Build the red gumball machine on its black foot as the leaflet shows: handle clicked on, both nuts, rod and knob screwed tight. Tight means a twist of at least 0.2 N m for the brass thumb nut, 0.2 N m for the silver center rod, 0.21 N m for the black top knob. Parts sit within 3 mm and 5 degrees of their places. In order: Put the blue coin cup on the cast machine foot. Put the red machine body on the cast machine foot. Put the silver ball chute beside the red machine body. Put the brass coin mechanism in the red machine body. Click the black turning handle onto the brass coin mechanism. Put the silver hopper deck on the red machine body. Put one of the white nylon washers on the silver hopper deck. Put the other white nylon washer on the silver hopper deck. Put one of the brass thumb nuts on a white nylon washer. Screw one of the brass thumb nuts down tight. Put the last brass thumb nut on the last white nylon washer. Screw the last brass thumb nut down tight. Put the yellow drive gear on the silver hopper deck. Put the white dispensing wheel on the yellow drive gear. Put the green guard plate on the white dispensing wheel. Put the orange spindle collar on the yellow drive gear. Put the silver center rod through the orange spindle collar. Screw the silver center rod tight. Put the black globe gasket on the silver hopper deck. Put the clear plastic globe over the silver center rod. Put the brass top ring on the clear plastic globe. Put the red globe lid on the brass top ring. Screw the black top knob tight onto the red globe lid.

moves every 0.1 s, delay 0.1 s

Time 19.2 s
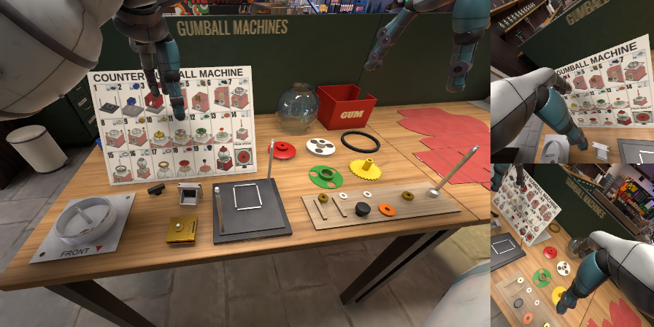C541 R579530347500600500450500586119t521487652i530630654m506630655e659563300 L462547354500600500550500414119t521514652i530370654m506370654e388545277 E469541

hold
R500499500 L500498500
R500495500e499497501 L500495500e501496499
R500490499e499493501 L500490499e501491499
R500485499e499488501 L500485499e502487498
R500483499500500500500e500484500 L500482499e502484498
R501478500e500479500 L501477500e503479498
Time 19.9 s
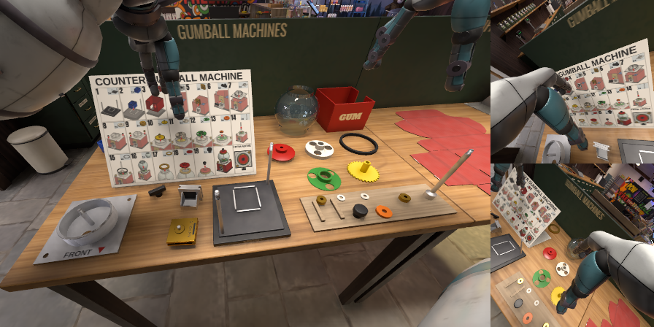C541 R578530348500600500449500586119t521487652i530630654m506630655e658564301 L462547355500600500550500414119t521514652i530370654m506370654e388545277 E469541

R501475500e500476501 L500475500e504479498
R500470500e500471502 L500470500e505476499
R500472500e501472501 L500472500e504477498
R500476499e501476499 L500475500501500501500e503478498
R500477500e501477499 L500477500e503479498
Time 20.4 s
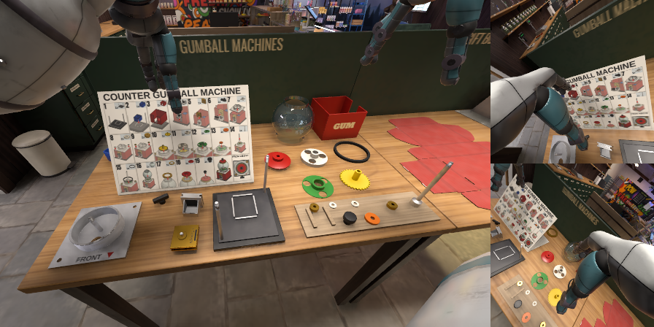C541 R577528350500600500450500586119t521487652i530630654m506630655e657562304 L461545357500600500550500414119t521514652i530370654m506370654e389545279 E469541

R500476500501500500500e500476500 L500476500e503478498
R500475500e500476500 L500475500e503478498
R500476500e500477499 L500475500e503478498
R500475500e501476499 L500475500e503478498
R500477500e501477499 L500477500e503479497
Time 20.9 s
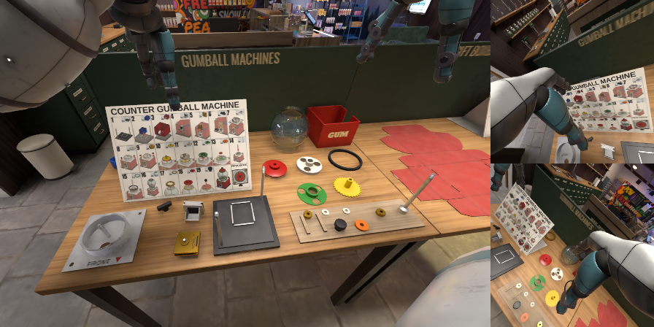C541 R576528353500600501449499586119t521487652i530630654m506630655e656562306 L459544360499600501550501414119t521514652i530370654m506370654e389546280 E469541

R500476500e501477499 L500476500e503479497
R500476500e501477498 L501475499e504478497
R500475499e501476498 L501475499e504478497
R500475499e501476498 L500475499e504478496
R501475499501500501500e501476497 L499475500e504478496
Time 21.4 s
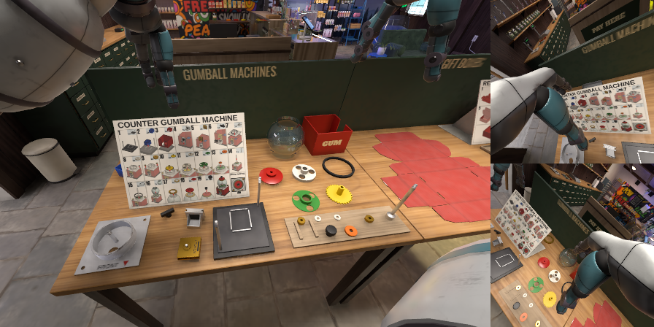C541 R574529356500600501450499586119t521487652i530630654m506630655e654563309 L458545363499600501550501414119t521514652i530370654m506370654e389548282 E469541

R500477499e502477497 L500476500501500500500e504479495
R500478499e502477497 L500477500e505480495
R500477500e501476497 L501476499e505479494
R501476500e502474496 L500475499e506477494
R501477499e502476496 L500477499e506478493
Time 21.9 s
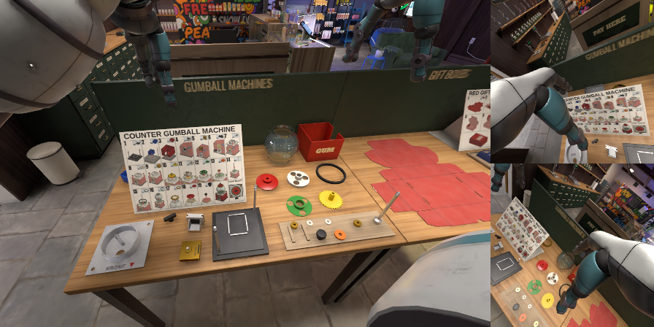C541 R571530360499600501449498586119t521487652i530630654m506630655e652564312 L455546367499600501550501414119t521514652i530370654m506370654e389551284 E469541

R501478499e502476495 L500478500e507479492
R500478500e503475494 L500478500e508478491
R500478500e504473493 L500478500e509478490
R500479500e505473492 L500481500e510481489
R500482500500500500500e505475491 L500484500e511483488
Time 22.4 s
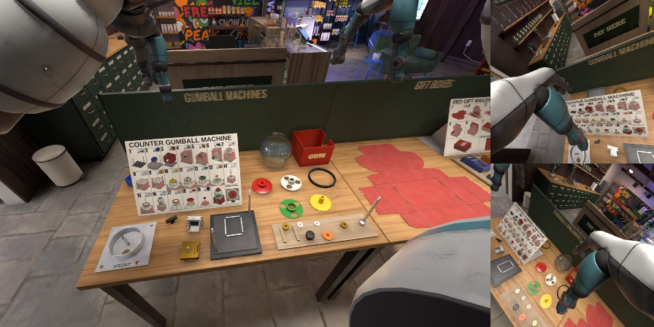C541 R567533367499600501450498586119t521487652i530630654m506630655e649565317 L450548375499600501550501414119t521514652i530370654m506370654e388554288 E469541

R499487501e505477490 L500489501500500500500e511485486
R499493502e504483492 L499495502499500500500e510492489
R499497503500500500500e503490495 L499501502e509501494
R498502503499500499500e500497500 L499507502499500499500e505509499
Re499500502 Le502506501
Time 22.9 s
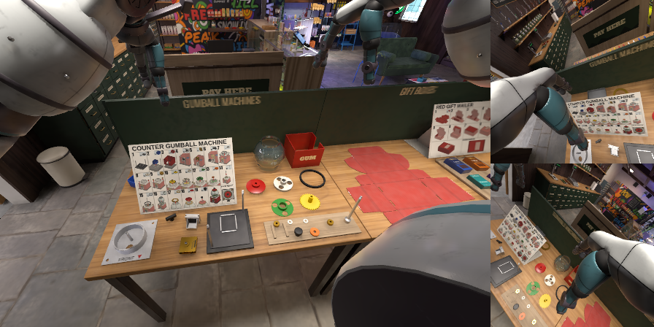C541 R561538378500600500450500586119t521487652i530630654m506630655e646565323 L444555385500600500550500414119t521514652i530370654m506370654e387559293 E469541

hold
hold
hold
hold
R501499499 B499500493
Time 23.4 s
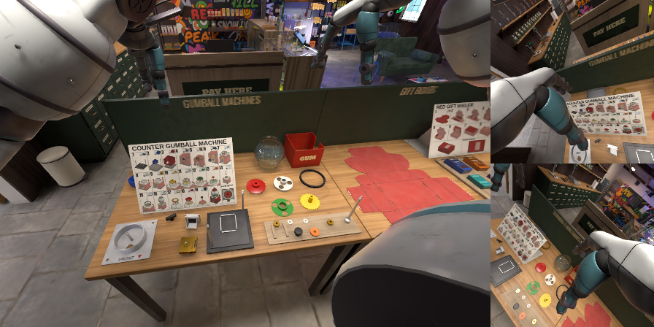C541 R561538378500600500450500586119t521487652i530630654m506630655e646565323 L444556385500600500550499414119t521514652i530370654m506370654e388561292 E469541

B497501480
B494502462
B491502446
B489502435
B489503428
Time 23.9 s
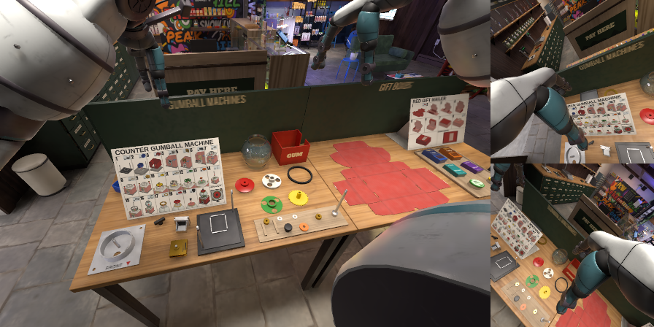C541 R561538378501600500450501586119t521487652i530630654m506630655e647565322 L444556385501600499550499414119t521514652i530370654m506370654e389561291 E469541

B489503427
B489503430
R497500501500500500500 B490503439
R498499500 B492502451
B495501467
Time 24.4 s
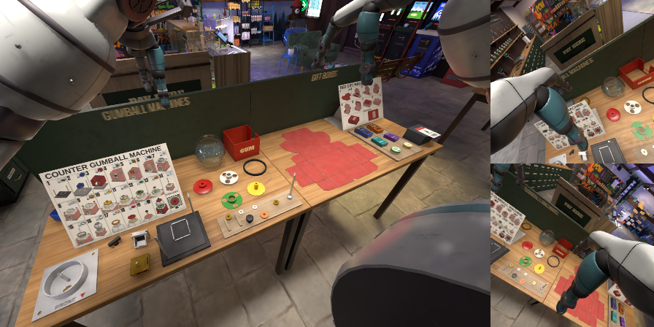C541 R561538378500600500449500586119t521487652i530630654m506630655e645566323 L444555385500600499550499414119t521514652i530370654m506370654e388561292 E469541

B498500484
hold
hold
hold
hold
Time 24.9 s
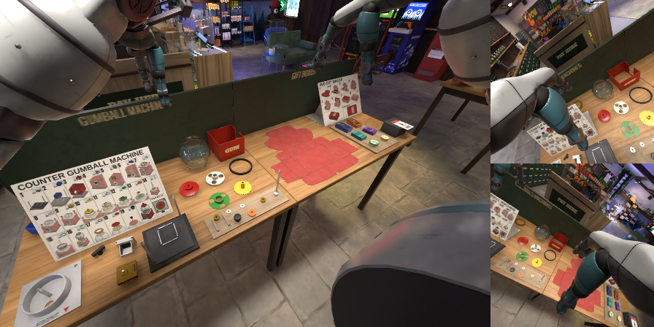C541 R561538378500600500450500586119t521486652i530630654m506630655e646566323 L444555385500600500550500414119t521514652i530370654m506370654e388561292 E469541

hold
hold
hold
hold
hold
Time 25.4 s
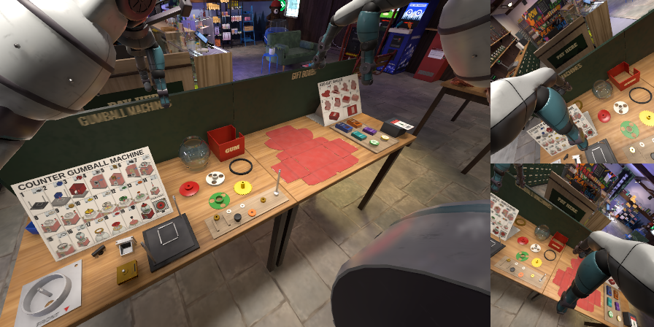C541 R561538378500600500450500586119t521486652i530630654m506630655e645565323 L444555385500600500550500414119t521514652i530370654m506370654e387561293 E469541

hold
E507501
R501500499 L501500499 E529505
E561510
E591514
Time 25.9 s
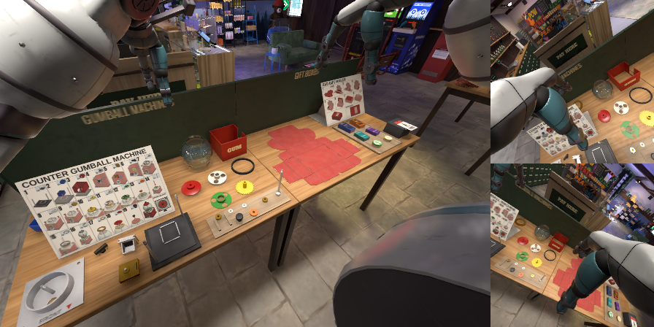C541 R565538377500600500452500588119t521486652i530630654m506630655e648565319 L448555387500600500548500412119t521514652i530370654m506370654e389561295 E471541

E605516
E597515
E568511
hold
hold
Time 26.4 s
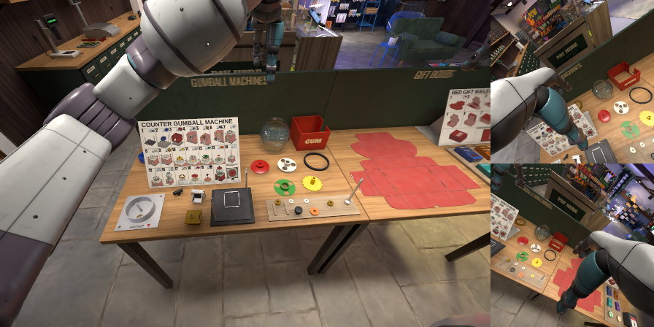C546 R623537334500600500495500600119t521486652i530630654m506630655e672564246 L523554395500600500504500400119t521514652i530370654m506370654e430559339 E497545

hold
hold
hold
hold
R497499503500498500500 L498498501t500499500i500501500m500501500e496495500
R494500507500496500500 L495497502t500496501i500504501m500505500e490490500
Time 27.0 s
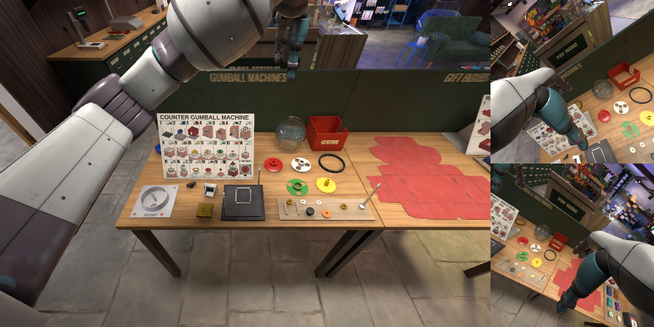C546 R628536328500600500501500600119t521486652i530630654m506630655e673564237 L532554393500600500499500400119t521514652i530370654m506370654e436559342 E500546

R486511516500492500500 L486499506500501500500t500493501i500507501m500508500e479487498
R479525524500488500500 L477506509500503500500t500491501i500509501m500510500e467487495
R474534529500485500500 L466515514500504500500t500490500i500510500m500510500e456494492
R473535530500484501500 L460522516500504499500t500495500i500509500m500505500e455505490
R477531526501486501500 L462523515499504499500t500496500i500503500m500505500
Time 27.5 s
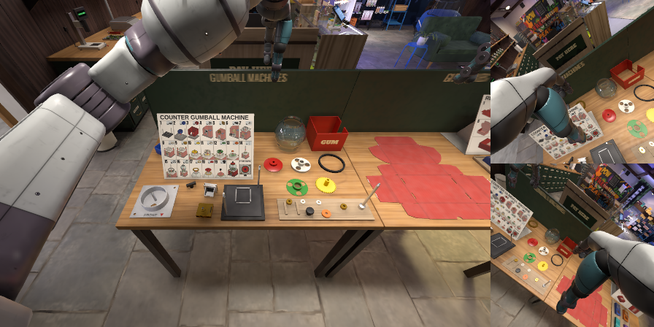C546 R619546338501600499482501598119t521486652i530630654m506630654e673559236 L521557398499600500495500400098t522501653i530384655m506383654e423554341 E500546

R482524521501489501500 L469518512500503499500i500499500m500501500
R485520518501491501500 L475513510500503500500t500491501i500502500m500503500
R487519515501492501500 L477515509500503500500t500497500i500502500
R489516513501493501500 L479513508t500493500i500503500m500503500
R488514512501494501500e495444490 L481511507500502500500t500502500i500499500m500501500
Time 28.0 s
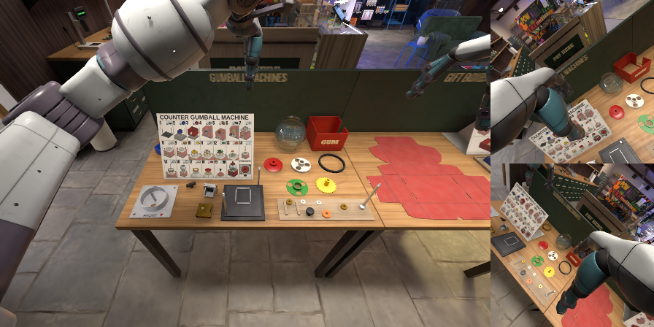C546 R611558348501600499464501593119t521486652i530630654m506630654e674541231 L507566404500600500489500401088t522495654i530387655m506386654e408560336 E500546

R488514513501494501500e494462501 L482511507i500500499
R490515514501494501500e494471506 L483511508500502500500
R491515515501494501500e493471509 L483511508
R487519517501492501500e489464516 L476514510500502500500
R481525520500489501500e484456526 L469520512500503500500i500500501
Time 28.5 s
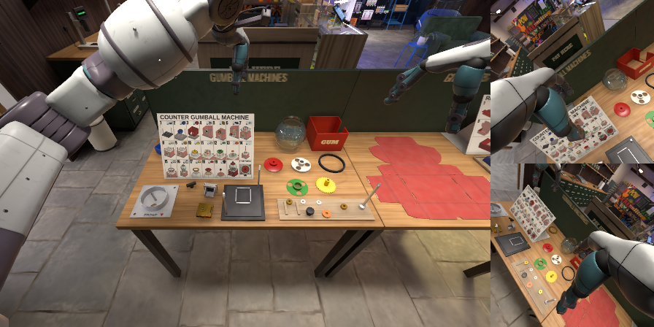C546 R605565355500600500454500589119t521486652i530630654m506630654e671517231 L498571408500600500486500401089t522497654i530387654m506387654e401564332 E500546

R478528523500487501500e481458534 L462522515500504500500
R477528526501487501500e484474537 L459522517500504499500e476518484
R480527524501489501500 L458525517500504499500e477520482
R486522518501491501500 L458528517500505500500e476518481
R492513512501494501500 L457525518501505500500e475511481
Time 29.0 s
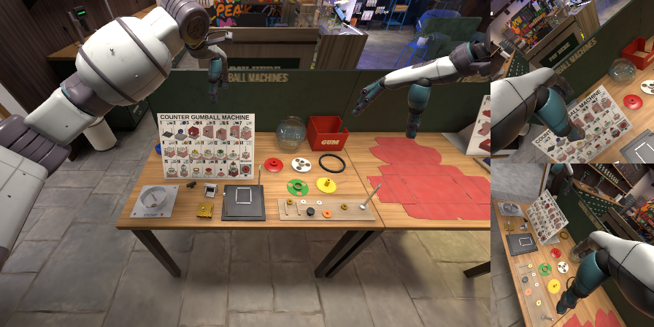C546 R595579366500600499437501577119t521486652i530630654m506630654e664500247 L479583415500600499479499402090t522497654i530387655m506387654e390571325 E500546

L455527517500505500500
R498502500 L453528516500505500500
L453527517500505500500
L453528518501505500500
L454529519500504500500
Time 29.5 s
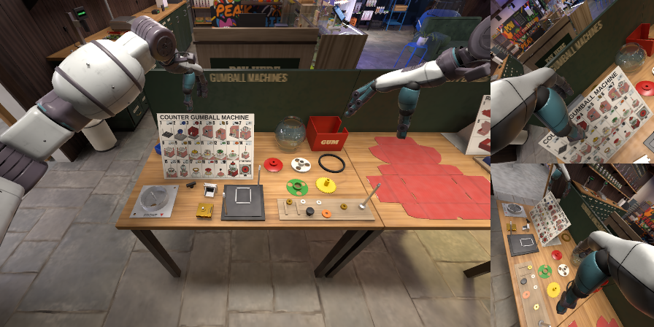C546 R594581368499600500434499575119t521486652i530630654m506630654e663501252 L455597425500600499470499405090t522497654i530387655m506387654e379577316 E500546

L455529519500504500500
L455527519500505500500
L454527518501505500500e492503491
L454528518501505500500e494502493
L453527518501504500500
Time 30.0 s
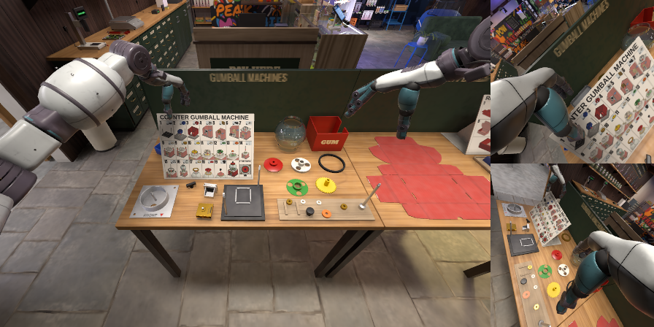C546 R593581368499600500434499575119t521486652i530630654m506630654e662501252 L432611434500600499462499407090t522497654i530387655m506387654e374580311 E500546

L454529518500504500500
L455529518500505500500
L456529518500505500500
L457530517501504501500
L461534516501504501500
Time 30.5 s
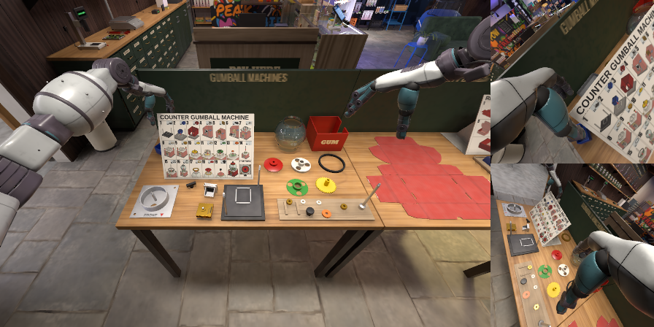C546 R593581368499600500434500575119t521486652i530630654m506630654e662501252 L409625444501600499454499411090t522497654i530387655m506387654e375582311 E500546

L466539513500504501500
L475546510500503500500
L484551507500503501500
L493553504
L498549502501501501500
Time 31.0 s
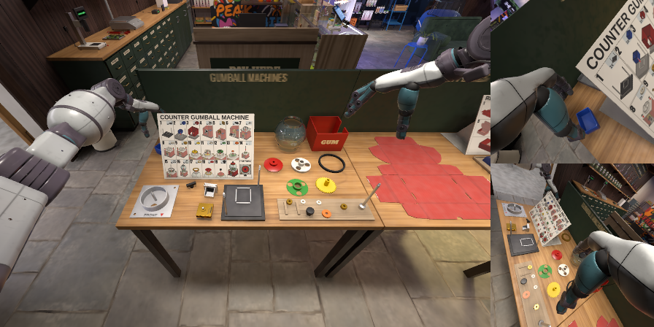C546 R593581368499600500434500575119t521486652i530630654m506630654e662501252 L395648449501600499449499414090t522497654i530387655m506387654e385586317 E500546

L500543500501501501500
L500535499
L500520500
L500511500
L501505500
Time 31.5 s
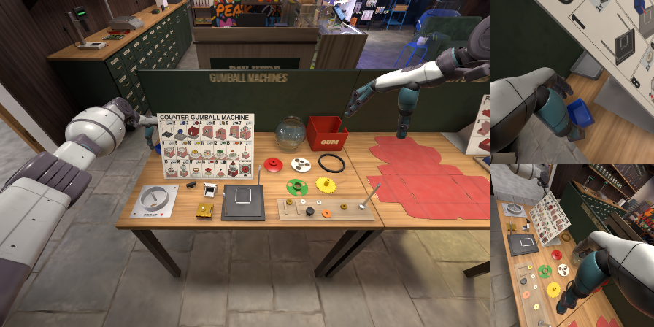C546 R593581368499600500434500575119t521486652i530630654m506630654e662501252 L395665449500600500448500415090t522497654i530387655m506387654e393592320 E500546

hold
L500501500
hold
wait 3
L501500501500499500500
L501502502
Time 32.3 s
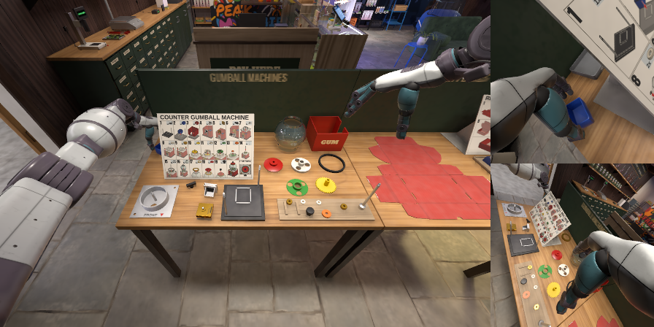C546 R593581368499600500434500575119t521486652i530630654m506630654e662501252 L395666450500600500448500415090t522497654i530387655m506387654e394592320 E500546

L501504502500499499500
L500505502
L500505501500499500500
L500505500
L500506500
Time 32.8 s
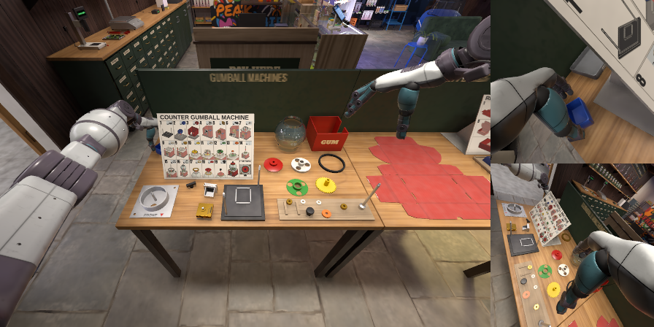C546 R593581368499600500434500575119t521486652i530630654m506630654e662501252 L395668450500600500449500414090t522497654i530387655m506387654e396592321 E500546

L500506500
L500506500
L500506500
L500506500
L500505501
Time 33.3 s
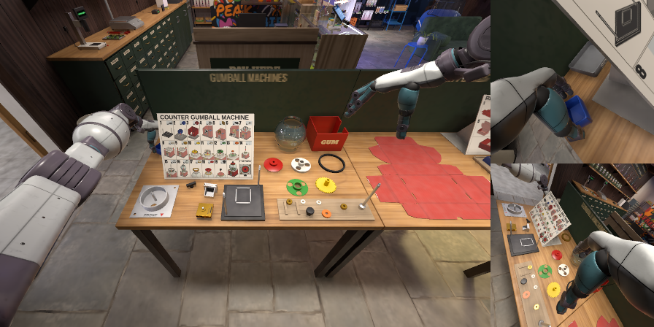C546 R593581368499600500434500575119t521486652i530630654m506630654e662501252 L395671450500600500449500414090t522497654i530387655m506387654e398592322 E500546

L500506500
L500505500
L500506500
L500505500
hold
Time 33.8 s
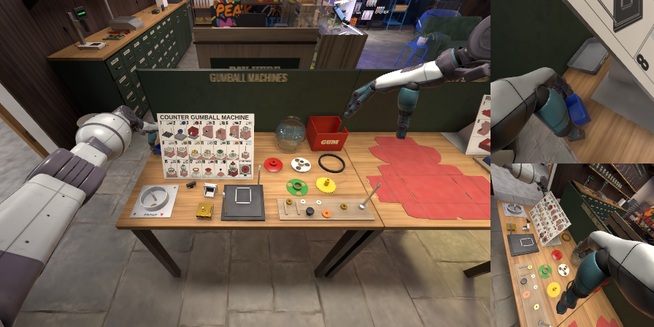C546 R593581368499600500434500575119t521486652i530630654m506630654e662501252 L395674450500600500449500414090t522497654i530387655m506387654e400592323 E500546

hold
hold
Li500501500m500502500
Lt500496500i500504500m500506500
Lt500493500i500508500m500509500
Lt500490500i500510500m500511500
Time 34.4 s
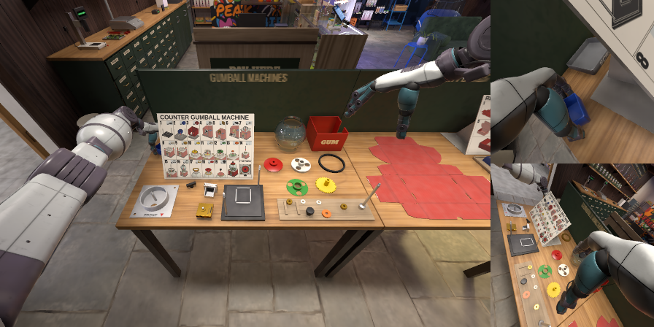C546 R593581368499600500434500575119t521486652i530630654m506630654e662501252 L395674450500600500449500414084t522495654i530390655m506391654e401592324 E500546

Lt500491500i500510500m500511500
Lt500491500i500510500m500510500
Lt499503500i500504500m499500500
Lt500499500i500501500m500500499
Lt500492499i500503499m500501499
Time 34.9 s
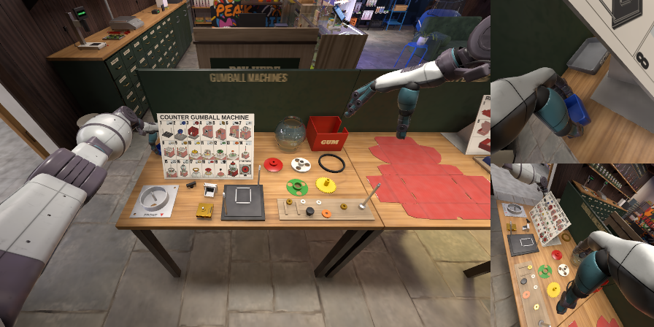C546 R593581368499600500434500575119t521486652i530630654m506630654e662501252 L395674450500600500449500414068t522490654i530401655m506401655e401592324 E500546

Lt501485499i500506499m500505499
Li500507499
Lt500486499i500510499m500507499
Lt500485499m500507499
hold
hold
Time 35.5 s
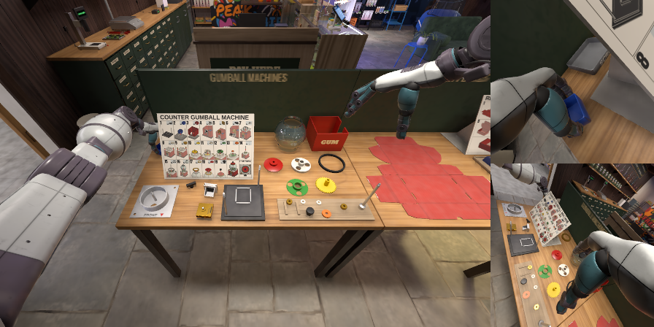C546 R593581368499600500434500575119t521486652i530630654m506630654e662501252 L395674450500600500449500414065t522487653i530401654m505402654e401592324 E500546

L500496500
L500490500
L500480500e482497492
L500470500
L499458500500499500500
L500450500
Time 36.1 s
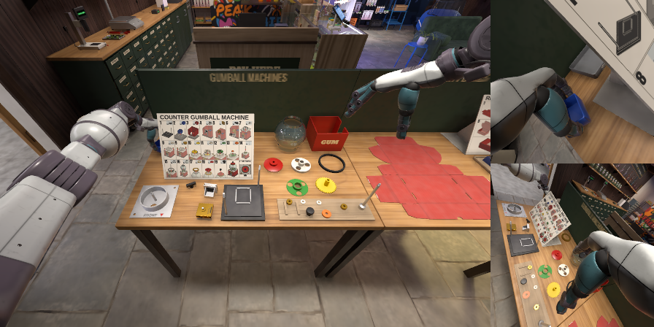C546 R593581368499600500434499575119t521486652i530630654m506630654e662501252 L395667450500600500449499414065t522487653i530401654m505402654e394591321 E500546

L500445500500499499500
L500442500500499499500
L500441500500498499500e481478496
L500441500e483476498
L500441500500499500500
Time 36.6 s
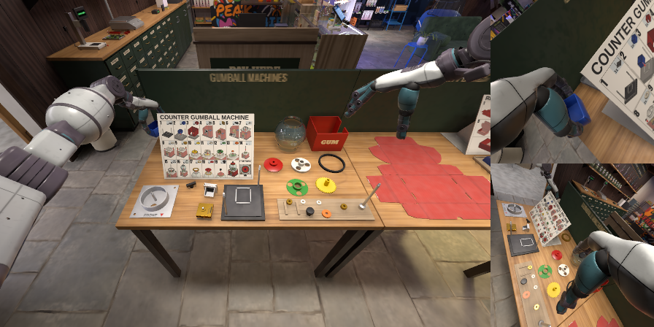C546 R593581368499600500434499575119t521486652i530630654m506630654e662501252 L395640450500600500452500412065t522487653i530401654m505402654e383584317 E500546

L500442500499499500500
L500441500499498500500
L500440500
L501442499500498499500
L504443498e496474503
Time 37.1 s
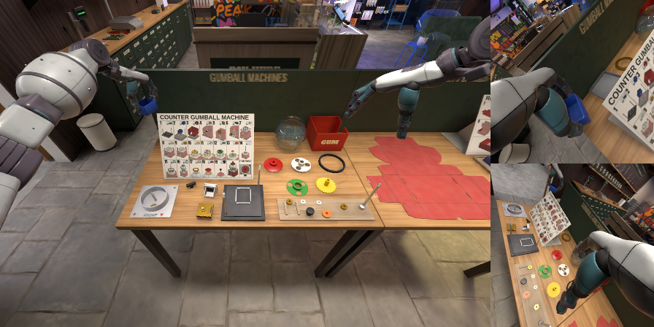C546 R593581368499600500434500575119t521486652i530630654m506630654e662501252 L395610450500600500454500411065t522487653i530402654m505402654e378572317 E500546

L511450493500498500500
L519459487500497500500
L529478479500495500500
L536495474500495500500
L540514471499495500500
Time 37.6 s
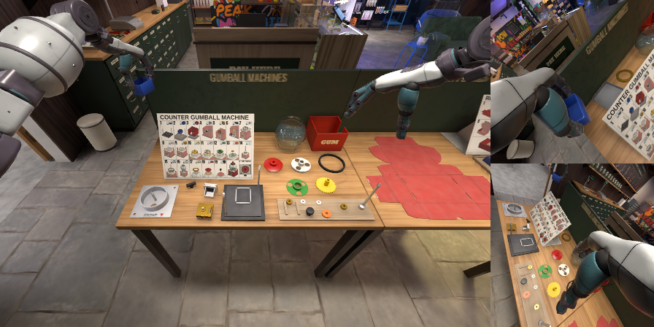C546 R593581368499600500434500575119t521486652i530630654m506630654e662501252 L402587445500600500459501409065t522487653i530402654m505402654e374565315 E500546

L541524471499495500500
L540531472499495499500e487518483
L541532472500496499500
L540532472500496499500
L541532472500496500500
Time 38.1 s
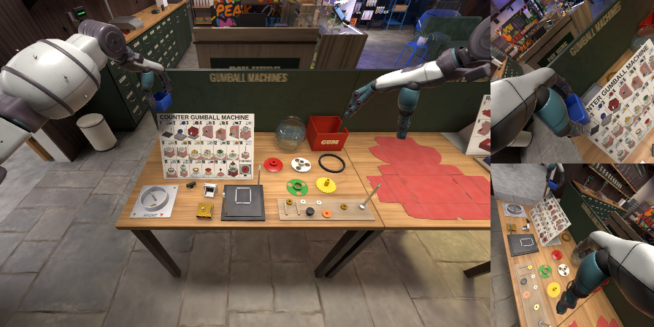C546 R594581368499600500434499575119t521486652i530630654m506630654e662501252 L423599430500600500467500406065t522487653i530402654m505402654e366574306 E500546

L540532472500495500500
L540532472499496499500
L540533472499496499500
L540533472499496500500
L540533472499496500500e506517497
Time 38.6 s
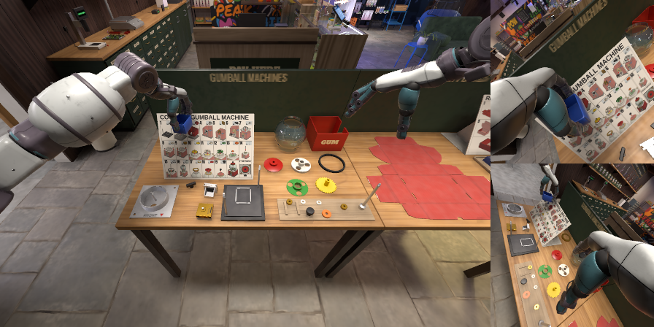C546 R593581368499600500434499575119t521486652i530630654m506630654e662501252 L443615416500600500475500403065t522487653i530402654m505402654e366584302 E500546

L540532472500496500500e508517499
L540532472500495500500t502485499e511519500
L541533471499495500500e514522501
L540532472499495500500e516523501
L541532472500496500500e518524502
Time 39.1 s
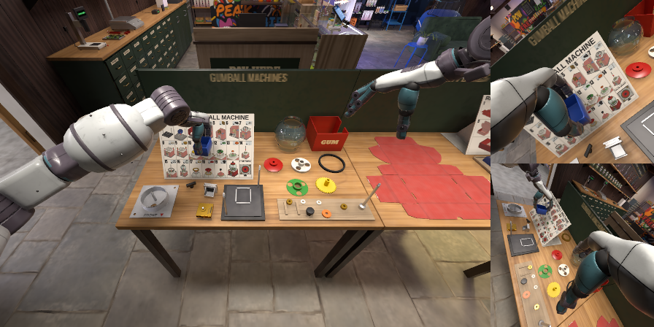C546 R593581368499600500434500575119t521486652i530630654m506630654e662501252 L464632401500600500483500401065t522487654i530401654m505402654e371594301 E500546

L540533471500496500500e519525502
L540533471500496500500e521526502
L540531472500496500500e524526502
L540532472500495500500e526527502
L540532472500495501500e528526501
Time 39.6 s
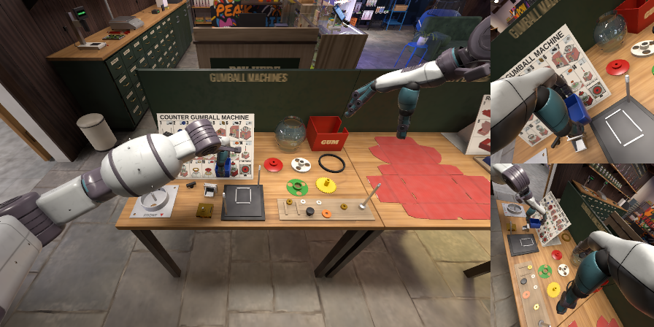C546 R593581368499600500434500575119t521486652i530630654m506630654e662501252 L484648387501600500491500400065t523487654i530401654m505402654e381606302 E500546

L538531474500496501500t499485498e528526500
L531527478500497500500e524521499
L522525483500498500500
L512518491
L506510497500499500500
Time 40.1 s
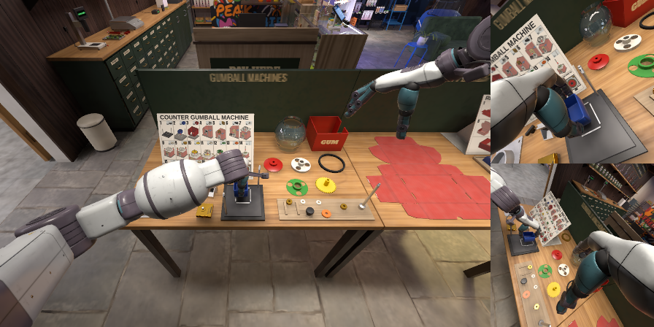C546 R593581368499600500434500575119t521486652i530630654m506630654e662501252 L500663375500600500498500400065t522487653i530402654m505402654e393618302 E500546

L501506499
hold
hold
hold
L500500500
L500501499500501500500
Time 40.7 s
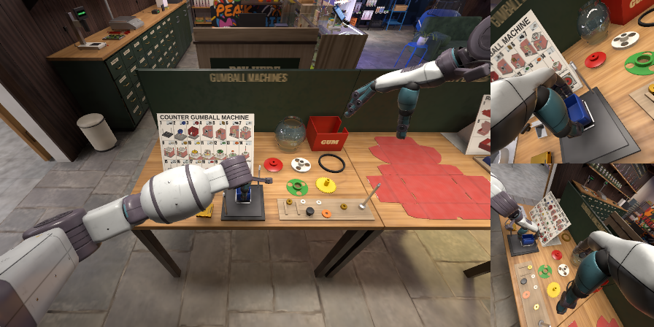C546 R593581368499600500434500575119t521486652i530630654m506630654e662501252 L502666374500600500499500400065t522487653i530402654m505402654e395620301 E500546

L501502499499501501500
L501503498499501501500
L501502499499501501500
hold
L500500500
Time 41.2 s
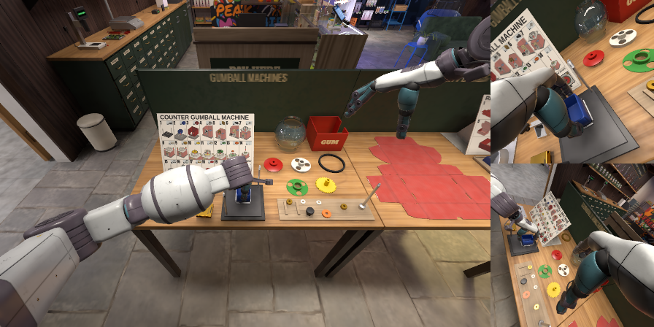C546 R593581368499600500434500575119t521486652i530630654m506630654e662501252 L502667373499600498497498400065t522487653i530402654m505402654e395620301 E500546

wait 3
L500502501500501500500
L499503501
L499505500
L499505500
L500505500
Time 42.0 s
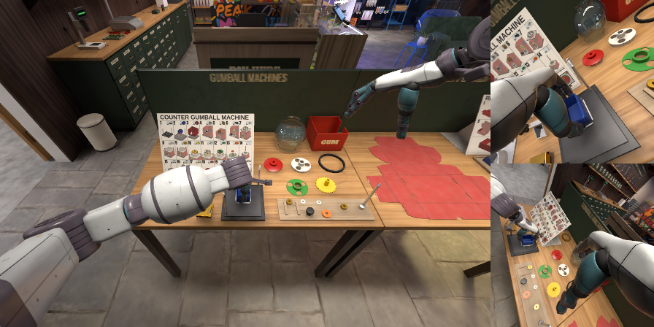C546 R593581368499600500434500575119t521486652i530630654m506630654e662501252 L502668373499600498496498400065t522487653i530402654m505402654e395620301 E500546

L500500500
hold
hold
hold
hold
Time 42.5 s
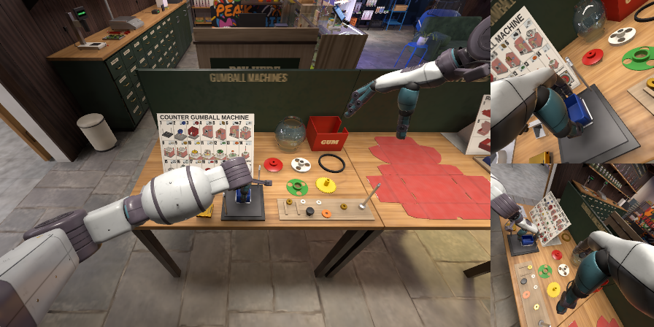C546 R593581368499600500434500575119t521486652i530630654m506630654e662501252 L502668373499600498496498400065t522487653i530402654m505402654e395621301 E500546

hold
L500499500
L500498500
Lt501485500m501507499
L500498500
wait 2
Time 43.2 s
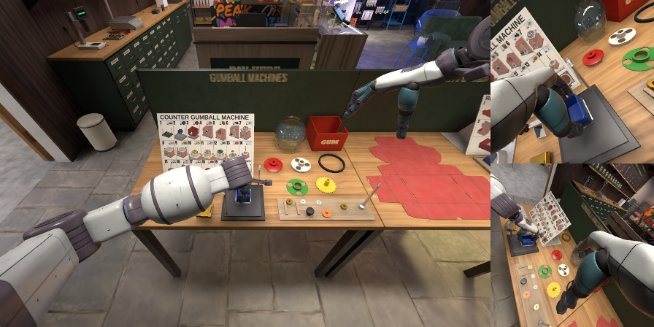C546 R593581368499600500434500575119t521486652i530630654m506630654e662501252 L502668373499600498496498400065t522487653i530402654m506402654e395620301 E500546

hold
hold
L500499501501500501500
hold
hold
L500501500
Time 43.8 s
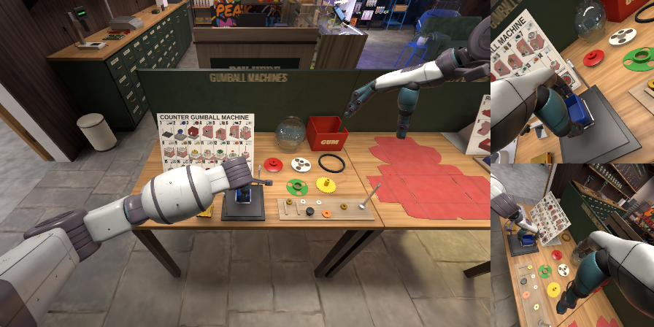C546 R593581368499600500434500575119t521486652i530630654m506630654e662501252 L502667374498600499496499400065t522487653i530402654m506402654e395620301 E500546

L500502500
L500504500
L500504500
L500505500
L500504500
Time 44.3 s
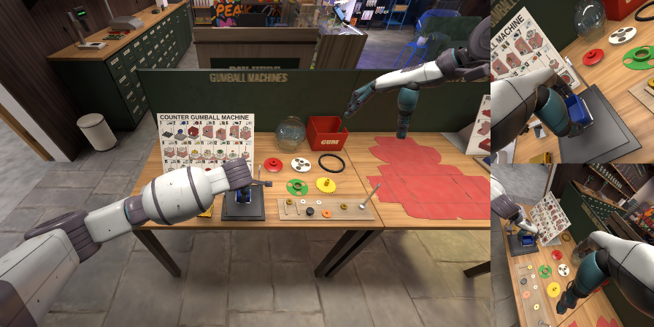C546 R593581368499600500434500575119t521486652i530630654m506630654e662501252 L502669373498600499496499400065t522487653i530402654m506402654e395621301 E500546

L500504500
L500502500
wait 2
Rt500501501i500499501m500498500 Lt501488499i500507499m500505499
Rt500505501i500495501m500495500 Lt500496500i500502500m500502500
Rt500508501i500492501m500492500 Lt500501500i500499500m500499500
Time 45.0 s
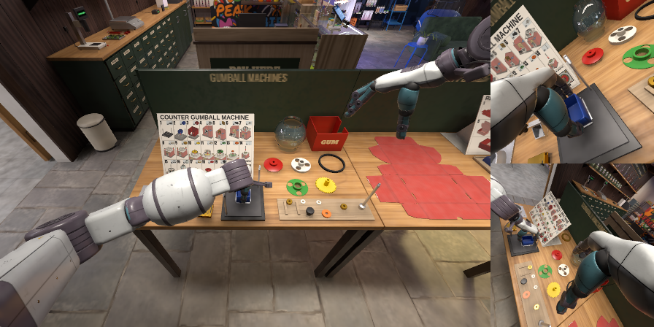C546 R593581368499600500434500575119t521487652i530628654m506629654e662501253 L502670374498600499496499400066t522488653i530402654m506402654e395621301 E500546

Rt500510501i500491500m500490500
Rt500511501i500495499m500489500 Lt500501500i500499500m500499500
Ri500497498m500489500 Li500499500m500499500
Rt500504499i500496499m500489500 Lt500503500i500497500m500497500
Rt500502498i500493499m500489500 Lt500506500i500492500m500491500
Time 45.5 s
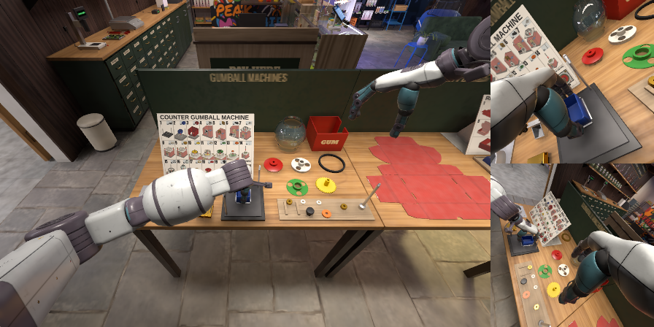C546 R593581368499600500434500575092t522502655i530615655m506613654e662501252 L502670373498600499496499400070t522490653i530400654m506400654e395621300 E500546

Rt500505499i500491500m500489500 Lt500508500i500489500m500489500
Rt500508500i500490500m500489500 Li500491500m500490500
Rt500510500i500489500m500489500 Lt500503500m500495500
Rt500511500i500489500m500489500 Lt499500500
Rt500510500i500489500m500490500 Lt500499500
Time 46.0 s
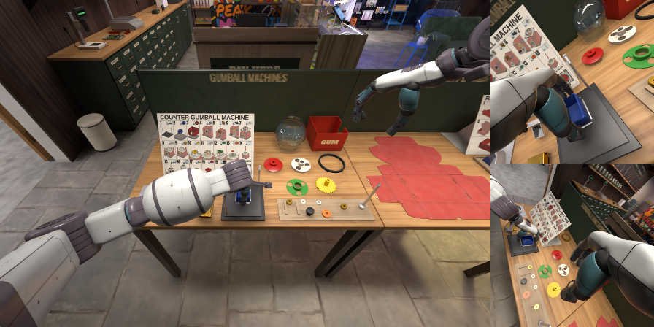C546 R593581368499600500434499575066t522511653i530600655m506595654e662501252 L502670373498600499496499400090t522498653i530388655m506388654e395621300 E500546

Rt500510500i500489500m500490500
Rt500510500i500489500m500495500
Rt500510500i500495500m500495500
Rt500511500i500495500
Rt500503499i500496499
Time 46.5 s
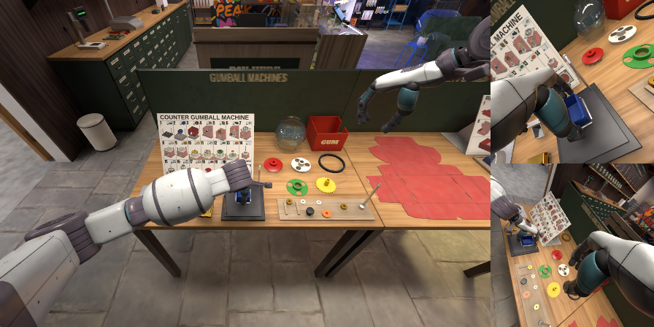C546 R593581368499600500434499575037t522527654i530586655m506584655e662501252 L502670373498600499496499400089t522497653i530388655m506388654e395621300 E500546

Rt501513497i500487497m500494498
Rt500501500i500499500m499500500
Rt500503500i500501500m500499500
Rt500510498i500496499m500498499
Rt500499501i500502501m500502501
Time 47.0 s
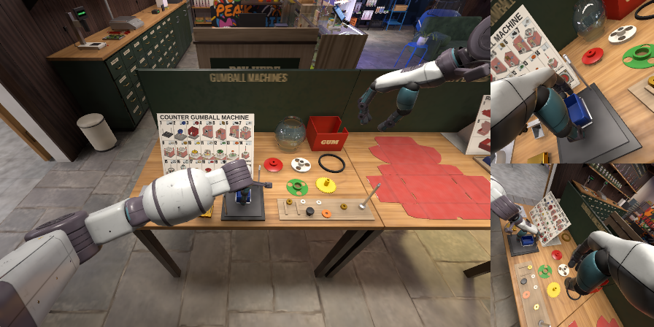C546 R593581368499600500434500575025t522535653i530580654m506581654e662501252 L502670373498600499496499400089t522497653i530388655m506388654e395621300 E500546

Rm500502501
Rm500503501
hold
L500498500
L500491500
L500483500
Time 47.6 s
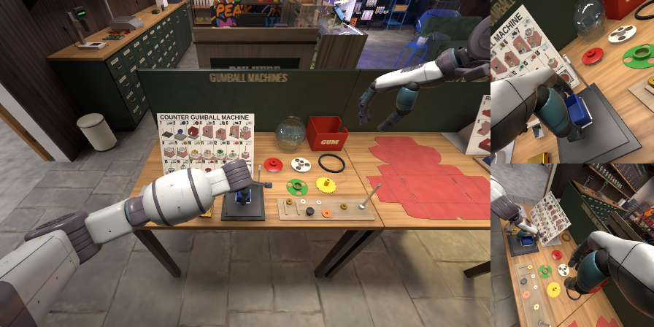C546 R593581368499600500434500575028t522534654i530582655m506582655e662501252 L502670373498600499496499400089t522497653i530388655m506388654e395621300 E500546

L500477500
L500473500e498490508
L498468500500501500500e495486509
L493463500500502500500e490483508
L478463499500505500500e476479501
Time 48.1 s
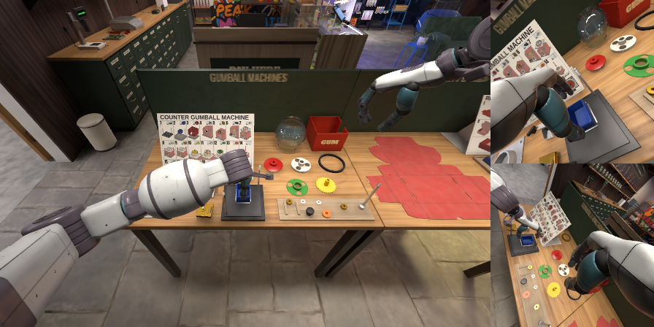C546 R593581368499600500434499575028t522534654i530582655m506582655e662501252 L502658374498600500495500400089t522497653i530388655m506388654e394617303 E500546

L464464498500508500500
L456465497499509500500
L454465497499509499500
L454466497499510499500
L455466498499510500500e456466478
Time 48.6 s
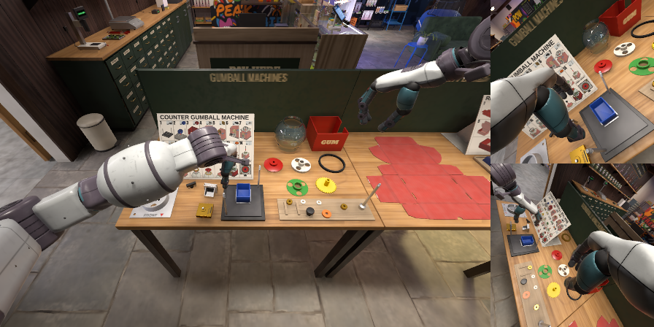C546 R594581368499600500434499575028t522534654i530582655m506582655e663501252 L485640372498600500483500401089t522497653i530388655m506387654e377605299 E500546

L456466498499510500500e459464478
L455465498500509500500
L455466497499509499500
L454465498499509499500
L455465498499510499500
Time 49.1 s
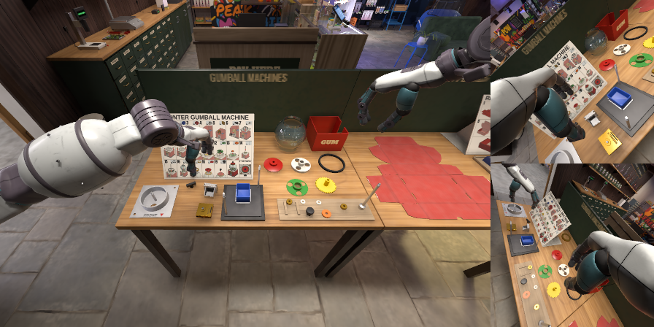C546 R593581368499600500434499575028t522534654i530582655m506582655e662501252 L463622371498600501466500406089t522497653i530388655m506387654e356588287 E500546

L455466498499510500500
L455466497499510500500
L454466498499509499500
L454466498500509499500
L455466498500509499500
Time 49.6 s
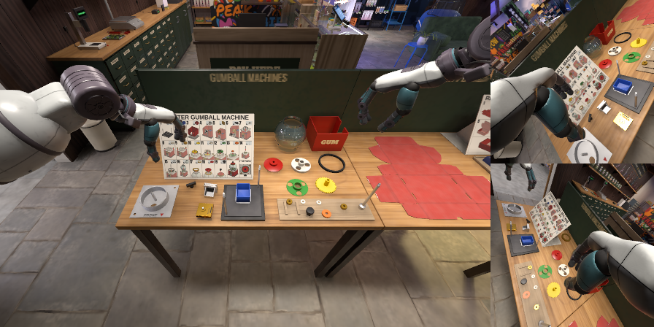C546 R593581368499600500434499575028t522534654i530582655m506582655e662501252 L440605370499600500451500413089t522497653i530388655m506387654e343573273 E500546

L455466498499509500500
L455467498499509500500
L458468498499509500500e491479482
L462471498499508500500
L471478498499506500500
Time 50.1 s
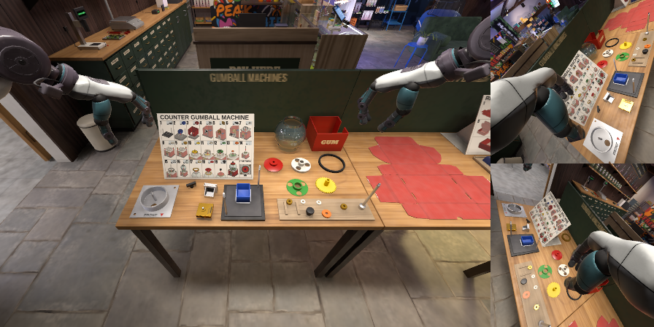C546 R593581368499600500434499575028t522534654i530582655m506582655e662501252 L418588369500600501437500422089t522497653i530388655m506387654e336562260 E500546

L480486499499504500500
L491494500
hold
L500500500500500500500
L500500500
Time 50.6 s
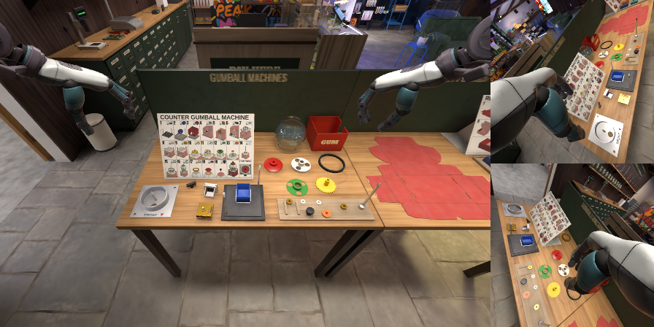C546 R593581368499600500434500575028t522534654i530582655m506582655e662501253 L409581369500600500432500427089t522497653i530388655m506387654e335558257 E500546

hold
hold
R501500500
R504500500
R507500499
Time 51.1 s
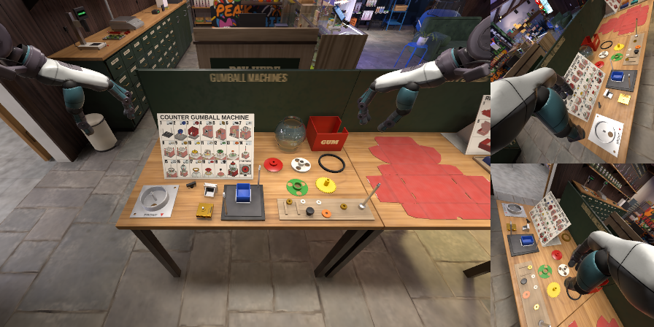C546 R594581368499600500434500575028t522534654i530582655m506582655e662501253 L409581369500600500432500427089t522497653i530388655m506387654e335558257 E500546

R509501498500500499500
R511501498
R514500498501500499500e503503492
R516501497501501499500e503502490 L500500500
R518502496500501498500
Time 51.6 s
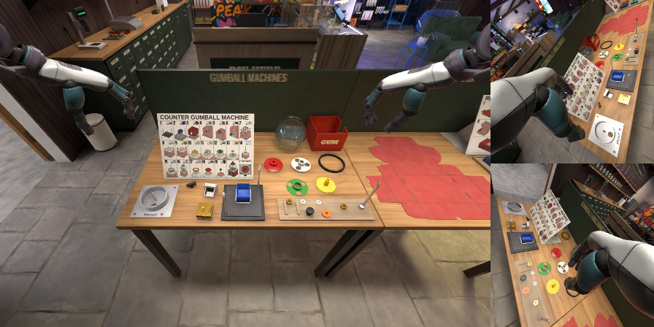C546 R599582368500600500434500575028t522534654i530582655m506582655e664503250 L409581368500600500432500427089t522497653i530388655m506387654e334558257 E500546

R520502495500500498500
R522503494e506510488
R523504494500500498500e506510487
R524505493e506511487
R524506493500500498500e507513485
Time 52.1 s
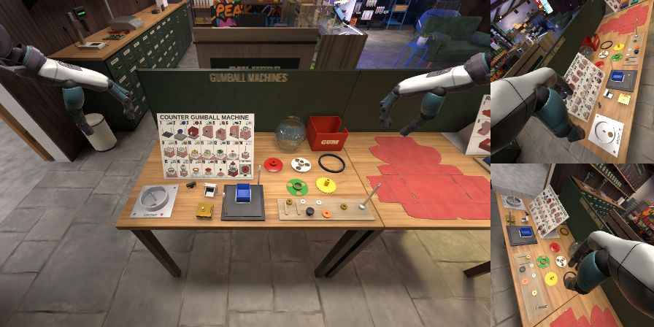C546 R609583365503600501434501575028t522534654i530582655m506582655e667507243 L409581368500600500432500427089t522497653i530388655m506387654e334558257 E500546

R524507492500499498500e506512486
R524509492e506514487
R524511491500498499500e506517488
R523511491500498499500e506519488
R522513491499498498500e506521489
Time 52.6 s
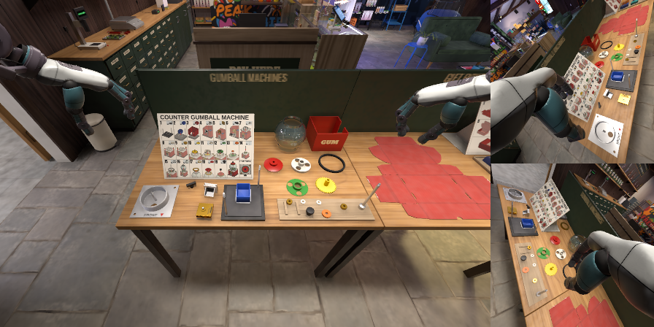C546 R621587361505600502433502574028t522534654i530582655m506582655e670516236 L409581368500600500432500427089t522497653i530388655m506387654e335558257 E500546

R520515491499497498500
R517516492499496499500
R515517492499496499500e504524495
R513520492498495499500e504527497
R510521493499494500500e503530498
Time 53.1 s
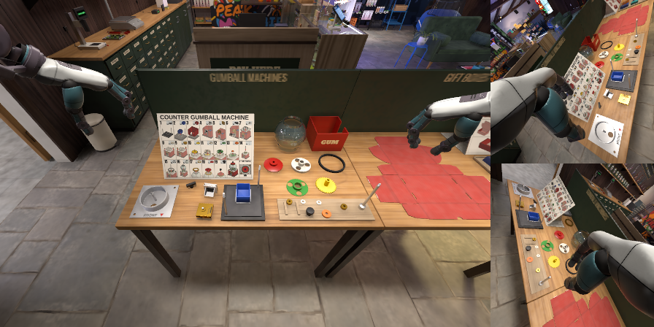C546 R631594356506600501429504570028t522534654i530582655m506582655e673528231 L409581368500600500432500427089t522497653i530388655m506387654e334558257 E500546

R507521495499494500500e504529501
R503522496499493500500e503531503
R500525497498492500500e501532507
R497522500499491500500e500530508
R494521501499491499500e498531510
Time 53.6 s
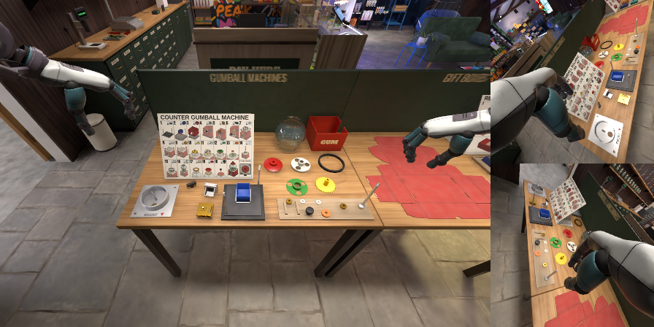C546 R634606354506600500421505561028t522534654i530582655m506582655e675543232 L409582369500600500432500427089t522497653i530388655m506387654e335559258 E500546

R492521503499490499500e498530512
R489520505499489500500e497527517
R486519506499488500500e496526520
R483520507499487499500e495526522
R482517509499487498500e494523522
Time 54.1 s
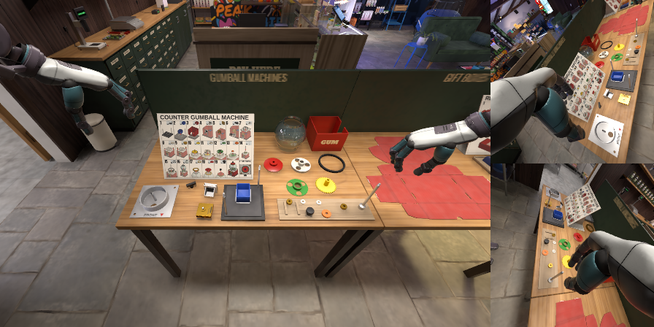C546 R630616355506600499411506546028t522534654i530582655m506582655e674556238 L409581368500600500432500427089t522497653i530388655m506387654e334558257 E500546

R481514510500487499500e493520524
R479512511500487499500e492517526
R478512511500486498500e492515527
R478509512500486497500e491513529
R478508512500486497500e490511530
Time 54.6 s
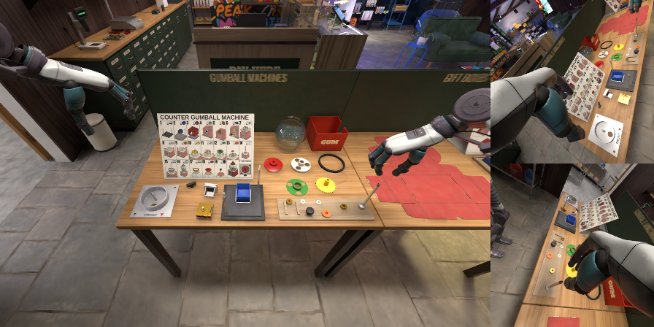C546 R620624361509600501403508524028t522534654i530582655m506582655e670566251 L409581369500600500432500427089t522497653i530388655m506387654e334558258 E500546

R478505513500486497500e490508529
R478503513500486497500e489505529
R478502513500486497500e489503529
R479499513501487497500e489500528
R481499512501487496500e489499527
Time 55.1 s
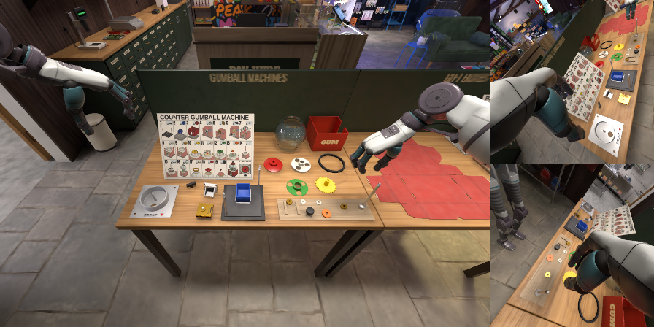C546 R609626367513599504401513499028t522534654i530582655m506582655e665570265 L409581369500600500432500427089t522497653i530388655m506387654e334558257 E500546

R482497512501487496500e489497526
R482496512501488496500e489496526
R484496511500489495500e489495525
R485494511500489495500e489494523
R486493511501490496500e489493521
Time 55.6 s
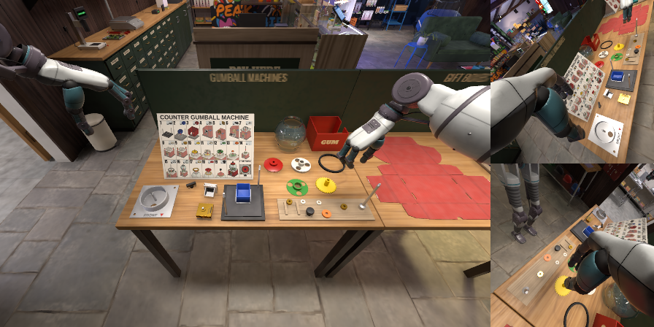C546 R600625373519598508405521478028t522534654i530582655m506582655e659569278 L409581368500600500432500427089t522497653i530388655m506387654e335558257 E500546

R488494509501491496500e490492519 L500500500
R489494508500491496500e491492518
R491493508500492496500e491492517
R491494508500492496500e492493515
R493494507501493496500e493493512
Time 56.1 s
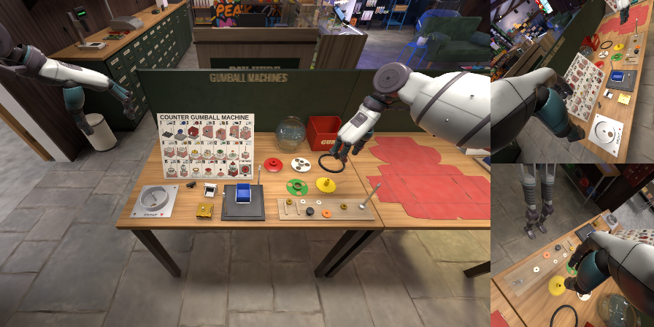C546 R594622378524596513411527462028t522534654i530582655m506582655e654565288 L409581368500600500432500427089t522497653i530388655m506387654e335558257 E500546

R493495505501494497500e493493511
R495494505500496497500e495493509
R496495504500496498500e495494508
R497498503500497498500e496497506
R498496503500498499500e497496504
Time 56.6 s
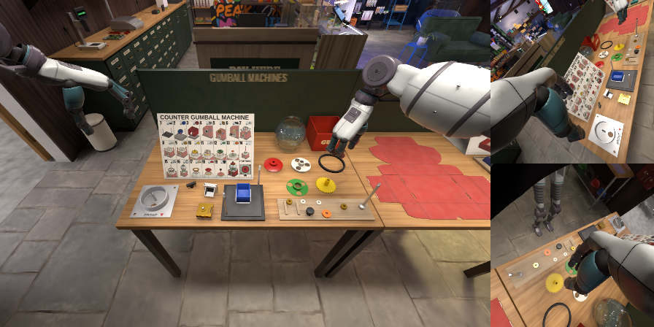C546 R591619381528595516417532454028t522534654i530582655m506582655e651562294 L409581368500600500432500427089t522497653i530388655m506387654e335559257 E500546

R498498501500499499500
hold
hold
hold
hold
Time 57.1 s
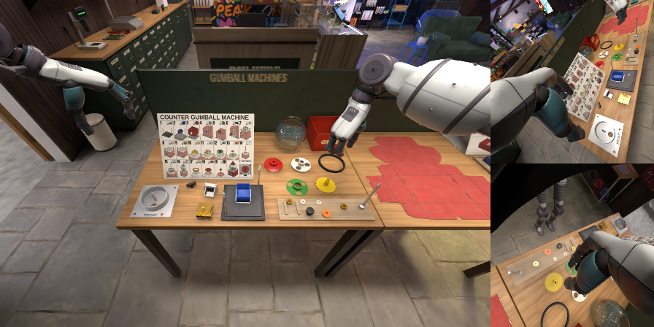C546 R591618382529594517419534453028t522534654i530582655m506582655e650561295 L409581369500600500432500427089t522497653i530388655m506387654e335558257 E500546

B501500500
B507496500
B518488500
B531480500
B542473501
R505506507 B550468501
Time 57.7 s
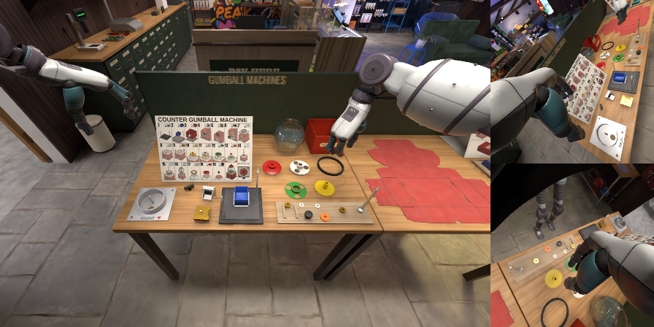C546 R591617383530594518419534453028t522534654i530582655m506582655e652561297 L409581369501600501432501427089t522497653i530388655m506387654e336559260 E500546

B554466501
B553467500
B547470500
B539476500
B527483501
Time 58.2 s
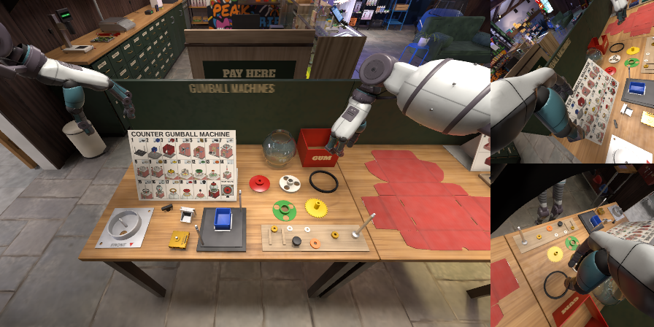C546 R591618382529594517419533453028t522534654i530582655m506582655e650560294 L409581368500600500432500427089t522497653i530388655m506387654e334558256 E500546

B514491500
hold
hold
hold
hold
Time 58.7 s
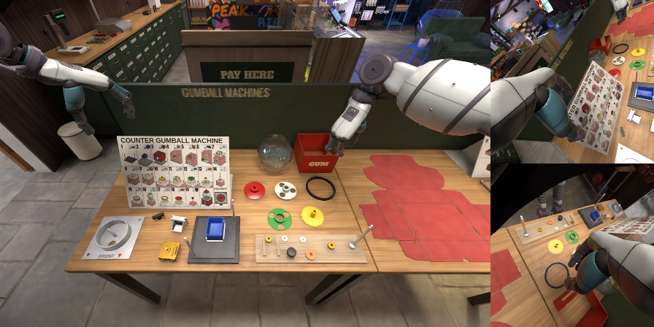C546 R591618382529594517419533453028t522534654i530582655m506582655e650561295 L409581369500600500432500427089t522497653i530388655m506387654e334558257 E500546

hold
hold
hold
hold
hold
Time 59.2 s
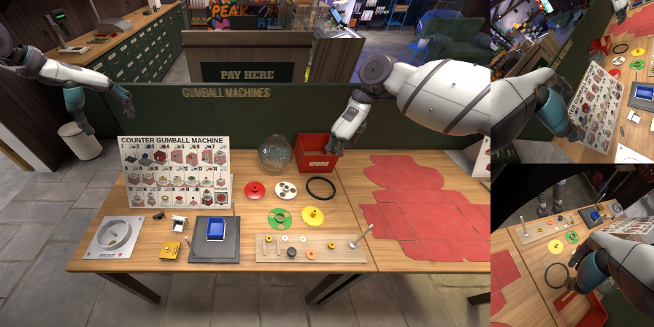C546 R591618382529594517419533453028t522534654i530582655m506582655e650561294 L409581368500600500432500427089t522497653i530388655m506387654e334558257 E500546

hold
R500498501500499500500
R501497503500498500500
R500497506500495500500
R499501508500491500500
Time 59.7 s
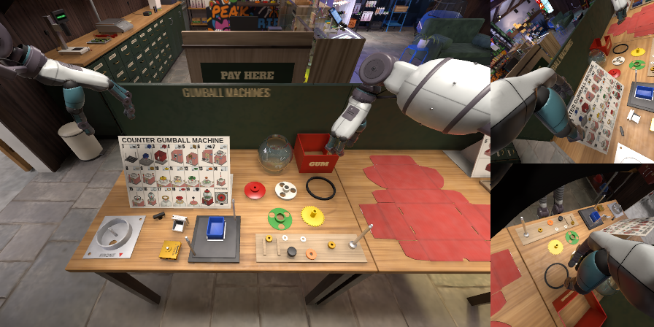C546 R591617383529594517419534452028t522534654i530582655m506582655e650560295 L409581369500600500432500427089t522497653i530388655m506387654e334558257 E500546

R498508511500487500500
R499514514500484500500
R499518516500483500500
R500518517500482500500
R500518516500482499500
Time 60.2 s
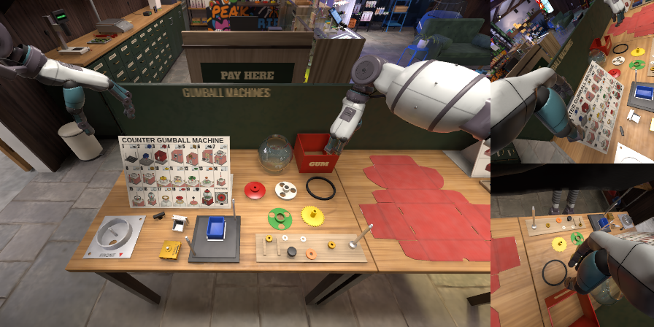C546 R590622389523594523432533434028t522534654i530582655m506582655e645563301 L409581369500600500432500427089t522497653i530388655m506387654e335558258 E500546

R499517516501481499500
R499517516501482499500e486502514
R499517516501482500500
R500517517500482500500 L500500500
R500519517500481499500
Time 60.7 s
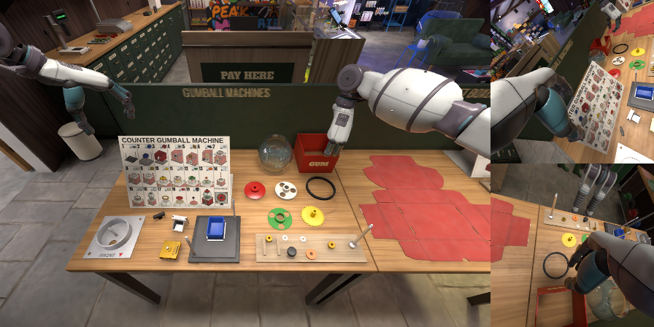C546 R590630398515594530457533416028t522534654i530582655m506582655e638565308 L409581369500600500432500427089t522497653i530388655m506387654e335558258 E500546

R500518517501481499500
R499517517501482500500
R499517516501483500500
R499517515501483499500
R500517512501486499500
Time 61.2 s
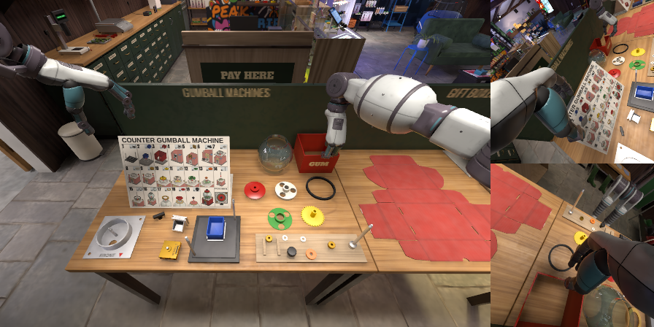C546 R589640406504594533485533407028t522534654i530582655m506582655e630568315 L409581369500600500432500427089t522497653i530388655m506387654e335558258 E500546

R500516509500491499500e491502507
R500514505500495500500e494502504
R500510502
hold
R500502499
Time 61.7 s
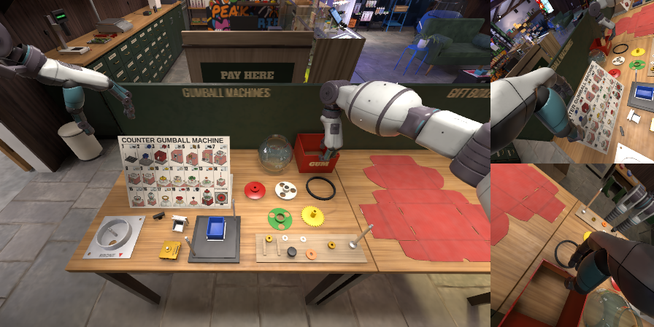C546 R589647410499594533500533406028t522534654i530582655m506582655e626570318 L409581369500600500432500427089t522497653i530388655m506387654e335558257 E500546

hold
hold
hold
R500501500
R501503498501500499500
R501505497
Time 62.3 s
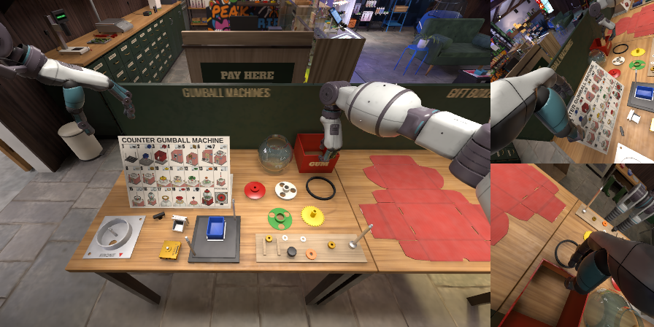C546 R589648410499594533500533406028t522534654i530582655m506582655e626570318 L409581369500600500432500427089t522497653i530388655m506387654e335558257 E500546

R501505497
R500505499
R500505500
R499506500
R500506500
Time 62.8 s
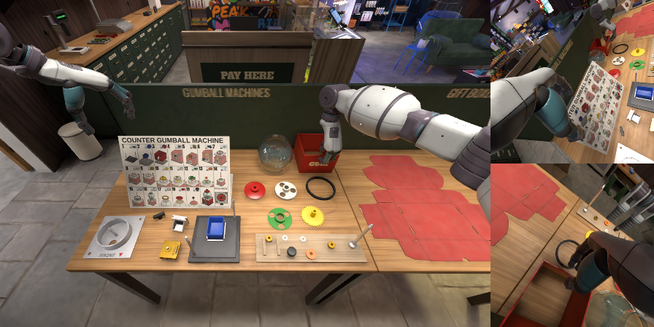C546 R589650410500594534500534406028t522534654i530582655m506582655e626571317 L409581369500600500432500427089t522497653i530388655m506387654e335558258 E500546

R500506500
R500506500
R500506500
R500506500
R500506500
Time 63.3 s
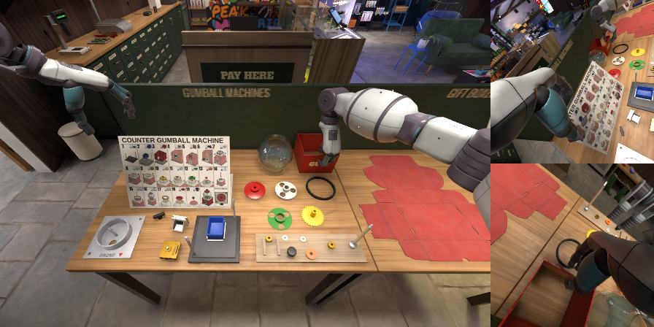C546 R589653410500594534500534406028t522534654i530582655m506582655e626573317 L409581369500600500432500427089t522497653i530388655m506387654e335558258 E500546

R500506500
R500506500
R500506500
R500505500
R500505500
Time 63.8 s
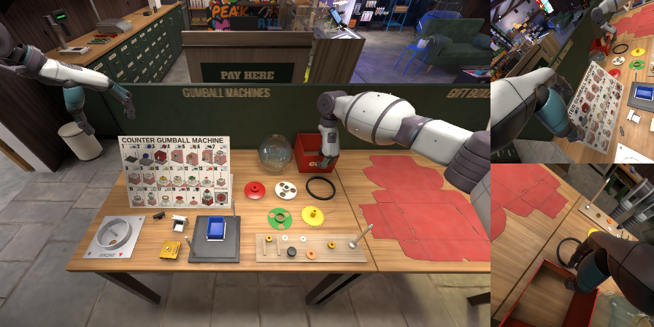C546 R589656409500594534500534406028t522534654i530582655m506582655e625574317 L409581369500600500432500427089t522497653i530388655m506387654e335558257 E500546

R500505500
R500506500
R500506500
R500506500
R500506500
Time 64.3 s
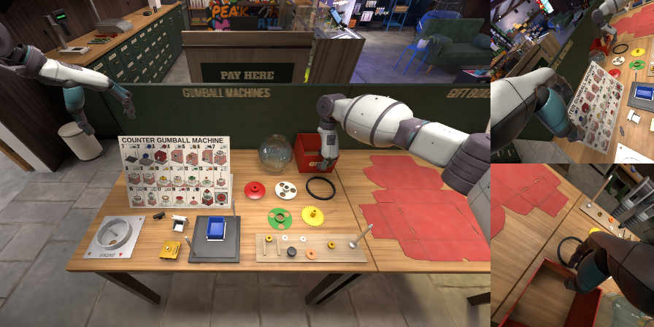C546 R589659410500594534500534406028t522534654i530582655m506582655e624576317 L409581369500600500432500427089t522497653i530388655m506387654e335558257 E500546

R500506500
R499506499
R500506499
R500506500
R500506500
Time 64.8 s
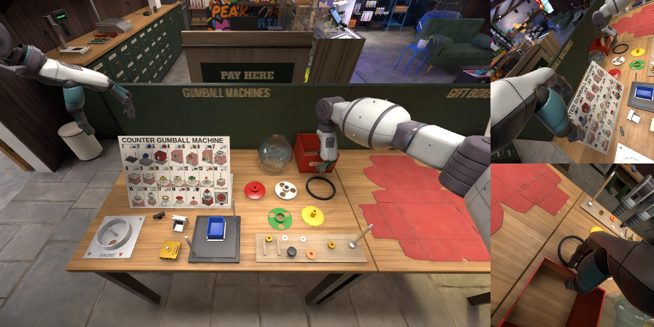C546 R589662409500594534500534406028t522534654i530582655m506582655e624577317 L409581369500600500432500427089t522497653i530388655m506387654e335558257 E500546

R500506500
R500505500
R500504500e499498502
hold
hold
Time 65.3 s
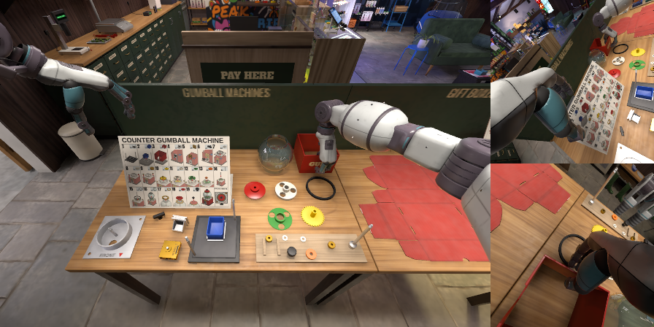C546 R589665409500594534500534406028t522534654i530582655m506582655e623578317 L409581369500600500432500427089t522497653i530388655m506387654e335558257 E500546

hold
hold
Rt500506500i500496500m500496500
Rt500507500i500494500m500495500
Rt500507500i500494500m500495500
Rt500506500i500494500m500495500
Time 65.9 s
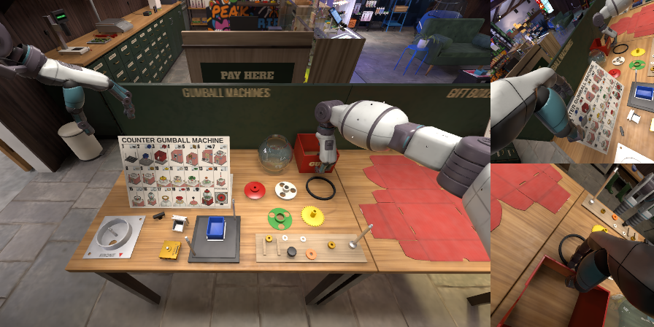C546 R589665409500594534500534406019t522539654i530578655m506578655e623578317 L409581369500600500432500427089t522497653i530388655m506387654e335558257 E500546

Rt500500499i500494500m500495500
Ri500494500m500495500
Ri500494500m500495500
Ri500493500m500495500
Rm500494500
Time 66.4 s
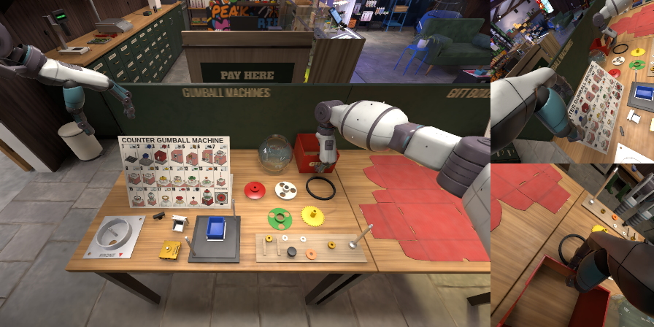C546 R589665409500594534500534406010t522539653i530569655m506571655e623578317 L409581369500600500432500427089t522497653i530388655m506387654e335558257 E500546

Rt500499500m500494499
Rt500510498i500492497m500497498
Rt502524492i499483492m501495496
Rt504535486i499476488m501491495
Ri499476487m501491495
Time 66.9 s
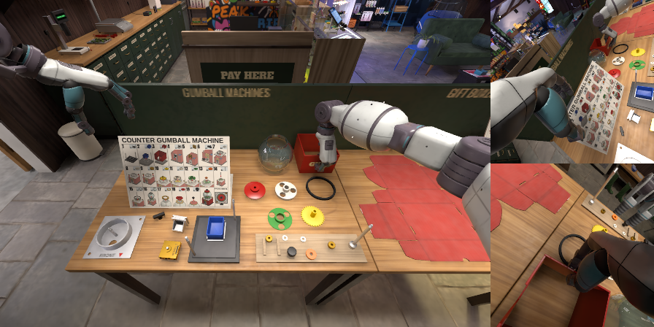C546 R589665409500594534500534406001t522543652i529564655m506565653e623578317 L409581369500600500432500427089t522497653i530388655m506387654e335558257 E500546

Rt504533486i500475487m500491495
hold
hold
hold
R500493500
R502487500501500500500
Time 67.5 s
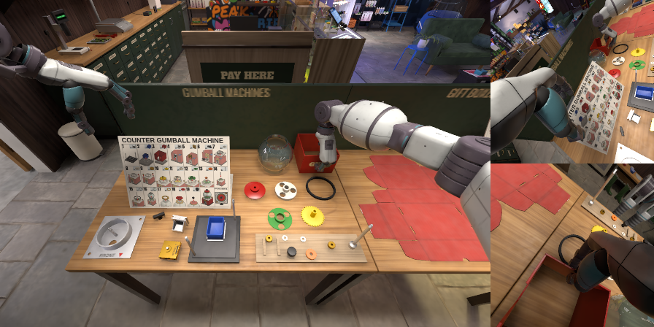C546 R589665409500594533501533406000t521544652i529564654m505565653e622578318 L409581369500600500432500427089t522497653i530388655m506387654e334558257 E500546

R512484497
R524487493501500500500
R537488488
R543488488
R543487497
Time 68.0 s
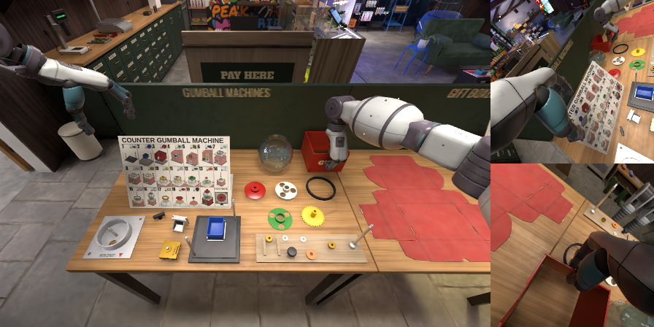C546 R600659406501595532501532405000t521544652i529564654m505565653e628575314 L409581368500600500432500427089t522497653i530388655m506387654e335558257 E500546

R536489506e508491496
R524490512e501492502
R514491510e500494502
R505496504e501498501
R502497501
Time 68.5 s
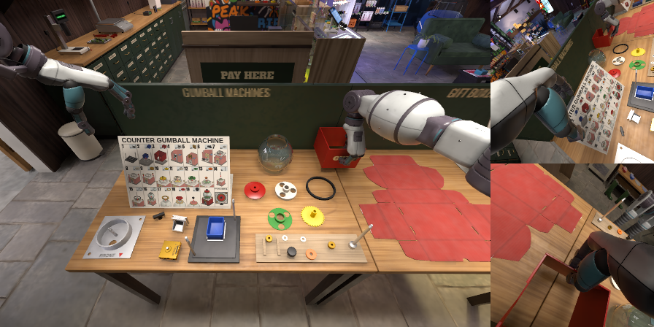C546 R614655409500595531500531405000t521544652i529564654m505565653e632572312 L409581369500600500432500427089t522497653i530388655m506387654e335558257 E500546

hold
R500498499503500500500
hold
hold
hold
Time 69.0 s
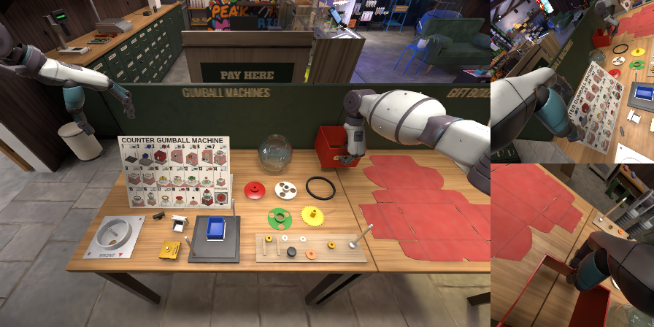C546 R614655409500595533501533405000t521544652i529564654m505565653e632571312 L409581369500600500432500427089t522497653i530388655m506387654e334558257 E500546

R500499499502500500500 B497502500
B488507500
B475515500
B463523500
B453529501
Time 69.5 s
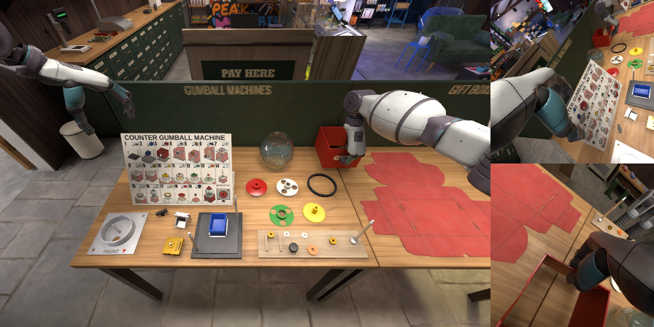C547 R613657408500595532500532405000t521544652i529564654m505565653e632571311 L408582368500600499432499427089t522497653i530388655m506387654e334558257 E500546

R496491495 B447533501
B446533501
B449531500
B456527500
Ri499474487m501491496 B466521500
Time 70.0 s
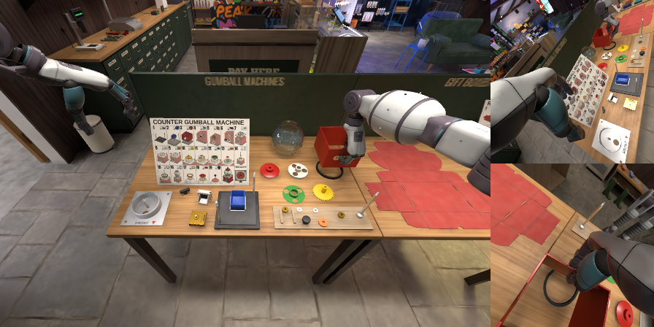C546 R614654409501594533501533406000t521544652i529564654m505565653e634571315 L409581369500600501432501427089t522497653i530388655m506387654e337558261 E500546

B478514500
hold
hold
hold
hold
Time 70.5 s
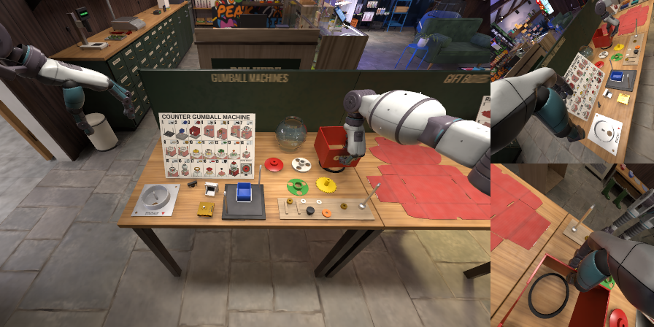C546 R614655409501594533501533406000t522544652i530564654m505565653e633571312 L409581369500600501432501427089t522497653i530388655m506387654e335558257 E500546

hold
hold
hold
hold
hold
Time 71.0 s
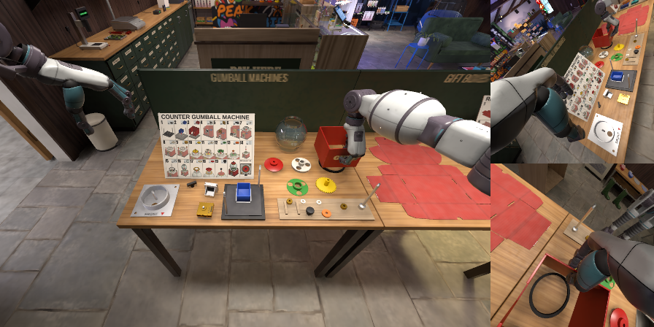C546 R614655409501594533501533406000t522544652i530564654m505565653e633571313 L409581369500600500432500427089t522497653i530388655m506387654e335558258 E500546

hold
hold
R499492498
R499486498502501500500
R499475499502502500500
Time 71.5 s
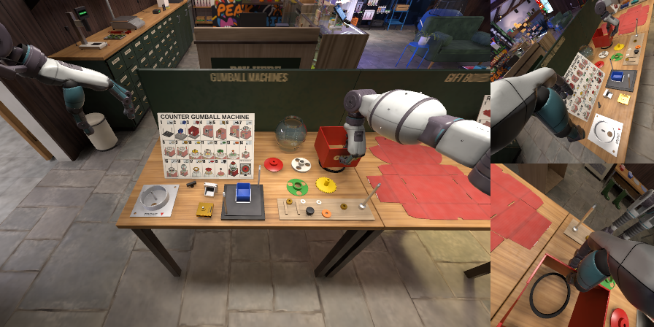C546 R614654409500594533501533406000t522544652i530564655m505565653e632571312 L409581369500600500432500427089t522497653i530388655m506387654e334558257 E500546

R500465500502503500500
R498454500502504500500
R494449498501506501500
R485449495501509501500e505480501
R475454493502511500500e504483502
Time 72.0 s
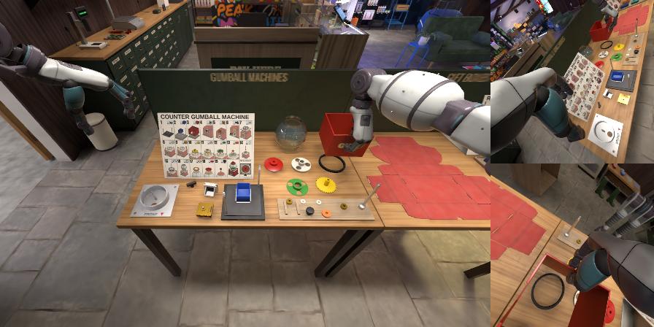C546 R612634408503594533493533406000t522544652i530564654m505565653e635565311 L409581369500600500432500427089t522497653i530388655m506387654e334558257 E500546

R463465489502514500500e502489502
R453478486501516501500e500497502
R447487484501517501500e498502503
R444493484502518501500e496504505
R443496483502518501500e494506505
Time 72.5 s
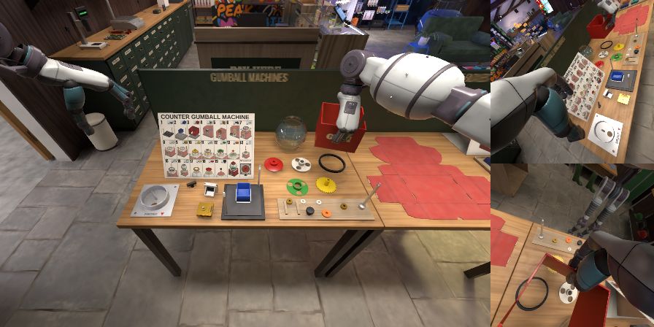C546 R592622402512594531469533411000t522544652i530564654m505565653e635560311 L409581369500600500432500427089t522497653i530388655m506387654e334558257 E500546

R444496482501518501500e492505506
R443496482501517501500e491505507
R443498482501517501500e490505509
R443498483502517501500e489506509
R444496484502518501500e487504510
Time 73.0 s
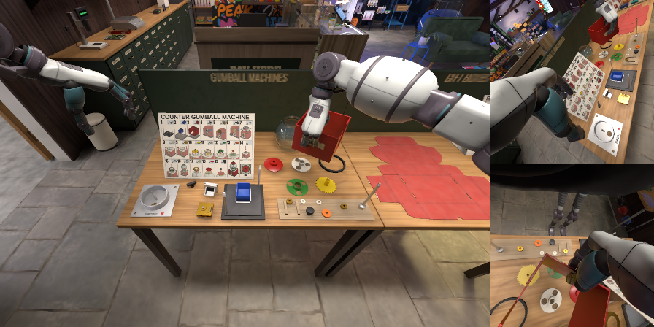C546 R564621394521594526443533425000t522544652i530564654m505565653e631563315 L409581369500600500432500427089t522497653i530388655m506387654e335558257 E500546

R443496483502518501500e485504511
R443497482501518501500e484504512
R443498483501517501500e482504513
R444497484502517501500e480503513
R443497484502518500500e478503514
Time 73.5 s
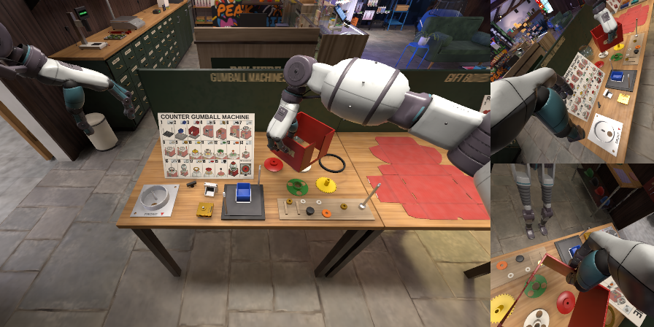C546 R536620386527594519422533446000t522544652i530564654m505565653e624566320 L409581369500600500432500427089t522497653i530388655m506387654e335558257 E500546

R443497483501518500500e476502515
R443497482501517500500e474502516
R444496483501517500500e473501515
R444496484502518500500e471500515
R445497484502518500500e469499515
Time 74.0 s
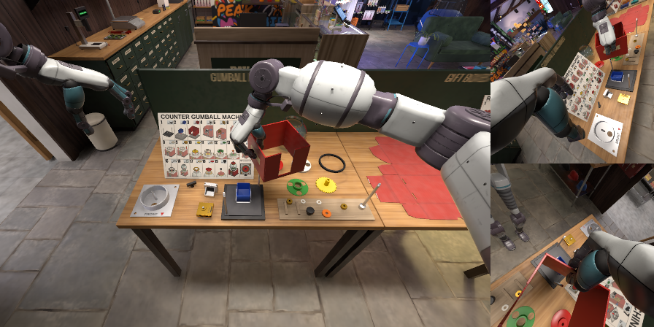C546 R508619377531595510409533473000t522544652i530564654m505565653e612567327 L409581369500600500432500427089t522497653i530388655m506387654e335558257 E500546

R446497483501517500500e468499515
R449498484501516500500e467499515
R457500487501513500500e471500512
R468503491501509500500e477501509
R481504495501505499500e485501505
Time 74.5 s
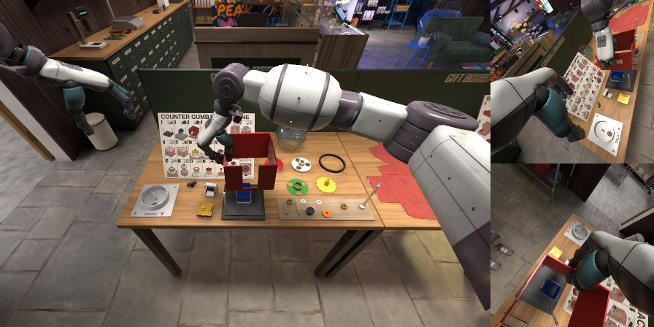C546 R484619370532595502405532498000t522544652i530564654m505565653e597568334 L409581369500600500432500427089t522497653i530388655m506387654e335559257 E500546

R492505497501503499500e492501503
R498502498e496500501
R500500499e497498501
Rt505533485m501492496e497497501
R500499500499500498500
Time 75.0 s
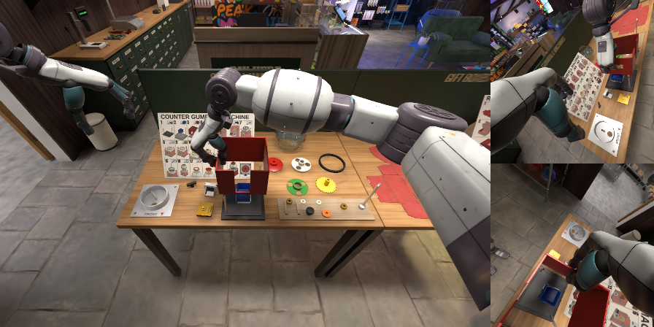C546 R480621369531595501405531502000t522544652i530564654m505565653e594569335 L409581369500600500432500427089t522497653i530388655m506387654e334558257 E500546

R500499500499500497500
L500500500
hold
R500499500
R500501501
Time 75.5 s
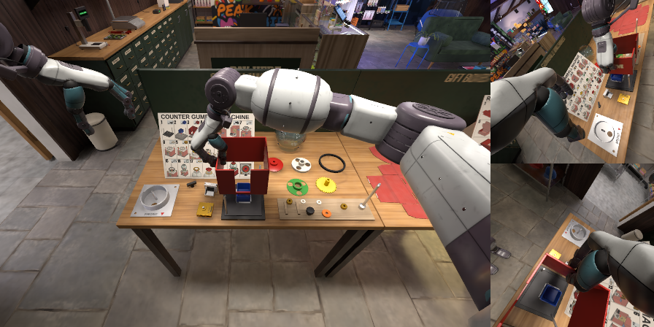C546 R480622369532595500405532502000t522544652i530564655m506565653e593569335 L409581369500600500432500427089t522497653i530388655m506387654e335559257 E500546

R499503502
R499503503
R499503503500499499500
R500503501
R500504500
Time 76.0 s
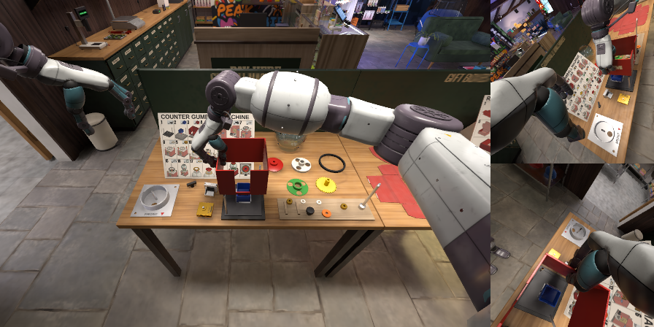C546 R480624370532595500405532501000t522544652i530564655m506565653e593570335 L409581369500600500432500427089t522497653i530388655m506387654e335559257 E500546

R500504499
R500504499
R500504499
R500502500
hold
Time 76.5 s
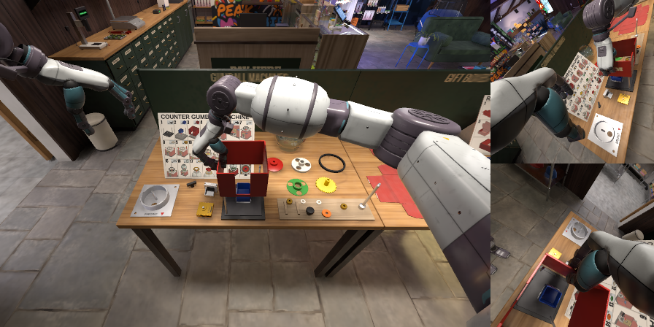C546 R480627370532595500405532501000t522544652i530564655m506565653e593572335 L409581369500600500432500427089t522497653i530388655m506387654e335559257 E500546

hold
hold
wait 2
R499498499
hold
R499498499500500498500
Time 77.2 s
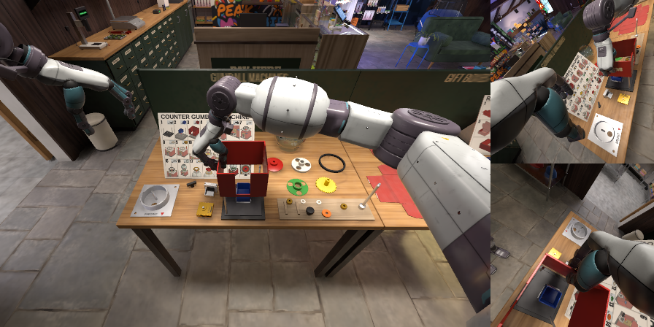C546 R480627370532595501405532501000t522544652i530564655m506565653e593572334 L409581369500600500432500427089t522497653i530388655m506387654e335559257 E500546

hold
hold
R500501500
R500504500
R500511499
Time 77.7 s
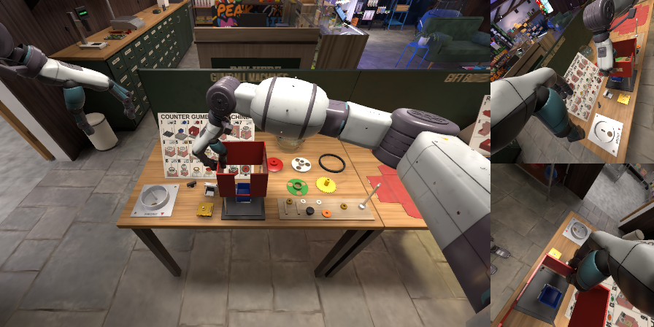C546 R480628370532595500405532501000t522544652i530564655m506565653e593572335 L409581369500600500432500427089t522497653i530388655m506387654e335559257 E500546

R500516499
R500522499e500509498
R500526500e500510498
R500529500e499512497
R500530500e498513497
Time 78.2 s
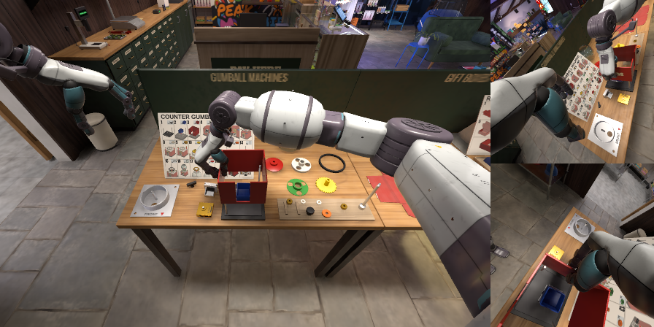C546 R480639370532595500405532501000t522544652i530564655m506565653e593577333 L409581369500600500432500427089t522497653i530388655m506387654e335558257 E500546

R500530499e498513496
R499530499e497513496
R499527499e497511497
R499523500e498509498
R499515499e498506498
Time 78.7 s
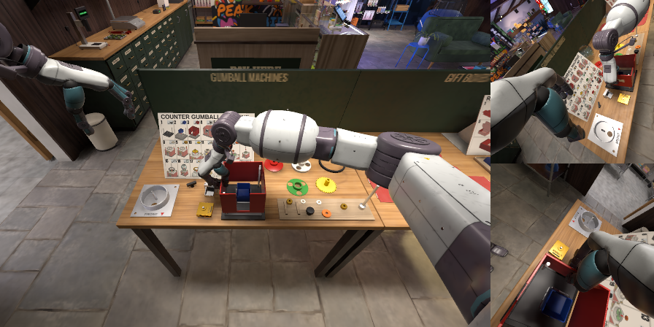C546 R480654370532595500405532501000t522544652i530564655m506565653e591585331 L409581369500600500432500427089t522497653i530388655m506387654e335558257 E500546

R500508499e499502499
R500501500e499498500
Re499498501
hold
hold
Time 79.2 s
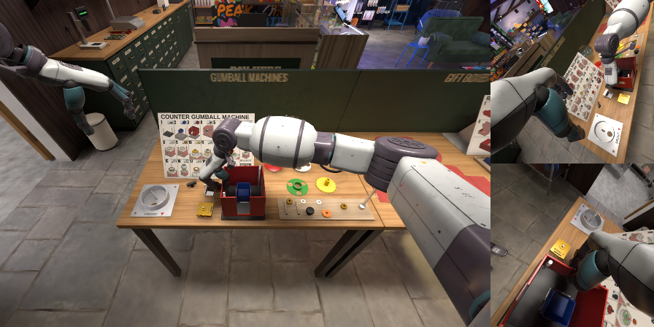C546 R480658370532595500405532501000t522544652i530564654m506565653e591587331 L409581369500600500432500427089t522497653i530388655m506387654e335559257 E500546

hold
hold
hold
R499499500501501499500
R500499500502501499500
R500499500503501499500
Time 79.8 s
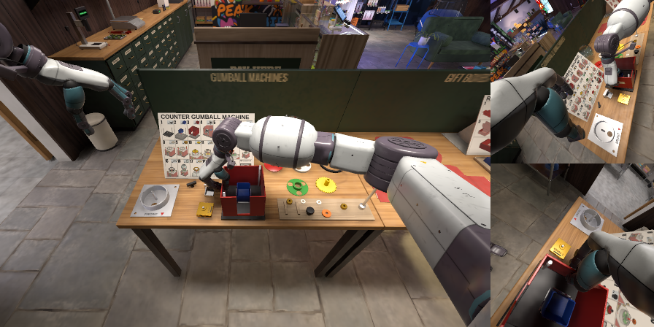C546 R480658370531595501405531502000t522544652i530563654m506565653e591587330 L409581369500600500432500427089t522497653i530388655m506387654e335558257 E500546

R500499500503501499500
R500499500502501499500
R500500500502501499500
R500501500
R500502500
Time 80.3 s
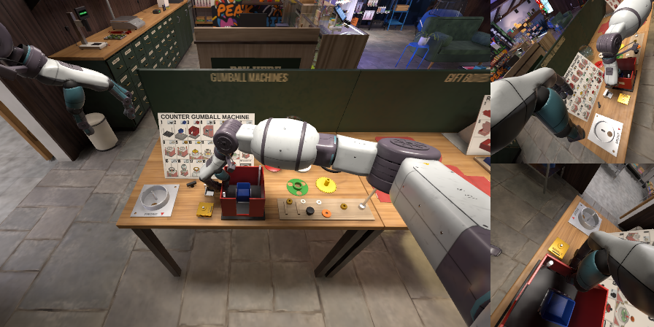C546 R480659370530595504405530505000t522544652i530563654m506565653e593588330 L409581369500600500432500427089t522497653i530388655m506387654e335558257 E500546

R500503500
R500503500
R500503499
R500501499
R500498500
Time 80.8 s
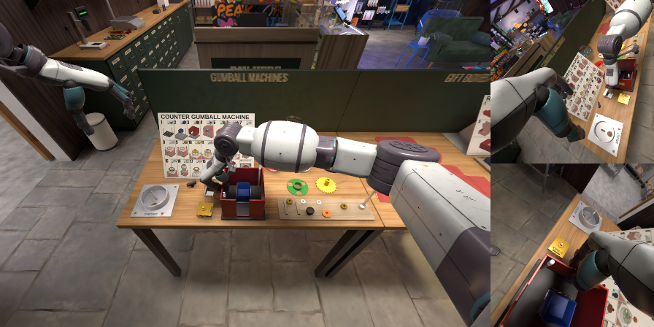C546 R480661370530595504405530505000t522544652i530563654m506565653e593589329 L409581369500600500432500427089t522497653i530388655m506387654e335558257 E500546

hold
hold
hold
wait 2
R500500499500500500500t503525491i498480491m501494498 Lt500499500i500502500m500502500
Rt501509497i499493497m500498499 Lt500496500i500506500m500505500
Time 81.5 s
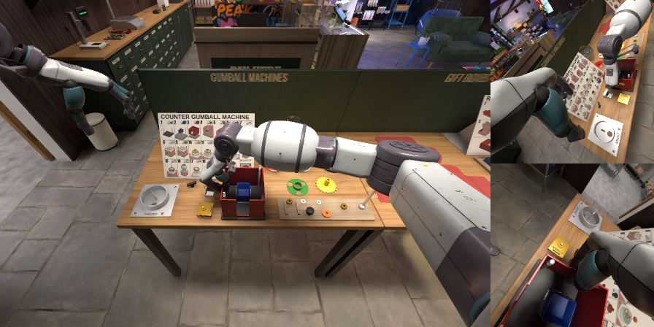C546 R480661370530595504405530505000t522544652i530563654m506565653e593589329 L409581369500600500432500427089t522497653i530388655m506387654e335559257 E500546

Rt499500500i499500500m500501500 Lt500492500i500509500m500508500
Rt499500500i499501500 Lt500490500i500510500m500510500
Rt500500499i500501500m500501500 Lt500489500i500510500m500511500
R500500500i500501500m500501500 Lt500490500i500511500m500511500
Rt500498500i499503500m500504500 Lt499490500i500511500m500511500
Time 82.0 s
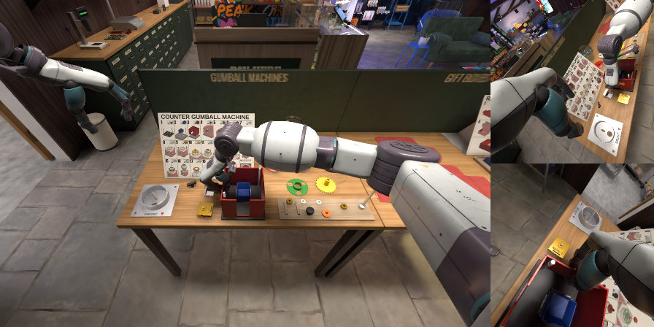C546 R480661370530595504405530505003t522541652i531565655m506566653e593589329 L409581369500600500432500427067t522486653i530400655m506399655e335559258 E500546

Rt500494500i499510499m500510500 Lt499491500i500511500m500511500
Rt500489501i499518500m500513501 Lt500491500i500505500m500505500
Ri500514500m500512501 Lt500492500i500504500m500505500
Rt499496501 Lt500498500i500503500m500502500
Li500501500m500501500
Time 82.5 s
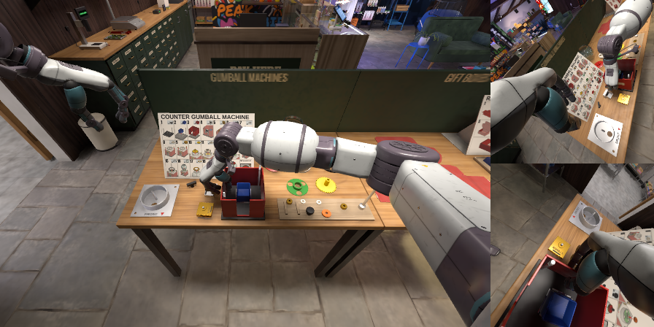C546 R480661370530595504405530505027t522532653i530581654m506579654e593589329 L409581369500600500432500427040t521472654i530413655m506412655e335559258 E500546

Rt500502500 Lt500498500i500501500m500501500
Rt500503500 L502499500t500494499i500503500m500502500
Rt500502500 L504500501500499500500t500498500i500501500m500501500
L510506503500497500500i500499500
R500498500 L516515505500495500500t500501500
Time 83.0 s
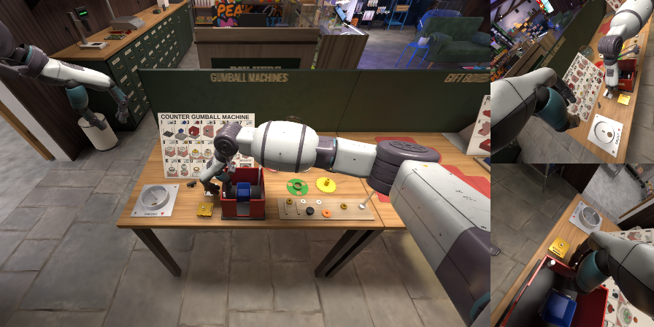C546 R480661370530595504405530505028t521533653i530582654m506582654e593589329 L410581369500600500433500426033t521469653i530416655m506415655e335559258 E500546

R500492500 L523528507500494500500i500499500
R500483501 L527538508500493500500
R500476501 L530544508500492500500
R500473500 L531546509501491500500
R500472500 L532546509501491500500
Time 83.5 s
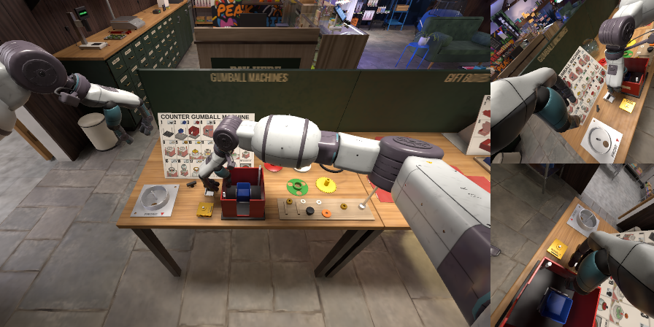C546 R480654370530595504405530505028t521534653i530582654m506582654e593587330 L422598373500600499442499418034t521469653i530415655m506415655e337565263 E500546

R500472501 L532546508501491500500
R502472500 L532546508501491500500
R506471501500501500500e507483503 L532546509501491500500e515525519
R521472502500504501500e522484496 L532546509500491500500
R537474503500507503500e538487488 L532545509501491500500
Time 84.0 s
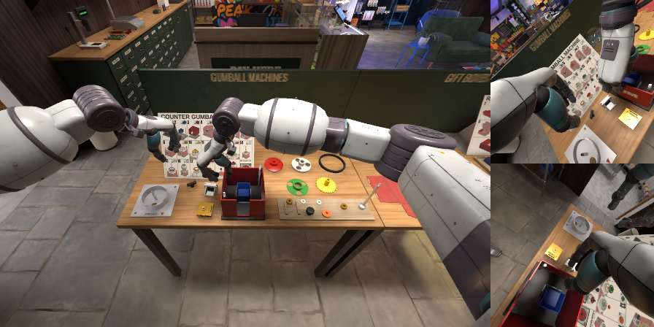C546 R482639370530595505405530506028t521534653i530582654m506582654e596580332 L439622377500600499456500410034t521469653i530415655m506415655e344578272 E500546

R549476504500509504500e548489481 L532546508501491501500
R551475503501510504500 L533547508501491501500
R551473504501511504500 L533546509501491500500
R549474503500511503500 L531547509500491500500
R549475504500510503500 L529546508500492501500
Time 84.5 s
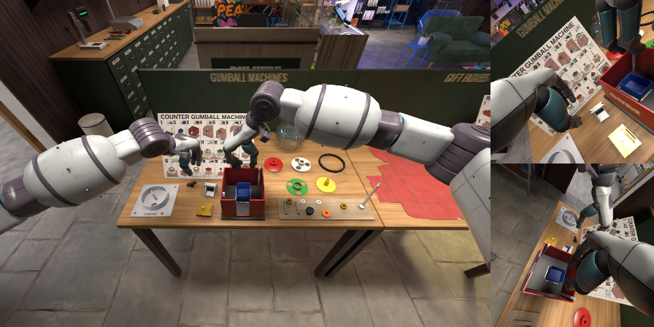C546 R505626372524597502405523523028t521534653i530582654m506582654e617574322 L455645381501600499471500404034t521469653i530415655m506415655e355594282 E500546

R549475504501510503500 L528543508501492501500
R551475504501510504500e540485470 L523538506501494500500
R551474503500510504500e538484469 L517532504501495500500
R551473504500510503500e535484468 L508522503
R549474503501510503500e532486467 L503513501
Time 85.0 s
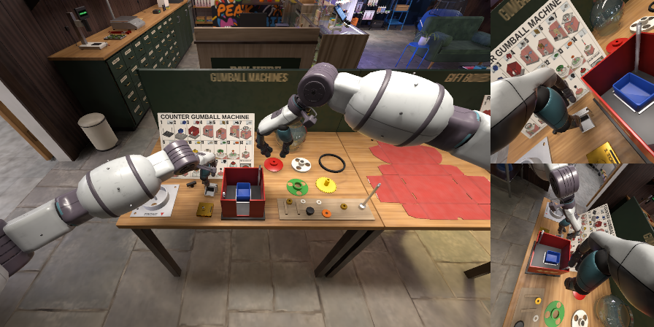C546 R531613373517599499409516539028t521534653i530582654m506582654e638567307 L466664384501600499482499402034t521469653i530415655m506415655e368609287 E500546

R549474504501510503500e531487466 L499505501
R550475504501510504500e529488466
R551475504500510504500e526487466 L500501500
R551475504500510503500
R550474504501510503500
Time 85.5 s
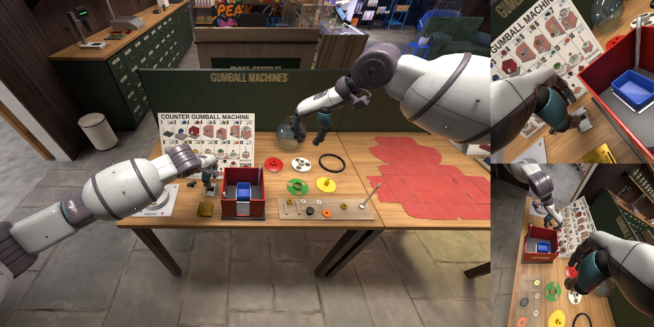C546 R556600375510599499417509555028t521534653i530582654m506582654e654561290 L467666385500600500482500402034t521469653i530415655m506415655e370611287 E500546

R549475503501511503500
R550475503501511504500
R549474504501510504500
R547476504501509503500
R543478503501508503500
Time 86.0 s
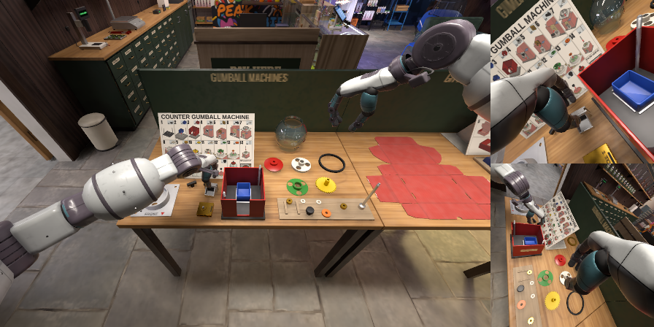C546 R581587377503600500428503569028t521534653i530582654m506582654e664556273 L467666385500600500482500402034t521469653i530415655m506415655e370611287 E500546

R532483503500507502500
R521489502500505501500e505492489
R509495501
hold
R499500500
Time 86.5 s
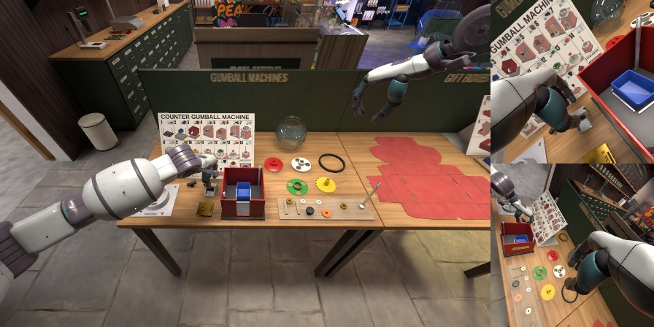C546 R593581378501600500434500575028t521534653i530582654m506582654e668552265 L467666385500600500482500402034t521469653i530415655m506415655e370611287 E500546

hold
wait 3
R500501501
hold
hold
hold
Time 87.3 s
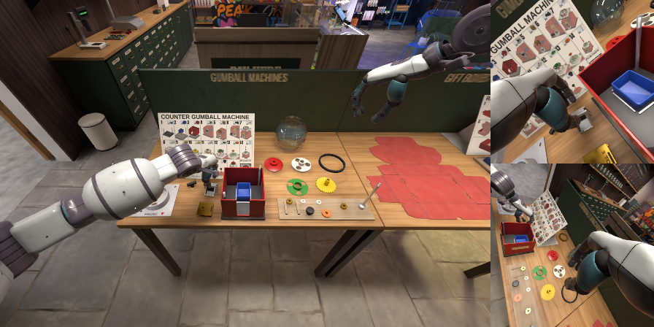C546 R593581378501600500434501575028t521534653i530582654m506582654e667552265 L467666385500600500482500402034t521469653i530415655m506415655e370611287 E500546

hold
L500502499
L500504499499500501500
L500505499
L500505500
L500506500
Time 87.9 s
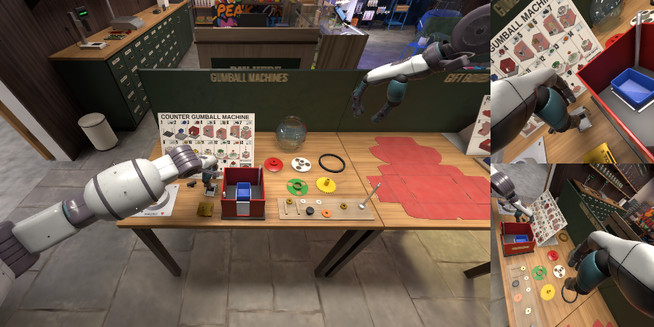C546 R593581378501600500434501575028t521534653i530582654m506582654e667552265 L467668384500600499482499402034t521469653i530415655m506415655e370611287 E500546

L500506500
L500506500
L500506499
L500506499
L499506500
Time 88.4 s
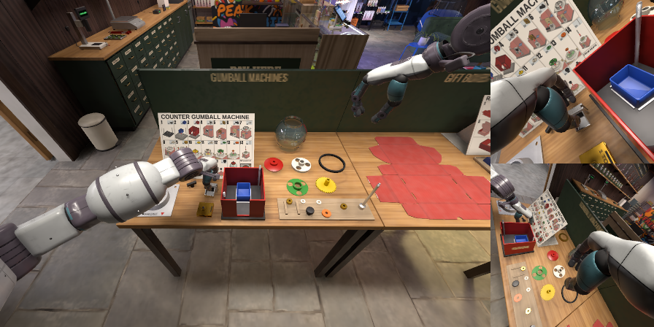C546 R593581378501600500434501575028t521534653i530582654m506582654e667552265 L467671384500600499482499402034t521469653i530415655m506415655e371612287 E500546

L499506501
L500505500e499499501
L500503500
hold
hold
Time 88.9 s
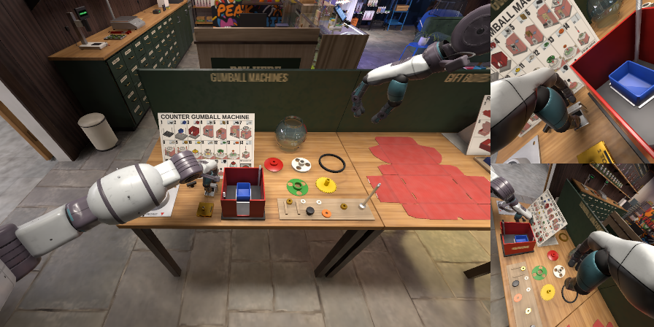C546 R593581378501600500434501575028t521534653i530582654m506582654e667552265 L466673384499600499482499402034t521469653i530415655m506415655e371612286 E500546

hold
hold
Lt500497500i500504500m500504500
Lt500495500i500505500m500505500
Li500505500m500505500
Lt500496500i500505500m500505500
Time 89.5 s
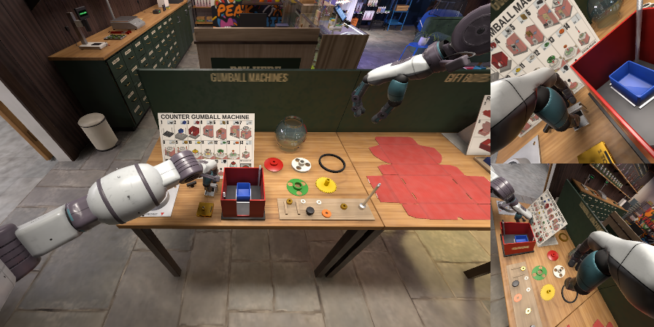C546 R593581378501600500434501575028t521534653i530582654m506582654e667552265 L466673384500600499482499402027t521466653i530419655m506419655e371612286 E500546

Lt500496500i500505500m500505500
Lt500496500i500505500m500505500
Lt500496500i500505500m500505500
Lt500496500i500505500m500505500
Lt500499500i500506500m500502500
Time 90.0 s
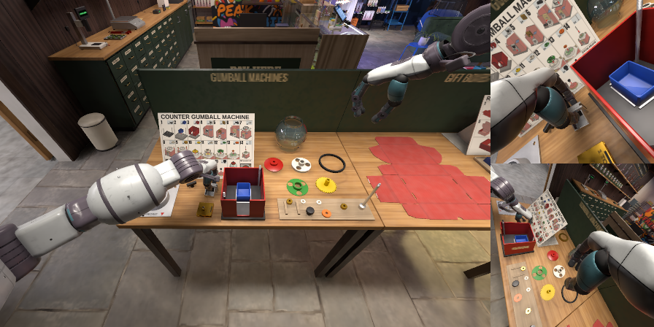C546 R593581378501600500434501575028t521534653i530582654m506582654e667552265 L466673384500600499482499402015t522461653i530426655m506426655e371612286 E500546

Lt500496499i500503499m500501499
Lt501486496i500508497m500504498
Lt502478493i499512495m500507497
Lt502477492i499514495m500507497
Lt502477492i499515494m500509496
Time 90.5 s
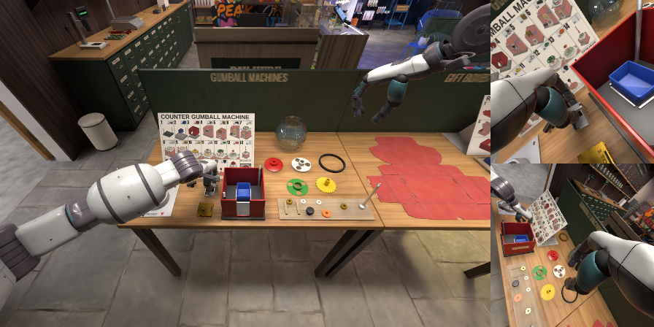C546 R593581378501600500434501575028t521534653i530582654m506582654e667552265 L466673384500600499482499402011t521459653i530428655m506427654e371612286 E500546

hold
hold
L500496500t503477492m501508497
L500490500
L500479500
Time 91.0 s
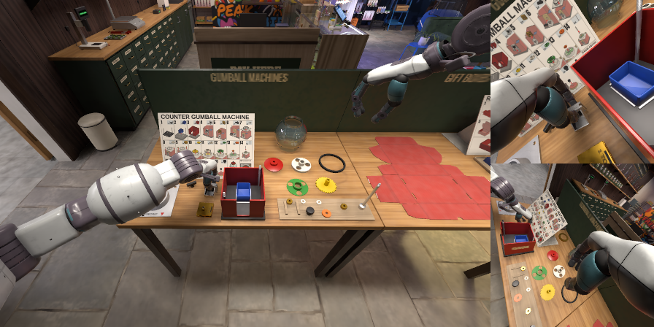C546 R593581378501600500434501575028t521534653i530582654m506582654e668552265 L466672384500600499482499402011t521459653i529428655m506428654e371612286 E500546

L500470500
L501458500500499500500
L501450500e496482512
L502444499499498500500e496479514
L503444496e498480515
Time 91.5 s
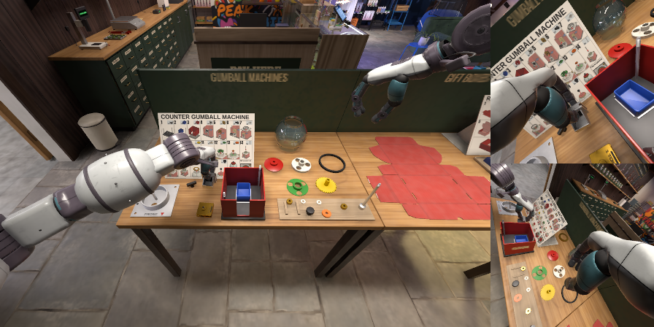C546 R593581378501600500434501575028t521534653i530582654m506582654e668552265 L467653384500600500483500401011t521459653i529428655m506428655e369607289 E500546

L509445491499498501500e502484515
L515450485500497501500e506488516
L525459477500497500500e512494518
L532471470499496500500e517500519
L539483464499496500500
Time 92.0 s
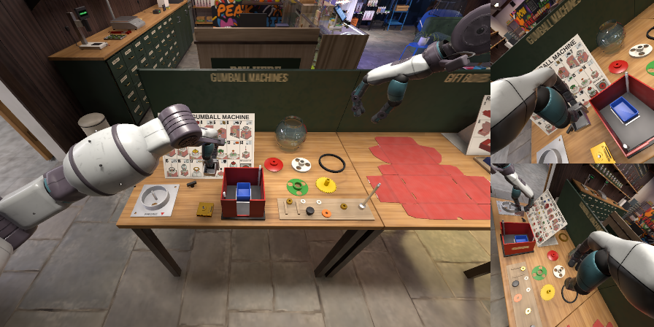C546 R593581378501600500434501575028t521534653i530582654m506582654e668552265 L474629377500600500488500401011t521459653i529428655m506428655e370600296 E500546

L542489462499496500500
L544497459499496500500
L543500459499495501500
L538508464500496501500e534517515
L532516470499497501500e528516508
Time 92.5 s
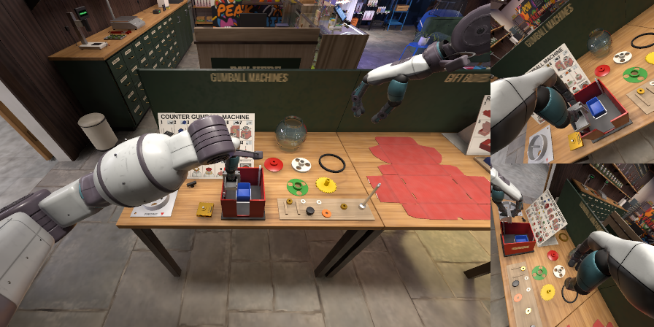C546 R593581378501600500434501575028t521534653i530582654m506582654e668552265 L494625357500600499496499400011t521459653i529428655m506428655e384606305 E500546

L521524480499498500500e518516500
L512525488499498500500
L504523495
L502513498
L500505500
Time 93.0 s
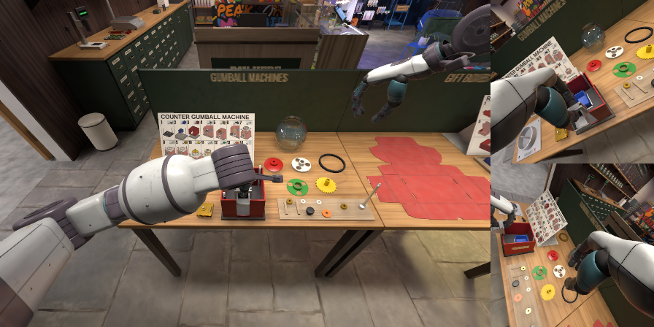C546 R593581378501600500434501575028t521534653i530582654m506582654e668552265 L502636350499600498499498400011t521459653i529428655m506428655e392614305 E500546

L500503500
hold
hold
L500499500
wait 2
L500501500501500500500
L500502499502501500500
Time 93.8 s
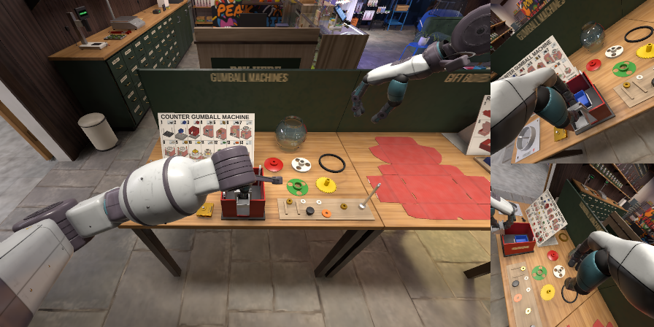C546 R593581378501600500434501575028t521534653i530582654m506582654e667552265 L502637350499600498499498400011t521459653i529428655m506428655e392615304 E500546

L499503499
L499503499501501500500
L499504499501500501500
L500505499
L500506500
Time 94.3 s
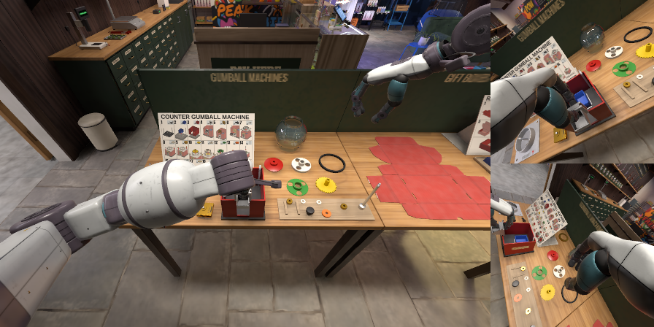C546 R593581378501600500434501575028t521534653i530582654m506582654e668552265 L502639349499600501498501400011t521459653i529428655m506428655e391615303 E500546

L500506500
L500506500
L500505500
L500504500
hold
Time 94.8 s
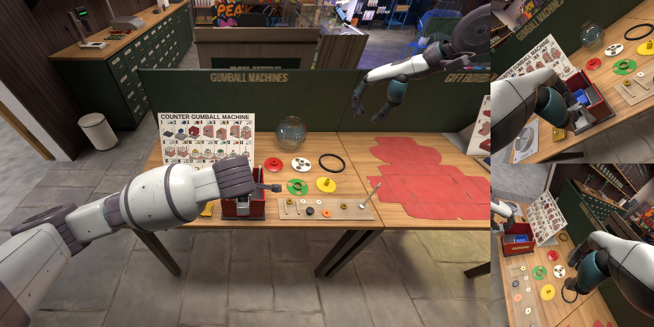C546 R593581378501600500434501575028t521534653i530582654m506582654e668552265 L502642349498600501498501400011t521459653i529428655m506428655e391616302 E500546

hold
hold
L500506500
L500513500
L499519500e495503494
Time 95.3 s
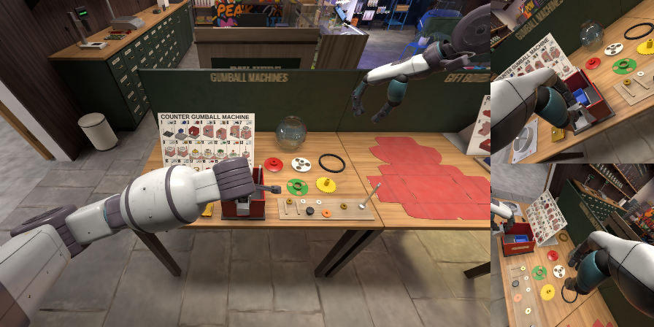C546 R593581378501600500434500575028t521534653i530582654m506582654e667552265 L502644349498600501498501400011t521459653i529428655m506428655e391617302 E500546

L499519500
L500520500
L500521499
L500521500
L500520500
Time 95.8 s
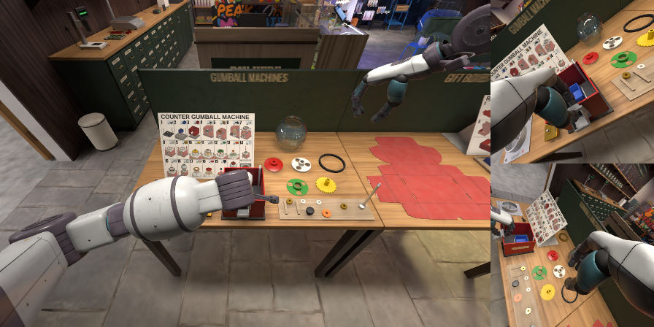C546 R593581378501600500434501575028t521534653i530582654m506582654e667552265 L501654349498600501498501400011t521459653i529428655m506428655e390619298 E500546

L500520500
L500520500e497504494
L499517500
L500514500
L500508500
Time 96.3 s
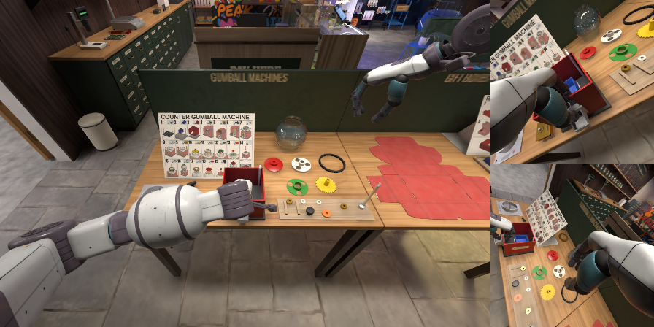C546 R593581378501600500434501575028t521534653i530582654m506582654e667552265 L501664349498600501498501400011t521459653i529428655m506428655e389622295 E500546

Lt502477492
hold
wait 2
L500501500
L500503500
L500505500
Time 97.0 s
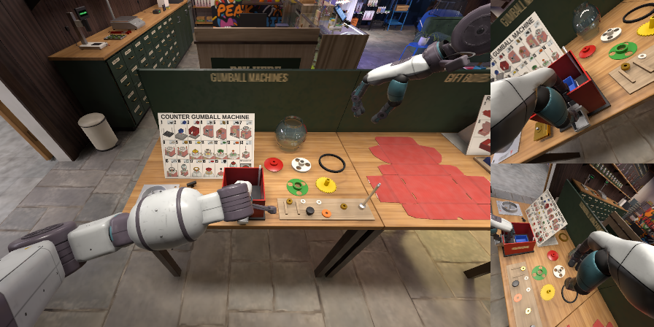C546 R593581378501600500434501575028t521534653i530582654m506582654e667552265 L501665350499600501498501400011t521459653i529428655m506428655e389623294 E500546

L500505500
hold
hold
hold
R500500500 L500502500t501488496i500508497m500504498
Lt500501500i500501500m500501500
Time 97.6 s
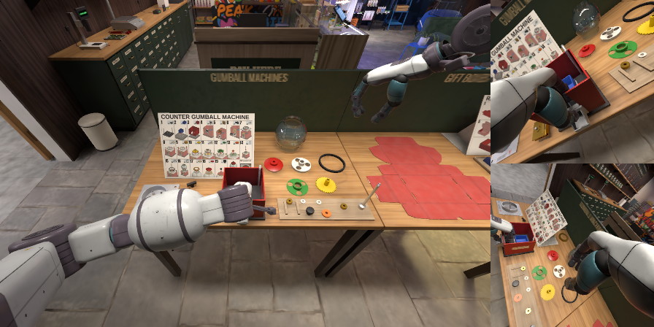C546 R593581378501600500434501575028t521534653i530582654m506582654e667552265 L502667350499600501498501400011t521459653i529428654m506428655e389623294 E500546

Li500499500m500499500
hold
L500501500t500499500i500499500m500499500
Lt500501500i500499500m500498500
Lt500504500i500495500m500494500
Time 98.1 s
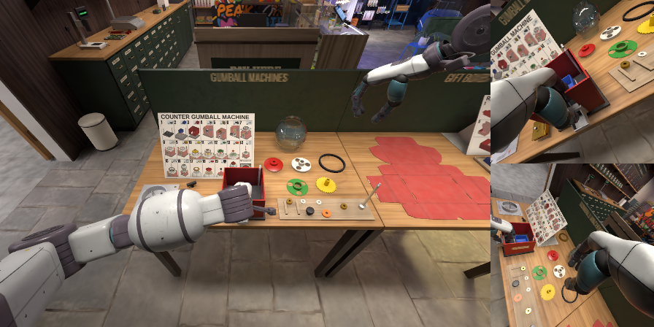C546 R593581378501600500434501575028t521534653i530582654m506582654e667552265 L502667349499600501498501400015t521461653i529426655m506426655e389624293 E500546

Lt500509500i500489500m500490500
Lt500509500i500489500m500490500
Lt500505500i500493500m500494500
Lt501501500i501498500
hold
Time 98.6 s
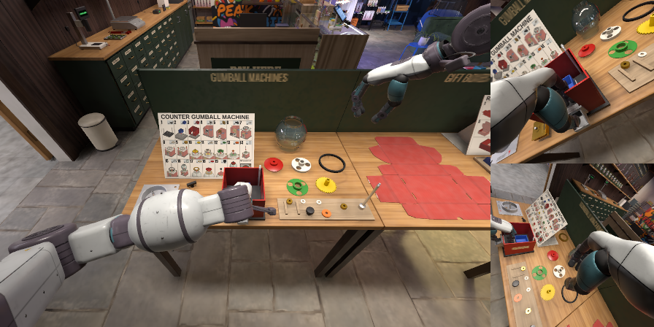C546 R593581378501600500434501575028t521534653i530582654m506582654e667552265 L502667349499600501498501400035t521470653i530414655m506415655e389624294 E500546

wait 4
L500496500
L500489500
L500482500
L500477500e499492508
L500476499e499491510
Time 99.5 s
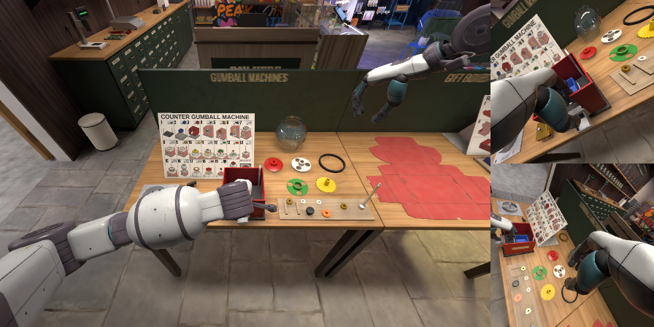C546 R593581378501600500434500575028t521534653i530582654m506582654e668552265 L501662350499600501498501400035t522470653i530415655m506415655e389623294 E500546

L500475500
L501476500
L501474500
L500474500
L500475500e501490510
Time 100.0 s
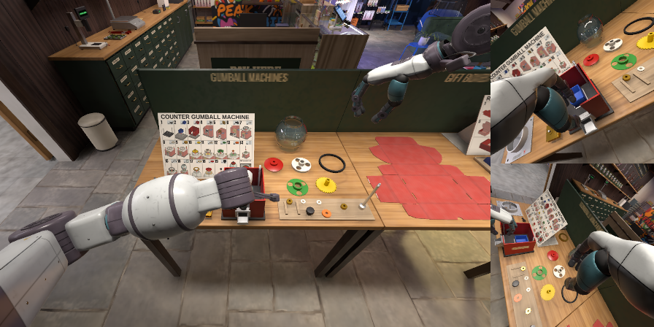C546 R593581378501600500434501575028t521534653i530582654m506582654e668552265 L502649349499600501498501400035t522470653i530415655m506415655e390619299 E500546

L500477500500500500500
L500481501
L500488500
L500494500
hold
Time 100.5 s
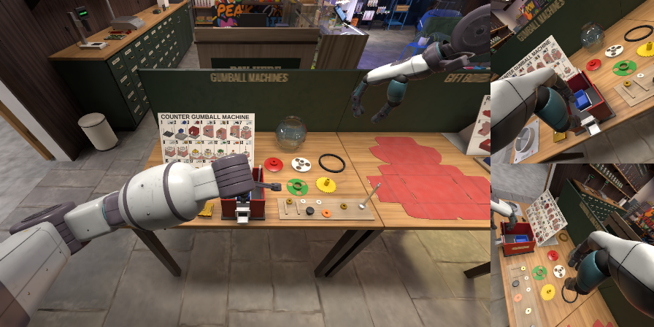C546 R593581378501600500434501575028t521534653i530582654m506582654e667552265 L502640349499600501498501400035t522470653i530415655m506415655e391615303 E500546

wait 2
Lt500504501i499494501m500505497
Lt500518503i497479503m501520483
Lt500530502i494467501m502529462
Lt500534498i493468497m502523450
Lt500527496i495478495m502510460
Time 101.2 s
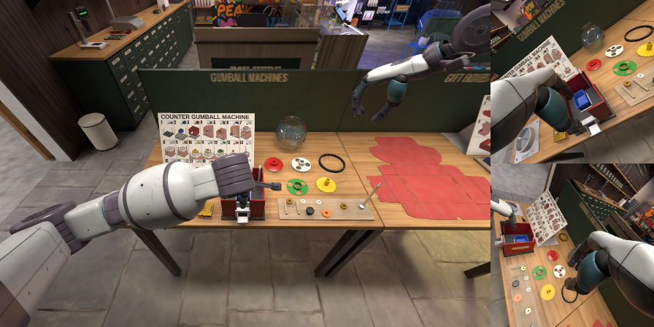C546 R593581378501600500434501575028t521534653i530582654m506582654e667552265 L501640349499600501498501400059t521493656i526386657m507441625e391615303 E500546

Lm501503481
Lm500501493
Lm500499496
Lm500499497
Lt500493502i499507502
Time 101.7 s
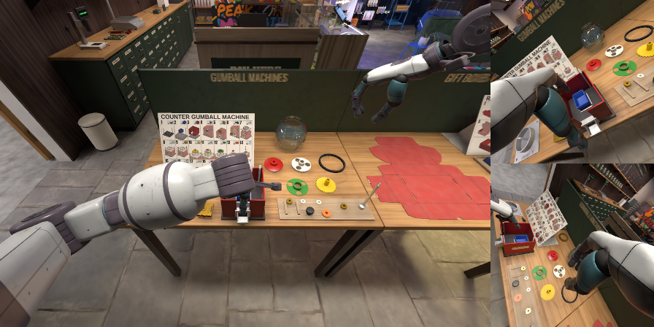C546 R593581378501600500434501575028t521534653i530582654m506582654e667552265 L502640349499600501498501400085t521514652i522371653m508446594e391615303 E500546

L498498500t500489502i499511502
L495495501t500487501i499513501
L487494503501501500500t500488500i500511500
L477496505t500490500i500509500
L464502507501502499500t500490500i500510500e462486480
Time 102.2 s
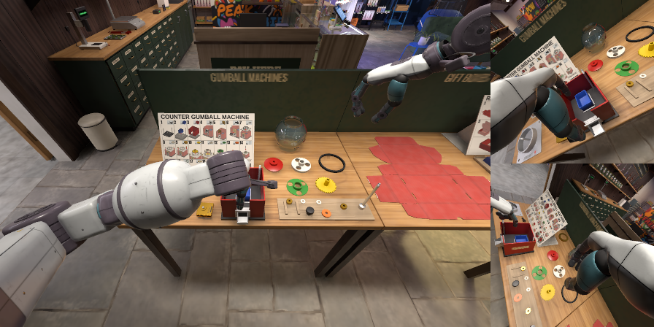C546 R593581378501600500434500575028t521534653i530582654m506582654e667552265 L498638350498600502497502400061t522498653i521387655m508446593e388614302 E500546

L454507508500502499500t500495500i500504500e452482472
L448511510501503499500t500496500i500503500e449480465
L449514510501503499500t500497500i500503500e453480462
L456523508501502499500t500501500i500499500e462485463
L466532507501502499500t500495500i501505500m500500499e472492467
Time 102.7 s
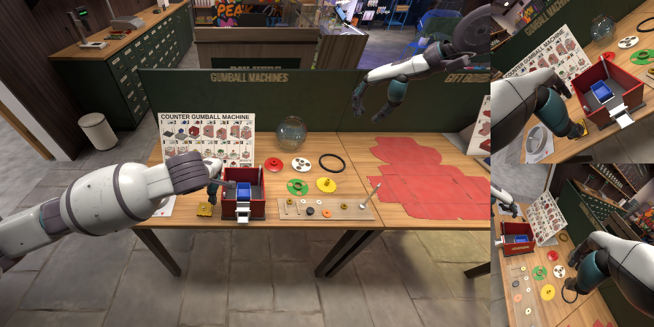C546 R593581378501600500434500575028t521534653i530582654m506582654e668552265 L475643355500600503493503400049t522489653i521396655m508446593e367606288 E500546

L478542504t499500500i500500499m500499500e484501474
L488547503t500498500i500501500m500499500e493508481
L496543501m500500501
L499536500501501500500m500501500
L500524499i500501500
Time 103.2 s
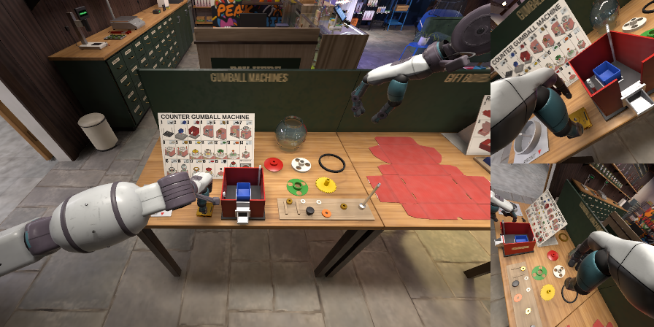C546 R593581378501600500434500575028t521534653i530582654m506582654e668552265 L467663357500600503491503400047t522488653i521396655m508445593e360606277 E500546

L500514499
L500506500
hold
hold
hold
hold
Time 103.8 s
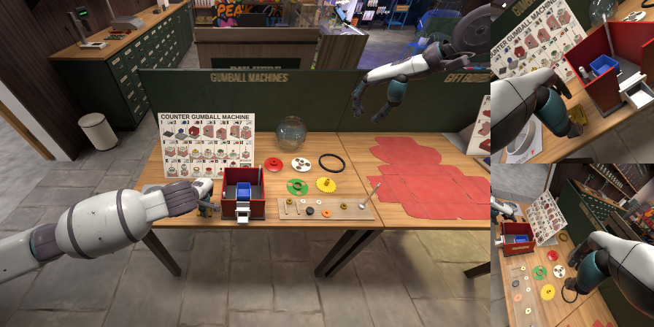C546 R593581378501600500434501575028t521534653i530582654m506582654e667552265 L467669357500600504491504401046t522488653i521397655m508446593e360609275 E500546

L501502500499500500500
L502504501
L502506501
L501506501
L500506500
L499506500
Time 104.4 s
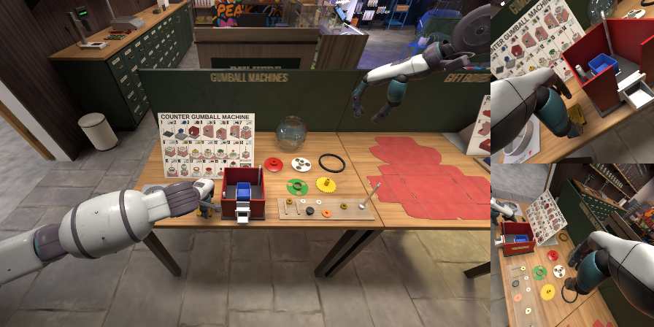C546 R593581378501600500434501575028t521534653i530582654m506582654e667552265 L467671357500600503491504401046t522488653i521397655m508446593e361610275 E500546

L499506499
L500506500
L501506500
L500506500
L500506500
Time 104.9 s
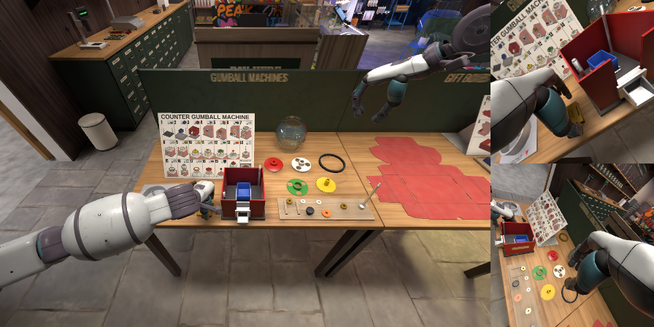C546 R593581378501600500434501575028t521534653i530582654m506582654e668552265 L467674357500600503491503400046t522488653i521397655m508446593e362611274 E500546

L500506500
L500506500
L500506500
L500506500
L500505500
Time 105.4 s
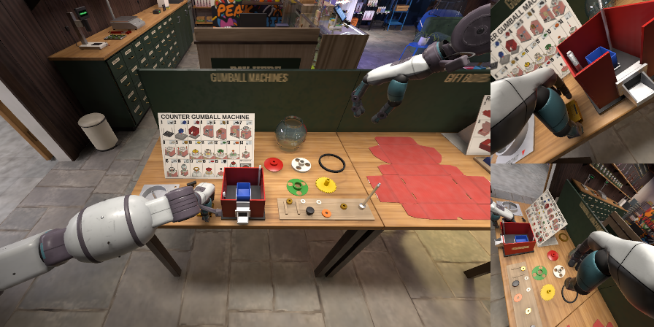C546 R593581378501600500434501575028t521534653i530582654m506582654e667552265 L467677357500600504491504401046t522488653i521397655m508446593e362612274 E500546

L500503500
Le499498502
hold
L500500500
hold
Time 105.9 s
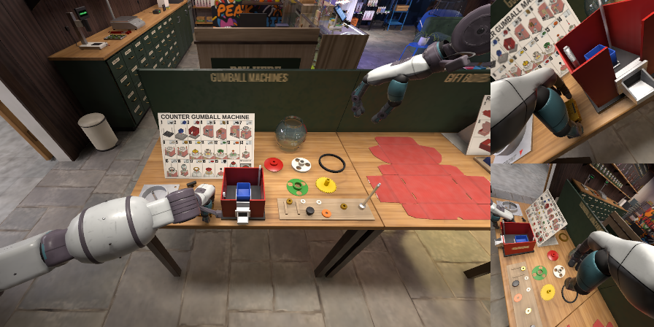C546 R593581378501600500434501575028t521534653i530582654m506582654e668552265 L467678357500600504491504400046t522488653i521397655m508446593e362612274 E500546

Lt500497500i500503500
Lt500495500i500505500
hold
Lt500496500i500505500
Lt500496500i500505500
Lt500501500i500505500
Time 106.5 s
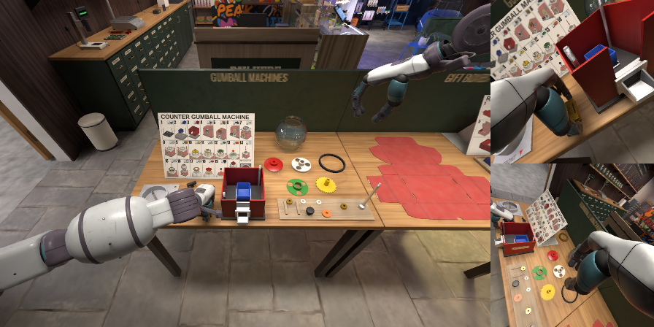C546 R593581378501600500434501575028t521534653i530582654m506582654e668552265 L467678357500600504491504400039t522483653i521402655m508446593e362612274 E500546

Li500505500
Li501505500
Lt500496500i500503500
Lt500492499i500505499m500500497
Lt500490499i500507499m500501496
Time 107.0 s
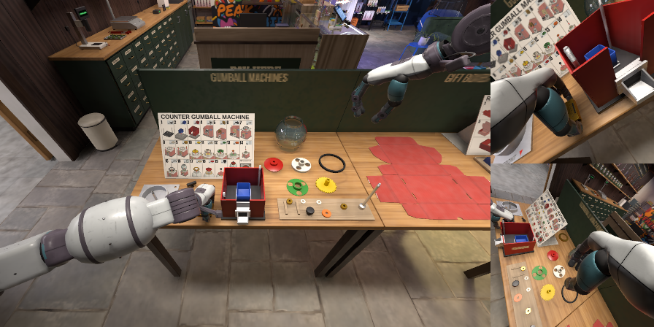C546 R593581378501600500434501575028t521534653i530582654m506582654e667552265 L467678357500600504491504401037t521484653i522408655m509446593e362612274 E500546

Li501507499m500500496
Lt500491499i501509499m500500496
Lm500500496
Lm500500496
hold
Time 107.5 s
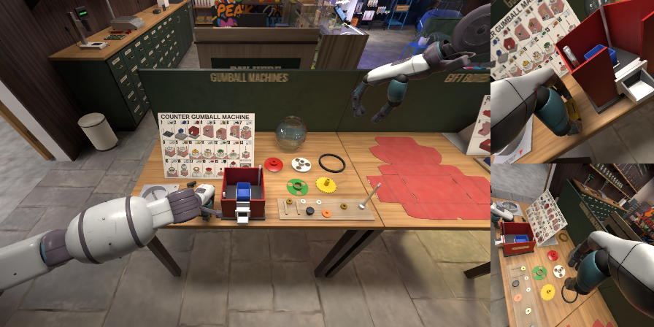C546 R593581378501600500434501575028t521534653i530582654m506582654e667552265 L467678357500600504491504400034t522482653i522408655m509446586e362612274 E500546

L500497500m500500496
L500493500
L500487500m500500496
L500483500
L500480500m500499498
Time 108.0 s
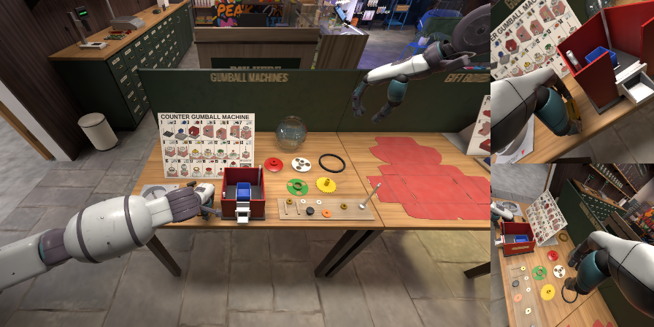C546 R593581378501600500434501575028t521534653i530582654m506582654e668552265 L467676356501600504491504401034t521482653i522408655m509446581e362611274 E500546

L500479500
L500479500
L500481500
L500485500e498493505
L500490500e498494504
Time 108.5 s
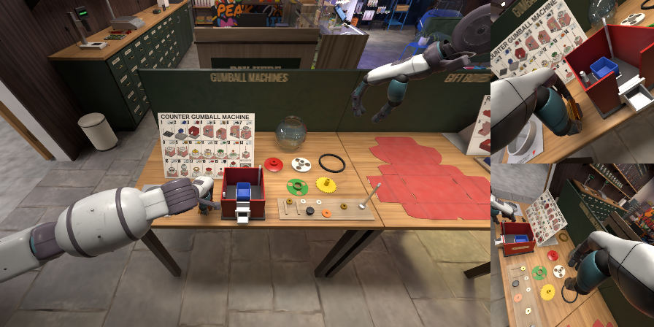C546 R593581378501600500434501575028t521534653i530582654m506582654e668552265 L467666357501600504491504401035t521481653i522408655m509445579e360609275 E500546

L500495500
hold
L500499500
hold
hold
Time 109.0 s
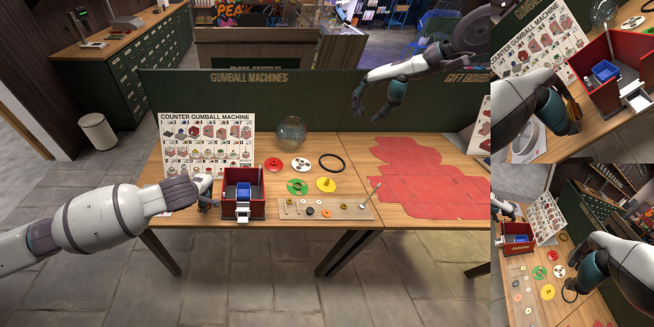C546 R593581378501600500434501575028t521534653i530582654m506582654e668552265 L467663357500600504491504401035t521481653i522408655m509445579e360607276 E500546

Lt500489499i501511498m500499500
Lt501481497i503519496m500499501
Lt501475496i503524494
hold
Lt501475496m500500499
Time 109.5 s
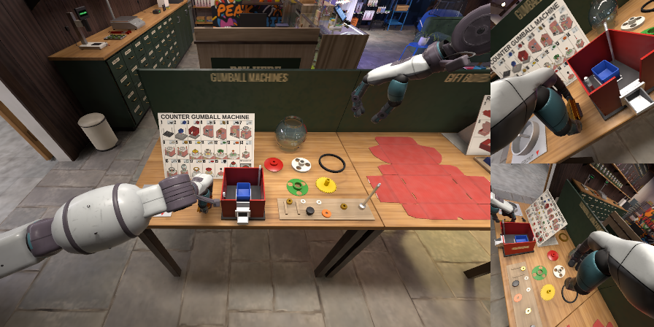C546 R593581378501600500434501575028t521534653i530582654m506582654e668552265 L467663357500600504491504401034t521481653i522409654m509444580e360607276 E500546

Li504524495
hold
L500498500500499499500
L500497500
L499496500501497497500
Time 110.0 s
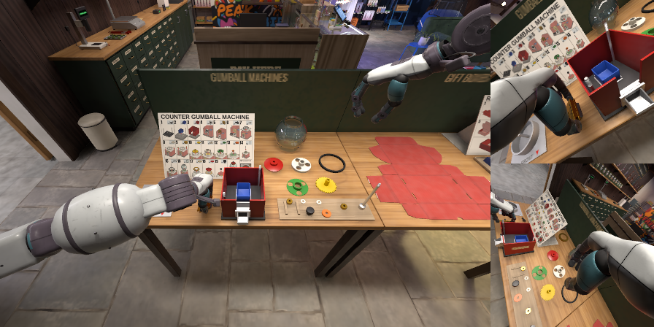C546 R593581378501600500434501575028t521534653i530582654m506582654e667552265 L467663357501600504491504400034t521481653i523410655m509444579e360607276 E500546

L498497499501495495500
L496499498502493492500
L495501498503490489500
L494502499504488488500t503474496
L494503499504488487500
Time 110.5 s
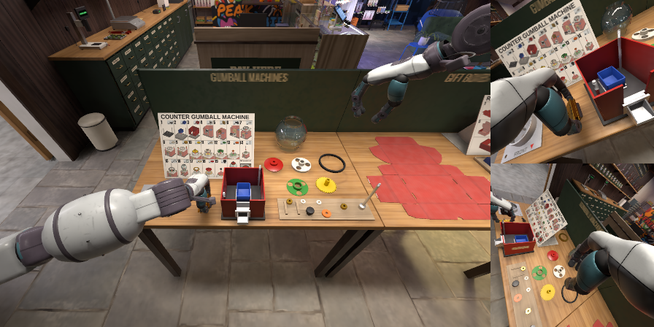C546 R593581378501600500434500575028t521534653i530582654m506582654e668552265 L466662356514599508504507400034t521481653i523410655m509444579e358608271 E500546

L495503499504488487500
L495504498504488487500
L495504498504487487500e496505480
L495504498504487487500
L495504498504487487500
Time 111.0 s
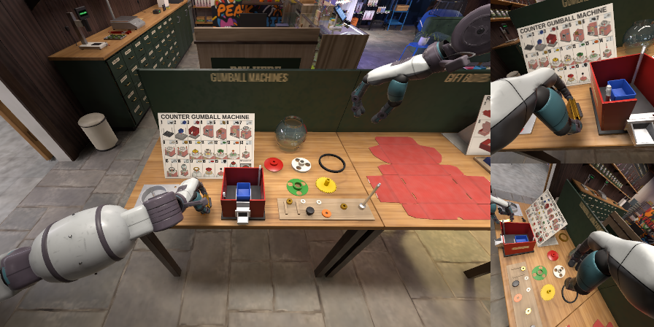C546 R593581378501600500434500575028t521534653i530582654m506582654e667552265 L465664357533592519528509404034t521481653i523409655m509444579e355611261 E500546

L495505497504488487500
L495504498504488487500
L495503498504488487500
L496504497504487487500
L496504497504488487500
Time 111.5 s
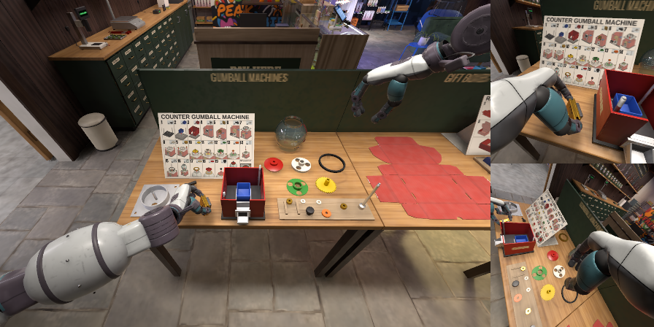C546 R593581378501600500434500575028t521534653i530582654m506582654e668552265 L463666356548581533550506413034t521480653i523409655m509444579e355616250 E500546

L497505498504489489500e505513483
L497505499503491491500
L499506499502493493500t504475495i503523494
L499503500
L499503500501498499500
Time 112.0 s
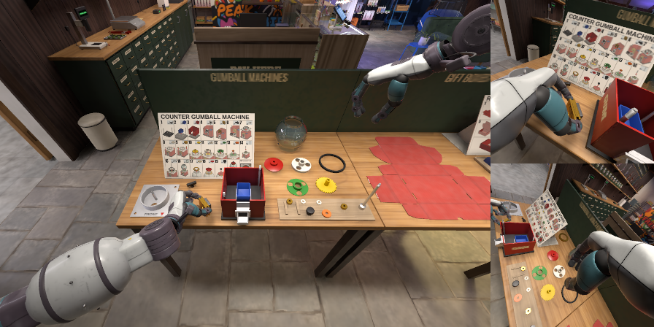C546 R593581378501600500434500575028t521534653i530582654m506582654e668552265 L462668356555571545564500423034t522480653i523409655m509444579e357621241 E500546

hold
hold
hold
L501500499500500499500
L500501499501500499500
L499503499502500498500
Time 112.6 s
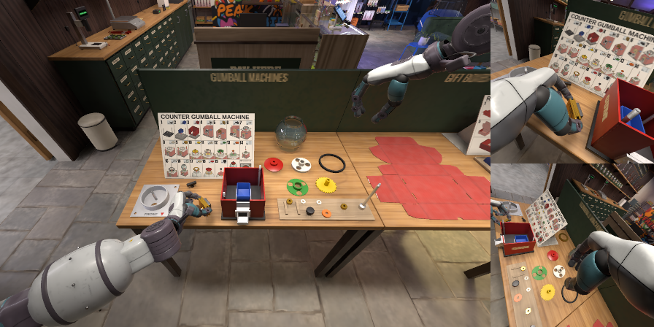C546 R593581378501600500434501575028t521534653i530582654m506582654e668552265 L461668356554570546564500424034t522480653i523409655m509444579e358622240 E500546

L499504499502500498500
L499505499502500497500
L499504500502499497500
L499504500502499498500
L499504500
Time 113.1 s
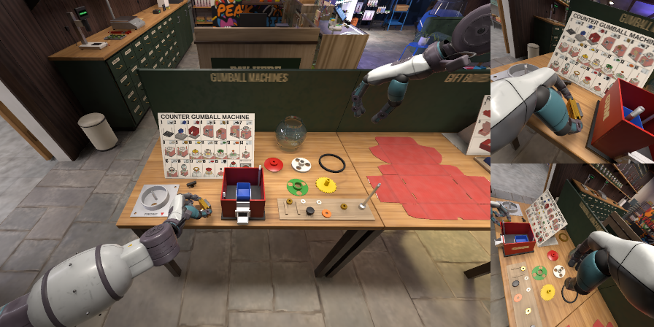C546 R593581378501600500434500575028t521534653i530582654m506582654e668552265 L461670356557566548565500424034t522480653i523409655m509444579e358623237 E500546

L499504500
L500503500
L500503500
hold
L500499500
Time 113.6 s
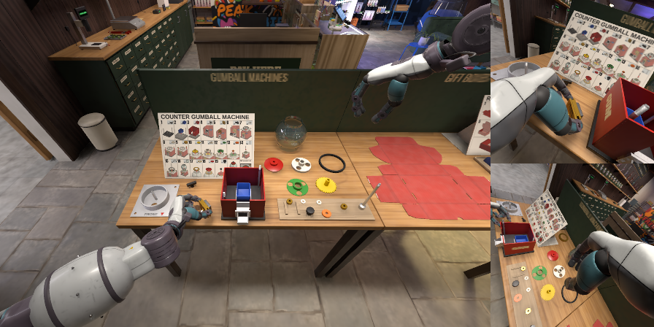C546 R593581378501600500434500575028t521534653i530582654m506582654e668552265 L461672356557565549565501424033t523480653i523409655m509444579e359624236 E500546

hold
hold
hold
hold
hold
L500500500t501483498i502517497
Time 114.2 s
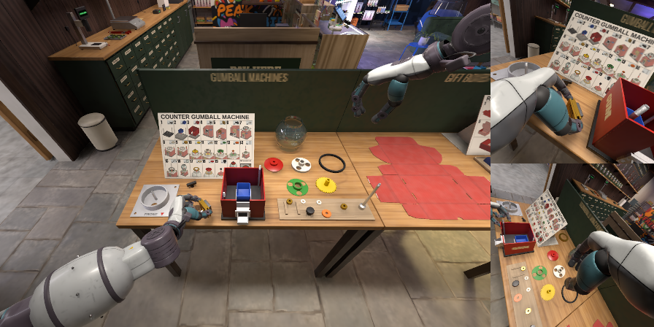C546 R593581378501600500434501575028t521534653i530582654m506582654e668552265 L461672356557566549565500424034t523480653i523409655m509444579e359624236 E500546

Lt500495500i500505500
Lt500501500i500499500
hold
Li500499500
Lt500501500
Lt500503500i500497500
Lt500506500i500492500m500501505
Lt499506500i499490500m500502509
Lt499503500i499493500m500502509
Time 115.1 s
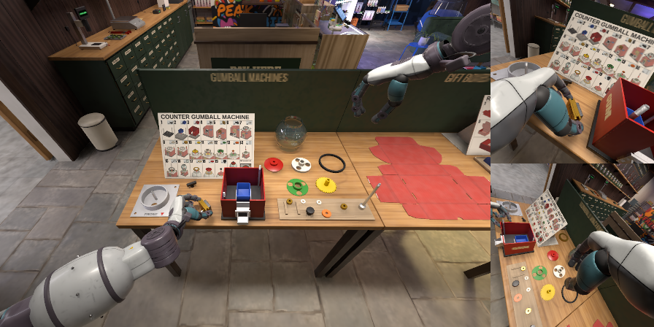C546 R593581378501600500434501575028t521534653i530582654m506582654e668552265 L461672356557566549565500424041t523485653i522403655m509445580e359624236 E500546

Lt499500500i499498500m500500508
Lm500499505
hold
Lm500500502
hold
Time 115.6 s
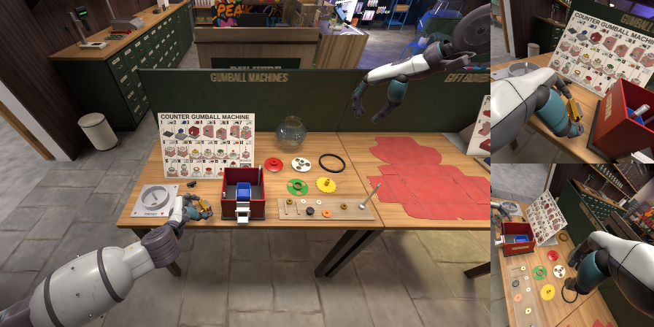C546 R593581378501600500434501575028t521534653i530582654m506582654e668552265 L461672356557566549565500424046t522488653i521397655m509446592e359624236 E500546

Lm500500501
L500498500
L500493499
L500487500
L500482500
L500481500
L501483500
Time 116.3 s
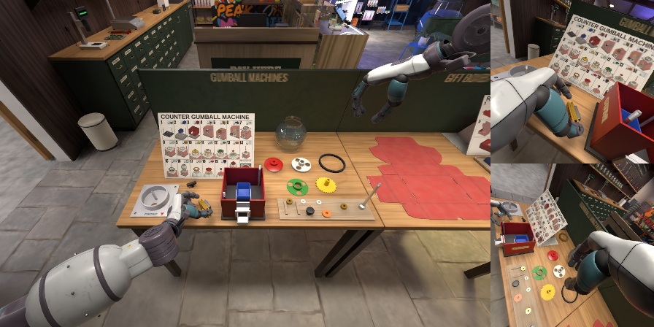C546 R593581378501600500434501575028t521534653i530582654m506582654e668552265 L461667356557566549565501424046t522488653i521397655m509446593e358623237 E500546

L500488500
L500493500e497495503
Le497496502
hold
hold
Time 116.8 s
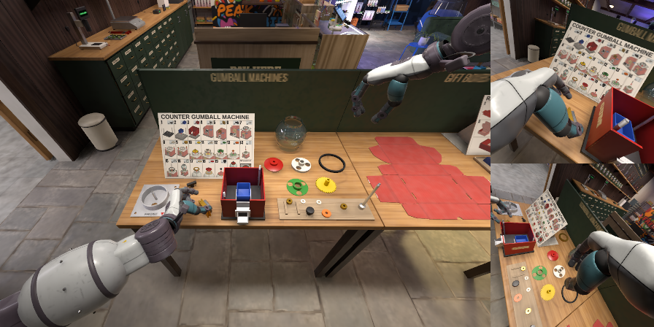C546 R593581378501600500434500575028t521534653i530582654m506582654e667552265 L461662356557565550565501424046t522488653i521397655m509446593e356621239 E500546

hold
L500497500500501500500t500496500i500503500
L500495500500502501500t500493500i500507500
L501492501500505503500t500490500i500509500
L501493501500508505500t500498500i500502500
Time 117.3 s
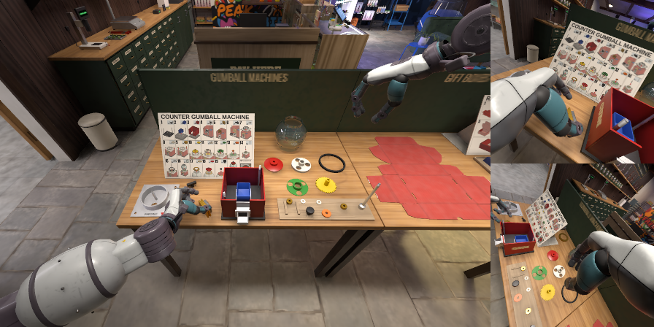C546 R593581378501600500434501575028t521534653i530582654m506582654e667552265 L461661356557566549564501423041t522484653i521400655m509446593e356620239 E500546

L500495501501511507500t500491499i501509499m500500498
L500498502501513508500t499500500i501504500m500499500
L500498503501515509500t500497500i500503500m500500501
L500499502501516510500t500496500i500505500m500500501
L500499502501516510500t501487498i501513498m500500496e487475514
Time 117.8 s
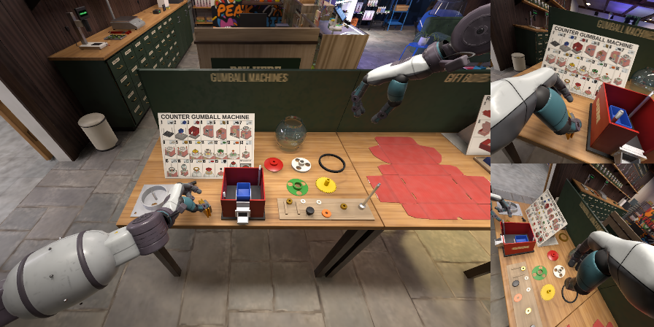C546 R593581378501600500434501575028t521534653i530582654m506582654e667552265 L462659356557572539547509412030t521477653i522409655m509445593e351612243 E500546

L501499502501516510500t500499500i500499500m499500500
L501498502501516510500m500500501
L501498502501516510500
L501498502501516510500
L501499502501516510500
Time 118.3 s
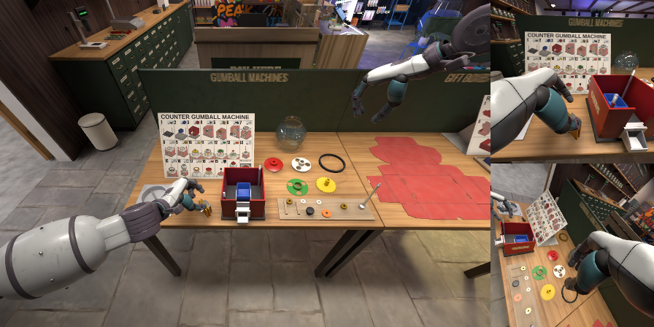C546 R593581378501600500434501575028t521534653i530582654m506582654e667552265 L462659356552582525519518403027t521474653i522409655m509446593e346601250 E500546

L501499502500516510500
L501499502500516510500
L502498502501516509500
L502499502501516509500
L502499502501516510500e498479520
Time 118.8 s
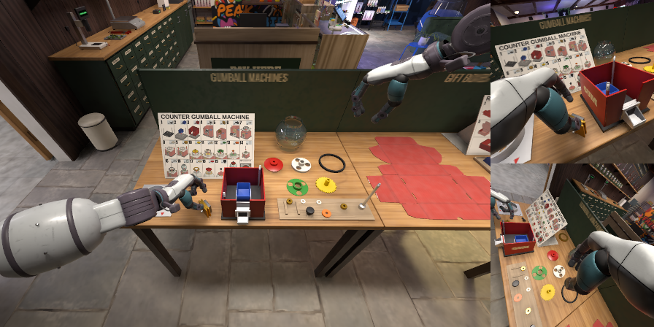C546 R593581378501600500434501575028t521534653i530582654m506582654e667552265 L462659357542590514488520403028t521475653i522409655m509446593e344592258 E500546

L502499502500516510500
L502499502500516510500
L502499501500516510500
L502499501501516510500
L502499501501516510500
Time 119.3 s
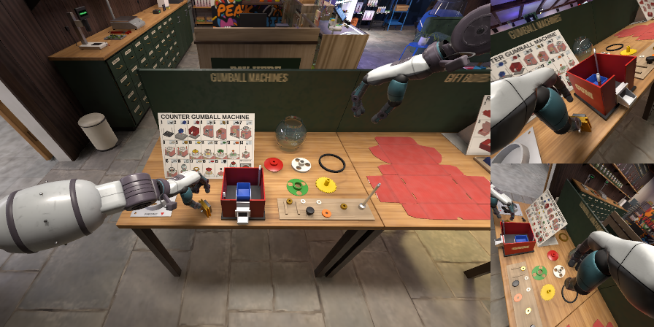C546 R593581378501600500434501575028t521534653i530582654m506582654e667552265 L463659357528596505458517411028t521475653i522409655m509446593e344583268 E500546

L502499501501516510500
L503499501501516510500
L503500501500516510500
L503501501500515510500
L502503501500512508500
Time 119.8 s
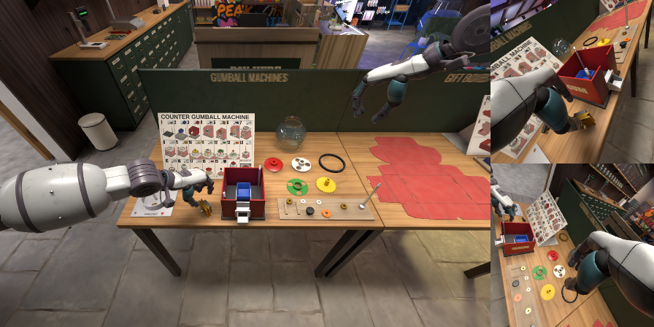C546 R593581378501600500434501575028t521534653i530582654m506582654e668552265 L463659358512599502433510427028t521475653i522409655m509446593e346578277 E500546

L502506500500508505500
L501508500500504503500
L500508500
L500506500500501500500
hold
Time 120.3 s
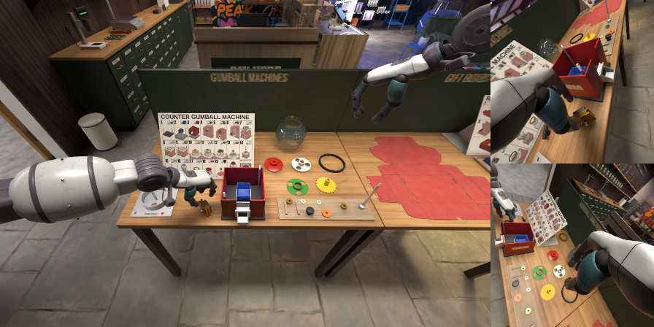C546 R593581378501600500434501575028t521534653i530582654m506582654e667552265 L464662358503600502423504436028t521475653i522409655m509446593e348577281 E500546

hold
hold
L500501500
L500503500
L501505500
L501506499
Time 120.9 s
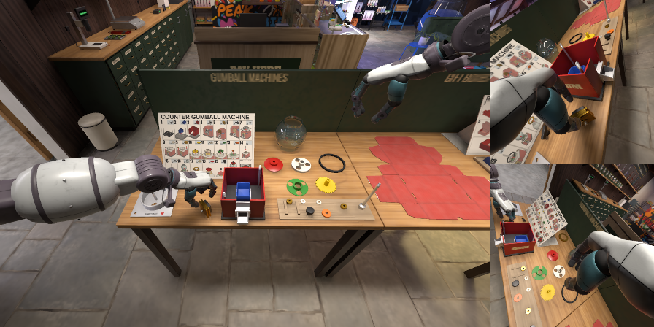C546 R593581378501600500434500575028t521534653i530582654m506582654e667552265 L464663358504600502423504437028t521475653i522409655m509446593e348578281 E500546

L500506500501500501500
L500506500
L500505500
L500505500
L499505500
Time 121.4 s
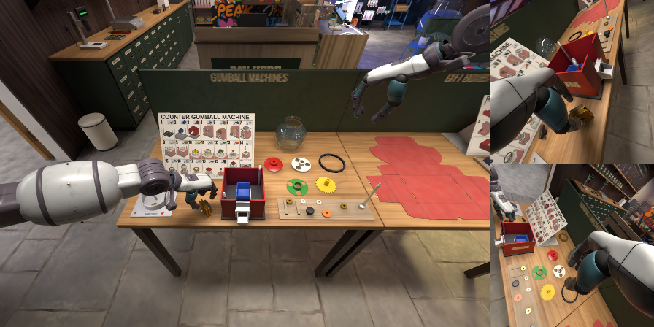C546 R593581378501600500434501575028t521534653i530582654m506582654e667552265 L464666358503600503423504437028t521475653i522409655m509446593e349579282 E500546

L500506500
L500506500
L500506500
L500506500
L500506500
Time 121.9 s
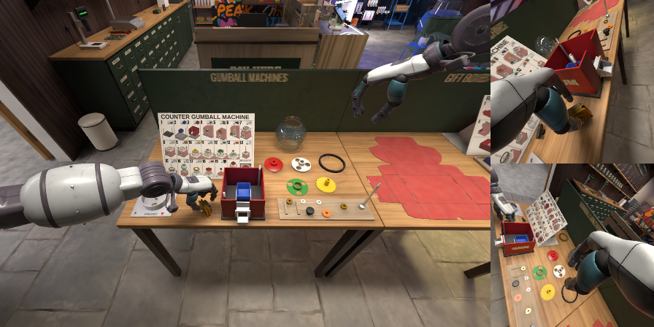C546 R593581378501600500434501575028t521534653i530582654m506582654e667552265 L464669358503600503423504437028t521475653i522409655m509446593e350581282 E500546

L500505500e501499502
L500505500
L500505500
L500506499
L500504500
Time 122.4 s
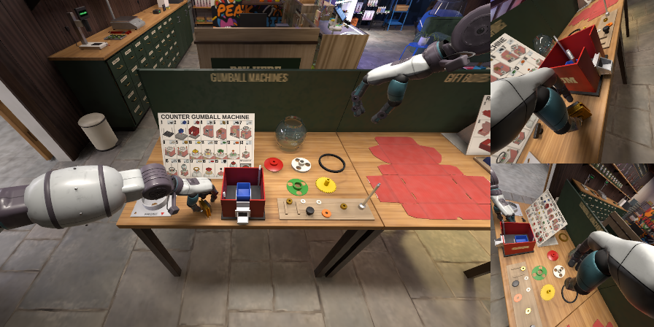C546 R593581378501600500434501575028t521534653i530582654m506582654e667552265 L464672358503600503423504437028t521475653i522409655m509446593e350581282 E500546

hold
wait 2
Lt500496500i500504500
Lt500494500i500505500
Li500505500
Lt500496500i501505500
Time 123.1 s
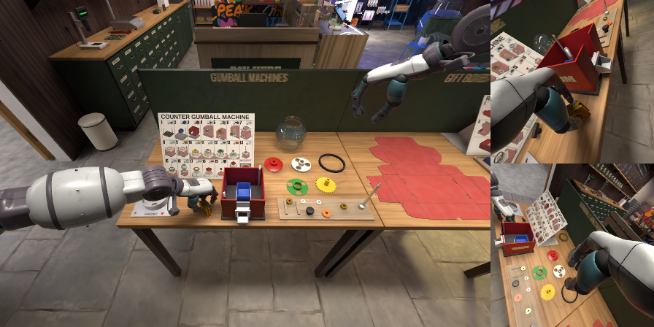C546 R593581378501600500434501575028t521534653i530582654m506582654e667552265 L464673358503600503423504437023t521472653i522412655m509446593e350582282 E500546

Lt500496500i501505500
Lt500496500i501505500
Lt500496500i500505500
Lt500496500i500505500
Lt500501500i500502500
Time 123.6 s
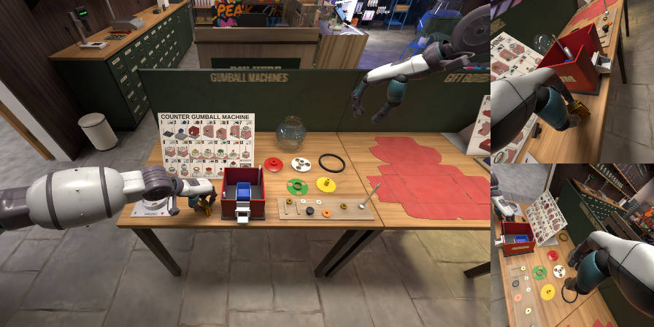C546 R593581378501600500434501575028t521534653i530582654m506582654e667552265 L464673358503600503423504437014t521466653i523419655m509446593e350582282 E500546

Lt501494498i501506498m500500499
Lt501487496i502512496m500500496
Lt502481495i503516495
L500500500m500500496
Lm500500496
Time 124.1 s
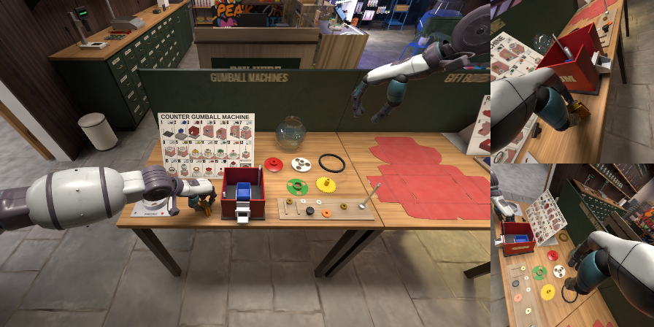C546 R593581378501600500434501575028t521534653i530582654m506582654e667552265 L464673358503600503423504437011t522464653i524421654m509445589e350582282 E500546

Lm500500496
Lm500500496
hold
Lm500500496
hold
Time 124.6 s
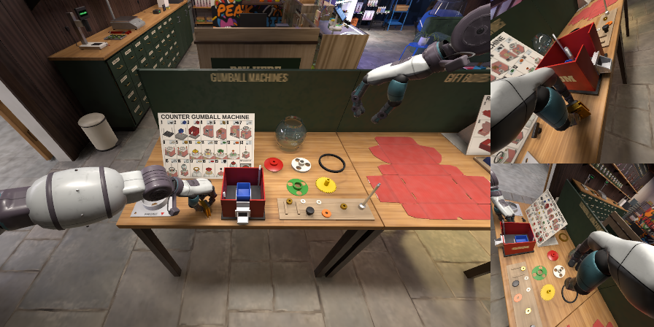C546 R593581378501600500434501575028t521534653i530582654m506582654e667552265 L464673358503600503423504437011t521464653i524421654m509445584e350582282 E500546

L500499500m500500496
L500496500
L500491500
L500481500500499500500
L500471500500497500500
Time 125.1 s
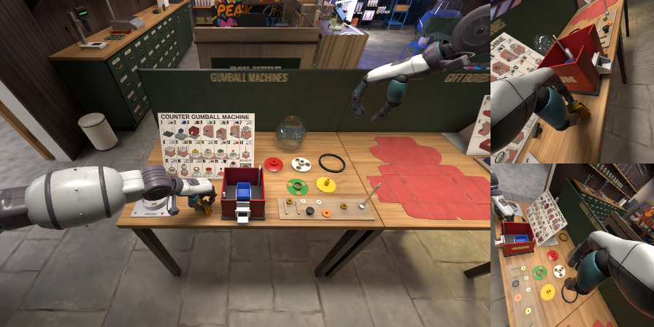C546 R593581378501600500434501575028t521534653i530582654m506582654e667552265 L464671358503600503423504437011t521464653i524421654m509445579e350581282 E500546

L500459499500496500500
L500452499500495500500
L501447500500494500500e493480499
L501445500499493501500e494479500
L502444500500492501500e496480502
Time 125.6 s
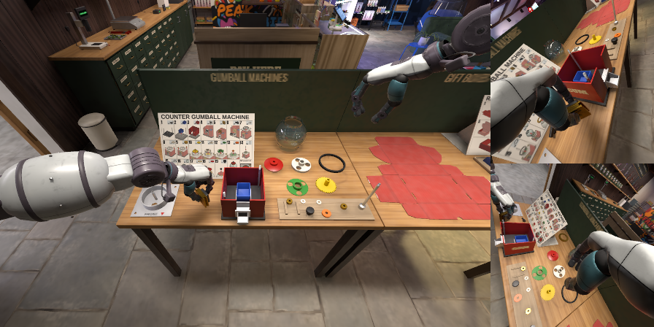C546 R593581378501600500434500575028t521534653i530582654m506582654e668552265 L464651358503600503428504431011t521464653i524421654m509445579e347574280 E500546

L503443500500492500500
L508449498499490500500
L514453498500487500500
L523466497500484500500
L529481496500483500500
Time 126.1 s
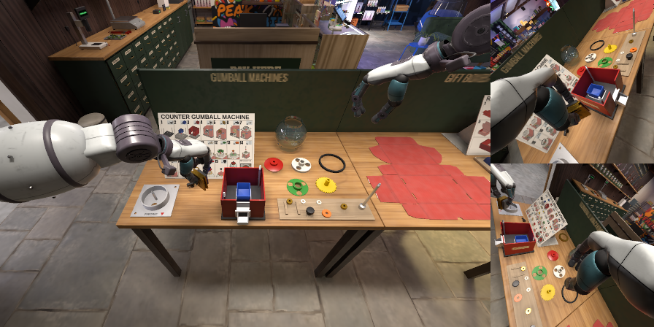C546 R593581378501600500434500575028t521534653i530582654m506582654e668552265 L467624357502600503441504420011t521464653i524421654m509445579e346566282 E500546

L535496494500482500500e528512538
L538507493500481501500
L540515493500481501500
L541520493500481501500
L540521493500482500500e550530539
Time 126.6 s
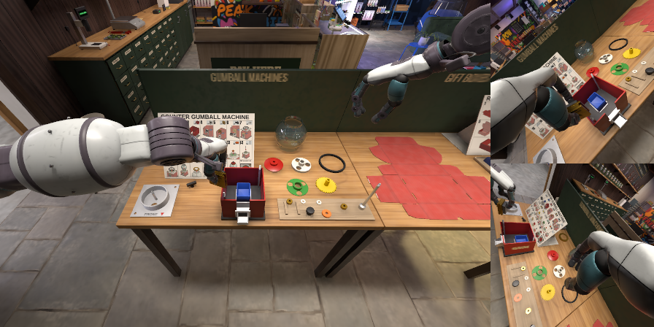C546 R593581378501600500434501575028t521534653i530582654m506582654e668552265 L483622354501600503469503405011t521464653i524421654m509445579e361574300 E500546

L538521493500483500500e550528535
L532520494501486501500e544524527
L524519495501490501500t503484495m500499500e535521518
L514515497500494501500e521513509
L505511498
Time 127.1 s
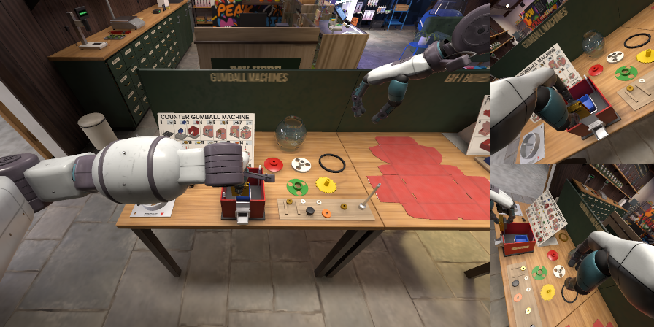C546 R593581378501600500434501575028t521534653i530582654m506582654e667552265 L500632351500600504495504400011t521464653i524421654m509445579e382587315 E500546

L501504500
L500502499500500500500
hold
hold
hold
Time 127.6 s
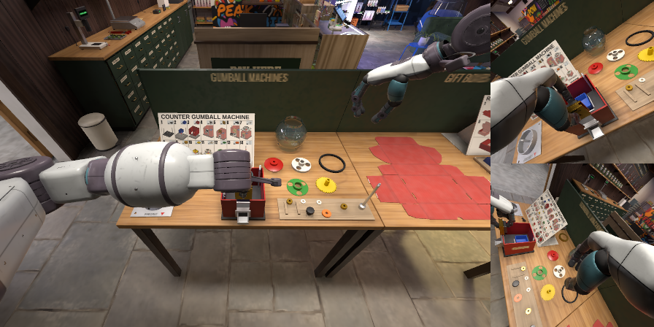C546 R593581378501600500434501575028t521534653i530582654m506582654e668552265 L501636350499600503498503400011t522464653i524421654m509444579e385589316 E500546

L500501500
L499503500501499500500
L499505500
L499505499501498501500
L499505500
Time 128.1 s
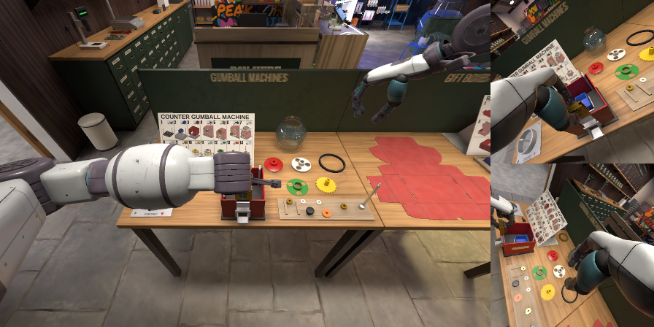C546 R593581378501600500434501575028t521534653i530582654m506582654e668552265 L501637351499600504499504400011t522464653i524421654m509444579e385590315 E500546

L499506500
L499506500
L500505499
L500505500
L500505500
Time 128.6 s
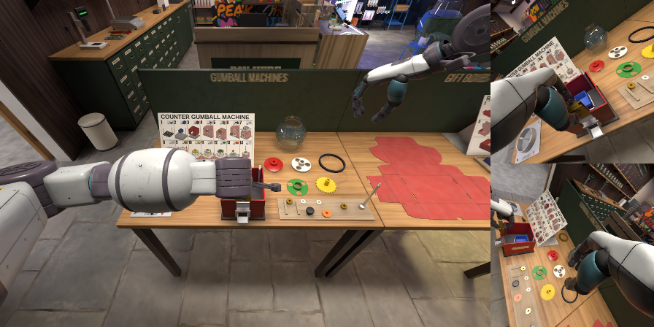C546 R593581378501600500434501575028t521534653i530582654m506582654e668552265 L501640350498600504500504400011t522464653i524421654m509444579e385592315 E500546

L500505500
hold
hold
hold
L500507500t503484496
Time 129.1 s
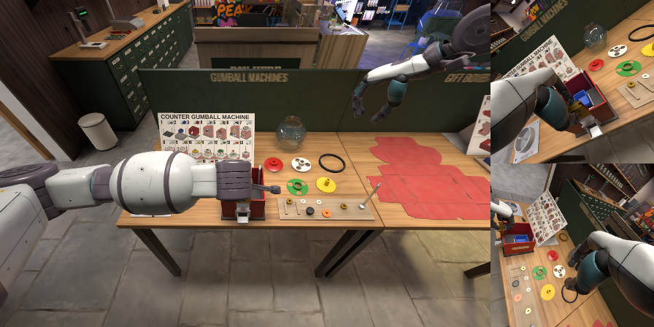C546 R593581378501600500434501575028t521534653i530582654m506582654e667552265 L501642351498600504500504400011t522464653i524421654m509444579e385593314 E500546

L500514500e500505498
L500520499e500507497
L500520500e500507496
L500519500e500508495
L500516500e500507496
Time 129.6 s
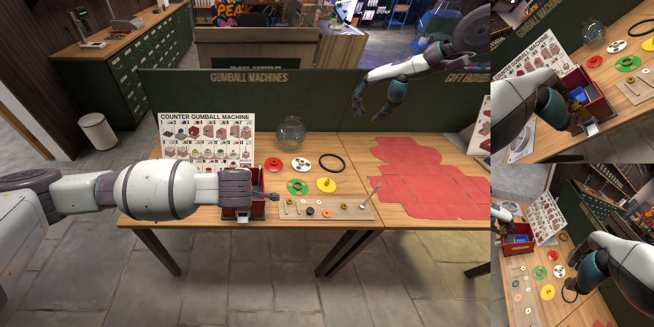C546 R593581378501600500434500575028t521534653i530582654m506582654e668552265 L501650350498600504500504400011t522464653i524421654m509444579e385595313 E500546

L500510499e500504498
L500503500501500500500
hold
hold
hold
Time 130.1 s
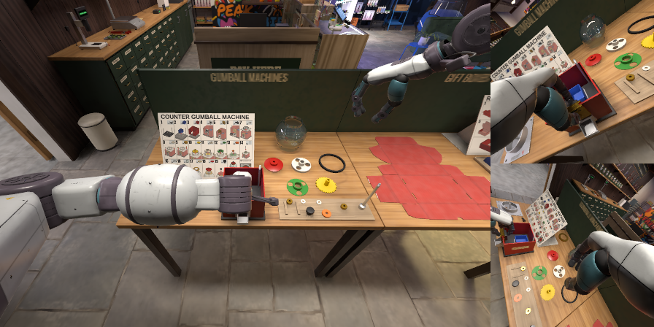C546 R593581378501600500434501575028t521534653i530582654m506582654e668552265 L501653350498600505500505400011t522464653i524421654m509444579e385597312 E500546

L500500500
L500502500
L500504500
L500505500
L500503500
hold
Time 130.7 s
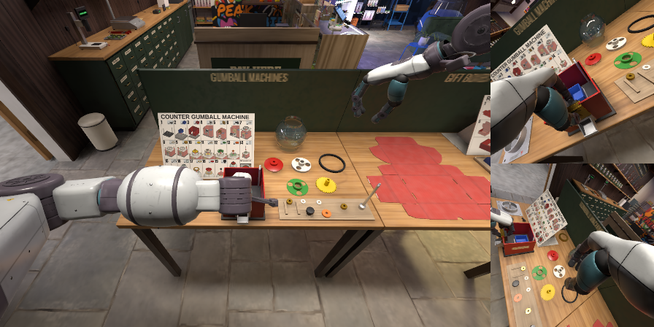C546 R593581378501600500434500575028t521534653i530582654m506582654e668552265 L501655351498600505500505400011t522464653i524421654m509444579e385598312 E500546

L500499500
hold
L500500500
hold
hold
hold
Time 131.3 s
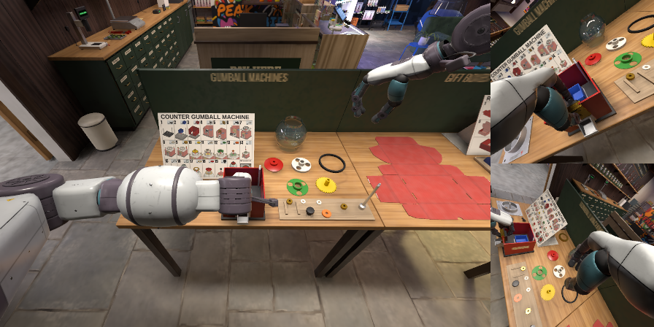C546 R593581378501600500434501575028t521534653i530582654m506582654e668552265 L501655350498600505500505400011t522464653i524421654m509444579e385598312 E500546

Lt502492498i501508498
Lt499500500i500501500
Lt500501500i500499500
hold
Lt500501500i500499500
Li500499500
Lt500505500i499495500m500500501
Lt500509500i498490500m500501506
Lt500511500i498489500m500500507
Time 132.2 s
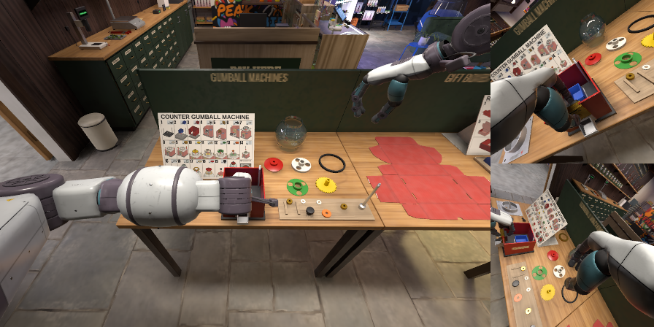C546 R593581378501600500434501575028t521534653i530582654m506582654e668552265 L501655350498600505500505400018t522469653i524416655m509445579e385598312 E500546

Lt500511500i499489500m500500507
Li499493500m500500507
Lm500501506
Lm500501505
hold
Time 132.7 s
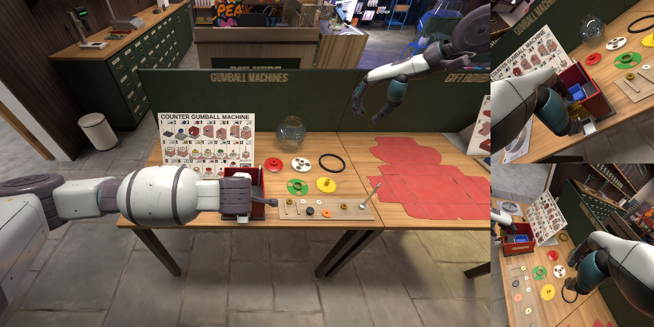C546 R593581378501600500434501575028t521534653i530582654m506582654e668552265 L501655350498600505500505400037t522481653i522403655m509446591e385598312 E500546

hold
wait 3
L500497500
L500493500
L500487500
L500481500
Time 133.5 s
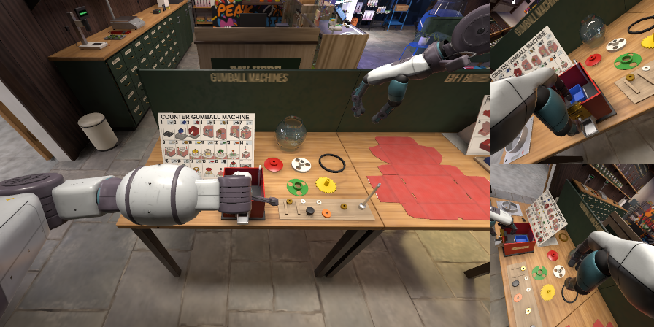C546 R593581378501600500434501575028t521534653i530582654m506582654e668552265 L501653350498600505500505400037t522482653i521403655m509446593e385598312 E500546

L500474500
L500468500500501500500e499484508
L499462501499502499500e496479508
L498456502499504499500e493475507
L494457504498508499500e485473501
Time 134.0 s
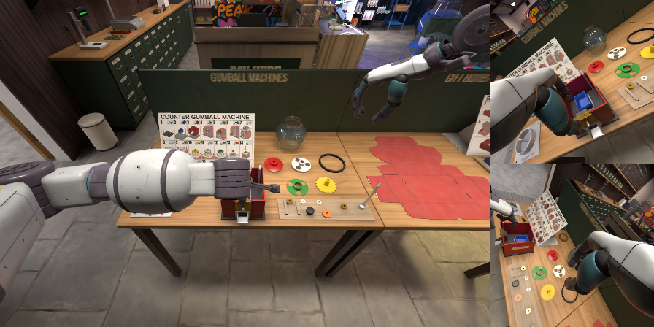C546 R593581378501600500434501575028t521534653i530582654m506582654e667552265 L500637350499600505498505400037t522482653i521403655m509446593e384591314 E500546

L487465508498511498500
L478481514497514497500
L470501520496517497500
L464516524496519496500
L462525526496519495500
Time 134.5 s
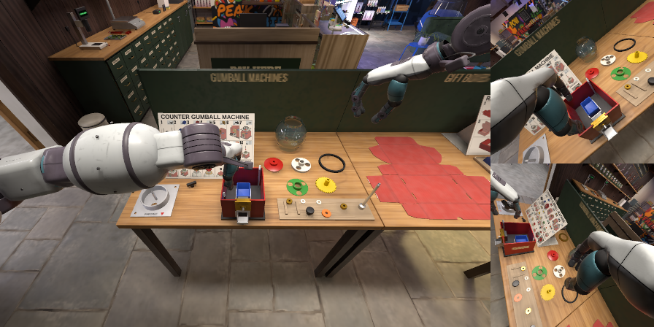C546 R593581378501600500434500575028t521534653i530582654m506582654e667552265 L491627357503600500475501403037t522482653i521403655m509446593e371580309 E500546

L462529526496519495500e466490465
L462531526497519495500e473490472
L462530526497519495500
L461532526496519495500
L461530527496518495500
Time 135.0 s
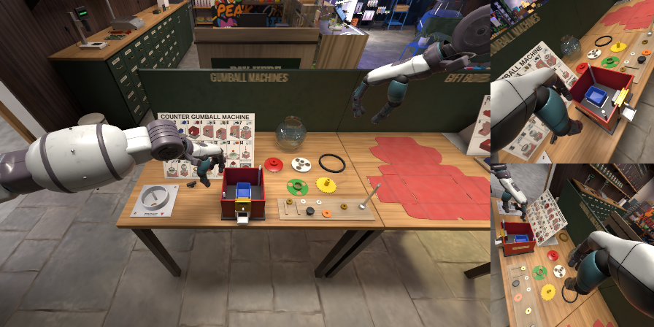C546 R593581377501600500434501575028t521534653i530582654m506582654e667552265 L473641369508599491444497417037t522482653i521403655m509446593e356575294 E500546

L462531527497518496500
L462532526497519496500
L463531526497519496500
L463530526496518496500
L465530525496518496500
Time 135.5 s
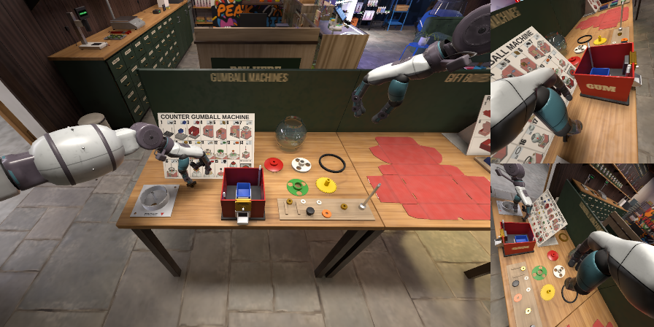C546 R593581377501600500434500575028t521534653i530582654m506582654e668552265 L454656382511598482420498440037t522482653i521403655m509446593e355577292 E500546

L470527521497516497500
L477525516498513498500
L486520510499508499500
L493515505
L498509501500501501500
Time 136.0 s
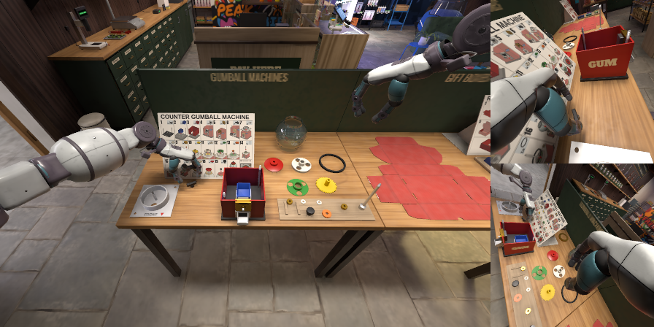C546 R593581377501600500434501575028t521534653i530582654m506582654e668552265 L442669390512596476409501459037t522482653i521403655m509446593e364587298 E500546

hold
L500501500
hold
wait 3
L501502501
L502504502
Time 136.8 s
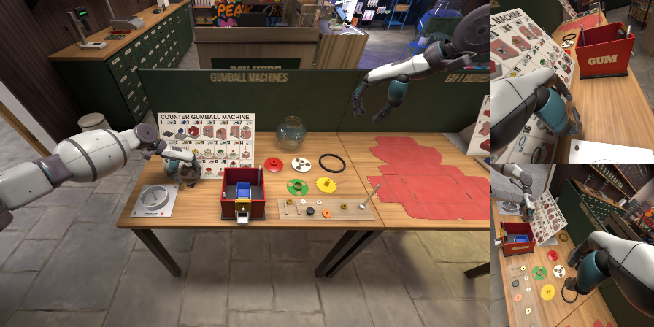C546 R593581377501600500434501575028t521534653i530582654m506582654e668552265 L442670391511596476409500459037t522482653i521403655m509446593e365588299 E500546

L503506502
L502505501
L500506500
L499506500
L499506500e501499500
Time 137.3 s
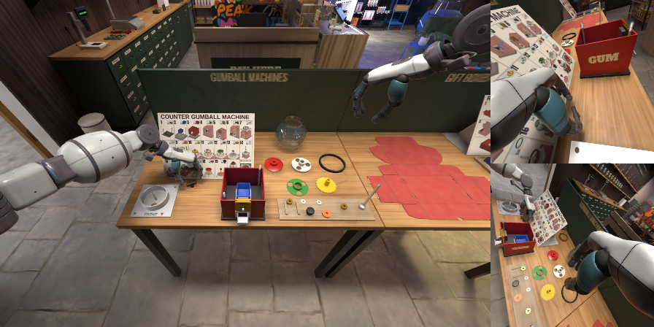C546 R593581377501600500434501575028t521534653i530582654m506582654e667552265 L443672391511596476409500459037t522482653i521403655m509446593e366589299 E500546

L500506500
L500506500
L500507499500499500500
L500506500
L500505501
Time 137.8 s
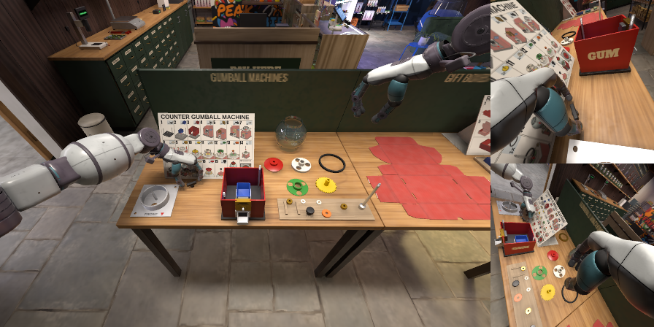C546 R593581378501600500434501575028t521534653i530582654m506582654e667552265 L443676391511596476409500459037t522482653i521403655m509446593e367590300 E500546

L500506500
L500505500
L500503500
hold
hold
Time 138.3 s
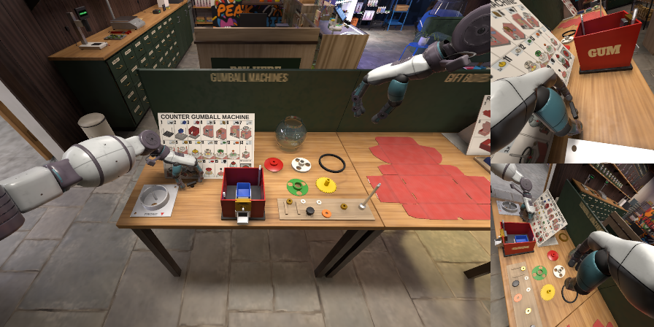C546 R593581378501600500434501575028t521534653i530582654m506582654e668552265 L443678391511596476409500458037t522482653i521403655m509446593e368591300 E500546

hold
Lt499496500i500504500
Lt499495500i500505500
Lt500495500i501505500
Lt500496500i500506500
Lt500496500i500506500
Li500505500
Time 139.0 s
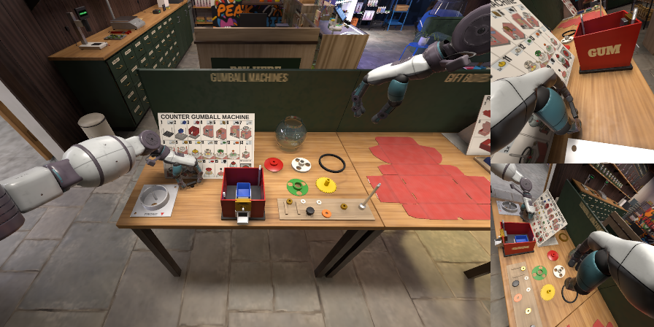C546 R593581378501600500434501575028t521534653i530582654m506582654e668552265 L443678391511596476409500458029t521476653i522409655m509446593e368591300 E500546

Lt500496500i501506500
Lt501495499i501507498
Lt502480496i503521495m500500497
Lt503466490i505532489m500501496
Lt504462488i506535487m500501496
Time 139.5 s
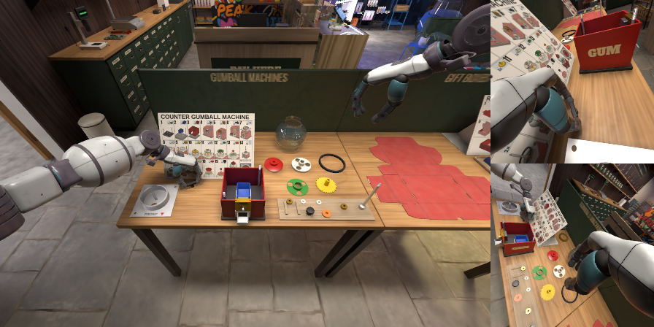C546 R593581378501600500434501575028t521534653i530582654m506582654e668552265 L443678391511596476409500458023t521474653i523415654m509446592e368591300 E500546

Lt504461488i506536487m500500496
Lm500500496
Lm500500496
Lm500500496
hold
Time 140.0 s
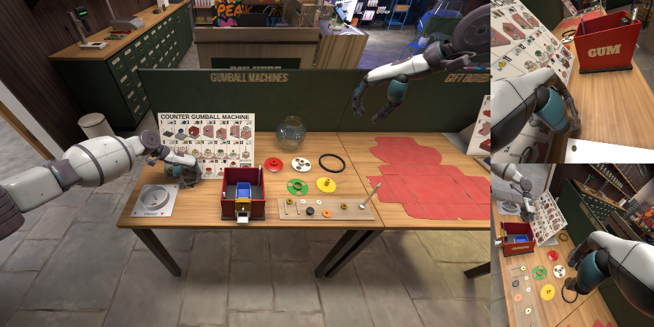C546 R593581378501600500434501575028t521534653i530582654m506582654e668552265 L443678391511596476409500458022t521473653i522415654m509447585e368591300 E500546

Lm500500496
hold
L500496500
L501492499501500500500m500498498
L502488493503501501500
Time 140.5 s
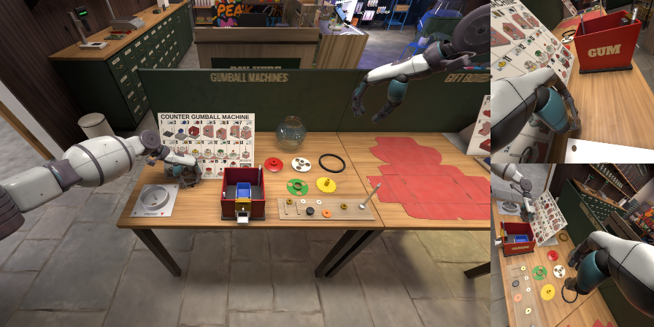C546 R593581378501600500434501575028t521534653i530582654m506582654e668552265 L443678391511596476409500458022t521472653i523415655m509447580e368591300 E500546

L504488484506502501500
L506490474511503502500
L509492466515503503500e470486469
L510493460517504503500e469484466
L511493458518504503500
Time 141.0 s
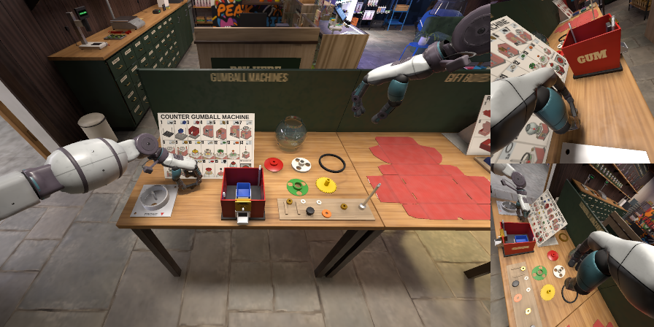C546 R593581378501600500434500575028t521534653i530582654m506582654e668552265 L445673383507599490408502462023t521472653i523415655m509445579e358586291 E500546

L511495457518504503500
L512495457518505503500
L512494458518505504500
L513495458518505504500
L514496460518505503500
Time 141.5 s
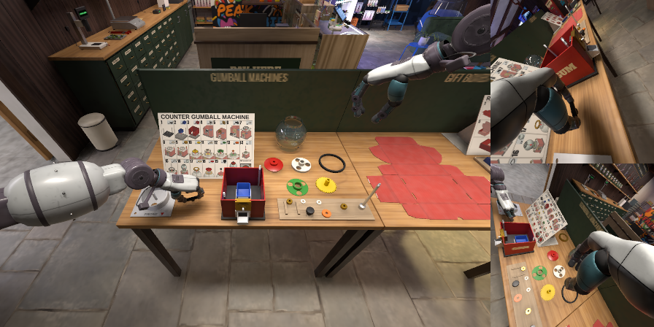C546 R593581378501600500434500575028t521534653i530582654m506582654e668552265 L450670363501598522405507470022t520472653i523415655m509445579e345580274 E500546

L516496463519505503500t506462488
L520496467519504504500
L523496471519504504500
L527496476519505504500
L530496479519505504500
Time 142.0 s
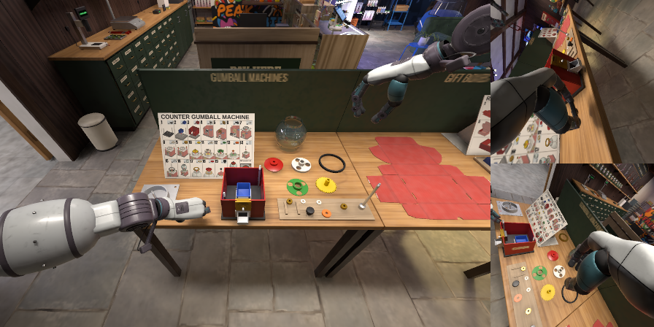C546 R593581378501600500434500575028t521534653i530582654m506582654e668552265 L459667346498586551402509480023t521472653i523415655m509445579e342586259 E500546

L533497482519504504500
L536497485519504504500
L538497488520504504500
L539496489520504504500e524543491
L539497489519504504500e526542491
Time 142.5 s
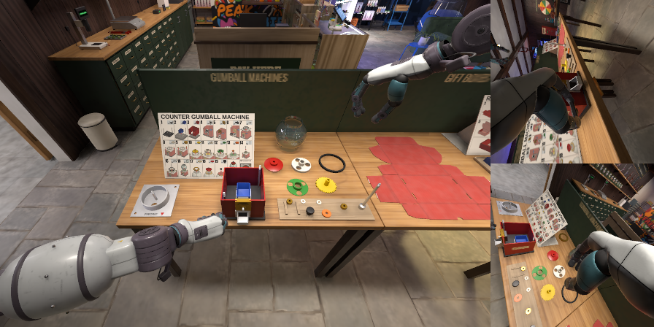C546 R593581378501600500434500575028t521534653i530582654m506582654e668552265 L476664338498564576401508491023t521472653i523415655m509445579e349606251 E500546

L540497489519504504500e528542490
L539498489518504504500e529541487
L536498490518504504500e528537487
L529498496515504504500
L522500500511503503500
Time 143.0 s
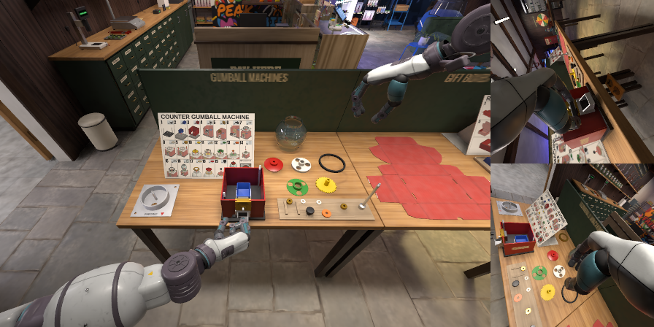C546 R593581378501600500434500575028t521534653i530582654m506582654e667552265 L496661334500537593400502499023t521472653i523415655m509445579e362626246 E500546

L512499506506502501500
L505501507
L501500506501500500500
hold
hold
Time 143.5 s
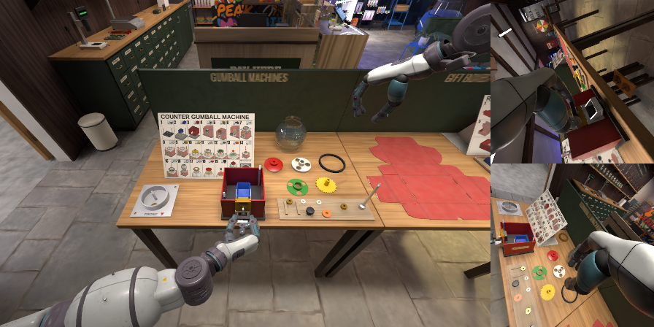C546 R593581378501600500434501575028t521534653i530582654m506582654e668552265 L502661335502527596400500502023t521472653i523415655m509445579e368632246 E500546

hold
hold
L500499501500499500500
L500499501499498501500
L501499501499498501500
L501499501500498501500
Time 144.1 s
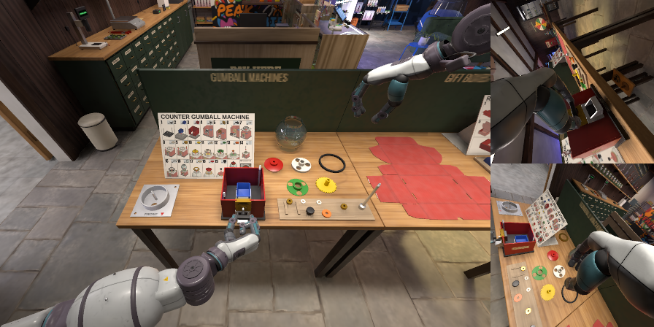C546 R593581378501600500434501575028t521534653i530582654m506582654e668552265 L502661336500527596400499500023t521472653i523415655m509445579e368632247 E500546

L500499501500498501500
L500499501500498501500
hold
hold
L500499500
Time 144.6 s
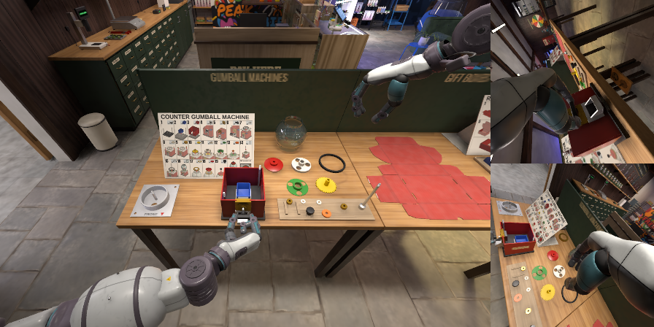C546 R593581378501600500434501575028t521534653i530582654m506582654e668552265 L502660336497527596400498498023t521472653i523415655m509445579e370633247 E500546

hold
Lt506462488
hold
hold
L500500501500499500500
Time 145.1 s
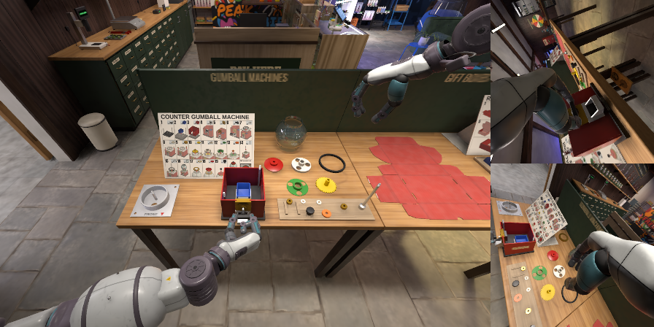C546 R593581378501600500434501575028t521534653i530582654m506582654e668552265 L502660336497527596400498498023t523472653i523415655m509445579e370633247 E500546

L500501501502498500500
L500501501503498500500
L501501500503499500500
L501500502502499500500
L500501504
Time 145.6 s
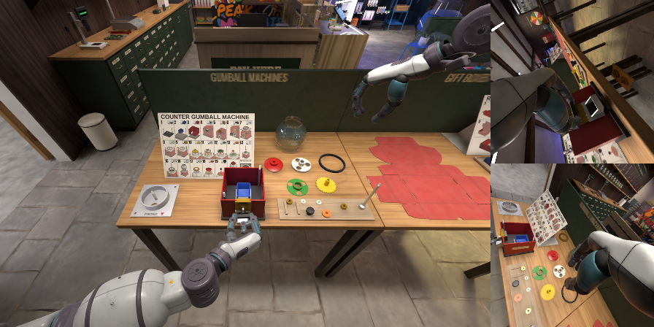C546 R593581378501600500434500575028t521534653i530582654m506582654e667552265 L502660337495524597400498495023t523472653i523415655m509445579e371635245 E500546

L500500505
L500500505
L500500505
L500500506
L500500506
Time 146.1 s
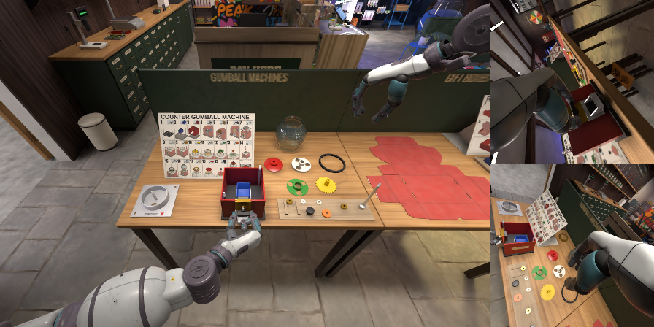C546 R593581378501600500434501575028t521534653i530582654m506582654e668552265 L502660339494523597400498495023t523472653i523415655m509445579e372636246 E500546

L500500505
L500500504
L500500500
hold
hold
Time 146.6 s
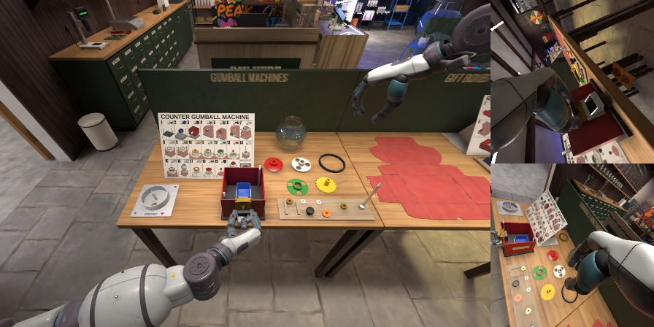C546 R593581378501600500434500575028t521534653i530582654m506582654e668552265 L502660340495524597400498495023t523473653i523415655m509445579e372635247 E500546

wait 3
L499501500
L499501499
hold
L500500498
Lt504462487
hold
hold
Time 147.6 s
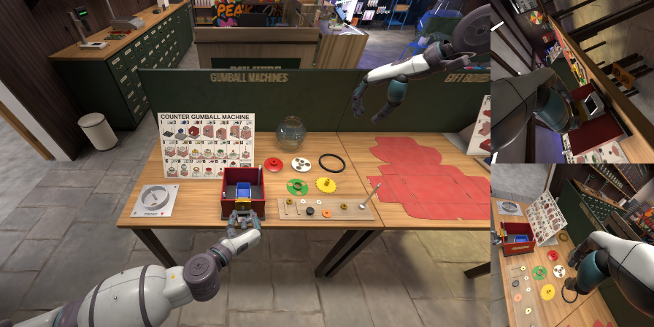C546 R593581378501600500434501575028t521534653i530582654m506582654e667552265 L502660340495523597400498495023t523472653i523415655m509445579e372635247 E500546

L500501500t502480495i503519495
Lt500501500i500501500
L500500500i500499500
hold
Lt501500500
L500500499i500499500
L500500493t500504500i499496500m500500501
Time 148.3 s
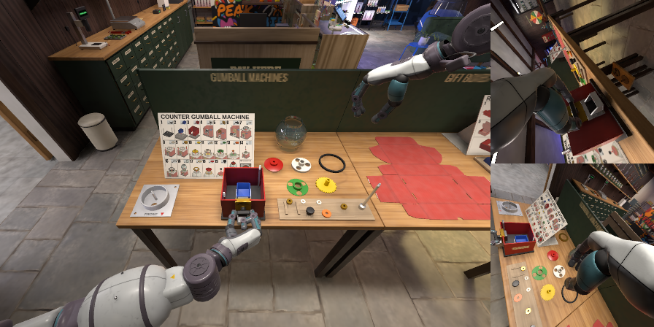C546 R593581378501600500434501575028t521534653i530582654m506582654e668552265 L502660340495524597400498495027t522475653i523413655m509445579e372635247 E500546

L500500487t500507500i499491500m500501506
L500500484t499508500i499490500m500500507
L500500485t499504500i499494500m500500507
L500500491m500500507
L500500497m500501506
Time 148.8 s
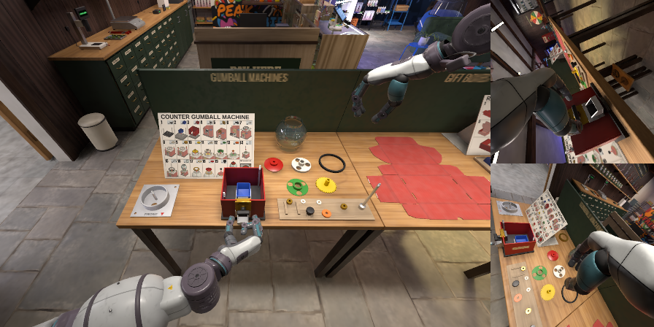C546 R593581378501600500434500575028t521534653i530582654m506582654e668552265 L502660334494524597400498495039t522483653i521402655m509445587e372636243 E500546

Lt500499500m500500505
hold
hold
Lt500501500i500498500m499500501
Lt500508501i502490501m499499514
Lt500519501i505480501m498489538
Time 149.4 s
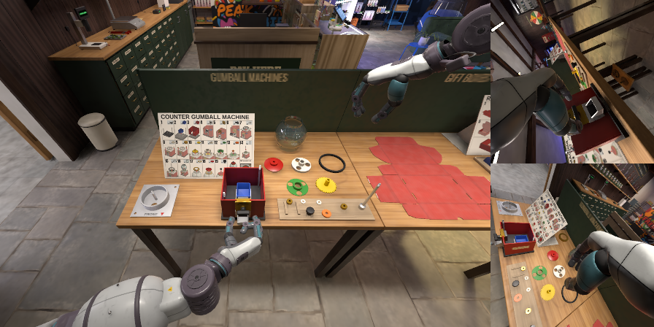C546 R593581378501600500434501575028t521534653i530582654m506582654e668552265 L502660333494524597400498495039t522482653i521401655m508446594e372636242 E500546

Lt500524500i506476499m497454555
Lt500523498i507479498m498429544
Lm499439521
Lt500507498
Lm500489499
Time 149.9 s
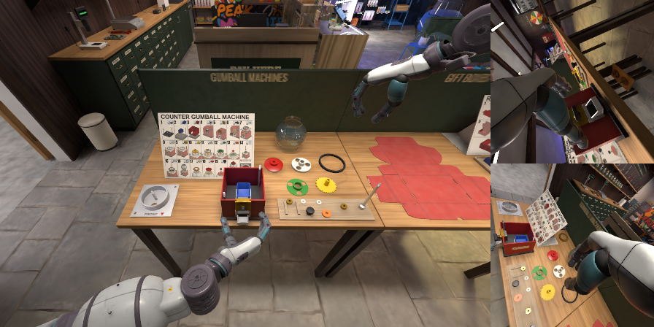C546 R593581378501600500434501575028t521534653i530582654m506582654e668552265 L502660333494524597400498495119t521512652i530371654m505376655e372636242 E500546

hold
hold
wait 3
L498497499
L494495498499500500500
L485493497497500500500
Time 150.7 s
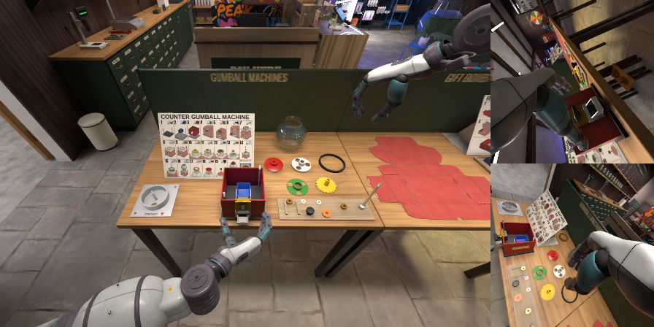C546 R593581378501600500434501575028t521534653i530582654m506582654e667552265 L502660333494524597400498495119t521514652i530371654m505370654e371636242 E500546

L474494495495500500500
L462497493493500500500
L453500492490500500500e458454495
L450501495487500499500e456445500
L451501500485500499500
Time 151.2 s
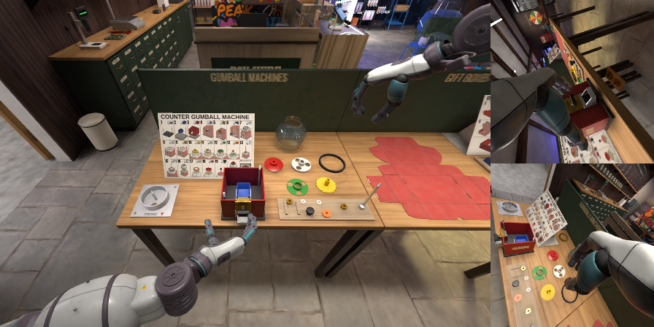C546 R593581378501600500434500575028t521534653i530582654m506582654e667552265 L487658330495533594400497495119t521514652i530371653m505370654e357622240 E500546

L457501506483500499500
L462501510481500500500
L466500513481500500500
L468499515481500499500
L469499515481500499500
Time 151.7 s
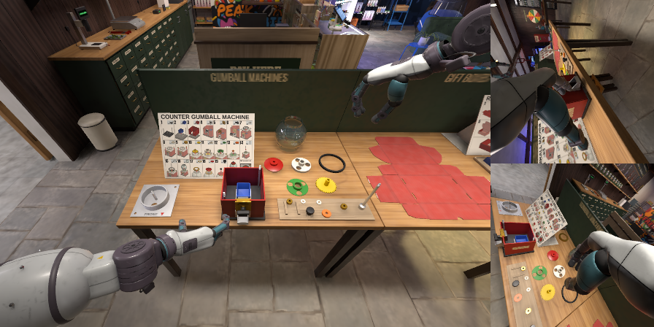C546 R593581378501600500434501575028t521534653i530582654m506582654e668552265 L466660332495559581400497496119t521514652i530371653m505370654e341594245 E500546

L469499515481500499500
L470500514481500499500
L472500514482500499500
L474501514483501499500
L474501514484500500500
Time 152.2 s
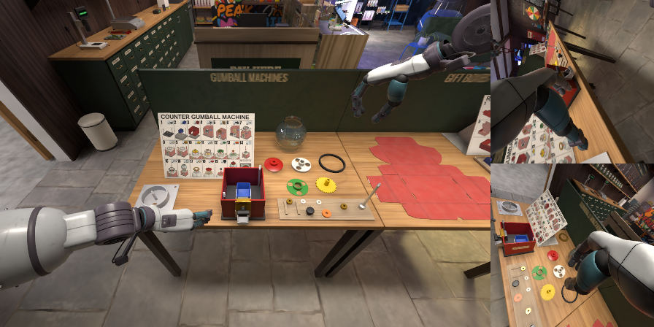C546 R593581378501600500434501575028t521534653i530582654m506582654e668552265 L451660338497581558400498497119t521514652i530371653m505370654e336574252 E500546

L473501514483500500500
L470501516482500499500
L466502520481501499500
L463502526482501499500
L461503532482500499500
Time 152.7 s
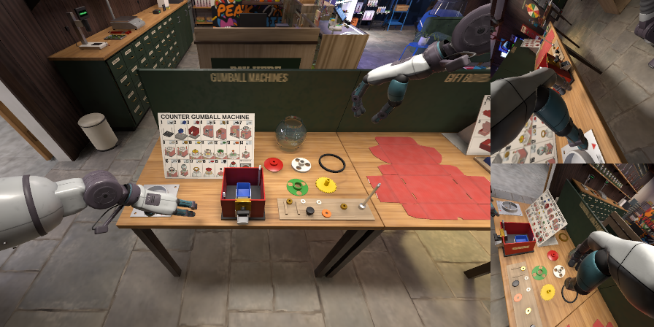C546 R593581378501600500434501575028t521534653i530582654m506582654e667552265 L436662344498595532400498499119t521514652i530371653m505370654e336568256 E500546

L459503536484500500500e509505525
L460503539486500500500e511506528
L461503540489500500500e513508530
L464505538490500500500
L471508531493500501500
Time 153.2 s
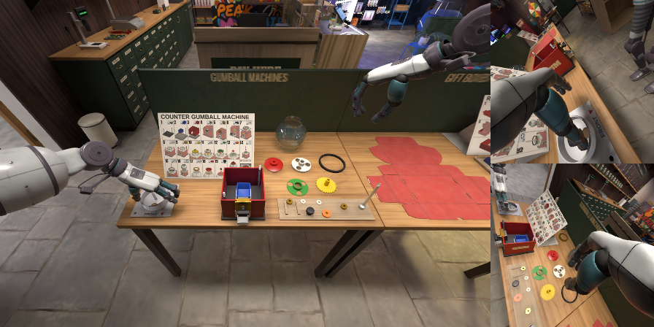C546 R593581378501600500434501575028t521534653i530582654m506582654e668552265 L416663361500600507400500500119t521514652i530371653m505370654e340570268 E500546

L480510522495500501500
L490510512
L496508505
L500505501
L500502500500500501500
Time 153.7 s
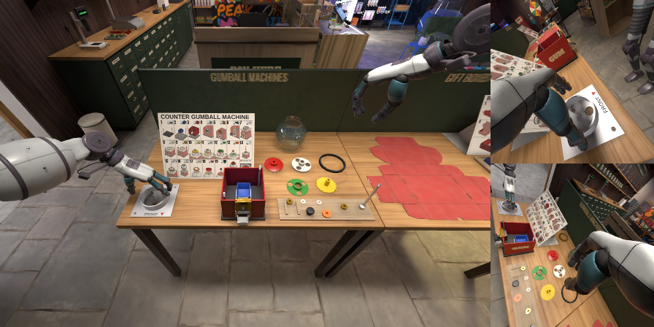C546 R593581377501600500434501575028t521534653i530582654m506582654e668552265 L407667370501600499400501500119t521514652i530371653m505370654e345575276 E500546

hold
hold
hold
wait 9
L500502500
L501504501
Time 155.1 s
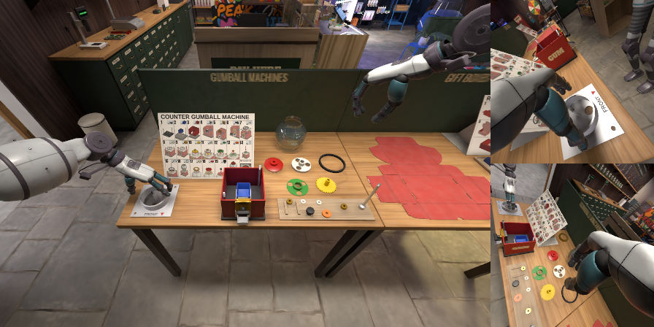C546 R593581377501600500434501575028t521534653i530582654m506582654e668552265 L407667370500600499400500500119t521514652i530371653m505370654e345575277 E500546

L502505502
L502505502500500501500
L501506501
L500506500
L500506499
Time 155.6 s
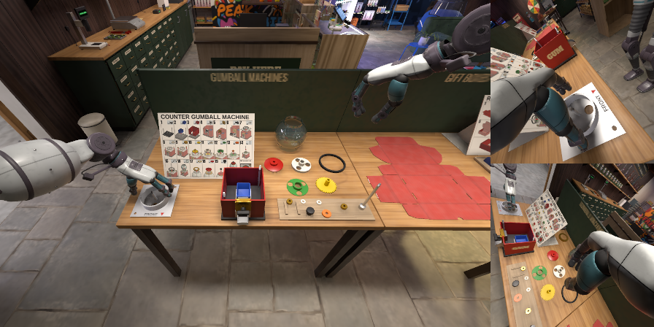C546 R593581377501600500434501575028t521534653i530582654m506582654e668552265 L407670371499600499400499500119t521514652i530371653m505370654e346576278 E500546

L500506499
L500506500
L500506500
L500506500
L500506500
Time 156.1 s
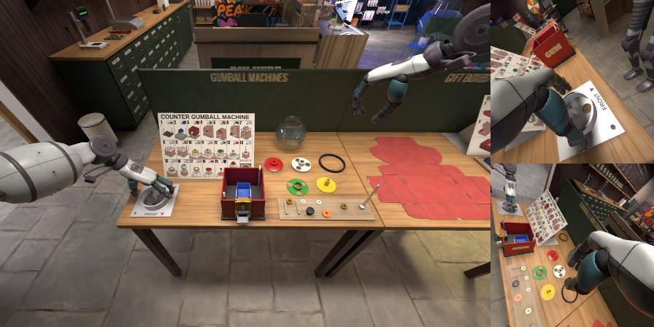C546 R593581377501600500434501575028t521534653i530582654m506582654e668552265 L407673371499600499400499500119t521514652i530371653m505370654e347577278 E500546

L500506500
L500506500
L500506500
L500505500
L500504500
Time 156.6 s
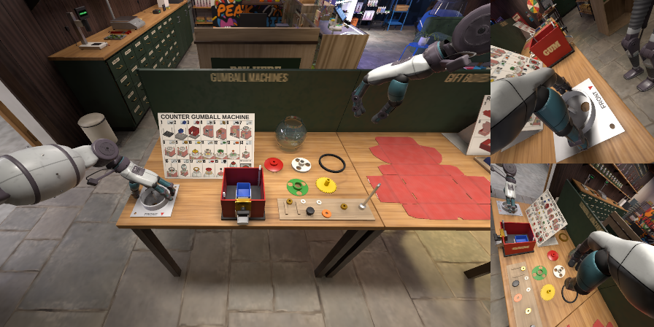C546 R593581377501600500434501575028t521534653i530582654m506582654e668552265 L407676371499600499400499500119t521514652i530371653m505370654e347579278 E500546

hold
hold
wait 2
Lt500497501i500501501m500501500
Lt500491501i500507501m500504500
Lt500488501i500511501m500508500
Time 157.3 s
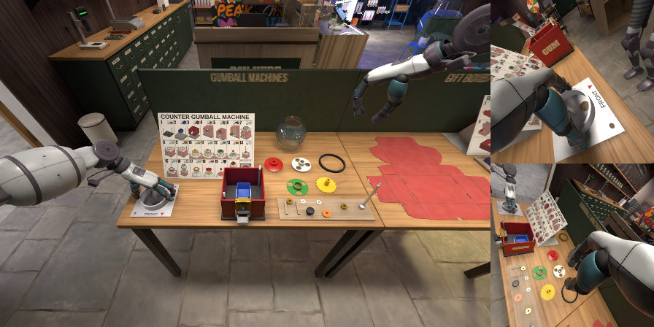C546 R593581377501600500434501575028t521534653i530582654m506582654e668552265 L407677371499600499400499500119t521512652i530371654m505370654e348579278 E500546

Li500503500m500510500
Lt500500501i500496498m500510500
Lt500490502i500502501m500502501
Lt500474502i499515503m500505501
Lt501458499i499526503m500510500
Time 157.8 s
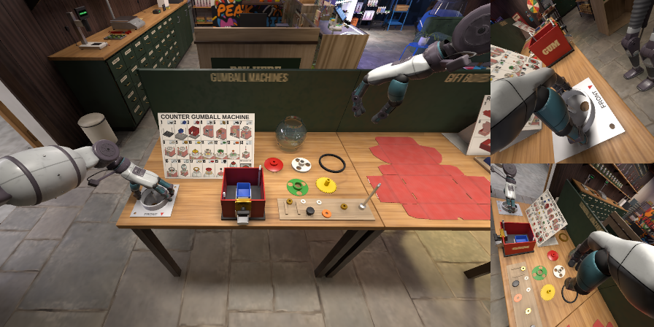C546 R593581377501600500434501575028t521534653i530582654m506582654e668552265 L407677371499600499400499500106t522504654i530377655m505378655e348579278 E500546

Lt501458498i499526503m501514500
Lm501515500
hold
Li499526503
L500499500
L500495500e499494501
L500490500
L500479501
L501469500
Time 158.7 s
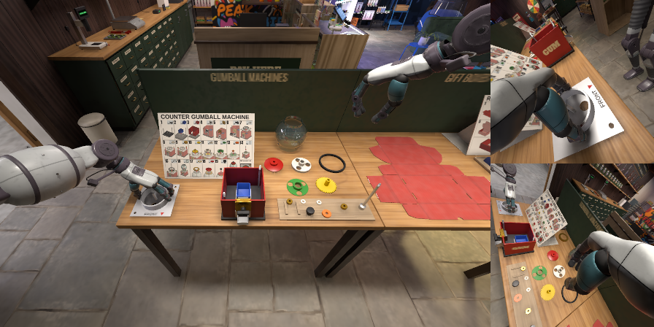C546 R593581378501600500434501575028t521534653i530582654m506582654e668552265 L407676371499600499400499500102t521501654i530378655m506378655e347578278 E500546

L500456500
L501449499
L503445500e492479494
L509446500e494480497
L518449500e497483501
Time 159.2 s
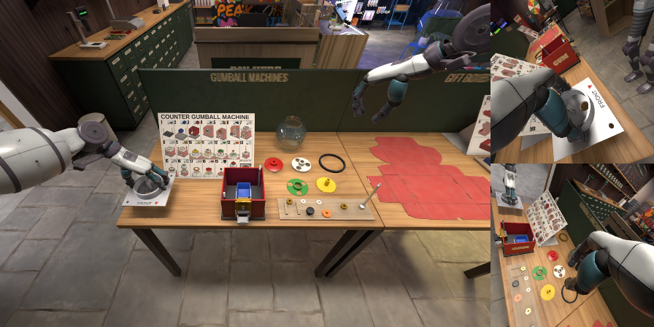C546 R593581378501600500434500575028t521534653i530582654m506582654e668552265 L408655371499600500400499500102t521501654i530378655m506378655e344570275 E500546

L529456499e500488505
L541467499e504493511
L549477499e508498516
L555487499e511502520
L556491499e513504522
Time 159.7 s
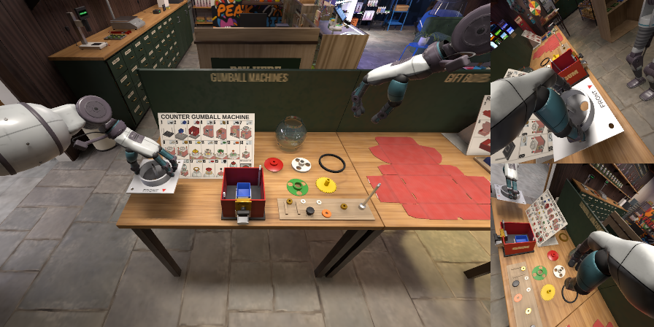C546 R593581378501600500434501575028t521534653i530582654m506582654e668552265 L423636371498600499400498500102t521501654i530378655m506378655e344565279 E500546

L557496498500501499500e515505525
L557495498e517505526
L557495498e519505527
L557495499t503460498e521505528
L557496498e523505529
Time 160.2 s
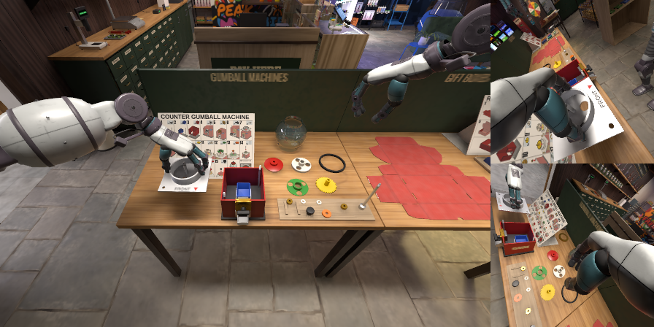C546 R593581378501600500434501575028t521534653i530582654m506582654e668552265 L452633370498600499400498501102t521501654i530378655m506378655e352567291 E500546

L557495498e524505529
L557495498e526504529
L557495498e529504530
L556495498e530503529
L552497498e530503527
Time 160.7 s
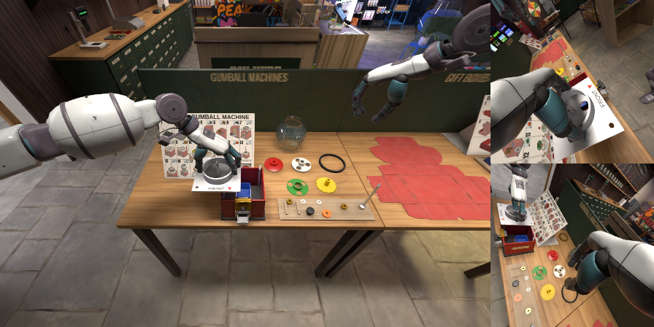C546 R593581377501600500434501575028t521534653i530582654m506582654e668552265 L481632369498600499400498501102t522501654i530378655m506378655e365569307 E500546

L542500498e525504521
L531502499501501499500e519504515
L517504499e511504508
L506504500e505503503
L500502500e501501500
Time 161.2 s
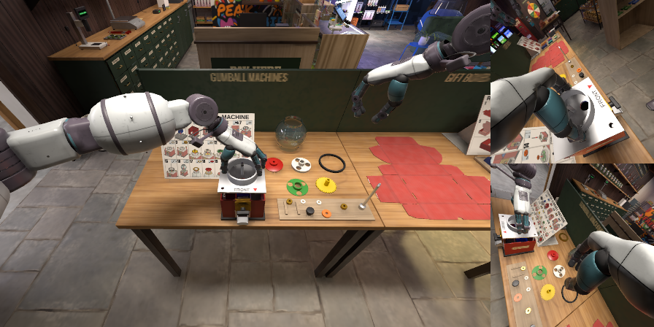C546 R593581377501600500434501575028t521534653i530582654m506582654e667552265 L500633368499600499400499502102t522501654i530378655m506378655e377571316 E500546

hold
L500499499
hold
hold
hold
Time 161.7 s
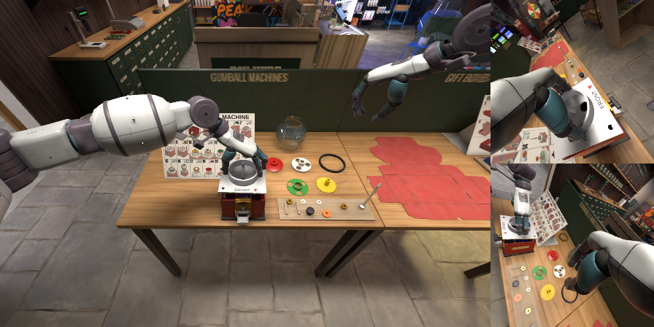C546 R593581378501600500434501575028t521534653i530582654m506582654e668552265 L501634368499600499400499502101t523500654i531379656m505378655e377572317 E500546

hold
L500499499501499500500
L500500498
L500501497502499500500t500461498
L500501497503498500500
L500501497503498500500
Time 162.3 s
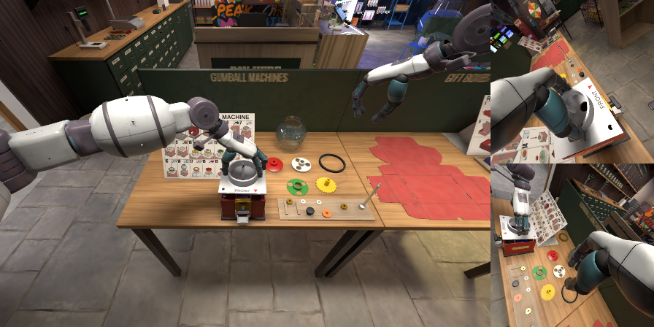C546 R593581377501600500434501575028t521534653i530582654m506582654e668552265 L501635367499600501400499501101t523500654i531379656m505378655e377572316 E500546

L500500498502499500500
L500499498
L500499499
hold
hold
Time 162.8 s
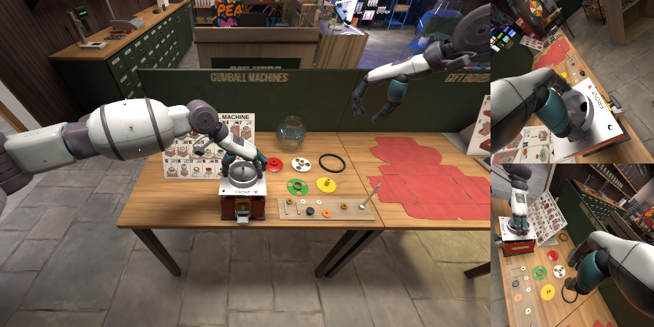C546 R593581378501600500434501575028t521534653i530582654m506582654e668552265 L501636367499600504400499499101t522500654i531379656m505378655e376572315 E500546

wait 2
L501499500501500500500
L501500499
L500501499
L500503500
L500504500
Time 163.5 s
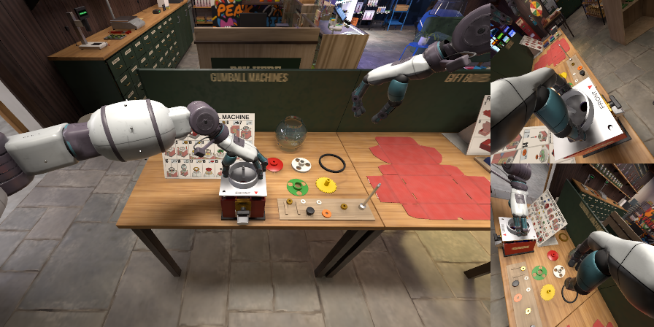C546 R593581377501600500434501575028t521534653i530582654m506582654e667552265 L501636367499600504400499499101t522500654i531379656m505378655e376573315 E500546

L500504499
L500503500
L500503500t499461498
L500503500
L500503499
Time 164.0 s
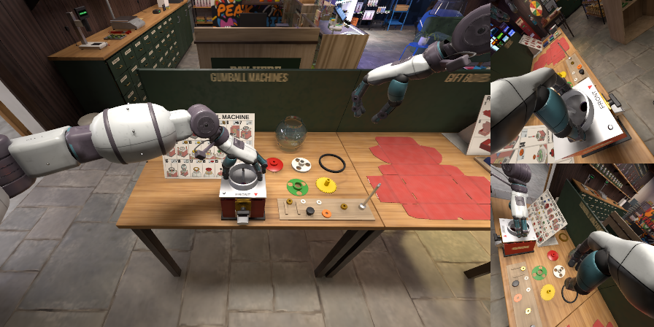C546 R593581378501600500434501575028t521534653i530582654m506582654e668552265 L501639367499600504400499499101t522500654i531379656m505378655e376574315 E500546

L500503500
L500504500
L500504500
L500504499
L500503500
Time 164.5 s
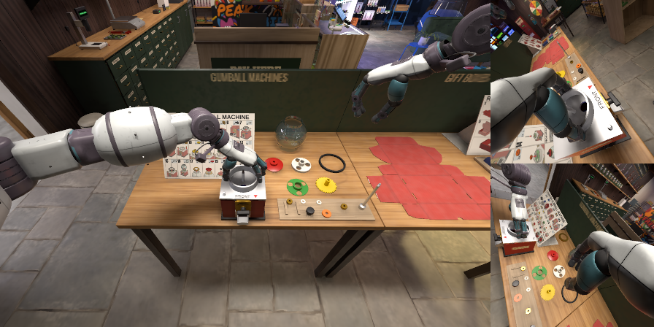C546 R593581378501600500434501575028t521534653i530582654m506582654e668552265 L501642367499600504400499499101t522500654i531379656m505378655e376575315 E500546

L500503500
L500501500501500499500
hold
hold
L500500500500500500500
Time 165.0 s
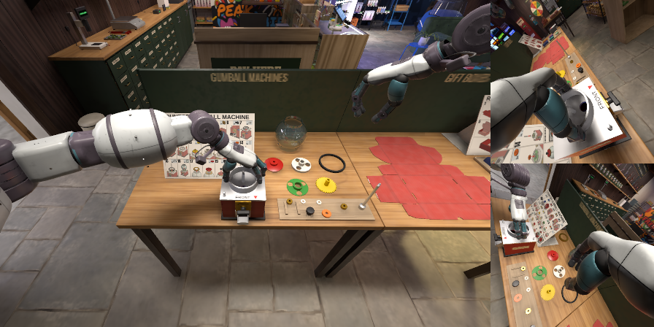C546 R593581378501600500434500575028t521534653i530582654m506582654e668552265 L501643367499600505400499498101t521500654i531379656m505378655e376576314 E500546

Rt500495501i500507502m500496497
Rt499481503i497522504m501481483
Rt500465501i494537500m502472461
Rt500463498i493536496m502480454
Rt501471496i495524495m501493464
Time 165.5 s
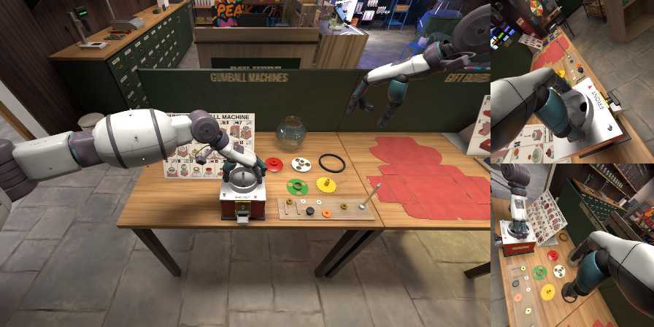C546 R593581378501600500434501575056t521508656i526612657m507557624e668552265 L501643367499600505400499498101t521500654i531379656m505378655e376576314 E500546

Rm501499482
Rm500498492
Rm500500494
L500498500
hold
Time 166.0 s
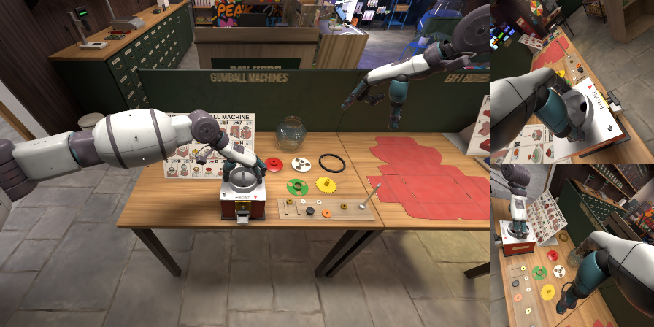C546 R593581378501600500434501575085t522486652i522629653m508554595e668552265 L501643367499600505400499498101t521500654i531379656m505378655e376576314 E500546

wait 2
Rt500501500i500499500 L500499500t501467500i498521502m501513500
R499500499500498500500t500504501i500496501 L500502500t500486501i499509501m501506500
R498507499500496500500t499507501i499493501 L500502500500500500500t500501500i500500501m500499500
R496516498500494500500t499509501i499491501 L500501500i500499500
R496529497499491500500t500510501i500490501 Lm500499500
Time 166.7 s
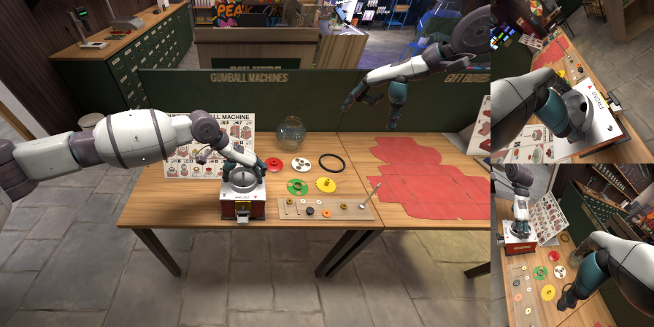C546 R593583377501600500431500573076t521492653i522623654m508555593e667552265 L501643367499600505400499498106t521503653i531376655m505377655e376576315 E500546

R495537497499488500500t500511500i500490500 L500500501t500499500i500502500m500499500
R494544496500487500500t500511500i500490500 L499494501t500500501i500499500m500497500
R494546496500487500500t500510500i500490500 L498485501t500502501i500496499m500494500
R494548495500486500500t500508499i500490495 L499477501t500509498i500493498
R494548495500486501500t501509493i501489489e497512504 L499473500i499494498m500496500
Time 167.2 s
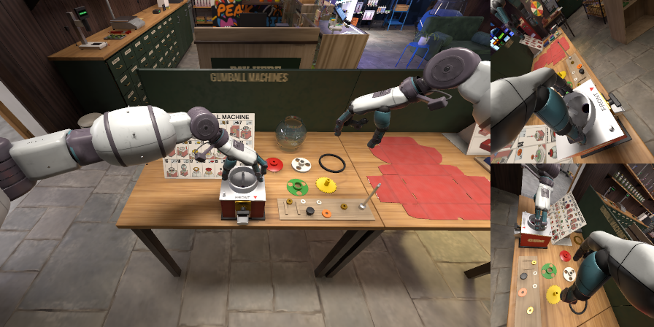C546 R590603375501600500418501557052t521508653i522606654m508555593e667558265 L501639367499600505400499498113t521507654i531375655m505372655e376575314 E500546

R494549494500486501500t502510486i502490484e496512506 L498473499t500506499
R494548495500486500500t502509484i503491486e495514507 L493472501500498500500
R493549495500486500500t501506488i502492492e493517510 L478474502499494500500
R493550495500486500500t501506493i502491497e493518510 L462475504499490500500
R493549495500486500500t501508496i501494499e492519511 L452475505499488499500
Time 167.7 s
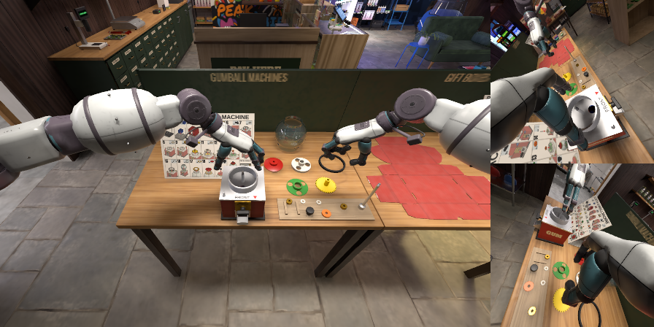C546 R586628373501600500406501534029t524523636i525589636m508555593e664565268 L495625367499600504400499493119t521514652i530370654m505370655e372569313 E500546

R493548495500486500500t500510498i500495500e491520512 L451475505499488499500
R493547495500485500500t500503499i500496498m500500498e489520513 L451474506499488500500
R494549495500486500500t500495500i500499500m500500499e488521513 L452475506499488500500
R494548496500486500500t500496500e487521513 L452475506499488500500
R495548495500486500500t500502500m500500501e487521513 L451475505499488500500
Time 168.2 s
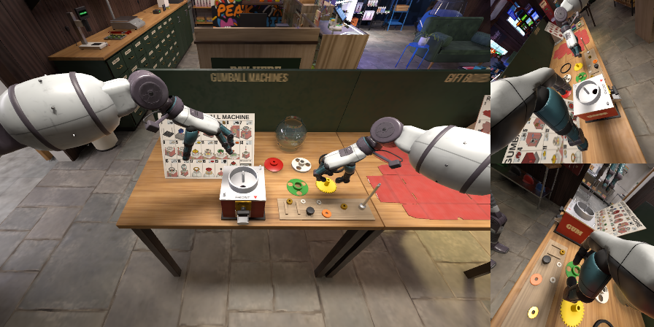C546 R583653371500600500400500509021t524527633i526583635m508555592e660575275 L470613370499600503404500472119t521514652i530370654m505370655e356561298 E500546

R494545495500487500500 L451475505499487500500
R494541496500489499500t500505500 L451475505499487500500
R496534497500492499500t500505498i501495498m500500499 L451475505499488500500e481486470
R498526498500494499500t501511497i502489496m500499496 L451474506500488500500e483485471
R499518499t500499500i500500501m501500500 L451475506499488500500e485487472
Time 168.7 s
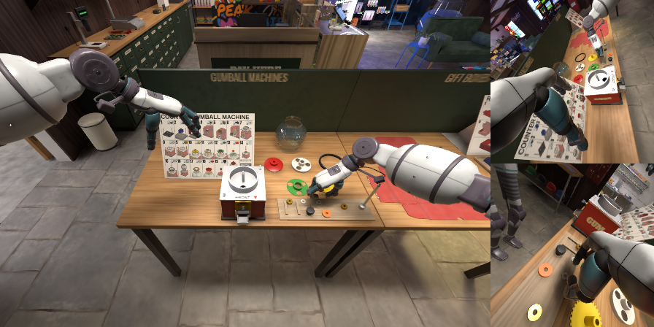C546 R581673368500600499401500490013t524534632i526580634m508554592e653585280 L446600373499600502412500452119t521514652i530370654m505370655e345554282 E500546

R499511499500499500500t500497502i499505502m500500502 L451475505499487500500
L451474505499487500500
R500502500t500499501 L452476505499488500500
L455477505500489500500
L459479505500490500500
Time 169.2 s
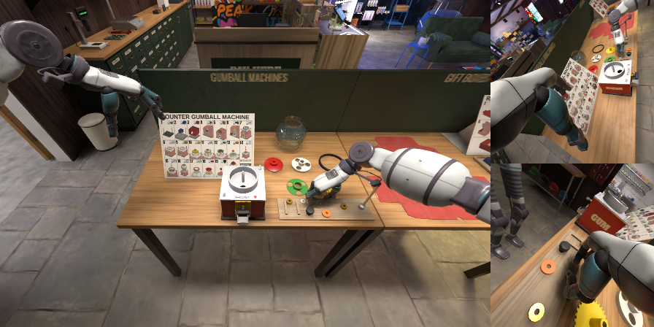C546 R581678369500600499401500488015t524533634i526583635m508554593e652588282 L421587376500600500425500434119t521514652i530370654m505370655e338549269 E500546

L469483504500492501500
L480489502499495501500
R500500500 L490495501499497501500
hold
hold
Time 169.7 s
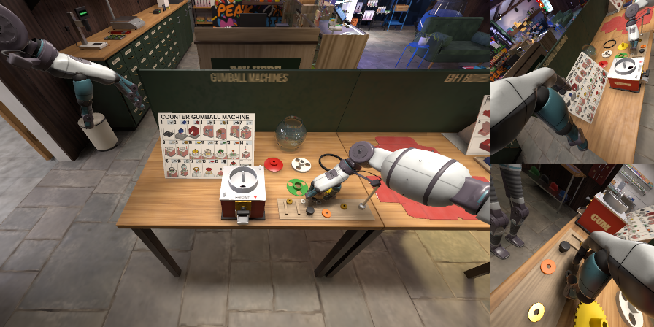C546 R580678368500600499401500488015t524533633i526583635m508554593e652588282 L409581377500600500433499426119t521514652i530370654m505370655e336547263 E500546

hold
hold
R500501500
R500502500
R500504500501499500500
R500505501
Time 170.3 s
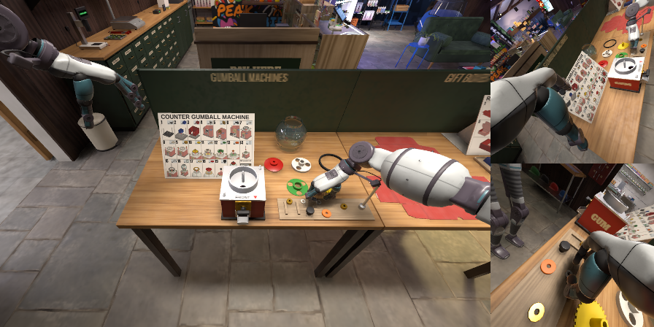C546 R580678368500600499401500488015t524533633i526583635m508554593e651588282 L409581377499600500433499426119t521514652i530370654m505370655e336547263 E500546

R500506500
R500506500
R500506500
R500506500
R500505500
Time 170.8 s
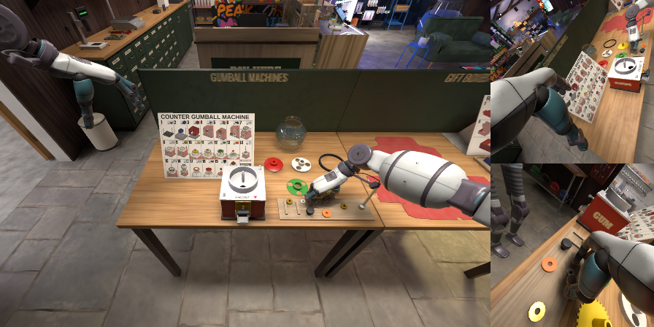C546 R580681369500600500401500487015t524533633i526583635m508554593e651589282 L409581377499600500433499426119t521514652i530370654m505370655e336547263 E500546

R500504500
R500503500
R500503500
R501504500
R500500500
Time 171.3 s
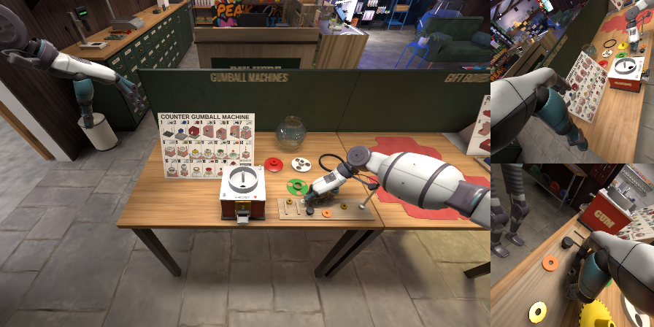C546 R580683369500600500401500487014t524533633i526583635m508554593e650590282 L409581377499600500433499426119t521514652i530370654m505370655e336547263 E500546

hold
Ri500501501
hold
hold
hold
Rt500501500i500500501
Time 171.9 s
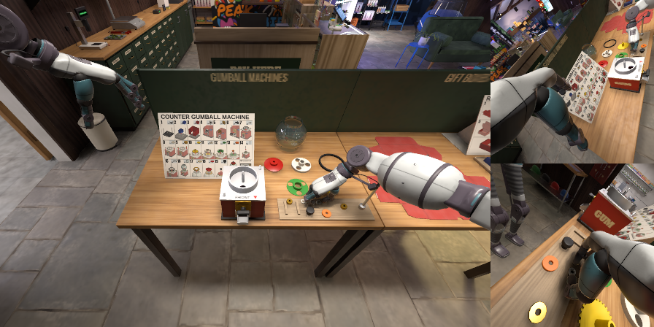C546 R580683369500600500401500487015t524533633i526583635m508554593e650590282 L409581377499600500433499426119t521514652i530370654m505370655e336547263 E500546

R501501500t500505500i500496501
Ri500495500
R501501500i501495500
Ri501495500
Rt500501500i501495500
Rt500501500i500495500
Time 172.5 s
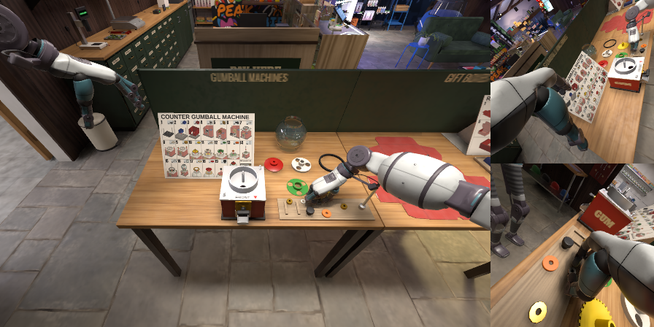C546 R580683369500600500401500487007t524538634i527577635m508554593e650590282 L409581377499600500433499426119t521514652i530370654m505370655e336547263 E500546

Rt500503500i500495501
Rt500499499i499500500
Rt500502499i500499499m500500498
Rt500503498i500498498m500499496
Rt500504499i500496499
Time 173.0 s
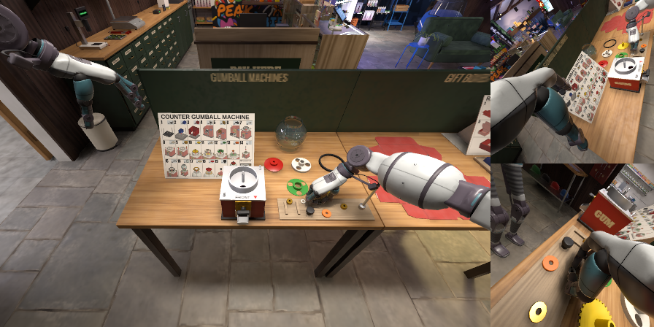C546 R580683369500600500401501487005t524539633i527574635m508554593e650590282 L409581377499600500433499426119t521514652i530370654m505370655e336547263 E500546

R500501500m500500496
Rm500500496
Rm500500496
Rm500500496
hold
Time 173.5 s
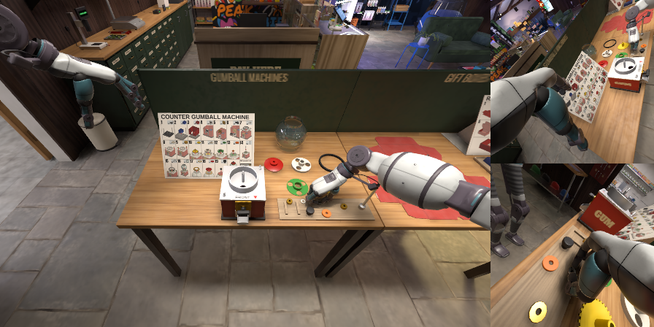C546 R580683369500600500401501487004t524539633i527573635m508554586e650590282 L409581377499600500433499426119t521514652i530370654m505370655e336547263 E500546

Rm500501497
R500500500
R500497500
R500490500500501500500m500501498
R500480501
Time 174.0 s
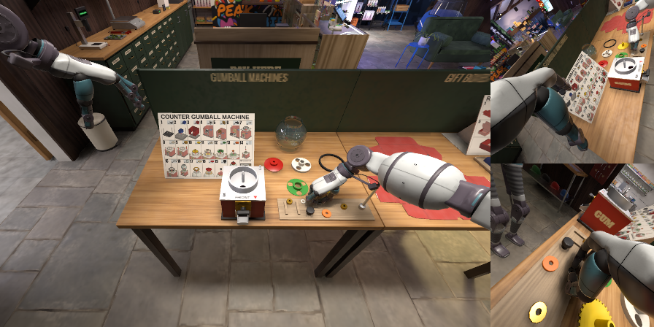C546 R580682368500600500401501487004t524539634i527573636m508555582e650590282 L409581377499600500433499426119t521514652i530370654m505370655e336547263 E500546

R498471501500503500500
R491465502500506500500
R483464504499510500500
R472466508499513500500e502488504
R463472511500516501500e499491508
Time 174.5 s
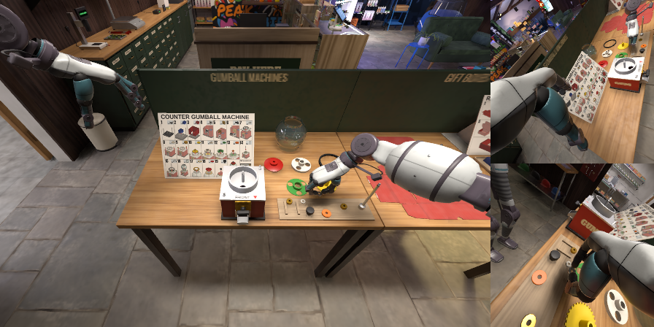C546 R576666370501600500400501498005t524539634i527573636m508556580e654585280 L409581377499600500433499426119t521514652i530370654m505370655e336547263 E500546

R457477513500517501500e495494511
R455481513500518500500
R454480514501519500500
R453482512501519501500
R453482512501518501500
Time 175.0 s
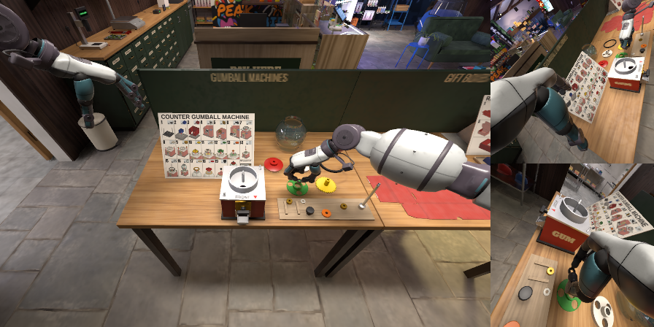C546 R554655377501600499404501529005t524539633i527573636m508556580e651582287 L409581378499600499433499426119t521514652i530370654m505370655e336547263 E500546

R454481514501518500500
R454481514500519500500e482500525
R454481513500518500500e480501526
R455483512501518500500e477503525
R459485512501516500500e476505523
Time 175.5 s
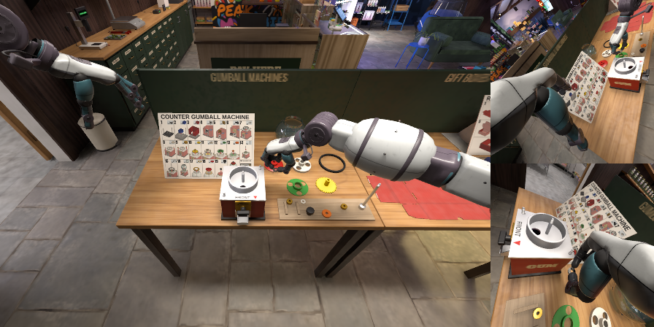C546 R531645383501600499419501558005t524539633i527573636m508556580e642582298 L409581377499600499433499426119t521514652i530370654m505370655e336547263 E500546

R468490509501513500500e479505518
R478498506501509500500
R488503503501505500500
R495505502i501497498
Rt500502499i500498499m500499502
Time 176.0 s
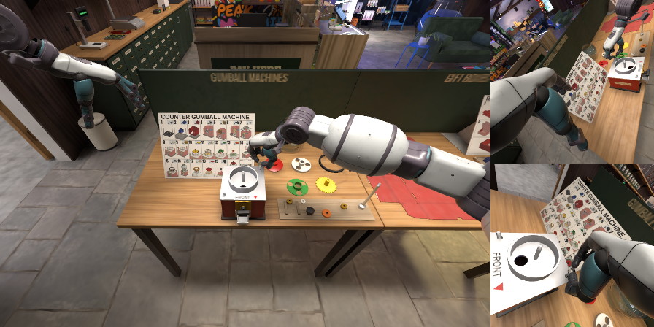C546 R518642387501600499430501572005t524539633i527573636m508556580e633585307 L409581378499600500433499426119t521514652i530370654m505370655e336547263 E500546

Rm500499503
Rm500499503
R500501499m500500503
hold
hold
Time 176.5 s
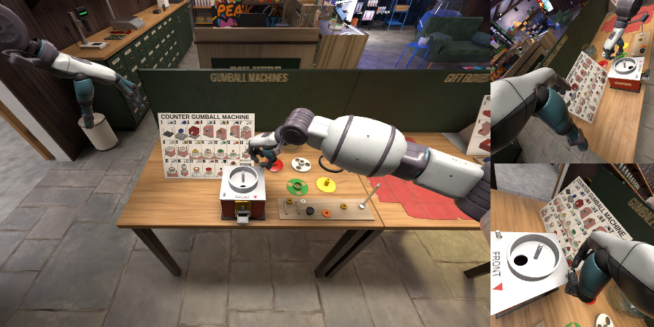C546 R518643387501600500430501571004t524539633i527573636m508554584e632586307 L409581378499600500433499426119t521514652i530370654m505370655e336547263 E500546

hold
R501502500500500501500
R502504500501500502500
R502505500
R501506500
R500506500
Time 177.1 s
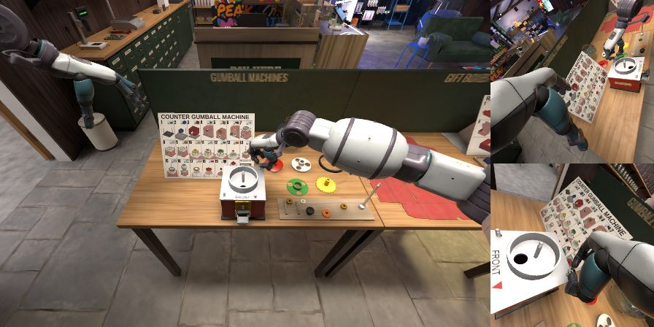C546 R518644388499600501430499571004t524539633i527573636m508555585e633587305 L409581378499600500433499426119t521514652i530370654m505370655e336547263 E500546

R500507500
R500506500
R500506500
R500506500
R500506500
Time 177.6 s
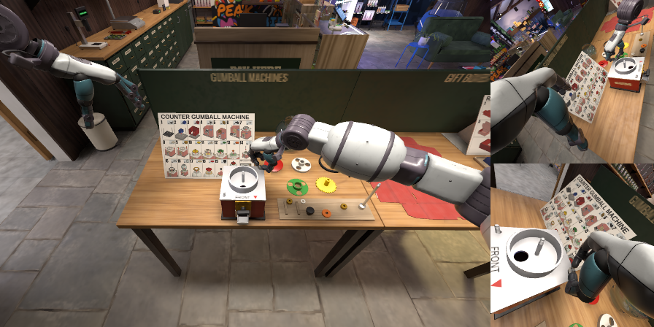C546 R518648387499600501430499571004t524539633i527573636m508555585e633588305 L409581378499600500433499426119t521514652i530370654m505370655e336547263 E500546

R500506500
R500506500
hold
R500500500
hold
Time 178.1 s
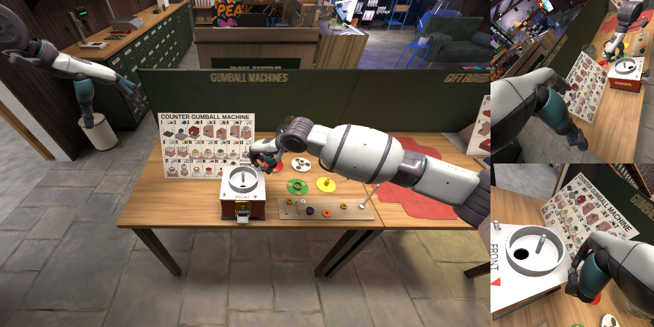C546 R518650388499600501430498571005t524539633i527573635m508555585e632589305 L409581378499600500433499426119t521514652i530370654m505370655e336547263 E500546

hold
hold
hold
hold
Ri500499499
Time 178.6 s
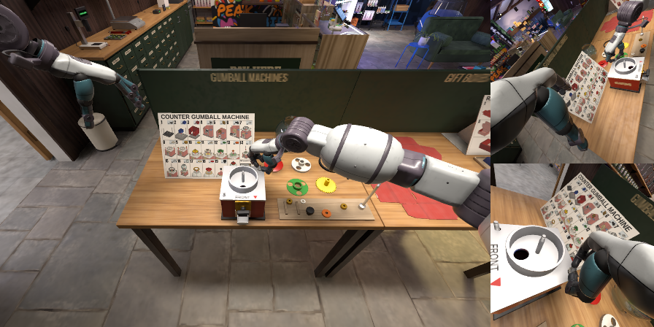C546 R518650388499600501430499571004t524539633i527573636m508555585e632589305 L409581378499600500433499426119t521514652i530370654m505370655e336547263 E500546

Rt500501500i500499500
Rt500499500i500501500
hold
Rt500498500i500502500
Rt500497500i499505500m500500502
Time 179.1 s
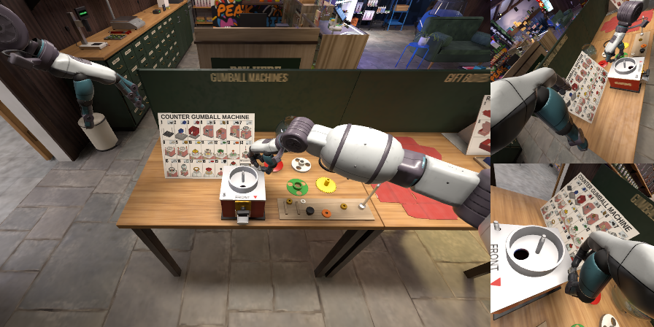C546 R518650388499600501430499571005t524538633i527574636m508555585e632589305 L409581378499600500433499426119t521514652i530370654m505370655e336547263 E500546

Rt500494500i499508500m500500505
Ri499508500m500500506
Rt500498500m500500505
Ri500502500m500500503
hold
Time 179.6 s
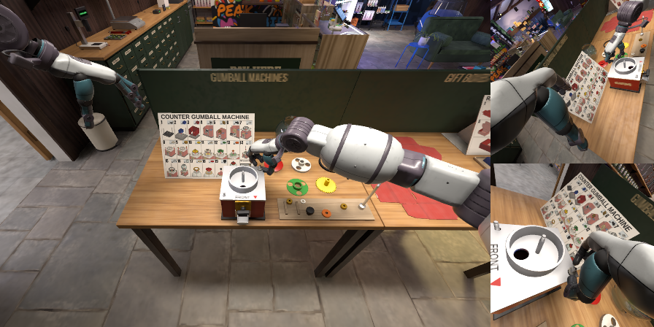C546 R518650388499600501430499571016t524533633i526583636m508554591e632589305 L409581378499600500433499426119t521514652i530370654m505370655e336547263 E500546

hold
R500499500
hold
R500499500
R500496500
R500490500
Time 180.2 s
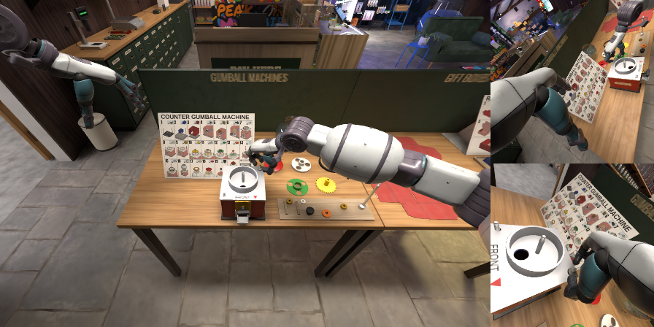C546 R518649388499600501430499571015t524533633i526583636m508554592e632589305 L409581378499600500433499426119t521514652i530370654m505370655e336547263 E500546

R501483500
R505480498
R513484495500497500500
R524491491500495500500
R538502487499492500500
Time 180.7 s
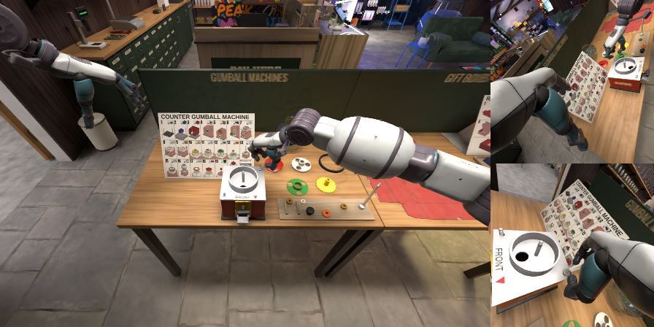C546 R522642386499600501428498570015t524533633i526583636m508554592e635586304 L409581378499600500433499426119t521514652i530370654m505370655e336547263 E500546

R547510483499490500500
R552514481499489500500e532487466
R553514480500489500500
R553515481499488499500
R550520480499488499500
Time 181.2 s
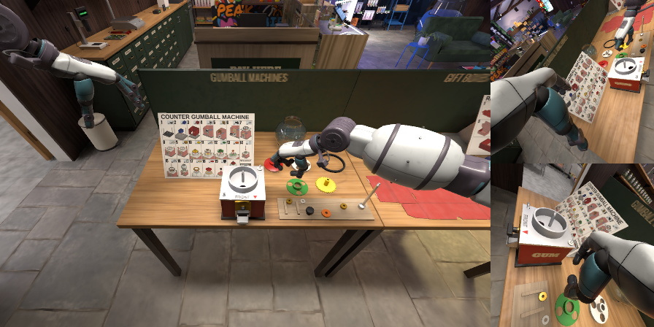C546 R546647378499600501417499556015t524533633i526583636m508554592e650580289 L409581378499600500433499426119t521514652i530370654m505370655e336547263 E500546

R543527484499490500500
R535535488499491500500
R523545492499493499500
R513548496499495499500e496513499
R504545498499497499500e494514504
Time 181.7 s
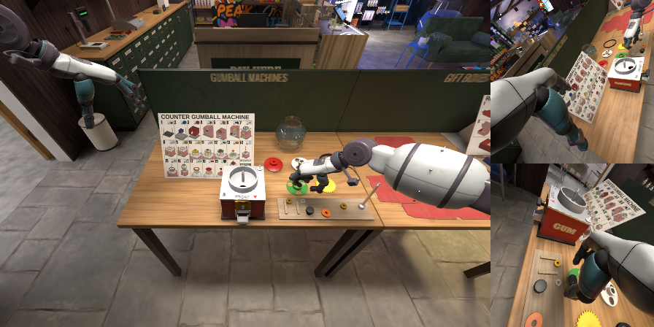C546 R564664371500600500409500542015t524533633i526583636m508554592e657581277 L409581378499600500433499426119t521514652i530370654m505370655e336547264 E500546

R501536500500498500500e494513504
R499525499
R501512500
R501504500
R500503499
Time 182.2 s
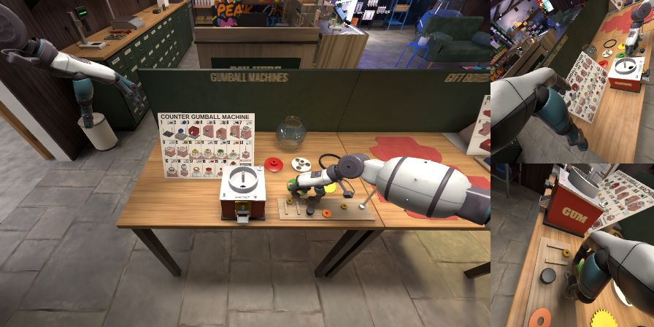C546 R565677370500600500408500539015t524533633i526583636m508554592e654586278 L409581377499600500433499426119t521514652i530370654m505370655e336547263 E500546

hold
hold
hold
R500502499500499500500
R501504499
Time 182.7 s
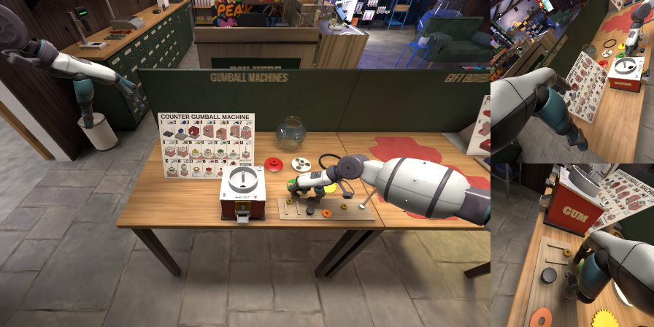C546 R565678370500600500408500539015t524533633i526583636m508554592e654587278 L409581377499600500433499426119t521514652i530370654m505370655e336547263 E500546

R501506499
R501506500
R500506500
R500506501
R500506500
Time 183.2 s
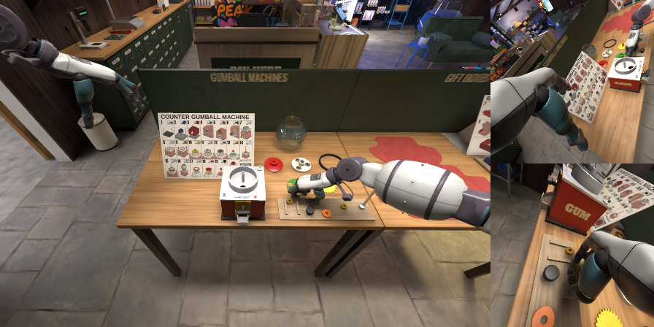C546 R565681370500600500408500539015t524533633i526583636m508554592e654588278 L409581377499600500433499426119t521514652i530370654m505370655e336547263 E500546

R500506500
R500505500
R500504500
R500504500
R500500500
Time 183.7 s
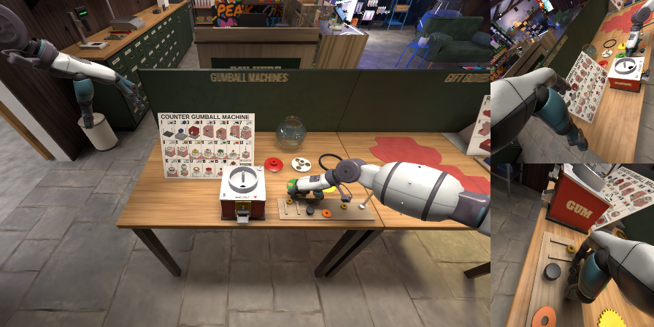C546 R565683370500600500408500539015t524533633i526583635m508554592e653589278 L409581377499600500433499426119t521514652i530370654m505370655e336547263 E500546

hold
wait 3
Ri499500500
Rt500501500
Rt500504500i500496500
Rt500505500i500495500
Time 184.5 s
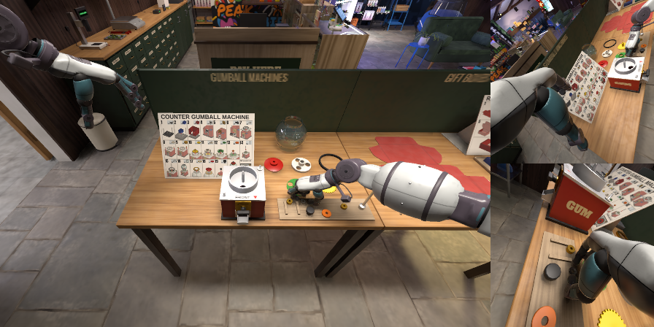C546 R565683370500600500408500539014t524534633i526583635m508554592e653589278 L409581377499600500433499426119t521514652i530370654m505370655e336547263 E500546

hold
Ri500495500
Ri500495500
Rt500501500i500495500
Rt500503500i500495500
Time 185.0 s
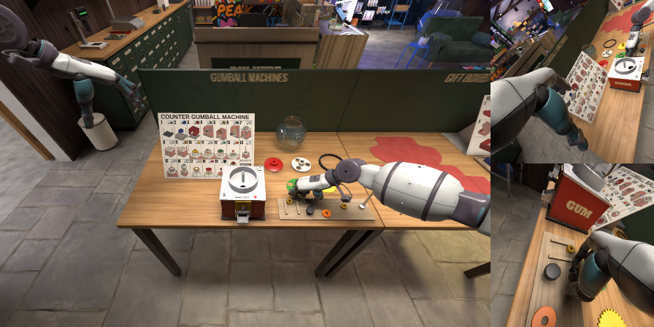C546 R565683370500600500408500539006t524539633i527575635m508554592e653589278 L409581377499600500433499426119t521514652i530370654m505370655e336547263 E500546

Rt500504500i500495500
Rt500500499i500499500
Rt500502498i500498498m500500499
Rt501503498i501497498m500499496
R500501500
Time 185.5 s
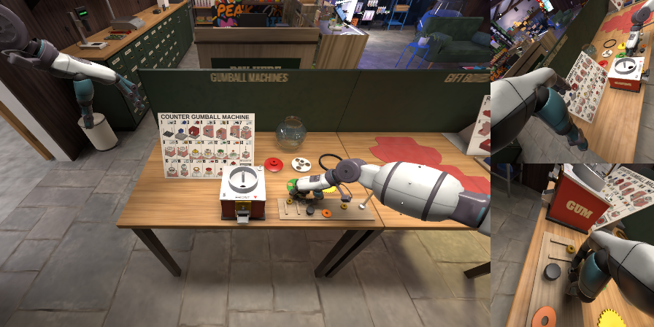C546 R565683370500600500408500539004t524539633i527573635m508554592e653589278 L409581377499600500433499426119t521514652i530370654m505370655e336547263 E500546

R500501500t501504499i501496499m500500496
Rt500504499m500500496
R500502500m500500496
hold
Ri500496498m500500496
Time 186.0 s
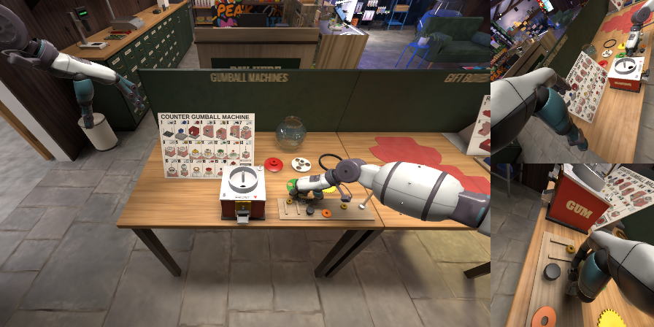C546 R565683370500600500408500539004t524539633i527573636m508554585e653589278 L409581377499600500433499426119t521514652i530370654m505370655e336547263 E500546

R500501499
hold
Rm500501499
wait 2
R500497500
R500492500
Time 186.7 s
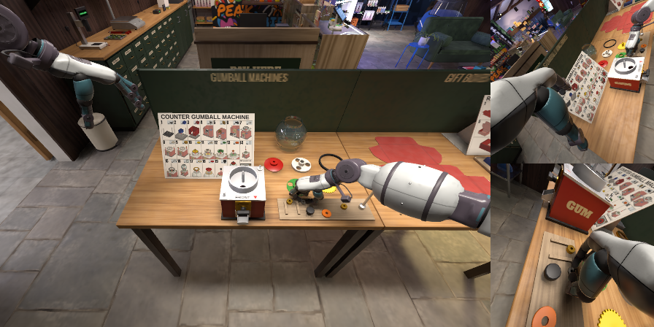C546 R565683370500600500408500539004t524539633i527573636m508555581e653589278 L409581377499600500433499426119t521514652i530370654m505370655e336547263 E500546

R500482501
R500473501
R500462501500499500500
R500455500
R500449500e509478498
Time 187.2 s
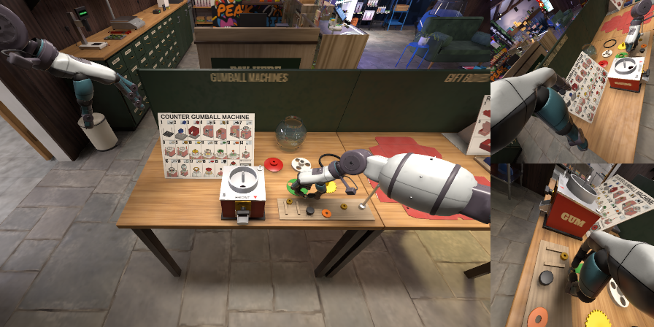C546 R565670370500600500408500538004t524539634i527572636m508555581e655585277 L409581377499600500433499426119t521514652i530370654m505370655e336547263 E500546

R497446500500499500500e508477500
R492446498
R484449497499499500500
R474457495499498500500
R464465494
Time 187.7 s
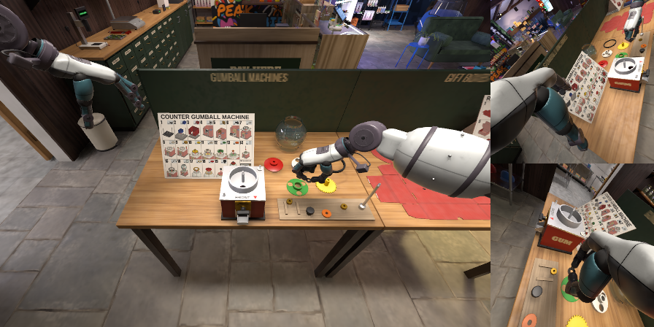C546 R560643369501600500407500537004t524539634i527572636m508555581e658575277 L409581377499600500433499426119t521514652i530370654m505370655e336547263 E500546

R454477492499498500500
R448486490499498500500e483503526
R445495489500498500500e480506528
R445498490500498500500e478508529
R445501488500497501500e475512530
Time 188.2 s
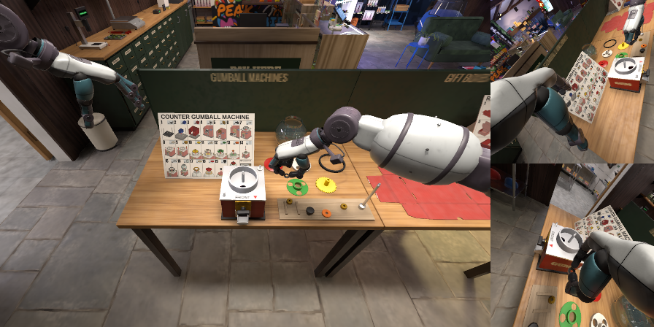C546 R536634364501600500406501534004t524539634i527572636m508555581e652576288 L409581378499600500433499426119t521514652i530370654m505370655e336547263 E500546

R445499489e473512530
R445499489500498500500e470512530
R445500489500498500500e467511530
R444500489500498500500
R445501489500498501500
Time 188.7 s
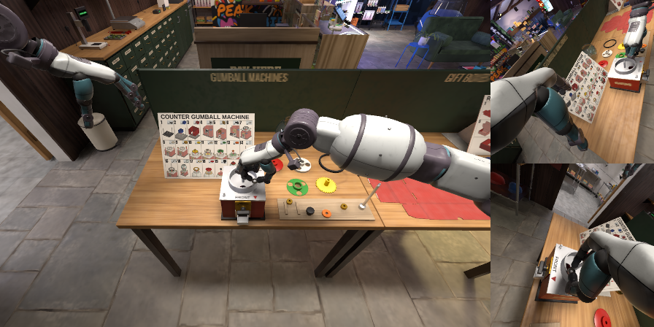C546 R508634359501600500405501530004t524539634i527572636m508555581e637581304 L409581377499600500433499426119t521514652i530370654m505370655e336547263 E500546

R450505490500498501500
R457509491
R469515493501499500500
R481518496501499500500
R492516498
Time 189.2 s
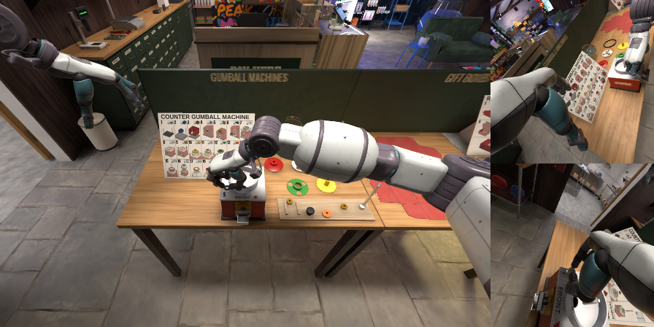C546 R486639355501600500404501528004t524539634i527572636m508555581e620588315 L409581377499600499433499426119t521514652i530370654m505370655e336547263 E500546

R497511499500499501500
R500505500e501499499
hold
hold
R500501500
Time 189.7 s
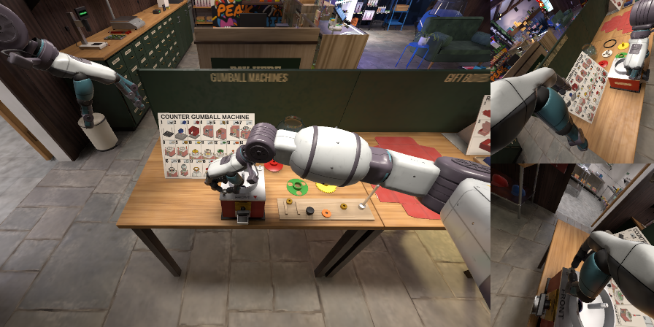C546 R485643355501600500404501527004t524539634i527572636m508555581e618590316 L409581378499600500433499426119t521514652i530370654m505370655e336547263 E500546

hold
hold
hold
R499501500
R498503501
R497504502501500499500
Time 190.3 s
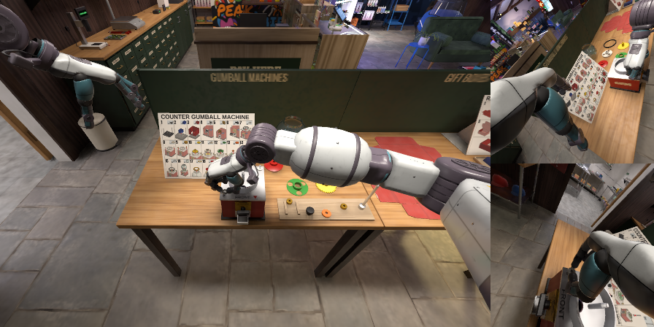C546 R485643355501600500404501527004t524539634i527572636m508555581e618590316 L409581378499600500433499426119t521514652i530370654m505370655e336547263 E500546

R497505502
R499505501
R500506500
R501506500
R500506500
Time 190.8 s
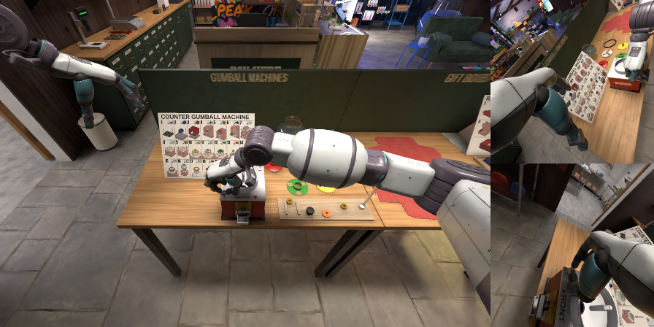C546 R484646355501600501404501527004t524539634i527572636m508555581e617592316 L409581377499600500433499426119t521514652i530370654m505370655e336547263 E500546

R500506500
R500506500
R500507500
R500506500
R500505500
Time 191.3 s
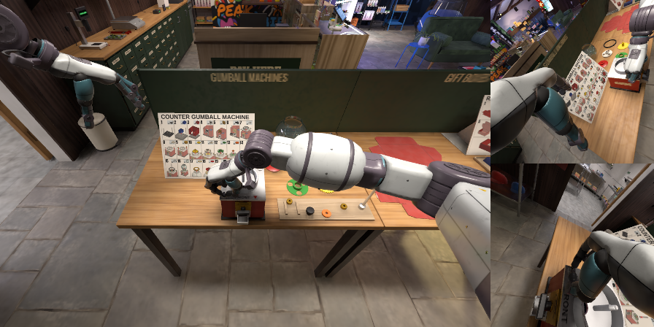C546 R484649355501600500404501527004t524539634i527572636m508555581e617593315 L409581377499600500433499426119t521514652i530370654m505370655e336547263 E500546

R500503500
R500500500
hold
hold
hold
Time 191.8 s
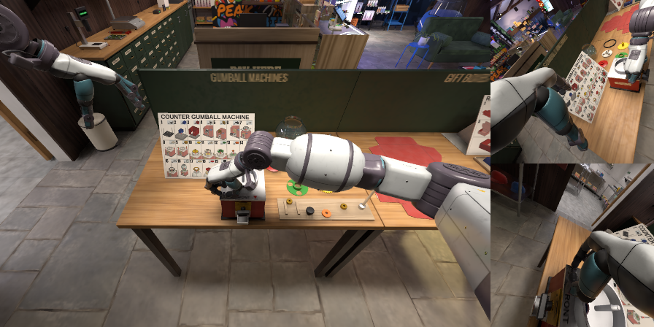C546 R484650355501600501404501527004t524539634i527572635m508555581e617594315 L409581378499600500433499426119t521514652i530370654m505370655e336547263 E500546

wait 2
Ri501497499
Rt500502499i500499499
Rt500499500i500501500
hold
Ri500501500
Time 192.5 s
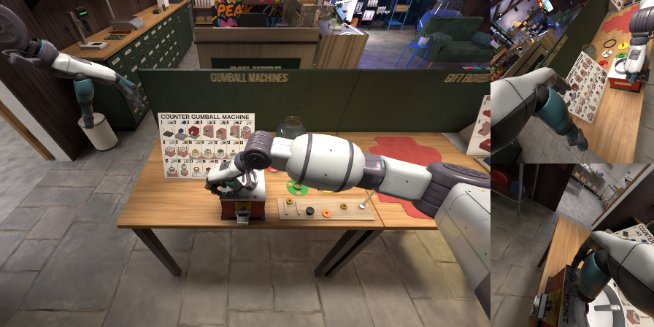C546 R484650355501600501404501527004t524539633i527573635m508555581e617594315 L409581377499600500433499426119t521514652i530370654m505370655e336547263 E500546

Rt500498500i500502500
Rt500497500i500503500
Rt500494500i499507500m500500502
Rt500494500i499508500m500499506
Rt500497500m500500507
Rm500500507
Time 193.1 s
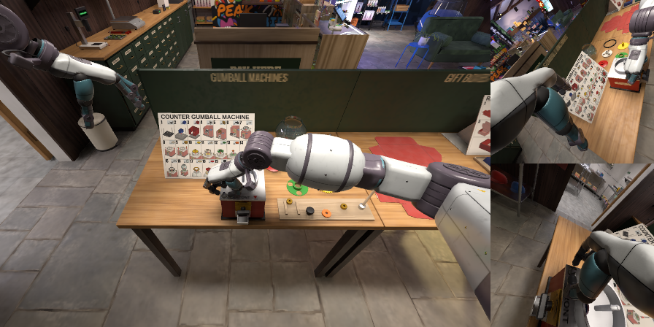C546 R484650356501600501404501527015t524532633i526581635m508554585e617594315 L409581377499600500433499426119t521514652i530370654m505370655e336547263 E500546

Rt500501500m500500506
hold
hold
R500499500
R500496500
R500491500
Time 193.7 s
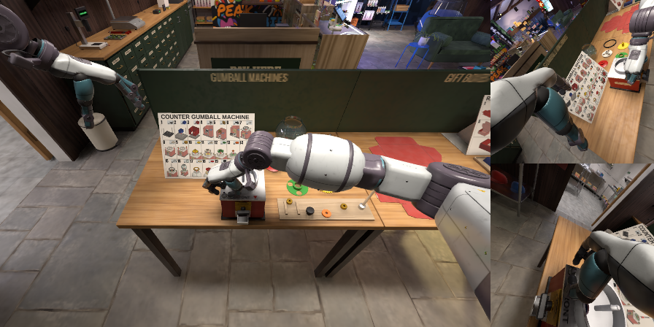C546 R484650355501600501404501527015t524533633i526583635m508554592e617594315 L409581377499600500433499426119t521514652i530370654m505370655e336547263 E500546

R501486500
R501483500
R500484500
R499487500
R499492500
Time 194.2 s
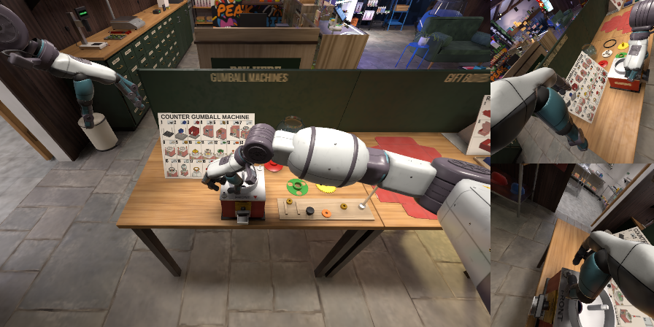C546 R484643356501600501404501527015t524533633i526583635m508554592e617591316 L409581378499600500433499426119t521514652i530370654m505370655e336547263 E500546

hold
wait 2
Rt501499503i499503504
Rt501489512i497514514
Rt501473519i496531518
Rt501461515i497535512
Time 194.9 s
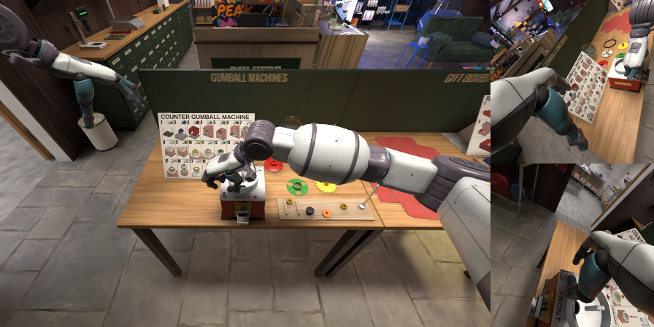C546 R484641356501600501404501527021t525530638i524588642m508554592e617590317 L409581378499600500433499426119t521514652i530370654m505370655e336547263 E500546

Rt499467506i499527503
Rt496481500
Rt497492499i501507499
Rt498497499i500503499
hold
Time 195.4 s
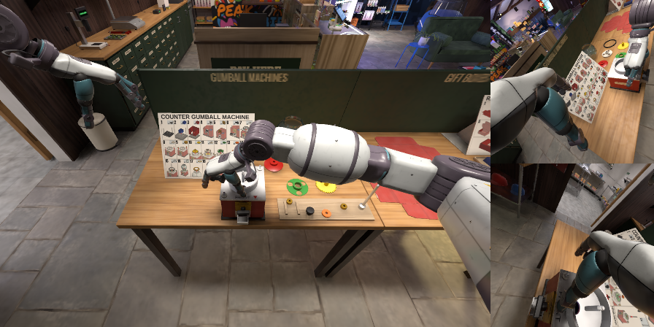C546 R484641355501600501404501527083t522487652i522628653m508554592e617590317 L409581377499600500433499426119t521514652i530370654m505370655e336547263 E500546

Rt500503501i500499500
R500497500t500506502i500497501
R500492500500501500500t500509501i500495500
R500481500t500510500i500494500
R500471500500502500500t500510500i500491500
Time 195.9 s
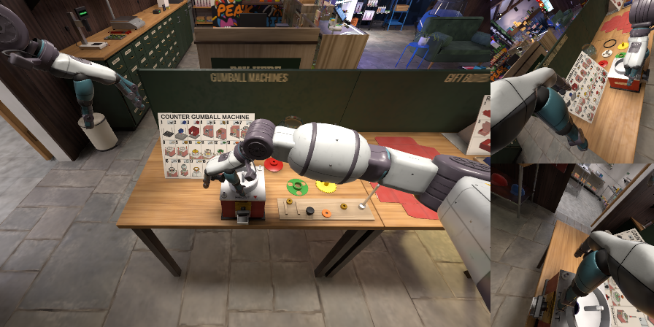C546 R484640355501600501404501527075t522493654i522622655m508554592e617590317 L409581377499600500433499426119t521514652i530370654m505370655e336547263 E500546

R503461501501503500500t500510500i500491500
R508455500500505500500t500510500i500490500e508476504
R519461501500508500500t500511500i500490500
R530474502500511500500t500510500i500489500
R542495502500513500500t500510500i500489500
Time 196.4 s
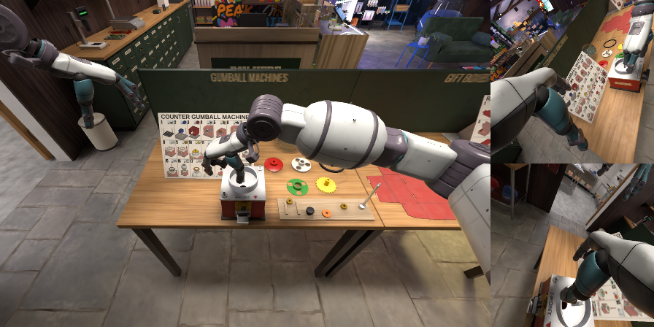C546 R487621356501600502406500534051t522509654i522607655m508554592e621580318 L409581378499600500433499426119t521514652i530370654m505370655e336547263 E500546

R549509502500514501500t500509500i500489500
R552519502500514501500t499509500i500489500
R553523502500514500500t499509500i500494500e539500461
R552523503500513500500t500509500i501495500
R551523503501513500500t500500499i500496499
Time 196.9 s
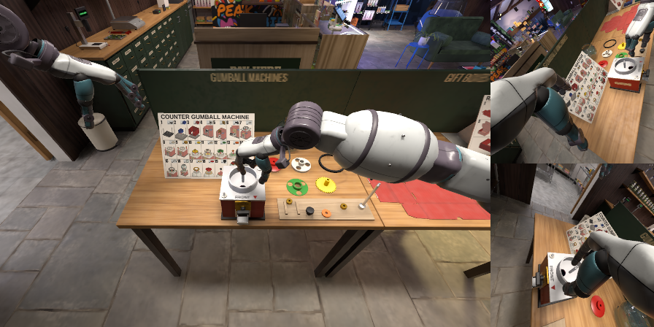C546 R511625357500600502417499556028t521523654i522591655m508554592e640580302 L409581378499600500433499426119t521514652i530370654m505370655e335547263 E500546

R551524502500514500500t500499500i500499500
R552523502500514500500t500502500i500498500
R552523503501514500500t500502500
R552523503501513500500t500501500i500499500e524491462
R552524502500514500500t500501500e522490464
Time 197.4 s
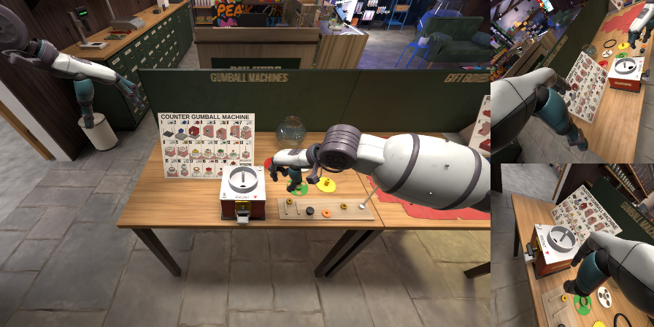C546 R538637358500600502433498574023t521528653i522587655m508554592e655579281 L409581378499600500433499426119t521514652i530370654m505370655e336547263 E500546

R552523503500514500500t500504499i500496499m500500499e519490465
R551524503501514500500t500502500i500499500m500500501e517491467
R552522504501513500500t500503500i500497500m500501500
R552524502500514500500t501505499i501495499m500500497
R552523503501514500500t500499500i500501500m500500501
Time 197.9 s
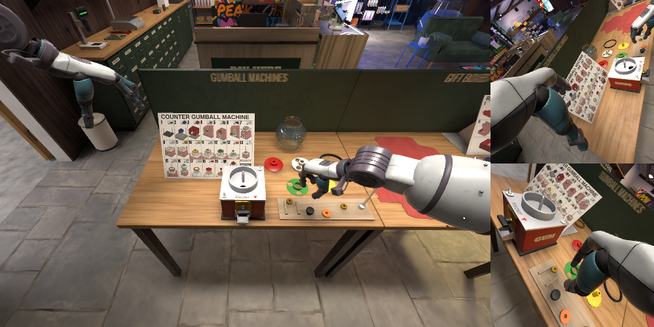C546 R564649359500600503453498588019t521530653i522586655m509554593e665574263 L409581377499600500433499426119t521514652i530370654m505370655e336547263 E500546

R552523503501514500500t500498500
R552524502501513500500m500500502
R551523502501513500500
R549523502500513500500
R541522502500511500500
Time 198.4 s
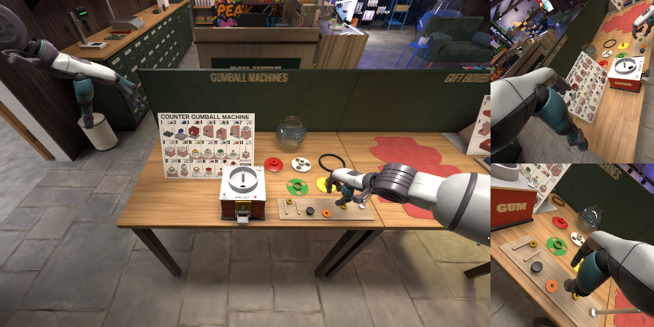C546 R591660361500600504475496597020t521530653i523586655m509554593e669570251 L409581377499600500433499426119t521514652i530370654m505370655e336547263 E500546

R531520502501509500500
R518517501
R508512501500502499500
R501507500500501499500
hold
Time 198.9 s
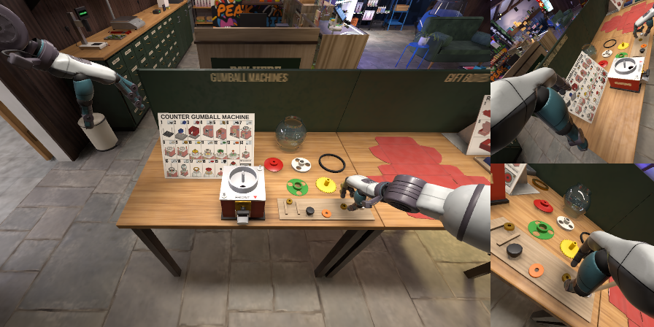C546 R605670361500600504487496599020t521530653i523586655m509554593e670570247 L409581377499600500433499426119t521514652i530370654m505370655e336547263 E500546

R500500500
hold
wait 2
R500501500
R501502501
R502504502500499501500
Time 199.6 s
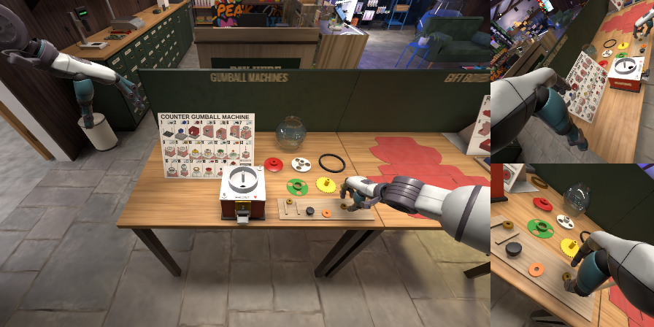C546 R605670361500600504488496599020t521530653i523586655m509554593e670570247 L409581377499600500433499426119t521514652i530370654m505370655e336547263 E500546

R503505502
R502505501
R500505500
R500506500
R500506500
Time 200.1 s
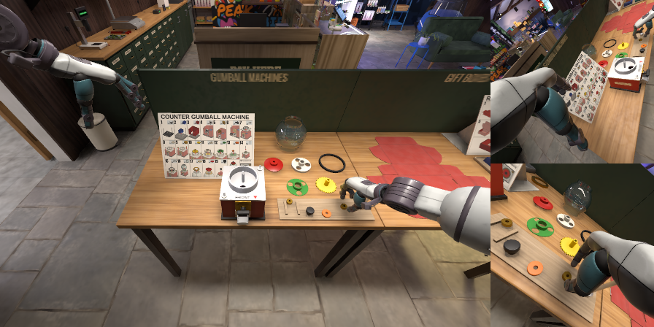C546 R606673362500600504487496599020t521530653i523586655m509554593e670571248 L409581377499600500433499426119t521514652i530370654m505370655e336547263 E500546

R500506500
R500506500
R500506500
R500505500
R500504500e499499503
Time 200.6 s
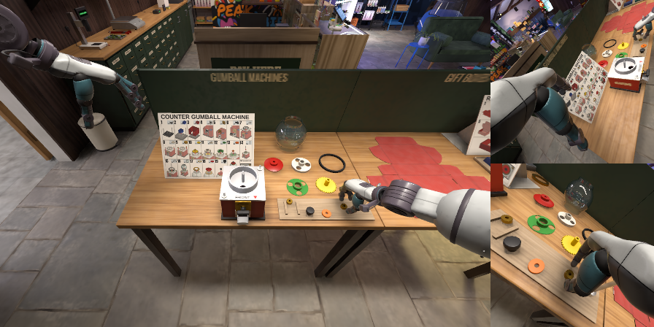C546 R606676362500600504487496599020t521530653i523586655m509554593e669573248 L409581377499600500433499426119t521514652i530370654m505370655e336547263 E500546

hold
R500500500
hold
hold
hold
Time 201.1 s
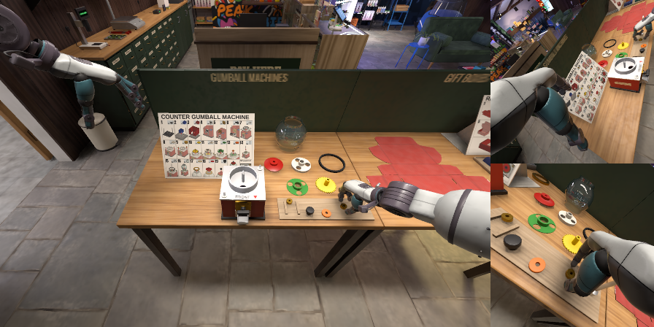C546 R605677362500600504487496599020t521530653i523586655m509554593e669573249 L409581378499600499433499426119t521514652i530370654m505370655e336547264 E500546

hold
Rt500502500i500498500
Rt500505500i500496500
Ri500496500
Rt500504500i501496500
Rt500503500i501496500
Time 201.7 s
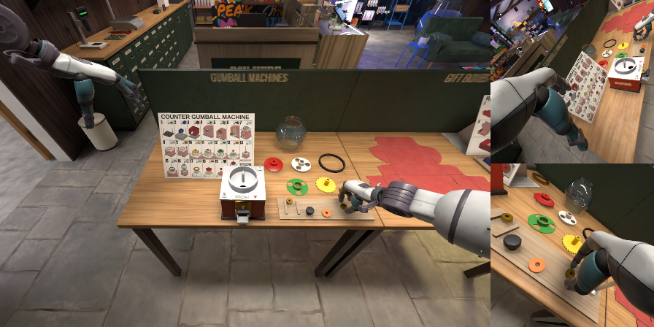C546 R606677362500600504487496599014t522534653i523583655m509554593e669573249 L409581378499600500433499426119t521514652i530370654m505370655e336547263 E500546

Rt500503500i501496500
Rt500503500i500496500
Rt500503500i500496500
Rt499500500i499500500
Rt500504499i500496499m500500499
Rt500508498i501492498m500499496
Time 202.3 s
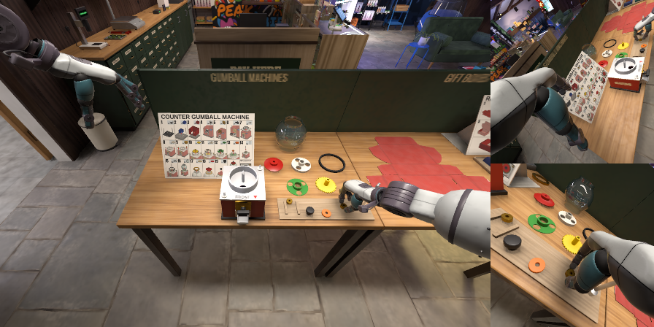C546 R606677362500600504487496599009t521537653i523579655m509554593e669573249 L409581378499600500433499426119t521514652i530370654m505370655e336547263 E500546

Rt501510497i502490497
Rm500500496
Rt501510498i501490498m500500496
Rm500500496
Rm500500496
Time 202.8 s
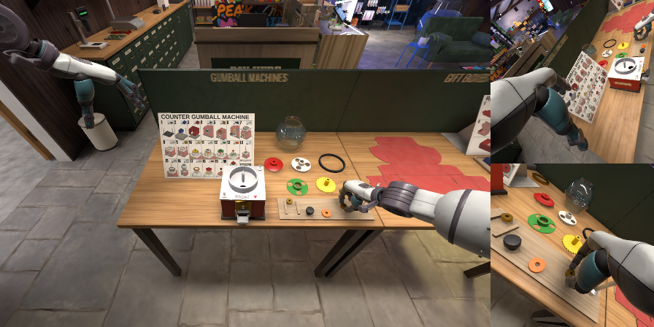C546 R606677362500600504487496599007t521538653i524577655m509554587e669573249 L409581378499600500433499426119t521514652i530370654m505370655e336547263 E500546

R500498500
R500494500i502491497m500500496
R496489501500499500500
R490484503500498500500m500500497
R479481506500496500500t502510497i501491497m500501498
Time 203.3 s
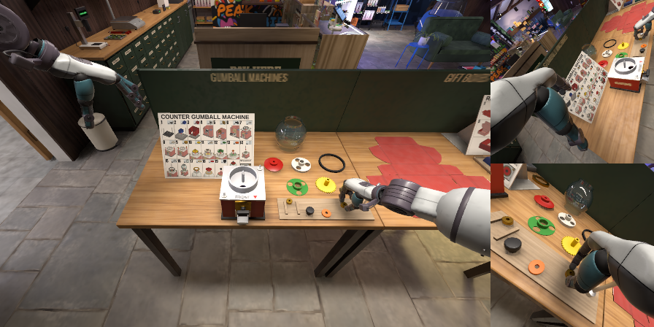C546 R604674362500600504486496599007t521538653i524577655m509554581e669572249 L409581378499600500433499426119t521514652i530370654m505370655e336547263 E500546

R469479509500493500500
R459479512500491500500m500502498
R454479514500490500500
R451479515500490500500
R450478514500489500500e488509531
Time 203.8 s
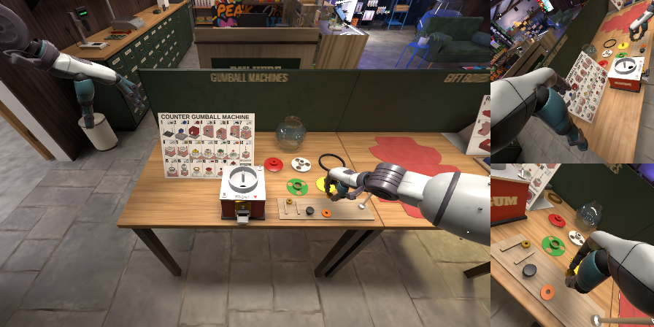C546 R586664368499600505473495596008t521538653i524577655m509556578e667575256 L409581378499600499433499426119t521514652i530370654m505370655e336547263 E500546

R449478514500489500500
R450478514499489501500
R450477515499490501500
R451478515500490500500
R451479514500489500500
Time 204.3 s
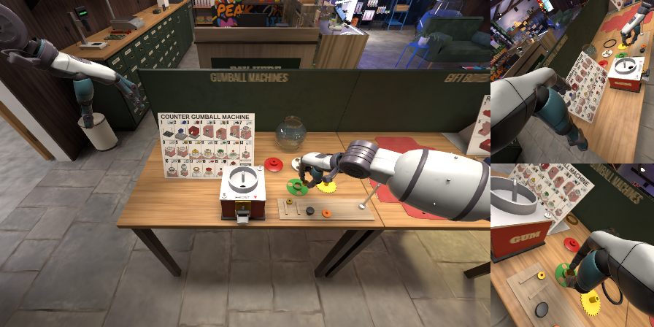C546 R561652375498600503456496590008t521538653i524577655m509556578e660579272 L409581377499600500433499426119t521514652i530370654m505370655e336547263 E500546

R450478514500489500500e477504537
R450477515500489501500e476501538
R450478515500490501500e474501538
R452480513500490500500
R453479513501490500500
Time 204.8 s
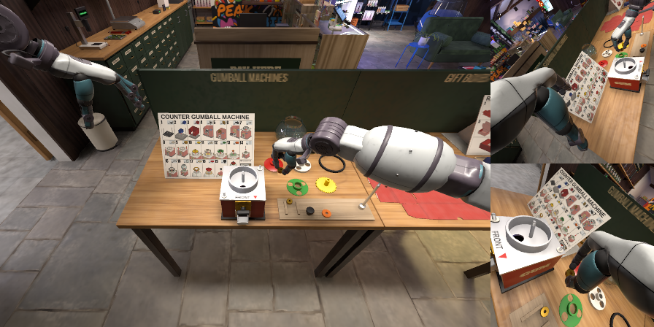C546 R535641382497600503440496580008t521538653i524577655m509556578e648582291 L409581377499600499433499426119t521514652i530370654m505370655e336547263 E500546

R460483512501492500500
R468491509500494501500
R481498506500496501500
R491502503
R498504501500499500500
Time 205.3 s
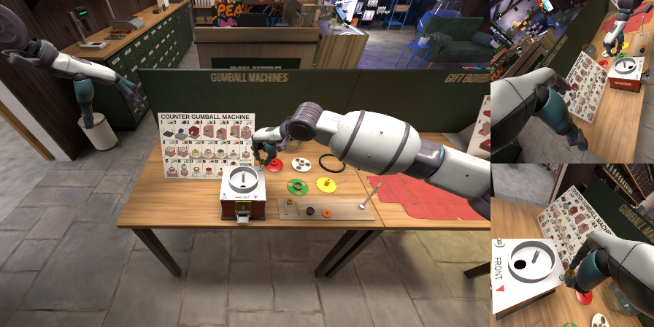C546 R519636387497600503431496572008t521538653i524577655m509556578e636583304 L409581377499600499433499426119t521514652i530370654m505370655e336547263 E500546

hold
hold
hold
hold
R499502499501500500500
R498503498502500501500
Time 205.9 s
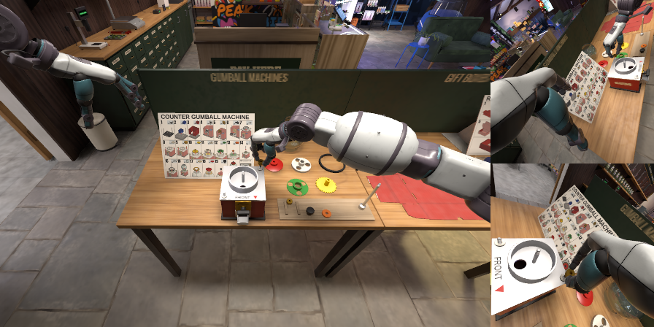C546 R519637387497600503430496572008t521538653i524577655m509556578e635584305 L409581377499600500433499426119t521514652i530370654m505370655e336547263 E500546

R498505497502500501500
R499505498
R500505499
R500505500
R500505500
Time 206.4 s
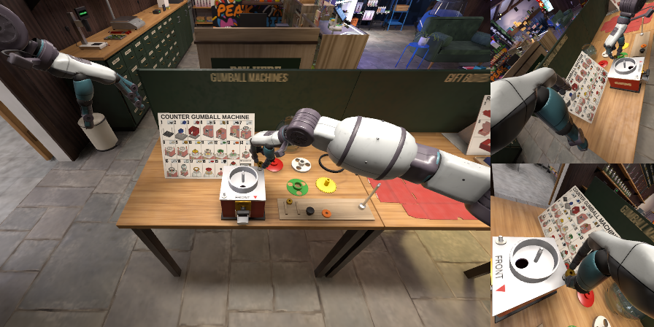C546 R518639386496600505430494571008t521538653i524577655m509556578e635585304 L409581377499600500433499426119t521514652i530370654m505370655e336547263 E500546

R500505500
R500505500
R500505500
R500504500
hold
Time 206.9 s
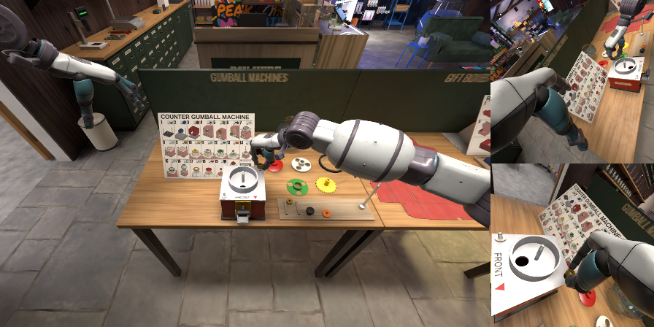C546 R518642386496600505430494571008t521538653i524577655m509556578e635586303 L409581377499600500433499426119t521514652i530370654m505370655e336547263 E500546

R500500500
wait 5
Rt502508499i501492498
R499500500t501503499i500497499
Rt500499500i500501500
hold
Ri500501500
Rt500499500i500501500
Ri500502500
Rt501498500
hold
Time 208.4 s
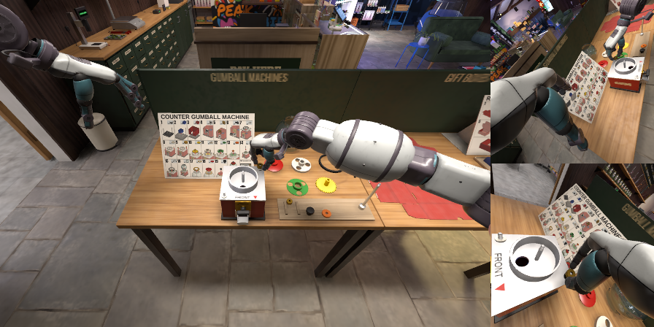C546 R518642386496600505430494571012t521535653i524580655m509556578e635587303 L409581377499600500433499426119t521514652i530370654m505370655e336547263 E500546

R500501500
R500502501i500501500m500499506
R500503501m500499507
R499503500m500500507
R493502494m500501505
R488500487m500500503
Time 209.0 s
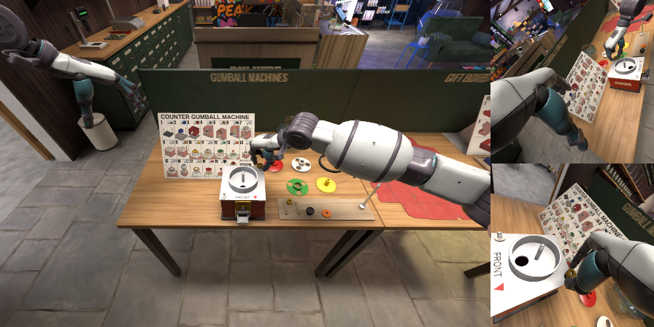C546 R518643387496600505430494571013t522534653i524582655m509555585e635587303 L409581377499600500433499426119t521514652i530370654m505370655e336547263 E500546

R496500483m500500503
R509500483
R514500493m500500503
R509500504
R506500512i499500500m500500502
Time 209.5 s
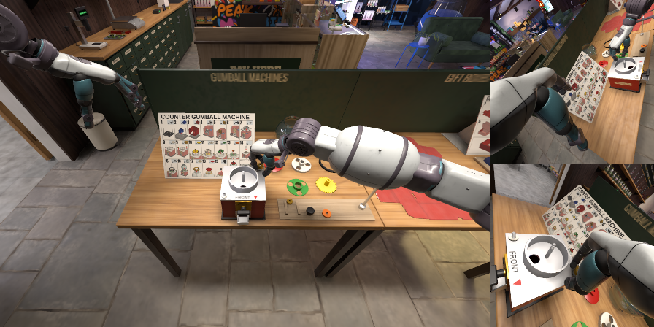C546 R518643380496600505430494571014t522534653i524582655m509555590e638588300 L409581377499600500433499426119t521514652i530370654m505370655e336547263 E500546

R506500515m500499502
R510501514
R514501509i499496499
R517501505i499495499
R515501505i500493499
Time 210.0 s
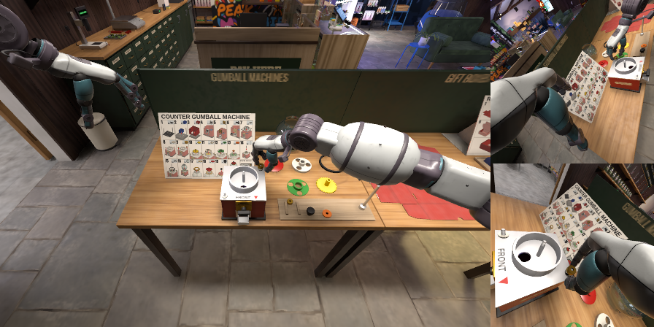C546 R521642385496600505430494571016t522534653i522587656m509554593e638587301 L409581377499600499433499426119t521514652i530370654m505370655e336547263 E500546

R499501515i501491498
R481501525i501492498e478501522
R477500517i500498499
R486500501i500502501
R494500488
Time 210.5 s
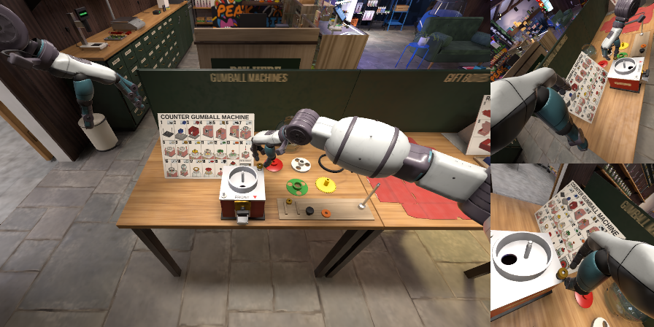C546 R519643393496600504430494571012t521534653i523579654m509554593e633586306 L409581377499600500433499426119t521514652i530370654m505370655e336547263 E500546

R495500483
R491500485i500501500
R485499490t506503500
R482500495
R484500496t505506500
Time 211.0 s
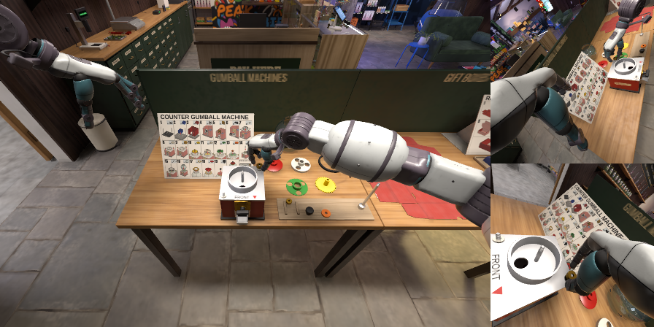C546 R515643387496600505430494571018t519530653i523582655m509554593e632588305 L409581377499600500433499426119t521514652i530370654m505370655e335547264 E500546

R502500487t503508499
R521499478t501507499
R525500483t498501500
R515500498t497498500
R506500511
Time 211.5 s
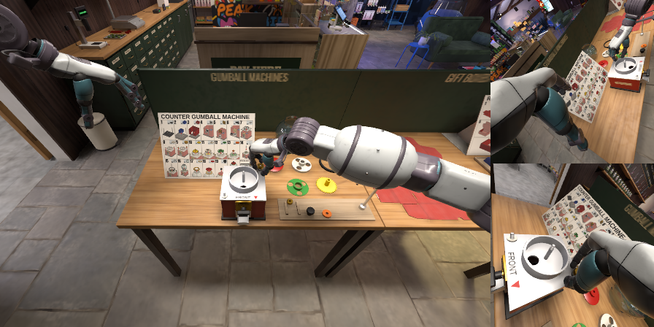C546 R518643380496600505430494572011t524537653i523583655m509554593e637588300 L409581377499600500433499426119t521514652i530370654m505370655e336547263 E500546

R505501516t499498500
R510501515i498497499
R515501509e505493498
R517500505i499495499
R515500505i500492499
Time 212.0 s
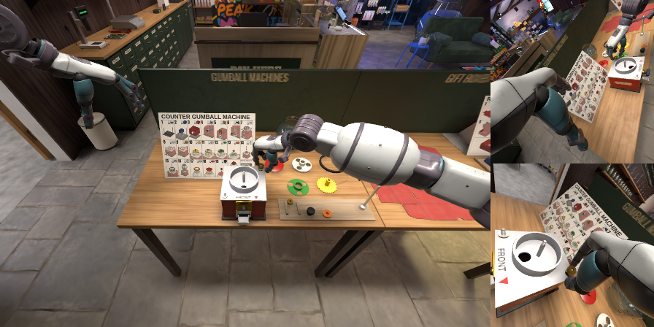C546 R521643385496600505430494571016t521534653i522587655m509554593e638587300 L409581377500600499433499426119t521514652i530370654m505370655e336547263 E500546

R499501515i500491499
R481501525i500491499
R477500518i500498500
R486500502i500502500
R494500488i499504500
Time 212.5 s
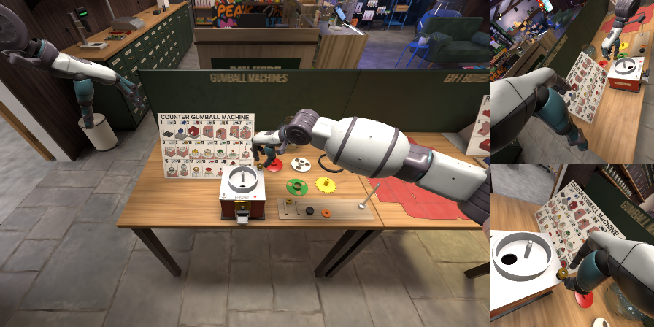C546 R519643393496600504430494571012t521534653i523578655m509554593e633587306 L409581377499600500433499426119t521514652i530370654m505370655e336547263 E500546

R495499483
R491500485t506502500
R485500490
R482500495t506504500
R484500495t505506499
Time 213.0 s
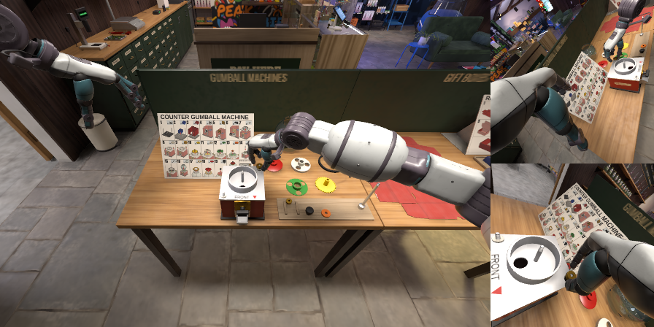C546 R515643388496600505430494571018t519530654i523582655m509554593e632588305 L409581377499600500433499426119t521514652i530370654m505370655e335547264 E500546

R501500487t503508499e508497494
R520500477t501507499
R525500484t498501500
R516500498t497498500
R506501511i500499500
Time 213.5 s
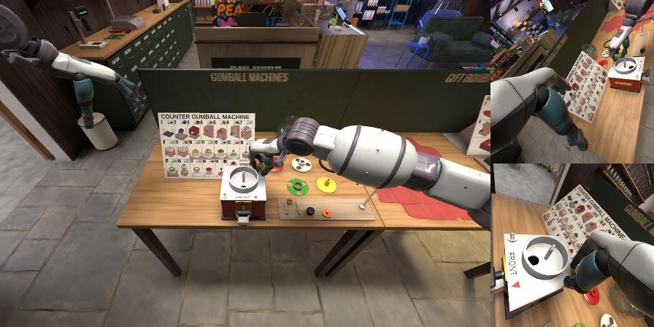C546 R518643381496600505430493572011t524537653i523583655m509554593e637587301 L409581377499600500433499426119t521514652i530370654m505370655e336547263 E500546

R505501516
R510501515i499497499
R515501509i500496499
R518500505i500495499
R515500505i500492499
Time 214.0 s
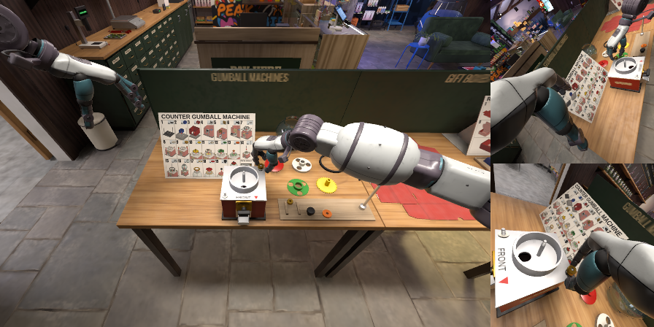C546 R521643385496600505430494571016t521534653i522587655m509554593e638586300 L409581377500600499433499426119t521514652i530370654m505370655e336547263 E500546

R499501515i501490499
R481501525i501491499
R477500518i500498499
R486500502i500502500
R494500488i499504500
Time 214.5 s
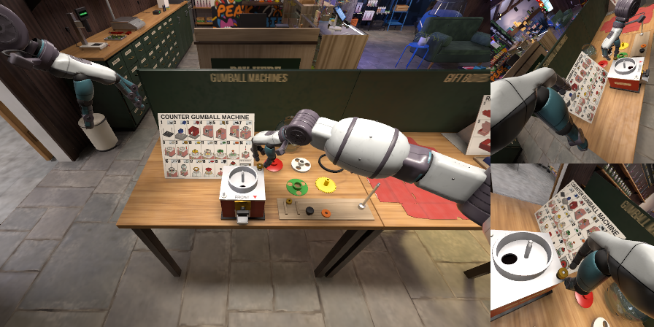C546 R519643393496600504430494571012t521534653i523578654m509554593e633587305 L409581377499600500433499426119t521514652i530370654m505370655e336547263 E500546

R496499483e504499497
R491500485t506502501i500502501
R485500491t507502501
R481500495t506504500
R484500495t506507499
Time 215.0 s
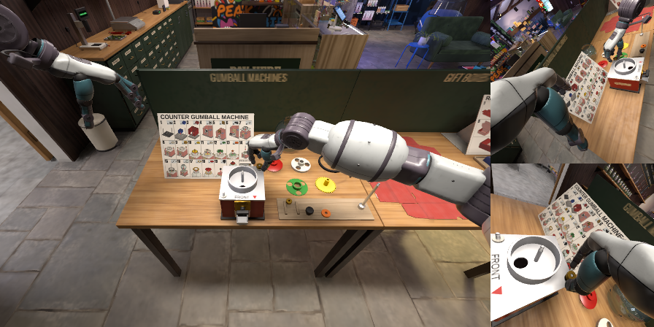C546 R515643387496600505430494571018t519529654i523582655m509554593e632588306 L409581377499600500433499426119t521514652i530370654m505370655e335547264 E500546

R502500487t503509499
R521500477t501506499
R526500484t498500500
R516500498t497498500
R506500511t497497500
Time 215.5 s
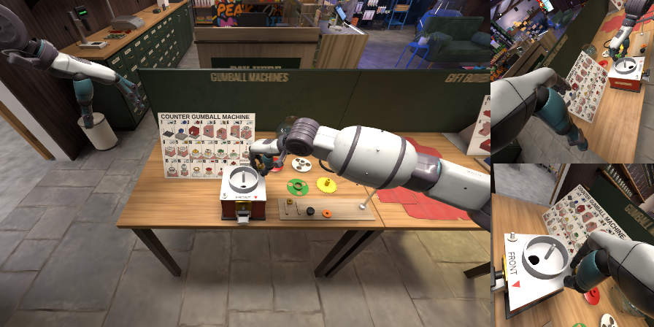C546 R518643380496600505430494572011t524537653i523583655m509554593e637588301 L409581377499600500433499426119t521514652i530370654m505370655e336547263 E500546

R505501516i499496499
R509501515
R515501510i498496499
R517500505i499495498
R515500505i500492498
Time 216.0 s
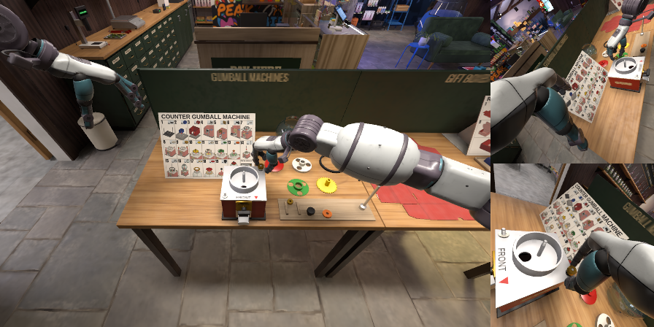C546 R521643385496600505430494571016t522534653i522587656m509554593e638587300 L409581377500600499433499426119t521514652i530370654m505370655e336547263 E500546

R499501515e493497509
R482501526i501491498
R479500523i500498500
Ri500502501
R499500502
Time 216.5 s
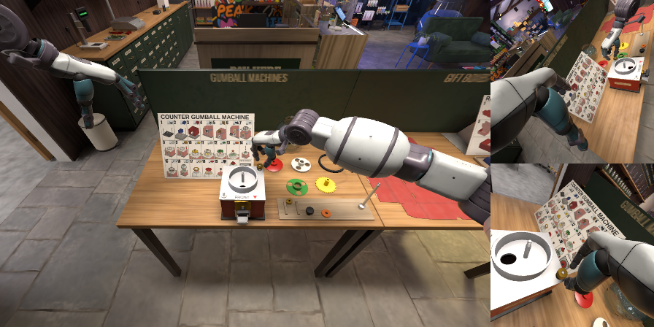C546 R519643393496600504430494571012t522534653i523578654m509554593e633586306 L409581377499600500433499426119t521514652i530370654m505370655e336547263 E500546

Ri500502500
hold
hold
hold
R499502501
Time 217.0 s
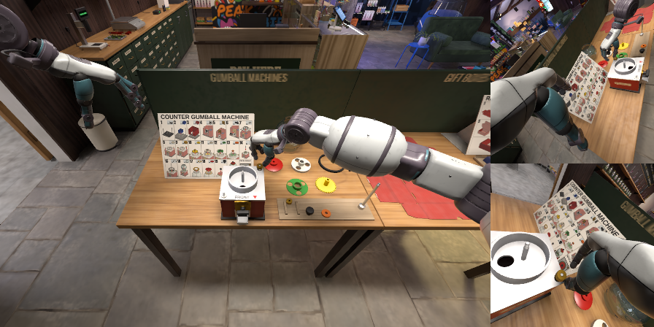C546 R519643394496600505430494571013t521534653i523581654m509554593e632587307 L409581377499600500433499426119t521514652i530370654m505370655e335547263 E500546

hold
hold
hold
hold
hold
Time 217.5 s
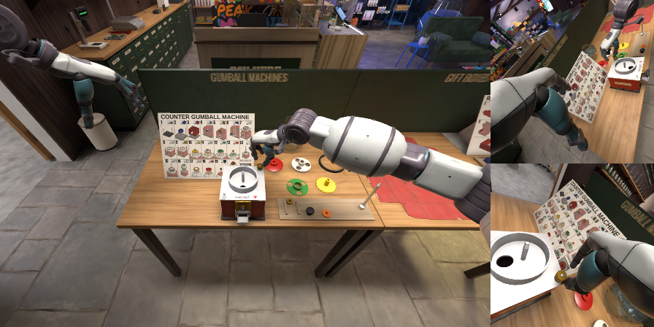C546 R519643394496600505430494571013t521534653i523581654m509554593e632587306 L409581377499600500433499426119t521514652i530370654m505370655e336547263 E500546

R498500495
R496500489
R495500485
R494500484
R489500487t505500500
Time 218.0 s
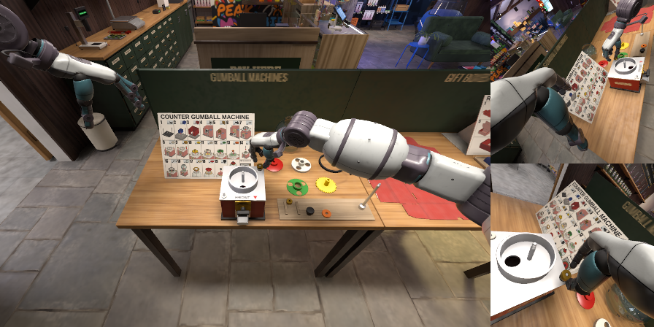C546 R518644390496600505430494572014t517533653i523581654m509554593e633587305 L409581377499600499433499426119t521514652i530370654m505370655e335547263 E500546

R484499491t506502500
R482499495t506504500
R485499495t506507500
R503500486t503508499
R521500478t501506499
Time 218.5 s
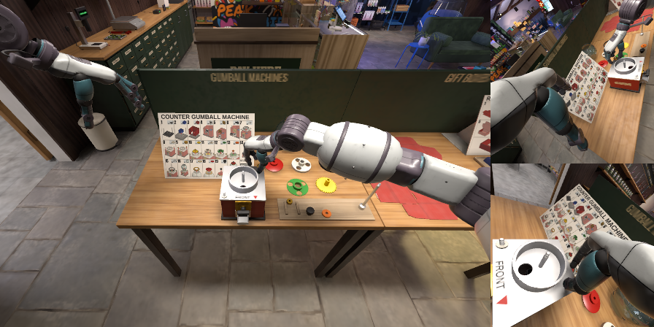C546 R512643386496600505430494572014t524533654i523581654m509554593e631589306 L409581377499600500433499426119t521514652i530370654m505370655e336547263 E500546

R524500485t498501500e521492483
R514499500t497498500
R505499512
R505501516i499498500
R510500515i498498500
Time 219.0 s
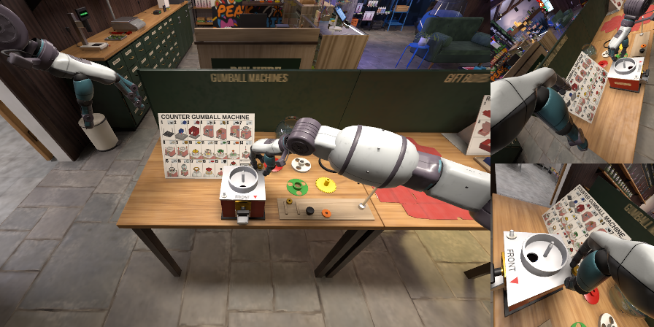C546 R519643383496600505430494571014t522534653i524584655m509554593e637587302 L409581377499600500433499426119t521514652i530370654m505370655e336547264 E500546

R515501509
R517501505i499495499
R514501505i500493499
R497500516
R480500525i501492499
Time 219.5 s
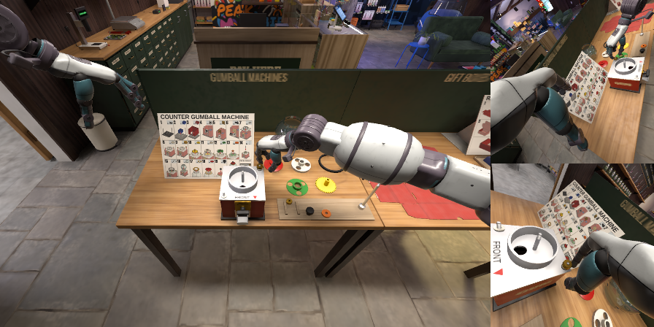C546 R524644387496600505430494572014t522534653i523584655m509554593e638586300 L409581377499600500433499426119t521514652i530370654m505370655e335547263 E500546

R477500517i500498499
R487501500i500502500
R495500487
R495499483
R490499486t505503500
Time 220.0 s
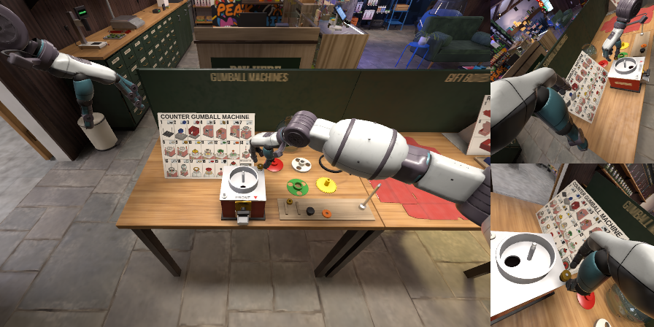C546 R518644390496600505430494571015t517532653i523581655m509554593e633587305 L409581377499600499433499426119t521514652i530370654m505370655e336547263 E500546

R484499492t506503500e494501505
R481500496t506505500
R485500495t506507499
R504501485t503509499
R522500477t501507499
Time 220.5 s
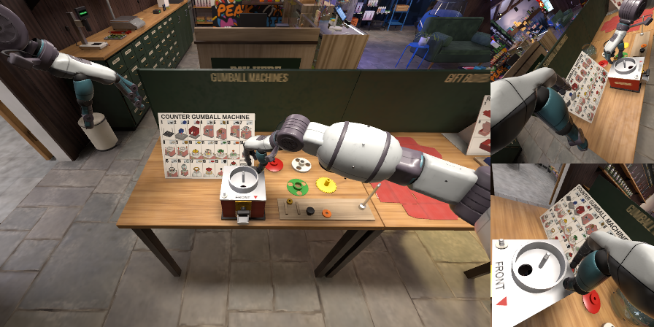C546 R512644386496600505430494572013t524534653i523581655m509554593e632589306 L409581377499600499433499426119t521514652i530370654m505370655e336547263 E500546

R525500485t498500500
R514499500t497498500
R505500512t497497500
R505501517
R510501515
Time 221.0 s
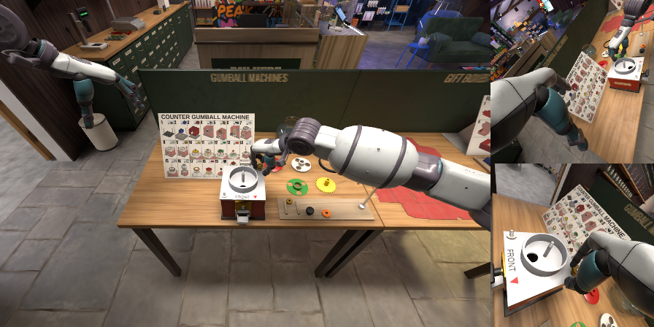C546 R519644383496600505430493571014t522535653i524584655m509554593e637588302 L409581377499600500433499426119t521514652i530370654m505370655e336547264 E500546

R515501509i499496499
R517500504
R514500505i500493499
R497501516i500492498e491498511
R480501526i500492498e478501522
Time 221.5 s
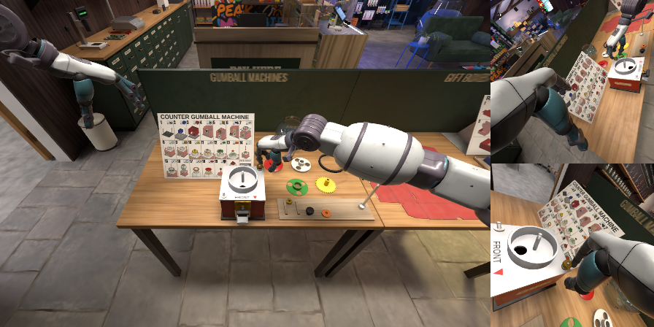C546 R524644387496600505430494572014t522534653i523584655m509554593e638586300 L409581377499600500433499426119t521514652i530370654m505370655e335547263 E500546

R477500517i500498500
R487500500i500502501
R495500486
R496500482i500502500
R490500485t506501500
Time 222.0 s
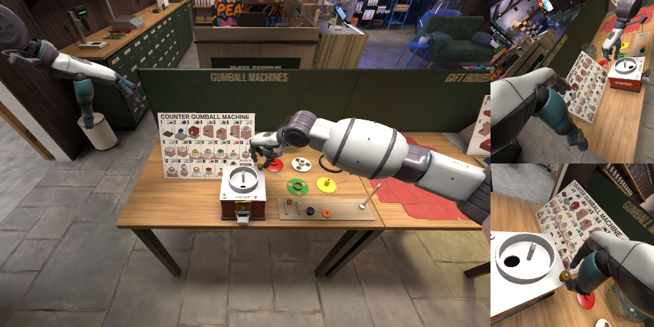C546 R518644390496600505430494571014t517533653i523581655m509554593e633587305 L409581377499600499433499426119t521514652i530370654m505370655e336547263 E500546

R484500491t507502500
R481500496
R485500495t505506500
R504500486t502508499
R522500477
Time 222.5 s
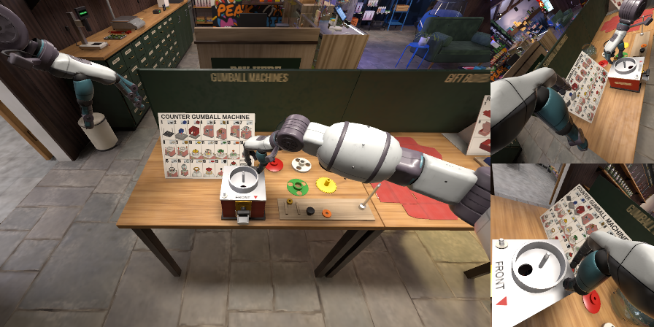C546 R512644385496600505430494572014t524533653i523582655m509554593e632589306 L409581377499600499433499426119t521514652i530370654m505370655e336547263 E500546

R525500485t498500500
R514500500t497498500
R505500512e499494504
R505501516
R510500515i498498500
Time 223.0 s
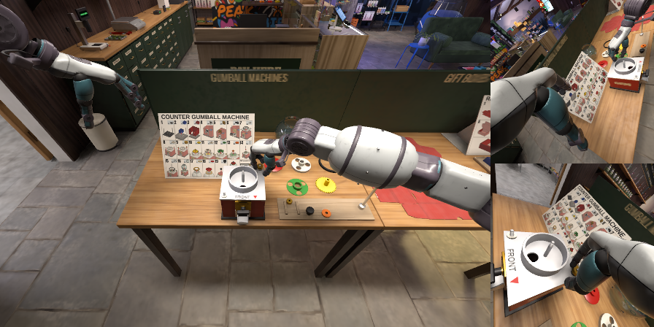C546 R519644383496600505430493571014t522534653i524584655m509554593e637588302 L409581377499600500433499426119t521514652i530370654m505370655e336547264 E500546

R515501509
R518500505i499496499
R514501505i500493499
R497501516
R480501526i500492499
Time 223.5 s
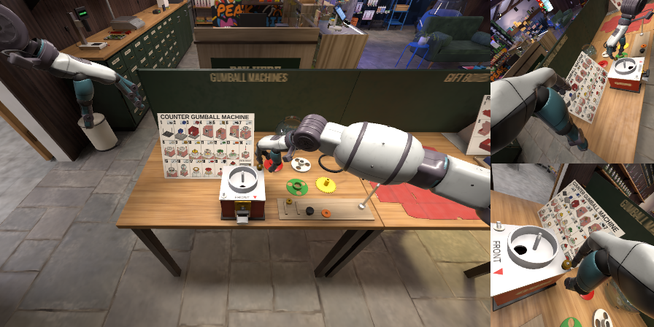C546 R524644387496600505430494571014t522534653i523584655m509554593e638586300 L409581377499600500433499426119t521514652i530370654m505370655e335547263 E500546

R478500517i500498499
R487500500i500502500
R495500487
R495499483t503502500
R490500485t506502500
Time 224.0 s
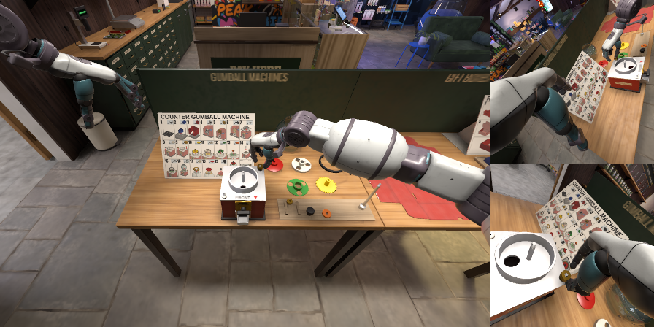C546 R518644390496600505430494571015t517532653i523581655m509554593e633587305 L409581377499600499433499426119t521514652i530370654m505370655e336547263 E500546

R484500491t507502500
R481500495t507504500
R484500494t509508500e494501505
R500500483t513513500e509498493
R516500475t517517499e522496481
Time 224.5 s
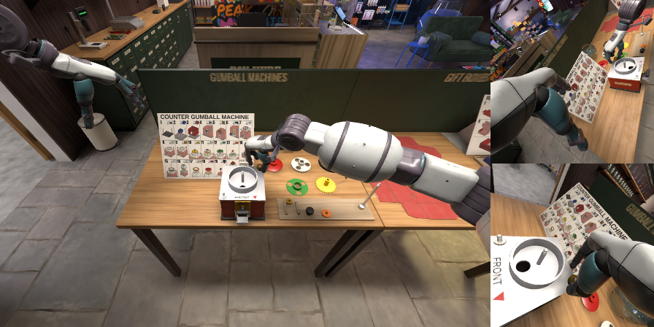C546 R513644386497600505430494571025t511523654i523581655m509554593e631588306 L409581377499600499433499426119t521514652i530370654m505370655e335547263 E500546

R518499482t517518498
R510499499t512513497
R504500511
R505501515t497498500
R511500513t493493502
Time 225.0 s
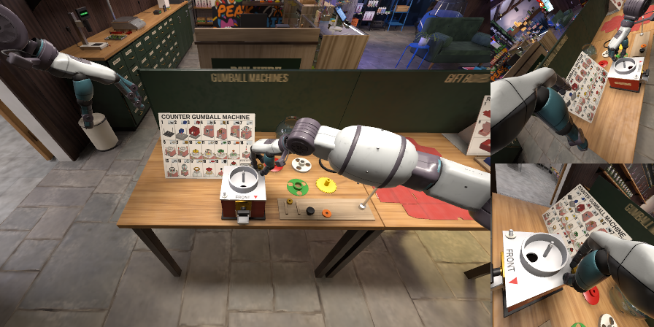C546 R519644383496600505430494571005t530542651i524582655m509554593e637587302 L409581377499600500433499426119t521514652i530370654m505370655e336547263 E500546

R516500509t492493502i498499500
R518501505t496495501
R514501506t498498500i499494499
R498501516i500492498
R481500526i500493498
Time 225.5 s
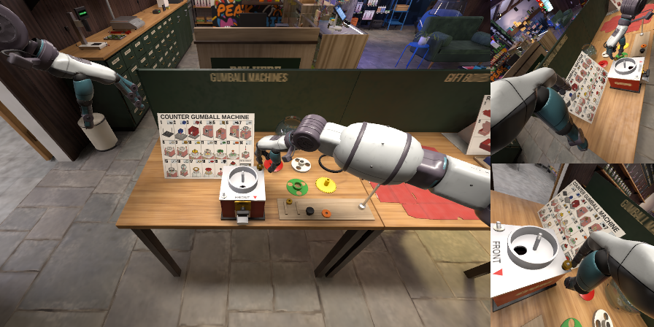C546 R524644387496600505430494571014t522534653i523584655m509554593e638586300 L409581377499600500433499426119t521514652i530370654m505370655e335547263 E500546

R481500522i500499500
R491500511i500502500
hold
Ri500501500
hold
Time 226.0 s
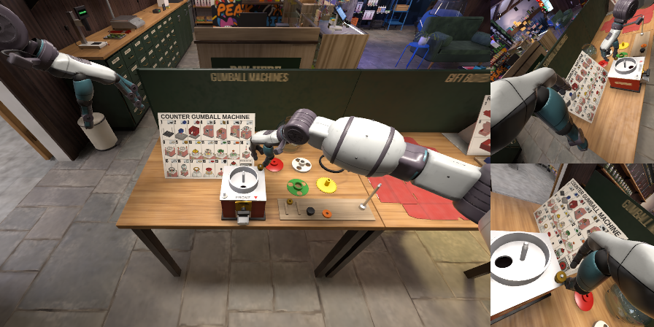C546 R519644394496600504430494571013t521534653i523582654m509554593e632587306 L409581377499600499433499426119t521514652i530370654m505370655e336547263 E500546

R500501499
R499501499
R498501495
R497500490
R496500485e503498497
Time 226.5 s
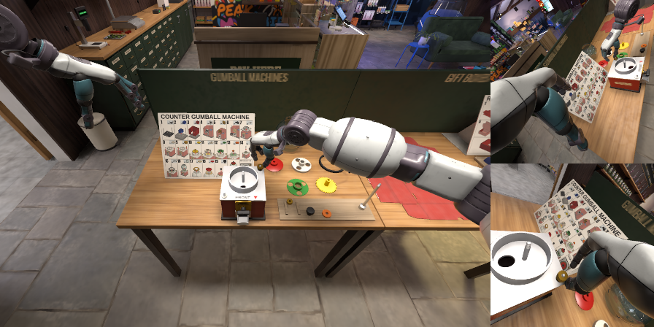C546 R518644392496600505430494572013t519535653i523582655m509554593e633587305 L409581377499600499433499426119t521514652i530370654m505370655e336547263 E500546

R494499483
R489499486t507498500
R484500490
R481500494t508503500
R483499495t509507500
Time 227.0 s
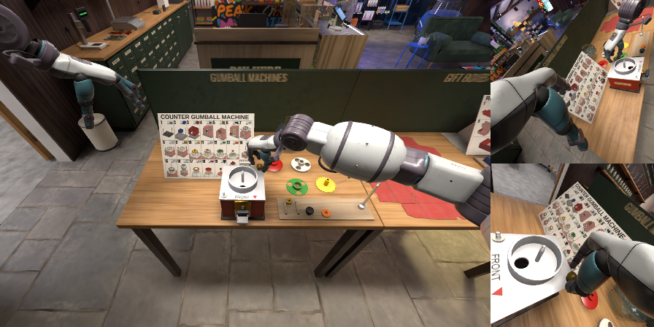C546 R515644387497600505430494571021t515526653i523582655m509554593e632588306 L409581378499600500433499426119t521514652i530370654m505370655e335547264 E500546

R492498491t514512500
R501496487t517516499
R506491493t519519498
R507487502t518518497
R509488509t500502499
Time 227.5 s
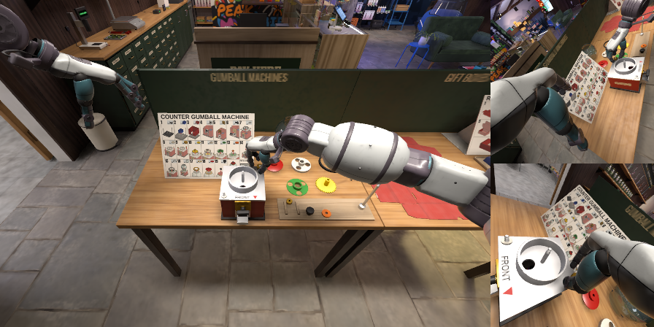C546 R515642384496600505430494571010t528538653i523582655m509554593e634588305 L409581378499600500433499426119t521514652i530370654m505370655e336547264 E500546

R508493509t493495501
R505497506t492493501
Rt495496501
hold
R500499499
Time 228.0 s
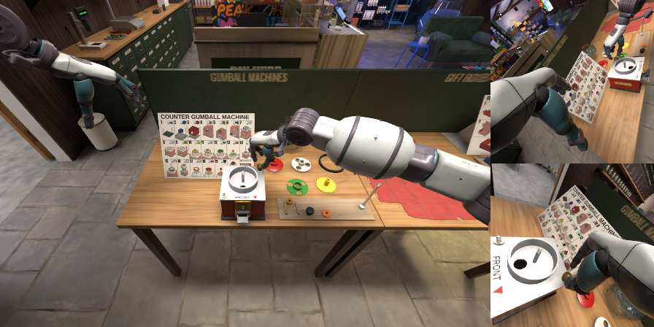C546 R517639387496600505430494571013t522534653i523582655m509554593e635585304 L409581377499600499433499426119t521514652i530370654m505370655e336547263 E500546

hold
hold
hold
hold
hold
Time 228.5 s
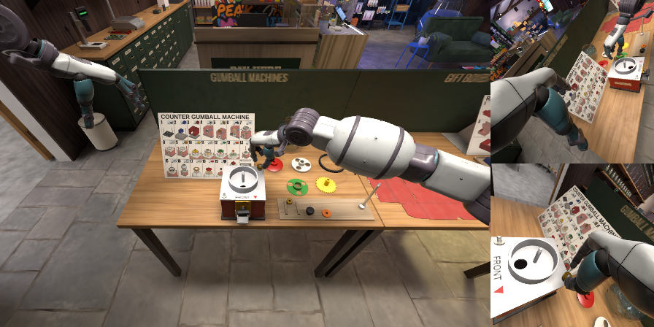C546 R518639387496600505430494571013t522534653i523582655m509554593e635585304 L409581377499600500433499426119t521514652i530370654m505370655e336547263 E500546

R501499500
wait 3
Ri502500500m499497499
Rm499501503
Rm499501504
Ri502500500m500501504
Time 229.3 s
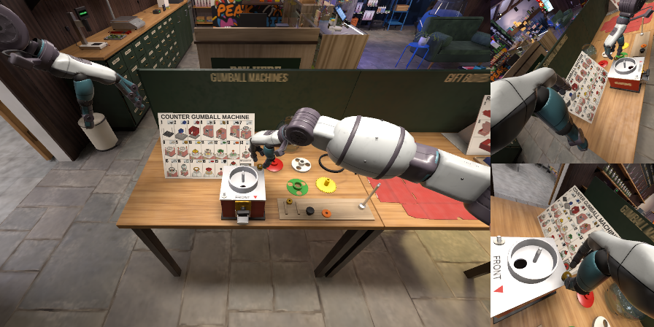C546 R518639387496600505430494571013t522534653i525582655m508553593e635585304 L409581378499600500433499426119t521514652i530370654m505370655e336547263 E500546

Rm500501504
Rm500501504
Ri502501500m500501504
Rm500501504
Rm500502504
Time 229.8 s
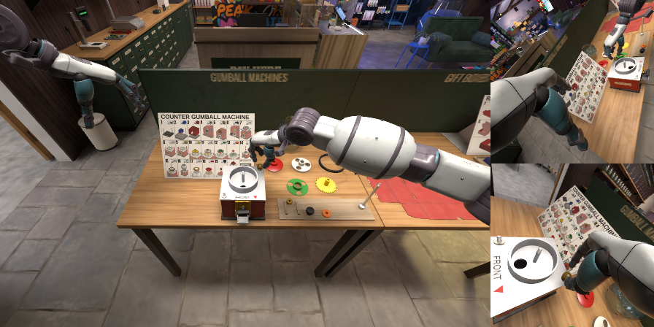C546 R518639387496600505430494571014t522534653i527582655m508555600e635585304 L409581378499600500433499426119t521514652i530370654m505370655e336547263 E500546

Ri502500500m500502504
Rm500502504
Rm499502504
Rm499502504
Rm499507511
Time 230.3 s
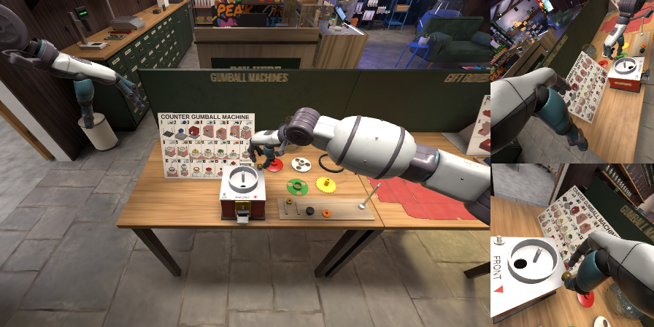C546 R518639387496600505430494571015t522534653i530582655m508558606e635585304 L409581378499600500433499426119t521514652i530370654m505370655e336547263 E500546

R500500499500499500500m500507510
R500500499500498500500m499505509
R500500500500497499500m499502507
R500500501500496499500m500501506
R500500500500495500500m500501506
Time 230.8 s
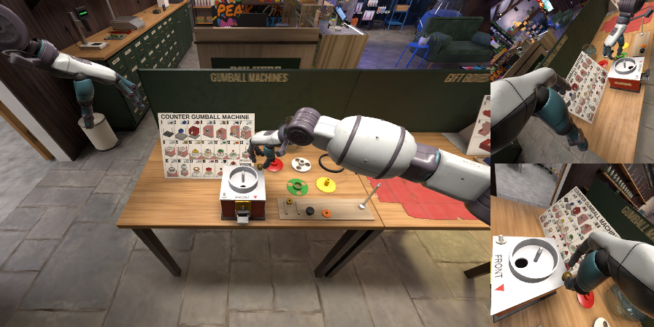C546 R518639387496600505429494570019t522534653i530582655m507565620e635585304 L409581378499600500433499426119t521514652i530370654m505370655e336547263 E500546

R500500500500494500500m500501506
R501500500499493499500m500501506
R500499500499492499500m500502506
R501499500499492499500m500502506
R500500500500492499500m500502506e500494504
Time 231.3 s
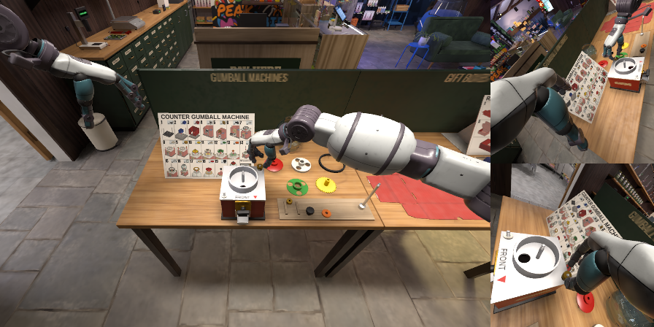C546 R518639387497600504421495561020t522534653i530582655m507567630e635583305 L409581378499600500433499426119t521514652i530370654m505370655e336547263 E500546

R501501500500491499500m500502505
R501501500499491499500m500502505
R501499500499490499500m500503505
R500499499499490499500m500503505
R500500499499491500500m500503505
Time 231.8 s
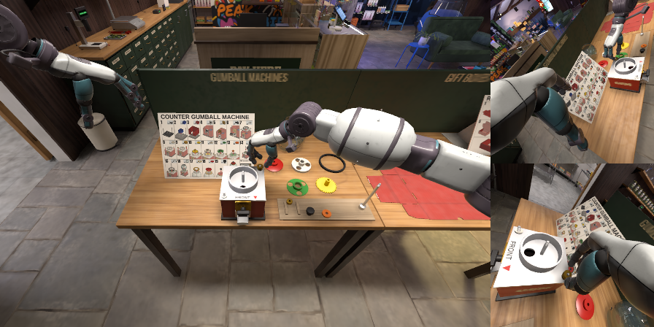C546 R518639386499600503412497548022t522534653i530582655m507571640e634581307 L409581377499600500433499426119t521514652i530370654m505370655e336547263 E500546

R500500500499491500500m500503505
R500500500499491499500m499503505
R500500500499491499500m499503505
R500500500500492499500m500504505
R501500500500493499500m500504505
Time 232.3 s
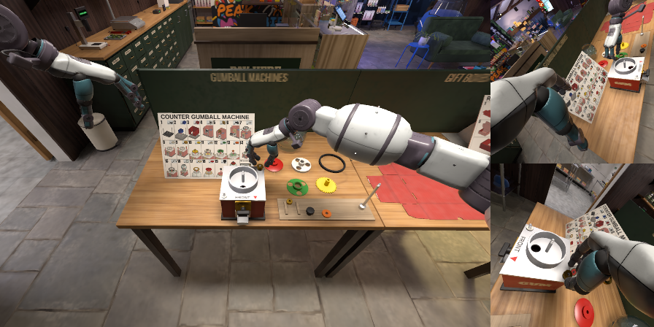C546 R518639386499600501406499533024t522534653i530582655m506576648e632581309 L409581377499600500433499426119t521514652i530370654m505370655e336547263 E500546

R501500500499494499500m500505504
R500500500499495499500
R500500500499495499500
R500500500500496500500m500501501
hold
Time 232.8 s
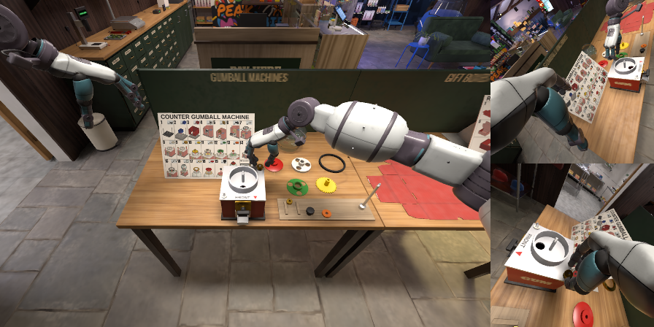C546 R519639386501600500403501523028t522534653i530582655m506582654e630581310 L409581377499600500433499426119t521514652i530370654m505370655e336547263 E500546

R500500500500499500500
R500500500
hold
hold
hold
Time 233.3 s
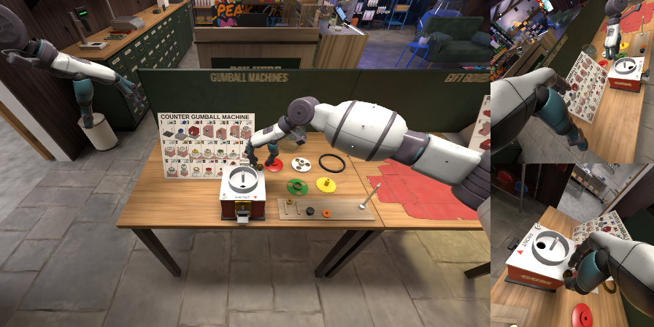C546 R519639386500600500402500520028t522534653i530582655m506583655e630581311 L409581377499600500433499426119t521514652i530370654m505370655e336547263 E500546

R500501500
R499503500
R499506499e499499501
R499508499
R500509500500499500500
R500509500
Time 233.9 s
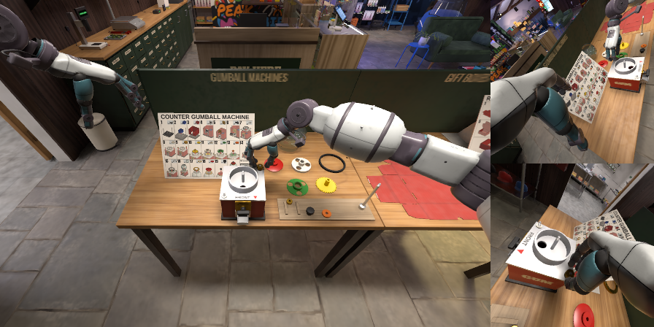C546 R518641386501600500402501520028t522534653i530582655m506583655e630581311 L409581377499600500433499426119t521514652i530370654m505370655e336547263 E500546

R500508500
R500505500
R500503500
hold
R500501500
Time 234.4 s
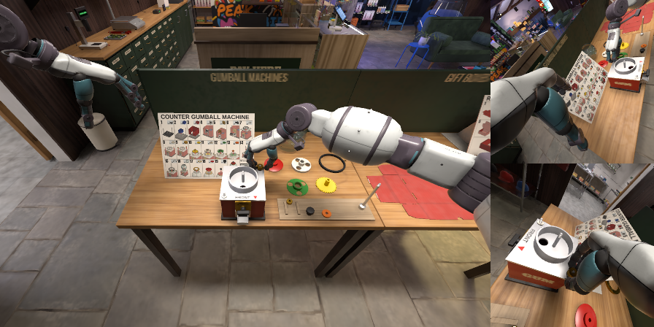C546 R518644386500600500402500519028t522534653i530582655m506583655e629583310 L409581377499600500433499426119t521514652i530370654m505370655e336547263 E500546

hold
hold
hold
Rt501509500i500491500m500492500
Rt503526494i500481494m500482492
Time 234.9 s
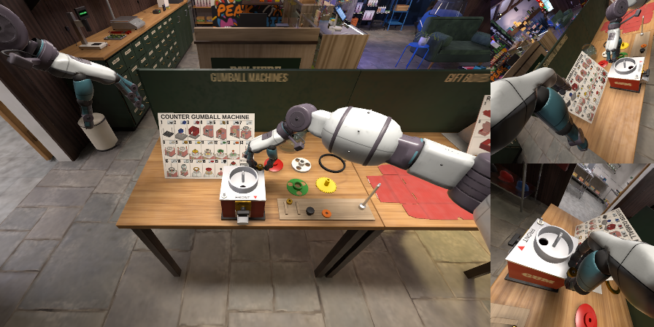C546 R518644386500600500402500519027t522534653i530582655m506582655e629583310 L409581377499600500433499426119t521514652i530370654m505370655e336547263 E500546

Rt504528493i500481494m501482492
Rt505533487i500481493m501483491
Rt505534486i500482493m501483490
hold
hold
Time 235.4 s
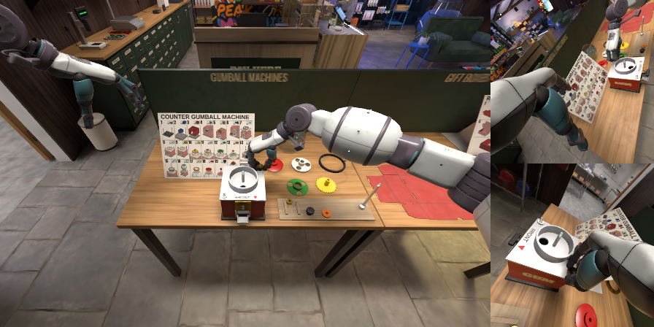C546 R518645385501600500402501519011t524542653i533574653m505573652e629583310 L409581377499600500433499426119t521514652i530370654m505370655e336547263 E500546

R499499500500501500500
Ri497485494m503484491
hold
hold
hold
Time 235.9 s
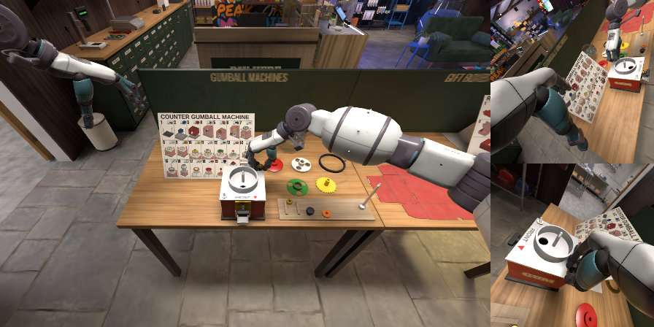C546 R518645386501600500402501520011t525542653i534574653m507574652e629583310 L409581377499600500433499426119t521514652i530370654m505370655e336547263 E500546

R499499499500506500500
R499499499500513500500
R499499498500517501500
R498499498501517501500
R498499498501517500500
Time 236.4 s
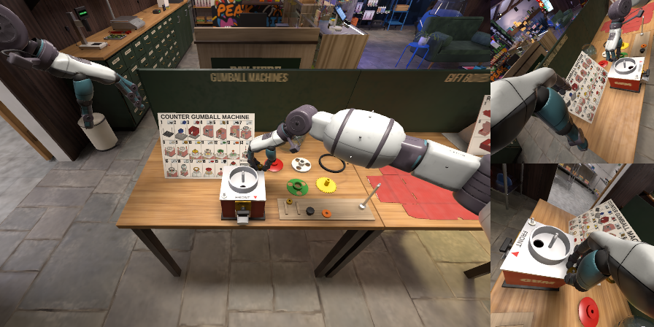C546 R518645386501600499407501536012t525542653i534574653m507574652e631583309 L409581377499600500433499426119t521514652i530370654m505370655e336547263 E500546

R498499498500517500500e505497496
R498499498500517500500
R498499498500517501500
R498499498501517501500
R498499499501517500500
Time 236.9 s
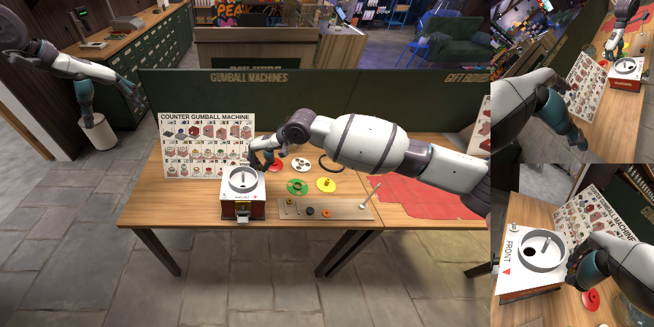C546 R518645385500600499421501562012t523542653i534573653m507576652e633583307 L409581377499600499433499426119t521514652i530370654m505370655e336547263 E500546

R498499499500517500500
R498499499500516500500
R499499500500512500500
R499499500501507500500
hold
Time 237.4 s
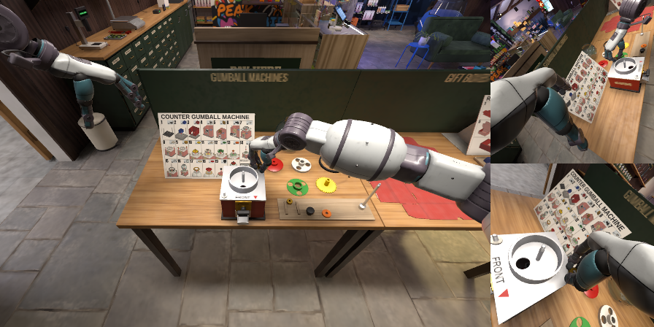C546 R518645385500600499439501579010t525543653i534571652m507576652e633586306 L409581377499600500433499426119t521514652i530370654m505370655e336547263 E500546

R500499499
hold
hold
R499499500500507500500e499499502
R499499500500513500500
R499499500500517500500
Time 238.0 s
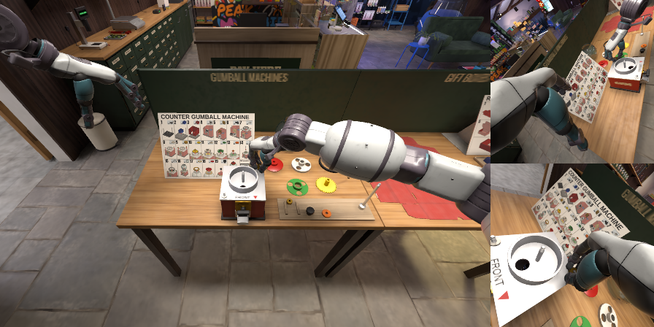C546 R518645385500600500442501581010t525543652i534571652m507577652e632586306 L409581377499600500433499426119t521514652i530370654m505370655e336547263 E500546

R499499500500517500500
R499499500500517500500
R499499500500517500500
R499499500500518500500
R499499500500518499500
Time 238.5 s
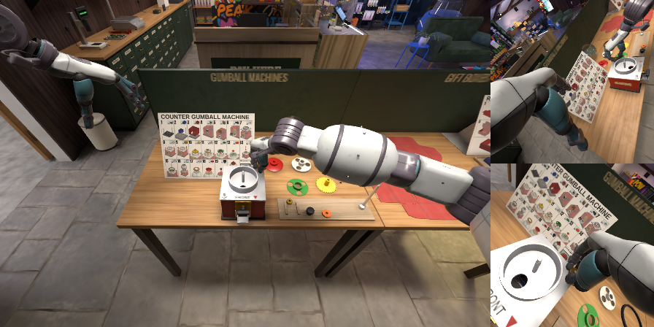C546 R517645385500600499467501594010t523543652i533570652m508578652e629590307 L409581377499600500433499426119t521514652i530370654m505370655e336547263 E500546

R499499500500517499500
R499499500500517499500e488505507
R500499500500517500500
R500499500500517500500
R500499500500512500500
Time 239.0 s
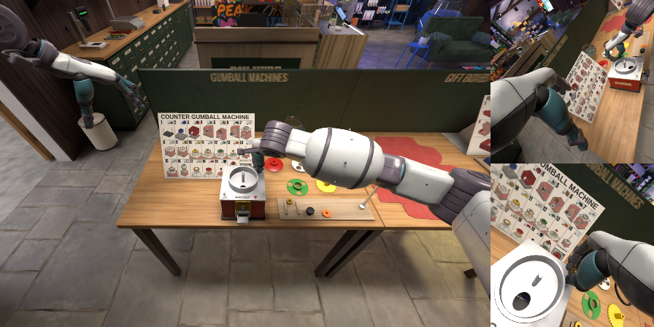C546 R517645385500600499496501600010t521543652i533569652m508579653e624594310 L409581377499600500433499426119t521514652i530370654m505370655e336547263 E500546

R501499500500507499500
R501499500
hold
hold
Rt500488500i501509500m500505500
Rt499484499i500509500m501508500
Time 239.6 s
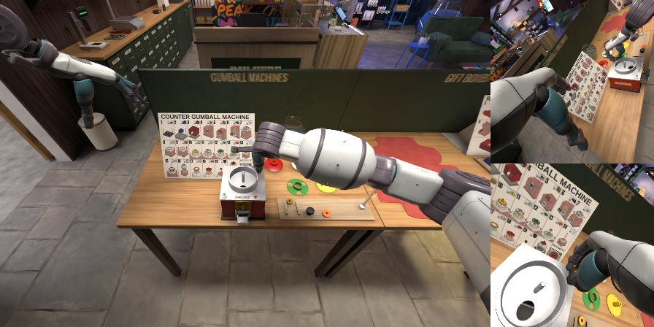C546 R516645385500600499507501600010t519543652i533568651m508580653e621596311 L409581377499600500433499426119t521514652i530370654m505370655e336547263 E500546

Rt500484499i499509500m501510500
Rt499491500i499509499m500505500
Rt500502501i499509502m498497501
Rt501506502i499504503m498494501
Ri498498502m498495501
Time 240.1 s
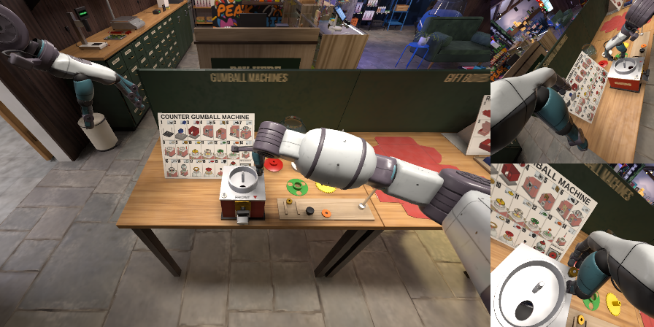C546 R517644386500600499508501600036t519528652i532582651m508588653e621596311 L409581377499600500433499426119t521514652i530370654m505370655e336547263 E500546

Ri498498501m499497501
hold
hold
hold
R500500500500499500500
R500500500500497500500
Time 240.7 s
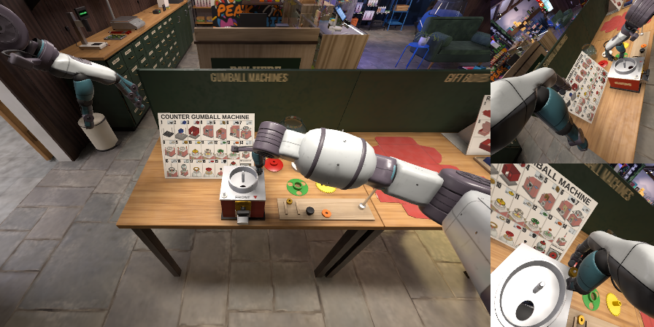C546 R517644385500600499508501600028t520534653i530583654m506583655e621596311 L409581377499600500433499426119t521514652i530370654m505370655e336547263 E500546

R500500500500493500500
R501500500500490500500
R501500500500487501500
R501499500500484501500t501500500e514490495
R502499501500483501500
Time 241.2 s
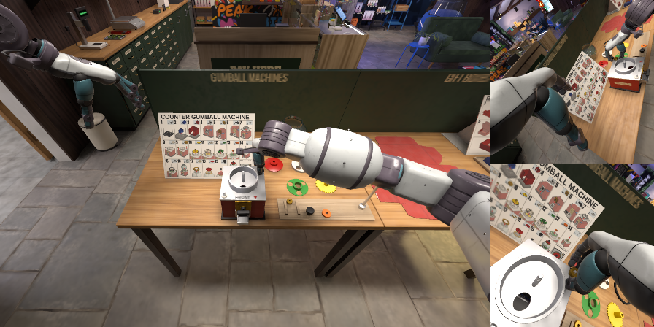C546 R517645385500600499491501600028t520534653i530583654m506583655e624594310 L409581377499600500433499426119t521514652i530370654m505370655e336547263 E500546

R502499501500482500500
R501500500500482500500
R501500500500481501500t499500500
R501500500500482501500
R502500500500482501500
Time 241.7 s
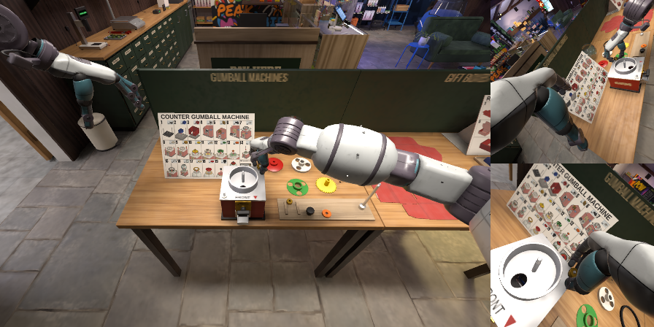C546 R517644385501600499460501592028t520534653i530583654m506583655e629589307 L409581377499600500433499426119t521514652i530370654m505370655e336547263 E500546

R501500500500483501500e508488498
R501500500500484501500
R501499500500486501500
R501500500499488500500
R501500501500492500500
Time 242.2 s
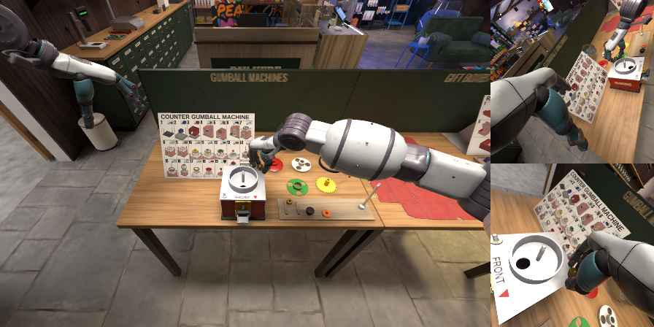C546 R518644385501600500436500577028t520534653i530583654m506583655e633585307 L409581377499600499433499426119t521514652i530370654m505370655e336547263 E500546

hold
R500501500500499501500
hold
hold
R501500500499499500500
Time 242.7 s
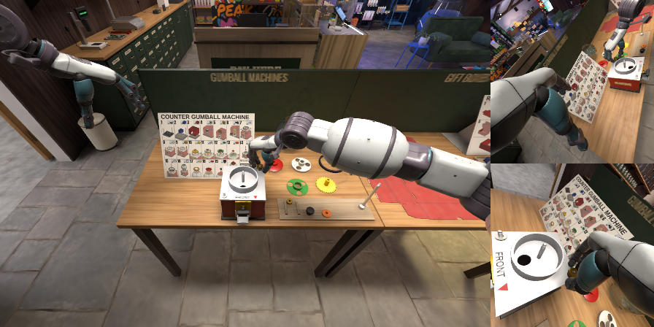C546 R518644386500600500432500573028t520534653i530583654m506583655e633584307 L409581377499600500433499426119t521514652i530370654m505370655e336547263 E500546

R501500501
R501500501
hold
hold
Rt502520498i500488499m500487498
Rt504528493i500482494m501482492
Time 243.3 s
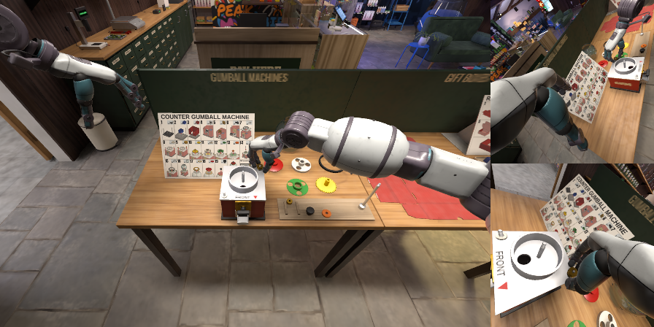C546 R518644386500600499431501573027t520535653i530582654m506582655e633584307 L409581377499600500433499426119t521514652i530370654m505370655e336547263 E500546

Rt505529491i500482493m501482491
Rt507534485i500482493m501483491
Rt506534486i499482493m501483491
hold
Rm500483491
hold
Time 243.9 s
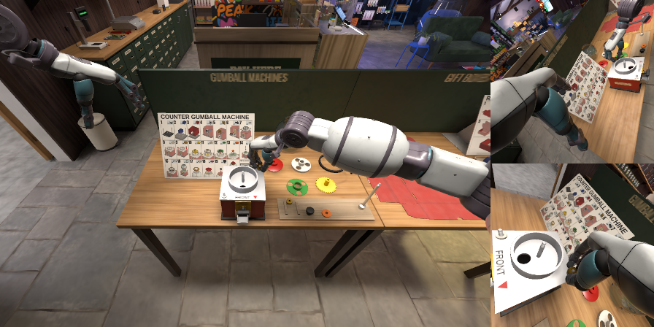C546 R518645386501600499431501573012t522543653i533576653m507574652e633583307 L409581377499600500433499426119t521514652i530370654m505370655e336547263 E500546

hold
R499500500501506500500
R498500500500512500500
R498500500500515500500
R498500499500516500500
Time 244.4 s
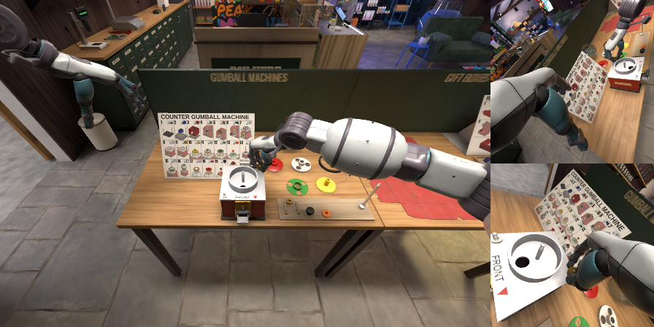C546 R518645386501600499439502579011t520543653i533576653m504572651e633585307 L409581377499600500433499426119t521514652i530370654m505370655e336547263 E500546

R498500499501516500500
R499500500501516500500
R499500500501515500500
R499500500500515500500
R499500500500511500500e495503503
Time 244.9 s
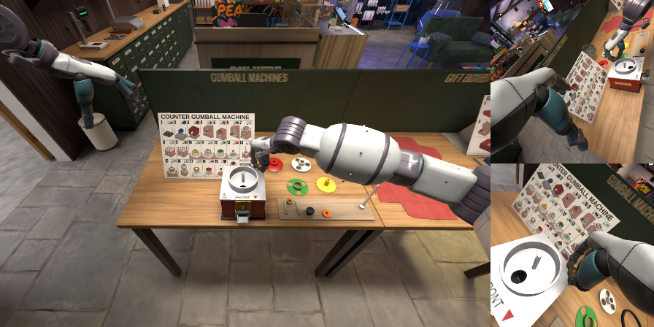C546 R518645385500600499461501592011t516543652i533575653m504574652e631589307 L409581377499600500433499426119t521514652i530370654m505370655e336547263 E500546

R499500501500507500500
hold
hold
R499500500501507500500i497485494
R499500500501512500500t512533487
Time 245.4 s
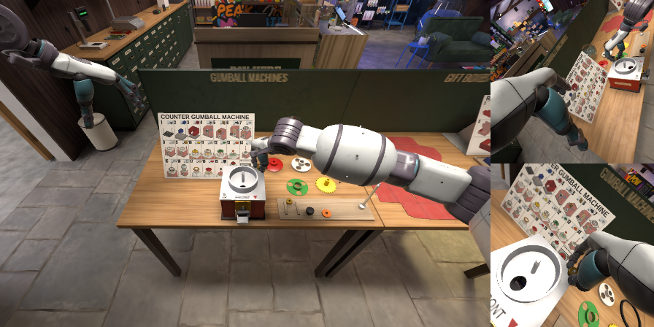C546 R518645385500600499469501595010t516543652i533574652m504574652e629589308 L409581377499600500433499426119t521514652i530370654m505370655e336547263 E500546

R499500500500515500500
R498500500500516500500
R498500500500516500500
R499500500500516499500e488505507
R499500500500516499500
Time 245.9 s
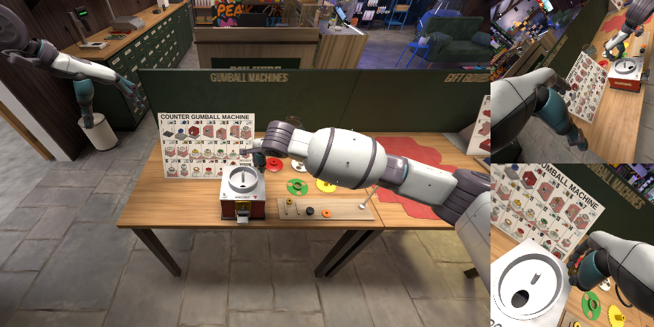C546 R517645385499600499494501600010t513544652i533575653m503574652e625593309 L409581377499600500433499426119t521514652i530370654m505370655e336547263 E500546

R499499501500515499500
R499499500500511500500
R498499500500507500500
hold
hold
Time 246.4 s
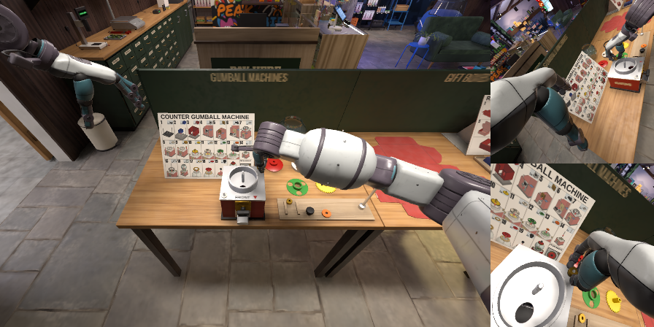C546 R517645385499600499512501599009t511544652i533575653m504573651e620596311 L409581377499600500433499426119t521514652i530370654m505370655e335547263 E500546

hold
Rt504485500i500509499m500509499
Rt505484500
Rt505483500i500509499m501510498
Rt501490500i501508500m500510498
Rt501501501i499502502m500505502
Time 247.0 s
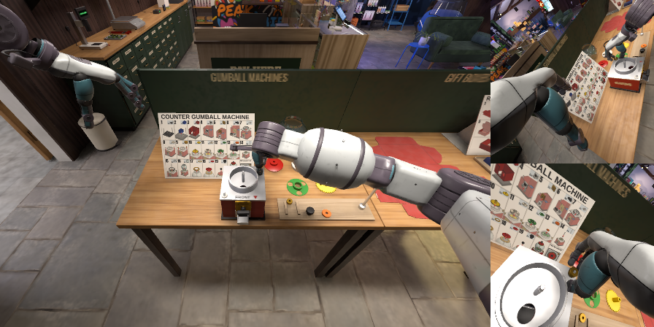C546 R517644386500600499513501599034t516528652i533584651m504582649e620596312 L409581377499600500433499426119t521514652i530370654m505370655e336547263 E500546

R501501500t502507501i499498502m500500504
Rt502513502
Rt501507501
Rt501502500i499499500m500498500
Rt500497499
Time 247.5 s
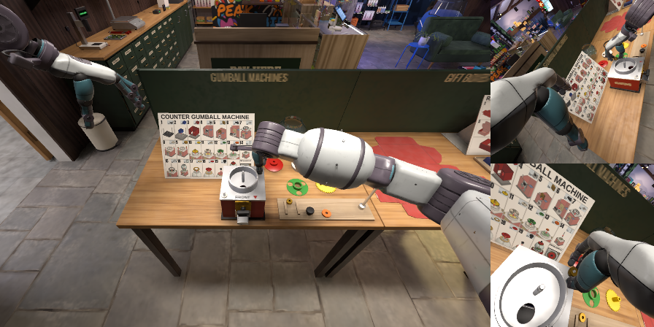C546 R517644385500600499513501599026t518537654i532583653m504584653e620596312 L409581377499600500433499426119t521514652i530370654m505370655e336547263 E500546

Rt499494498
Rt499493498
Rt500497500i500500501m501500501
Rt501501501i499499501
Rt502503502
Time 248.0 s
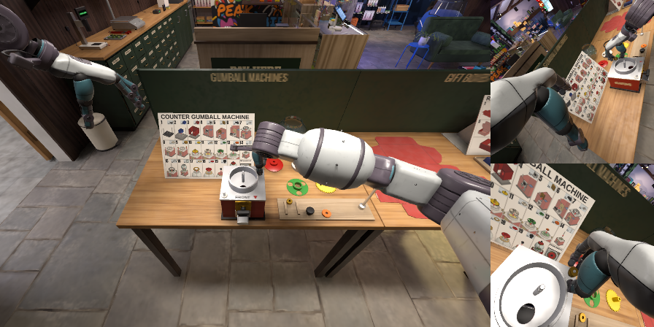C546 R517645385500600499513501599032t517531652i531583654m505583653e620596312 L409581377499600500433499426119t521514652i530370654m505370655e336547263 E500546

hold
hold
R500496500t502502500
R500490500t502502499
R500483501m500499501
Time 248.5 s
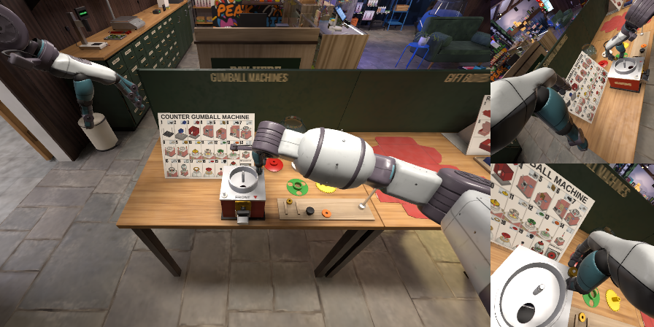C546 R517644385500600499513501599028t520534653i530582654m505583654e620596312 L409581377499600500433499426119t521514652i530370654m505370655e336547263 E500546

R500479500t500499500e501489506
R500479500
R500482500
R500488501
R500493500
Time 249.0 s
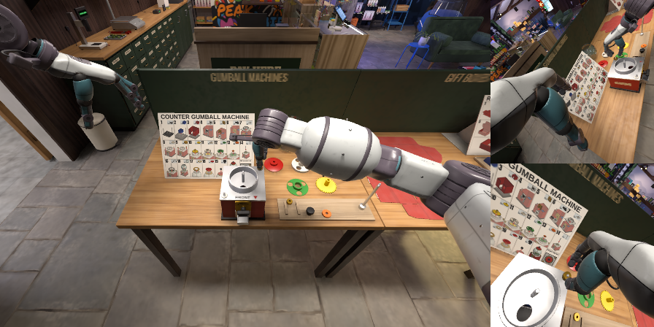C546 R517634385499600499513501599028t520534653i530582654m505582655e621591313 L409581377499600500433499426119t521514652i530370654m505370655e336547263 E500546

hold
R500500500
hold
Rt501496500i494503500m501483485
Rt501493500i494507501m503470448
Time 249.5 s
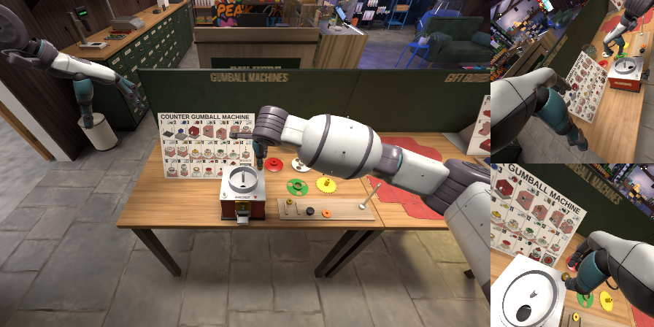C546 R517633385500600499513501599027t520534653i530582654m505581654e621591314 L409581377499600500433499426119t521514652i530370654m505370655e336547263 E500546

Rt501490500i495510501m503476447
Rt501489500i496511500m502494462
Rt500489500i497511499m500501485
Rt500489500i498511499
Rt500489500i499511500
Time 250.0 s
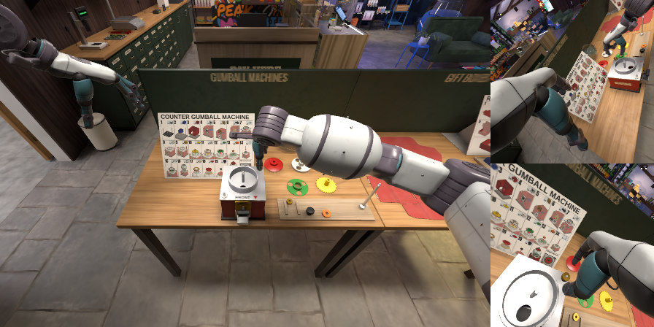C546 R517633385500600499513501599037t521519653i522598654m508554594e620591314 L409581377499600500433499426119t521514652i530370654m505370655e336547263 E500546

Rt500488500i500511500
Rt500488500i500511500
Rt500493500i500506500
R501499499t500511500i500493500
R502498499500499500500t500513500i500488500
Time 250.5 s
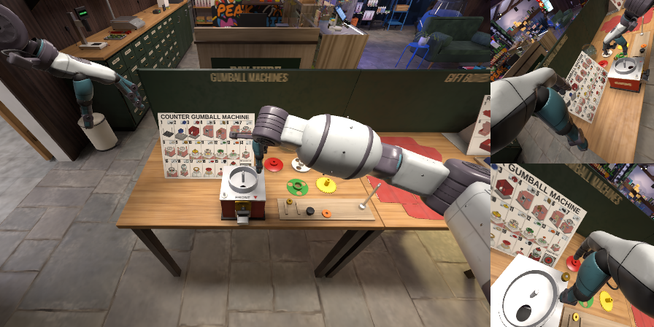C546 R517633385500600499513501599059t521503653i521612655m508554593e620591314 L409581377499600500433499426119t521514652i530370654m505370655e336547263 E500546

R507500496500498500500t500511500i500488500
R513506493500497500500t500508500i500491500
R520517489500496500500t500509500i500491500
R526527485501494501500t500509500i501490500
R531533483501493501500t500509500i500494500e534503467
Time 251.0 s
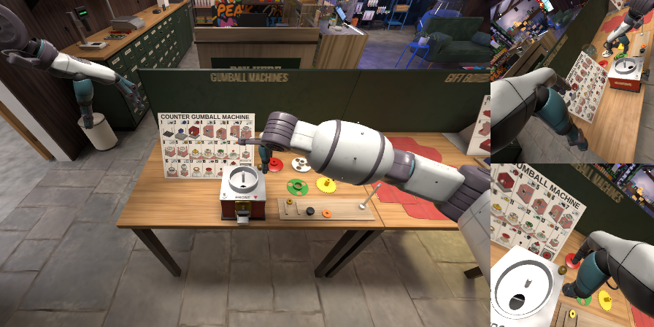C546 R523637382500600499508501600032t521522653i521595655m508554593e626591309 L409581377499600500433499426119t521514652i530370654m505370655e336547263 E500546

R533536482502493500500t500503500i500495500e535501465
R533536482502493500500t500503500i500495500e532500464
R532538481501492500500t501502499e531501463
R532536482501493501500t501513497i502487497m500500497e528499464
R530536483501493501500t500501500i500499500m500501500e525498466
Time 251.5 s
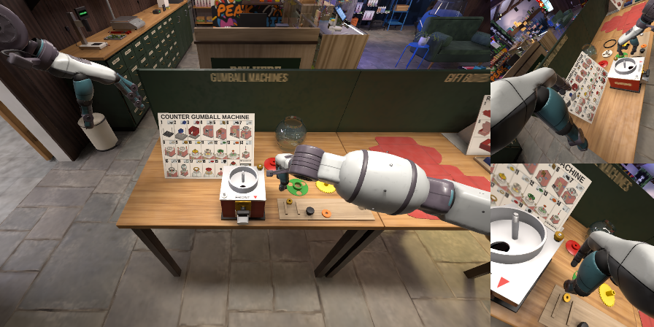C546 R539655373500600502494498600020t521529653i522586655m508554593e642592292 L409581377499600500433499426119t521514652i530370654m505370655e336547263 E500546

R526531486501494500500t500506499i501494499m500500499e519499472
R519527490501496500500t499495501i499505501m500500502e512500480
R511522493
R504514498t500496501i499505501
R501507500
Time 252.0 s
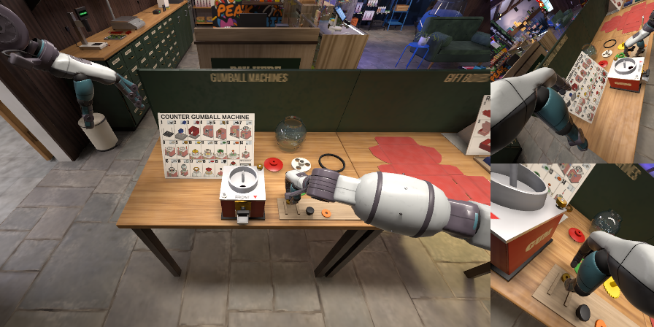C546 R549669368500600504487496599018t521531653i523585654m508554593e650592280 L409581378499600500433499426119t521514652i530370654m505370655e336547263 E500546

hold
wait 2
R501501500
R501504501
R501505501501500500500
R501506501
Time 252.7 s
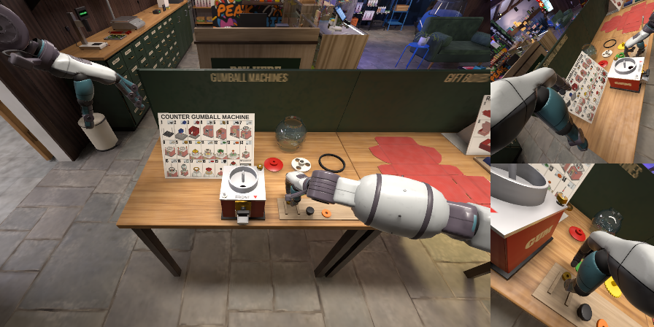C546 R550671368500600504487496599020t521530653i522586655m508554593e650593280 L409581378499600500433499426119t521514652i530370654m505370655e336547263 E500546

R501506500
R500506500
R500505500
R500505500
R500506500
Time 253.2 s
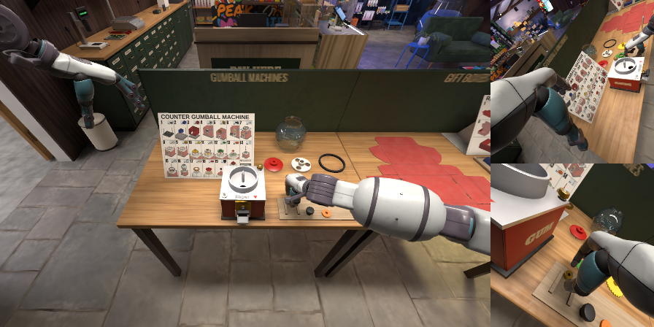C546 R550674368500600504487496599020t521530653i522586655m508554593e650595279 L409581378499600500433499426119t521514652i530370654m505370655e336547263 E500546

R499506500
R500506500
R500505500
R500504500
hold
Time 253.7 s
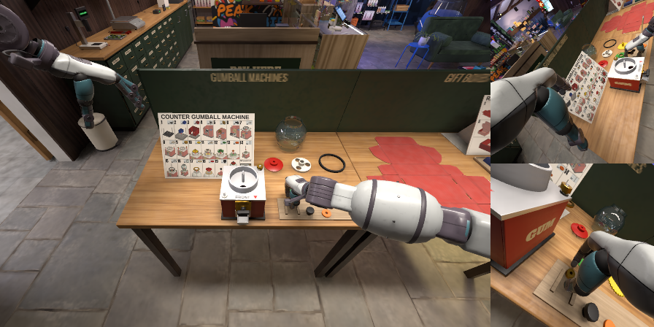C546 R550677368500600504487496599020t521530653i522586655m508554593e649596279 L409581378499600500433499426119t521514652i530370654m505370655e336547263 E500546

R500501500
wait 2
Rt500503500i500498500
Rt500506500i501495500
hold
Rt500505500i500495500
Rt500504500i500495500
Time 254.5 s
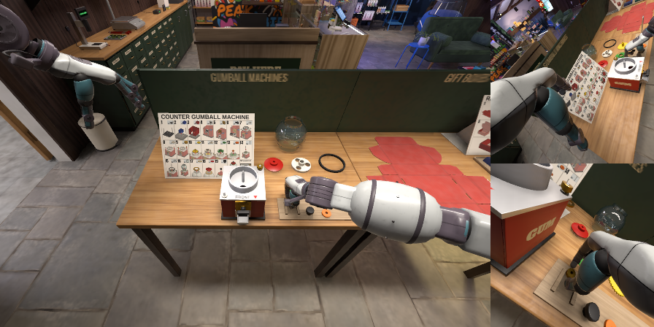C546 R550677368500600504487496599014t521534653i523582655m508554593e649596279 L409581378499600500433499426119t521514652i530370654m505370655e336547263 E500546

Rt500505500i500495500
Rt500505500i501495500
Rt500501500i500498500
Rt501505498i501495498m500500499
Rt501509497i501491497m500499496
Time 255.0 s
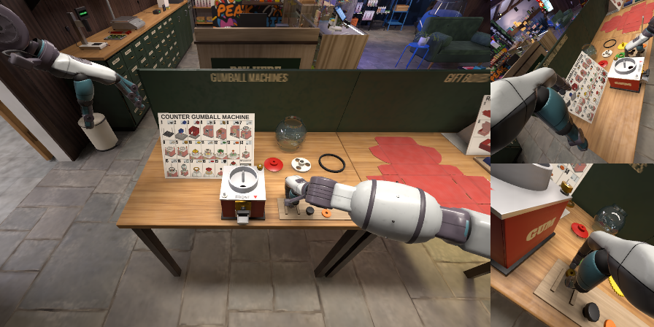C546 R550677368500600504487496599009t521536654i523578655m508554593e649596279 L409581378499600500433499426119t521514652i530370654m505370655e336547263 E500546

Rt501512497i502490497
Rm500500496
Rm500500496
Rm500500496
Rm500500496
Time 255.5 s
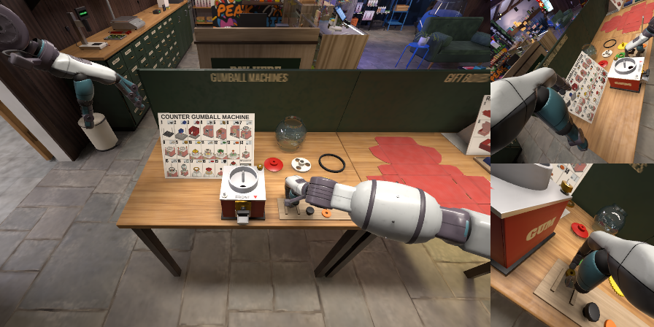C546 R550677368500600504487496599007t522538653i524577655m508554587e649596279 L409581378499600500433499426119t521514652i530370654m505370655e336547263 E500546

Rm500500496
hold
Rm500500496
R500498500
R500494500
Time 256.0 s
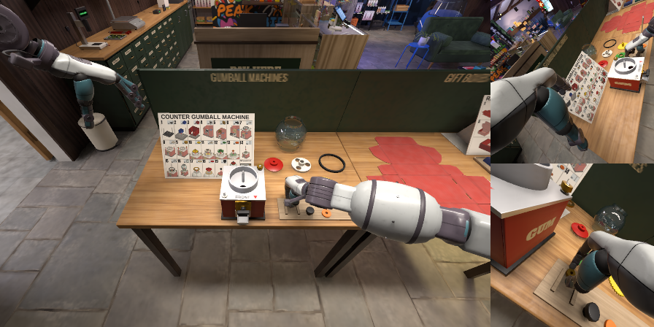C546 R550677368500600504487496599007t522538653i524577655m508554581e649596279 L409581378499600500433499426119t521514652i530370654m505370655e336547263 E500546

R500486500500499500500m500502498
R500477500e506487502
R501466500500498500500e508482503
R501457500500498500500e509479502
R500450500500497500500e509477502
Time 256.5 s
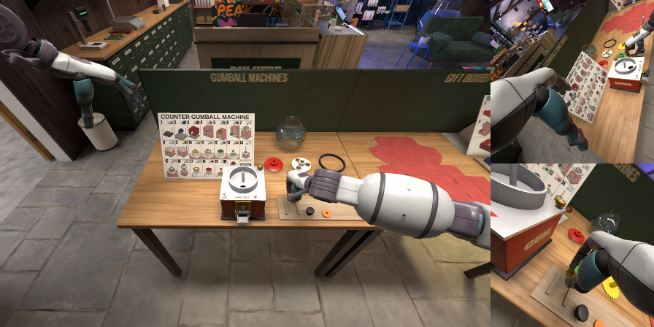C546 R550666368500600505485495599008t522538653i524577655m508556579e651592279 L409581377499600500433499426119t521514652i530370654m505370655e336547263 E500546

R499445501500496500500e509474503
R494445499499494500500
R487446497499493500500
R477453495499491500500
R466464493499489500500
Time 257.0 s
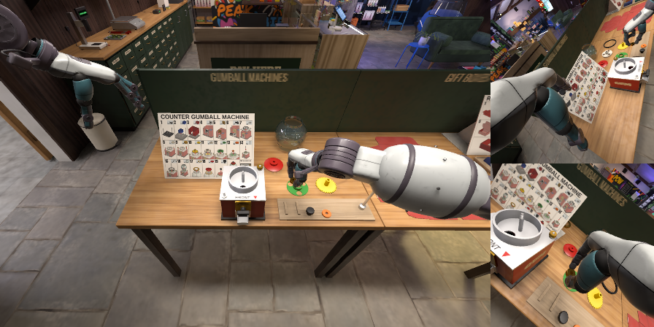C546 R547639367499600505477495597008t522538653i524577655m508556579e655580281 L409581377499600500433499426119t521514652i530370654m505370655e336547263 E500546

R455476491499487500500e483498527
R448487490500486500500e477503531
R444497489500486500500e473509532
R443503488500486500500e470514532
R444505487500487501500e468514531
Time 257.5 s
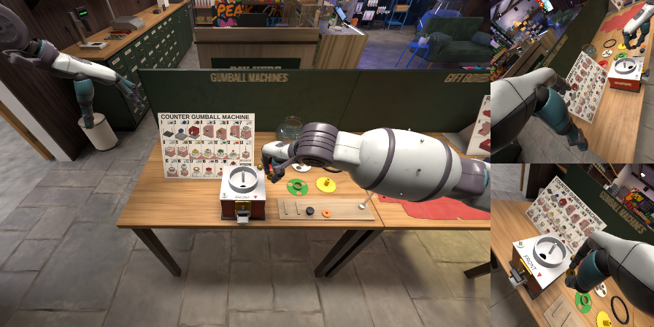C546 R522631362498600504455496589008t522538653i524577655m508556579e646580294 L409581377499600499433499426119t521514652i530370654m505370655e336547263 E500546

R444504488500487501500e466513530
R445505488499487501500e464512529
R446504488500487500500e463510528
R453506489500489500500
R463508492500491501500
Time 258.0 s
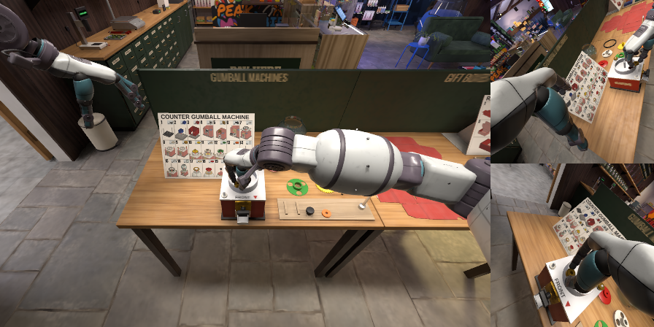C546 R494633356498600503436496576008t522538653i524577655m508556579e628587310 L409581377499600499433499426119t521514652i530370654m505370655e336547263 E500546

R477509495500494501500
R489508497500497501500
R497505499
R500503500
Rt502510497i501490497
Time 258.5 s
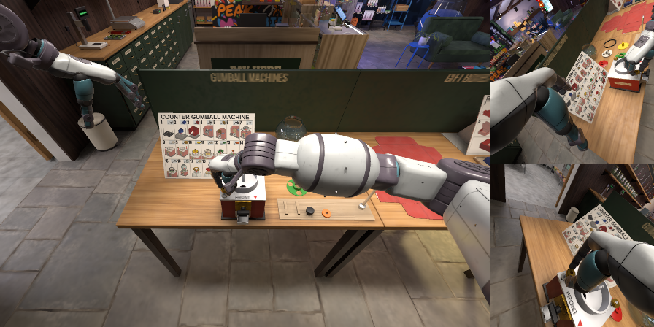C546 R485637354497600503430496572008t522538653i524577655m508556579e619591315 L409581377499600500433499426119t521514652i530370654m505370655e336547263 E500546

hold
hold
hold
hold
R500500500
R499502500
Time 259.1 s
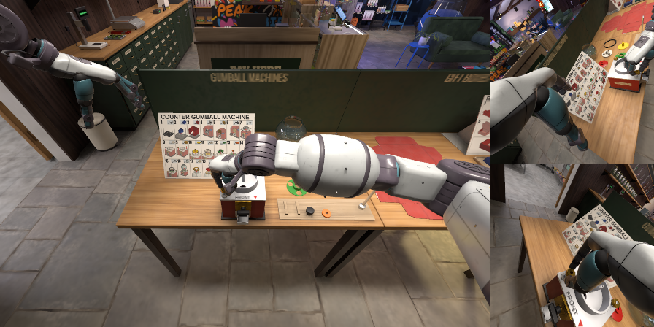C546 R485637354497600503430496572008t523538653i524577655m508556579e620591314 L409581377499600500433499426119t521514652i530370654m505370655e336547263 E500546

R498504500500500499500
R497506500
R498505500
R499505499
R500505499
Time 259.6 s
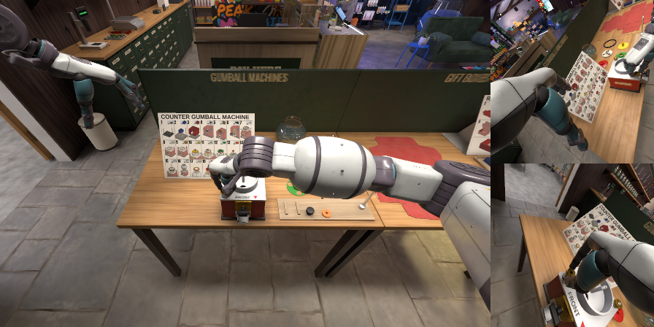C546 R485639354498600503430496572008t523538653i524577655m508556579e619592315 L409581377499600500433499426119t521514652i530370654m505370655e336547263 E500546

R500505500
R500505500
R500505500
R500505500
R500504500
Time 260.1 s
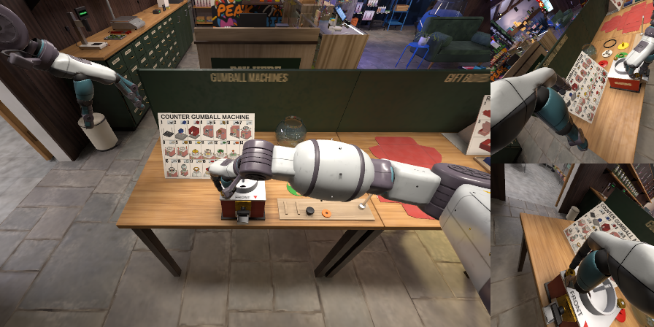C546 R485642354498600503430496572008t523538653i524577655m508556579e618593314 L409581377499600500433499426119t521514652i530370654m505370655e336547263 E500546

Rt500509498
R500500500
hold
hold
hold
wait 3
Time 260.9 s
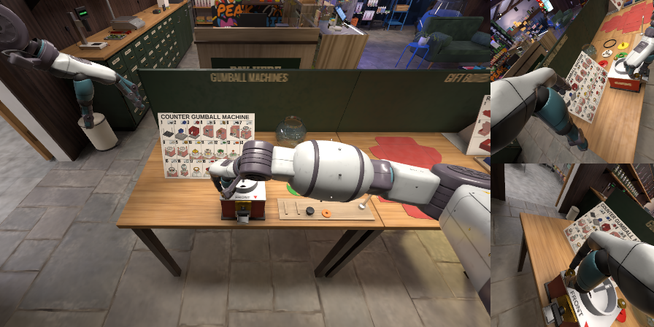C546 R485642354498600503430496572009t523537653i524578655m508556579e618594314 L409581377499600500433499426119t521514652i530370654m505370655e336547263 E500546

Rt500504499i501496499
Rt500499500i500501500
hold
Rt500499500
Rt500499500i500501500
Rt500498500
Ri500502500
Ri500501500
Ri500501500m500499504
R500500501t499500500i499501500m500500507
R499501501m500500507
R498501501i499501500m500500505
R494501497m500501504
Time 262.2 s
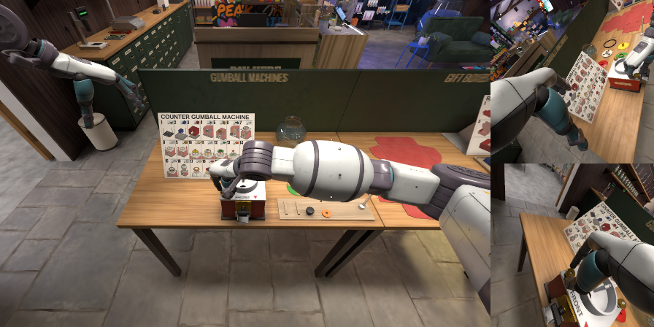C546 R484642355498600503430496572013t522534653i523581655m509555585e618594314 L409581377499600500433499426119t521514652i530370654m505370655e336547263 E500546

R489500490m500500503
R493500483m500500503
R505500481
R513500489m500500502
R512500501m500500502
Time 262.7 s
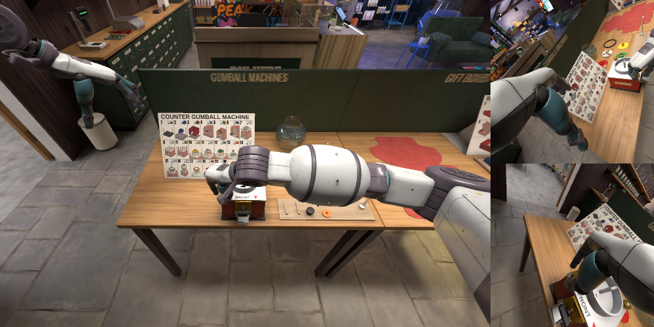C546 R483643349498600503430496572014t521534653i523582655m509555590e618596313 L409581377499600499433499426119t521514652i530370654m505370655e336547263 E500546

R507500511
R506501516500500499500m500499502
R509501516
R514501510i499496499
R516501506i500495499
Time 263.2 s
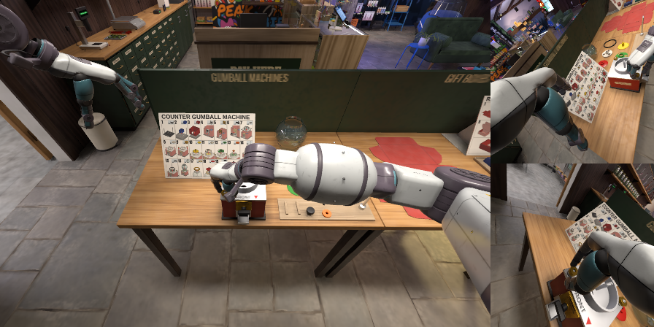C546 R486643352498600503430496571015t521534653i523585655m509554593e621594313 L409581377499600500433499426119t521514652i530370654m505370655e336547263 E500546

R516501504i500493499e512493494
R503501511i501492498e501495502
R485500524i501492498e484498513
R477500521i500498500e478502516
R484500507i499502501e487502509
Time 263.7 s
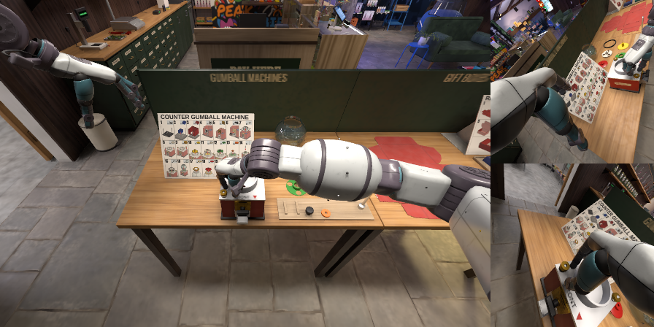C546 R488643359498600503430496571012t521534653i523579654m509554593e620593313 L409581378499600500433499426119t521514652i530370654m505370655e335547264 E500546

R493500491i499503501e496503501
R496499484i500502500e499504499
R493499483t504500500
R487501488t506501500
R483500494t507503500
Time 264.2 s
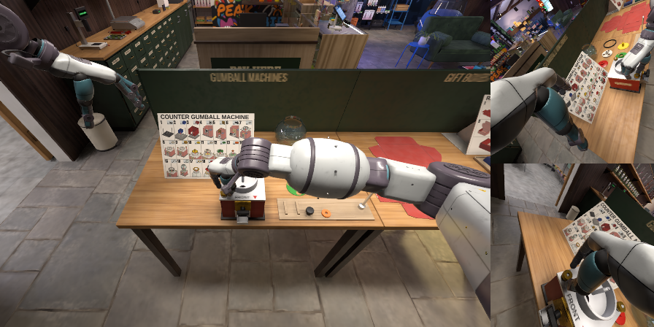C546 R483643357498600503430497571016t517532653i523582655m509554593e616594315 L409581378499600500433499426119t521514652i530370654m505370655e335547263 E500546

R482500496t507506500
R495500490t505509499
R516500479t502509499
R526500481t499503499
R519499494t497499500
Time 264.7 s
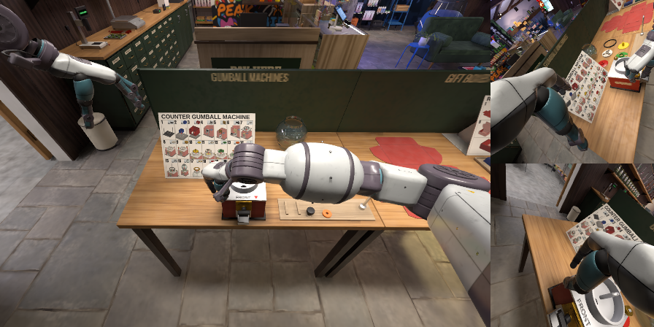C546 R481643351498600503430497572012t525535653i523582655m509554593e616596314 L409581377500600499433499426119t521514652i530370654m505370655e337547263 E500546

R508499508e507493499
R505501515e504492502
R508501516i499495499
R513501510
R516500506i499494499
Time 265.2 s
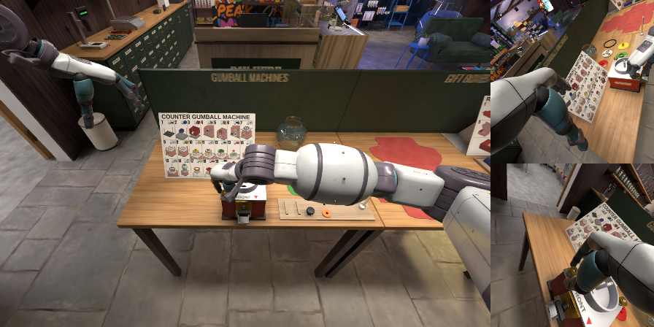C546 R487643352498600503430496571015t522535653i523586655m509554593e621594313 L409581377500600500433499426119t521514652i530370654m505370655e337547263 E500546

R516500504i499493499
R503500511i500491499
R485500524i500492499
R477500522i500497499
R484501507i499502500
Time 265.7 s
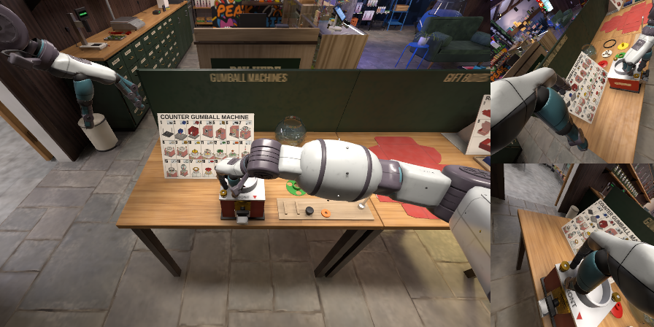C546 R488643359498600503430496571011t522534653i523579655m509554593e620593313 L409581378499600500433499426119t521514652i530370654m505370655e335547264 E500546

R493501491i499504500
R496499483
R493499483e496502501
R487500488t506501500
R483500494
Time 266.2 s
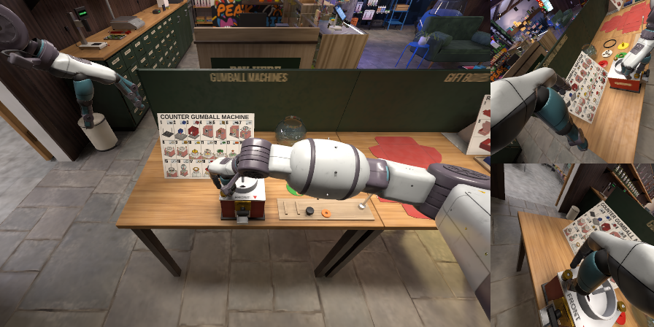C546 R483643356498600503430497571015t517532653i523582654m509554593e616594315 L409581377499600500433499426119t521514652i530370654m505370655e335547263 E500546

R482501496t507505500
R495500490t505509499
R516499479t502509499
R525499481t499503499
R519500494t497499500
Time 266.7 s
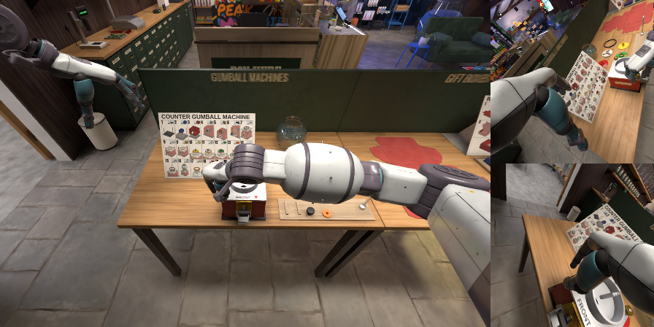C546 R481643351498600503430497572012t525535653i523582654m509554593e616596314 L409582377500600499433499426119t521514652i530370654m505370655e337547263 E500546

R508500508
R505501515i500496500
R508501516t499499500e506492500
R513501511i500494499e510492497
R517501506i500494499e512494495
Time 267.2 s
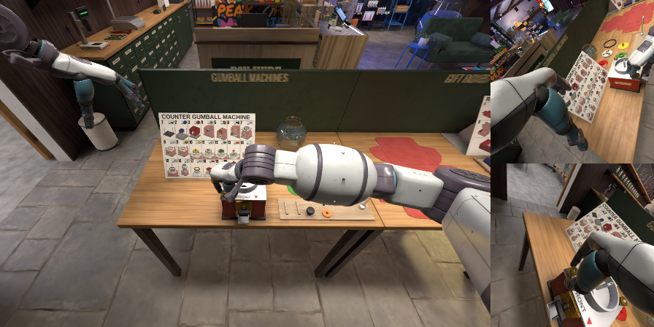C546 R486643352498600503430496571015t522535653i523586656m509554593e621594312 L409581378500600500433499426119t521514652i530370654m505370655e337547263 E500546

R516500503i500493499
R503500511i501492498
R484500524i501492498
R477500522i500497499
R484501506i500502501
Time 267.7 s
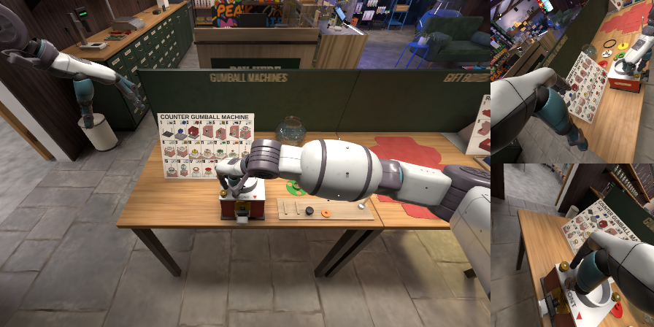C546 R488643359498600503430496571012t521534653i523579654m509554593e620592313 L409581378499600500433499426119t521514652i530370654m505370655e335547264 E500546

R493500491i499503501
R496500484i499503501
R493499484t504500500i500502500
R487500488i500501500e491503504
R483500493t507503500e488502507
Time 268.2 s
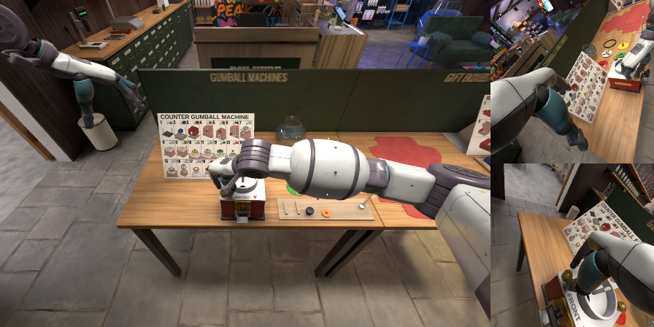C546 R483643356498600503430497571016t517532653i523582655m509554593e616594315 L409581377499600500433499426119t521514652i530370654m505370655e335547263 E500546

R482500496t507506500
R495500490t506509500
R516500480t502509499
R525500481t499503499
R519500494t497499500
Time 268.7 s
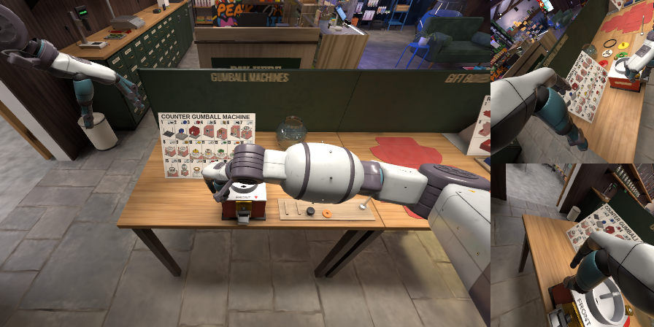C546 R481643350498600503430497572012t525536653i523582655m509554593e616595314 L409581377500600499433499426119t521514652i530370654m505370655e337547263 E500546

R508499508
R505501515t498498500
R508501515i499495499
R513501510i499494499
R516501506i499494499e512493495
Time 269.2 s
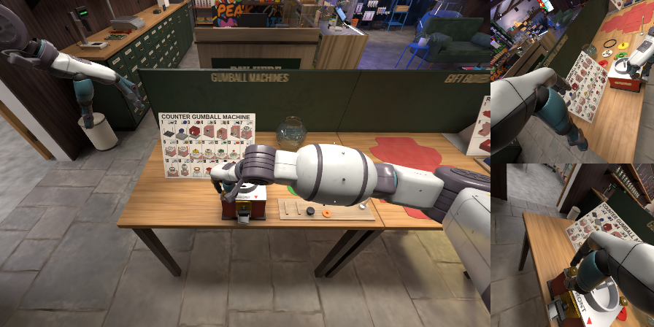C546 R487643352498600503430496571015t522535653i523586655m509554593e621594312 L409581377500600500433499426119t521514652i530370654m505370655e337547263 E500546

R516500504i500492498
R503500511
R484501523i501492498
R478501525i500498500
R486500516i500502501
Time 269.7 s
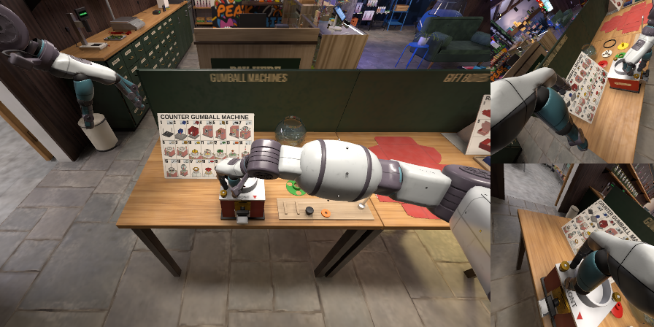C546 R488643359498600503430496571012t522534653i523579654m509554593e620593313 L409581378499600500433499426119t521514652i530370654m505370655e335547264 E500546

Ri500504501
hold
hold
hold
Ri499500500
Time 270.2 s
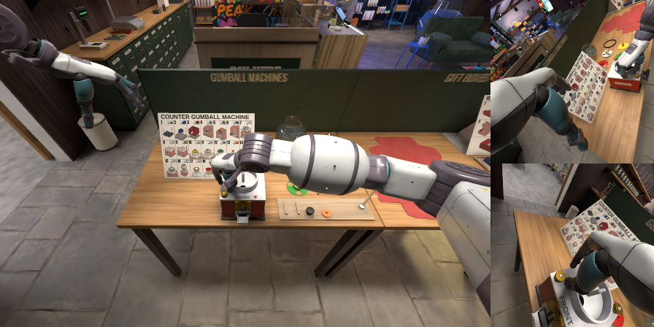C546 R485643362498600503430497571013t522534653i524582655m509554593e617593316 L409581378499600500433499426119t521514652i530370654m505370655e335547263 E500546

R498502501
hold
hold
hold
R499500494
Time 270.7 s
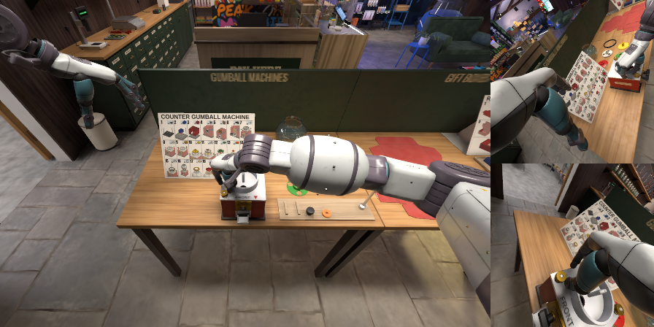C546 R485644362498600503430497571013t522534653i523582655m509554593e617593315 L409581377499600500433499426119t521514652i530370654m505370655e336547263 E500546

R497500489
R495500485
R493500484
R489500487e493502503
R485500491t507502501e489502506
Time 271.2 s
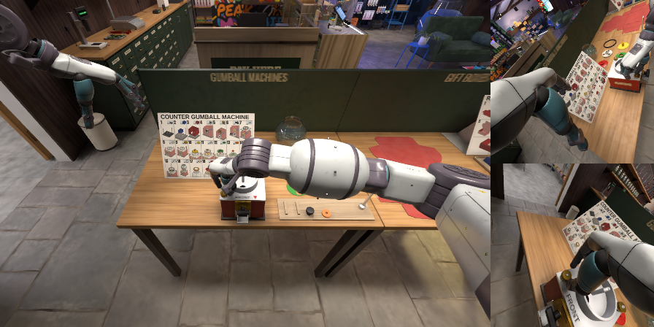C546 R484644357498600503430497571015t516532653i523582655m509554593e617594314 L409581377499600499433499426119t521514652i530370654m505370655e335547263 E500546

R482499494t509505500e486503507
R484500493t509509500e489505505
R502500486t506511499e506502496
R521500479t502507499
R524500486t498500499
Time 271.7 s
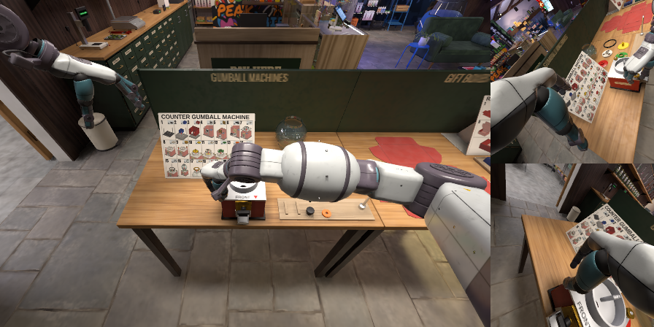C546 R479644352498600503430497571013t525535654i523582655m509554593e614595316 L409581377499600500433499426119t521514652i530370654m505370655e336547263 E500546

R515499500t496498500
R506500511
R505501516
R509501514t499499500i499496499
R514501509i500495499
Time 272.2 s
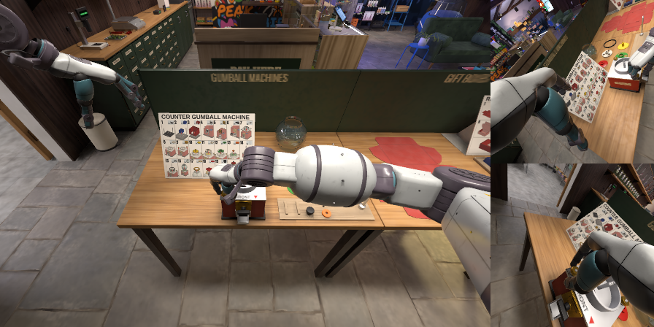C546 R486644352498600503430496571015t522535653i523585655m509554593e620594313 L409581378499600500433499426119t521514652i530370654m505370655e336547264 E500546

R516500505i500495499
R512500505i500493499
R496500516i501492499
R480500526e479498516
R478500517i500499500e480499515
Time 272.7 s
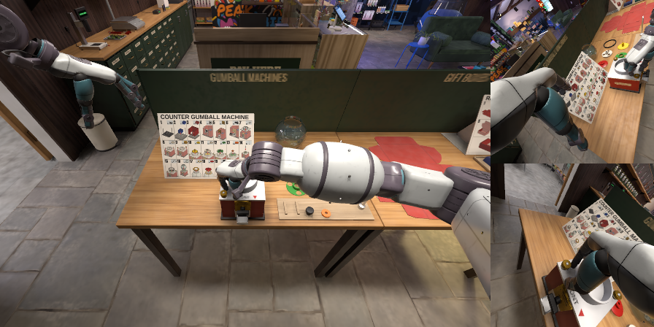C546 R489644357498600503430496572013t521534653i523581655m509554593e622593312 L409581378499600500433499426119t521514652i530370654m505370655e335547264 E500546

R487500500i500503500e491501506
R495501486e499505499
R496500483t504501500e499505499
R491500485t506501500
R485500491t508503500
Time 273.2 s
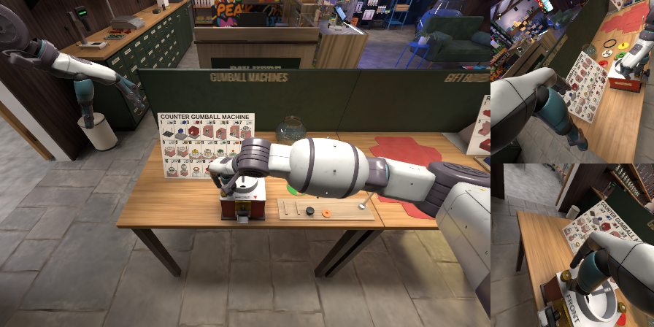C546 R483644357498600503430497571015t516532653i523581654m509554593e616593315 L409581378499600499433499426119t521514652i530370654m505370655e335547263 E500546

R481500495t508505500
R484500494t507508499
R503500486t504510499
R522499478t501507499
R525499485t498500500
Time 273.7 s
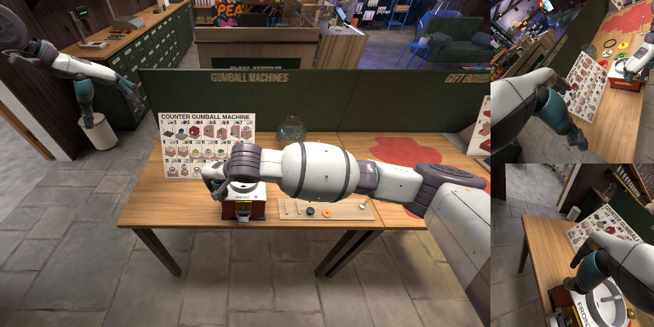C546 R479644352498600503430497571012t525535653i523582654m509554593e614596316 L409581377499600499433499426119t521514652i530370654m505370655e336547263 E500546

R515499500t496498500
R505501512
R505501516t498498500i499497500e504493501
R510501514e508492499
R514501509i499496499
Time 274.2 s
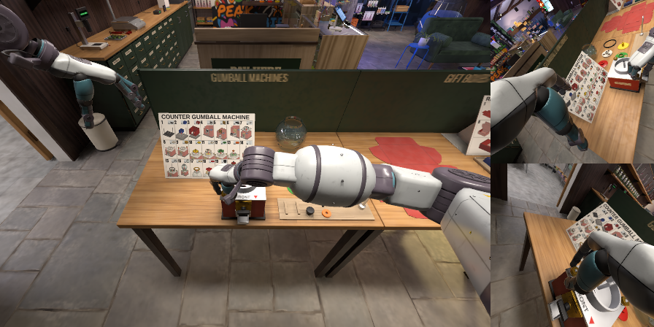C546 R486644352498600503430496571014t522535653i524585655m509554593e620595313 L409581378499600500433499426119t521514652i530370654m505370655e336547263 E500546

R516501505i499495499
R512500505i500493499
R496500516i500492499
R480500526
R478500517i500499499
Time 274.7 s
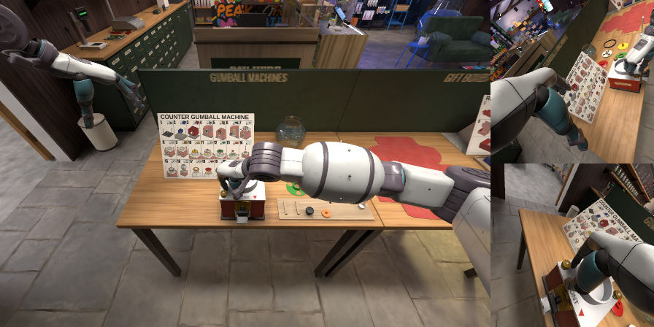C546 R489644357498600503430496572013t522534653i523581655m509554593e622593312 L409581378499600500433499426119t521514652i530370654m505370655e335547264 E500546

R487500500i500502500
R495500487i499503500
R496500483
R491500484t506502500e495503502
R485500490t508503500i500501500e490503505
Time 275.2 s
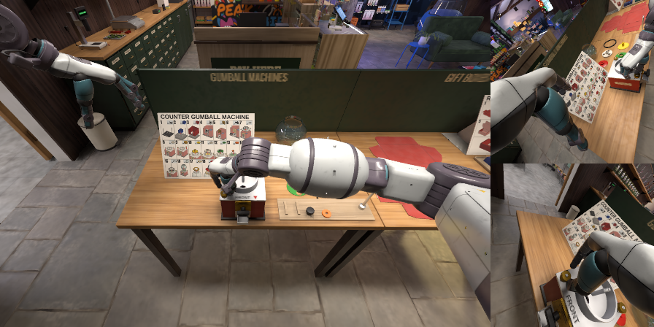C546 R483644357498600503430497571015t516532653i523581654m509554593e616594315 L409581377499600499433499426119t521514652i530370654m505370655e335547263 E500546

R481500495t508505500e487503507
R484501494t508509499
R503500486t504511499
R522500478t501508499
R525499485t497500500
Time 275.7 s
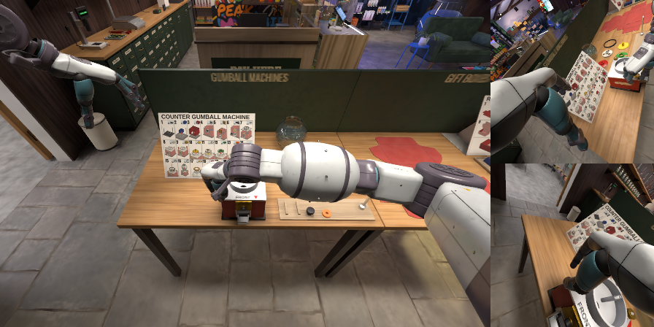C546 R479644352498600503430497571012t525535653i523582654m509554593e614596316 L409581377499600499433499426119t521514652i530370654m505370655e336547263 E500546

R515500500t496497500
R506500511
R505501516i499496500
R509501514
R514501509i499495499
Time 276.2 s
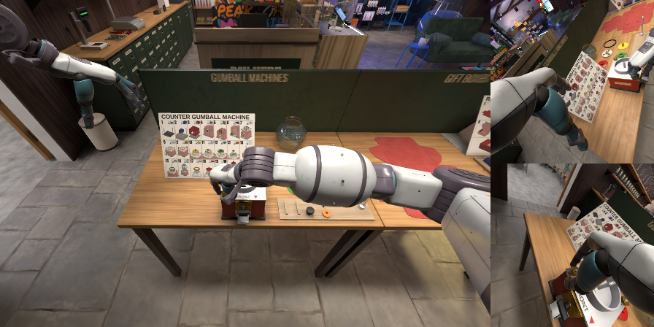C546 R486644352498600503430496571015t522535653i523585655m509554593e620595313 L409581378499600500433499426119t521514652i530370654m505370655e336547264 E500546

R516500504i500495499
R513500505i500493498e510494496
R496501516e494495507
R480501526500500500500i500493499e479498516
R478500517i500499500
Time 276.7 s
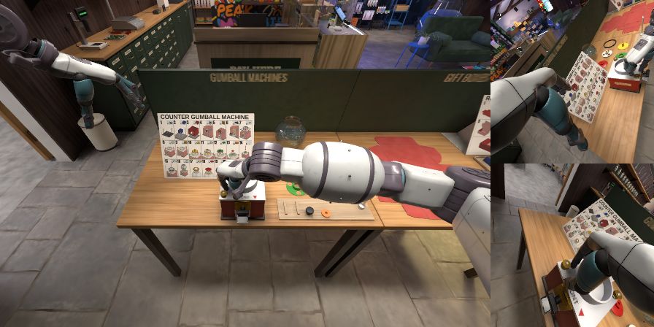C546 R489644357498600503430496572012t522534653i523580654m509554593e622592312 L409581378499600500433499426119t521514652i530370654m505370655e335547264 E500546

R487500499i500502500
R495500487i499503500
R496500483
R490500485t507501501
R484500489t509501501
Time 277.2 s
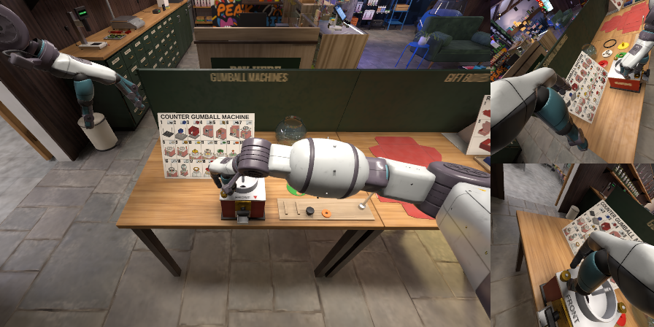C546 R484644358498600503430496571013t515534652i523581654m509554593e617594315 L409581378499600499433499426119t521514652i530370654m505370655e335547263 E500546

R481500493t511503501
R484500493t511508499
R501500484t511513499
R521500478t504510498e523498487
R524500485t497502500
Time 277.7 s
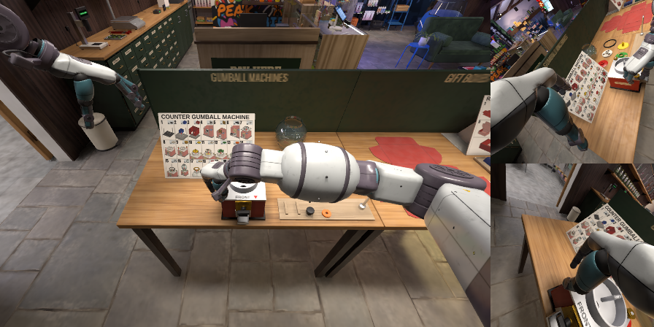C546 R479644353498600503430497571013t526534654i523582654m509554593e614596316 L409581378499600500433499426119t521514652i530370654m505370655e336547263 E500546

R515499500t495498500
R506500511
R505501516
R510501515t499499500
R516501511i499498500
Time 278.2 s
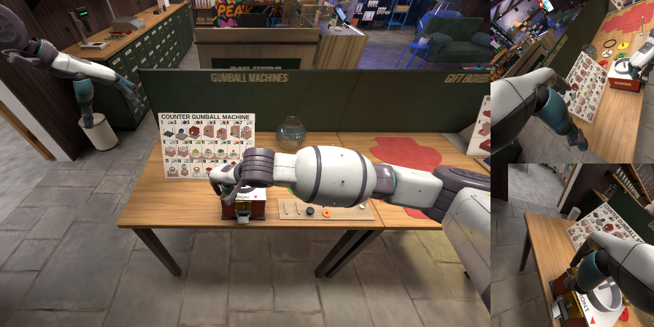C546 R485644351497600503429496571014t522535653i524583655m509554593e620594313 L409581377499600500433499426119t521514652i530370654m505370655e336547263 E500546

R518501507
R513500506i500493500
R496500516i501493499
R480500526i501494499
R480500522i500499500e480498515
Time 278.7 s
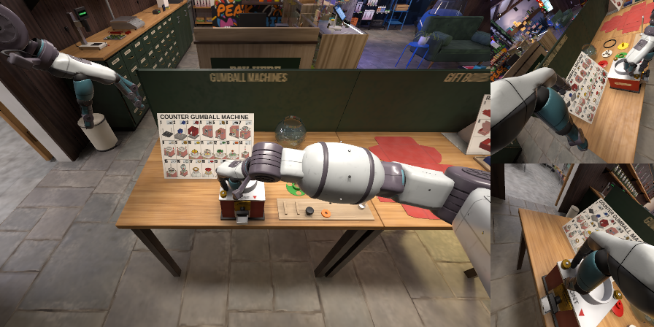C546 R489644356498600503430496571013t522534653i523581655m509554593e622593312 L409581377499600500433499426119t521514652i530370654m505370655e335547263 E500546

R490500511i500502500
hold
hold
hold
hold
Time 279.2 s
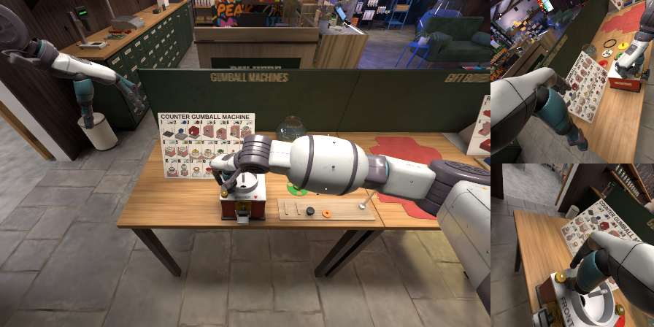C546 R485644362498600503430497571013t522534653i523581655m509554593e617592316 L409581377499600499433499426119t521514652i530370654m505370655e336547263 E500546

R498501495
R496501489
R496500485
R494500483
R490500485t507497501
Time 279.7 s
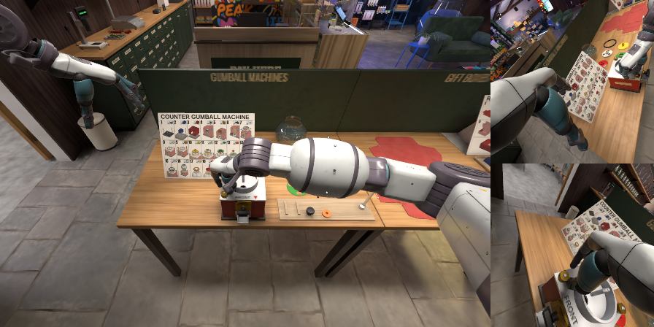C546 R484644359498600503430496572011t516536652i523581655m509554593e617593315 L409581377499600499433499426119t521514652i530370654m505370655e336547263 E500546

R484499490t509500501
R481500493t511502500
R482500493t513508500
R494498492t509512499
R507496491t503508499e509495497
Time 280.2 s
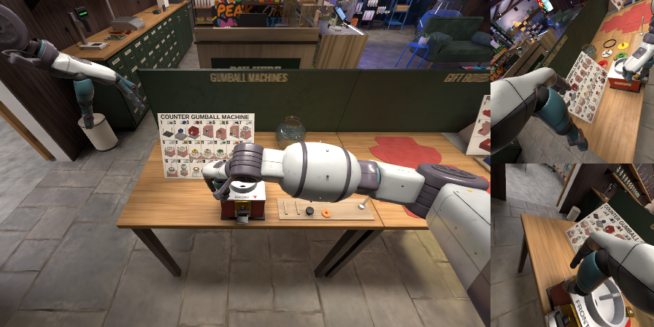C546 R478644354498600503430496571018t524529654i523581655m509554593e612596317 L409581377499600500433499426119t521514652i530370654m505370655e336547263 E500546

R514492496t497501499
R514488504t495499500
R510489508t495498500
R507492508
hold
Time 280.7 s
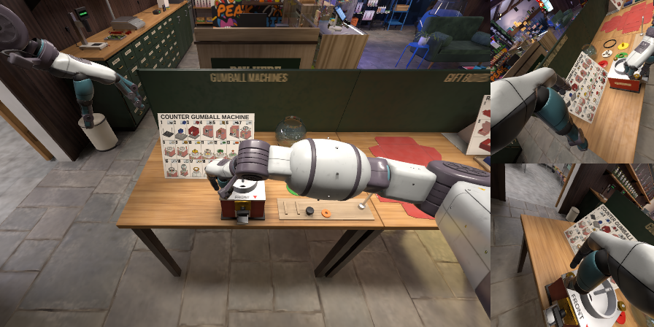C546 R482640354498600503430496571012t522535653i523581655m509554593e616592316 L409581378499600500433499426119t521514652i530370654m505370655e335547263 E500546

R501499502
hold
hold
hold
R500500500
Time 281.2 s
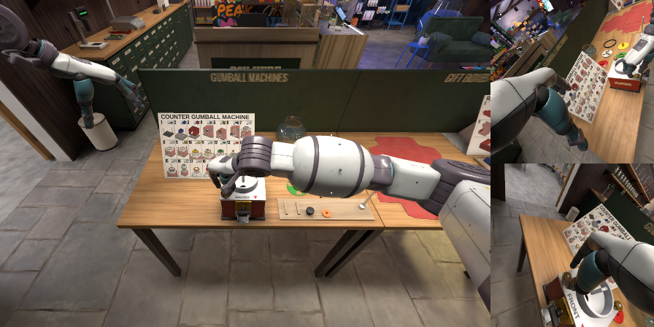C546 R484639355498600503430496571013t522534653i523581655m509554593e618592316 L409581377499600500433499426119t521514652i530370654m505370655e336547263 E500546

hold
hold
hold
R501499499
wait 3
Ri502501500m499497499
Rm499501504
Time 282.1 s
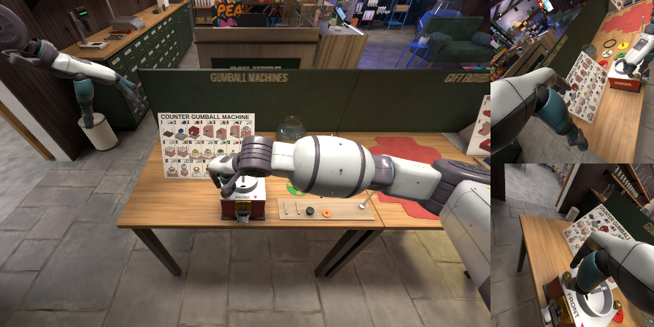C546 R484639355498600503430496571013t522534653i523581655m509554593e618591315 L409581377499600500433499426119t521514652i530370654m505370655e336547263 E500546

Rm499501504
Rt500499500i502500500m500501504
Rm500501504
Ri502500500m500501504
Ri502500500m500501504
Rm500502504
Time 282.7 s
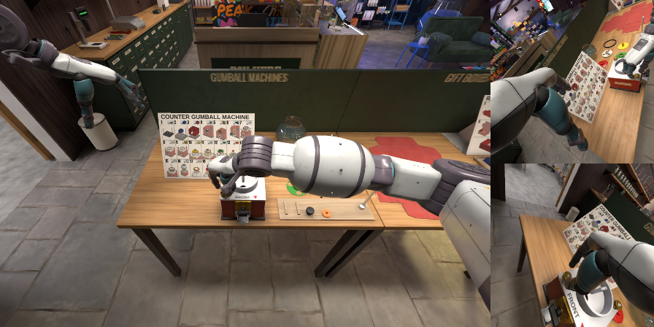C546 R484639355498600503430496571014t521534653i527582655m508555599e618591315 L409581377499600500433499426119t521514652i530370654m505370655e336547263 E500546

Ri502500500m500502504
Rm500502504
Rm500502504
Rm500502504
Rm500502504
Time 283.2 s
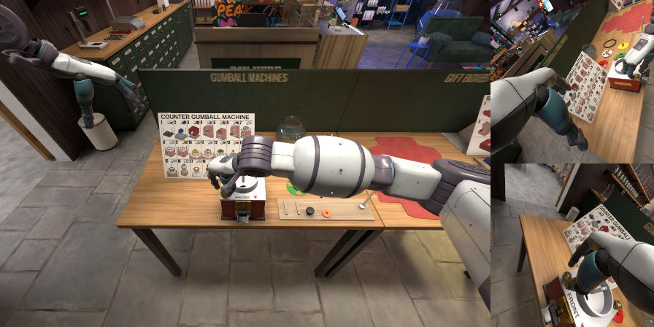C546 R484639355498600503430496571015t521534653i530582655m508557606e618591315 L409581377499600500433499426119t521514652i530370654m505370655e336547263 E500546

Rm499507510
R500500500500499500500m499507510
R500500500500497500500m499505509
R500500500500496500500m499502506
R501500500500494500500m500501506
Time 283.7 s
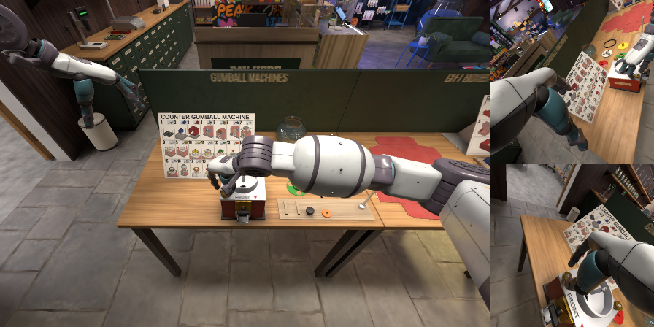C546 R484639355498600503429496570019t521534653i530582655m507565618e618591315 L409581377499600500433499426119t521514652i530370654m505370655e336547263 E500546

R501500500500493500500m500501506
R501499501500491500500m500501506
R501500501500490499500m500501506
R501500500500489499500m500501506
R500500499499489500500m500501506
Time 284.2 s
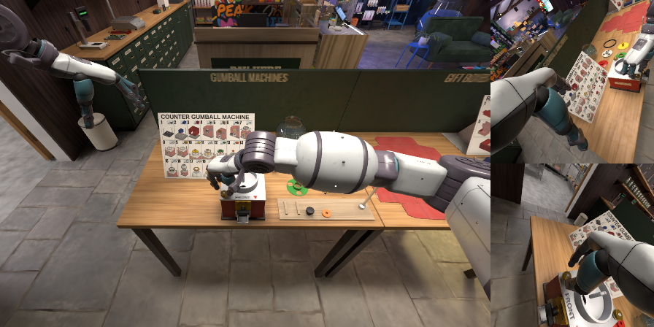C546 R484639355498600503420497560020t521534653i530582655m507567628e620588316 L409581377499600500433499426119t521514652i530370654m505370655e336547263 E500546

R501500500499488500500m500502506
R501500501499487500500m500502506
R501500500499487500500m500503506
R500500500500487500500m500503505e500488504
R500500500500487499500m500503505
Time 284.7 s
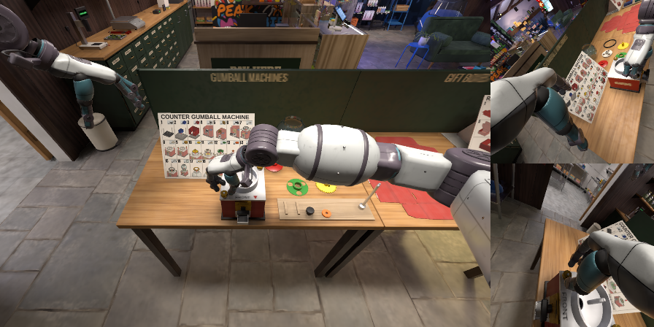C546 R485639354499600502409498541022t521534653i530582655m507570639e621584317 L409581377499600500433499426119t521514652i530370654m505370655e336547263 E500546

R500500500500487499500m500503505
R501500499499487500500m500503505
R501500500499487500500m499504505
R501500500499488499500m499504505
R500501500499489499500m500504505
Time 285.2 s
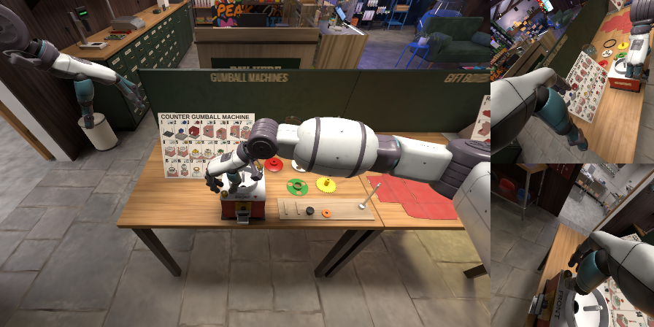C546 R485639354499600501402499519024t521534653i530582655m506575647e620580319 L409581378499600500433499426119t521514652i530370654m505370655e336547263 E500546

R500500500500490499500m500504504
R501500500500491500500m500504504
R500499500500492500500
R500500500499493500500
R500500500499495500500
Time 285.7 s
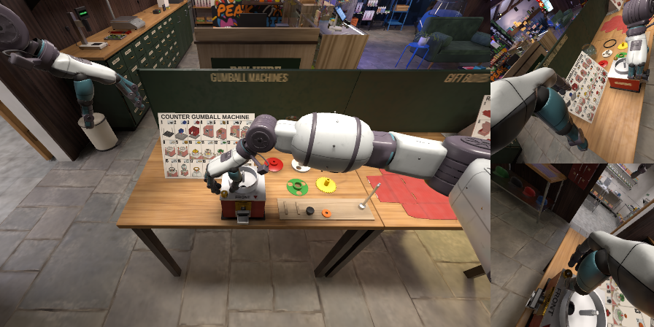C546 R485639354500600501400500501028t521533653i530582655m506582654e618579320 L409581378499600500433499426119t521514652i530370654m505370655e336547263 E500546

R500500500500497499500
R500500500500498499500
R500500500
hold
hold
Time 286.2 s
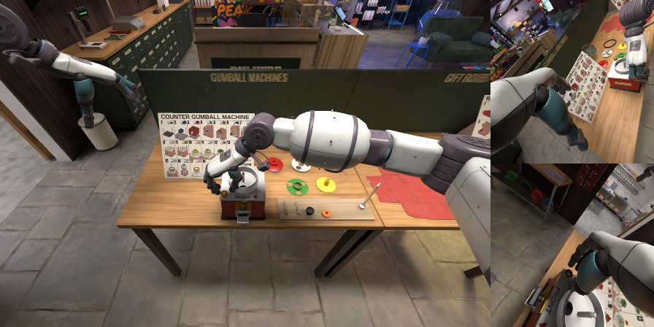C546 R485639354501600500400501495028t521533653i530582655m506582655e617579321 L409581378499600500433499426119t521514652i530370654m505370655e336547263 E500546

hold
R500501500
R499502499
R499505499
R499507499
R500509499
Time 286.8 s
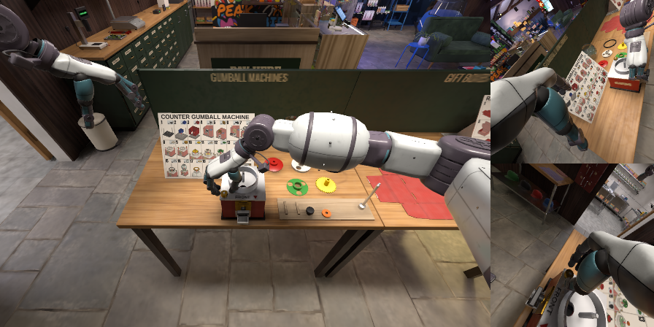C546 R485641354501600500400501495028t521533653i530582655m506582655e617580321 L409581378499600500433499426119t521514652i530370654m505370655e336547263 E500546

R500509499
R500508500
R500506500
hold
hold
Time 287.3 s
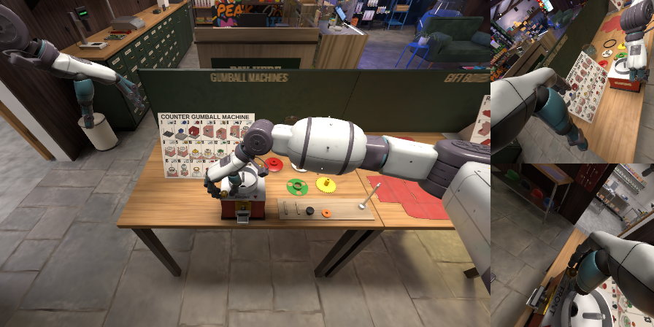C546 R485644354501600500400501495028t521533653i530582655m506582655e616582321 L409581378499600500433499426119t521514652i530370654m505370655e336547263 E500546

hold
hold
R500501500
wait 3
Rt501509500i500491500m500491500
Rt504525495i501481494m501482492
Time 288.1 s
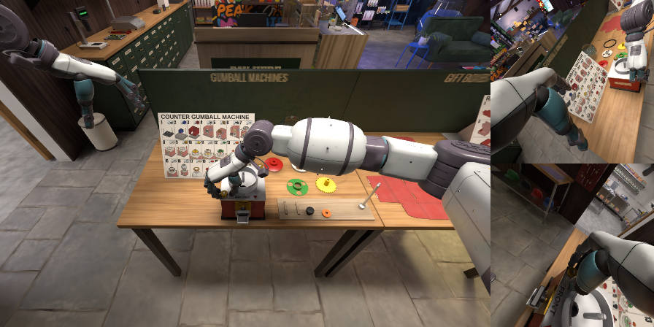C546 R485645354501600500400501495028t521533653i530582655m506582655e616582320 L409581378499600500433499426119t521514652i530370654m505370655e336547263 E500546

Rt504527493i500481494m501482492
Rt505531489i500481493m501483491
R501499500t505534487i499482493m500483490
hold
Rm501484491
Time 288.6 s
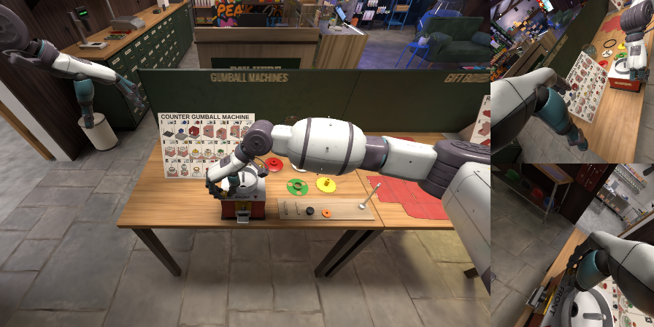C546 R485645354501600500400501495012t523542653i533575654m506573652e616582321 L409581378499600500433499426119t521514652i530370654m505370655e336547263 E500546

Rt504531487
Rm503486492
hold
hold
R500499499500507500500e504497499
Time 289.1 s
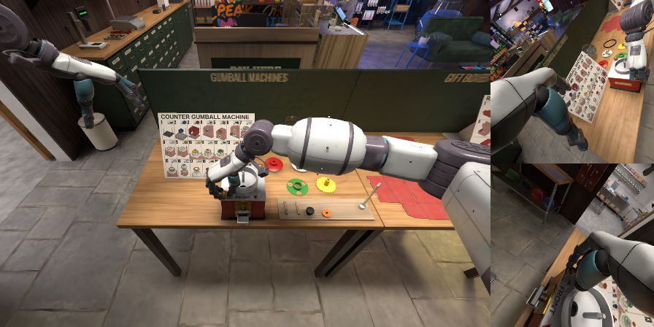C546 R485645354501600500400501495011t524542653i533575654m506573651e616582320 L409581378499600500433499426119t521514652i530370654m505370655e336547263 E500546

R499499498500515500500
R499499497500519501500
R499499497500519501500
R498499497500519501500
R498499497501519500500
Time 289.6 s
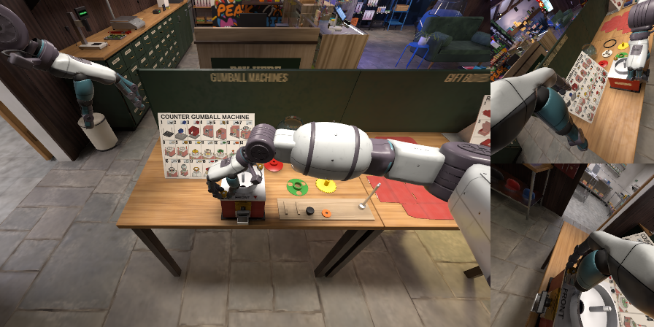C546 R485645353501600500402501521011t522542653i533574654m506574652e619582319 L409581377499600500433499426119t521514652i530370654m505370655e336547263 E500546

R498499497501519500500e502506497
R498499497500519500500
R498499498500519500500
R498499498500518500500
R498499498501513500500
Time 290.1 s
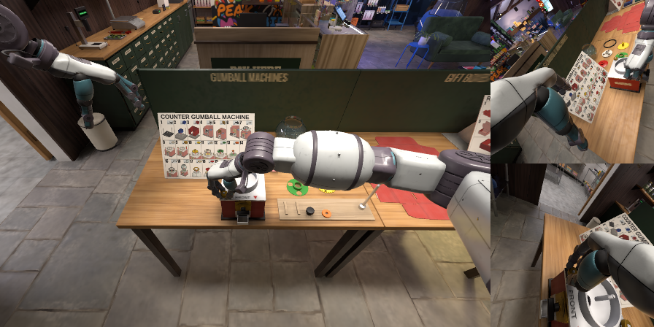C546 R485644353501600500414501551012t519542653i533573653m506575652e619586317 L409581377499600500433499426119t521514652i530370654m505370655e336547263 E500546

R499499498501507500500
hold
hold
R498499499500508501500
R498499499500516501500
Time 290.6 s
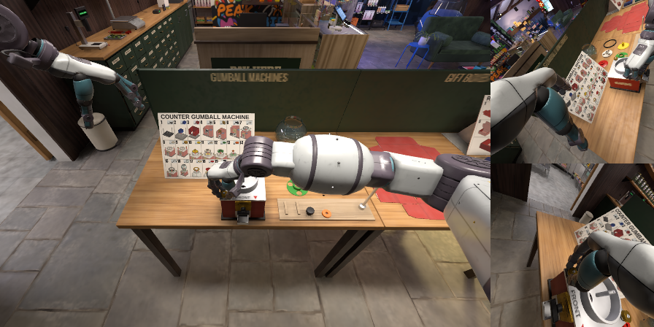C546 R485644353501600500419501558012t518542653i533573653m507576652e619588316 L409581377499600500433499426119t521514652i530370654m505370655e336547263 E500546

R497499498500520500500
R497499499500519500500e488511502
R497499499500519500500
R497499499500520500500i497486494
R498499499500520500500i497487494
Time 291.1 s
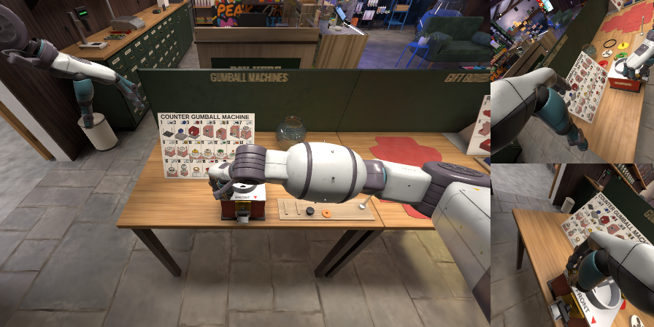C546 R484645353500600500441501581012t516541653i533571653m507577652e615594316 L409581377499600500433499426119t521514652i530370654m505370655e336547263 E500546

R498499499500519500500t513532488
R499499500500519499500t506530488i498491496m500479490e483510504
R500499500500519499500i498492497
R500499500501514499500
R501499500501508500500
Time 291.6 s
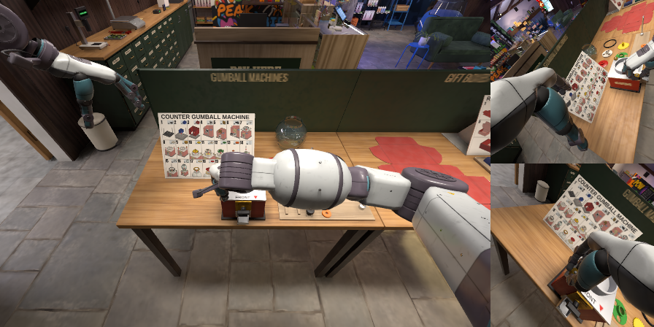C546 R483645353500600499470501595010t519543652i532569652m504578653e608600317 L409581377499600500433499426119t521514652i530370654m505370655e336547263 E500546

hold
R501499501
hold
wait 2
Rt500488500i501509500m500508500
Rt500484499i500509500m500511499
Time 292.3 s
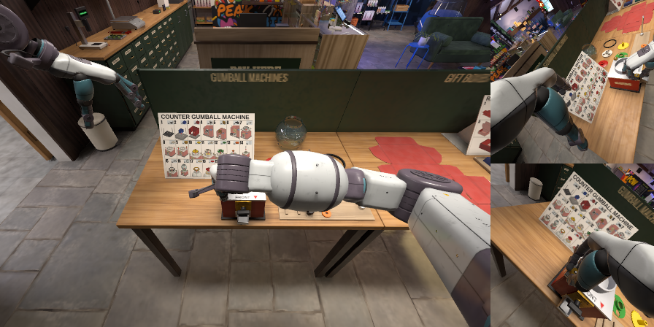C546 R483645353500600500473500596010t518543652i532569652m504578653e606601318 L409581377499600500433499426119t521514652i530370654m505370655e336547263 E500546

Rt500484499i499509500
Rt499491500i499509499m500504500
Rt500502501i499507501m501497502
Rt501506501i499504502m501495502
Rt501506501i498499502m501495502
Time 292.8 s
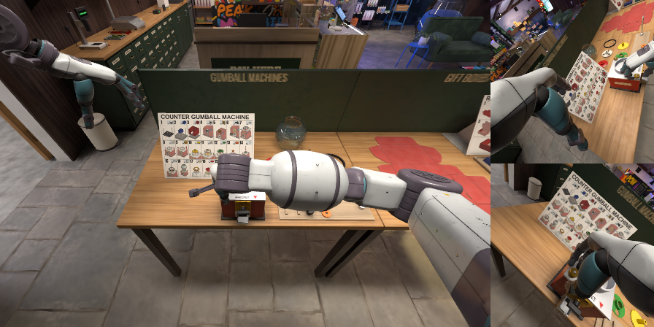C546 R483644353500600500474500596035t518529652i531583652m505586653e606601318 L409581377499600500433499426119t521514652i530370654m505370655e336547263 E500546

Ri499498502
hold
hold
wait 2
R500500500500499500500
R500500500500497500500
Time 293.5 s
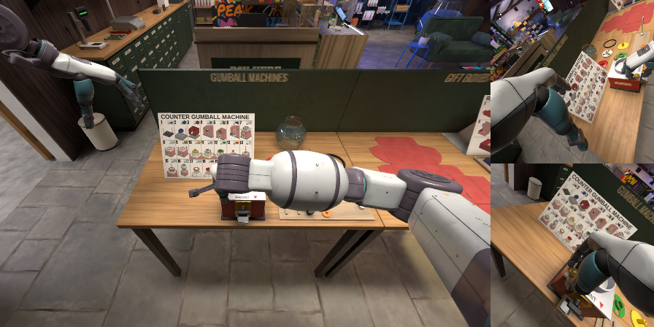C546 R483644353500600500473500596028t519534653i530582655m505582654e606601318 L409581377499600500433499426119t521514652i530370654m505370655e336547263 E500546

R501500500500493500500
R501500500500489500500
R501500500500486500500
R501500500500484500500e515487499
R501499501500482501500
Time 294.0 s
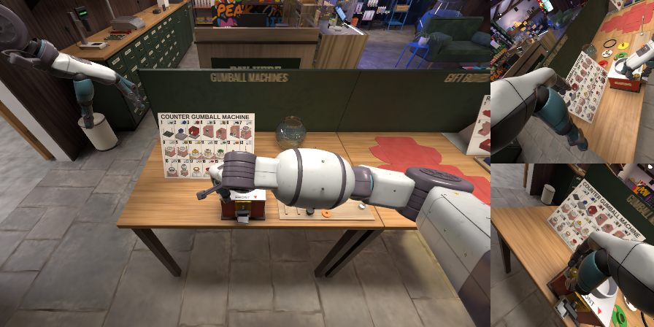C546 R483645353501600500457500590028t519534653i530582655m506582654e609599317 L409581377499600500433499426119t521514652i530370654m505370655e336547263 E500546

R502499501500482501500
R501500500499482501500
R502500500499482500500
R501499501500481501500
R501500501500481501500
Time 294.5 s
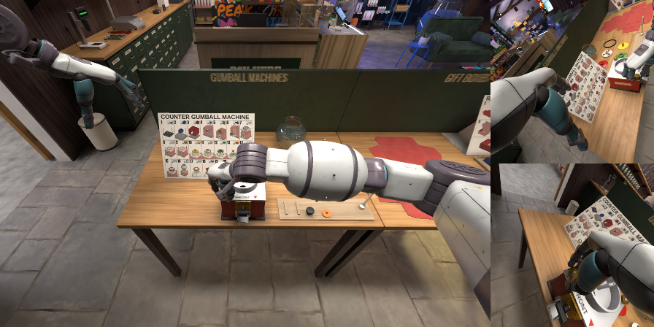C546 R484644353501600500431501572028t519534653i530582655m506582654e616593316 L409581377499600500433499426119t521514652i530370654m505370655e336547263 E500546

R502500501499482501500
R502499501499482500500e506483503
R501500501500482500500
R500499501500483501500
R501501500499486501500
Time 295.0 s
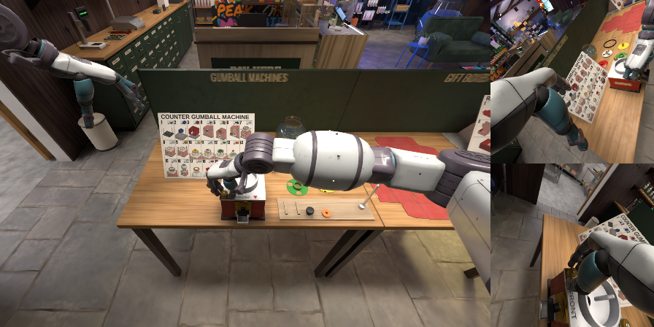C546 R484644353501600501411500546028t519534653i530582655m506582654e619586317 L409581378499600500433499426119t521514652i530370654m505370655e336547263 E500546

R501500501499489500500
R501500500499492500500
R500500500500495500500
hold
R500499500
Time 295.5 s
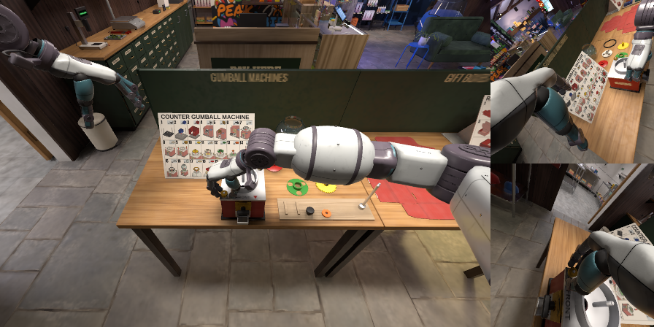C546 R485645353501600501405501532028t519534653i530582655m506582654e620583318 L409581378499600500433499426119t521514652i530370654m505370655e336547263 E500546

hold
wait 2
R500500501
R500500502
hold
hold
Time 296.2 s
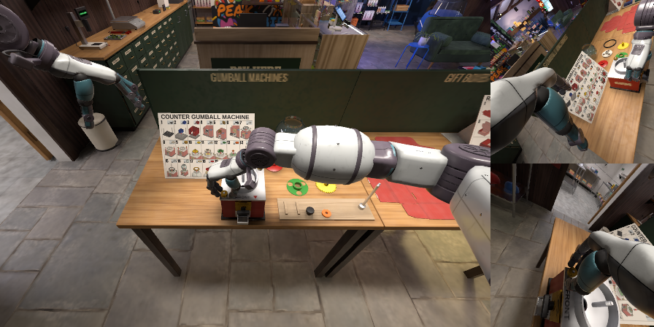C546 R485644354501600501405501532028t519534653i530582655m506582654e620582318 L409581378499600500433499426119t521514652i530370654m505370655e336547263 E500546

hold
Rt503518499i500488499m500487498
Rt505527494i500481494m501482492
Rt505528492i500481493m501483491
Rt506534486i499481493m501483490
Ri499482493m501484490
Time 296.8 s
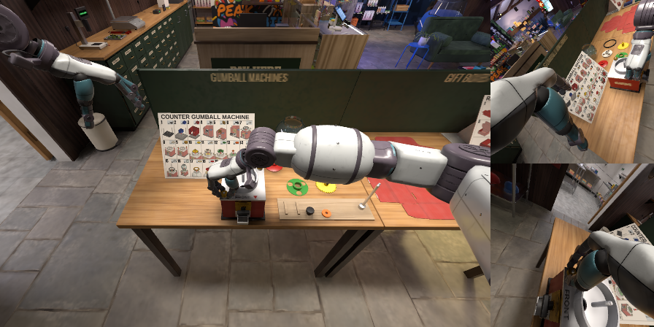C546 R485645354501600501405501532012t521541653i532576654m506572651e620583318 L409581378499600500433499426119t521514652i530370654m505370655e336547263 E500546

R499500499500500501500m502484490
hold
Ri497481493
hold
hold
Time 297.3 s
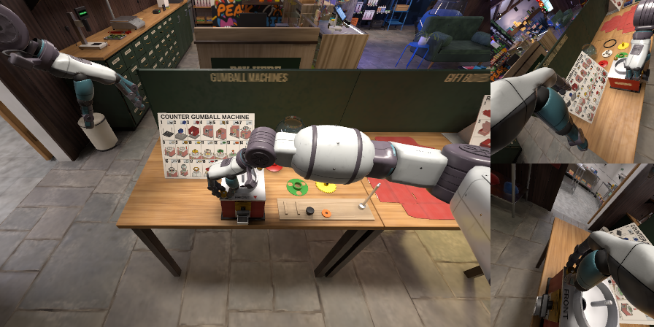C546 R485645354500600500405500532012t523541653i533576654m509571650e620583318 L409581378499600499433499426119t521514652i530370654m505370655e336547263 E500546

hold
R498499497500506500500
R498499496500513500500
R497500496500516501500e500508497
R497500496500517501500
R497499496500517500500
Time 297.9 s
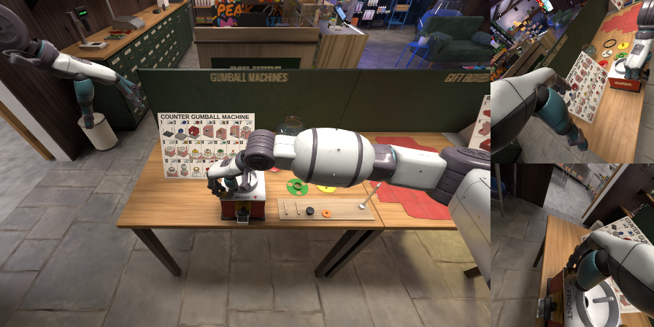C546 R485645354501600500411501545012t520541653i533576654m509572650e620584317 L409581377499600499433499426119t521514652i530370654m505370655e336547263 E500546

R497500496501517500500
R497500497501517500500
R498499497501516500500
R498500497500512500500
hold
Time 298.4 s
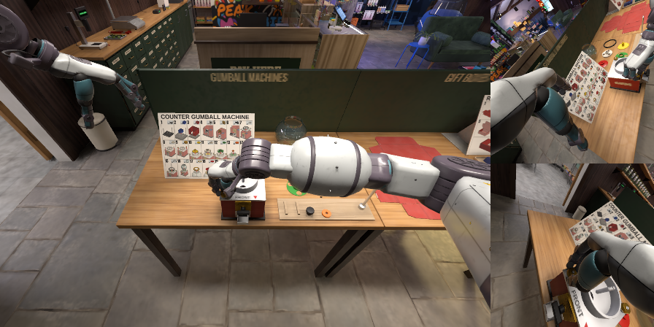C546 R484645354501600500427501569012t515541653i533574654m509574651e617590316 L409581377499600499433499426119t521514652i530370654m505370655e336547263 E500546

R498500497500503500500
hold
hold
R498499498500507500500
R497499497500513500500
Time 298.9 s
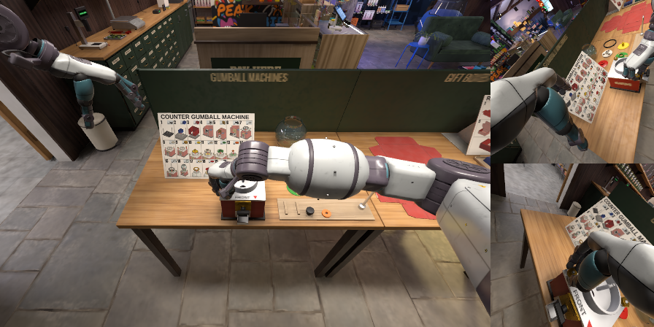C546 R484645353501600500431501573012t514541652i533573654m509574651e616591316 L409581377499600499433499426119t521514652i530370654m505370655e336547263 E500546

R496500497501517500500e489510502
R496500497501517500500e487510503
R496499497500517500500e486511503
R496500497500517500500e484513503
R496499497500517500500e483512504
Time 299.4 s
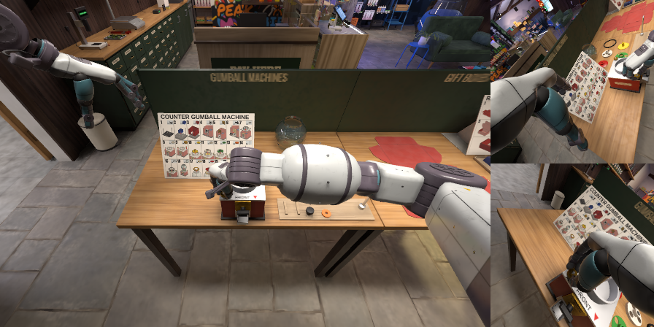C546 R484645354500600500452500588011t510542652i532572653m510575651e612596317 L409581378499600499433499426119t521514652i530370654m505370655e335547263 E500546

R496499496500517500500e483511504
R496499496500512500500
R496499496500507500500
hold
hold
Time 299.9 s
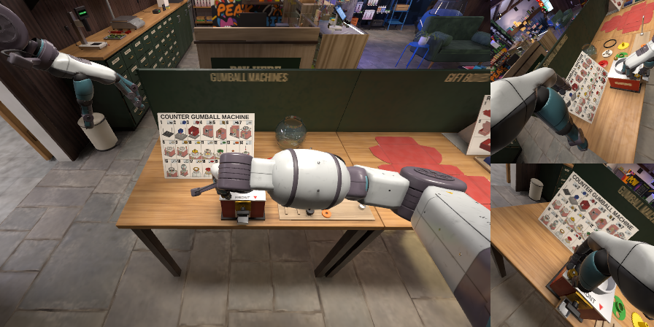C546 R483645353500600500473500596009t507543651i532570653m509574650e606600317 L409581377499600499433499426119t521514652i530370654m505370655e335547263 E500546

hold
Rt506486501i500509500m502509498
Rt506482501
Rt507482500i499509499m502509498
Rt502490500i500509499m502509498
Rt501503501m500506501
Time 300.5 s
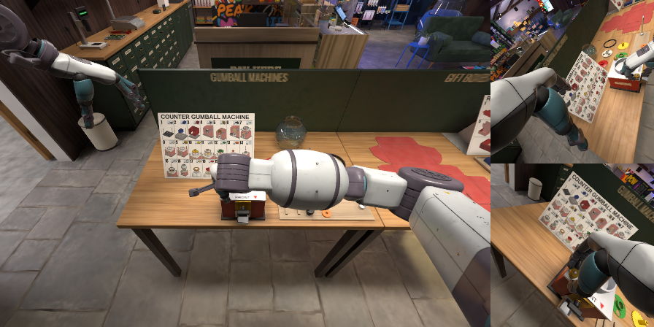C546 R483644353500600500473500596032t513528652i532579652m511583648e606600318 L409581377499600500433499426119t521514652i530370654m505370655e336547263 E500546

Rt503507502i500503502m497500504
Rt504508501i499498502m495493503
Ri498497502m496493503
R500500500t503503500i499498501m497497503
Ri499500501
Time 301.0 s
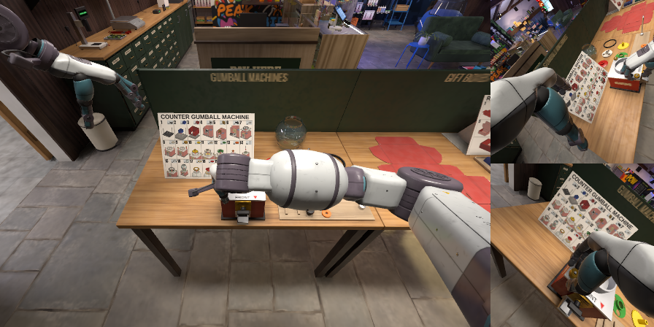C546 R483644353500600500474500596029t517533653i531582654m508583651e605600318 L409581377499600500433499426119t521514652i530370654m505370655e336547263 E500546

hold
hold
hold
R500500500500498500500
R500500500500496500500
R500500500500493500500
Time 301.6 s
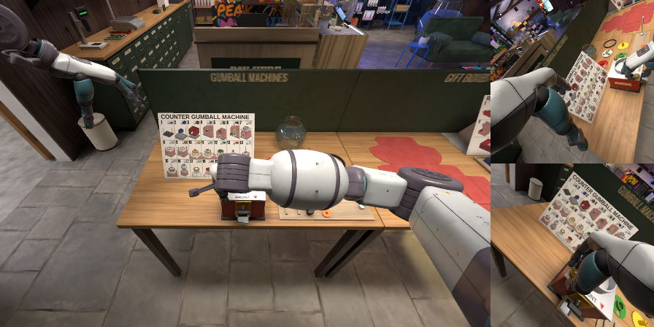C546 R483644353500600500472500596028t518534653i530583655m506583654e606600318 L409581377499600500433499426119t521514652i530370654m505370655e336547263 E500546

R501500500500490500500
R502500501500486500500
R502499501500483500500
R502500501500482500500e516486498
R502500500500481501500
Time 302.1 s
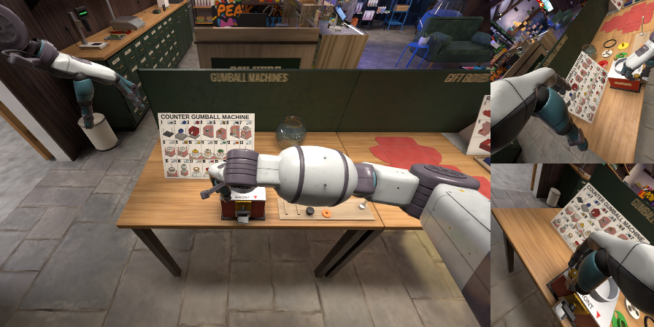C546 R483644353501600500451500587028t518534653i530583655m506583654e610597317 L409581377499600500433499426119t521514652i530370654m505370655e336547263 E500546

R501500500500481501500
R501500500500481501500
R501500501499482501500
R502500501499482501500
R502500501500482500500
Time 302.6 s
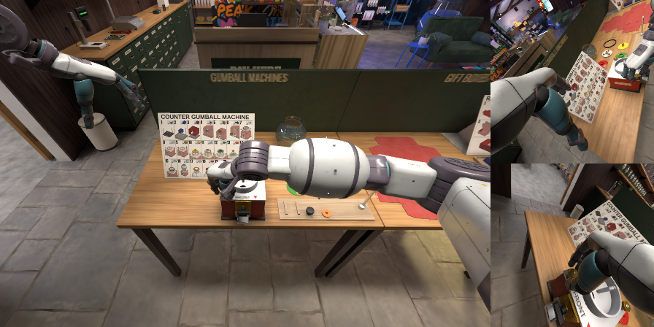C546 R484644354501600500426500567028t518534653i530583655m506583654e617591317 L409581377499600500433499426119t521514652i530370654m505370655e336547263 E500546

R502500500500482500500e507484503
R501500501499485501500
R501500501499488501500
R501501500499492500500
R501500500500496500500
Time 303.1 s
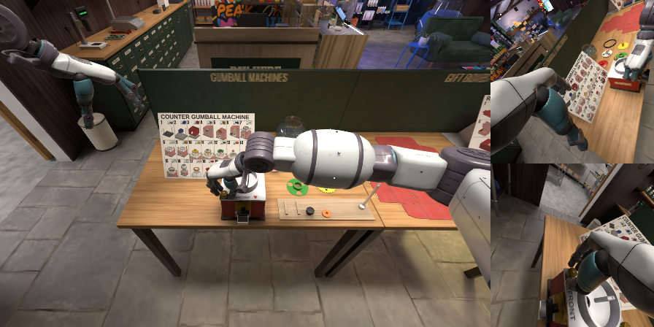C546 R484644354500600500411500545028t518534653i530583655m506583654e620584317 L409581377499600500433499426119t521514652i530370654m505370655e336547263 E500546

R500500500500498500500
hold
hold
hold
Rt503519498i501490499m500487498
Rt505527493i501481494m500482492
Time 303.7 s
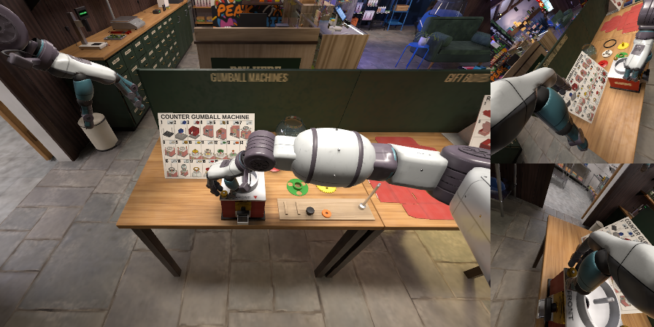C546 R484644354500600500409500542027t519535653i530582655m506582654e620583318 L409581377499600500433499426119t521514652i530370654m505370655e336547263 E500546

Rt505528492i500481494m501483491
Rt507534486i499482493m501483490
Ri498482493m501484490
Rm501484490
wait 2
R499499499t505533487
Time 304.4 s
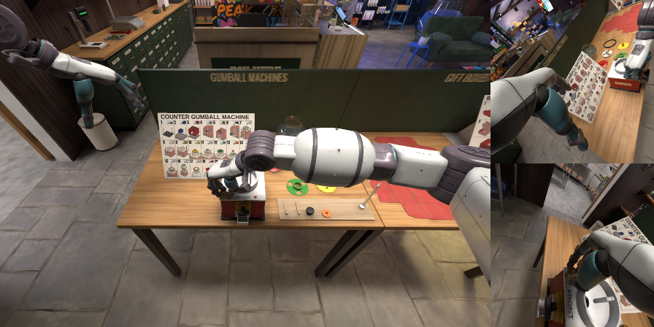C546 R485645354501600500409501542011t521542653i532576654m506571650e620583318 L409581377499600500433499426119t521514652i530370654m505370655e336547263 E500546

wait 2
R498499499500506500500
R498499499500512500500
R498499498500515500500
R498500498501515500500
R498500498501515500500
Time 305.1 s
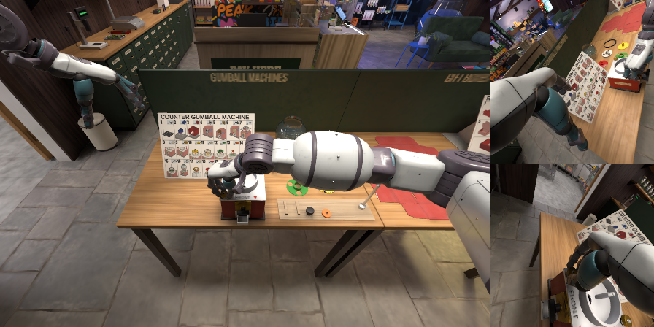C546 R485645353501600499417501556012t518542653i532575653m506572650e619586317 L409581377499600500433499426119t521514652i530370654m505370655e336547263 E500546

R498499498501515500500e495509499
R498499499500515500500
R498499499500514500500
R498500499501511500500
R499500499501507500500
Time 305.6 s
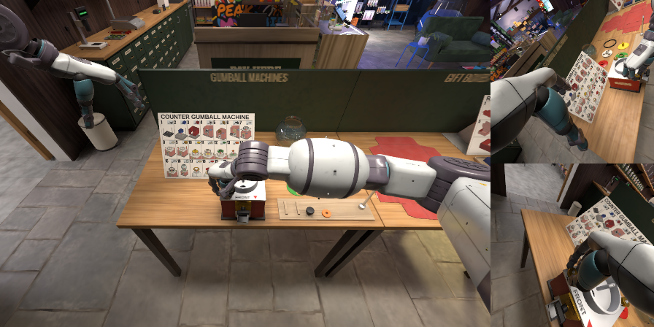C546 R484645353501600499433501574011t514542652i532574653m505573650e617590317 L409581377499600500433499426119t521514652i530370654m505370655e336547263 E500546

R499499499
hold
hold
R498499499500506500500
R498499499500512500500
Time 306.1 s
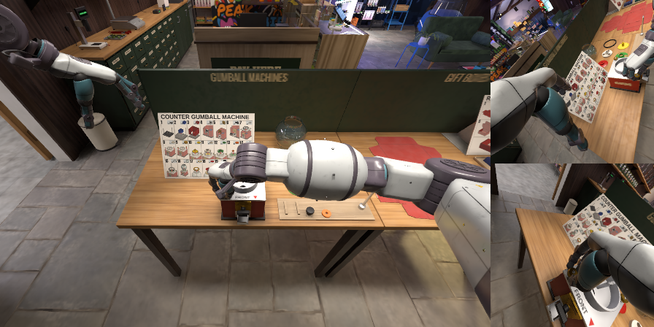C546 R484645353501600500436501577011t513542652i532574653m505573650e616592317 L409581377499600500433499426119t521514652i530370654m505370655e336547263 E500546

R497499499500515500500
R497499498501515500500e489509503
R496499498501515500500
R496499498500515500500
R496499498500515500500
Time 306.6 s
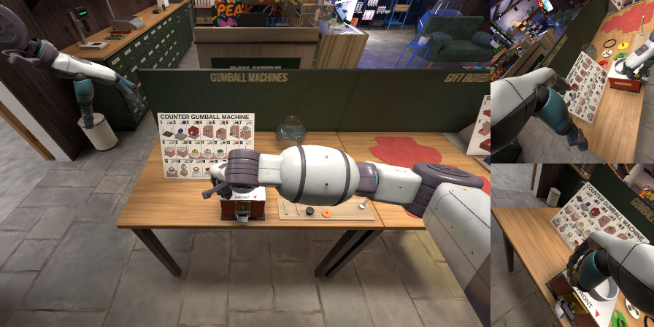C546 R484645353501600500457501590009t510543652i532573653m506571649e611596317 L409581377499600499433499426119t521514652i530370654m505370655e335547263 E500546

R497499498500515500500
R497499498501511500500
R497499498501506500500
hold
hold
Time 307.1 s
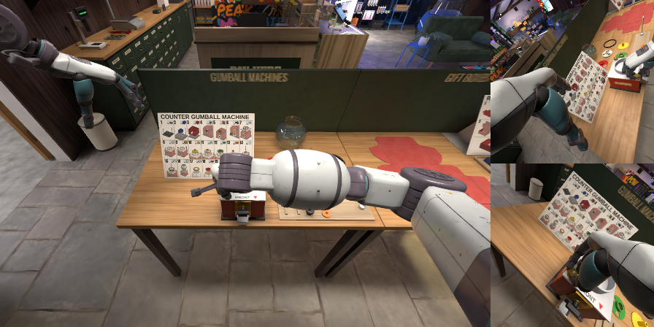C546 R484645353500600500473500596008t508543651i532572652m506572649e607600317 L409581377499600499433499426119t521514652i530370654m505370655e336547263 E500546

hold
Rt510506499i500506499m500504499
Rt505483501i500509500m501509498
R497499498500501500500t506483500i499509499m501509498
Rt503482500i499509499m501509498
Rt500496500i501509498m501510498
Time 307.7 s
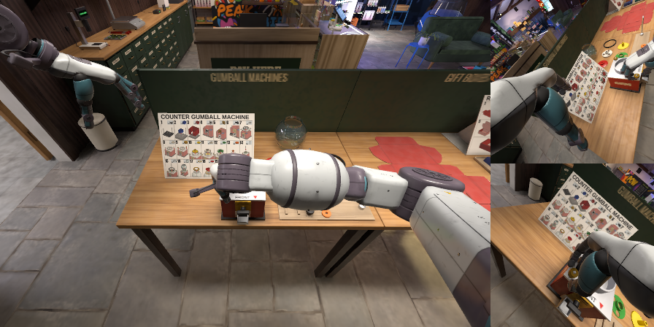C546 R483644353500600500473500596031t513529652i532580651m506581647e606600318 L409581377499600500433499426119t521514652i530370654m505370655e336547263 E500546

Rt501505501i501504500m500507501
Rt503508501i499498502m499498504
Rt504507501i498493502m499491503
Rm499492503
Rt502502500i499498502m500497503
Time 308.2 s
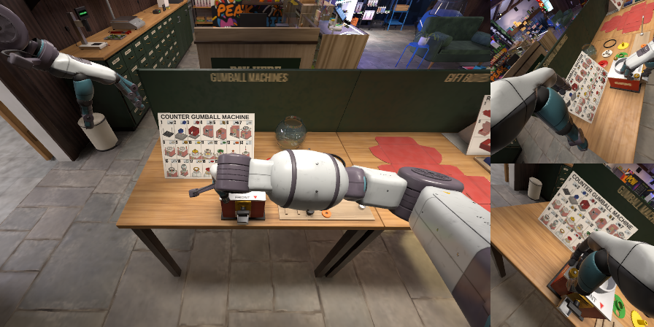C546 R483645353500600500473500596028t516533653i531582652m506582650e606600318 L409581377499600500433499426119t521514652i530370654m505370655e336547263 E500546

Ri499501502m500501504
Rt501500500m500502503
hold
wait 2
R500497500
R500492500e500493504
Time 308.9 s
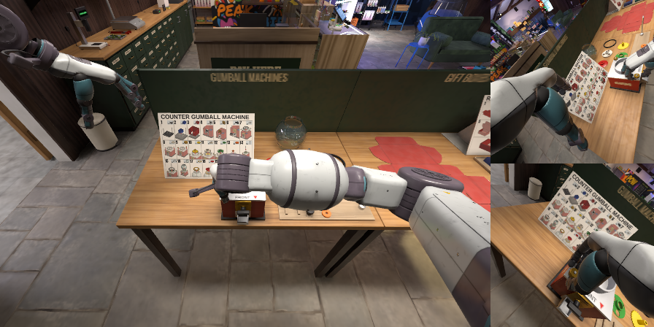C546 R483644353500600500473500596027t518534653i530582654m506583654e606600318 L409581377499600500433499426119t521514652i530370654m505370655e336547263 E500546

R500486500
R500483500
R500484500
R500486500
R500491500
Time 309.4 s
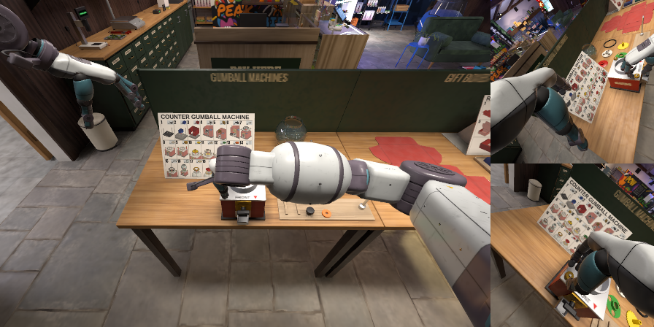C546 R483637353500600500473500596027t518534653i530582654m506583654e606597320 L409581377499600500433499426119t521514652i530370654m505370655e336547263 E500546

hold
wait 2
Rt501499500i500503501
Rt501489502i500514503m500507502
Rt502472503i500528503m500523503
Rt502460500i500539499m500538501
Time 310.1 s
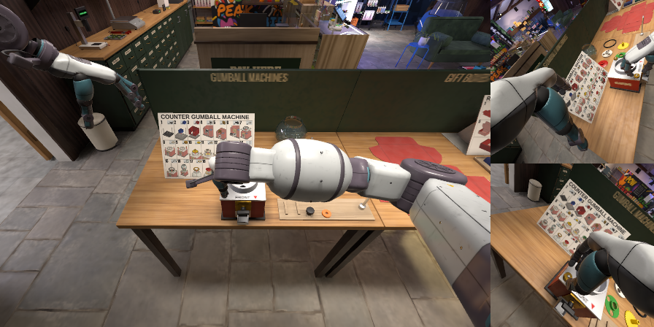C546 R483636353500600500473500596033t518532653i530587656m506584655e605596321 L409581377499600500433499426119t521514652i530370654m505370655e336547263 E500546

Rt503467498i500529497m500531500
Rt502478496i500518496m500525497
hold
hold
hold
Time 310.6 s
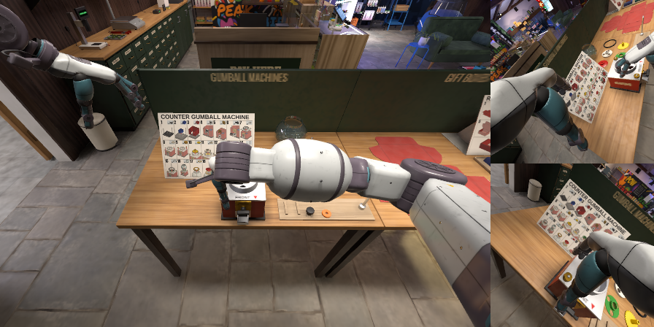C546 R483636353500600500473500596119t521488652i530628654m506628655e605596321 L409581377499600500433499426119t521514652i530370654m505370655e336547263 E500546

R500495500t500504501i500496501m500496500
R500489500t500508501i500492501m500492500
R500477500t500511501i500490500m500490500
R502469501t500511500i500490500m500490500e500483508
R510466504500501500500t500510500i500490500m500489500e507479505
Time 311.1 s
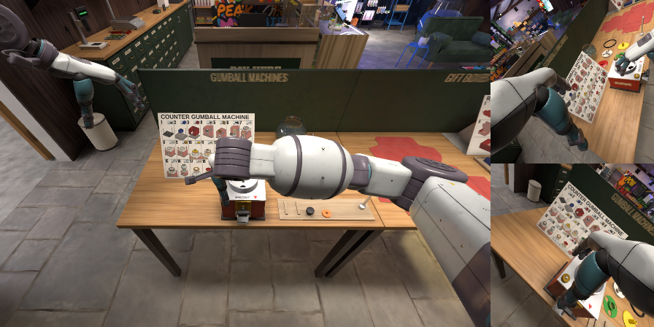C546 R483631353500600500473500596106t522494653i530620655m506622654e605594321 L409581377499600500433499426119t521514652i530370654m505370655e336547263 E500546

R521471507t500510500i500490500m500489500e517481499
R534487511499502500500t500510500i500489500m500489500e530488488
R544501515t500511500i500490500m500489500e540493479
R550513518500502500500t500511500i500489500m500489500e545496472
R551519518500502500500t500511500i500489500m500489500e545498469
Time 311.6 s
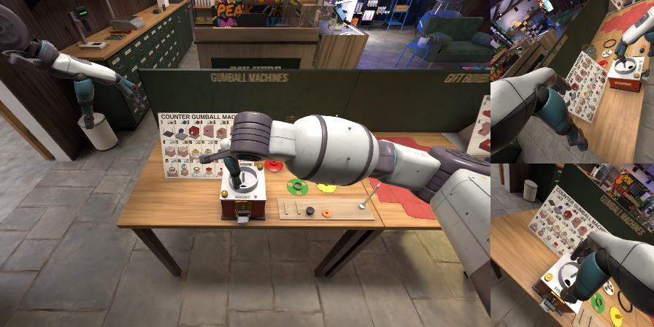C546 R496621357500600500475500597073t522511653i530604655m506605654e616587319 L409581378499600500433499426119t521514652i530370654m505370655e336547263 E500546

R551522518500502500500t500510500i500489500m500489500e542498467
R550521518500502500500t500509500i500489500m500489500e539497467
R550521518t500509500i500494500m500489500e536495467
R550522517500502500500t500509500i500494500m500495500e534495467
R550521517t500503500m500496500e531494468
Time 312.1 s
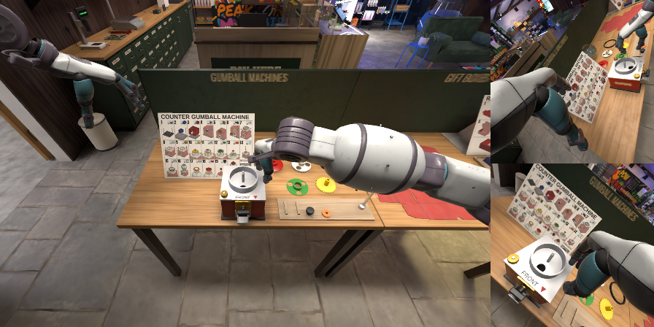C546 R521631366500600499478501598041t522526653i530587655m506587654e637585303 L409581377499600500433499426119t521514652i530370654m505370655e336547263 E500546

R550521518501502500500t500503500e528494469
R550522517501502500500i500497500e525494471
R551522517500502500500t500507499i500495499m500497500e522493472
R551521518500502500500t499500500i500500499m500501500e520493474
R550521518500502500500t499500500i500502500m500501500e517493476
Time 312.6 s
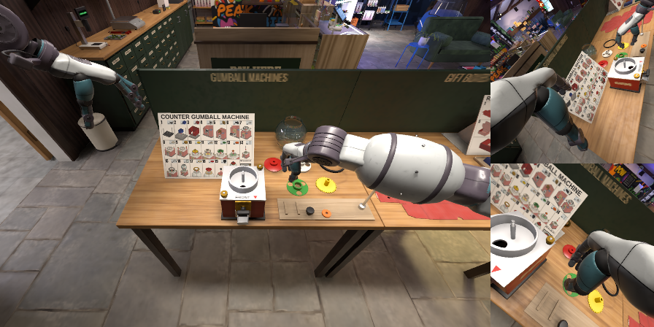C546 R547642375501600500481500598029t522532653i530582655m506583654e650582287 L409581377499600500433499426119t521514652i530370654m505370655e336547263 E500546

R550522517501502500500e515494479
R550521518501502500500
R551522517500502500500
R550521518500502500500
R549520518501502500500
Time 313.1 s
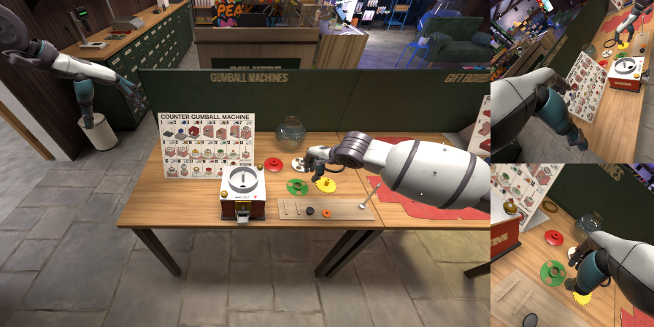C546 R573653384501600499484501599031t521533653i530584655m506584655e657579277 L409581377499600500433499426119t521514652i530370654m505370655e336547263 E500546

R546521516501502500500
R538520512e504498494
R527518509501501500500e501499497
R514514506
R505510503
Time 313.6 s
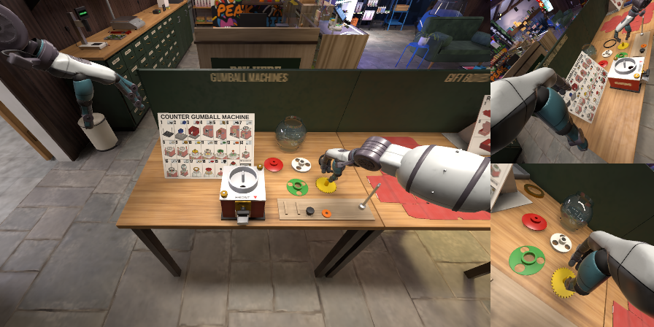C546 R594663391500600500487500599031t521533653i530584655m506584655e660578273 L409581377499600499433499426119t521514652i530370654m505370655e336547263 E500546

R500507500
hold
hold
hold
hold
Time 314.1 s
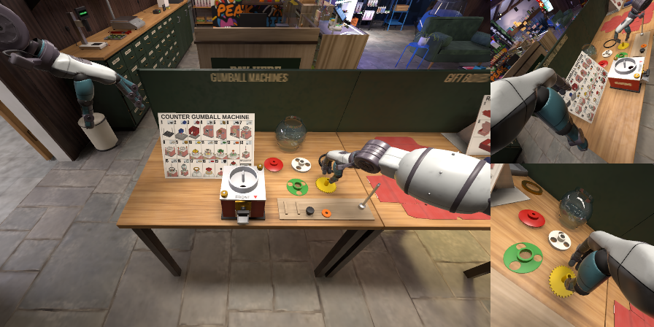C546 R595666392500600500487500599031t521533653i530584655m506584655e659579273 L409581378499600500433499426119t521514652i530370654m505370655e336547263 E500546

R501501499500501500500
R503503499
R503505500499501500500
R502506500
R500506500
R500506500
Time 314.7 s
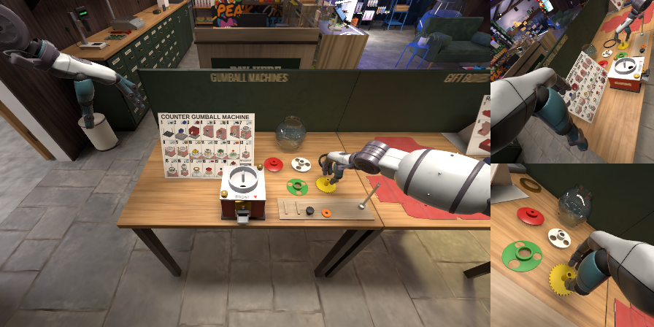C546 R596668392500600500488500599031t521533653i530584655m506584655e659580273 L409581378499600500433499426119t521514652i530370654m505370655e336547263 E500546

R500505500
R500505500
R500506500
R500506500
R501506500
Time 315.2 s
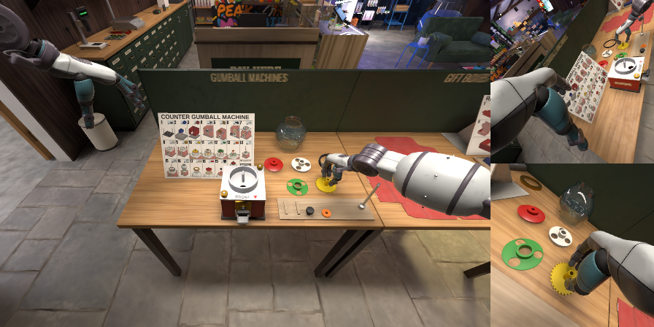C546 R596671392500600500488501599031t521533653i530584655m506584655e658581274 L409581378499600500433499426119t521514652i530370654m505370655e336547263 E500546

R501506500
R500506500
R500506500
R500505500
hold
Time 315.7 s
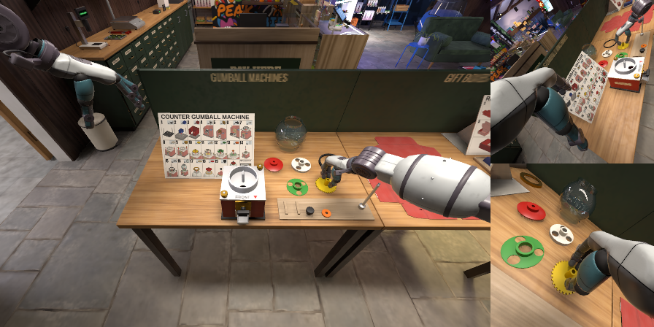C546 R596674392501600500488500599031t521533653i530584655m506584655e658583274 L409581378499600500433499426119t521514652i530370654m505370655e336547263 E500546

hold
hold
Rt500503500i500497500m500496500
Rt500505500i500495500m500495500
Ri500495500m500495500
Rt500504500i500495500m500495500
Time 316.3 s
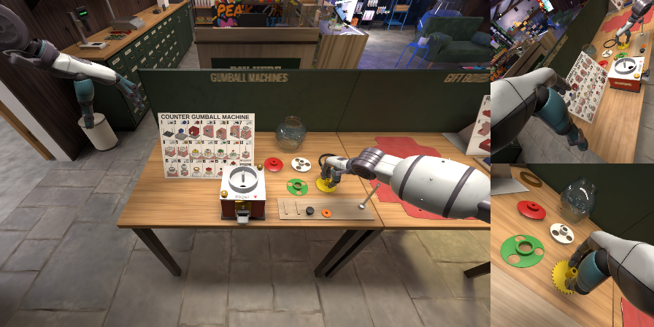C546 R596675392500600500488500599025t521535653i530581655m506581655e658583274 L409581378499600500433499426119t521514652i530370654m505370655e336547263 E500546

Rt500504500i500495500m500495500
Rt500504500i500495500m500495500
Rt500504500i500494500m500495500
Rt500504500i500494500m500495500
Rt500499500i500499500m500495500
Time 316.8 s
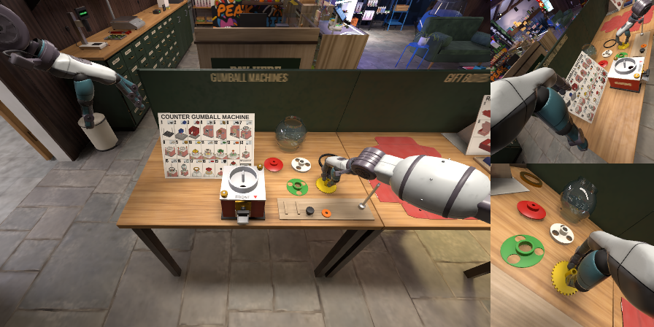C546 R596675392500600500488500599012t521541653i530574655m506573655e658583274 L409581378499600500433499426119t521514652i530370654m505370655e336547263 E500546

Rm500494500
Rt501506498i500495498m500499499
Rt501514496i500491497m500499498
Rt501513497i500492498
Rt501513497i500492498m500497499
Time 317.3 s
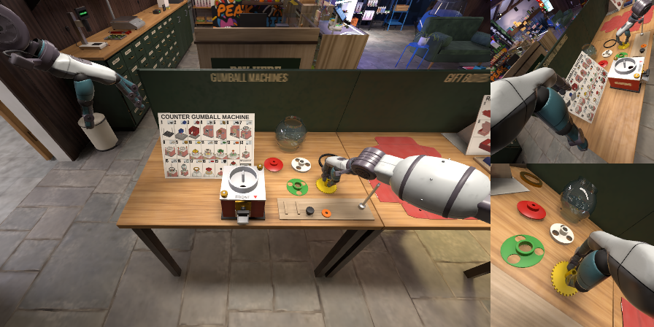C546 R596675392501600500488500599009t521541653i530571655m506570655e658583274 L409581378499600500433499426119t521514652i530370654m505370655e336547263 E500546

Ri499491497m501496498
hold
Rt502513496i499490497
R500499500
R500496500t502514496
R499492499i500490496
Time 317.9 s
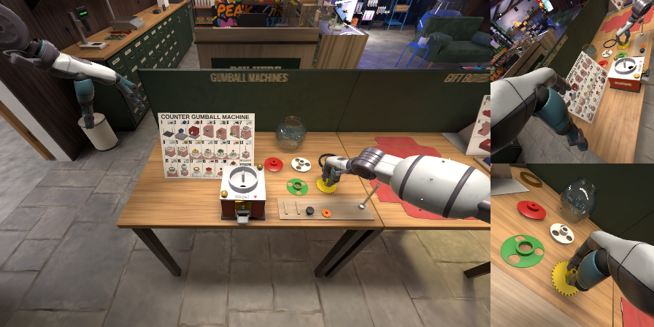C546 R596675392500600500488500599008t521542653i530571655m506570654e658583274 L409581378499600500433499426119t521514652i530370654m505370655e336547263 E500546

R493485498t502514496i500489496
R485480496t502515496
R473475493500499500500
R463473491m500495498e498495508
R456470490500499500500t501515495m500493497
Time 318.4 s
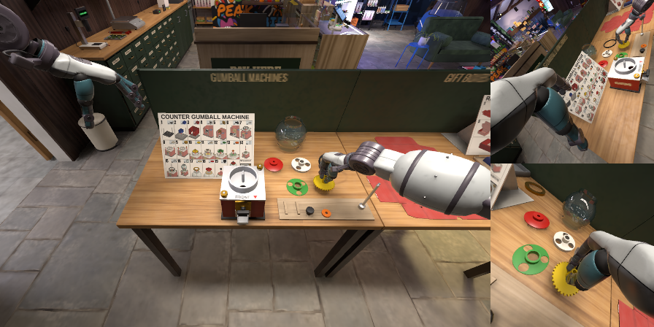C546 R588666390500600500488500599006t522544653i530567654m506573655e658581274 L409581378499600500433499426119t521514652i530370654m505370655e336547263 E500546

R454470490499498500500m500490496
R453470489t500515495m501488495
R454469489499498500500i500497499
R454469489e489499520
R453469489500498500500e487499522
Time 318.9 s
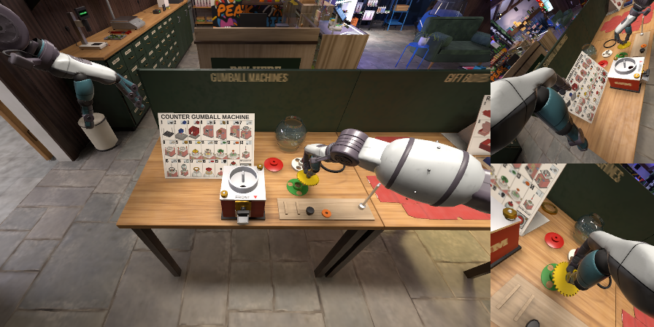C546 R565650384500600500485501599002t524546652i530564653m505573655e655581280 L409581378499600500433499426119t521514652i530370654m505370655e336547263 E500546

R453469489500498500500e485500524
R453470489t498513495i499498499e483501525
R454470489499498500500e481501528
R454469489e478500529
R454470488499498500500e476500530
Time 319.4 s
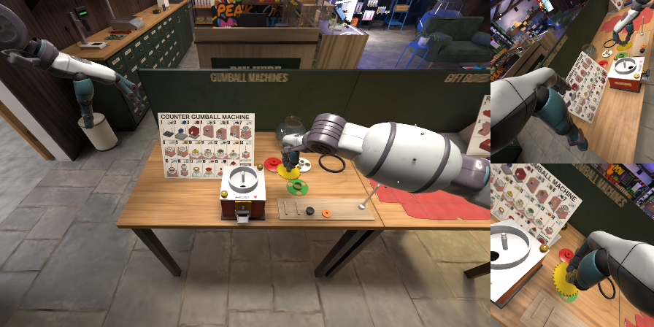C546 R541634378500600500482500598002t524546652i529564653m505573656e648581292 L409581377499600500433499426119t521514652i530370654m505370655e336547263 E500546

R453468490500498500500t497513496e473498531
R453469489e471497532
R453470489500498500500e468496533
R453470489e466495533
R455474490499498500500e464495532
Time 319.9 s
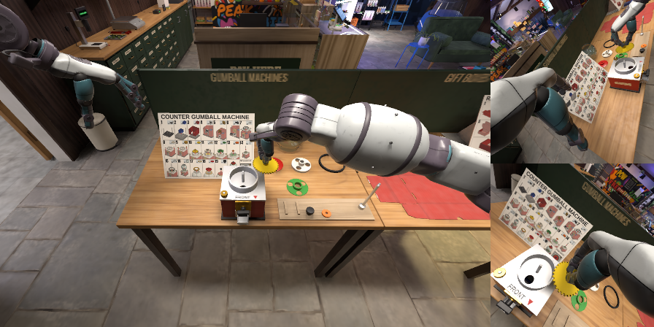C546 R518619373500600500479500598002t523546653i529564653m505573656e634580308 L409581377499600499433499426119t521514652i530370654m505370655e336547263 E500546

R461486491e468499525
R469503492t496513496i500499500m501487494
R481518495500499500500
R492525498
R499523499
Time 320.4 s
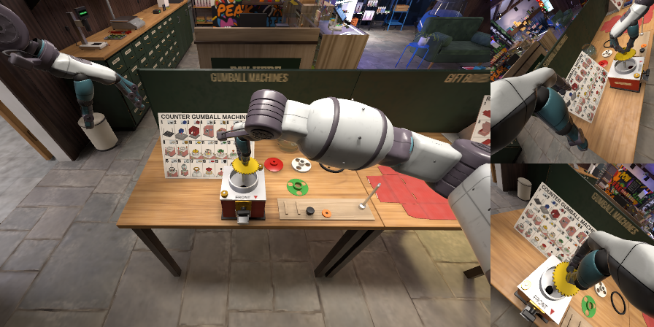C546 R502618369500600499478501597003t522545653i529564653m505573656e620581318 L409581378499600499433499426119t521514652i530370654m505370655e336547263 E500546

R500514499
R500505500
hold
R500501500
hold
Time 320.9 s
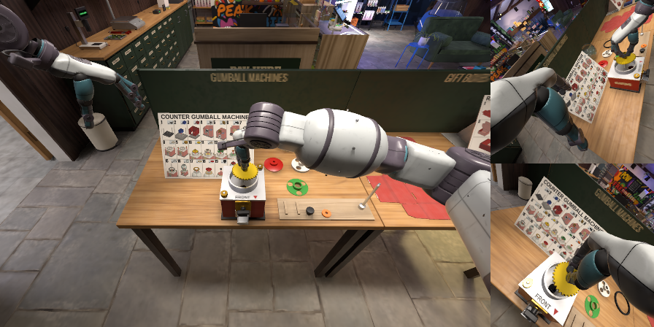C546 R501623369500600499477501597003t522545653i529564653m505573656e620585317 L409581378499600500433499426119t521514652i530370654m505370655e336547263 E500546

hold
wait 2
R499500500501500499500t495513495
R498500500
R497501500502500498500
R497501500502500498500i501500500
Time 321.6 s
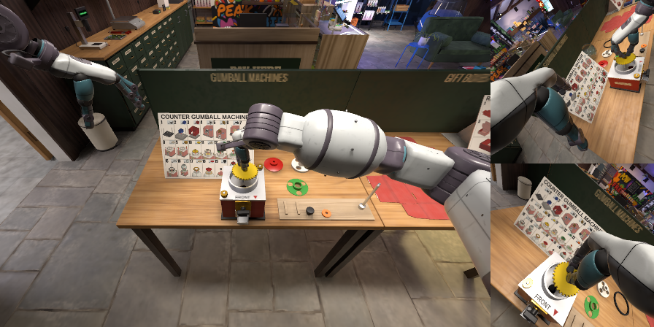C546 R501623369501600500478500597003t522545653i529564653m505574656e619585317 L409581378499600500433499426119t521514652i530370654m505370655e336547263 E500546

R496501500503500497500t496508497i500503501m501490495
R496501500503500497500
R496502499503499497500m501487494
R497501500503500497500
R498501500502500498500
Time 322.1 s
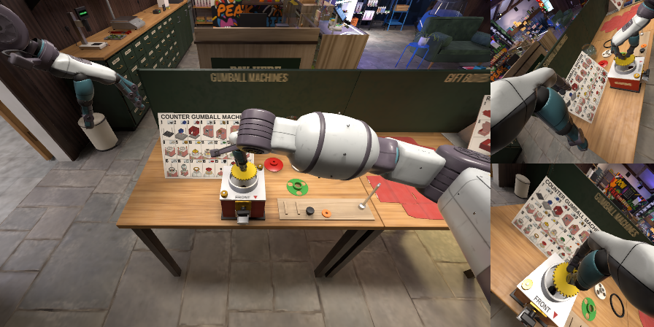C546 R500624369506600505477496597005t521544653i529566654m506573655e616585319 L409581377499600500433499426119t521514652i530370654m505370655e336547263 E500546

R498500500501500499500t498506498i500501500m501491496
hold
hold
Rt498506498i500497499m500492497e501496501
hold
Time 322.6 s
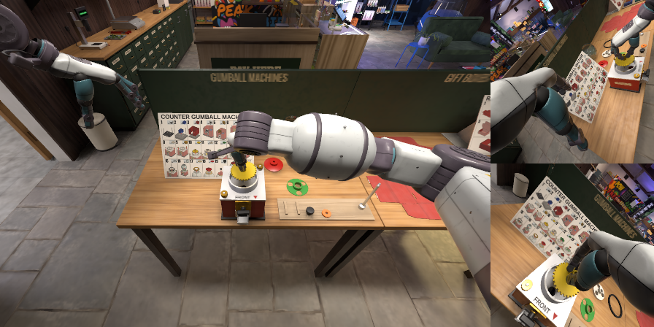C546 R499624369507600507477495597006t521543653i529567654m506573655e615585320 L409581377499600500433499426119t521514652i530370654m505370655e336547263 E500546

R500500500
hold
hold
R500500501
R500500501500500501500
R500501501500500502500
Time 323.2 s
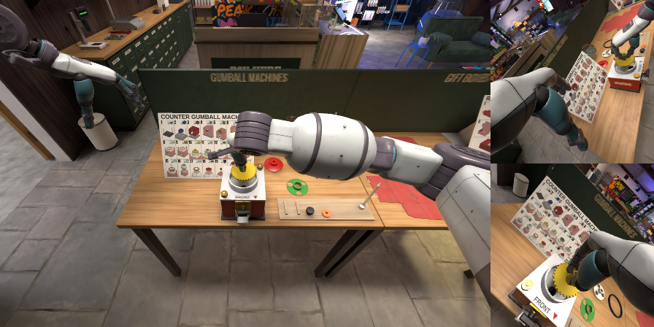C546 R499624369507600507477495597005t521542653i529564653m505572655e615584320 L409581378499600500433499426119t521514652i530370654m505370655e336547263 E500546

R500501501
R500502501499500501500
R500504500
R500505500
R500506500
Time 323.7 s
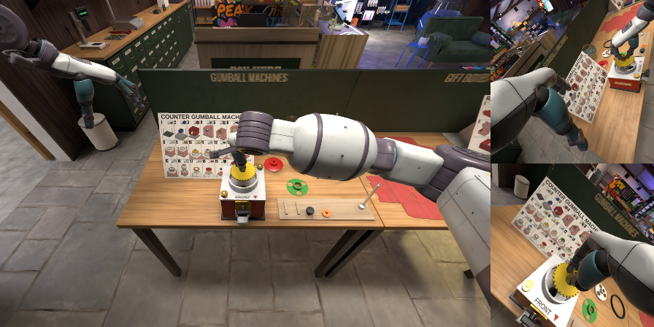C546 R499625370505600506477496597005t521542653i529564653m505572655e616585320 L409581378499600500433499426119t521514652i530370654m505370655e336547263 E500546

R500505500
R500505500
R500505500
R500505500
R500505500
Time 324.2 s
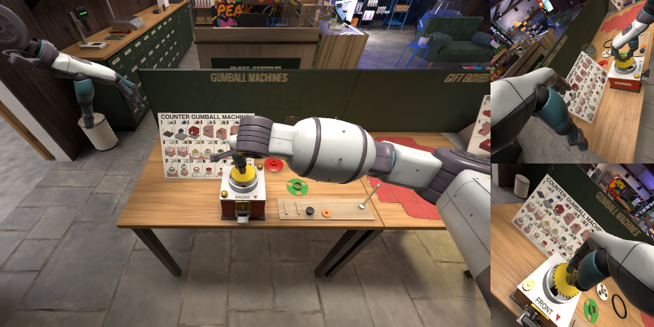C546 R499628370505600506477496597005t521542653i529564653m505572655e616587319 L409581378499600500433499426119t521514652i530370654m505370655e336547263 E500546

R500505500
R500504500
hold
hold
hold
R500505500
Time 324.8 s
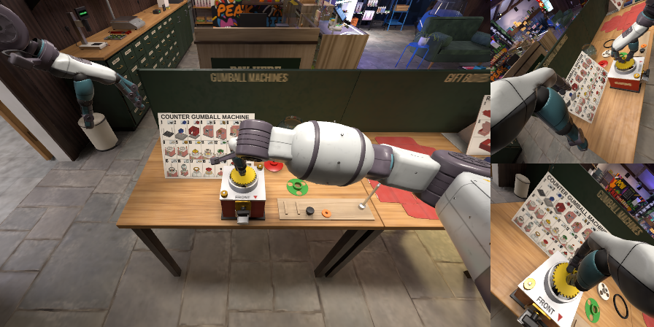C546 R499630370505600506477496597005t521542653i529564653m505572655e616588318 L409581378499600500433499426119t521514652i530370654m505370655e336547263 E500546

R500510500
R500515500
R500515500
R500514499e501504497
R500511499e501502498
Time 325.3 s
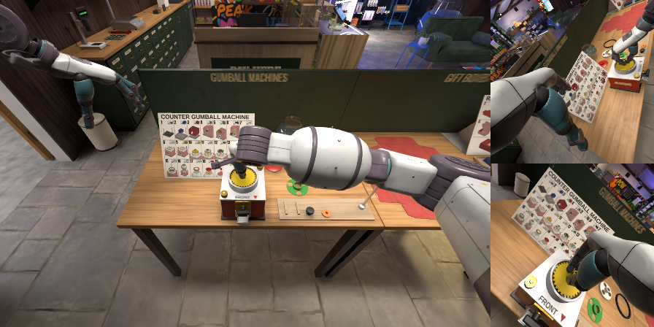C546 R499635370505600505477496597005t521542653i529564653m505572655e616591317 L409581378499600500433499426119t521514652i530370654m505370655e336547263 E500546

hold
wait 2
R500500500
hold
R500501500
R500503500
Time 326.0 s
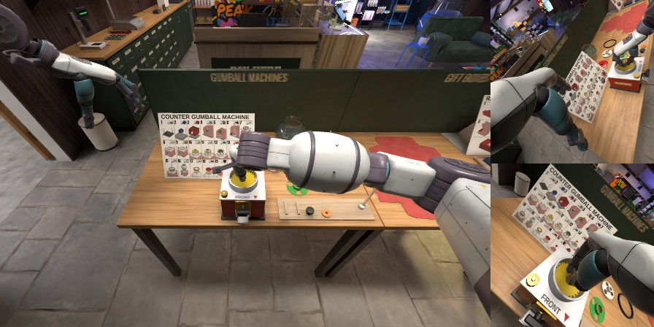C546 R499638370505600506477496597005t521542653i529564653m505572655e616591317 L409581378499600500433499426119t521514652i530370654m505370655e336547263 E500546

R500505500
R500505500
R500503500
R500502500
Rt499507499i500501501
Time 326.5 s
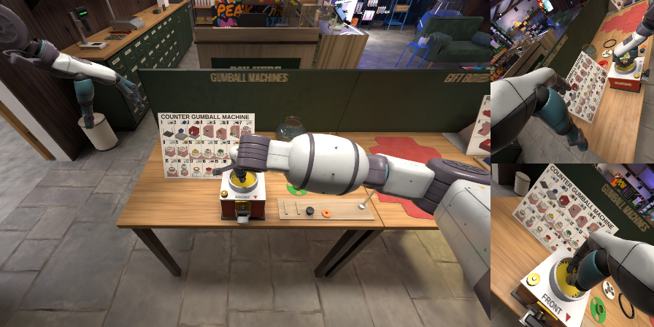C546 R499640370505600506477496597005t521542653i529564653m505572655e616592317 L409581378499600500433499426119t521514652i530370654m505370655e336547263 E500546

Rt499507498i500500501m501492496
R500500500t500509498i500498499m501491496
Ri500497498
Rt499509497
hold
Ri500500501
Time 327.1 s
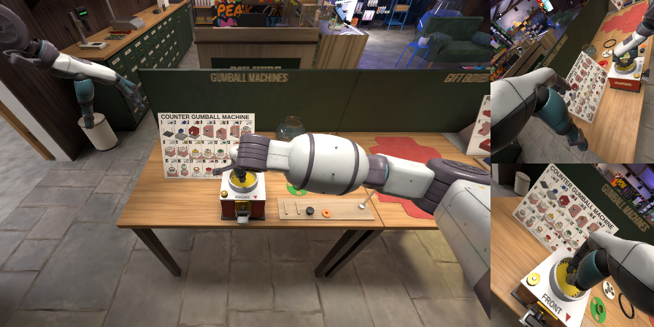C546 R499640370505600506477496597004t521543653i530563652m505572655e616592316 L409581378499600500433499426119t521514652i530370654m505370655e336547263 E500546

hold
Rt499506499m501494498
Rt500501500i500500499m500498499
Rt500499500m500501500
Ri500501500
Rt500499500i500502500m500501500
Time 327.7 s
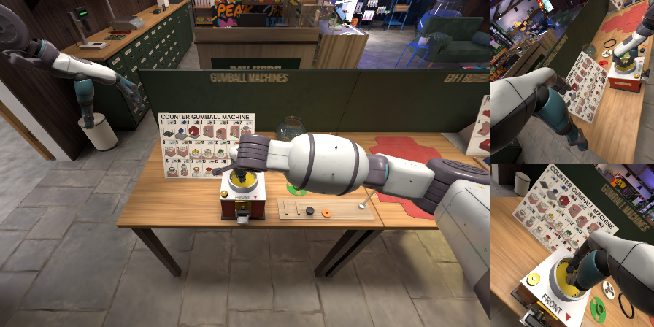C546 R499640370505600506477496597006t522542653i530563652m505574655e616592316 L409581378499600500433499426119t521514652i530370654m505370655e336547263 E500546

Rt500499500
Rt500496500i500505500m500504500
Rt500492500i500514501m500508499
Rt500490500i500518502m501510499
Rt500489500i500517502m501510499
Rt500492500i500512501m500508500
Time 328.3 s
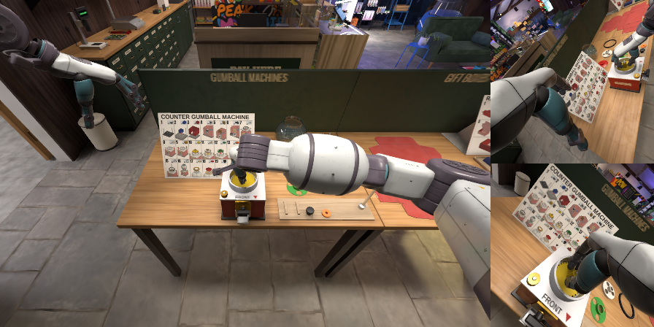C546 R499640370505600506477496597025t521534653i530577653m505582655e616592316 L409581378499600500433499426119t521514652i530370654m505370655e336547263 E500546

Rt500496500
Rm500502500
hold
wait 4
R500499500
R500495500
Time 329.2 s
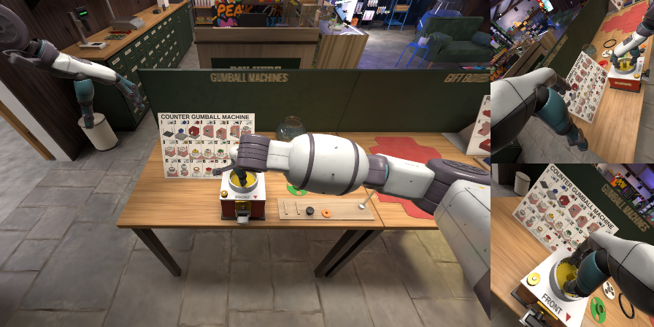C546 R499640370505600506477496597042t521527653i530589654m506589654e616592316 L409581378499600500433499426119t521514652i530370654m505370655e336547263 E500546

R500490500
R500483500
R500478501
R501473501
R504475503
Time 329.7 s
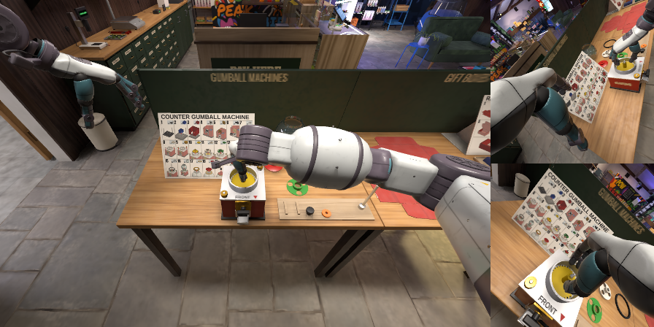C546 R499632370505600506477495597042t521527653i530589654m506589654e616590318 L409581378499600500433499426119t521514652i530370654m505370655e336547263 E500546

R512483509e510487499
R521494516500501501500e517489493
R532508523499501501500
R538518526499501501500
R541523529499501501500
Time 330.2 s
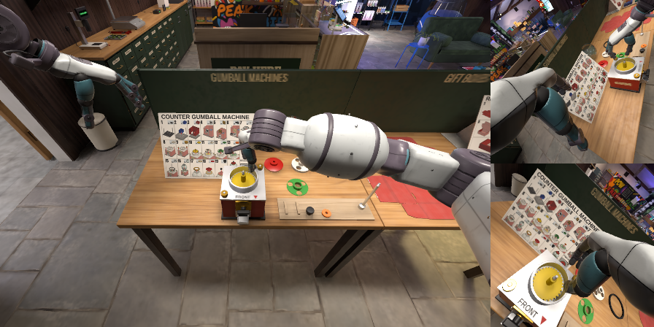C546 R509629377505600505478496597042t521527653i530589654m506589654e622585316 L409581378499600500433499426119t521514652i530370654m505370655e336547263 E500546

R540522529
R541523529500501501500e521498483
R540523529500501501500
R541522530500502501500
R541522529
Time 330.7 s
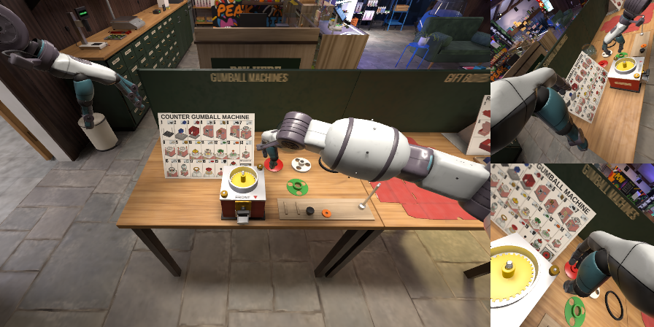C546 R529640392503600503480497598042t521527653i530589654m506589654e633585306 L409581377499600500433499426119t521514652i530370654m505370655e336547263 E500546

R540522529500501501500
R540523529499501501500e509499491
R540523529e507498493
R541522530500501501500e505499494
R541523529500502501500e503502495
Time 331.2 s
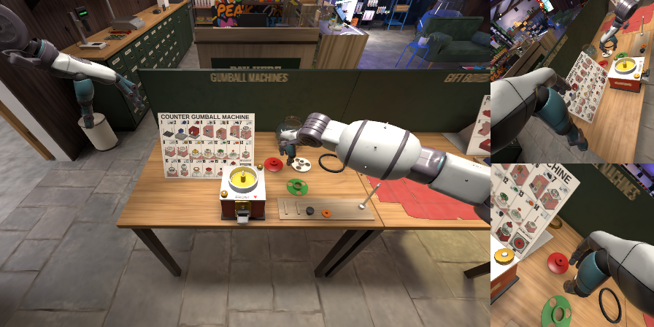C546 R550652406502600502481499598042t521527653i530589654m506589654e638585301 L409581378499600500433499426119t521514652i530370654m505370655e336547263 E500546

R540523529e501503498
R538522528e499503500
R535521525500501501500e498503501
R527519520
R519519513
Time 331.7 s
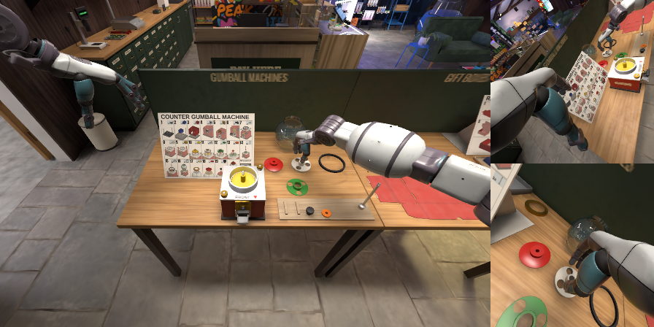C546 R569663420500600500483500599042t521527653i530589654m506589654e638586301 L409581378499600500433499426119t521514652i530370654m505370655e336547263 E500546

R509515506
R503509502
hold
hold
R500500500
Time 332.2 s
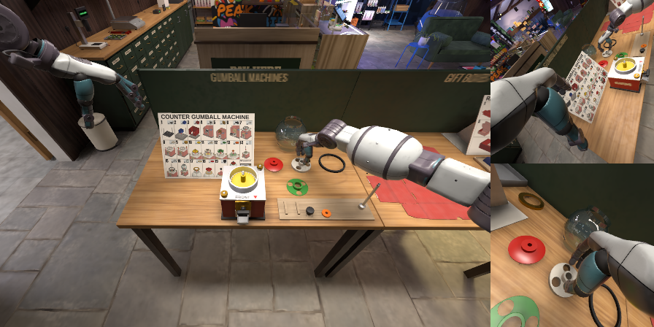C546 R573668423500600501484499599042t521527653i530589654m506589654e637588301 L409581378499600500433499426119t521514652i530370654m505370655e336547263 E500546

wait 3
R500500500
R501501500500501500500
R501503499
R501505499
R501505500
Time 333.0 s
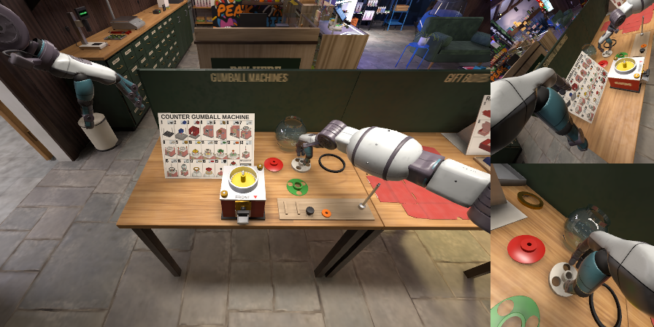C546 R573669422500600501484499599042t521527653i530589654m506589654e637588301 L409581378499600500433499426119t521514652i530370654m505370655e336547263 E500546

R500505501
R500505500
R500506500
R500506500
R499506500
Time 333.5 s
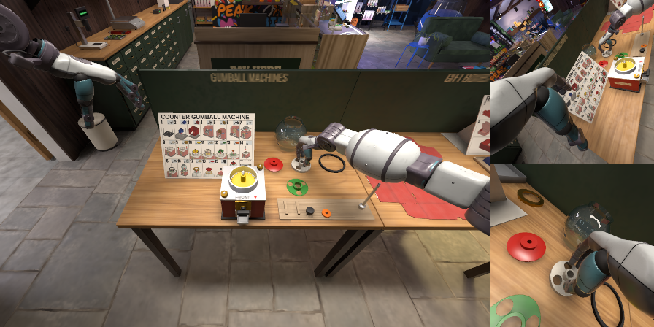C546 R573672423501600501484499599042t521527653i530589654m506589654e636590301 L409581378499600500433499426119t521514652i530370654m505370655e336547263 E500546

R500506499
R500506499
R500505500
R500505500
R500504500
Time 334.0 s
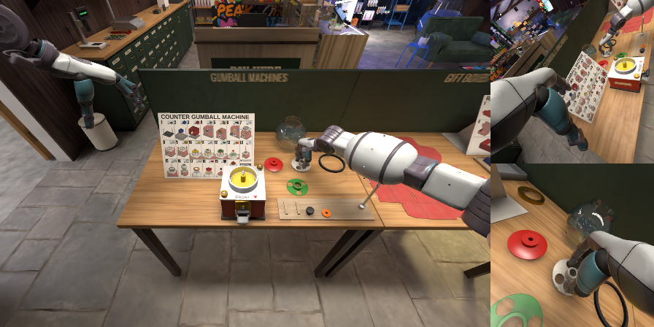C546 R573674422501600501484499599042t521527653i530589654m506589654e635591301 L409581378499600500433499426119t521514652i530370654m505370655e336547263 E500546

R500503500
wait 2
Rt500502500m500499500
Rt500505500i500496500m500496500
Rt500508500i500493500m500493500
Rt500510500i500490500m500490500
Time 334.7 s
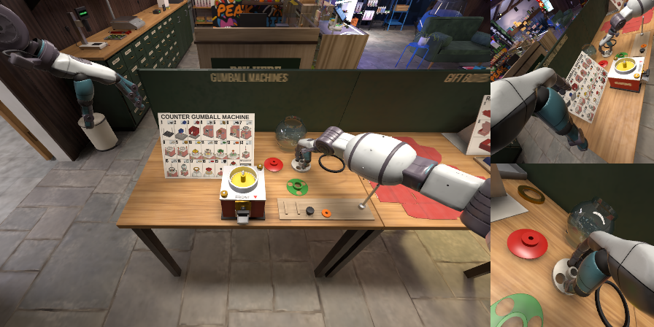C546 R573675422501600501484499599039t521529653i530588654m506588654e635592301 L409581378499600500433499426119t521514652i530370654m505370655e336547263 E500546

Rt500510500i500489500m500489500
Rt500502500i500499500m500499500
Rt501507498i500496499m500499499
Rt501514495i500493497m500498498
Rt501515495i500491497m500496498
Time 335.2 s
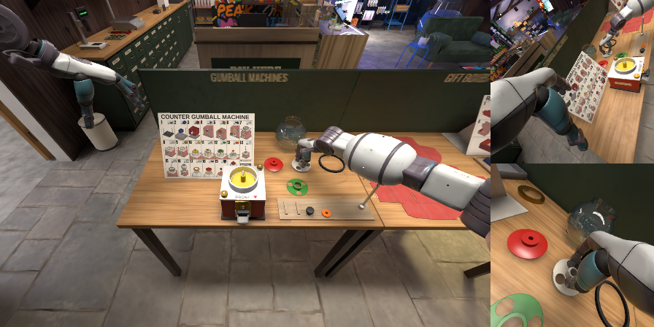C546 R573675422501600501484499599023t522537653i530580655m506580655e635591301 L409581378499600500433499426119t521514652i530370654m505370655e336547263 E500546

Rt501515496i500489497m500494498
hold
hold
hold
R500496500
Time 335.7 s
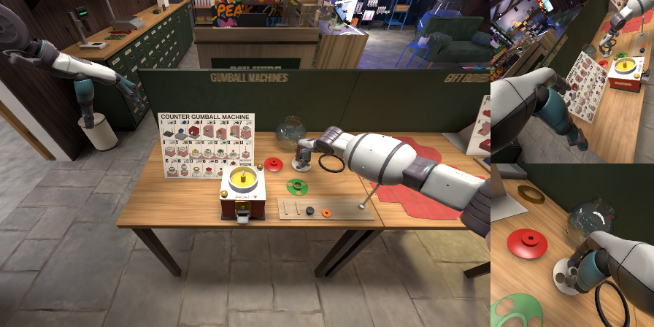C546 R573675422501600501484499599020t522539653i530578654m505579654e635592301 L409581378499600500433499426119t521514652i530370654m505370655e336547263 E500546

R500490500
R500480500
R500471500e507485501
R499460500500498500500e509479501
R500451500500497500500
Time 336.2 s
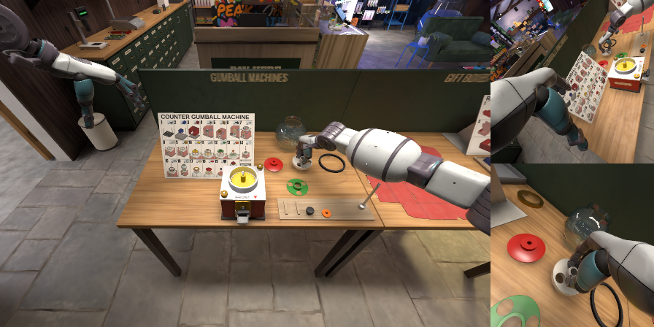C546 R573668422501600501484499599020t522539653i530578654m505579654e637588301 L409581378499600500433499426119t521514652i530370654m505370655e336547263 E500546

R499446499499497500500
R497445498499497500500
R491446495499496500500
R486449490500494500500e508478500
R476456482500493500500e506481500
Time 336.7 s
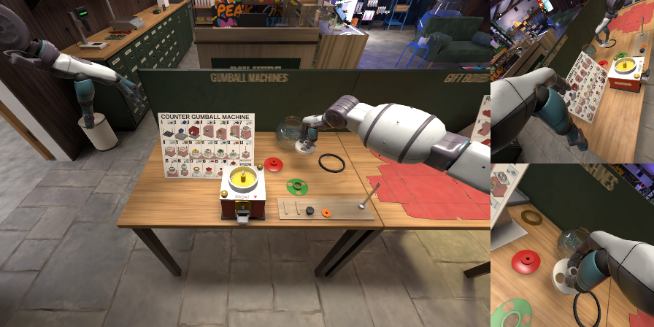C546 R572642422501600501479499598019t522539653i530578654m505579654e642578301 L409581378499600500433499426119t521514652i530370654m505370655e336547263 E500546

R468465476499492500500e504486500
R461476470499491500500e501493502
R457485468499490500500e500497503
R455492466499490500500e497500504
R454494467499490501500e495501505
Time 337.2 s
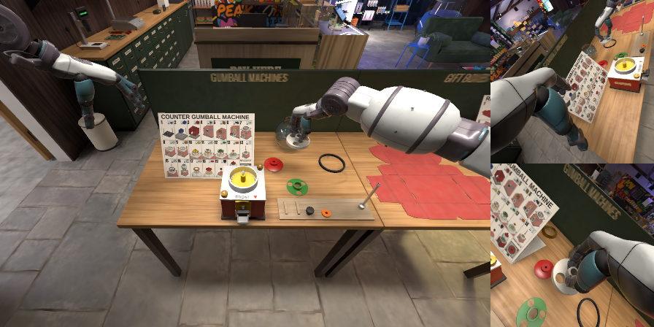C546 R555626409501600501465499594019t522539653i530578654m505579654e644572301 L409581378499600499433499426119t521514652i530370654m505370655e336547263 E500546

R454495466499490501500e493501506
R454497465499490500500e492503508
R454496465499490500500e490503510
R454496466499490501500e488504511
R454496466499490501500e487503512
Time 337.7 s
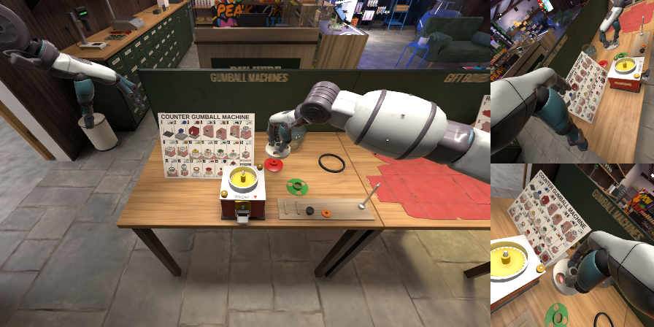C546 R532624392501600501449499586019t522539653i530578654m505579654e640573304 L409581378499600499433499426119t521514652i530370654m505370655e336547264 E500546

R454496466500490500500
R456495466500491500500
R458496468499491500500
R466499474499493500500
R474503481499494501500
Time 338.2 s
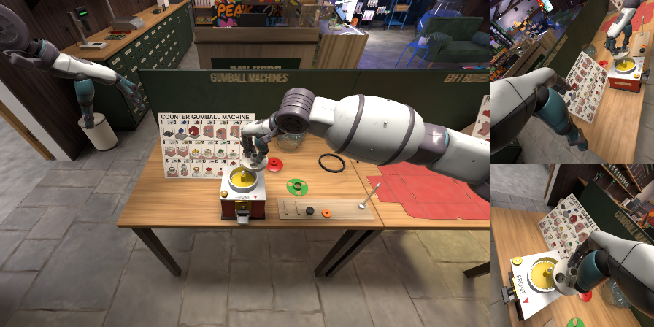C546 R509622375501600501436500577019t522539653i530578654m505579654e633575311 L409581378499600499433499426119t521514652i530370654m505370655e336547263 E500546

R485506489
R493507495
R499504498500499500500
hold
R500500500
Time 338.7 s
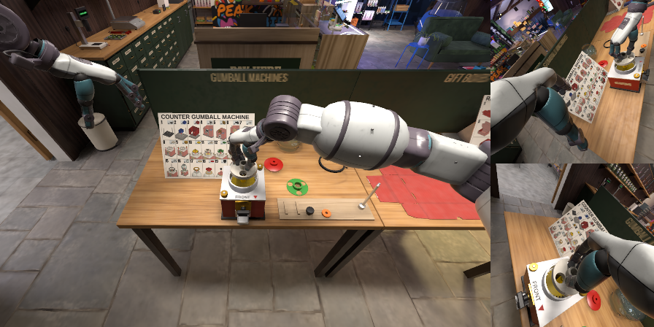C546 R501624370500600500432500573019t522539653i530578654m505579654e629578313 L409581378499600500433499426119t521514652i530370654m505370655e336547263 E500546

hold
hold
hold
hold
R500501500
R500503500
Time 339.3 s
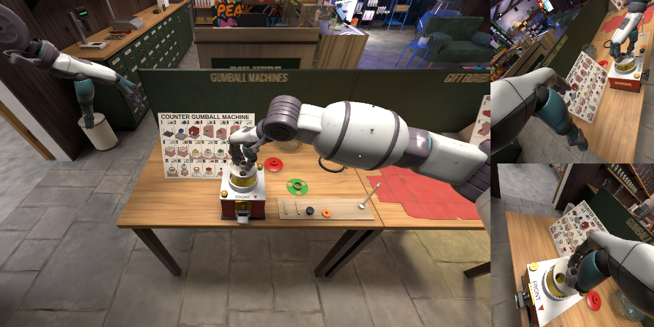C546 R501624370500600500431500573019t522539653i530578654m505579654e629578313 L409581378499600500433499426119t521514652i530370654m505370655e336547263 E500546

R500505499500499500500e501499500
R499506499
R499505500501499501500
R499506500500499501500
R500506500500499501500
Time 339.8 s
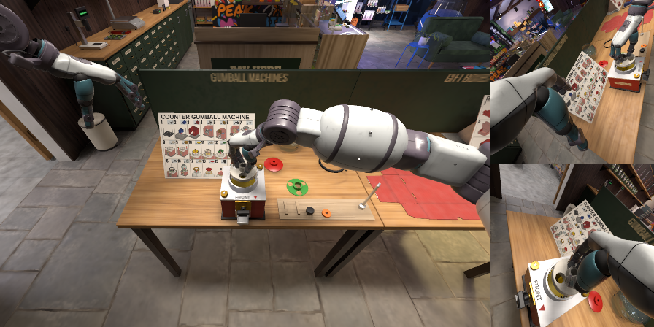C546 R501627369499600501430499572019t522539653i530578654m505579654e629578313 L409581378499600500433499426119t521514652i530370654m505370655e336547263 E500546

R500506500500499500500
R500506500501499500500
R500506500
R500506500500499500500
R500505500
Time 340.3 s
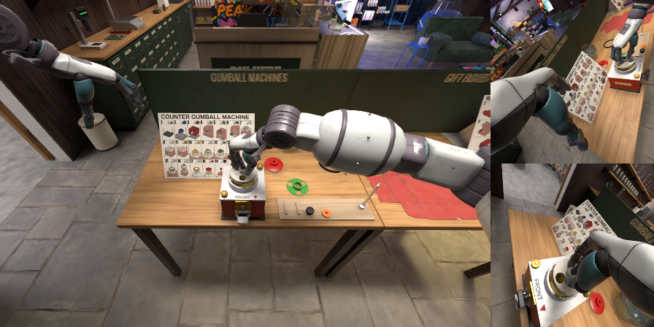C546 R501630369499600501429498571019t522539653i530578654m505579654e629580312 L409581378499600500433499426119t521514652i530370654m505370655e336547263 E500546

R500505500
R500506499
R500506499
R500505500
R500504500
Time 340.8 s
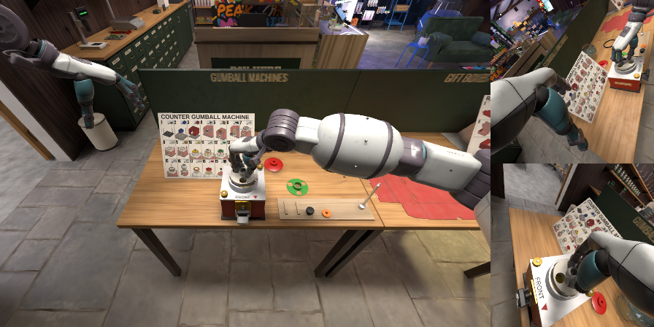C546 R501633369499600501429499570019t522539653i530578654m505579654e629581312 L409581378499600500433499426119t521514652i530370654m505370655e336547263 E500546

R500505500
R500505500
R500505500
R500505500
R500506500
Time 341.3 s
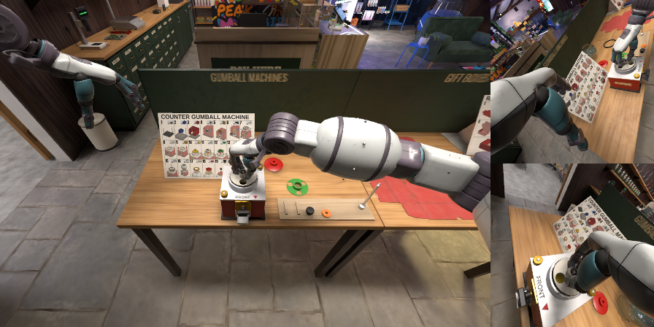C546 R501635369499600501429499570019t522539653i530578654m505579654e629583311 L409581378499600500433499426119t521514652i530370654m505370655e336547263 E500546

R500506500
R500505500
R500505500t500514496m501494498
R500505500
R500505500
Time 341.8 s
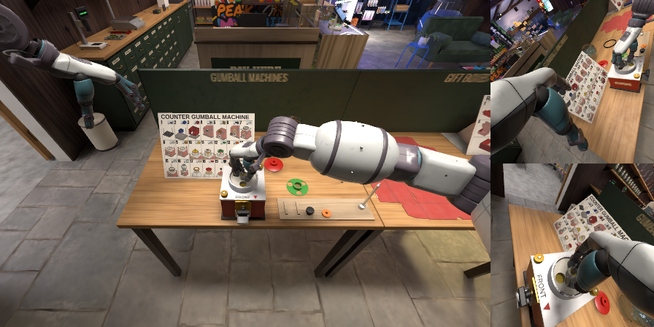C546 R501638369499600501429499570019t522539653i530578654m506579654e629584311 L409581378499600500433499426119t521514652i530370654m505370655e336547263 E500546

R500504500
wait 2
R500501500t500510498i499493498m500496499
Rt500503499i500498499m500499499
Rt500499500i500501500m500501500
R500501500
Rt500499500i500501500m500501500
Ri500501500m500501500
Rt500497500i500503500m500504500
Rt500492500i500508500m500508500
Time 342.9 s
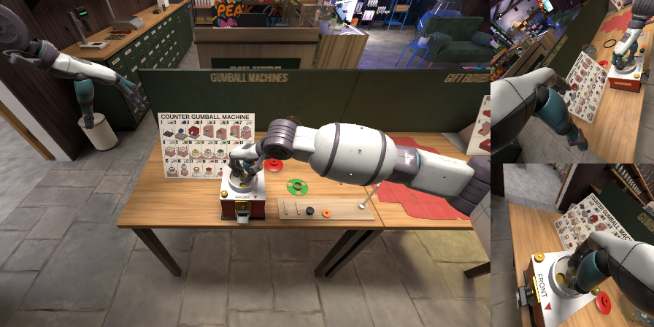C546 R501640369499600501429499570024t521536653i530580654m506581654e628585310 L409581378499600500433499426119t521514652i530370654m505370655e336547263 E500546

Rt500487500i500510500m500510500
Rt500484500i499511500m500510500
Rt500491500
Rt500497500
Ri500501500
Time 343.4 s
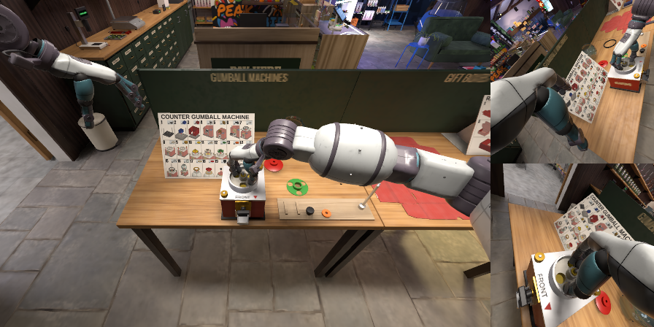C546 R501640369499600501429499570051t521522653i530593655m506594654e628585310 L409581378499600500433499426119t521514652i530370654m505370655e336547263 E500546

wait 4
Rt501498501
R500499500
R500495500
R500490500e502493502
R500484500t500498500e502489503
R501480500t500500499
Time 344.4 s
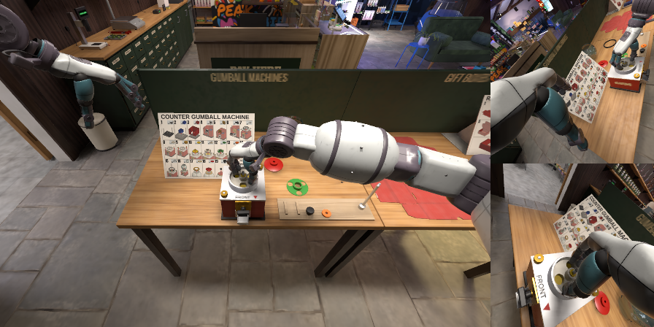C546 R501637369499600501429498570053t522521654i530594655m506595654e629584311 L409581378499600500433499426119t521514652i530370654m505370655e336547263 E500546

R504479501
R511482503
R521490507
R532498511
R542505514
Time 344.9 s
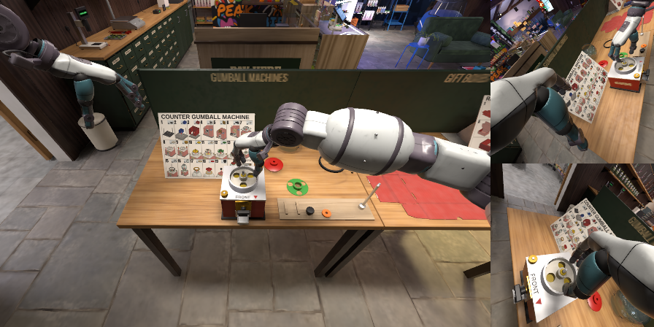C546 R507629371499600501429499570053t522521653i530594655m506595654e632579310 L409581378499600500433499426119t521514652i530370654m505370655e336547263 E500546

R548507516500499500500e527490477
R550509517e526489476
R550510517
R550510517499500500500
R550511517
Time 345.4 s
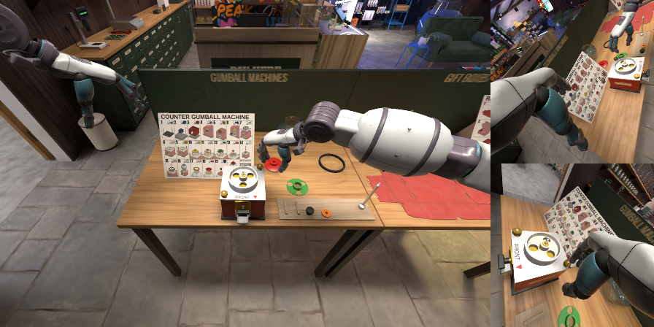C546 R531633379499600501428499569053t522521653i530594655m506595654e645575298 L409581378499600500433499426119t521514652i530370654m505370655e336547263 E500546

R550511517
R549514516500499499500
R545520515e510497486
R538528513
R528538510
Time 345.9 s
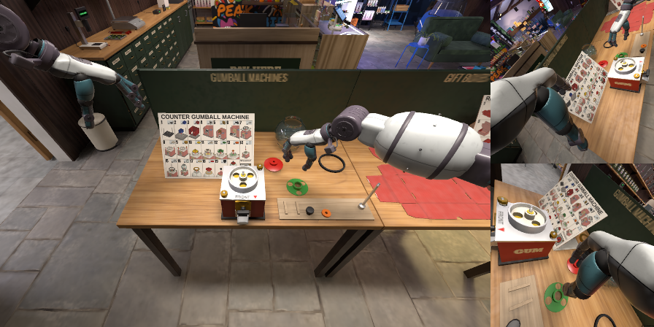C546 R555641387500600500427500568053t522521653i530594655m506595654e652573289 L409581378499600500433499426119t521514652i530370654m505370655e336547264 E500546

R519546506
R509549503
R504547501e494516502
R500541500
R500533500
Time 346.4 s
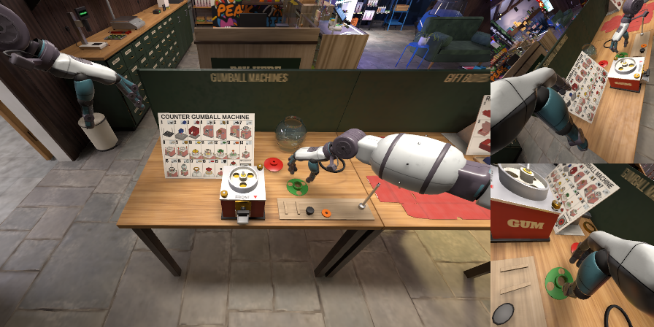C546 R562664389500600500427500568053t522521653i530594655m506595654e651580287 L409581378499600500433499426119t521514652i530370654m505370655e336547263 E500546

R499520500
R500512499
R500505499
hold
hold
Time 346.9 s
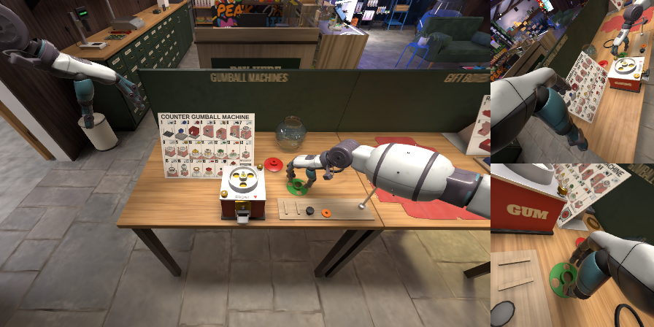C546 R562672389500600500427500569053t522521653i530594655m506595654e649584288 L409581378499600500433499426119t521514652i530370654m505370655e336547263 E500546

hold
R500501500
R501502500
R502504500
R501505500
R500506500
R500506500
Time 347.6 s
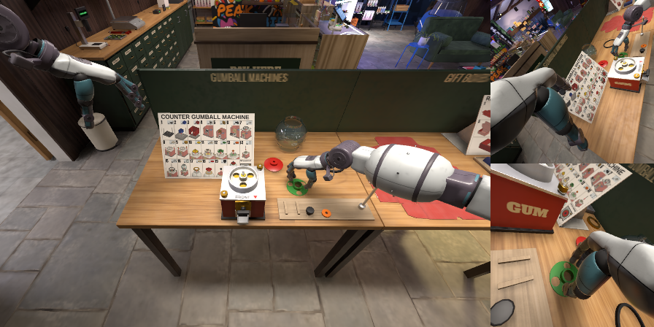C546 R563673389500600500427500569053t522521653i530594655m506595654e649585287 L409581378499600500433499426119t521514652i530370654m505370655e336547263 E500546

R500506500
R500506500
R500507500
R500507500
R500506500
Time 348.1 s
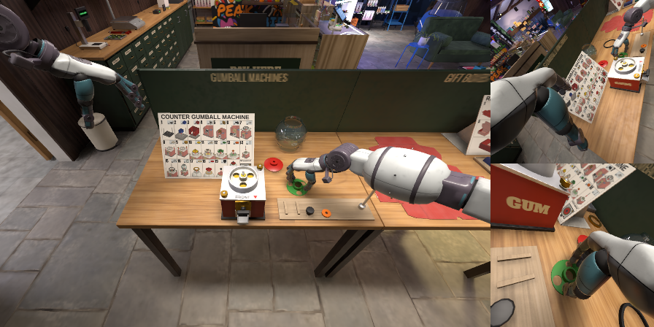C546 R563676389500600500427500569053t522521653i530594655m506595654e649586288 L409581378499600500433499426119t521514652i530370654m505370655e336547263 E500546

R500505500
R500505500
hold
hold
Rt499500500
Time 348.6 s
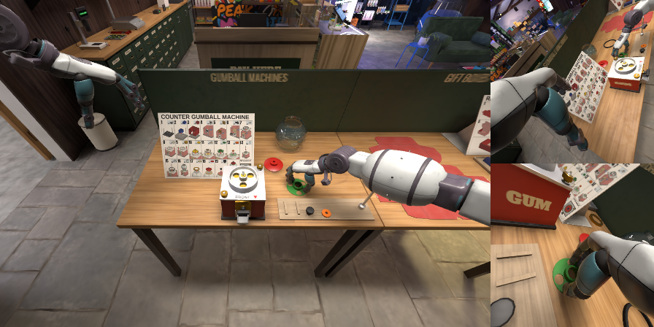C546 R563679389500600500427500568053t522521653i530594654m506595654e648587288 L409581378499600500433499426119t521514652i530370654m505370655e336547263 E500546

Rt499503500i500496500m500496500
Rt500507500i500493500m500493500
Rt500510500i500490500m500490500
Rt500511500i500489500m500490500
Rt500510500i500495500m500495500
Rt500498500i500499500m500500499
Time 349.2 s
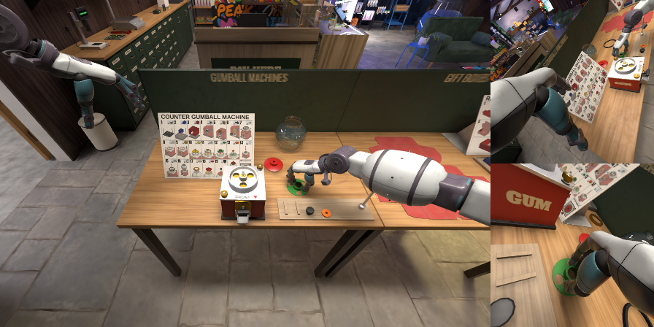C546 R563679389500600500427500569035t521529653i530585655m506585655e648587288 L409581378499600500433499426119t521514652i530370654m505370655e336547263 E500546

Rt500504499i500497499m500499499
Rt501509498i500493498m500496499
Rt501513497i500492498m500495499
Rt501508498i500495498m500497499
Rt500509498i500494499m500496499
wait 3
R500496500
R500491500
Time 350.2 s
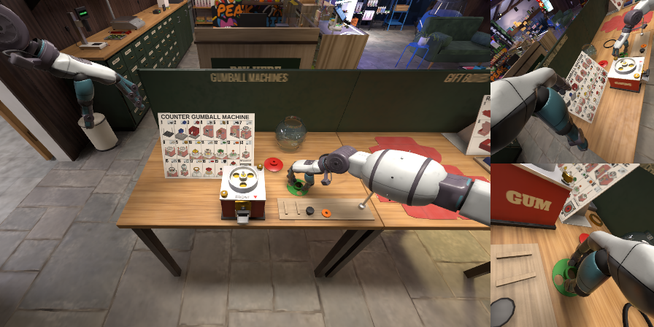C546 R563679389500600500427500569033t522530653i530583655m505584654e648587288 L409581378499600500433499426119t521514652i530370654m505370655e336547263 E500546

R500481500500499500500
R500473500500498500500e505486501
R499462501500496500500e506481501
R499454500499495500500e507480501
R500448500499494500500t501510498i499493498m501496499e507480500
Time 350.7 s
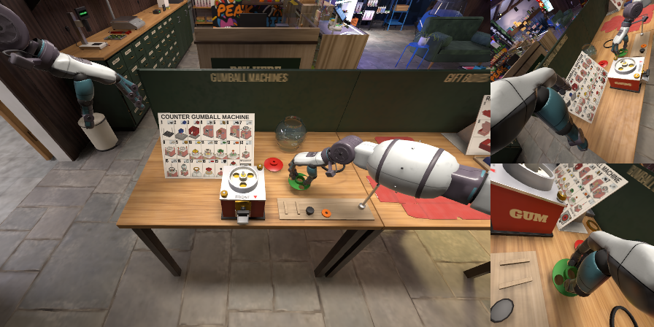C546 R562666390500600501425500566033t521530653i530583655m505584654e650582288 L409581378499600500433499426119t521514652i530370654m505370655e336547263 E500546

R500446500499494500500t501511498i499492498m501495499e507480500
R497444500500493500500t501513498e505480502
R492445498500491500500t501514497i500491498e502482505
R484451495499489500500e498486509
R476455494499486500500m500495498e493488514
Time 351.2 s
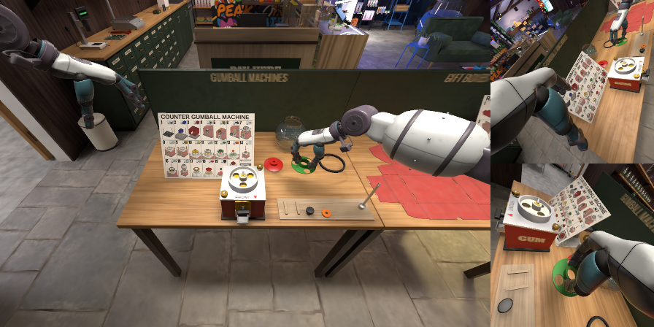C546 R561638388500600501417500555033t522530653i530583655m506584655e653572288 L409581377499600499433499426119t521514652i530370654m505370655e336547263 E500546

R467466490499484500500
R460476488499482500500
R454487485499481500500
R452493485499481500500
R451497484499481500500t501511498i500493498e476504527
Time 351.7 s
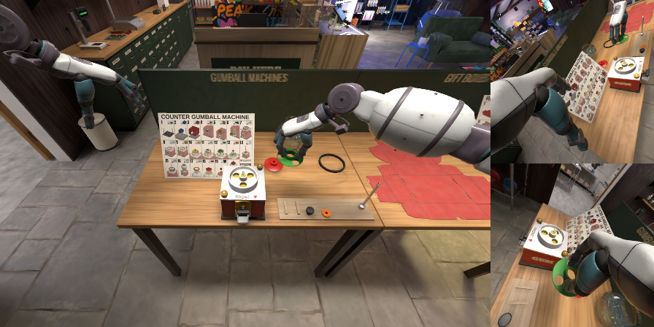C546 R542625383501600500404500528032t522530653i530582655m506584654e647570297 L409581378499600499433499426119t521514652i530370654m505370655e336547263 E500546

R451498484500481500500t501509498i500494498m500496499e474504528
R451499484500481500500e471505528
R451500483499482501500i499494499e469508527
R452500485499482501500e467506527
R455501485499483500500
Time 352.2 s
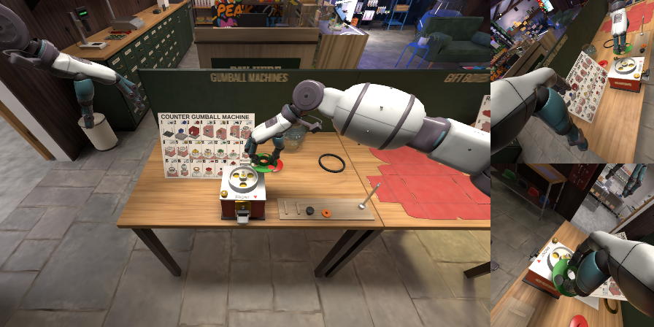C546 R517624374500600500400500496033t522530653i530583654m505584654e634573311 L409581378499600500433499426119t521514652i530370654m505370655e336547263 E500546

R463503488500486500500
R472505491500490500500t500511498i500493498
R485507495500494500500t500510498
R494507497i500494498
R499504499
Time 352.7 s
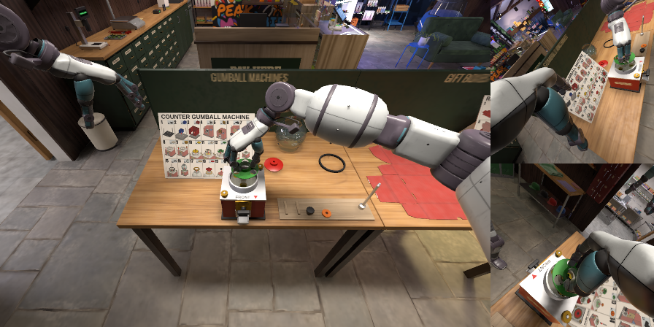C546 R503627370501600500403501476033t522530653i530582654m505584654e621576320 L409581378499600499433499426119t521514652i530370654m505370655e336547263 E500546

R500502500
hold
hold
hold
hold
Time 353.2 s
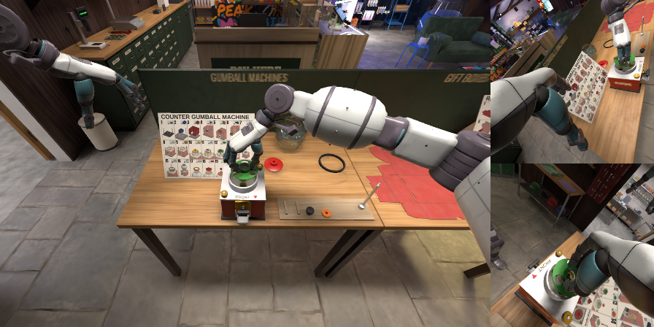C546 R502628370501600500403501476033t522530653i530583654m505584654e621576320 L409581378499600500433499426119t521514652i530370654m505370655e336547263 E500546

hold
R500501500
R499503499500499500500
R499505499
R499506499
R499506500
R499506500
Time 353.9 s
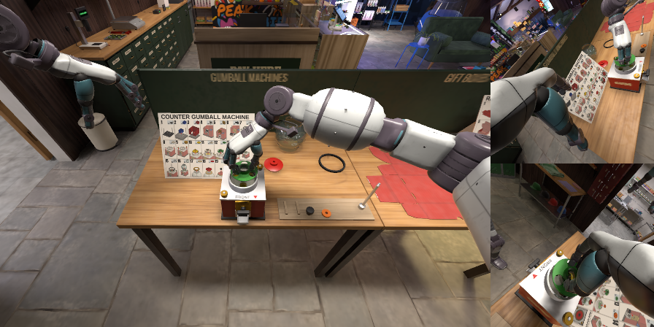C546 R502629369501600500403501476033t522530653i530583654m505584654e620577320 L409581378499600500433499426119t521514652i530370654m505370655e336547263 E500546

R499506500501500500500
R499506499
R499506499
R499506499500499501500
R499506500
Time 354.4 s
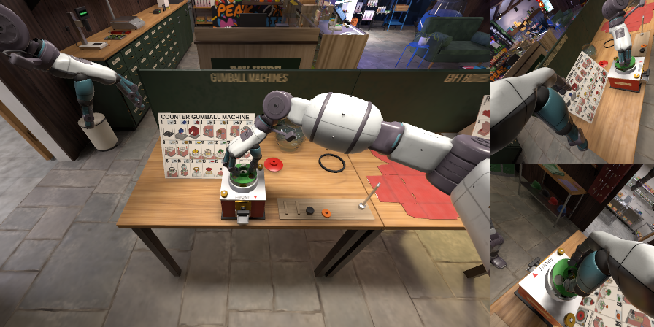C546 R501632369501600501403501476033t522530653i530583654m505584654e620579319 L409581378499600500433499426119t521514652i530370654m505370655e336547263 E500546

R500506500
R500505500
R500506500e501498500
R500506500e500498500
R500505500
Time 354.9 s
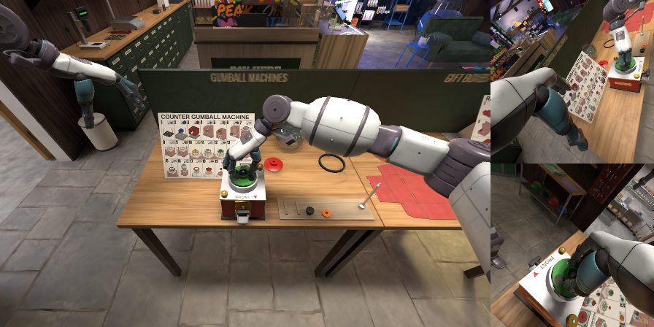C546 R501636369500600501403500475033t522530653i530583654m505584654e620580319 L409581378499600500433499426119t521514652i530370654m505370655e336547263 E500546

R500506499
R500507500
R500506500
R500505500
R500504500
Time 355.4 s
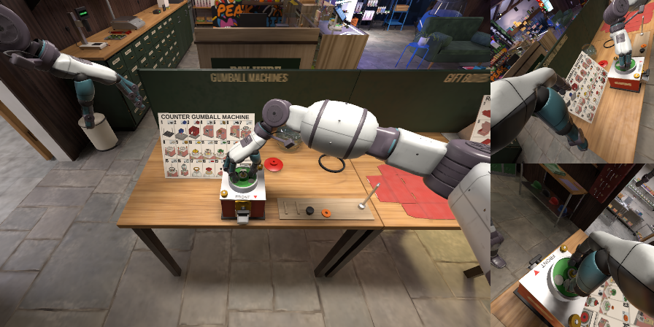C546 R501639369500600501403500475033t522530653i530583654m505584654e619581319 L409581378499600500433499426119t521514652i530370654m505370655e336547264 E500546

R500503500
R500500500t500510498i500494499m501496499
hold
hold
hold
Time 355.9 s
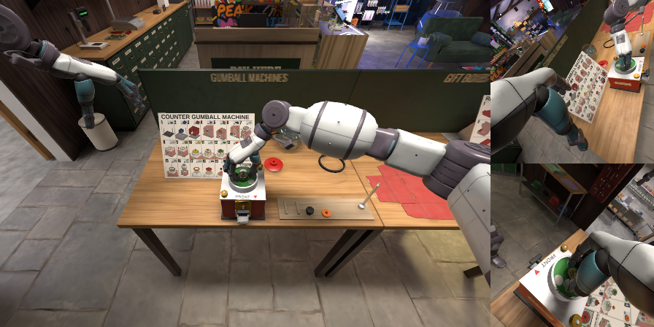C546 R501639370500600501403500475033t522530653i530583654m506584655e619582319 L409581378499600500433499426119t521514652i530370654m505370655e336547264 E500546

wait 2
Rt500508499i500496499m500497499
Rt500503500i500498500m500499500
Rt500499500i500501500m500501500
hold
Rt500499500i500501500m500501500
Ri500501500m500501500
Rt500497500i500503500m500503500
Rt500493500i500509500m500507500
Rt500490500i500511500m500509500
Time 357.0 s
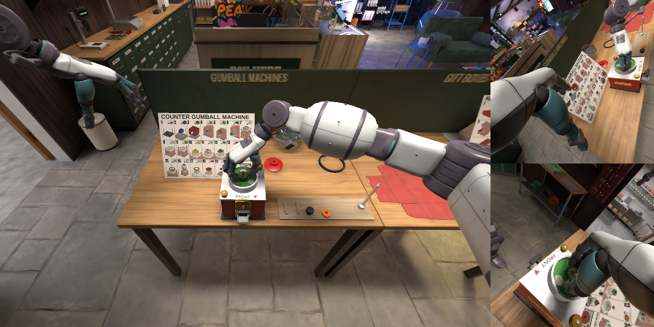C546 R501639369500600501403500475039t521527653i530586655m506587655e619582319 L409581378499600500433499426119t521514652i530370654m505370655e336547264 E500546

Rt500491500
Rt500496500i499505500
Rt500501500
Rt500503500i499500500
Rt500503500i500499500
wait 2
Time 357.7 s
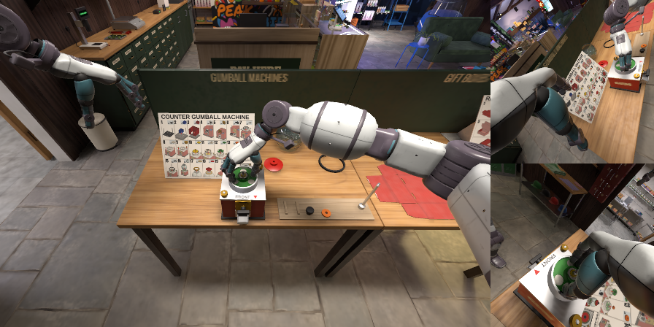C546 R501639370500600501403500475054t521521653i529595655m506595655e619582319 L409581378499600500433499426119t521514652i530370654m505370655e336547264 E500546

R500499500t500501500
R500494500
R500487500
R500480500
R500478500
R500480500
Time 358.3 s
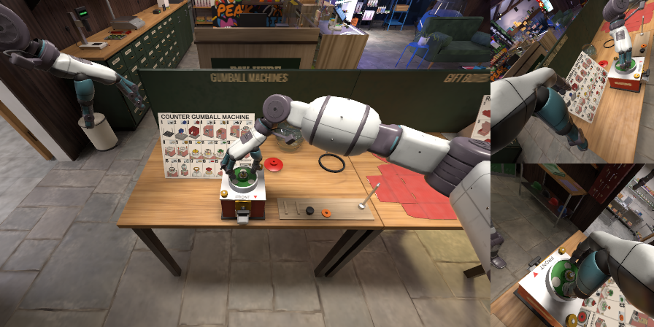C546 R501634369500600501403500475054t522521653i529595655m506595655e620580319 L409581378499600500433499426119t521514652i530370654m505370655e336547264 E500546

R500485500
R500491500
hold
hold
hold
Rt500499500i500501500m500499499
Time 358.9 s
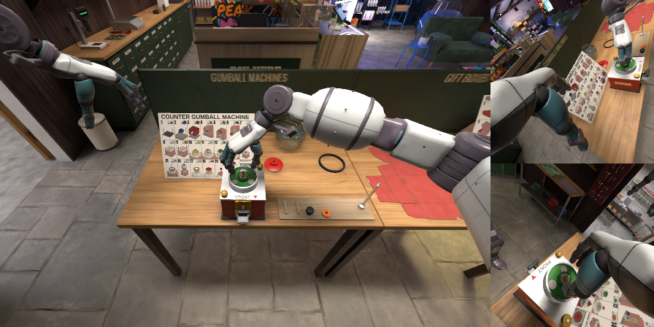C546 R501628369500600501403500475054t522521653i529595655m506595655e620577320 L409581378499600500433499426119t521514652i530370654m505370655e336547264 E500546

Rt500493502i499509502m500490496
Rt500481502i496521502m501473478
Rt500472499i494525499m502463456
Rt500474497i493523496m502472451
Rt500483497i496514496m502488464
Rm501497486
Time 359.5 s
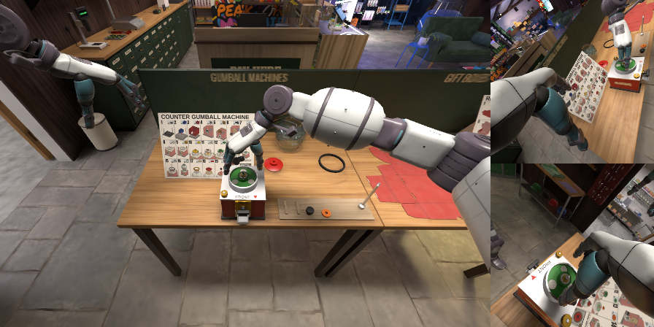C546 R501628369500600501403500475075t521494654i523623655m508557611e620577320 L409581378499600500433499426119t521514652i530370654m505370655e336547264 E500546

Rm500500493
hold
hold
hold
hold
R502498500500501500500t500502501i499491502
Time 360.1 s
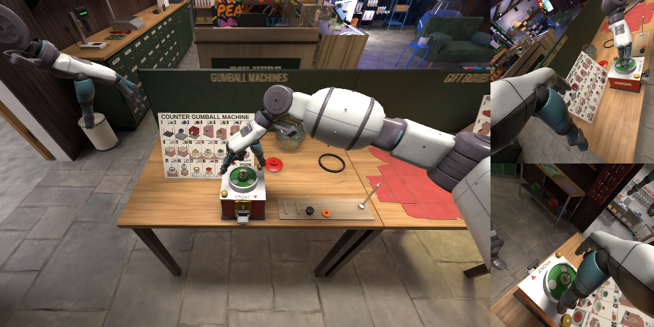C546 R501628369500600501403500475085t521486652i522630653m508554593e620577320 L409581378499600500433499426119t521514652i530370654m505370655e336547264 E500546

R505496499500502500500t500505501i500487502
R514497498500505500500t500508501i500486501
R523501496500508500500t500511501i500489500e523496484
R534508494500512501500t500512501i500490500e533497475
R541514492500515501500i500490499e539498467
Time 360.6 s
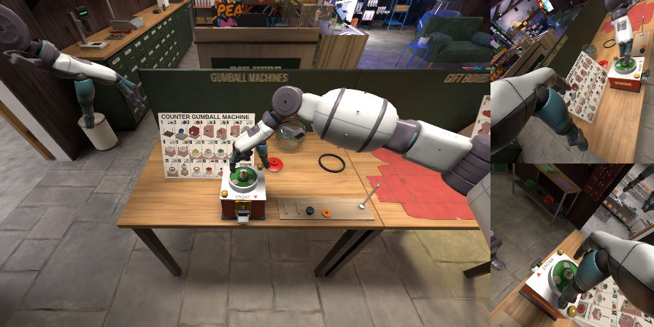C546 R508628368500600501401500483065t521497655i521612654m508554593e625576316 L409582378499600500433499426119t521514652i530370654m505370655e336547263 E500546

R547519491500517500500t500505499i500489493e541500462
R548518492500518500500t500506499i502490487e540499460
R548518492500518500500t500508500i503491484e538498459
R547519492499518500500t500508497i502495490e535497458
R547518492500518500500t501510491i501497494e532495458
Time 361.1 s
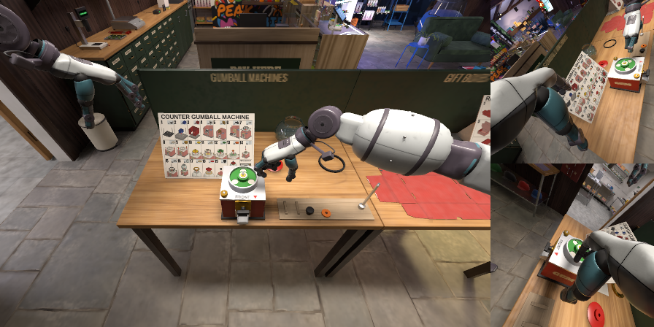C546 R531637364500600501401500514045t522509653i524594639m508554593e645575298 L409581378499600500433499426119t521514652i530370654m505370655e336547263 E500546

R548518492500518500500t502511484i500497497e530493457
R548519491500518500500t502511483e528492458
R547518492500518500500t500507493
R547518492500518500500t499502502i500496499m500500498
R548519492500518500500t500500497i500500501m501500500
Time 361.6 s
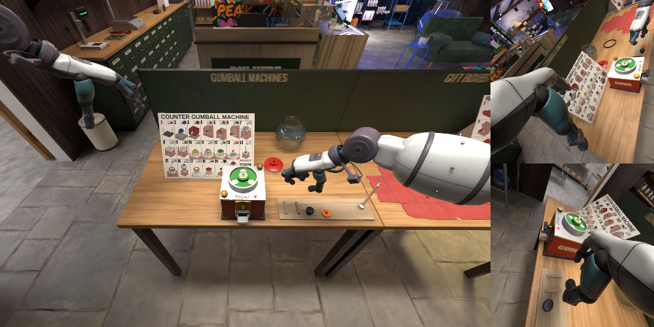C546 R555646360500600500411500545027t523524636i525590635m508554593e660572276 L409581378499600500433499426119t521514652i530370654m505370655e336547263 E500546

R548519492500518500500t501500498i500500501m500500501
R547520492500518500500t501502497i500498499m500500499
R543524493500517500500t500500498i500501500m499500500
R538530494500516499500t500499500i500501500
R527537495500513499500t500503498i500498500m500500499
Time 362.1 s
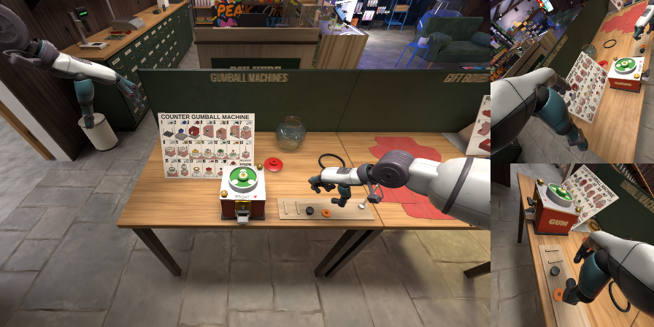C546 R579657356499600500429499570026t524525634i525589635m508554592e668568258 L409581378499600500433499426119t521514652i530370654m505370655e336547264 E500546

R517541497500510499500t500501499i500501500m501500501
R507539499500507500500i500501500e497510503
R502533500m500500501
R500522501
R500514499
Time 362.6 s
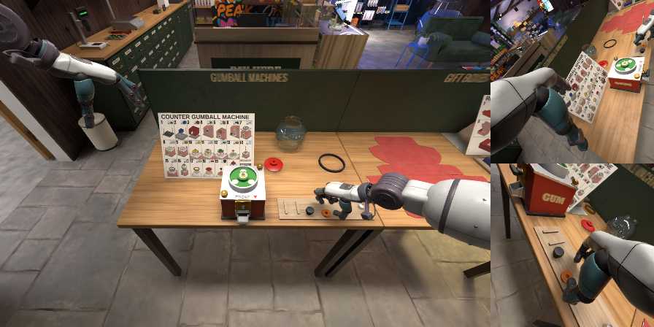C546 R585675355500600500439500579025t524526633i525590635m509554593e668571256 L409581378499600500433499426119t521514652i530370654m505370655e336547264 E500546

R500505500
R499501500
hold
hold
R500500500
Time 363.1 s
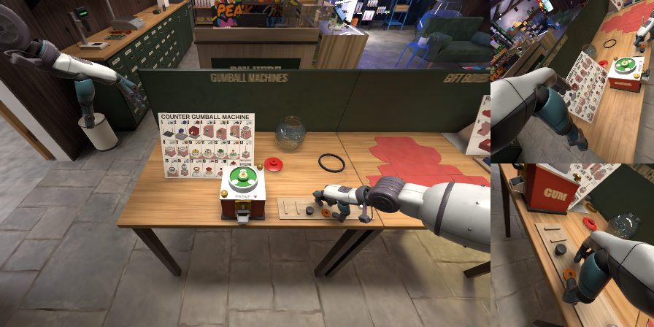C546 R585678355500600500439500579025t524526633i525590635m508554593e667573257 L409581378499600500433499426119t521514652i530370654m505370655e336547264 E500546

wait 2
R501501500500501499500
R502502501
R502503501
R502505501500501500500
R501506500
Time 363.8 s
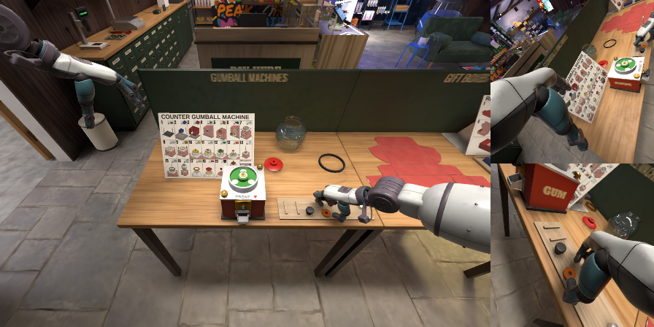C546 R586678356501600500439500580025t524526633i525590635m508554593e667573257 L409581378499600500433499426119t521514652i530370654m505370655e336547264 E500546

R500506500
R500506500
R500506500
R500506500
R500504500
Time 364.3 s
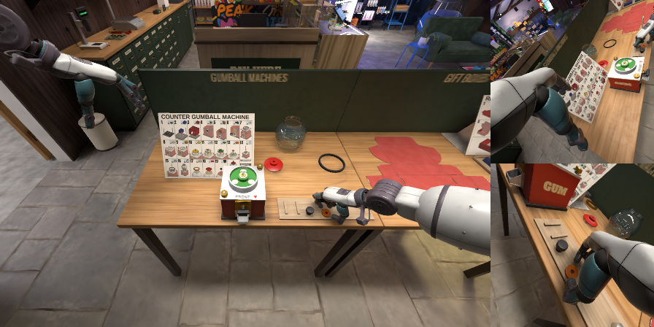C546 R586682356501600500440500580025t524526633i525590635m508554593e667575257 L409581378499600500433499426119t521514652i530370654m505370655e336547264 E500546

R500504500
R500503500
R500503500
R500503500
R500503500
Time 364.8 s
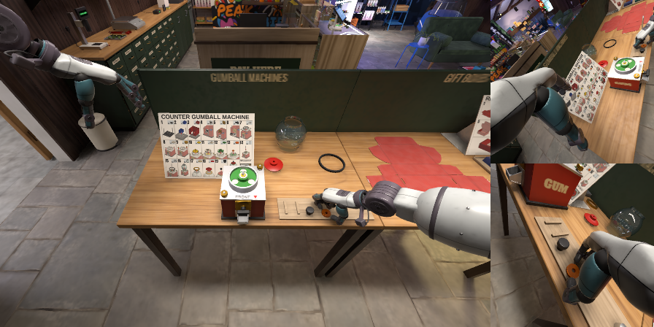C546 R586683356501600500440500580025t524526633i525590635m508554593e666576258 L409581378499600500433499426119t521514652i530370654m505370655e336547264 E500546

hold
R500500500
hold
Ri499501501
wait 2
Ri499502501
Rt500503500i500497501
Rt500505500i500496500
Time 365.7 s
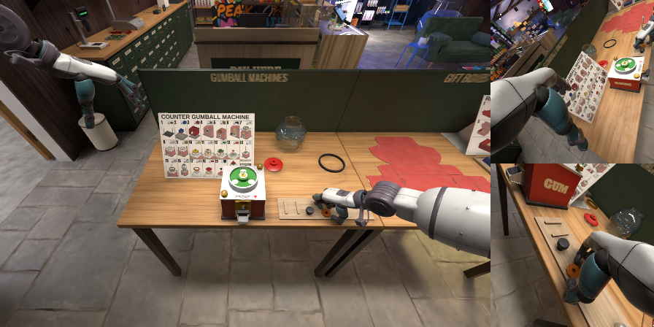C546 R586683356501600500440500580025t524526633i525590635m508554593e666576258 L409581378499600500433499426119t521514652i530370654m505370655e336547264 E500546

Ri500495500
Rt500503500i501495500
Rt500502500i500495500
Rt500502500i500495500
Rt500499500i500499500
Rt500501499i500498499m500500497
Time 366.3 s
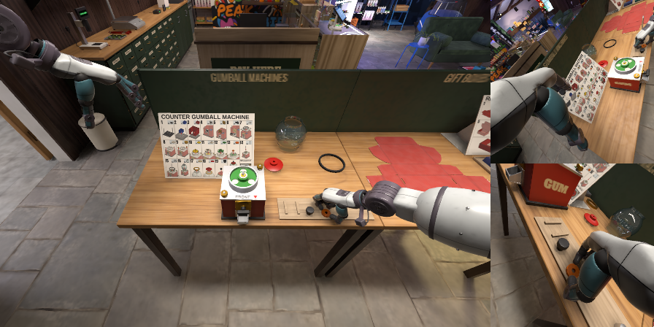C546 R586683356501600500440500580017t524531633i526583635m508554593e666576258 L409581378499600500433499426119t521514652i530370654m505370655e336547264 E500546

Rm500499496
Rt500504499i500497499m500500496
Rm500500496
Ri500496499m500500496
Rm500500496
R500500500m500500496
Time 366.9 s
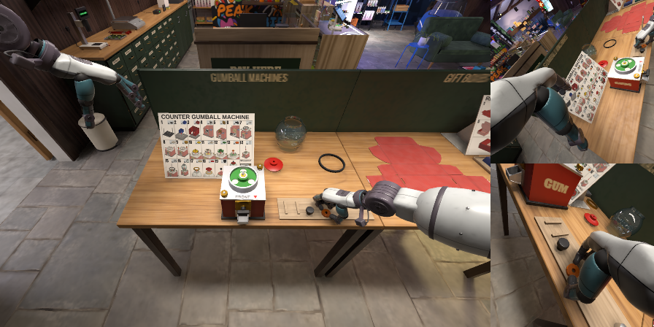C546 R586683356501600500440500580016t524532633i526583635m508554587e666576258 L409581378499600500433499426119t521514652i530370654m505370655e336547264 E500546

R500497500
R500492500
R500483500
R500473500t501503499i501495499m500501499
R498464501m500501498
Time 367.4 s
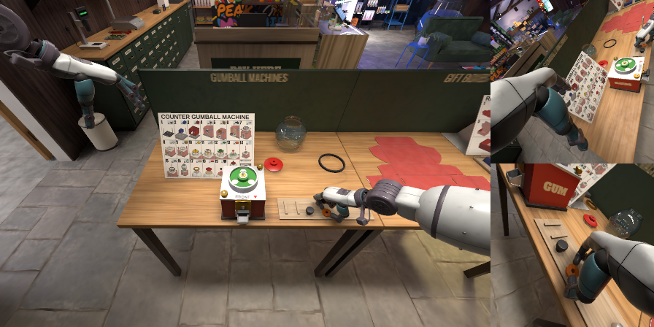C546 R586680355501600500440500580015t524533633i526582635m508554583e667574257 L409581378499600500433499426119t521514652i530370654m505370655e336547263 E500546

R492458501500499500500
R483458503t500504498m500501497
R473462506500498500500
R462471507499498500500
R455476509499498500500e489509528
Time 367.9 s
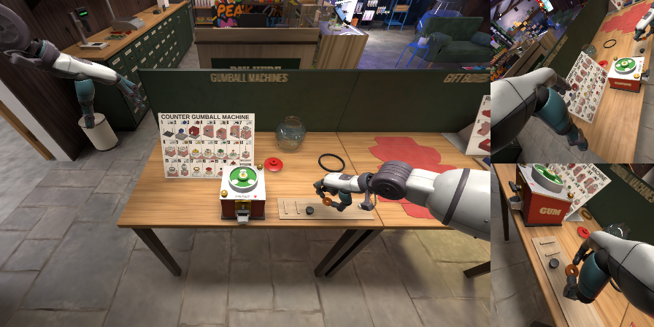C546 R580660357501600501439500579015t525533633i526582636m508556579e668569256 L409581378499600500433499426119t521514652i530370654m505370655e336547264 E500546

R450480509499498500500e486512533
R449481510500498500500e483513535
R449483510500498500500
R450482510501498500500
R449483509500498500500
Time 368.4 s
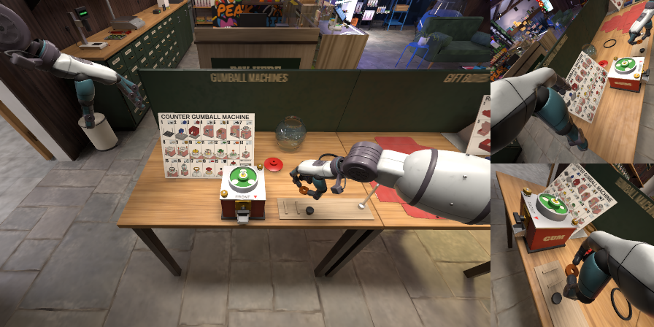C546 R555650362501600500436501577015t525533633i526582636m508556579e661575272 L409581378499600500433499426119t521514652i530370654m505370655e336547264 E500546

R450483509500498500500
R449482509500498500500t499503499e473510539
R450482510501498500500e471507539
R449482509501498500500e468507539
R450483509500498500500e466507538
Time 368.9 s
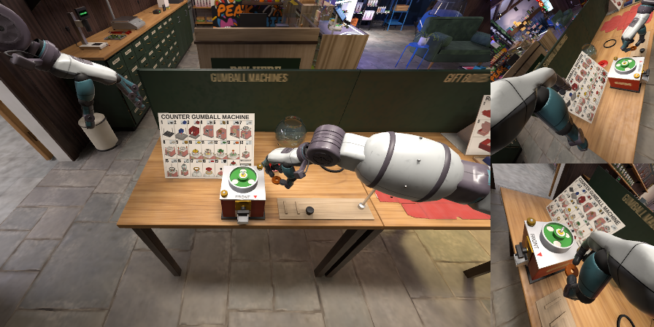C546 R530641366501600500434500575015t525533633i526582636m508556579e648581292 L409582378499600499433499426119t521514652i530370654m505370655e336547264 E500546

R451483509e465505536
R454485509500498500500t499502499i500496498e466504533
R462489507t499501499i500497498m500499503e471503526
R473497505m500499504
R485501503m500499504
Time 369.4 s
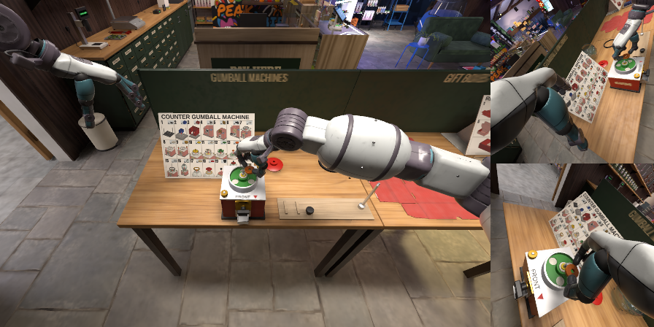C546 R506633371501600500432501573015t524533634i526582635m508556580e631584309 L409582378499600499433499426119t521514652i530370654m505370655e336547264 E500546

R493503501501500501500m500500503
R498504500
hold
hold
hold
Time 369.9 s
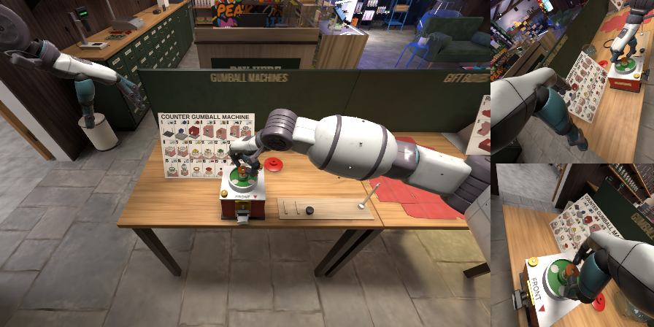C546 R502634372501600501432500573015t524533633i526582635m508555584e627586312 L409581378499600500433499426119t521514652i530370654m505370655e336547264 E500546

R500500500499500500500
R501500500498500501500
R501501501497500501500
R501502501497500501500
R500501500497500501500
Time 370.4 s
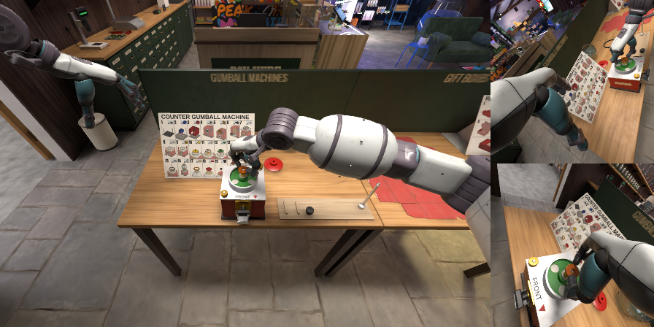C546 R502634372500600498432501573015t524533633i526582635m508555584e627586311 L409581378499600500433499426119t521514652i530370654m505370655e336547264 E500546

R500501500497500501500
R500501500497500501500
R500502500497500502500
R500502501
R500504500
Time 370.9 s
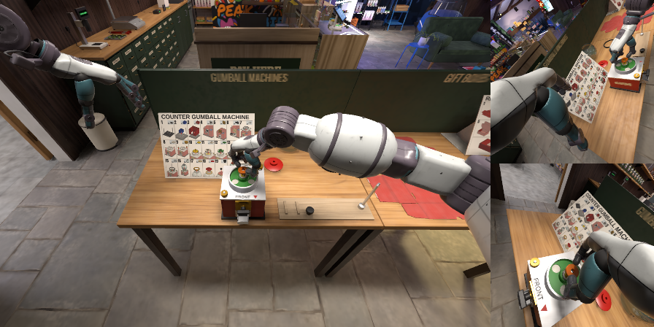C546 R502635372497600493431503573015t524533633i526582635m508555584e627586311 L409581378499600500433499426119t521514652i530370654m505370655e336547264 E500546

R500505500
R500506500
R500506500
R500506500
R500506500
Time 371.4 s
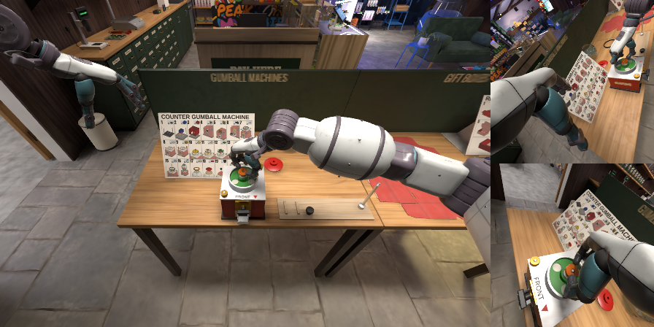C546 R502638372497600493431503573015t524533633i526582635m508555584e627587311 L409581378499600500433499426119t521514652i530370654m505370655e336547264 E500546

R500505500
R500505500
R500506500
R500505500
R500500500
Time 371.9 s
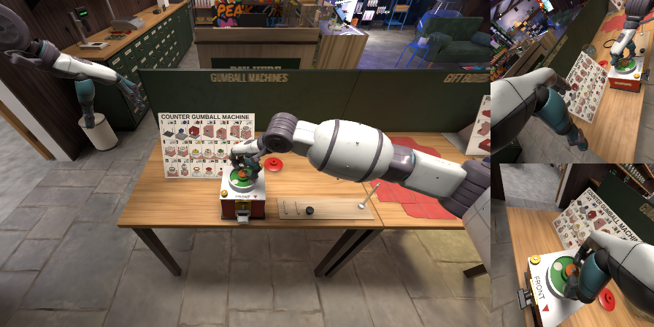C546 R502640372497600493431503573015t524533633i526582635m508555584e627588311 L409581378499600500433499426119t521514652i530370654m505370655e336547264 E500546

hold
hold
hold
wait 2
Ri500498500
R500500500t500501500i500499500
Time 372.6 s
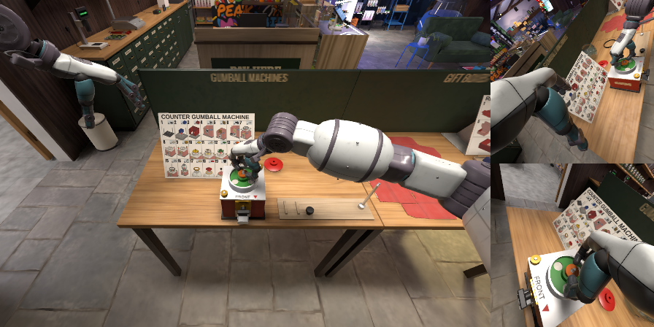C546 R502640372497600493431503573015t524533633i526582635m508555584e627588310 L409581378499600500433499426119t521514652i530370654m505370655e336547264 E500546

Rt500499500i500501500
hold
Rt500498500i500502500
Rt500498500i500503500m500500501
Rt500495500i499506500m500499505
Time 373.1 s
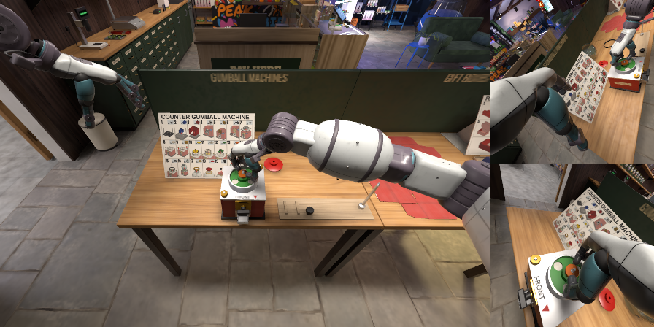C546 R502640372497600493431503573017t524532633i526583635m508555584e627588310 L409582378499600500433499426119t521514652i530370654m505370655e336547264 E500546

Rt500495500i499506500m500499506
Rm500500506
hold
Rm500500502
hold
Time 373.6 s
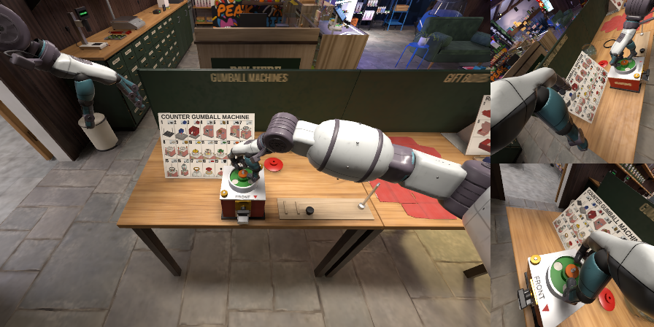C546 R502640372497600493431503573026t524526633i525590635m508554592e627588310 L409581378499600500433499426119t521514652i530370654m505370655e336547264 E500546

Rm500500501
hold
R500498500
R500494500
R500489500
R500485500
R500483500
R500484500
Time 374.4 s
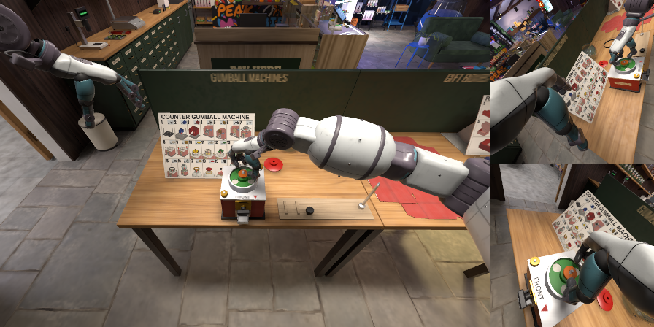C546 R502636372497600493432503573026t524526633i525590635m508554593e627587311 L409581378499600500433499426119t521514652i530370654m505370655e336547264 E500546

R500488500
hold
hold
hold
hold
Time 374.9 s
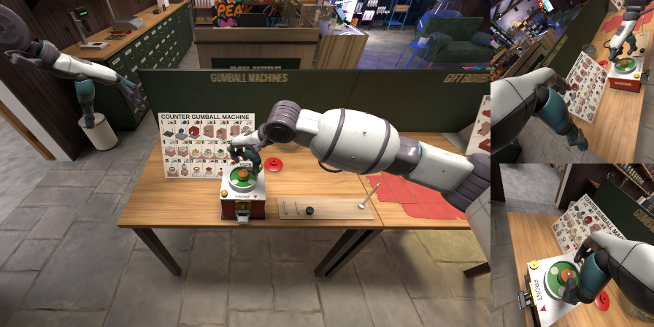C546 R502631372497600493431503573026t524526633i525590635m508554593e627585312 L409582378499600500433499426119t521514652i530370654m505370655e336547264 E500546

hold
Rt500499502i499502503
Rt501493511i498511513
Rt501478518i497525518
Rt499469516i498532513
Rt500470507i499526504
Rt497483501
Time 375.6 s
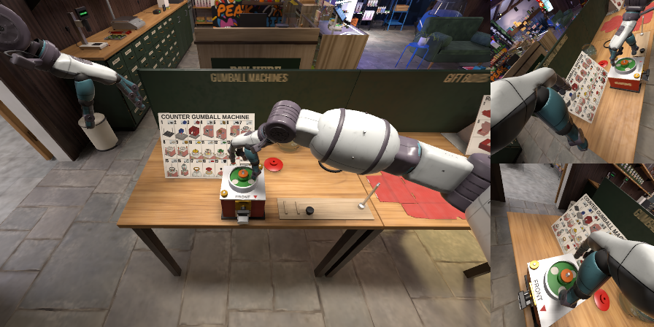C546 R502631372497600493431503573069t524499653i521622654m508554593e627585312 L409581378499600500433499426119t521514652i530370654m505370655e336547264 E500546

hold
Rt498497499
hold
hold
hold
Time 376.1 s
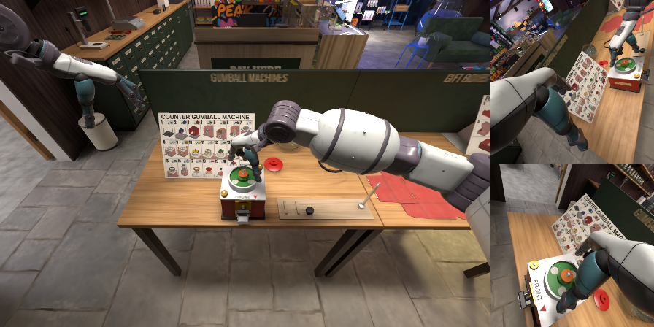C546 R502631372497600493431503573084t522486652i521628653m508554593e627585312 L409581378499600500433499426119t521514652i530370654m505370655e336547264 E500546

hold
R502497500t500506502i500499501
R506494500499500500500t500510501i500495501
R516493499499501502500t500512501i500492501
R527496499498502504500t500512500i500491501
R541500497497504505500t500510500i500490500e534494471
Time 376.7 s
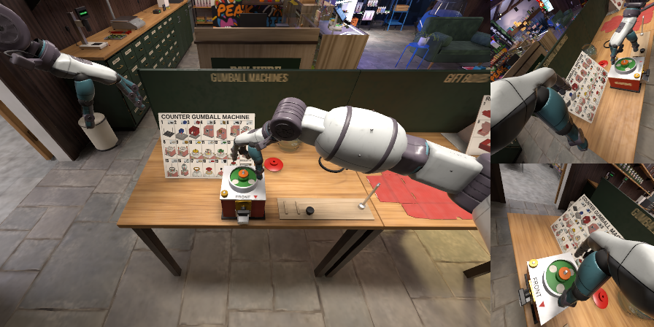C546 R506629371495600492432503573069t522498653i521621654m508554593e630584310 L409582378499600500433499426119t521514652i530370654m505370655e336547263 E500546

R550502497497504506500t500511500i500490500e539492463
R556504497496505507500t500511500i500490500e541491457
R557505497496505508500t500511500i500490500e539491455
R557506496496505507500t500511500i500489500e536489455
R557505497496504507500t500510500i500489500e532488456
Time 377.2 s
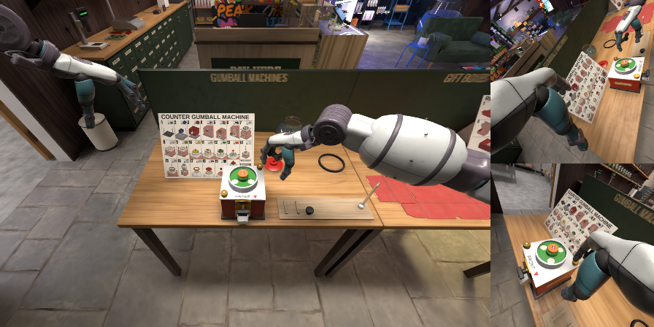C546 R531630370483598487438499578044t522515653i521604655m508554593e648580292 L409582378499600500433499426119t521514652i530370654m505370655e336547264 E500546

R557504498496504507500t500509500i500489500e529486458
R557506497496505508500t500508500i501490500
R557507496496505507500t500498500i500499500
R557505497496505507500t500502499i500495499m500500498
R557505497496505507500t500501500i500497500m500500501
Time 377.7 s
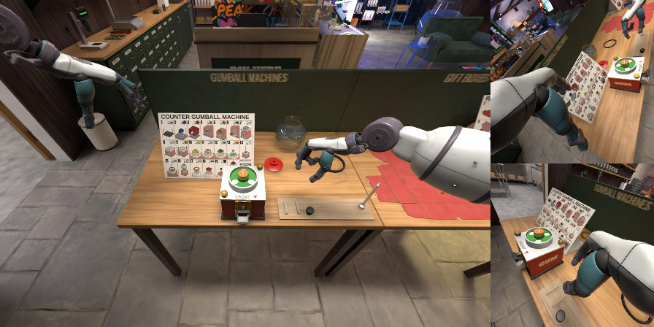C546 R560633367470594483444497583029t522524653i522592655m508554593e663573270 L409581378499600500433499426119t521514652i530370654m505370655e336547263 E500546

R557506496496505507500t500504500i501496500m500500501
R557506497496505507500t500504500i500497500m500500501
R557506497496504507500t500501500i500499500
R557506497496504507500t500504499i500495499m500500497
R557506496496505507500t500501500i500499500m500501500e506489482
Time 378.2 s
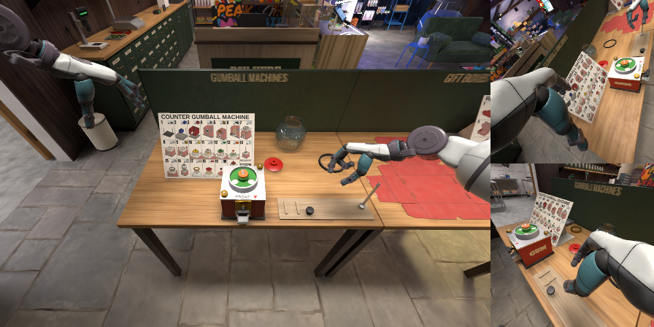C546 R588635365456588480452496587023t522528653i522588654m509554593e669568254 L409581378499600500433499426119t521514652i530370654m505370655e336547264 E500546

R557507496495505507500t500502500i500499500m500501500e505489485
R556508496496505507500t500499501i500501501m500500502
R552515496496504507500t500501500i500499500m500499500
R548523497496504507500t500505499i501495499m500499498
R537534498496504506500t499500500i500501500m500500501
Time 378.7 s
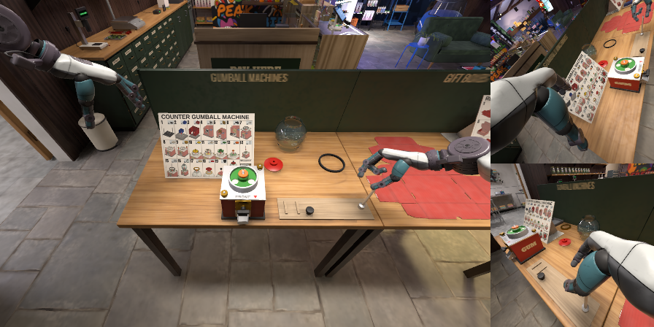C546 R615640363444580479459496591020t522530653i523586655m509554592e672564246 L409582378499600500433499426119t521514652i530370654m505370655e336547264 E500546

R526543498497503504500i499502500m500500501
R514549499498502503500t500497501i499503501
R506550500499502502500t500499500
R501545500e492522511
R500536499499501500500
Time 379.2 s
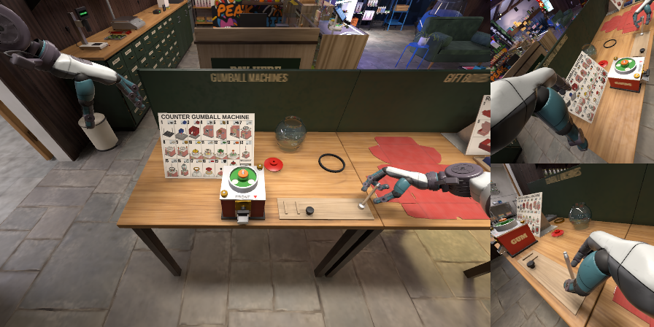C546 R625662362437575479464497593021t521529653i522587655m509554593e669575249 L409582378499600500433499426119t521514652i530370654m505370655e336547264 E500546

R500523500
R499515499
R500506500
hold
hold
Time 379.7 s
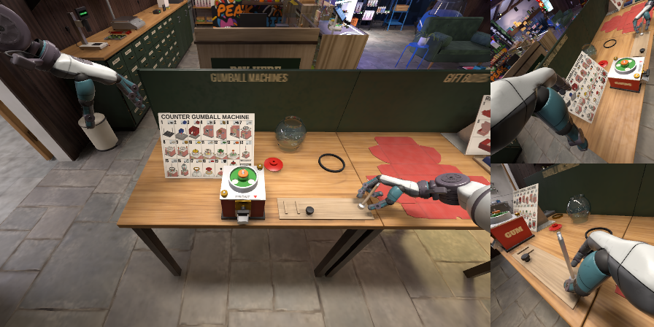C546 R625671363437574478465497593021t521529653i522587655m509554593e666581252 L409582378499600500433499426119t521514652i530370654m505370655e336547264 E500546

hold
R500501500
R500503501501500500500
R500505501
R500506500
R500506500
R500506500
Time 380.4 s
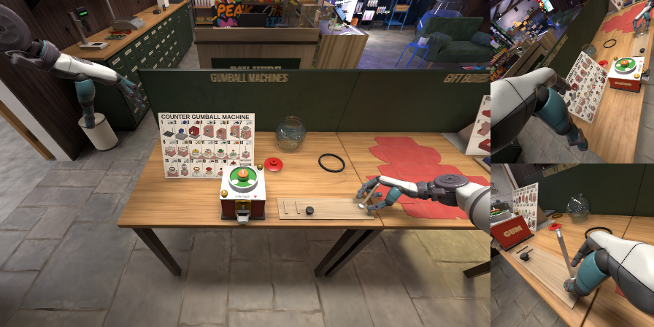C546 R625673363437575479465497593021t521529653i522587655m509554593e666582253 L409582378499600500433499426119t521514652i530370654m505370655e336547264 E500546

R500505500
R500505500
R500506500
R500506500
R500506500
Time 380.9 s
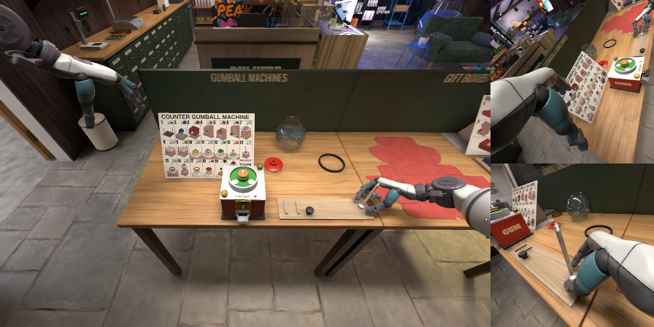C546 R625676363437575479465496593021t521529653i522587655m509554593e665584253 L409582378499600500433499426119t521514652i530370654m505370655e336547264 E500546

R500506500
R500506500
R500505500
R499504500
R500500500
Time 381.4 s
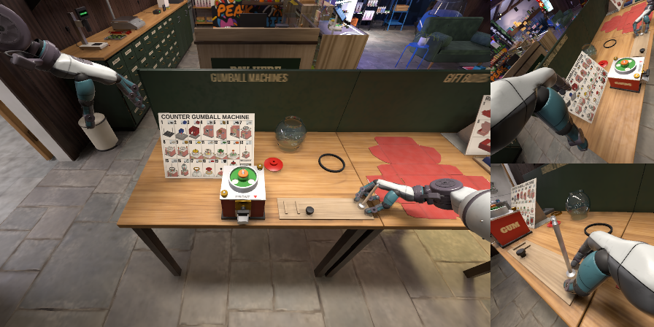C546 R625678363437575479465496593021t522529653i522587655m509554593e664585254 L409582378499600500433499426119t521514652i530370654m505370655e336547264 E500546

hold
Rt498500500
hold
hold
Rt498500500
R499500500t498501500i500498500
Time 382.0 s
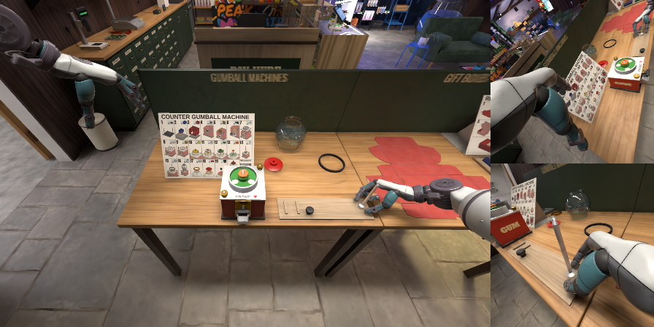C546 R625678363437575479465497593021t522529653i522587655m509554593e665585254 L409582378499600500433499426119t521514652i530370654m505370655e336547264 E500546

Rt499504500i501494500
Rt500505500i501494500
Rt500505500i501494500
Rt500504500i501494500
Rt499504500i500494500
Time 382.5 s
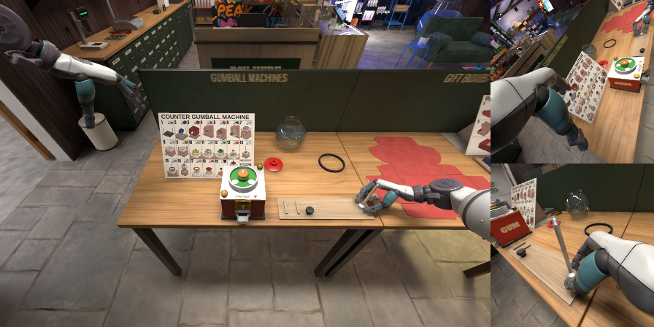C546 R625678363437575479465497593013t522534653i523580655m509554593e665585254 L409582378499600500433499426119t521514652i530370654m505370655e336547264 E500546

Rt499504500i500494500
Rt499502499i500496499
Rt501511497i502487496m500500498
Rt502521494i504479492m500499496
Rt502517495i503483494
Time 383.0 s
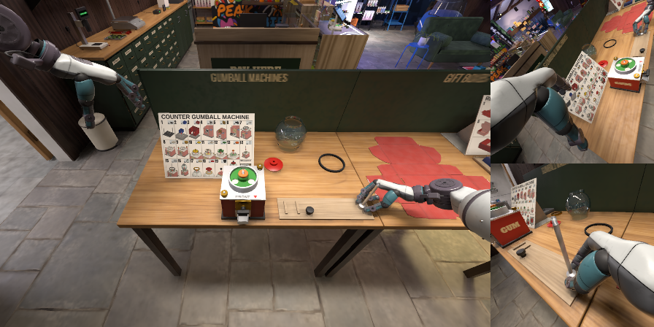C546 R625678363437575479465497593008t522536653i524576655m509554592e665585254 L409582378499600500433499426119t521514652i530370654m505370655e336547264 E500546

Rt501512497i502489496m500500496
Rt501511497i501490497m500500496
Rm500500496
Rm500500496
R500500500
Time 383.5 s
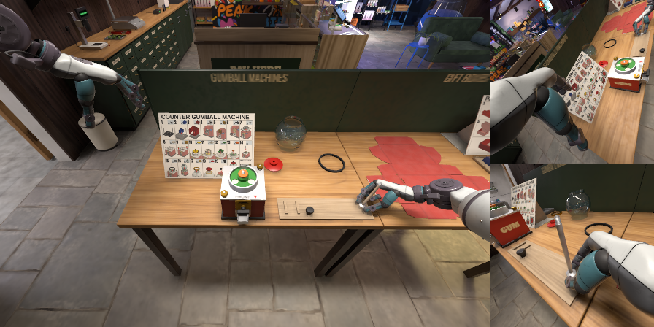C546 R625678363437575479465497593007t522537653i524576655m509554585e664585254 L409582378499600500433499426119t521514652i530370654m505370655e336547264 E500546

Rm500500496
hold
Rm500501497
hold
hold
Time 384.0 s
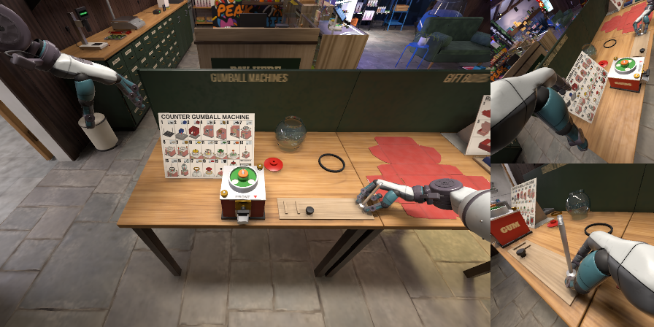C546 R625678363437575479465497593008t522537653i524576655m509554580e664585254 L409582378499600500433499426119t521514652i530370654m505370655e336547264 E500546

Rm500501498
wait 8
R500496500
R500491500
R499485500
R496481500
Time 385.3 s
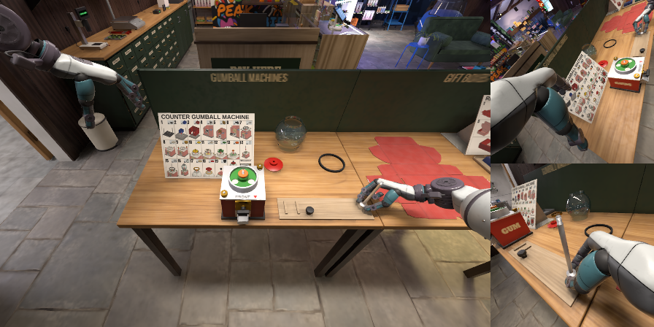C546 R625676363437575479465496593008t521537653i524576655m509556578e665584253 L409582378499600500433499426119t521514652i530370654m505370655e336547264 E500546

R487479501t501511497i502488496
R476478502500499500500t502514496i503485495
R462480503t502517495i503483494
R454480504500499500500t503520494i503481493
R448480504500499501500t503522493i503479492e501493504
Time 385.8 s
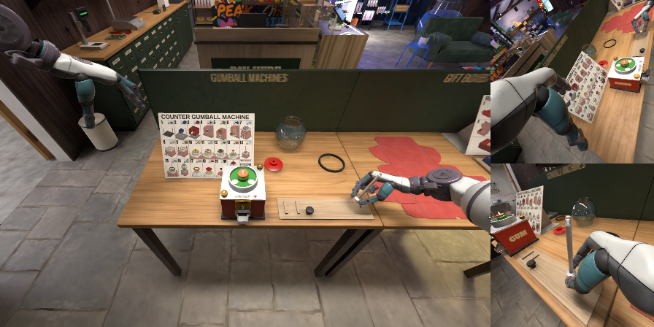C546 R613666364437575478464497593008t521537653i524575654m509556578e667579251 L409582378499600500433499426119t521514652i530370654m505370655e336547264 E500546

R446479504500498501500t504524492i504477491e500494507
R446480503e499496508
R445480503e497499510
R446479504501499500500e496500512
R445479504501498500500e495501515
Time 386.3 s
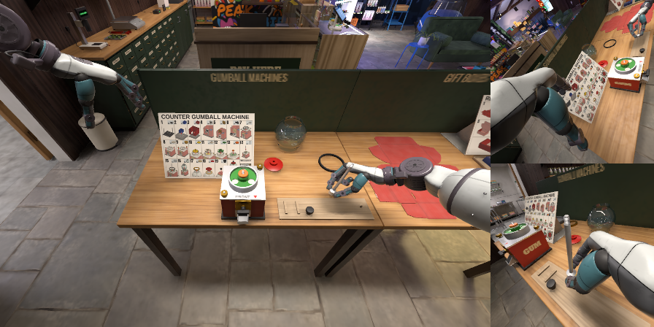C546 R586656366438575477462497592007t521538652i525575654m509556578e667577255 L409582378499600500433499426119t521514652i530370654m505370655e336548264 E500546

R445481503e494502518
R445480504500499501500e493502520
R446479505500499501500e492502522
R446479504500498501500e490502525
R446479503500498500500
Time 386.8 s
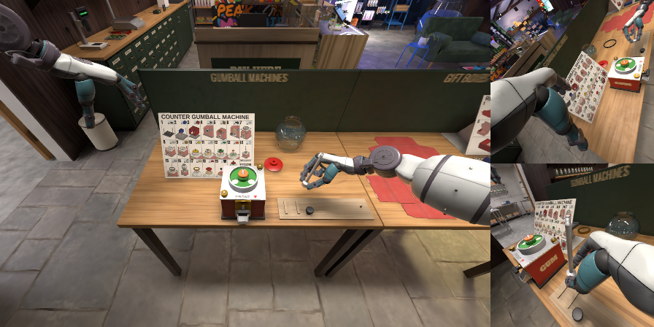C546 R558646368438574475459496591007t521538652i525575654m509556578e663578264 L409582378499600499433499426119t521514652i530370654m505370655e336547264 E500546

R446479504
R445480504500499500500
R445480503
R446479504501498500500e482500533
R447480504e479499534
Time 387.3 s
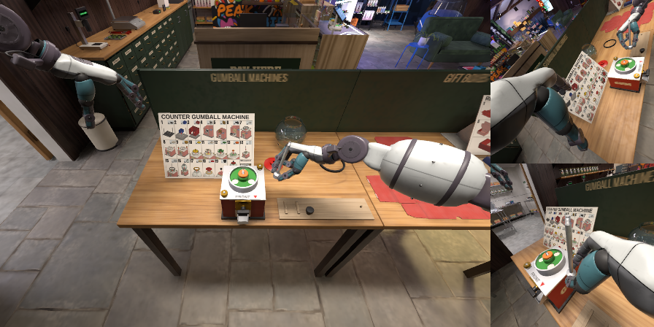C546 R530636370439574474457497590007t521538652i525575654m509556578e656579279 L409582378499600499433499426119t521514652i530370654m505370655e336547264 E500546

R447480504500498500500e478500534
R450481503e477500532
R458488502t505523492e479502527
R469494502e484503520
R482499501501500501500e490503511
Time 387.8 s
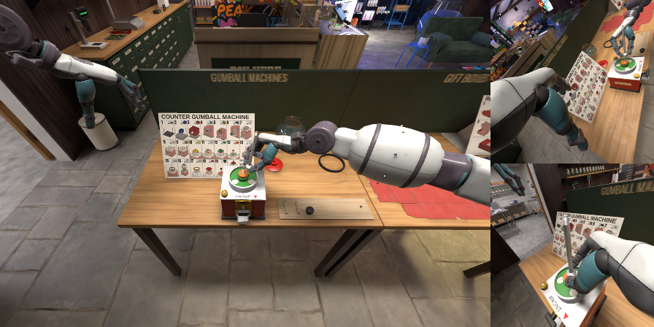C546 R506628372440575472455497589007t522538652i525575654m509556578e645580296 L409582378499600499433499426119t521514652i530370654m505370655e336547264 E500546

R492503500
R499502501
R500502500500500500500
hold
hold
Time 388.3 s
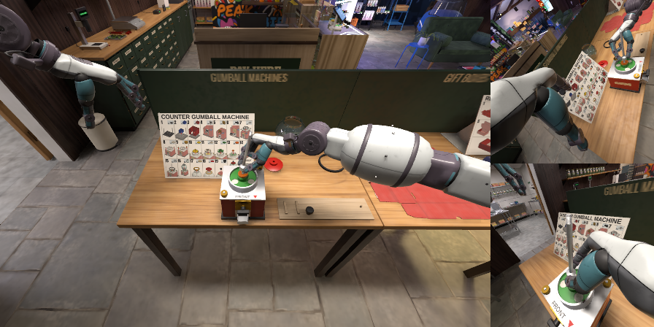C546 R502629372439574472455496589007t522538652i525575654m509556578e642581299 L409582378499600500433499426119t521514652i530370654m505370655e336547264 E500546

hold
hold
hold
R501501500
R500503500501500501500
R500505500
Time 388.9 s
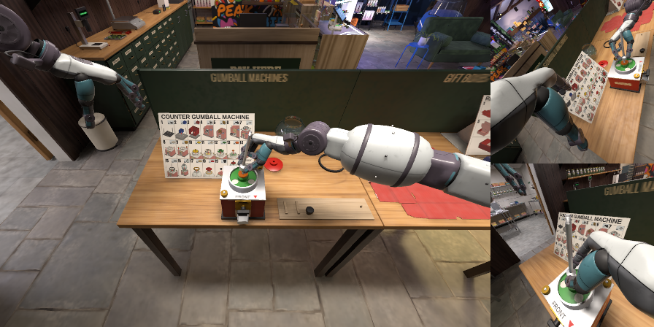C546 R502629372439575473455496589007t522538652i525575654m509556578e642581299 L409582378499600500433499426119t521514652i530370654m505370655e336547264 E500546

R500506499501500501500
R500505500
R500505500
R500504500
R500504499
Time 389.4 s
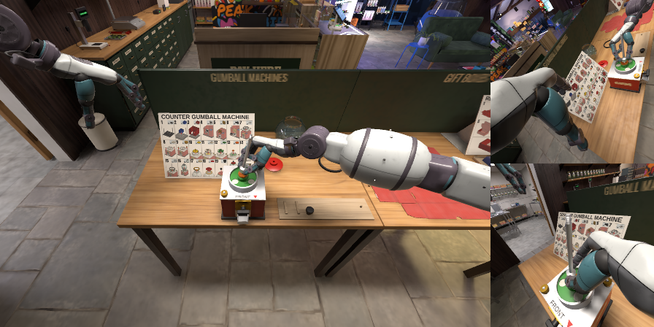C546 R502631372438574474455494589007t522538652i525575654m509556578e642583298 L409582378499600500433499426119t521514652i530370654m505370655e336547264 E500546

R500499500 L500500500
R500499500
hold
hold
hold
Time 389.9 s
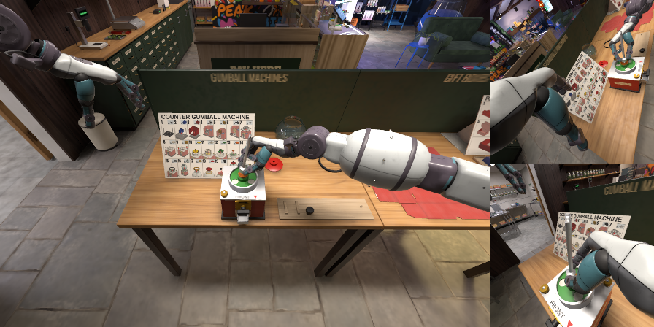C546 R502631372438574473455494589007t523538652i525575654m509556578e642583298 L409582378499600500433499426119t521514652i530370654m505370655e336547264 E500546

hold
R500499500
R500498500
R500497500
hold
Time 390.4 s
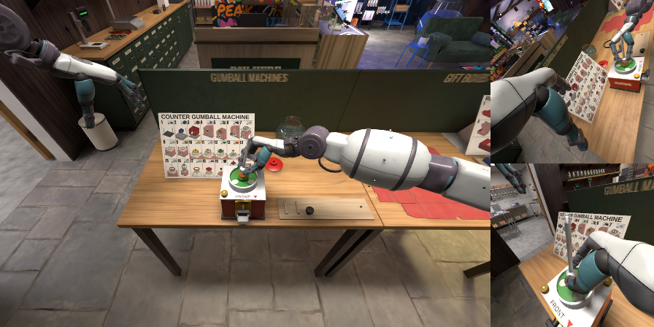C546 R502631372438574473455494589007t523538652i525575654m509556578e642583298 L409581378499600500433499426119t521514652i530370654m505370655e336547264 E500546

hold
R501499500
hold
R500499500
hold
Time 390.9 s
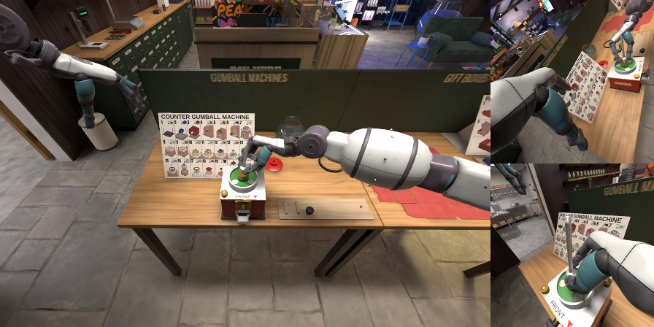C546 R503631372438574474455494589007t523538652i525575654m509556578e642582298 L409581378499600500433499426119t521514652i530370654m505370655e336547264 E500546

hold
hold
R500500500500500499500
R500500499501500498500
R499500499501500498500
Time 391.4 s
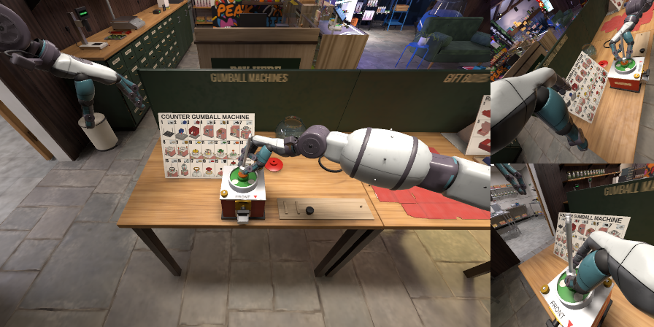C546 R502631372439574474455494589007t523538652i525575654m509556578e642582298 L409581378499600500433499426119t521514652i530370654m505370655e336547264 E500546

R499500499502500498500
R499500500502500497500
R499499500
R499499500501500498500
hold
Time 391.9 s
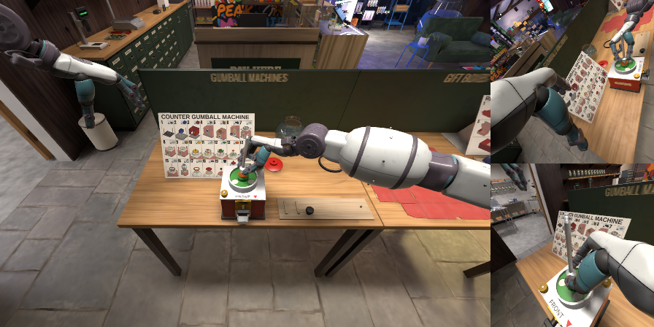C546 R502631372442577476455494589007t523538652i525575654m509556578e642581299 L409581378499600500433499426119t521514652i530370654m505370655e336547264 E500546

R500501500
R500503500
R500504499t504523493
R500504500
R500505500
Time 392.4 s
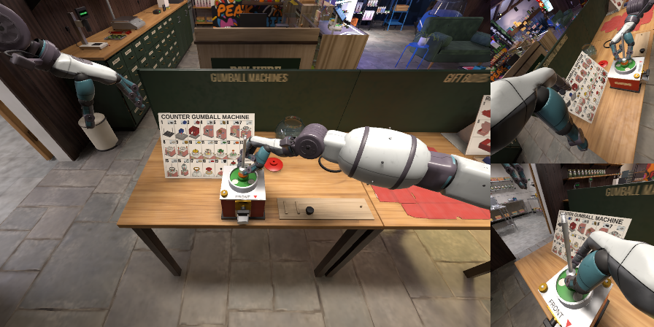C546 R502632372442578476455494589007t523538652i525575654m509556578e642582299 L409581378499600500433499426119t521514652i530370654m505370655e336547264 E500546

R500499500
hold
hold
hold
hold
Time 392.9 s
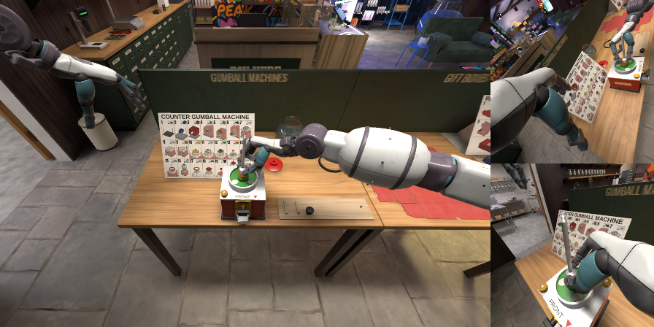C546 R502631372442578476455494589007t524538653i525575654m509556578e642582299 L409582378499600499433499426119t521514652i530370654m505370655e336547264 E500546

hold
R500499500
R500498500
hold
R500497500
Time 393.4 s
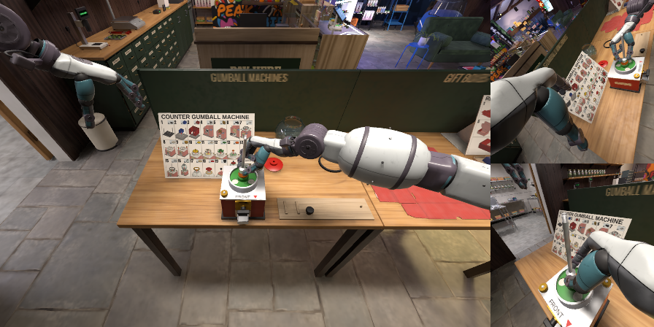C546 R502631372442578476455494589007t524538653i525575654m509556578e642582299 L409581378499600500433499426119t521514652i530370654m505370655e336547264 E500546

hold
hold
hold
hold
R501500501499500501500
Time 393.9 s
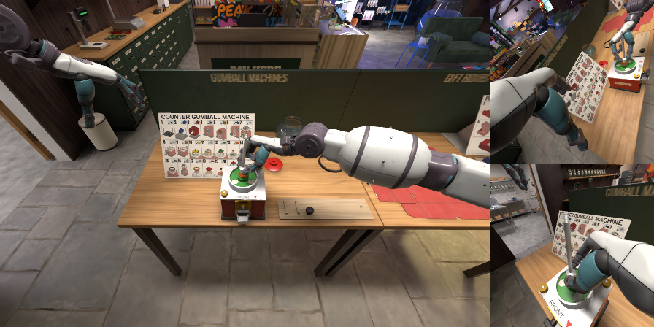C546 R502631372442578476455494589007t524538653i525575654m509556578e642581299 L409581378499600500433499426119t521514652i530370654m505370655e336547264 E500546

R502500501499500502500
hold
R501501500
R500502500
R500503500
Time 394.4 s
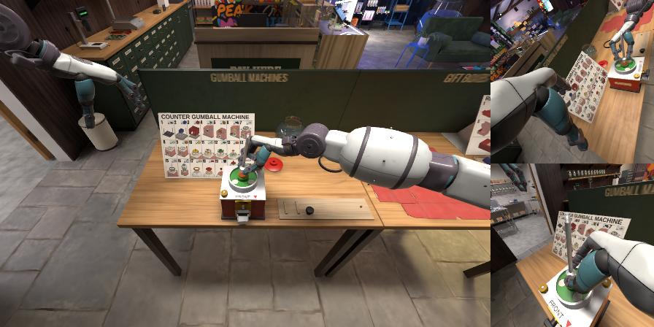C546 R502631372441577475455494589007t524538653i525575654m509556578e642582299 L409581378499600500433499426119t521514652i530370654m505370655e336547264 E500546

R500503500
R500504500
R500505500
R500499500t501523492
hold
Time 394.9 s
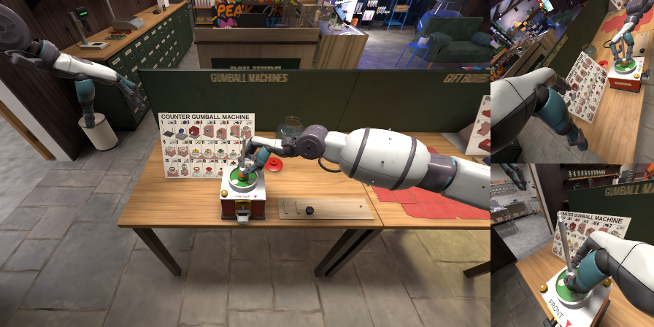C546 R502632372441577475455493589007t525538653i525575654m509556578e642583299 L409581378499600500433499426119t521514652i530370654m505370655e336547264 E500546

hold
hold
R500500500
hold
hold
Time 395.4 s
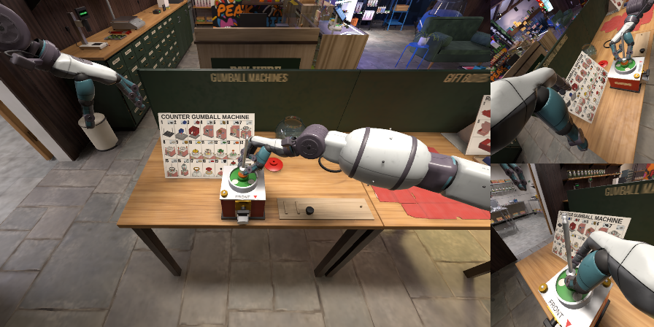C546 R502631372441577475455494589007t523538652i525575654m509556578e642582299 L409581378499600500433499426119t521514652i530370654m505370655e336547264 E500546

R500499500
R500498500
R500497500
R500497500
hold
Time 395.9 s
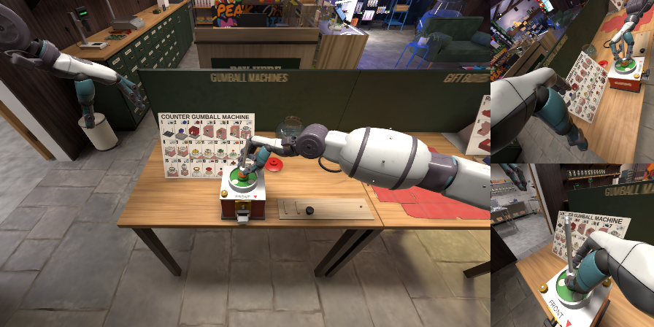C546 R502631372441577475455494589007t523538652i525575654m509556578e642582299 L409581378499600500433499426119t521514652i530370654m505370655e336547264 E500546

hold
hold
hold
R500499500500500498500
R500499500500500497500
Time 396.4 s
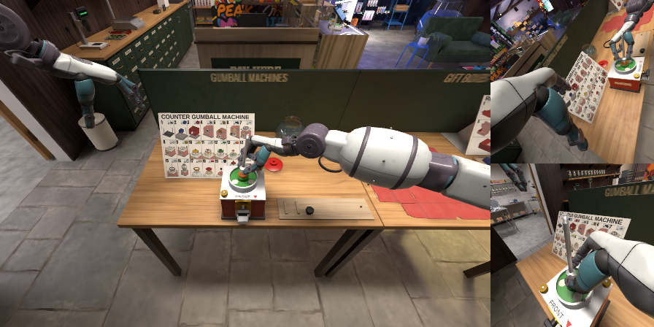C546 R502631372441577475455494589007t523538652i525575654m509556578e642582299 L409581378499600500433499426119t521514652i530370654m505370655e336547264 E500546

R499499500501500496500
R499499500500500496500
R499499500500500497500
R500499500500500498500
R500501499
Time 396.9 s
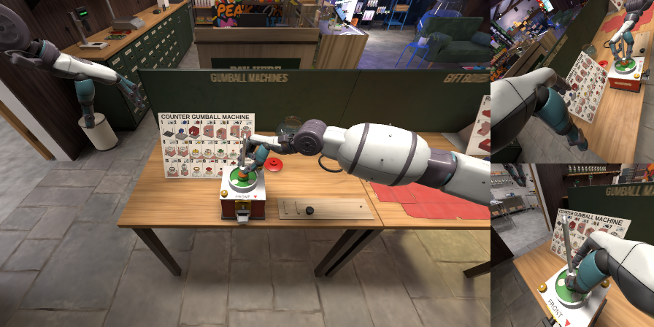C546 R502630372445580476455496589007t523538652i525575654m509556578e641581300 L409581378499600500433499426119t521514652i530370654m505370655e336547264 E500546

R500501499
R500502499
R500503500
R500504500
R500504500
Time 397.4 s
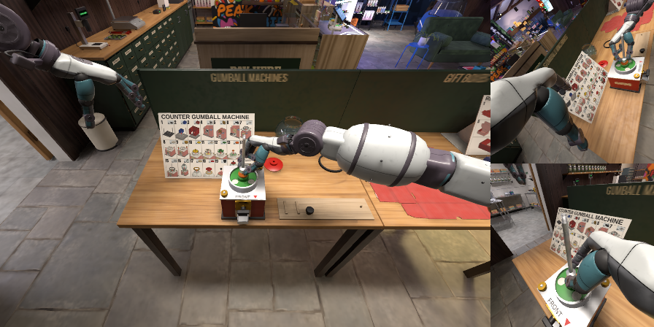C546 R502631372446581476455496589007t523538652i525575654m509556578e641581300 L409581378499600500433499426119t521514652i530370654m505370655e336547264 E500546

R500504500
R500503500
hold
hold
Rt502512497i501488496
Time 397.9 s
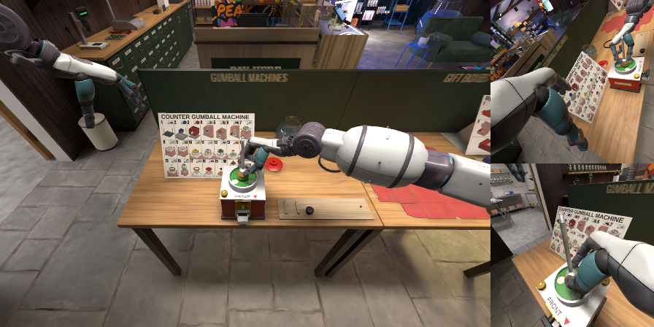C546 R502633372446581476454496589007t523538652i525575654m509556578e641582300 L409581378499600500433499426119t521514652i530370654m505370655e336547264 E500546

Rt500499500i500499500
Ri500501500
hold
Rt500499500
Ri500501500
Rt500498500
R500499501i500501500
hold
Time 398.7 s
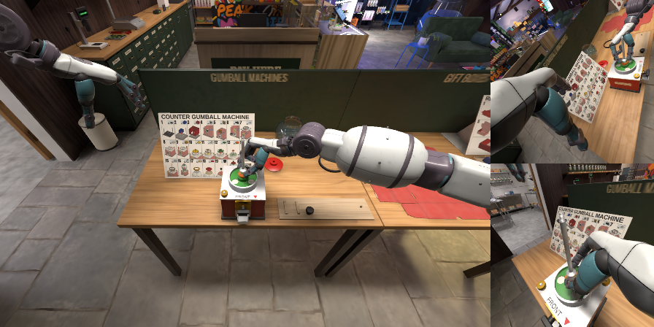C546 R502633372446581476455496589011t522535653i524578655m509556578e641582300 L409581378499600500433499426119t521514652i530370654m505370655e336547264 E500546

R500498501t500501500i500502500m500499502
R495499498i499502500m500499506
R487499494m500499506
R487500487
R498499482
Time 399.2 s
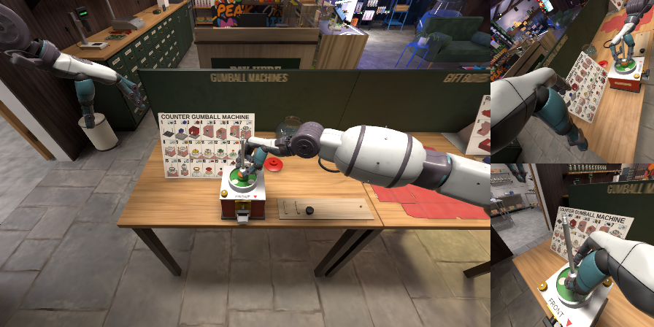C546 R500633371446581476455496589012t522535653i524580655m509554583e639582301 L409581378499600500433499426119t521514652i530370654m505370655e336547264 E500546

R509499485i500501500m500500503
R512500496t499499501m500500506e508493494
R510501507m500500506
R509501513i499498499
R512501512i499497499
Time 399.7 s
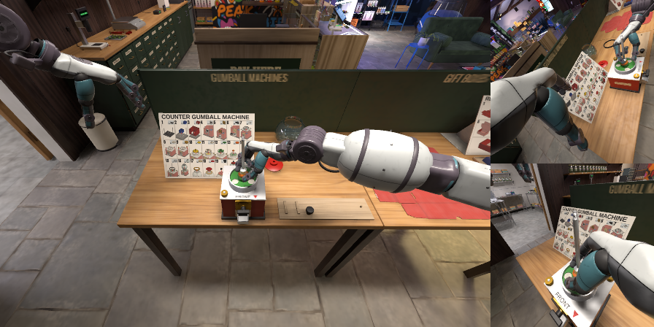C546 R501632367446581476454496589014t522534653i524584655m509554590e642581299 L409581378499600500433499426119t521514652i530370654m505370655e336547264 E500546

R515500507i499495499
R517500502i499493499
R517500499i500492499
R508500508i501490498
R493500525i501491498
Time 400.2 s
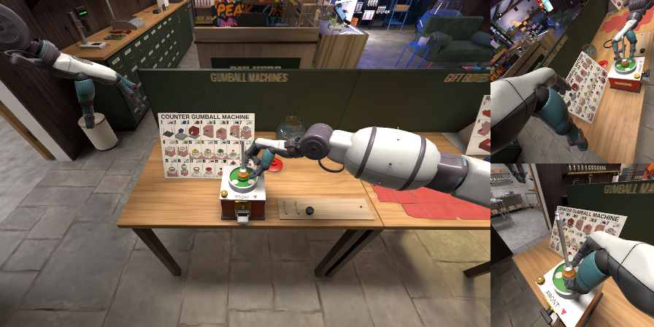C546 R507633370446581476455496589015t521534654i522586656m509554591e645580296 L409581378499600499433499426119t521514652i530370654m505370655e336547263 E500546

R485500528
R485501512i499502501m500500501
R490501495i499504501m500500502
R492499486
R488501486t504501500e498500502
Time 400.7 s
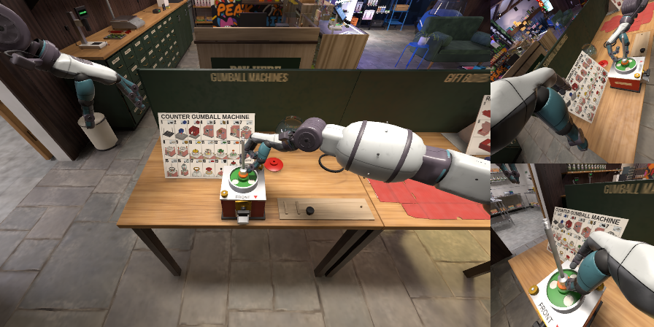C546 R504632376446581475454497589013t518533653i523580655m509554592e640581301 L409582378499600499433499426119t521514652i530370654m505370655e336547263 E500546

R484501492t506502500
R481501498
R481501501500500500500t506506499
R491500493t504508498
R509499477t502509498
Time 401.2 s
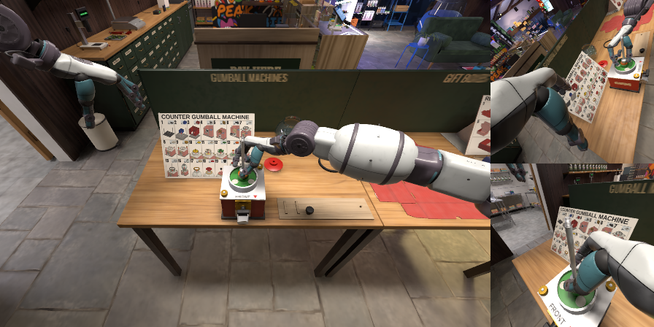C546 R497633373446581475454497589018t522529654i523581655m509554593e637582304 L409582378499600500433499426119t521514652i530370654m505370655e336547264 E500546

R519499474
R517499488t498500500
R510499504t497498501
R508502512t497497501
R512501512i500494499
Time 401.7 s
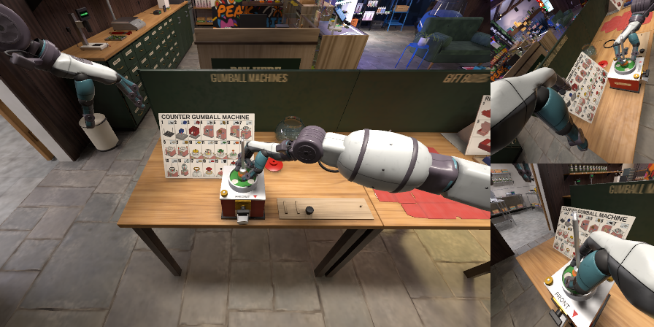C546 R501633367446581476454496589014t523536653i523587656m509554593e642582300 L409581378499600500433499426119t521514652i530370654m505370655e336547265 E500546

R515500507i500493499
R517499502
R517499499i501491498e509493493
R508500508i501490498e501495501
R493500525i501490498e486500516
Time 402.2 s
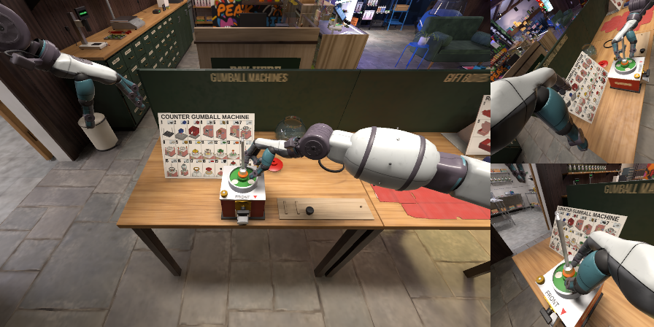C546 R508633370446581476454496589015t521534653i522586656m509554593e644580296 L409581378499600500433499426119t521514652i530370654m505370655e336547264 E500546

R484500528
R485501512i500502500
R490501495i499505501
R492499486t502501500
R489500486
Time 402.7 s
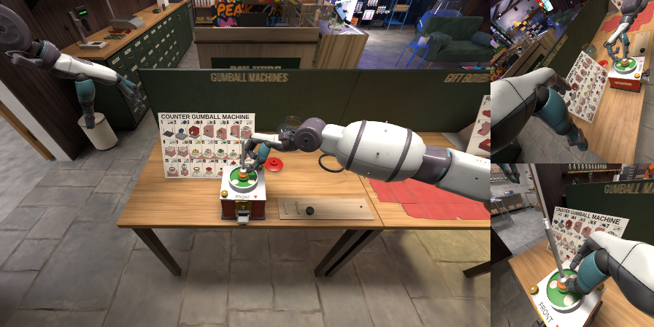C546 R504633376446581475454497589013t518533653i523579654m509554593e640580301 L409582378499600499433499426119t521514652i530370654m505370655e336547263 E500546

R484501491t506501500
R481501498t506503500
R480501501t506505500
R491500494t504508499
R509499477t502508499e514496487
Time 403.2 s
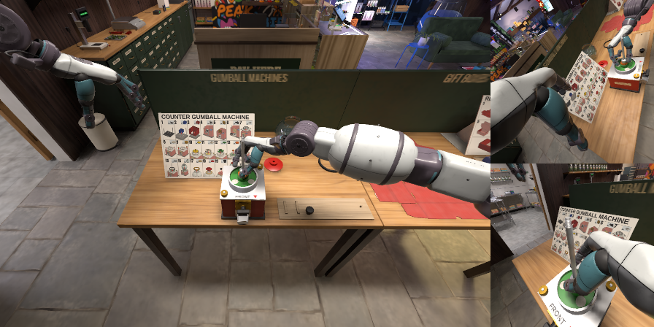C546 R497633373446581475454497589018t523529654i523581655m509554593e637582304 L409582378499600500433499426119t521514652i530370654m505370655e336547264 E500546

R519500474t500504499
R518499487t497499500
R511499504
R509501513
R511501513t499499500i500493498
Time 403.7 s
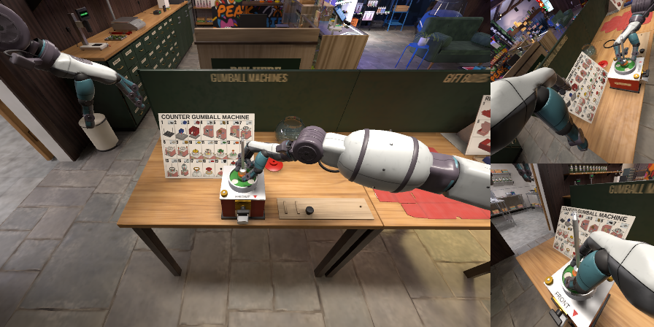C546 R501633367446581476454496589015t522535653i523587656m509554593e642581300 L409581378499600500433499426119t521514652i530370654m505370655e336547264 E500546

R515501506
R517500501i500493498
R517499499
R507499508i501490498
R493500525i501490499
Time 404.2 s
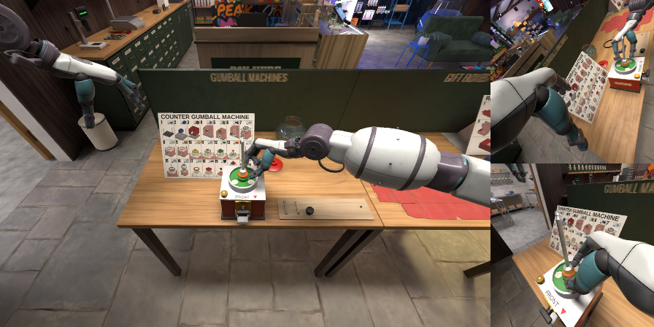C546 R508633370446581476454496589015t522535653i522586655m509554593e644579296 L409581378499600499433499426119t521514652i530370654m505370655e336547263 E500546

R484501528i500495500e481501521
R485501513i500502501
R490500495i499505501
R492500486
R489501485t504502500
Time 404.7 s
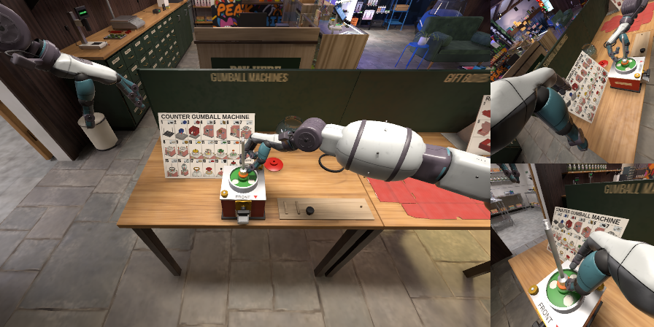C546 R504633377446581475454497589013t518533653i523579655m509554593e640579302 L409582378499600499433499426119t521514652i530370654m505370655e336547263 E500546

R484501492t505502501
R481501498t506503501
R480501501t506505500
R491500493t504509499
R509499477t502509498
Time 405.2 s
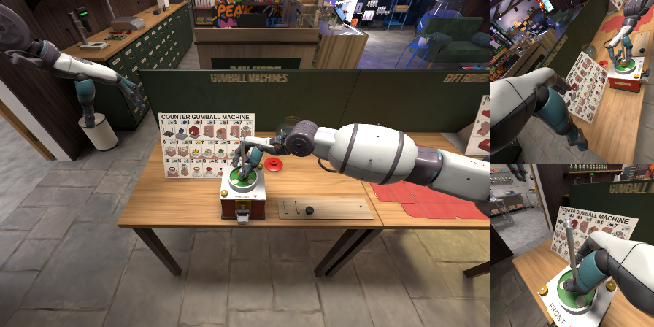C546 R497633373446581475454497589018t523529655i523581655m509554593e637582305 L409582378499600500433499426119t521514652i530370654m505370655e336547264 E500546

R519499474t499504499
R518500488t497499500
R511499504t497497500e505493498
R509501513
R511501513i500494498
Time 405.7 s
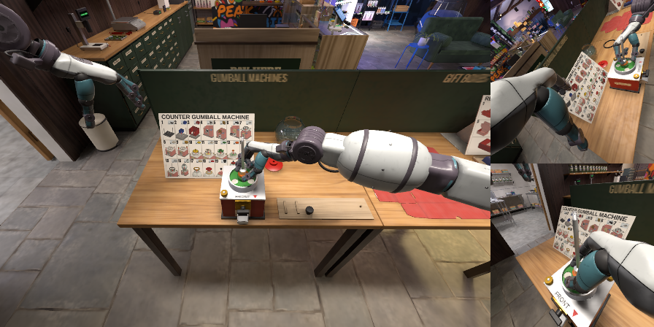C546 R501633367446581476454496589014t522536653i523587656m509554593e642581300 L409581378499600500433499426119t521514652i530370654m505370655e336547265 E500546

R515501507i500493498
R517500501i500493498 L503498499
R517499499
R508500507i501490498
R493500524
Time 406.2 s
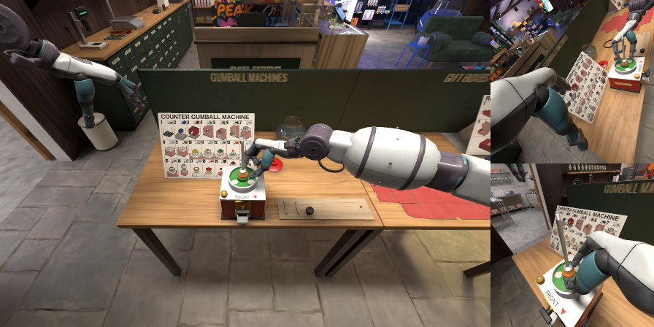C546 R507633370446581476454496589015t522535653i522585655m509554593e644579297 L409581378499600500433499426119t521514652i530370654m505370655e336547263 E500546

R486501530
R490501521i500502501
Ri499504501
hold
R501498498
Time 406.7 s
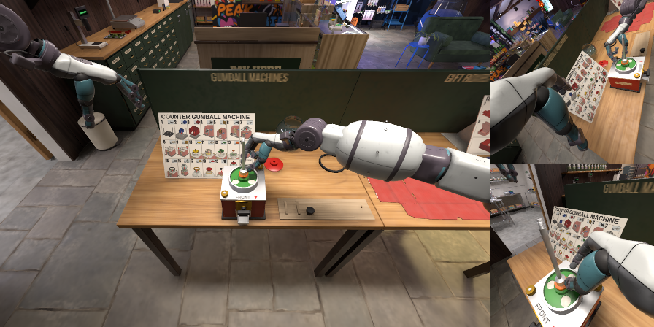C546 R505633378446581475454497589012t521534653i523580654m509554593e640580301 L409582378499600499433499426119t521514652i530370654m505370655e336547263 E500546

R500499498
R496501495
R493501492e500497500
R491500488
R489500486
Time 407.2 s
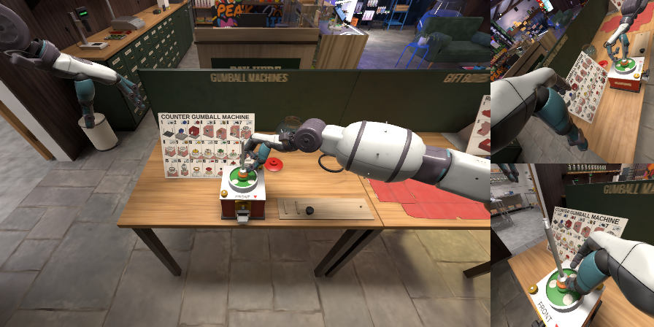C546 R504633377446581476454497589012t520535653i523581654m509554593e640580302 L409582378499600499433499426119t521514652i530370654m505370655e336547264 E500546

R486502488t505500501
R482501495
R481500500t507503500
R484500499t506506499
R500500486t504508499
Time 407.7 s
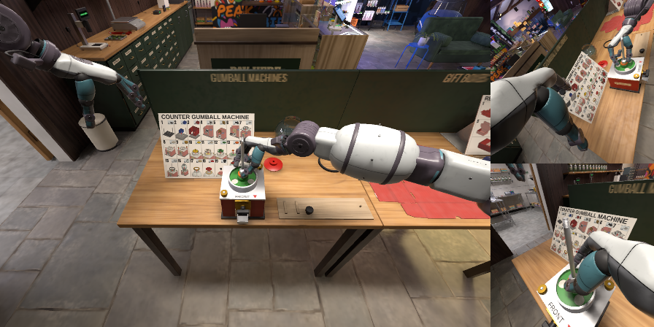C546 R498633374446581475454496589019t521528654i523581654m509554593e637581305 L409581379499600500433499426119t521514652i530370654m505370655e336547264 E500546

R515500473t501507499
R519500479t498502500
R514499496t497499500
R509500510t497498500i500498500
R510501514i500495499e502493502
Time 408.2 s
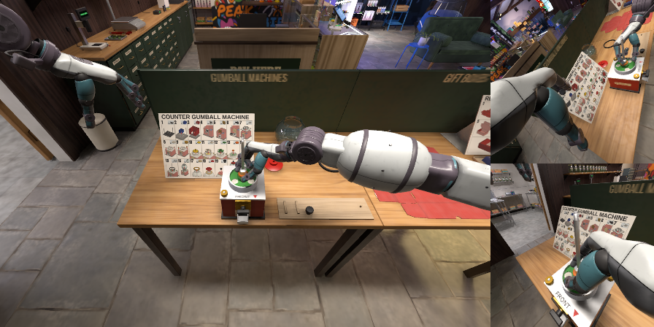C546 R501633367446581476454496589014t523536653i523586655m509554593e642581300 L409581379499600500433499426119t521514652i530370654m505370655e336547265 E500546

R513501510i500493499
R516500504i500492499
R517499501
R514499502i501489498
R500500516i501489498
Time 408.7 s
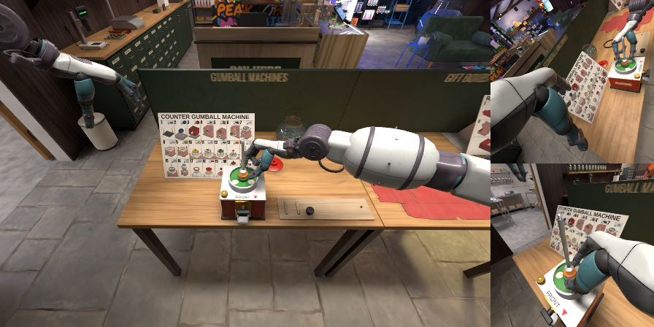C546 R507633369446581476454496589015t522535653i522587656m509554593e644579297 L409581378499600500433499426119t521514652i530370654m505370655e336547263 E500546

R487500530i501491498
R483501522i500500499
R488501504i499504500
R492500489i499505501
R490499485i499504501e499499501
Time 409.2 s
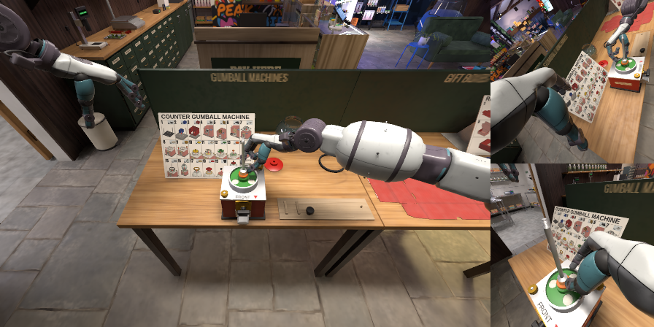C546 R504633377446581475454497589012t519533653i523578654m509554593e640580301 L409582378499600499433499426119t521514652i530370654m505370655e336547263 E500546

R486500488t505501501
R482501495
R480501500t507504500
R484500499t505507499
R500499486t503508498
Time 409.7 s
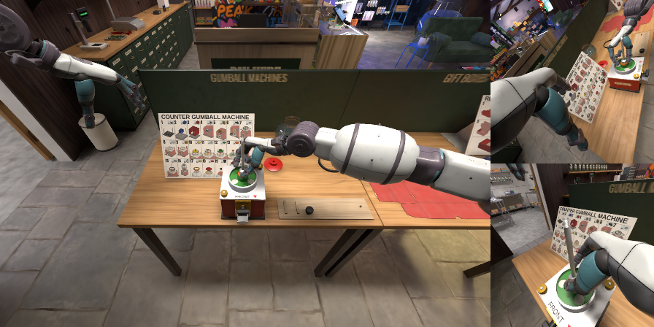C546 R498634373446581475454497589019t521529654i523582655m509554593e637581305 L409581378499600500433499426119t521514652i530370654m505370655e336547264 E500546

R516500472t501507498
R520500479t498502500
R514499496t497498500
R509501510
R510502514t499498500i500494499
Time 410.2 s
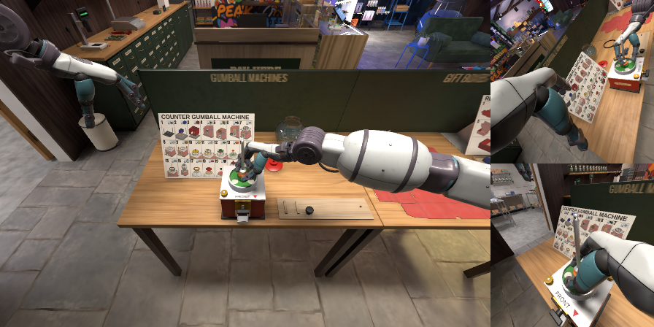C546 R501633367446581476454496589014t523536653i523587656m509554593e642581300 L409581378499600500433499426119t521514652i530370654m505370655e335547265 E500546

R513501510i500493499e505492498
R516500504i500492499
R517499500i501492498
R514499502i501490498
R500499516i501489498
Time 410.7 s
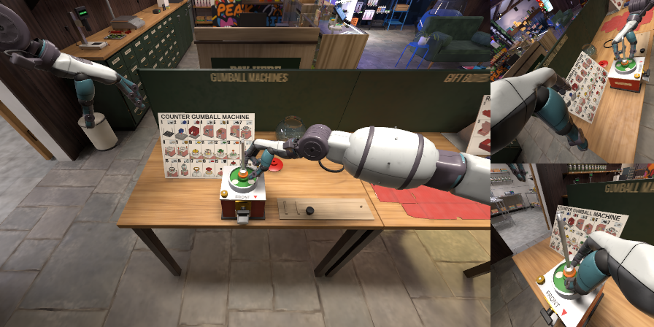C546 R507634370446581476454496589016t522534653i522587656m509554593e644578297 L409581378499600499433499426119t521514652i530370654m505370655e336547263 E500546

R487500530
R483501522i500499500
R488501503i499504501
R492500489i499505501
R490499485
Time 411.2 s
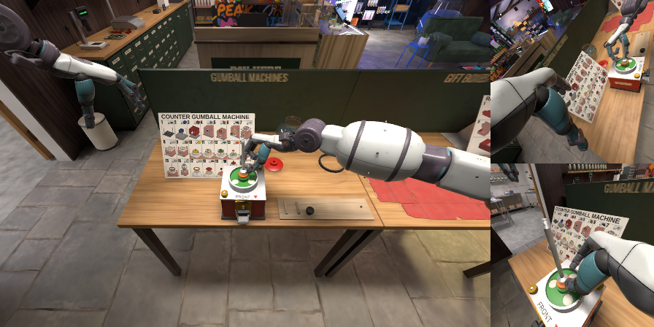C546 R504634377447581475454497589012t519533653i523578654m509554593e640579302 L409582378499600499433499426119t521514652i530370654m505370655e336547263 E500546

R486501488t504501501
R482501495t505502501i500501500
R481501500t506504500e490501510
R484500499t505507499
R500499486t504509499
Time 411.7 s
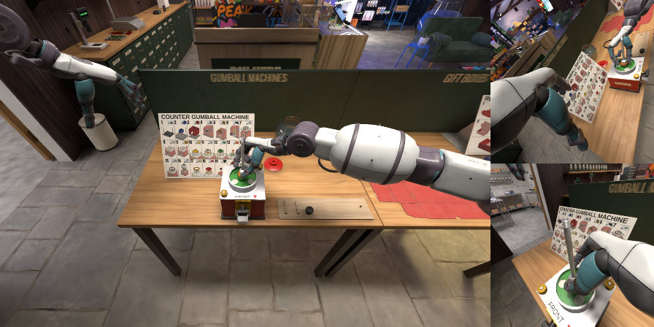C546 R498634373446581475454497589019t521528654i523581655m509554593e637581305 L409581378499600500433499426119t521514652i530370654m505370655e336547264 E500546

R515500472t501508499
R520500479t499502500
R514499496t497498500
R509500510
R510501515i499495499
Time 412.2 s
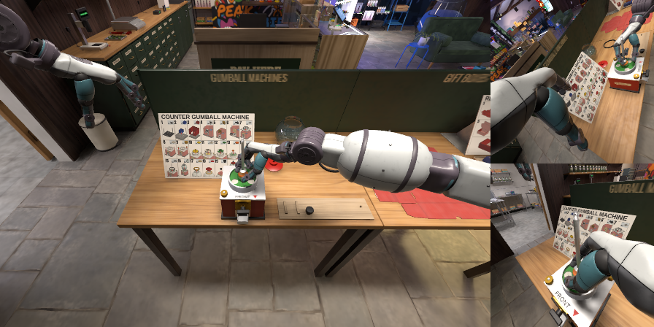C546 R501633367446581476454496589013t523536653i523586656m509554593e642580300 L409581378499600500433499426119t521514652i530370654m505370655e335547264 E500546

R514500511i499494499
R517500505
R517499500i500493498
R515500502i501490498
R501500516i501489498e494497508
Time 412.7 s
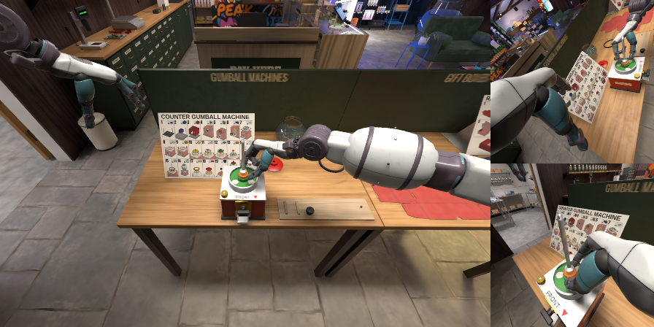C546 R507634370446581476454496589015t522535653i522587656m509554593e644578297 L409581378499600499433499426119t521514652i530370654m505370655e336547263 E500546

R487500529i501491498e482499521
R483499522i499500500
R488502504i499504501
R492501490i499505501
R490500485
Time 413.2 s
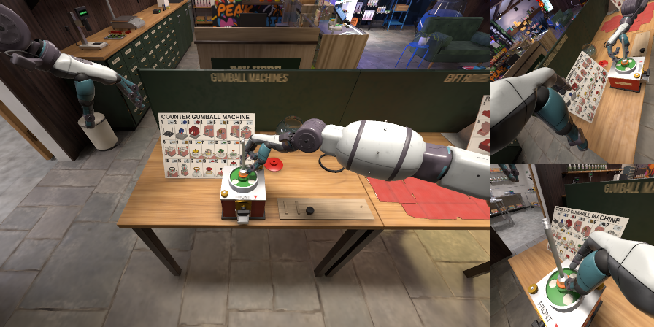C546 R504634377447581475454497589013t519532653i523579654m509554593e640578302 L409582378499600499433499426119t521514652i530370654m505370655e336547263 E500546

R486500488t504502500
R482500495t506502500
R479501499t508504500
R483501499t507507499
R499500486t505510499
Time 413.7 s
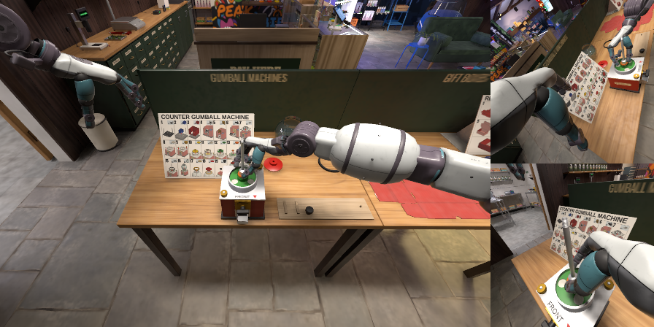C546 R498634373447581475454497589019t520528654i523582655m509554593e637580305 L409581378499600500433499426119t521514652i530370654m505370655e336547264 E500546

R516499473
R520500479t498502500
R514499496t497498500e509493493
R509501509t497497500
R510501514i500494499
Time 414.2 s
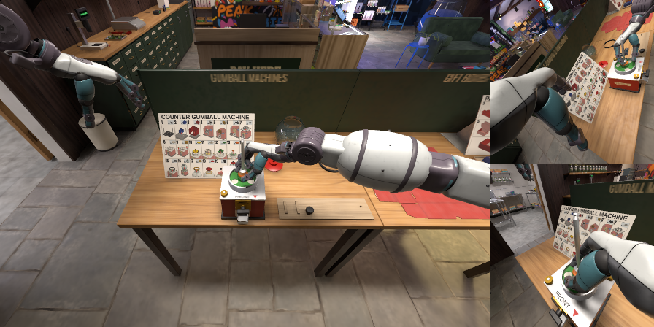C546 R501634367446581476454496589013t523537653i523587656m509554593e642580300 L409581378499600500433499426119t521514652i530370654m505370655e335547265 E500546

R514501511t499499500i500493499
R517500505
R518500500i500492498
R514500501i500490498
R500500515i501490498
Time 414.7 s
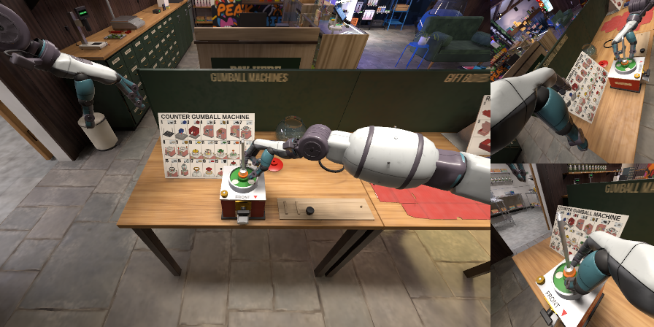C546 R507634370446581476454496589015t522534653i522586656m509554593e644578297 L409581378499600499433499426119t521514652i530370654m505370655e336547263 E500546

R487501530
R486501527i499500500
Ri499504501
hold
Ri500503500
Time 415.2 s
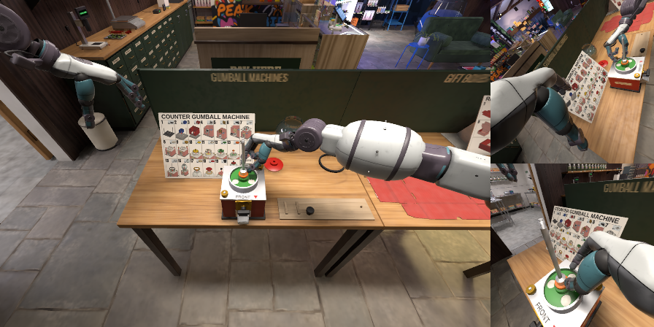C546 R505634378447581475454497589012t521533653i523579654m509554593e640579302 L409582378499600499433499426119t521514652i530370654m505370655e336547263 E500546

hold
Ri500501500
hold
R499502502
hold
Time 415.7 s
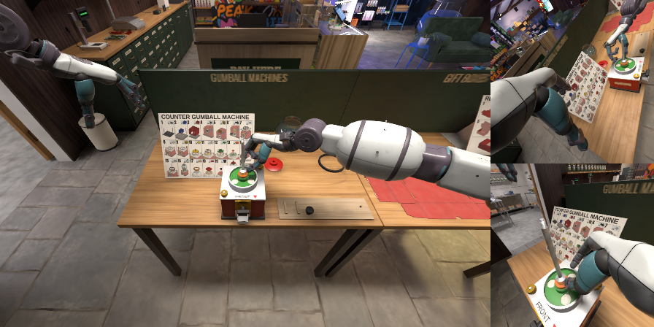C546 R505634378446581476454496589013t521534653i523582655m509554593e640579303 L409581378499600500433499426119t521514652i530370654m505370655e336547264 E500546

hold
hold
hold
hold
R496500496
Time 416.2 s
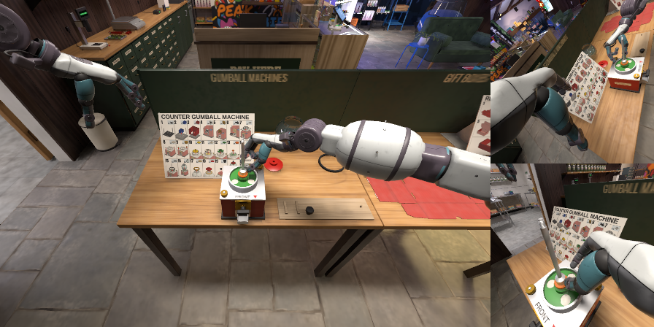C546 R505634379446581476454496589013t521534653i523582655m509554593e639579303 L409581378499600500433499426119t521514652i530370654m505370655e336547264 E500546

R493500491
R491500487e500498501
R489501485
R484502488t506496502
R480503492t510493503
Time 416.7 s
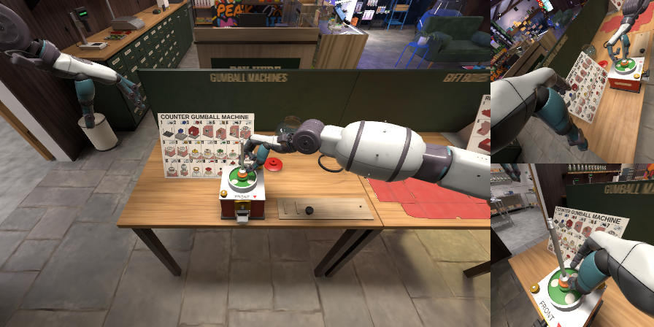C546 R503633376446581476454496589008t514540651i523582655m509554593e639578303 L409581378499600499433499426119t521514652i530370654m505370655e335547264 E500546

R476504494t514491503
R475506492t517492503
R482506485t520492503
R492506480t522492504
R500502484t522491504
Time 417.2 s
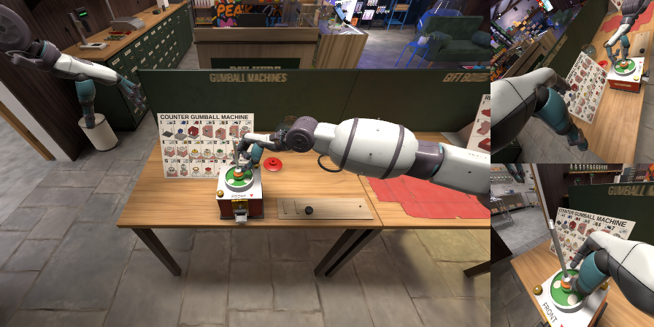C546 R498632375447581475453497588010t513537651i523582655m509554593e636578305 L409582378499600499433499426119t521514652i530370654m505370655e335548264 E500546

R509489499t508500501
R513485506t493504499
R512491506t489505499
R507496504t491504499
Rt496502499
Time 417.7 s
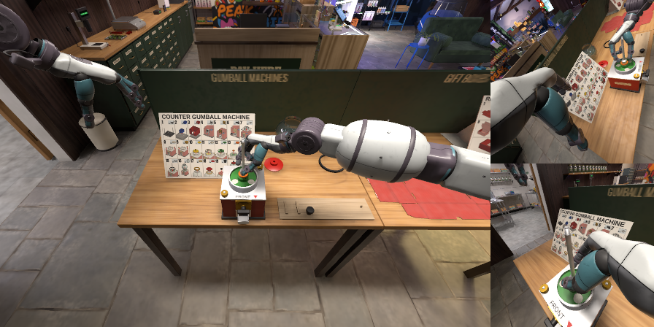C546 R501629372446581476454496589015t526532654i523582655m509554593e640577302 L409581378499600500433499426119t521514652i530370654m505370655e336547264 E500546

hold
hold
hold
hold
hold
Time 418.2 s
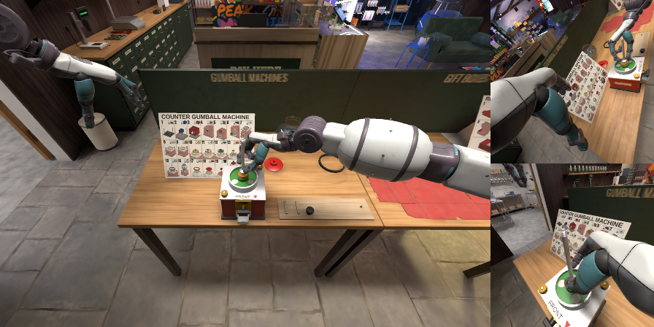C546 R502628372446581476454496589013t522534653i523582655m509554593e641577302 L409581378499600500433499426119t521514652i530370654m505370655e336547264 E500546

hold
hold
R500500499
hold
hold
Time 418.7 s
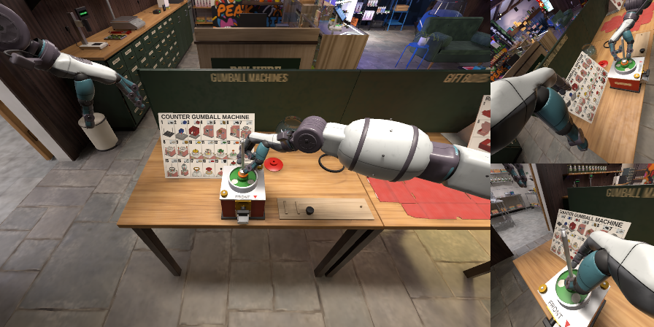C546 R502628372446581476454496589013t522534653i523582655m509554593e641577302 L409581378499600500433499426119t521514652i530370654m505370655e336547264 E500546

hold
Rt499499500i503500500m499498503
Rm499502507
R500500500i504500500m499503508
Ri504500500m499503508
Rm500504508
Rm500504508
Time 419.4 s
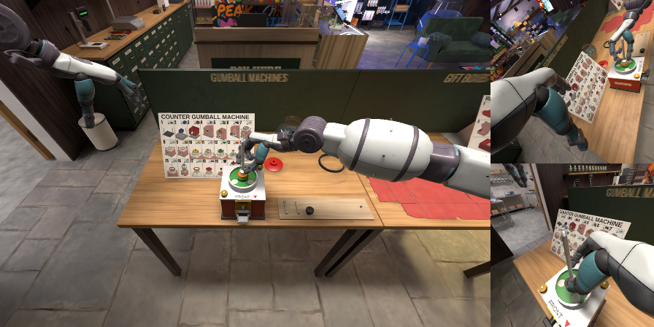C546 R502628372446581476454496589015t521534653i528582655m508556602e641577302 L409581378499600500433499426119t521514652i530370654m505370655e336547264 E500546

Rm500504508
Rm499505507
Rm499505507
Rm500504506
Rm500502505
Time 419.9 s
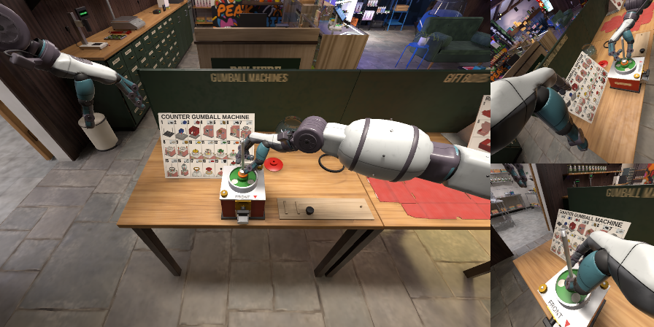C546 R502628372446581476454496589018t521534653i529582655m507563614e641577302 L409581378499600500433499426119t521514652i530370654m505370655e336547264 E500546

Rm500501504
Rm500501504
R500500500500499500500m500501506
R500500500501498499500m500501506
R500500500502497498500m500501506
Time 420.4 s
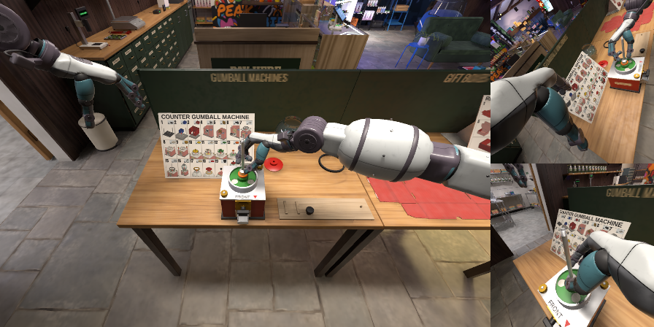C546 R502628372446581475454496589019t521534653i529582655m507566622e641577302 L409581378499600500433499426119t521514652i530370654m505370655e336547264 E500546

R499499500502495498500m500501506e498494505
R499499500503493497500m500501506
R499499500504491496500m500502506
R499499500504489496500m499502506
R499499499504488496500m499502506
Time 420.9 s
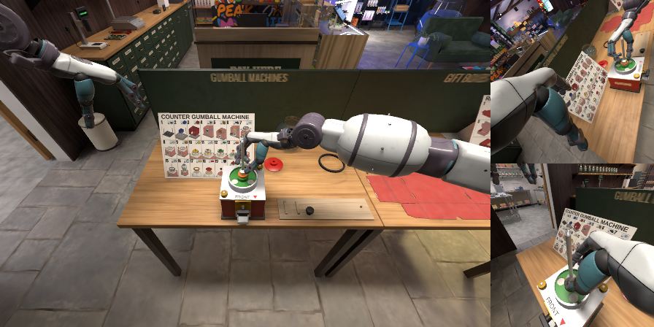C546 R502628372453584474445495583020t521534653i529582655m507568633e640574304 L409581378499600500433499426119t521514652i530370654m505370655e336547264 E500546

R499499499505487495500m500503505
R499499499505487495500m500503505
R499499499505487495500m500503505
R498499499505487495500m500503505
R498498499505488495500m500503505
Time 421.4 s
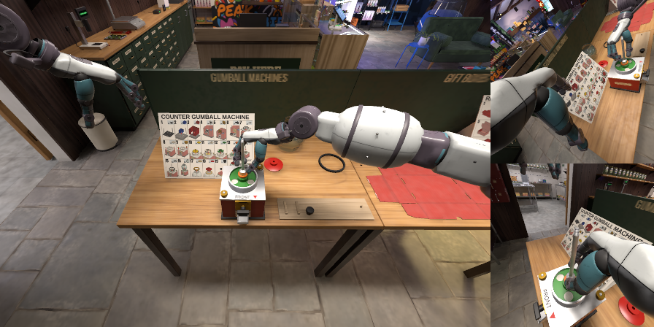C546 R502628371466590473428493569023t521534653i529582655m506572642e636573308 L409581378499600500433499426119t521514652i530370654m505370655e336547264 E500546

R499499499505489495500m500503505e492494508
R499499499504490496500m500504505
R499499499503491497500m500504505
R499500499502494497500m499504504
R500500500502496498500m499504504
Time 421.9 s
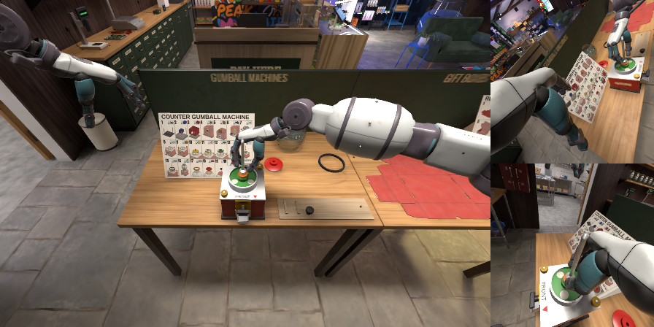C546 R502628371478594474415494553026t521534653i529582655m506578651e633572312 L409581378499600500433499426119t521514652i530370654m505370655e336547264 E500546

R500499500501497499500
hold
hold
hold
R500501500
R499503500501500500500
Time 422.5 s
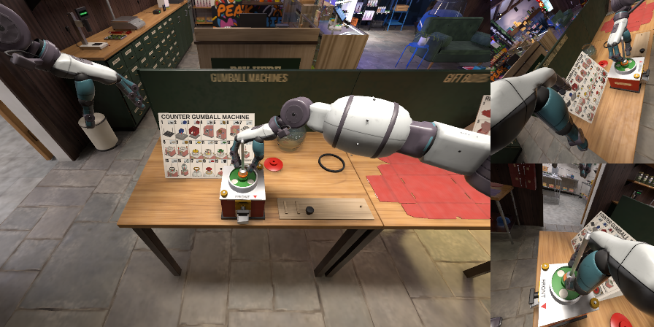C546 R502628371481595475413495549028t521533653i529582655m505582654e632572313 L409581378499600500433499426119t521514652i530370654m505370655e336547264 E500546

R499506500
R499508500
R500510501
R500510500
R500508500
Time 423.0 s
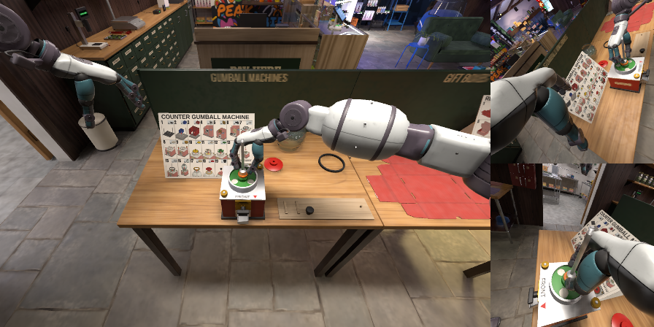C546 R502631371481595476413495549028t521533653i529582655m505582654e631573313 L409581378499600500433499426119t521514652i530370654m505370655e336547264 E500546

R500506500
R500504500
hold
hold
hold
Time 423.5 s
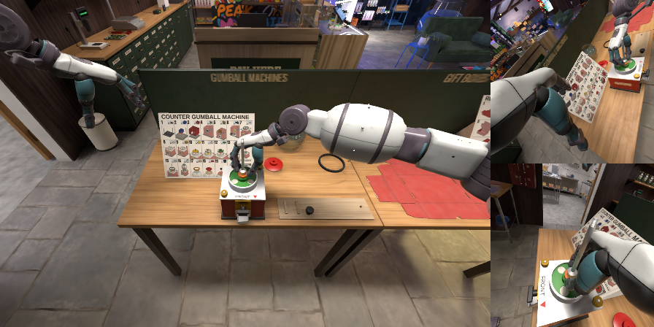C546 R502634371481595476413495549028t521533653i529582655m505582654e631575312 L409581378499600500433499426119t521514652i530370654m505370655e336547264 E500546

hold
Rt502519499i500486498m500486497
Rt504527494i501481494m501482492
Rt505528492i501481493m501482492
Rt506535486i500481493m502483491
Ri499482493
hold
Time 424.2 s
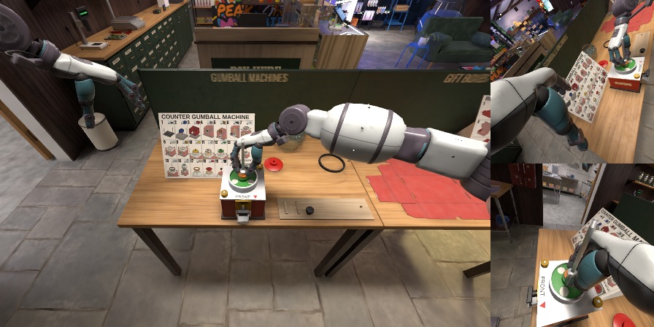C546 R502634371481595476413495549017t522540654i532576654m506579654e631575312 L409582378499600500433499426119t521514652i530370654m505370655e336547264 E500546

Ri498481492m501482491
hold
Rt504533487
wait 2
R500500498500506500500
R499500497500512500500e508492496
R499500497500516500500
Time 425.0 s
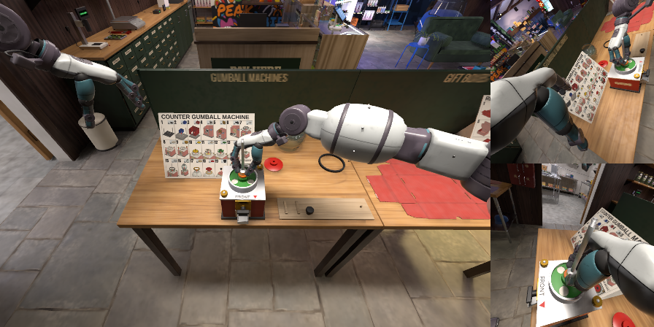C546 R502634371480595477414495551016t523541654i534576654m507579654e632574312 L409582378499600500433499426119t521514652i530370654m505370655e336547264 E500546

R499500497499516500500
R499500498499516500500
R499500498500516500500
R499500498500516500500
R499500499500517500500
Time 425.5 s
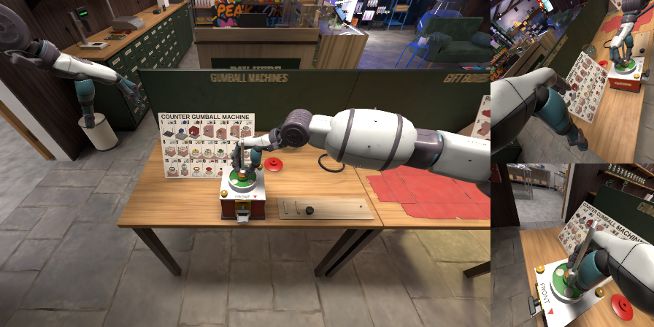C546 R501634370475595482431495572015t518542653i534574653m508581655e635572310 L409581378499600500433499426119t521514652i530370654m505370655e336547264 E500546

R500500499500517500500
R500500499500516500500e501508497
R500500499500516500500
R500500500500516500500
R500500500500512500500
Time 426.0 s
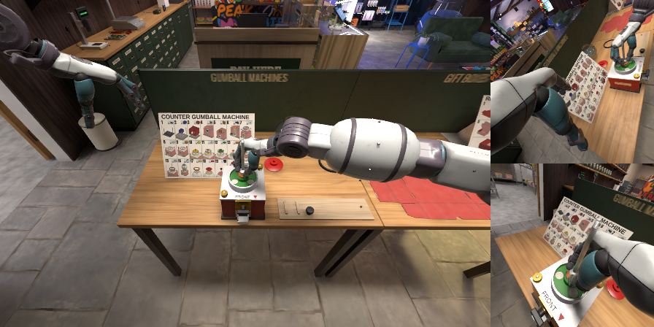C546 R501633370470595490454495589013t516543653i533571652m508582655e636577307 L409581378499600500433499426119t521514652i530370654m505370655e336547264 E500546

R501500501500506499500
hold
R501501501499501499500
hold
hold
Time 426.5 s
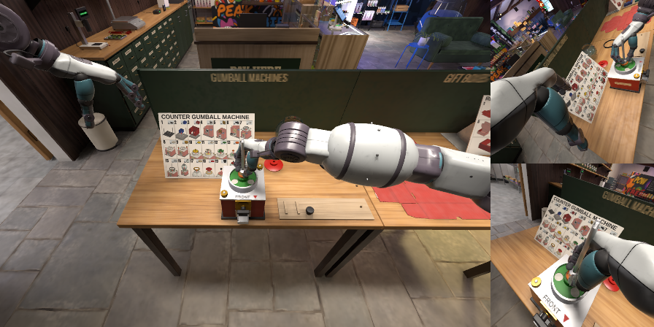C546 R501633370469595494464494593012t514543652i533570652m507581655e636579307 L409581378499600500433499426119t521514652i530370654m505370655e336547264 E500546

R501501500499507500500
R500501500499513500500
R500501499499516499500e492509503
R500501499499517499500
R500501499499517499500
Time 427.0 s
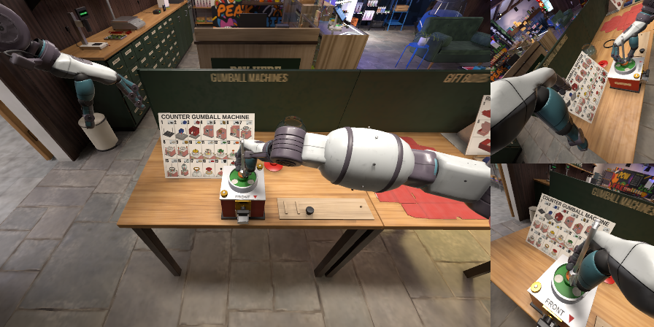C546 R500633370468595499480494598011t512543652i533568651m508582655e634582307 L409581378499600500433499426119t521514652i530370654m505370655e336548264 E500546

R501501499499517499500
R500502499499517499500
R500502499499517499500e485509510
R500502499499517499500
R499503499499517499500
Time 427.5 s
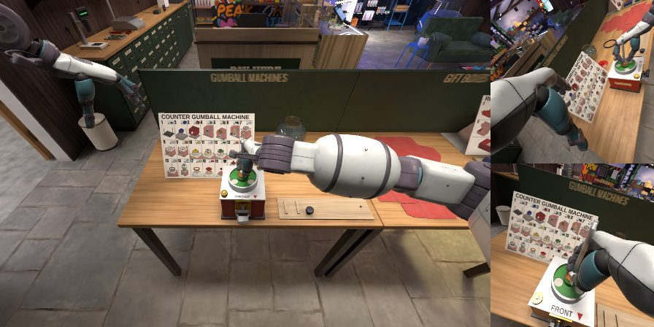C546 R500633370469595509508494599008t510544651i533565649m508580654e629588310 L409581378499600500433499426119t521514652i530370654m505370655e336547264 E500546

R499503499498517498500
R499503499498516499500
R499503499499512499500
R500503499499507499500
hold
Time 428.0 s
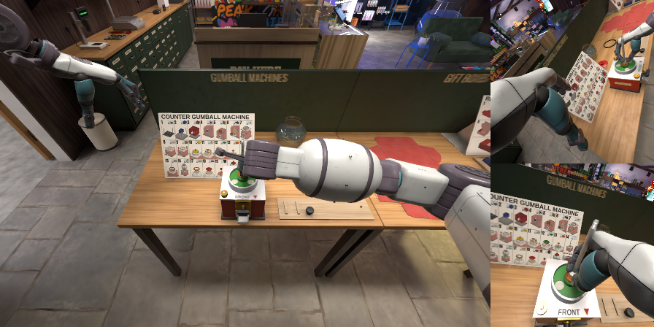C546 R500633370472595516532494595006t508545651i532563649m507580654e621593313 L409581378499600500433499426119t521514652i530370654m505370655e336547264 E500546

R500503500
Re498497502
hold
hold
hold
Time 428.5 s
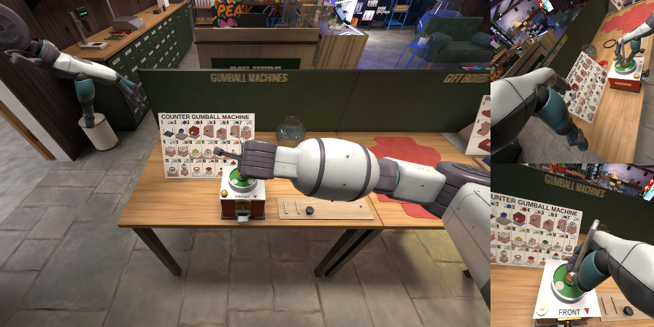C546 R500633370472595516533494594006t508545651i532563649m507580654e620592314 L409581378499600500433499426119t521514652i530370654m505370655e336547264 E500546

hold
Rt506484501i501510501m500505500
Rt507483500i500509500m500508500
Rt507483500i500509500m501510500
Rt501491500i500511501m501506500
Rt500501501i501515503m500498500
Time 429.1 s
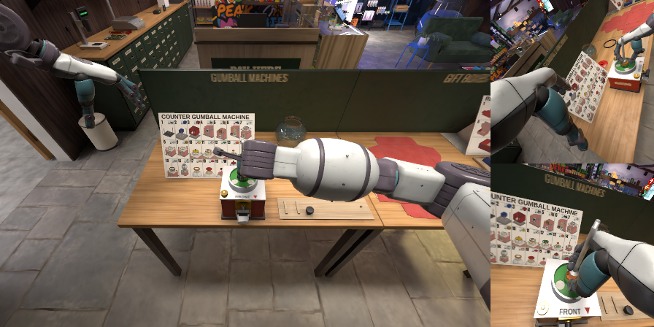C546 R500633370473595516533494594027t515530651i532568647m507587654e620592314 L409581378499600500433499426119t521514652i530370654m505370655e336547264 E500546

Rt500505501i503518505m499494500
Rt500506501i505518504
Rt502504501i501504503m499497500
Rt503502501i497495502
Ri495492501m499499501
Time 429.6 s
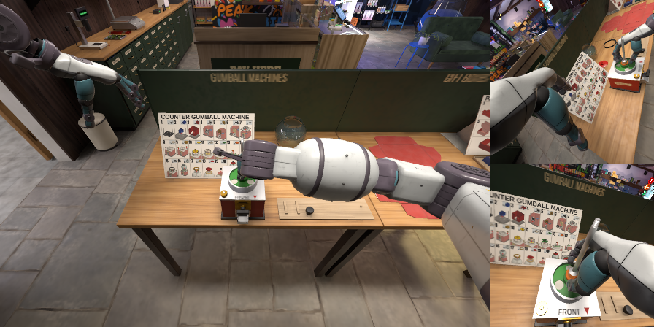C546 R500633370473595515533495594033t515533652i536591653m507584654e619592314 L409581378499600500433499426119t521514652i530370654m505370655e336547264 E500546

Rt503500500i496495501
hold
Rm500499500
R500501500500499500500m500498500
R500501500500498500500
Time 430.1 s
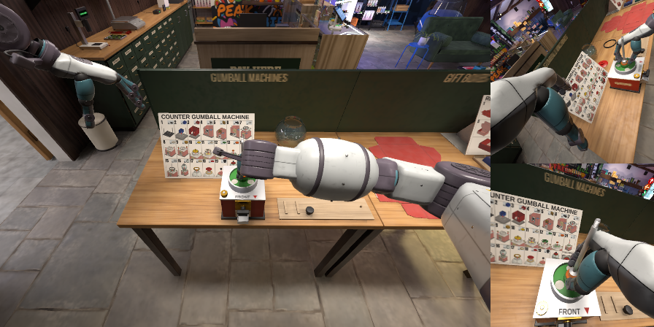C546 R500633370473595515533495594028t519534653i530583654m506583655e619592314 L409581378499600500433499426119t521514652i530370654m505370655e336547264 E500546

R500501500500495500500m499498499
R500501500500491500500
R501501500500487500500m500499499
R501500500499484501500m501500500
R501500500499482501500e520487490
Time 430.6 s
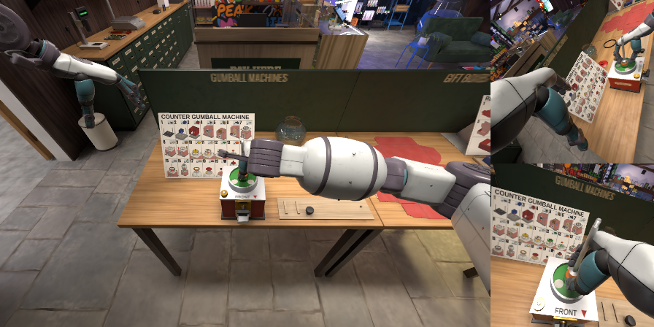C546 R500634370472595511519494598028t520534653i530583654m505582654e623591312 L409581378499600500433499426119t521514652i530370654m505370655e336547264 E500546

R501500501500481501500m502501501
R502500501500481501500
R502501501500481501500
R502500502500481501500m499499500
R501500502500481501500m497498499e512484496
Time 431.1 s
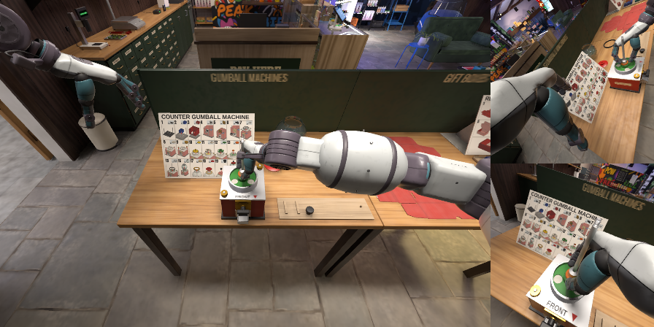C546 R501634370470595501486495599028t520534653i530583654m507583655e632585308 L409581378499600500433499426119t521514652i530370654m505370655e336547264 E500546

R501500502500484501500m496498499
R501500502500486501500m497498499
R501500501499490501500m501500500
R501499501499494500500m503501501
R500500500500497500500
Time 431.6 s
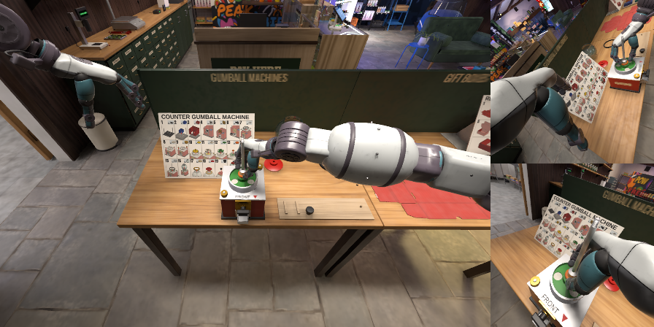C546 R501634371470595493463495593027t520534653i530583654m504581654e636578307 L409581378499600500433499426119t521514652i530370654m505370655e336547264 E500546

Rm501501500
hold
hold
R501501500499500501500
R501501501
R501501501499500501500
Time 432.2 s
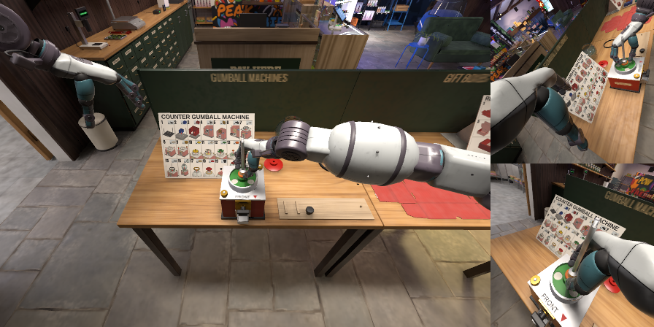C546 R501634370470595493461495592028t520534653i530583654m506582654e636578307 L409581378499600500433499426119t521514652i530370654m505370655e336547264 E500546

hold
hold
R500500500
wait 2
Rt503519499i500490500m500487497
Rt504527494i500481494m500482492
Rt505528492i500481493m500482492
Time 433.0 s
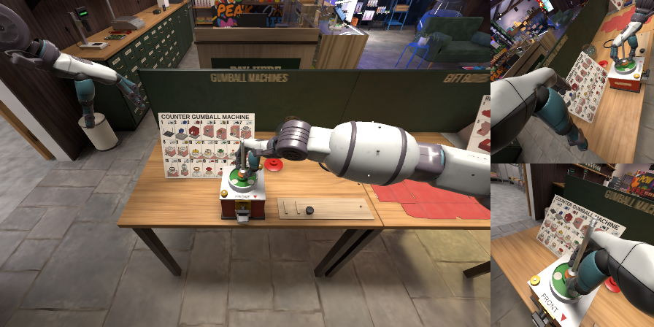C546 R501634371469595492461495592022t520538653i530581655m506580654e636578307 L409581378499600500433499426119t521514652i530370654m505370655e336547264 E500546

Rt506535486i499482493
Ri499482493m501483491
hold
Ri498482492m502482491
Rt507533486
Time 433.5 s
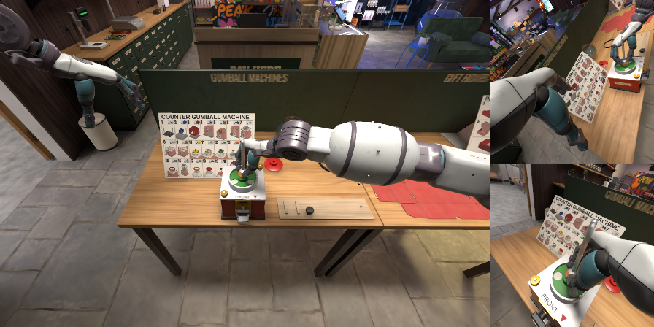C546 R501634371469595492461495592015t520542653i533575653m505580654e636578307 L409581378499600500433499426119t521514652i530370654m505370655e336547264 E500546

hold
hold
R500500499499506500500
R500500499499512500500
R500500499499515500500
R500500499500516500500
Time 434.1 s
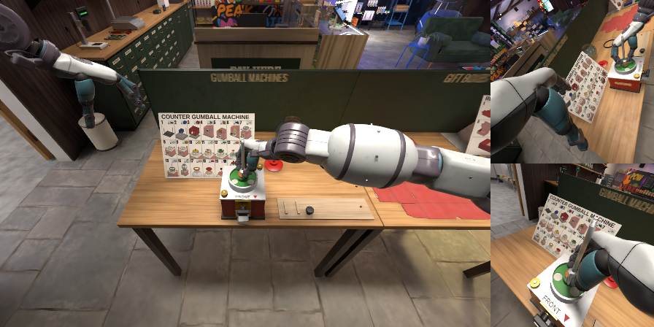C546 R501634370468595495470495595015t519542653i532576653m506581654e636580307 L409581378499600500433499426119t521514652i530370654m505370655e336547264 E500546

R500500500500516500500e492509504
R500500500500516500500
R501501500499516500500
R501501500499515499500
R501501501500511499500
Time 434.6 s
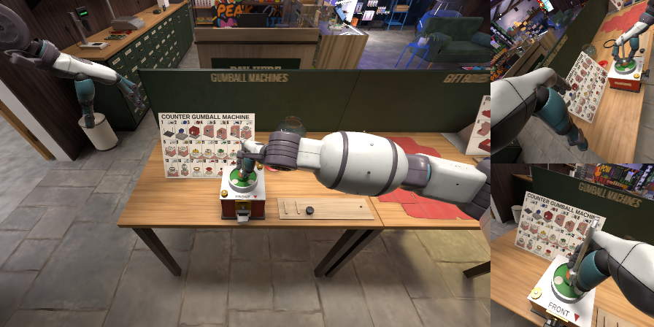C546 R501634370467594503496495600015t514543652i532574653m507582655e632585308 L409581378499600500433499426119t521514652i530370654m505370655e336547264 E500546

R502501501500507499500
R502501501
hold
hold
R502501501499507500500
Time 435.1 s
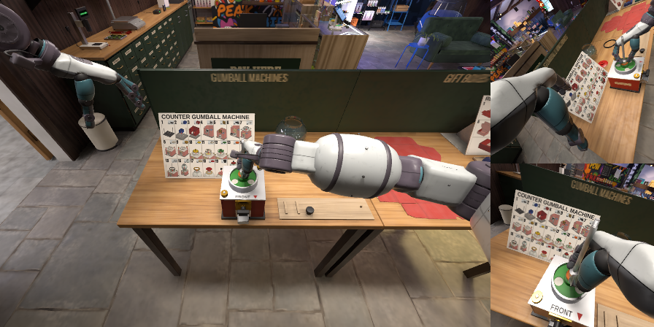C546 R501634370469595506503495600014t513543652i532574652m506582655e629587309 L409581378499600500433499426119t521514652i530370654m505370655e336547264 E500546

R502501500499513500500
R502501499500516500500e486508507
R502501499500516500500
R502502500500517500500
R502502500499517499500
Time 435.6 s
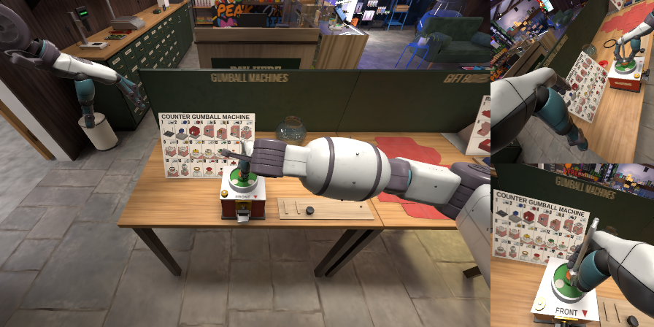C546 R501633370470594512524495597013t511544651i532574652m506582655e625590311 L409582378499600500433499426119t521514652i530370654m505370655e336547264 E500546

R501502499499516499500t517531488
R501503499499515499500e481508510
R501503499499512500500t518531488i497486494
Rt519531488
R502503499498504499500
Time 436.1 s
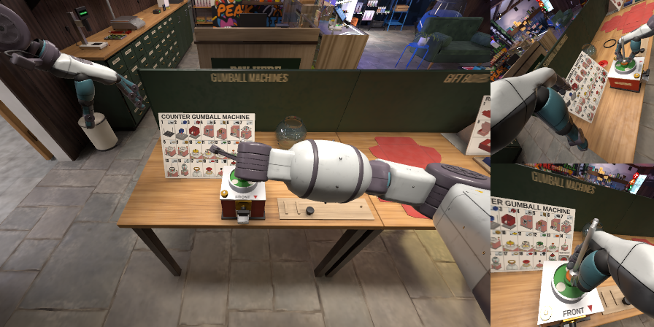C546 R500633370473594520545495589012t509544651i532572651m507582655e617595315 L409582378499600499433499426119t521514652i530370654m505370655e336547264 E500546

R503503499498502499500
hold
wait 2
Rt499487500i499509499m499500500
Rt500483499m498501500
Rt500482499i498509499
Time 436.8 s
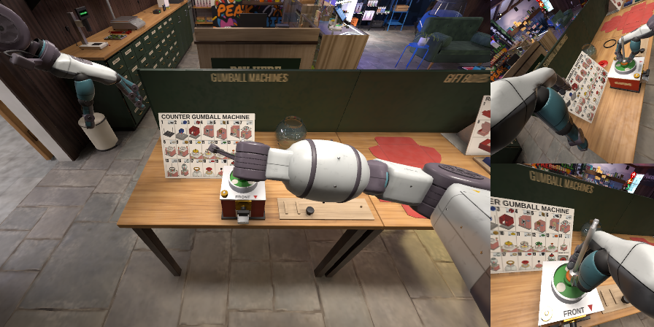C546 R500633370474594520546495589014t509543651i531573651m506582655e616595316 L409581378499600499433499426119t521514652i530370654m505370655e336547264 E500546

Rt498491500i498509498m499501500
Rt499503501i499509498m501500500
R498500500500500500500t500508501i501506501
Rt502508501i501496502
Rt503504501i501491502
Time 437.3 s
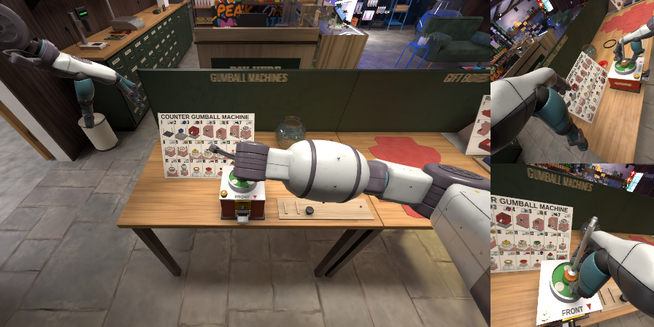C546 R501634370474595519547495588034t508531651i530588649m505583655e615595316 L409581378499600500433499426119t521514652i530370654m505370655e336547264 E500546

Ri500492501
Ri500497502m500499500
hold
Ri499498502
Ri499499502
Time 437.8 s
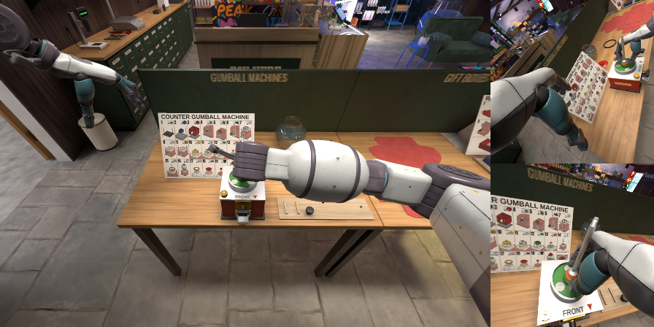C546 R500634370474595519547495588026t511535652i530581652m506582655e615595316 L409581378499600500433499426119t521514652i530370654m505370655e336547264 E500546

Ri499500502
Ri500504502
R503498498i501505501
R506494495i501503499m501500499
R510491492i500500499
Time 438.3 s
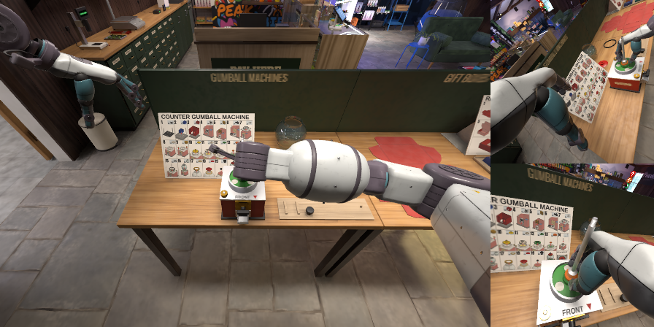C546 R501633369474595519547495588028t511535652i530584656m506582655e615595316 L409581378499600500433499426119t521514652i530370654m505370655e336547264 E500546

R513488491i500498499m500501500
R515487490m499500501
R515486489t501500500e514490494
R513488490e513490495
R510491493
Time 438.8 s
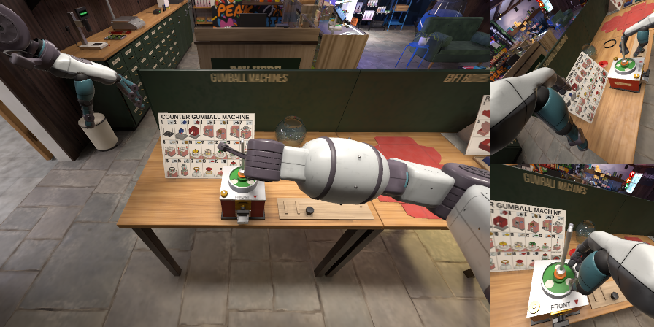C546 R508627365474595519547495588027t511535652i530583654m506582655e621592313 L409581378499600500433499426119t521514652i530370654m505370655e336547264 E500546

R507495495
hold
hold
hold
hold
Rt500491502i500512501m500505500
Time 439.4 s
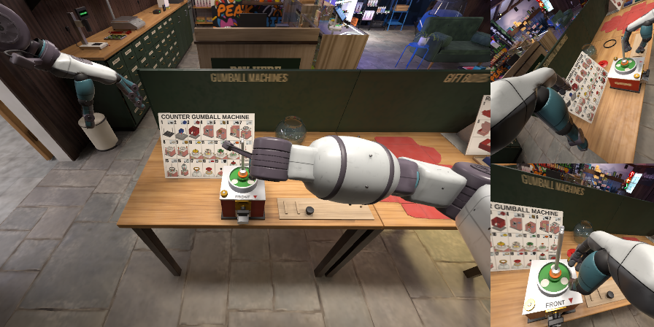C546 R510625363474595519547495588027t512535652i530583654m505582655e625590311 L409581378499600500433499426119t521514652i530370654m505370655e336547264 E500546

R500499500t501467502i500539497m500527500
Rt504442493i500556489m500548494
Rt508436479i499557479m500560483
Rt505454478m500548480
Rt503477484i500521486
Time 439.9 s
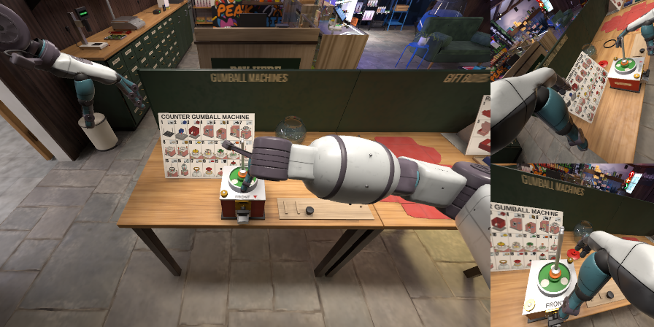C546 R510625363474595519547495588119t518469643i530646640m505639645e625590311 L409581378499600500433499426119t521514652i530370654m505370655e336547264 E500546

Rt503493493m501514490
Rt503497496
Rm500503497
Rt500506506i500497503m500497503
R502498501t500512510i500494506m500493507
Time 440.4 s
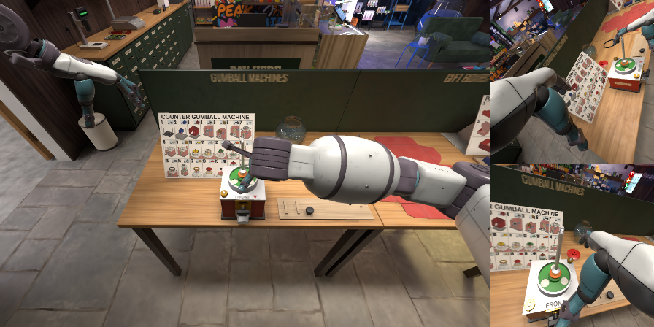C546 R510625363474595519547495588119t522456630i530660631m506660631e625590311 L409581378499600500433499426119t521514652i530370654m505370655e336547264 E500546

R506497504500499501500t500511509i500491508m500490509
R515499509500497501500t500510506i500489509m500490509
R525505515500496502500t500509506i500489509m500489509
R535512521500494503500i500489508m500489508e537489470
R542518526501493503500i500495504m500495504e541487464
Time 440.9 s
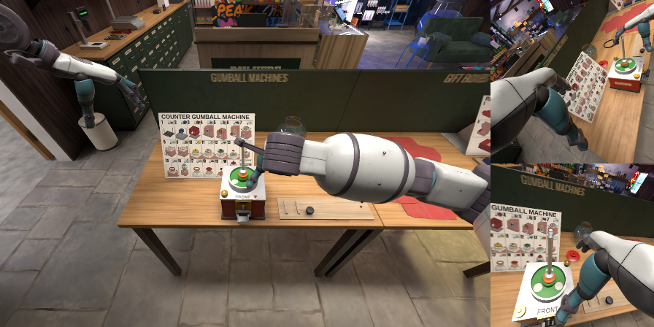C546 R517625367472594517543496590119t521472644i530645644m506645645e631588307 L409581378499600500433499426119t521514652i530370654m505370655e336547264 E500546

R546521529501492503500t500502501i500495503m500496503e540487461
R547522530501492504500t500502501i500497502e536489462
R547522530501492504500t500500501i500499501m500499501e532489465
R547522530502493504500t500503500i500493503m500495501e526490469
R547521530502493504500t500496497i500499500m500499500e521490473
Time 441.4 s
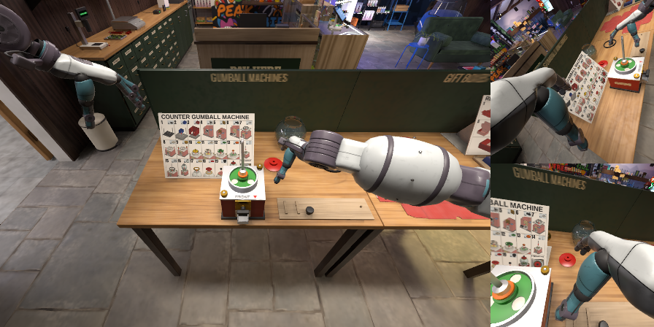C546 R539636381465593513530497595119t521476647i530639648m506640649e649582290 L409582378499600500433499426119t521514652i530370654m505370655e336547264 E500546

R548521530502492504500t500501500e517490477
R548522530501492504500t500507503i500498501m500499501e513491482
R548522530501493504500t500517505i500491503m500495501e510492487
R547522530501493503500t500520505i500488504m500493501
R547524530501492503500t500495499i500504499m500502500
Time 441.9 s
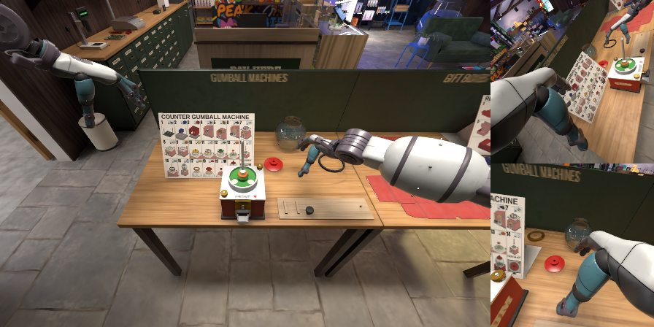C546 R562647397458590509516497599119t521488650i530631651m506635650e656577280 L409581378499600500433499426119t521514652i530370654m505370655e336547264 E500546

R547522531502492503500t500487497i500510497m500505499
R547521530502493503500i500509497
R544520528501494503500
R541518527501495503500m500501500
R539517526502495502500
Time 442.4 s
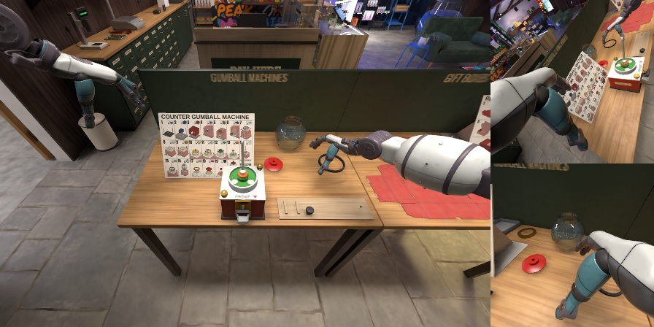C546 R585657411453588504503497600119t521478647i530638649m506638650e656575282 L409581378499600500433499426119t521514652i530370654m505370655e336547264 E500546

R539520526502494502500e485531508
R541520527501493502500
R542522527501493502500
R539519526502494502500
R531520521501495501500
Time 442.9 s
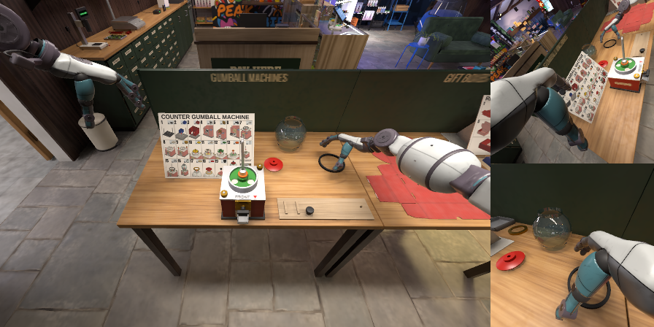C546 R605667423448586500491495599119t521478647i530638649m506639650e647589289 L409581378499600500433499426119t521514652i530370654m505370655e336547264 E500546

R520519514501497500500
R510514508
R504509502500500499500
hold
R500501500
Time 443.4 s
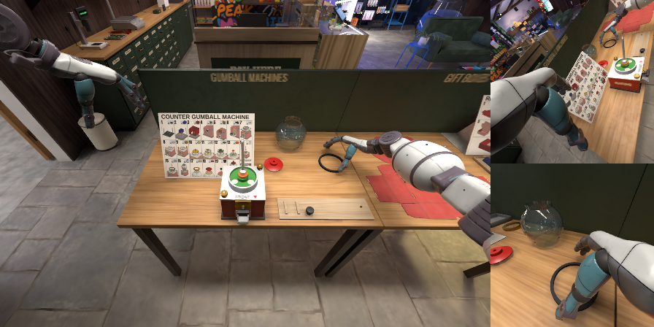C546 R613674428447585498487494599119t521478647i530638649m506639650e636597297 L409581378499600500433499426119t521514652i530370654m505370655e336547264 E500546

hold
hold
hold
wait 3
R500501500
R500503499
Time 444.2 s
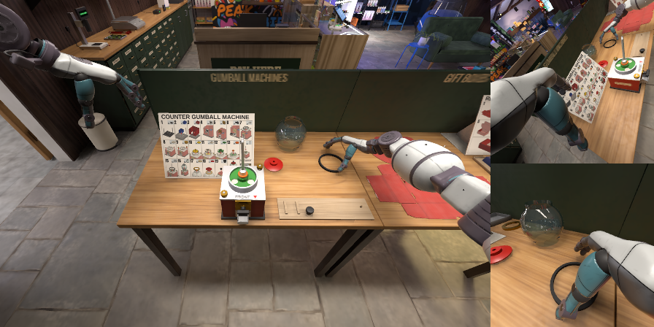C546 R613674428448585498487494599119t521478647i530638649m506639650e636597297 L409581378499600500433499426119t521514652i530370654m505370655e336547264 E500546

R500504498501500500500
R500505498
R500505499
R500506500
R500506500
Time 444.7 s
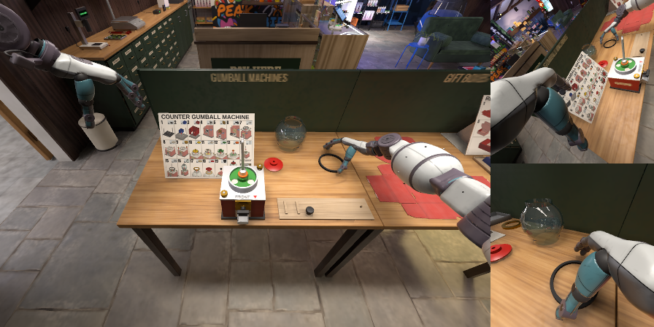C546 R613676428448585499487493599119t521478647i530638649m506639650e636598297 L409581378499600500433499426119t521514652i530370654m505370655e336547264 E500546

R500506500
R500506500
R500505500
R500505500
R500504501
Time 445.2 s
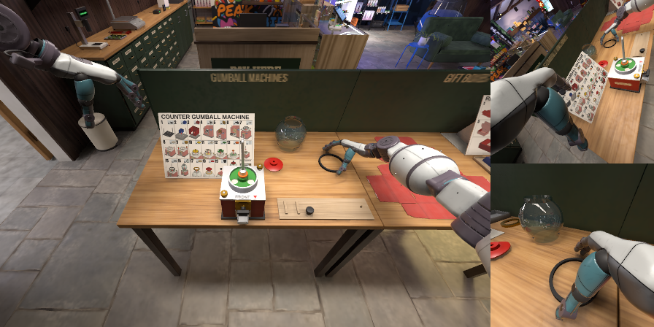C546 R613679428448585499487493599119t521478647i530638649m506639650e634599297 L409581378499600500433499426119t521514652i530370654m505370655e336547264 E500546

R500504500
R500504500
R500504500
R500504500
R500500500
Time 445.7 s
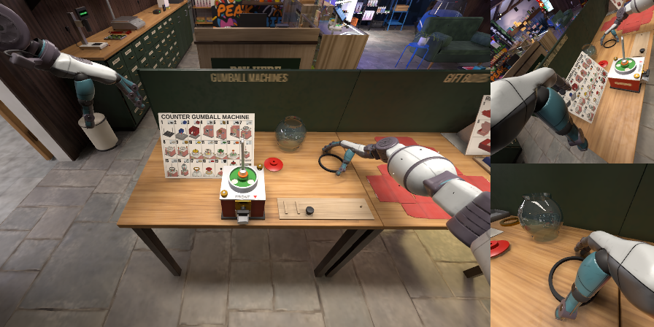C546 R613680428448585499487494599119t522478647i530638649m506639650e633600298 L409581378499600500433499426119t521514652i530370654m505370655e336547264 E500546

hold
hold
hold
hold
hold
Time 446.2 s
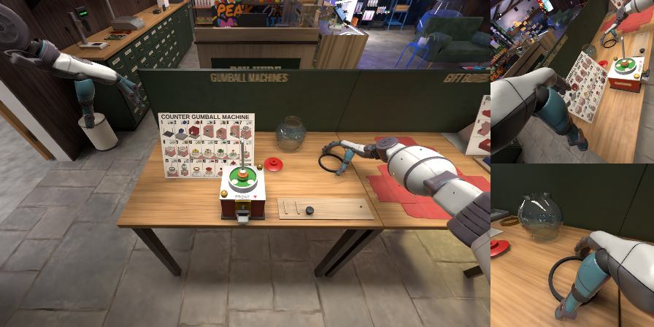C546 R613680428448585499487494599119t522478647i530638649m506639650e633600298 L409581378499600500433499426119t521514652i530370654m505370655e336547264 E500546

Rt499504502i500497502m500497502
Rt499507504i500494504m500493504
Rt499510505i500493504m500490504
Rt500506503i500493503m500493503
R499502499t500502501i500494502m499494502
Rt500502501i500499500m499499500
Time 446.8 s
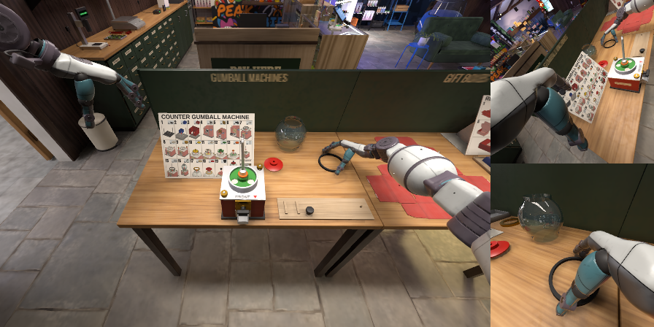C546 R613680428448585499487493599119t522484651i530631653m507633653e633600298 L409581378499600500433499426119t521514652i530370654m505370655e336547264 E500546

Rt500506502i500499500m499498500
Rt500508502i500499500
Rt500509502i500497501m499495501
R500503500t499507502
Rt499508503i500496502m500493502
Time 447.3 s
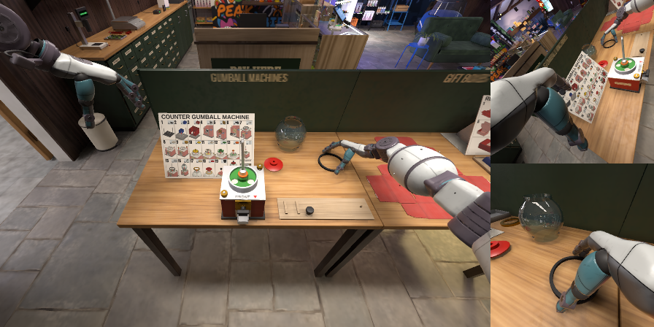C546 R613680428448585499487493599119t523488652i530627654m506633653e633600298 L409581378499600500433499426119t521514652i530370654m505370655e336547264 E500546

R500503500t498506502i500498501
R500502500t498504501
R500500500m499494501
R500496500i500501500
R499493500t499503501
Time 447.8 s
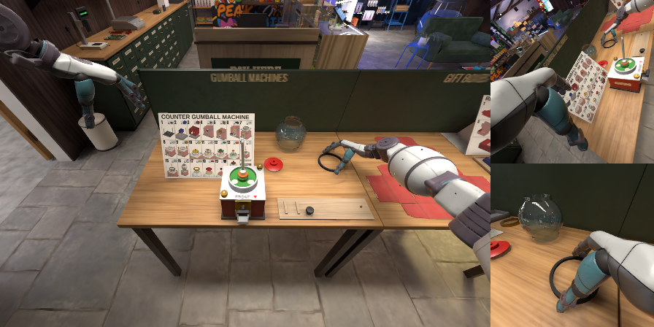C546 R613679428448585499487493599119t522488653i530624655m506633654e633600297 L409581378499600500433499426119t521514652i530370654m505370655e336547264 E500546

R496488498
R492485496t500507502i500499500m501495501
R485480492500499500500t500509503i500498501m501494501
R477475488
R468471483500499501500t500507502
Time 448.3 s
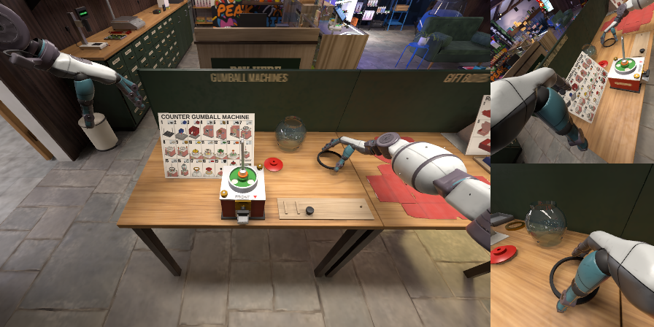C546 R608672426448585499486493599118t522489653i530622656m506632654e638597294 L409581378499600500433499426119t521514652i530370654m505370655e336547264 E500546

R463467480500499501500t499505501i500502499e524478483
R460465479499498501500t499504501m500494500e522475486
R461463480i500502499e519475488
R460467478499498501500t499504501i500502500m500495501e516479490
R460465480500498501500t499505501e513479492
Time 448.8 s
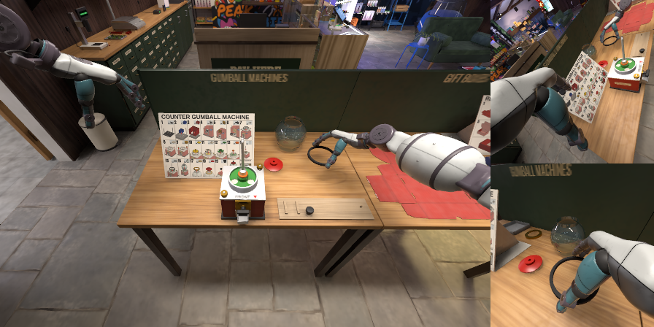C546 R589656416448585498485494599119t522488652i530624655m506632653e650586286 L409582378499600499433499426119t521514652i530370654m505370655e336547264 E500546

R460463480t500509502i500498501m500494501
R460464480500498501500t500508502
R460465479t500506502i500499500m501494501
R460465479t499504502i500501500m501495501
R460463480499498501500t499504501i500502499
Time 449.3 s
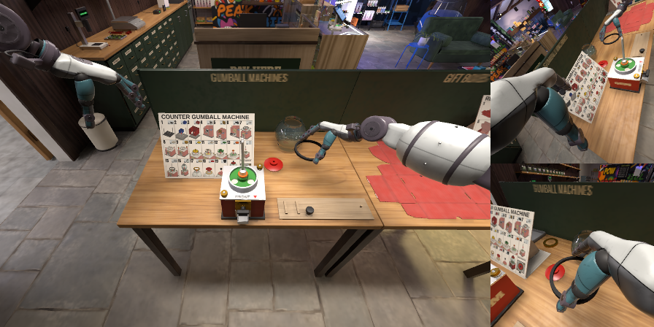C546 R569637406448585497483493598118t522488653i530622656m506632654e656576282 L409581378499600499433499426119t521514652i530370654m505370655e336547264 E500546

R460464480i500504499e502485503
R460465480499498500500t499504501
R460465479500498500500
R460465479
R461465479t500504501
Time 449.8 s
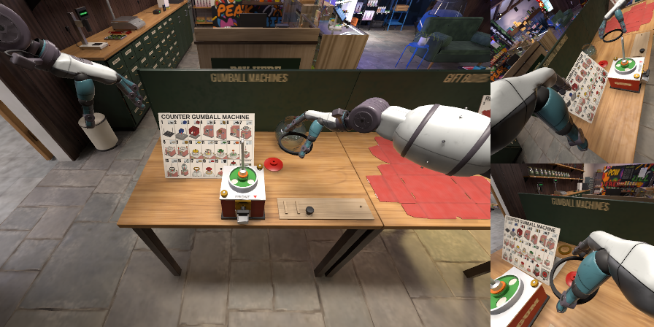C546 R549619395448585496481493598119t521488652i530626655m506632654e657569284 L409581378499600499433499426119t521514652i530370654m505370655e336547264 E500546

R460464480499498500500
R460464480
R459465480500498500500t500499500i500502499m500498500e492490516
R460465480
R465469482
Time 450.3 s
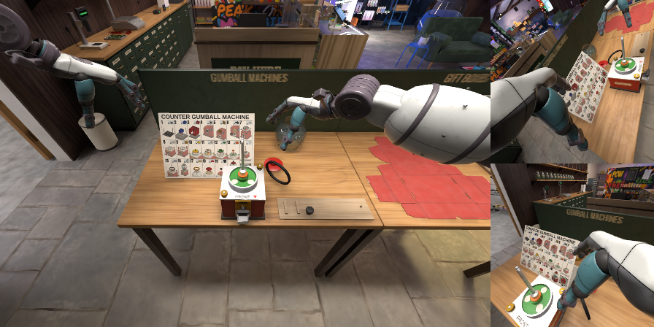C546 R529601385448585495479493598116t521490653i530624655m506628655e654566289 L409581378499600499433499426119t521514652i530370654m505370655e336547264 E500546

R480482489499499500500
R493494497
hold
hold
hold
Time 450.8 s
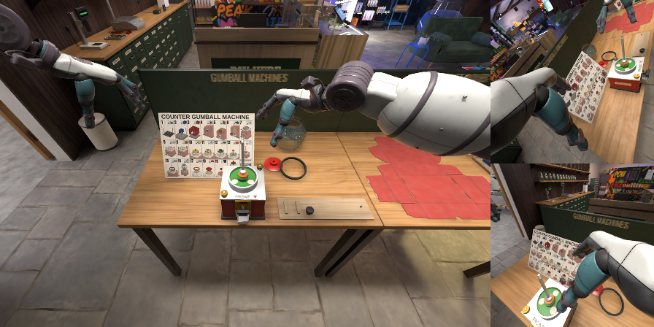C546 R521595381448585494478494597116t521488653i529622656m506628654e651564294 L409581378499600500433499426119t521514652i530370654m505370655e336547264 E500546

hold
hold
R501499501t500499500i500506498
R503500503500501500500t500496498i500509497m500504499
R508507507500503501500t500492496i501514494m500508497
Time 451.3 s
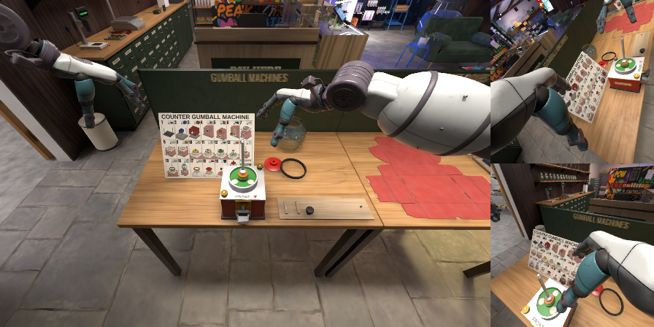C546 R521594382448585494478494597118t521488652i529623655m506628654e651564294 L409581378499600500433499426119t521514652i530370654m505370655e336547264 E500546

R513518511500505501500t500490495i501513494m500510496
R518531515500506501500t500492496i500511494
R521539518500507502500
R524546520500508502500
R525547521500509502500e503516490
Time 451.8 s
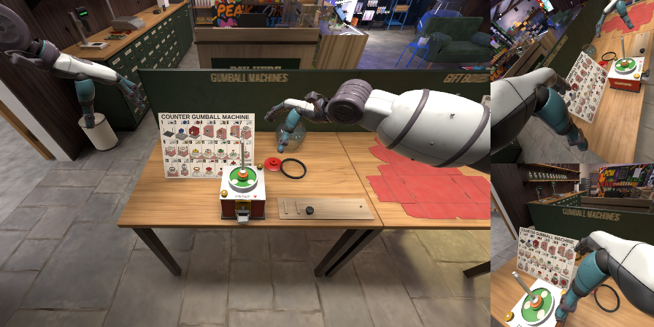C546 R529608389446584499488494599119t521477648i530638649m506639650e652568291 L409581378499600500433499426119t521514652i530370654m505370655e336547264 E500546

R525548521500509502500t500501499e501516492
R524547521501509501500e500518493
R524548520501509501500e498520494
R524548521501509502500
R525547521500509502500
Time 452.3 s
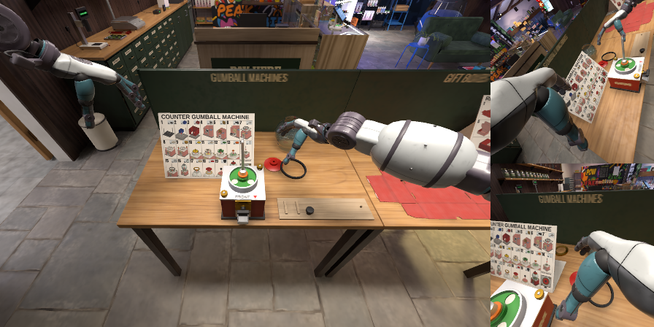C546 R542632400444582507503493600119t522478647i530639648m506639650e652577287 L409581378499600500433499426119t521514652i530370654m505370655e336547264 E500546

R525548521500509501500
R524547521501509501500
R524548521501509502500e490524499
R523546521501509502500e489524500
R521544520501509501500e487525500
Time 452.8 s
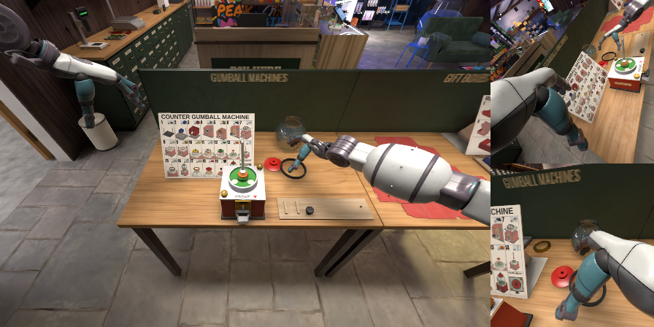C546 R555656411443580515518494598119t522478647i530639648m506639650e649589286 L409581378499600500433499426119t521514652i530370654m505370655e336547264 E500546

R517539516500507501500
R513532512500506501500
R507522507
R502514502
R500505501
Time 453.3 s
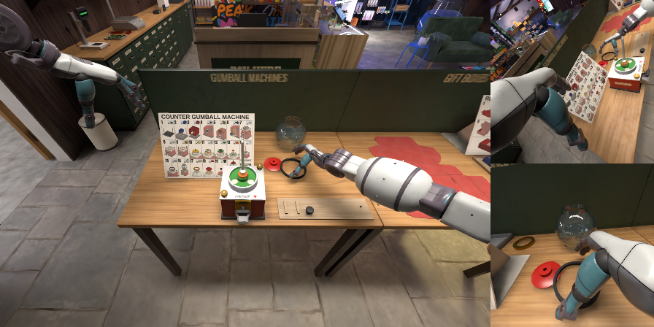C546 R561672417443580520527495596119t522478647i530639648m506639650e643598286 L409582378499600499433499426119t521514652i530370654m505370655e336547264 E500546

hold
hold
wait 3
R501501500
R502503501501500500500
R502505501
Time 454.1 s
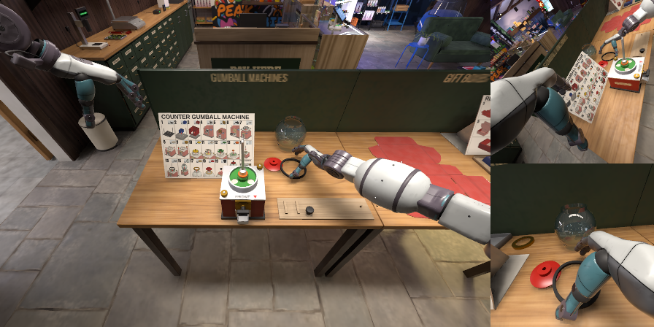C546 R562673418443580521527494596119t522478647i530639648m506639650e643599286 L409582378499600500433499426119t521514652i530370654m505370655e336547264 E500546

R501506500
R501505500
R500505500
R500505500
R500506500
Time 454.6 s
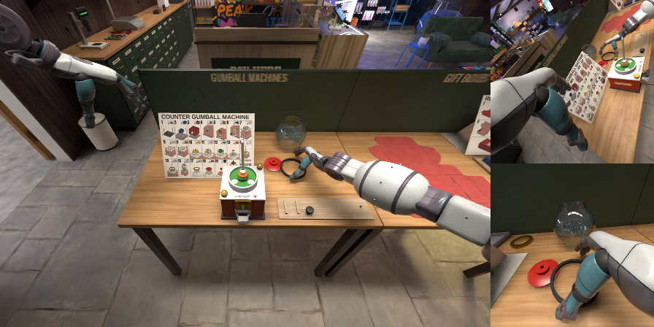C546 R562676418443579522527493596119t522478647i530639648m506639650e642601286 L409582378499600500433499426119t521514652i530370654m505370655e336547264 E500546

R500506500
R500505500
R500505500
R500504500
R499503500
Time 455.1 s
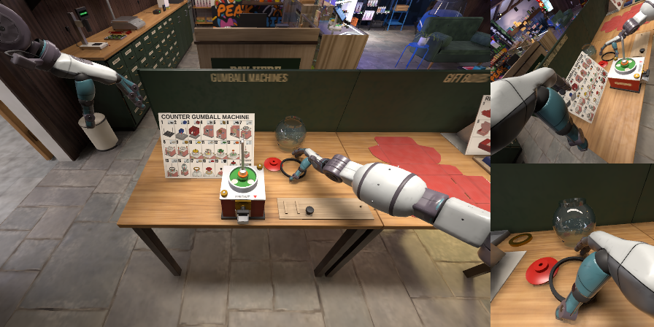C546 R562678418443579522527493596119t522478647i530639648m506639650e641602286 L409582378499600500433499426119t521514652i530370654m505370655e336547264 E500546

hold
hold
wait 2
R501500500
hold
R501500500
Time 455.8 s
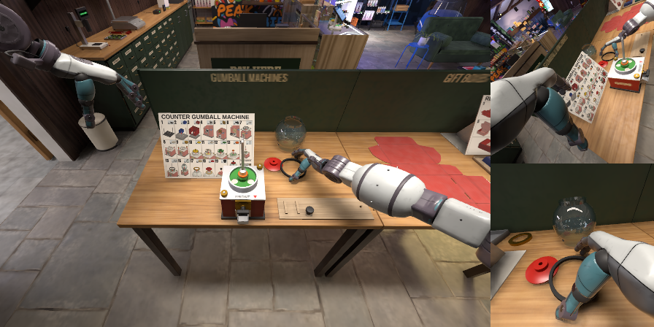C546 R562679418443579522527493596119t522478647i530639648m506639650e641603286 L409582378499600500433499426119t521514652i530370654m505370655e336547264 E500546

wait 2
Rt500502502i500497502m500495502
Rt500506504i500493504m500492504
Rt500509505i500490505m500489504
Rt500510504i500495503m500495502
Rt500503501i500496502m500501500
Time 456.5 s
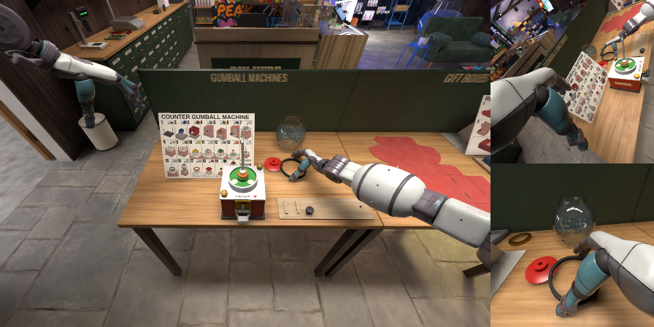C546 R562679418443579522527493596119t521483651i529631653m506630654e641603286 L409582378499600500433499426119t521514652i530370654m505370655e336547264 E500546

Rt500498499i500496502
Rt500501500i500499500m500498500
Rt500506502i500498501m500496501
Rt500509503i500499500
hold
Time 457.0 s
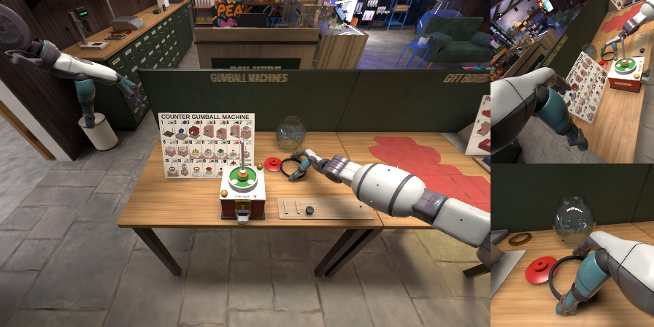C546 R562679418443579522527493596119t522485651i529626655m506632654e641603286 L409582378499600500433499426119t521514652i530370654m505370655e336547264 E500546

Rt499510503i500495501m500491501
Rt499508502i500497501m500492501
Rt499506502
Rt499510503i500498501m500491501
R500499500i500497501
R500497500
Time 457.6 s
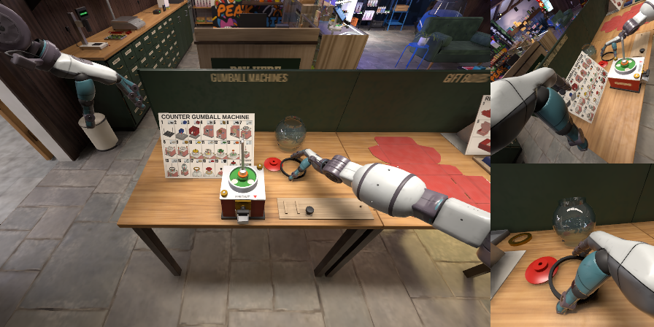C546 R563679418443579522527493596119t522486652i529624655m506631654e641602286 L409582378499600500433499426119t521514652i530370654m505370655e336547264 E500546

R500493500m500492501
R499490500
R497486499
R495482496500499500500
R490473492500497499500e510485500
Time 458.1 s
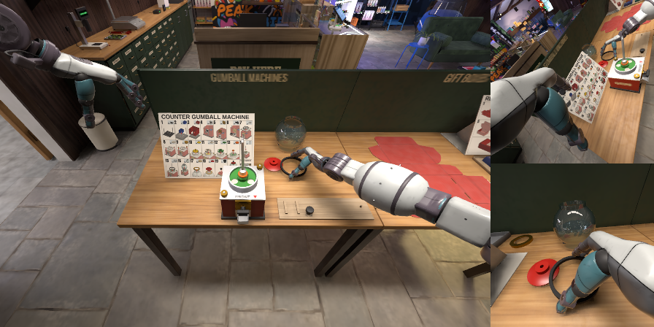C546 R562675417443579522527493596119t522487652i529623656m505632654e642601286 L409581378499600500433499426119t521514652i530370654m505370655e336547264 E500546

R484465487500496499500e512481500
R478459483500495499500e512479500
R475454482500494499500t498508502e511478500
R474451481500493499500e510477501
R473451480500493499500e509478502
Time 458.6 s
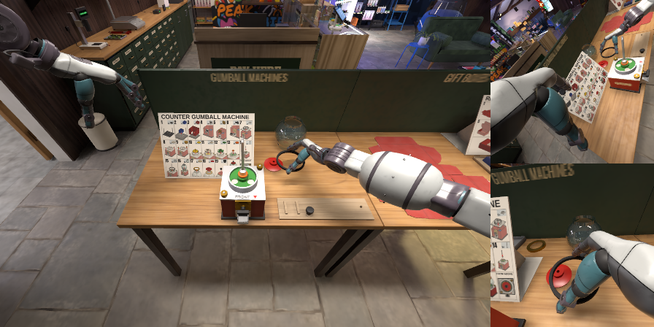C546 R554657411443580519521492597119t522487652i529622656m505632654e647593285 L409581378499600500433499426119t521514652i530370654m505370655e336547264 E500546

R474452480499493499500e508478503
R473452480499493499500e506479505
R474451481499494499500e504479506
R474451480499494499500e503480507
R473450481500493499500e501481508
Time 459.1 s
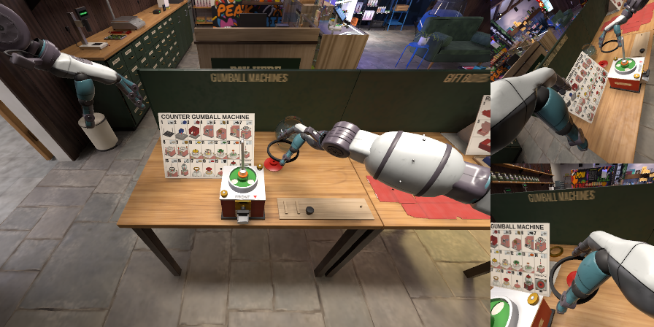C546 R540633400443582512510492599119t521487652i529622656m505632654e651583286 L409581378499600499433499426119t521514652i530370654m505370655e336547264 E500546

R473451480500493499500e500482510
R473451481499493499500e498481511
R473452481499494499500e497482513
R473450481500494499500e495481514
R474452480499494499500e494482515
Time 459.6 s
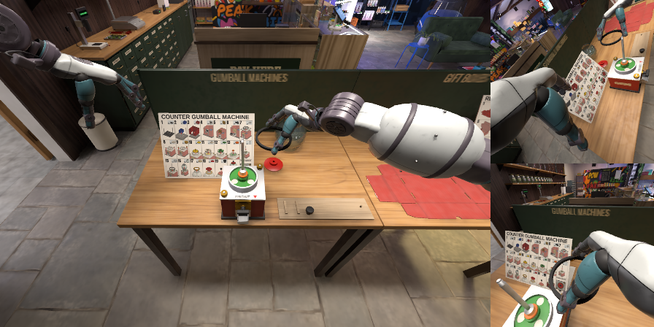C546 R526608390444583506499492600119t521487652i529622656m505632654e650574291 L409581378499600500433499426119t521514652i530370654m505370655e336547264 E500546

R474451481499493499500e492481516
R473450481500493499500e490480518
R473452481500493499500e489480519
R473454481500494499500e488481520
R474463481499494499500i500499500m502491501
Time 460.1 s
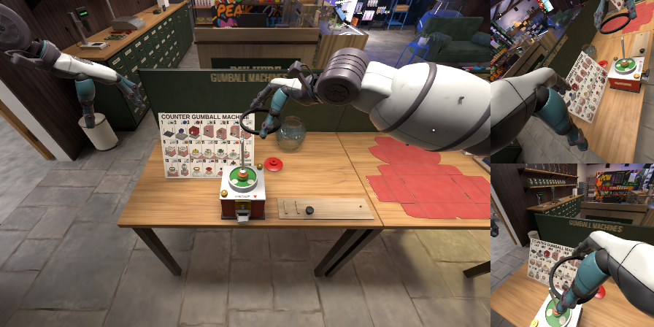C546 R513583380445584500488492599119t521487652i529622656m505632654e646564300 L409582378499600499433499426119t521514652i530370654m505370655e336547264 E500546

R475478481499493499500
R479502485500494499500
R485524490500495499500
R493544494
R498554498500498500500e502524492
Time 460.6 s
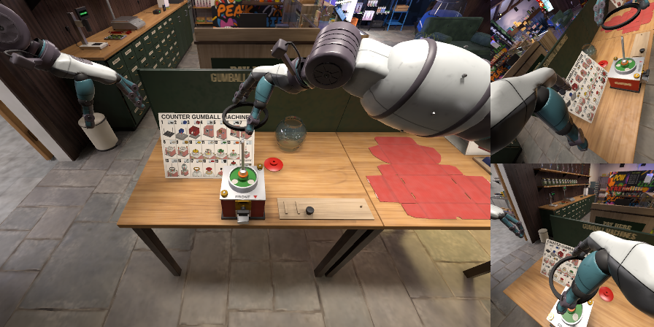C546 R502577371448585495478493597119t521486652i530622656m507632654e641562306 L409581378499600500433499426119t521514652i530370654m505370655e336547264 E500546

R501558500e503525489
R500558500500499501500e502526489
R500559499e501528490
R500559499e499528491
R500557500e498528491
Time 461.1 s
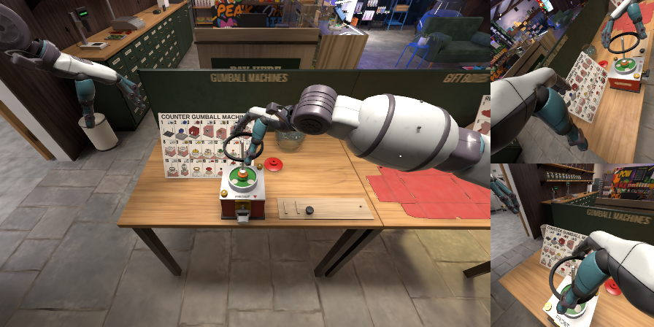C546 R501606371447585493476493597119t521486652i530622656m507632654e642575302 L409581378499600500433499426119t521514652i530370654m505370655e336547264 E500546

R500553500e497526491
R500548499t500509502i499499500m500491501e497523492
R500539499e497519493
R500525500e497512496
R500515500
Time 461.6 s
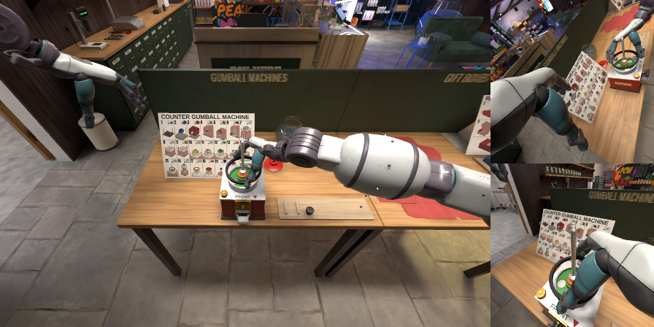C546 R501632371447585493476493597119t521487652i529621656m506631654e640587298 L409581378499600500433499426119t521514652i530370654m505370655e336547264 E500546

Rt500507502i500501500m500492501
R500502500t500506502i500502500m500493501
Rt500505502i500503500
Rm500494501
Rt499508502i501499500m500492501
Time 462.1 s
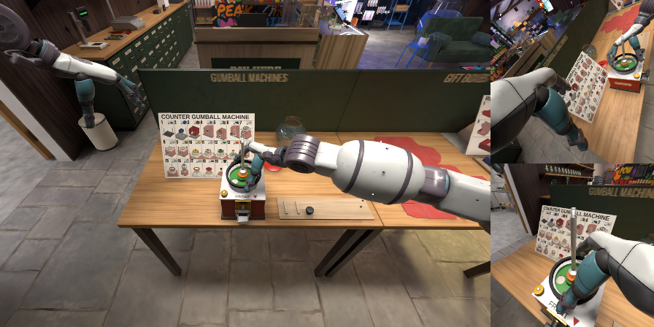C546 R501636371447585493476493597119t522486652i529624655m506631654e640589297 L409581378499600500433499426119t521514652i530370654m505370655e336547264 E500546

Rt499510502i501498500
Rt499510503m501491501
R500501500i500503499m501492501
R500502500499500501500t499509502i500506498
R500503500499500502500
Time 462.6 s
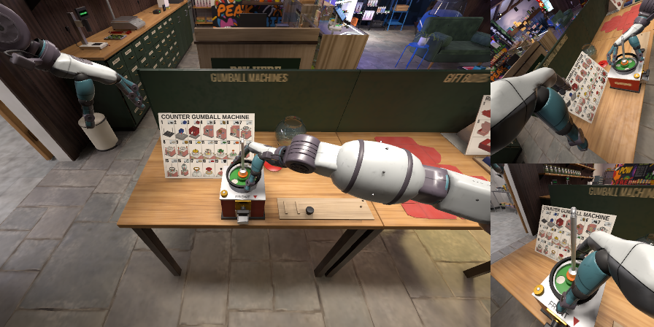C546 R501636371447585493476493597117t521486652i530617657m506631654e640589297 L409581378499600500433499426119t521514652i530370654m505370655e336547264 E500546

R500503500499500503500
R500502500499500503500
R500502500499500502500t499508502
R500503500499500502500t499507502i499507498
R500505499t499506502m501493501
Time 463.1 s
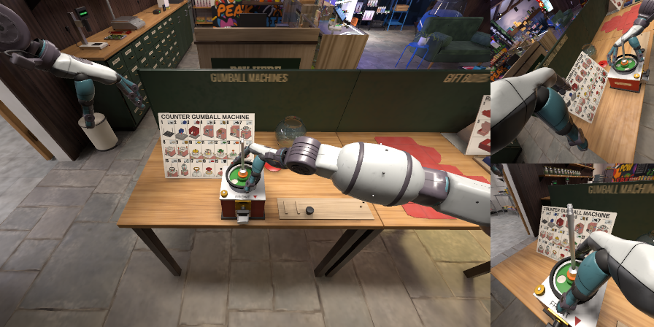C546 R501637371444583492476494597117t522487652i530618657m506632654e640590296 L409581378499600500433499426119t521514652i530370654m505370655e336547264 E500546

R500505499
R500505500t500507502i500504499
R500505500t500509502i500502499m501491501
R500506500i500500499
R500505500i500499500
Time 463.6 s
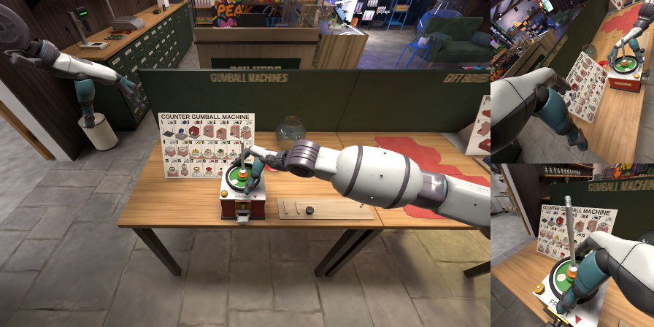C546 R501640371443582491476494597119t522486652i529623656m506632654e640591295 L409581378499600500433499426119t521514652i530370654m505370655e336547264 E500546

R500505500t499508502m500492501
R500505500t499506502i500501500
R500506500i500502500m500493501
R500506500t499505502
R500506500t500509502i501499500m500492501
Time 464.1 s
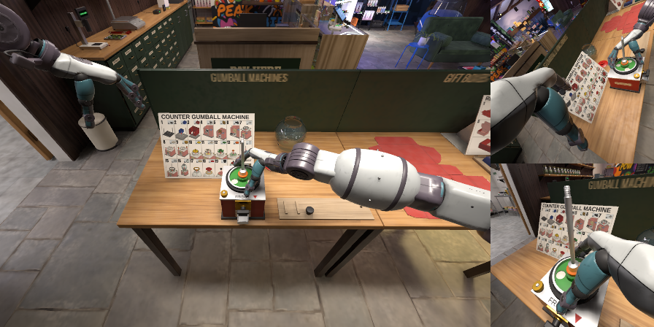C546 R501642371443582491476494597119t521486652i529623655m506631654e640593295 L409581378499600500433499426119t521514652i530370654m505370655e336547264 E500546

R500505500t500510503i500497501
R500505500
R500505500m501492501
R500506500
R500499500
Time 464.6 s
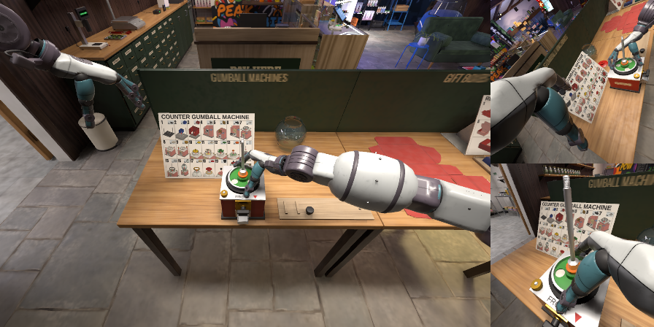C546 R501645371443582491476494597119t522487652i530625655m506631654e640594295 L409581378499600500433499426119t521514652i530370654m505370655e336547264 E500546

hold
Rt497509502i499496501
R500500499
hold
hold
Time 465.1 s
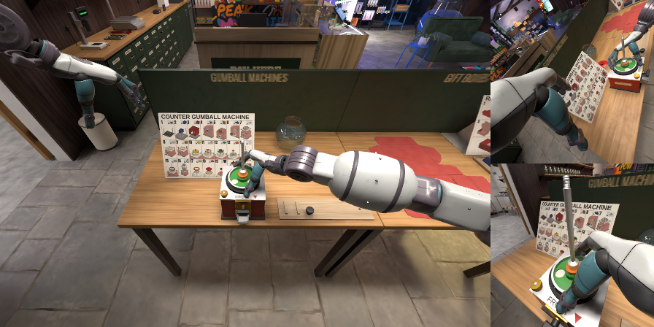C546 R501644371443582491476494597119t521486652i530624655m506631654e639594295 L409581378499600499433499426119t521514652i530370654m505370655e336547264 E500546

hold
R500500500t500508502i499497500
R500501500i499498500
R500501500t500507502m501493501
R500501499t500506502i500501500m500493501
Rm500494501
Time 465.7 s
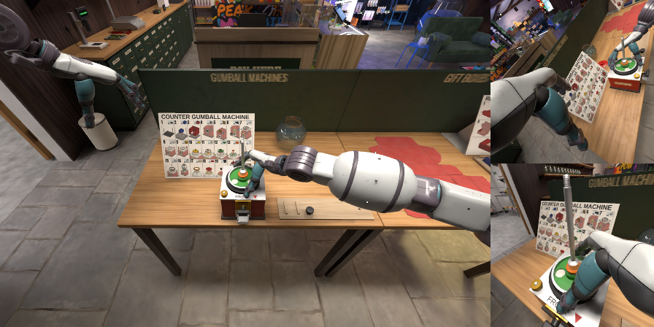C546 R501645371443582491476494597119t521486652i530623655m506631654e639594295 L409581378499600500433499426119t521514652i530370654m505370655e336547264 E500546

R500501498m500493501
Rt500509503i499496501m500492501
R501501499i499495501
hold
R502502500
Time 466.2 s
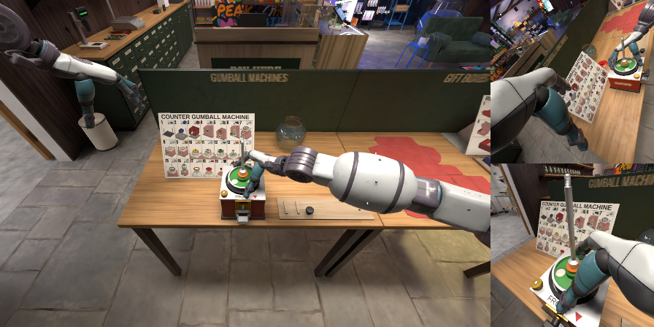C546 R501645370443582491476494597119t522486652i530625655m506631654e639594294 L409581378499600500433499426119t521514652i530370654m505370655e336547264 E500546

R502501501
hold
R500501501
hold
hold
R500501499
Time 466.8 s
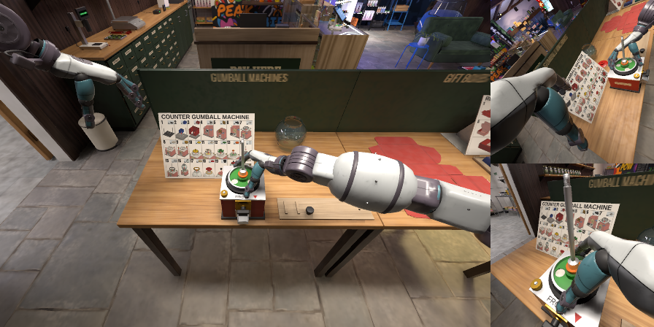C546 R501645371443582491476493597119t522486652i530624655m507631654e639594295 L409581378499600500433499426119t521514652i530370654m505370655e336547264 E500546

hold
hold
R500500500500500500500
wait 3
Rt498508502
Rt499504501i500499500m500496500
R501501499t501500500i500501500m500501500
R501501499499500499500t501500500
Rt500499500m500501500
R500501500i499500500m500500499
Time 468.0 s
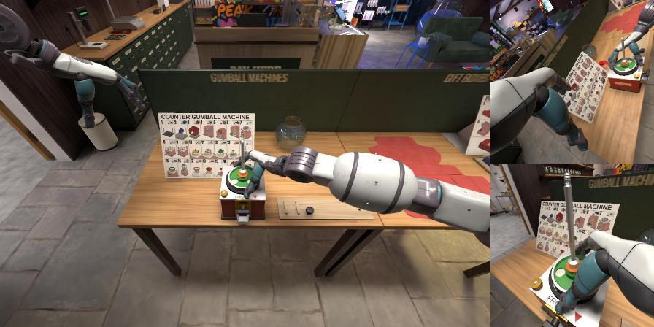C546 R501645371443582491476494597119t523485652i530626655m506633653e639594294 L409581378499600500433499426119t521514652i530370654m505370655e336547264 E500546

Rt500498499m500501498
Rt500495497i500505498m499505496
Rt500493496i500515493m499510494
Ri501514493m499508496
Rt499498498i500507496m500503499
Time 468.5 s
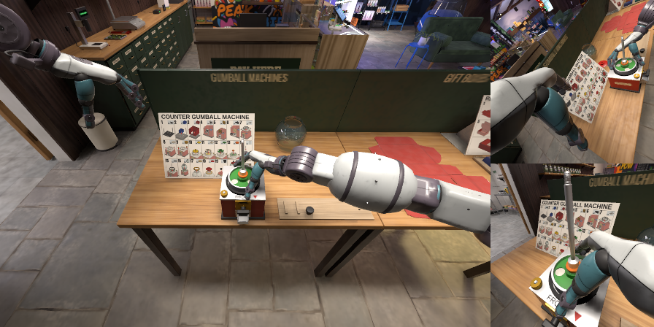C546 R501645370444582491476494597119t522479649i529632652m506638649e639594295 L409581378499600500433499426119t521514652i530370654m505370655e336547264 E500546

Ri500500499m500498501
Ri500498501m500497502
hold
hold
hold
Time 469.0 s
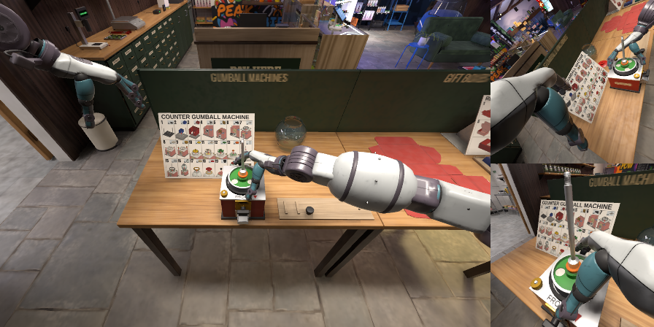C546 R501645371444582491476494597119t521477647i530638649m506639649e639594295 L409581378499600500433499426119t521514652i530370654m505370655e336547264 E500546

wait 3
R500495500
R500488500
R500480501
R500477500
R500477500
R500481500
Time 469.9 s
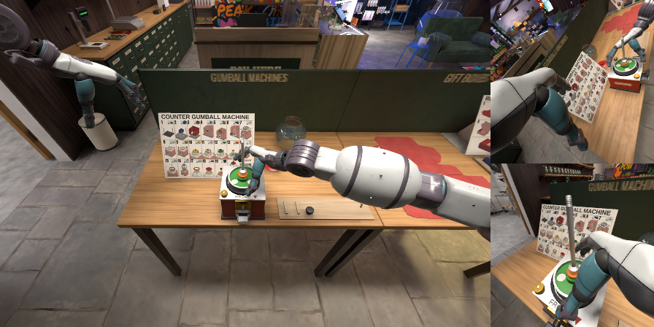C546 R501638371444582491476494597119t521477647i530638649m506639649e640592296 L409581378499600500433499426119t521514652i530370654m505370655e336547264 E500546

R501487501
hold
hold
hold
hold
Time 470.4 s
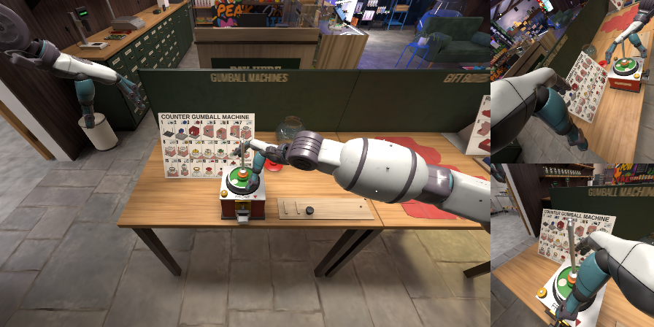C546 R501633371444582491476494597119t521477647i530638649m506639649e641589296 L409581378499600500433499426119t521514652i530370654m505370655e336547264 E500546

hold
Rt500501501i500499501m500499501
Rt500504503i500496503m500497502
Rt500507504i500493504m500494503
Rt500508504i500492504m500493504
Rm500494503
Rm500497502
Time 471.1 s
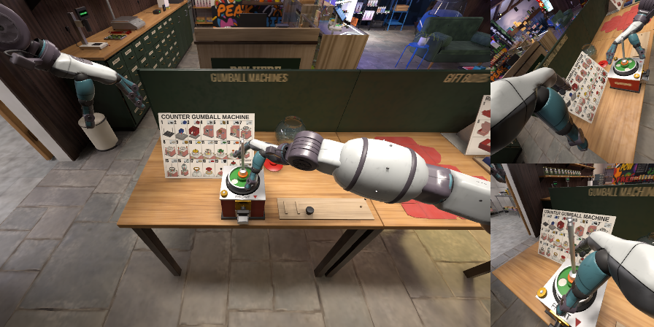C546 R501633371444582491476494597119t521484651i530631653m506632653e641589296 L409581378499600500433499426119t521514652i530370654m505370655e336547264 E500546

hold
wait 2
R501498502t500503501i500498500m500497500
R503495505500500499500m500496500
R509494513500500497500
R515494522500500495500i501505499e501483508
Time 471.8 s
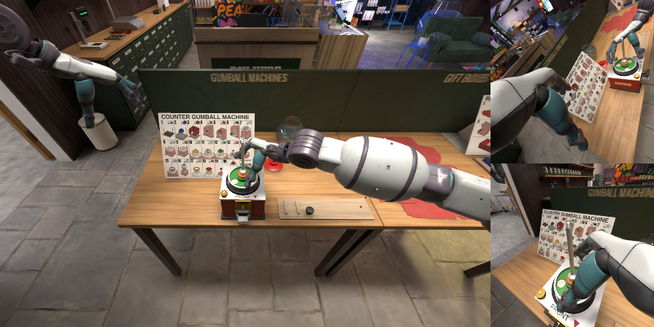C546 R502631372445583491476495597115t521489652i529621656m506627655e641588297 L409581378499600500433499426119t521514652i530370654m505370655e336547264 E500546

R521497533501499494500e500480510
R525499541502498493500e498480512
R528502545502498492500i500502499
R529501547502498491500
R530501547502499491500i500502499
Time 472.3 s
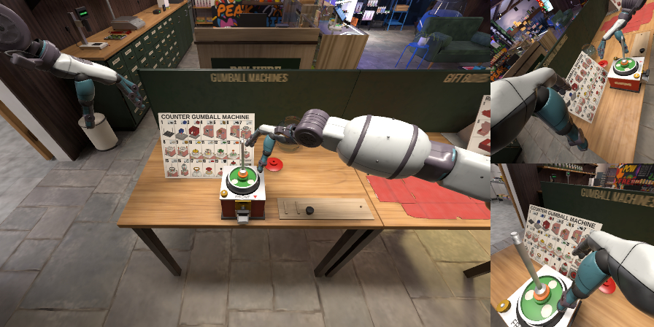C546 R514631390455589491473496596115t521489653i530623656m506627655e640580302 L409581378499600499433499426119t521514652i530370654m505370655e336547264 E500546

R529500546503499491500i500505498
R529502546503499491500e490488514
R529501547503498491500e488488516
R530501547502498491500i500506498e486489516
R529502546502499491500e484493516
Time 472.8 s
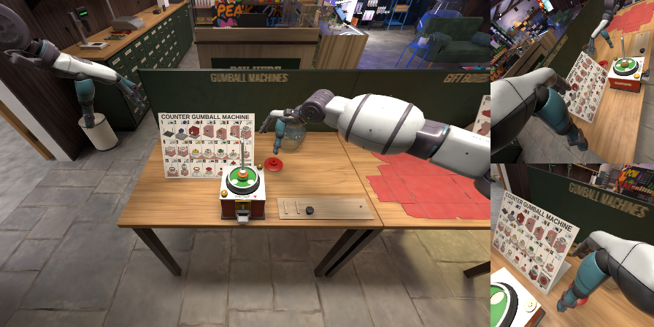C546 R529631414469595493469497595114t521489653i530621656m506627655e635574309 L409581378499600500433499426119t521514652i530370654m505370655e336547264 E500546

R529501547503499491500e483493516
R529502546503499491500e481494518
R529502546503499491500e479494518
R529501546503499491500e476495519
R529500547503499491500e473495520
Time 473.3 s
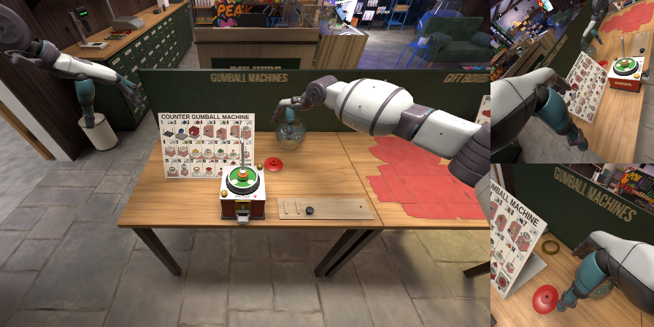C546 R545633437483598495466499594115t521489653i530622656m506627655e626571318 L409581378499600500433499426119t521514652i530370654m505370655e336547264 E500546

R529501547503499491500e470496521
R528503545503498491500e467497521
R526503543503498491500e464496521
R521505535503499493500
R515508525502500495500
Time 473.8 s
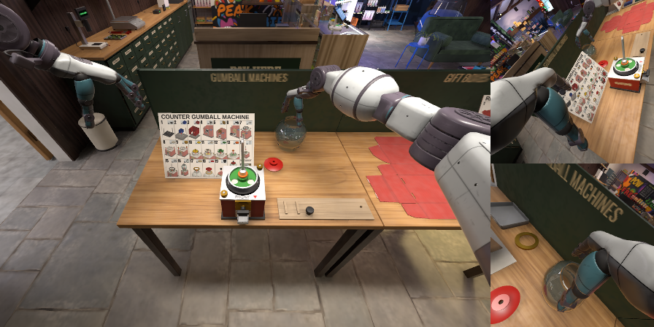C546 R560633460497600498463501593115t521489653i530622656m506627655e610568328 L409581378499600500433499426119t521514652i530370654m505370655e336547264 E500546

R509510513502500496500
R503508506
hold
R500503500
R500500500
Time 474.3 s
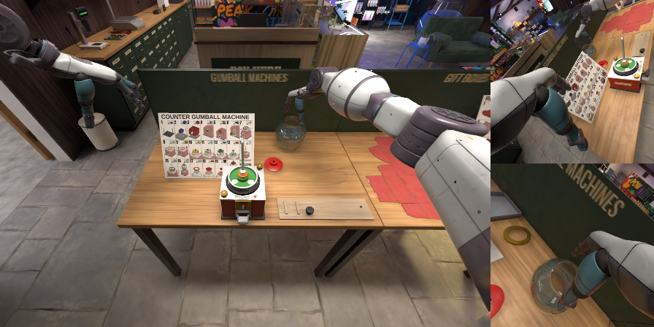C546 R563637465501600500462501593115t521489653i530622656m506627655e601570332 L409581378499600500433499426119t521514652i530370654m505370655e336547264 E500546

hold
hold
hold
hold
R500500499500500501500
R500501498
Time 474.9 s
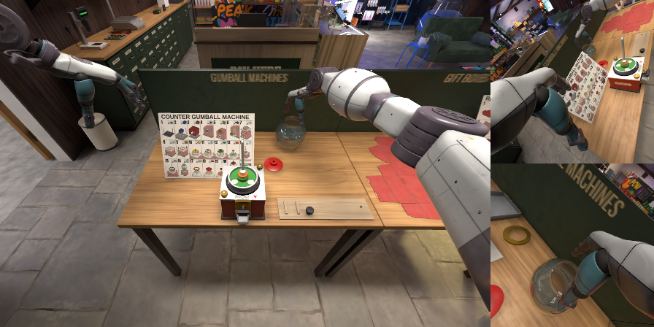C546 R563637465501600500463501593115t521489653i530622656m506627655e602570332 L409581378499600500433499426119t521514652i530370654m505370655e336547264 E500546

R500503498
R500504499
R500505500
R499505500
R499506500
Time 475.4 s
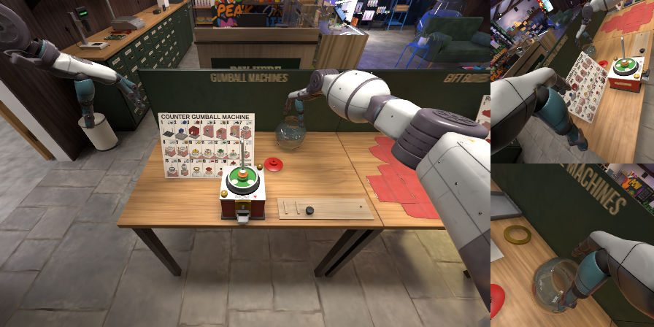C546 R563639464500600500463500593115t521489653i530622656m506627655e602571332 L409581378499600500433499426119t521514652i530370654m505370655e336547264 E500546

R500505500
R500506500
R500505500
R500506500
R500505500
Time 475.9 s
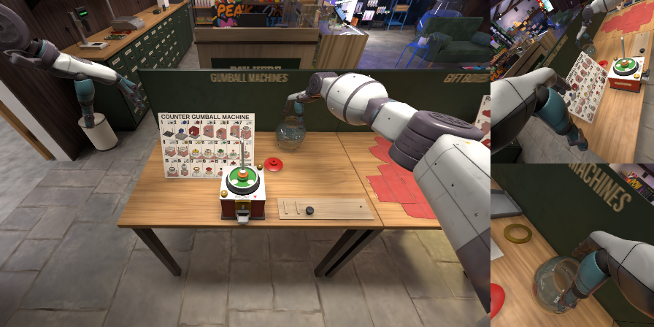C546 R563642464500600500463500593115t521489653i530622656m506627655e601572332 L409581378499600500433499426119t521514652i530370654m505370655e336547264 E500546

R500506500
R500505500
hold
hold
hold
Rt500505501i500502499m500497500
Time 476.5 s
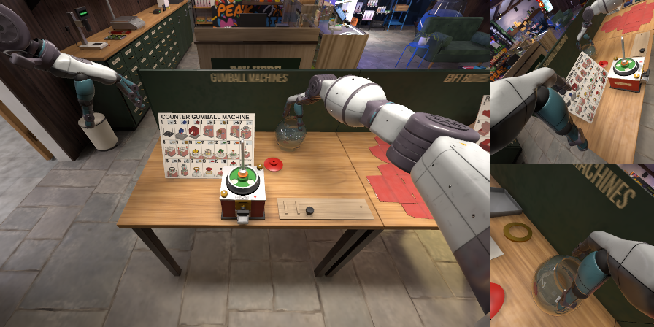C546 R563644464500600500463500593115t521489653i530622656m506627655e600573332 L409581378499600500433499426119t521514652i530370654m505370655e336547264 E500546

Rt500509501i500499499m500493500
Rt500511500i500496499m500490500
Rt500510500i500497498m500489500
Rt500509500m500490500
Rt500499500i500497499m500495500
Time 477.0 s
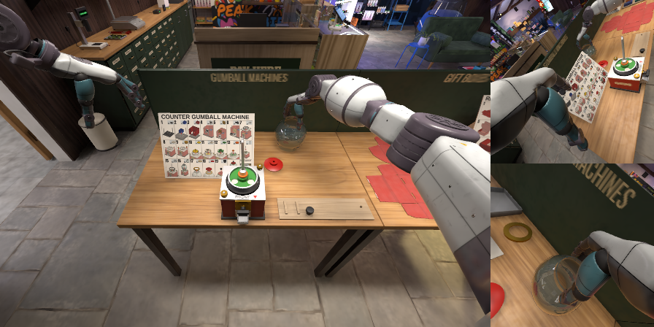C546 R563644464500600500463500593093t521502653i529616655m506615655e601573332 L409581378499600500433499426119t521514652i530370654m505370655e336547264 E500546

R500500500i500493500m500501500
Ri500496500m500501500
Ri500501500m500499500
Rt500508501i500498501m500497500
Rt500516501i500492501m500494500
Rt501520500i500488500m500493499
hold
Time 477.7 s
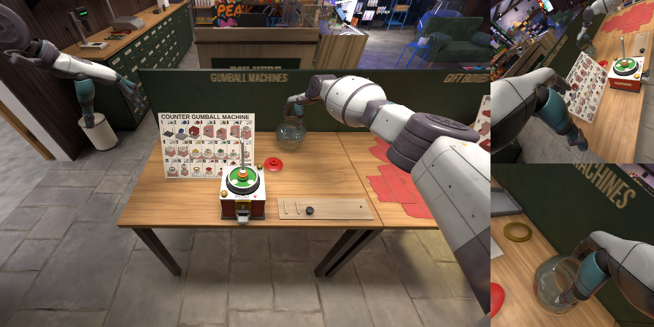C546 R563644464500600500463500593089t522503654i530612655m506612655e601573332 L409581378499600500433499426119t521514652i530370654m505370655e336547264 E500546

Rt500518500
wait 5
R499499500
hold
hold
hold
R500495500
R499490499
R496482494
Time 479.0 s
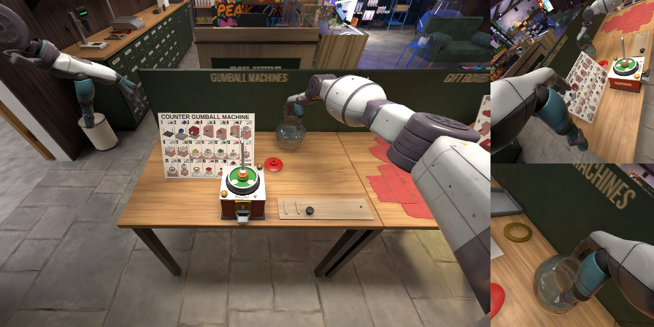C546 R563643464501600500463500593088t521503653i530611655m506612654e601573332 L409581378499600500433499426119t521514652i530370654m505370655e336547263 E500546

R491476487e519486494
R486469478e528482490
R481463471499499501500e531480488
R478461465e531481487
R477461464499498501500e528481487
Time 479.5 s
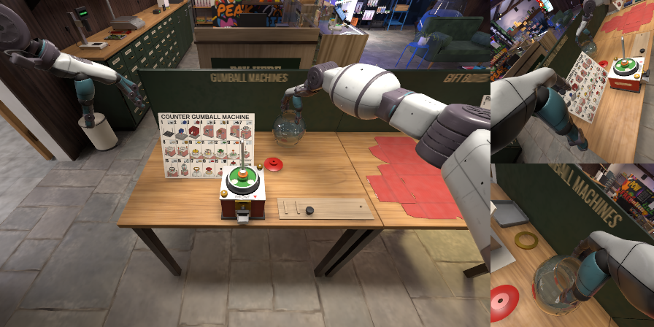C546 R556629455500600500462500593088t521503653i530611655m506612654e611566328 L409581378499600500433499426119t521514652i530370654m505370655e336547264 E500546

R476458464
R476459464
R476460464499499500500
R476459464499498500500
R476457465e511479494
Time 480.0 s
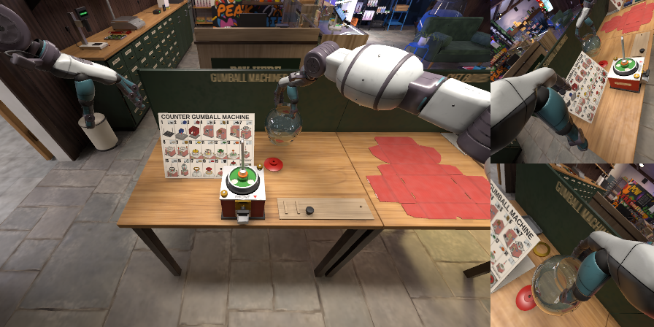C546 R545609437501600501461500592088t521503653i530611655m506612654e624557322 L409582378499600499433499426119t521514652i530370654m505370655e336547264 E500546

R476458464e509479495
R477458464499499500500e507480496
R476459464499498500500e505481497
R476459465e503480498
R476458465498498501500e501480499
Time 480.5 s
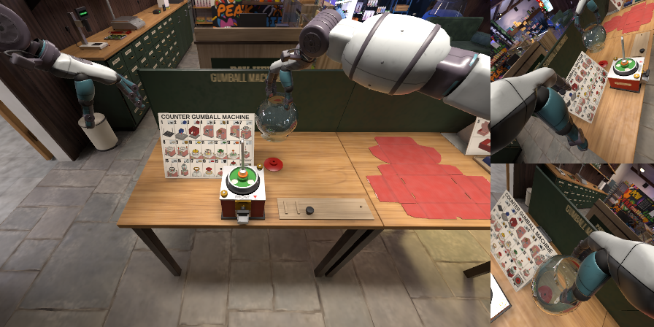C546 R533588419501600501458499591088t521503653i530611655m506612654e629548319 L409581378499600499433499426119t521514652i530370654m505370655e336547264 E500546

R476458464e500480499
R476458464499499500500
R476458465
R476458465499498500500t502518500m500493500
R476459465
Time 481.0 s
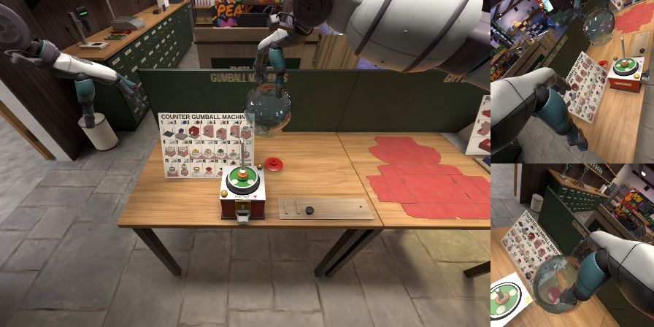C546 R521568401500600500457500590088t521503653i530611655m506612654e629538318 L409581378499600499433499426119t521514652i530370654m505370655e336547264 E500546

R476458465e492475503
R476459464499499500500e490473503
R476458464500498500500e489473503
R475461464e488475503
R476467464499498500500
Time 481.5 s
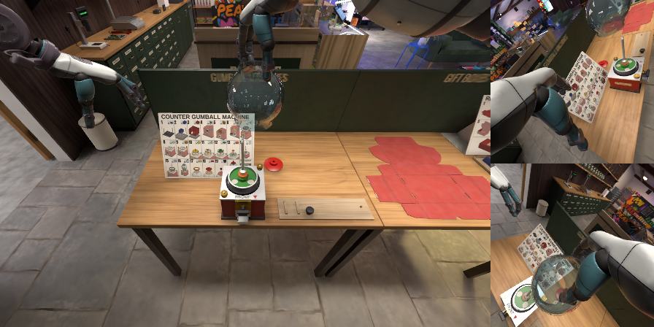C546 R508548382500600501454499589088t522503653i530611655m506612654e625526319 L409581378499600500433499426119t521514652i530370654m505370655e336547264 E500546

R479484469
R484505476
R491531486t499518500
R496547494500499500500e505521502
R500557499e508527501
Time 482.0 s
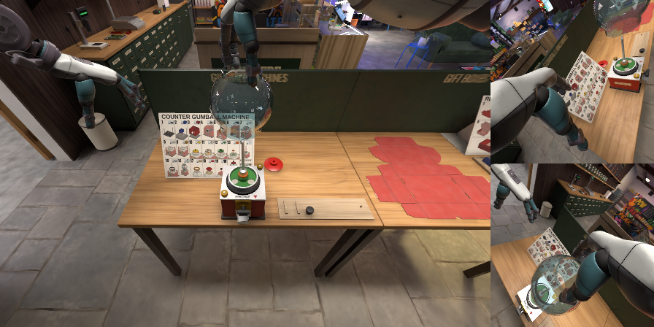C546 R500549370500600500453500588088t522503653i530611655m506612655e622522321 L409582378499600500433499426119t521514652i530370654m505370655e336547264 E500546

R501558499e507528500
R501557499e507529499
R500556499e505529499
R499556498e504529500
R500554499e503528500
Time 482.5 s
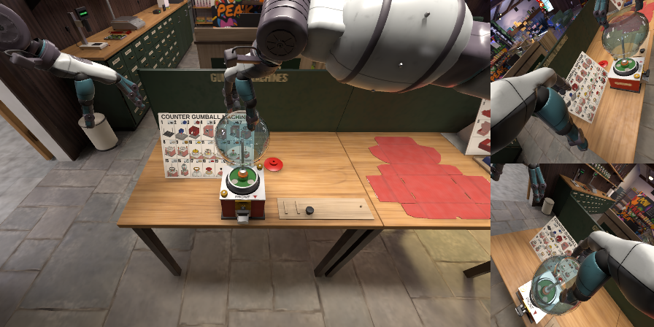C546 R500579370500600500453500588088t521503653i530611655m506612655e625537321 L409581378499600500433499426119t521514652i530370654m505370655e336547264 E500546

R500547500e502524499
R500537500e502520499
R500523499e501513499
R500514499e501508499
R500505500
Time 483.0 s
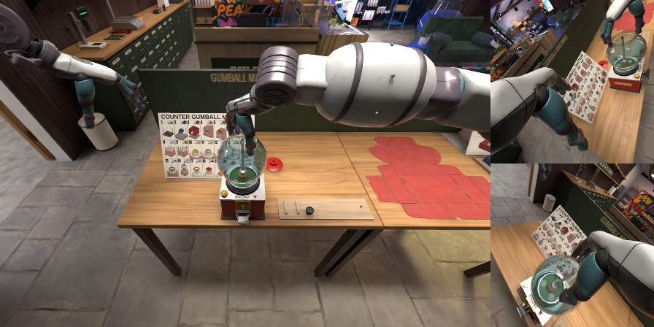C546 R500599370500600500453500588088t521503653i530611655m506612655e626548321 L409582378499600499433499426119t521514652i530370654m505370655e336547264 E500546

hold
hold
hold
hold
R500500500
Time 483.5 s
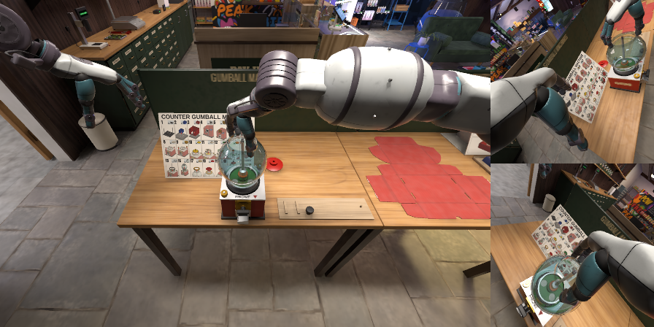C546 R500600370500600500453500588088t521503653i530611655m506612655e626549321 L409582378499600500433499426119t521514652i530370654m505370655e336547264 E500546

R500502500501500499500
R499504500
R499505500
R500504500501500500500
R500504500
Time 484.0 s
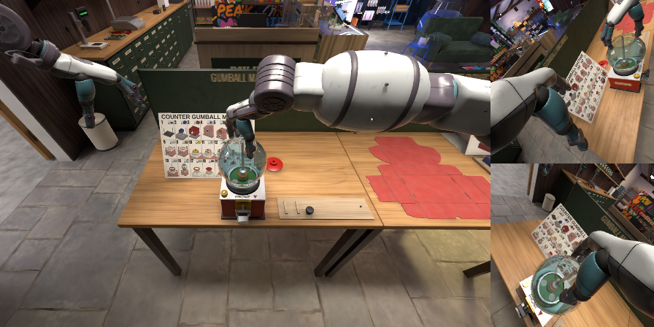C546 R500602370501600501453500588088t521503653i530611655m506612655e625550321 L409582378499600500433499426119t521514652i530370654m505370655e336547264 E500546

R500504499
R500504499
R500504500
R500505500
R500505500
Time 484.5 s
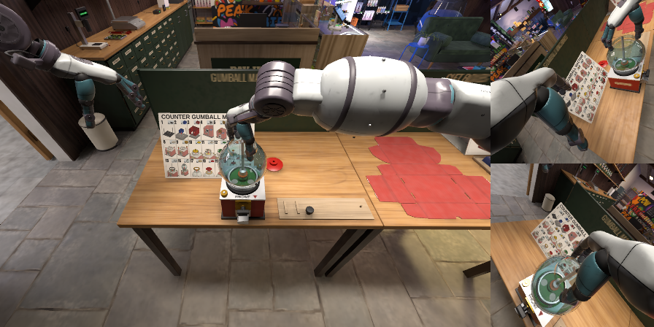C546 R500604370501600502453499588088t521503653i530611655m506612655e625552321 L409582378499600500433499426119t521514652i530370654m505370655e336547264 E500546

R500505500
R500504500
R500504499
R500502499
R500501500
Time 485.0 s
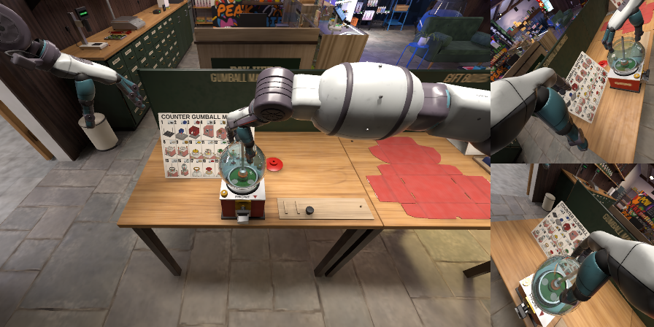C546 R500607370501600502453499588088t521504653i530611655m506612655e625553321 L409582378499600500433499426119t521514652i530370654m505370655e336547264 E500546

hold
hold
R500499500
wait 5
R501500500t501509501i499494501m501497500
Rt501500500i500499500m500499500
Rt500499500i500501500m500501500
hold
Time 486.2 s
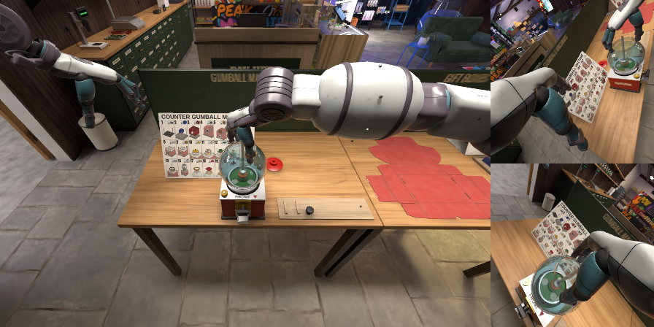C546 R500607370501600502453499588090t522502653i530612655m506613655e625553321 L409582378499600500433499426119t521514652i530370654m505370655e336547264 E500546

Rt499500500i500501500m500501500
Rt499499500i500501500m500501500
Rt500495500i500505500m500506500
Rt500492500i500509500m500509500
Rt500490500i500508500m500511500
Rt500490499i500507500m500510500
Ri500507499m500508500
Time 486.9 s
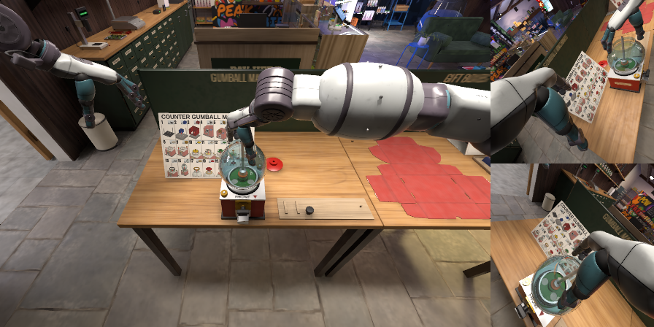C546 R500607370501600502453499588112t521491653i530623655m506625655e625553321 L409582378499600500433499426119t521514652i530370654m505370655e336547264 E500546

Rm500504500
Ri500503499
hold
Rt500499500
hold
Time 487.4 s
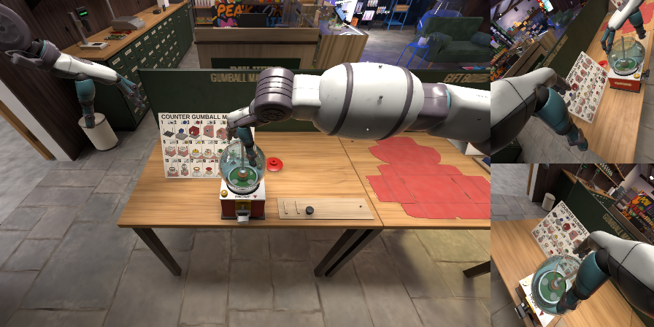C546 R500607370501600502453499588119t521486652i530630654m506630655e625553321 L409582378499600500433499426119t521514652i530370654m505370655e336547264 E500546

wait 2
R500497500
R500494500
R500487500
R500481500
R499476500
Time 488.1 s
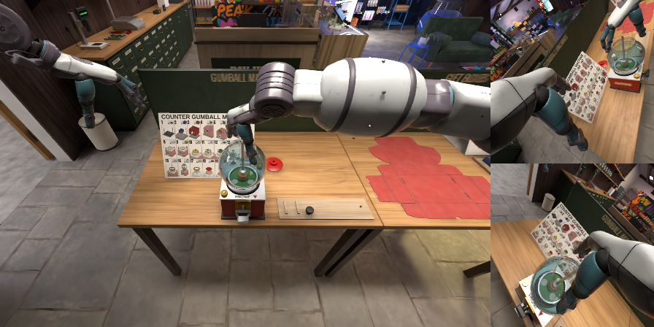C546 R500603370501600502453499588119t521486652i530630654m506630655e626552321 L409582378499600500433499426119t521514652i530370654m505370655e336547264 E500546

R499474500
R500475502
R500477507500498500500e499485501
R499485515499495500500
R497493527499491500500
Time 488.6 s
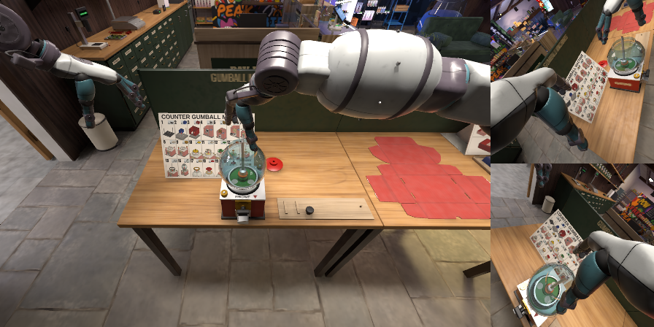C546 R500591372501600502451499587119t521486652i530630654m506630655e625546322 L409582378499600500433499426119t521514652i530370654m505370655e336547264 E500546

R496501539499487500500
R496508548500484500500
R496511553500483501500e485508509
R496512555500482501500
R495510555500482501500
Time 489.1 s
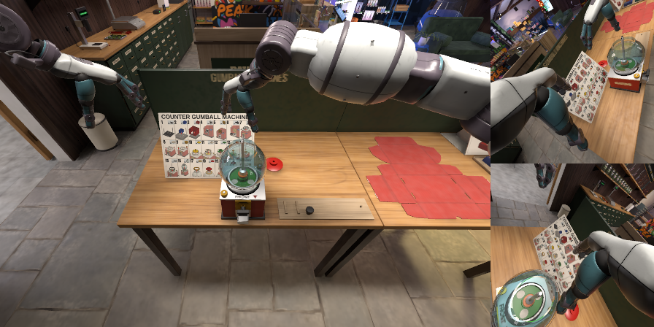C546 R498593393501600500431501572119t521486652i530630654m506630655e620548325 L409582378499600500433499426119t521514652i530370654m505370655e336548264 E500546

R495513555500482501500
R495513555501483501500
R496512553501483500500e462512518
R496513545501485500500e463510516
R497513535501489500500e468509512
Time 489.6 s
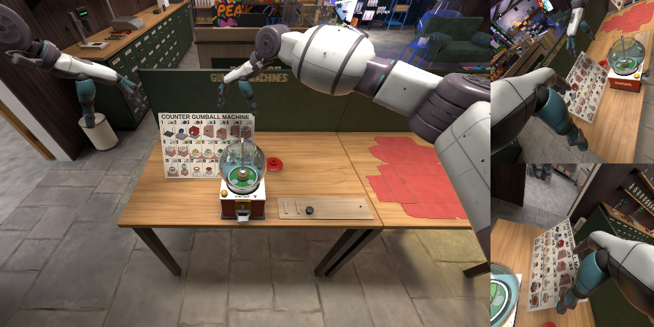C546 R496599420501600499412501547119t521486652i530630654m506630655e604554333 L409582378499600499433499426119t521514652i530370654m505370655e336547264 E500546

R498513521501493500500e478509507
R500509510e490505503
R501507503
R501504500
hold
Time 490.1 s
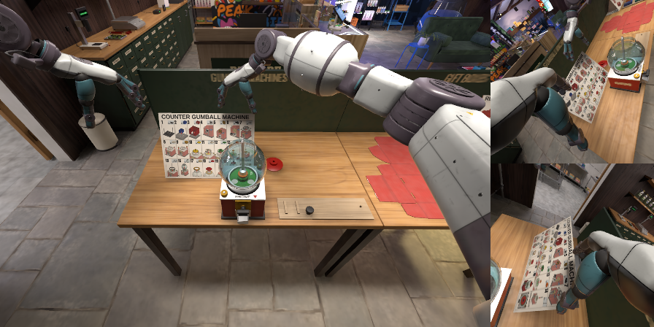C546 R495604429501600500408501539119t521486652i530630654m506630655e594558337 L409582379499600500433499426119t521514652i530370654m505370655e336547264 E500546

R499500500500500500500
hold
hold
hold
R501500500 B501500500
B508500500
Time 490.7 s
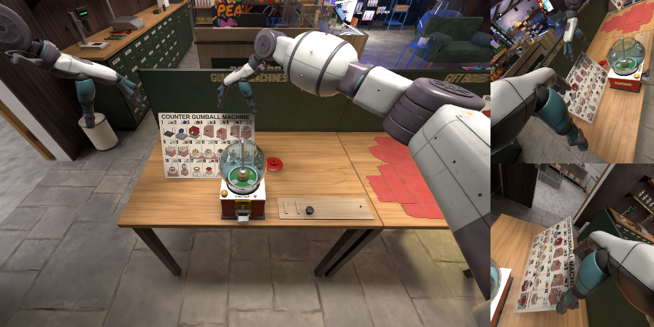C546 R495604429501600500408501539119t521486652i530630654m506630655e594558337 L409582378499600500433499426119t521514652i530370654m505370655e336547264 E500546

B522500500
B538500500
B551500500
B559500500
B563500500
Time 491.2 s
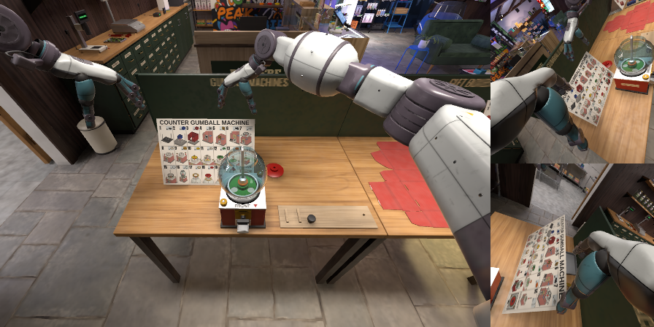C546 R495603429501600500408500539119t521486652i530630654m506630655e594558339 L409581379499600500433500426119t521514652i530370654m505370655e336548266 E500546

B560500500
B552500500
B540500500
B525500500
hold
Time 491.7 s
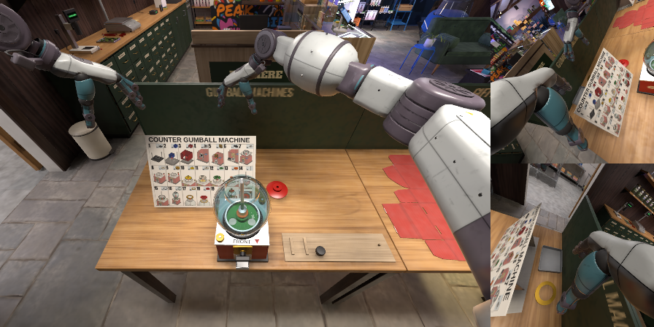C546 R495605428501600499408501539119t521486652i530630654m506630655e594558336 L409582378499600499433499426119t521514652i530370654m505370655e336547263 E500546

hold
hold
hold
hold
hold
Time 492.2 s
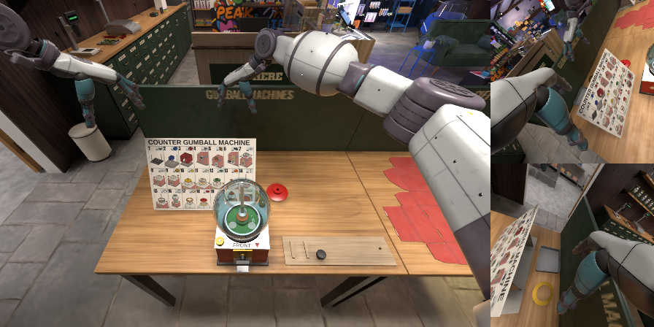C546 R495603429501600500408500539119t521486652i530630654m506630655e594558339 L409581379499600500433500426119t521514652i530370654m505370655e336547265 E500546

hold
hold
hold
hold
R502498499
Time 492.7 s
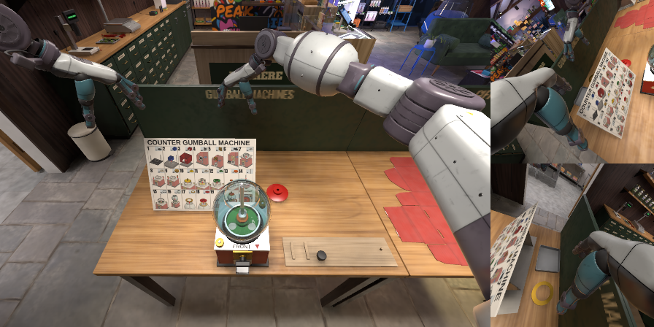C546 R495604429501600500408501539119t521486652i530630654m506630655e594558337 L409581378499600500433499426119t521514652i530370654m505370655e336547264 E500546

R504500501
R511504502
R518512501
R527522500
R533531499
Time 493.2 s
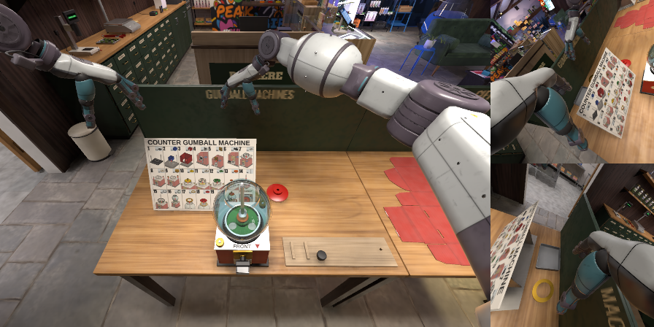C546 R499606429501600500408501539119t521486652i530630654m506630655e597559336 L409582378499600499433499426119t521514652i530370654m505370655e336547264 E500546

R536537500e521518488
R535541501e520518488
R530543501e515519489
R526548500e511523490
R519549500e505524492
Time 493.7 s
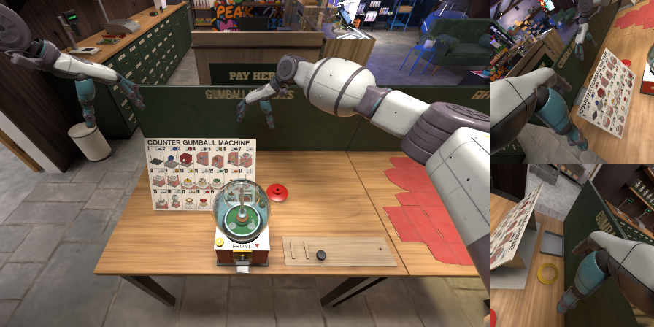C546 R516625429500600500408500539119t521486652i530630654m506630655e606568331 L409582379499600500433499426119t521514652i530370654m505370655e336547264 E500546

R514551501e501524493
R508553500e495525495
R502553500e491525496
R493550500e485524499
R484547500e480522501 L500500500
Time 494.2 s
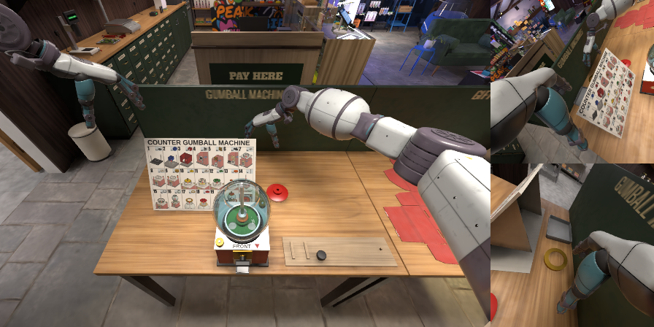C546 R522650429500600499408501539119t521486652i530630654m506630655e605581327 L409581378499600500433499426119t521514652i530370654m505370655e336547264 E500546

R471539500e474518504
R461529501e469514507
R454518500e466509508
R454512500e467506508
R461509500e472504506
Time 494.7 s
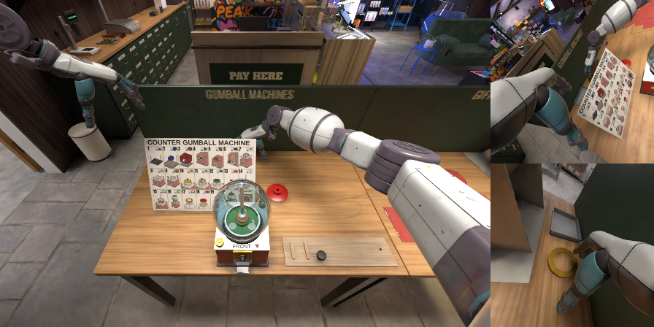C546 R507669429500600499408501539119t521486652i530630654m506630655e591590330 L409581378499600499433499426119t521514652i530370654m505370655e336547264 E500546

R473512499501500500500
R486512499
R495507501
R500504501
R500502500
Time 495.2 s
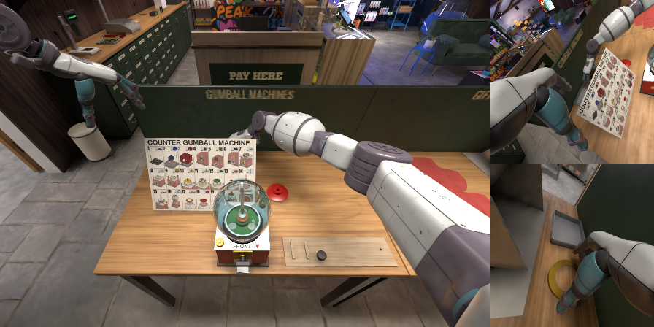C546 R495674429501600500408501539119t521486652i530630654m506630655e581592332 L409581378499600500433499426119t521514652i530370654m505370655e336547264 E500546

hold
hold
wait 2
L500500500
hold
R501500500
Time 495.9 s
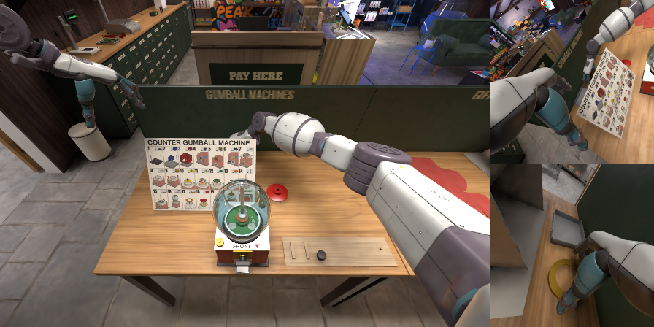C546 R495674429500600500408500539119t521486652i530630654m506630655e581593332 L409581378499600500433499426119t521514652i530370654m505370655e336547264 E500546

R502502499
R503504499
R502505500
R501505500
R499505500
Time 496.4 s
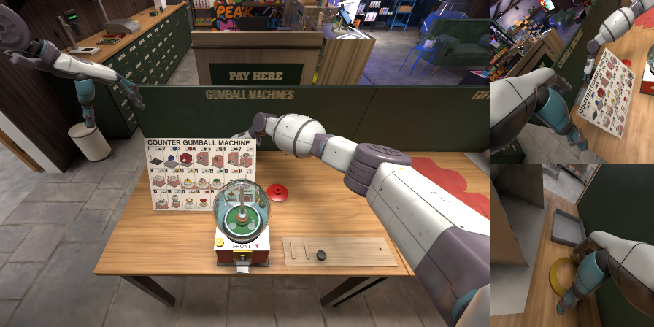C546 R496676429500600500408500539119t521486652i530630654m506630655e581593331 L409581378499600500433499426119t521514652i530370654m505370655e336547264 E500546

R499506500
R500506500
R500506499
R500506499
R500505500
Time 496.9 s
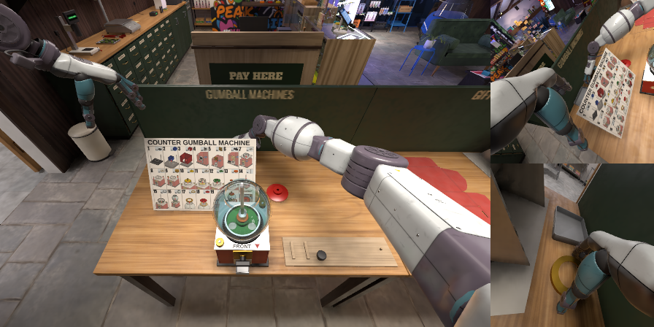C546 R496679429500600500408500539119t521486652i530630654m506630655e580595331 L409581378499600500433499426119t521514652i530370654m505370655e336547264 E500546

R500504500
R500503500
R500503500
R500503501
R500504500
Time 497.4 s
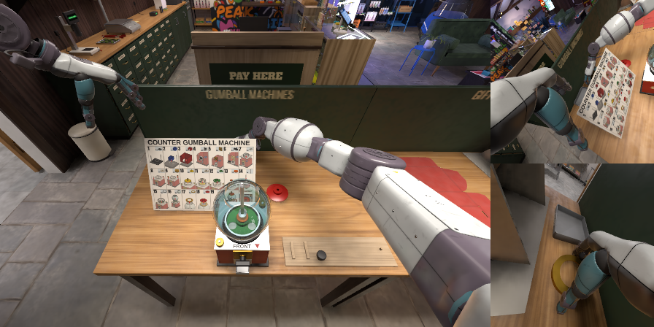C546 R496680429500600500408500539119t521486652i530630654m506630655e579596331 L409581378499600500433499426119t521514652i530370654m505370655e336547264 E500546

R500500500
Rm500501500
hold
hold
hold
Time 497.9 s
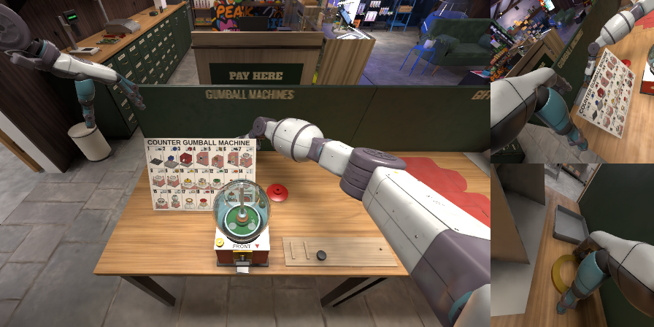C546 R496680429500600500408500539119t521486652i530630654m506630655e579596331 L409581378499600500433499426119t521514652i530370654m505370655e336547264 E500546

hold
Rt500508502i500497501m500497500
Rt500511501i500494501m500493500
Rt500513501i500491501m500490500
Rt500510500i500490500m500489500
Rt500499500i500490500m500489500
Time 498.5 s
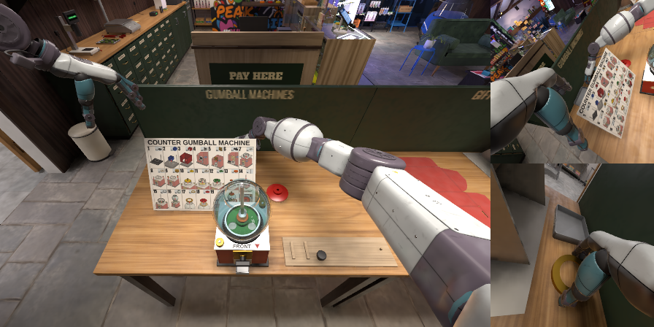C546 R496680429500600500408500539103t522498653i530621655m506623654e579596331 L409581378499600500433499426119t521514652i530370654m505370655e336547264 E500546

Rt500504501i500499501m500500501
Rt500512501i500498501m500502500
R500501500t500520501i500496501m500502500
R500502500t500516501i499493501m500498500
Ri499489502m500494501
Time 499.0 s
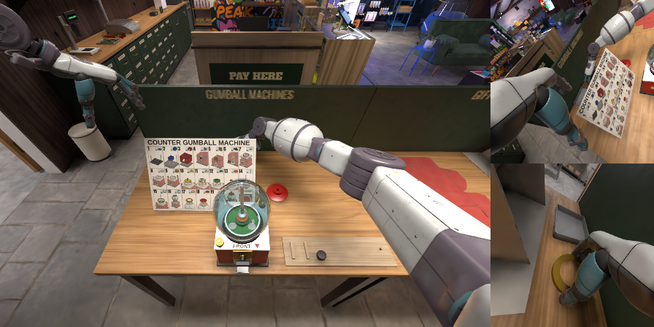C546 R496680429500600500408500539100t521501653i530622655m506622654e579596331 L409581378499600500433499426119t521514652i530370654m505370655e336547264 E500546

hold
hold
Rt501514501m500494500
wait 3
R500493500
R500484500
R500469501
R500457500
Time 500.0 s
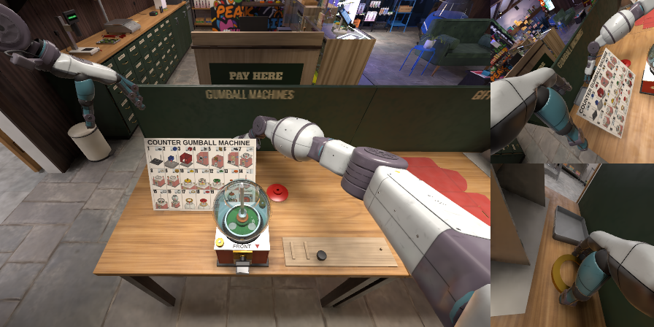C546 R496678428500600500408500539099t522501653i530621655m506621654e581595331 L409581378499600499433499426119t521514652i530370654m505370655e336547264 E500546

R501449500e517474506
R500444500e516470506
R500442500e514470506
R500442500e512471505
R500442500e511472505
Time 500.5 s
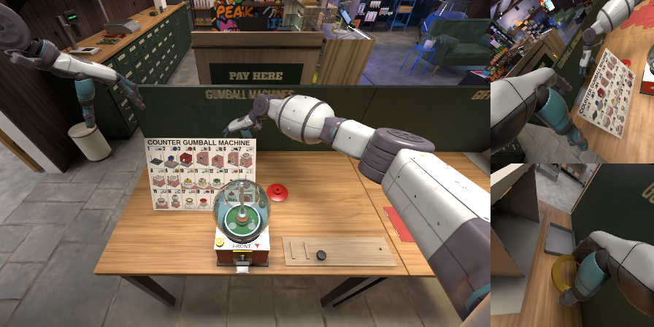C546 R496652429501600501408500539099t522501653i530620655m506621654e589582334 L409581379499600500433499426119t521514652i530370654m505370655e336547264 E500546

R500442500e509472505 L500500500
R500441500e507471505
R500441500e505471504
R500444500e503473504
R500450500e501475504
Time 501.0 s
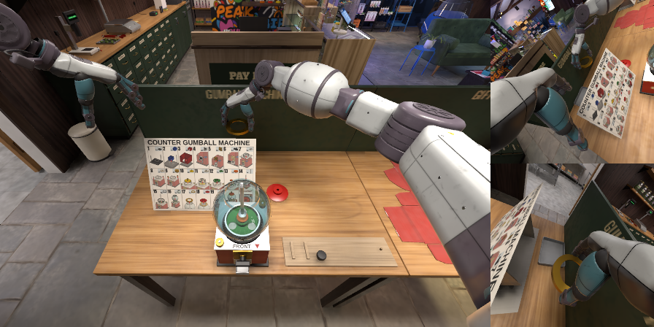C546 R496622429500600501408500539099t522501653i530620655m506621654e594568336 L409581378499600500433499426119t521514652i530370654m505370655e336547264 E500546

R500462500
R499474501
R500488500
hold
hold
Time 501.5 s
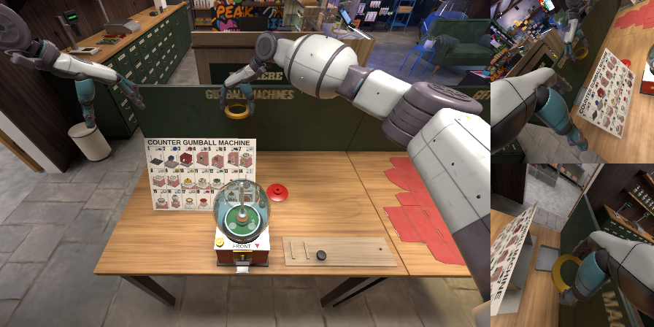C546 R496605429500600500408500539099t522501653i530620655m506621654e594559337 L409581378499600499433499426119t521514652i530370654m505370655e336547264 E500546

hold
B499500500
B492500500
B479500500
B463500500
B449500500
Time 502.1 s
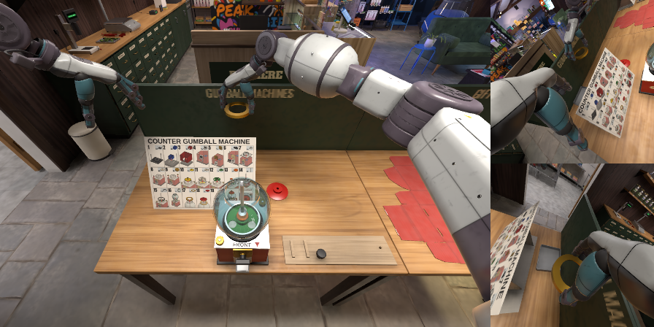C546 R496606428500600499408501539099t522501653i530620655m506621654e594559335 L409582378499600499433499426119t521514652i530370654m505370655e336547262 E500546

B440500500
B438500500
B440500500
B448500500
B459500500
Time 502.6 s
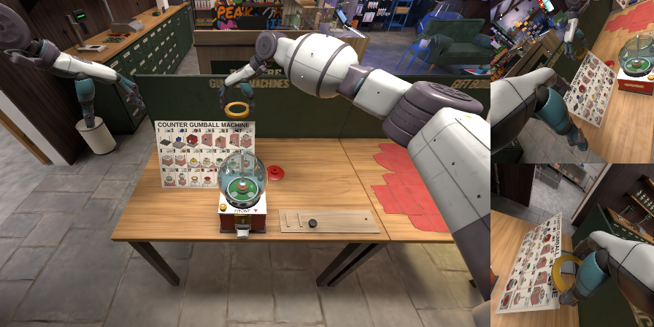C546 R496604429500600501408500539099t522501653i530620655m506621654e594559339 L409581379499600500433500426119t521514652i530370654m505370655e336548266 E500546

B474500500
hold
hold
hold
hold
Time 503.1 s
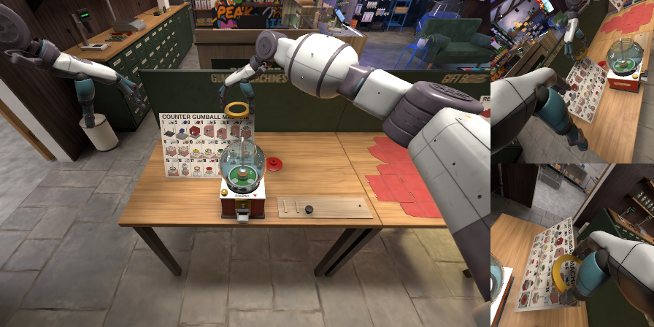C546 R496604429500600501408500539099t522501653i530620655m506621654e594559338 L409581379499600500433500426119t521514652i530370654m505370655e336547265 E500546

hold
hold
hold
hold
hold
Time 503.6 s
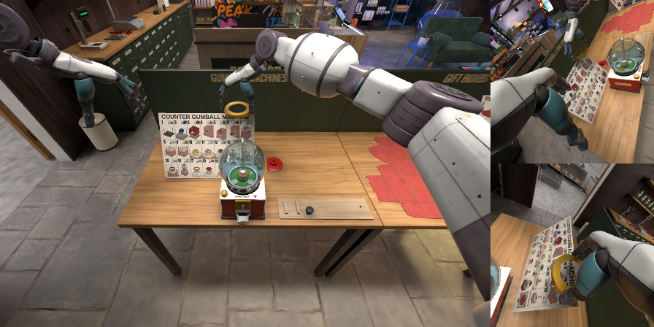C546 R496604429500600500408500539099t522501653i530620655m506621654e594559338 L409581379499600500433499426119t521514652i530370654m505370655e336547265 E500546

hold
hold
R500494499
R500489497 L500499498
R500479496
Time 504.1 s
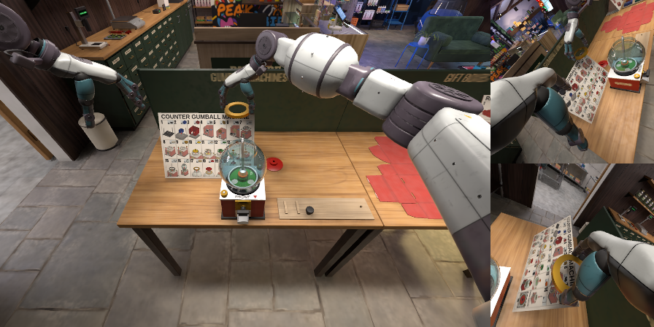C546 R496605429500600500408500539099t522501653i530620655m506621654e594559337 L409581378499600499433499426119t521514652i530370654m505370655e336547264 E500546

R501473493500499500500
R502471483500498500500t499515501m501495500
R503475470500498500500e522488493
R505482457499498500500e531491488
R505489448499497500500e535496485
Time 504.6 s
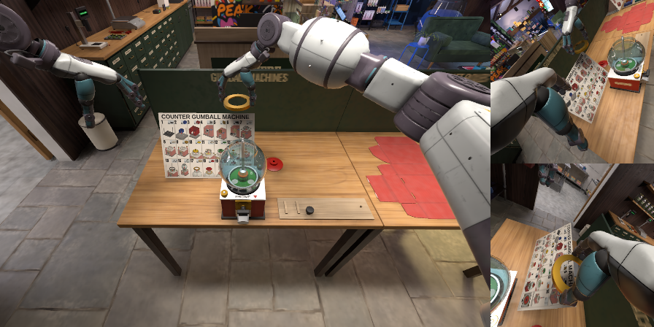C546 R496593422501600501407500537099t521501653i530620655m506621654e600554335 L409582378499600499433499426119t521514652i530370654m505370655e336547264 E500546

R506496444499496500500e535500483
R505498444499496500500e534501482
R505496444499497501500t502515501e531500482
R505497444498497501500e529500482
R505498445498497500500e526500483
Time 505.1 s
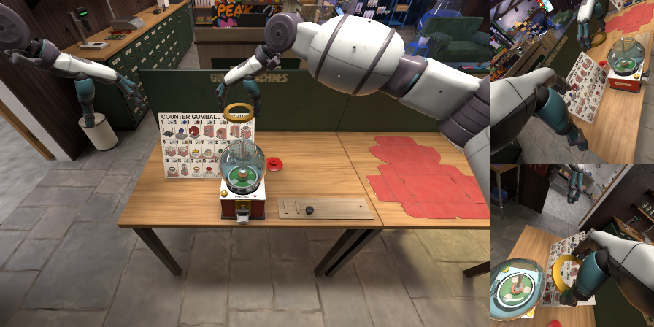C546 R499589395500600501405500532099t520500653i530620655m506621654e617553327 L409581378499600500433499426119t521514652i530370654m505370655e336547264 E500546

R505498448499497500500e523499485
R504501457499497500500e518501487
R503505469e513503490
R502506483e507503494
R500507492e503503498
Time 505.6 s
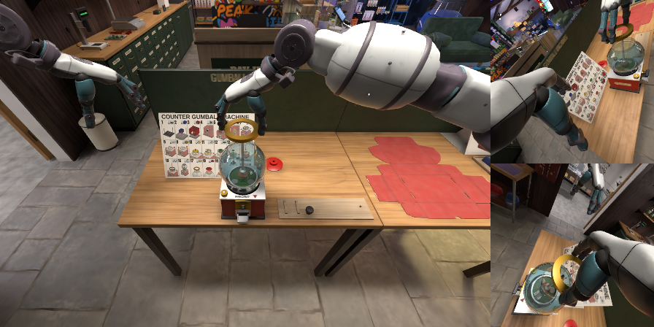C546 R501589372500600502404500528100t522500653i530620655m506621654e627553320 L409581379499600500433499426119t521514652i530370654m505370655e336547264 E500546

R500505498
R500501500499499500500
hold
hold
hold
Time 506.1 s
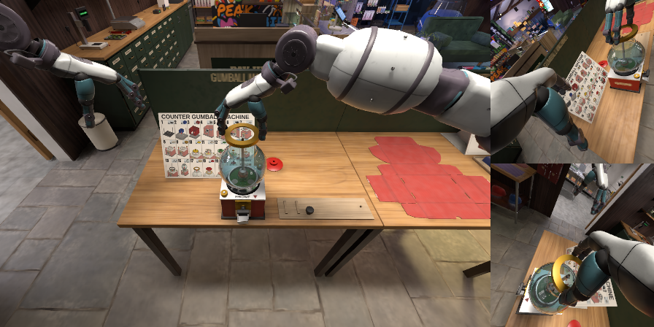C546 R501591370500600500404500527100t522500653i530620655m506621654e628554319 L409581378499600500433499426119t521514652i530370654m505370655e336547264 E500546

hold
hold
R500501500
R500503500
R500505500
R500506500
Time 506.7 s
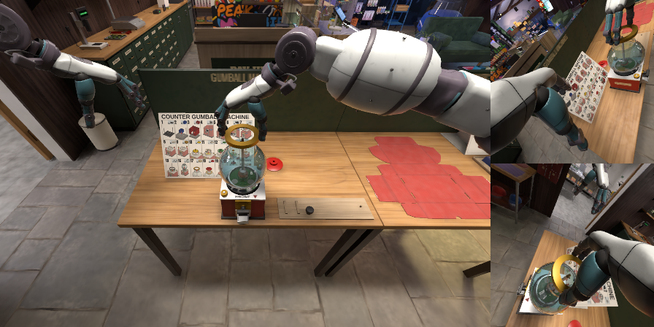C546 R501592370500600500404500527100t522500653i530620655m506621654e628554319 L409581378499600500433499426119t521514652i530370654m505370655e336547264 E500546

R500506500
R500506500
R500506500
R500506500
R500505499
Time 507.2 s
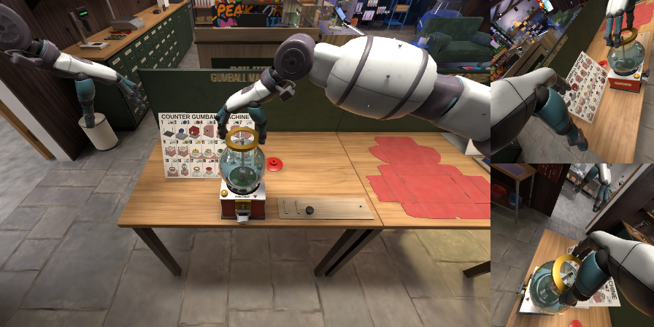C546 R501595370500600500404500527100t522500653i530620655m506621654e628556319 L409581378499600500433499426119t521514652i530370654m505370655e336547264 E500546

R500505499
R500505500
R500506500
R500506500500500501500
R500506500
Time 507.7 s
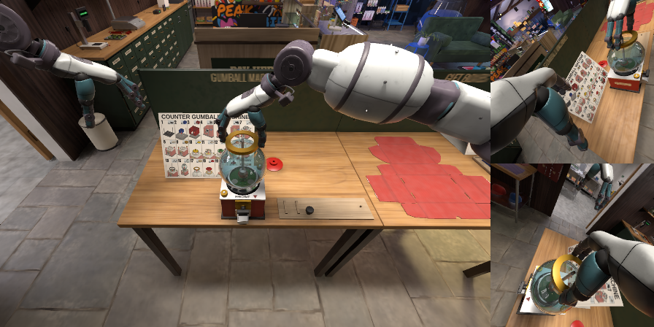C546 R501598370500600500404500527100t522500653i530620655m506621654e628558318 L409581378499600500433499426119t521514652i530370654m505370655e336547264 E500546

R500506500
R500505500
R500506500
R500506500
R500506500
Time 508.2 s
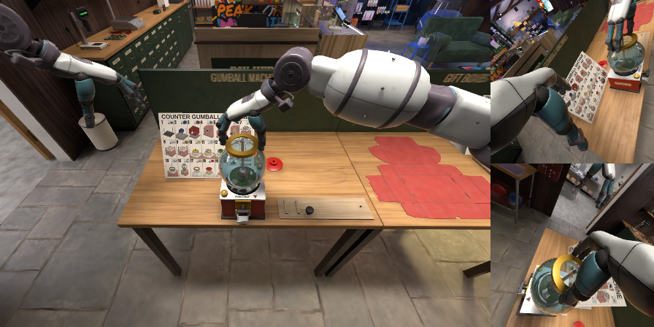C546 R501602370499600500404500527100t522500653i530620655m506621654e629560318 L409581378499600500433499426119t521514652i530370654m505370655e336547264 E500546

R500505500
R500505500
R500505500e501499500
R500505500
hold
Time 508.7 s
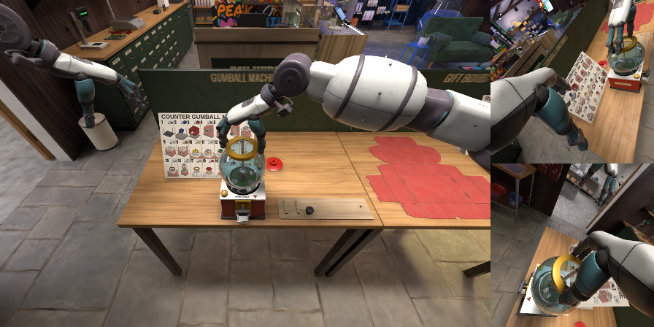C546 R501605370499600500404499527100t522500653i530620655m506621654e629561317 L409581378499600500433499426119t521514652i530370654m505370655e336547264 E500546

L500500500
R500500500
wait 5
Rt500507501i500495501m500497501
R500500499t501500500i500499500m500499500
Rt500499500i500501500m500501500
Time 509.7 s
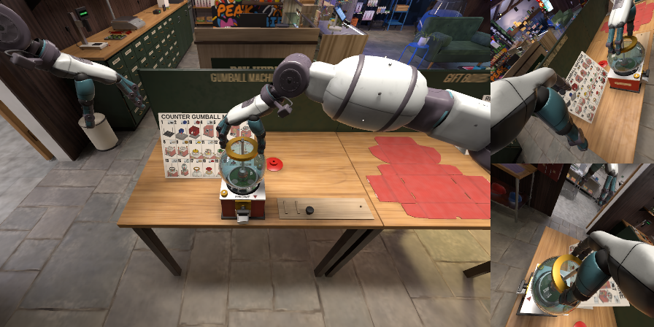C546 R501605370500600500404500527100t521500653i530620655m506621655e629560318 L409581378499600500433499426119t521514652i530370654m505370655e336547264 E500546

hold
Rt500500501i500501500m500501500
Rt500499500i500501500m500502500
Rt500495500i500504500m500505500
Rt500490499i500506499m500508500
Rt500490498i500505499
hold
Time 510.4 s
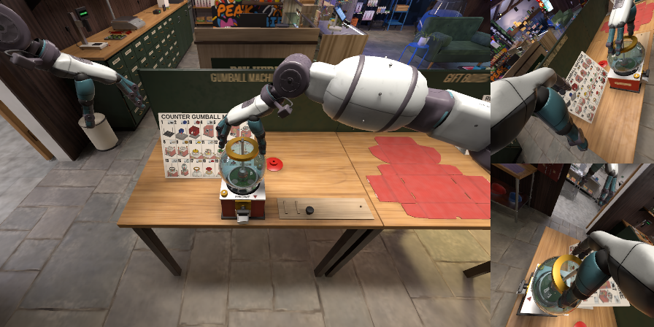C546 R501605370499600500404499527114t521493653i530627654m506627655e629560317 L409581378499600500433499426119t521514652i530370654m505370655e336547264 E500546

hold
hold
Ri500501500
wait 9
R500496500
R500491500
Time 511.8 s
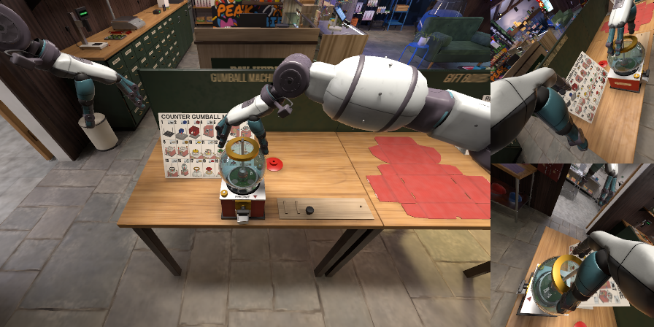C546 R501605370499600500404499527119t521487652i530628654m506630655e629560317 L409581378499600500433499426119t521514652i530370654m505370655e336547264 E500546

R500484500
R500481500
R500478500
R500478501
R500479501
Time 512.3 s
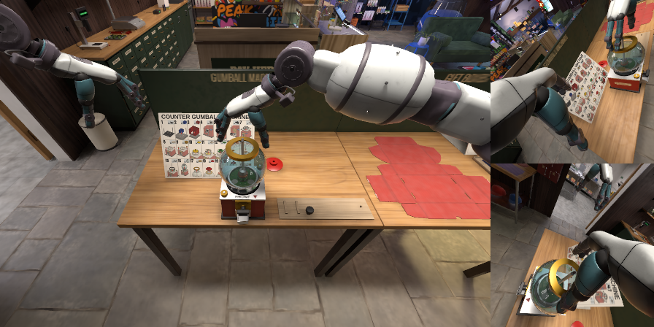C546 R501597370499600500404499527119t521487652i530628654m506630655e629557318 L409581378499600500433499426119t521514652i530370654m505370655e336547264 E500546

R500484500
R500490500
R500495500
hold
hold
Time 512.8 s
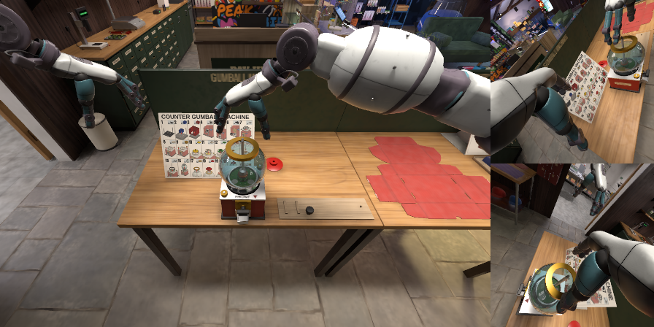C546 R501590370499600500404499527119t521487652i530628654m506630655e628554319 L409581378499600500433499426119t521514652i530370654m505370655e336547264 E500546

hold
Rm500499500
Ri498502499m500485501
Ri495502499m500447484
Ri493502498m502430455
Ri494502498m503447446
Rm502478461
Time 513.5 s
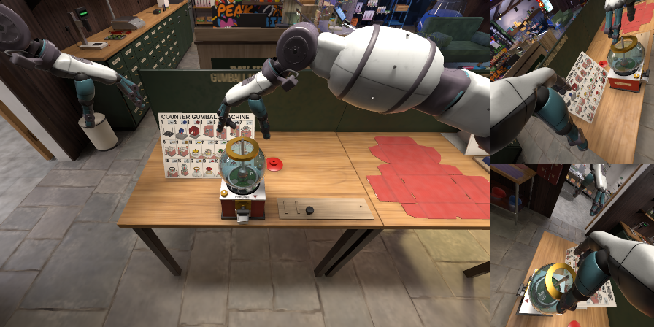C546 R501590370499600500404499527095t521487652i525628654m506576636e628554319 L409581378499600500433499426119t521514652i530370654m505370655e336547264 E500546

hold
Rm500499492
Rm500500495
hold
hold
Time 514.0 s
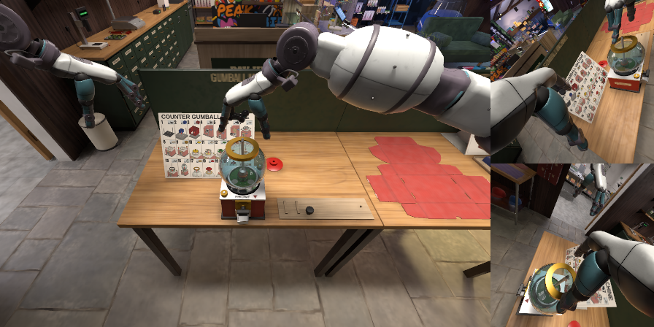C546 R501590370499600500404499527082t521487652i522624654m508554594e628554319 L409581378499600500433499426119t521514652i530370654m505370655e336547264 E500546

Rm500500499
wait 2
R501499502t500508501i500497500
R503498504t500512501i500494500
R508502511t500513501i500492499e503498498
R514508518500501500500t500512501i500493499
R521518526t499511500i499492499
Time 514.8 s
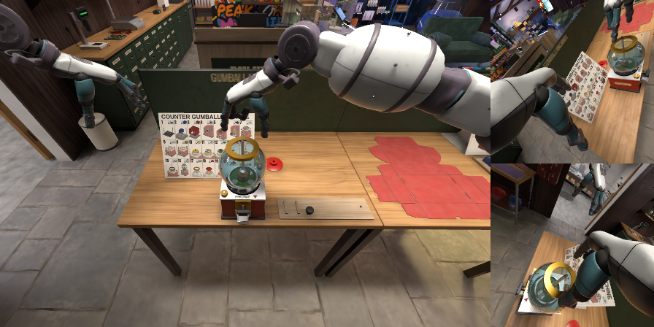C546 R502589372499600500404499527067t522498653i522616655m508554593e629554319 L409581378499600500433499426119t521514652i530370654m505370655e336547264 E500546

R526526532500501500500t500511500i500491500
R529531535t500510496i499490496
R529532536501501500500t502510489i501490490
R527533535t502511483i502490485e502512497
R525535534501502500500t502507486i502496491
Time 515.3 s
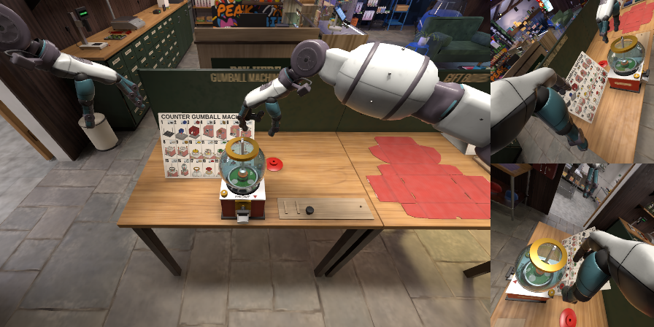C546 R515602387499600499404499528041t522516649i522600650m508554593e631561316 L409581378499600500433499426119t521514652i530370654m505370655e336547264 E500546

R523538532500502499500t501504491i501497492
R521542530500503499500i501498495
R519543529501503499500t500501498
R519544529501503499500t501500499e493516501
R519544529501503499500t500500499e491516502
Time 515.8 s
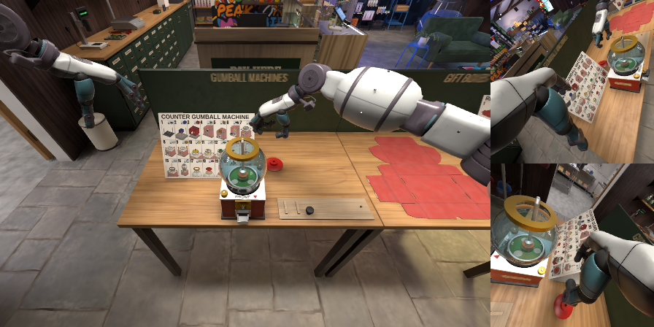C546 R527622403499600499405500532029t524524634i524593636m508554593e629569316 L409581378499600500433499426119t521514652i530370654m505370655e336547264 E500546

R519543529501503500500e489517503
R518545528501503500500e487519504
R518545528
R513547525501502499500
R509549520501502499500
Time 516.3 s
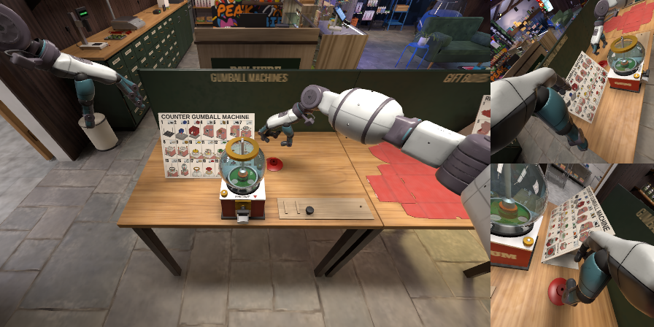C546 R536644418499600499407500536029t524524633i524593636m508554593e622578318 L409581378499600500433499426119t521514652i530370654m505370655e336547264 E500546

R503550514e481521504
R500550510502501499500e481520503
R498543507502501499500
R497535504
R498523502
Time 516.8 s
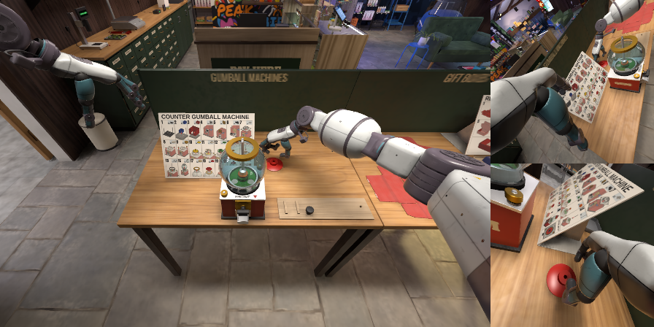C546 R539669425500600500407500538029t524524633i524593636m508554593e612589321 L409581378499600500433499426119t521514652i530370654m505370655e336547264 E500546

R498514501
R500505501
hold
hold
hold
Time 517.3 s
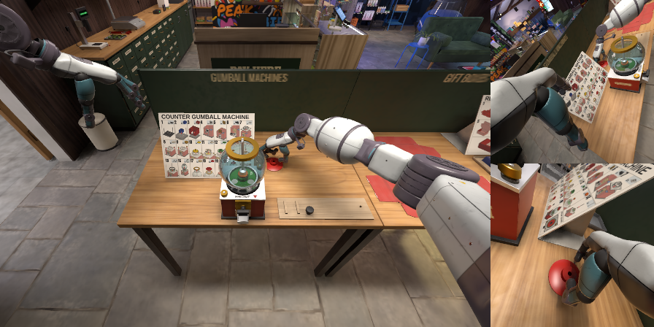C546 R538676426500600500408500538029t524524633i524593636m508554593e609593321 L409581378499600500433499426119t521514652i530370654m505370655e336547264 E500546

hold
R500502500
R501504499
R501506499499500500500
R501505500
R500505501
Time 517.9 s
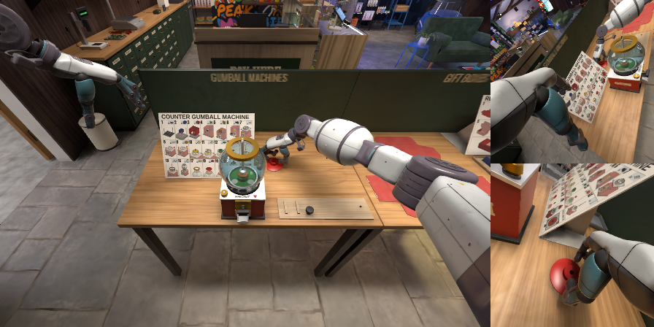C546 R539677426501600500408501538029t524524633i524593636m508554593e609594321 L409581378499600500433499426119t521514652i530370654m505370655e336547264 E500546

R500505500
R500505500
R500505500
R500505500
R500505500
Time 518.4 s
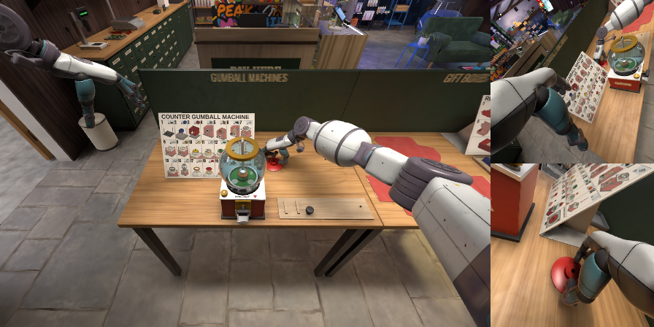C546 R539680426500600500408501538029t524524633i524593636m508554593e607595321 L409581378499600500433499426119t521514652i530370654m505370655e336547264 E500546

R501504500
R501504500
R501505500
R500500500
hold
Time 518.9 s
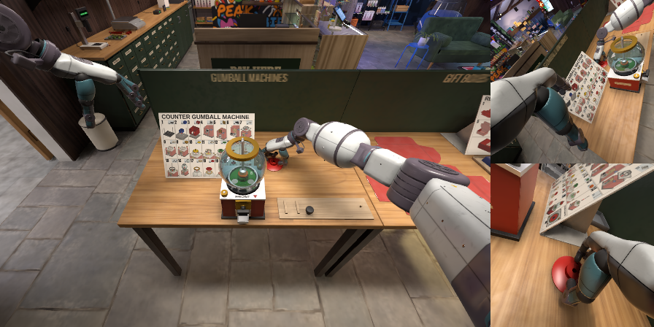C546 R539681426500600500408500538029t524524633i525593635m508554593e606596321 L409581379499600500433499426119t521514652i530370654m505370655e336547264 E500546

Ri500499500
Ri500499500
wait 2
Rt500503500i500497500
Rt500505500i501495500
hold
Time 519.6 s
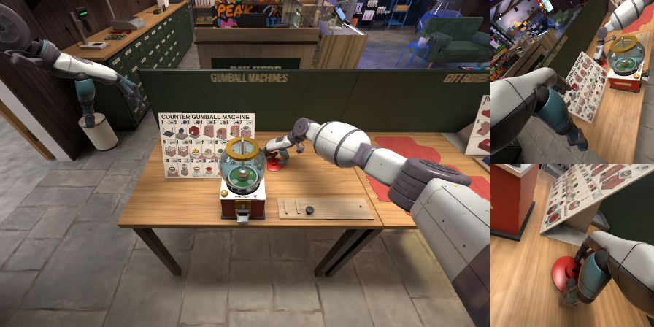C546 R539681426500600500408501538028t524524633i525591635m508554593e607596321 L409581378499600500433499426119t521514652i530370654m505370655e336547264 E500546

Rt500504500i501495500
Rt500498500i500495500
R500500500i500495500
R500501500t501500500i500499500
R501502500t500505499i500499499m500500497
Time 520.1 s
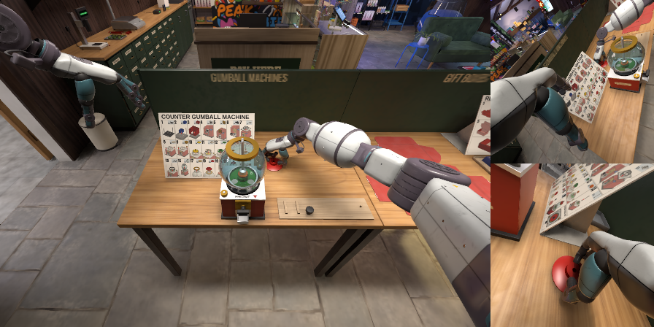C546 R539681426501600500408501538022t524526633i525584635m508554593e607596321 L409581378499600500433499426119t521514652i530370654m505370655e336547264 E500546

Rt500507499i500497498m500499496
R500502500i501496498m500500496
R499502500t500505499i501493498m501500496
Rt500505499m501500496
Rm500500496
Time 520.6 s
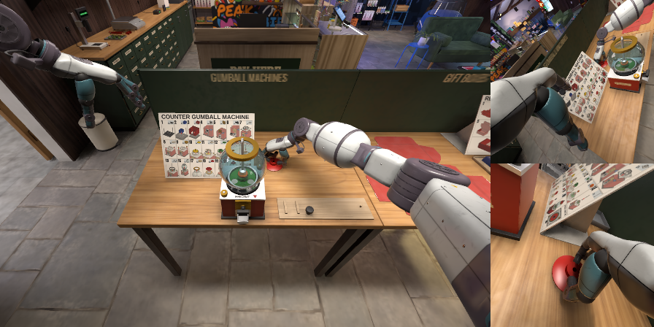C546 R539681426500600500408500538018t524530633i526584634m508554588e606596321 L409581379499600500433499426119t521514652i530370654m505370655e336547264 E500546

Ri501494499m500500496
hold
Rm500500496
hold
hold
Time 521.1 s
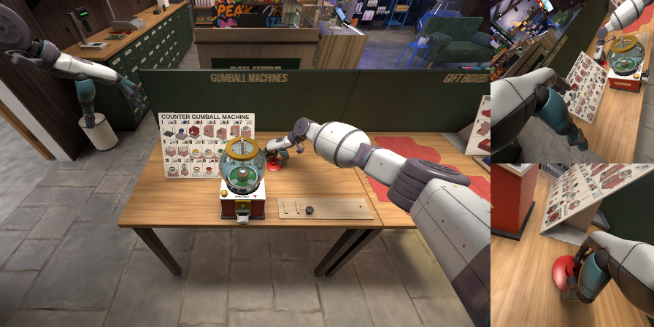C546 R539681426500600500408500538018t525530633i526584635m509554582e606596321 L409581379499600500433499426119t521514652i530370654m505370655e336547264 E500546

R499498500m500501498
R499493500
R500482500
R501470501
R500458500
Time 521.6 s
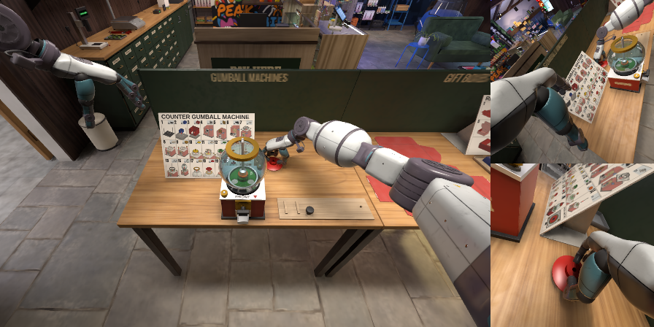C546 R539678425501600500408501538019t525531633i526585636m509555579e608595320 L409581378499600499433499426119t521514652i530370654m505370655e336547264 E500546

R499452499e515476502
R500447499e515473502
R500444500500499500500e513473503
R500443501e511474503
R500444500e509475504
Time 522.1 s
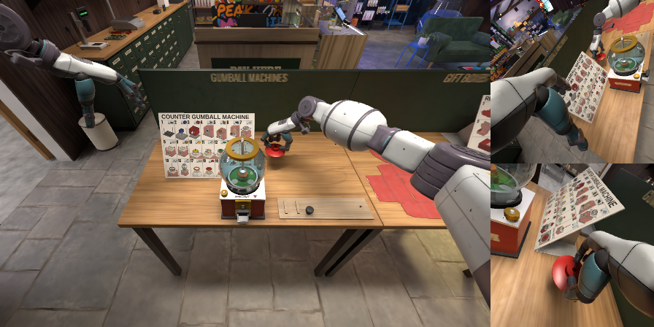C546 R539654426501600501408501538019t525531633i526585636m509555579e616583321 L409581379499600500433499426119t521514652i530370654m505370655e336547264 E500546

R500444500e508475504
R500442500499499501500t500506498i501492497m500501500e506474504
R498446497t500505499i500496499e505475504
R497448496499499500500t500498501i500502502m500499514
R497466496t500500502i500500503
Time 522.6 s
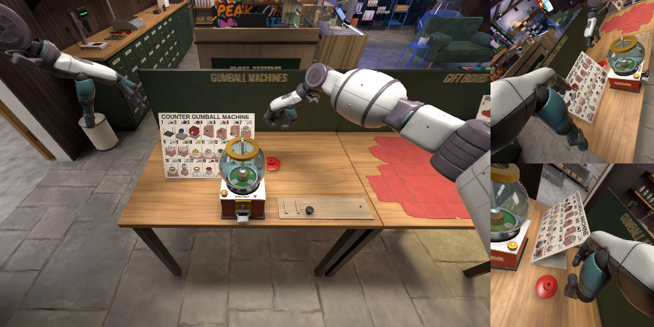C546 R538625425500600500407500537009t525536631i527576633m509556579e620570322 L409582379499600500433499426119t521514652i530370654m505370655e336547264 E500546

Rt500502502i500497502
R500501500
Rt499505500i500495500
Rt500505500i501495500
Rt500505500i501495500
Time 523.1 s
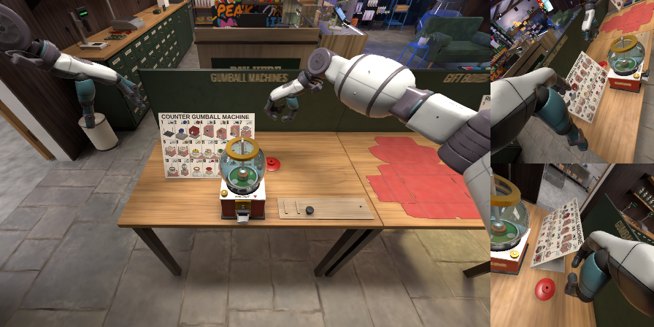C546 R538616424501600500407501536004t524539634i527573636m509554592e621566322 L409581378499600500433499426119t521514652i530370654m505370655e336547264 E500546

R500500499t500504500i501495500
R500499500t500504500i501495500
Rt500501500i500502500
Rt500497500i499509500
R500501500500501500500t500493500i498512500
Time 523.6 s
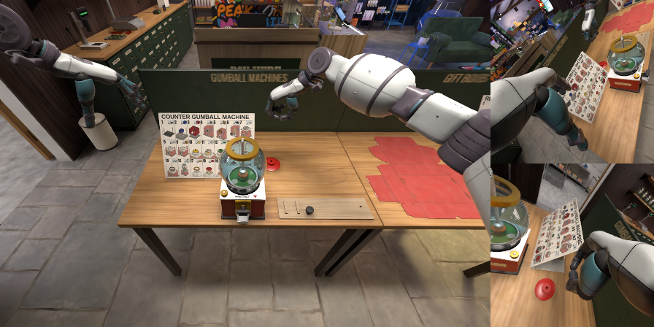C546 R538616424501600500407501536000t524545634i528567636m509554592e621566323 L409581379499600500433499426119t521514652i530370654m505370655e336547264 E500546

R499508500500503500500t500490500i498512500
R499518500500505500500t500489499i498511499
R499534500500508500500t500489499i499511499 L500500500
R499546501500510500500t500489500i499510500
R498555501500511500500i499507500e501520494
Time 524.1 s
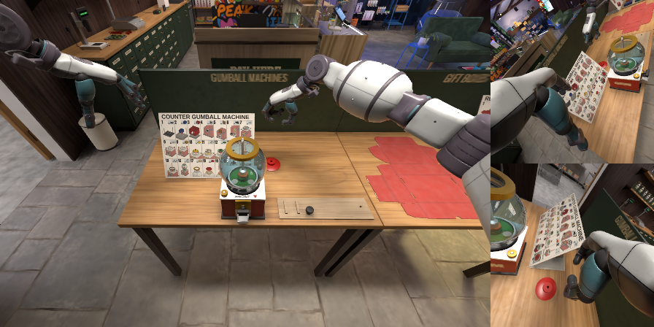C546 R537623425501600500410501543018t524531633i525586635m509554592e621569322 L409581379499600500433499426119t521514652i530370654m505370655e336547264 E500546

R497557501501511500500e500520494
R497557501501512500500e499521494
R498558500501512500500e496523494
R498557500501511500500e495523495
R498554501501511500500e493522496
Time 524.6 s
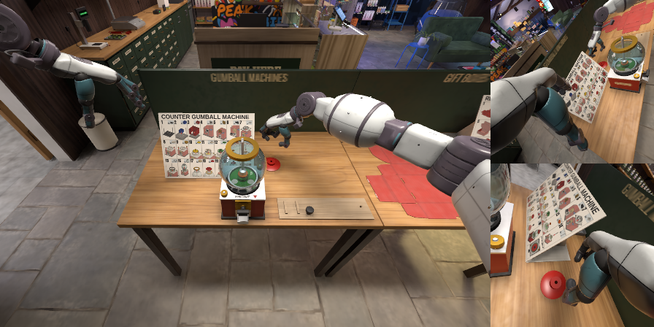C546 R536651425501600499420501560029t524524633i524592635m509554593e620580319 L409581378499600499433499426119t521514652i530370654m505370655e336547264 E500546

R498550500501509500500e492521497
R499541501501507500500e493517497
R499527501501504500500 L500499500
R500518500501502500500
R500509499
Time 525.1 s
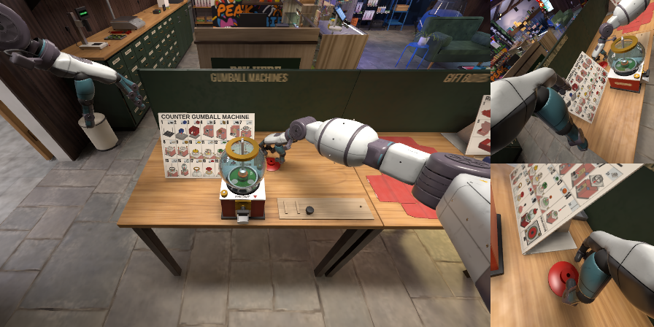C546 R536674426500600499429501571029t524524633i524593635m509554593e616590318 L409581378499600500433499426119t521514652i530370654m505370655e336547264 E500546

hold
hold
hold
R500501500
hold
hold
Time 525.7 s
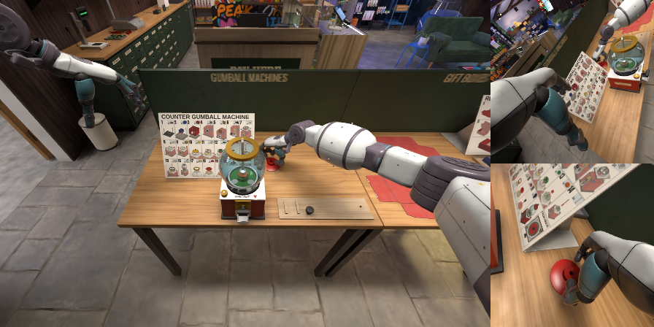C546 R536676425500600500430500571029t524524633i524593635m509554593e616591318 L409581378499600500433499426119t521514652i530370654m505370655e336547264 E500546

hold
R500501500
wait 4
R501501501
R502503502
R501505502
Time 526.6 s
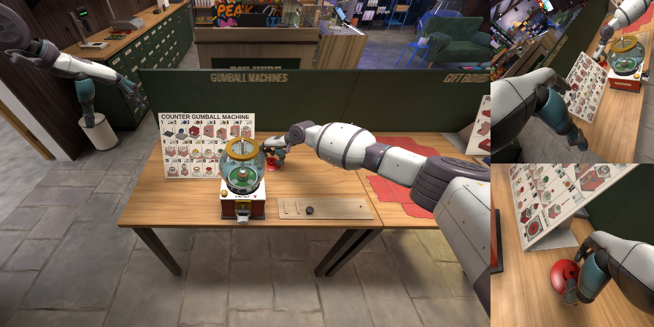C546 R536676426500600500429500571029t524524633i524593635m509554593e615591318 L409581378499600500433499426119t521514652i530370654m505370655e336547264 E500546

R500506501
R500506500
R500506499
R500506499
R500506500
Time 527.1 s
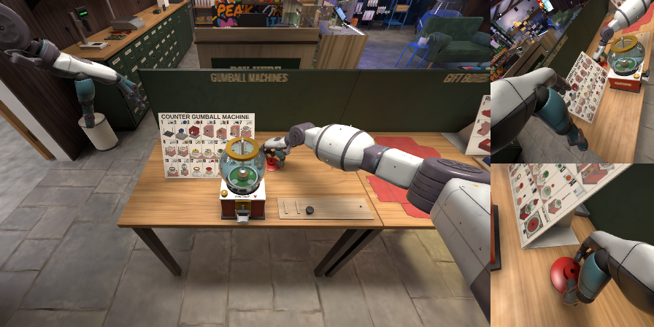C546 R536679426500600500429500571029t524524633i524593635m509554593e614593318 L409581378499600500433499426119t521514652i530370654m505370655e336547264 E500546

R500505501
R500504501
R500503500
R501504500
R500500500i500501501
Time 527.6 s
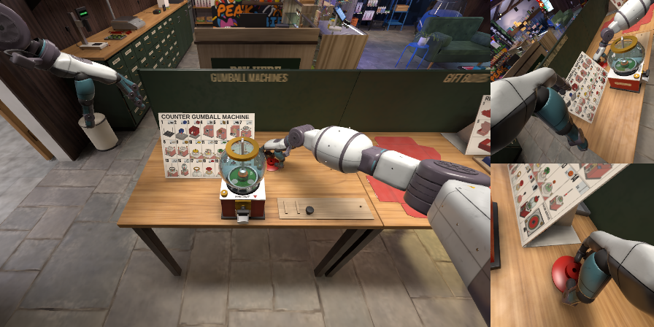C546 R536681426500600500429500571028t524524633i525592634m509554593e614594318 L409581378499600500433499426119t521514652i530370654m505370655e336547264 E500546

hold
hold
hold
Ri499501501
hold
hold
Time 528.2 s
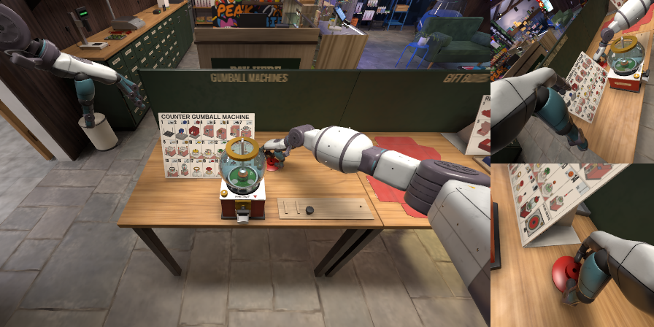C546 R536681426500600500429500571029t524524633i524592635m509554593e614594318 L409581378499600500433499426119t521514652i530370654m505370655e336547264 E500546

R501501500t500503500i500497501
Rt500505500i501495500
Rt500504500
Rt500504500i501495500
Rt500499500i500495501
Rt500498500
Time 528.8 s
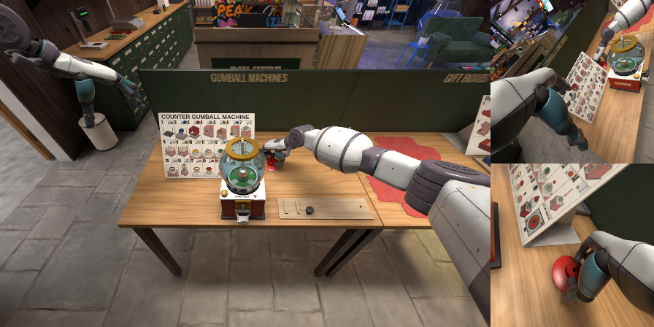C546 R536681426500600500430500571021t524528634i526586635m509554593e614594317 L409581378499600500433499426119t521514652i530370654m505370655e336547264 E500546

Rt500499500i499500500
Rt500502499i500499499
Rt500505499i500497499m500500497
Rt500506499i501495499m500499496
hold
Rt500506499i501494499m500500496
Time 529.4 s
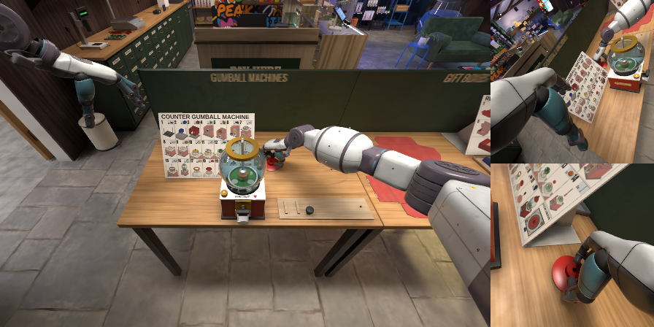C546 R536681426500600500430500571020t524529633i526584635m509554590e614594317 L409581378499600500433499426119t521514652i530370654m505370655e336547264 E500546

Ri501494498m500500496
Rm500500496
R500499500m500500496
R500497501
R500495501m500500496
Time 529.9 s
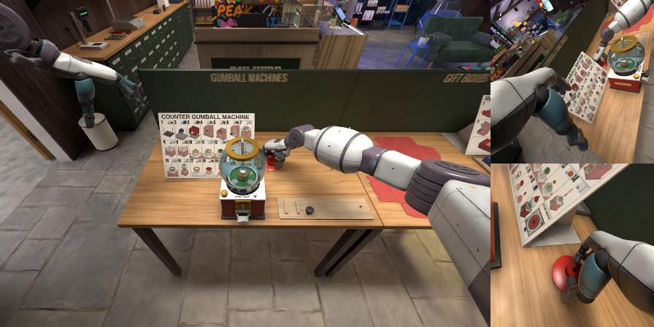C546 R536681426500600500430500571018t524530634i526584635m509554584e614594317 L409581378499600500433499426119t521514652i530370654m505370655e336547264 E500546

R500492501
R500491500
R499491499m500502498
R499491499
R500489499
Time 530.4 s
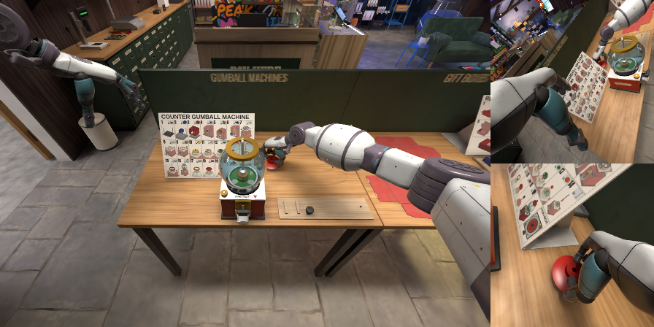C546 R536677426500600500430500571019t524530634i526584635m509554580e615592317 L409581378499600500433499426119t521514652i530370654m505370655e336547264 E500546

R501484500
R500477500
R500465500
R500456500e510477503
R500449500e511473503
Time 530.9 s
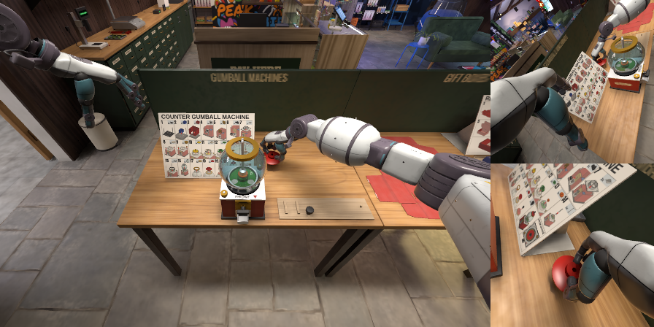C546 R536667426500600501430500571019t524530634i526584635m509556579e618588317 L409581378499600500433499426119t521514652i530370654m505370655e336547264 E500546

R500446500499500500500e510473503
R500445500
R499445500
R500444500
R500444500e506474503
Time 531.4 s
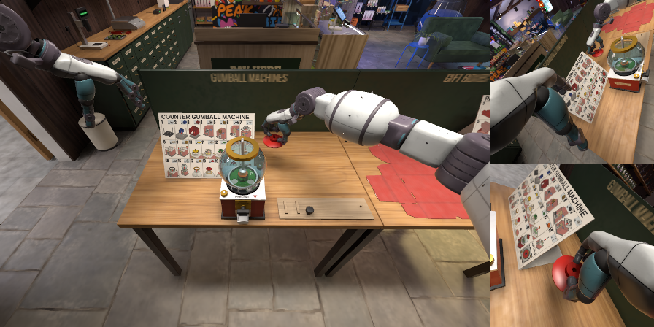C546 R536640426500600500430500571019t524530634i526584635m509556579e623575318 L409581378499600500433499426119t521514652i530370654m505370655e336547264 E500546

R499444498e505472503
R496445495
R493447489
R488452482
R483458474
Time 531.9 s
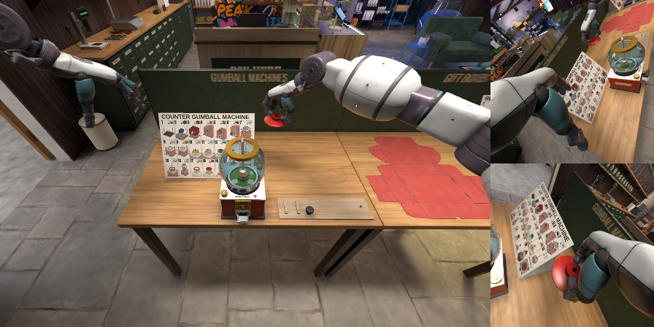C546 R535613424500600500430500571019t524530634i526584635m509556579e626563319 L409581379499600500433499426119t521514652i530370654m505370655e336547264 E500546

R478465466e508481497
R475475460
R473482456
R471487454499500500500
R470489454
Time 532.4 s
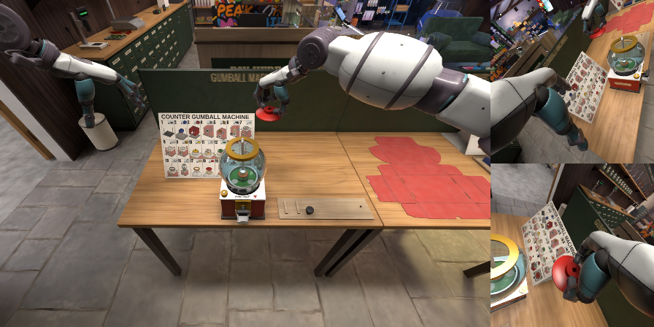C546 R524597407500600501430500571019t524530634i526584635m509556579e630556317 L409581378499600499433499426119t521514652i530370654m505370655e336547264 E500546

R470490454e500493501
R470491454499500500500e498492502
R471491455e496493503
R473492458e494495504
R478497465e495497505
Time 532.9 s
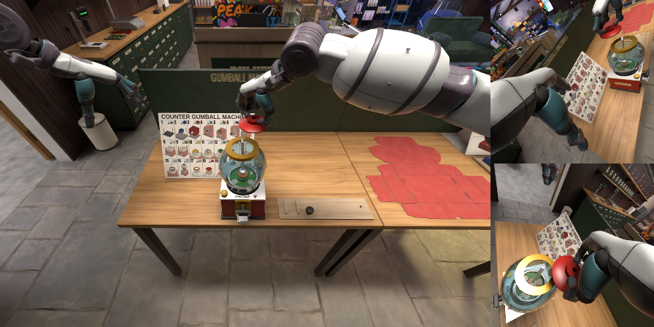C546 R509592383501600501430500572019t524530634i526584635m509556579e630553317 L409581378499600500433499426119t521514652i530370654m505370655e336547264 E500546

R484501475
R492505486
R497504495
R499503499
R500501499
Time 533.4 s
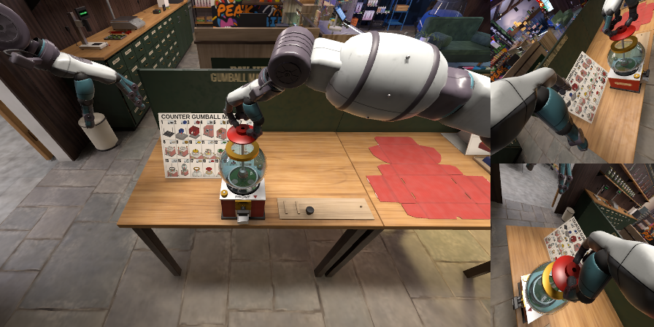C546 R502592372501600500430500572019t524530634i526584635m509556579e629553318 L409581378499600500433499426119t521514652i530370654m505370655e336547264 E500546

hold
hold
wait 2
R500501500
R499502499
R499503499
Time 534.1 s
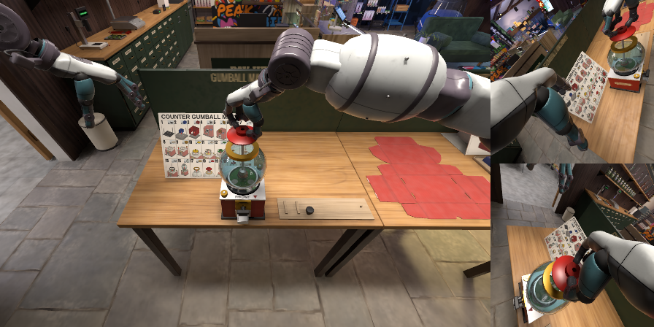C546 R501593372501600500430500572019t524530634i526584635m509556579e629553318 L409581378499600500433499426119t521514652i530370654m505370655e336547264 E500546

R499504499
R500505500
R500505500
R500504500
R500504500
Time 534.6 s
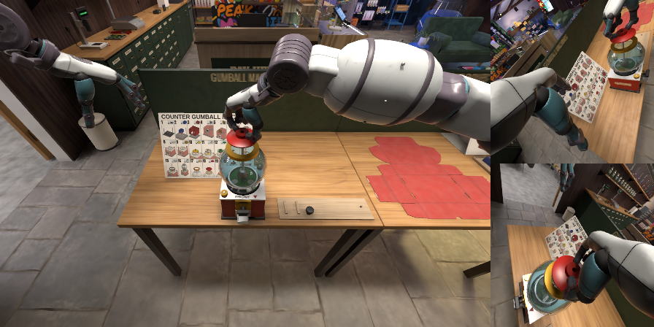C546 R501595371501600500430501572019t524530634i526584635m509556579e629554318 L409581378499600500433499426119t521514652i530370654m505370655e336547264 E500546

R500504500
R500504500
hold
R500501500
hold
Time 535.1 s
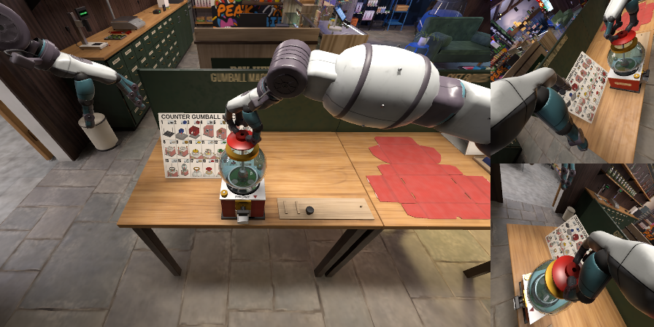C546 R501597372501600500430501572019t524530634i526584635m509556579e629555318 L409581378499600500433499426119t521514652i530370654m505370655e336547264 E500546

hold
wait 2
R500500499t501505498i500495499
R500505499
R500510500
R500513500
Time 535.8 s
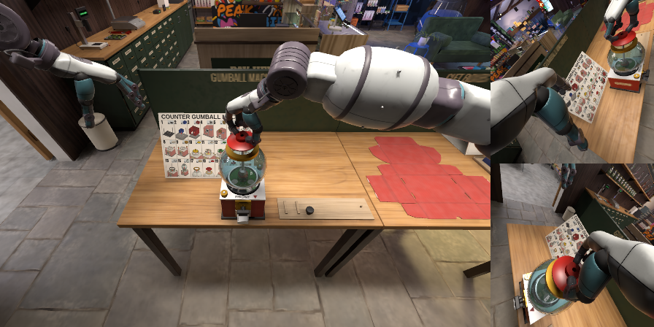C546 R501599371501600500430501572019t525530634i525584636m509556579e629556318 L409581378499600500433499426119t521514652i530370654m505370655e336547264 E500546

R500511500
R500507500
Ri501493498
hold
hold
hold
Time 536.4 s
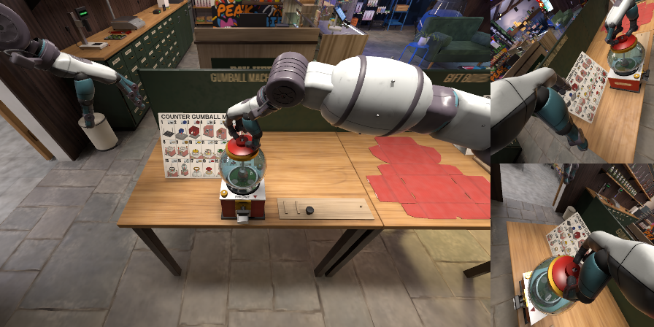C546 R501603372501600500430500572019t525530634i525584636m509556579e629558318 L409581378499600500433499426119t521514652i530370654m505370655e336547264 E500546

R500501500
R500503500
R500505499
R500500500
R500499500
hold
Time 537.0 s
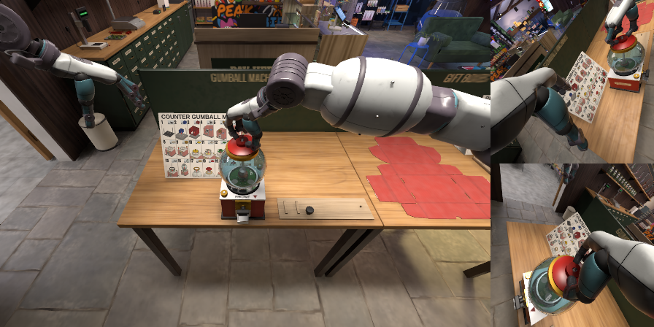C546 R501603372501600500430500572019t525530634i525584636m509556579e629559318 L409581378499600499433499426119t521514652i530370654m505370655e336547264 E500546

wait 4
R500500500
R500500501
R500501501
R499501500
hold
R499500499
hold
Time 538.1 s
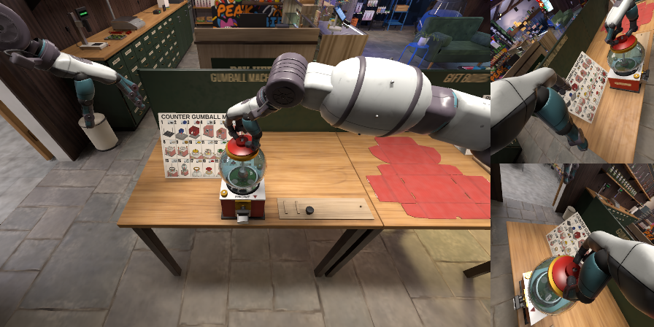C546 R501603372501600500430500572019t525530634i525584636m509556579e629559318 L409581378499600500433499426119t521514652i530370654m505370655e336547264 E500546

R500501499
R501500499
hold
R501500500
R501501501
hold
R500500501
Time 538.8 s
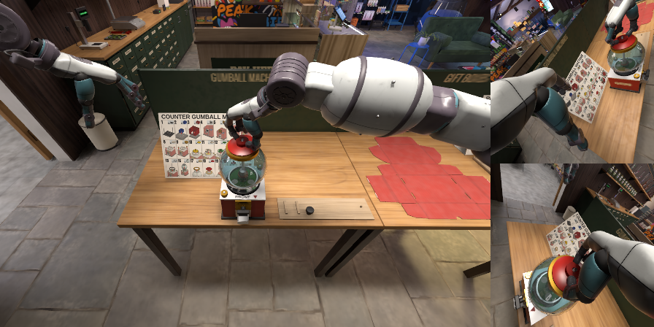C546 R501603372501600500430500571019t525530634i525584636m509556579e629559318 L409581378499600500433499426119t521514652i530370654m505370655e336547264 E500546

hold
R500500500
R500501499
Rt499504498i501494497
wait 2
R500500500
hold
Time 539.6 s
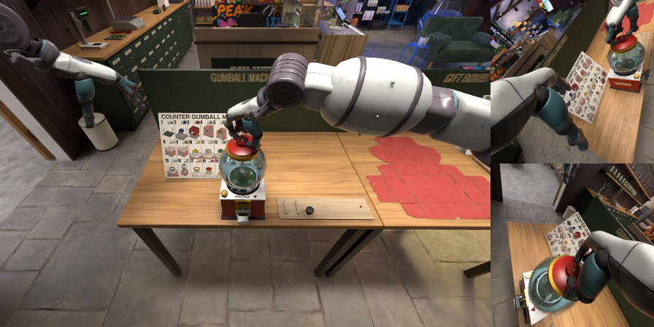C546 R501603371501600500430500572019t524531633i525584635m509556579e629559318 L409581378499600500433499426119t521514652i530370654m505370655e336547264 E500546

hold
hold
hold
R499501499
hold
R499500499
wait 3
R500501499
hold
hold
R499500500
R500499500
R500497500
R500496500
R500496500
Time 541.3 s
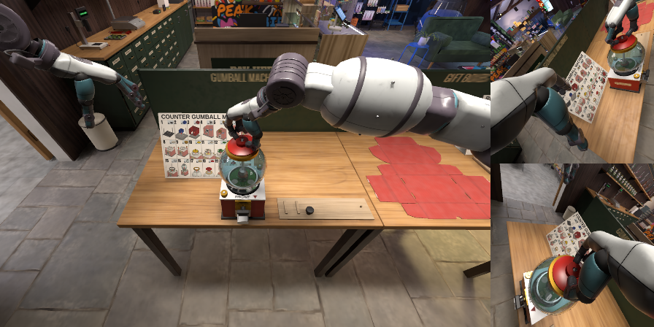C546 R501603371501600500430501572019t524531633i525585635m509556579e629559318 L409581378499600500433499426119t521514652i530370654m505370655e336547264 E500546

R500497500
hold
hold
hold
R500499501499500500500
R501499501498500502500
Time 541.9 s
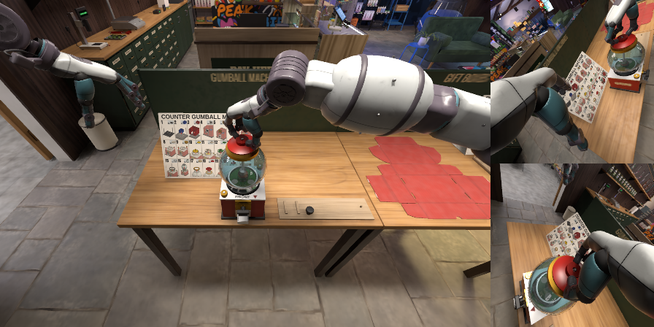C546 R501602371501600500430501572019t524531633i525585635m509556579e629558318 L409581378499600500433499426119t521514652i530370654m505370655e336547264 E500546

R501499501498500504500
R502500501498500504500
R501500500498500504500
R500500500498500503500
hold
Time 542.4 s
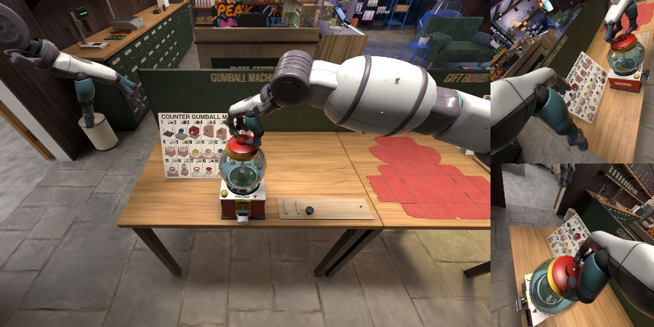C546 R501602372496600497430499571019t524531633i525585635m509556579e630560316 L409581378499600500433499426119t521514652i530370654m505370655e336547264 E500546

R500501500
R500502500
R500503499
R500502499
R500502499501500499500
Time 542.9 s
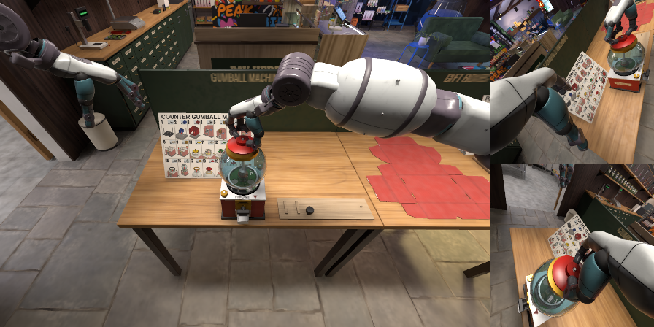C546 R501602372494600496430499571019t524531633i525585635m509556579e631561316 L409581378499600500433499426119t521514652i530370654m505370655e336547264 E500546

R500502500
R499502500502500498500
R499502500
R500502499501500499500
R501502500
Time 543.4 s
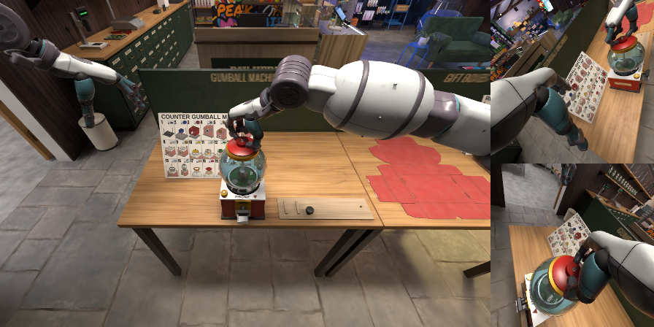C546 R501604371496600498430499571019t524531633i525585635m509556579e630561316 L409581378499600500433499426119t521514652i530370654m505370655e336547264 E500546

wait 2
Rt500502500i501496499
Rt499500500i500499500
Rt500499500i500501500
hold
Rt500499500i500501500
Rt500498500i500501500
Rt500494500i499505500m500500501
Rt500493501i499508500m500499506
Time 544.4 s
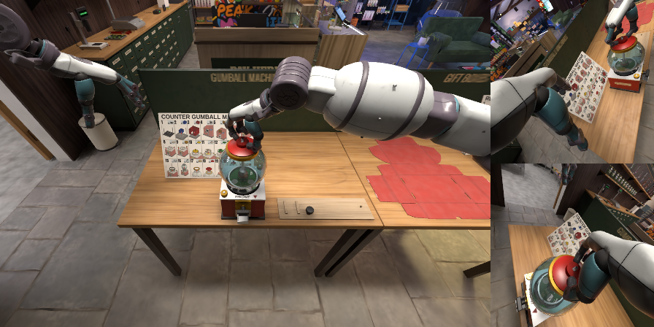C546 R501604372497600498430499571022t524529634i525586635m509556579e630561316 L409581378499600500433499426119t521514652i530370654m505370655e336547264 E500546

Rt500496500i499508500m500498509
Ri499506500m500498509
Rm500500507
Rm500501505
Ri499500500
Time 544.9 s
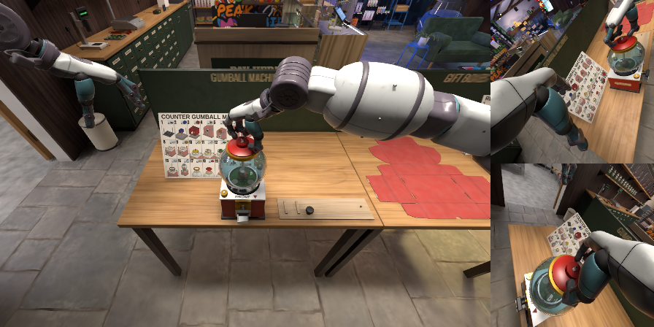C546 R501604372497600498430499571031t524523634i524595635m509553589e630561316 L409581378499600500433499426119t521514652i530370654m505370655e336547264 E500546

Rt500501500i500498500
R499497500i500497500m500500501
R499491500i500497500
R500485500
R500480500i500499500
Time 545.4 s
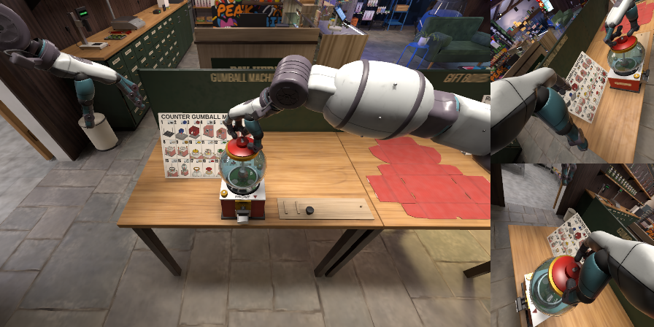C546 R501603371497600498430499571029t524524634i524593635m509554593e630561317 L409581378499600500433499426119t521514652i530370654m505370655e336547264 E500546

R500481500
R500484500
R500490500e500492501
hold
hold
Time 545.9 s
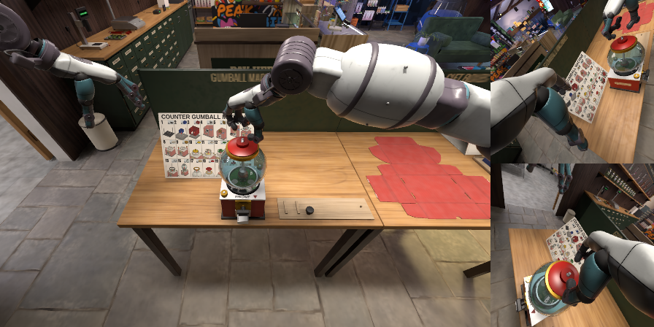C546 R501595371497600498430499571029t524524634i524593635m509554593e630557317 L409581378499600500433499426119t521514652i530370654m505370655e336547264 E500546

hold
hold
hold
Rt501497504i499504506
Rt500488514i497515516
Rt502474519i497528518
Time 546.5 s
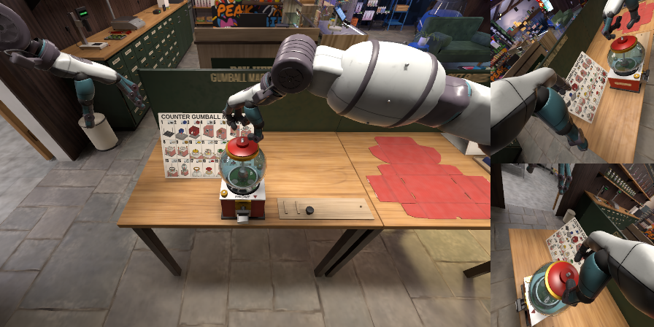C546 R501594371497600498430499571032t524522636i524596639m509554593e630556317 L409581378499600500433499426119t521514652i530370654m505370655e336547264 E500546

Rt498470513i499526510
Rt499475504i501519501
Rt497488499
Rt498495499
hold
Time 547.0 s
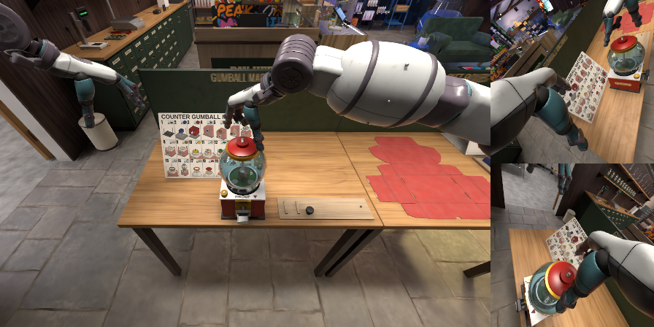C546 R501594371497600498430499571085t523487652i522630653m509554593e630556317 L409581378499600500433499426119t521514652i530370654m505370655e336547264 E500546

R501499500t499504501i499498500
R502497500t500508501i500495501
R506495499t500511501i500493501
R515494497500501500500t500511500i500494500
R526495494t500510500i500495499
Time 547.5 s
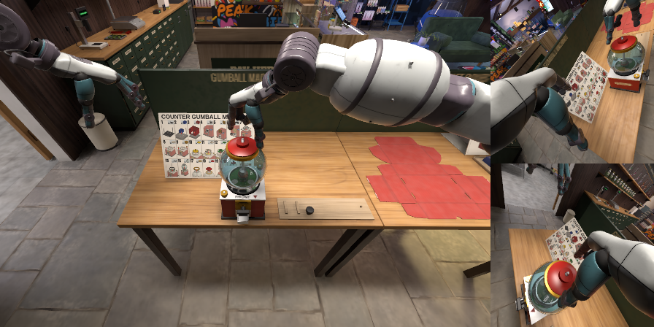C546 R503593371497600498430499572069t522497653i522618656m509554593e631556317 L409581378499600500433499426119t521514652i530370654m505370655e336547264 E500546

R539499490500502499500t500510500i500494499
R548503487500502499500t500511500i500493499e537498464
R553505487501502500500t500511500i500491500e540498457
R555505487501502500500t500511500i500490500e540498453
R555506487500502500500t500510500i500490500e537498452
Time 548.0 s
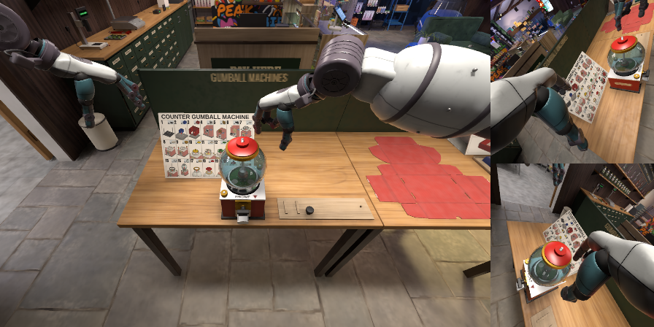C546 R525593366497600500433498574047t522513653i522607655m509554593e646555302 L409581378499600500433499426119t521514652i530370654m505370655e336547264 E500546

R554506487500502499500t500509500i500489500e534497450
R554508488501503499500t500508500i500489500e531497449
R552511487t500499500i500499500e528497448
R550521488500502500500t500503499i500495499m500500498
R544526490501502500500t499500500i500496500m499500500
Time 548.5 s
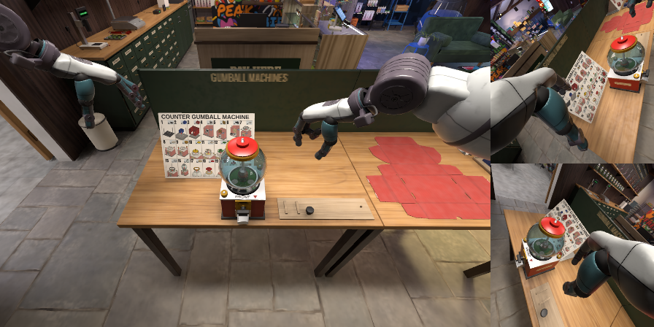C546 R552598359498600501435497576031t522523653i522595655m509554593e663554276 L409581378499600499433499426119t521514652i530370654m505370655e336547264 E500546

R535537491500502499500t500503500m500500501
R526545493500502499500t500502500i500498500m500500501
R516551497t500501500
R509555498500501500500i500498500
R503556499501501500500t500504499i500495499m500500498
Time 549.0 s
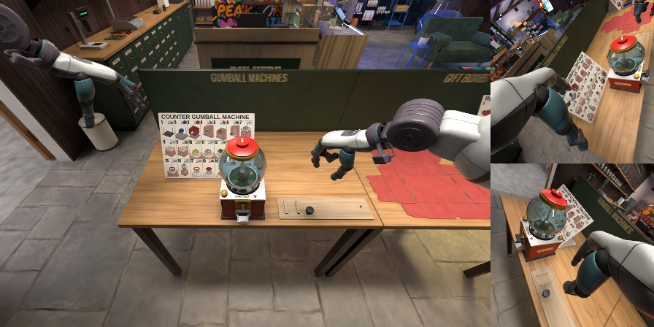C546 R566619356498600502438497578026t521525653i522590655m509554593e669556259 L409581378499600500433499426119t521514652i530370654m505370655e336547264 E500546

R501557499t500501500i500499500m500500501e497513503
R500556499i500502500m500500501e496513506
R500555500501501500500
R499556499i500501500
R499553500
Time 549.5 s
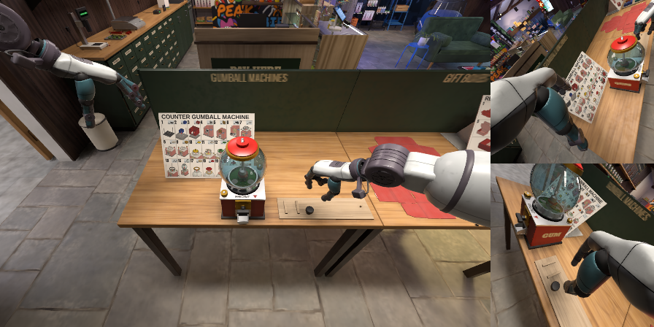C546 R567648356498600503439497579025t521526653i522590655m509554593e668564261 L409581379499600499433499426119t521514652i530370654m505370655e336547264 E500546

R500544500
R500536500
R500524499
R500514500
R500505500
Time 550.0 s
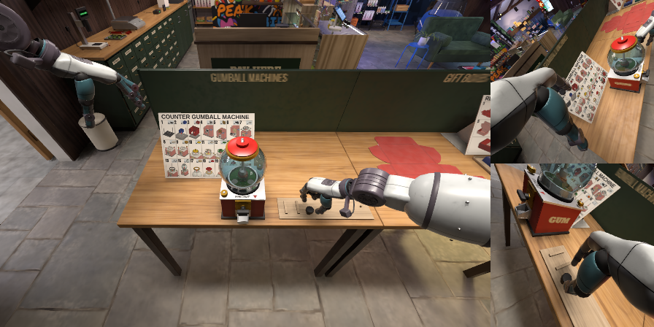C546 R567667356498600503439496579025t521526653i522590655m509554593e665572264 L409581378499600500433499426119t521514652i530370654m505370655e336547264 E500546

R500502500
hold
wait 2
R501501500500501500500
R502502501
R503504501
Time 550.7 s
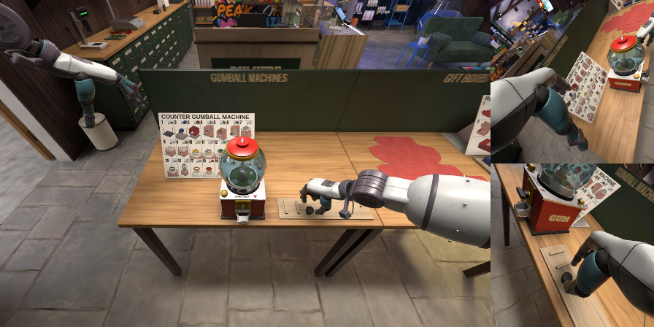C546 R567668356498600503440496580025t521526653i522590655m509554593e665573264 L409581378499600500433499426119t521514652i530370654m505370655e336547264 E500546

R503505501
R502505500
R500505500
R500506500
R500506500
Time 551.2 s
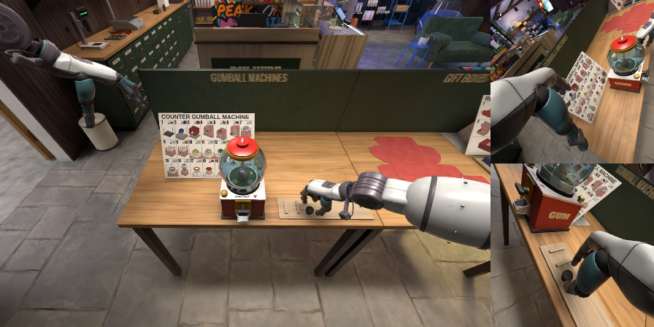C546 R568671356498600503440496580025t521526653i522590655m509554593e665574264 L409581378499600500433499426119t521514652i530370654m505370655e336547264 E500546

R500506500e499500503
R500505500
R500505500
R500505500
R499506500
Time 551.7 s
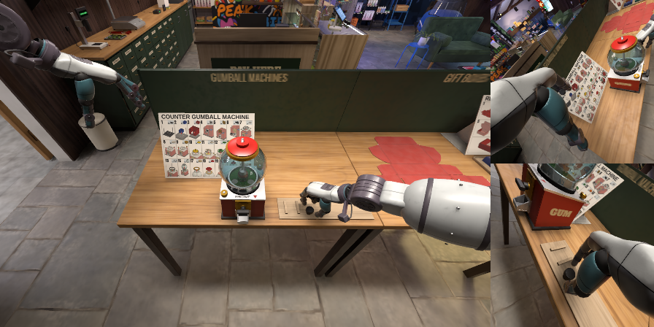C546 R568673356498600503440496580025t521526653i522590655m509554593e664574264 L409581378499600500433499426119t521514652i530370654m505370655e336547264 E500546

R500506500
R500504500
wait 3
Rt500503500i500497500
Rt500505500i500496500
Ri500496500
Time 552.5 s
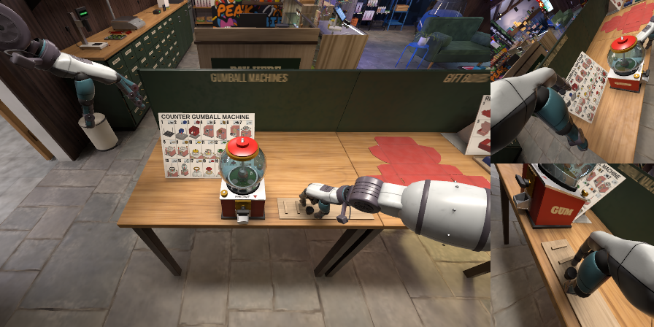C546 R568675356498600504440496580024t521527653i522589655m509554593e664575265 L409581378499600500433499426119t521514652i530370654m505370655e336547264 E500546

Rt500504500i500496500
Rt500503500i500496500
Rt500503500i500496500
Rt500504500i501496500
Rt500504500i501496500
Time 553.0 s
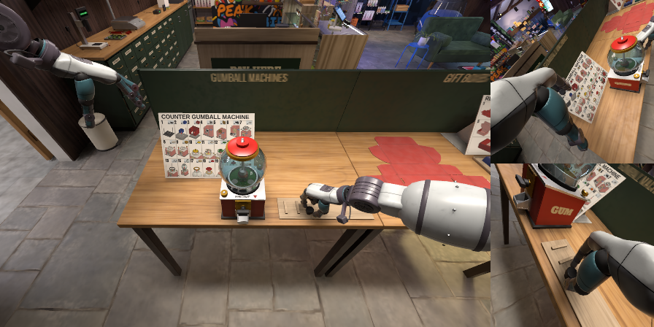C546 R568675356498600503440496580015t521533653i523583655m509554593e664575265 L409581378499600500433499426119t521514652i530370654m505370655e336547264 E500546

Rt500501500i500499500
Rt500504499i500495499m500500498
Rt501509497i501490497m500499496
Rt501510497i502489497
Rt501511497i502489497m500500496
Rm500500496
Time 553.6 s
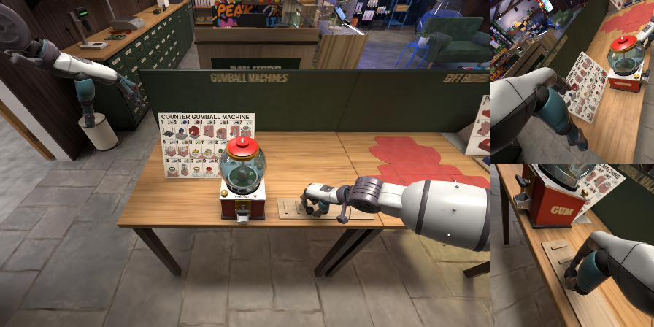C546 R568675356498600503440496580012t521535653i523580654m509554590e664575265 L409581378499600500433499426119t521514652i530370654m505370655e336547264 E500546

Rm500500496
Rt501511498m500500496
hold
Rm500500496
hold
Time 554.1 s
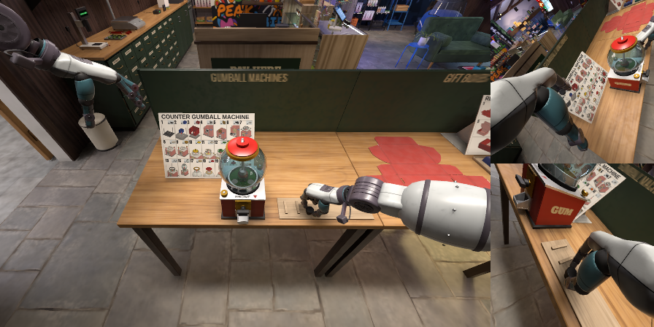C546 R568675356498600504440496580012t521535653i524580654m509554584e664575265 L409581378499600500433499426119t521514652i530370654m505370655e336547264 E500546

Rm500500497
R500497500m500501498
R500491500
R500481500t502511497m500502498
R500472501
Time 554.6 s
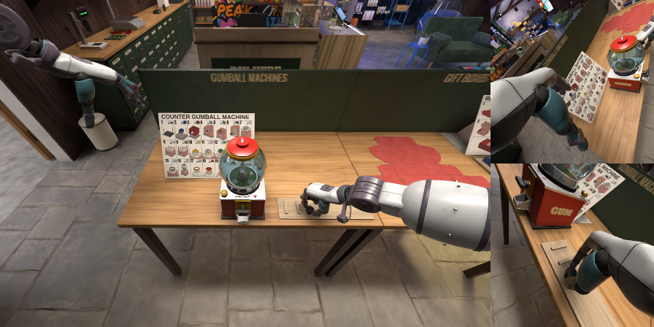C546 R568674356498600503440496580012t521535653i524580654m509555580e664575264 L409581378499600500433499426119t521514652i530370654m505370655e336547264 E500546

R499461501
R500454501
R500448500
R499446500
R497445501500499500500e504479497
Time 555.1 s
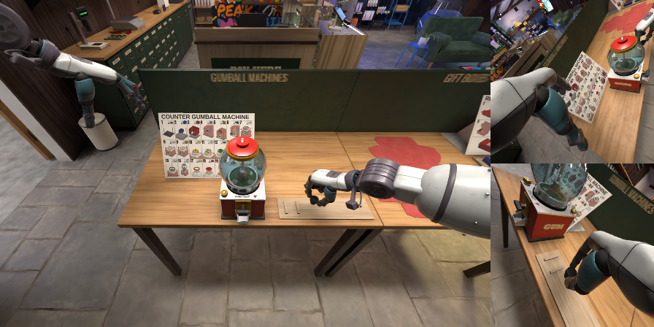C546 R568654356498600504440496580013t522535653i524580654m509556578e667567261 L409581378499600500433499426119t521514652i530370654m505370655e336547264 E500546

R494445502
R489446504499499500500
R482449505499498500500
R473454506
R467458508500498500500
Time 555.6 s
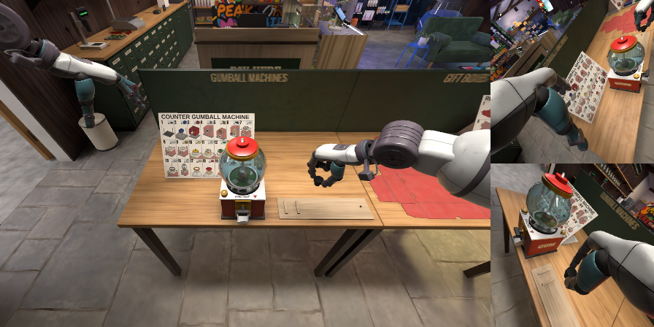C546 R564626357498600504438496579013t522535653i524580654m509556578e668559262 L409581378499600500433499426119t521514652i530370654m505370655e336547264 E500546

R460463509499498500500e485497539
R457467511499498499500e481497544
R453471511500498499500e477498547
R452472512500498500500e474499546
R452475511500498500500e472498547
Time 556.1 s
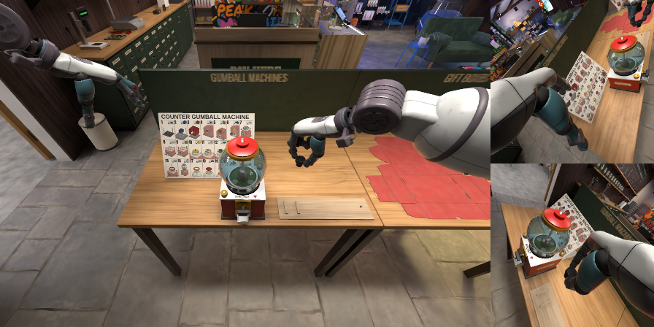C546 R544608362499600503436497577013t522535653i524580654m509556578e660558281 L409581378499600500433499426119t521514652i530370654m505370655e336547264 E500546

R452474511500498500500e469496546
R451475511501498500500e467495544
R451473512501498501500e465492542
R453475511501498500500
R456478510500498500500
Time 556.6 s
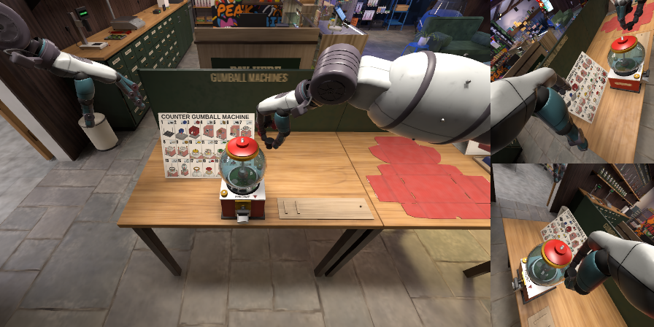C546 R519595368498600503433496574013t522535653i524580654m509556578e644556304 L409581378499600500433499426119t521514652i530370654m505370655e336547264 E500546

R464483509
R473491506500499501500
R485499503
R494502501501499500500
R499503500
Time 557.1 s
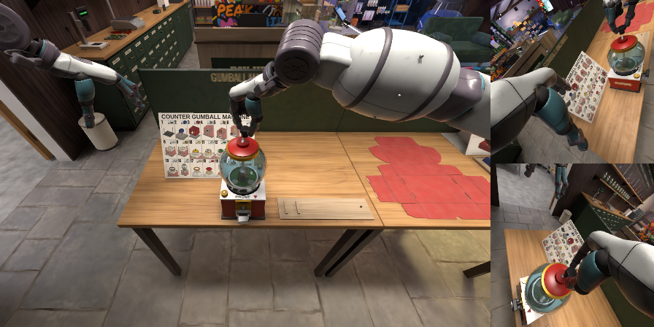C546 R503588371498600503431497573013t522535653i524580654m509556578e631554317 L409581378499600499433499426119t521514652i530370654m505370655e336547264 E500546

hold
hold
hold
R499501500
R497502499500500501500
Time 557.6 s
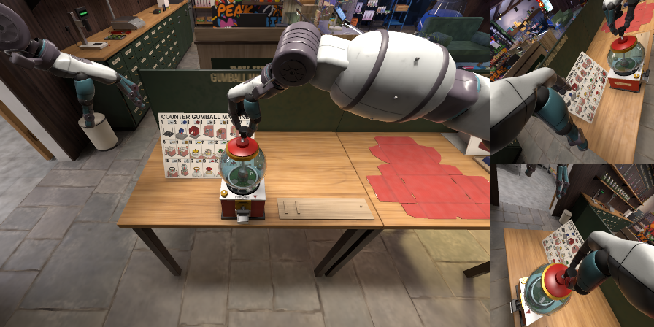C546 R502589371498600504431496572013t522535653i524580654m509556578e630554317 L409581378499600500433499426119t521514652i530370654m505370655e336547264 E500546

R496503498
R497504498
R499504499
R500505500
R500505501
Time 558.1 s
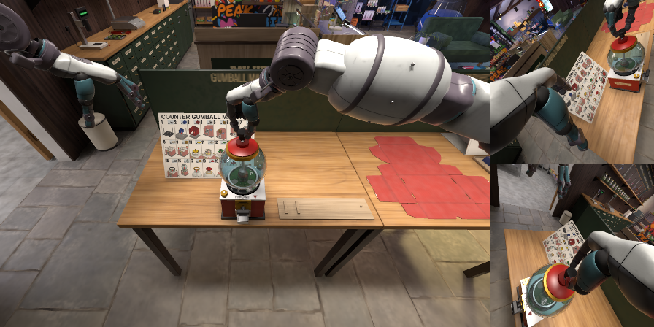C546 R501590371498600504431496572013t522535653i524580654m509556578e630555318 L409581378499600500433499426119t521514652i530370654m505370655e336547264 E500546

R500505500
R500504500
R500503500
Re501497500
hold
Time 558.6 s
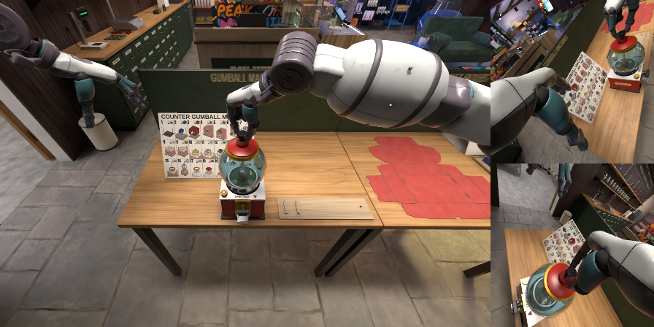C546 R501592371497600504431496572013t522535653i524580654m509556578e630556318 L409581378499600500433499426119t521514652i530370654m505370655e336547264 E500546

R500500500e500502500
hold
hold
hold
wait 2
Rt502507499i501493499
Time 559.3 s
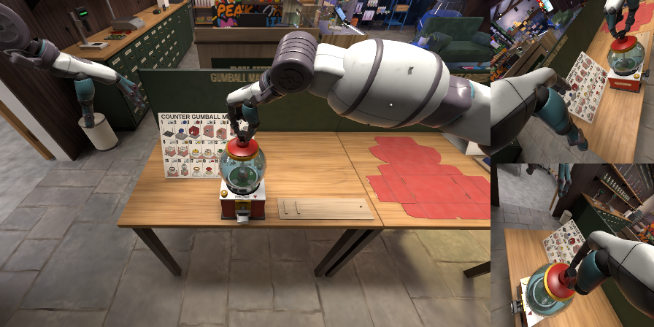C546 R501592371498600504431496572013t522534653i523581655m509556578e630556317 L409581378499600500433499426119t521514652i530370654m505370655e336547264 E500546

Rt500502500i500498500
Rt500499500i500501500
hold
Rt500499500i500501500
Rt500499500i500501500
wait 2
R499500500
R499501501
hold
R499502501
R497502499
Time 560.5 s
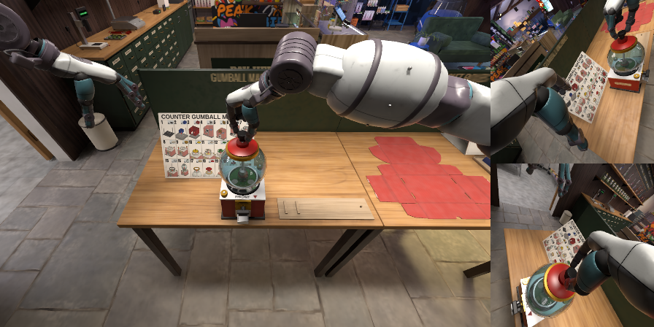C546 R501592371498600504431496572017t521532653i523583655m509556578e630556318 L409581378499600500433499426119t521514652i530370654m505370655e336547264 E500546

R490502492
R487501484
R498500479
R511499483i500501500m500499506
R514499496t500499500i499501500m500499507
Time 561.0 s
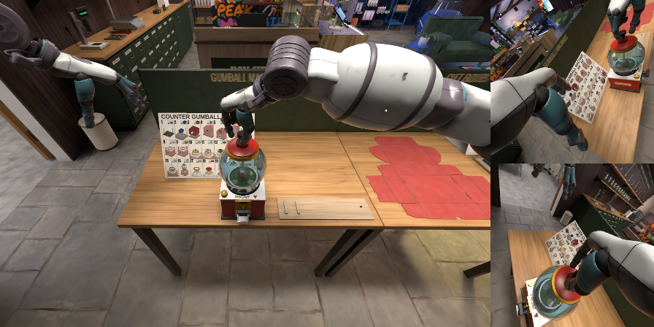C546 R498593366498600504431496572017t521532653i523583655m509556578e629557318 L409581378499600499433499426119t521514652i530370654m505370655e336547264 E500546

R510500508i499502500m500500507
R505501516499500500500m500500507
R508501519m500499506
R514501516
R519501510i499496499
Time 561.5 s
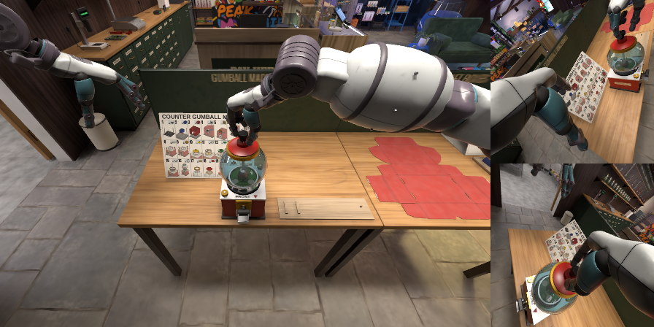C546 R502592368497600503430496572019t521531653i523588655m509555589e632557316 L409581378499600500433499426119t521514652i530370654m505370655e337547264 E500546

R520500505e512496490
R512499506i500493499
R491499519i500492499
R476500527i500494499
R478501516i500499500m500500501
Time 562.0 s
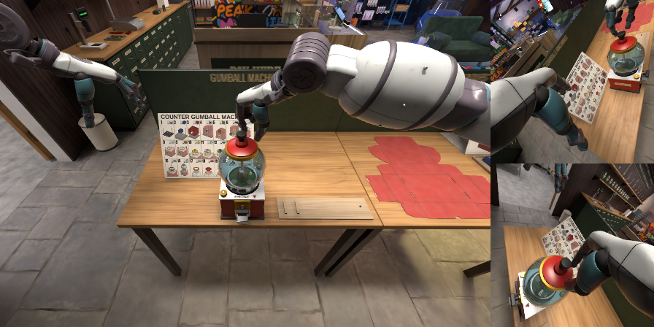C546 R506592374497600503431496572017t521531653i523584654m509554591e632557315 L409581378499600500433499426119t521514652i530370654m505370655e335547265 E500546

R488501497i499502500
R495500483m500500501
R494500479i500502500
R487500483t508502501
R480500490t509503500
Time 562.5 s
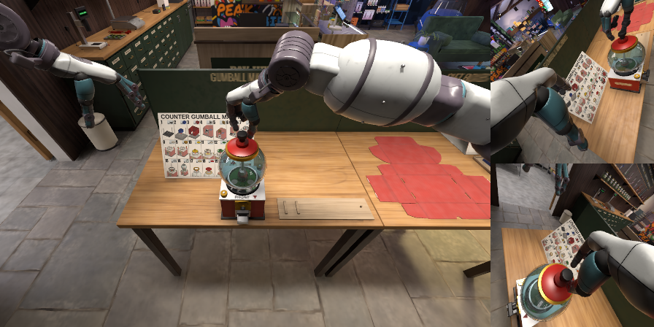C546 R500593373498600503431496572020t516529653i523584654m509554592e628557318 L409581378499600499433499426119t521514652i530370654m505370655e335547264 E500546

R478500496t508505500e487497510
R487501494t505508499
R510500482t502507499
R527500474t498502500
R526499486t497499500m500500501
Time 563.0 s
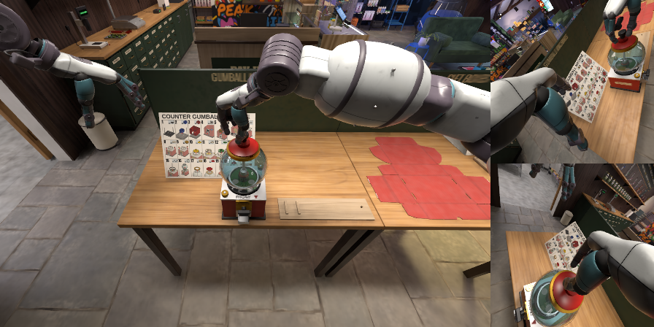C546 R496593368498600503431496572016t525533653i523585654m509554592e627557319 L409582378500600499433499426119t521514652i530370654m505370655e337547263 E500546

R513500503t497498500
R504501516t498498500
R506501520
R513501517i498497500
R520501510
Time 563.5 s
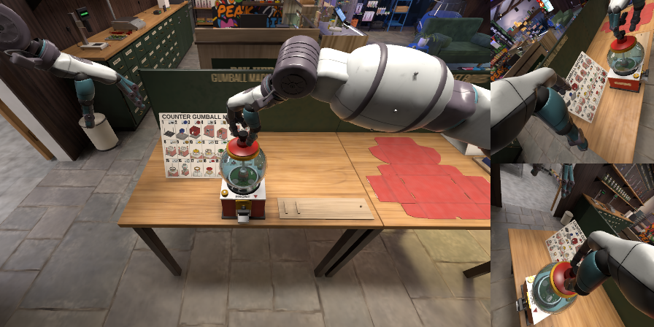C546 R502593368497600503430496572019t522532653i524587655m509554593e632557316 L409581378499600500433499426119t521514652i530370654m505370655e337547264 E500546

R521500504i499495500
R513500506i500493499
R491500519i500492499e488497511
R475500527i500494499e475497521
R477500516i499500500
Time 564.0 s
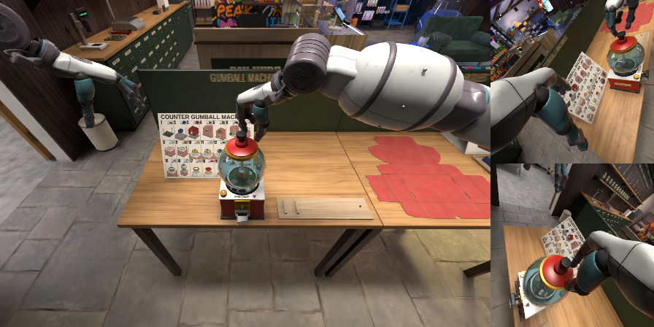C546 R506593374497600503431496572017t522531653i523583655m509554593e632557315 L409581378499600500433499426119t521514652i530370654m505370655e335547265 E500546

R488501497i500502500
R496500483i500503500
R494500480t504503500
R487500483t507503500
R480501490t508504500
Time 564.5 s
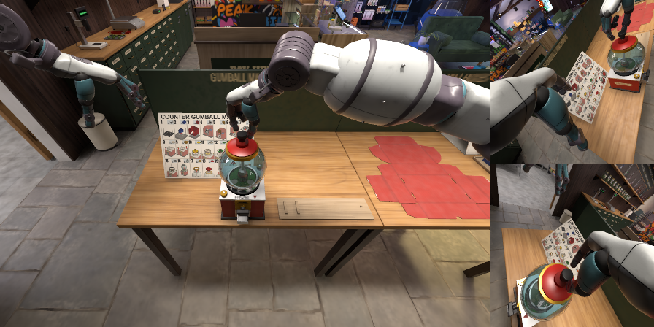C546 R500593374498600503431496572020t516529653i523584655m509554593e628557318 L409581378499600499433499426119t521514652i530370654m505370655e335547264 E500546

R478501496
R486501495t505508499
R510500483t502507499e513497491
R527500475t499502500e528497479
R526499485t497498500
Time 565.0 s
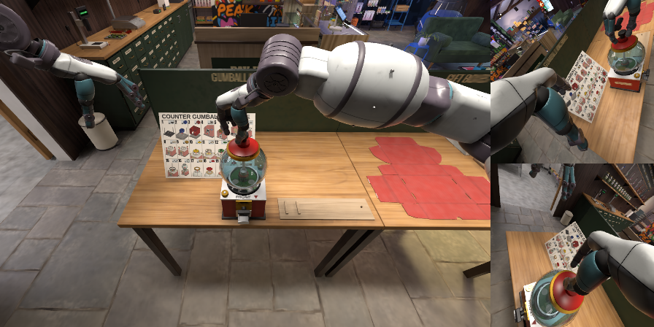C546 R495593368498600503431497572016t525533653i523585655m509554593e627557320 L409582378500600499433499426119t521514652i530370654m505370655e337547263 E500546

R514499502
R505501515t498498500
R506501520
R513501516i498496499
R519501510
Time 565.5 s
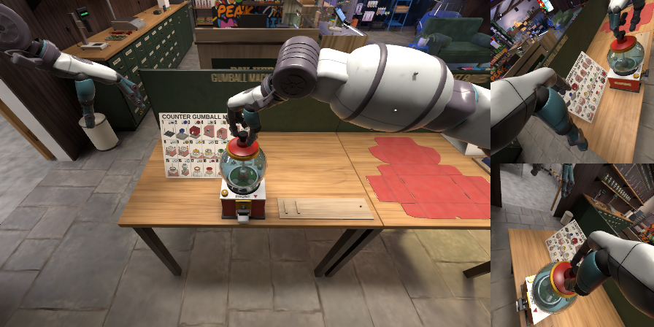C546 R502593368497600503430496572019t522531653i524588655m509554593e632557316 L409581379499600500433499426119t521514652i530370654m505370655e337547264 E500546

R521500504i499495499
R512500505i500493499
R491500519i500492499
R476500527
R478501516i500499500e481498516
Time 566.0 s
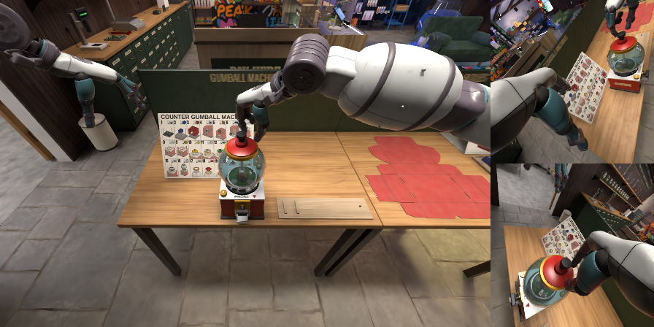C546 R506593374497600503431496572017t522531653i523583654m509554593e632558315 L409581379499600500433499426119t521514652i530370654m505370655e335547265 E500546

R488501497i500502500e495497505
R496499483i499503500e501498499
R494499479t504503500
R487499483t507503500
R480501490t508504500
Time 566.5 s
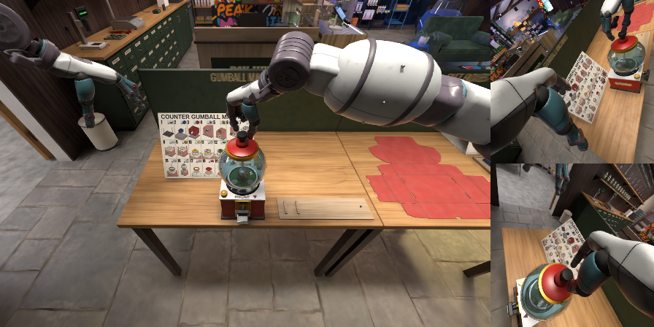C546 R500593374497600503431496572020t516529653i523584654m509554593e628557318 L409581378499600500433499426119t521514652i530370654m505370655e335547264 E500546

R478502496
R487501495t505508500
R510500483
R527499475t499502500
R526499485t497498500
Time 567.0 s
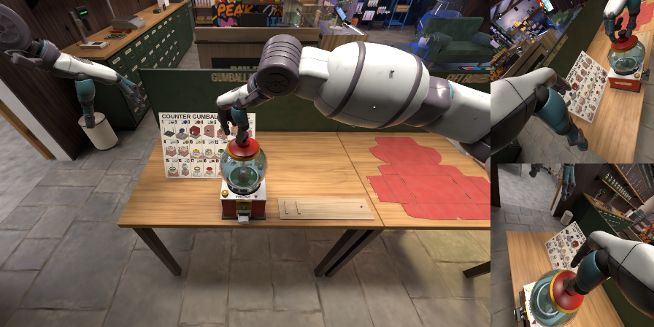C546 R496593368498600503431496572015t525533653i523585654m509554593e627557320 L409582378500600499433499426119t521514652i530370654m505370655e337547263 E500546

R513499502e509497494
R504501515t498498500i500498500e501497500
R506502520e502498499
R514501517i499496500e507499495
R520501510e510499492
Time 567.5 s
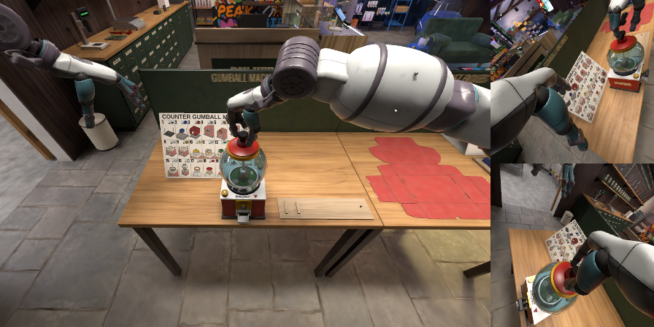C546 R502593368497600503430496572019t522531653i523587655m509554593e632557316 L409581378499600500433499426119t521514652i530370654m505370655e337547264 E500546

R521500504
R512500506i500492499
R491500519
R476501529i500494499
R478501524i500500499
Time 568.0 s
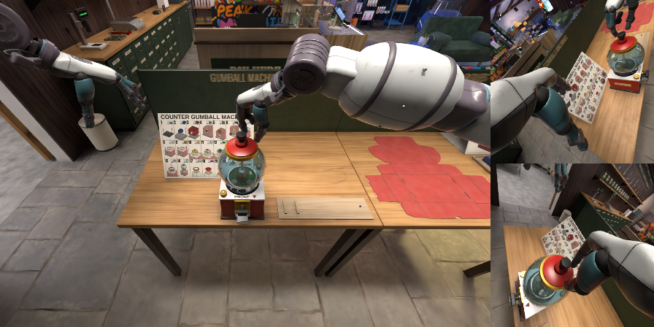C546 R506593374497600503431496572017t522531653i523583655m509554593e632557315 L409581378499600500433499426119t521514652i530370654m505370655e335547265 E500546

Ri500502500
Ri499503501
Ri500502501
Ri500501500
hold
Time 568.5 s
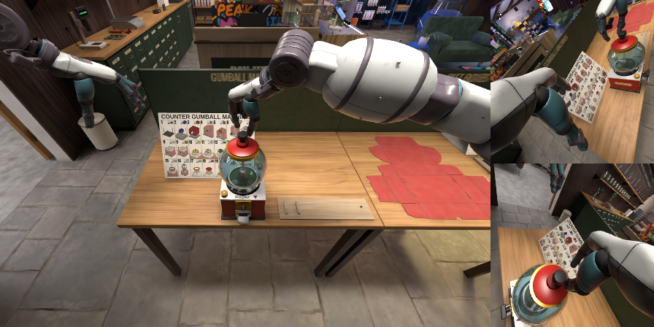C546 R501593379498600503431496572018t521531653i522585655m509554593e628557319 L409581378499600500433499426119t521514652i530370654m505370655e336547264 E500546

hold
R498501502
hold
R500500499
hold
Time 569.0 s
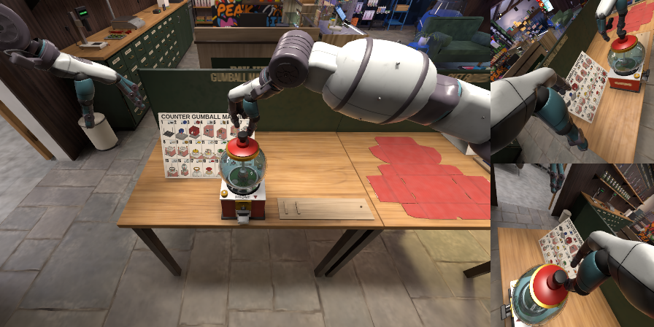C546 R501593379498600503431496572018t521531653i523585655m509554593e628557319 L409581378499600499433499426119t521514652i530370654m505370655e336547263 E500546

hold
R498500494
R497500488
R495500482
R493500480e500497500
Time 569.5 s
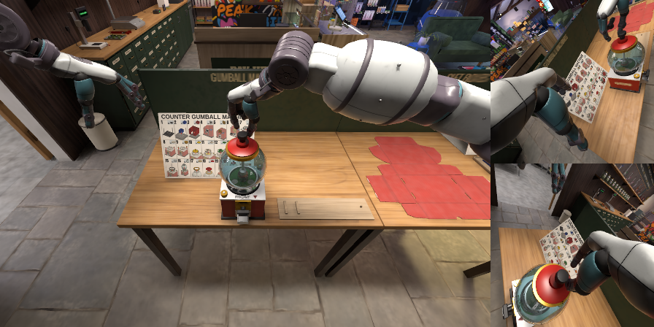C546 R501593377498600503431496572017t518532653i523585655m509554593e628557318 L409581378499600499433499426119t521514652i530370654m505370655e336547263 E500546

R487500483t508500500
R481500489t509503500
R478501495t509506500
R483501496t506508499
R505501486t502507499
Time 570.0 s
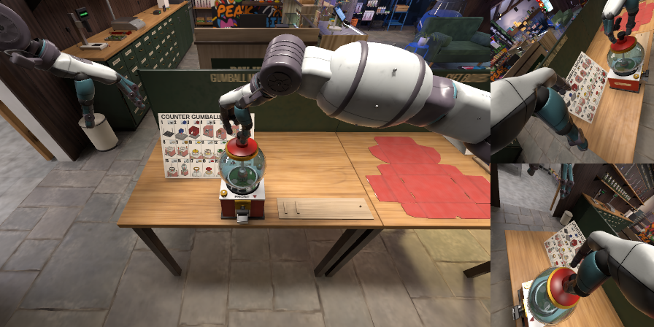C546 R495593371497600503431496572022t523527654i523585655m509554593e625557322 L409581378499600500433499426119t521514652i530370654m505370655e336547264 E500546

R525500475t498502500
R528499483t497499500
R516499499t497498500
R505500513t498498500
R504501520
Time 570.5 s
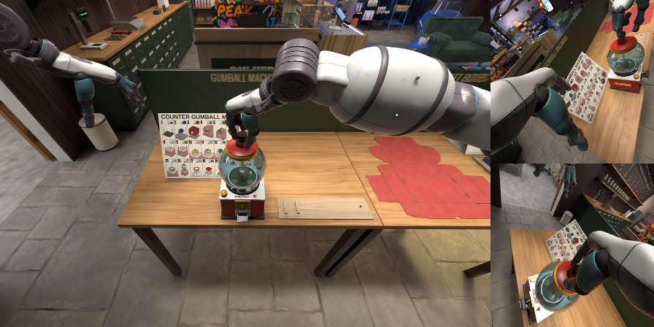C546 R500593365497600504431495572018t523532653i523587655m509554593e630558317 L409580378499600500433499426119t521514652i530370654m505370655e335547265 E500546

R511501518i498497499e506496496
R518501511t499500500
R520500504i499496499
R515499504
R495500516i500493499
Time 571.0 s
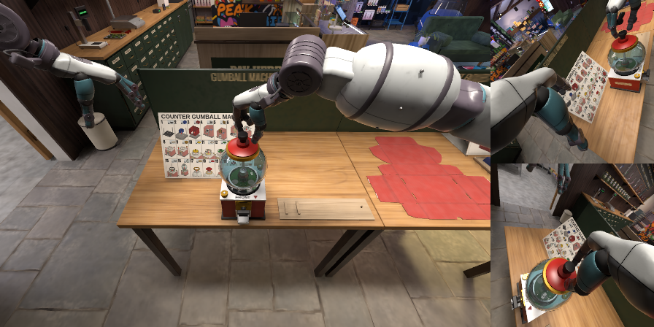C546 R506593370497600503431496572020t521531653i522589655m509554593e634557313 L409581378499600499433499426119t521514652i530370654m505370655e336547263 E500546

R477500528i500493499
R476501519i500498500
R487501501i500501500
R495500485i500502500
R495499479t505503500i500502500
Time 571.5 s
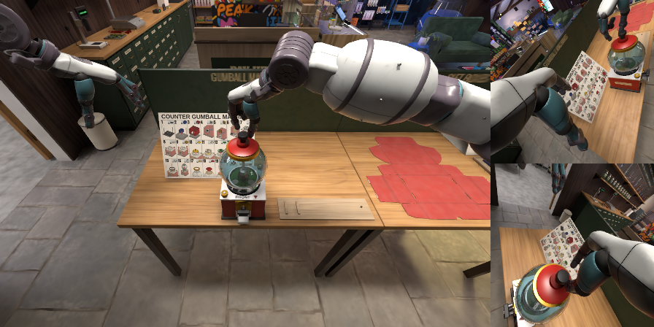C546 R501593377498600502431497572020t517528653i523583654m509554593e629557318 L409582378499600499433499426119t521514652i530370654m505370655e337547263 E500546

R488499482t508503500e495498503
R481500489t509504500e490497508
R477501495t508506500
R483503496
R504500486t502508499
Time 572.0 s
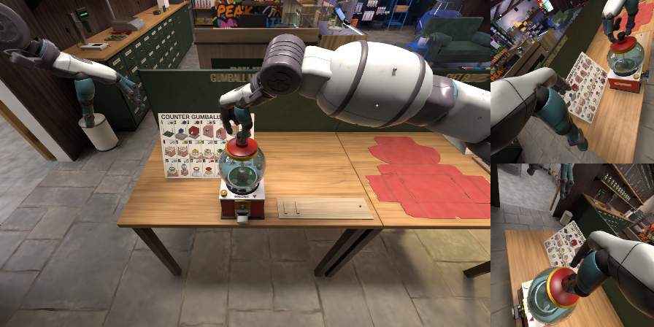C546 R495593371498600503431496572021t524527654i523585654m509554593e625557322 L409581378499600500433499426119t521514652i530370654m505370655e336547265 E500546

R526499475t498501499
R528499482t497498500
R516499499t497497500
R505500513t498498500
R504502520
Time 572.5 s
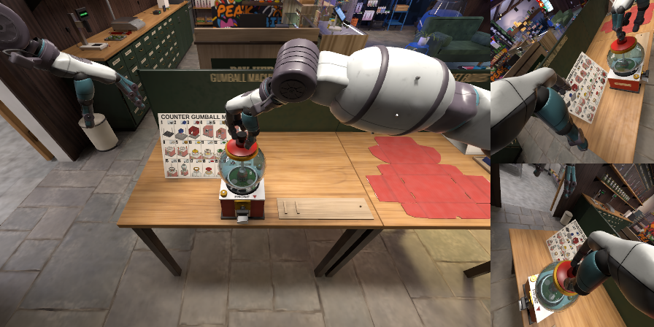C546 R500593365497600504431495572018t523532653i523588655m509554593e630557317 L409580378499600500433499426119t521514652i530370654m505370655e335547265 E500546

R511501518i498497500
R518501511
R520499504i499496500
R515499504i500494499e508496493
R495500516i500492498e492497507
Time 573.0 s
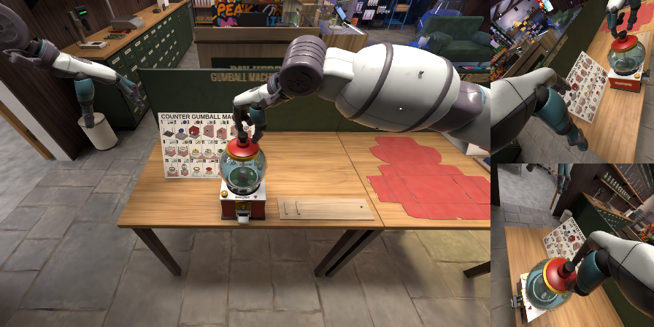C546 R506593370497600503431496572020t522531653i522590656m509554593e634557313 L409581378499600499433499426119t521514652i530370654m505370655e336547263 E500546

R477500528i500492498e476499520
R475502519i500499500e478501518
R486501501i500502501
R495500485
R495500479t505504500i500502500
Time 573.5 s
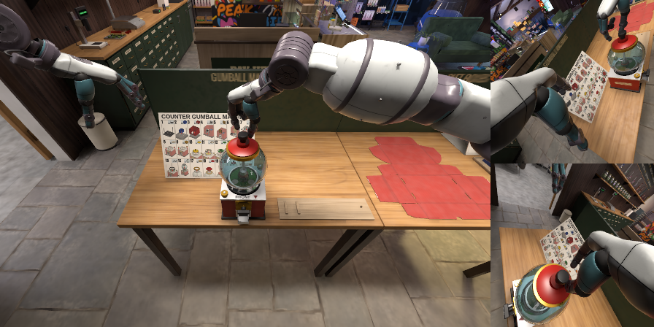C546 R501593377498600502431497572020t518528653i523583655m509554593e629557318 L409582378499600499433499426119t521514652i530370654m505370655e337547263 E500546

R488500482
R481500489t509504501
R478501495t508506500
R483501496t506509500
R504501485t502509499
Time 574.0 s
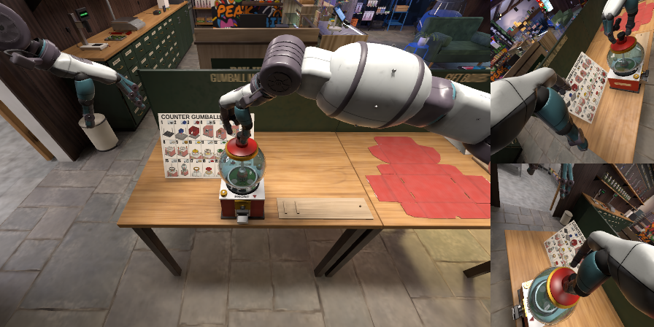C546 R495593371498600503431496572022t523527654i523585655m509554593e625558322 L409581378499600500433499426119t521514652i530370654m505370655e336547264 E500546

R525500474t498502499e526497480
R528499482t497498500e525497481
R516498500t497497500e511498491
R505501513t498498500e501500499
R504502520i499497500
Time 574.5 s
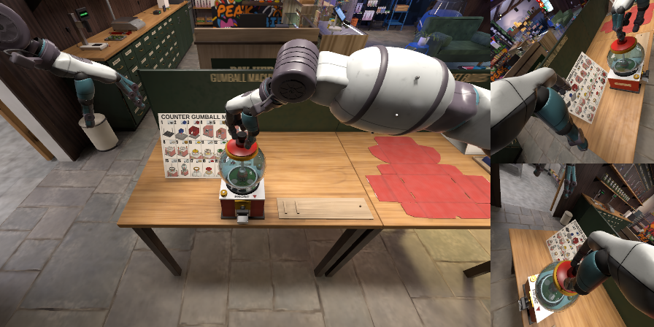C546 R500593365497600504431495572018t523532653i523588655m509554593e630557317 L409581379499600500433499426119t521514652i530370654m505370655e335547265 E500546

R511502518i498497500
R518501511
R520499504i499496499
R515499504i500494498
R495500516i500493498
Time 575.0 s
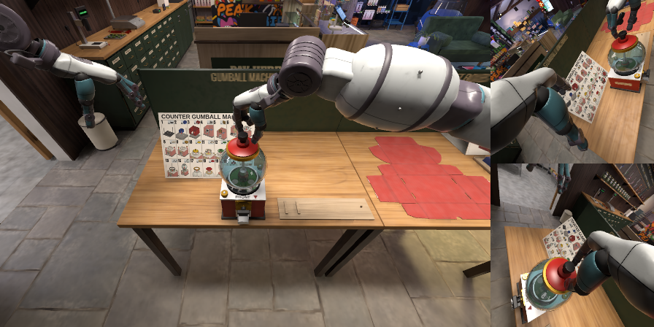C546 R506594371497600503431496572020t522532653i522589656m509554593e634557313 L409581378499600499433499426119t521514652i530370654m505370655e336547263 E500546

R477501528i500493499
R475501519i500499500
R486501500i500502500
R495499485e501497500
R495500479e501498500
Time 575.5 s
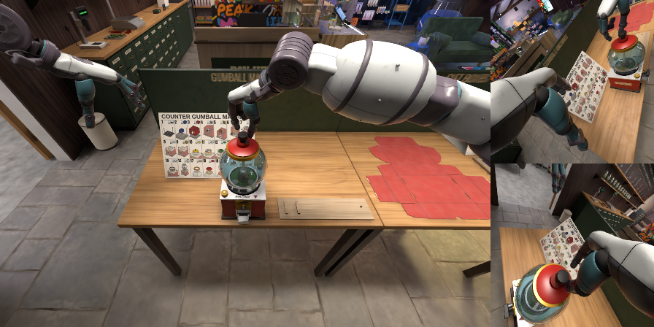C546 R501594377498600502431497572019t517528653i523583654m509554593e629558318 L409582378499600499433499426119t521514652i530370654m505370655e337547263 E500546

R488500482t508503501i500501501
R481500488t509503501
R477500495t509505500
R482501496t507509499
R504501486t503509499
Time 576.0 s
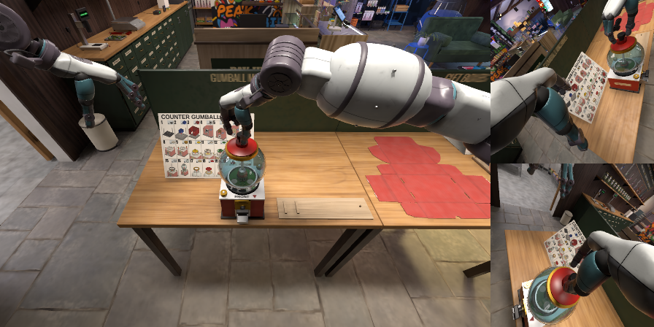C546 R495594371497600503431496572023t523527654i523585655m509554593e625557322 L409581378499600500433499426119t521514652i530370654m505370655e336547264 E500546

R526500474t499503500
R528499482t497498500
R516499499t496497500
R505500513
R504501520i499497499e501496500
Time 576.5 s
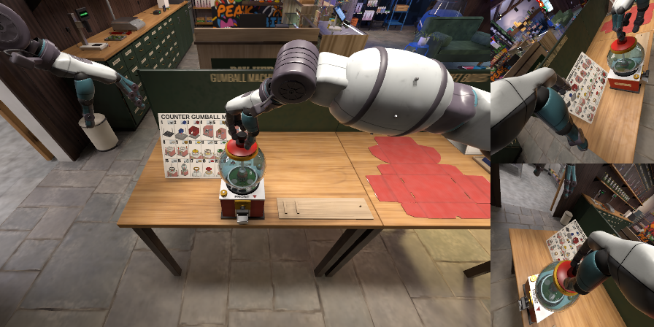C546 R500594365497600504431495572018t523532653i524588656m509554593e630558317 L409580379499600500433499426119t521514652i530370654m505370655e335547265 E500546

R511501518i498498499
R518501512i498498499
R521500505
R516500505
R496500516i500493499
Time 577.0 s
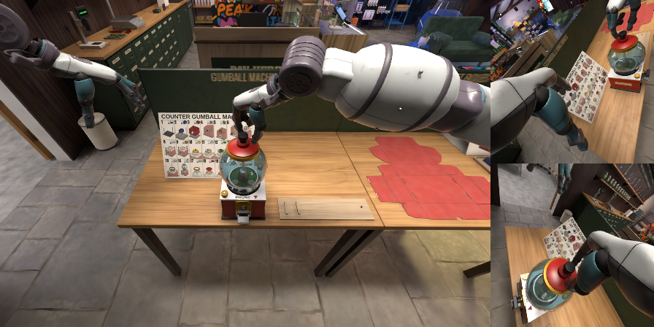C546 R506594370497600503431496572020t522532653i522589655m509554593e634557313 L409581378499600499433499426119t521514652i530370654m505370655e336547263 E500546

R477500529i500494499
R476501526i500498500
Ri500501500
hold
hold
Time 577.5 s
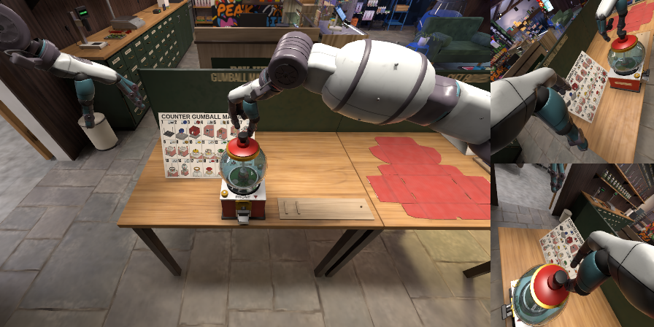C546 R501594379498600502431497572018t520531653i523583654m509554593e628557318 L409582378499600499433499426119t521514652i530370654m505370655e337547263 E500546

Ri500501501
hold
R498501500
R497501496
R497500489
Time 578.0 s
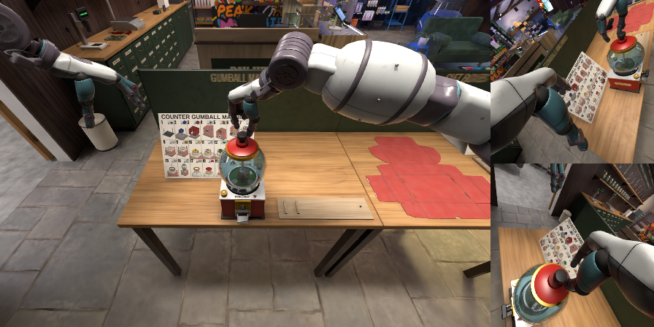C546 R501594379497600503431496572018t521531653i523585655m509554593e628558319 L409581378499600500433499426119t521514652i530370654m505370655e336547264 E500546

R496500482e502497499
R493500479t505500500
R487500483t508499501
R480500488t510501500
R478500494t510505500
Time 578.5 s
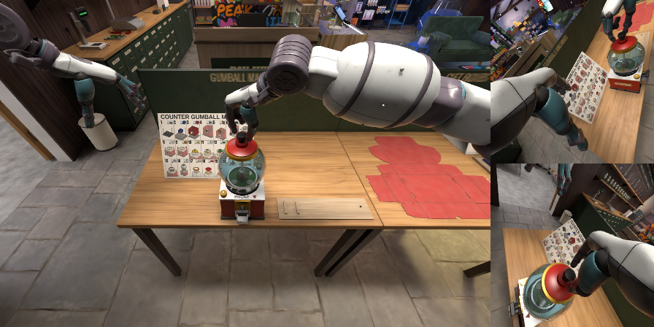C546 R499594373497600503431496572022t516527653i523585655m509554593e627557319 L409581378499600500433499426119t521514652i530370654m505370655e335547264 E500546

R483501495t508509499
R505501486t503507499
R525500475t498502500
R527499483t496499500
R516499499t496498500
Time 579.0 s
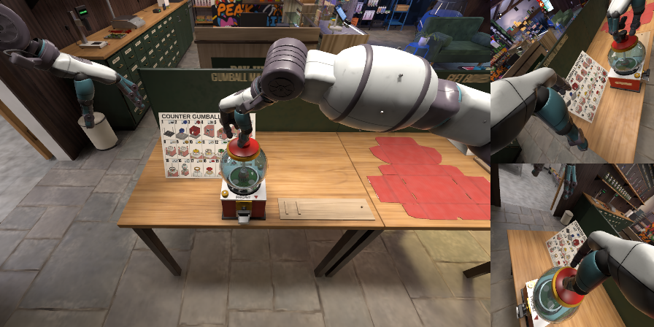C546 R498594365498600503431496572016t526533653i523585655m509554593e630557317 L409582378500600499433499426119t521514652i530370654m505370655e337547263 E500546

R505501513e502497499
R504502520i499497499
R511501519t499500500i498499499
R519501514
R521500506i498498499
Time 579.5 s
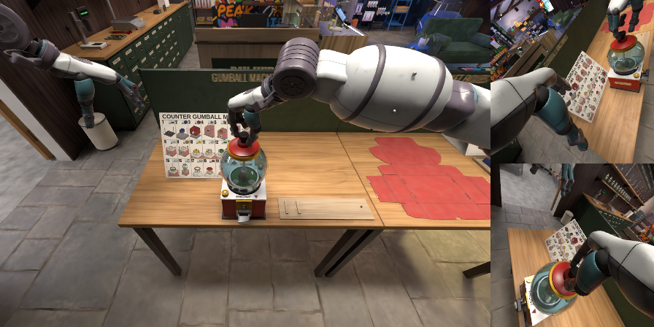C546 R503594369498600503430496572019t522531653i523587655m509554593e633557316 L409581378500600500433499426119t521514652i530370654m505370655e337547264 E500546

R516500504i499495499
R496500516i500494498
R477500528i500494499
R475501519i500498500
R486501501i500501501
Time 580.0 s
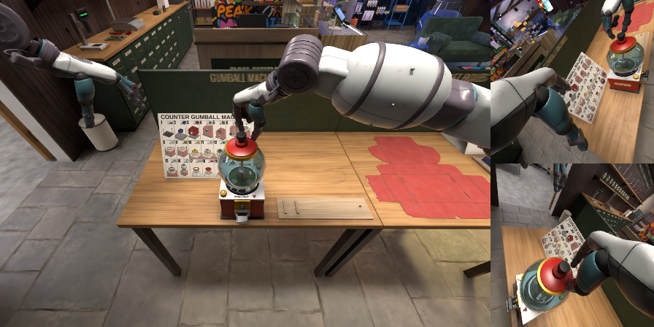C546 R503594377497600503431496572017t521531653i523584654m509554593e629558318 L409581378499600500433499426119t521514652i530370654m505370655e335547265 E500546

R495500485e501497499
R495499479t505504500
R488499482t509503501
R481501488t510504501
R478501495t510506500
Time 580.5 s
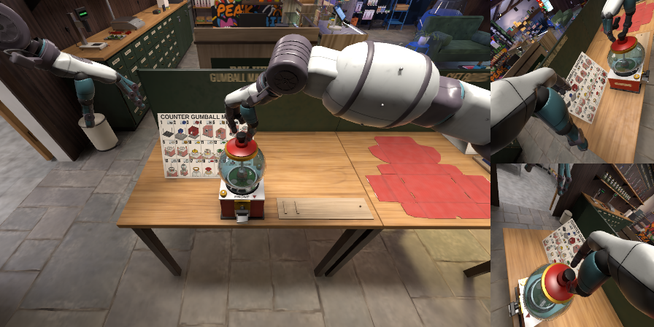C546 R498594373497600503431496572021t516527653i523585655m509554593e627557319 L409581378499600500433499426119t521514652i530370654m505370655e335547264 E500546

R482501496t507509499
R504500486t503508498
R525500474t498501499
R528499482t496498500
R517499499t496497501
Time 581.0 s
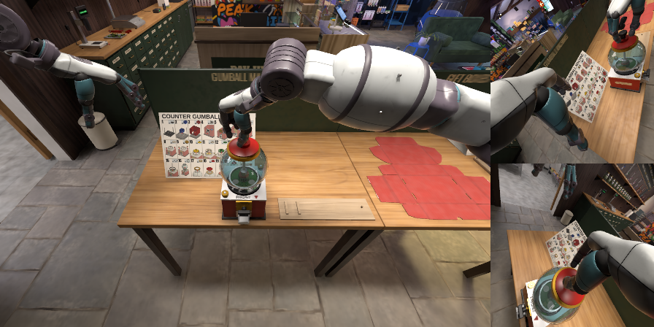C546 R498594366498600503431496572014t526535653i523585655m509554593e629558317 L409582378500600499433499426119t521514652i530370654m505370655e337547263 E500546

R506500513e502497499
R504502520t499499500e502496499
R511501519
R519501512t499500500i498499500
R521500505
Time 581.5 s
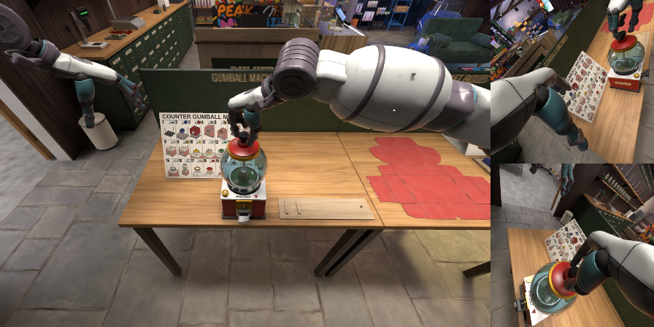C546 R503594369498600503430496572018t522531653i523587655m509554593e633557316 L409582378500600500433499426119t521514652i530370654m505370655e337547264 E500546

R517500503i499495499
R501498508i500493499
R487497514i500494499
R481493509
R483489498i500501500
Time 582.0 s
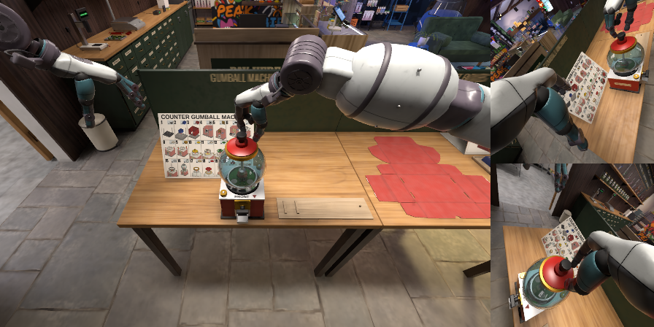C546 R505593374497600503431496572017t521531654i523584655m509554593e632557316 L409581379499600500433499426119t521514652i530370654m505370655e335547265 E500546

R489488491
R494491491
R497496494
hold
hold
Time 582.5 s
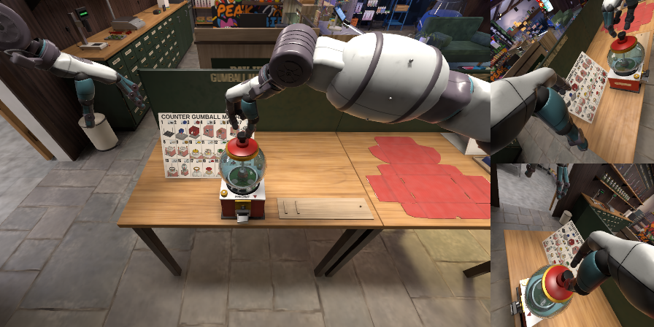C546 R500589372497600503431496572018t521531654i523584655m509554593e629555319 L409581379499600500433499426119t521514652i530370654m505370655e336547264 E500546

hold
hold
hold
hold
hold
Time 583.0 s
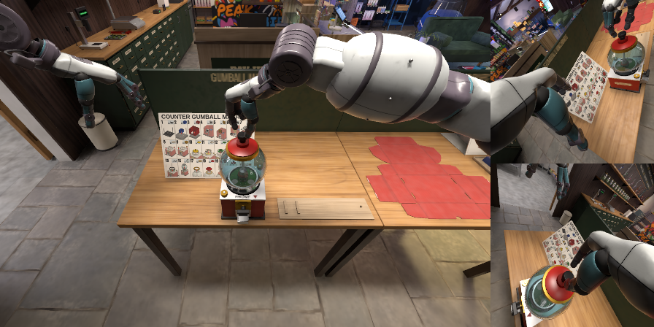C546 R500589372498600503431496572017t521531654i523584655m509554593e629555318 L409581378499600500433499426119t521514652i530370654m505370655e336547264 E500546

hold
R501500500
hold
hold
hold
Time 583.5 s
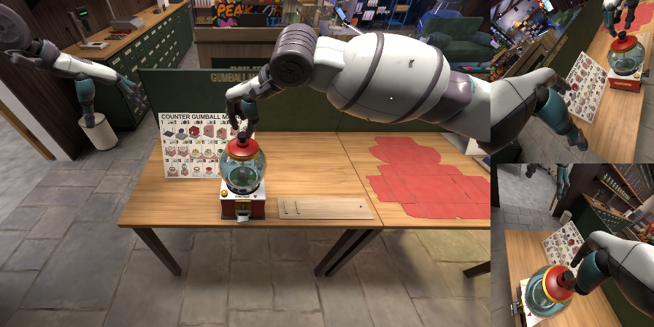C546 R500589371497600503431496572017t521531654i523584655m509554593e629555318 L409581378499600500433499426119t521514652i530370654m505370655e336547264 E500546

Rt500499500i502502500m499499502
Rm499501504
Ri502501500m499501504
Ri502499500m500501504
Rm500501504
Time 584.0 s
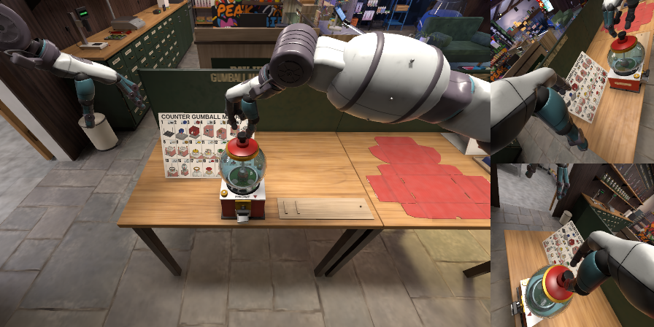C546 R500589372497600503431496572019t521530654i525586655m508555597e629555318 L409581378499600500433499426119t521514652i530370654m505370655e336547264 E500546

Ri502499500m500501504
Ri502500500m500502504
Rm500502504
Ri502500500m500502504
Ri502500500m499502504
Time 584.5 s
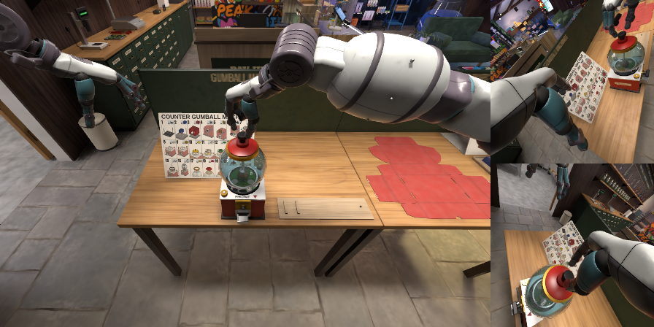C546 R500589372497600503431496572020t521530654i528585655m508557603e629555318 L409581378499600500433499426119t521514652i530370654m505370655e336547264 E500546

Rm499502504
Rm500502504
Rm500502504
Rm500508511
R500499500500499500500m500508510
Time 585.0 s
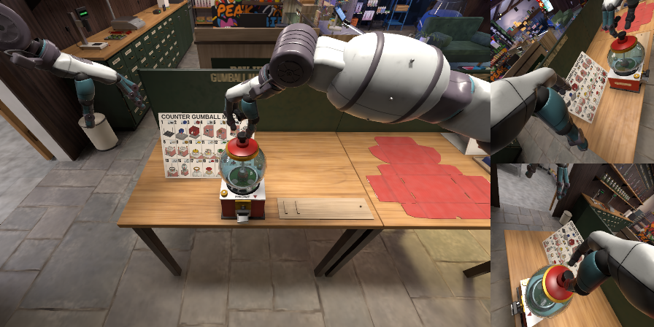C546 R500589372497600503431496572022t521530654i530585655m507560610e629555318 L409581378499600500433499426119t521514652i530370654m505370655e336547264 E500546

R500499500500498500500m500506509
R500500500500497500500m500503507
R501500500500496500500m500501506
R501500500500495500500m500501506
R501500500500494500500m500501506
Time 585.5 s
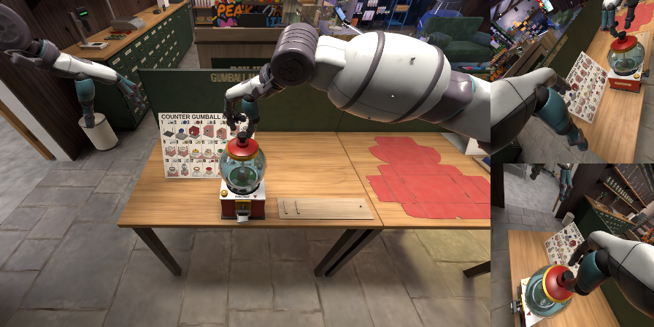C546 R500589371497600503428496569025t521530654i530585655m507568625e629555318 L409581378499600500433499426119t521514652i530370654m505370655e336547264 E500546

R500500500500493499500m499502506
R500500500500492499500m499502506e501497500
R500499500500492500500m500502506
R501500499499492500500m500502505
R501499499499491500500m500503505
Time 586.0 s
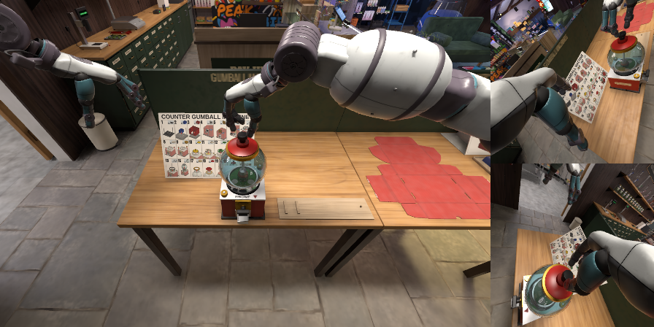C546 R501589371498600503419497559027t521530654i530585655m507571635e630555318 L409581378499600500433499426119t521514652i530370654m505370655e336547264 E500546

R501499500499490499500m500503505
R501499500500490499500m500503505
R500500500500491500500m500503505
R500500500500491500500m500503505
R501500500499491499500m500503505
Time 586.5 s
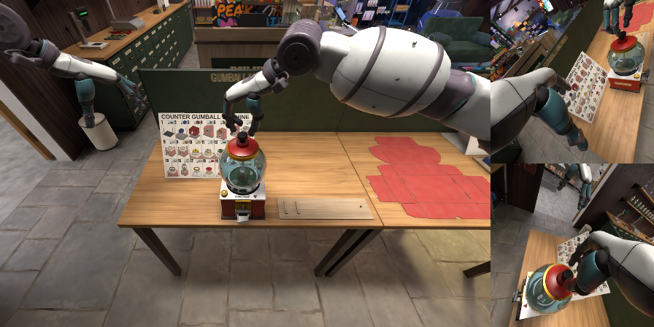C546 R501588371498600502410498544029t521530654i530585655m507576643e630555318 L409581378499600500433499426119t521514652i530370654m505370655e336547264 E500546

R501499500499491499500m500503505
R501500499499491500500m499504505
R501500500500492500500m499504504
R501500500500493499500m500505504e498498502
R500499500500494499500m500504504
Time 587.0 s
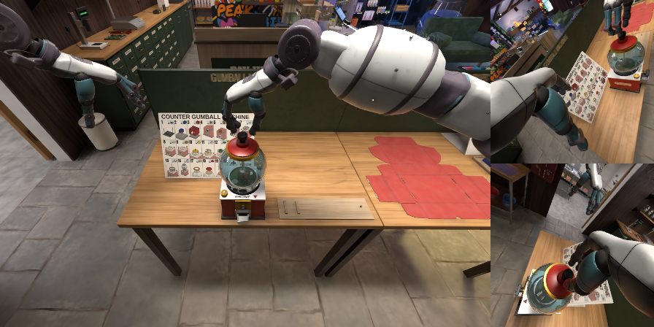C546 R501588371499600501405499530032t521530654i530585655m506582651e629557318 L409581378499600500433499426119t521514652i530370654m505370655e336547264 E500546

R500499499499494499500
R500500500499495500500
R500500500500496500500
hold
R500500500500499500500
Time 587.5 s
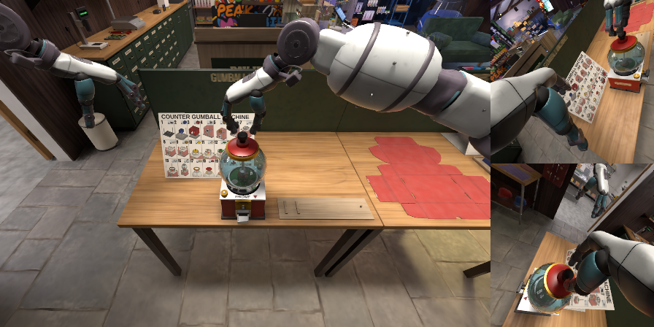C546 R502588370500600501402500521034t521530654i530585655m506585655e627556319 L409581378499600500433499426119t521514652i530370654m505370655e336547264 E500546

hold
hold
R500502499
R500504499
R499506499
R499508500500499499500
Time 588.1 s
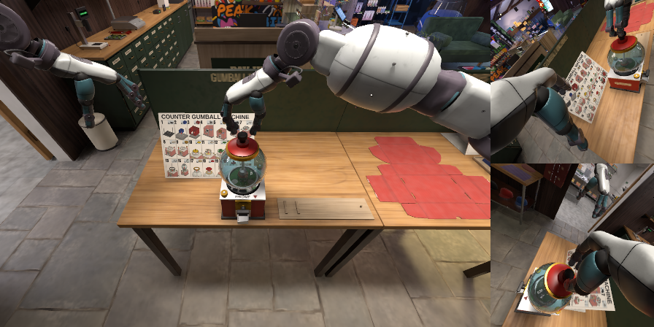C546 R502589370500600500402500521034t521530654i530585655m506585655e627557319 L409581378499600500433499426119t521514652i530370654m505370655e336547264 E500546

R499509500
R500509500500500500500
R500507500
R501506500
hold
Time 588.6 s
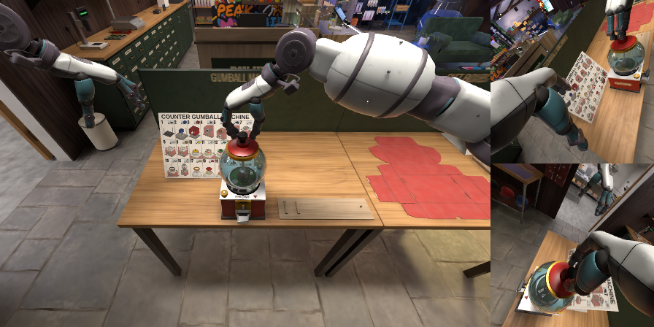C546 R501593370500600500402500521034t521530654i530585655m506585655e627559319 L409581378499600500433499426119t521514652i530370654m505370655e336547264 E500546

R500502499
hold
hold
hold
Rt501511500i500492500m500492500
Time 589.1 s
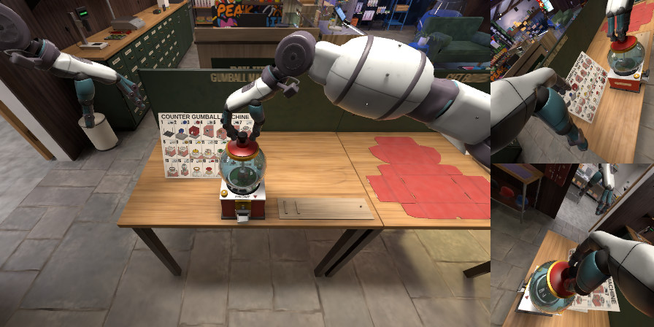C546 R501594370500600500402500521034t521530654i530585655m506585655e627559319 L409581378499600500433499426119t521514652i530370654m505370655e336547264 E500546

Rt504526495i501481494m500482492
Rt505529493i501481494m501482492
Rt505533488i500481494m501482492
Rt505534487i499482493m501483491
Rm501483491
Ri498482493
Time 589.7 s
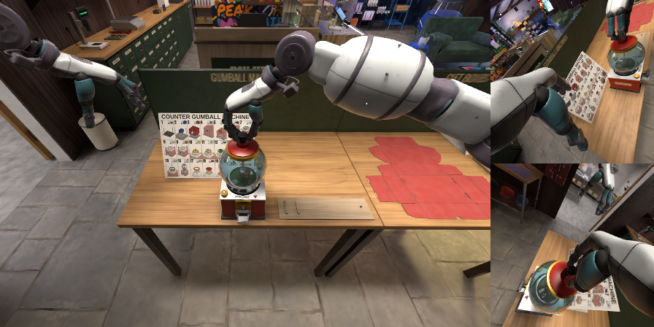C546 R501594370501600500402500521019t523539653i533578654m505578653e627559319 L409581378499600500433499426119t521514652i530370654m505370655e336547264 E500546

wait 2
R500499499500506500500
R499499499500513500500
R499499499500516500500e506492496
R499499499501517501500
R499499499501517501500
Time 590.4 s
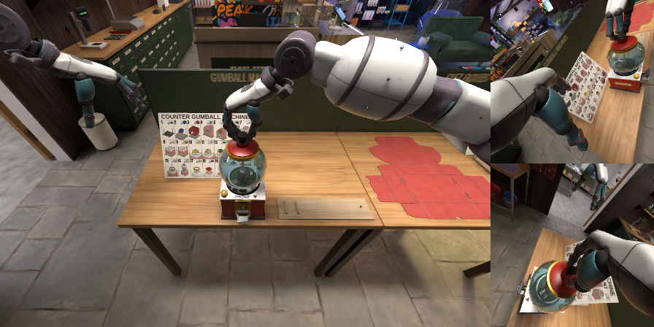C546 R501594370501600500406501534019t522539653i533578654m505579653e628558318 L409581378499600499433499426119t521514652i530370654m505370655e336547264 E500546

R499499498500517500500
R499499499500516500500
R498499499501517500500
R499499499501517500500
R499499499500517500500
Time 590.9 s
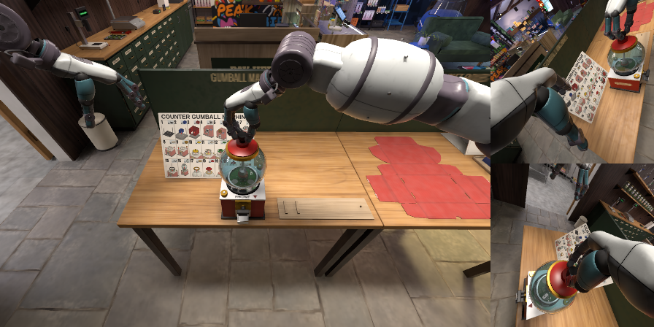C546 R501594370501600500419501559019t521539653i533578653m505579653e629556318 L409581378499600499433499426119t521514652i530370654m505370655e336547264 E500546

R499499499500517500500
R499499499501516500500e497495504
R499499499501512500500
hold
R500499499500503500500
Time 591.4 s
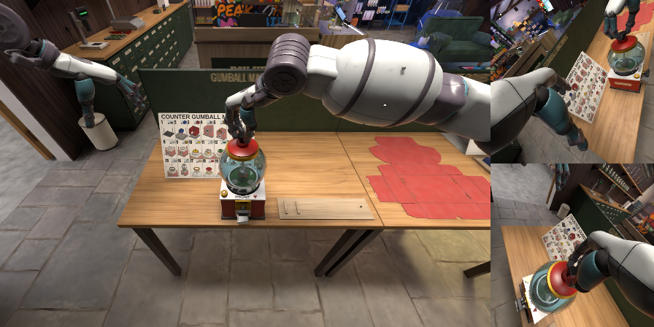C546 R501594369501600500437500578019t519539653i533577653m505580653e628554319 L409581378499600499433499426119t521514652i530370654m505370655e336547264 E500546

hold
hold
R499499500500507500500
R499500500500513500500
R498500500500517500500
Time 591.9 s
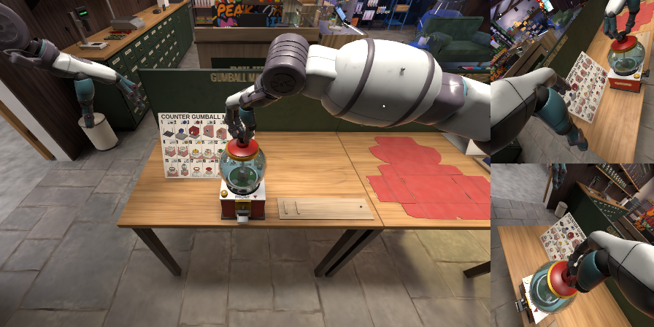C546 R500594369501600500441501581019t518539653i533577653m505580653e627554320 L409581378499600500433499426119t521514652i530370654m505370655e336547264 E500546

R498500500501518500500
R498500500501518500500
R499499500500517499500
R499499500500517499500e487495509
R499500500500517500500
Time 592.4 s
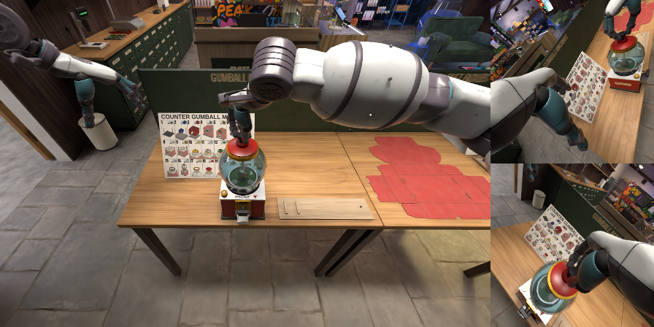C546 R500594370500600500466500594019t516539653i533576653m506580653e622554323 L409581378499600499433499426119t521514652i530370654m505370655e336547264 E500546

R499499500500518500500
R499499500500518499500
R499500500500518499500
R500499500500517499500
R500499499500512500500
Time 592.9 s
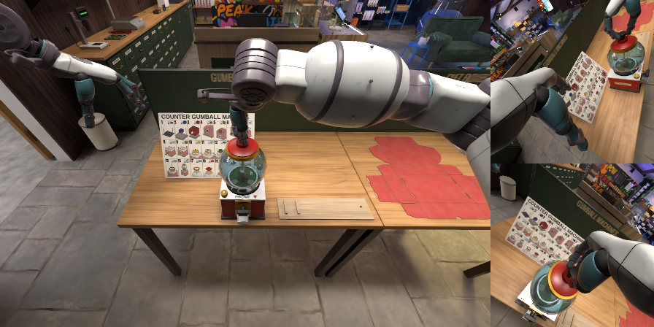C546 R499594370500600500494501600018t513539653i533575653m506581653e615554327 L409581378499600499433499426119t521514652i530370654m505370655e336547264 E500546

R500499499500507500500
Re496496502
hold
hold
hold
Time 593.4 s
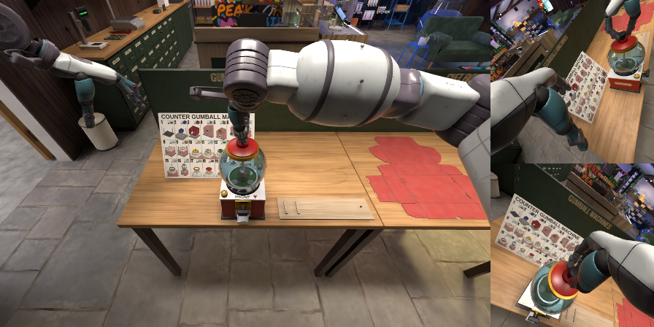C546 R499594370500600499504501600018t512539652i533574653m506582653e613553329 L409581378499600500433499426119t521514652i530370654m505370655e336547264 E500546

Rt508505499i500506500m500502499
Rt504483500i500509499m500510500
Rt504481499i500509499m500511499
Rt499480499i500509499m500510500
Rt500498501i499507501m500499501
R500501501t502507501i498502502m500494502
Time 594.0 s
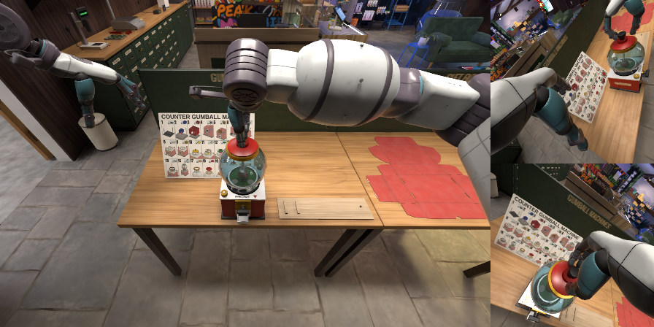C546 R499594370500600499505501600046t516522652i533585652m506593652e612553330 L409581378499600500433499426119t521514652i530370654m505370655e336547264 E500546

Rt504510501i498498502m500492502
Ri498497501
Rt502503500i499498501
Ri499499501
hold
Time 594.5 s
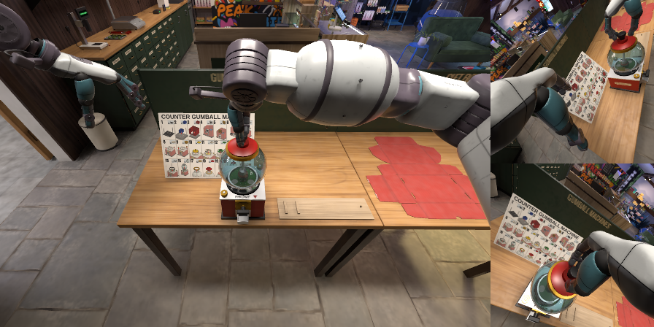C546 R499594370500600499505501600035t519530653i531586654m506586655e612553329 L409581378499600500433499426119t521514652i530370654m505370655e336547264 E500546

hold
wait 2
R500498500
R500491500
R500483500
R500476500
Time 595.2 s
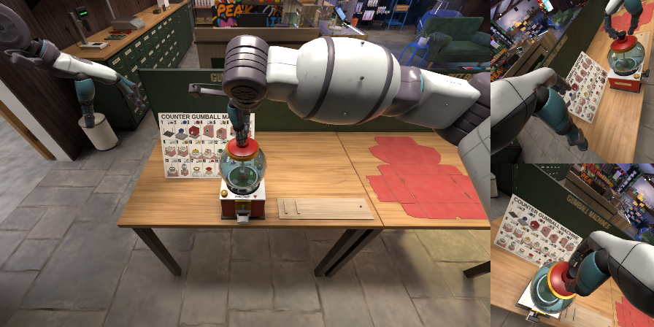C546 R499592370500600499505501600034t519530653i530585655m506586655e612552329 L409581378499600500433499426119t521514652i530370654m505370655e336547264 E500546

R503474500
R519480502500496500500e520488489
R538489504500491500500
R553496505500488500500
R558499505500487500500
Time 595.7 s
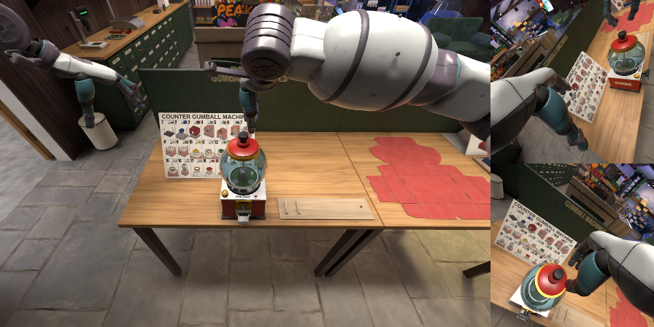C546 R509582371501600500497501600034t519530653i530585655m506586655e620547325 L409582378500600499433499426119t521514652i530370654m505370655e337547264 E500546

R559499505500486500500e556503453
R557499505500486501500e553501450
R556499505500486501500e548502449
R557500506500487500500e542503450
R558499507500487500500e537502451
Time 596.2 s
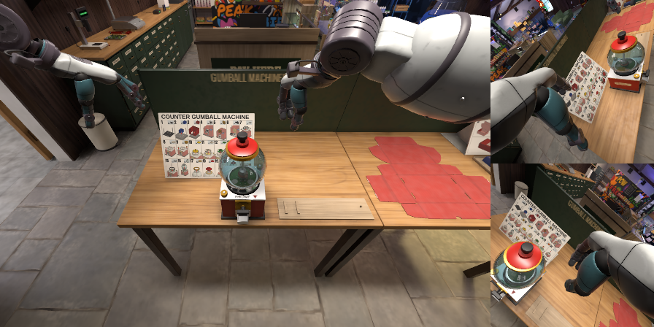C546 R538582373501600500473500596034t519530653i530585655m506586655e646549302 L409581378499600500433499426119t521514652i530370654m505370655e336547264 E500546

R558498507500487501500e532500453
R558501506499486501500e528501455
R558500506500486500500e523500459
R557498506500487500500
R556499506500487500500
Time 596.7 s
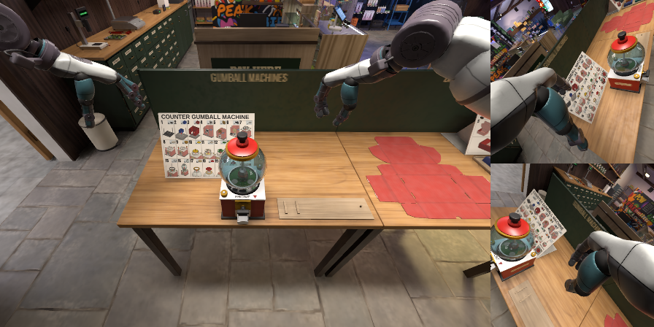C546 R568582376501600501450500587034t519530653i530585655m506586655e661549279 L409581378499600500433499426119t521514652i530370654m505370655e336547264 E500546

R554499506500487500500
R550499505500488500500
R538500504500491500500
R525500503499494500500
R511500502
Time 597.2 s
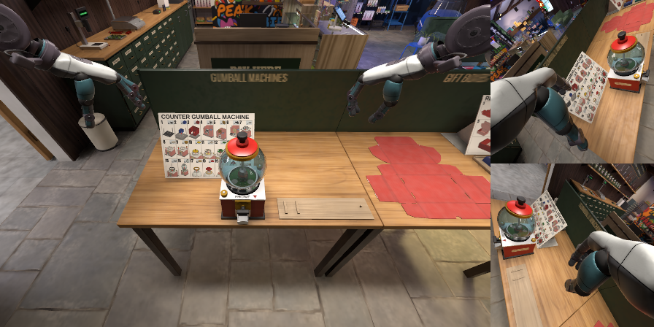C546 R591581378500600501434500575034t519530653i530585655m506585655e667550266 L409581378499600500433499426119t521514652i530370654m505370655e336547264 E500546

R503500501
hold
hold
hold
hold
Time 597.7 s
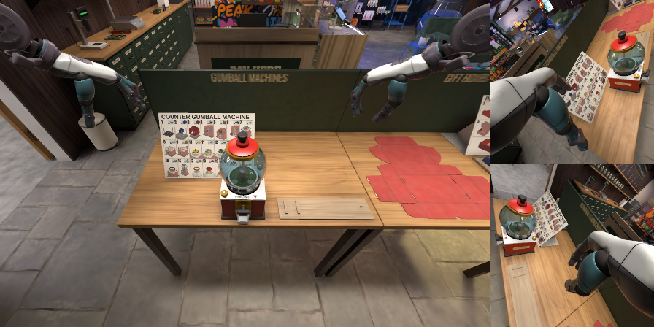C546 R593581379501600500433500574034t519530653i530585655m506586655e668550265 L409581378499600500433499426119t521514652i530370654m505370655e336547264 E500546

hold
hold
hold
hold
hold
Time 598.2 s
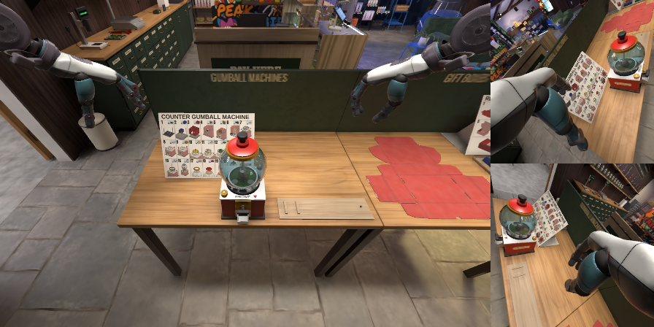C546 R593581379501600500433501575034t519530653i530585655m506586655e668550265 L409581378499600500433499426119t521514652i530370654m505370655e336547264 E500546

hold
hold
hold
hold
hold
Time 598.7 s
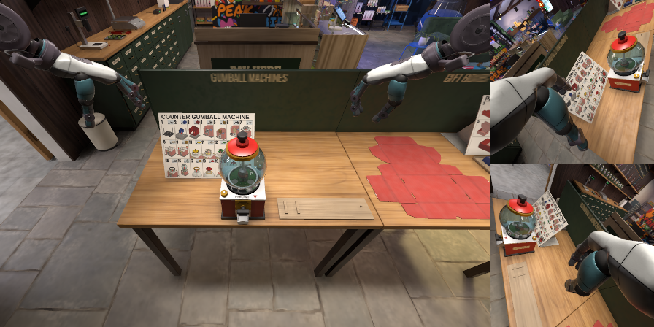C546 R593581379501600500433500575034t519530653i530585655m506586655e667550266 L409581378499600500433499426119t521514652i530370654m505370655e336547264 E500546

done
